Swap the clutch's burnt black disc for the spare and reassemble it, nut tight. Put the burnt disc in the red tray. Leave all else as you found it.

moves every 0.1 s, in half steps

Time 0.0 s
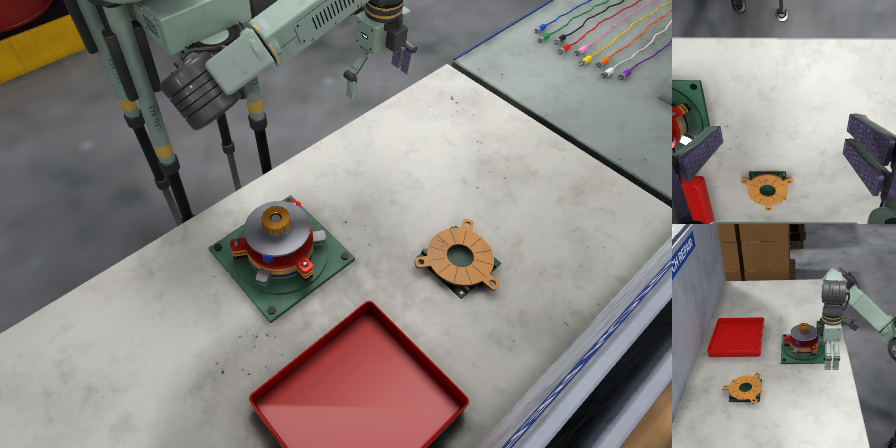C555 R524656443500600500576500565120e450629403

hold
B499500495
B495499483
B491499466
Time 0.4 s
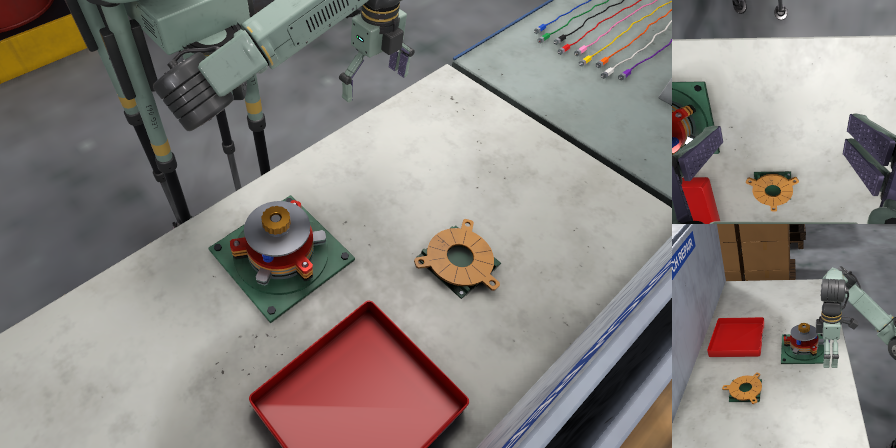C555 R520657440500600500578500563120e447629402

B487499451
B484499441
B483498436
B483498435
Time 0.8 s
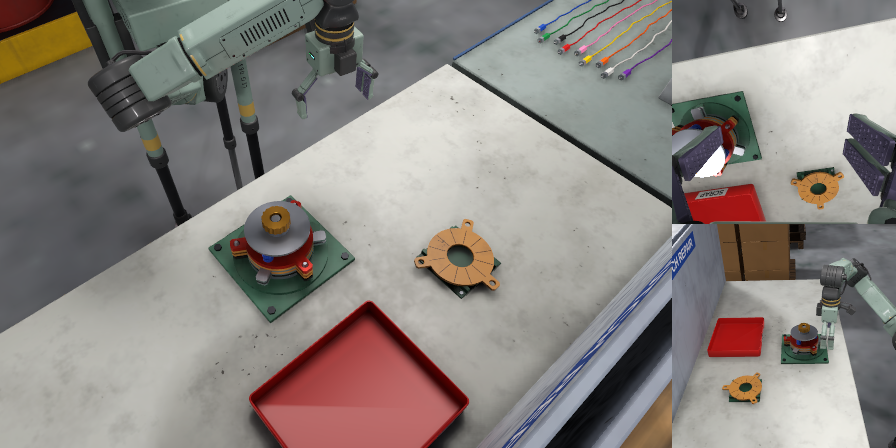C555 R499656425500600500588500548120e423629401

B484499439
B487499450
B491499464
B495500481
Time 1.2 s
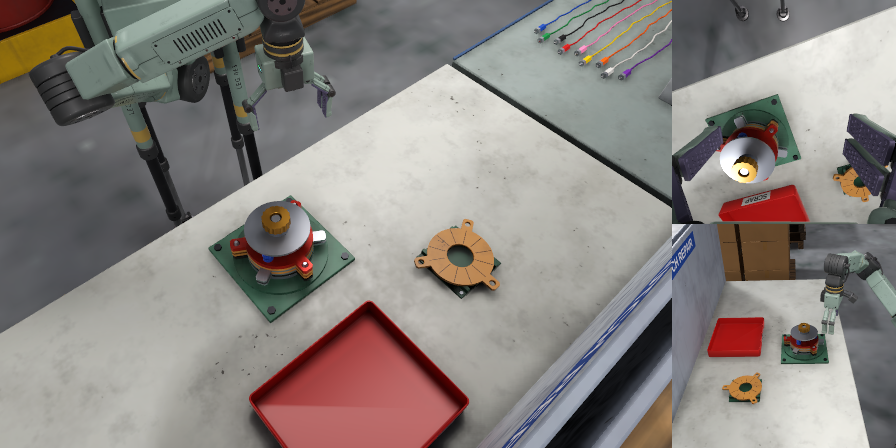C555 R483656417500600500593500536120e400629403

hold
hold
hold
hold
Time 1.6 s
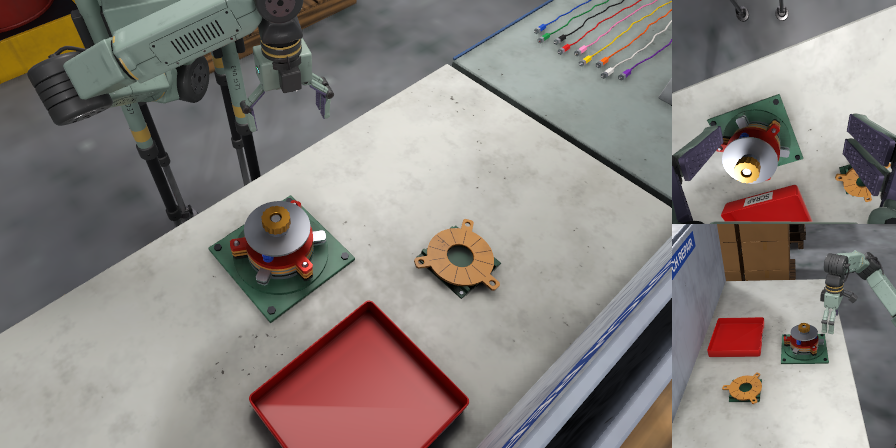C555 R482656416500600500594500535120e399629404

hold
hold
R500500497500506500460
R499500496500516500460
R498500489500540500460e499506496
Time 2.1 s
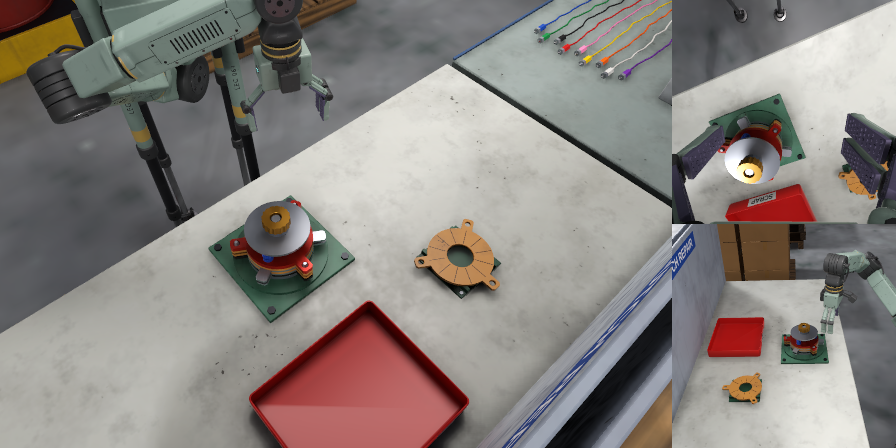C555 R482656416500600500595500530115e399629404

R497500481500566500460e497506497
R498500476500586500460e494502500
R496500474500596500466e493498504
R495500473500602500500e491498502
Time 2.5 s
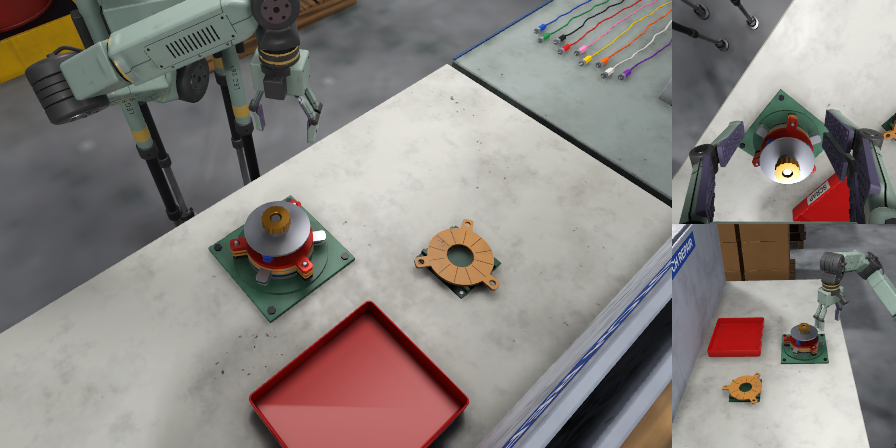C555 R481656411500600500596500472080e398629404

R495500473500604500500e493500501
R496500471500604500500e496500501
R496500471500604500500e496502501
R498500473500602500500e497502500
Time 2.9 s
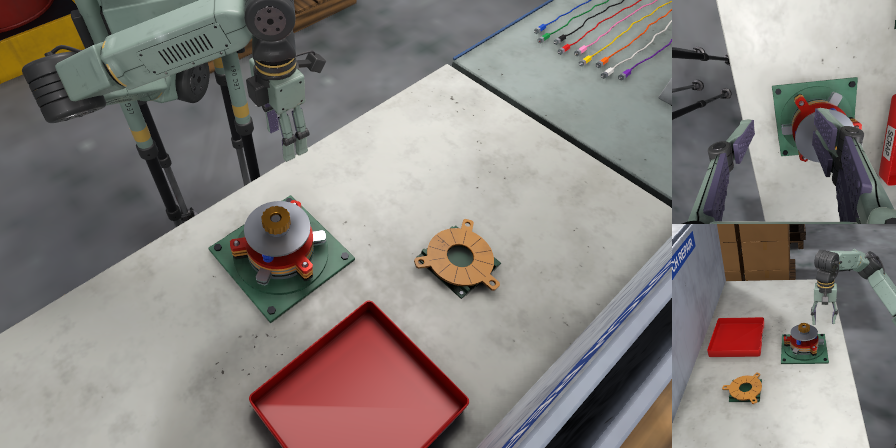C555 R480656405500600500549500413064e397629404

R496500474500602500500e497502500
R495500473498602501500e495496504
R495500470498604501500e497500500
R496500471500604500500e499506496
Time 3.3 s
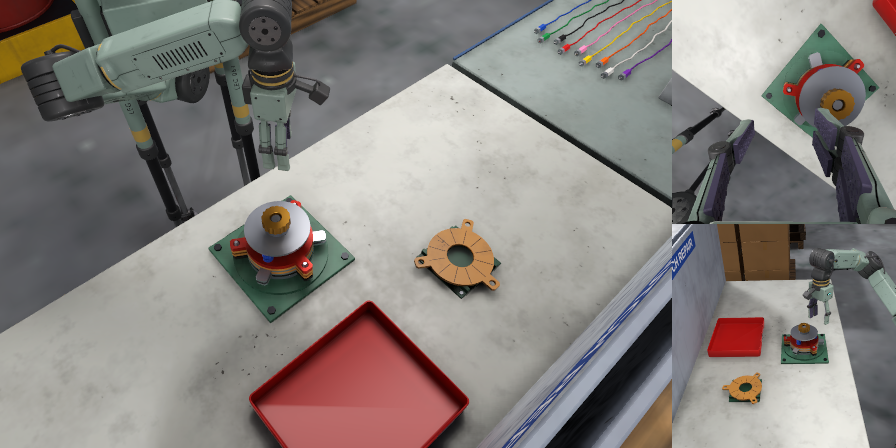C555 R479656399500600500475500403064e396629405

R496500471500604500500e497502500
R496500471500604500500e499504498
R496500474498604501500e498500501
R496500474498602501500e500500500
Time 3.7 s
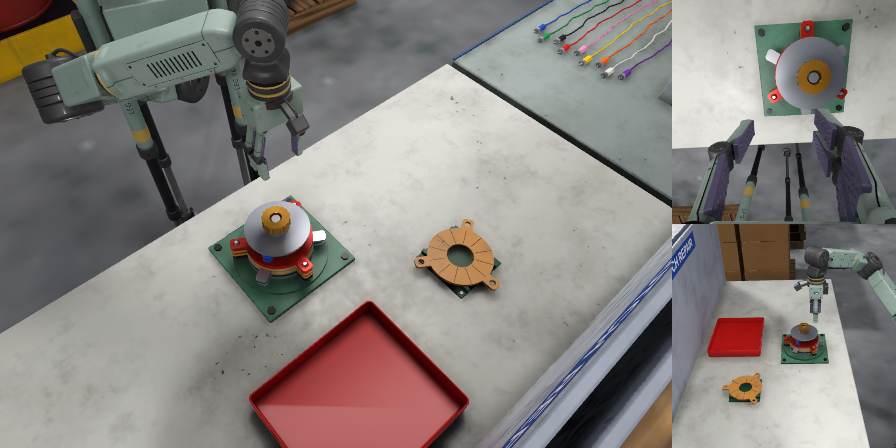C555 R479656393500600501415500448064e396630404

R496500471498604501500e498494504
R496500471500602500500e498498501
R495500473499604498500e500504497
R495500473500604500500e500500500
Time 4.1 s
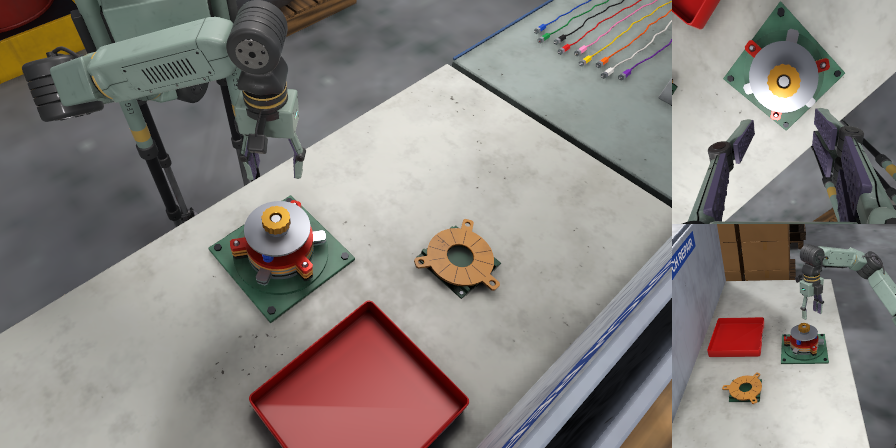C555 R478656388500600500401500513064e396630404

R496500471500604500500e503498500
R496502471498602501500e501498502
R495510473498600501500e500504497
R496530477500590500500e493514492
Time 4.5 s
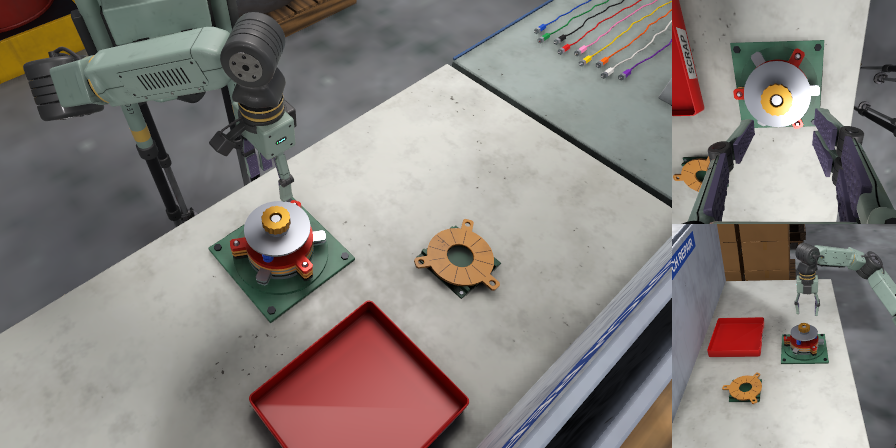C555 R477657381500600500445500583064e396629404

R497548479500580500500e488514495
R498554486500554500500
R499552493500528500500
R500544497499510498500
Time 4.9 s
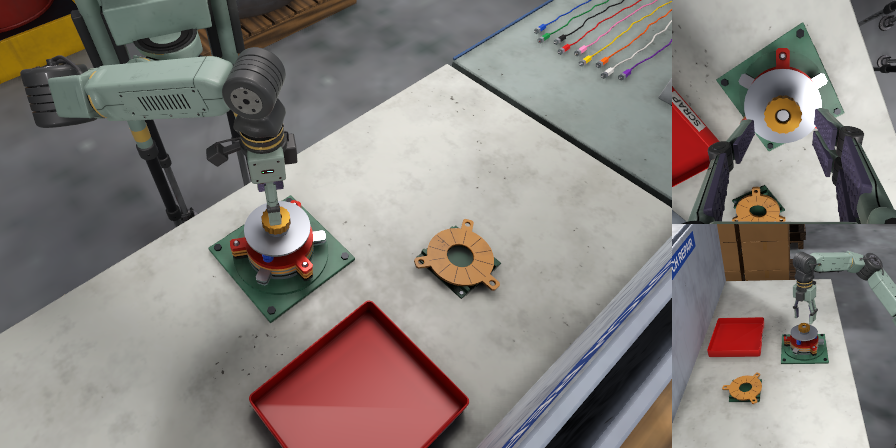C555 R476668378500600501484499599064e394632403

R500538500
R500536500500500500500
R500536500
R501528502
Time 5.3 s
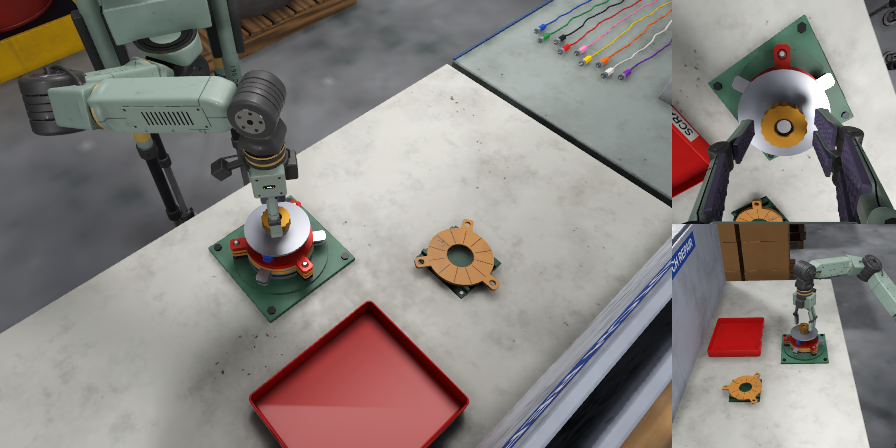C555 R476676378500600500485500599064e392635402

R500514503500500500476
R500506500
hold
hold
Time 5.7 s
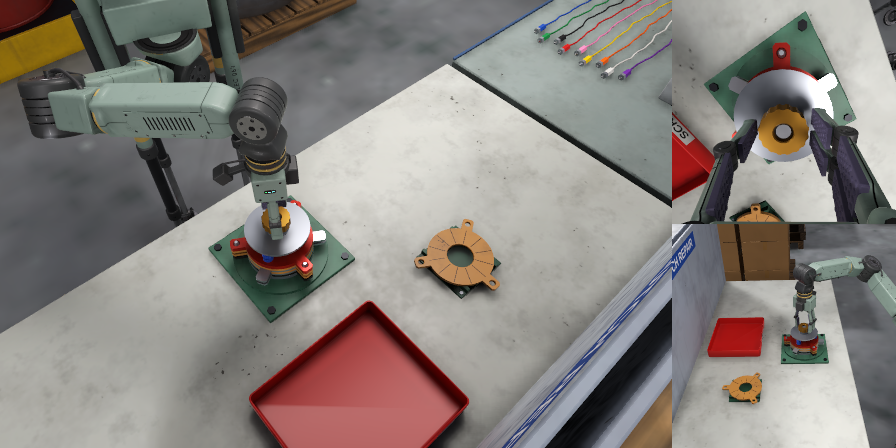C555 R476678378500600500485500599054e391636402

hold
R500498500
hold
hold
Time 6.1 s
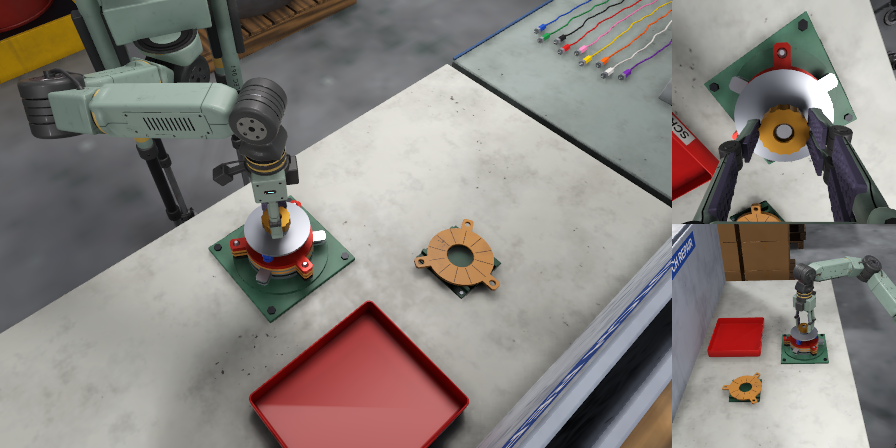C555 R476678378500600500485500599051e391636402

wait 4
R500496500
hold
hold
R501496502500462500500
R501496502500420500500e504532480
R501496502500394500500
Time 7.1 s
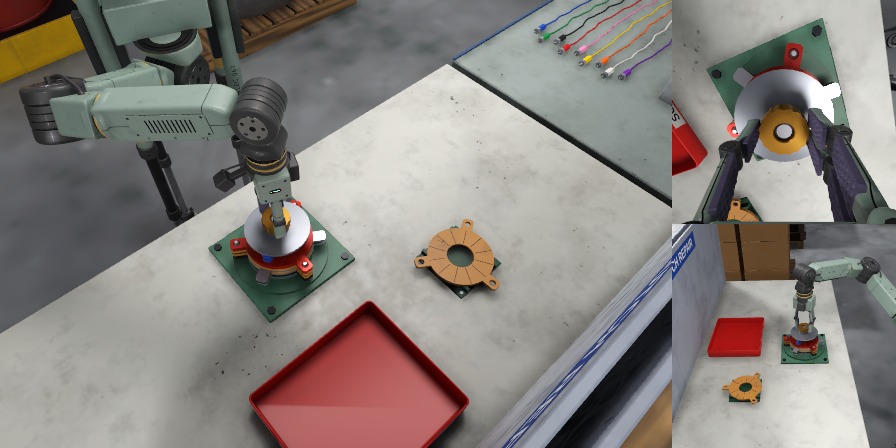C555 R477678378500600500459500591051e392639400

R501496502500384500500
R501496502500378500500
R501496502502380499500e506524489
R501496502502382499500e503512495
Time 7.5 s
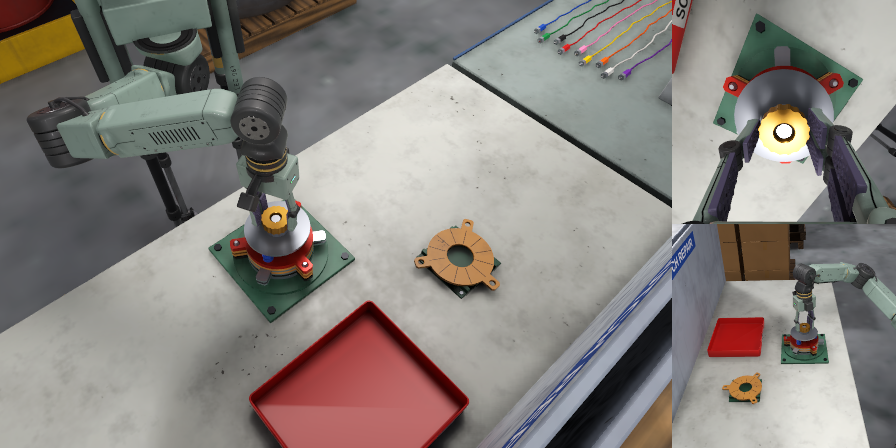C555 R477678378500600500403500526051e393646396

R501496502500382500500e500500500
R500496503500378500500e500500500
R498496501500378500500e498498501
R498496501500380500500e500500500
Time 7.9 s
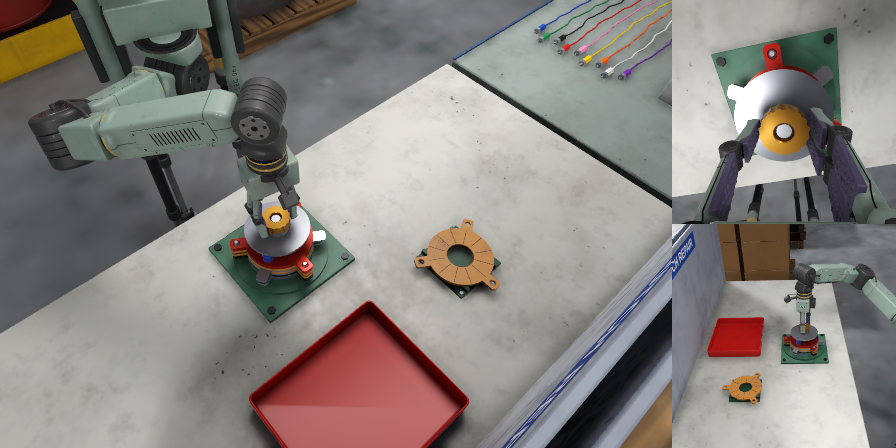C555 R477678378500600500419500441051e393646396

R498496501500382500500e500498500
R498496501500380500500e500500500
R498496501500380500500e501496502
R500496500500378500500e503500500
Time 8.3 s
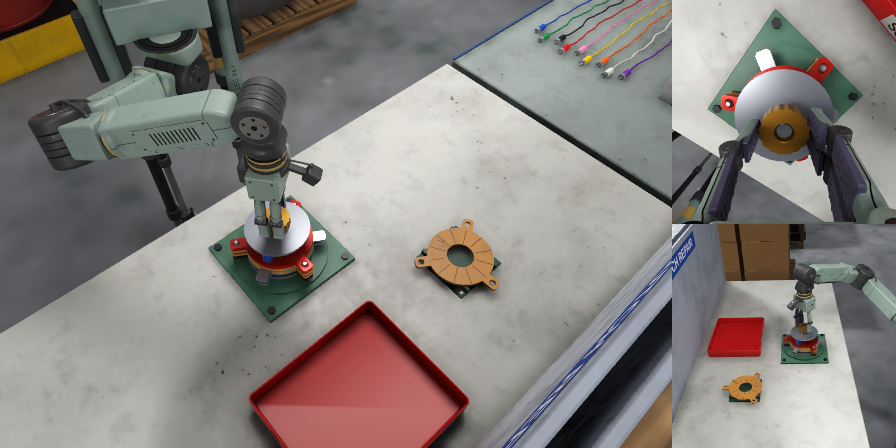C555 R477678378500600500494500400051e393647396

R500496500500380500500e498498501
R500496500500380500500e502500499
R500496500500380500500e501494502
R500496500500378500500e503500500
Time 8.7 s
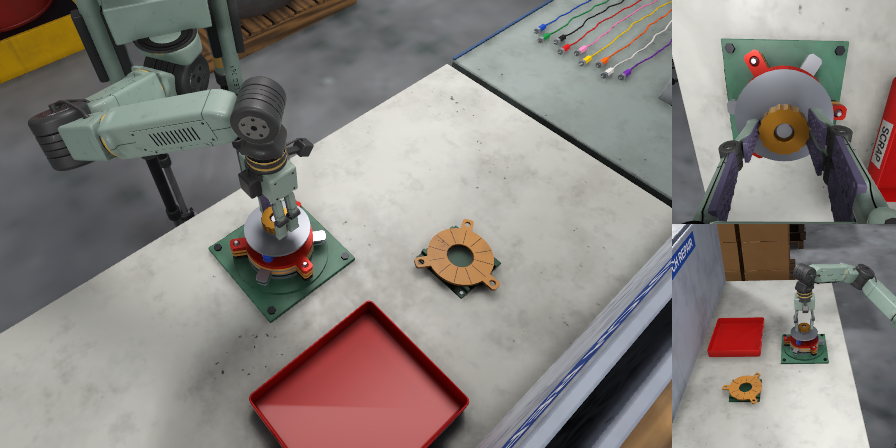C555 R477678378500600500574500433051e393646396

R500496500500380500500e501498502
R500496500500378500500e502500499
R500496500500380500500e498496501
R502496499500378500500e500500500
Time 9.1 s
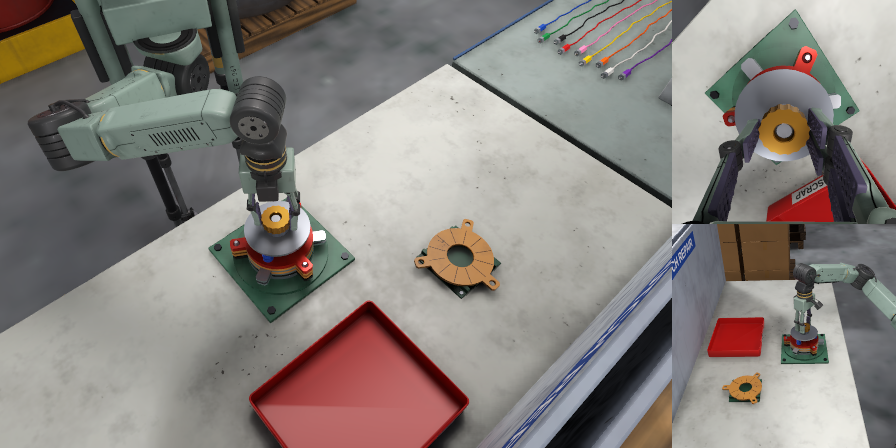C555 R477678378500600500599500515051e393647396

R502496499500380500500e503498500
R502496499500390500500e501498502
R502496499500408500510
R502496499500446500500
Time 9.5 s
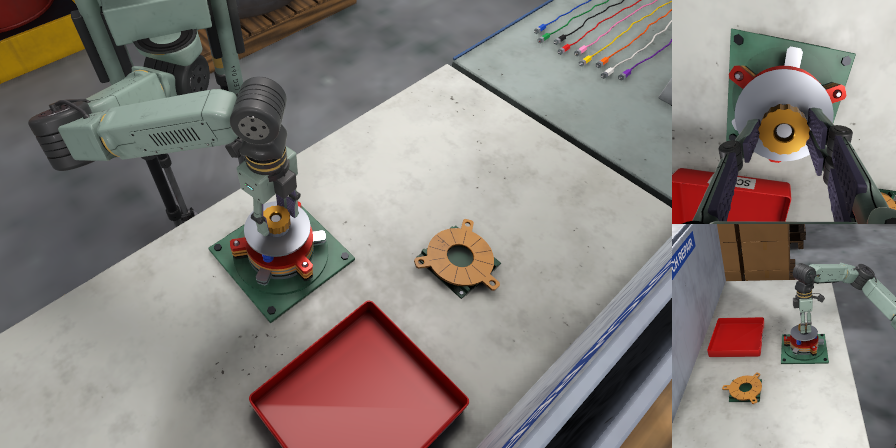C555 R477678378500600500558500582052e394647396

R500498500500480500500
hold
hold
R501502502500506500500
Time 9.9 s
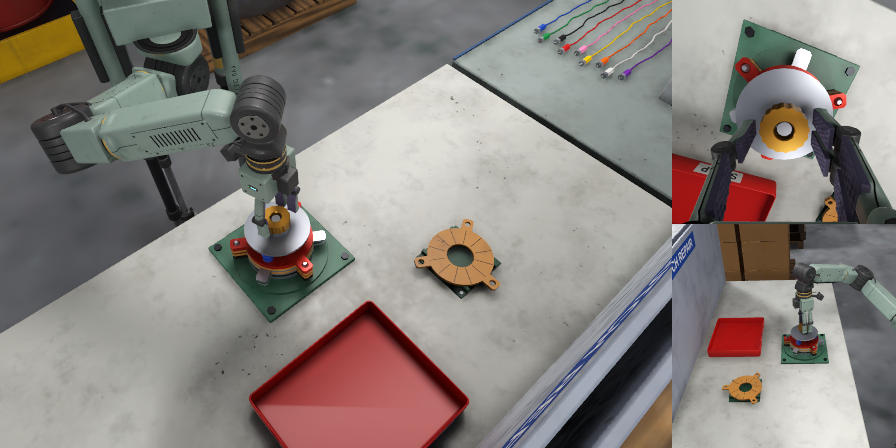C555 R477677378500600500550500586061e394648395

R501502502500518500500
R500500500500546500500
R500500500500576500500
R499500498500602500500e490462519
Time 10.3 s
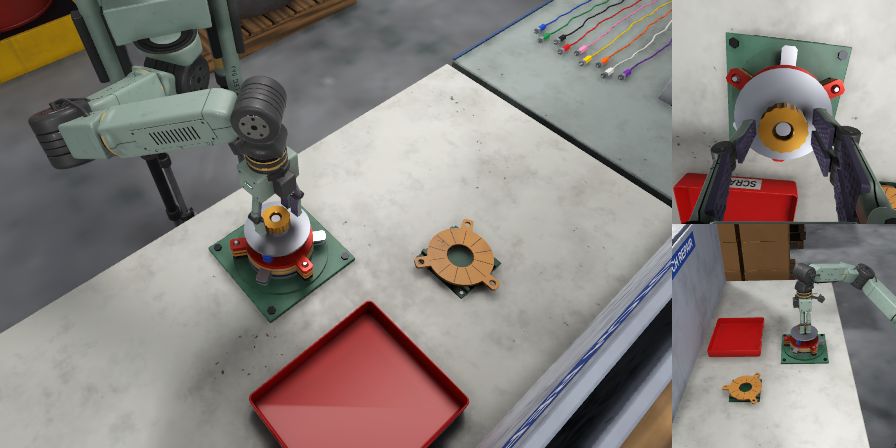C555 R477678378500600500575500566061e393645396

R500500500500614500500
R498498501500616500500
R500500500500618500500e495482510
R499500498500620500500e497490505
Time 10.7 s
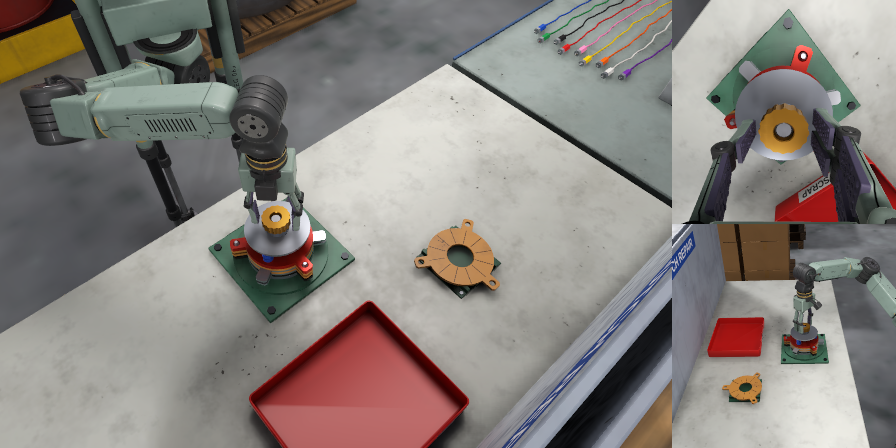C555 R477677378500600500599500485061e392638400

R500500500500616500500e499502498
R500498500500618500500e499504498
R500500500500618500500e500500500
R500500500500618500500e499504498
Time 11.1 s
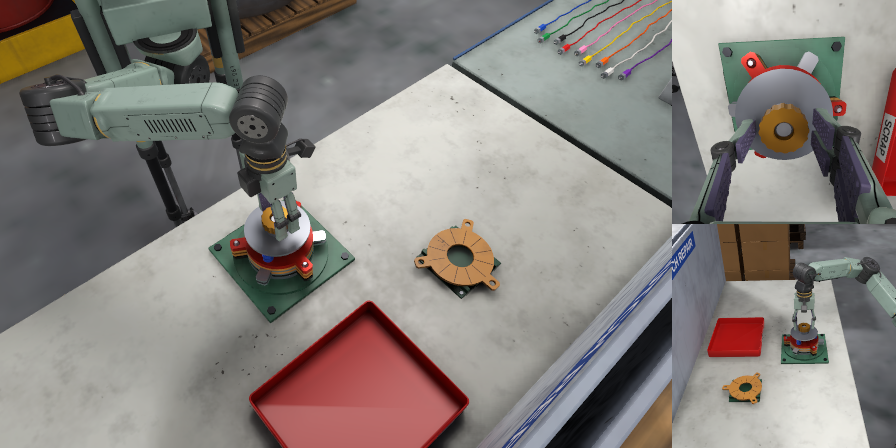C555 R477677378500600500552500415061e392638400

R500500500500618500500e500496503
R500500500500618500500e498498501
R500500500500618500500e500494503
R500500500500618500500e502502499
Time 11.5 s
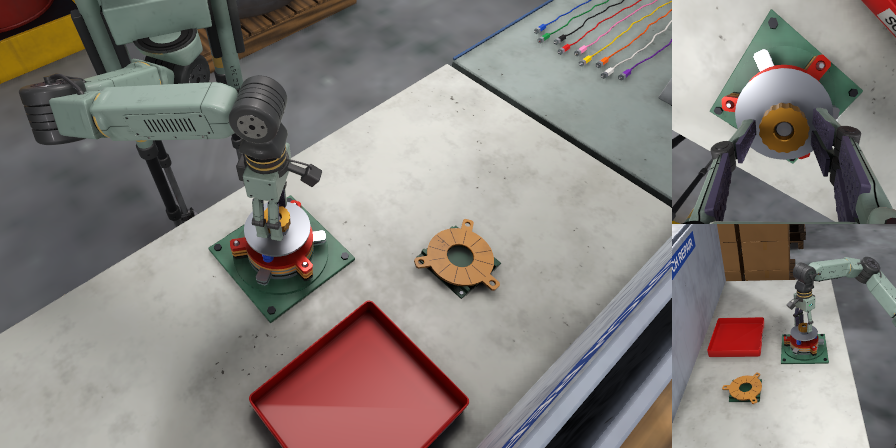C555 R477677378500600500468500405061e392637401

R500500500500620500500e500500500
R500500500500620500500e500502500
R500500500500618500500e502502499
R500500500500618500500e500498500
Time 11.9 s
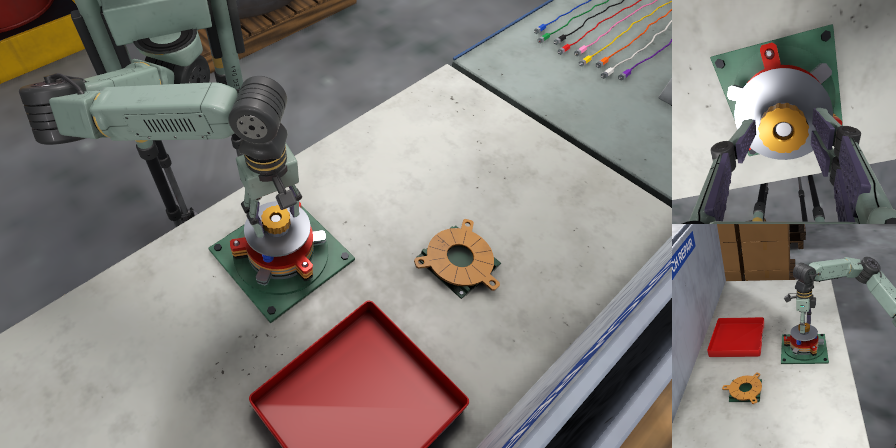C555 R477678378500600500406500465061e392638401

R500500500500618500500e502500499
R500500500500616500500e501498502
R500500500500618500500e502504499
R500500500500620500500e502502499
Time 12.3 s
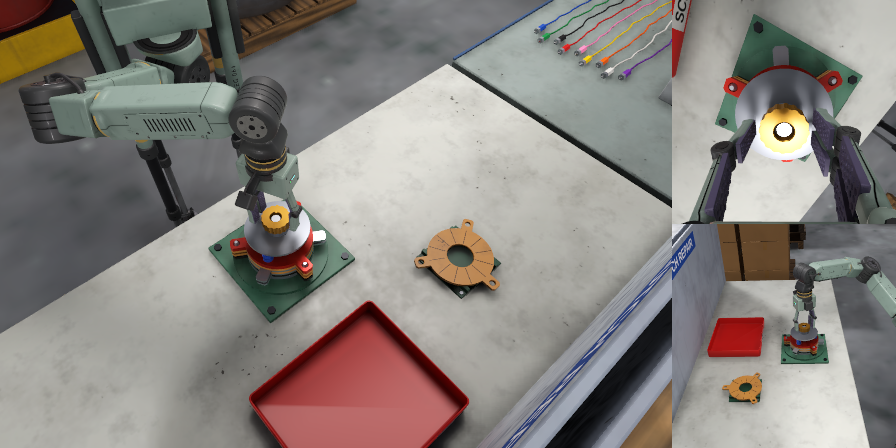C555 R477677378500600500413500549061e392638401

R500500500500618500500e502500499
R500500500500606500500
R500500500500590500479
R500498500500558500500
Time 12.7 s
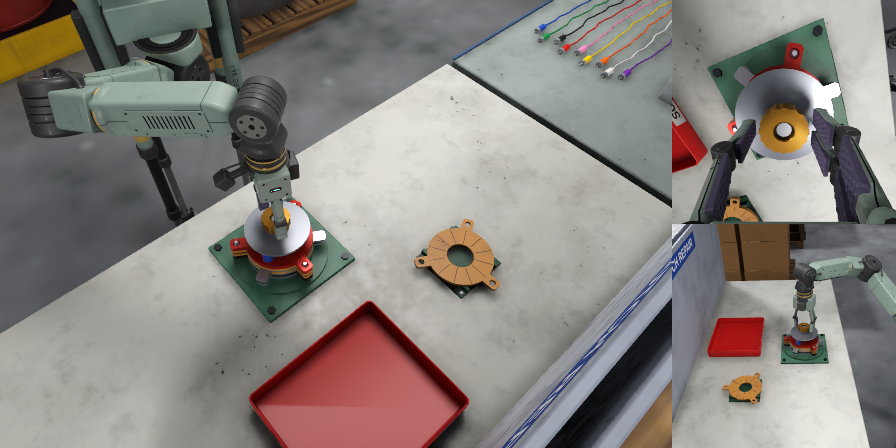C555 R477678378500600500473500596061e391635402

R500500500500526500500
hold
hold
hold
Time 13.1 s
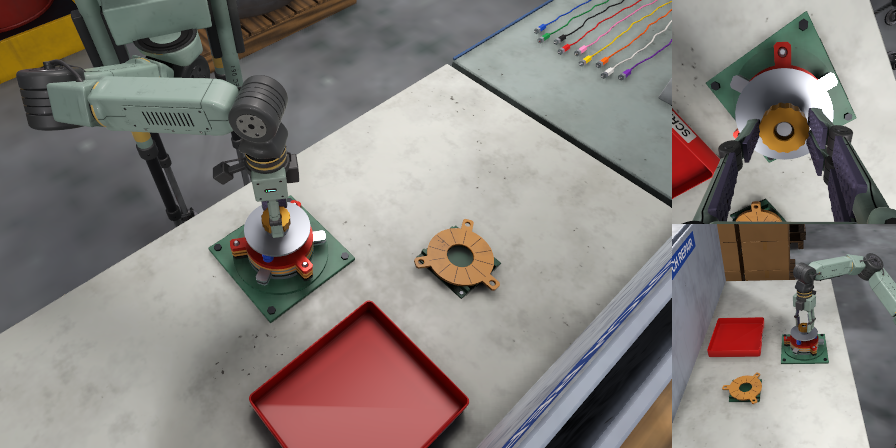C555 R477677378500600500485500599051e391633403

hold
R500500500500462500500e502520487
R500500500501422502500
R500500500501396502500
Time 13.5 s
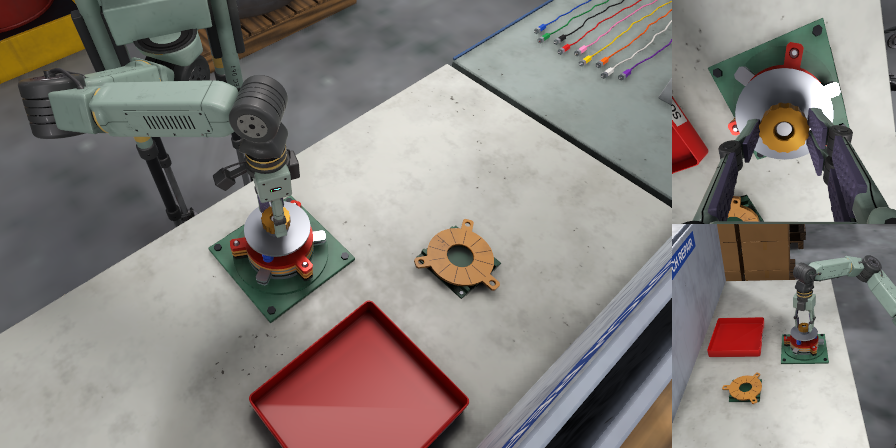C555 R477677378500600500459500591051e392637401

R500500500500384500500
R500500500500382500500
R500500500501382502500e510544478
R500500500501378502500e505524488
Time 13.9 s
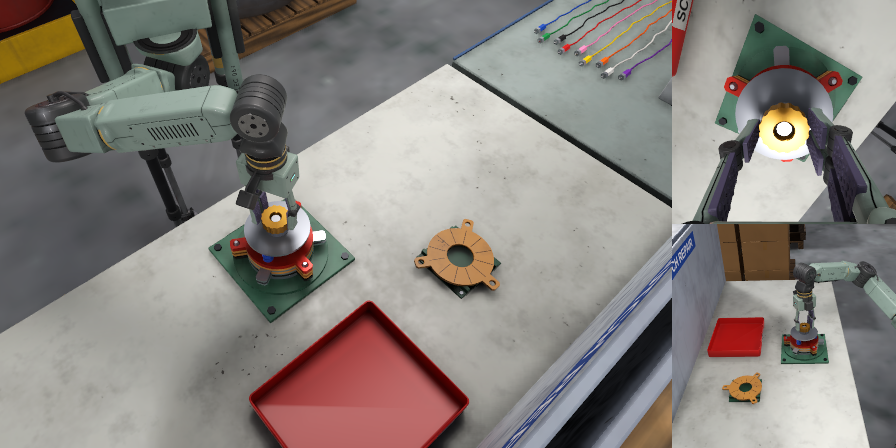C555 R477677378500600499408500538051e393645397

R500500500501378502500e503510495
R500500500500380500500e500498500
R500500500500380500500e502502499
R500500500500380500500e500496503
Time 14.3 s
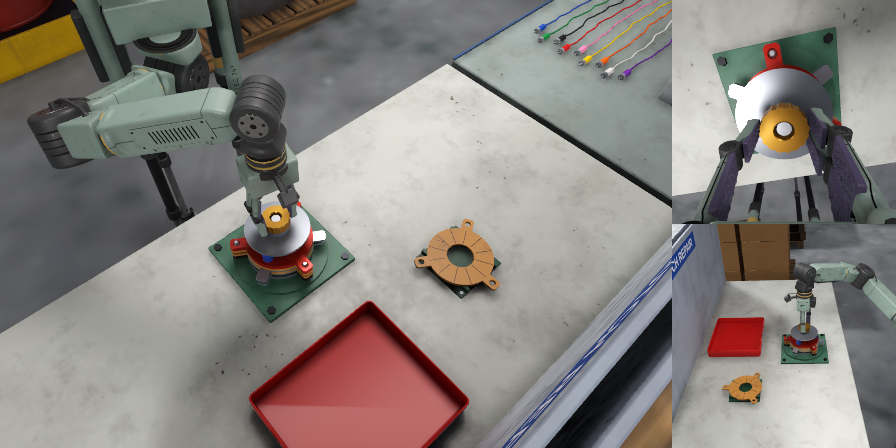C555 R477677378500600500419500442051e393646396

R500500500500380500500e502502499
R500500500500378500500e500498500
R500500500500382500500e502502499
R500500500500378500500e498500501
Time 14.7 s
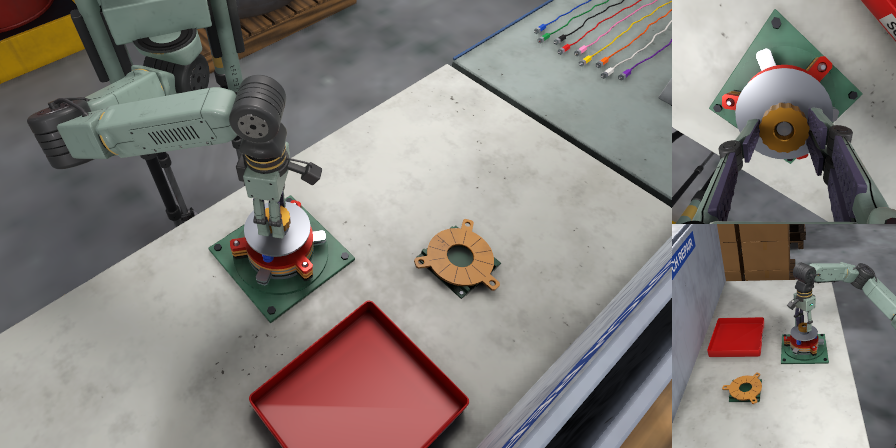C555 R477677378500600500493500400051e393646396

R500500500500376500500e502502499
R500500500500380500500e498496501
R500500500500382500500e502502499
R500500500500380500500e498498501
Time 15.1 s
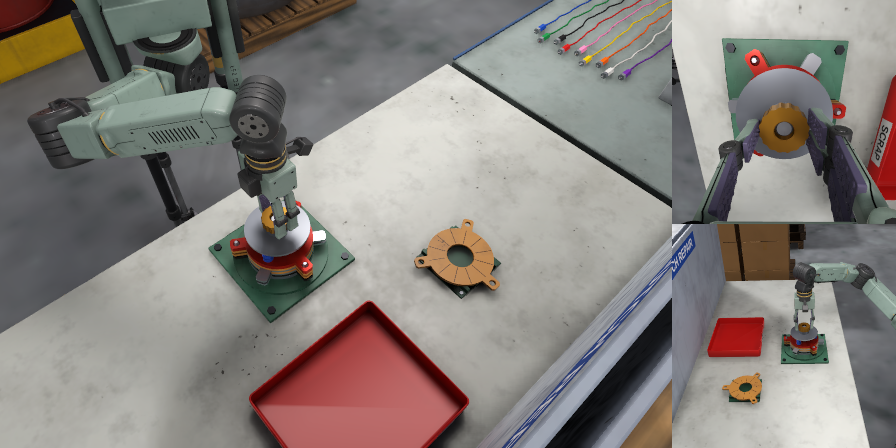C555 R477677378500600500566500425051e393646396

R501500502500380500500e502504499
R501500502500380500500e498498501
R501500502500376500500e497504500
R501500502500380500500e498498501
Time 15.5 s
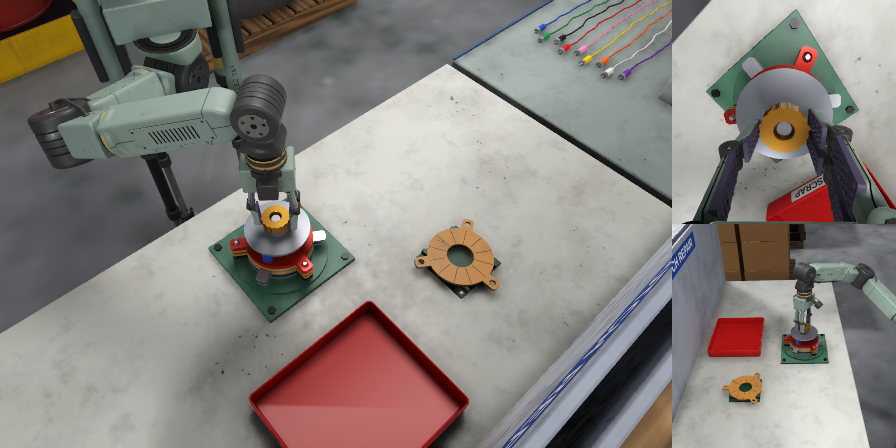C555 R477677378500600500599500516051e393646396

R500500500500382500500e502504499
R500500500500390500500
R500500500500406500510
R501500502500444500500
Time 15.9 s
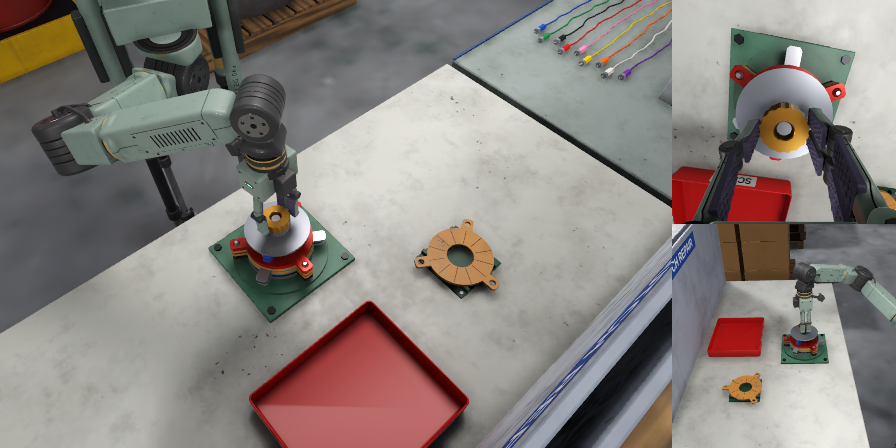C555 R477677378500600500558500581051e394649395

hold
hold
hold
R500500500500506500500
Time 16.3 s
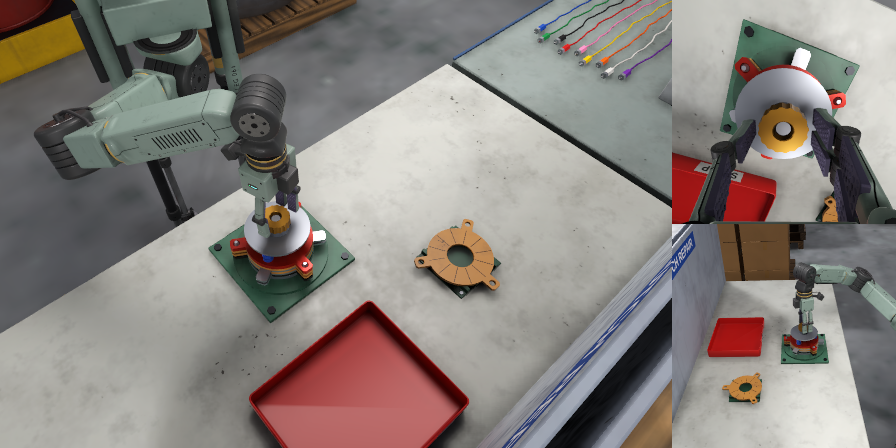C555 R477677378500600500551500586061e395650394

R500500500500516500500
R500500500500546500500
R499500498500578500500
R499500498500600500500e490464516
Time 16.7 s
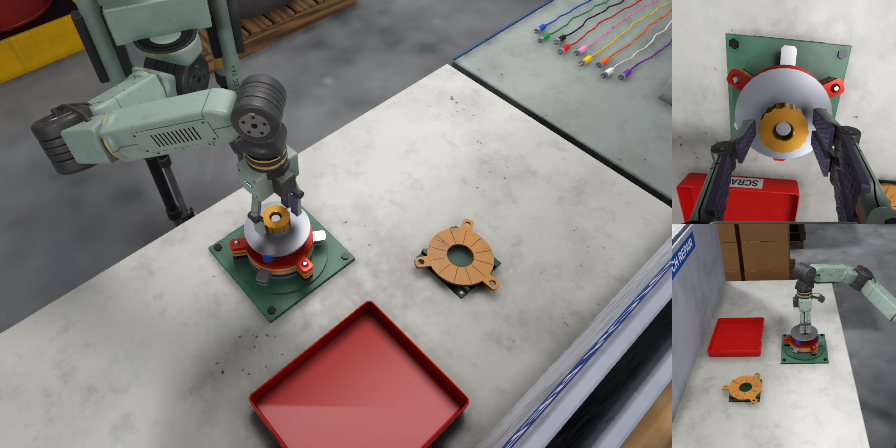C555 R477677378500600500576500565061e394648395

R500500500502610499500
R500500500500618500500
R500500500500618500500
R500500500500618500500e498476513
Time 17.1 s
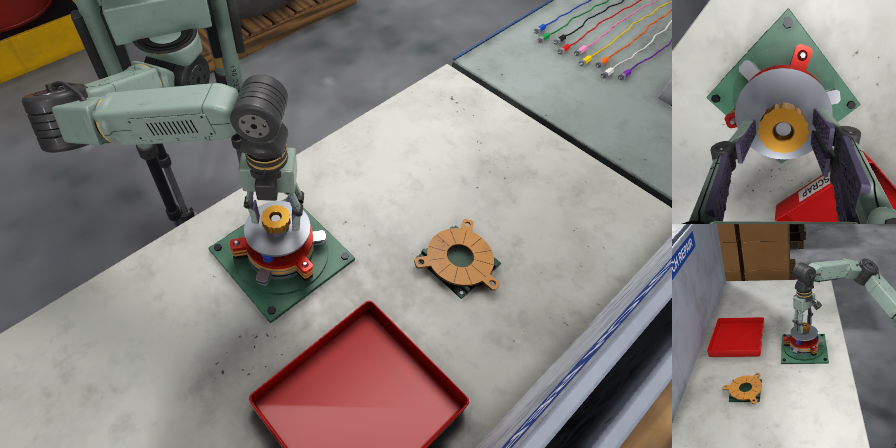C555 R477677378500600500599500485061e392639400

R498500501500618500500e497486508
R500500500500618500500e500500500
R500500500499618498500e497502500
R500500500499618498500e499502498
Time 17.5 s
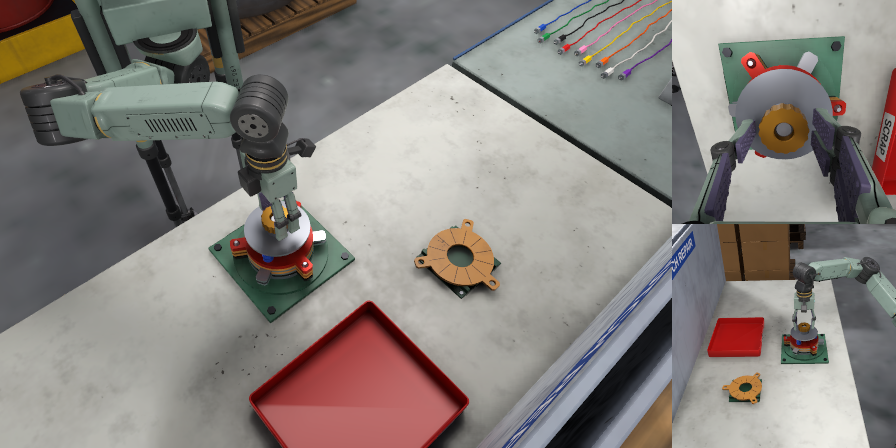C555 R477677378500600500552500414061e392638400

R500500500500616500500e499504498
R500500500500618500500e501498502
R500500500500618500500e500498503
R500498500500620500500e498494504
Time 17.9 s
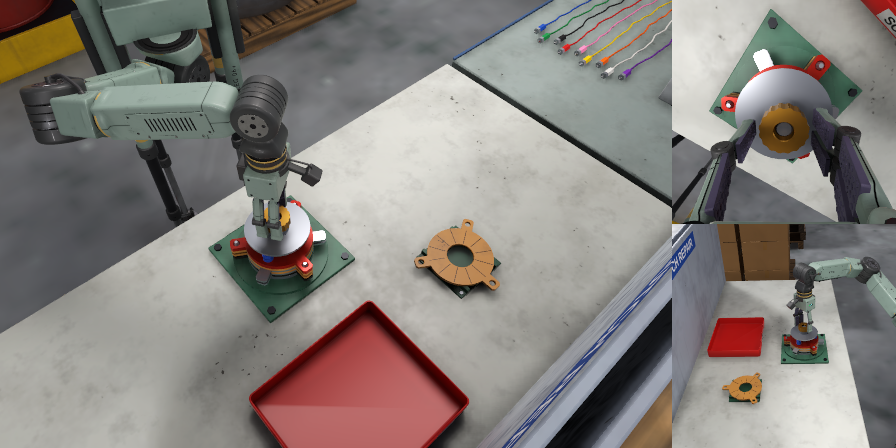C555 R477677378500600500468500405061e392638401

R500500500500620500500e499502498
R500500500500618500500e498498501
R500500500500618500500e499502498
R500500500500618500500e499502498
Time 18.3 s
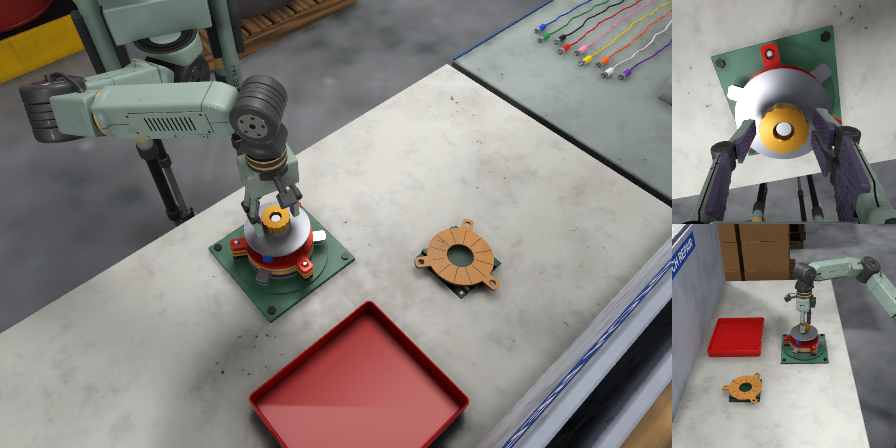C555 R477677378500600500411500454061e392637401

R500500500500620500500e500500500
R500500500500618500500e502504499
R500500500500616500500e500496503
R500500500500618500500e502502499
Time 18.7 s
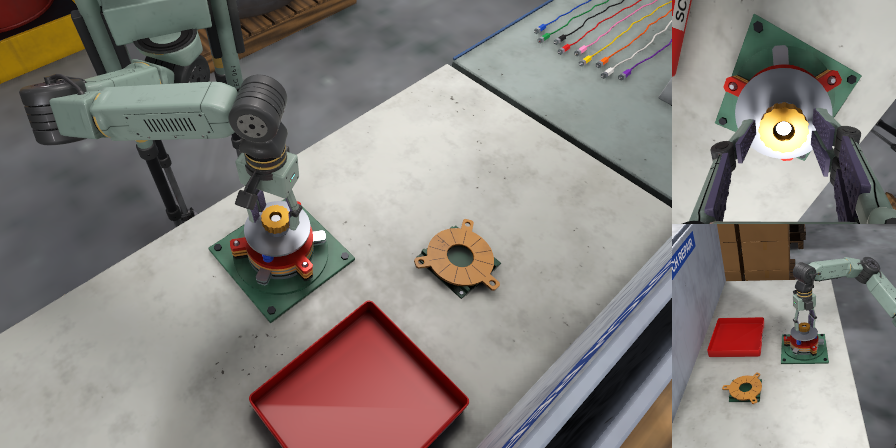C555 R477677378500600500413500549061e392637401

R500500500500618500500
R500500500500610500500e499480511
R500500500500592500479e501496502
R500500500500556500500
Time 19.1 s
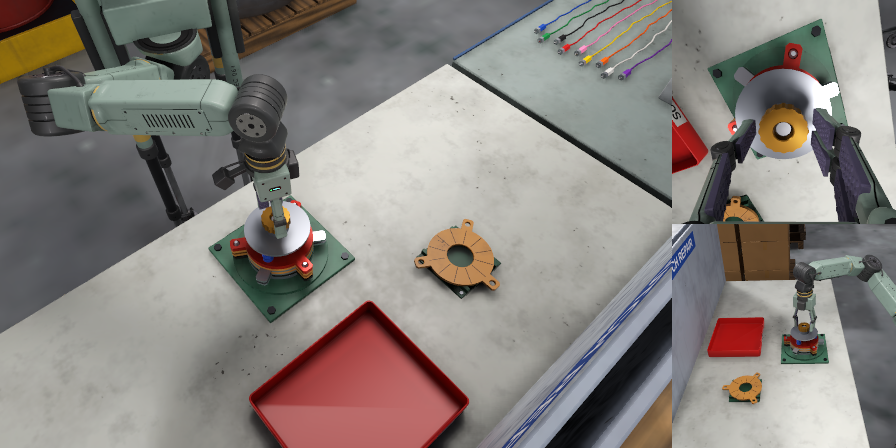C555 R477677378500600500474500597061e392636402

R500502500500526500500e502506496
hold
hold
hold
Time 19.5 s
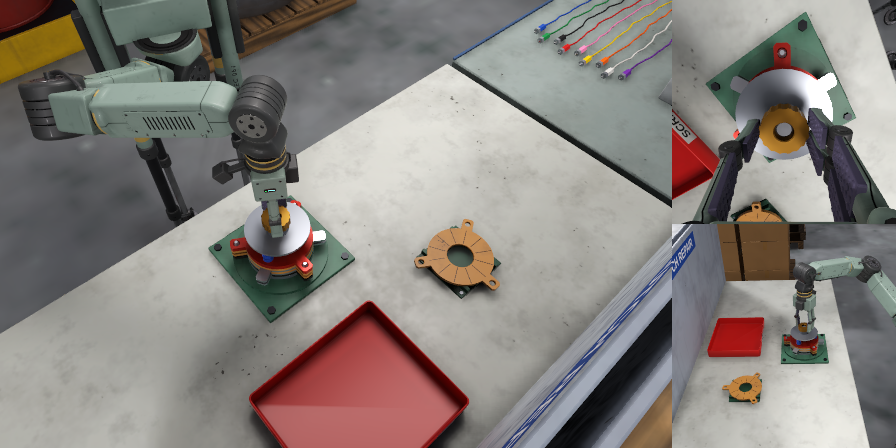C555 R477677378500600500485500599051e392636401

hold
hold
R501500502500460500500
R501500502500420500500
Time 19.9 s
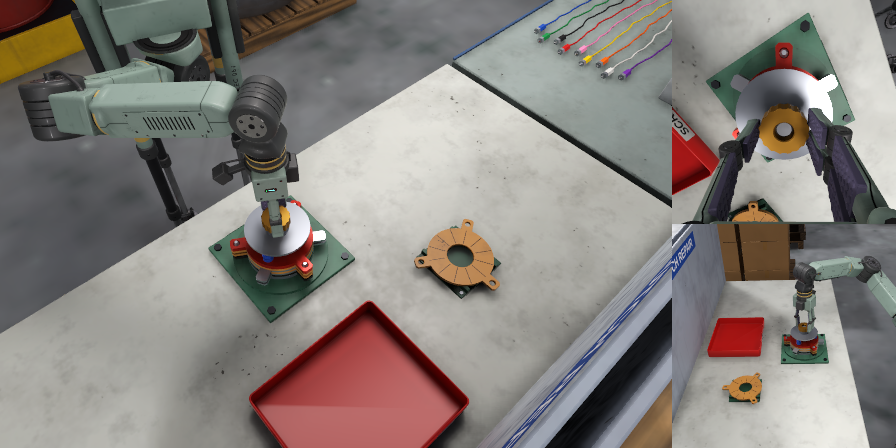C555 R477677378500600500475500597051e392637401

R501500502500396500500
R501500502500386500500
R501500502500380500500e510544478
R501500502500376500500e507528486
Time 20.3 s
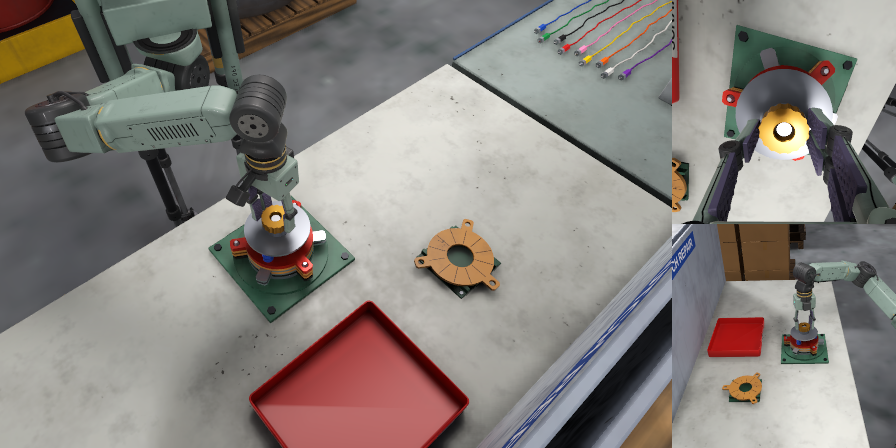C555 R477677378500600500419500558051e393645397

R500500500500376500500e505512493
R500500500500376500500e498494501
R500500500500378500500
R500500500500380500500e500496503
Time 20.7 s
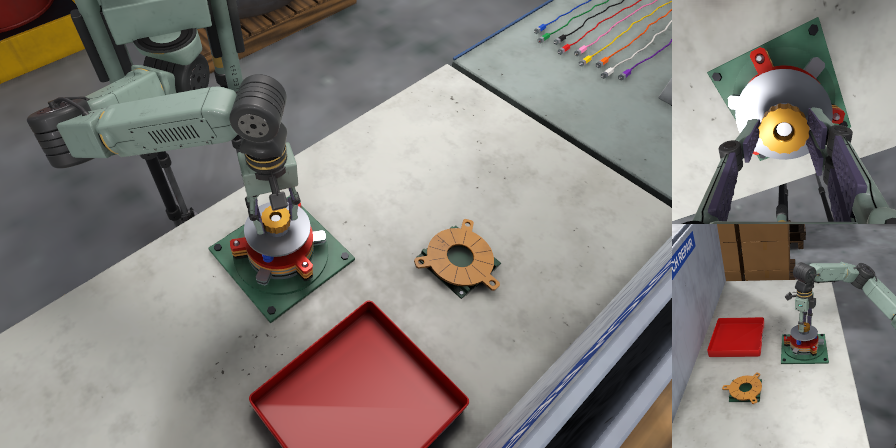C555 R477677378500600500408500461051e393647396

R500500500500380500500
R500500500500380500500e498498501
R500500500500378500500e502500499
R500500500500380500500e500492503
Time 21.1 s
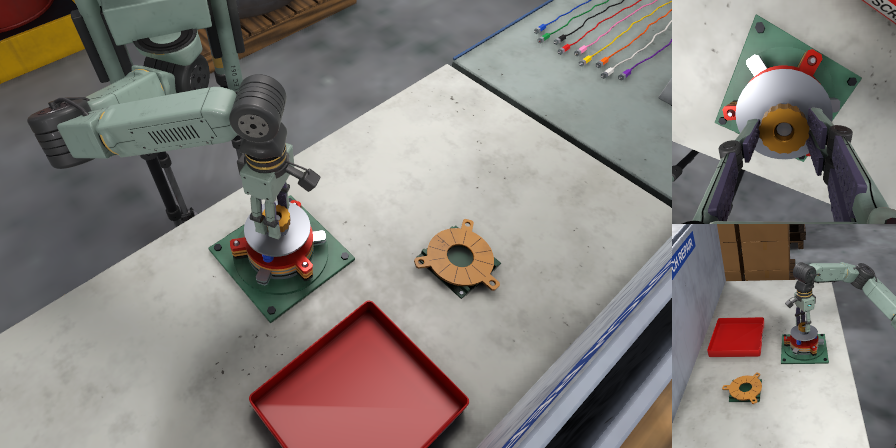C555 R477677378500600500473500404051e393646396

R500500500500380500500
R500500500500378500500e500498500
R500500500500378500500
R500500500500382500500e500494503
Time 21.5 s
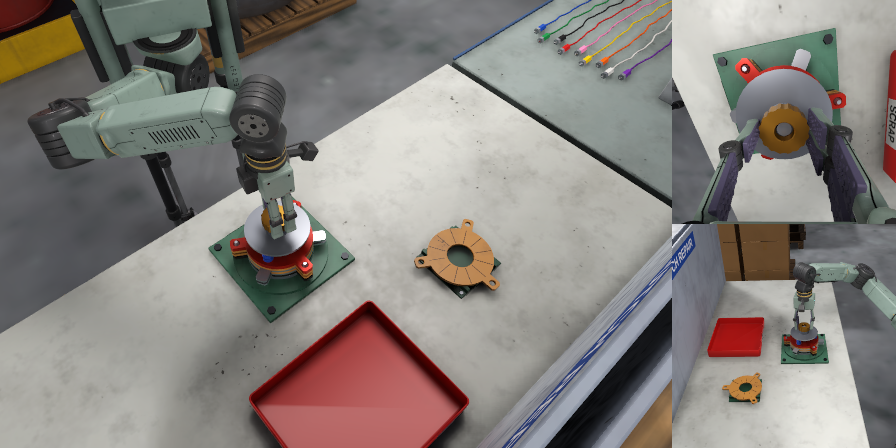C555 R477677378500600500558500419051e394647396

R500500500500380500500
R500500500500380500500e500494503
R500500500500380500500e500498500
R500500500500382500500e500494503
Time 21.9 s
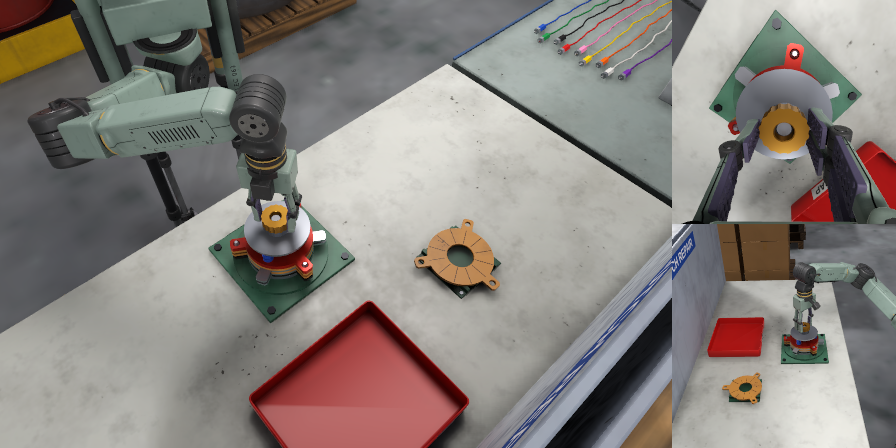C555 R477677378500600500600500494051e394646396

R500500500500390500500e500500500
R500500500500408500510e500502500
R500500500500442500500
hold
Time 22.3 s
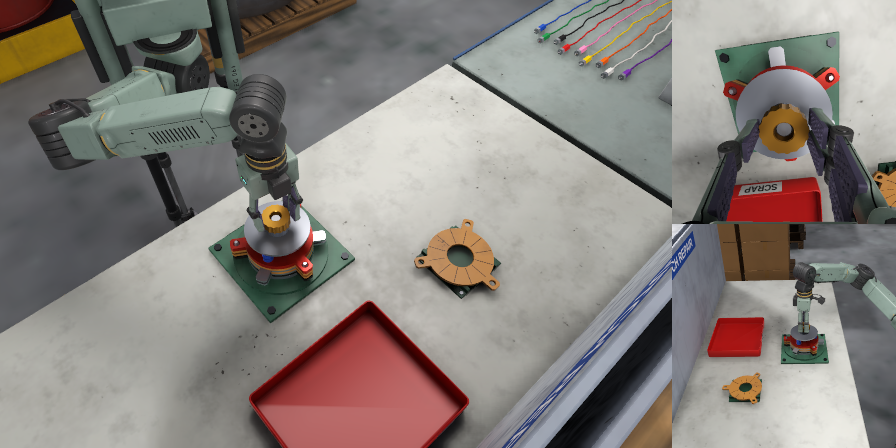C555 R477677378500600500584500554053e394647396

hold
hold
R500500500500506500500
R500500500500516500500
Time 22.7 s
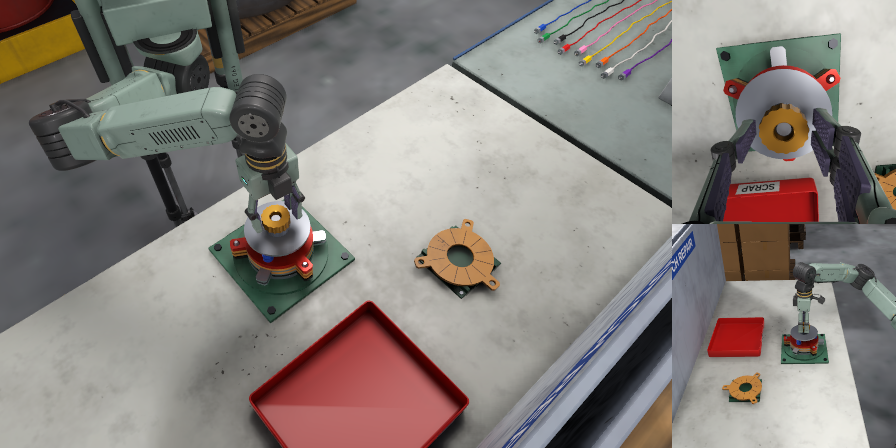C555 R477677378500600500583500556061e394647396

R500500500500546500500
R500500500500578500500e492468515
R500500500500600500500
R500498500500612500500
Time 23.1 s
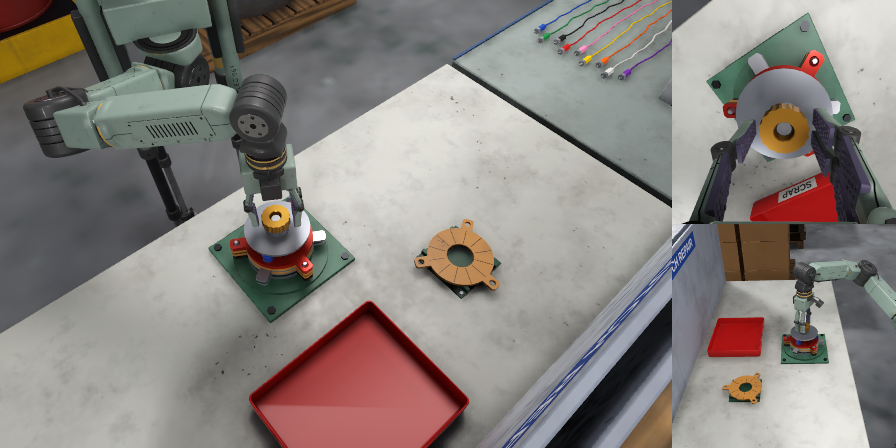C555 R477677378500600500600500507061e392641399

R500500500500616500500e496480511
R500500500500618500500e497486508
R500500500500618500500e500496503
R500498500499616498500e498496504
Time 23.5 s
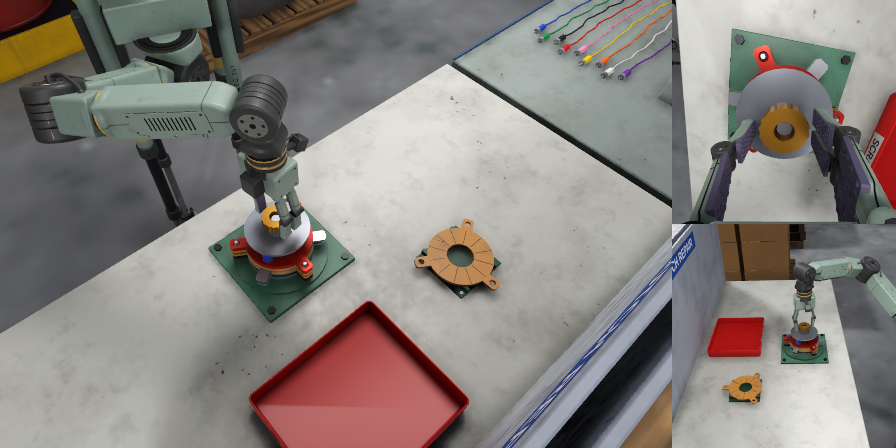C555 R477677378500600500569500428061e392637401

R500500500499618498500e499504498
R500500500500618500500e500500500
R500500500500618500500e502500499
R500500500500616500500e502502499
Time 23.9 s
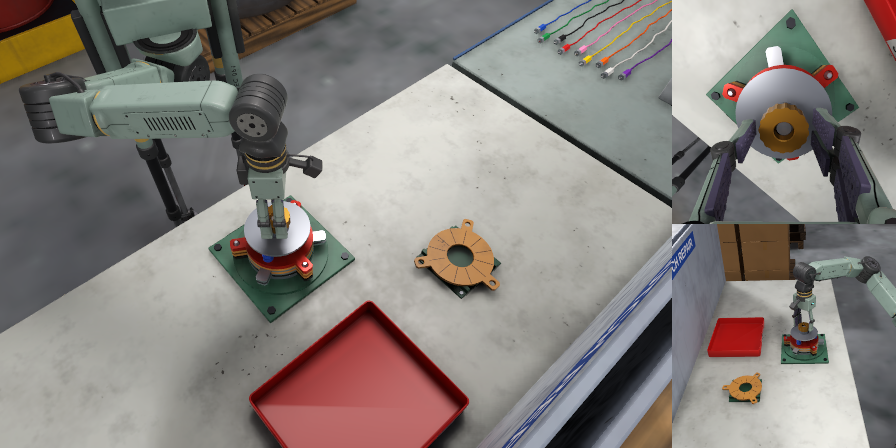C555 R477677378500600500490500401061e392637401

R500500500500620500500e500500500
R500500500500620500500e502502499
R500500500500616500500e500498500
R500500500500620500500e500502500
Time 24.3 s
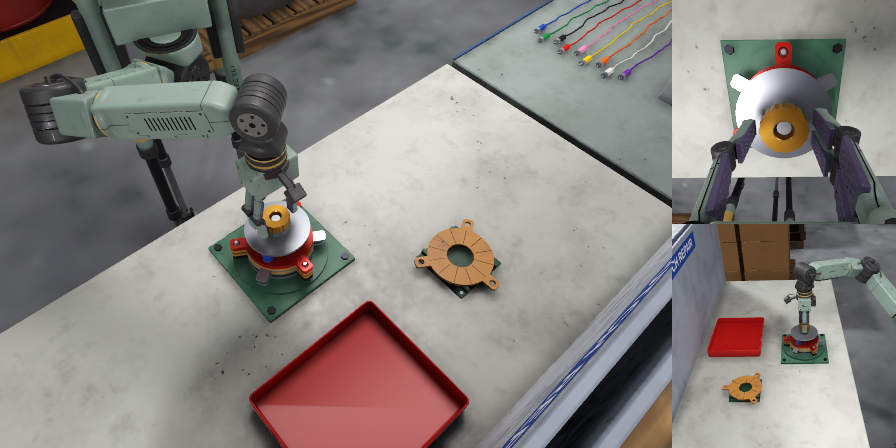C555 R477677378500600500417500445061e392637401

R500500500500620500500e500502500
R500500500500618500500e500500500
R500500500500620500500e500502497
R500500500500618500500e498496501
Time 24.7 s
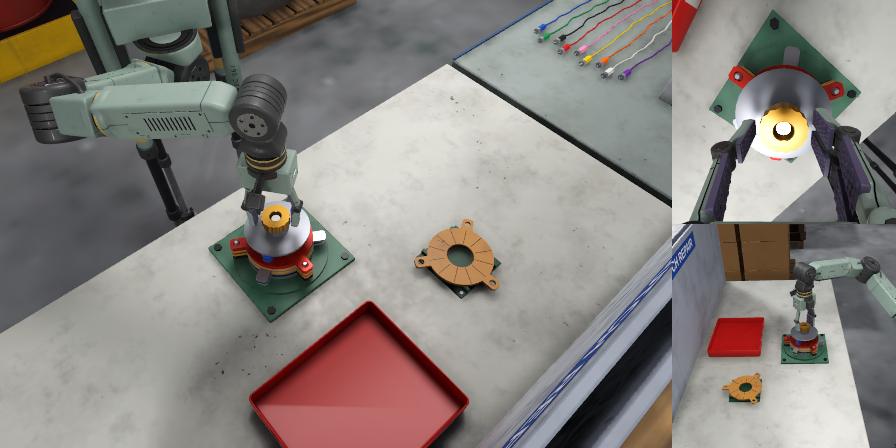C555 R477677378500600500402500519061e392638400

R500500500500618500500e500502500
R500500500500618500500e500492506
R502500499500608500500
R500500500500590500479e500492503
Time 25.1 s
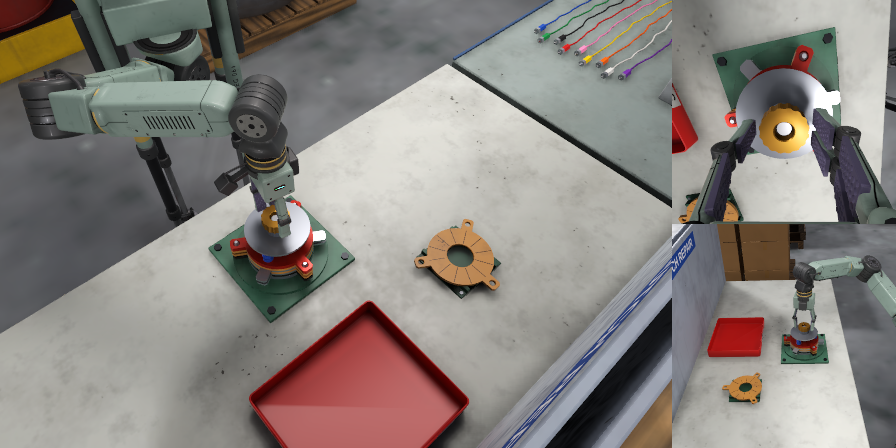C555 R477677378500600500451500587061e392635402

R500500500500556500500e499512493
R500502500500524500500
hold
hold
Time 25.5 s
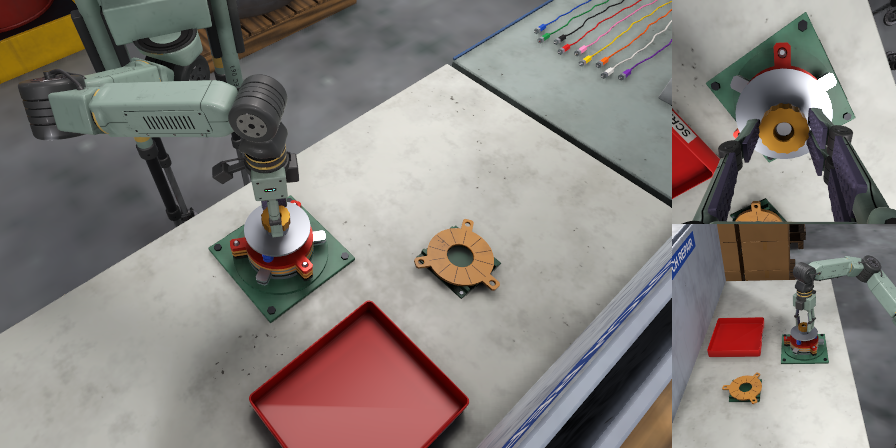C555 R477677378500600500485500599051e392636401

R500500500500462500500
R500498500500422500500
R500498500500396500500
R500498500500386500500e507544478
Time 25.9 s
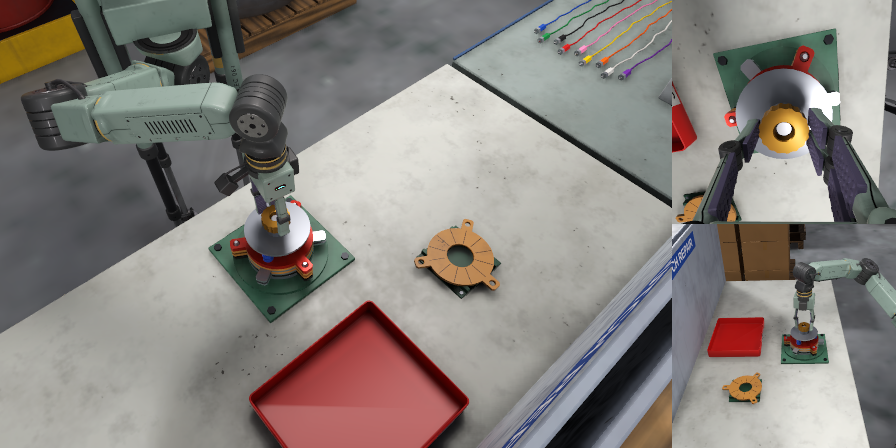C555 R477677378500600500441500581051e392640399

R500498500500380500500
R500498500500378500500e505518490
R500498500500380500500e502506496
R500498500500382500500e498496501
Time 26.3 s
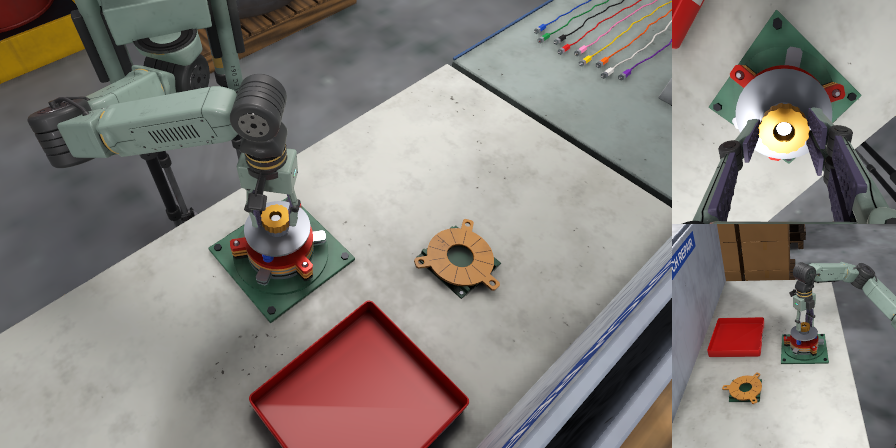C555 R477677378500600500400500505051e393646396

R500498500500378500500
R500498500500378500500e501496502
R500498500500378500500
R500498500500382500500e500494503
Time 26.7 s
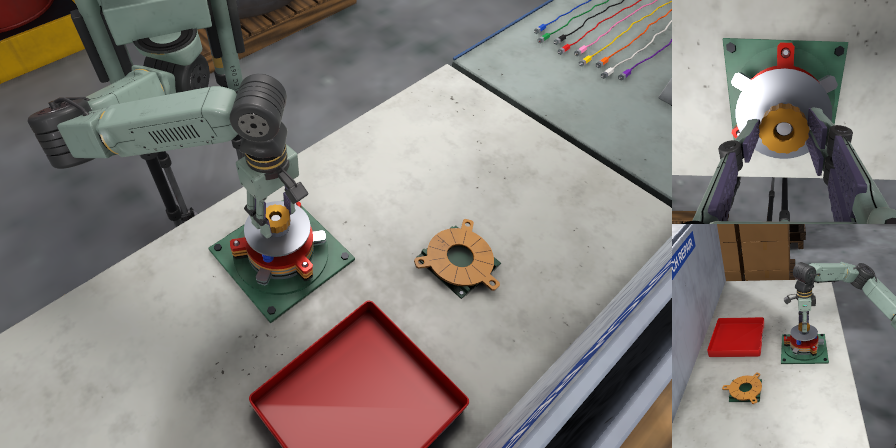C555 R477677378500600500433500426051e394647396

R500498500500378500500
R500498500500378500500e497496503
R500498500500378500500e500500500
R500500500500380500500e497496503
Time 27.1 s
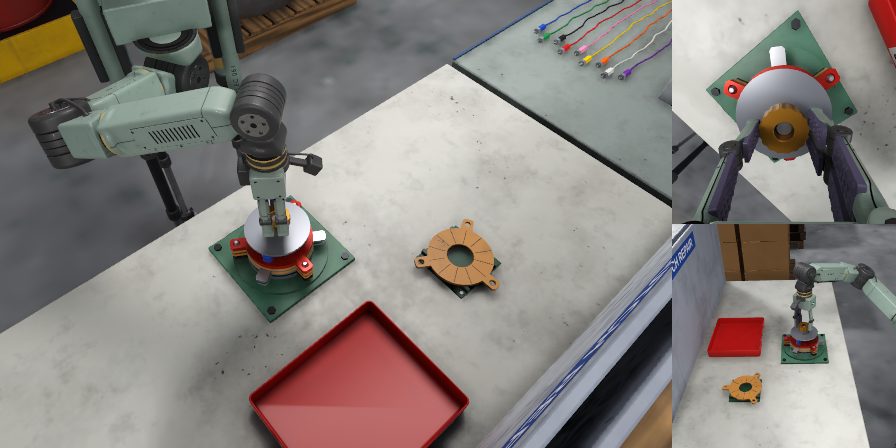C555 R477677378500600500518500402051e394646396

R500500500500380500500e502502499
R500500500500378500500e498498501
R500500500500382500500e502502499
R500500500500378500500e498498501
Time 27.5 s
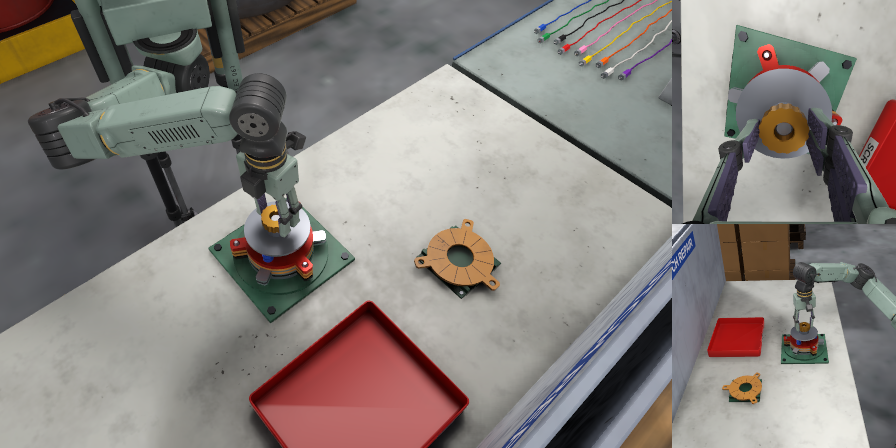C555 R477677378500600500587500451051e394646396

R500500500500378500500e500498500
R500500500500378500500e498492504
R500500500500388500500
R500500500500408500510e503506497
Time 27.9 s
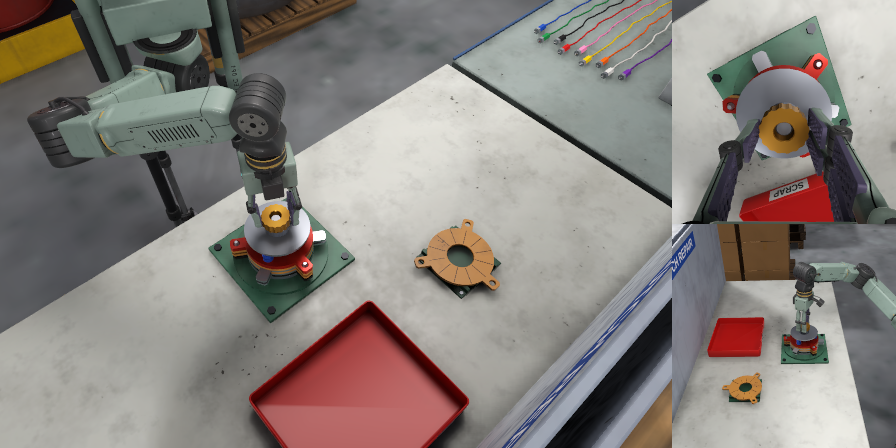C555 R477677378500600500594500535051e394646396

R500500500500444500500
hold
hold
hold
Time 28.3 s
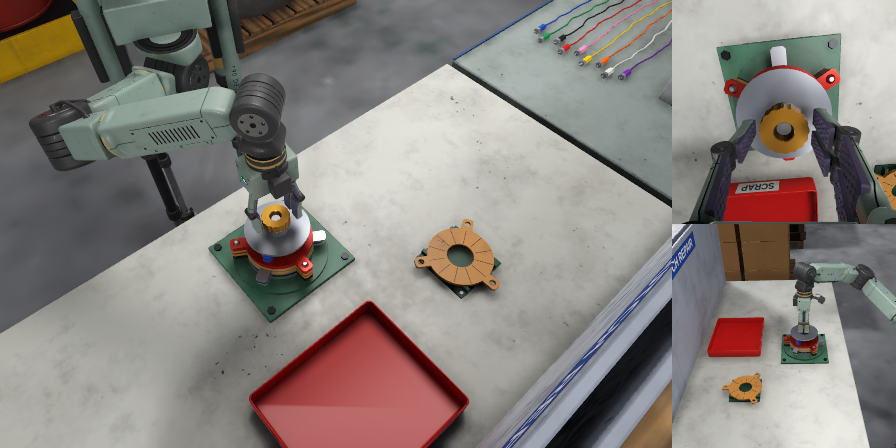C555 R477677378500600500582500557061e394647396

R500498500500506500500
R500498500500516500500
R500500500500546500500
R500500500500576500500e493470514
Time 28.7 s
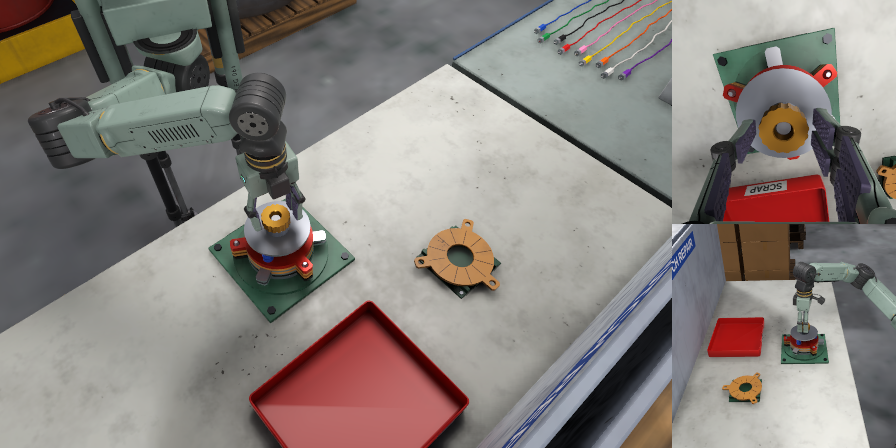C555 R477677378500600500590500543061e393645396

R500500500500600500500
R500500500500612500500
R500500500500618500500e496470517
R500500500500620500500e496482511
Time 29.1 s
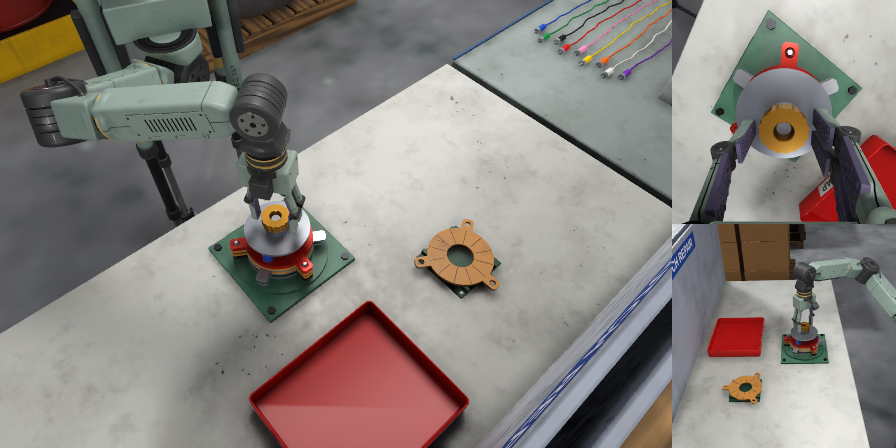C555 R477677378500600500594500465061e392638400

R500500500500618500500e498500501
R500500500500620500500e498498501
R500500500500620500500e499504498
R500500500499620498500e498500501
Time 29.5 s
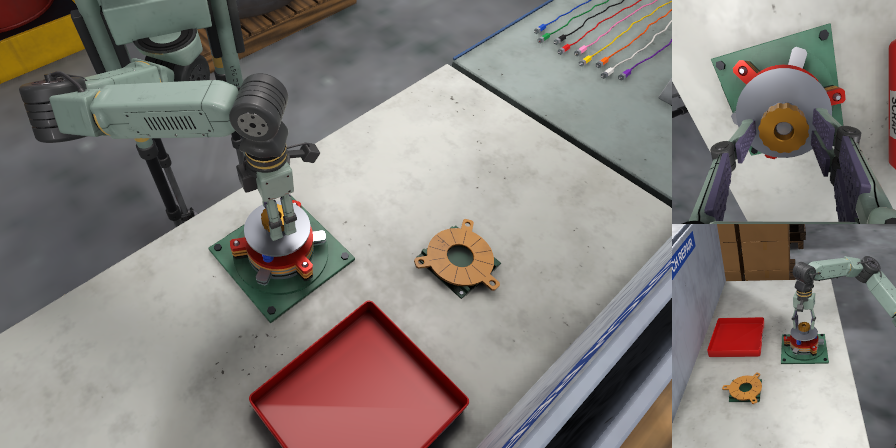C555 R477677378499600500543500410061e392637401

R500500500499620498500e500502500
R500500500500618500500e503502497
R500500500500620500500e500498500
R500500500500620500500e503502497
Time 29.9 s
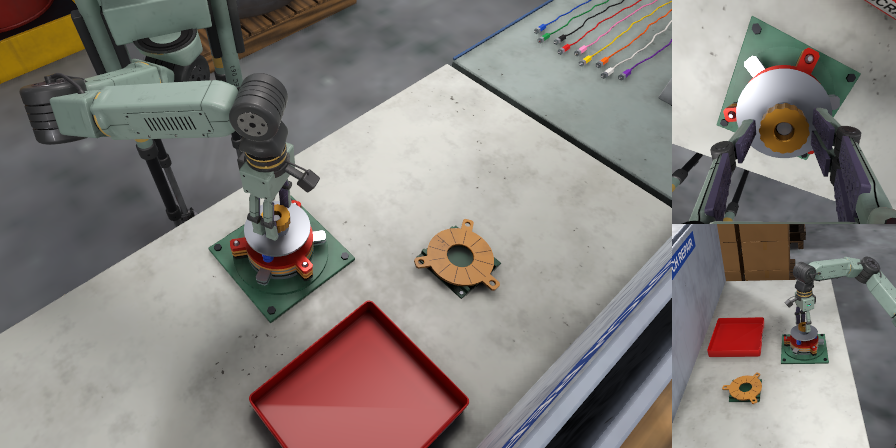C555 R477677378500600500448500414061e392637401

R500500500500620500500e498498501
R500500500500618500500e500502500
R500500500500620500500e500502500
R500500500500618500500e500500500
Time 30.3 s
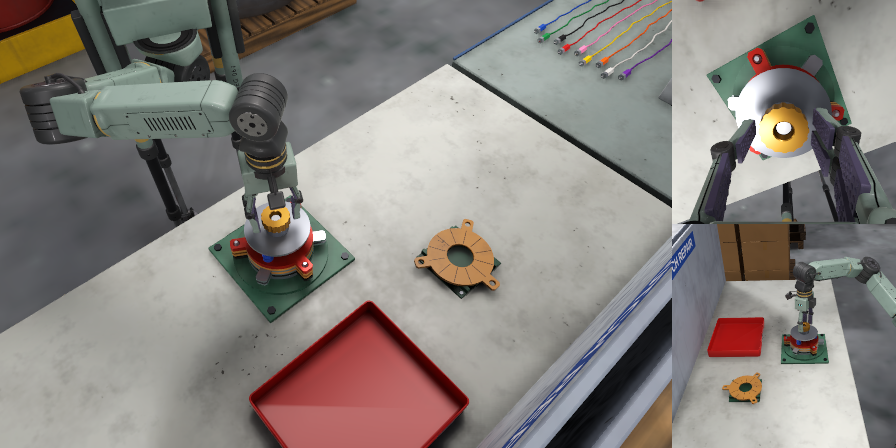C555 R477677378500600500401500486061e392638401

R500500500500618500500e500502497
R500500500500618500500e498498501
R500500500500620500500e500502500
R500500500500616500500e500492506
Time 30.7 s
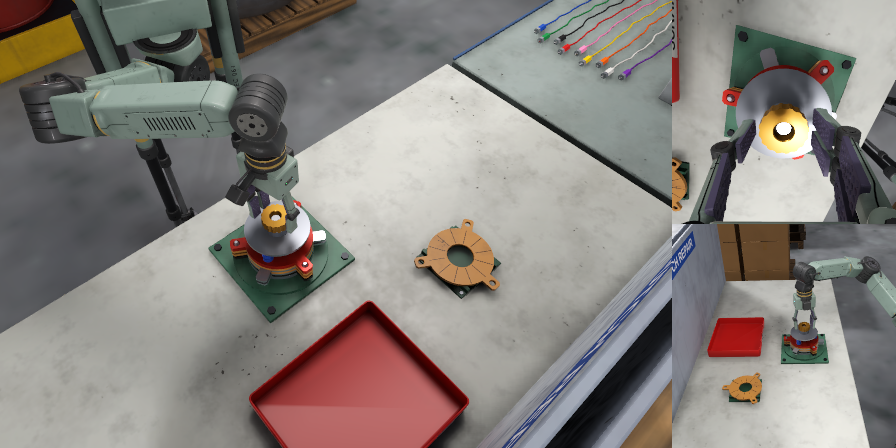C555 R477677378500600500426500567061e392637401

R500500500500608500500
R500500500500592500479e499478511
R500498500500558500500
R500500500500524500500
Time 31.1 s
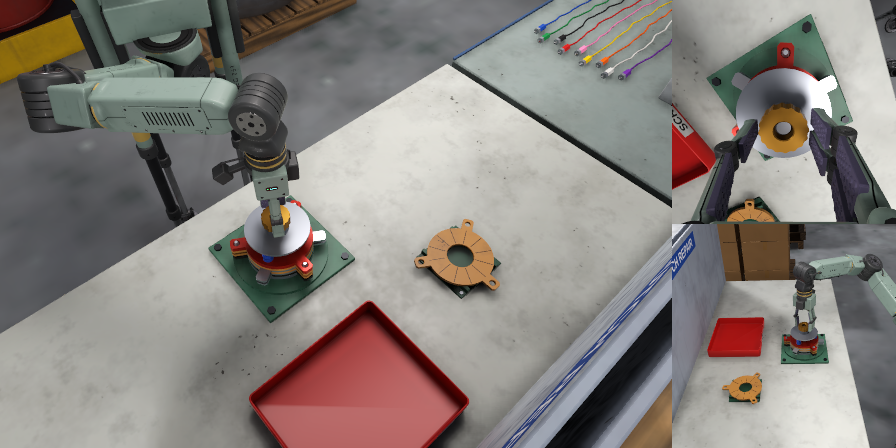C555 R477677378500600500482500598053e392634403

R500500500500508500500
hold
hold
hold
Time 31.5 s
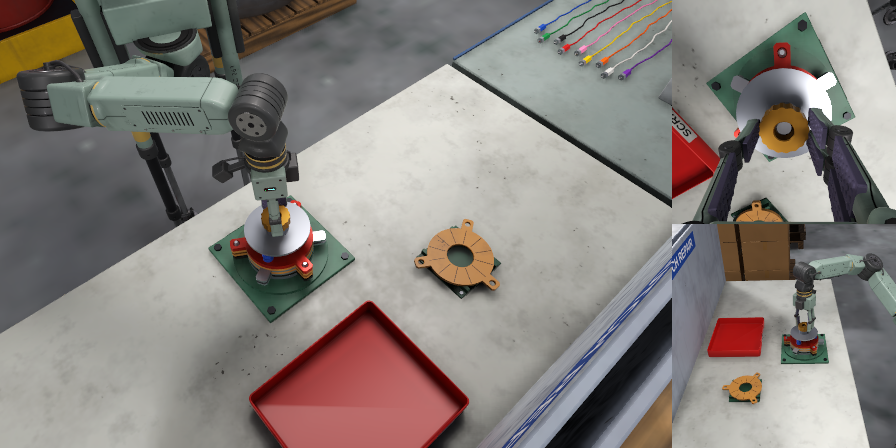C555 R477677378500600500485500599051e392633403

hold
hold
R500502500e499508496
hold
hold
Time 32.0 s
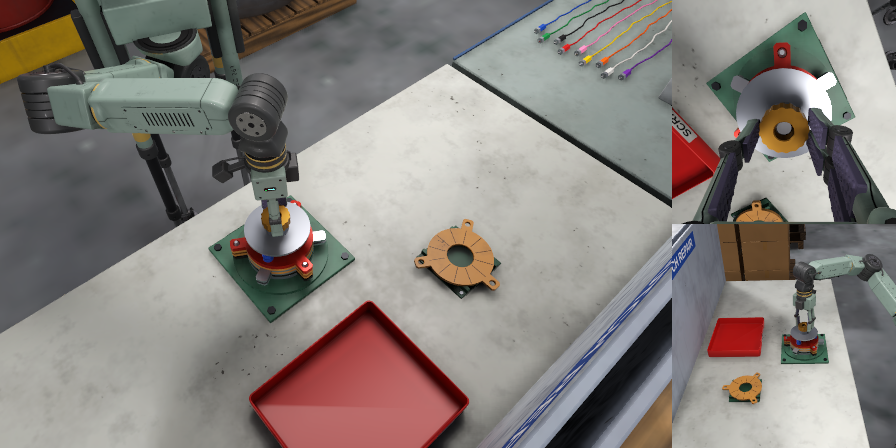C555 R477677378500600500485500599051e392634402

R500502500500464500500
R500502500500426500500
R500502500500402500500
R500502500500390500500
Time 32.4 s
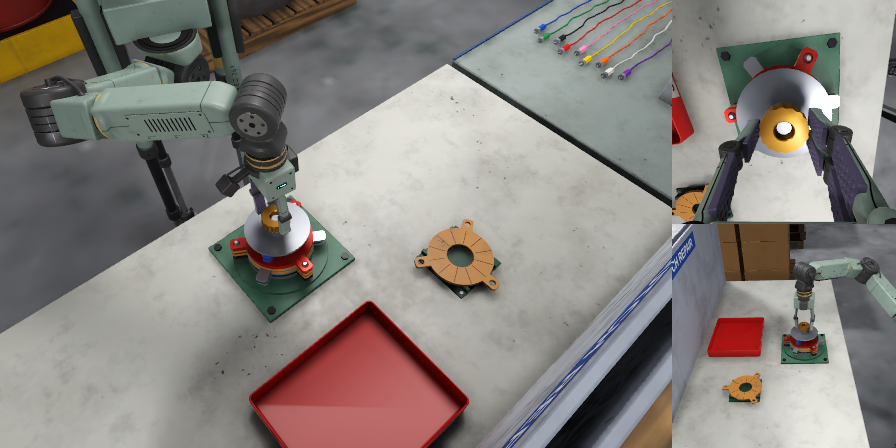C555 R477676378500600500436500577051e392638400

R500502500500384500500e507544478
R500502500500386500500
R500502500500388500500e504522489
R500502500500388500500e500512494
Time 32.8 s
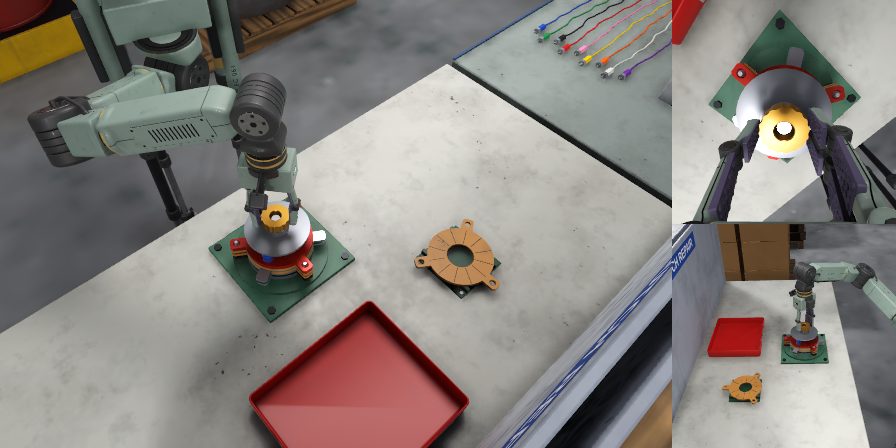C555 R477676378500600500400500504051e394645396

R500502500500388500500e500500500
R500502500500384500500e500500500
R500502500500384500500e500506497
R500502500500388500500e500502500
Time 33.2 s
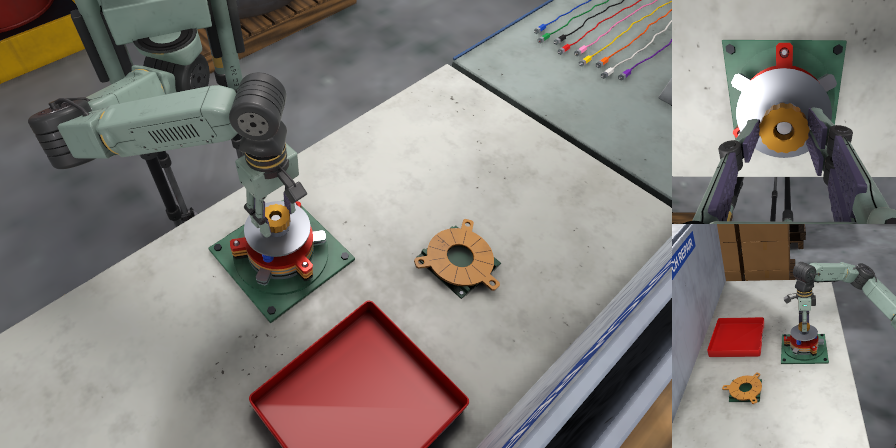C555 R477676378500600500431500428051e394646396

R500502500500386500500e500502500
R500502500500386500500e498498501
R500502500500386500500e499502498
R500502500500386500500e498498501
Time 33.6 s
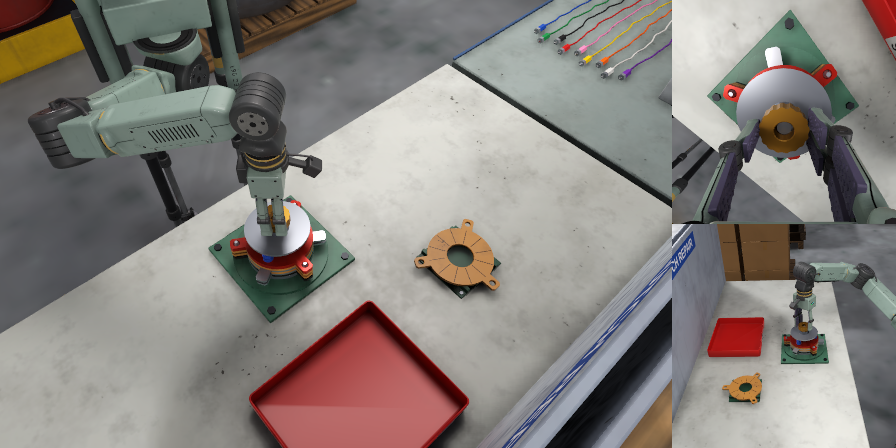C555 R477676378500600500498500400051e394646396

R500502500500388500500e500500500
R500502500500388500500e498498501
R500502500500388500500
R500502500500388500500e502502499
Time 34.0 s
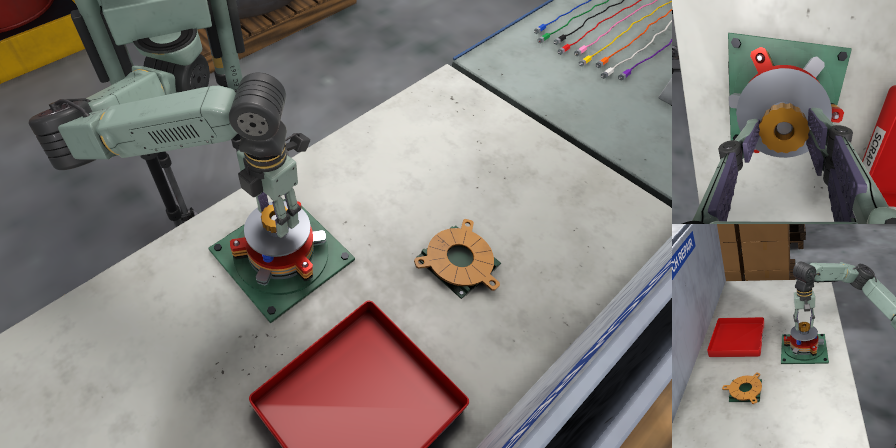C555 R477676378500600500580500440051e394646396

R501502502500386500500e502502499
R501502502500388500500e497496503
R500502500500388500500e502502499
R500502500500386500500e497496503
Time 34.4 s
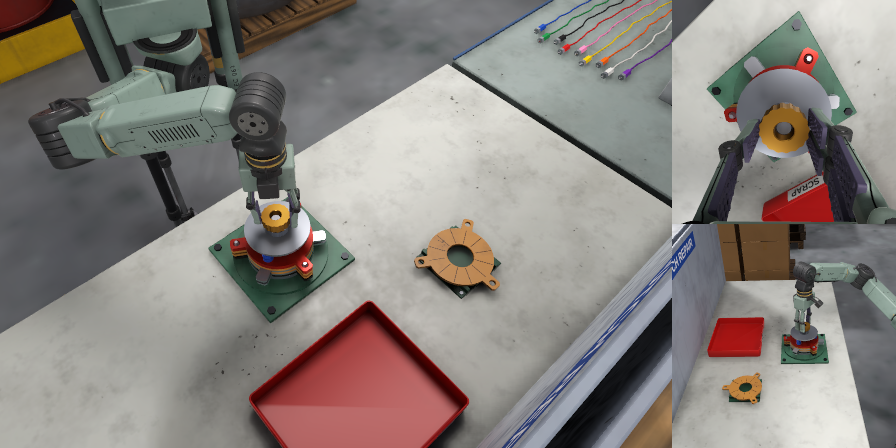C555 R477676378500600500598500519051e394646396

R500502500500386500500e502502499
R500502500500388500500e503512495
R500502500500398500500e502502499
R500502500500414500500
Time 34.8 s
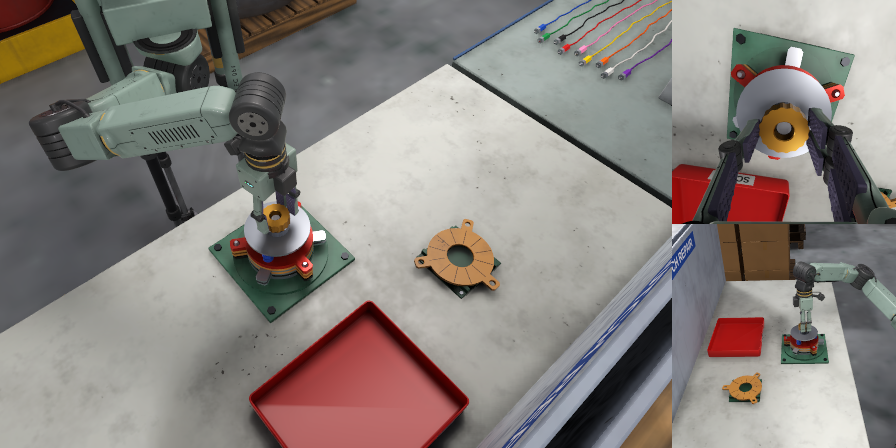C555 R477676378500600500557500582051e394647396

R500498500500448500500
R500496500
hold
R501496502500500500500
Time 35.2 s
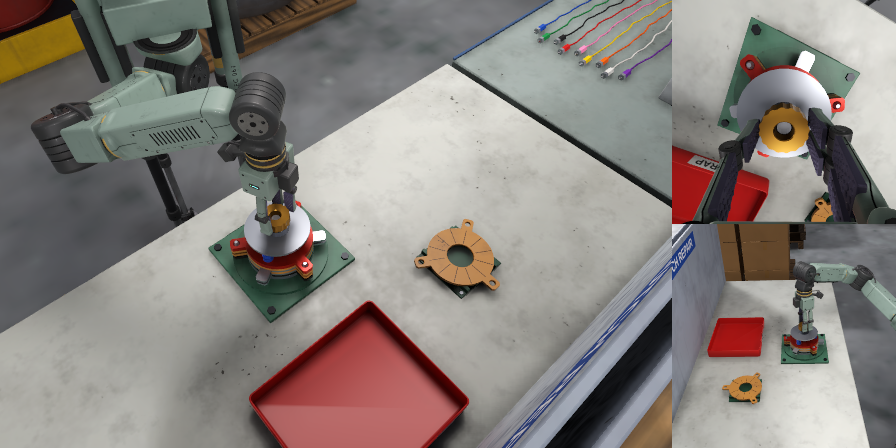C555 R477676378500600500543500590051e394648395

hold
hold
R499486498500502500500
R498472491500506500500
R493462474500518500500
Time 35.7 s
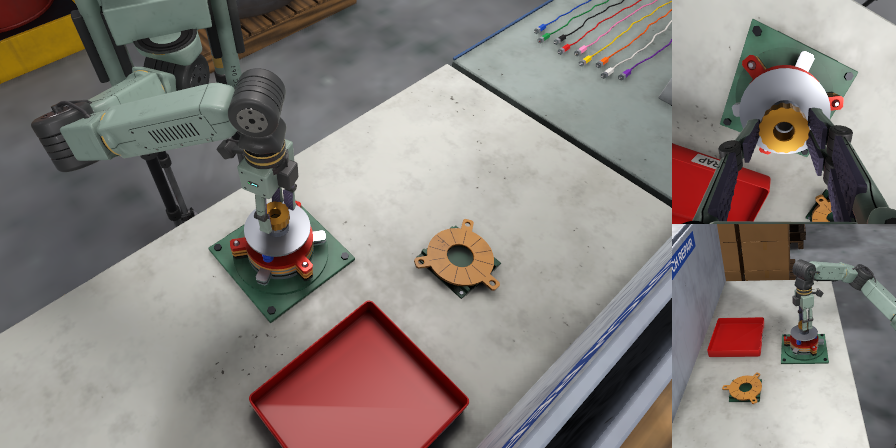C555 R476673377500600500544500590051e395646396

R489462454500532500500
R484474432500546500500
R481490416497554500500
R481514413497556500500e507494502
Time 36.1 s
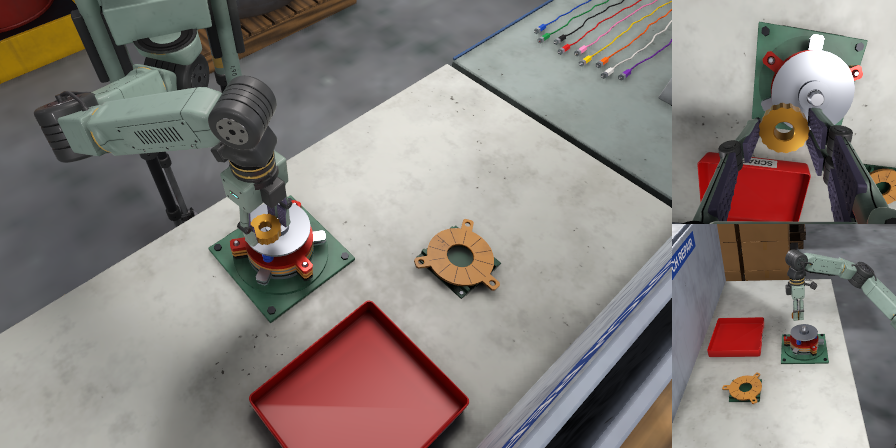C555 R473668364500600501570500572051e397643397

R481534413497558500500
R481562411500560500500
R480590412500558500500
R478614410497560500500
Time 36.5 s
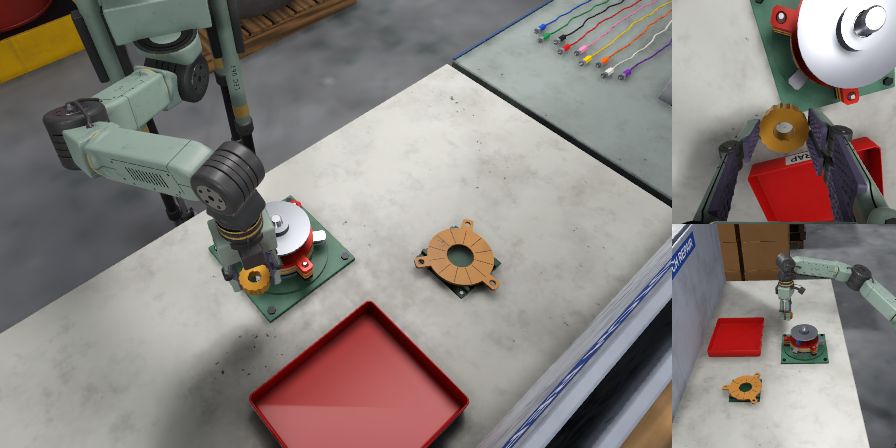C555 R469680345500600501593500536051e399647394

R481620416497556500500
R486602435497544500500
R489584451497532500500
R496552474499518498500
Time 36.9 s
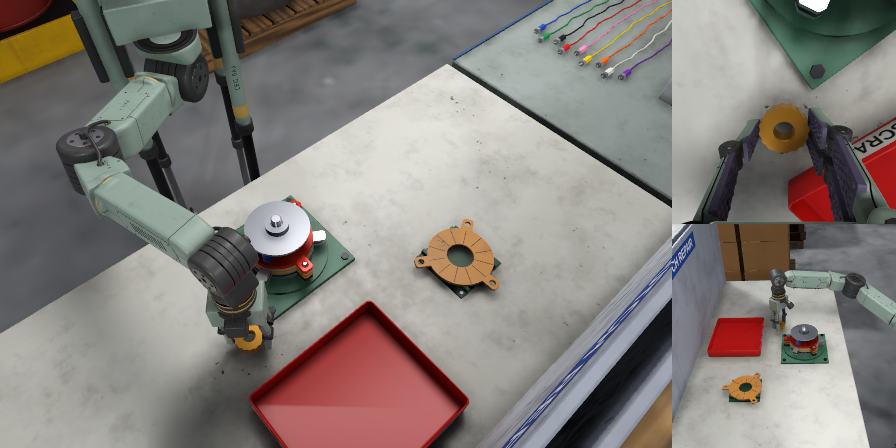C555 R466703330500600500600500503051e401657391

R498526491499506498513
R500508500
R500502500500500500500
hold
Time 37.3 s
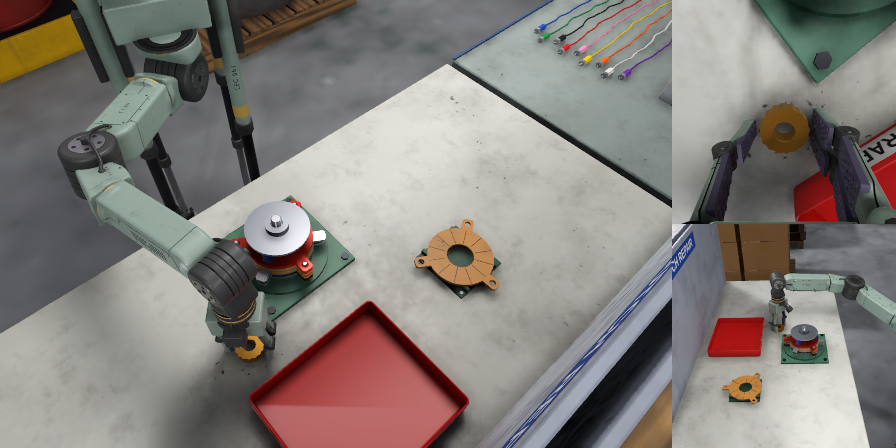C555 R466706329500600500600500500064e401659391

R500502500
hold
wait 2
R500494500500500500496
R500482503
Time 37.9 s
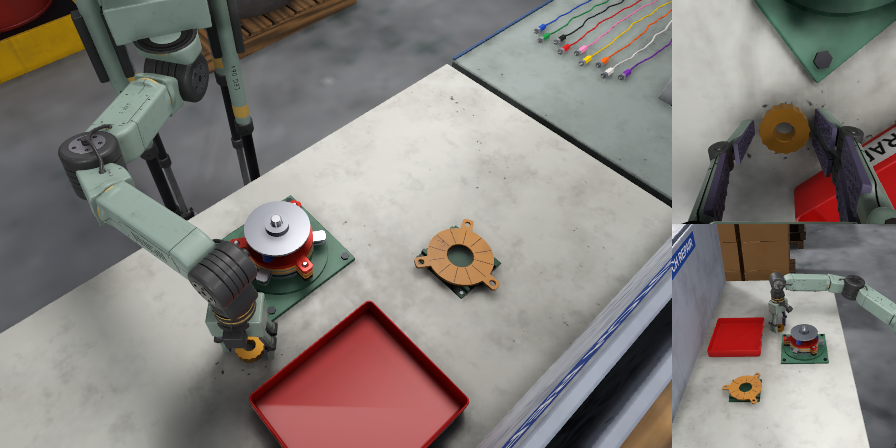C555 R466706329500600500600500499063e401659391

R503454513500506500500
R508426528500514500500
R514400556500528500500
R518388585500542500500
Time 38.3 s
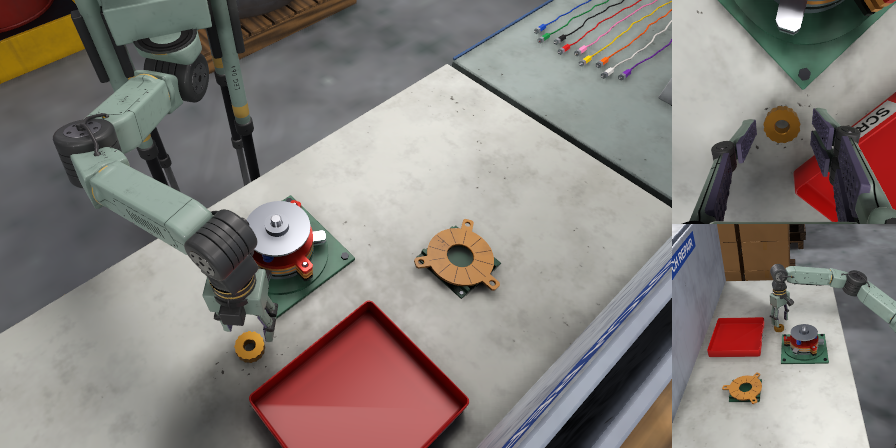C555 R467691335501600500599499489060e400652393

R523386607500554500500
R526404613501558502500
R527434617503560500500
R527460617503558500500
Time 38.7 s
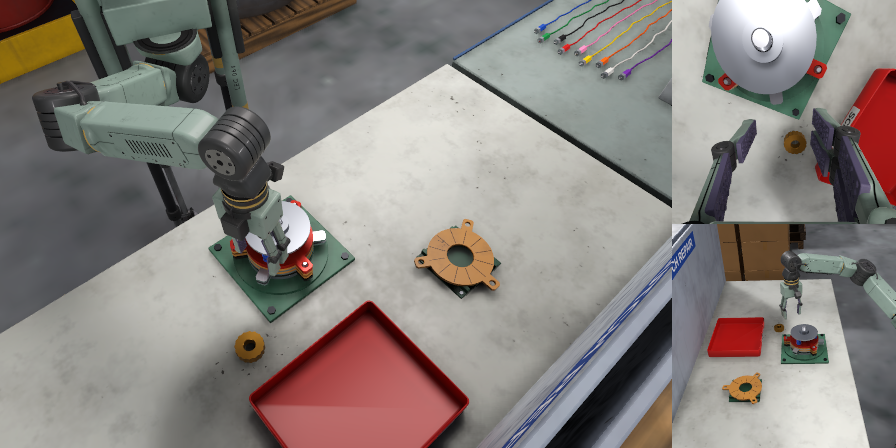C555 R472671359500600499586499450060e396638399

R522484605503552500500e486480515
R519498584503544500500e490496503
R513512552504528499500
R508522528502514499500
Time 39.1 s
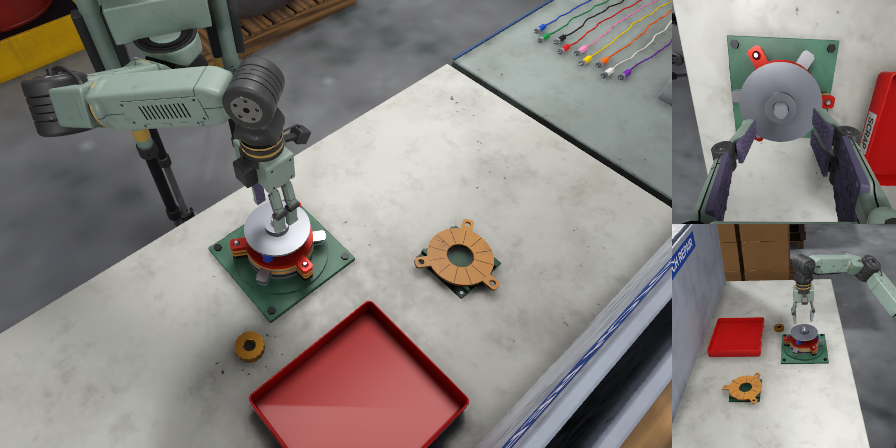C555 R476670377500600499567500425060e393635402

R503536510
R501544502
R500544500
R499538498
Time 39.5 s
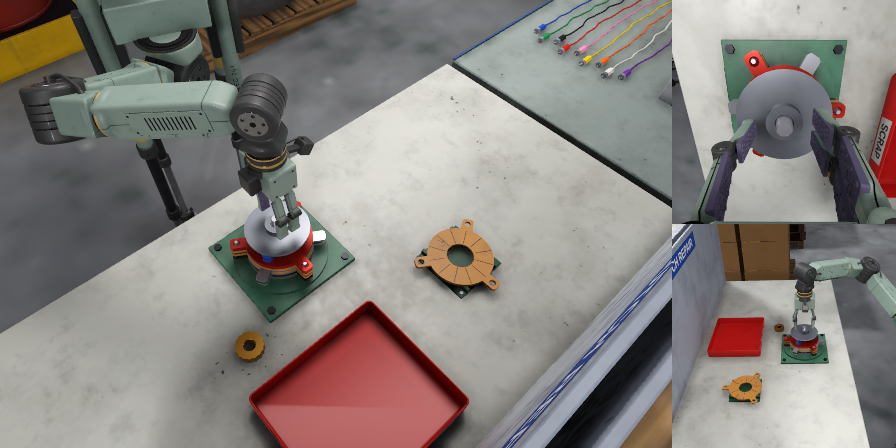C555 R477678378500600499565500424060e392638400

R500526497
R502516499502500499472
hold
R498500501500500500500
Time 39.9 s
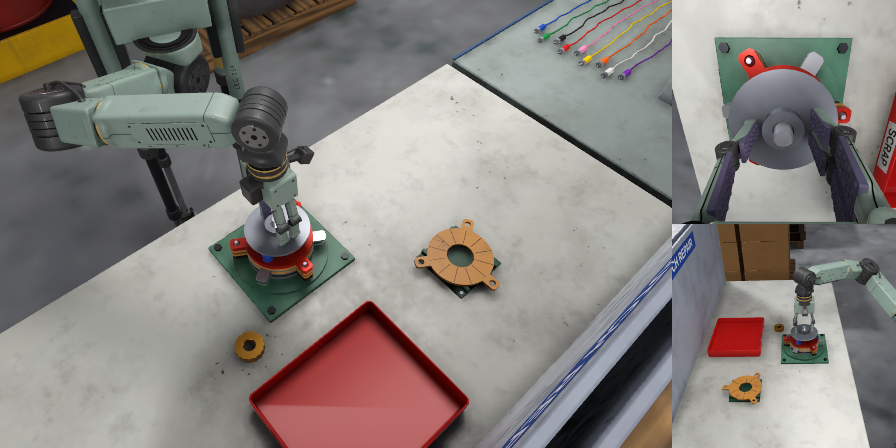C555 R477682378500600500565500424052e391640399

hold
hold
hold
R500490500
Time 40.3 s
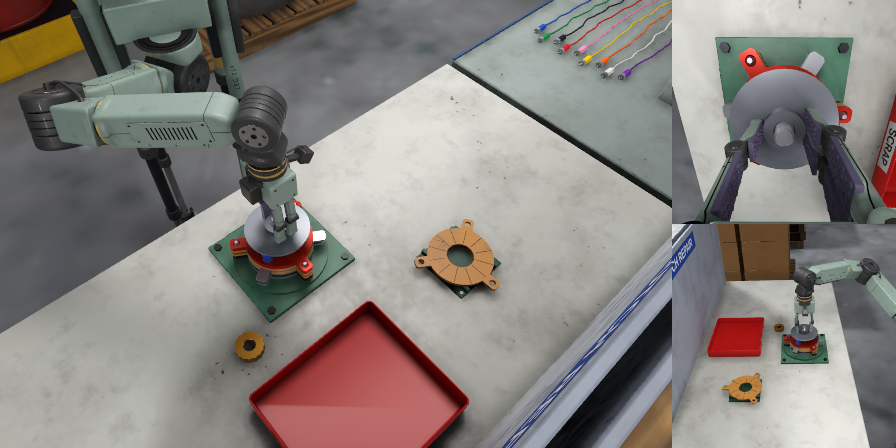C555 R477682378500600500565500424043e391640400

R501474502
R501446502
R504428507
R515434521500504500500
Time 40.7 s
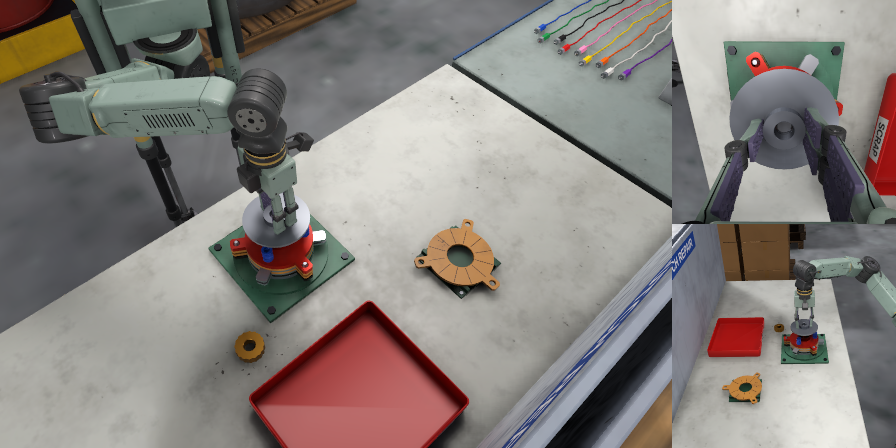C555 R477673378500600500565500424043e393636401

R532456541500510500500e533486501
R552480563498516501500e543498492
R567492584500520500500e554494493
R577498595500522500500e565500489
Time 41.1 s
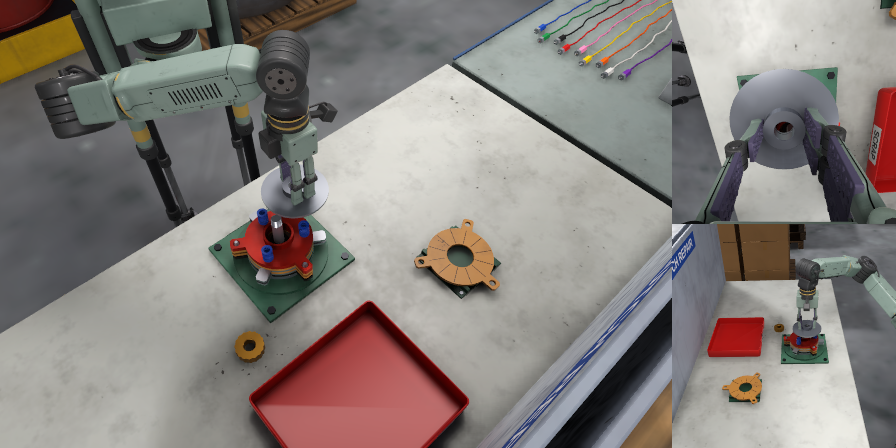C555 R487667391500600500556500417043e402634401

R578500599500524500500e574502491
R579516598500524500500e580514489
R578534597502524499500e577510494
R579564598502524499500e582526491
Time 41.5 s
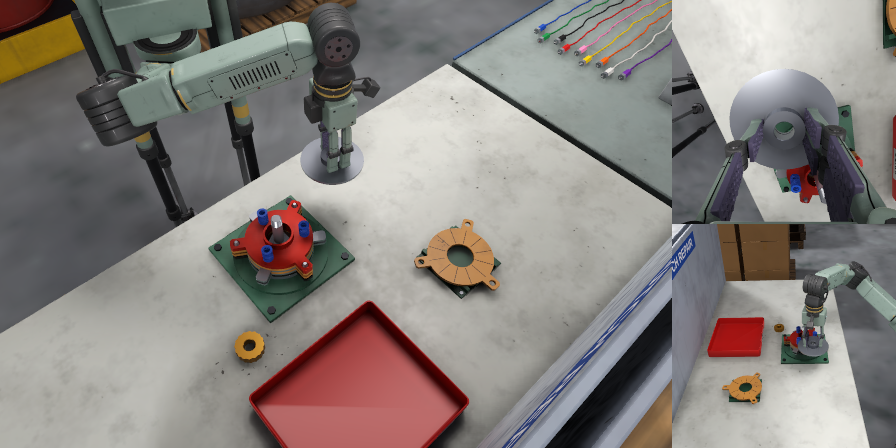C555 R504671412500600500541500409043e419635399

R576590598502524499500e586540489
R575608596500524500500e588540495
R571612589500522500500e588536504
R558598574502518499500e578556499
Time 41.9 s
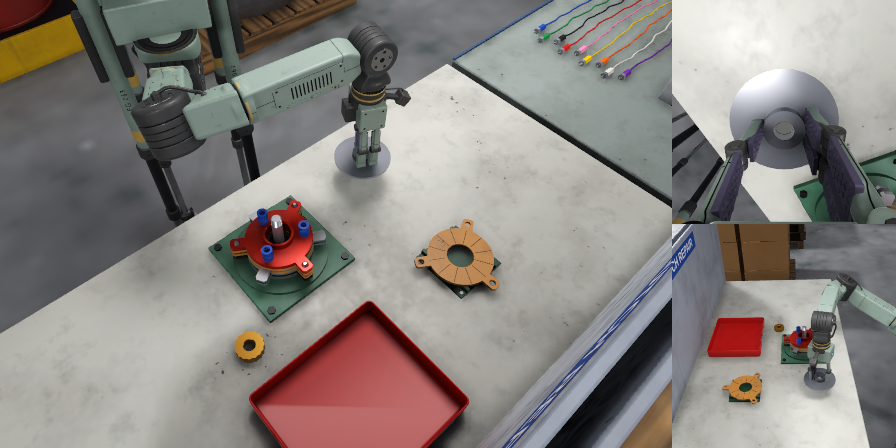C555 R520693433499600499524500403043e438643398

R540578550502512499500e557556496
R521548527
R508524509499502498517
R500508500
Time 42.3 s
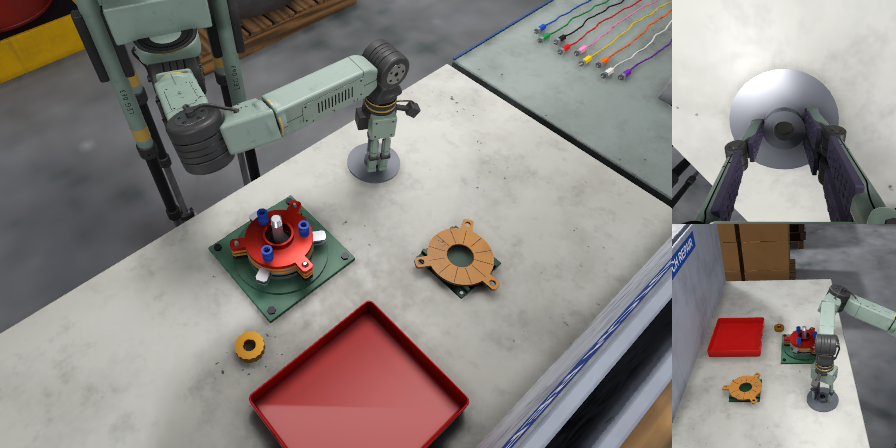C555 R526705440500600500519500402044e446651398

hold
hold
hold
hold
hold
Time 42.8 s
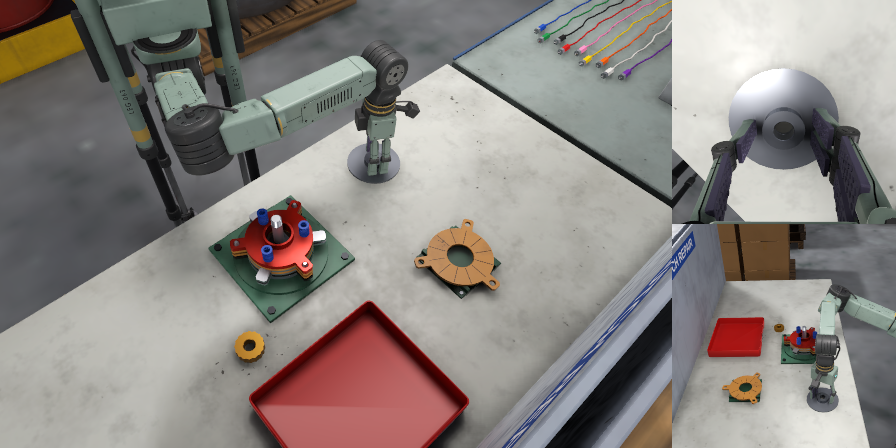C555 R526706440500600500519500402060e446651398

hold
R500492500500500500508
R497478497
R490448488
R479418473
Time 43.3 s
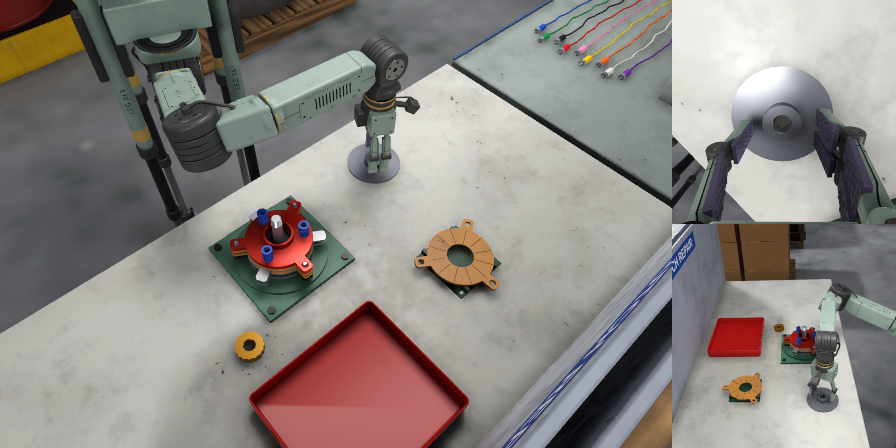C555 R525700439500600500519500402068e445648398

R459390446500496500500
R439380423501494502500
R428386407501494502500
R422402401500494500500
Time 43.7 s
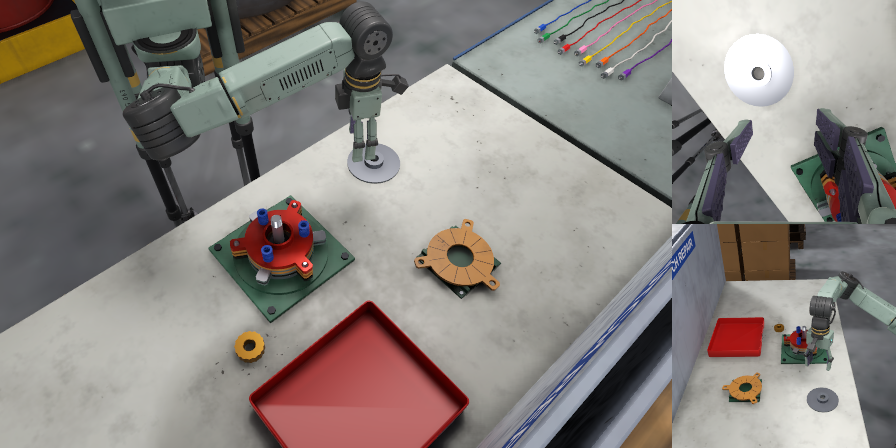C555 R513676424500600500522500402068e431640397

R421434399500492500500
R421466399500492503500
R421488396500494503500
R423500398498494501500e421506500
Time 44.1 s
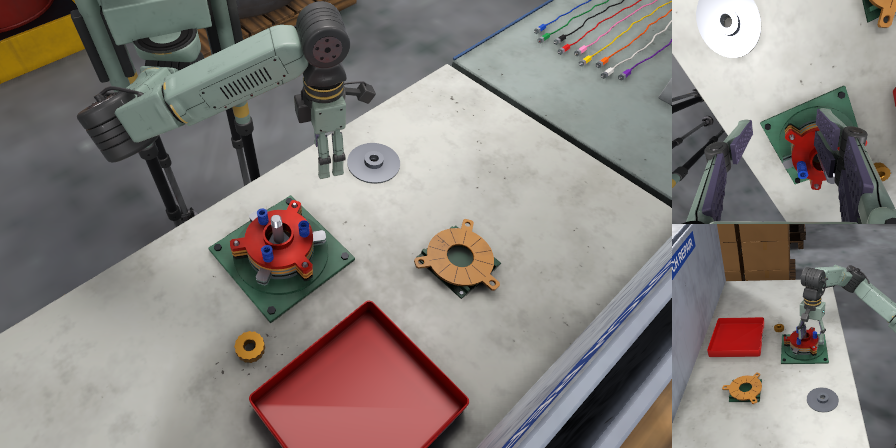C555 R497666402501600501527500404068e414641395

R421510399498494501500e422504504
R425520406498494501500
R439542420498494501500e440518501
R457558444e450510506
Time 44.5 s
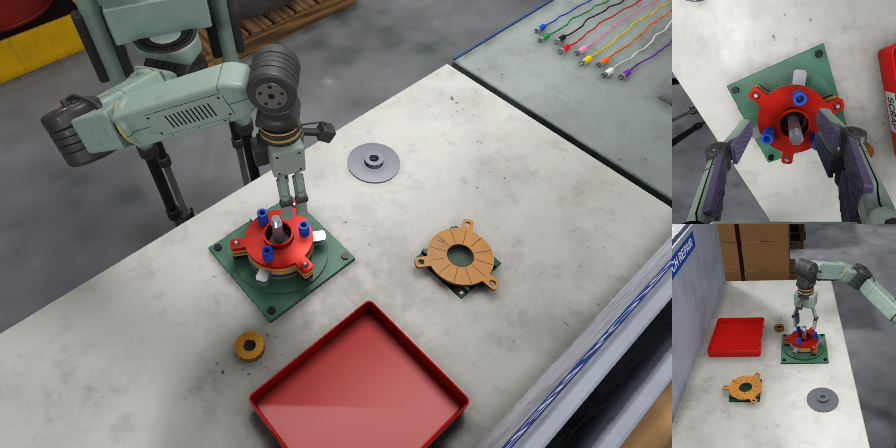C555 R481671382501600500531500405068e398644396

R477552470e469508503
R491540489
R499538498
R500542500500500500500
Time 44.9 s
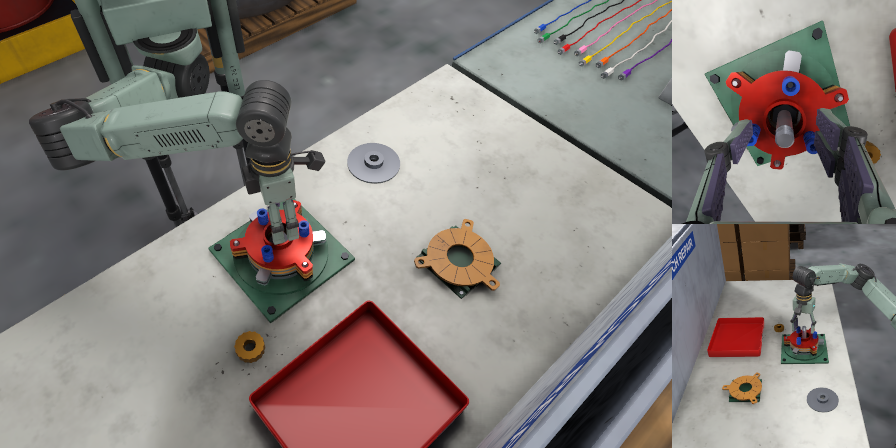C555 R478681379500600500532500405068e394647396

R500544500
R500540500
R502528499
R502514499500500500478
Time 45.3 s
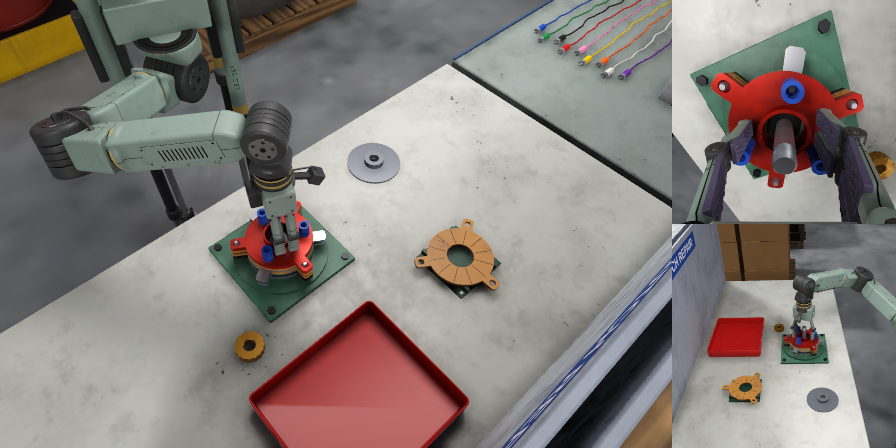C555 R478689378500600500532500405068e392651395

hold
R498502501
hold
hold
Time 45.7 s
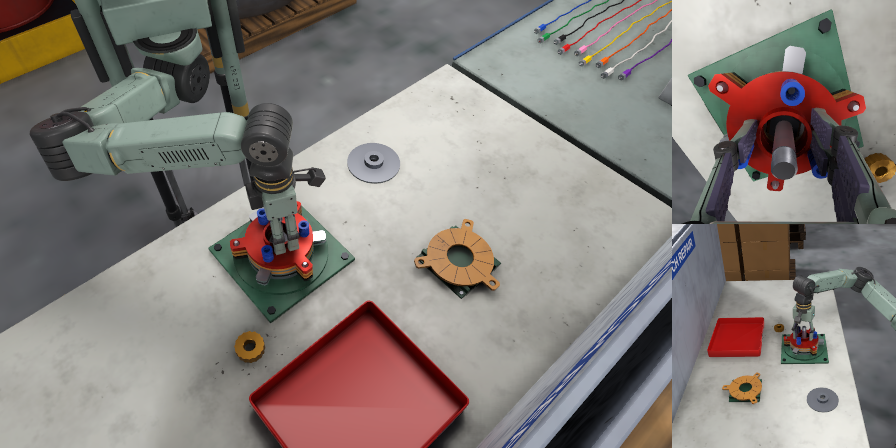C555 R478690378500600500532500405057e392651394

hold
hold
R500498500
R500492500
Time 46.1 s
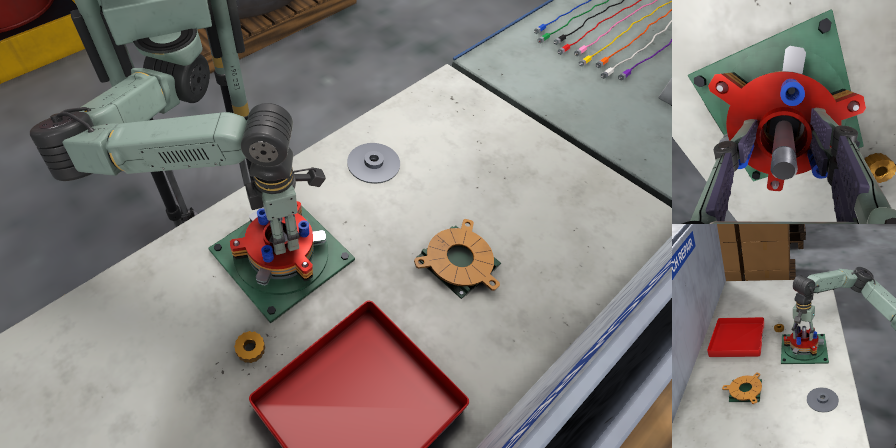C555 R478690378500600500532500405057e392651394

R500480500
R500462500
R501442502
R501422502
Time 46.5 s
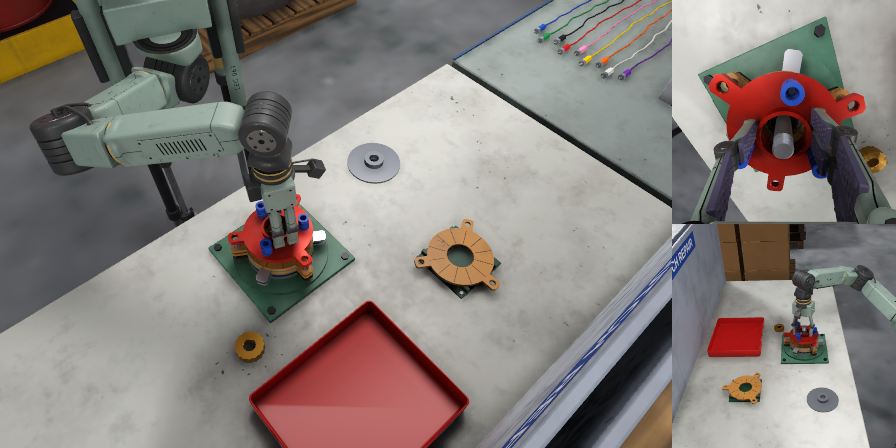C555 R478683378500600500532500405057e393649395

R498418501
R496420498
R486432493
R470444484
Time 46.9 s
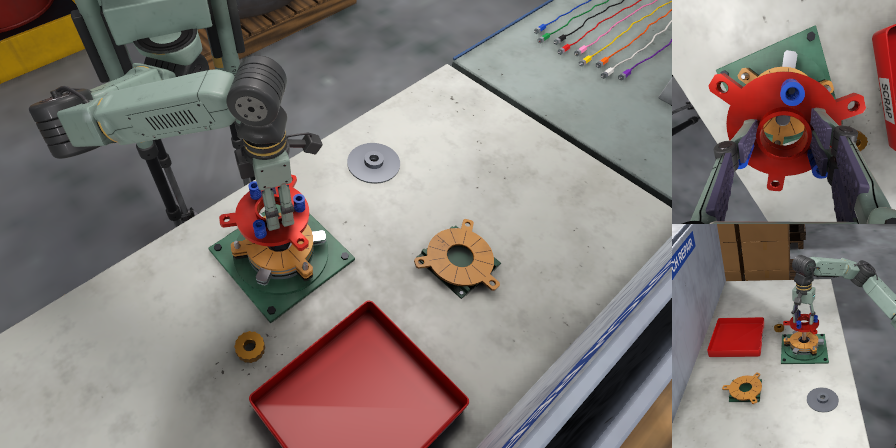C555 R477669378500600500532500405057e395641398

R443464465
R419488449
R401516437e431520515
R397534436e424512526
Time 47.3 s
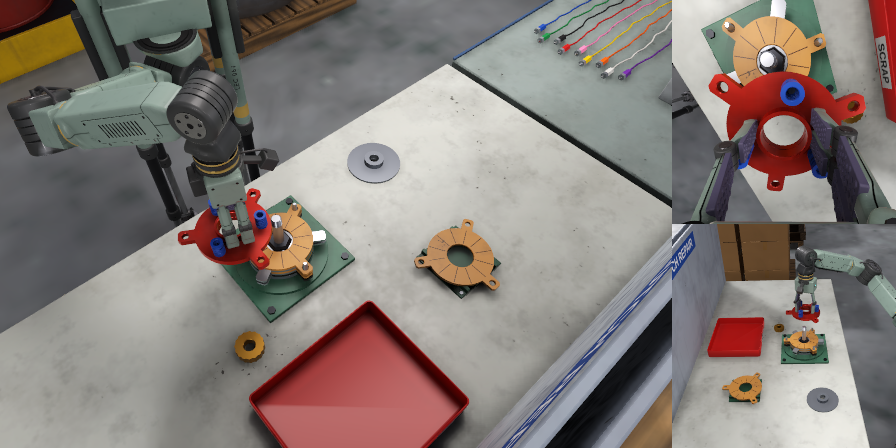C555 R459669366501600500532500405057e385643400

R396550437e427516526
R398556440
R409562444e445526519
R425562453e456512522
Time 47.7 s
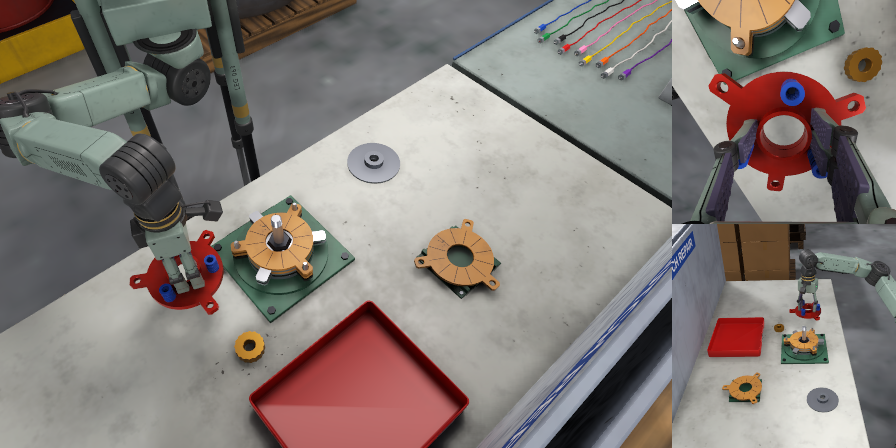C555 R438683353501600500532500405057e371649405

R454560474e469516513
R480560489e480526504
R496558495e487528498
R500554500e490526498
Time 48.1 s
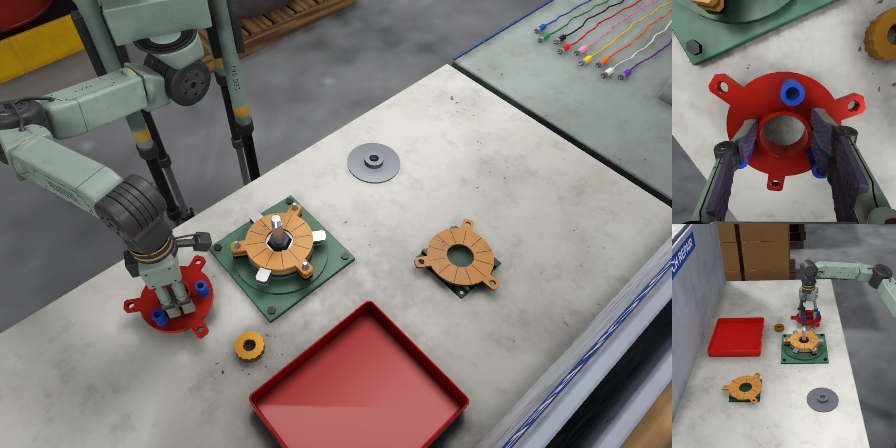C555 R434698350500600500532500405057e365654406

R501538502e493520498
R500526503e494514500
R501510502e498502501
R500508503500500500511
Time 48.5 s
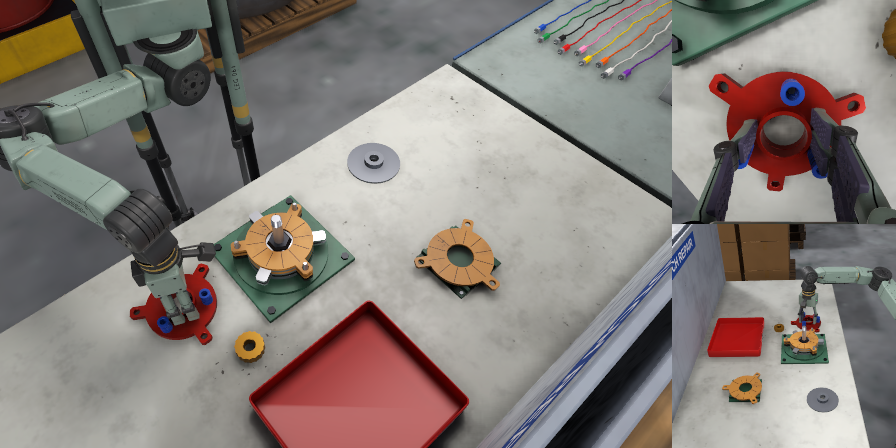C555 R433704350500600500532500405057e364658406

R500502500
hold
R500502500
hold
hold
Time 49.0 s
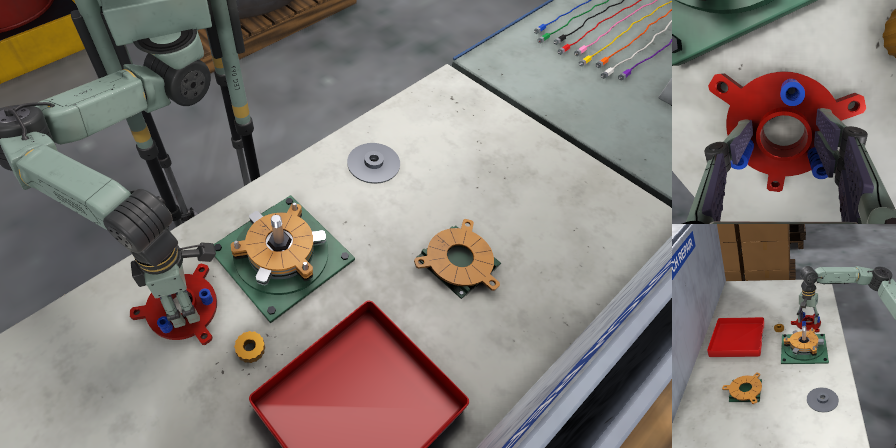C555 R433704350500600500532500405068e364658406

R500492500
R501478502500500500468
R505450506
R513426515502502496500
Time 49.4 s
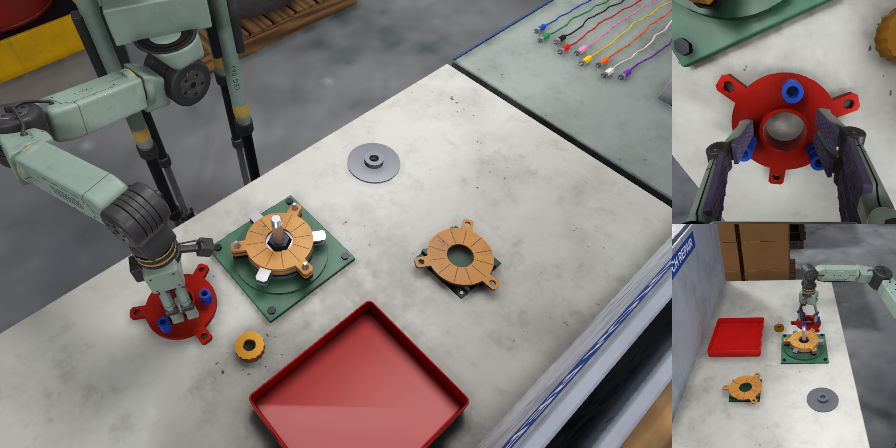C555 R434699351500600500532500405064e364655406

R536422535503506485500
R554434557506510476500
R570458575508512469500
R578484581509514468500
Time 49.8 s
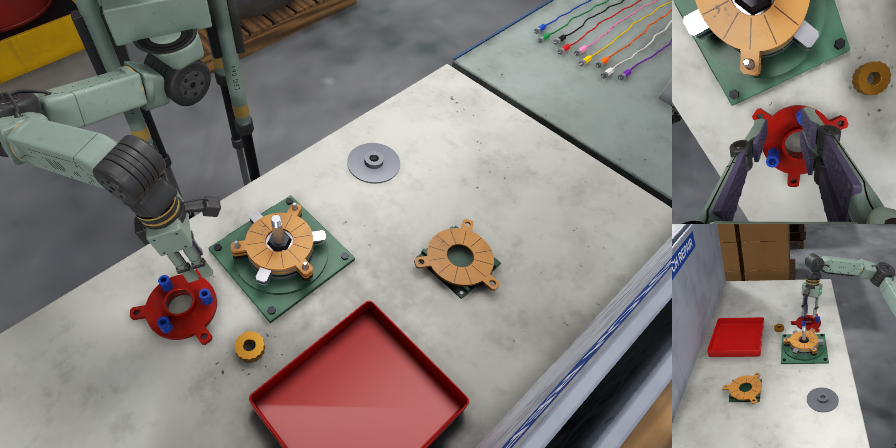C555 R442686359513599502527498404036e363652408

R570498572509512471500
R553502555509508477500
R530510532505506485500
R513518515
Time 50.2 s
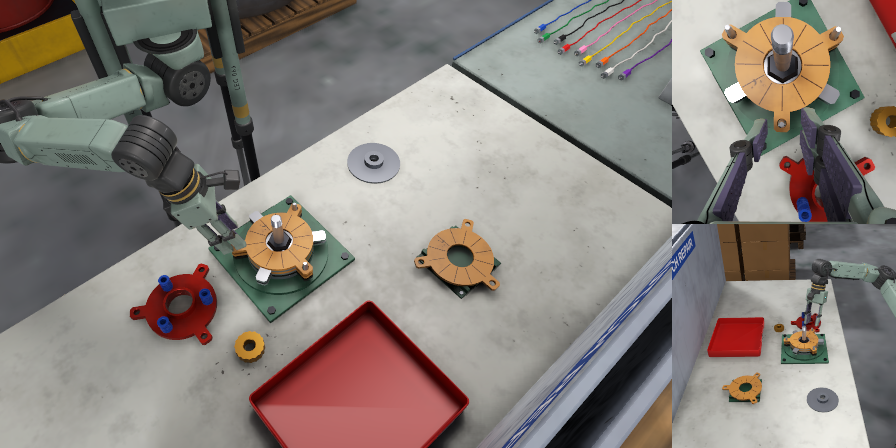C555 R456685374532594506519499402036e360657409

R504524505
R500524500502500499500
R500528500
R500532500
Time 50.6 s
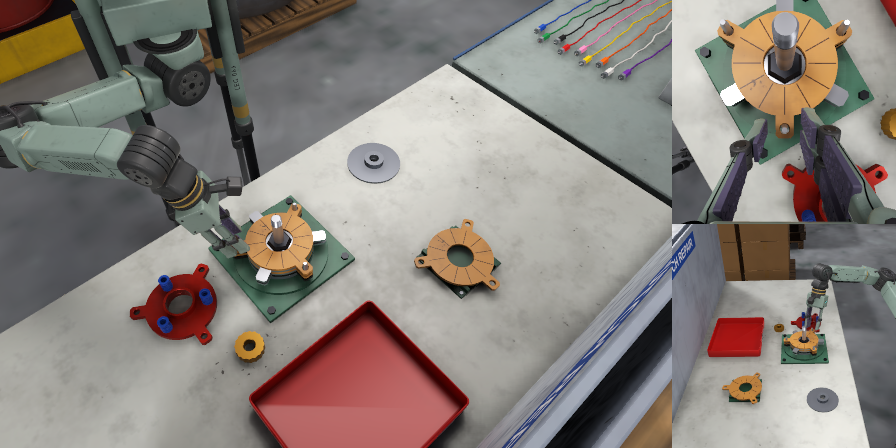C555 R456691374533594506518500402036e359661409

R500528497
R500516497500500500464
R500506500
hold
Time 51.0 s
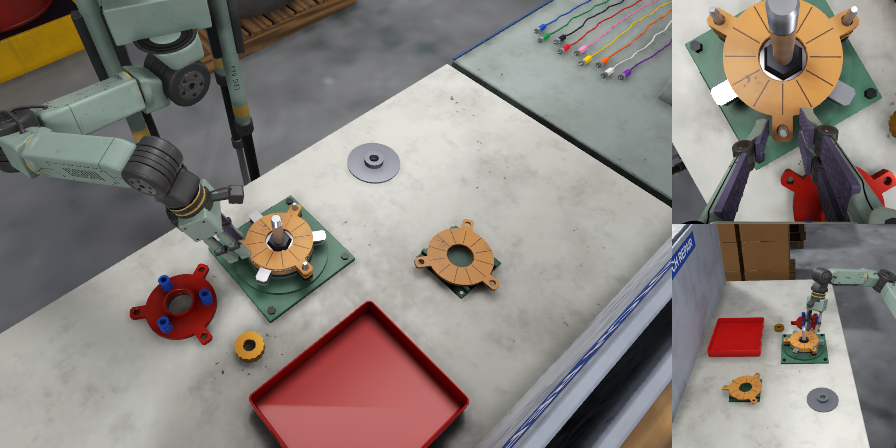C555 R457694374534594506518500402030e358663409

R500502503
hold
hold
R500498500
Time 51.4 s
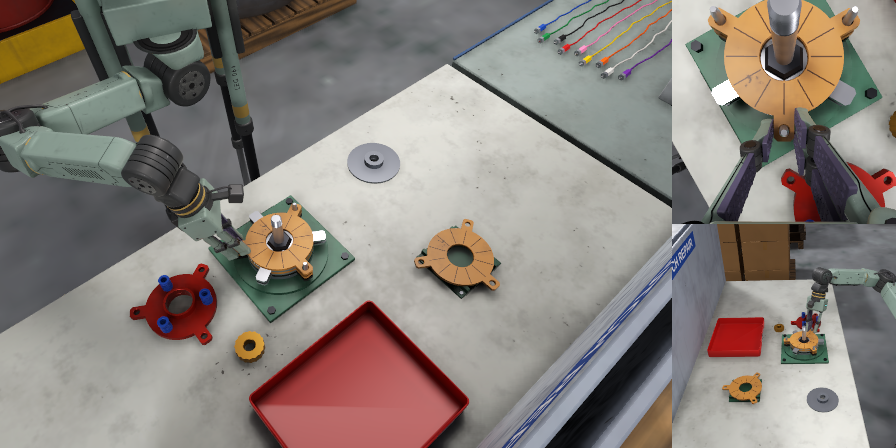C555 R456694374534594506518500402022e358663409

R500492500
R500480500
R500468500
R501458502
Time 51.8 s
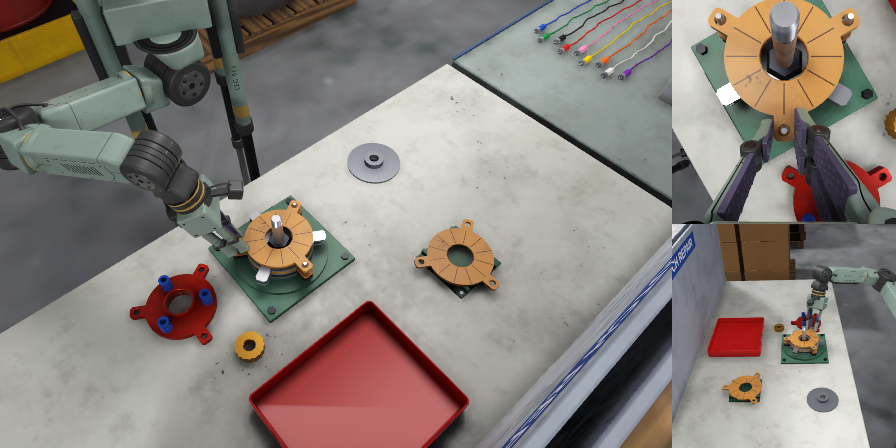C555 R456692374533594506518500402022e359660409

R500448500
R500436500
R500430500
R495436497499498498500
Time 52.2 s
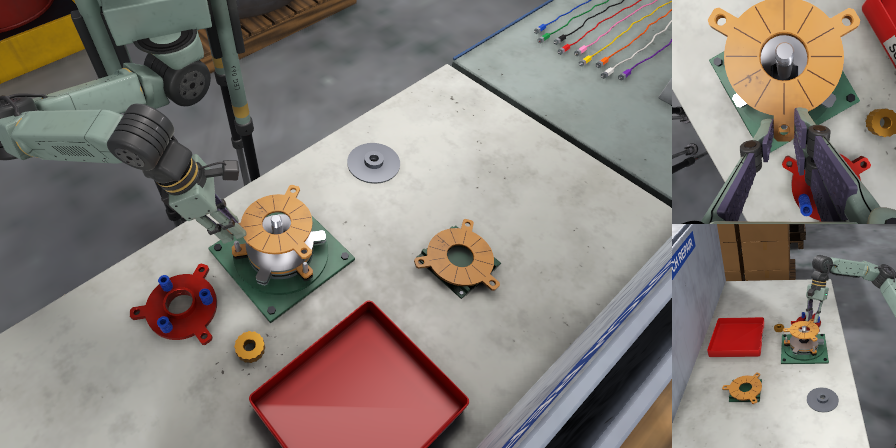C555 R456678374533594506518500402022e362654409

R489450491500496497500
R473470475502492499500
R453486461500490500500
R437498449500486500500
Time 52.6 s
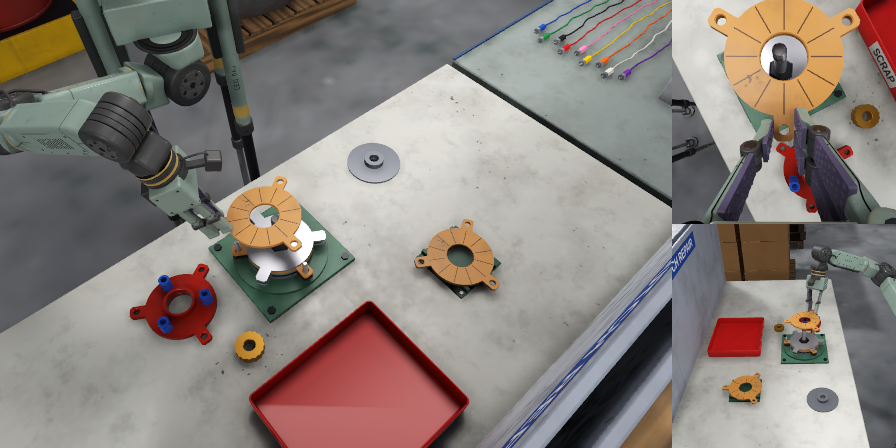C555 R451671369533594508524500403022e362653409

R427500439500482500500e493510501
R424504433500480500500e494490508
R423510435500480500500e498492504
R423528435499480498500e498494504
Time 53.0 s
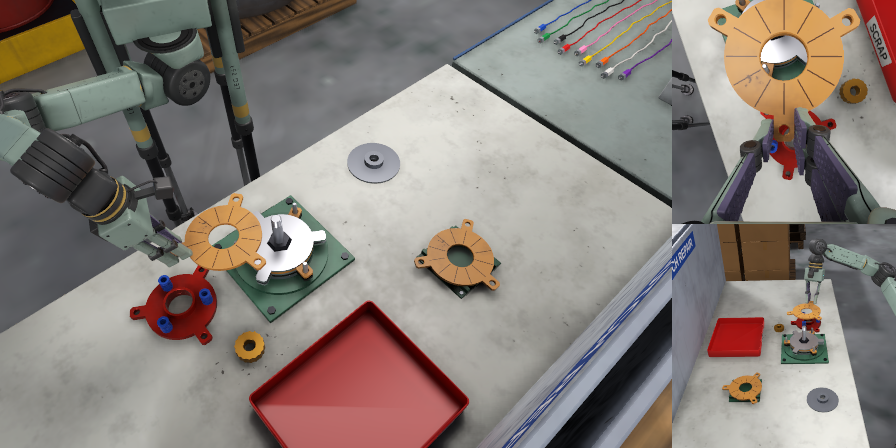C555 R434672356532594513538501407022e361653409

R425548435499480498500e498502501
R428564438498482501500e502514493
R432576442498484501500e502516493
R449576457498488501500e499520493
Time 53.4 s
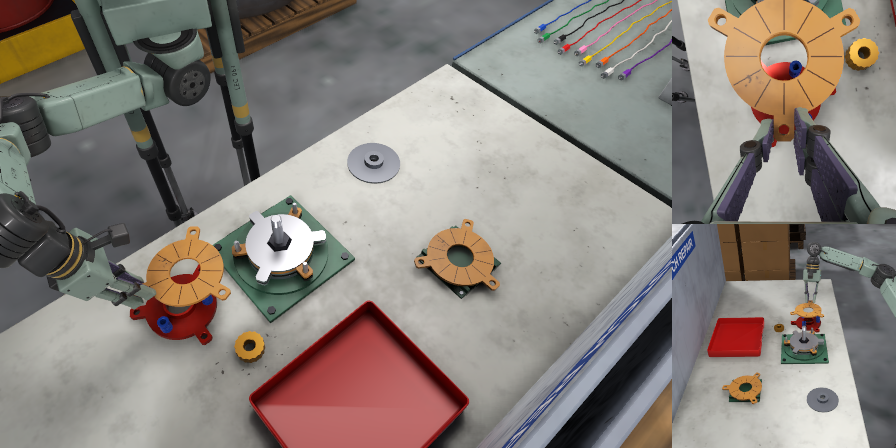C555 R421682344530594517549500413022e362655408

R468560472497492500500e498522491
R485536486
R493518495500498500500
R500506500
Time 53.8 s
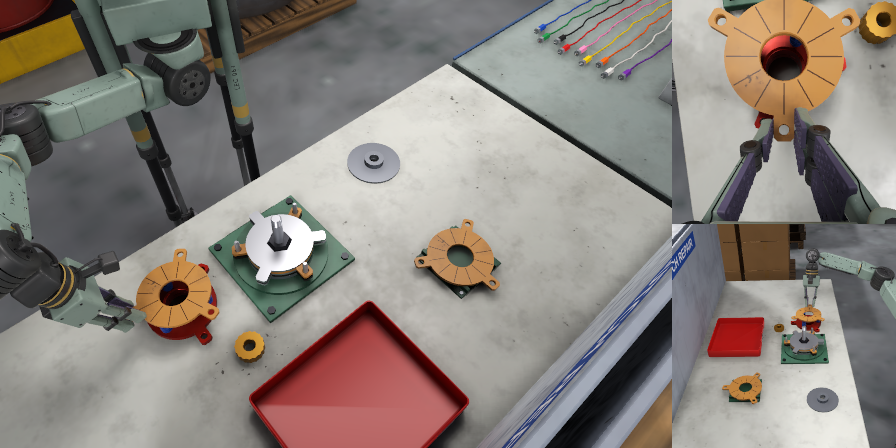C555 R414694338529594518554500416022e361658408

hold
hold
R500500500
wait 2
R500502500
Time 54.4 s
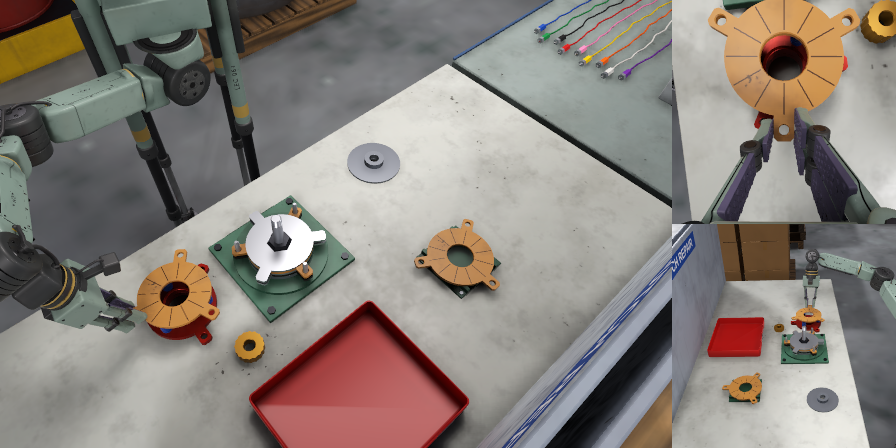C555 R414694338529594518554500416022e361659407

R500508500
R500516500
R500514500
R500510500499502498514
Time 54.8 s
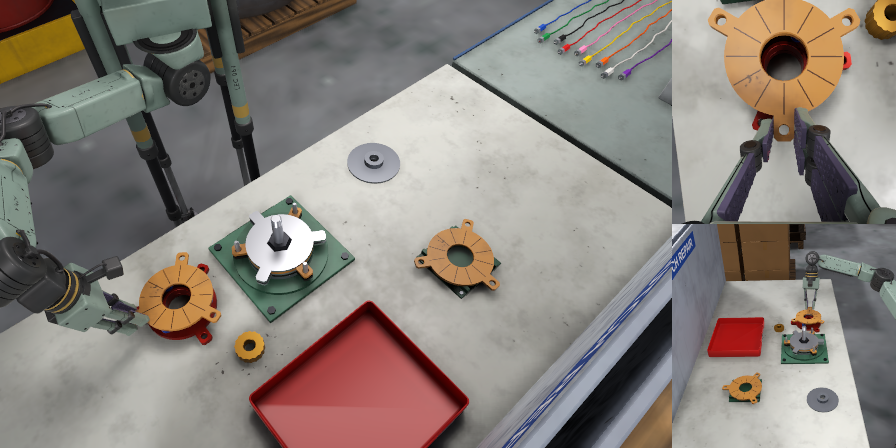C555 R415697338529594518554500416022e361660407

hold
R498500501
hold
hold
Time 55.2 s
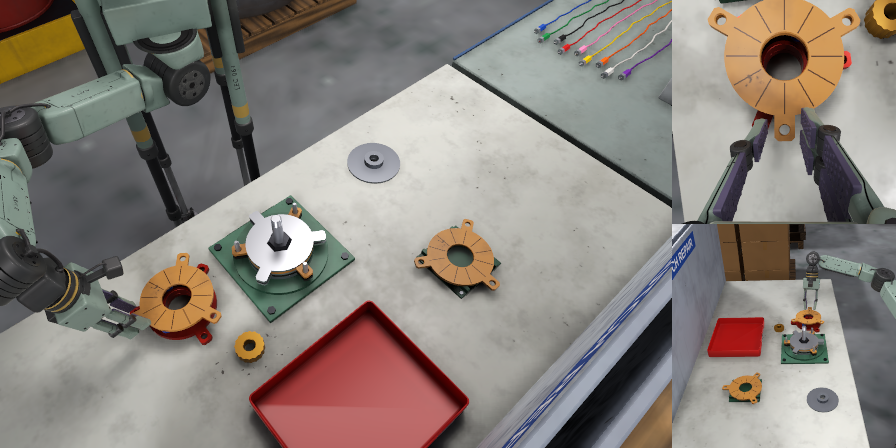C555 R414697338529594517553499415036e360660408

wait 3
R500490500
R503478503501502502500
R514454517502510506500
R529438533505522509500
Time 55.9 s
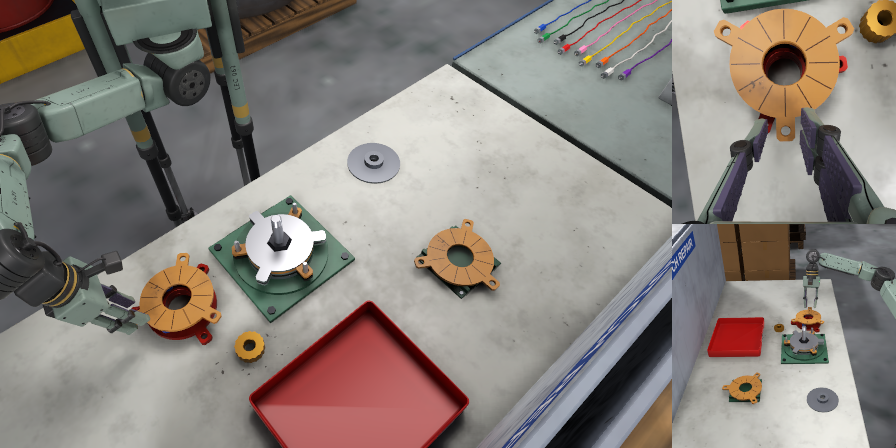C555 R416692340528594517550501414036e361657408

R548446556505538515500
R564466574506552519500
R574486586507560520500
R578496591507566520500e501454523
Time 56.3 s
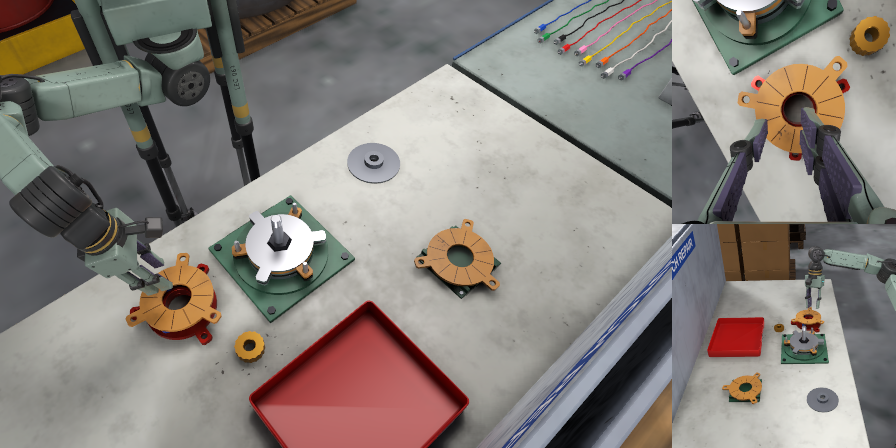C555 R429684355521597512516509402036e359646414

R578500591505566522500e507480505
R578502588503566519500e513496491
R581502591502566517500e523494483
R578500591500566516500e534488478
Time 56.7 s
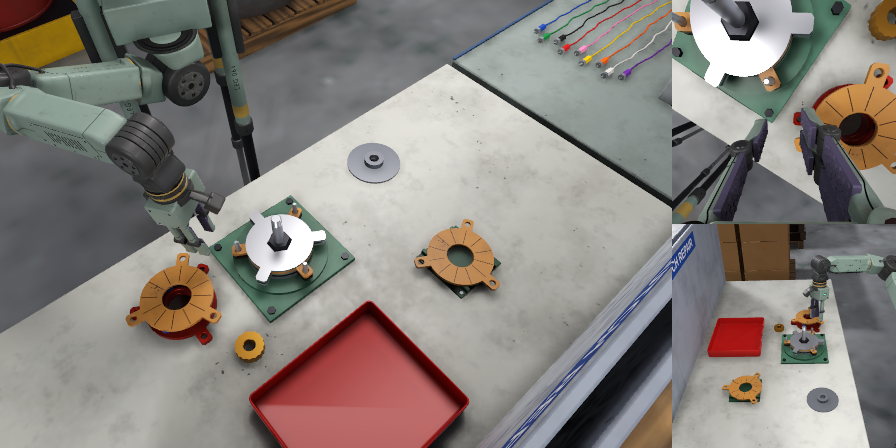C555 R445685374510599506466509406036e362642414

R576498588497564515500e543492471
R570500582496562514500e554498464
R558504564498548510500e547494472
R539508545498534507500e536496480
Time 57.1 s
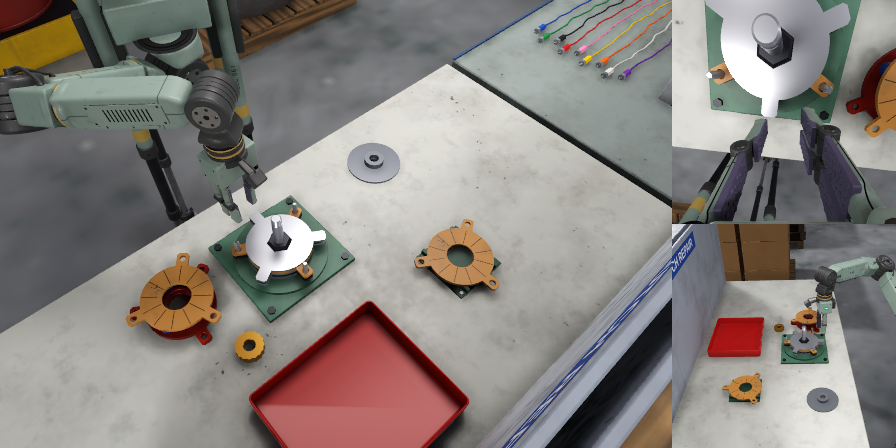C555 R459684390502600500432502427036e372640408

R518514521500518503500e517512483
R507520508e505524485
R503526500502502499500e498524489
R500528500e496518493
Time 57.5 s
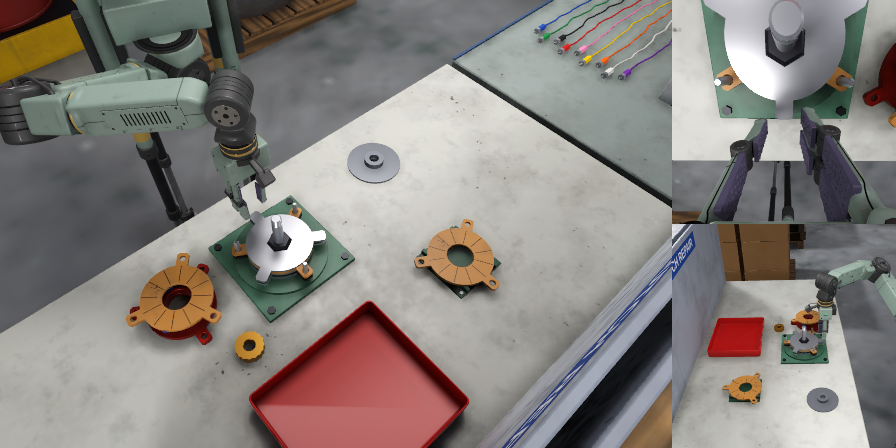C555 R463689394500600500424500435036e374643405

R500532500
R499534498
R499526498
R499516498500500500464
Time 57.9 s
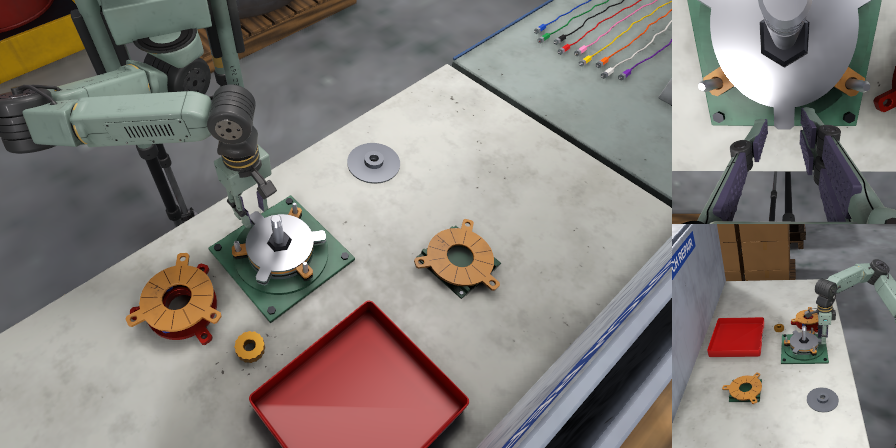C555 R463695394500600500424500435036e373646404

hold
R500502500
hold
hold
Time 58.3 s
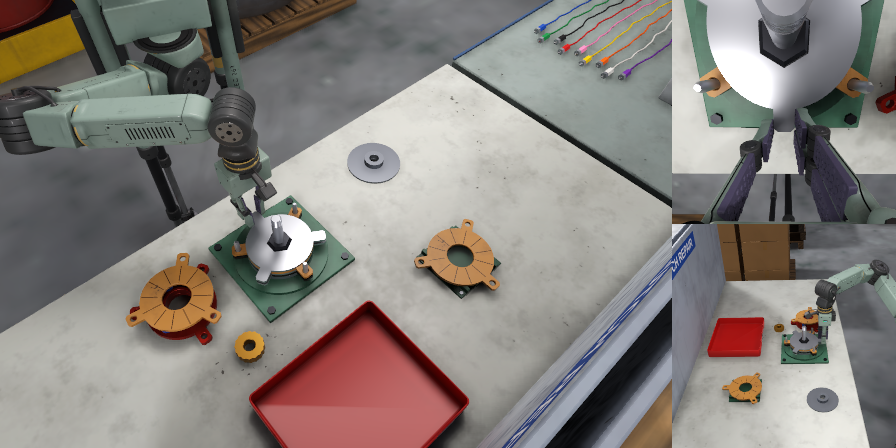C555 R463696394500600500424500435022e373646404

R501496502497500497500
R501490502495500497500
R500474500493500495500
R502458499495498494500
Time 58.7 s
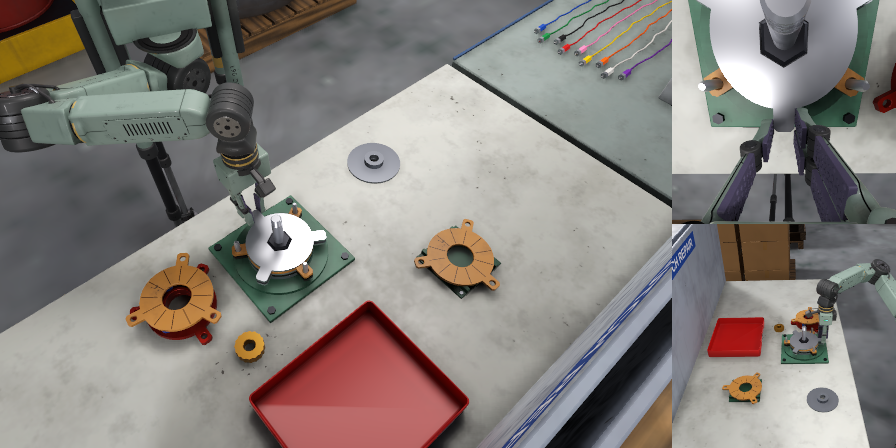C555 R463694394502600497424500435022e372645405

R503450497496500495500
R505446496497500497500
R506442495495500497500
R508444491493500495500
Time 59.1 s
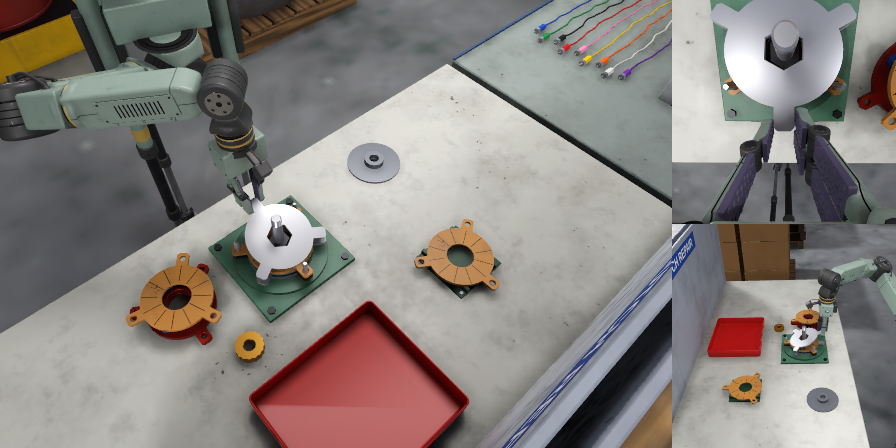C555 R464683393505600495424500435022e373641407

R508446491491500492500
R508446491489500491500
R505446493488500489500
R503444495488500489500
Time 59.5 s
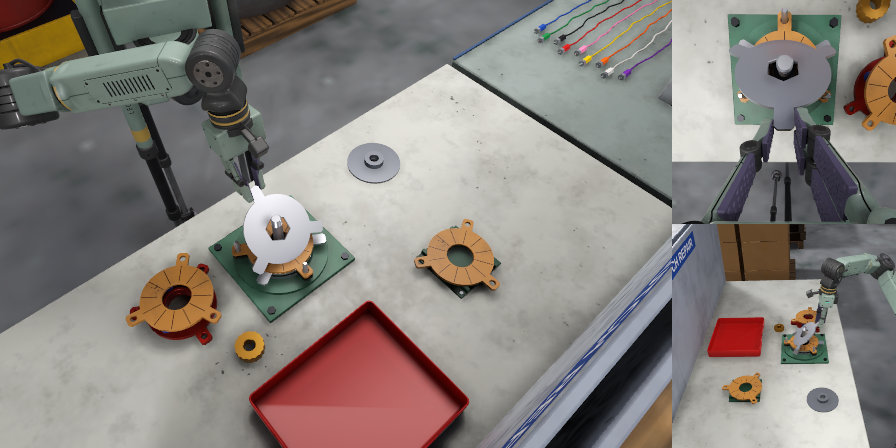C555 R465671392511599487424500435022e373637409

R505446493488500489500
R508446493488500489500
R512450487487500490500e504494502
R520456477487500490500e515508487
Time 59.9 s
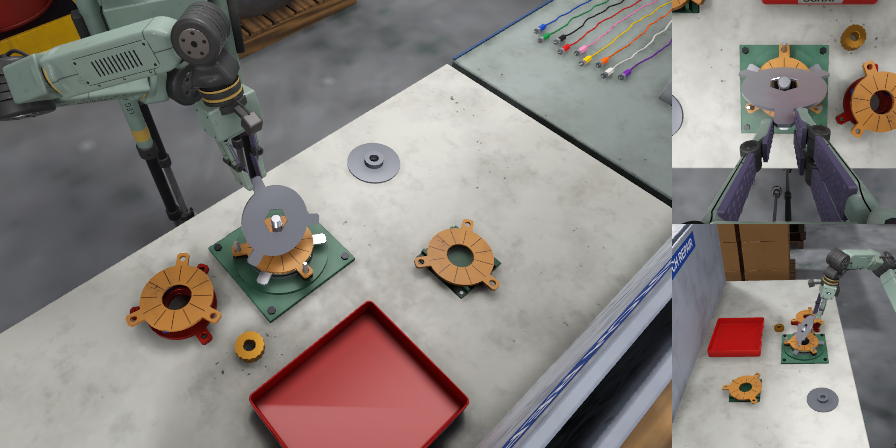C555 R467662390517596480424500435022e372635411

R526466469491500492500e526516475
R532474464493500492500e532510475
R534482460
R534486460
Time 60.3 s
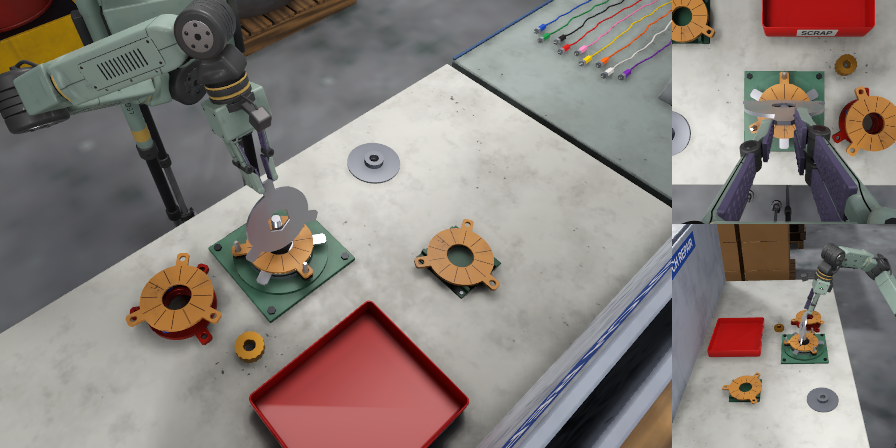C555 R473656382522594475424500435022e379637406

R532478467
R531470478
R541470496
R556476513e558494484
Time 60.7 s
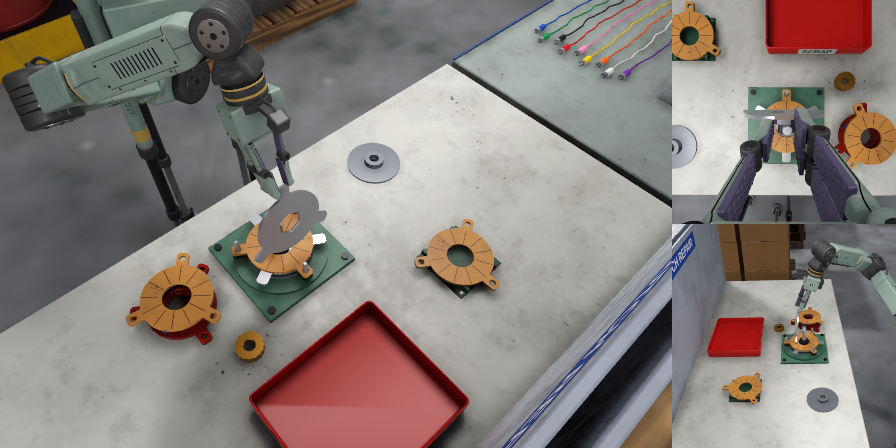C555 R481651377522594475424500435022e388633404

R573486527e573504477
R587494533e579496482
R592498537e580488492
R594502538e589504487
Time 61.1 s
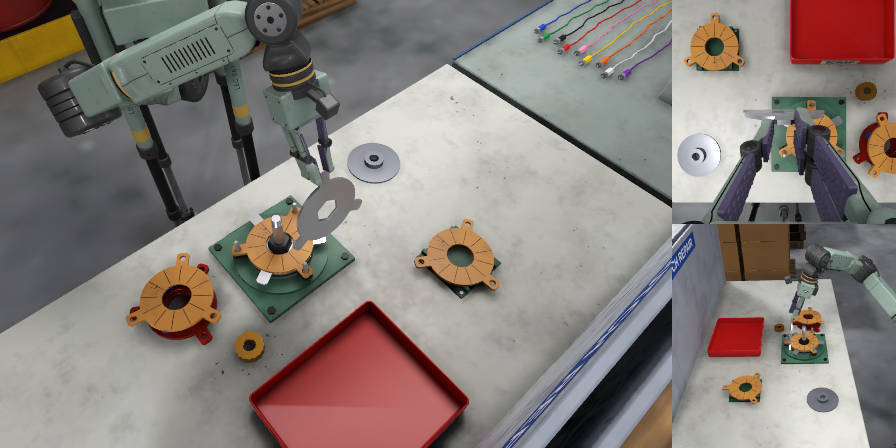C555 R499650383522594474424500435022e405632401

R594516538e589514487
R592534537e579512493
R584550533
R574562531
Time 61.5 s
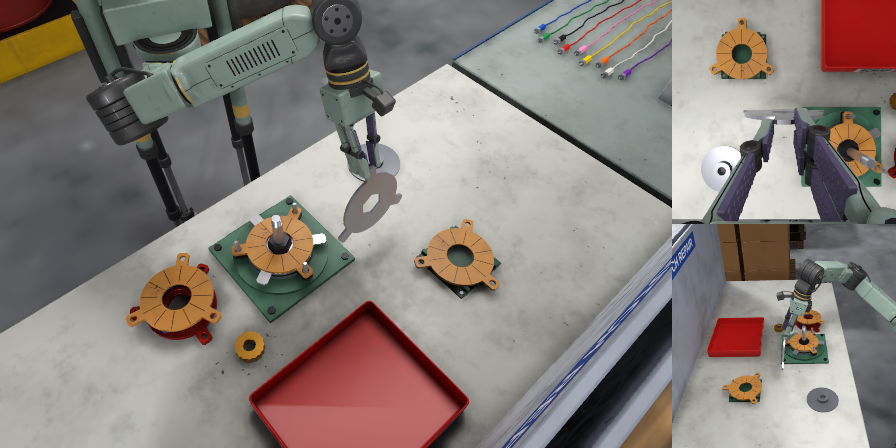C555 R519657391522594474424500435022e422635399

R556566523
R543564519
R521540509
R507518505
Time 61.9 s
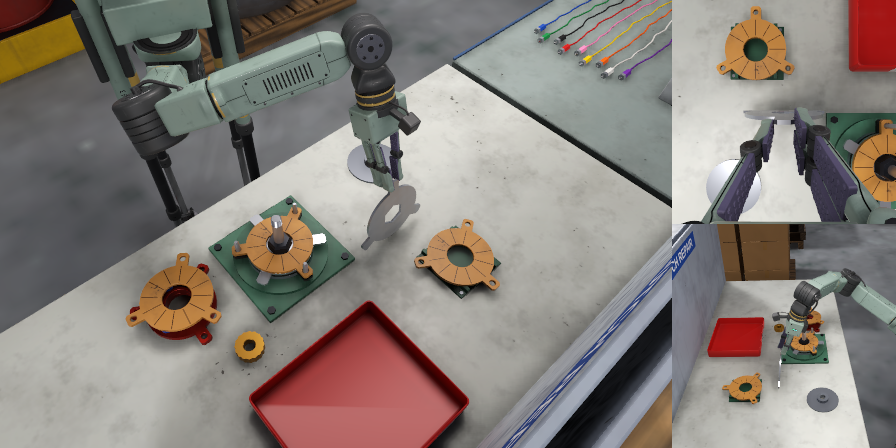C555 R528670395522594474424500435022e429639398

R498504501
hold
hold
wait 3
R500494500
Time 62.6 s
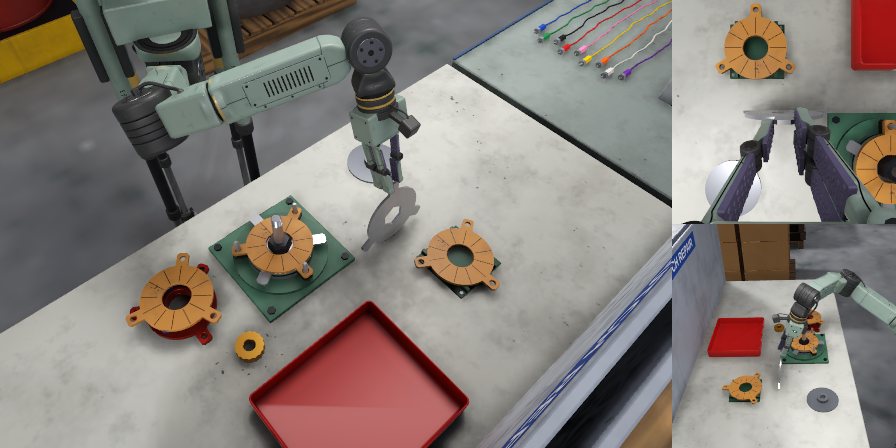C555 R528671395522594474424500435022e429640398

hold
hold
hold
R495498504
R489498512500500500500
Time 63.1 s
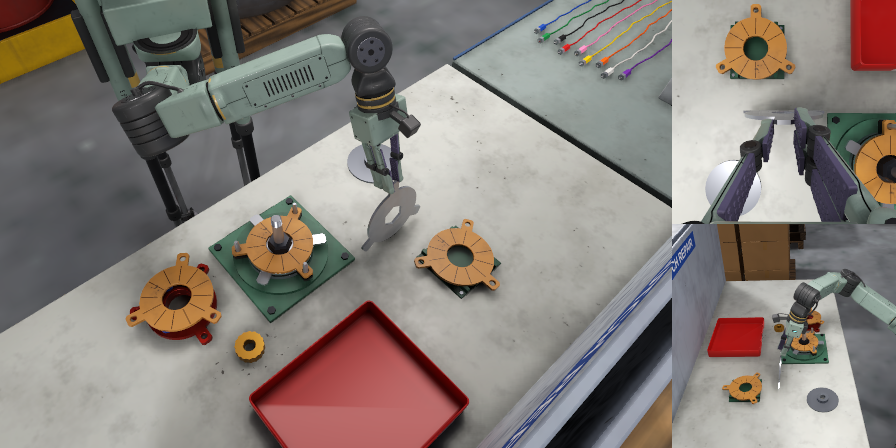C555 R528671395522594474424500435022e429640398

R477502525503500503500
R467506539505500506500
R460512548508500509500
R457522551511500509500
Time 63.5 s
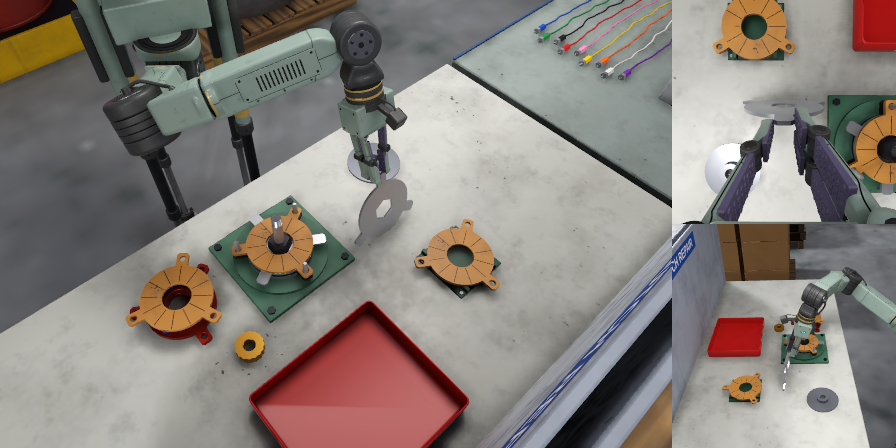C555 R522672402519596477424500435022e425639397

R457532548512500511500e484518490
R458542547512500511500
R463550543512500511500
R466556540512500511500
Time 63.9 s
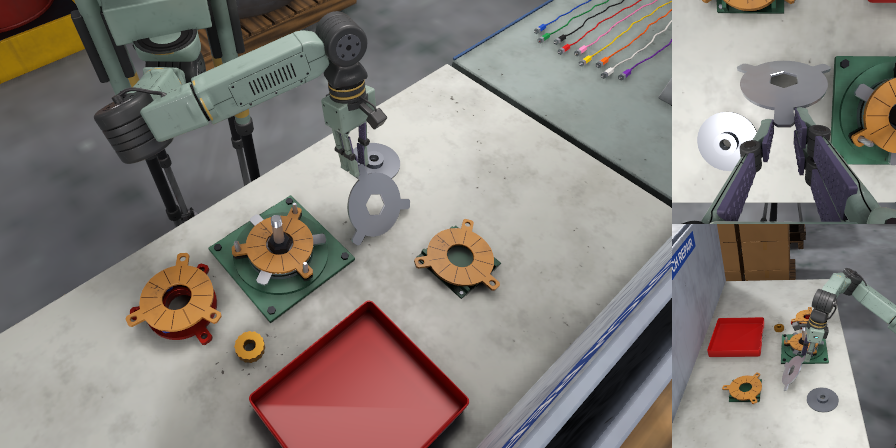C555 R513680413513598484424499435022e421642395

R469560535513500510500
R474564531513500510500
R480566525512500511500
R484568519511500509500
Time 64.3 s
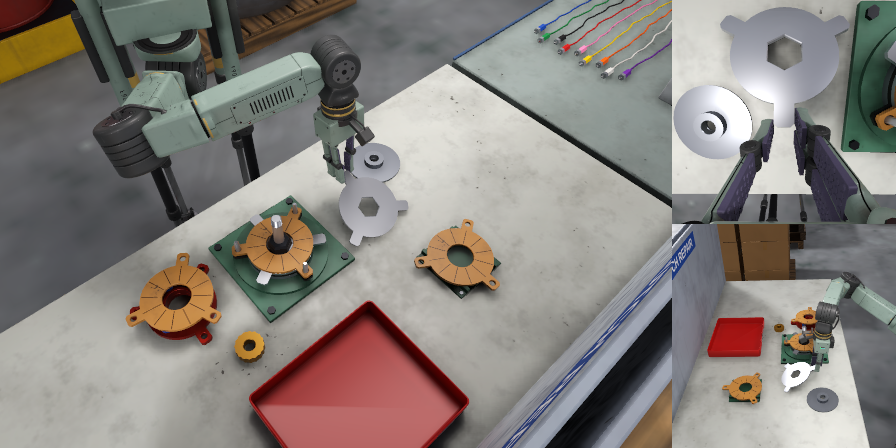C555 R507693419506600493424500435022e420648393

R489566512509500508500
R495558507508500506500
R498540501507500505500
R500520500505500503514
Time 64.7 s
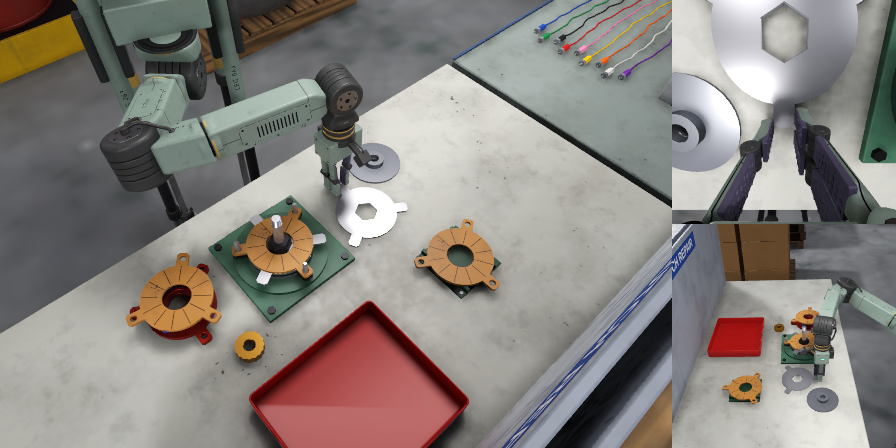C555 R505706421501600499424500435022e420654391

R500506500
hold
hold
hold
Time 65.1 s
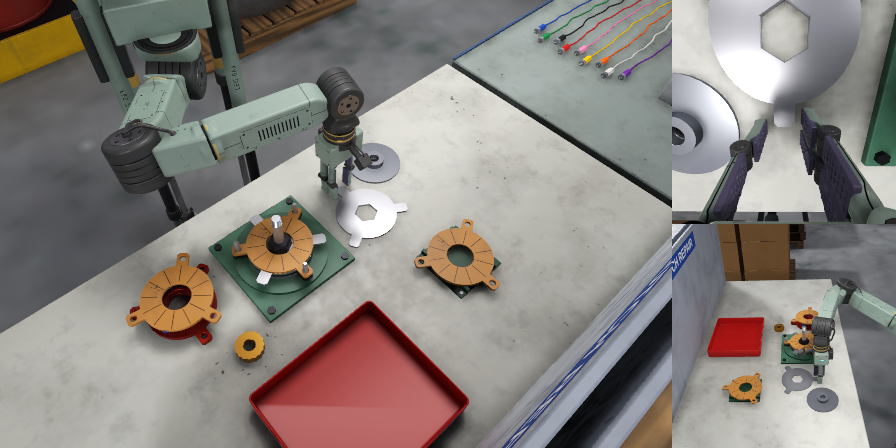C555 R505707421500600500424500435036e421655391

hold
R499492498500498500500
R492480494499494498500
R475454477499486496500e465498499
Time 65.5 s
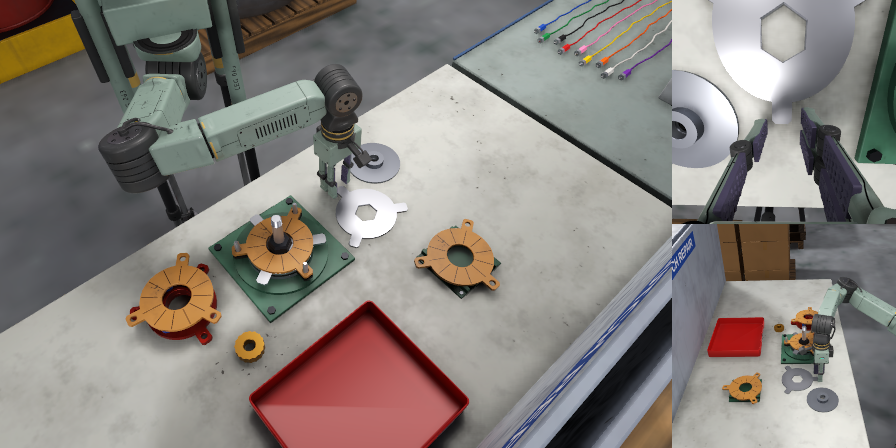C555 R504703420501600500426500432036e420654391

R456426458501476492500
R438402440502462487500
R423388426500452484500e394476518
R415392420498448483500e387466528
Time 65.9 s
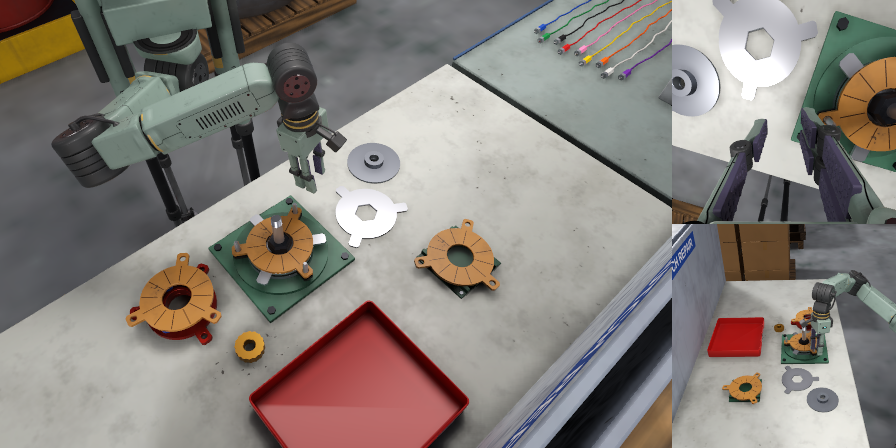C555 R490682406512599502449507414036e402652392

R414404418496448483500e399482529
R411432415494446481500e400500531
R413468417493446482500e404506535
R413500414490448482500e407528533
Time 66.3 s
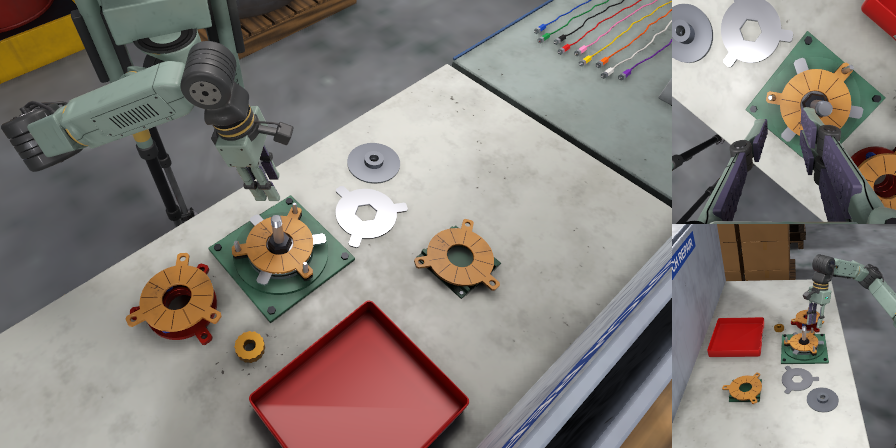C555 R471670388524597504487507401036e379651399

R418530420490450482500e414542532
R427560431490456485500e427558526
R444576448491468487500
R470574471493482492500
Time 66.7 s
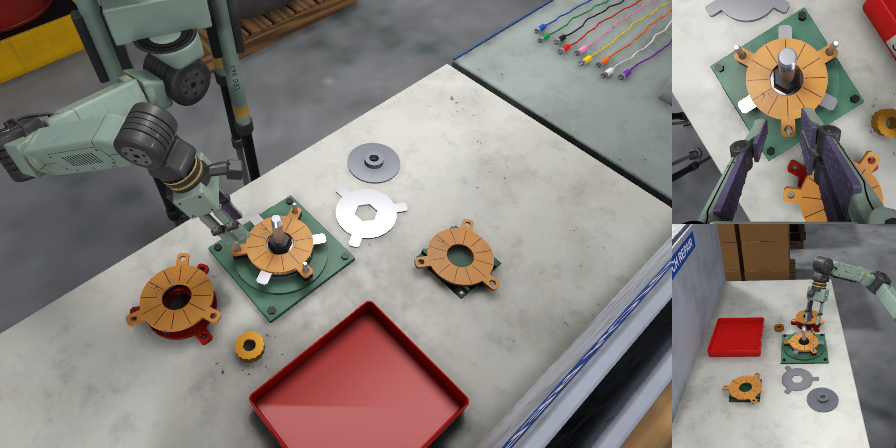C555 R457683375534594506516501401036e364664404

R488562486496492498500
R497548497
R500536500
R500534500500500500500
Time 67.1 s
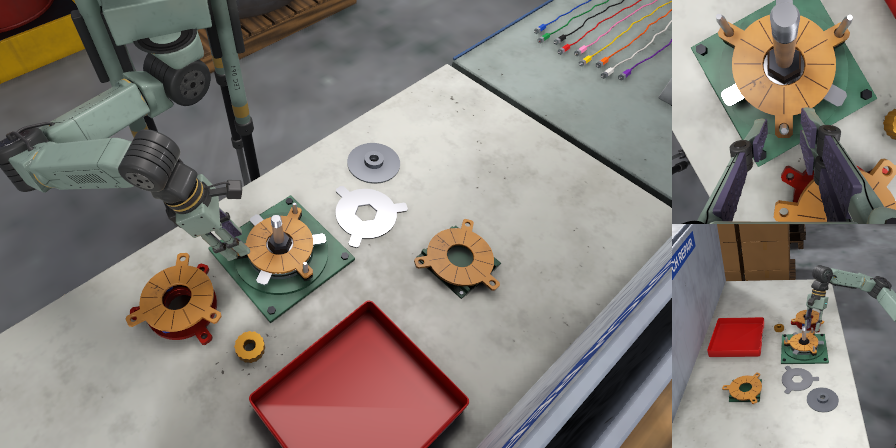C555 R456693374534594506518500402036e361672405

R500532500
R500524500
R502514499500500500464
R500506500
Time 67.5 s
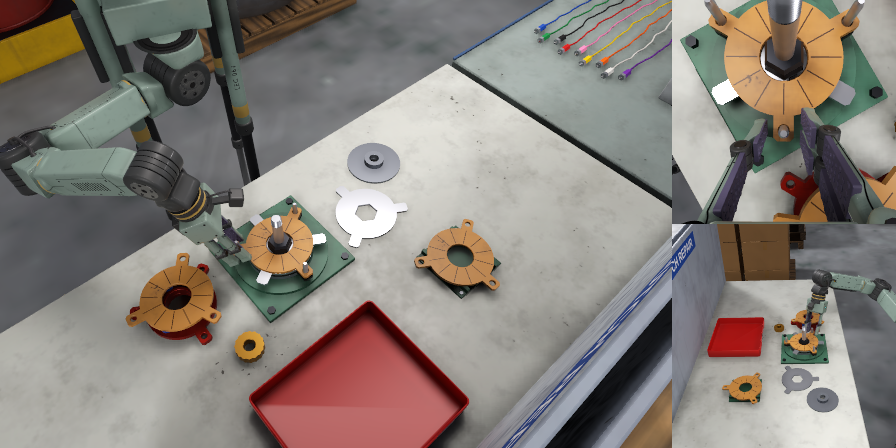C555 R456697374534594506519500402035e360675406

hold
hold
hold
hold
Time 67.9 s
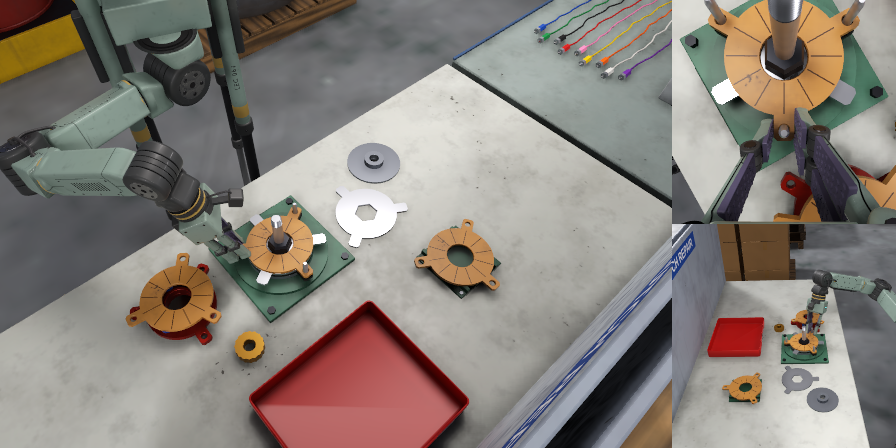C555 R456697374534594506518500402022e360675406

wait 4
R501502502
hold
hold
R502498499
R502492499
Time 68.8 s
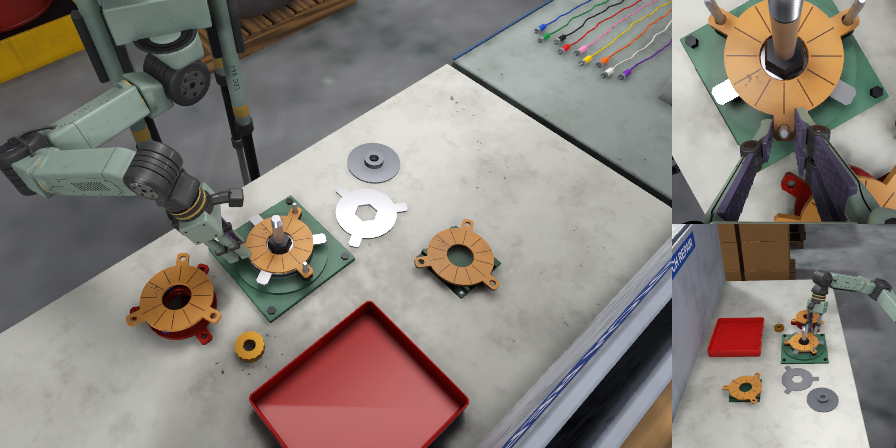C555 R456697374534594506518500402022e360675406

R501478502
R501464502
R500454500
R500448500
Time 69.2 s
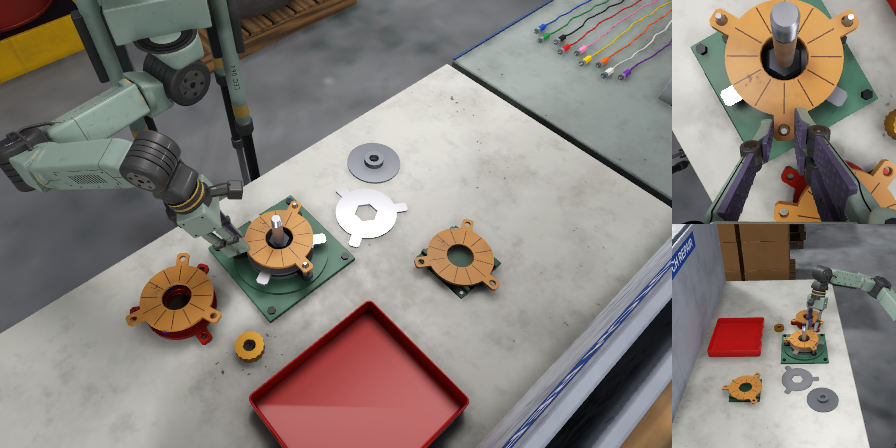C555 R456691374534594506518500402022e361671405

R500436500
R500426500
R499428498
R492438497500502500500e507450508
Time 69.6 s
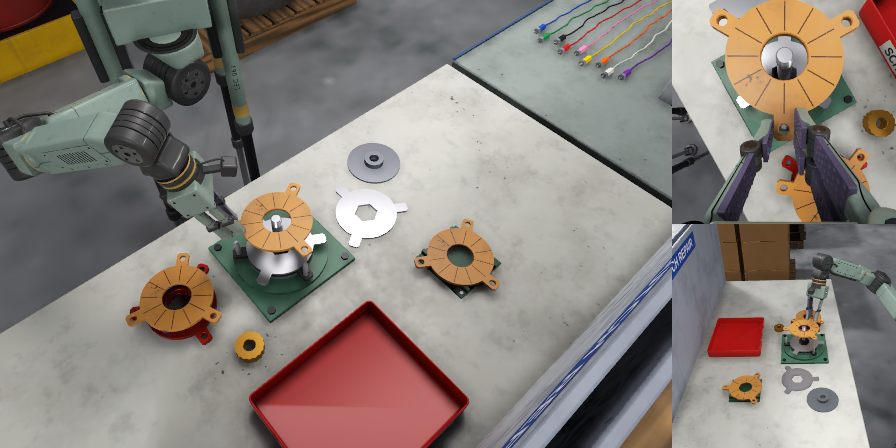C555 R456676374534594506519500402022e364662404

R477462488500506500500e486454523
R459482480500508500500e473478526
R437494470500512497500e465500527
R422498462500516497500
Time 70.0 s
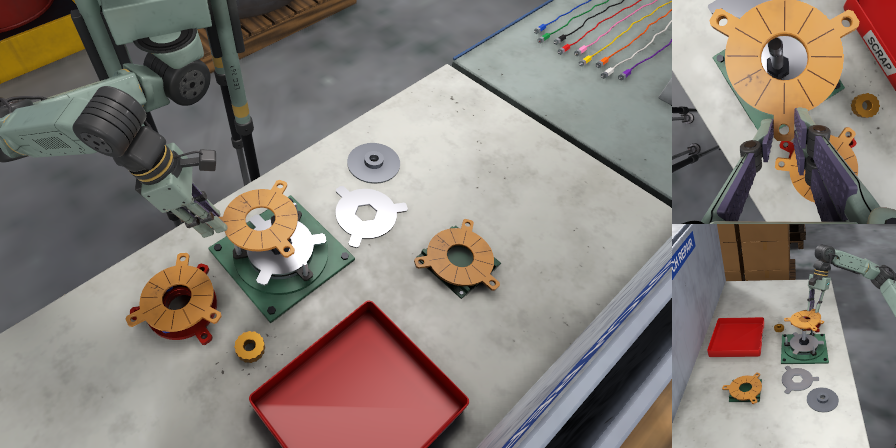C555 R448671370534594504513500401022e360656409

R414500458500518500500
R414506458500518500500e460484542
R415520460500518500500e458486547
R415536460500516500500
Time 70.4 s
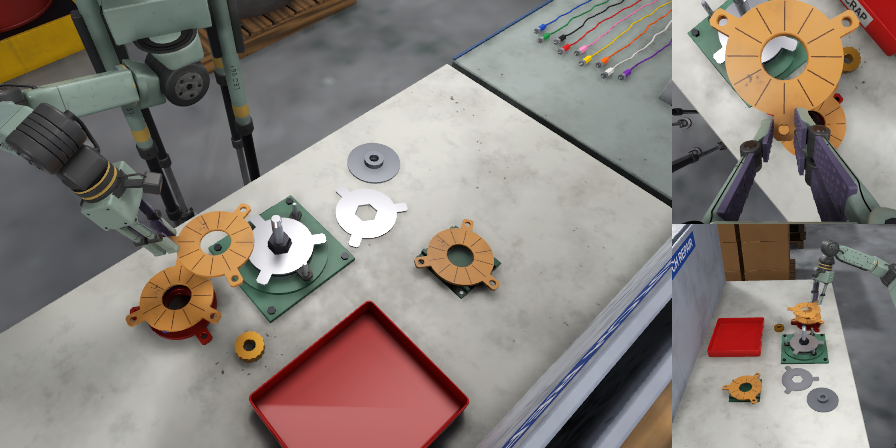C555 R430673361534594500499500400022e351655418

R419558459500516500500
R425574462500516500500
R445570473499512498500
R462562483499508498500
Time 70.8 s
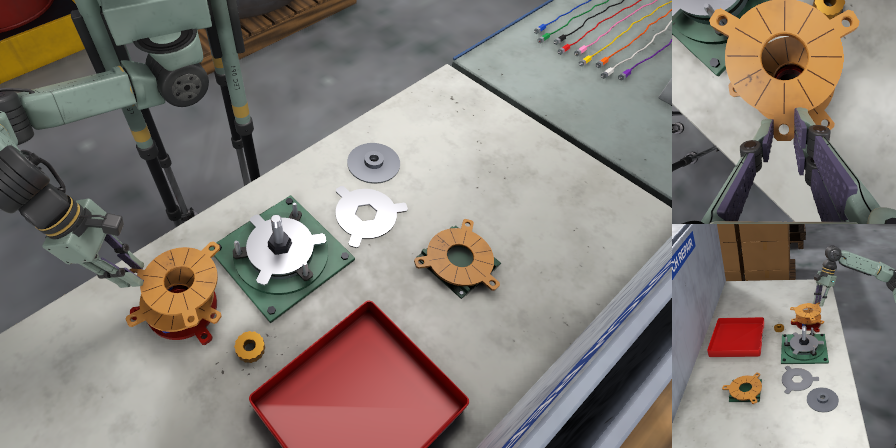C555 R414687353535594496488500401022e344664423

R482540492
R495520497
hold
R500500500500500500500
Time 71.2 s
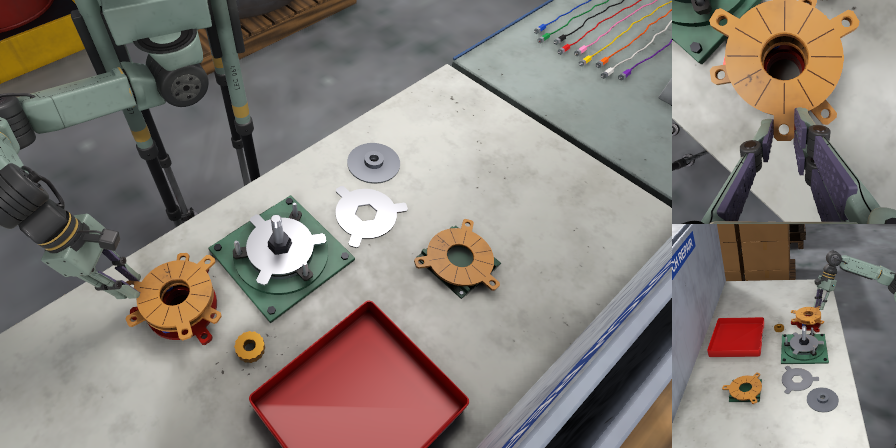C555 R412693352534594495487500401022e342668424

hold
hold
R501500502499500498500
R498502501497500497500
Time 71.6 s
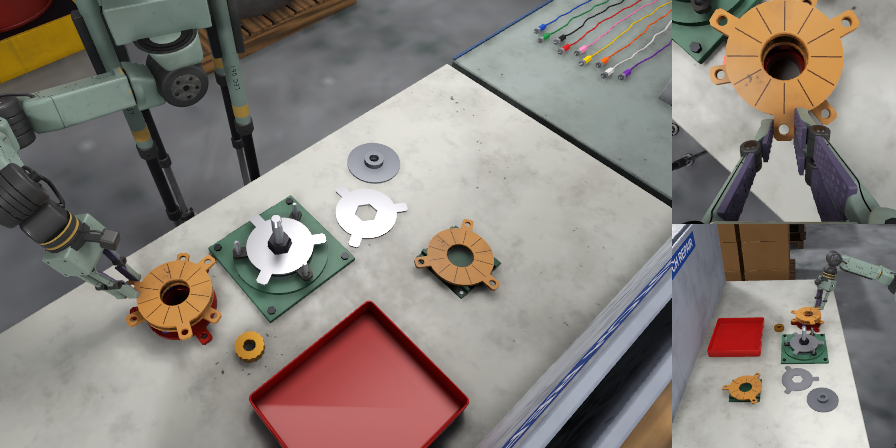C555 R412693352534594495487499401022e342668424

R498508501
R500514500500500497500
R500514500
R500510500500500500514
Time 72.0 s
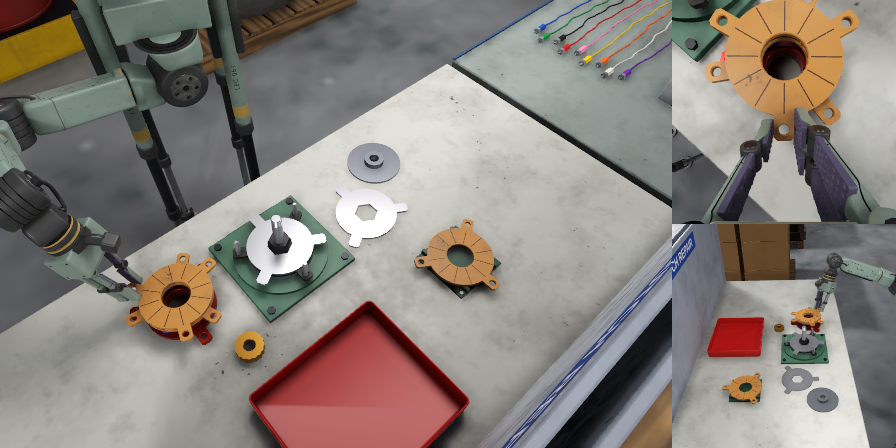C555 R412696352535593495487499401022e342670425

R500504500
R500502500
hold
hold
hold
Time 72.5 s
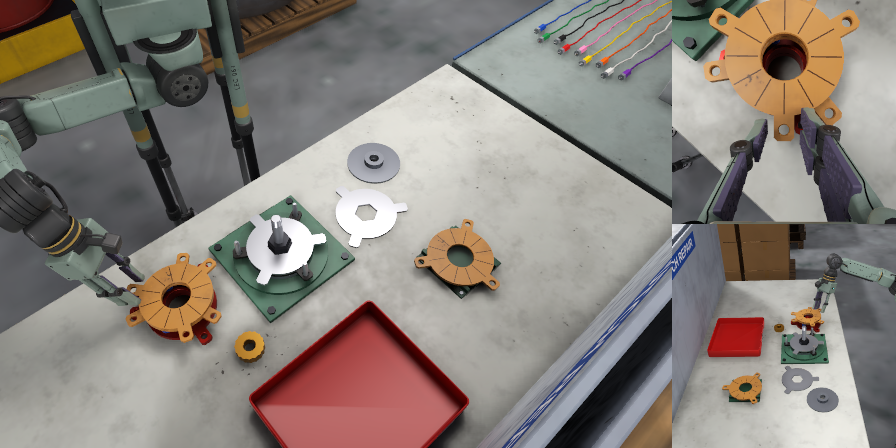C555 R412696352535593495487499401036e341670425

R500490500500500500478
R501476502500502497500
R508458509502508493500
R516452518507514486500
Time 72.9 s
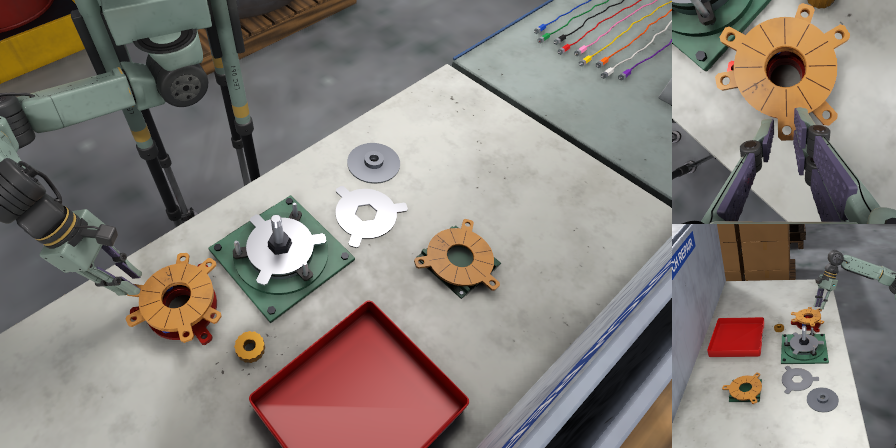C555 R413690353538592494483501401018e341668425

R528464529513524478500
R538482538518532469500
R542494543522536465500
R543498547524536464500
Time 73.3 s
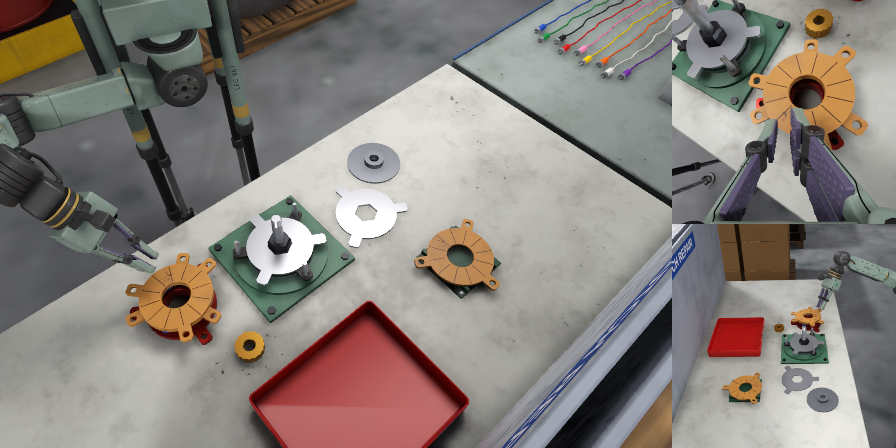C555 R421686362557582495463520410014e338672430

R546498547528534462500
R545498546531532463500
R545498546533530461500
R543498547534528463500
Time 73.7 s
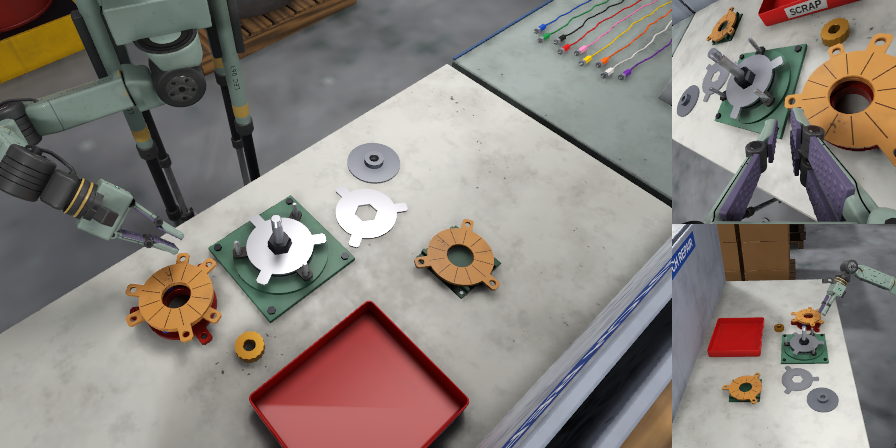C555 R430685372576565496453551428014e333683437

R545498549537526463500
R543498547538524465500
R543498547540522463500
R542500546540520463500
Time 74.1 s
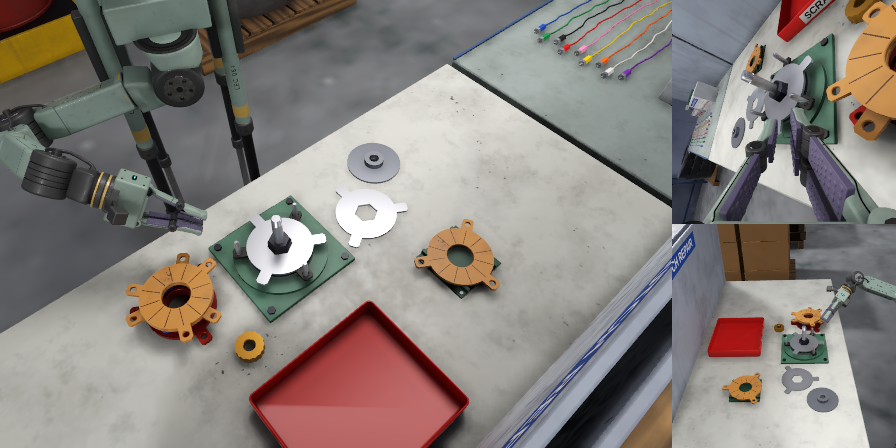C555 R440685382590544496460580455014e331694446

R542506546540516463500
R543518547542514463500e504564544
R541536544542510466500
R537552542539508469500
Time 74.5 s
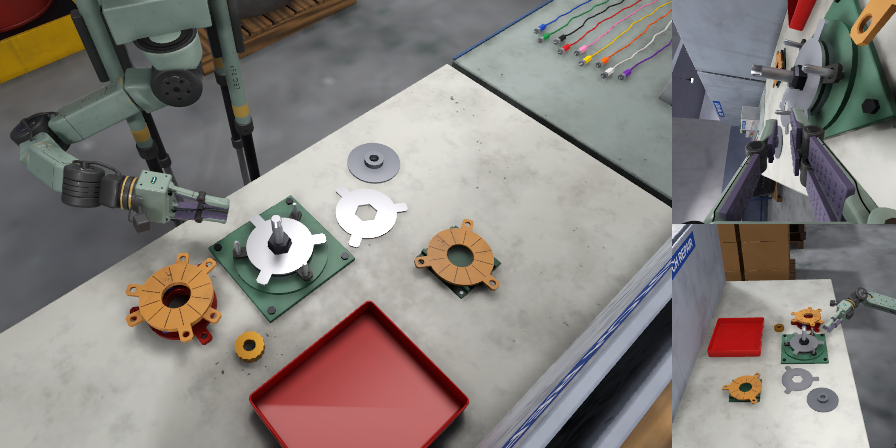C555 R449691392598520497480597486014e332708455

R530558535530504474500
R521554524521502482500
R510538512512500492500
R503520503504500499500
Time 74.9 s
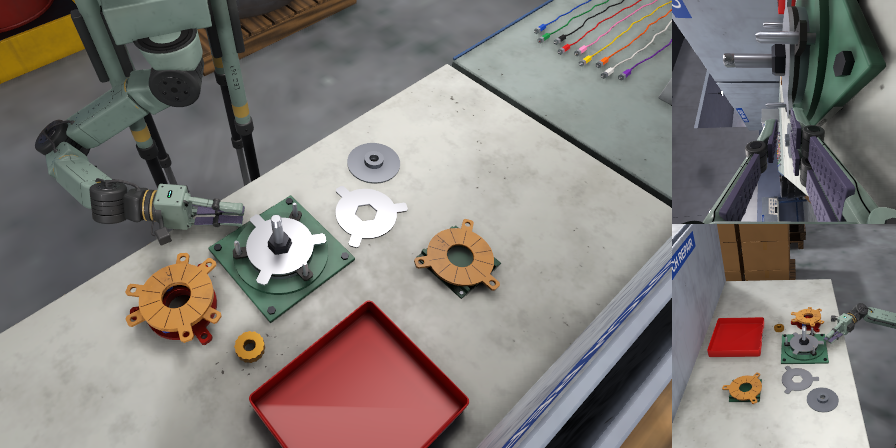C555 R453700396600508497492600500014e336722464

R500510500
hold
hold
hold
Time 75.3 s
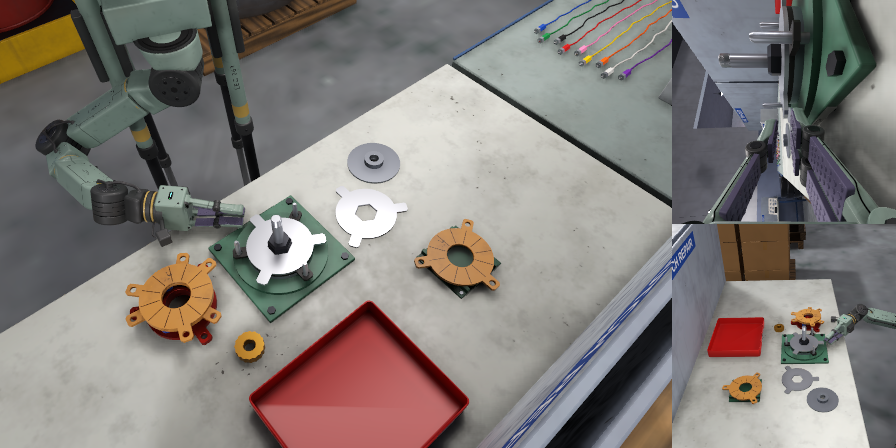C555 R453701396600509497491600500014e336722464

R502498499
R504498499
R514500498
R526504499
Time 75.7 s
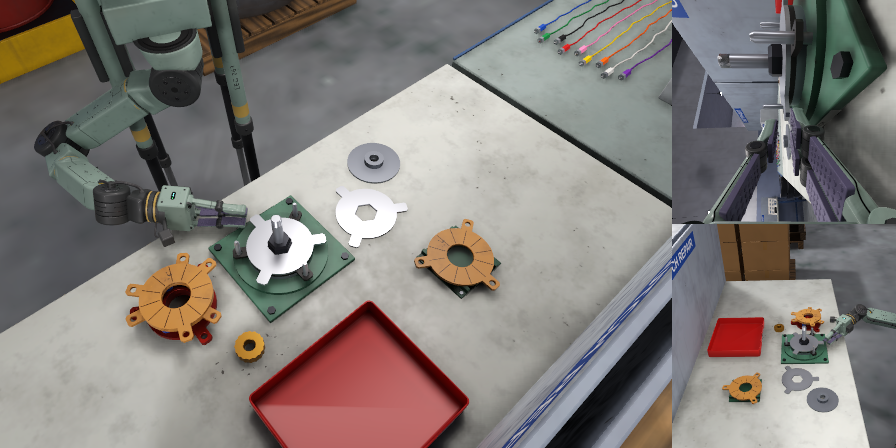C555 R455701396600509497491600500014e336722463

R531504500
R531502500
R524502500
R514502501
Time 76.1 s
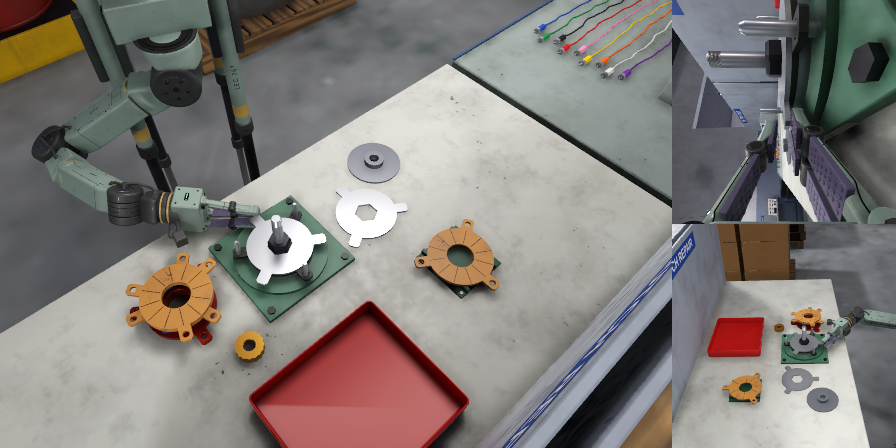C555 R460701396600509497491600500014e337721458

hold
R502500499
R500500500500500500486
R500500500
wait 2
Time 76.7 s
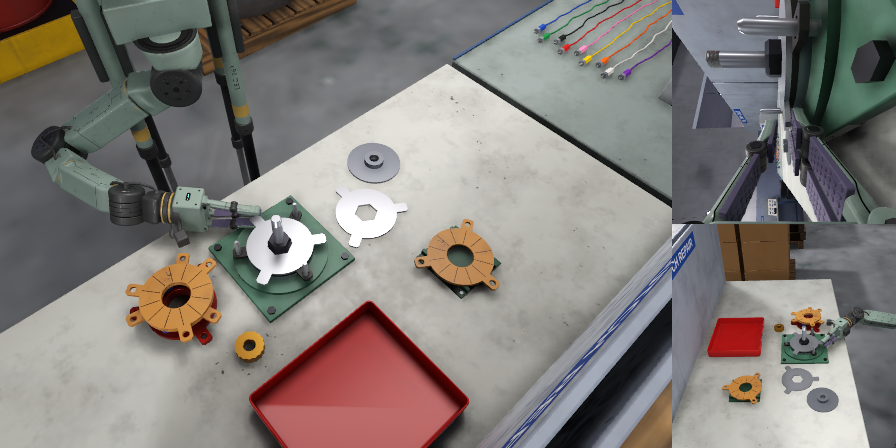C555 R461702396600509497491600500014e337721457

hold
hold
hold
hold
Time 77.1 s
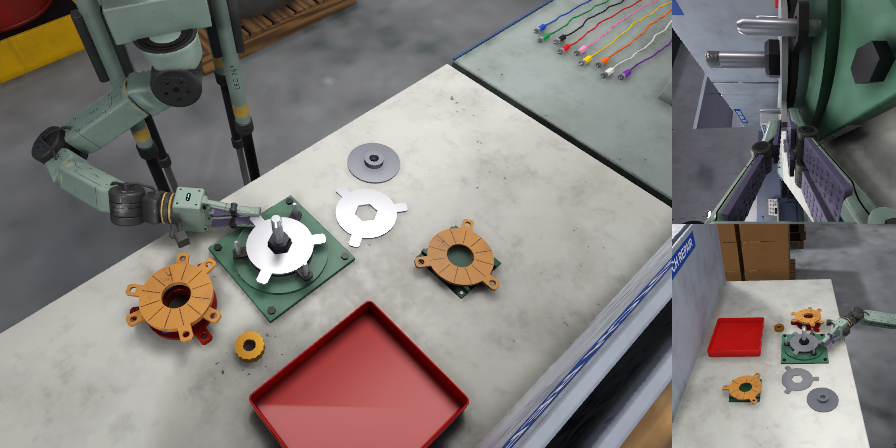C555 R461702396600509497491600500006e337721457

hold
hold
R499498498499500498500
R499496498499500496500
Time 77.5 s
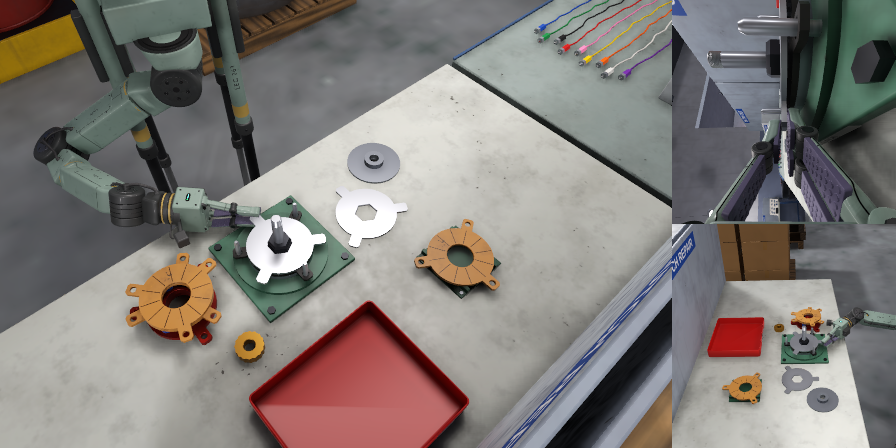C555 R461701396600507497493600500005e338722458

R500490500499500490500
R500484500497502484500
R500482500497502484500
R498478501497500490500
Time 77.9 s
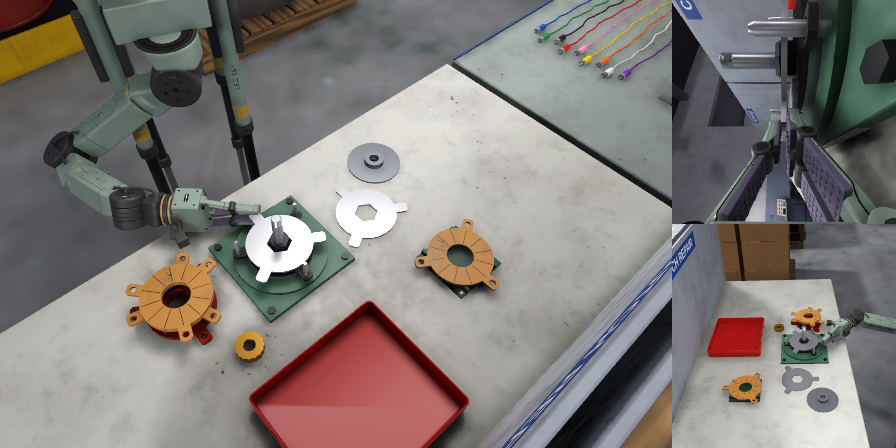C555 R461699396600499497501600501005e340727460

R500472500
R500466500
R501446502
R500428500
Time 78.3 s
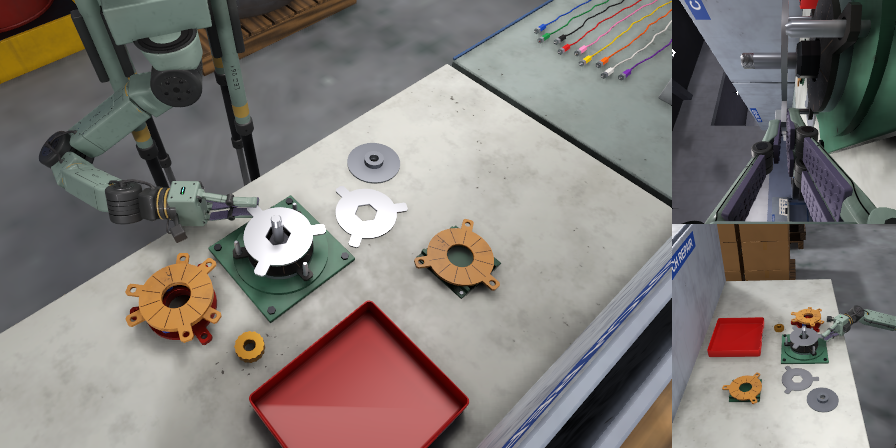C555 R461691396600499497501600500005e339724456

R498420501
R497422500
R489440494
R476462484
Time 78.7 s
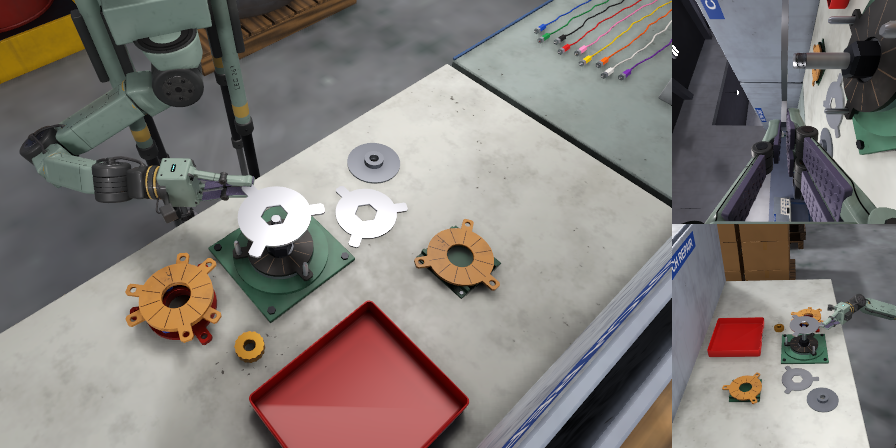C555 R460676395600499497501600500005e336714450

R453482470
R434494457
R417498447
R411500442
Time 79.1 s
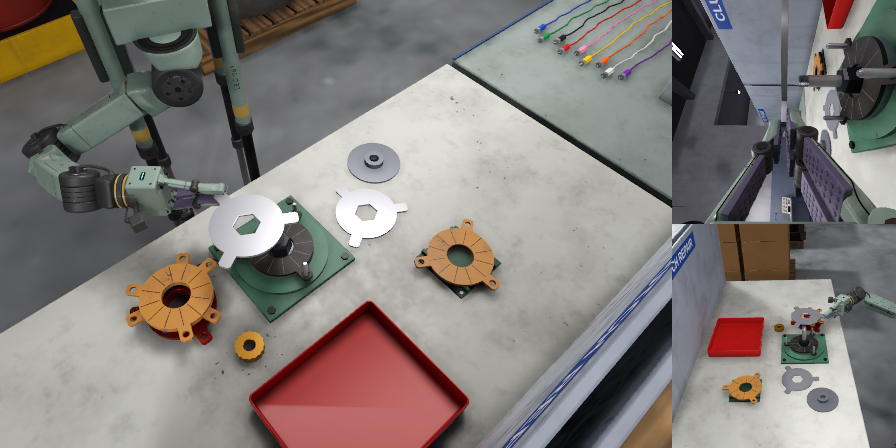C555 R447674387600498498502600500005e336716452

R411508442497502497500
R409518441
R416538446
R424556452
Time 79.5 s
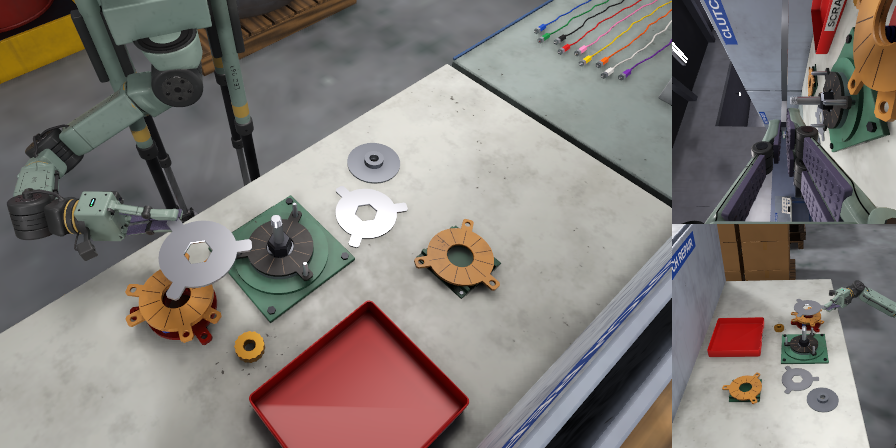C555 R428679375600498497502600500005e337718453

R435572458
R451574468
R472562479498500501500
R489544494498500504500
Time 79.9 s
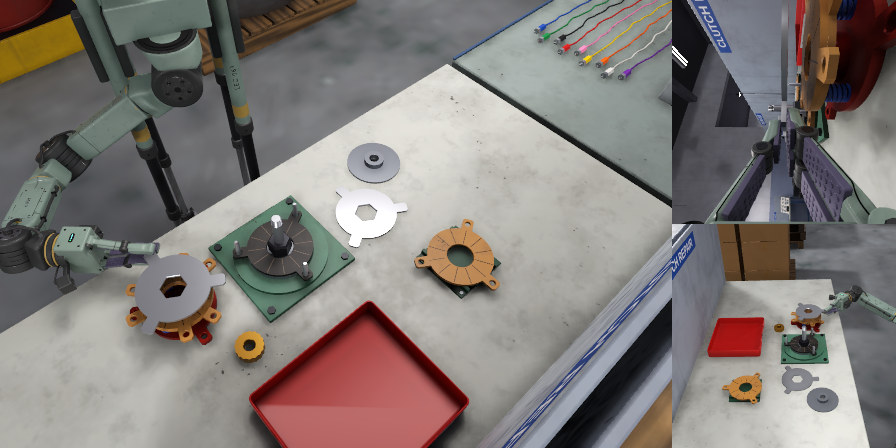C555 R417693368600498497502600501005e339723454

R497526500497500508500
R500514500498500510500
R500506500498500507500
R500506500498500504510
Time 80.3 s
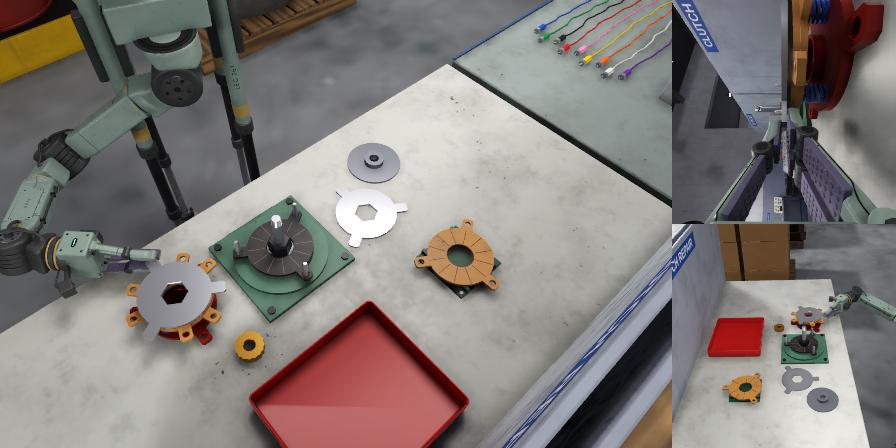C555 R416697367600504497496600500005e338722454

R500504500500500503508
hold
hold
hold
hold
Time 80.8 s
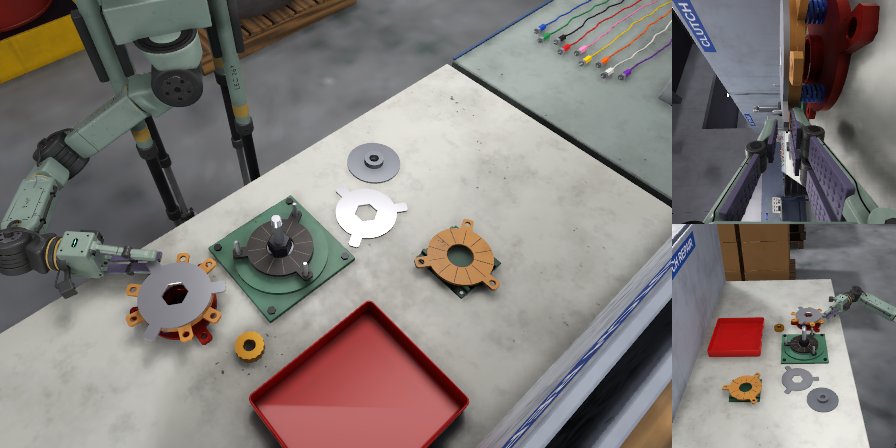C555 R416698367600505497495600500014e338722454

R493500501
R484498500500500500522
R469496500
R459490501
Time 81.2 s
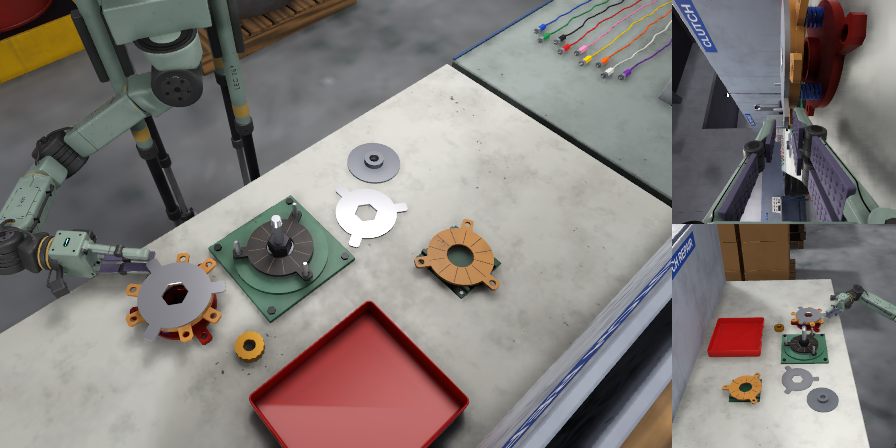C555 R413698367600505497495600500017e338721455

R470470502497498503500
R490448501490498506500
R513436502481498514500
R531442505470496520500
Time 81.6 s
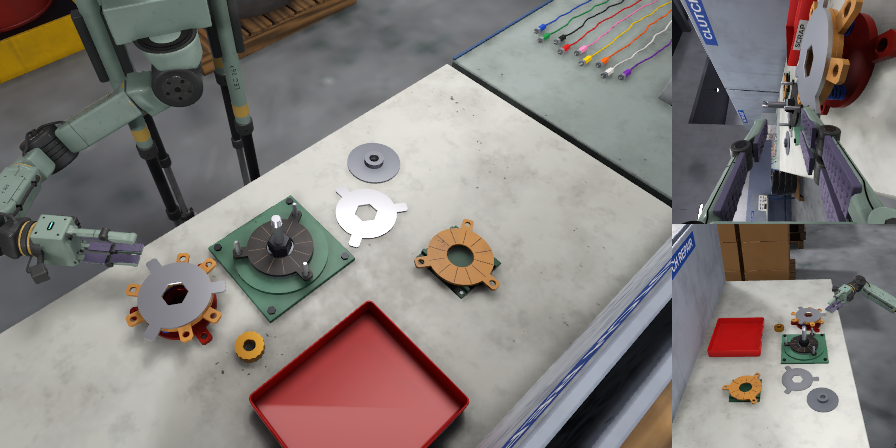C555 R410688368599511497489599493036e335714453

R542464506463492527500
R544488505458488531500
R546498505455484534500
R546502505456484532500
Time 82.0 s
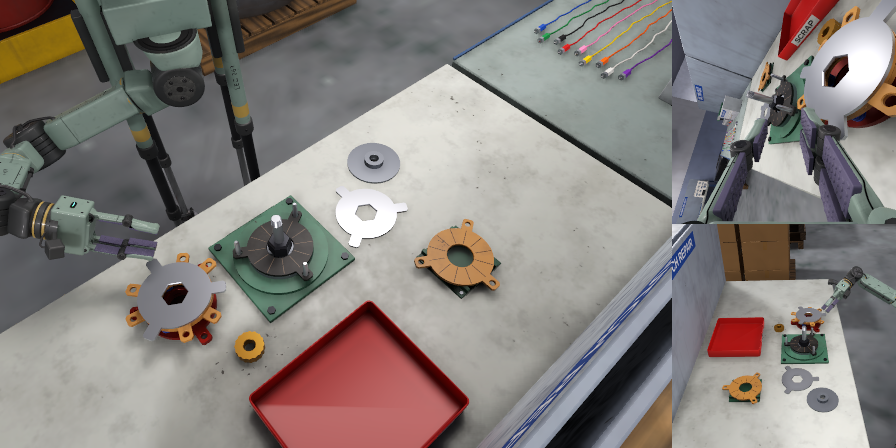C555 R421683369594535499468585458036e334704445

R546502508456480532500
R545502506458478531500
R546502505461474531500
R545502506464472531500
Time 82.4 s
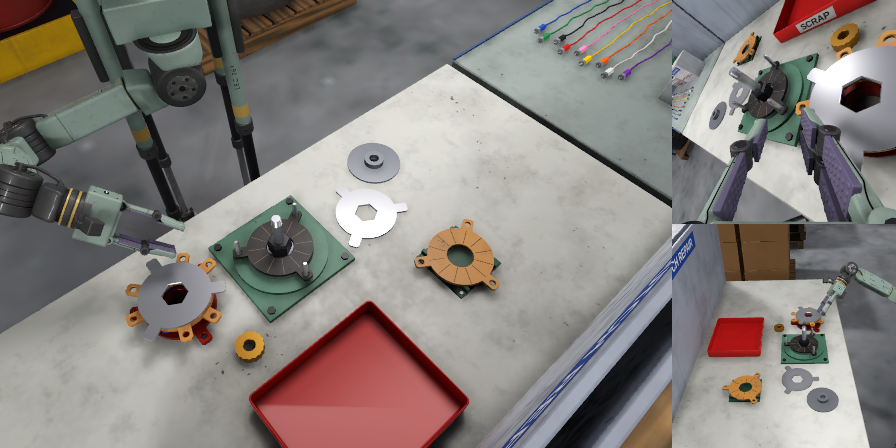C555 R431684370583556501461559429036e335695437

R546502508464470531500
R545502506464468531500
R545502506468466530500
R545502506469466529500
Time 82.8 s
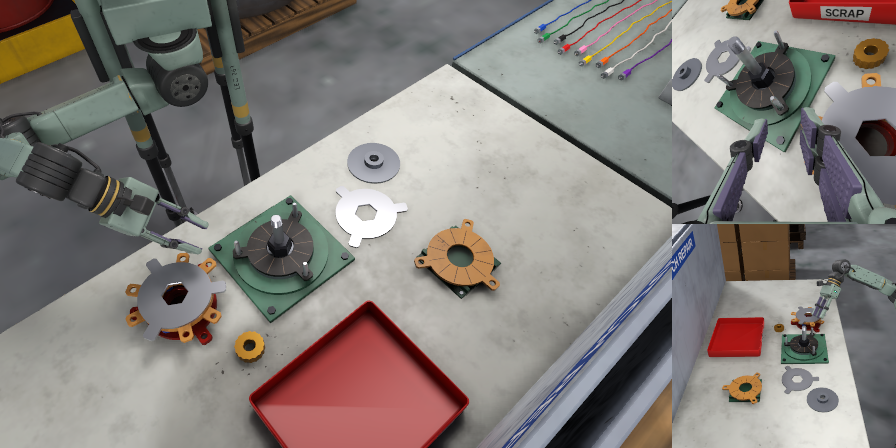C555 R440684372567574503471530409036e340683426

R545502506472462529500
R545500506474460531500
R545502506475458529500
R544504505479458528500
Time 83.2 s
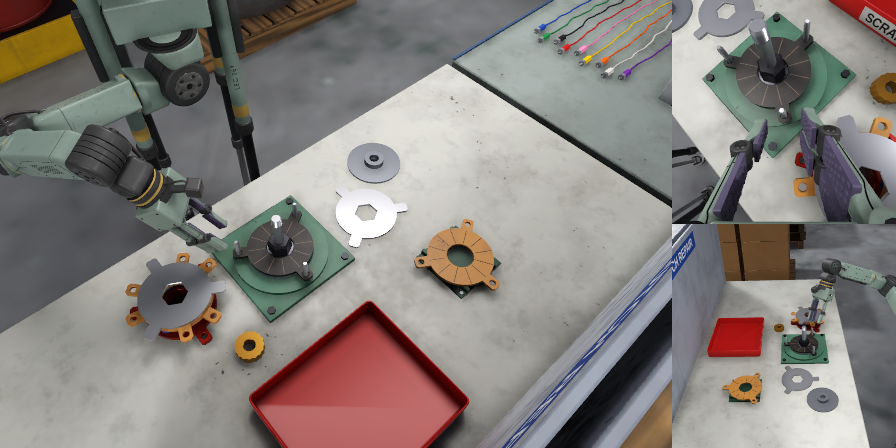C555 R450685373548588505497507400036e350671415

R539510506484462524500
R535518504487466522500
R521532503492478515500
R510540502495488507500
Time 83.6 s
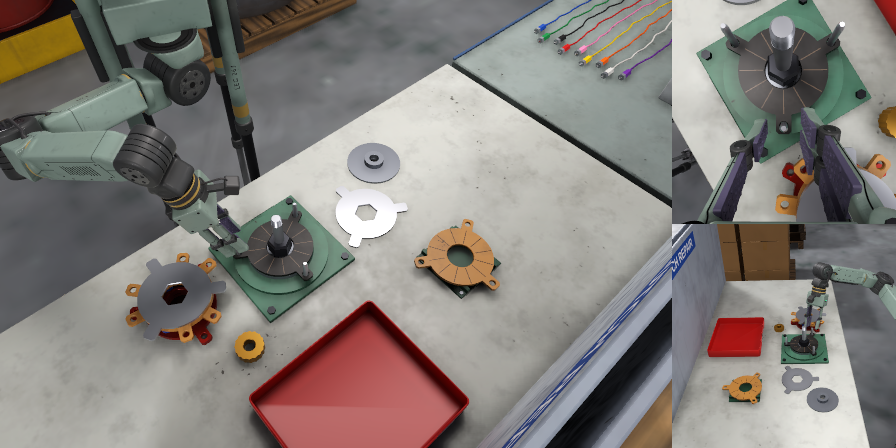C555 R456690374534594506518500402036e360666407

R503538500
R502530499
R500532500
R498534501
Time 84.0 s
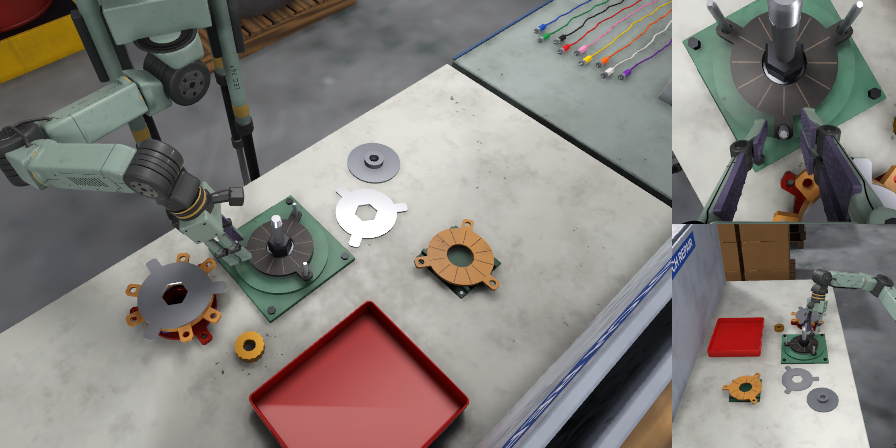C555 R456697374534594506519500402036e359670407

R500526500
R500516497500500500464
R500506500
hold
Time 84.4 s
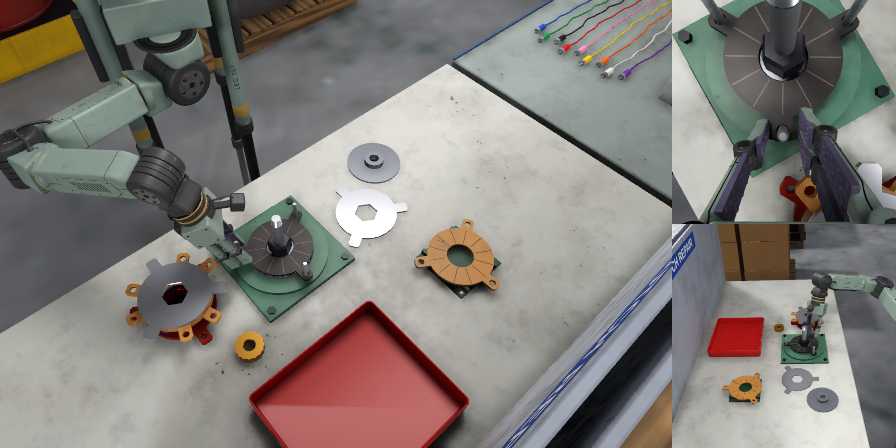C555 R456700374534594506519500402028e358672407

hold
hold
hold
hold
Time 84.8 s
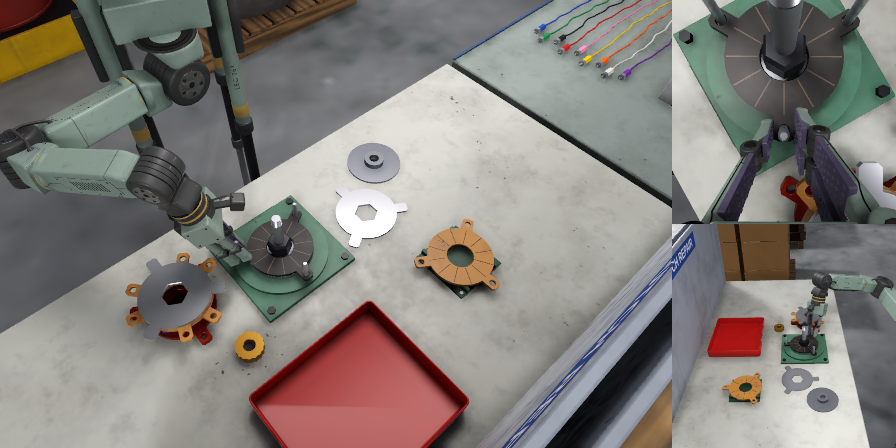C555 R456700374534594506519500402022e358672407

hold
R500498500
R500492500
R500478500
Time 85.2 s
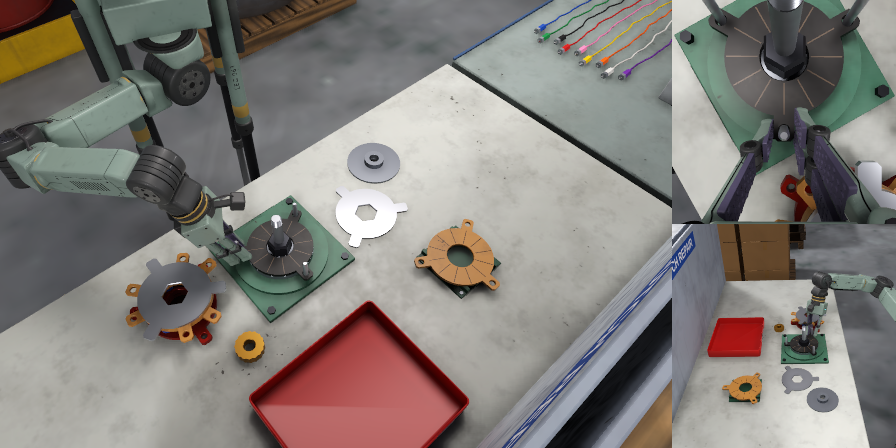C555 R456699374533594506519500402022e358671407

R500466500
R500460500
R500458500
R500450500
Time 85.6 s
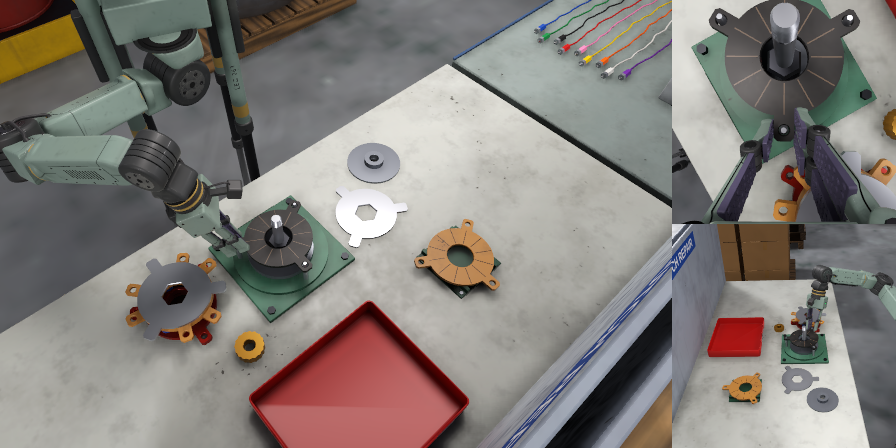C555 R456690374533594506519500402022e360667407

R501444502
R500434500
R502428499
R502434496500502500500
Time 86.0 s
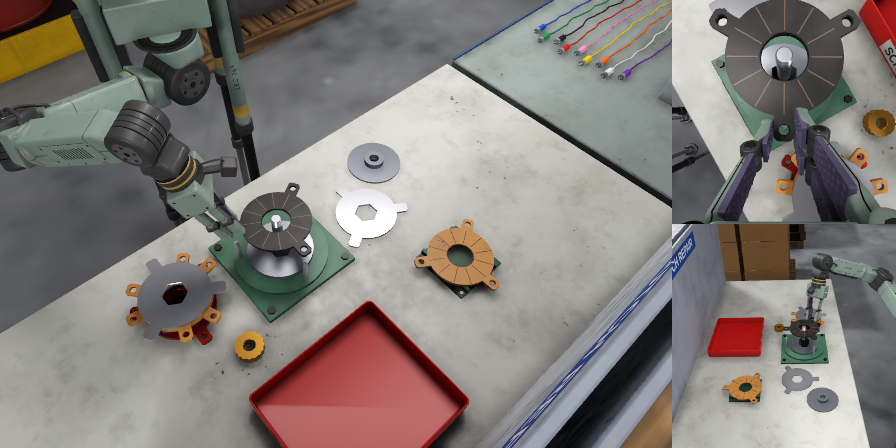C555 R456676374534594506519500402022e363659406

R506450492500506500500
R514470480500512500500
R522488465499520498500
R534498450499528498500
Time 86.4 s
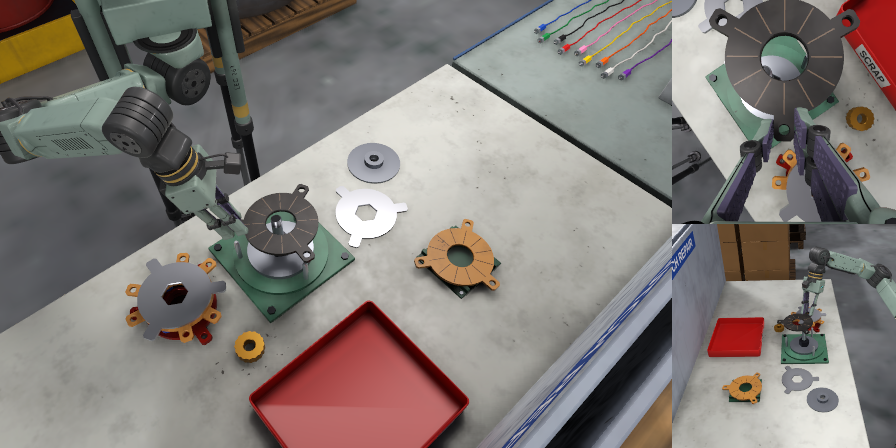C555 R460671368534594502507500400022e367653405

R540500442500532497500
R544498438499534498500
R544500438499534498500
R547500438499534498500
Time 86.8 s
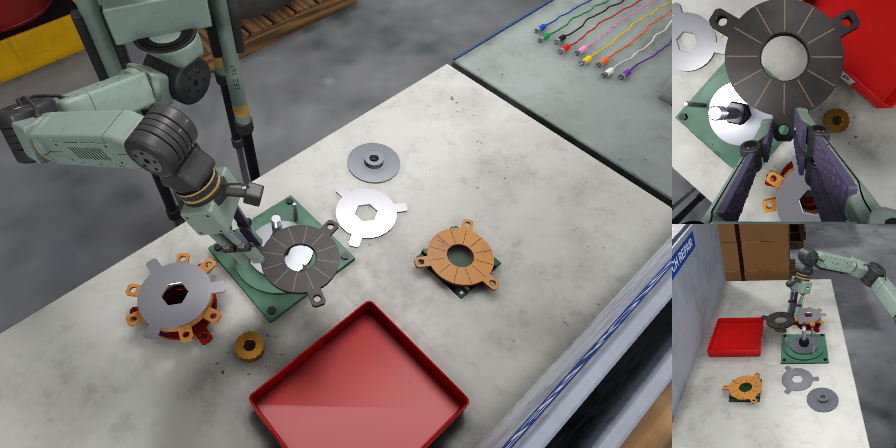C555 R470671355533594494482500402022e376649401

R550500436499536498500
R553498436499536498500
R553498436499536498500
R555502435499536498500
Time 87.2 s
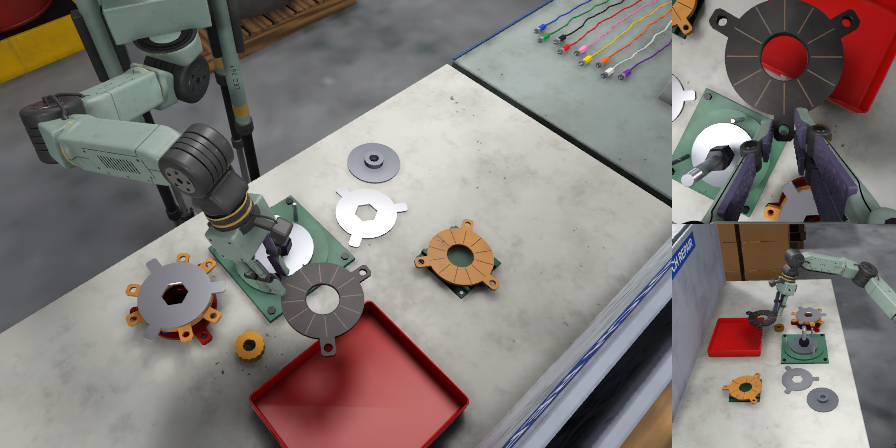C555 R481671342530594486457501410022e390645398

R556508433497536500500
R559522431497536500500
R559540433497534500500
R556562433499534498500
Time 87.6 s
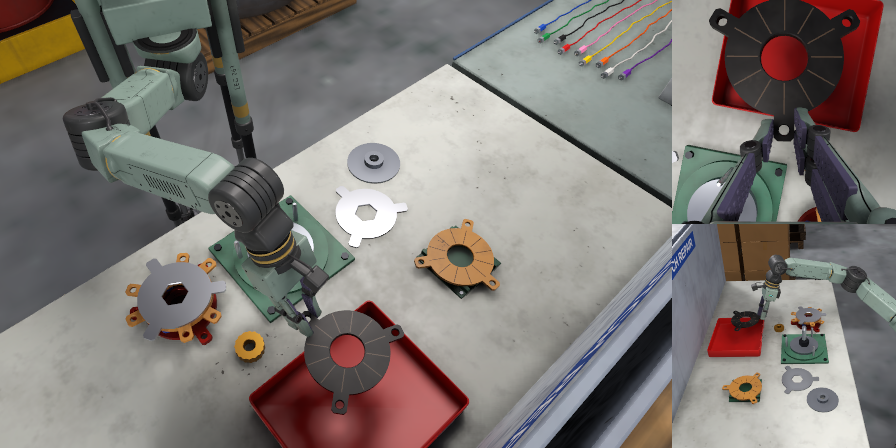C555 R493677327525594479435500424022e408645394

R551574440497530497500
R539572453496524498500
R526560472497514500500
R514538485499508498500
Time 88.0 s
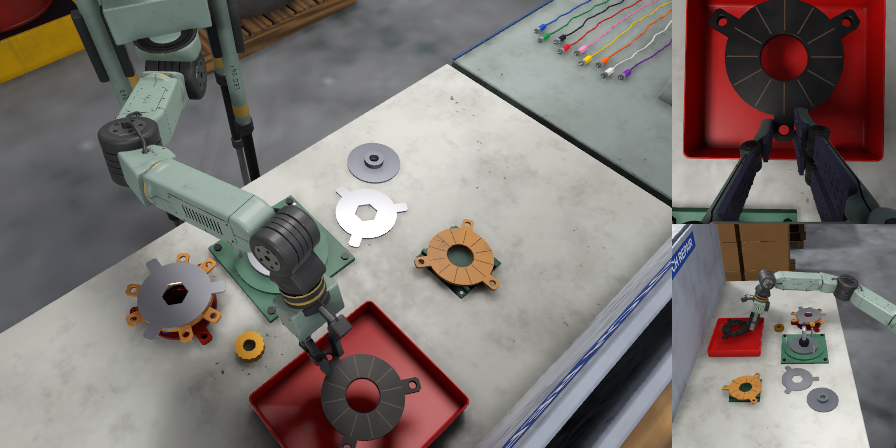C555 R500690319522594475425500434022e419651392

R505520493
hold
hold
hold
R498502501
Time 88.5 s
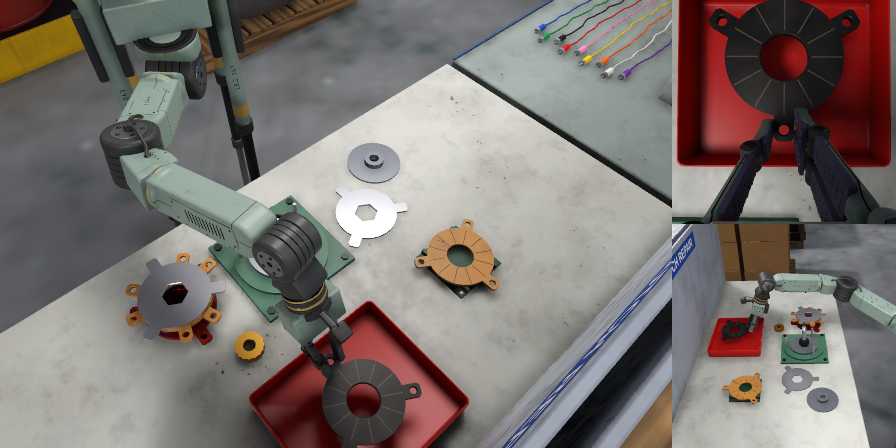C555 R501693318522594474424500435022e420653391

R498508501
R500522500
R500536500
R500544500
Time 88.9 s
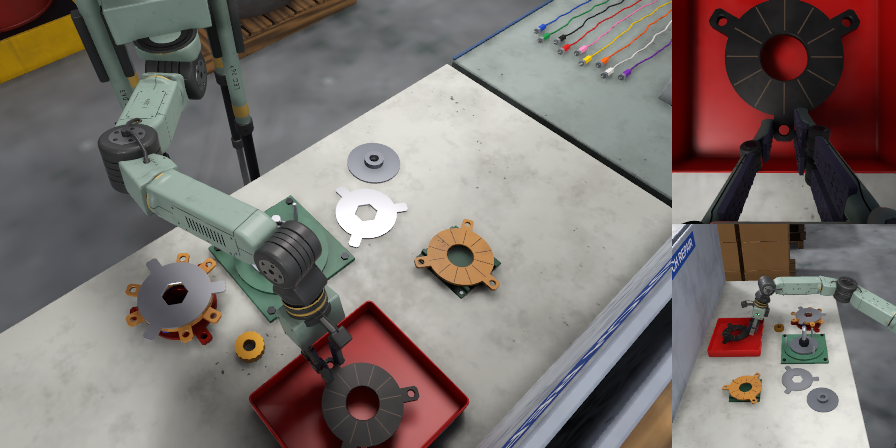C555 R501699318522594474424500435022e418655391

R500540500501500502500
R502528499507500508500
R503516497513500512500
R503508497517500514500
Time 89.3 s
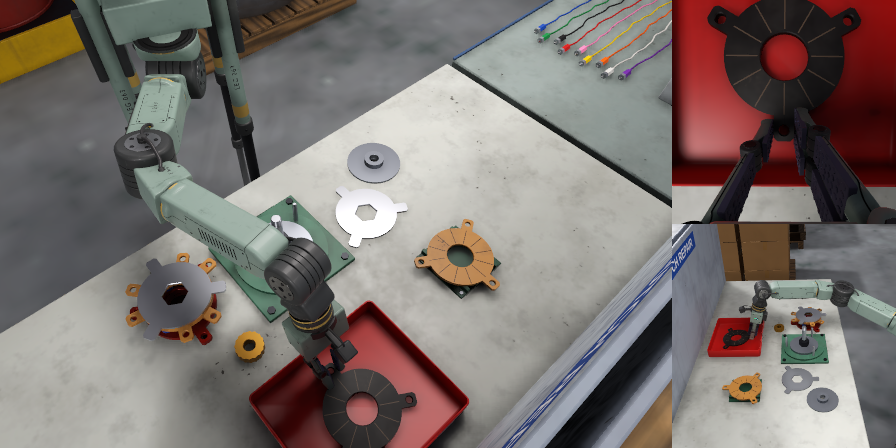C555 R501704318517597481424500435022e424658390

R502506499519500516500
R501508502517500514500
R501510502513500510514
hold
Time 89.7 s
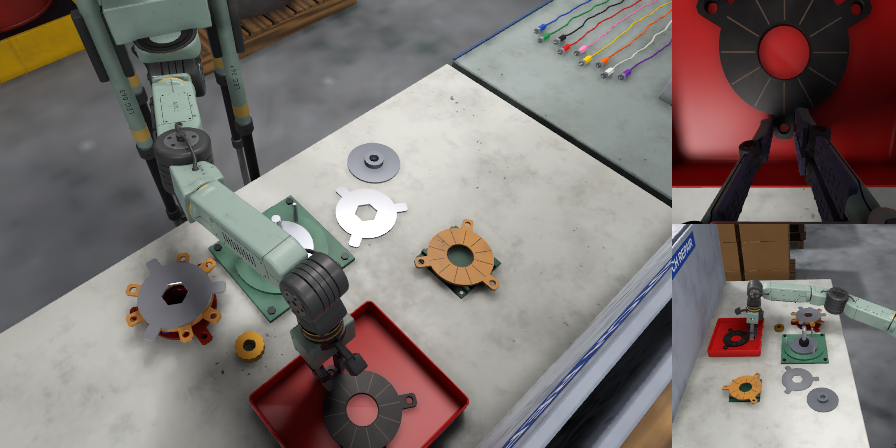C555 R502705318509599489424500435026e439659393

hold
R498498501501498502500
hold
hold
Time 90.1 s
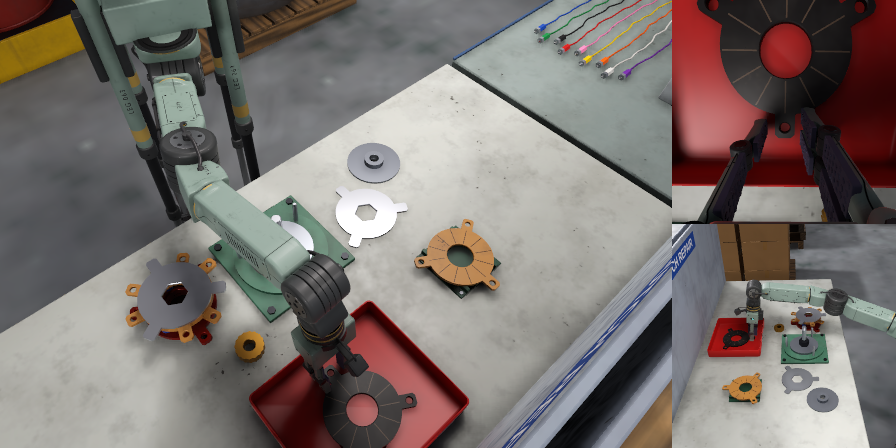C555 R502705318508599490425500434036e441659393

hold
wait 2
R503490503
R508476509500496500500
R523452527500484497500
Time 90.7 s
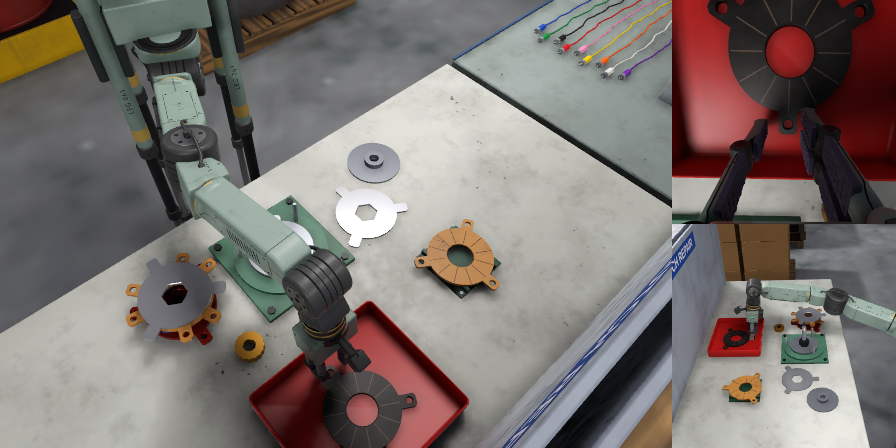C555 R503701319509599491426500433036e442658394

R540436550502472496500
R558444574502458493500
R573466588502450490500
R579486595501446489500
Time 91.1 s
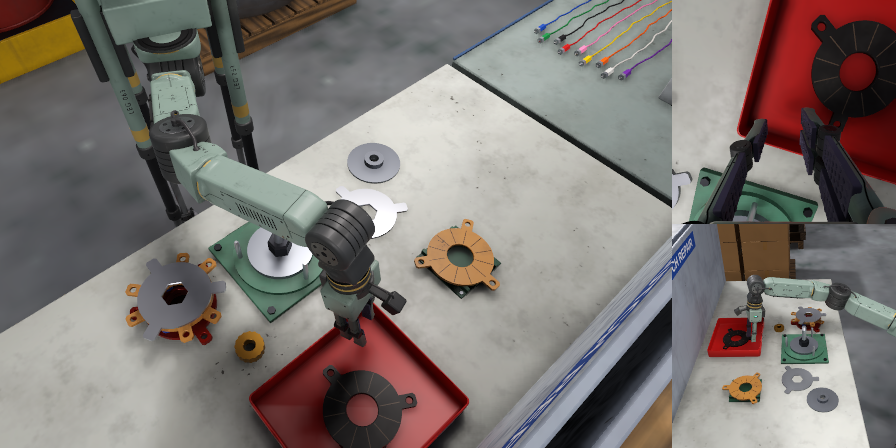C555 R516691335516599495451504413036e439653395

R580496600500444487500
R582500601498442486500
R580502600495444485500
R579502598494446484500
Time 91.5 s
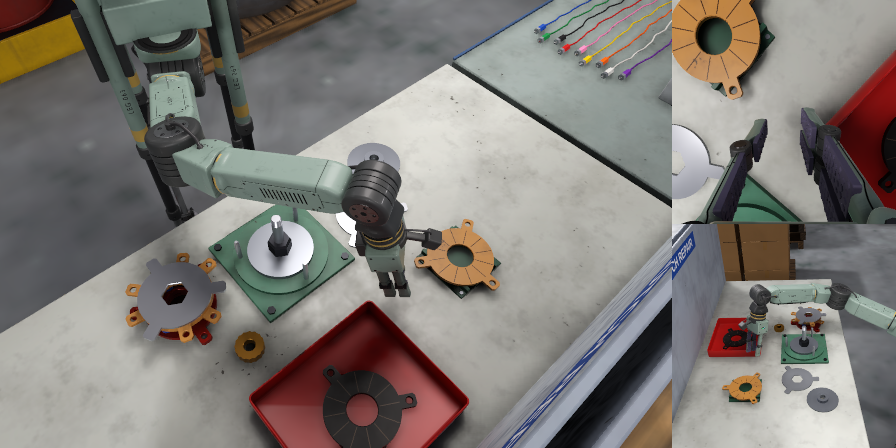C555 R533691357526596501491504400036e438654394

R575502591494448484500
R559508571495460488500
R540516550498474491500
R521520524500486494500
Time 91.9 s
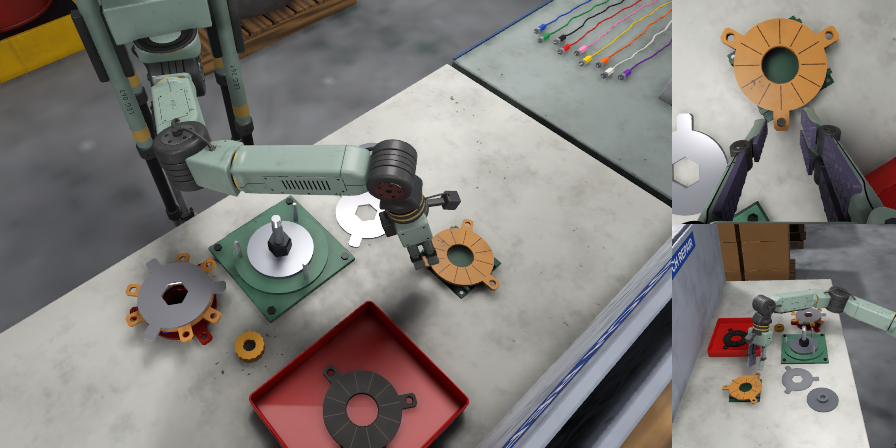C555 R544693371533594506517500402036e440657394

R508522509500494497500
R501514502
hold
hold
R499504498
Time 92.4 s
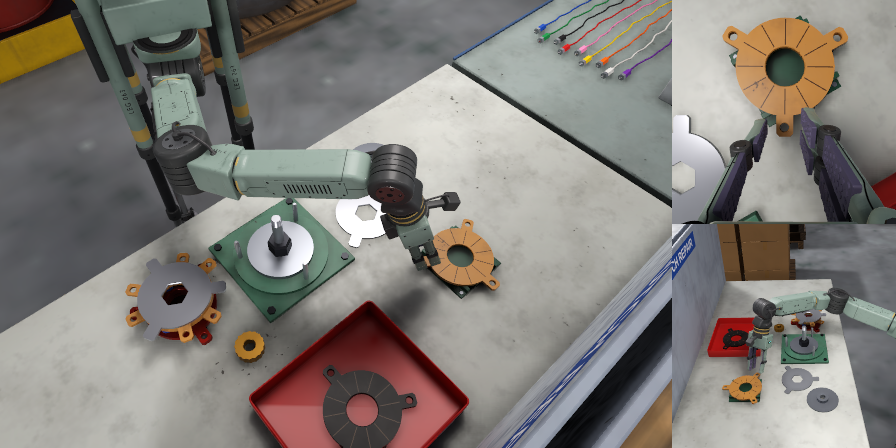C555 R545695371534594506519500402036e440659393

R500508497
R500516497
R500524500
R500528500
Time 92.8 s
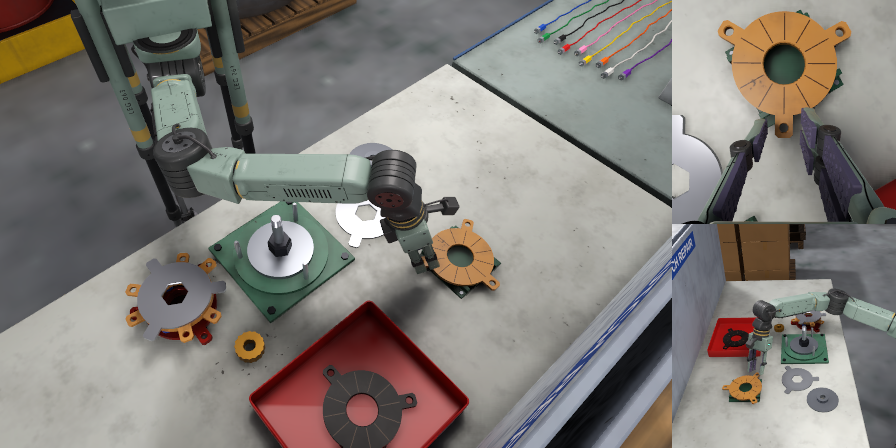C555 R545699371534594506519500402036e440660393

R500528500
R500520500
R500510497500500500464
R499504498
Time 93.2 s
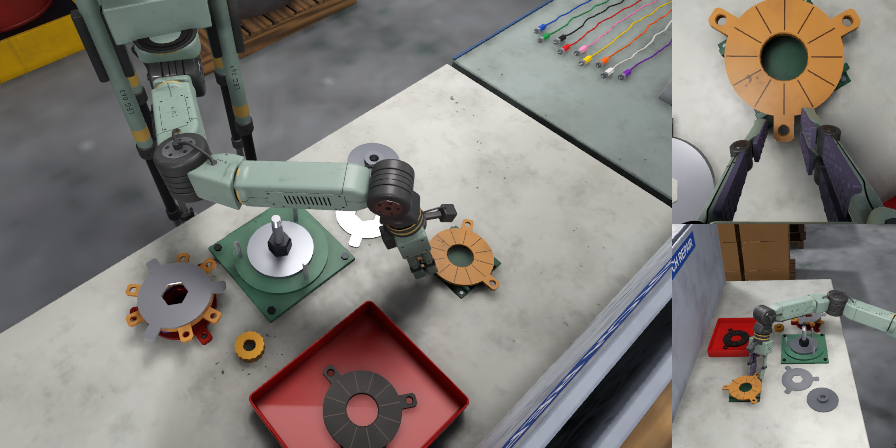C555 R545703371534594506519500402035e439662392

hold
hold
hold
hold
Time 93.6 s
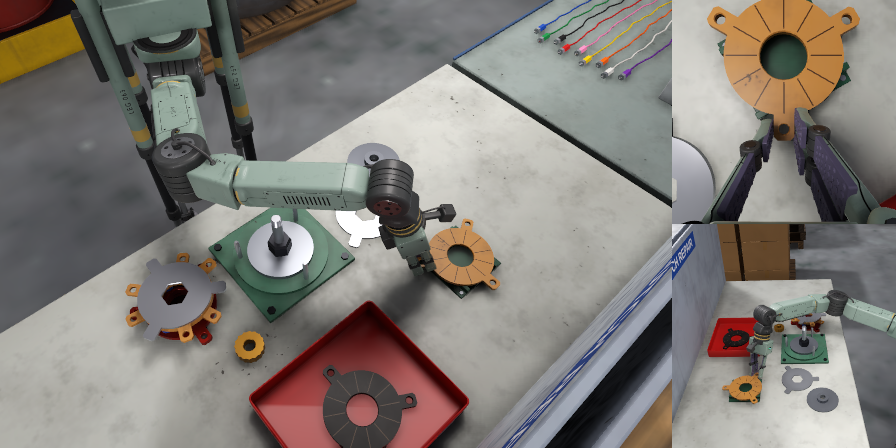C555 R545703371534594506519500402022e439662392

R500496500
R500492500
R496484501
R487474500
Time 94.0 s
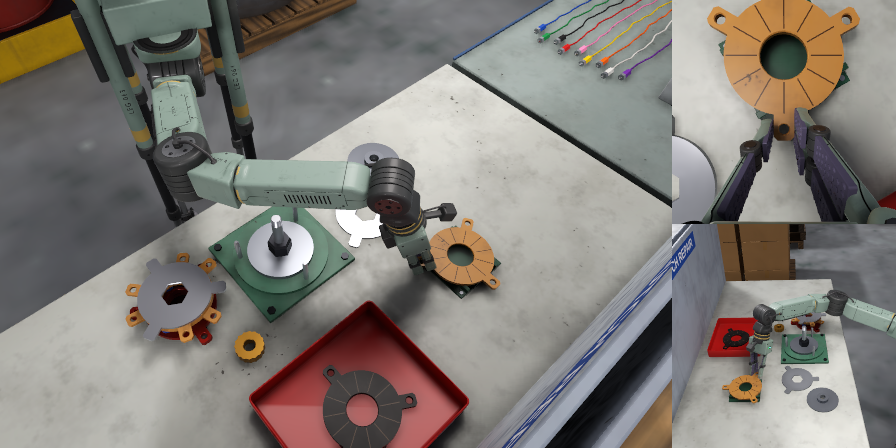C555 R544702371533594506519500402022e439661392

R464458502
R444440503
R423420503
R409408505
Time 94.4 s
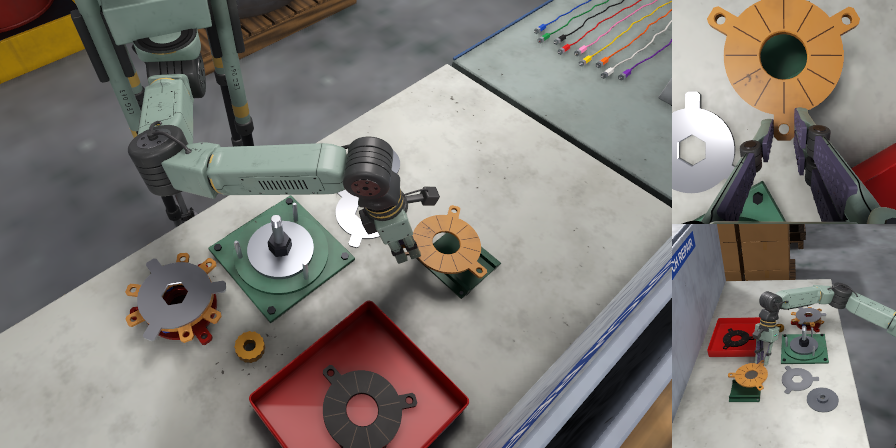C555 R536692371534594506519499402022e428655391

R406406504
R403406504
R402422505
R400438504
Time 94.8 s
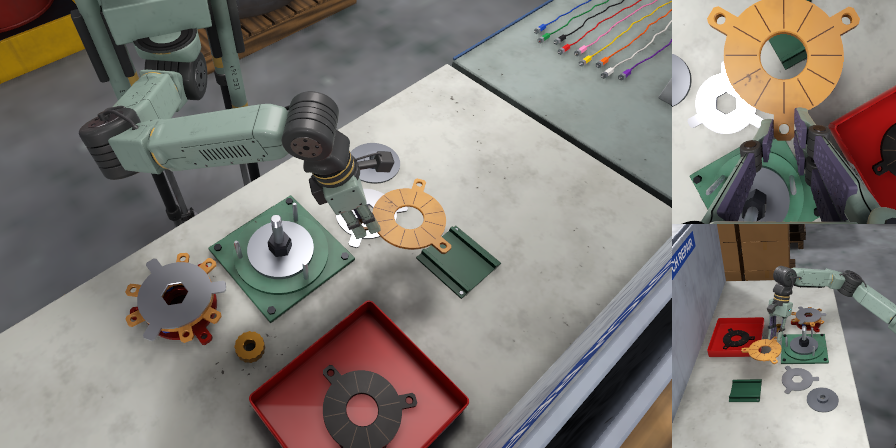C555 R515673372534594506518499402022e412647393

R400462504
R400482504
R403496504
R402498503
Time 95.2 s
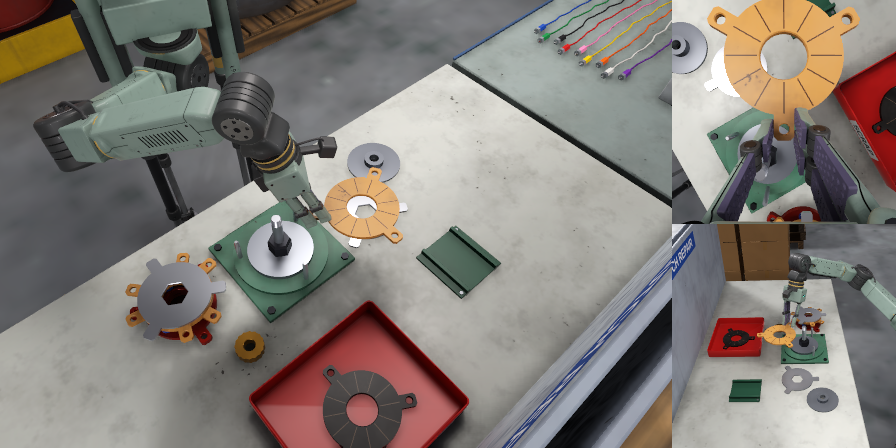C555 R492666373534594506518499402022e394647396

R402498503
R403500504
R405504503
R408506503
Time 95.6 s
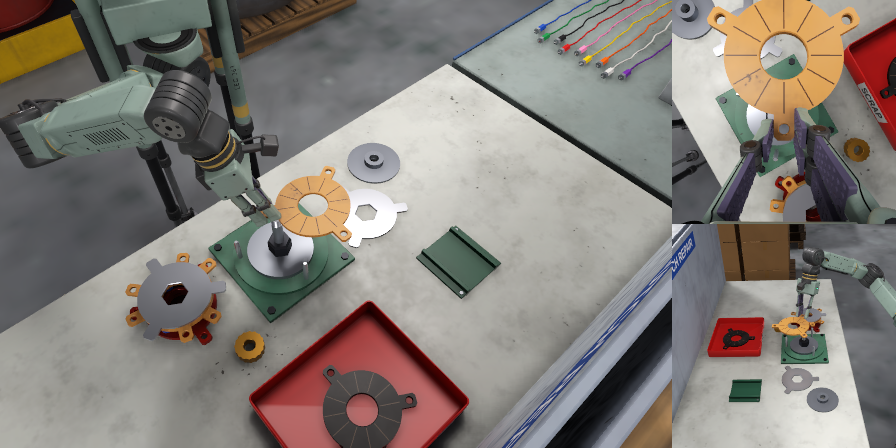C555 R471666374534594506518499402022e376651401

R422520504
R436538502
R462558501
R482568500
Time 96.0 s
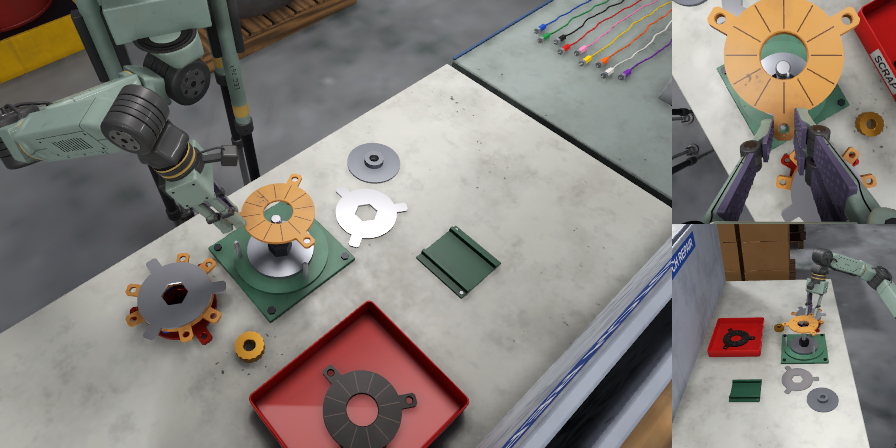C555 R457674374534594506518500402022e364658405

R494568500
R499556498
R500536500
R501516502
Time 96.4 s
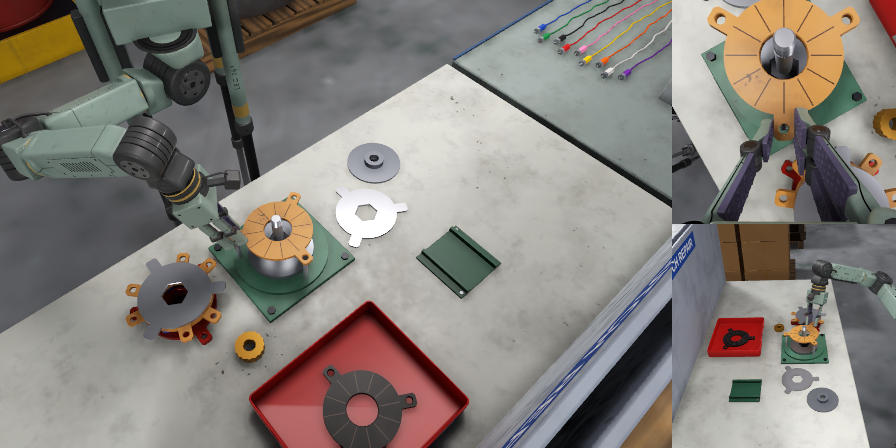C555 R456686374533594506519500402022e361665406

R500504500
hold
hold
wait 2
R498500501500502497500
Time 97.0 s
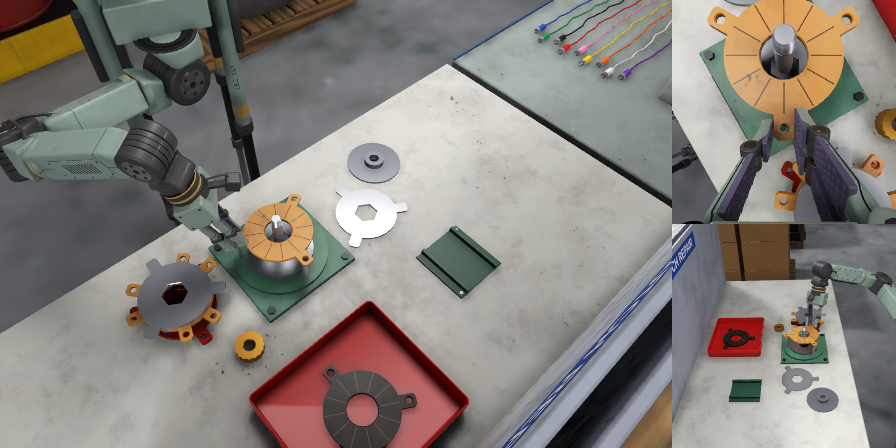C555 R456687374533594506519500402022e361665406

R498502501
R497508500499500498500
R500516500
R500524500
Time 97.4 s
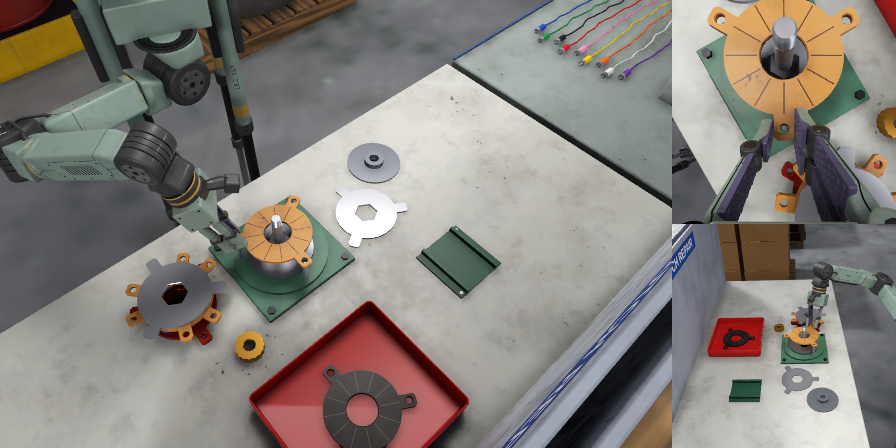C555 R456689374534594505518499402022e360667406

R500530500
R500532500
R500532500
R500530500
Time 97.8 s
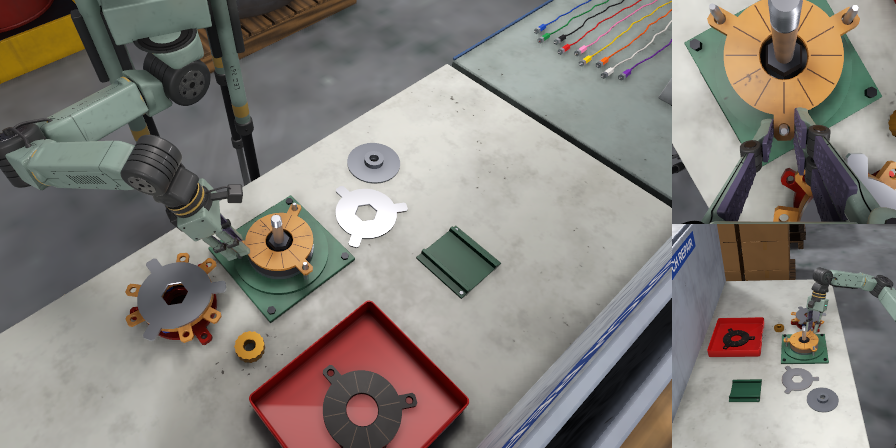C555 R456696374534594505518499402022e359671407

R500528500
R500518500
R498510501500500500514
hold
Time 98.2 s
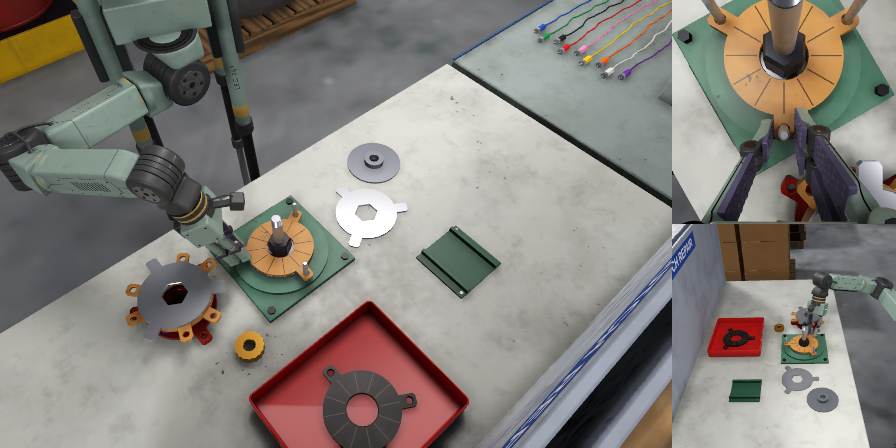C555 R456700374534594505518499402024e358673407

hold
hold
hold
hold
R500492500
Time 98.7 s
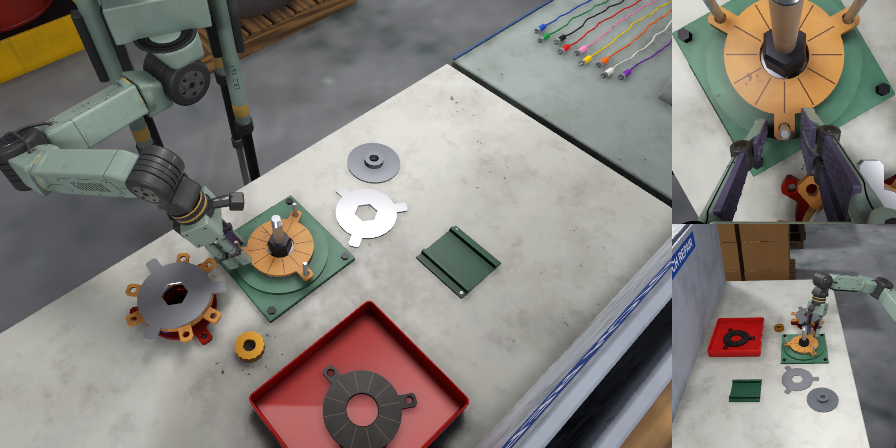C555 R456700374534594505518499402036e358673407

R500478500500500500478
R500448500500502500500
R497422500500504497500
R487412498505514490500
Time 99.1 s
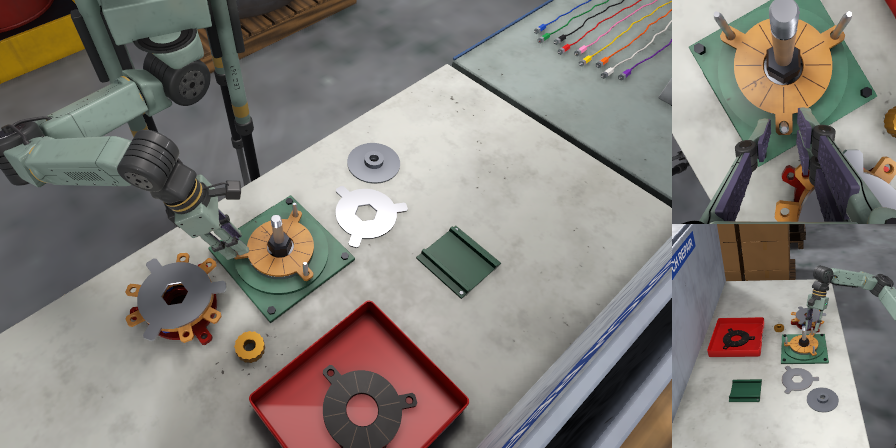C555 R456690374535594505516499401025e359668407

R476420497508524485500
R466446495513534478500
R461474494519540473500
R455490494524542469500
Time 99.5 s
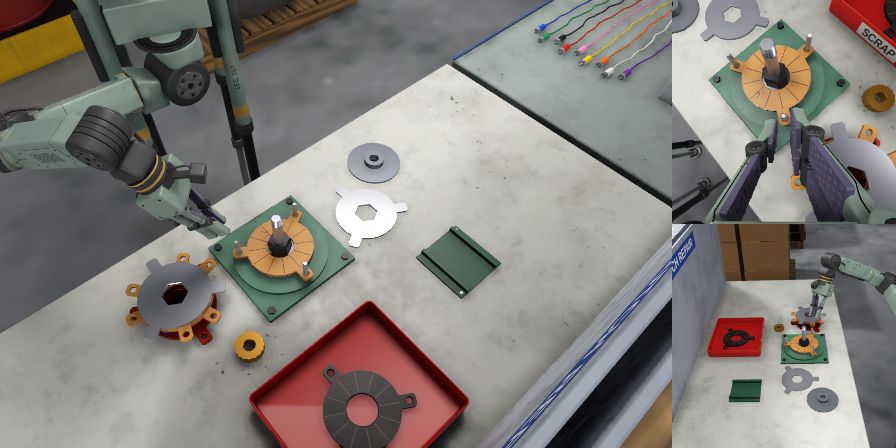C555 R449678373550587503493508401014e352668413

R455498494524540469500
R456498495526538469500
R455498494529538470500
R455500494532536470500
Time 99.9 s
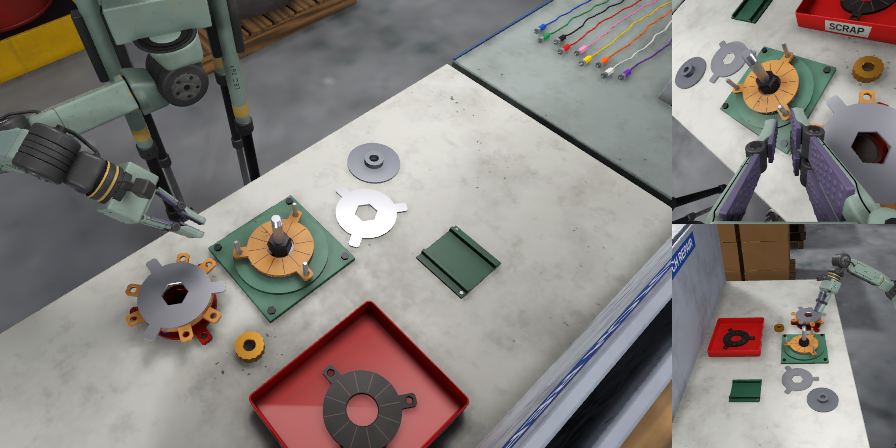C555 R441677372567574502472528408014e342680424

R455500494534534468500
R455498494535530470500
R455498494536528469500
R455498494539526469500
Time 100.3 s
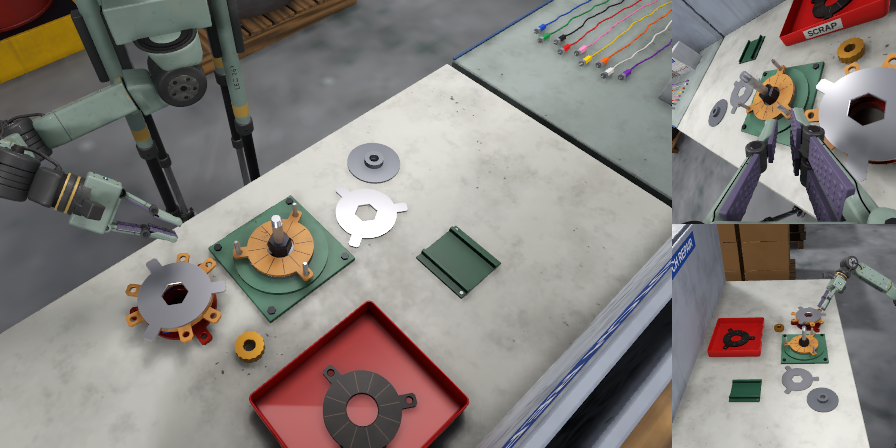C555 R430676371584554500461560431014e336692434

R454498492541526468500
R455500494541522468500
R456504495544518468500
R455520494544516468500
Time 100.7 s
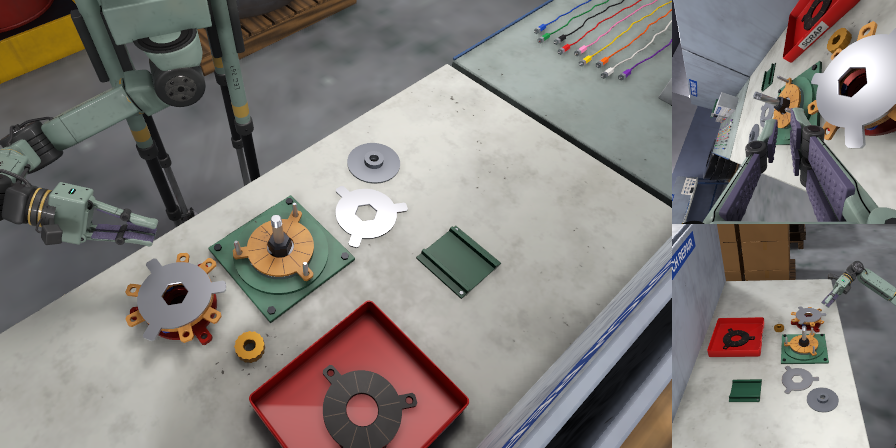C555 R420677369594533498469587460014e334703443

R452538494544514468500
R456558495542510469500
R461570494539506472500
R472570495528504481500
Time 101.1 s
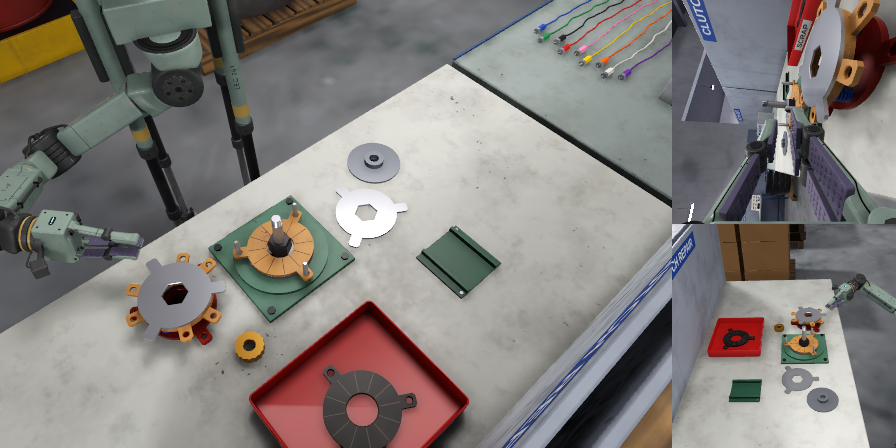C555 R410688368599510497489599492014e337718452

R485560497516502488500
R493540501507500496500
R497522500
hold
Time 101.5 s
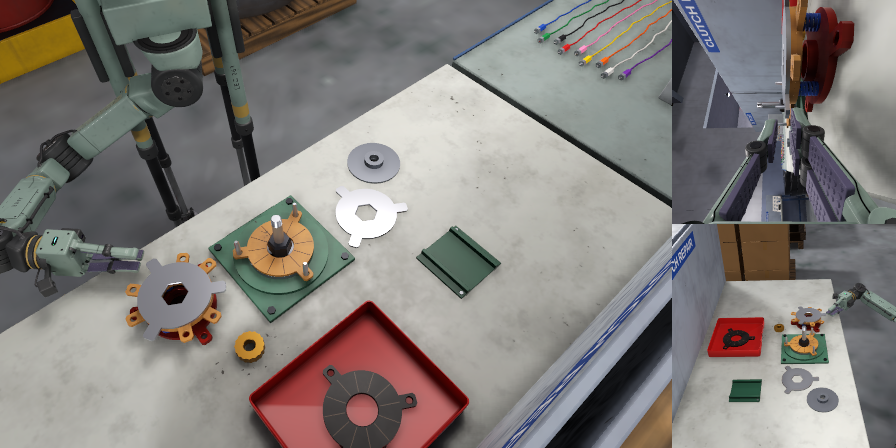C555 R408697368600505497495600500014e339724455

R500502500500500500500
hold
hold
R503498500
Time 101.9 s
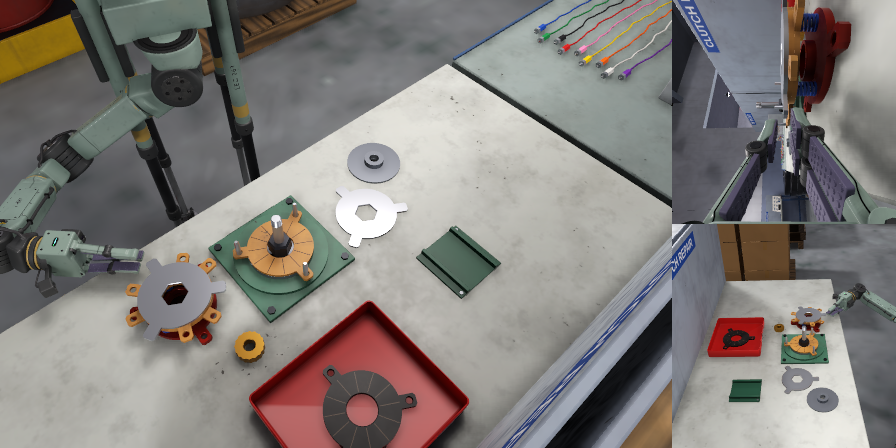C555 R408697368600505497495600500014e339724455

R507498499
R517500498
R526502499
R533502501
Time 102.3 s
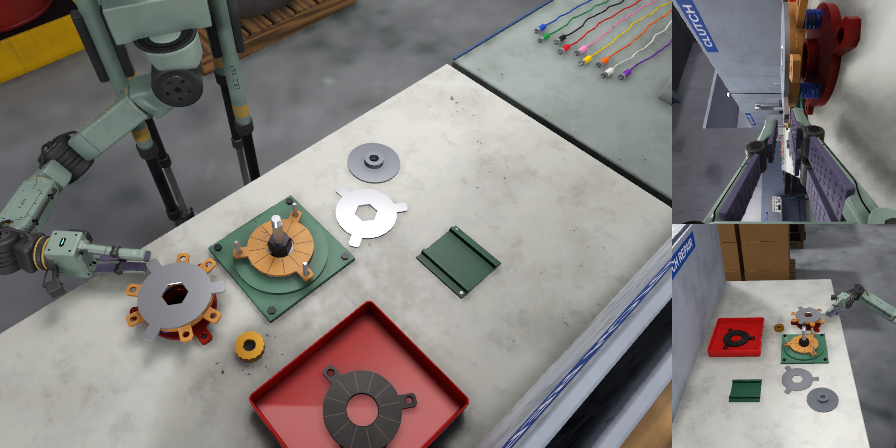C555 R412697368600505497495600500014e340724454

R533502501
R523500499
R514500498
hold
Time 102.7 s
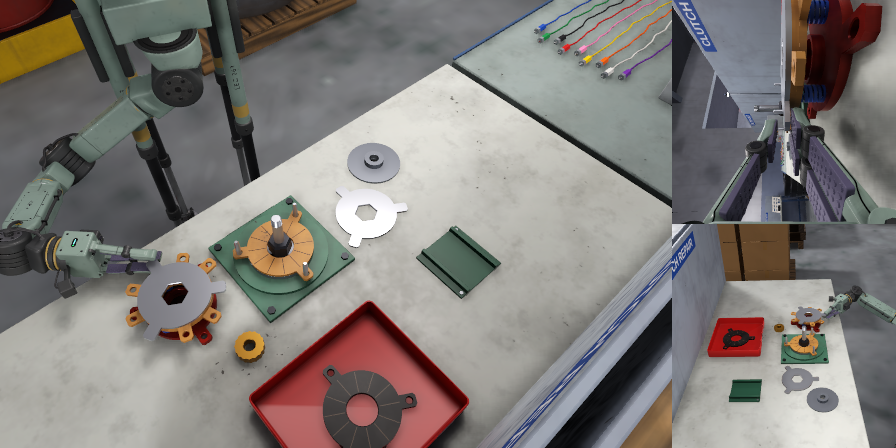C555 R417698367600505497495600500014e341725453

hold
R498500501500500500486
hold
R500500500
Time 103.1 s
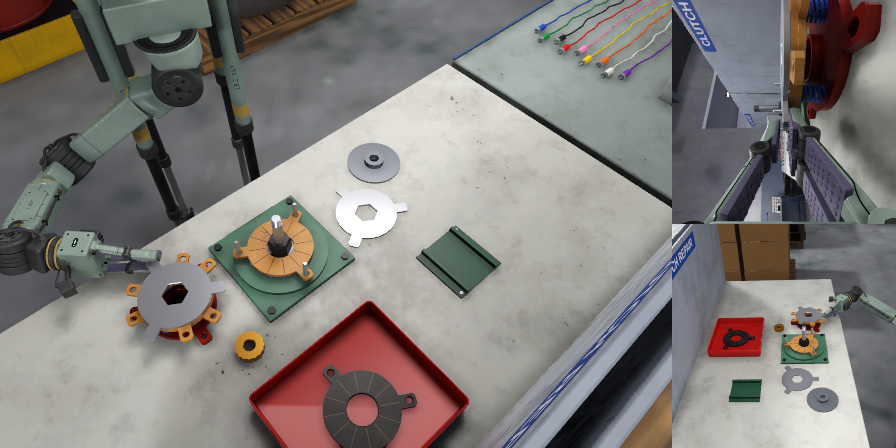C555 R417698367600505497495600500005e341725453

hold
hold
hold
hold
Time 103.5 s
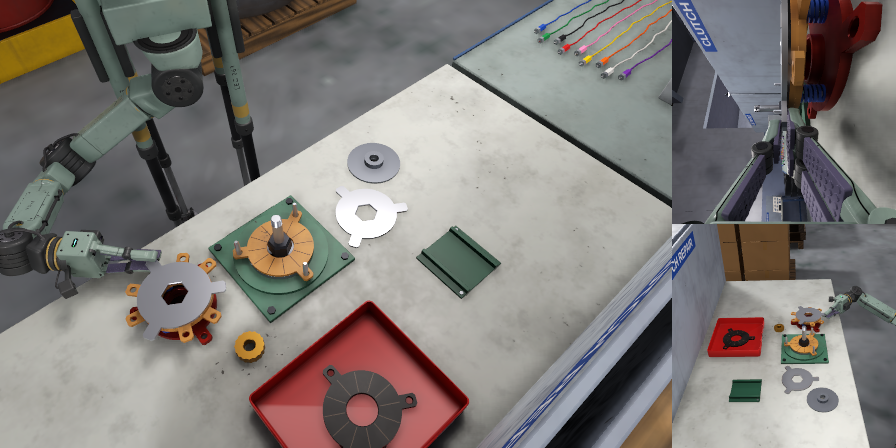C555 R417698367600505497495600500005e341725453

hold
R500498500
R500494500499500496500
R500488500498500491500
R501482502498502489500
R512470508497502490500
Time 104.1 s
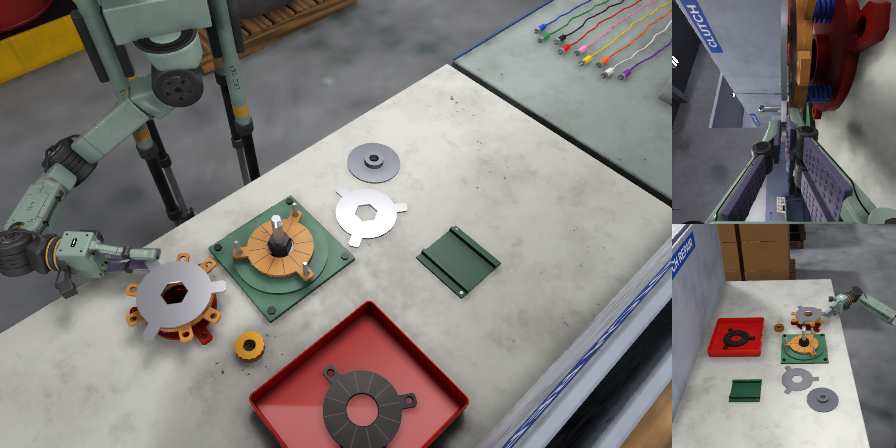C555 R417696367600501497499600501005e342727453

R526458518495500491500
R542442527
R555432537498500494500
R563432543
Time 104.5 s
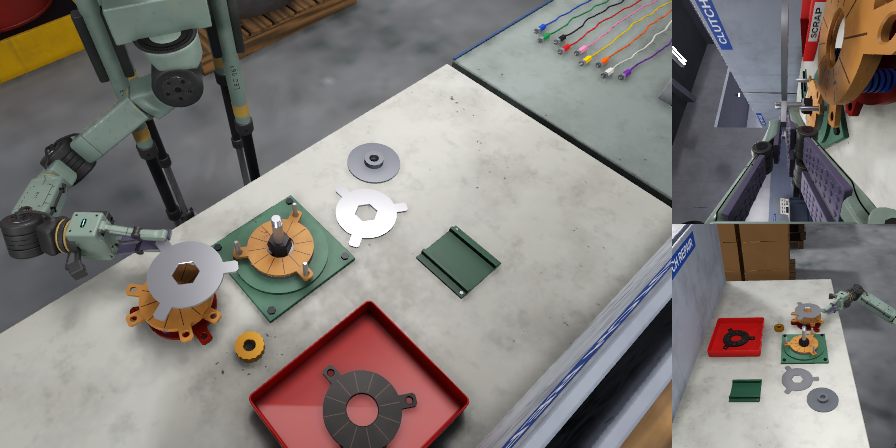C555 R425685373600498496502600500005e341725453

R570438548
R576454548e492484494
R583468553497498497500e495488494
R581484554e500498494
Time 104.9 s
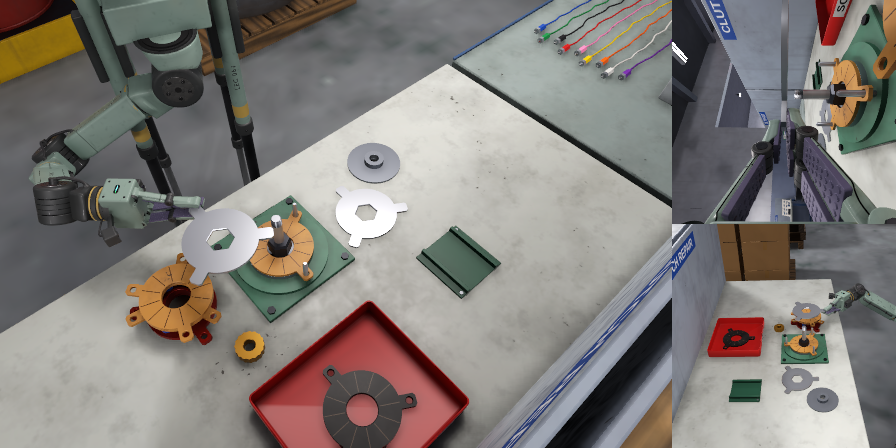C555 R442675383600498496502600500005e338721452

R580494553e502502493
R572498546e502500490
R566502543e504498489
R546512529e506506495
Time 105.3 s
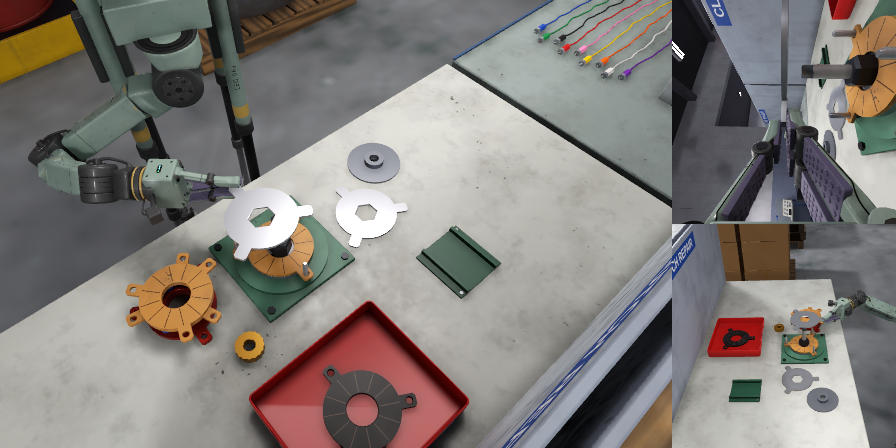C555 R458674394600497497503600500005e338719450

R527526516e510520505
R510546505e514538519
R503564503e519550531
R500566500e522552534
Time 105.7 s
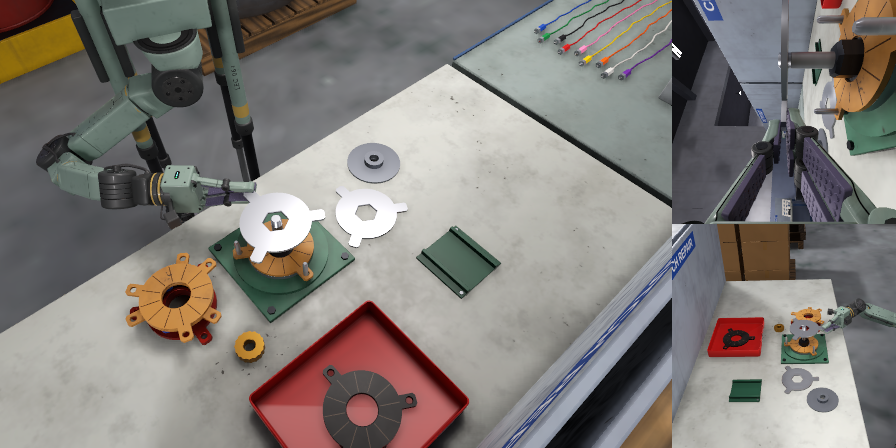C555 R461684396600497497503600500005e340725454

R500558500
R500540500
R500520500
hold
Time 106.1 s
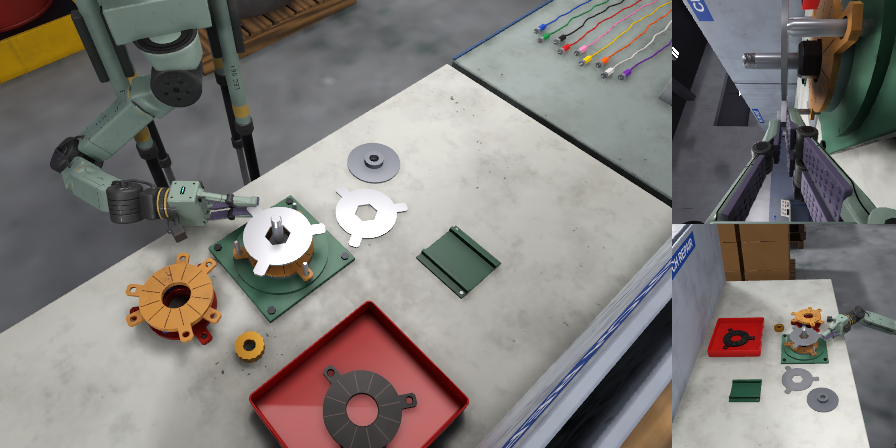C555 R461693396600497497503600500005e343731458

hold
hold
R501498502
R501498502495500497500
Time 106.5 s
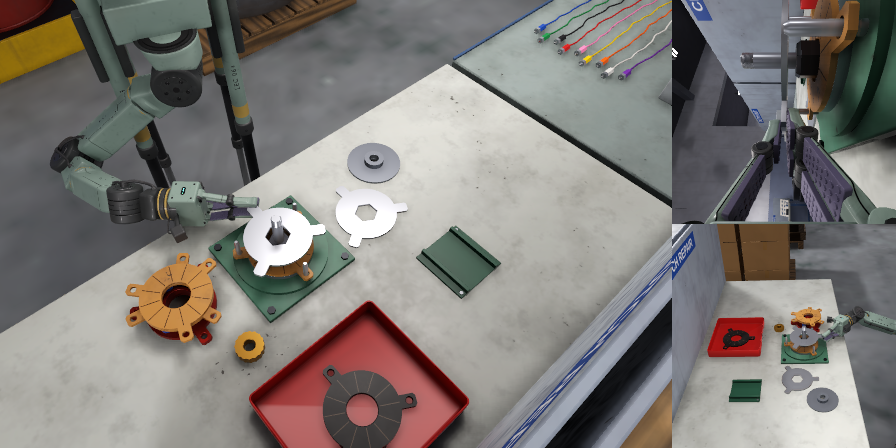C555 R461694396600497497503600500005e343730458

hold
R500498500496500495500
R500502500496500495500
R500508500
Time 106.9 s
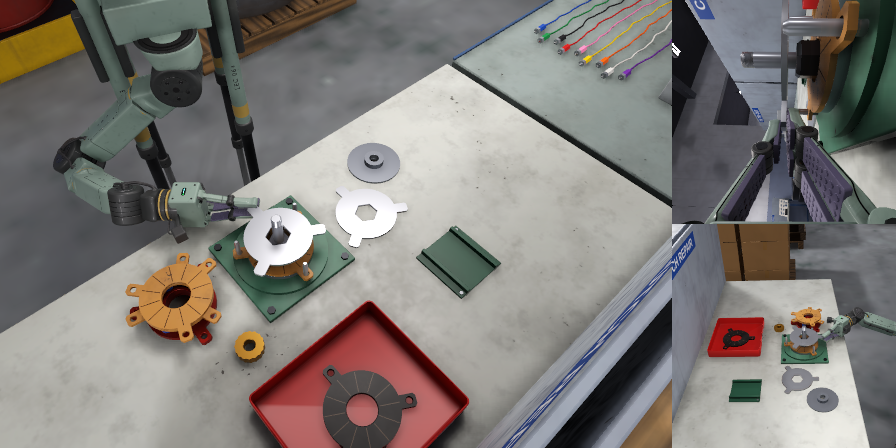C555 R461694396600496497504600499005e343732459

R500514500
R500518500
R500520500497500500500
R498516501497500503500
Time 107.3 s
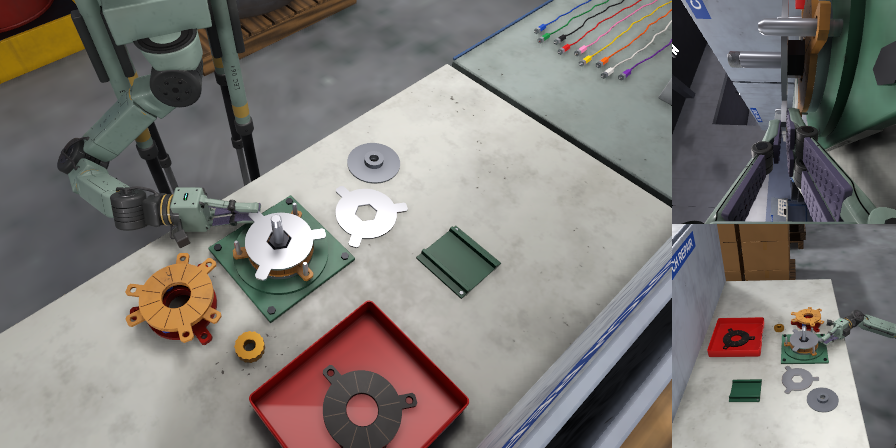C555 R461699396600497497503600498005e344734461

R498512501498500507500
R500510500498500510500
R500508500498500510500
R500506500499500508500
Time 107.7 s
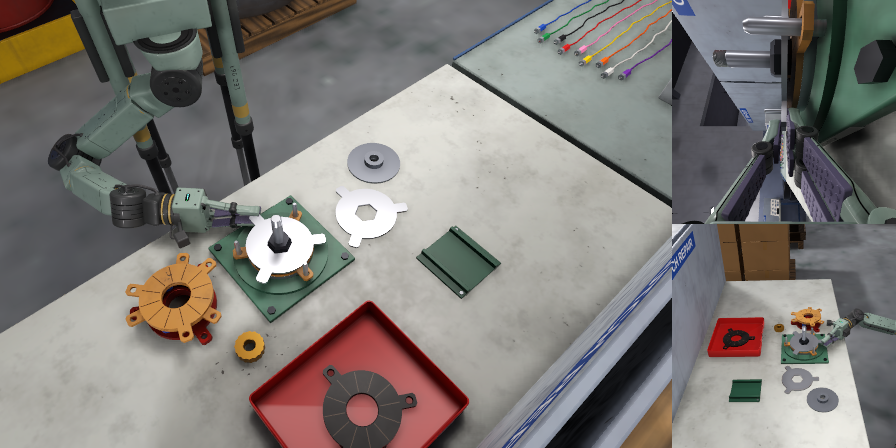C555 R461701396600505497495600499005e341729460

R499504498500500506500
R500504500501498507510
R500504500501500507508
R500502500500500503500
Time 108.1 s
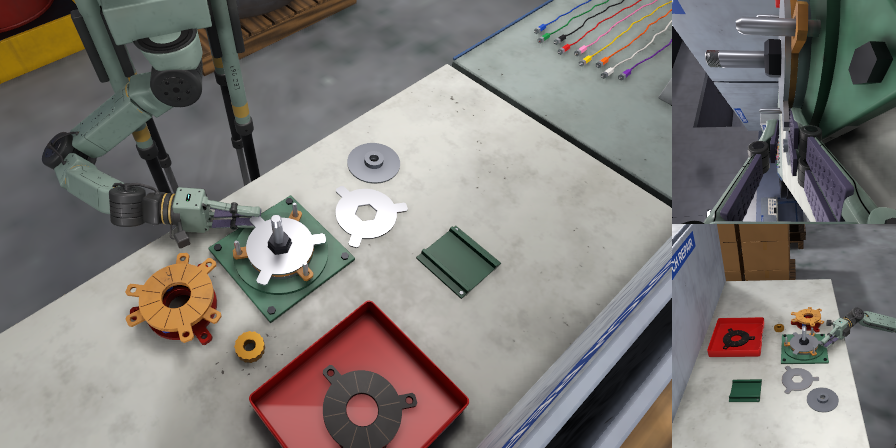C555 R461702396600508497492600499013e340726458

hold
hold
hold
R493500501
R484500500500500500522
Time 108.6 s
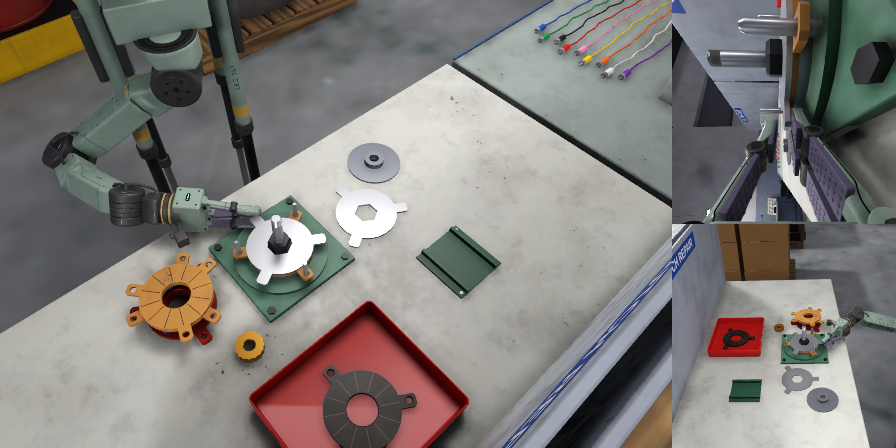C555 R461702396600508498492600499014e340727459

R469496500
R457488500498500501500
R461470494494500505500
R467450486489498512500
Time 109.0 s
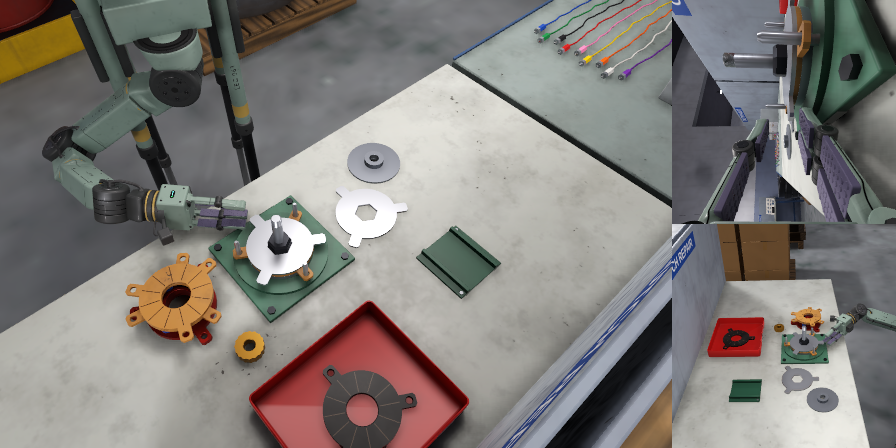C555 R453698395600509497491600497036e338725462

R471436475477496520500
R467432465465494527500
R461450457459490532500
R458476454459488535500
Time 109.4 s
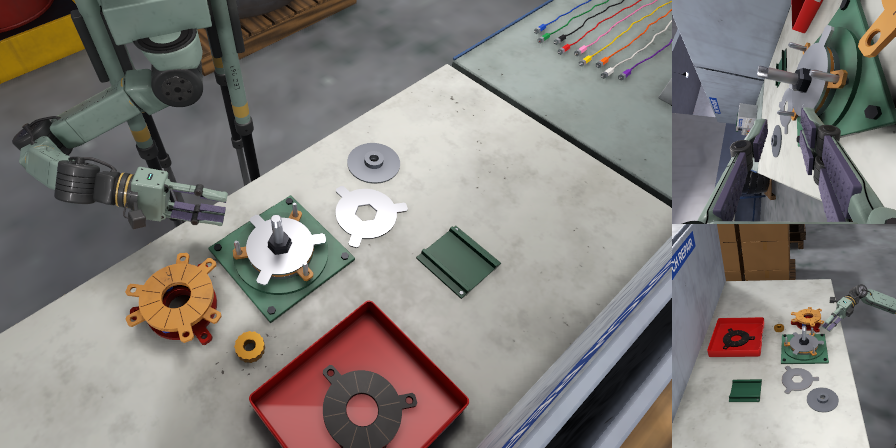C555 R446686389596528498473593474036e333708451

R457494450458484537500
R458502451459482535500
R457502453459480535500
R457504453460478537500
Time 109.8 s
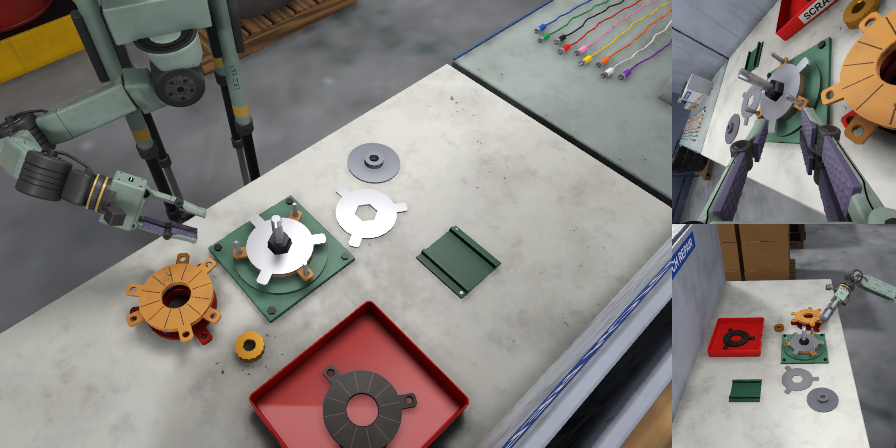C555 R436685378585552497456570443036e333695442

R457504453463474537500
R457502453465472538500
R457502453468470536500
R455504451469468537500
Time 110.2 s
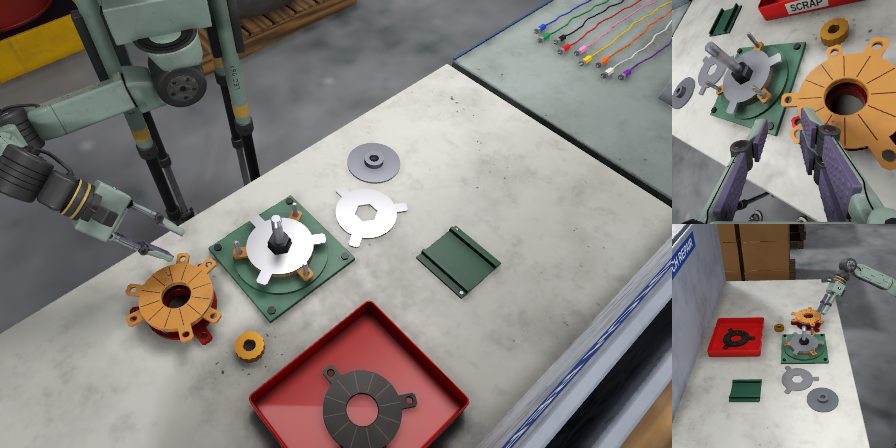C555 R427685368569572497456539419036e336683434

R455504451470466539500
R455502454474466538500
R457502456476464536500
R459502456480464535500
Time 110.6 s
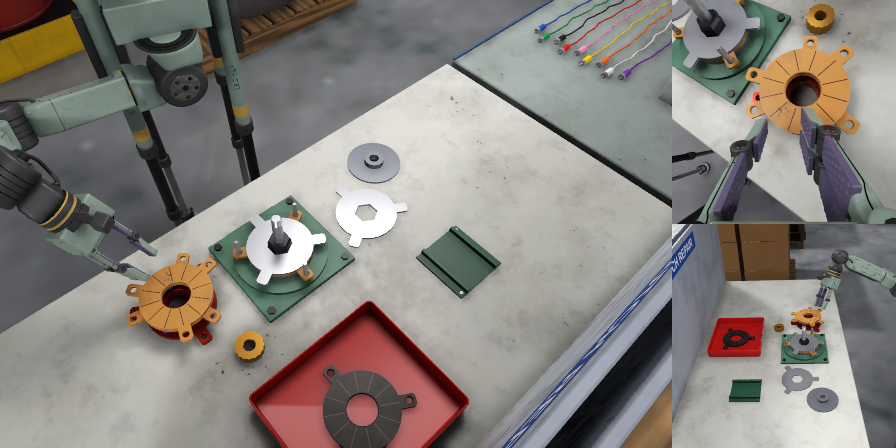C555 R418686359551586497470514406036e341673426

R467504465485472529500
R478506477490480519500
R490512488495490510500
R496514495498496504500
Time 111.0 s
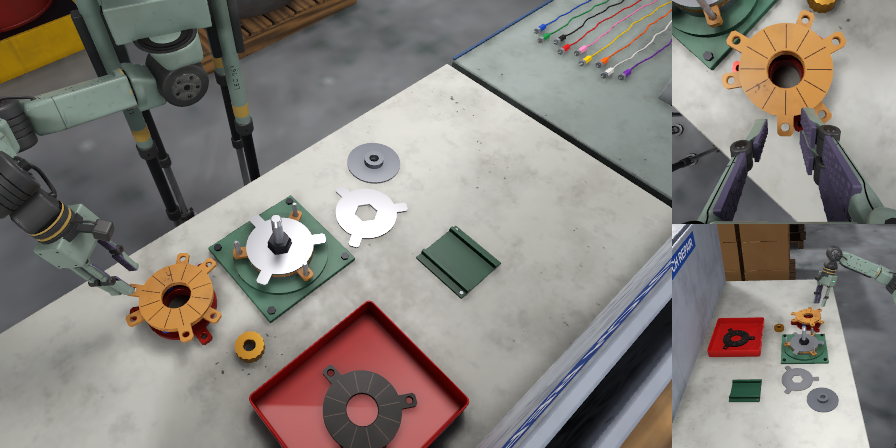C555 R412687352535594496488501401036e344668422

R500512500
R500504500
hold
hold
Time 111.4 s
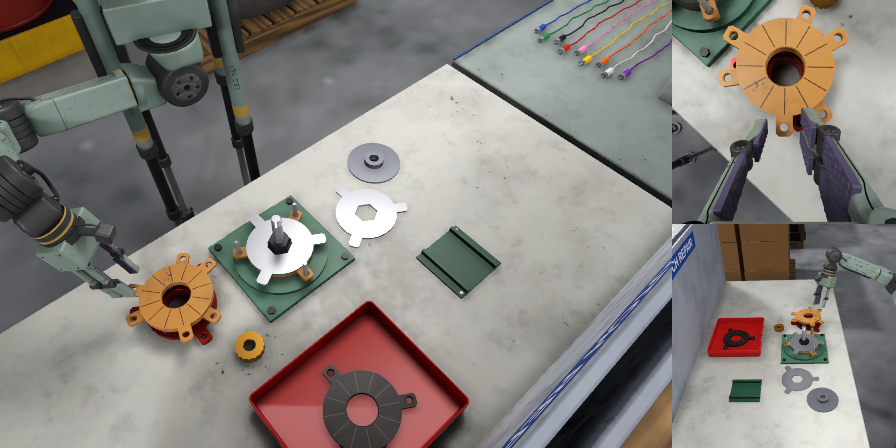C555 R412688352534594496488500401036e344669422

R500502500500502500500
R500508500500504500500
R500518500
R500524500
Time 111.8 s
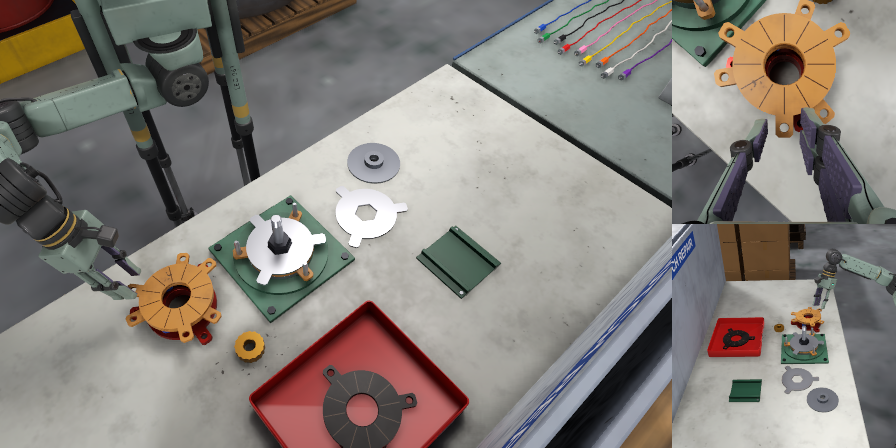C555 R412691352534594496486500401036e343670423

R500528500
R500528500
R499520498
R499510498498500501464
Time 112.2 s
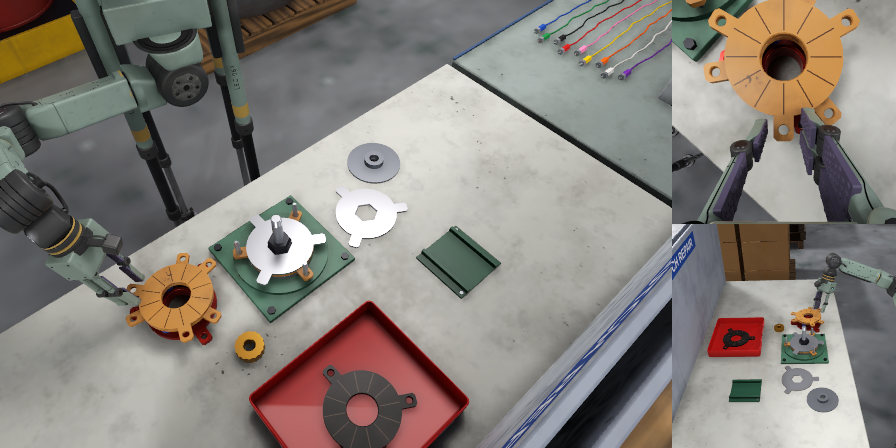C555 R412696352534594496486500401036e343673423

hold
R501500502
hold
hold
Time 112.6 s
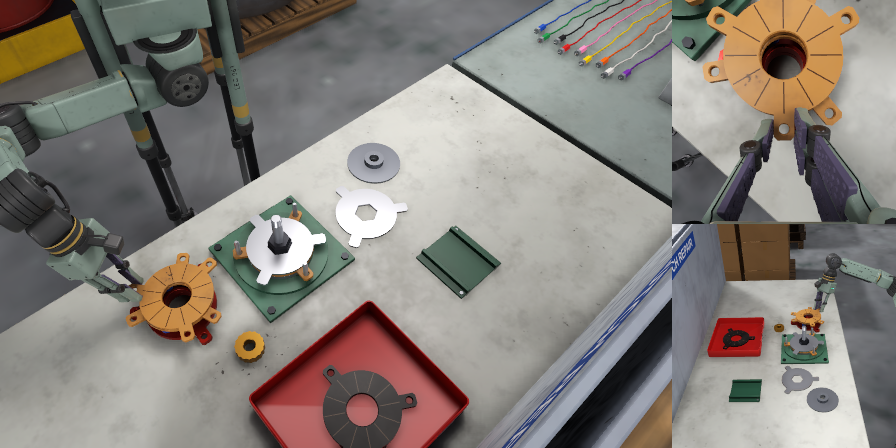C555 R412696352534594495486499401022e342673423

hold
hold
hold
R500496500
R500492500
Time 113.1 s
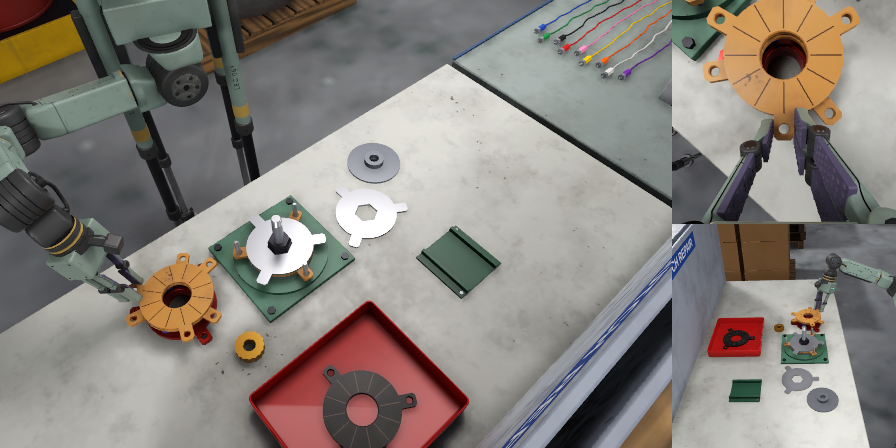C555 R412696352534594495486500401022e342673423

R504484502
R511476506502498499500
R527460513502494499500
R545444522500490500500
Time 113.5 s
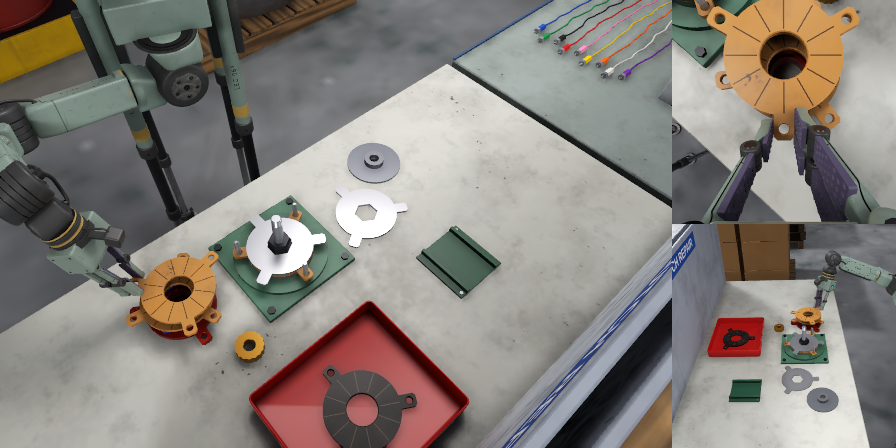C555 R414691354534594496488500401022e344669422

R563426530499486498500
R572416538499484498500
R581420541502484499500
R582438540502484499500
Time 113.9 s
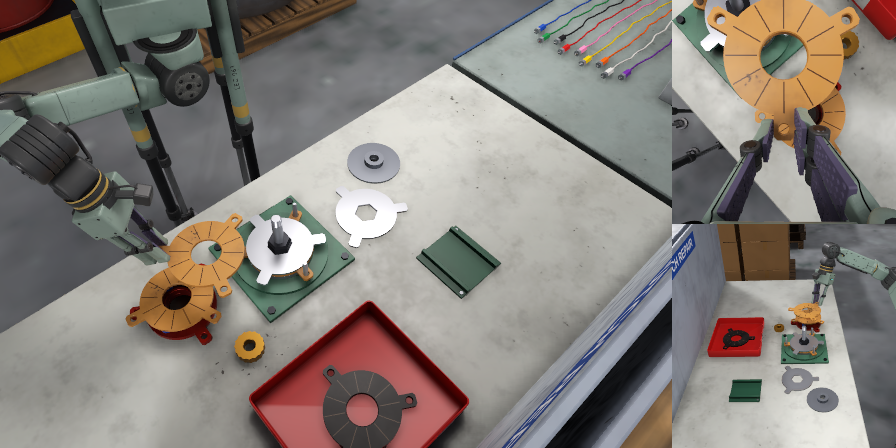C555 R430674361534594500499500400022e351659416

R581462539502484499500
R579482537500484497500
R578494538500484497500
R574500537499484498500
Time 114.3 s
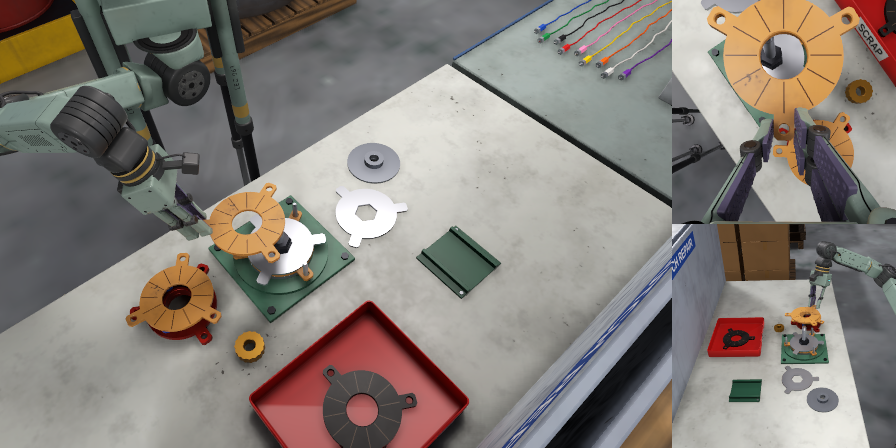C555 R447669369534594504511500401022e359655410

R559512529500488500500
R541526520502492499500
R521544509
R508558503500498497500
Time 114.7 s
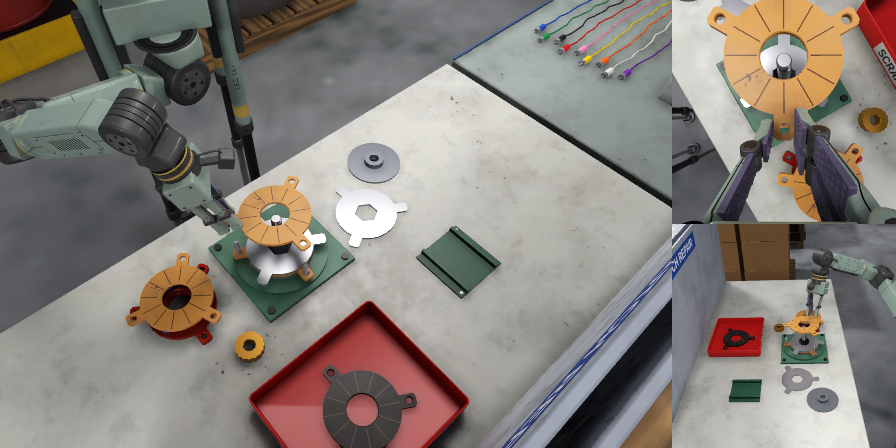C555 R456675374533594506518500402022e363656407

R501560502
R500552500
R499534498
R500518500
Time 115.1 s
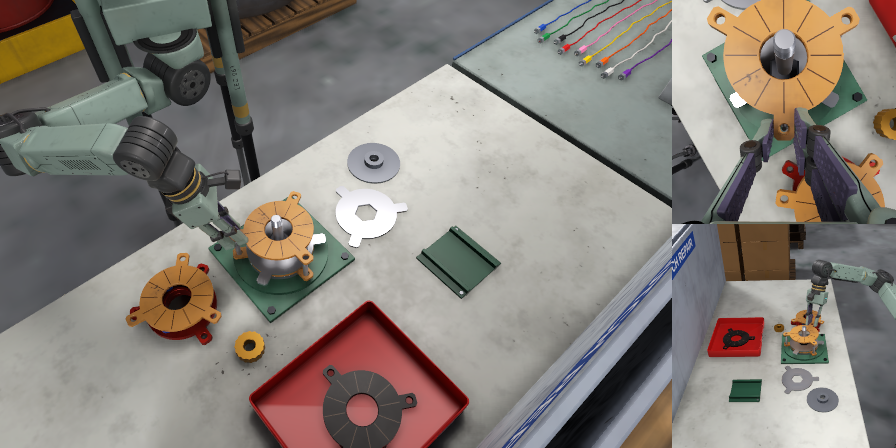C555 R457685374533594506518500402022e361663407

hold
hold
hold
hold
R497500500499500498500
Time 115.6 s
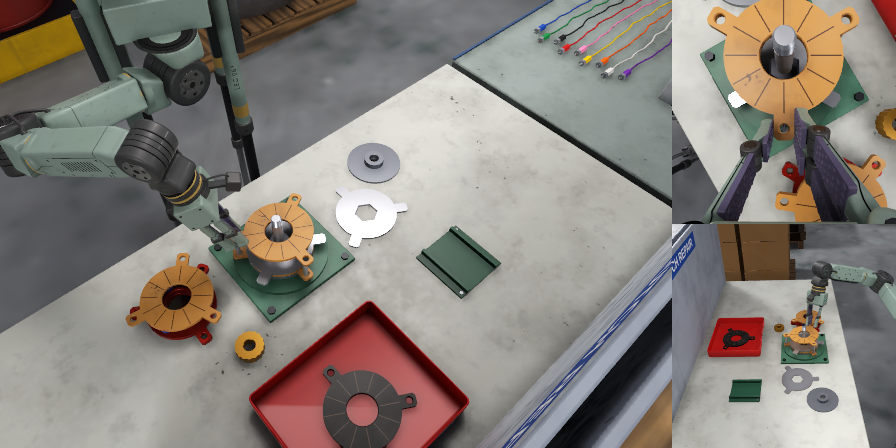C555 R457687374533594506518500402022e361663407

R497500500499502498500
R497504500
R500510500
R500518500
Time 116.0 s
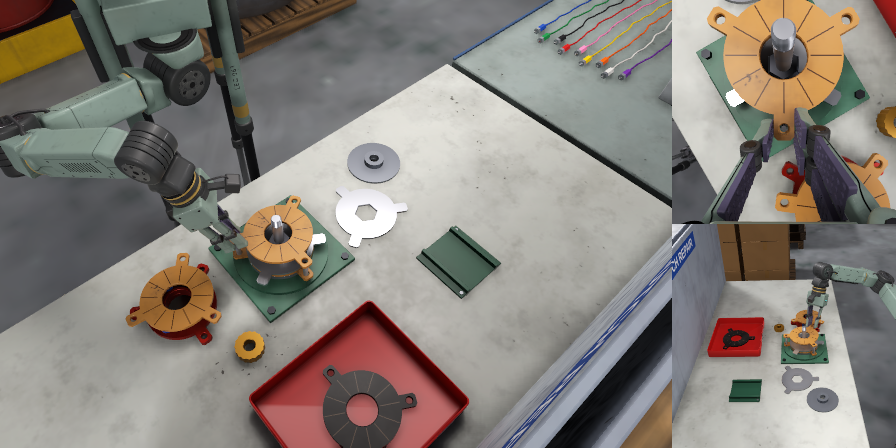C555 R456689374534594505517499402022e360664407

R500524500
R500526500
R500528500
R498526501
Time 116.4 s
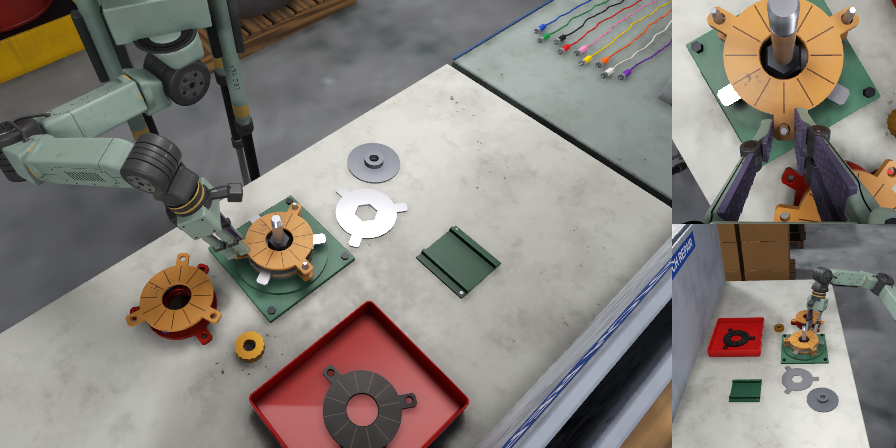C555 R456695374534594506517500402022e359667407

R498522501
R500514500499500498500
R502508499500500500514
R500502500500500500500
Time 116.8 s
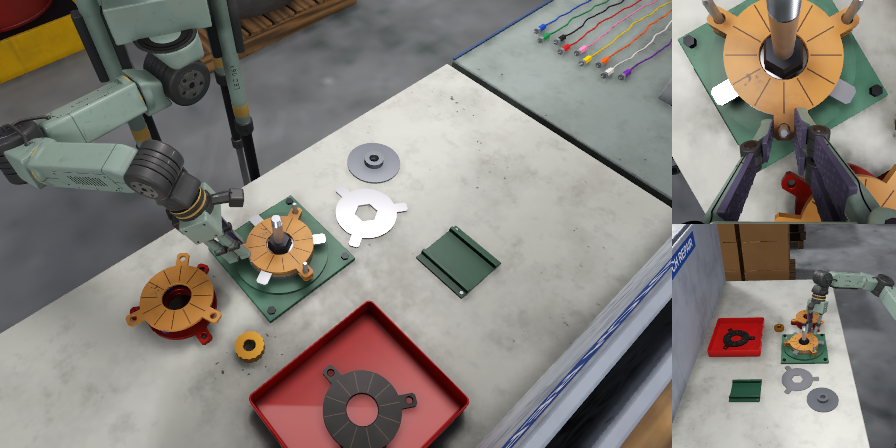C555 R456697374534594505517499402022e358669407

hold
hold
hold
hold
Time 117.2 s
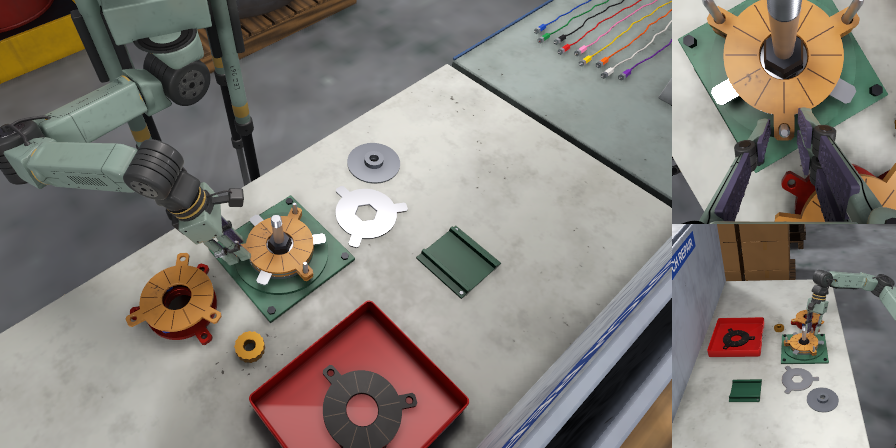C555 R456697374534594505517499401034e358669408

hold
hold
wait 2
R500492500
R500478500
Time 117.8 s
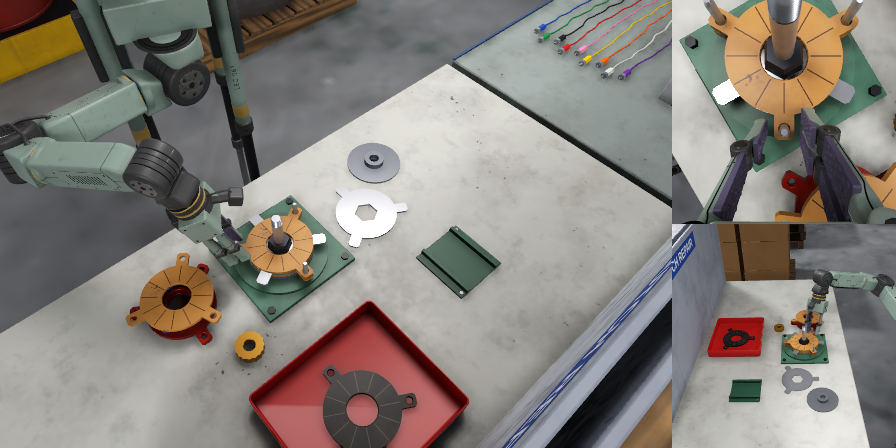C555 R456696374534594505517499402036e358669408

R503450503
R509422508501504502500
R527400525505516506500
R548396543508528512500
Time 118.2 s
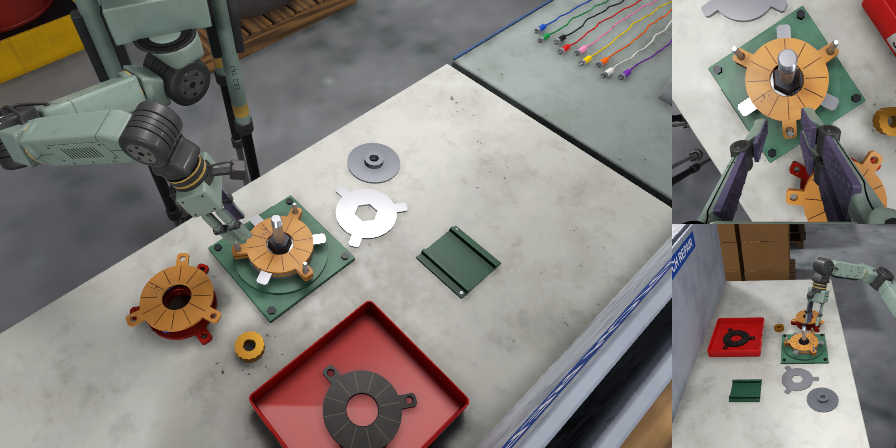C555 R459681376532594505512501401036e362659407

R570420563509538516500
R585452577510548518500e579414490
R590482583511552519500e590446478
R592504585509554519500e602472468
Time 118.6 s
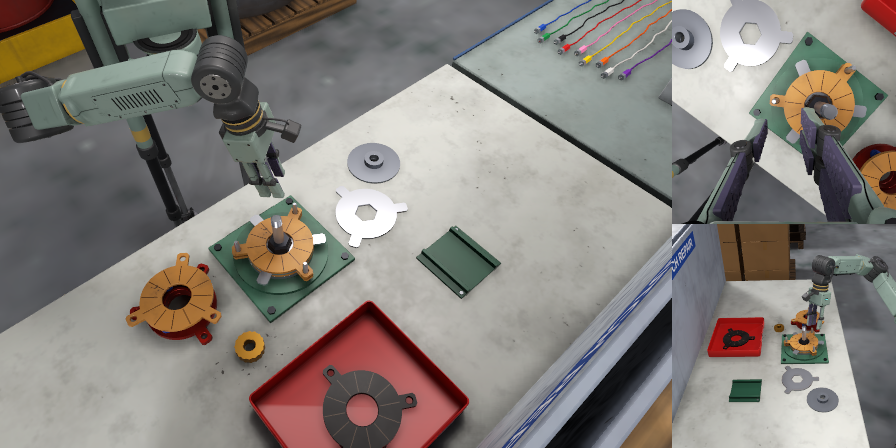C555 R478670395519598503473508404036e379640404

R590532583507554518500e608492463
R590556583506554519500e615508462
R590582583504556517500e622522464
R585598577500552516500e618524475
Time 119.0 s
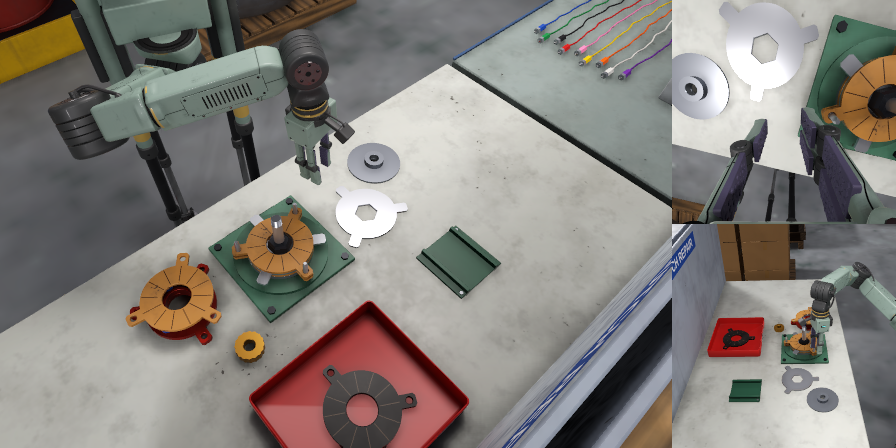C555 R497683412505600501437504422036e404641396

R568596563500542513500e595516487
R544576542501528507500e566524491
R523548520500516503500e536534487
R508526506e515532487
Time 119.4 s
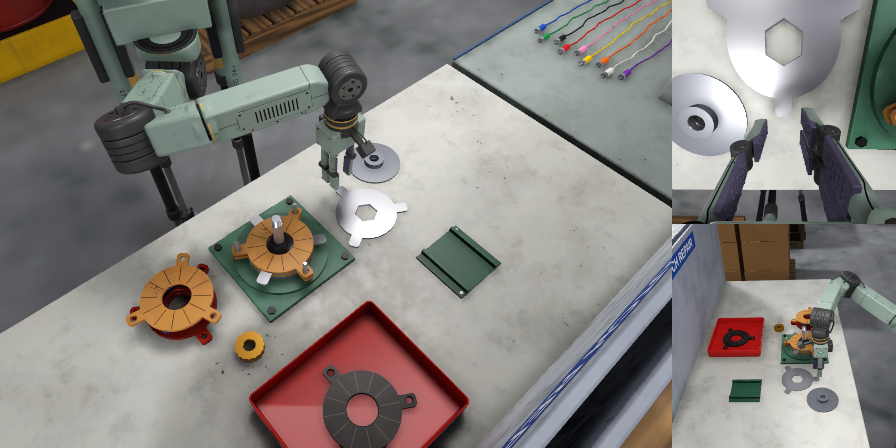C555 R506697420499600500424500435036e420646394

Re502518493
R500502500
hold
hold
R499502498
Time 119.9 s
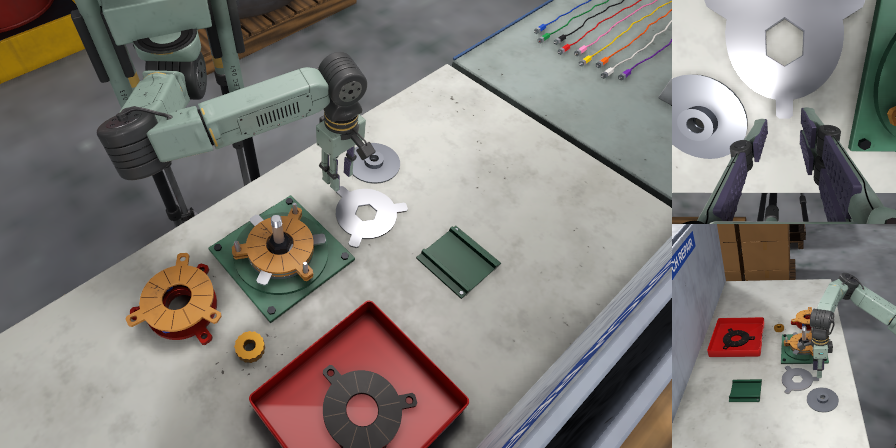C555 R506698420500600500424500435036e421648393

R500508497
R502518499
R500526500
R498530501
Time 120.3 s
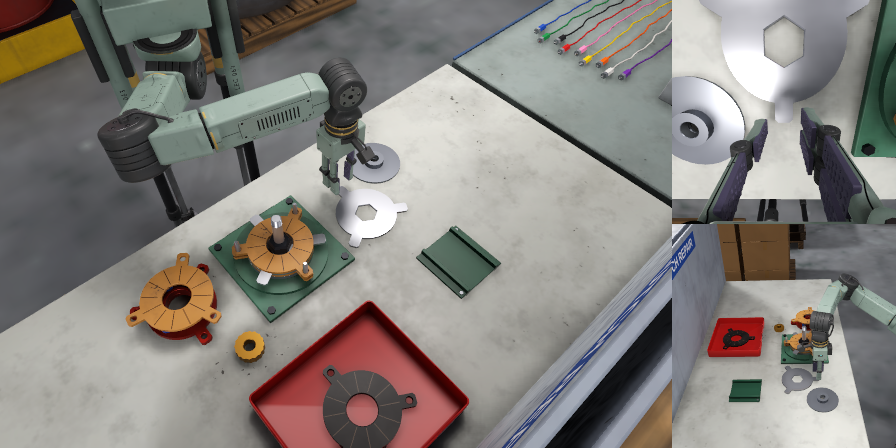C555 R506702420500600500424500435036e421650392

R500532500
R499522498
R499510498500500500464
R500504500
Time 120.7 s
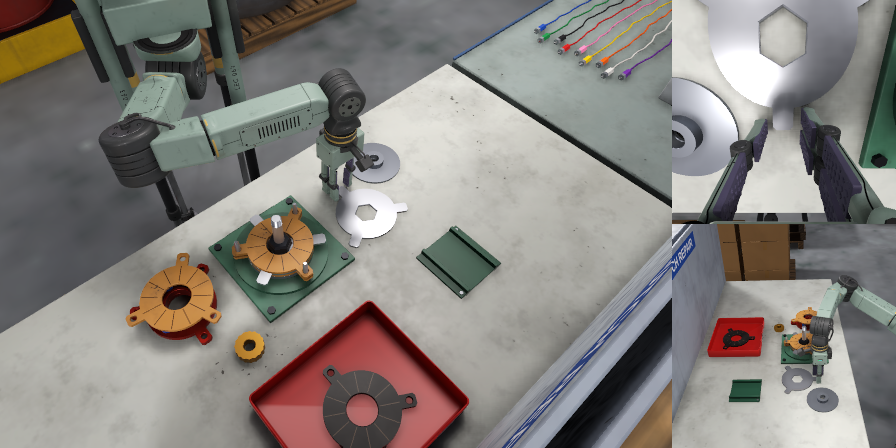C555 R506706420500600500424500435036e420652392

hold
R501500502
hold
hold
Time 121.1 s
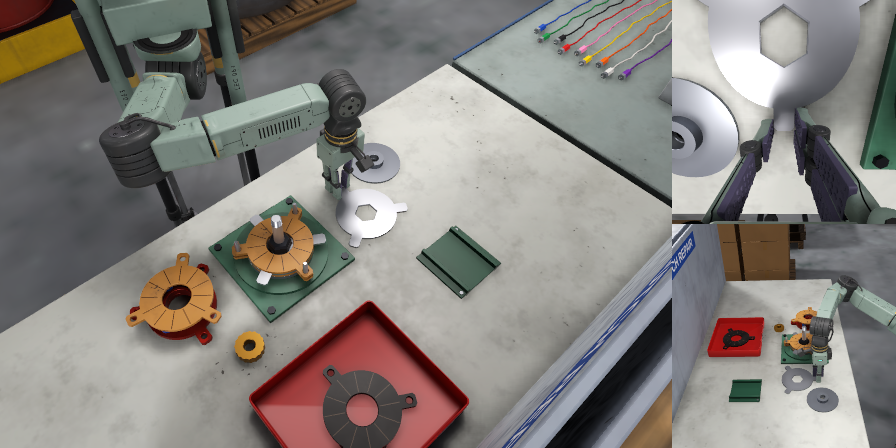C555 R506707420500600500424500435022e421652392

hold
hold
R500494500499500498500
R500484500
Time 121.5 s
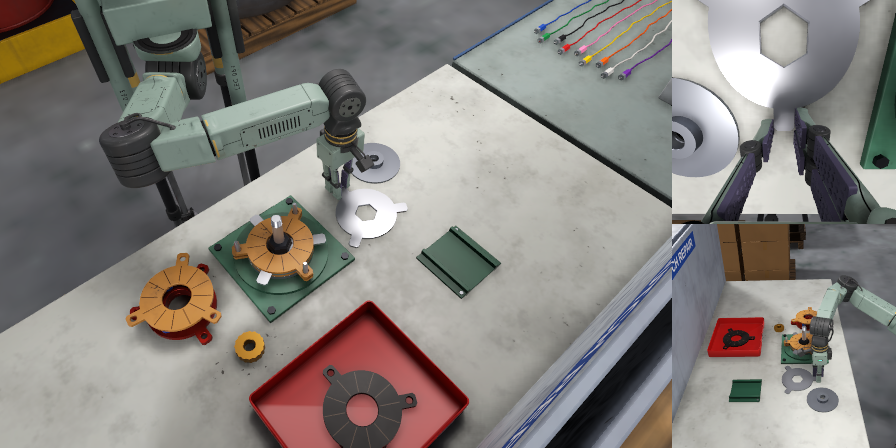C555 R506707420500600500424500435022e420652392

R502462499496500495500
R505444496491500492500
R508428491489500491500
R511422485489500491500
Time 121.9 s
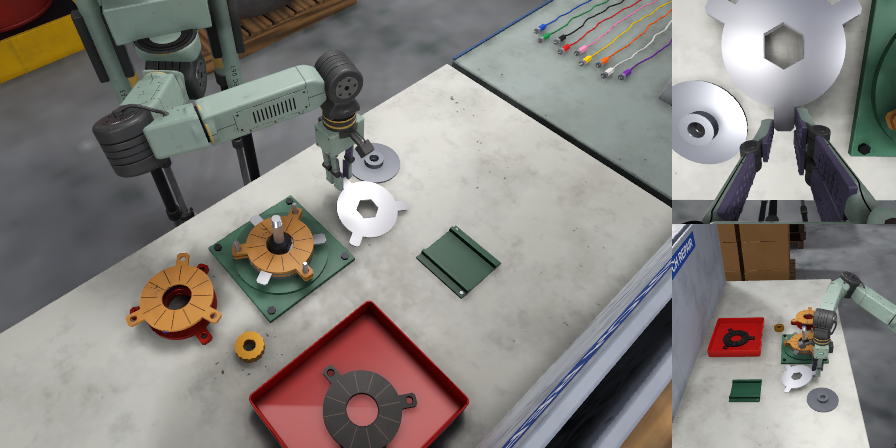C555 R507696419504600495424500435022e419646394

R517424480489500491500
R522432476487500490500
R526436469487500490500
R531442463488500489500e512486508
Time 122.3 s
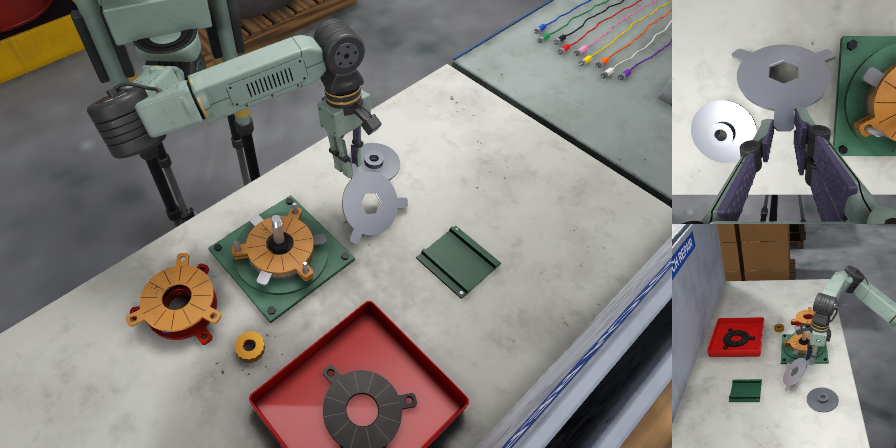C555 R511681414511598487424500435022e420639397

R537448457487500488500e523512496
R540456452487500488500e527516495
R540464452487500488500e521504500
R536466453488500489500
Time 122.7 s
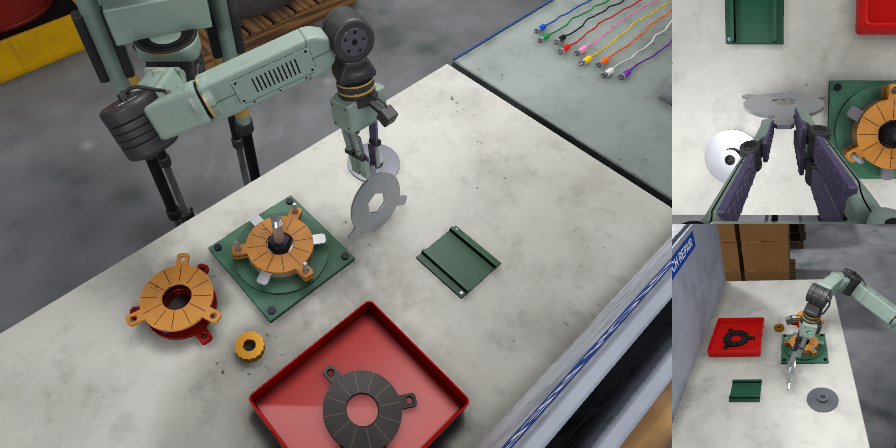C555 R520672404519596479424500435022e425641396

R514454461491500492500
R488440468493500495500
R458426467
R437422464
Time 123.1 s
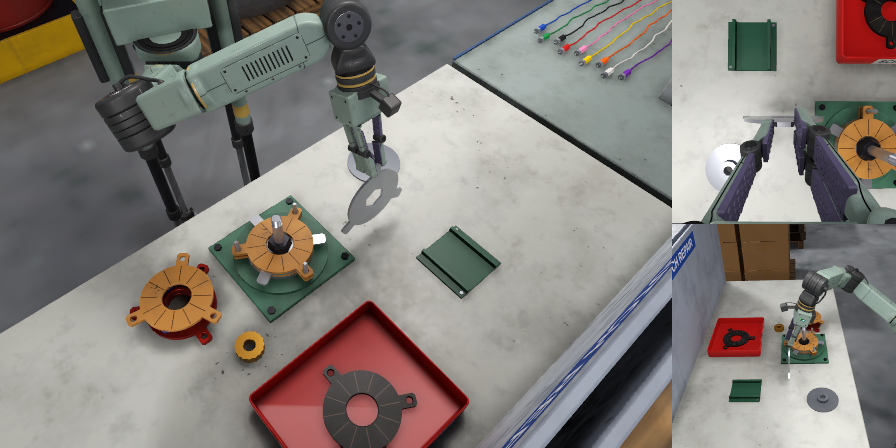C555 R518660396522594474424500435022e422637398

R425432462
R422452462
R418472457
R417488455e429520495
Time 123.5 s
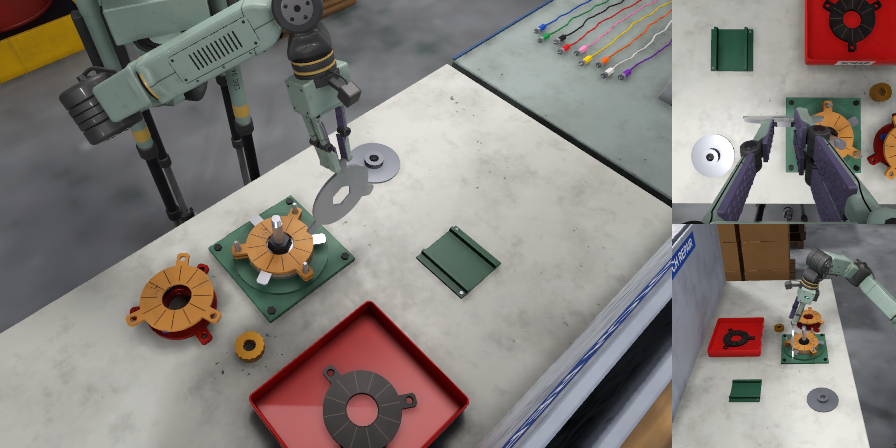C555 R502649387522594474424500435022e408635399

R415496457e426516500
R421498460e427512507
R426498463e437512509
R439498468
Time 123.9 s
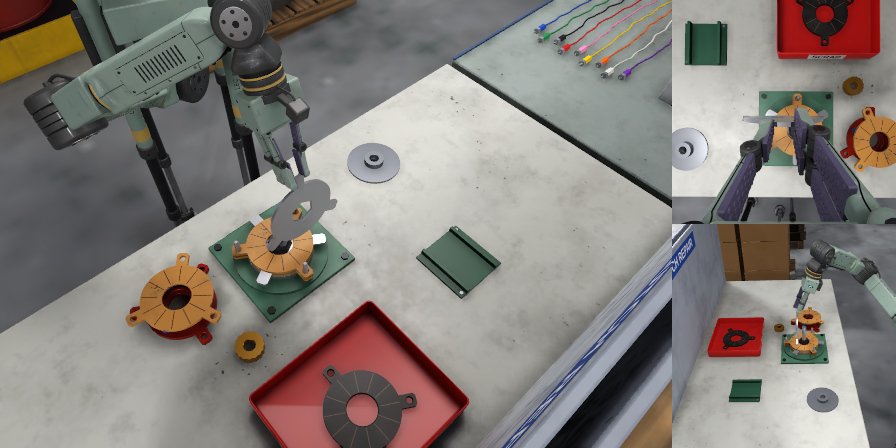C555 R485649378522594474424500435022e394639400

R460496479
R481496490
R493498498
hold
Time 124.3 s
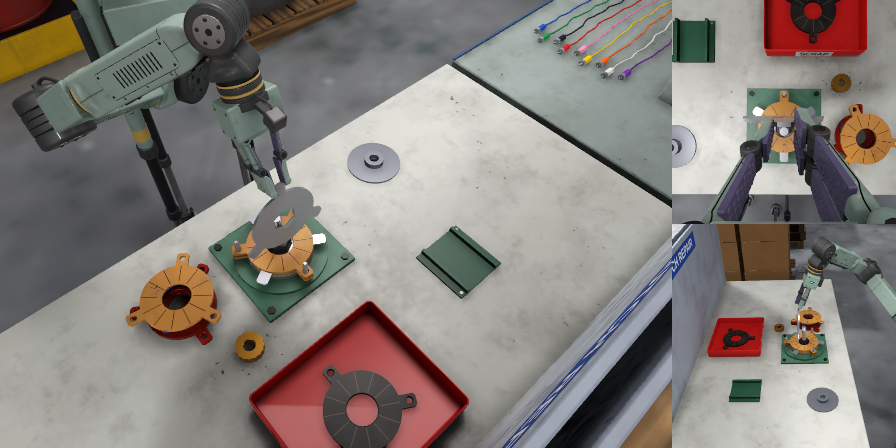C555 R479650375522594474424500435022e389640400

hold
hold
R498498501
R497504503
R495514507
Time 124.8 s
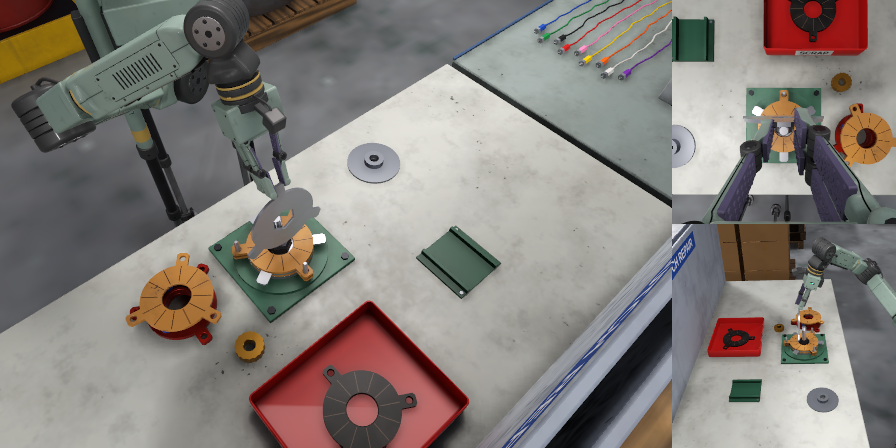C555 R479651376522594474424500435022e389640400

R489522512
R483520520
R477512528
R472508535
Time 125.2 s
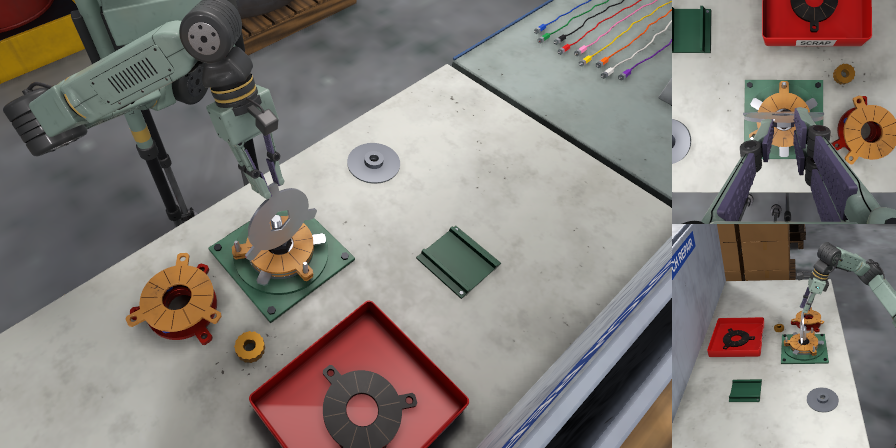C555 R475655380523594473424500435022e384643401

R469508537
R468512536504500502500
R471516533507500505500
R474522531509500508500e479494513
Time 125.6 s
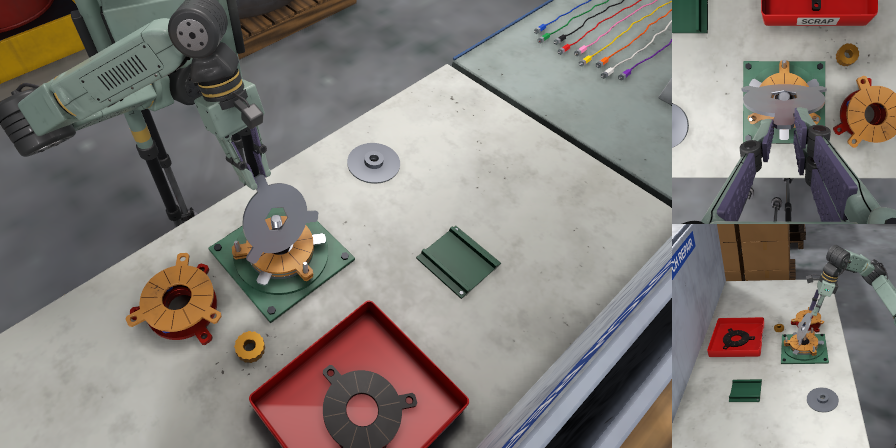C555 R468659387521595476424500435022e377645402

R478526527512500511500e479482518
R483532520512500511500e486490512
R489540512512500511500
R494544508512500511500
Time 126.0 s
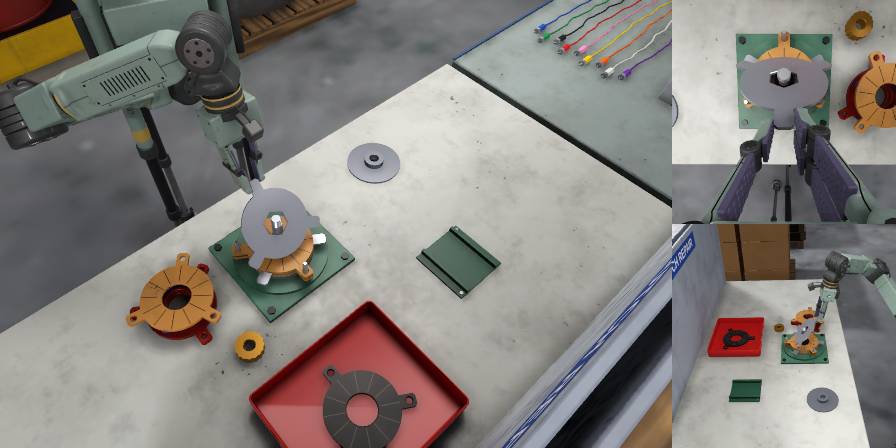C555 R465667391514598484424500435022e375644404

R497542505511500509500
R495542507511500509500
R494544505511500509500
R492548507509500508500
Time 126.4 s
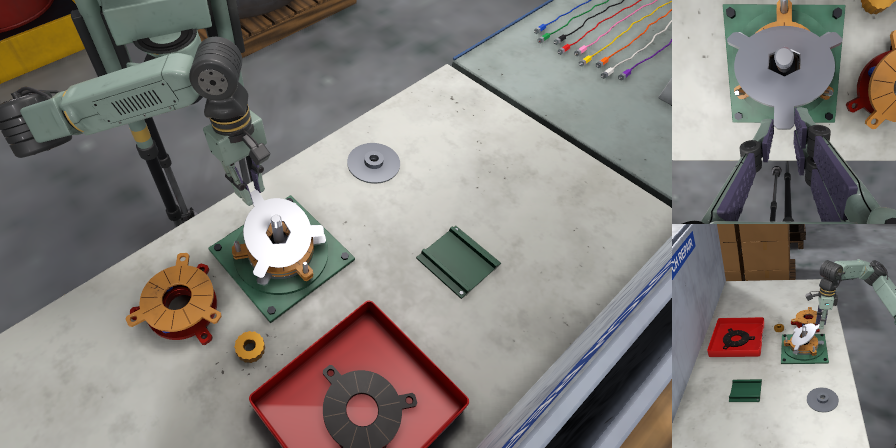C555 R464675392508599491424500435022e376647403

R492546509508500506500
R494544508507500505500
R495544507
R497546505503500503500e487506503
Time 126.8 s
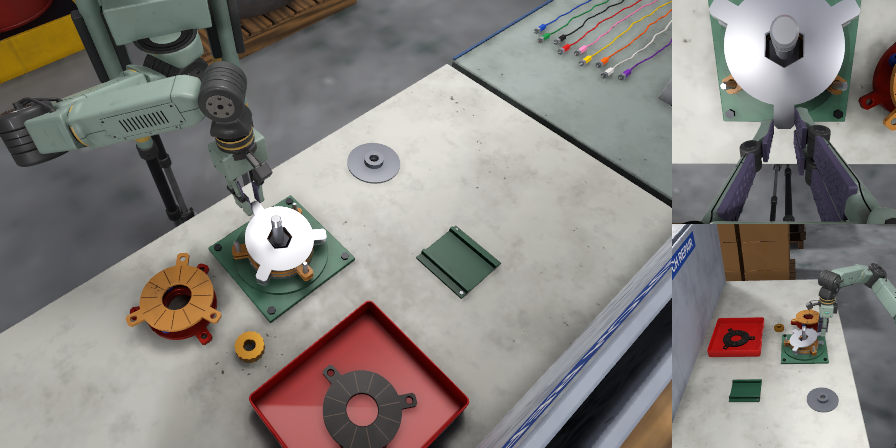C555 R463687394504600496424500435022e374651402

R495544504e486488512
R497538503e487492509
R498530501
R500522500
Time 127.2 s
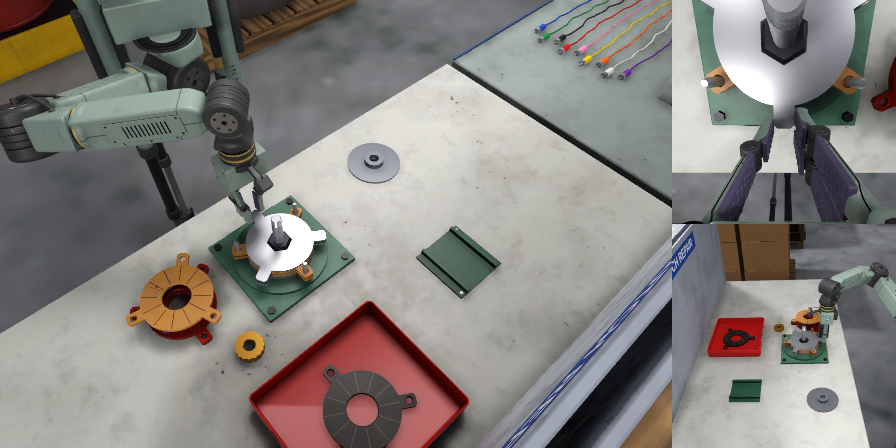C555 R462695395503600496424500435022e372650403

R500512500
hold
hold
R502502499499500498514
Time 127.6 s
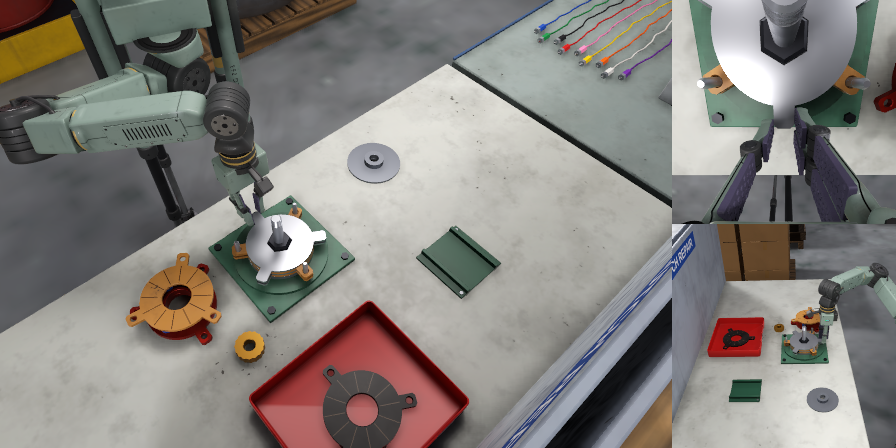C555 R462695395503600496424500435022e372651403

hold
hold
hold
hold
hold
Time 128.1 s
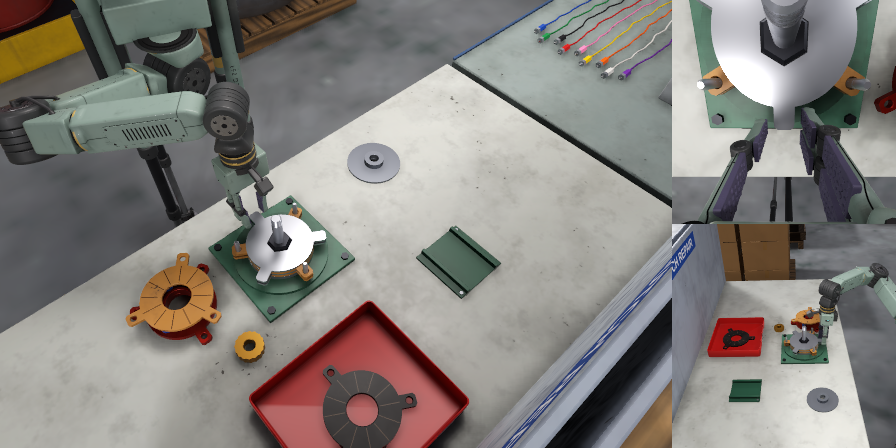C555 R462696395504600496424500435036e371651403

R499494498500498500500
R497486497
R488468486502490499500
R473446468503476497500
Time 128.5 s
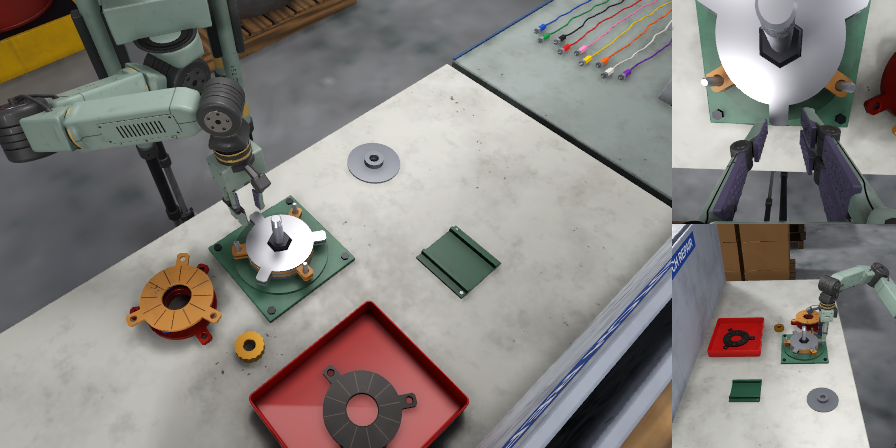C555 R461692393504600496426500433036e371651403

R454444447505462493500e467502520
R439460429505448490500e458508525
R427476415504438489500e455510528
R426490411502434487500e461502528
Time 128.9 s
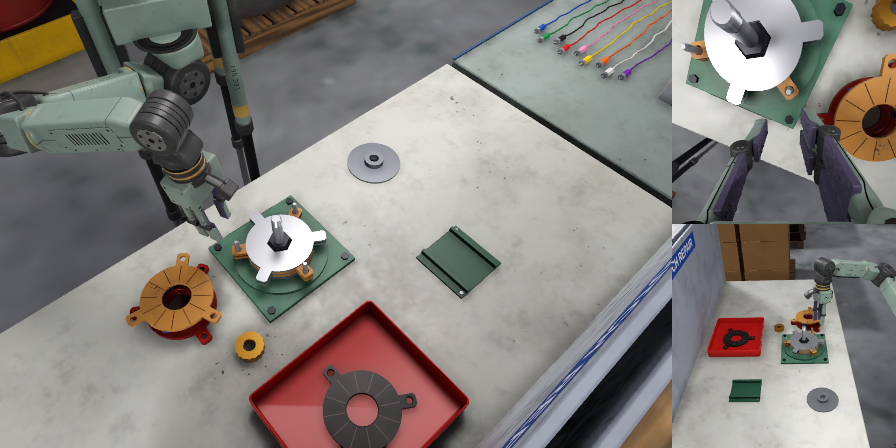C555 R447683376512599503461508408036e363653408

R426500414501436486500e471502522
R424500412500436484500e482510510
R426502411497436484500e491506505
R427502412496436483500e500502500
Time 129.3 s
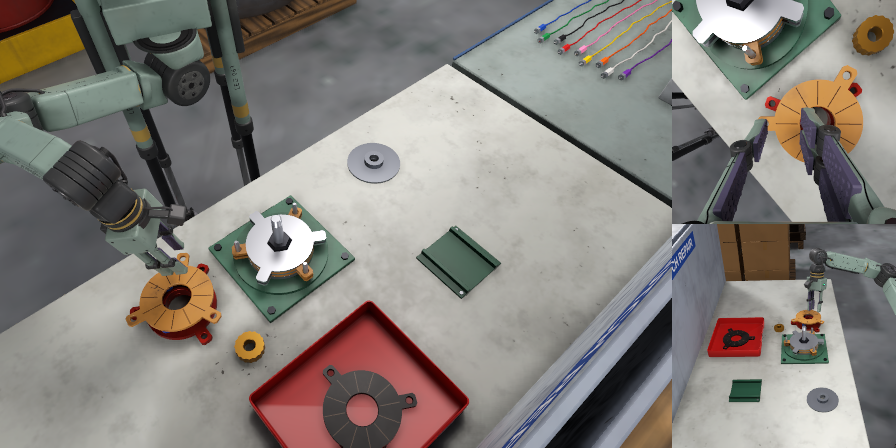C555 R431683357521597512508510401036e359654411

R424502412494436481500e509498495
R430504415494440481500e521494487
R440514427491450484500e523498480
R458530449492462488500e516514481
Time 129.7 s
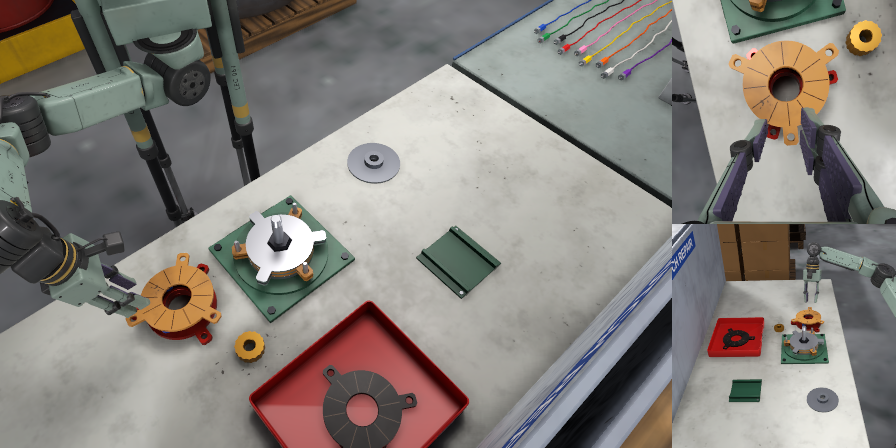C555 R417685341528594518547502412036e362654408

R475536471495478494500
R490532485497490497500
R499518496
hold
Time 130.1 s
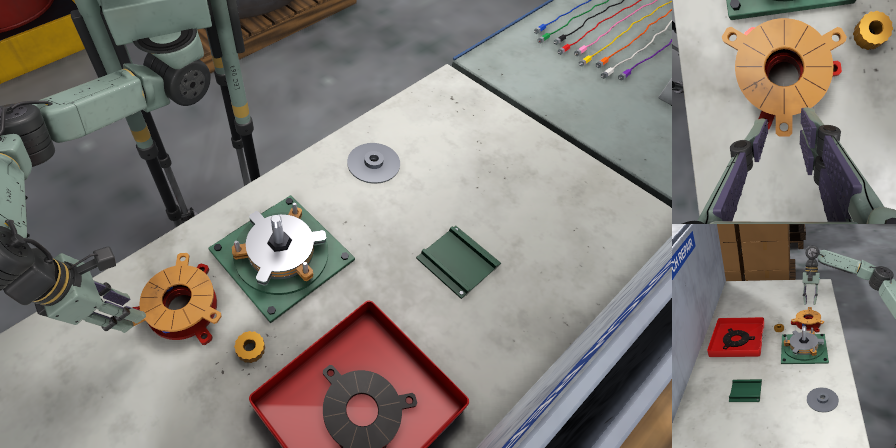C555 R415690338529594519553500415036e363658407

hold
R500500500
hold
R500502500
R500504500
R500512500
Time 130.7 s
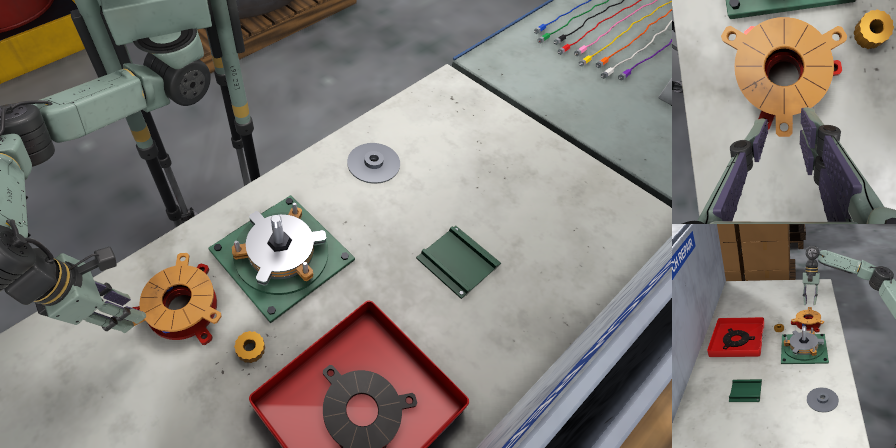C555 R415690338529594518553500415036e362658407

R500522500
R500528500
R500528500
R502524499
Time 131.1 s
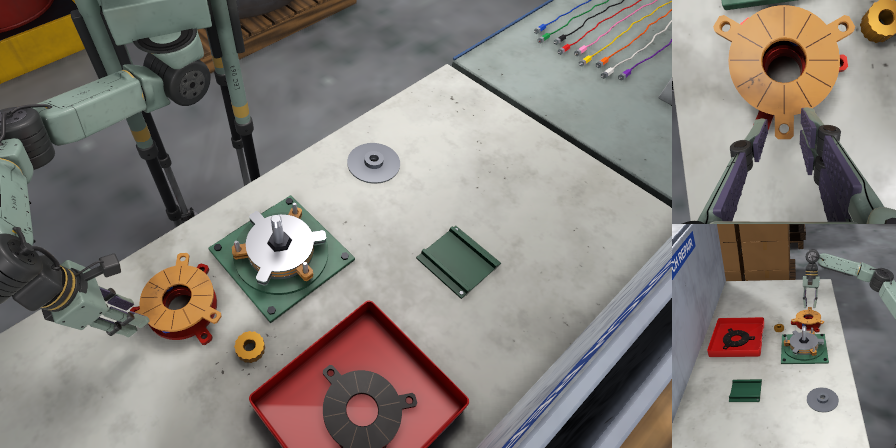C555 R415696338529594518553500415036e361661407

R502516499
R502506499500500500464
R500502500
R498502501
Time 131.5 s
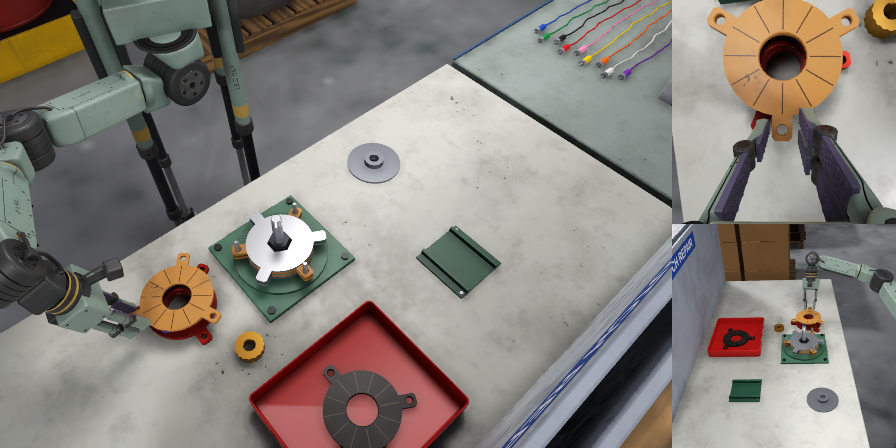C555 R415698338529594518553500415029e361662407

hold
hold
hold
hold
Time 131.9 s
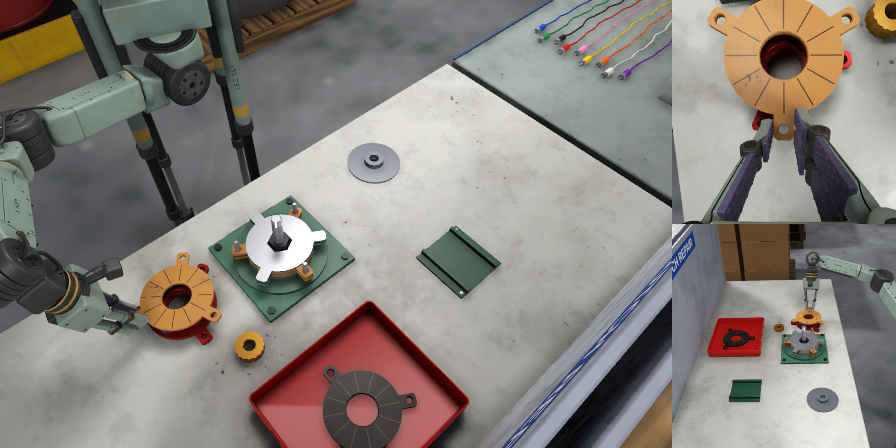C555 R415698338529594518553500415022e361662407

hold
R500498500
R502492499
R505484503
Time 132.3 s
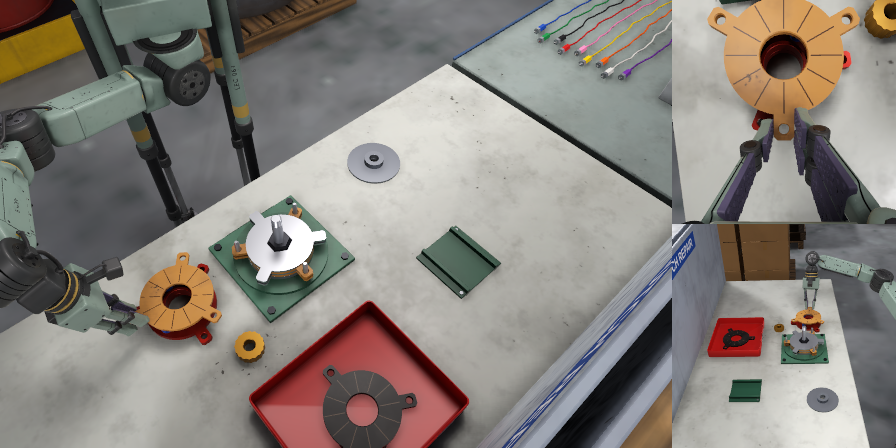C555 R415697338529594518553500415022e361661407

R511476509500502500500
R525460523500506500500
R541442536502510499500
R556422550502514499500
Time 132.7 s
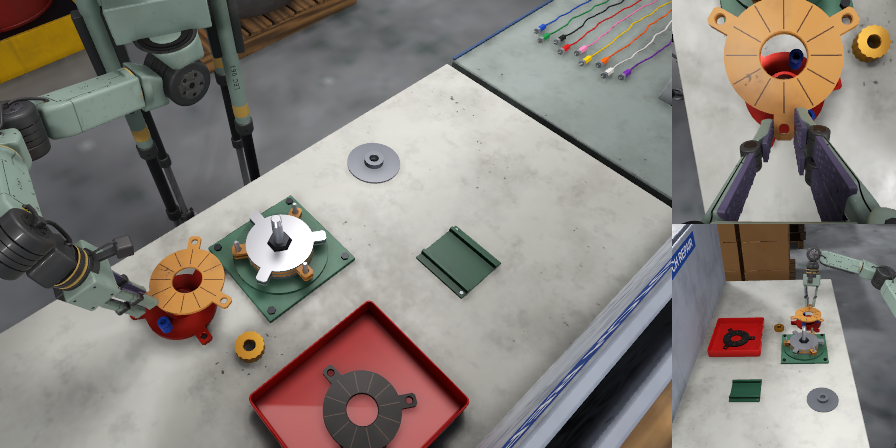C555 R421687344529594517548500412022e360657409

R567414559502518499500
R573418564502520499500
R575432565502520499500e504450520
R576456564500520497500
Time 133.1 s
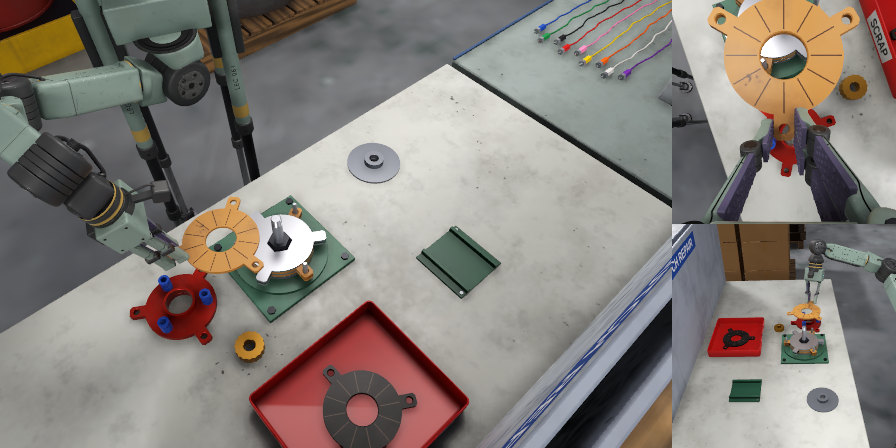C555 R435672356531594512536500407022e361646413

R576476564500518497500
R573490561502518499500e504492502
R568500558502518499500e506506492
R556512547502514499500e502514490
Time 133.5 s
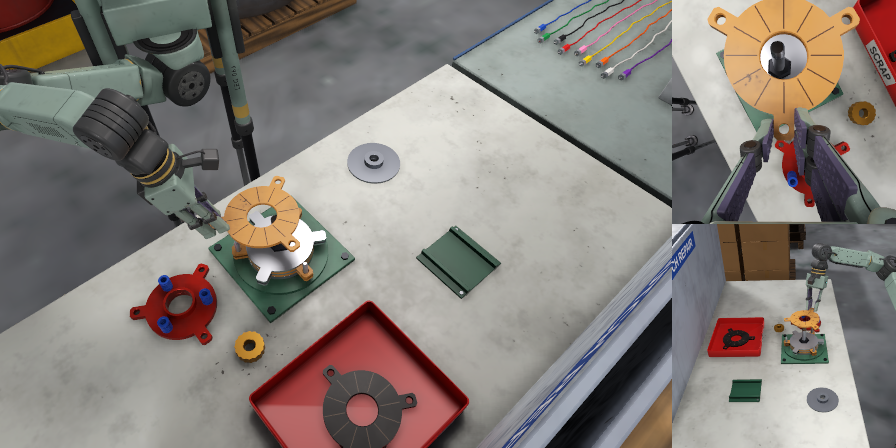C555 R453670371532594507521500402022e362643414

R537524531503508497500e500524487
R520544517502504496500e493544482
R508560506e488548486
R501562502e486540493
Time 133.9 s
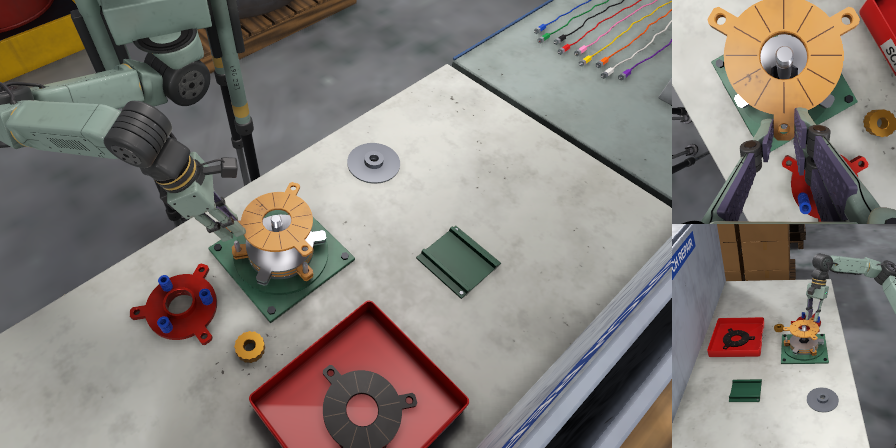C555 R456680374534594507519500402022e361650411

R500552500500500500500
R499534498
R500518500
R500506500
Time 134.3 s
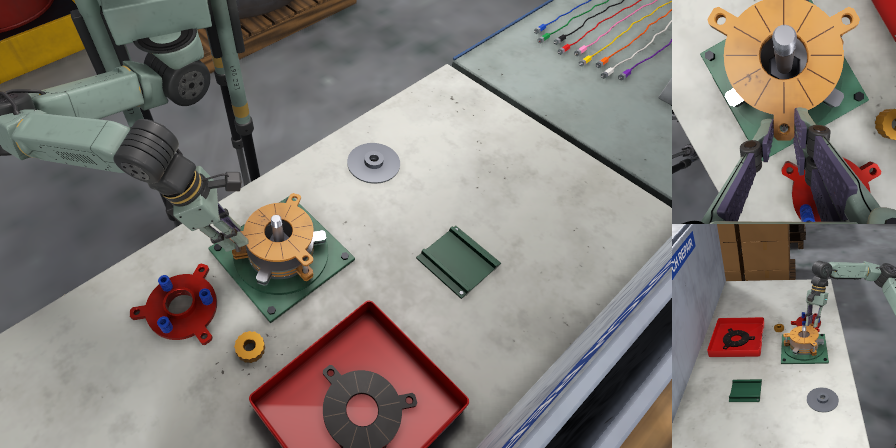C555 R457687374533594506518500402022e359654411

hold
hold
R497500500
R497502500500502497500
R497506500
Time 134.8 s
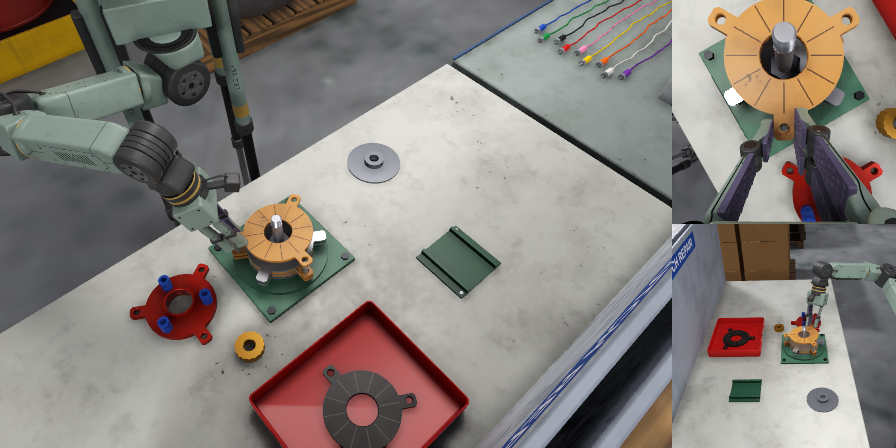C555 R456687374534594506518500402022e359654411

R500510500
R500518500
R500524500
R500524500
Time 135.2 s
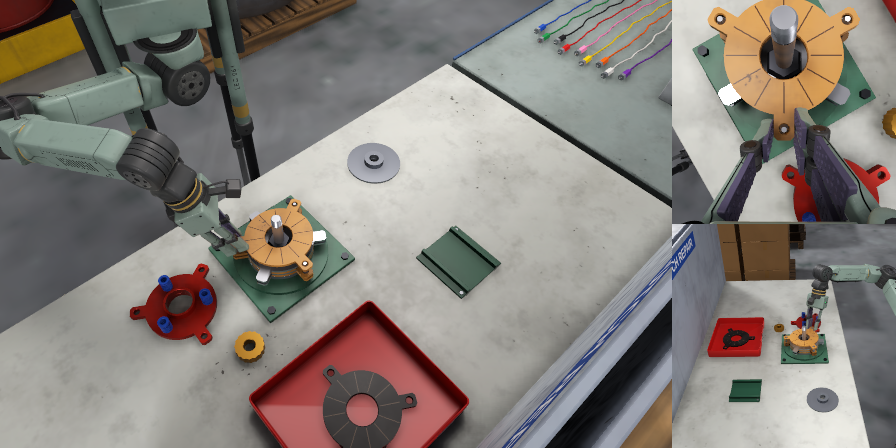C555 R456691374534594506518500402022e358656411

R500522500
R500514500
R500508500500500500514
hold
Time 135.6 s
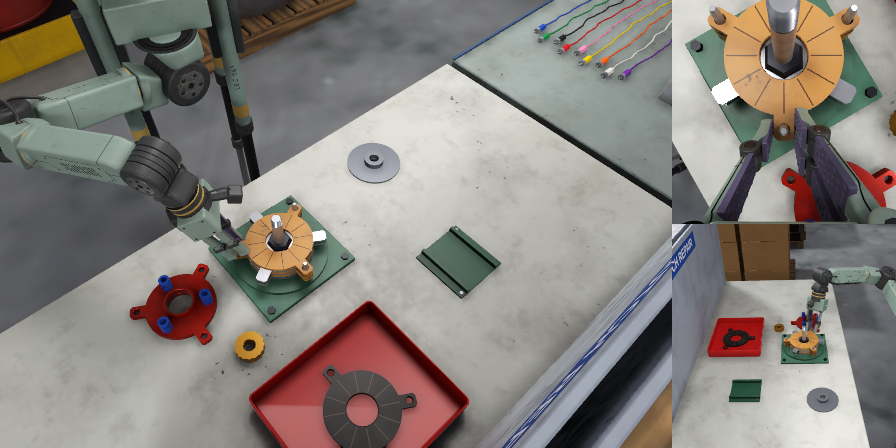C555 R456695374534594506518500402024e357658411

hold
hold
hold
hold
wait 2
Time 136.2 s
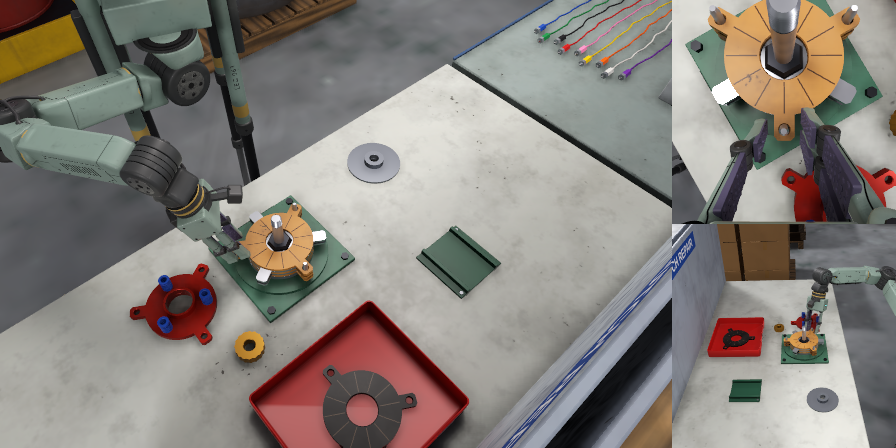C555 R456695374534594506518500402036e357658411

R500488500500500500532
R499474498
R493454495497498503500
R484444485498496507500
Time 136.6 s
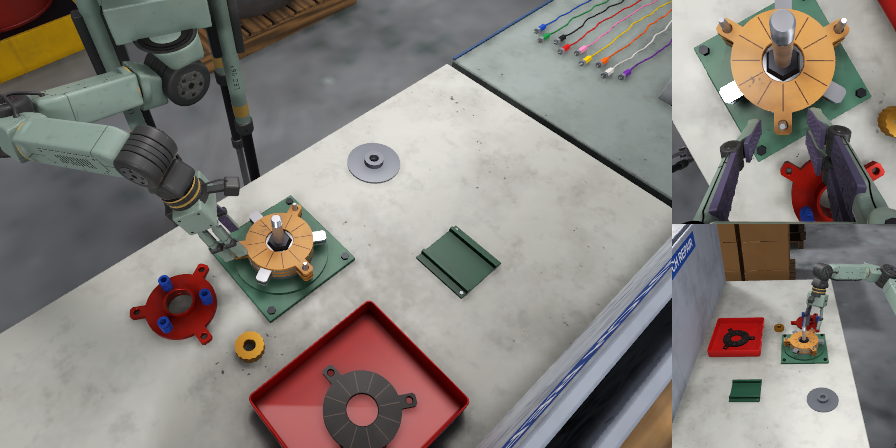C555 R456689374533594506518499402050e358656411

R463454460496494517500
R442478436492490525500
R427498421492488531500
R420510416492486536500
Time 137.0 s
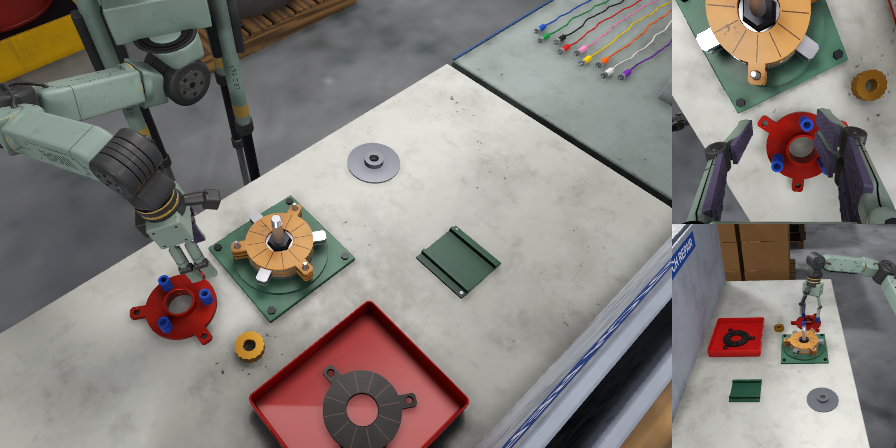C555 R442683359514599503526499403068e363649410

R433530431492488531500
R451548450495492522500
R474544473498496513500
R490530488
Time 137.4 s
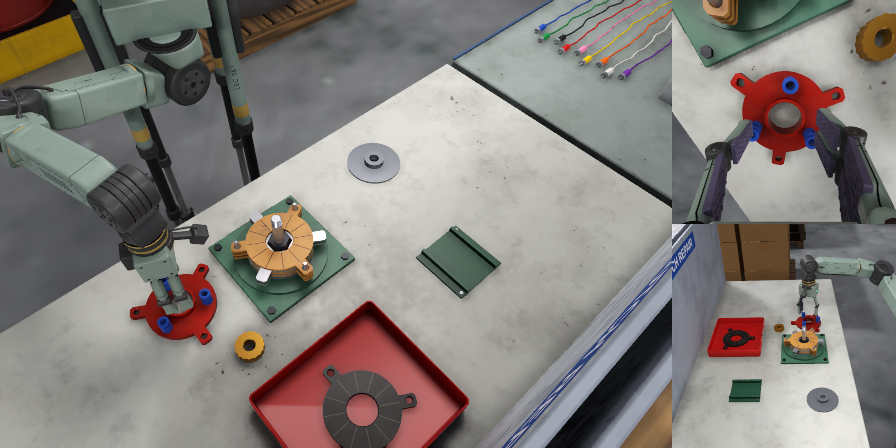C555 R433692350500600501531501405068e366649407

R499514498
hold
hold
hold
R500504500
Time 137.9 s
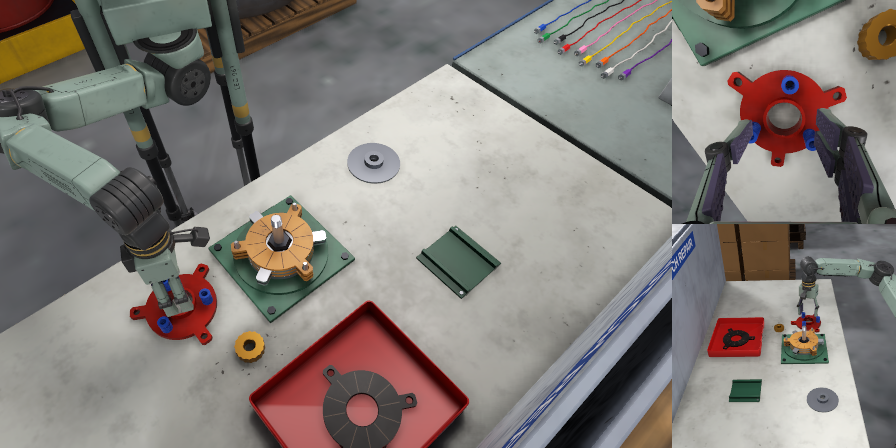C555 R433693350500600500531500405068e366649407

R500510500
R500526500500498500500
R500538500
R500544500
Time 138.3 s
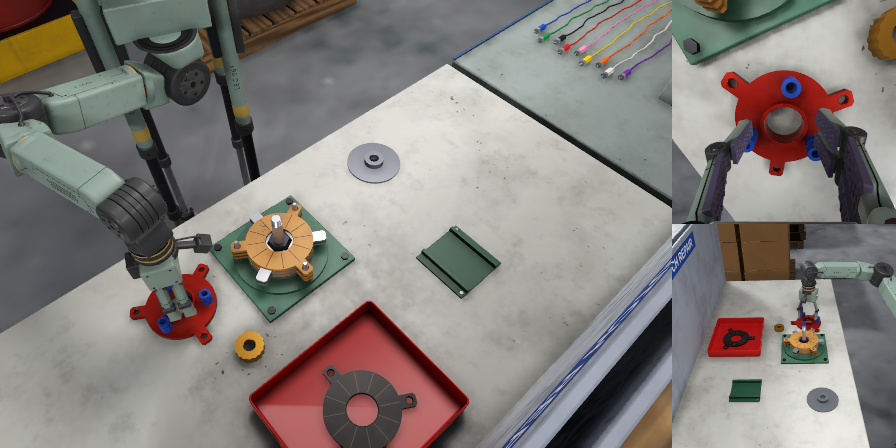C555 R433699350500600500532500405068e365652407

R500540500
R500528500
R500516497500500500478
R500506500
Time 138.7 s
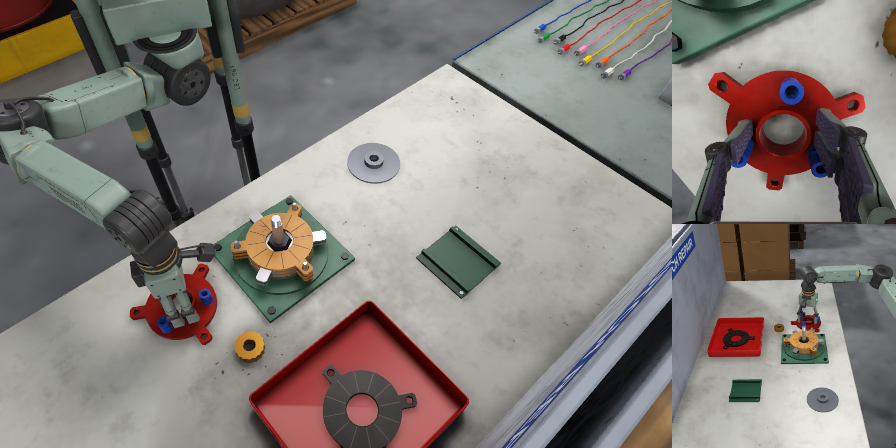C555 R433704350500600500532500405067e364655406

hold
hold
hold
hold
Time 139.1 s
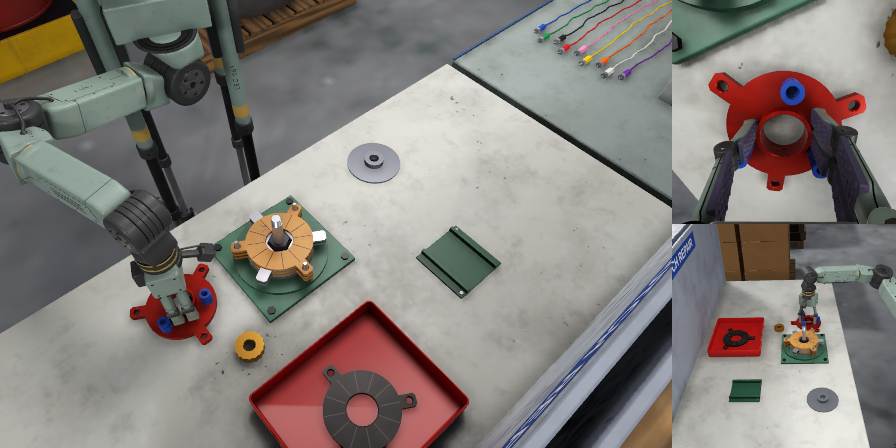C555 R433704350500600500532500405057e364655407

hold
R500498500
R500494500
R500482500
R500466500
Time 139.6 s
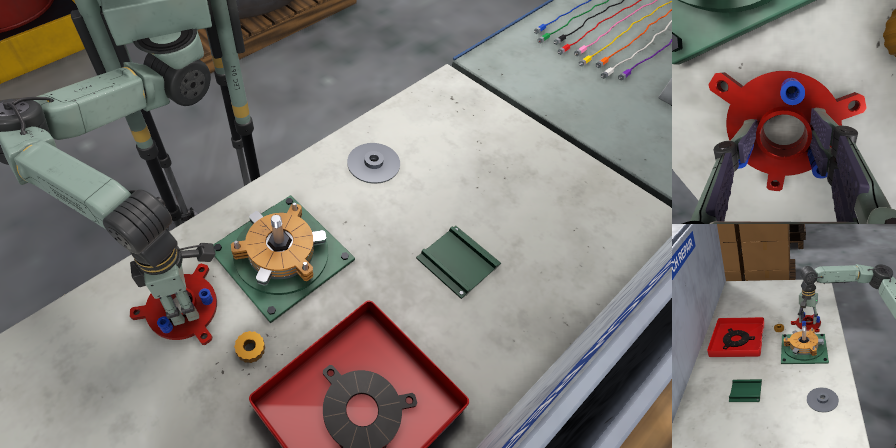C555 R433704350500600500532500405057e364655407

R500446500
R501426502
R505420503
R512422508
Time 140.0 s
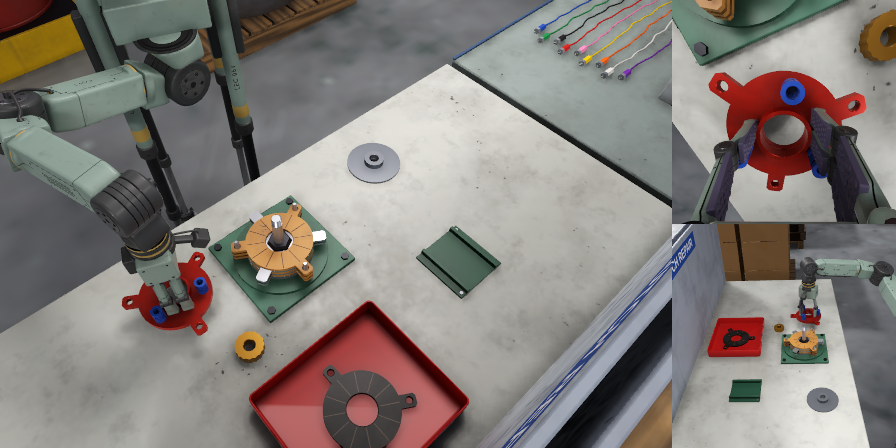C555 R434691350500600501532500405057e366649407

R532424522
R555424537
R580424553498500501500
R592428558
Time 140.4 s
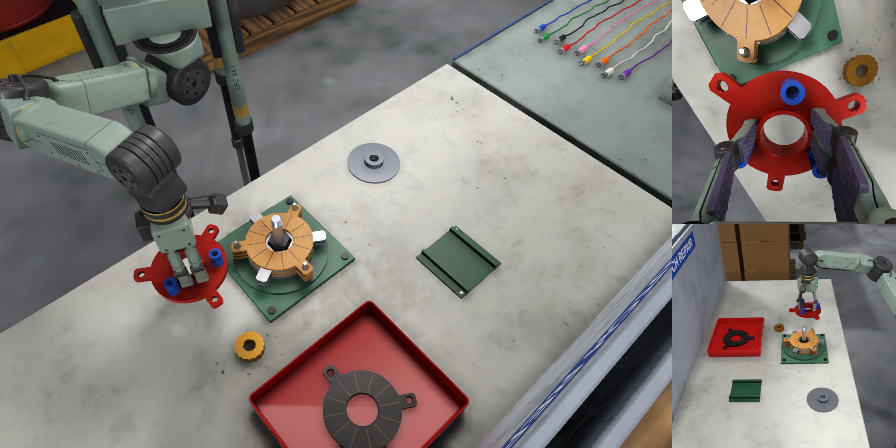C555 R442679355500600500532500405057e373641407

R599432563
R599440563
R597456564e565480486
R591474559e561500479
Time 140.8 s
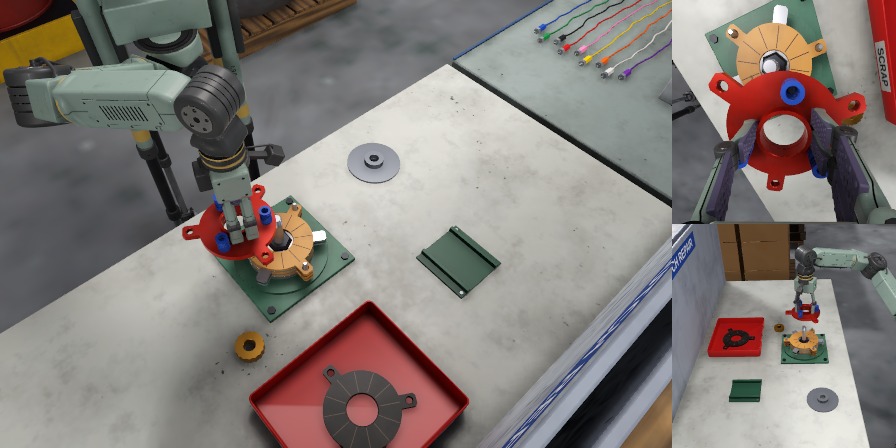C555 R466666370500600500532500405057e387633404

R572500546
R556518534
R530536519
R509546508
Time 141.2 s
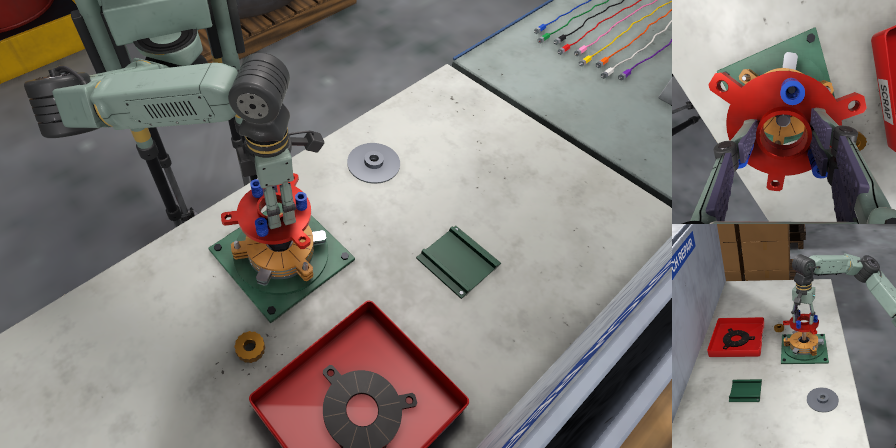C555 R478670378500600500532500405057e395635401

R498550501
R497548500
R500536500
R500524500
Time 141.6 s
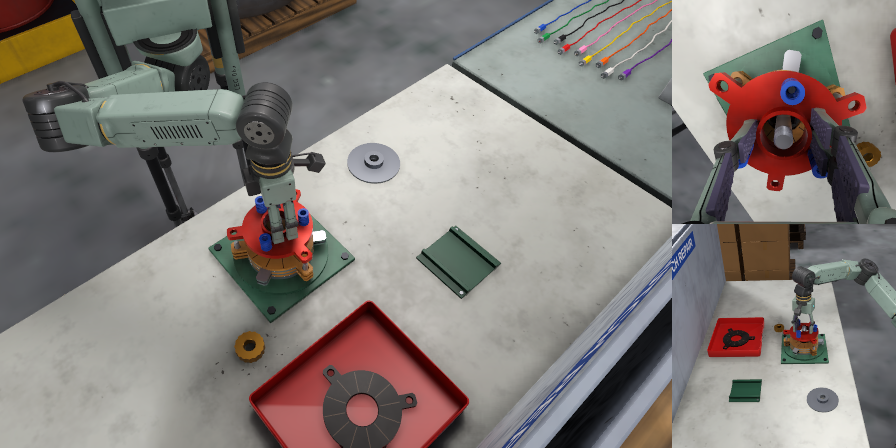C555 R478682378500600500532500405057e393640399

R498510501
R497500500
hold
hold
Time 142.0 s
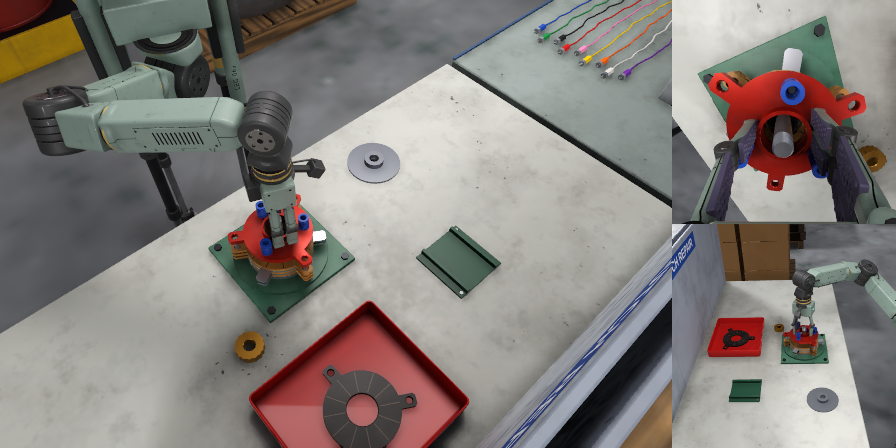C555 R478684378500600500532500405057e392641399

hold
R500492503
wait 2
R498494501
R498502501
R498510501
R498516501
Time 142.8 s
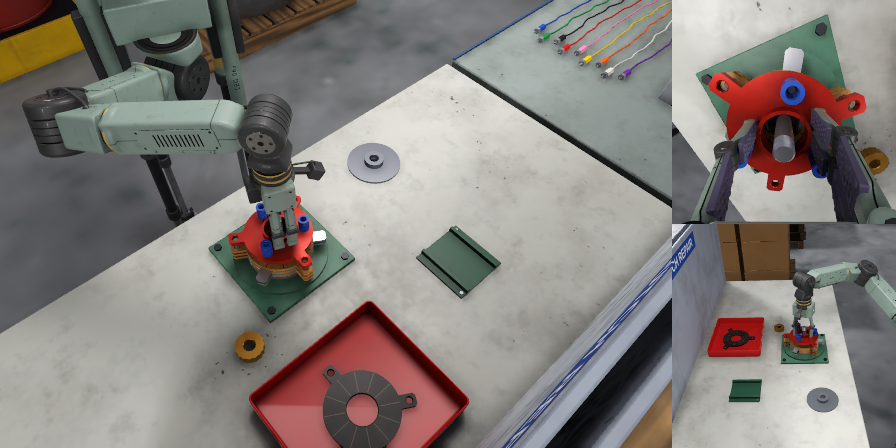C555 R478686378500600500532500405057e391642398

R498516501
R500510500
R500508500499500498511
hold
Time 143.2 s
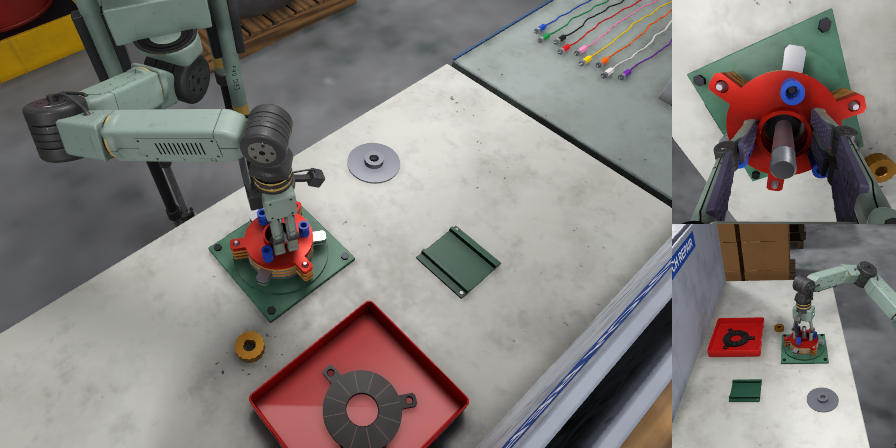C555 R478690378501600500532500405058e391644398

hold
hold
hold
hold
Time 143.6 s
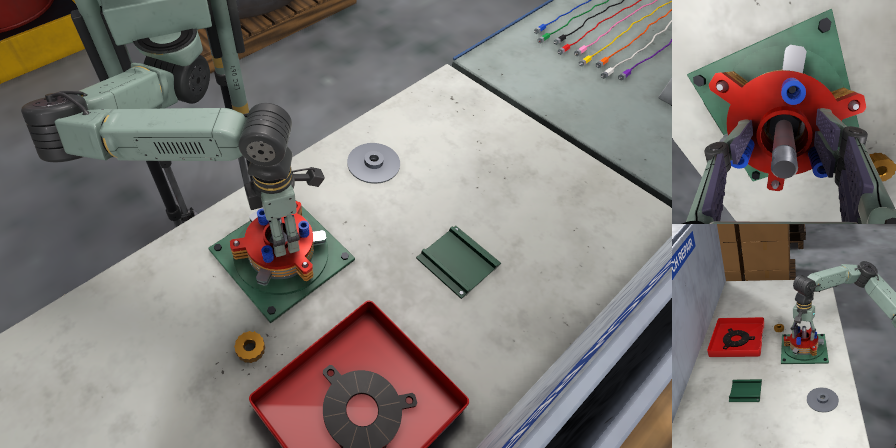C555 R478690378501600500532499405068e391644398

R500492500
R501480502501498502492
R504456505
R510440512500498500500
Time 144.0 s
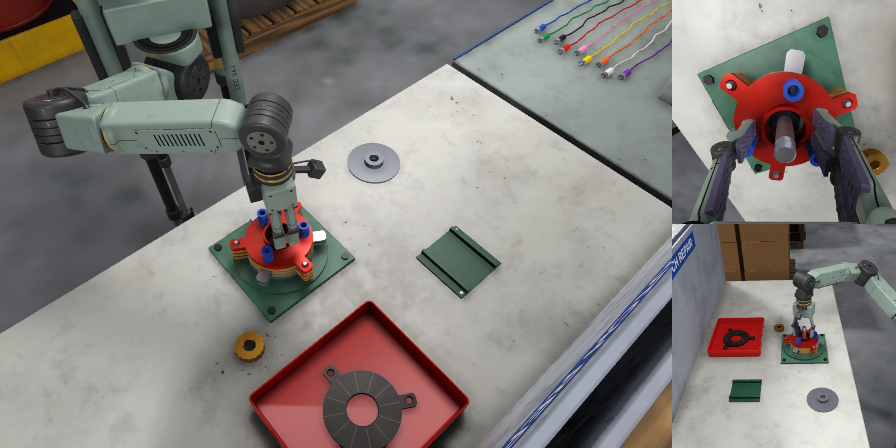C555 R479684379500600500533500406060e392642398

R524448534500494500500
R541464554500488500500
R557484572500484500500
R569496586500482500500e564508485
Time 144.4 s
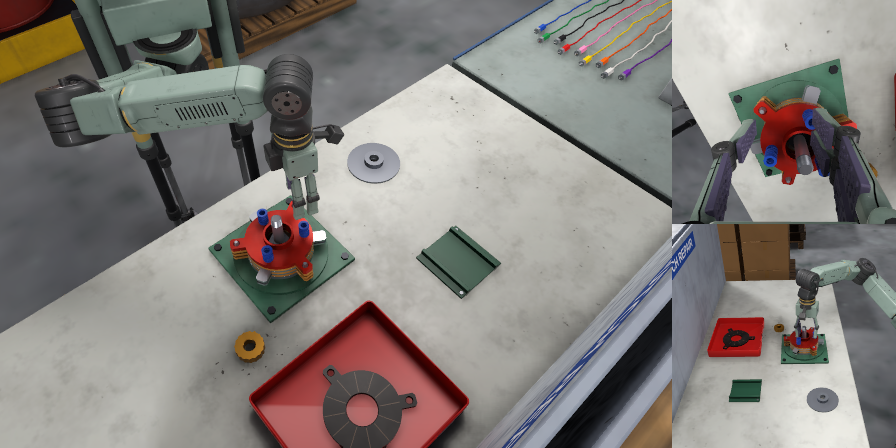C555 R488677392500600500541500409060e399637399

R574500595500482500500e575514483
R574500592500482500500
R574500595500480500500
R572500593502480499500
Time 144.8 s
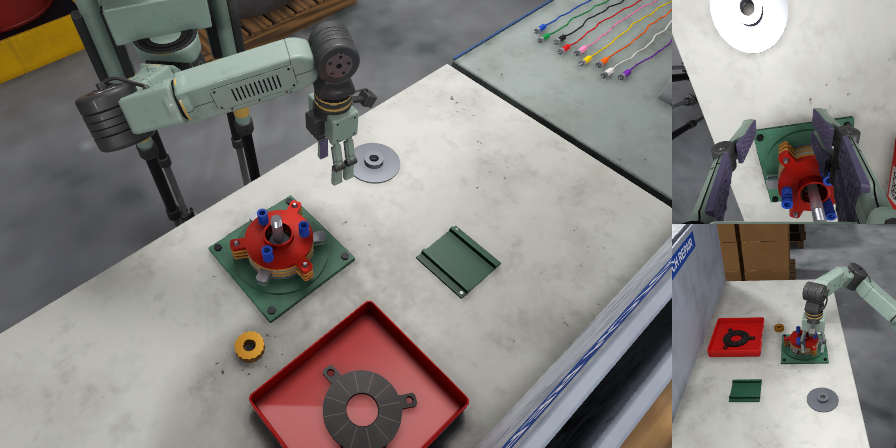C555 R504677412500600499554500416060e415638397

R575502596502480499500
R572508593500482500500e596516504
R570526590500482500500e598532503
R565546581502484499500
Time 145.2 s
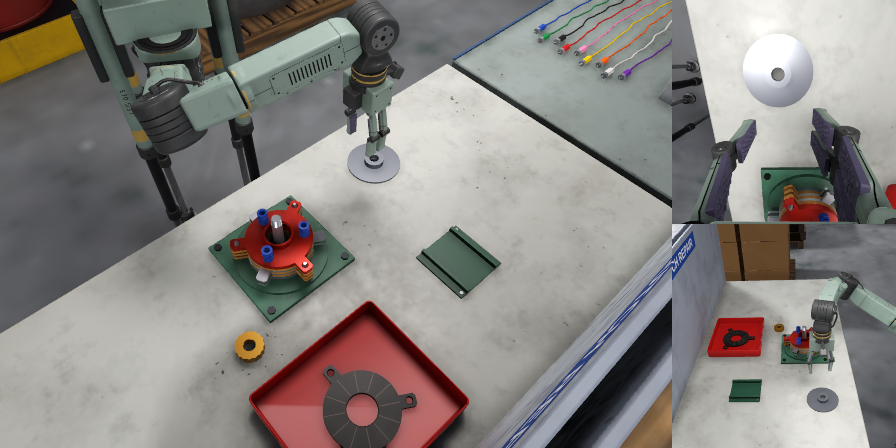C555 R520681432499600499565500424060e436640399

R548556562502488499500
R532558541502492499500
R517544520
R505526506500498497500
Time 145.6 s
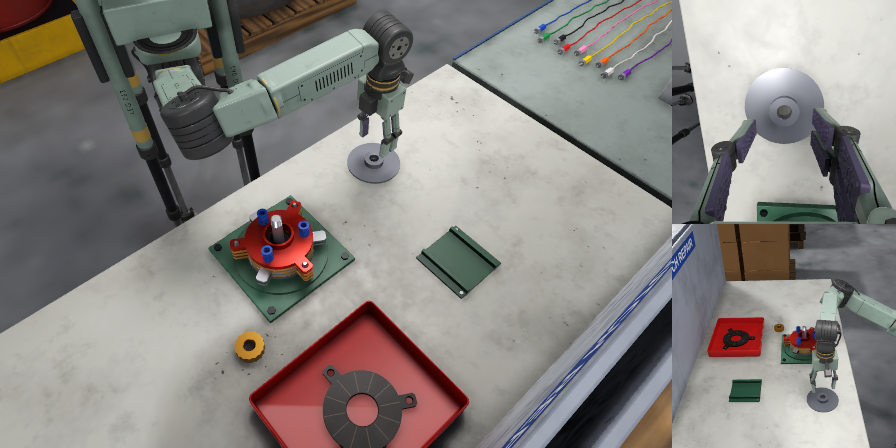C555 R526692440500600500569500428060e446644400

R500510500
R499502498500500500500
hold
hold
R500502500
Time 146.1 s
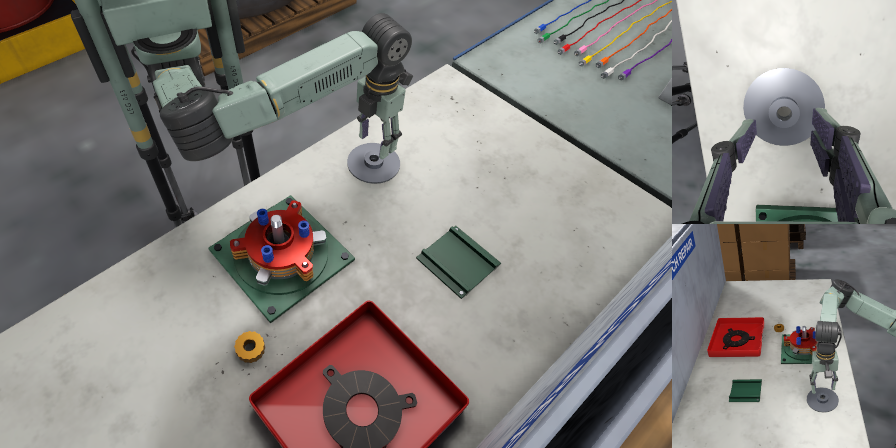C555 R526692440500600500569500428060e446645400

R500506500
R500518500
R500528500
R500536500
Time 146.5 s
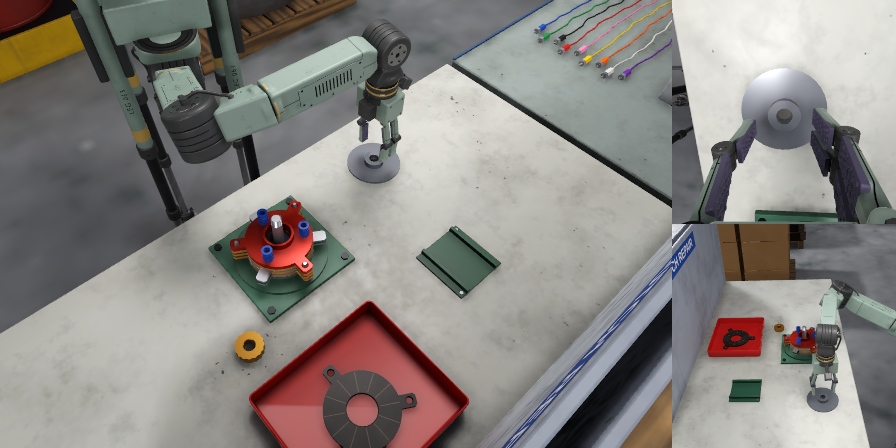C555 R526696440500600500569500428060e446646399

R500540500
R500540500
R500534500
R500520497
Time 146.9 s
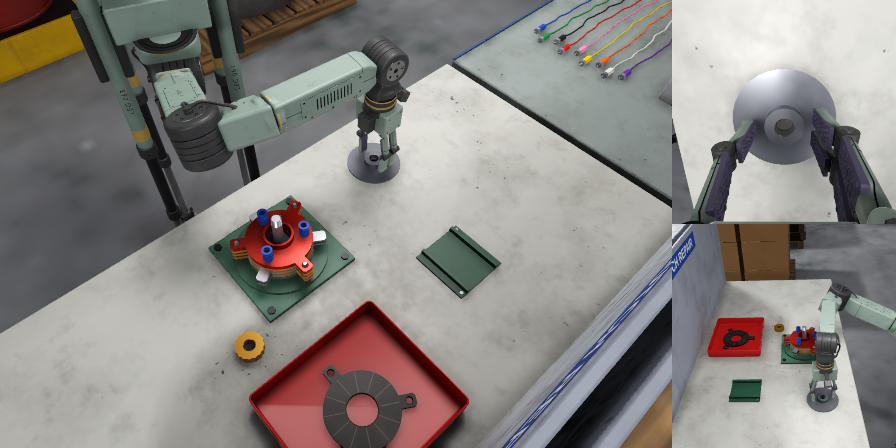C555 R526704440500600500569500428060e446650398

R502510499500500500472
hold
R498500501
hold
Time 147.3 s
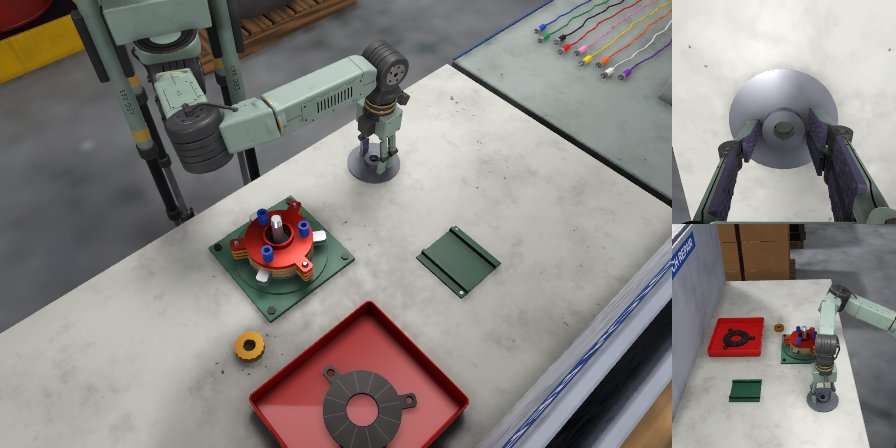C555 R526705440500600500569500428048e446650398

hold
hold
hold
hold
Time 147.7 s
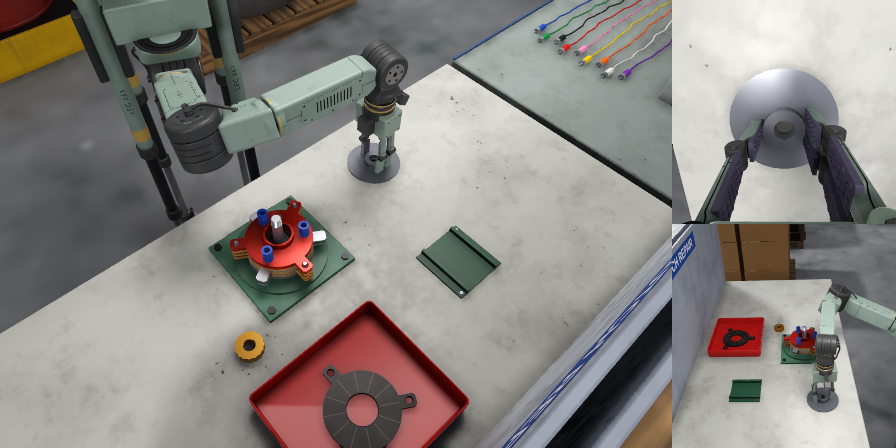C555 R526705440500600500569500428043e446650398

R496492495500498500500
R488482486500494500500
R472452464500488500500
R453418443500482500500
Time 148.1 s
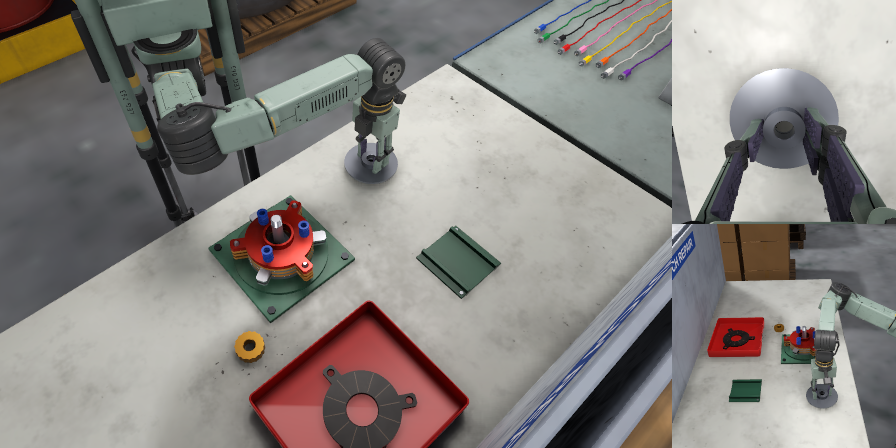C555 R524703438500600500572500430043e442649397

R439394423500476500500
R431386414500472500500
R429390408500470500500
R426402405500470500500
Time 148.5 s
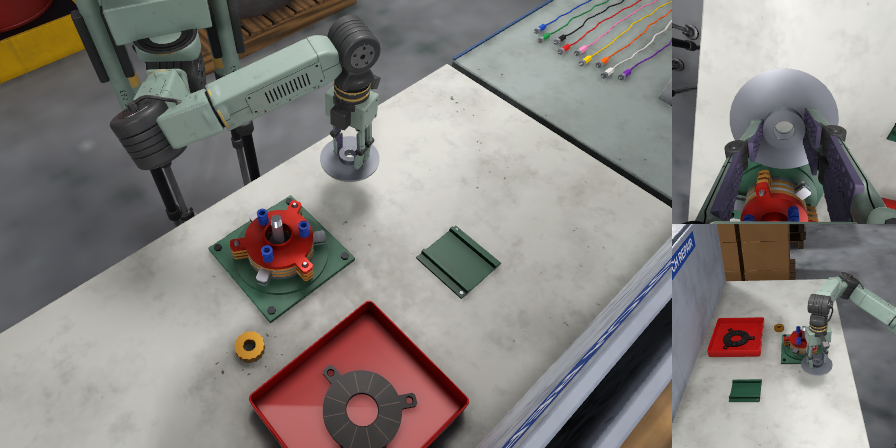C555 R509679418501600500585499447043e425644395

R425432406500470503500e431496496
R423460405498470501500e425490501
R425482406498470501500e425500501
R425490406498470501500e423494508
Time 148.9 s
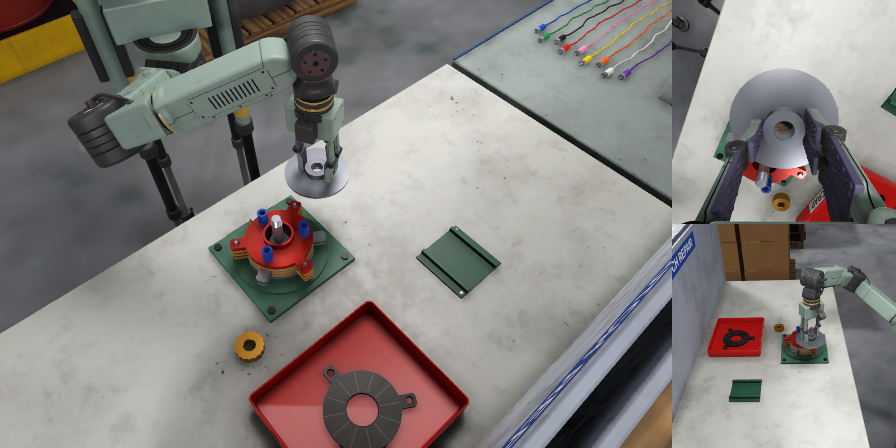C555 R493669398500600500594500467043e409643395

R430498413500472500500e434498509
R433496416500472500500e441496511
R447500435500478500500e455490512
R464502455498486501500e471492509
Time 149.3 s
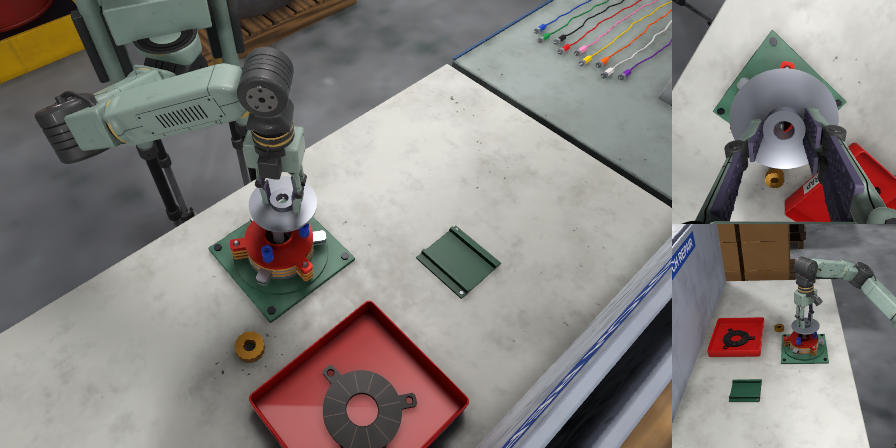C555 R479669381500600501599500486043e397643397

R483506477498492501500e487502503
R496512493e494506500
R500508500
hold
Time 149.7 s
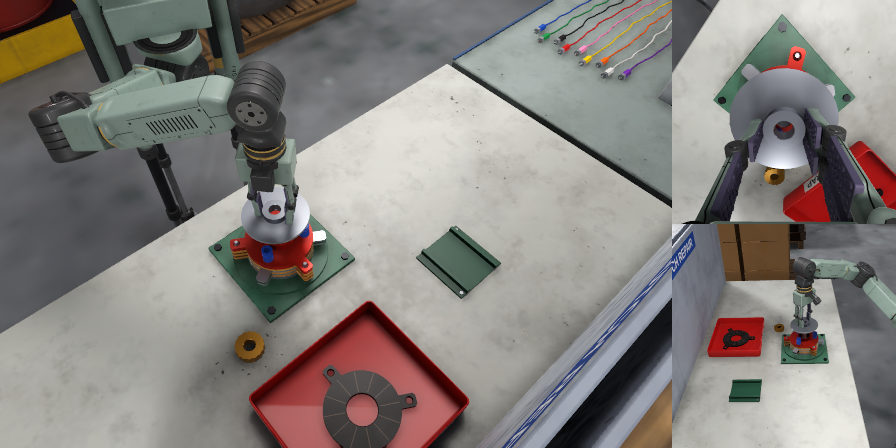C555 R477672378500600500599500490043e395643397

hold
hold
R500498500
R500500500
R500508500
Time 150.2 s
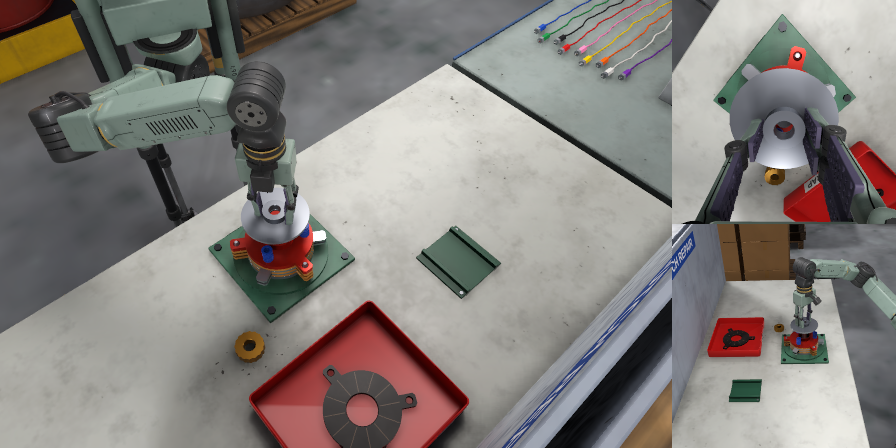C555 R477672378500600500599500490043e395643397

R500516500
R500522500
R500526500
R498528501
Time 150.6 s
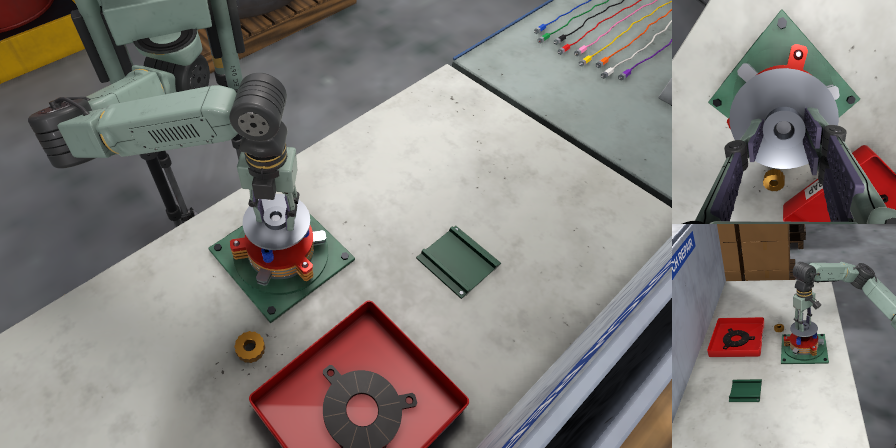C555 R477677378500600500599500490043e393646396

R498526501
R500516500
R500510500502500499517
hold
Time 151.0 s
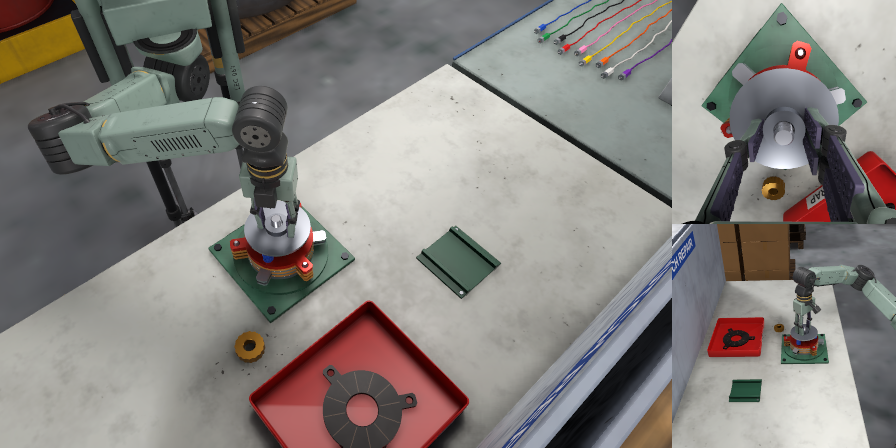C555 R477682378500600500599500490043e392649395

R500500500500500500500
hold
hold
hold
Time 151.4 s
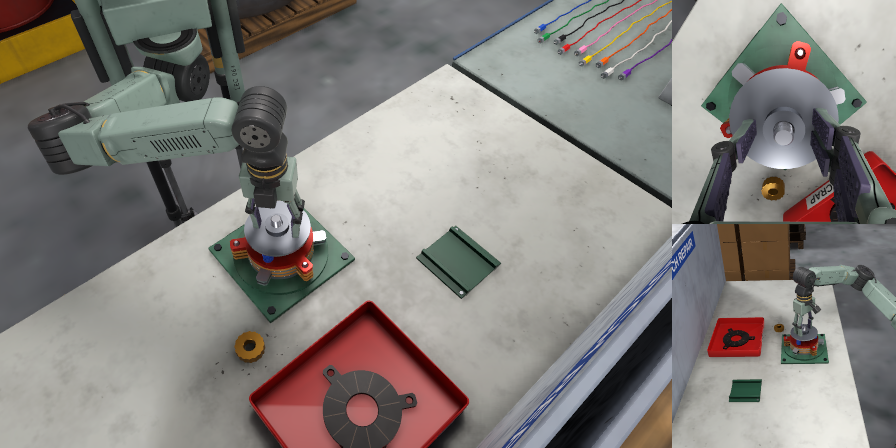C555 R477682378500600500599500490060e392649395

hold
hold
R499490498500500500504
R499476496
R495460478500498500500
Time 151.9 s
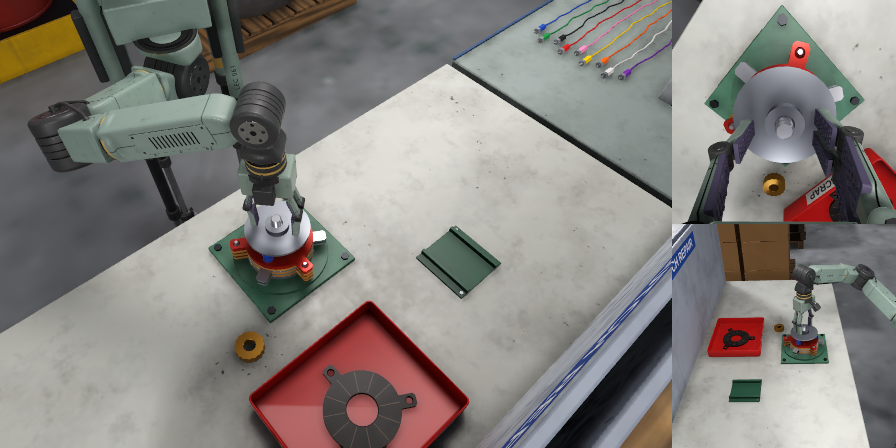C555 R476678377500600500599500490064e393647396

R491454455500496500500
R483468425500492500500
R478492400500488500500
R475518385498486501500
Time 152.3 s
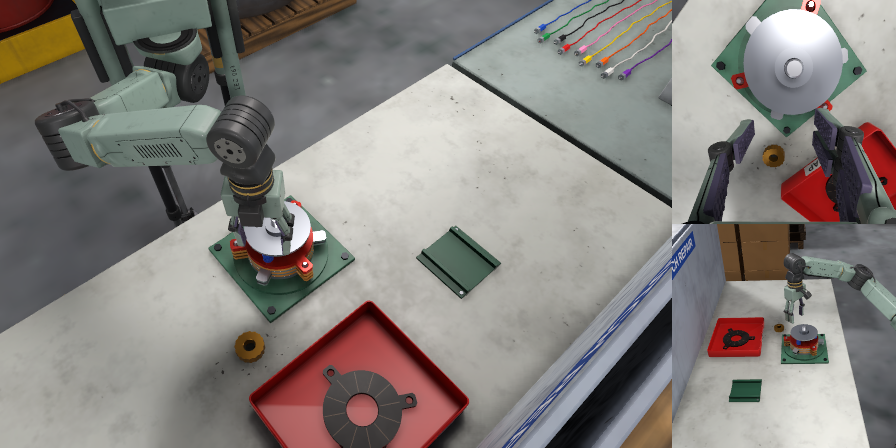C555 R472673359500600501600500497064e396646395

R474540377497486500500
R476566383497488500500e521516490
R474584387497488500500e519522489
R478586410497490500500e517532486
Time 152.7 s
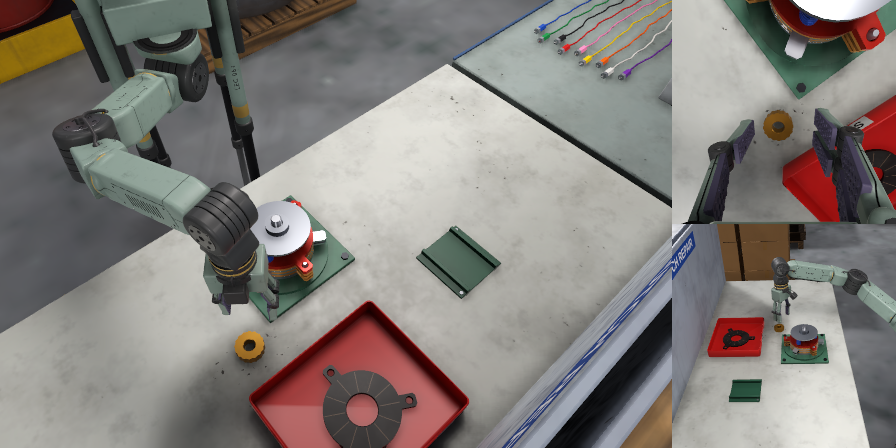C555 R467688335500600501600500506064e402651393

R486578438497492500500
R494552468
R498526489
hold
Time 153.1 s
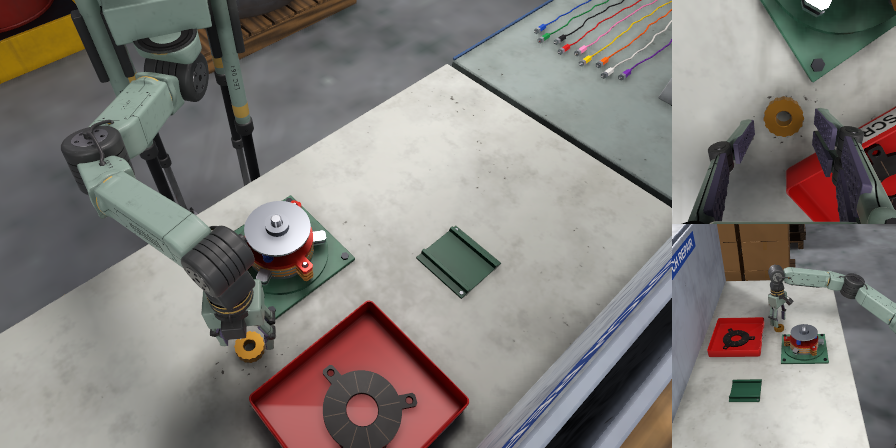C555 R466697329500600500600500508064e403656391

R500504500
hold
hold
R500502500
R500508500
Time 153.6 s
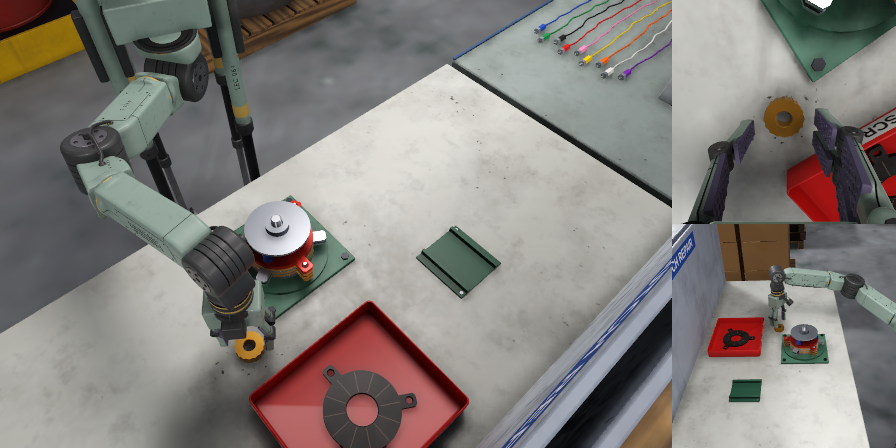C555 R466697329500600500600500508064e403657391

R500520500
R500530500
R500534500
R500530500
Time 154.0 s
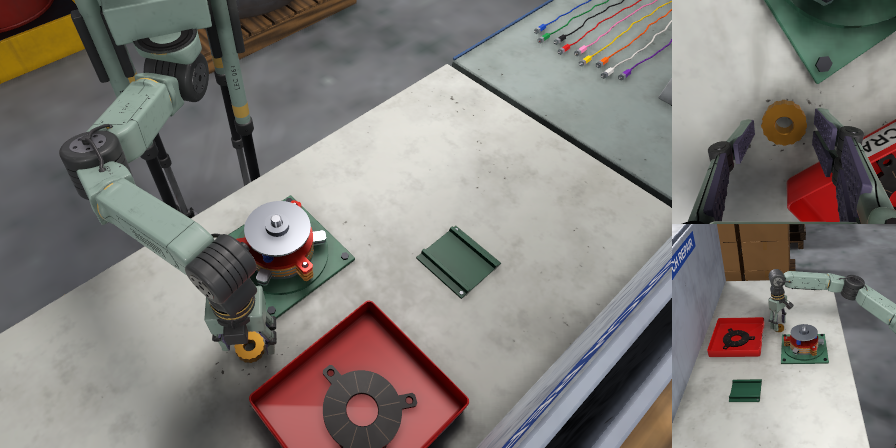C555 R466703329500600500600500508064e401659390

R503522500
R503512500500500500476
R500504500
hold
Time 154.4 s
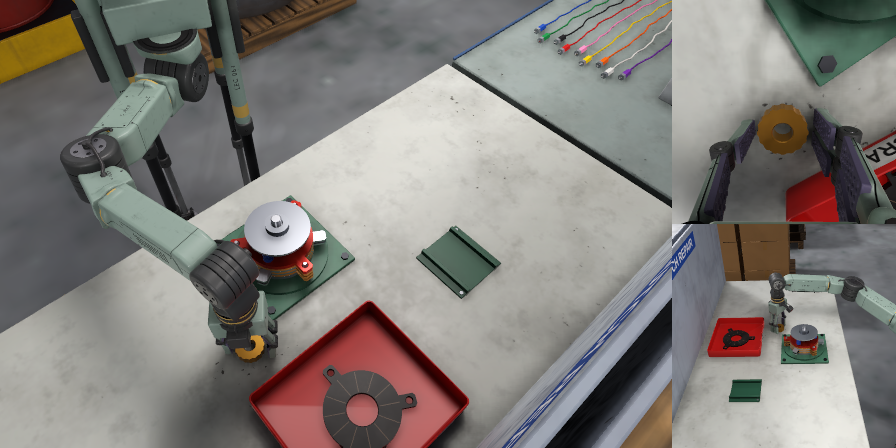C555 R466706329500600500600500508060e401661390

hold
hold
hold
hold
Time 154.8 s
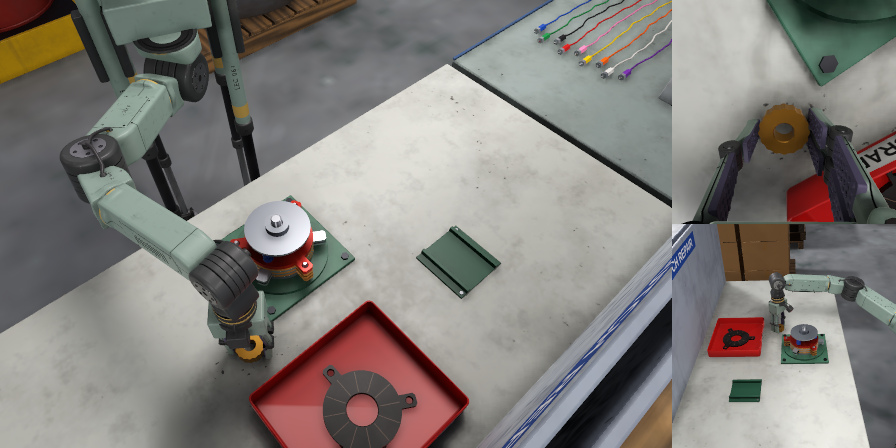C555 R466706329500600500600500508051e401661390

hold
R501494504500498500500
R503482513500492500500
R507452533500480500500
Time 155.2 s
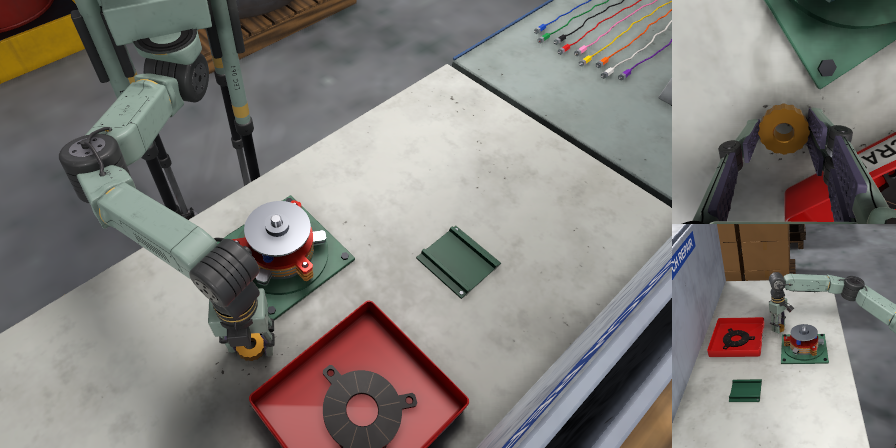C555 R466705330500600500599500511051e400660390

R512424553500466500500
R514400572500456500500
R518390582500450500500
R520390588501446502500
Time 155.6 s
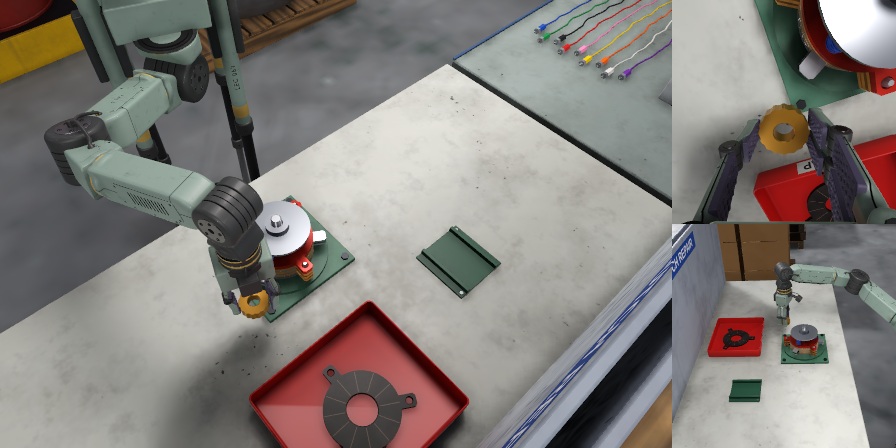C555 R469686344500600499592500540051e397651393

R522402590501444502500
R520432588503446500500
R519460587503446500500
R519482587503446500500
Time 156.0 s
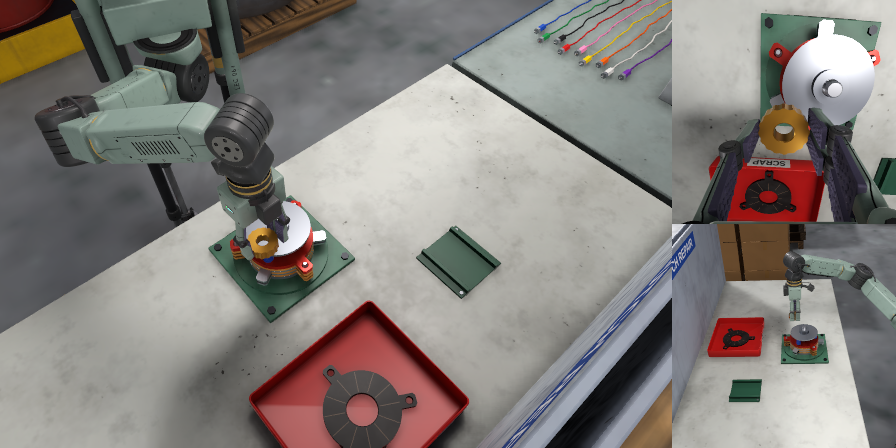C555 R473671361500600500572500569051e397644396

R518494579501452502500
R512502560500462500500
R510506542502474499500
R505512522503486500500
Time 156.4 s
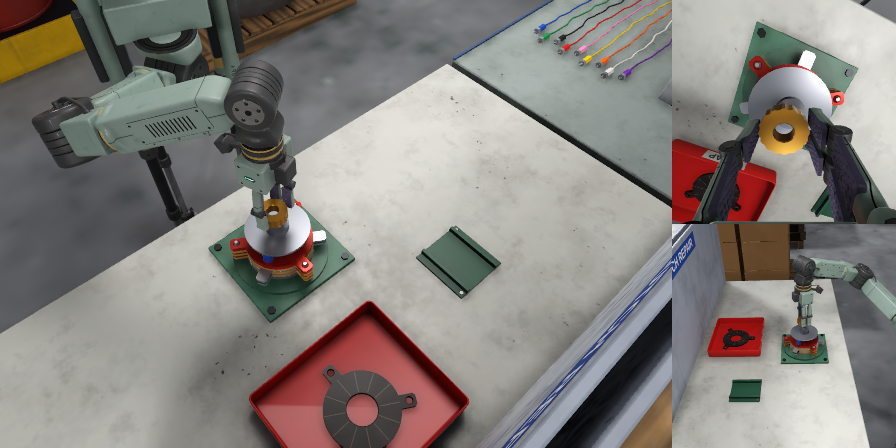C555 R476671377500600499545501589051e396646396

R502516509
hold
R500502500
R500498500
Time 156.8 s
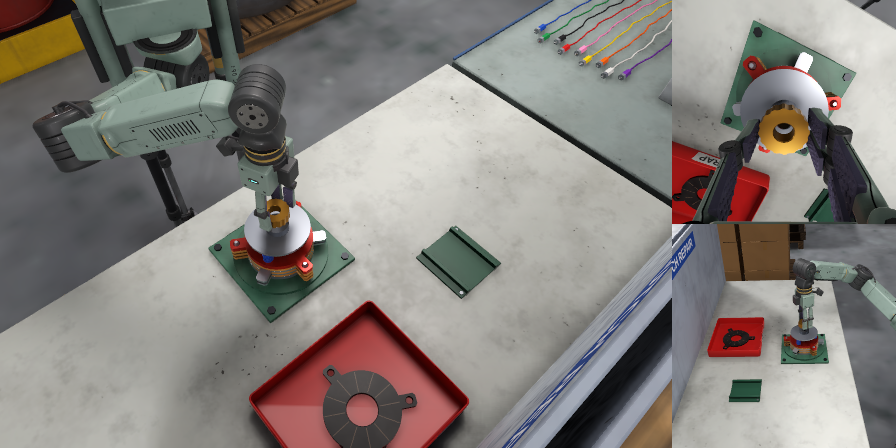C555 R477673378500600500543500590051e395647395

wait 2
R500500500
hold
R500506500
R500512500
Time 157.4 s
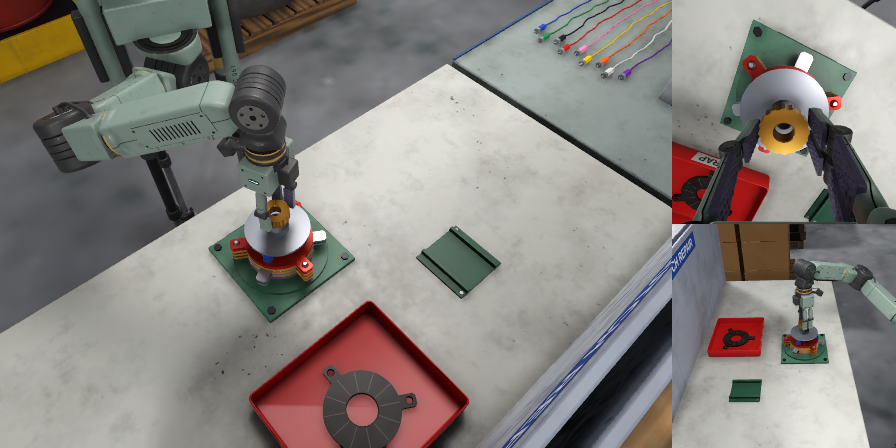C555 R477674378500600500543500590051e395647395

R500514500
R500514500
R500510500
R500504500
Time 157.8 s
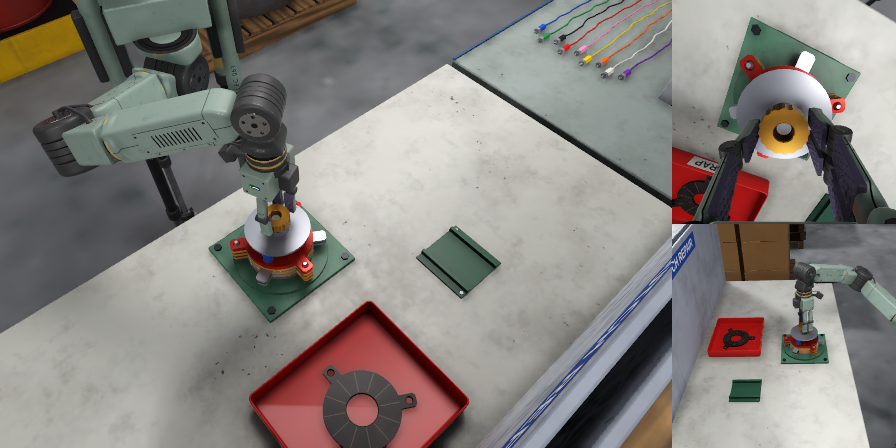C555 R477677378500600500543500590051e395649395

R500502500
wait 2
R500502500500538500500
R500502500500578500500
R500502500499602498500
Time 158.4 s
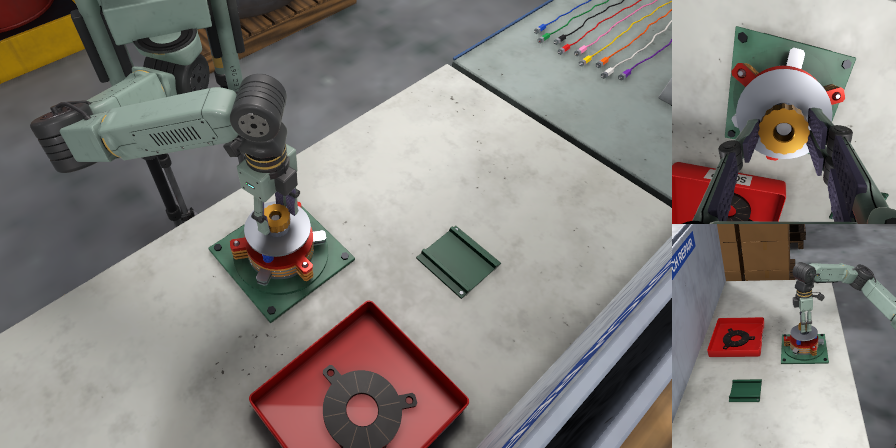C555 R477677378500600500566500575051e394647396

R500502500500612500500
R500502500500620500500e491456523
R500502500500620500500
R500502500500622500500e496480511
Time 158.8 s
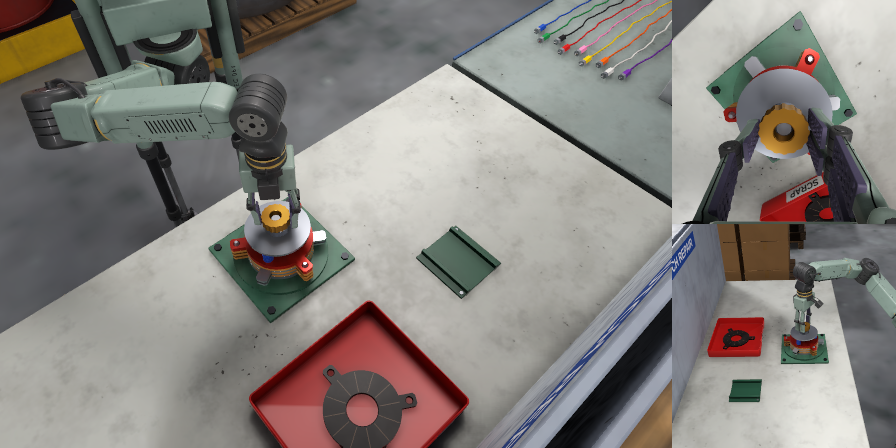C555 R477677378500600500600500498051e392638400

R500502500500618500500e498498501
R500502500500620500500e499502498
R500502500500622500500e500496503
R500502500500620500500e498498501
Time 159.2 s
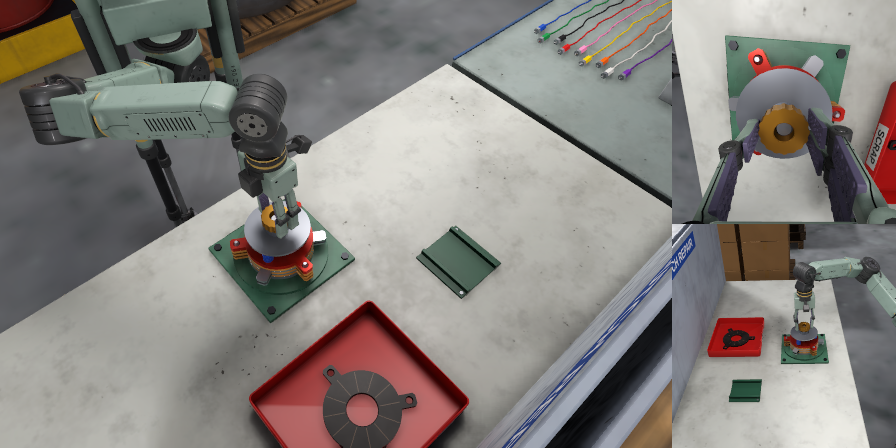C555 R477677378500600500561500421051e392637401

R500502500500620500500e500508494
R500502500500622500500e500498500
R500502500500622500500e500500500
R500502500500622500500e500496503
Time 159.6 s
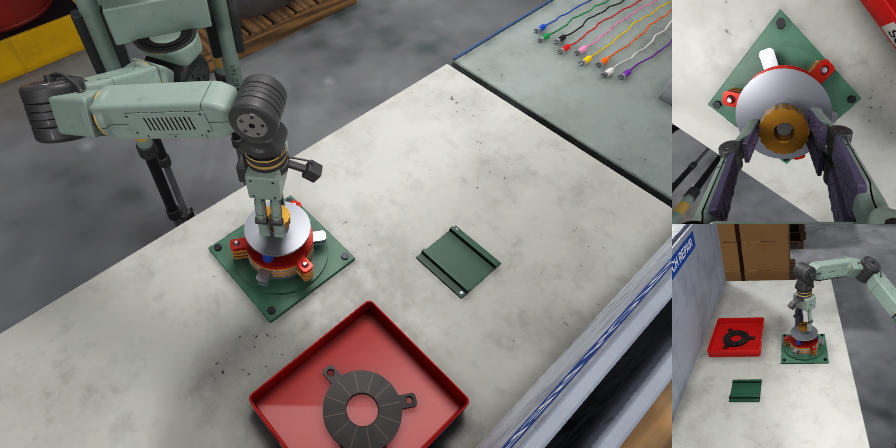C555 R477677378500600500488500401051e392637401

R500502500500618500500e500500500
R500502500500622500500e500510494
R500502500500620500500e500502500
R500502500500620500500e498498501
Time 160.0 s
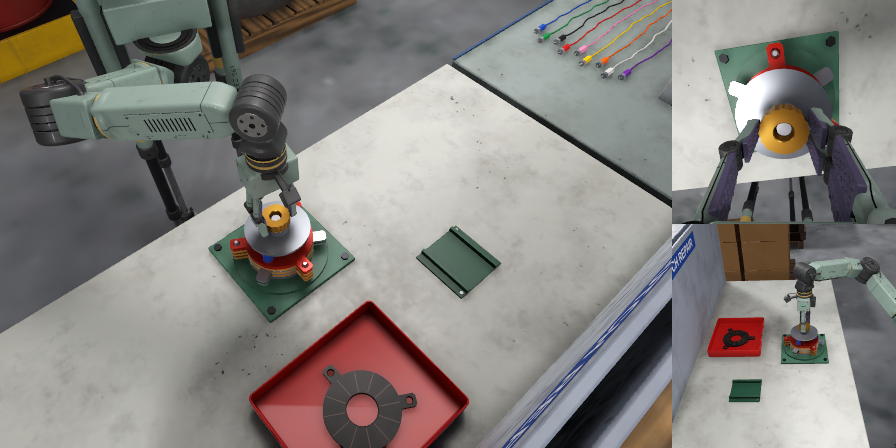C555 R477677378500600500410500457051e392638400

R500502500500620500500e500500500
R500502500500620500500e500504497
R500502500500622500500e500506497
R500502500500622500500e498500501
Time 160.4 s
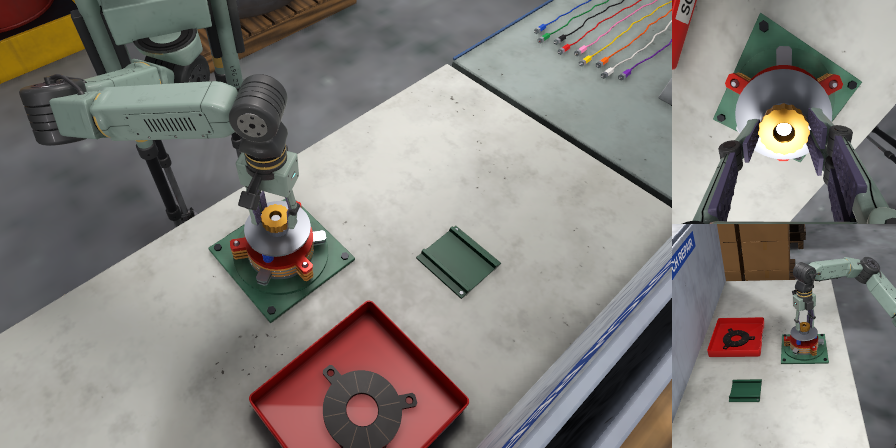C555 R477677378500600500410500544051e392638400

R500502500500618500500e498498501
R500502500500610500500e498498501
R500502500500594500510
R500502500500556500500
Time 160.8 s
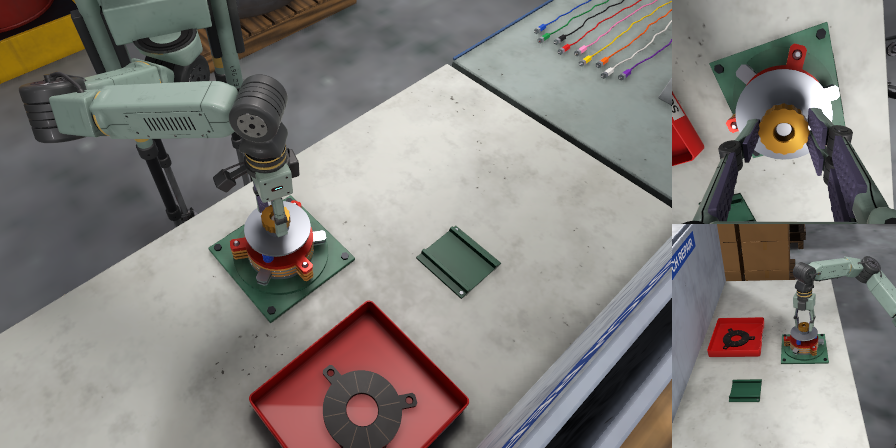C555 R477677378500600500468500595051e392636401

R500502500500520500500
hold
R500500500
R500500500500494500500
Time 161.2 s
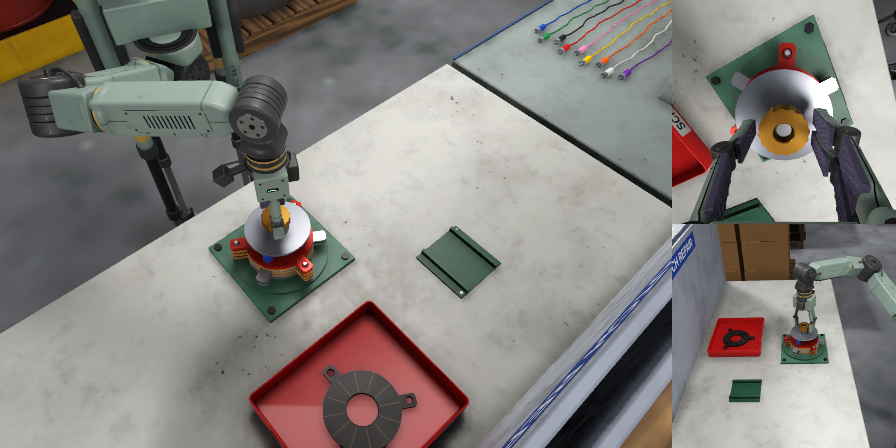C555 R477677378500600500477500597061e392635402

R500500500500482500500
R500500500500454500500
R500500500500424500500
R500500500500398500500
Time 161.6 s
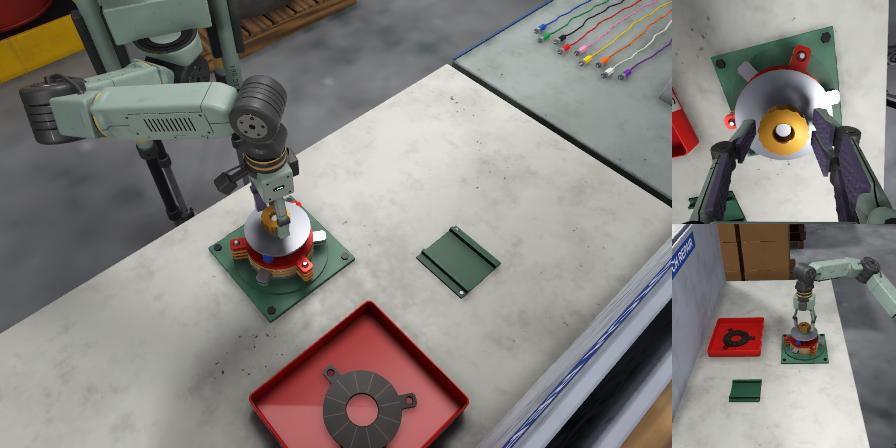C555 R477677378500600500446500584061e392639400

R500500500500388500500e505544478
R500500500500382500500
R500502500500382500500e508522488
R501500502500382500500e505508496
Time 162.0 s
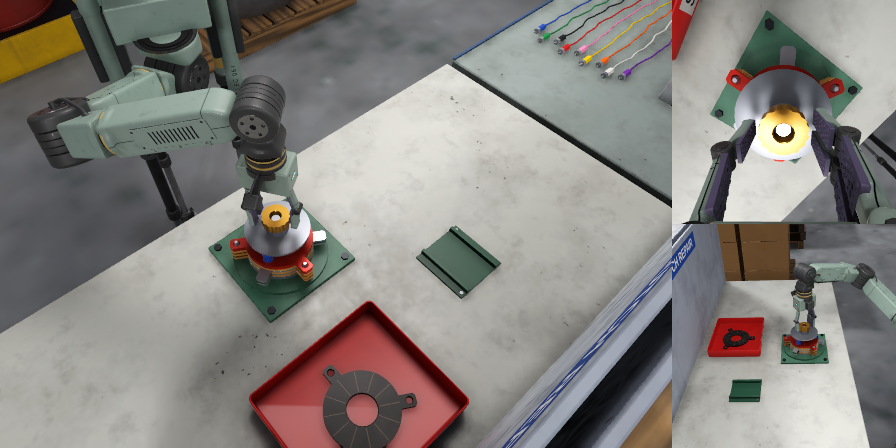C555 R477677378500600500401500515061e393646396

R500500500500382500500e500500500
R500500500500382500500e502500499
R500500500500380500500e500498500
R500500500500380500500e502502499
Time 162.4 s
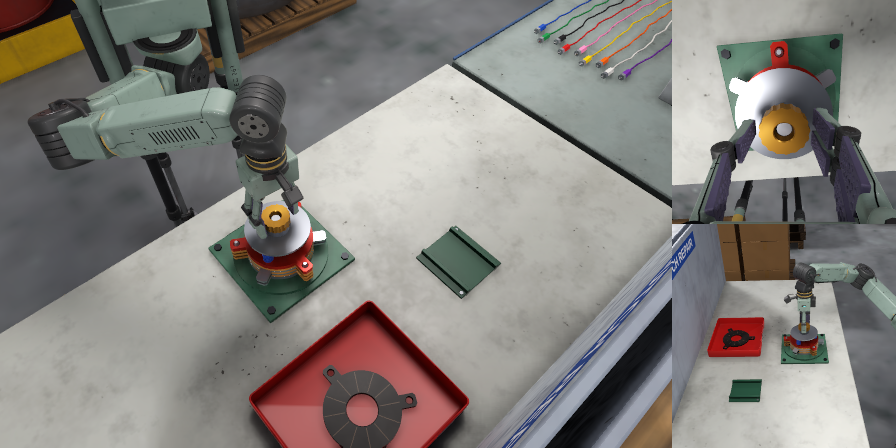C555 R477677378500600500425500434061e393646396

R499500498500380500500e501496502
R500500500500380500500e500500500
R500500500500382500500e503498500
R500500500500380500500e502502499
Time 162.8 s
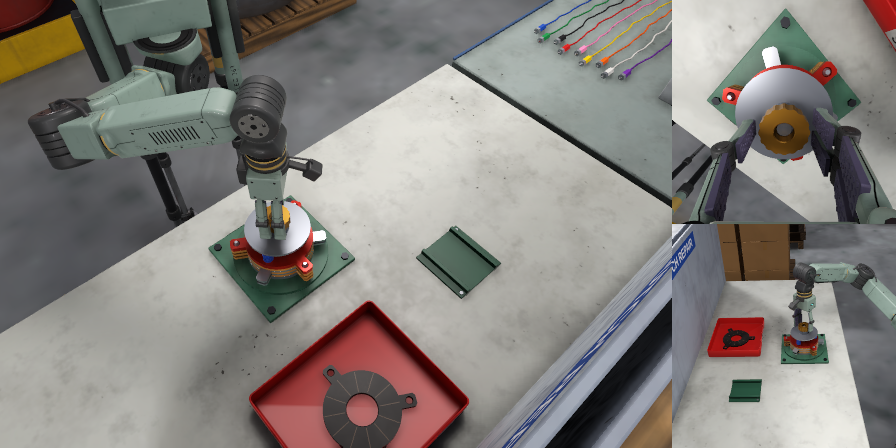C555 R477677378500600500504500400061e393646396

R500500500500382500500e498498501
R500500500500380500500e500500500
R500500500500382500500e498498501
R500500500500382500500e500502500
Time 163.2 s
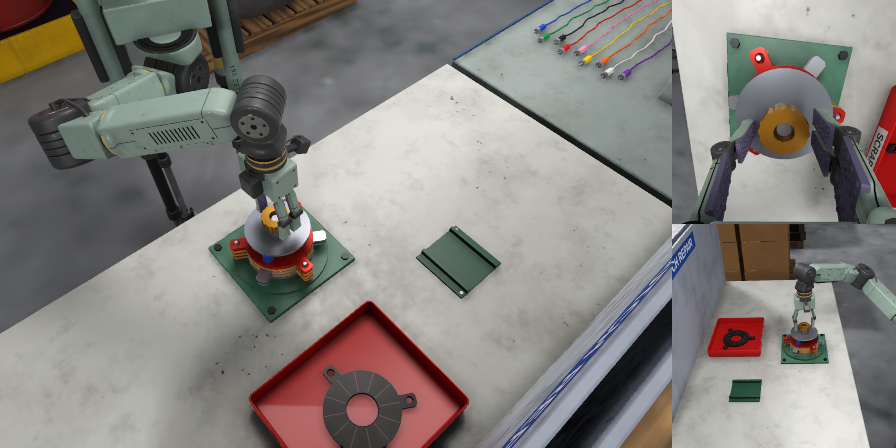C555 R477677378500600500579500439061e393646396

R500500500500380500500e498498501
R500500500500382500500e502502499
R500500500500380500500e498498501
R500502500500382500500e500502500
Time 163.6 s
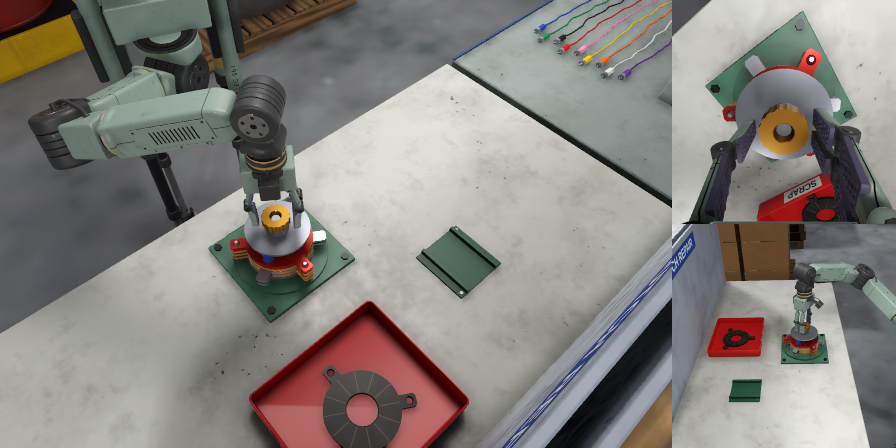C555 R477677378500600500597500522061e393646396

R500500500500382500500
R500500500500394500500e503502497
R500500500500410500479e498494501
R500498500500442500500
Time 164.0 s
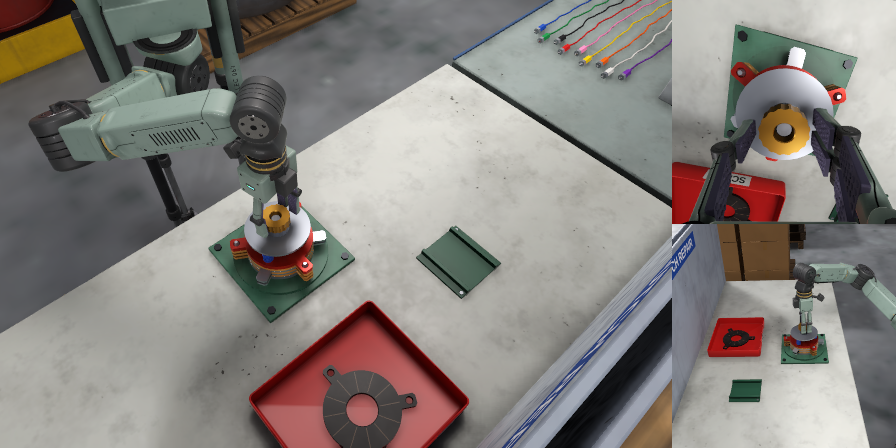C555 R477677378500600500559500581061e393647396

R500500500500476500500
R500502500500494500500
hold
hold
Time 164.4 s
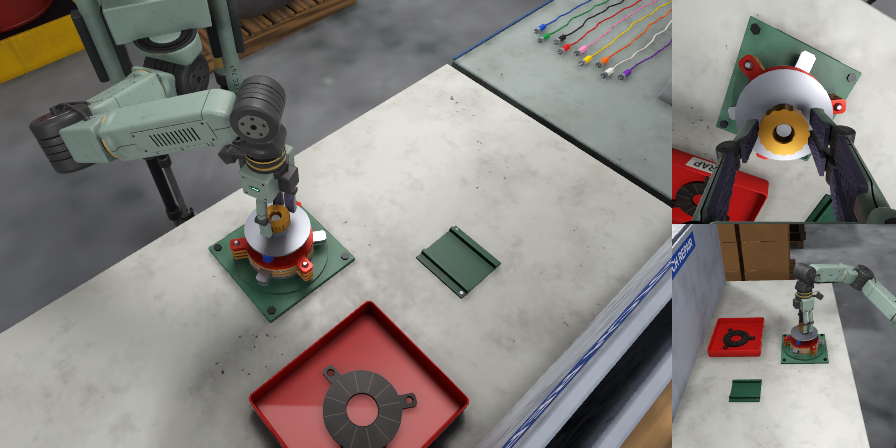C555 R477677378500600500543500590051e394648395

R500500500500500500500
hold
hold
R500500500500538500500
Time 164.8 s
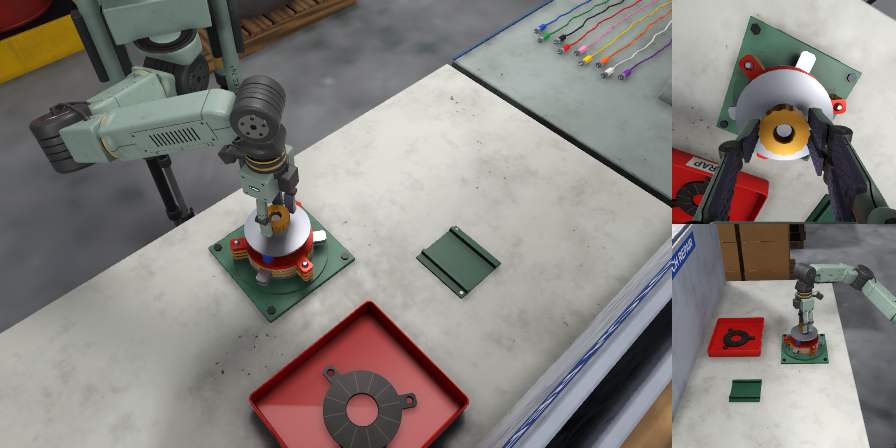C555 R477677378500600500543500590051e394648395

R500500500500578500500
R500500500500604500500
R500500500500614500500e493458522
R500500500500622500500
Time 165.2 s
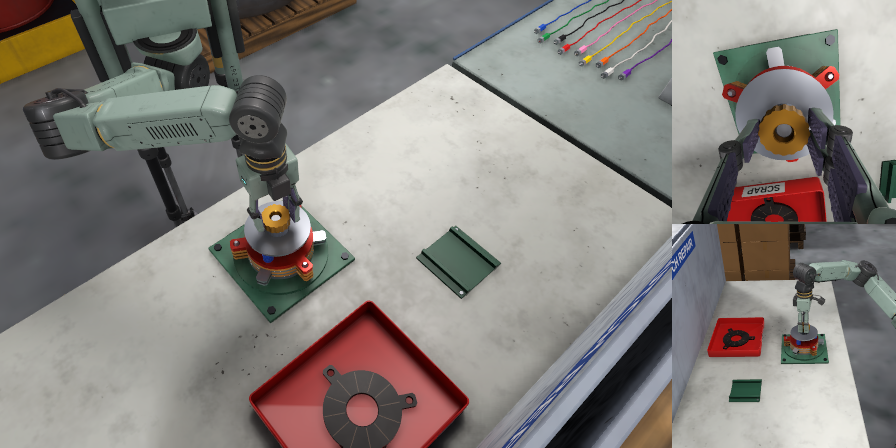C555 R477677378500600500591500541051e392641399

R500500500500620500500e499478511
R500500500500618500500e498492504
R500500500500618500500e502500499
R500500500500622500500e502502499
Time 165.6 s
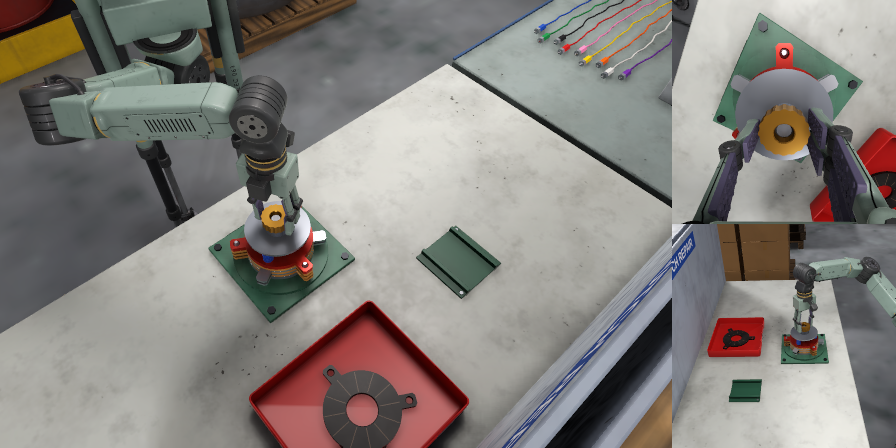C555 R477678378500600500590500456051e392638400

R500500500500622500500e500500500
R500500500500622500500e502502499
R499500498500622500500e500494503
R499500498500622500500e501498502
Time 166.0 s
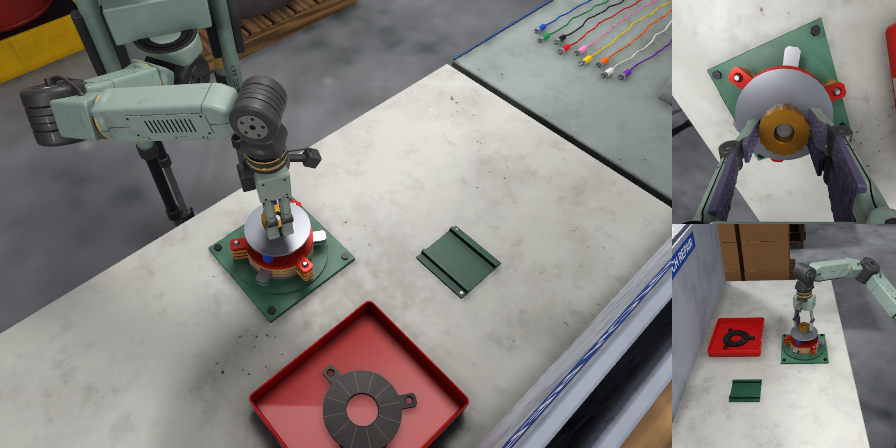C555 R477678378500600500531500405051e392638400

R500500500500620500500e502500499
R500500500500620500500e500504497
R500500500500620500500e500496503
R498500501501618502500e500496503
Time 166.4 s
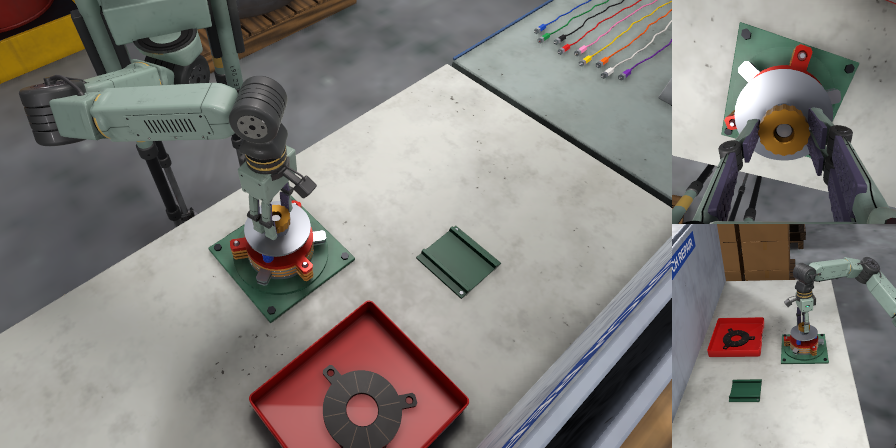C555 R477678378500600500437500423051e392638401

R498500501500620500500e502506496
R498500501500620500500e500498500
R498500501500620500500e500500500
R498500501500620500500e500504497
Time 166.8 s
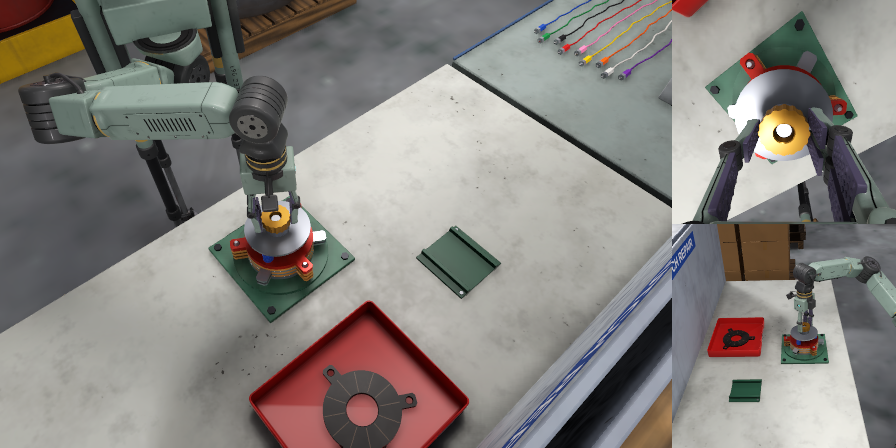C555 R477678378500600499400500500051e392638401

R500500500502620499500e502504499
R500500500502608499500e503498500
R500500500500592500510e500504497
R500500500500558500500
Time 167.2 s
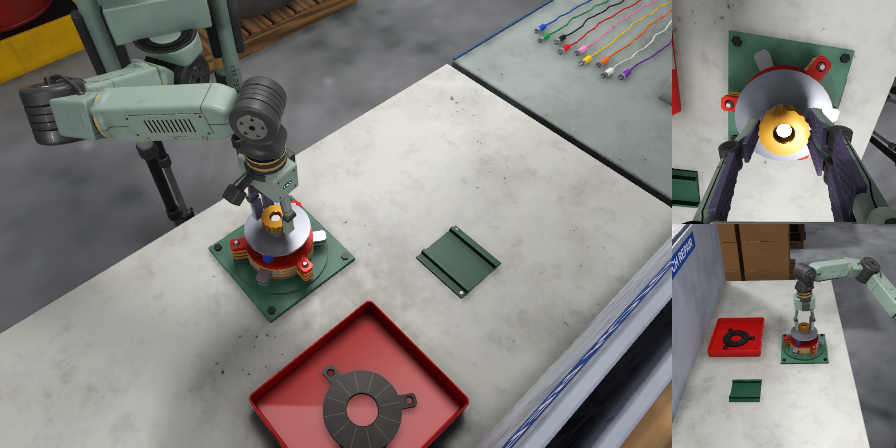C555 R477678378500600500430500572053e392638400

hold
hold
hold
R500500500500494500500
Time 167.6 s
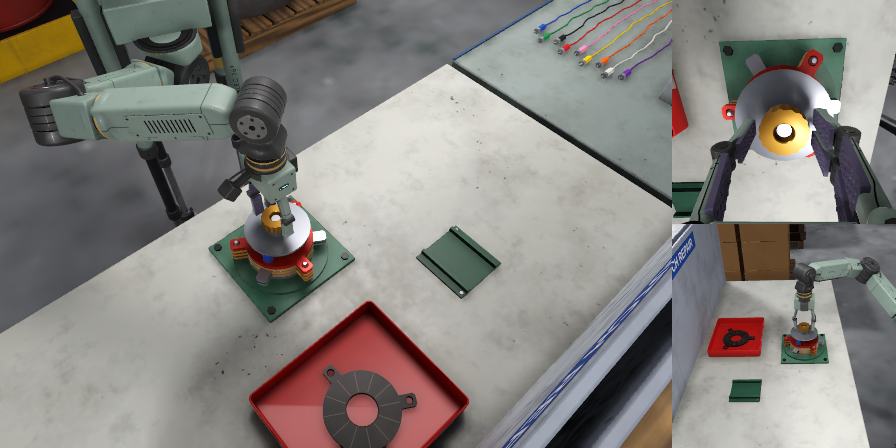C555 R477678378500600500437500578061e392638400

R500500500500484500500
R501500502500454500500
R501500502500422500500
R500500500500400500500e507540481
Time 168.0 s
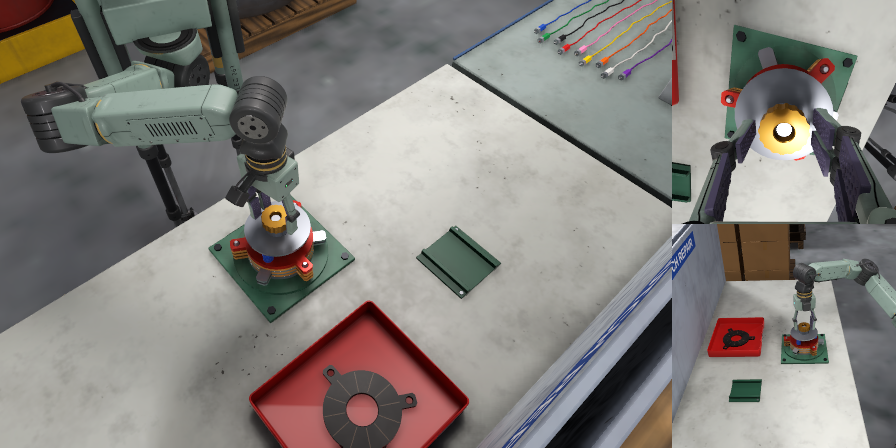C555 R477678378500600500420500560061e392641399

R499500498500390500500
R500500500500384500500e505518490
R501500502500380500500e502506496
R498500501500380500500e501494502
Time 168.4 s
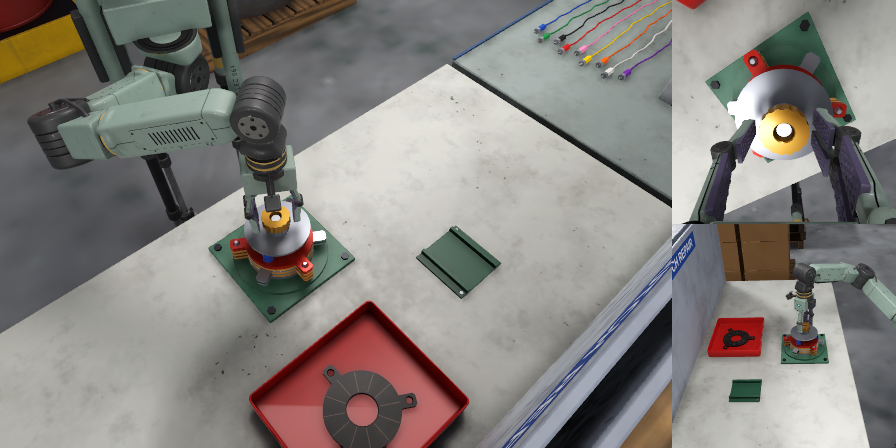C555 R477678378500600500404500472061e393646396

R500500500500380500500
R500500500500382500500e503498500
R500500500500380500500e498498501
R499500498500380500500e498492504
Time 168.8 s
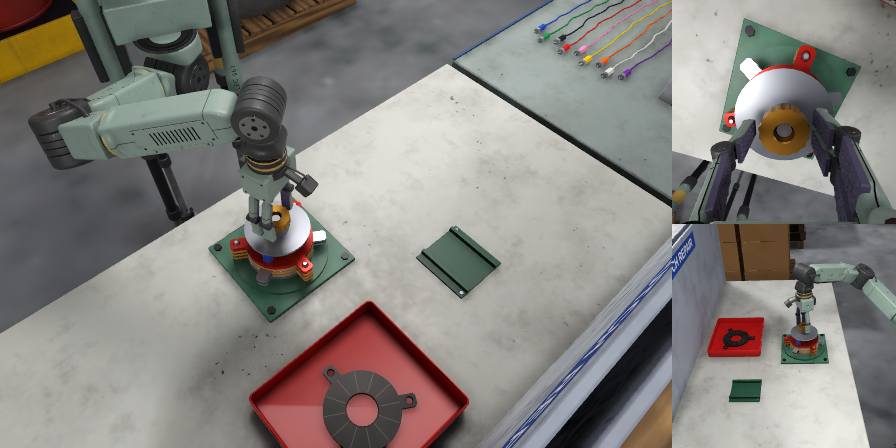C555 R477678378500600500460500408061e393646396

R500500500500380500500e500502500
R500500500500384500500e498498501
R500500500500382500500e500504497
R500500500500380500500e498498501
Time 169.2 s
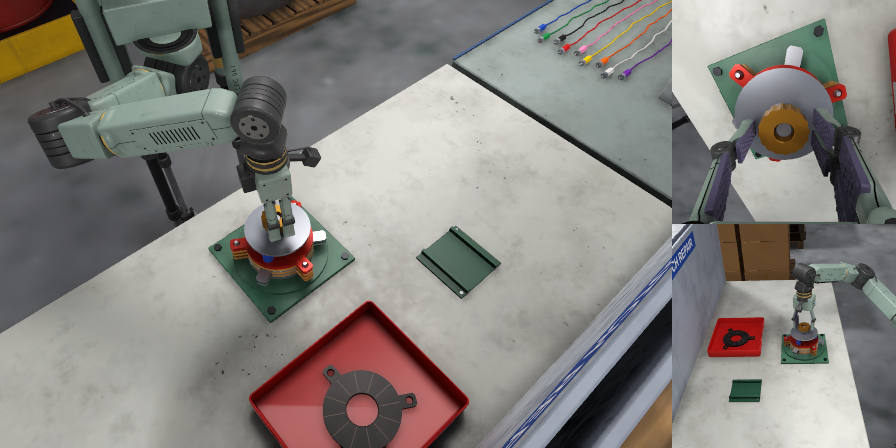C555 R477678378500600500545500411061e393646396

R500500500500380500500e500502500
R500500500500382500500e497496503
R500500500500382500500e499502498
R500500500500382500500e498498501
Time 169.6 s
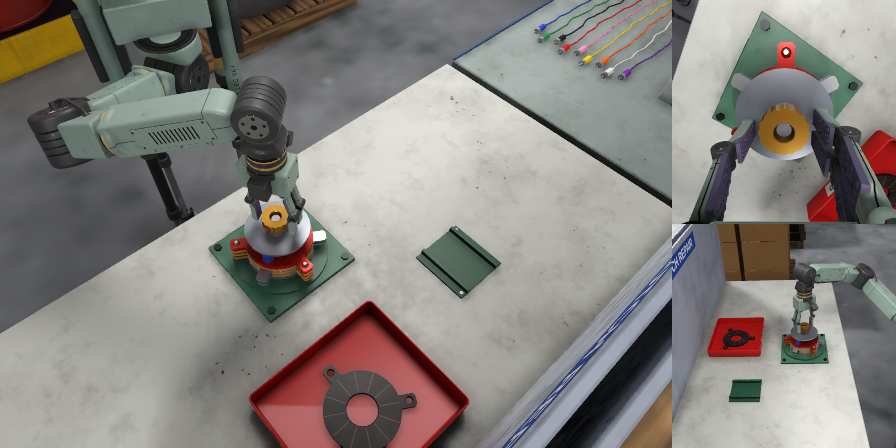C555 R477678378500600500595500469061e393646396

R500500500500382500500e502504499
R500500500500380500500e498498501
R500500500500382500500e497502500
R500500500500394500500
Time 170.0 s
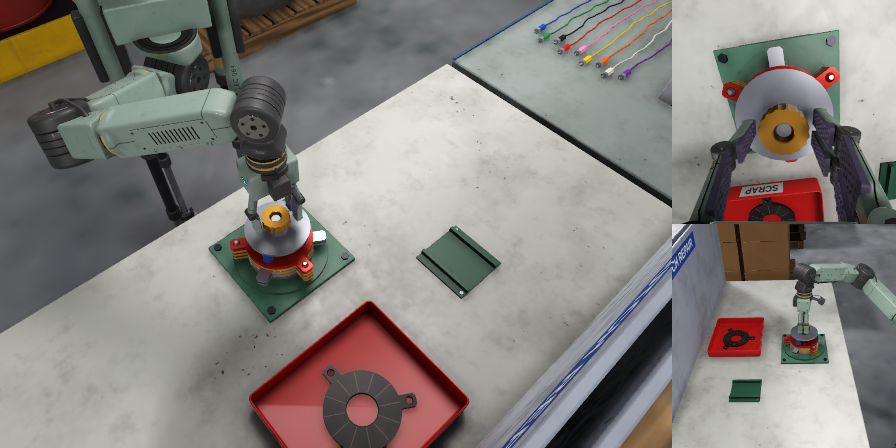C555 R477678378500600500585500553061e393646396

R500500500500406500479
R500500500500444500500
R500500500500474500500
hold
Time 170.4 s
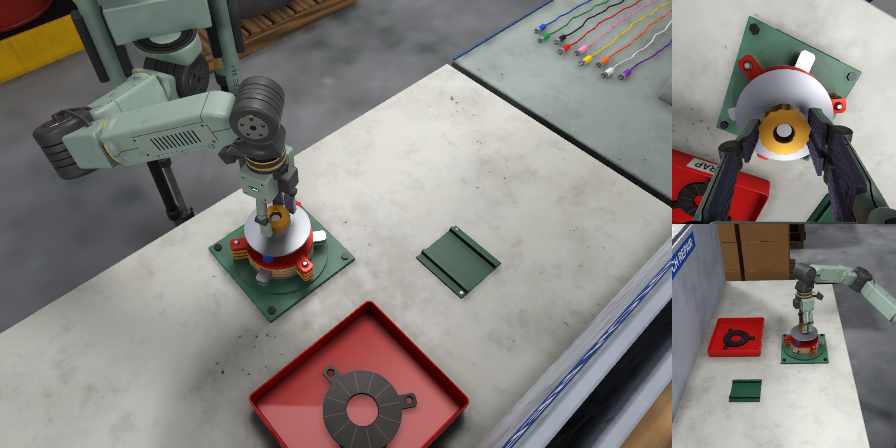C555 R477678378500600500543500590051e394650394

hold
R500500500500540500500
R500500500500580500500
R500500500500602500500
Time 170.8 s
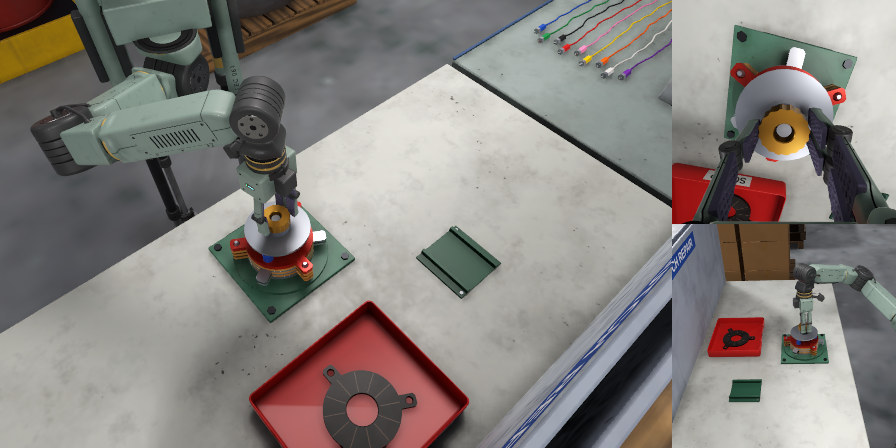C555 R477678378500600500566500575051e393648395

R500500500500614500500e491456521
R500500500500620500500
R500500500500618500500
R500500500500622500500e499478511
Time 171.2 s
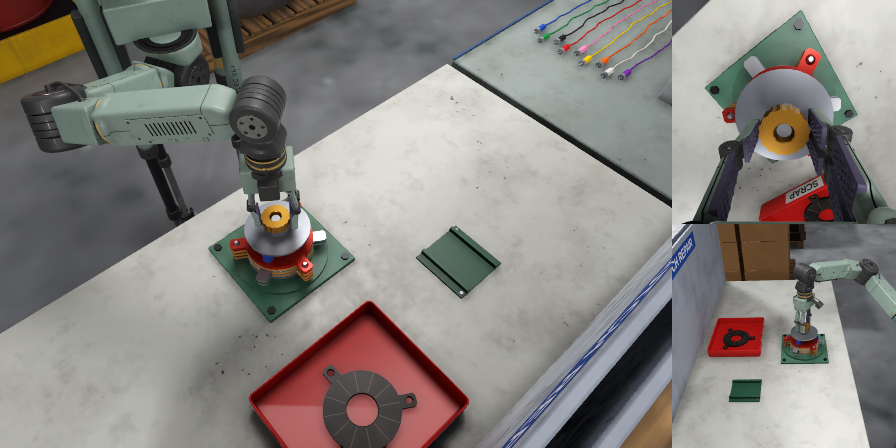C555 R477678378500600500600500498051e392639400

R500500500500622500500e501486507
R500500500500622500500e501496502
R500500500500620500500e500494503
R500500500500618500500e502500499
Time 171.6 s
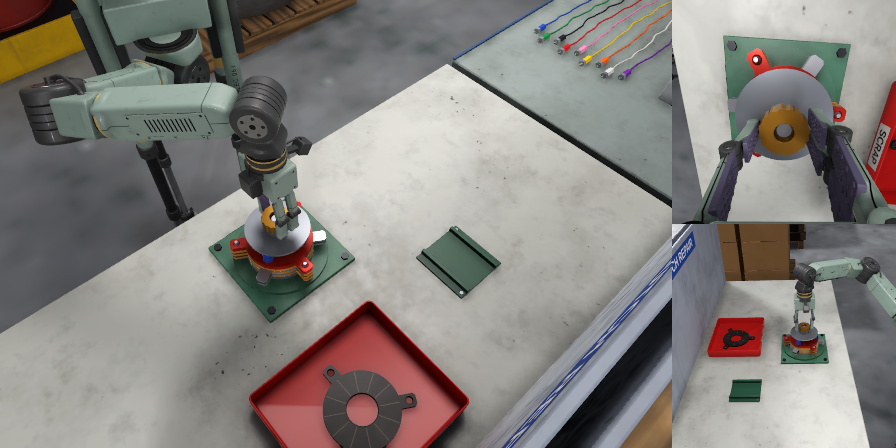C555 R477678378500600500561500420051e392637401

R500500500500618500500e500500500
R500500500500622500500e500500500
R500500500500624500500e502502499
R500500500500622500500e498498501
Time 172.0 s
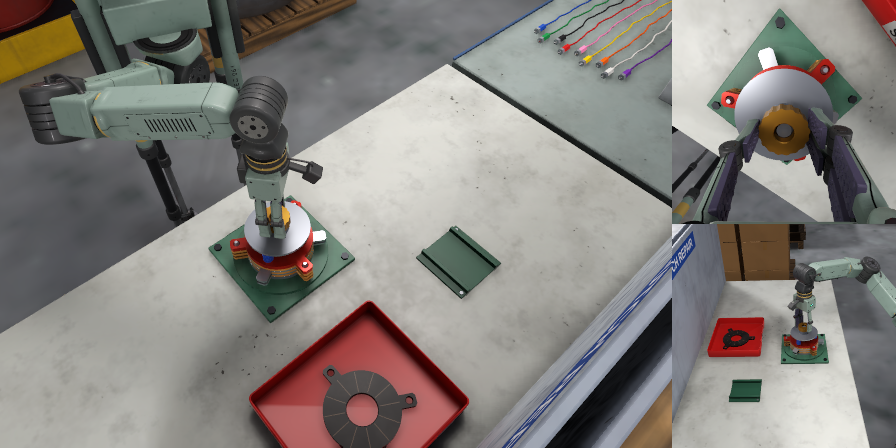C555 R477678378500600500476500403051e392638400

R500500500500620500500e500502500
R498500501500622500500e500506497
R498500501500620500500e499504498
R498500501500620500500e498498501
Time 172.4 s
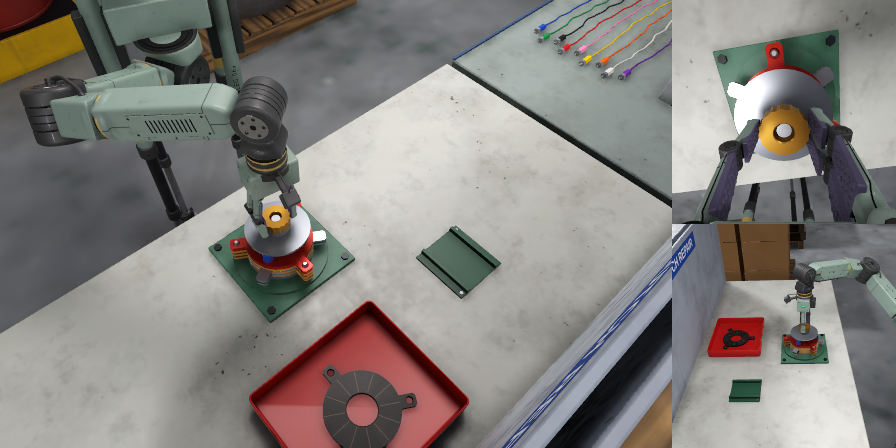C555 R477678378500600500409500458051e392638400

R498500501500620500500e498496501
R500500500502620499500e500506497
R500500500502618499500e500502500
R500500500500608500500e499504498
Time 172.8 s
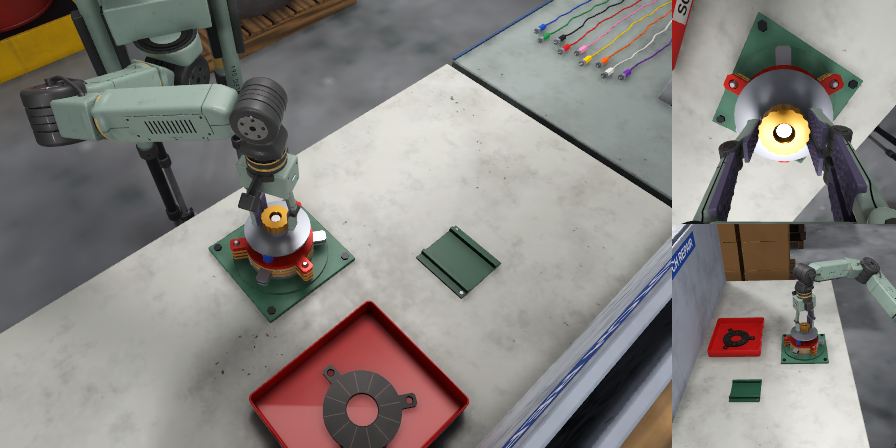C555 R477678378500600500410500544051e392638400

R500500500500592500510
R500500500500556500500
hold
hold
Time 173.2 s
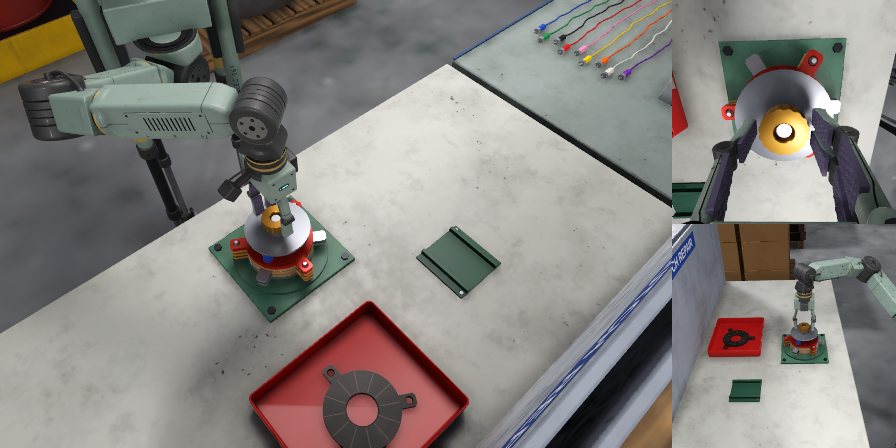C555 R477678378500600500437500578059e392636401

hold
R500500500500494500500e499510496
R501500502500484500500
R500500500500454500500
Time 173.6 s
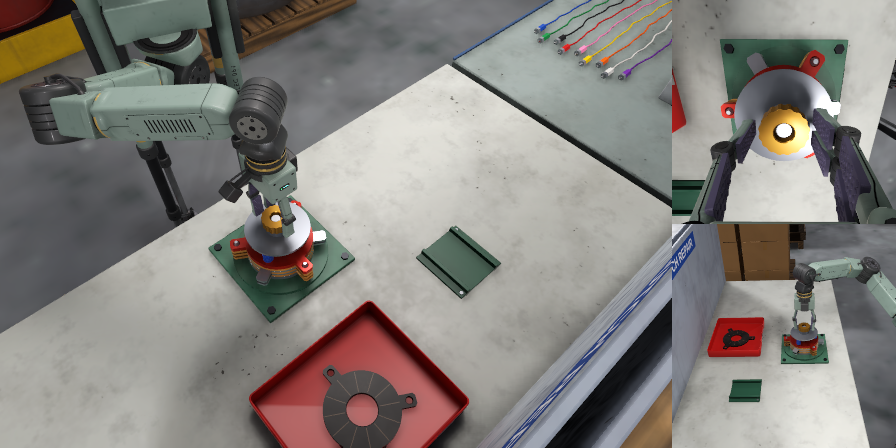C555 R477678378500600500433500575061e392638400

R500500500500422500500
R500502500500398500500
R500500500500386500500
R500500500500384500500
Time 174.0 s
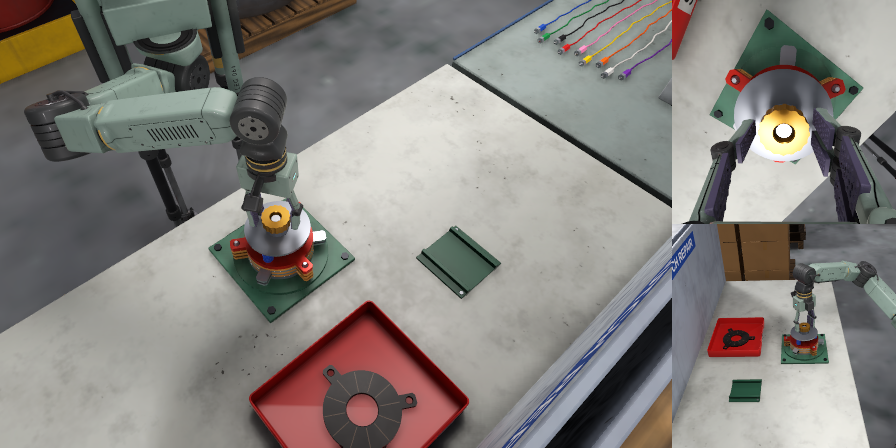C555 R477678378500600500403500526061e393644397

R500500500500382500500e502514493
R500502500500382500500e500506497
R498500501500380500500e498496501
R500500500500384500500e502502499
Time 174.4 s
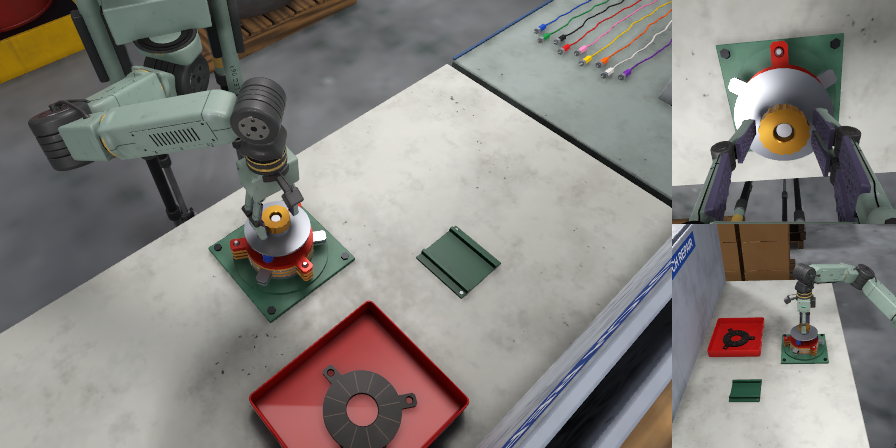C555 R477678378500600500425500433061e393647396

R500500500500382500500e501496502
R500500500500380500500e502502499
R500498500500380500500e497496503
R500500500500380500500e500502500
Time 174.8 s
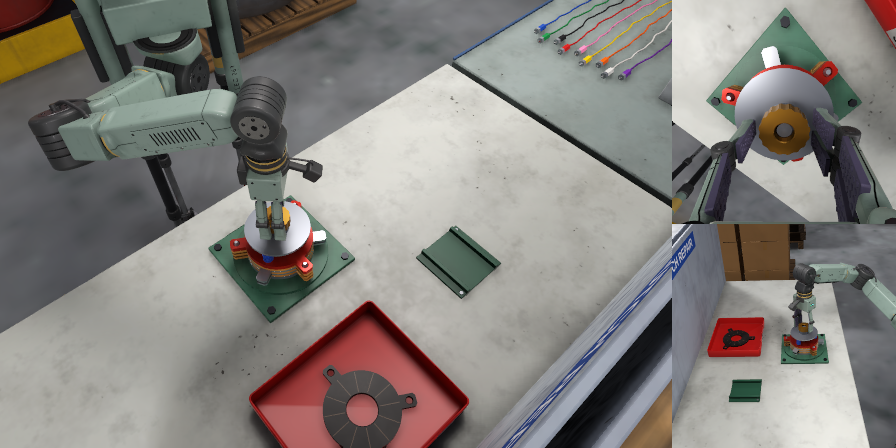C555 R477678378500600500504500400061e393646396

R499500498500382500500e498498501
R500500500500380500500e499504498
R500500500500382500500e498496501
R500502500500382500500e502502499
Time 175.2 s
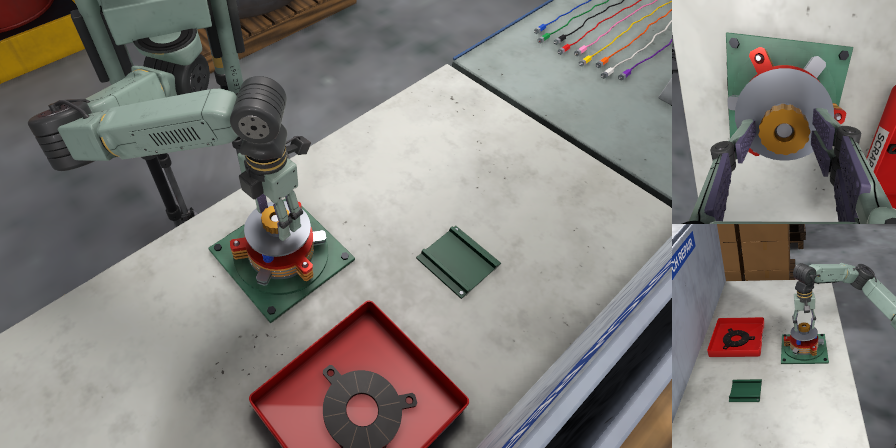C555 R477678378500600500579500439061e393647396

R500500500500380500500e501496502
R500500500500380500500e502502499
R500498500500382500500e497496503
R500500500500382500500e502502499
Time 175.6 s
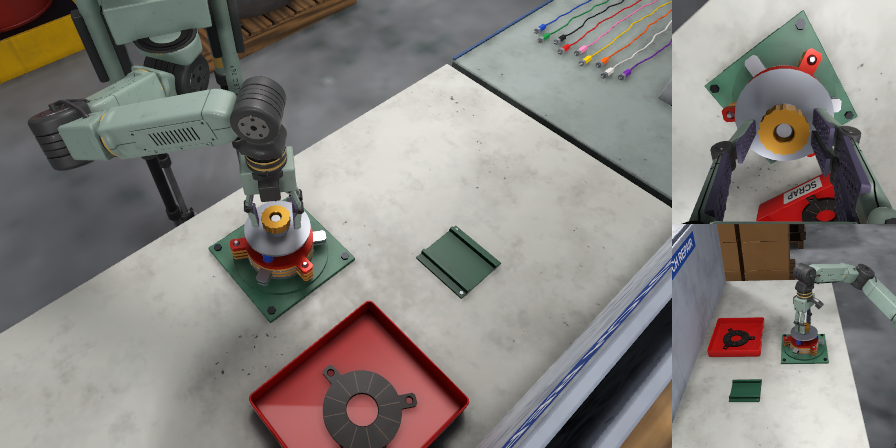C555 R477678378500600500597500523061e393646396

R500500500500382500500e501496502
R500500500500390500500
R500500500500408500479
R500502500500442500500
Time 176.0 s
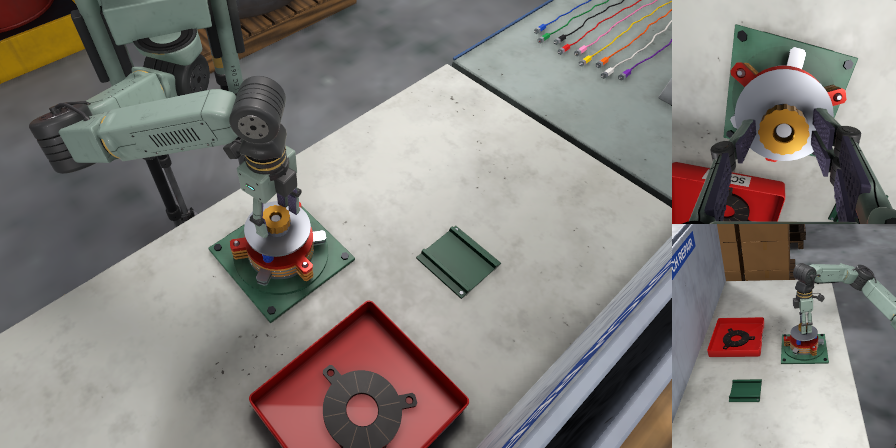C555 R477678378500600500553500585061e394649395

R502500499500474500500
hold
hold
hold
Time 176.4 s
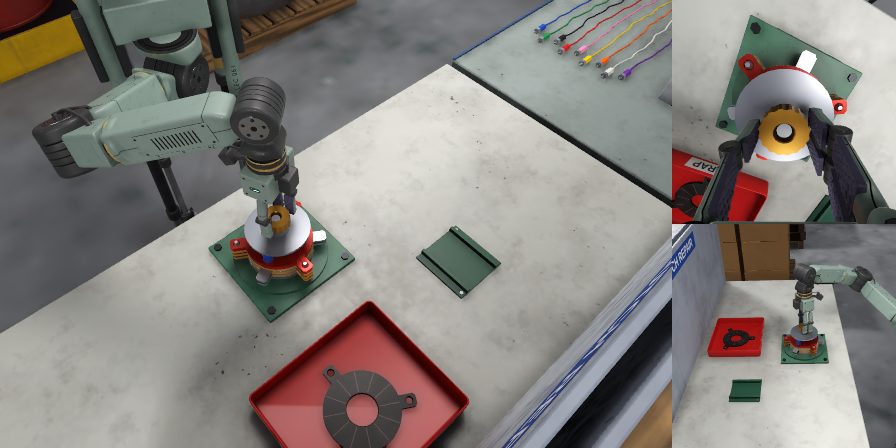C555 R477678378500600500542500591051e394650395

hold
R500500500500538500500e494482508
R500500500500580500500
R500500500500604500500
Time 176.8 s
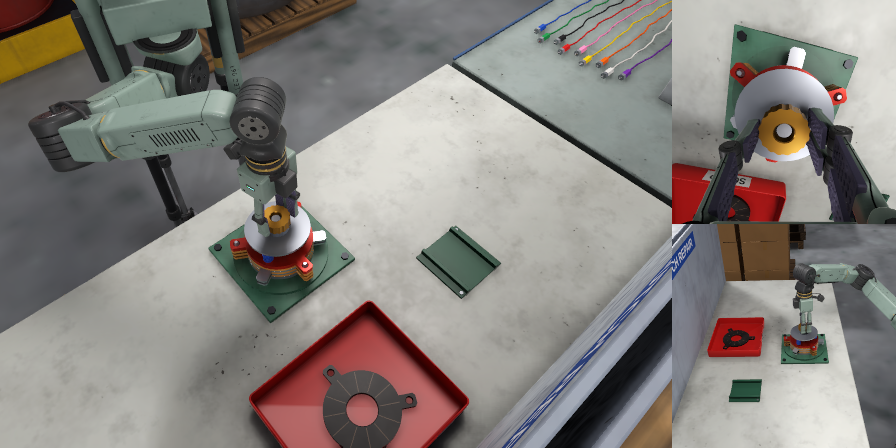C555 R477678378500600500567500575051e393646396

R500500500500612500500
R500500500500620500500
R500500500500620500500
R500500500500620500500e499480511
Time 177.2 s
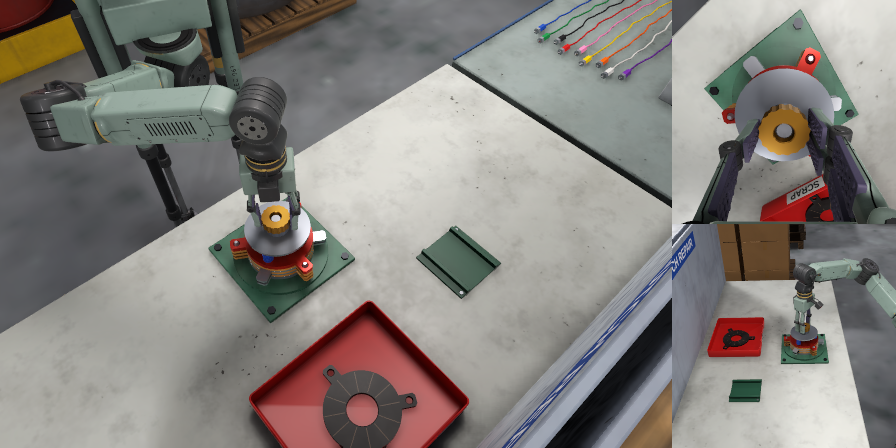C555 R477678378500600500600500498051e392639400

R500500500500620500500e503498500
R500500500500622500500e501496502
R500500500500620500500e501496502
R500500500500622500500e500494503
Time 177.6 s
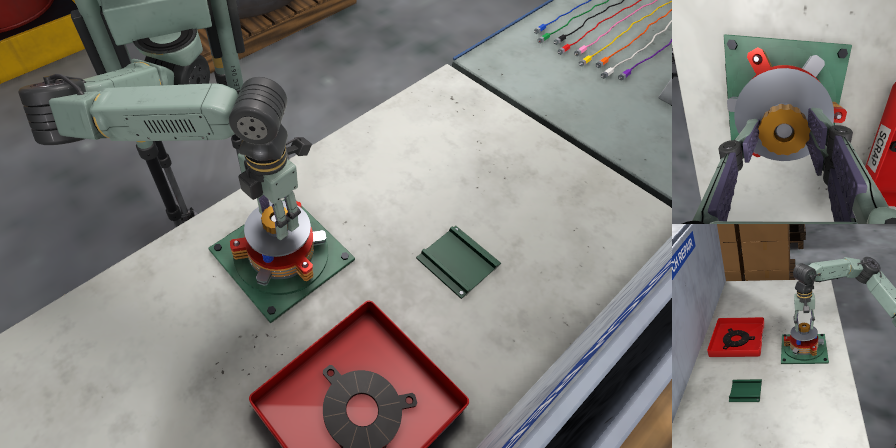C555 R477678378500600500561500421051e392638400

R500500500500622500500e502502499
R500500500500620500500e501498502
R500500500500622500500e502502499
R500500500500618500500e502500499
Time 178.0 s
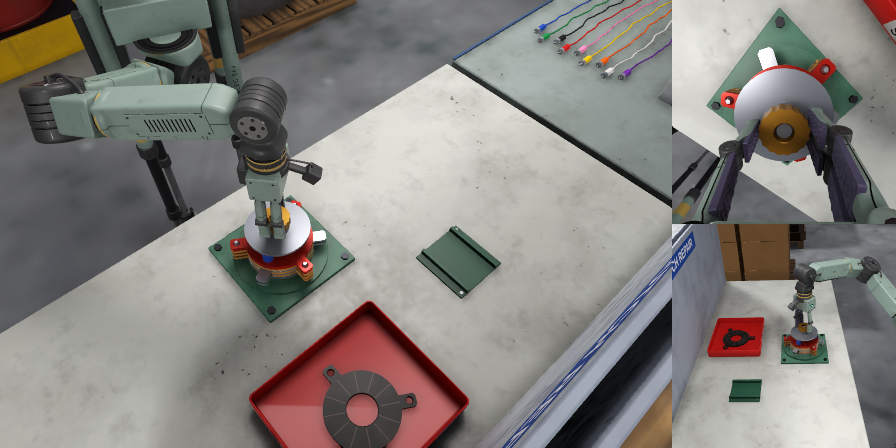C555 R477678378500600500476500403051e392638401

R500500500500620500500e500498500
R500500500500620500500e502502499
R500500500500618500500e498498501
R500500500500620500500e500502500
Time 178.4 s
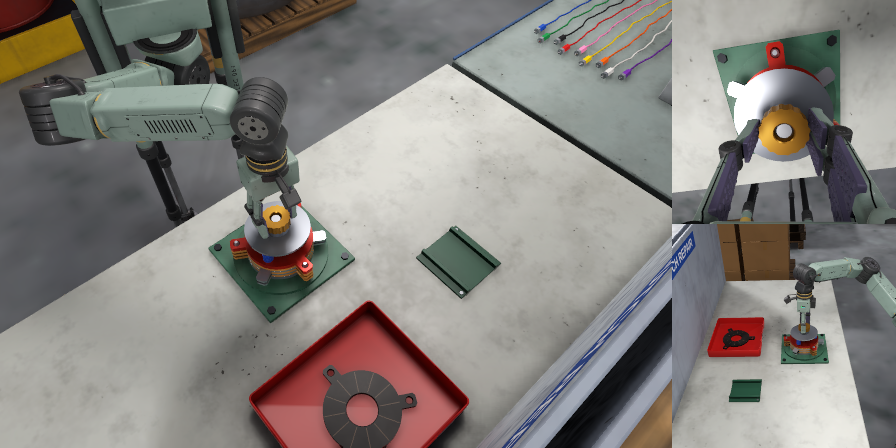C555 R477678378500600500415500447051e392638401

R500500500500622500500e500500500
R500500500500620500500e500500500
R500500500500620500500e499502498
R500500500500608500500e499502498
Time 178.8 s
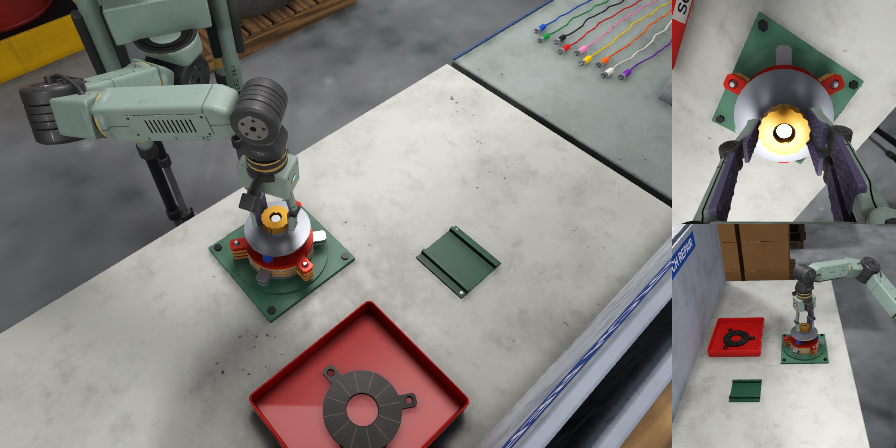C555 R477678378500600500406500533051e392638400

R500500500500594500510e498500501
R500500500500554500500
R500500500500518500500
hold
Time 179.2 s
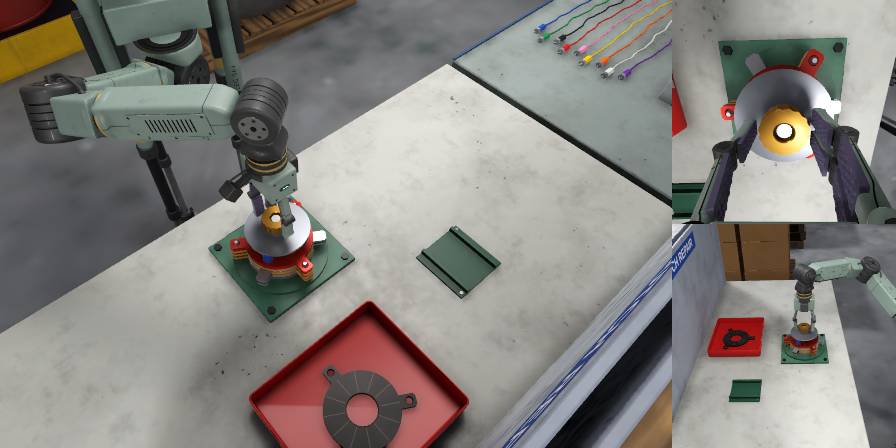C555 R477678378500600500437500578061e392637401

hold
R500500500500494500500
R500500500500484500500
R500500500500454500500e500524487
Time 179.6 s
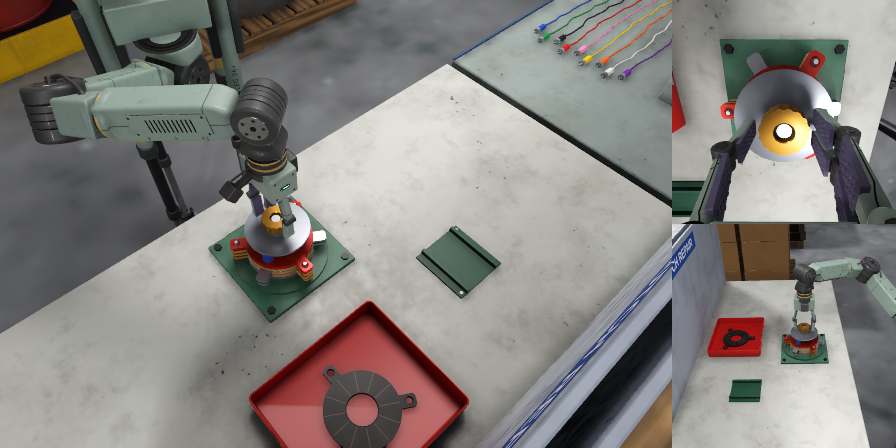C555 R477678378500600500433500575061e392638400

R500500500500422500500
R500500500500398500500
R500500500500388500500
R500500500500384500500e505526488
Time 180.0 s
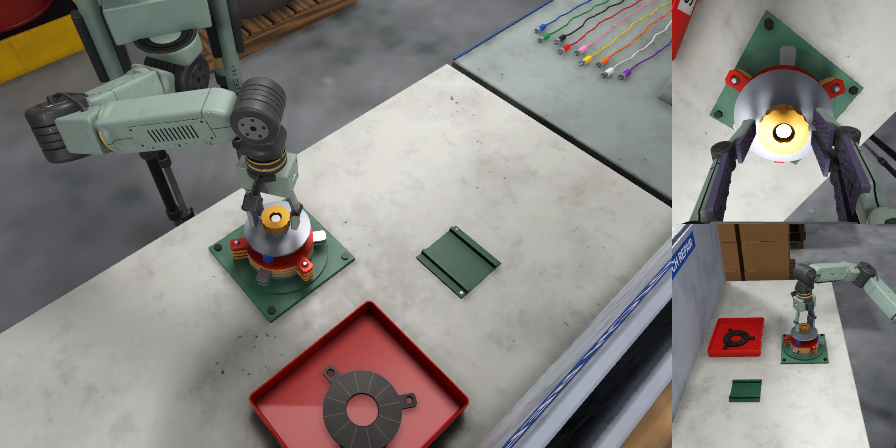C555 R477678378500600500401500516061e393645397

R500502500500380500500e503512495
R500500500500380500500e502502499
R500500500500382500500e500498500
R500500500500382500500e500498500
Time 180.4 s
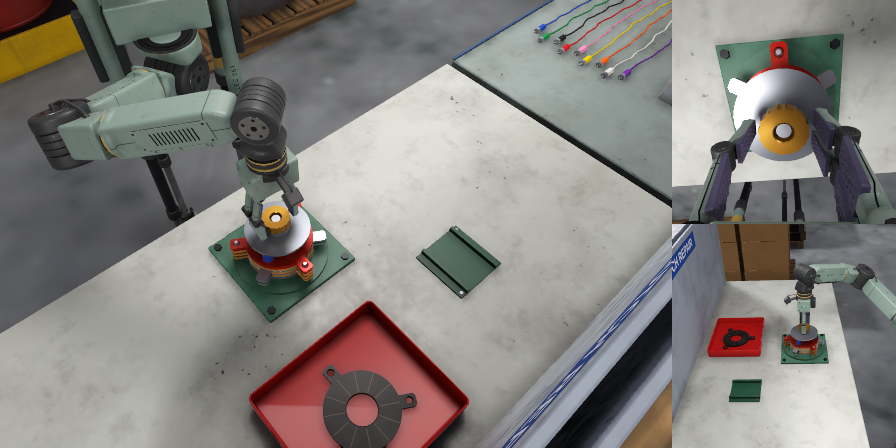C555 R477678378500600500425500433061e393647396

R500500500500382500500e500500500
R500500500500384500500e500500500
R500500500500382500500e501496502
R500500500500382500500e501496502
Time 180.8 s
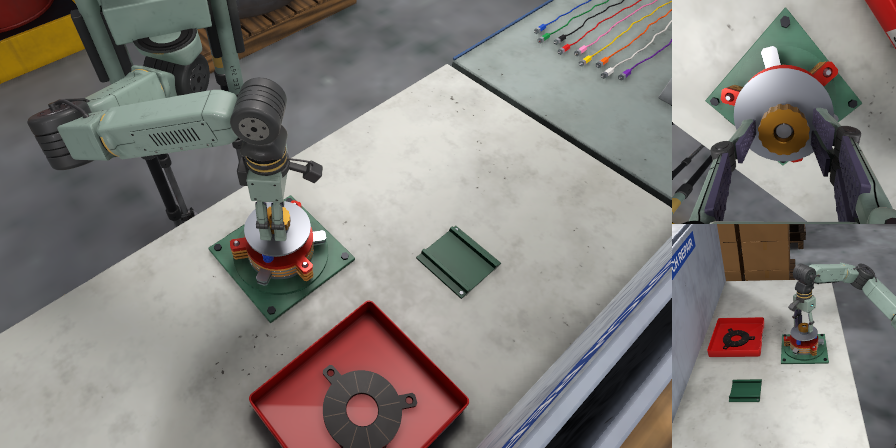C555 R477678378500600500493500400061e393646396

R500500500500382500500e500500500
R500500500500382500500e500502500
R500500500500384500500e500502500
R500500500500384500500e500500500
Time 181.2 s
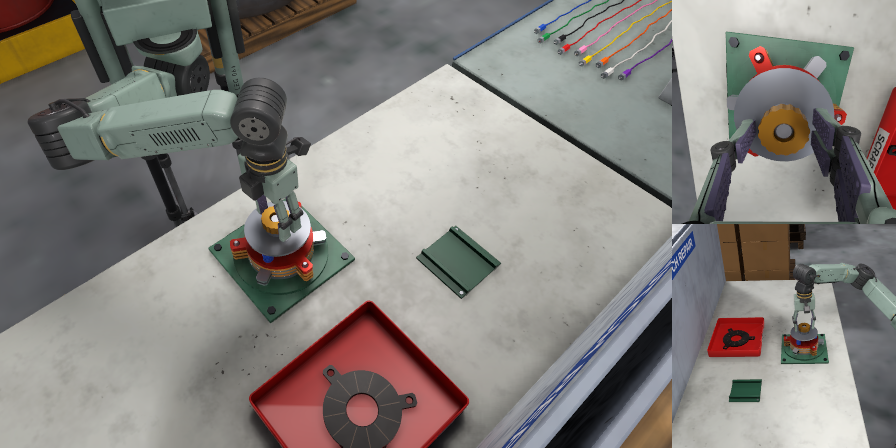C555 R477678378500600500580500439061e393647396

R500500500500382500500e500498500
R500500500500380500500e500500500
R500500500500382500500e500500500
R500500500500382500500e500500500
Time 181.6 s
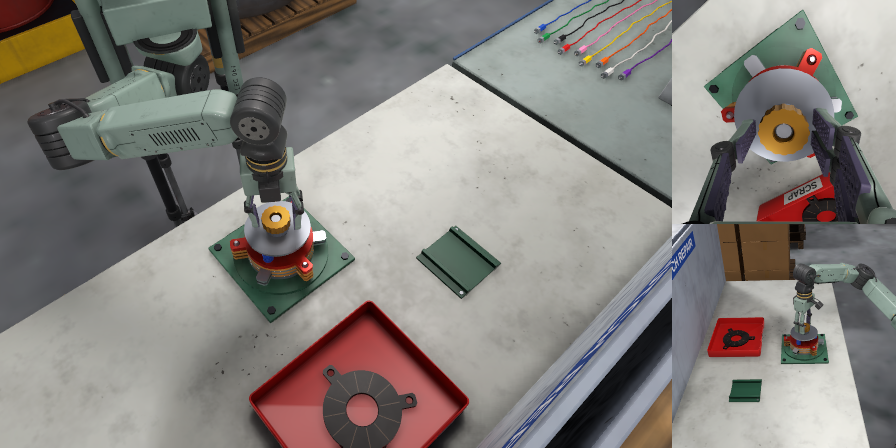C555 R477678378500600500599500512061e393647396

R500500500500382500500e500498500
R500500500500390500500
R500500500500408500479
R500500500500442500500
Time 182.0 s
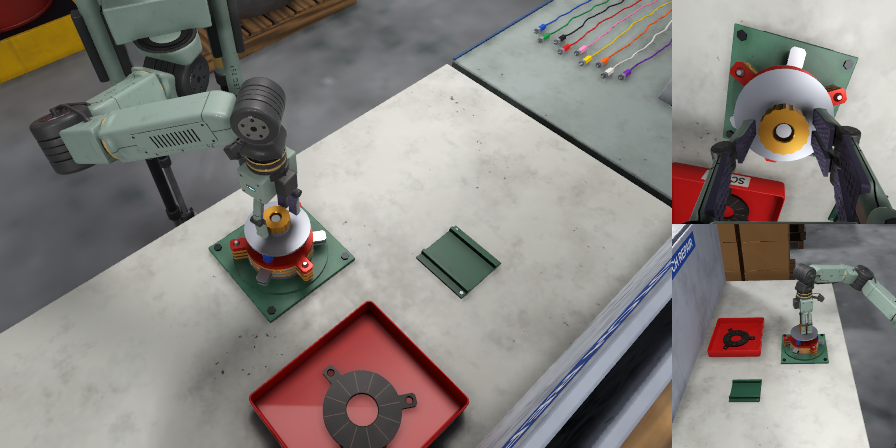C555 R477678378500600500553500585061e394649395

R500500500500476500500
R500500500500494500500
hold
hold
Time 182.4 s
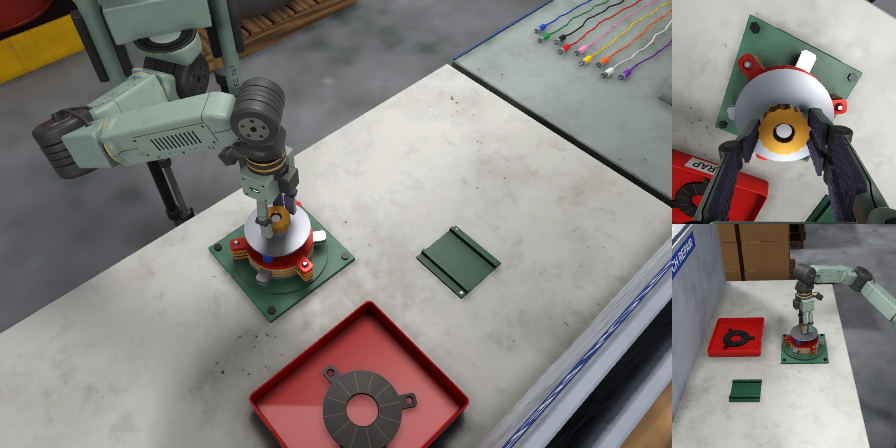C555 R477678378500600500543500590051e394650394

hold
hold
R500500500500534500500
R500500500500568500500
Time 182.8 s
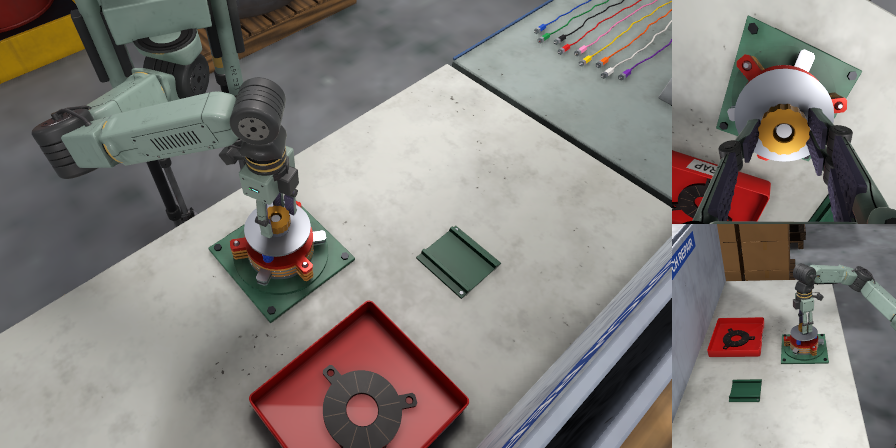C555 R477678378500600500545500589051e394649395

R500500500500592500500e492468515
R500500500500600500500
R500500500500606500500
R500500500500606500500
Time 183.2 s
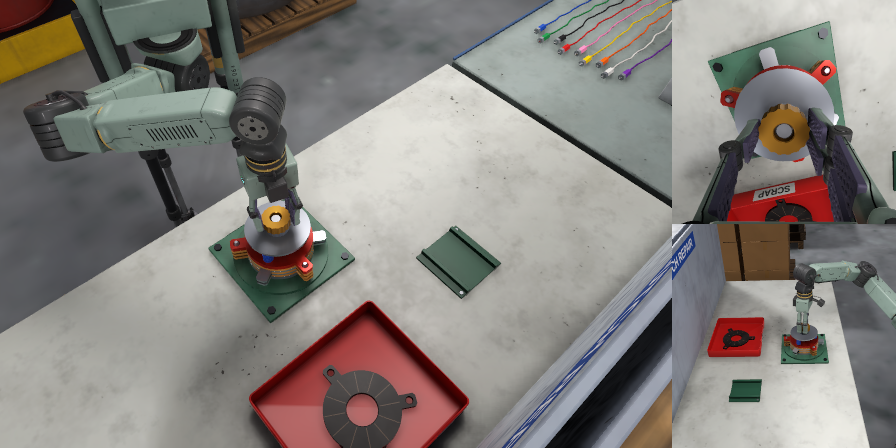C555 R477678378500600500595500532051e392643398

R500500500500606500500
R500500500500604500500e498482510
R500500500500606500500
R500500500500606500500e502500499
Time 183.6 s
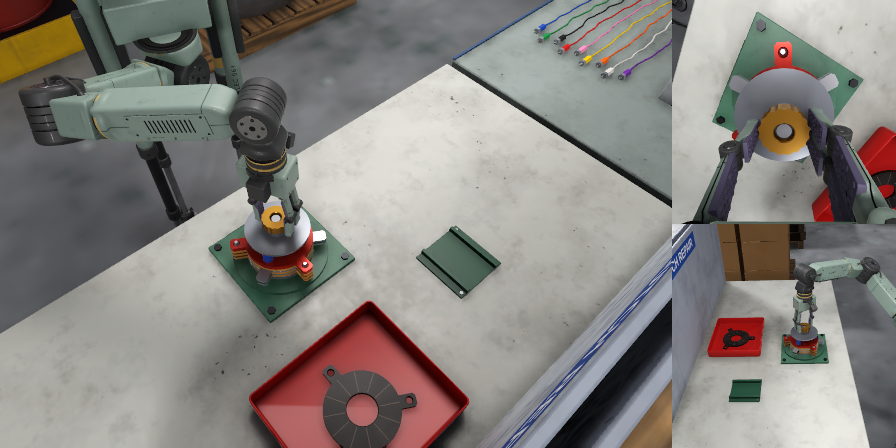C555 R477678378500600500590500456051e391637401

R500500500500606500500e502506496
R500500500500604500500e502508496
R500500500500604500500e502502499
R500500500500604500500e502502499
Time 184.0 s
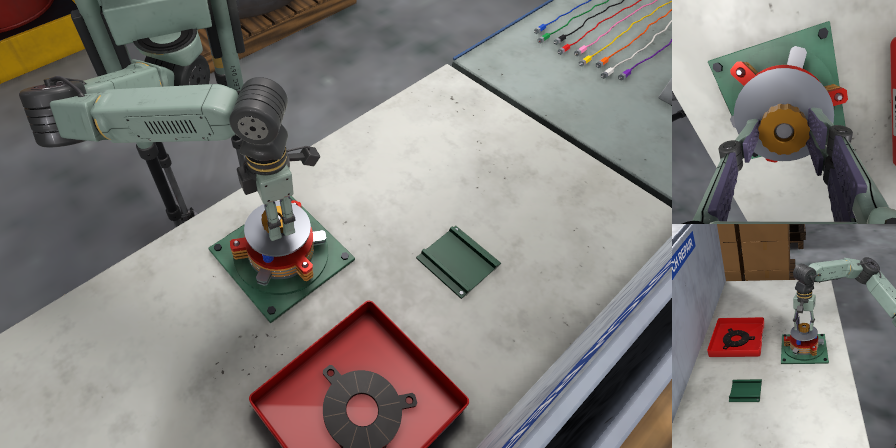C555 R477678378500600500541500409051e392638400

R500500500500604500500e501498502
R500500500500606500500e500502500
R500500500500606500500e498498501
R500500500500604500500e499502498
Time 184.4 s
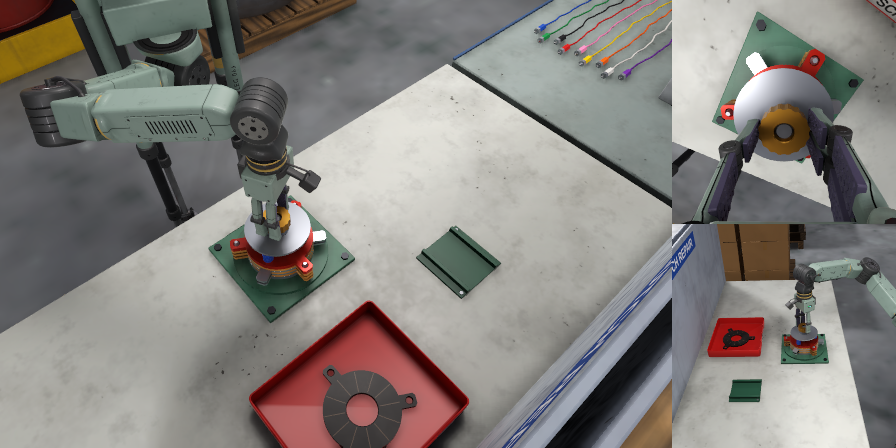C555 R477678378500600500456500410051e392638400

R500500500500604500500e498498501
R500500500500604500500e499502498
R500500500500608500500e498498501
R500500500500606500500e502502499
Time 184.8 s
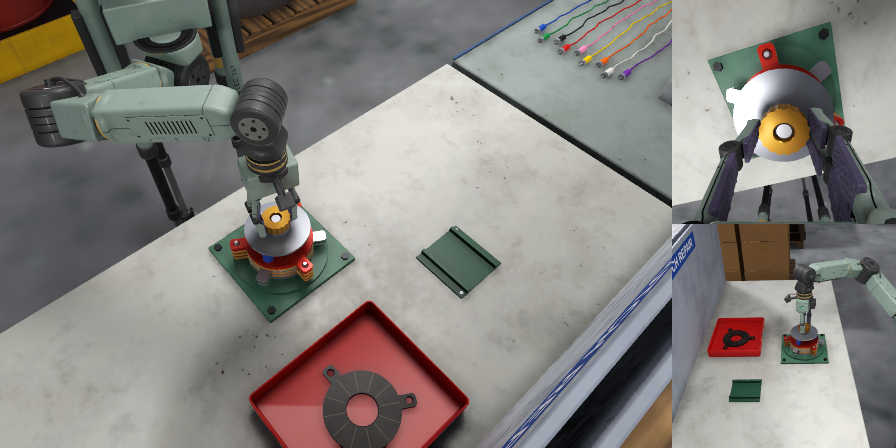C555 R477678378500600500405500467051e392638400

R500500500500604500500e498498501
R500500500500606500500e497502500
R500500500500604500500e497498503
R500500500500604500500e497502500
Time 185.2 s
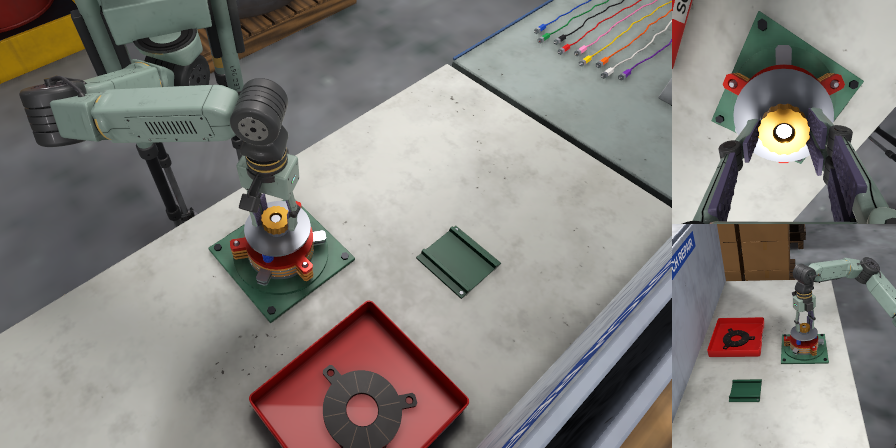C555 R477679378500600500409500542051e392638400

R500500500500608500500e498498501
R500500500500606500500e497502500
R500500500500600500500
R500500500500586500500
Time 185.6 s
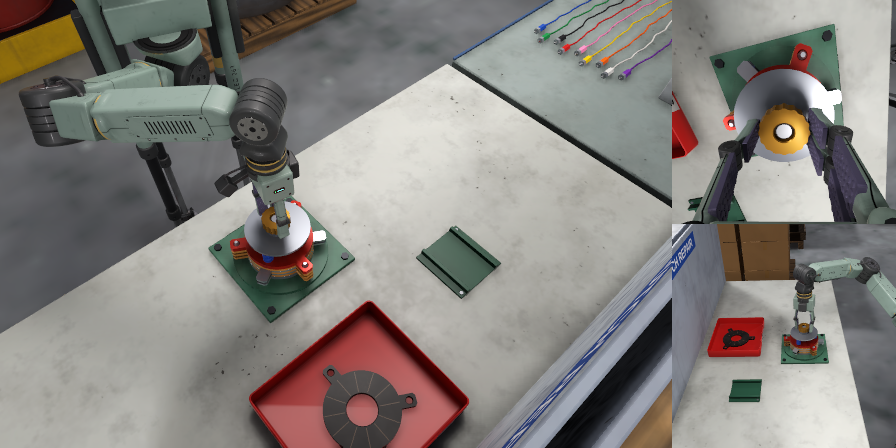C555 R477679378500600500462500592052e391637401

R500500500500554500500e499486508
hold
R500500500500506500500
hold
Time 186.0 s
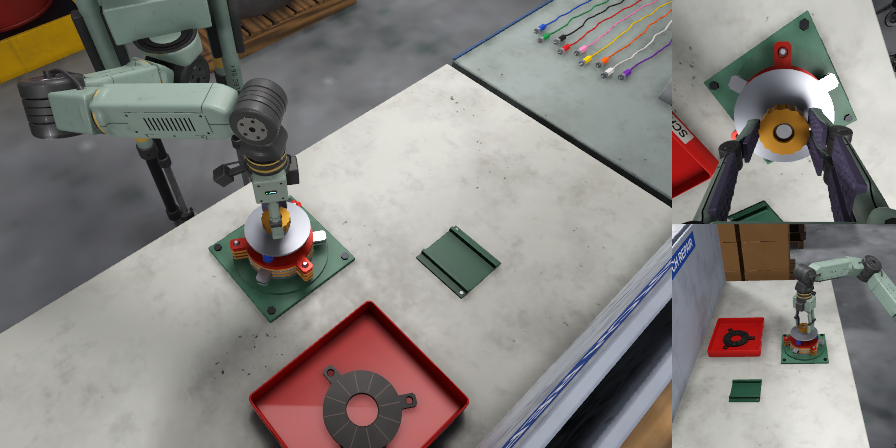C555 R477679378500600500484500599051e391636402

hold
R500500500500502500515
hold
hold
hold
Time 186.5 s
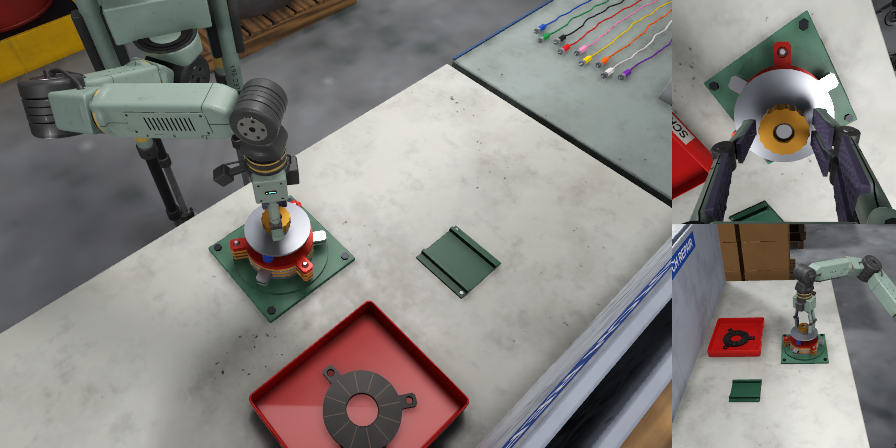C555 R477679378500600500485500599065e391636402

hold
hold
hold
R500494500
R498486501
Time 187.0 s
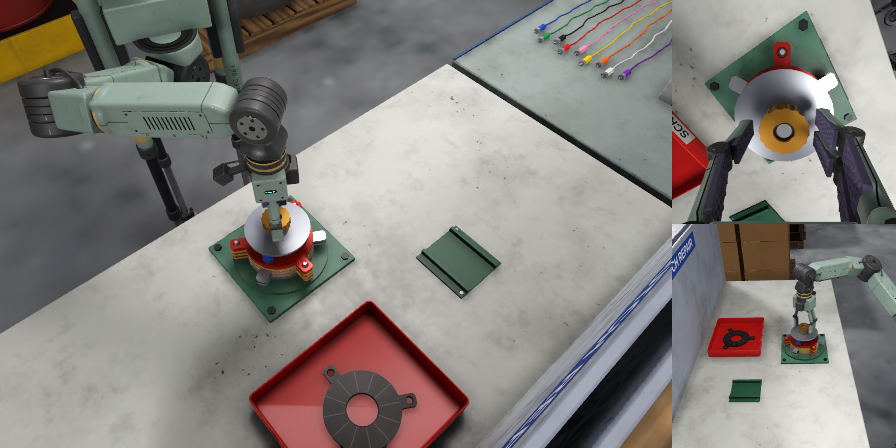C555 R477678378500600500485500599066e391635402

R495464507
R488444513
R475430529
R461428544
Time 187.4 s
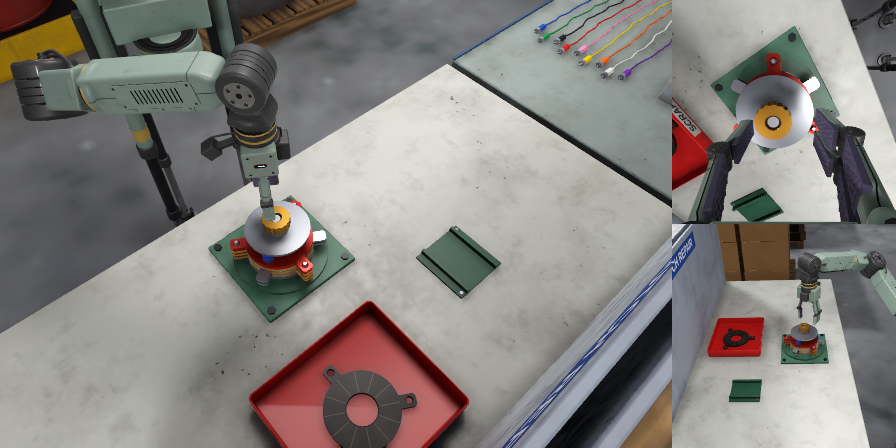C555 R473665382500600500485500599066e390631405

R450442559
R445460565e448486534
R449480560e450498527
R457492551e456502522
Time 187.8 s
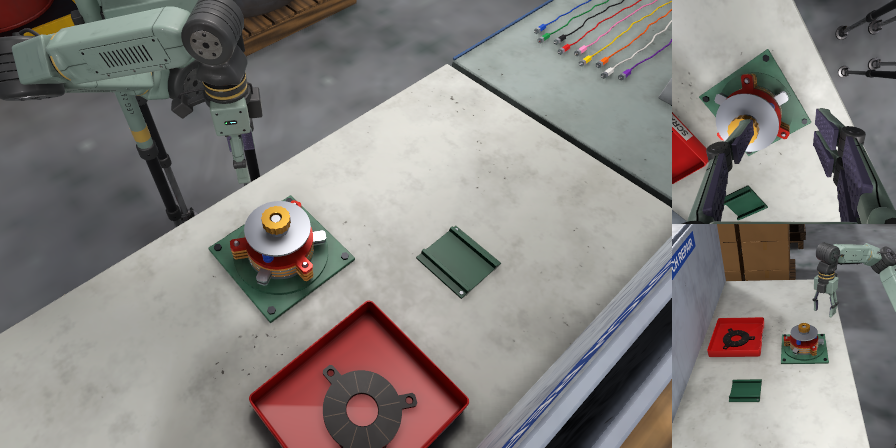C555 R462658395501600499485501599066e379627413

R472498535
R486502517
R495502507
hold
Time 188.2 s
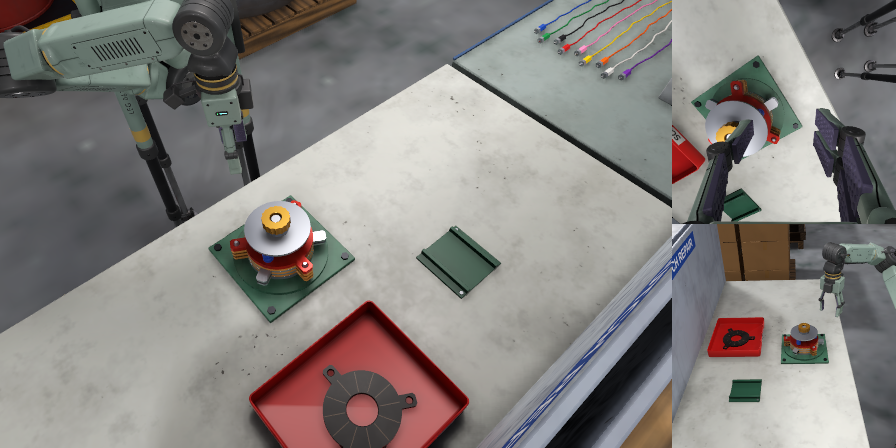C555 R459658399500600500485500599066e375627415

hold
hold
hold
hold
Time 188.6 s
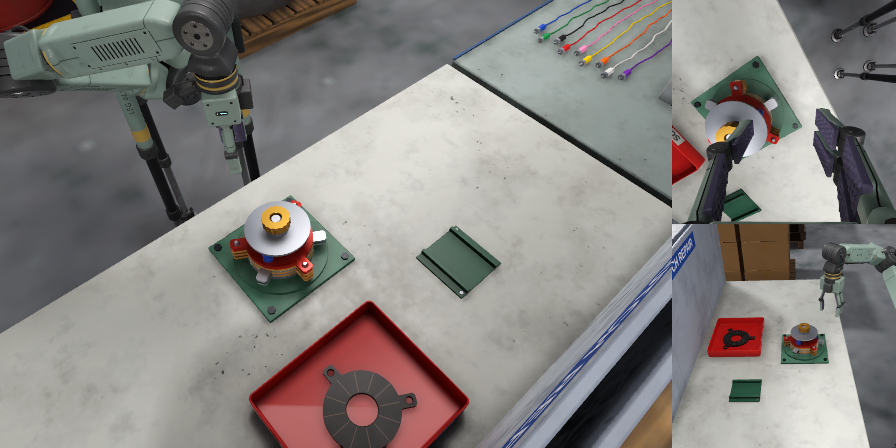C555 R459658399500600500485500599066e375627415

hold
hold
hold
hold
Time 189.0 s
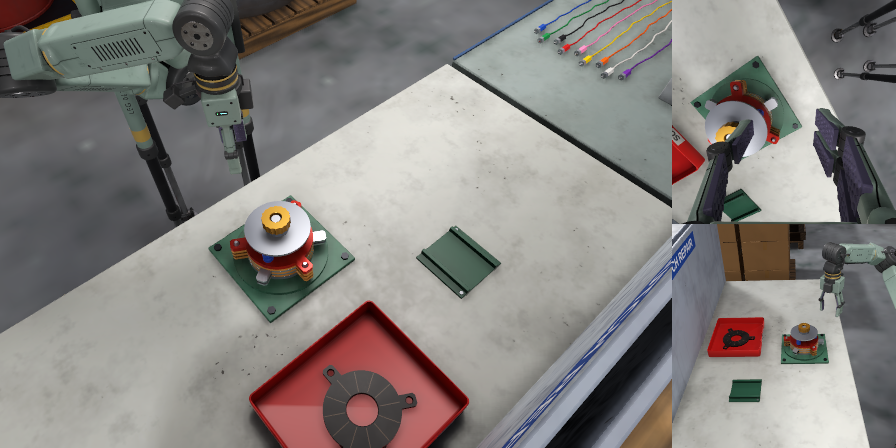C555 R459658399500600500485500599066e375627415

done
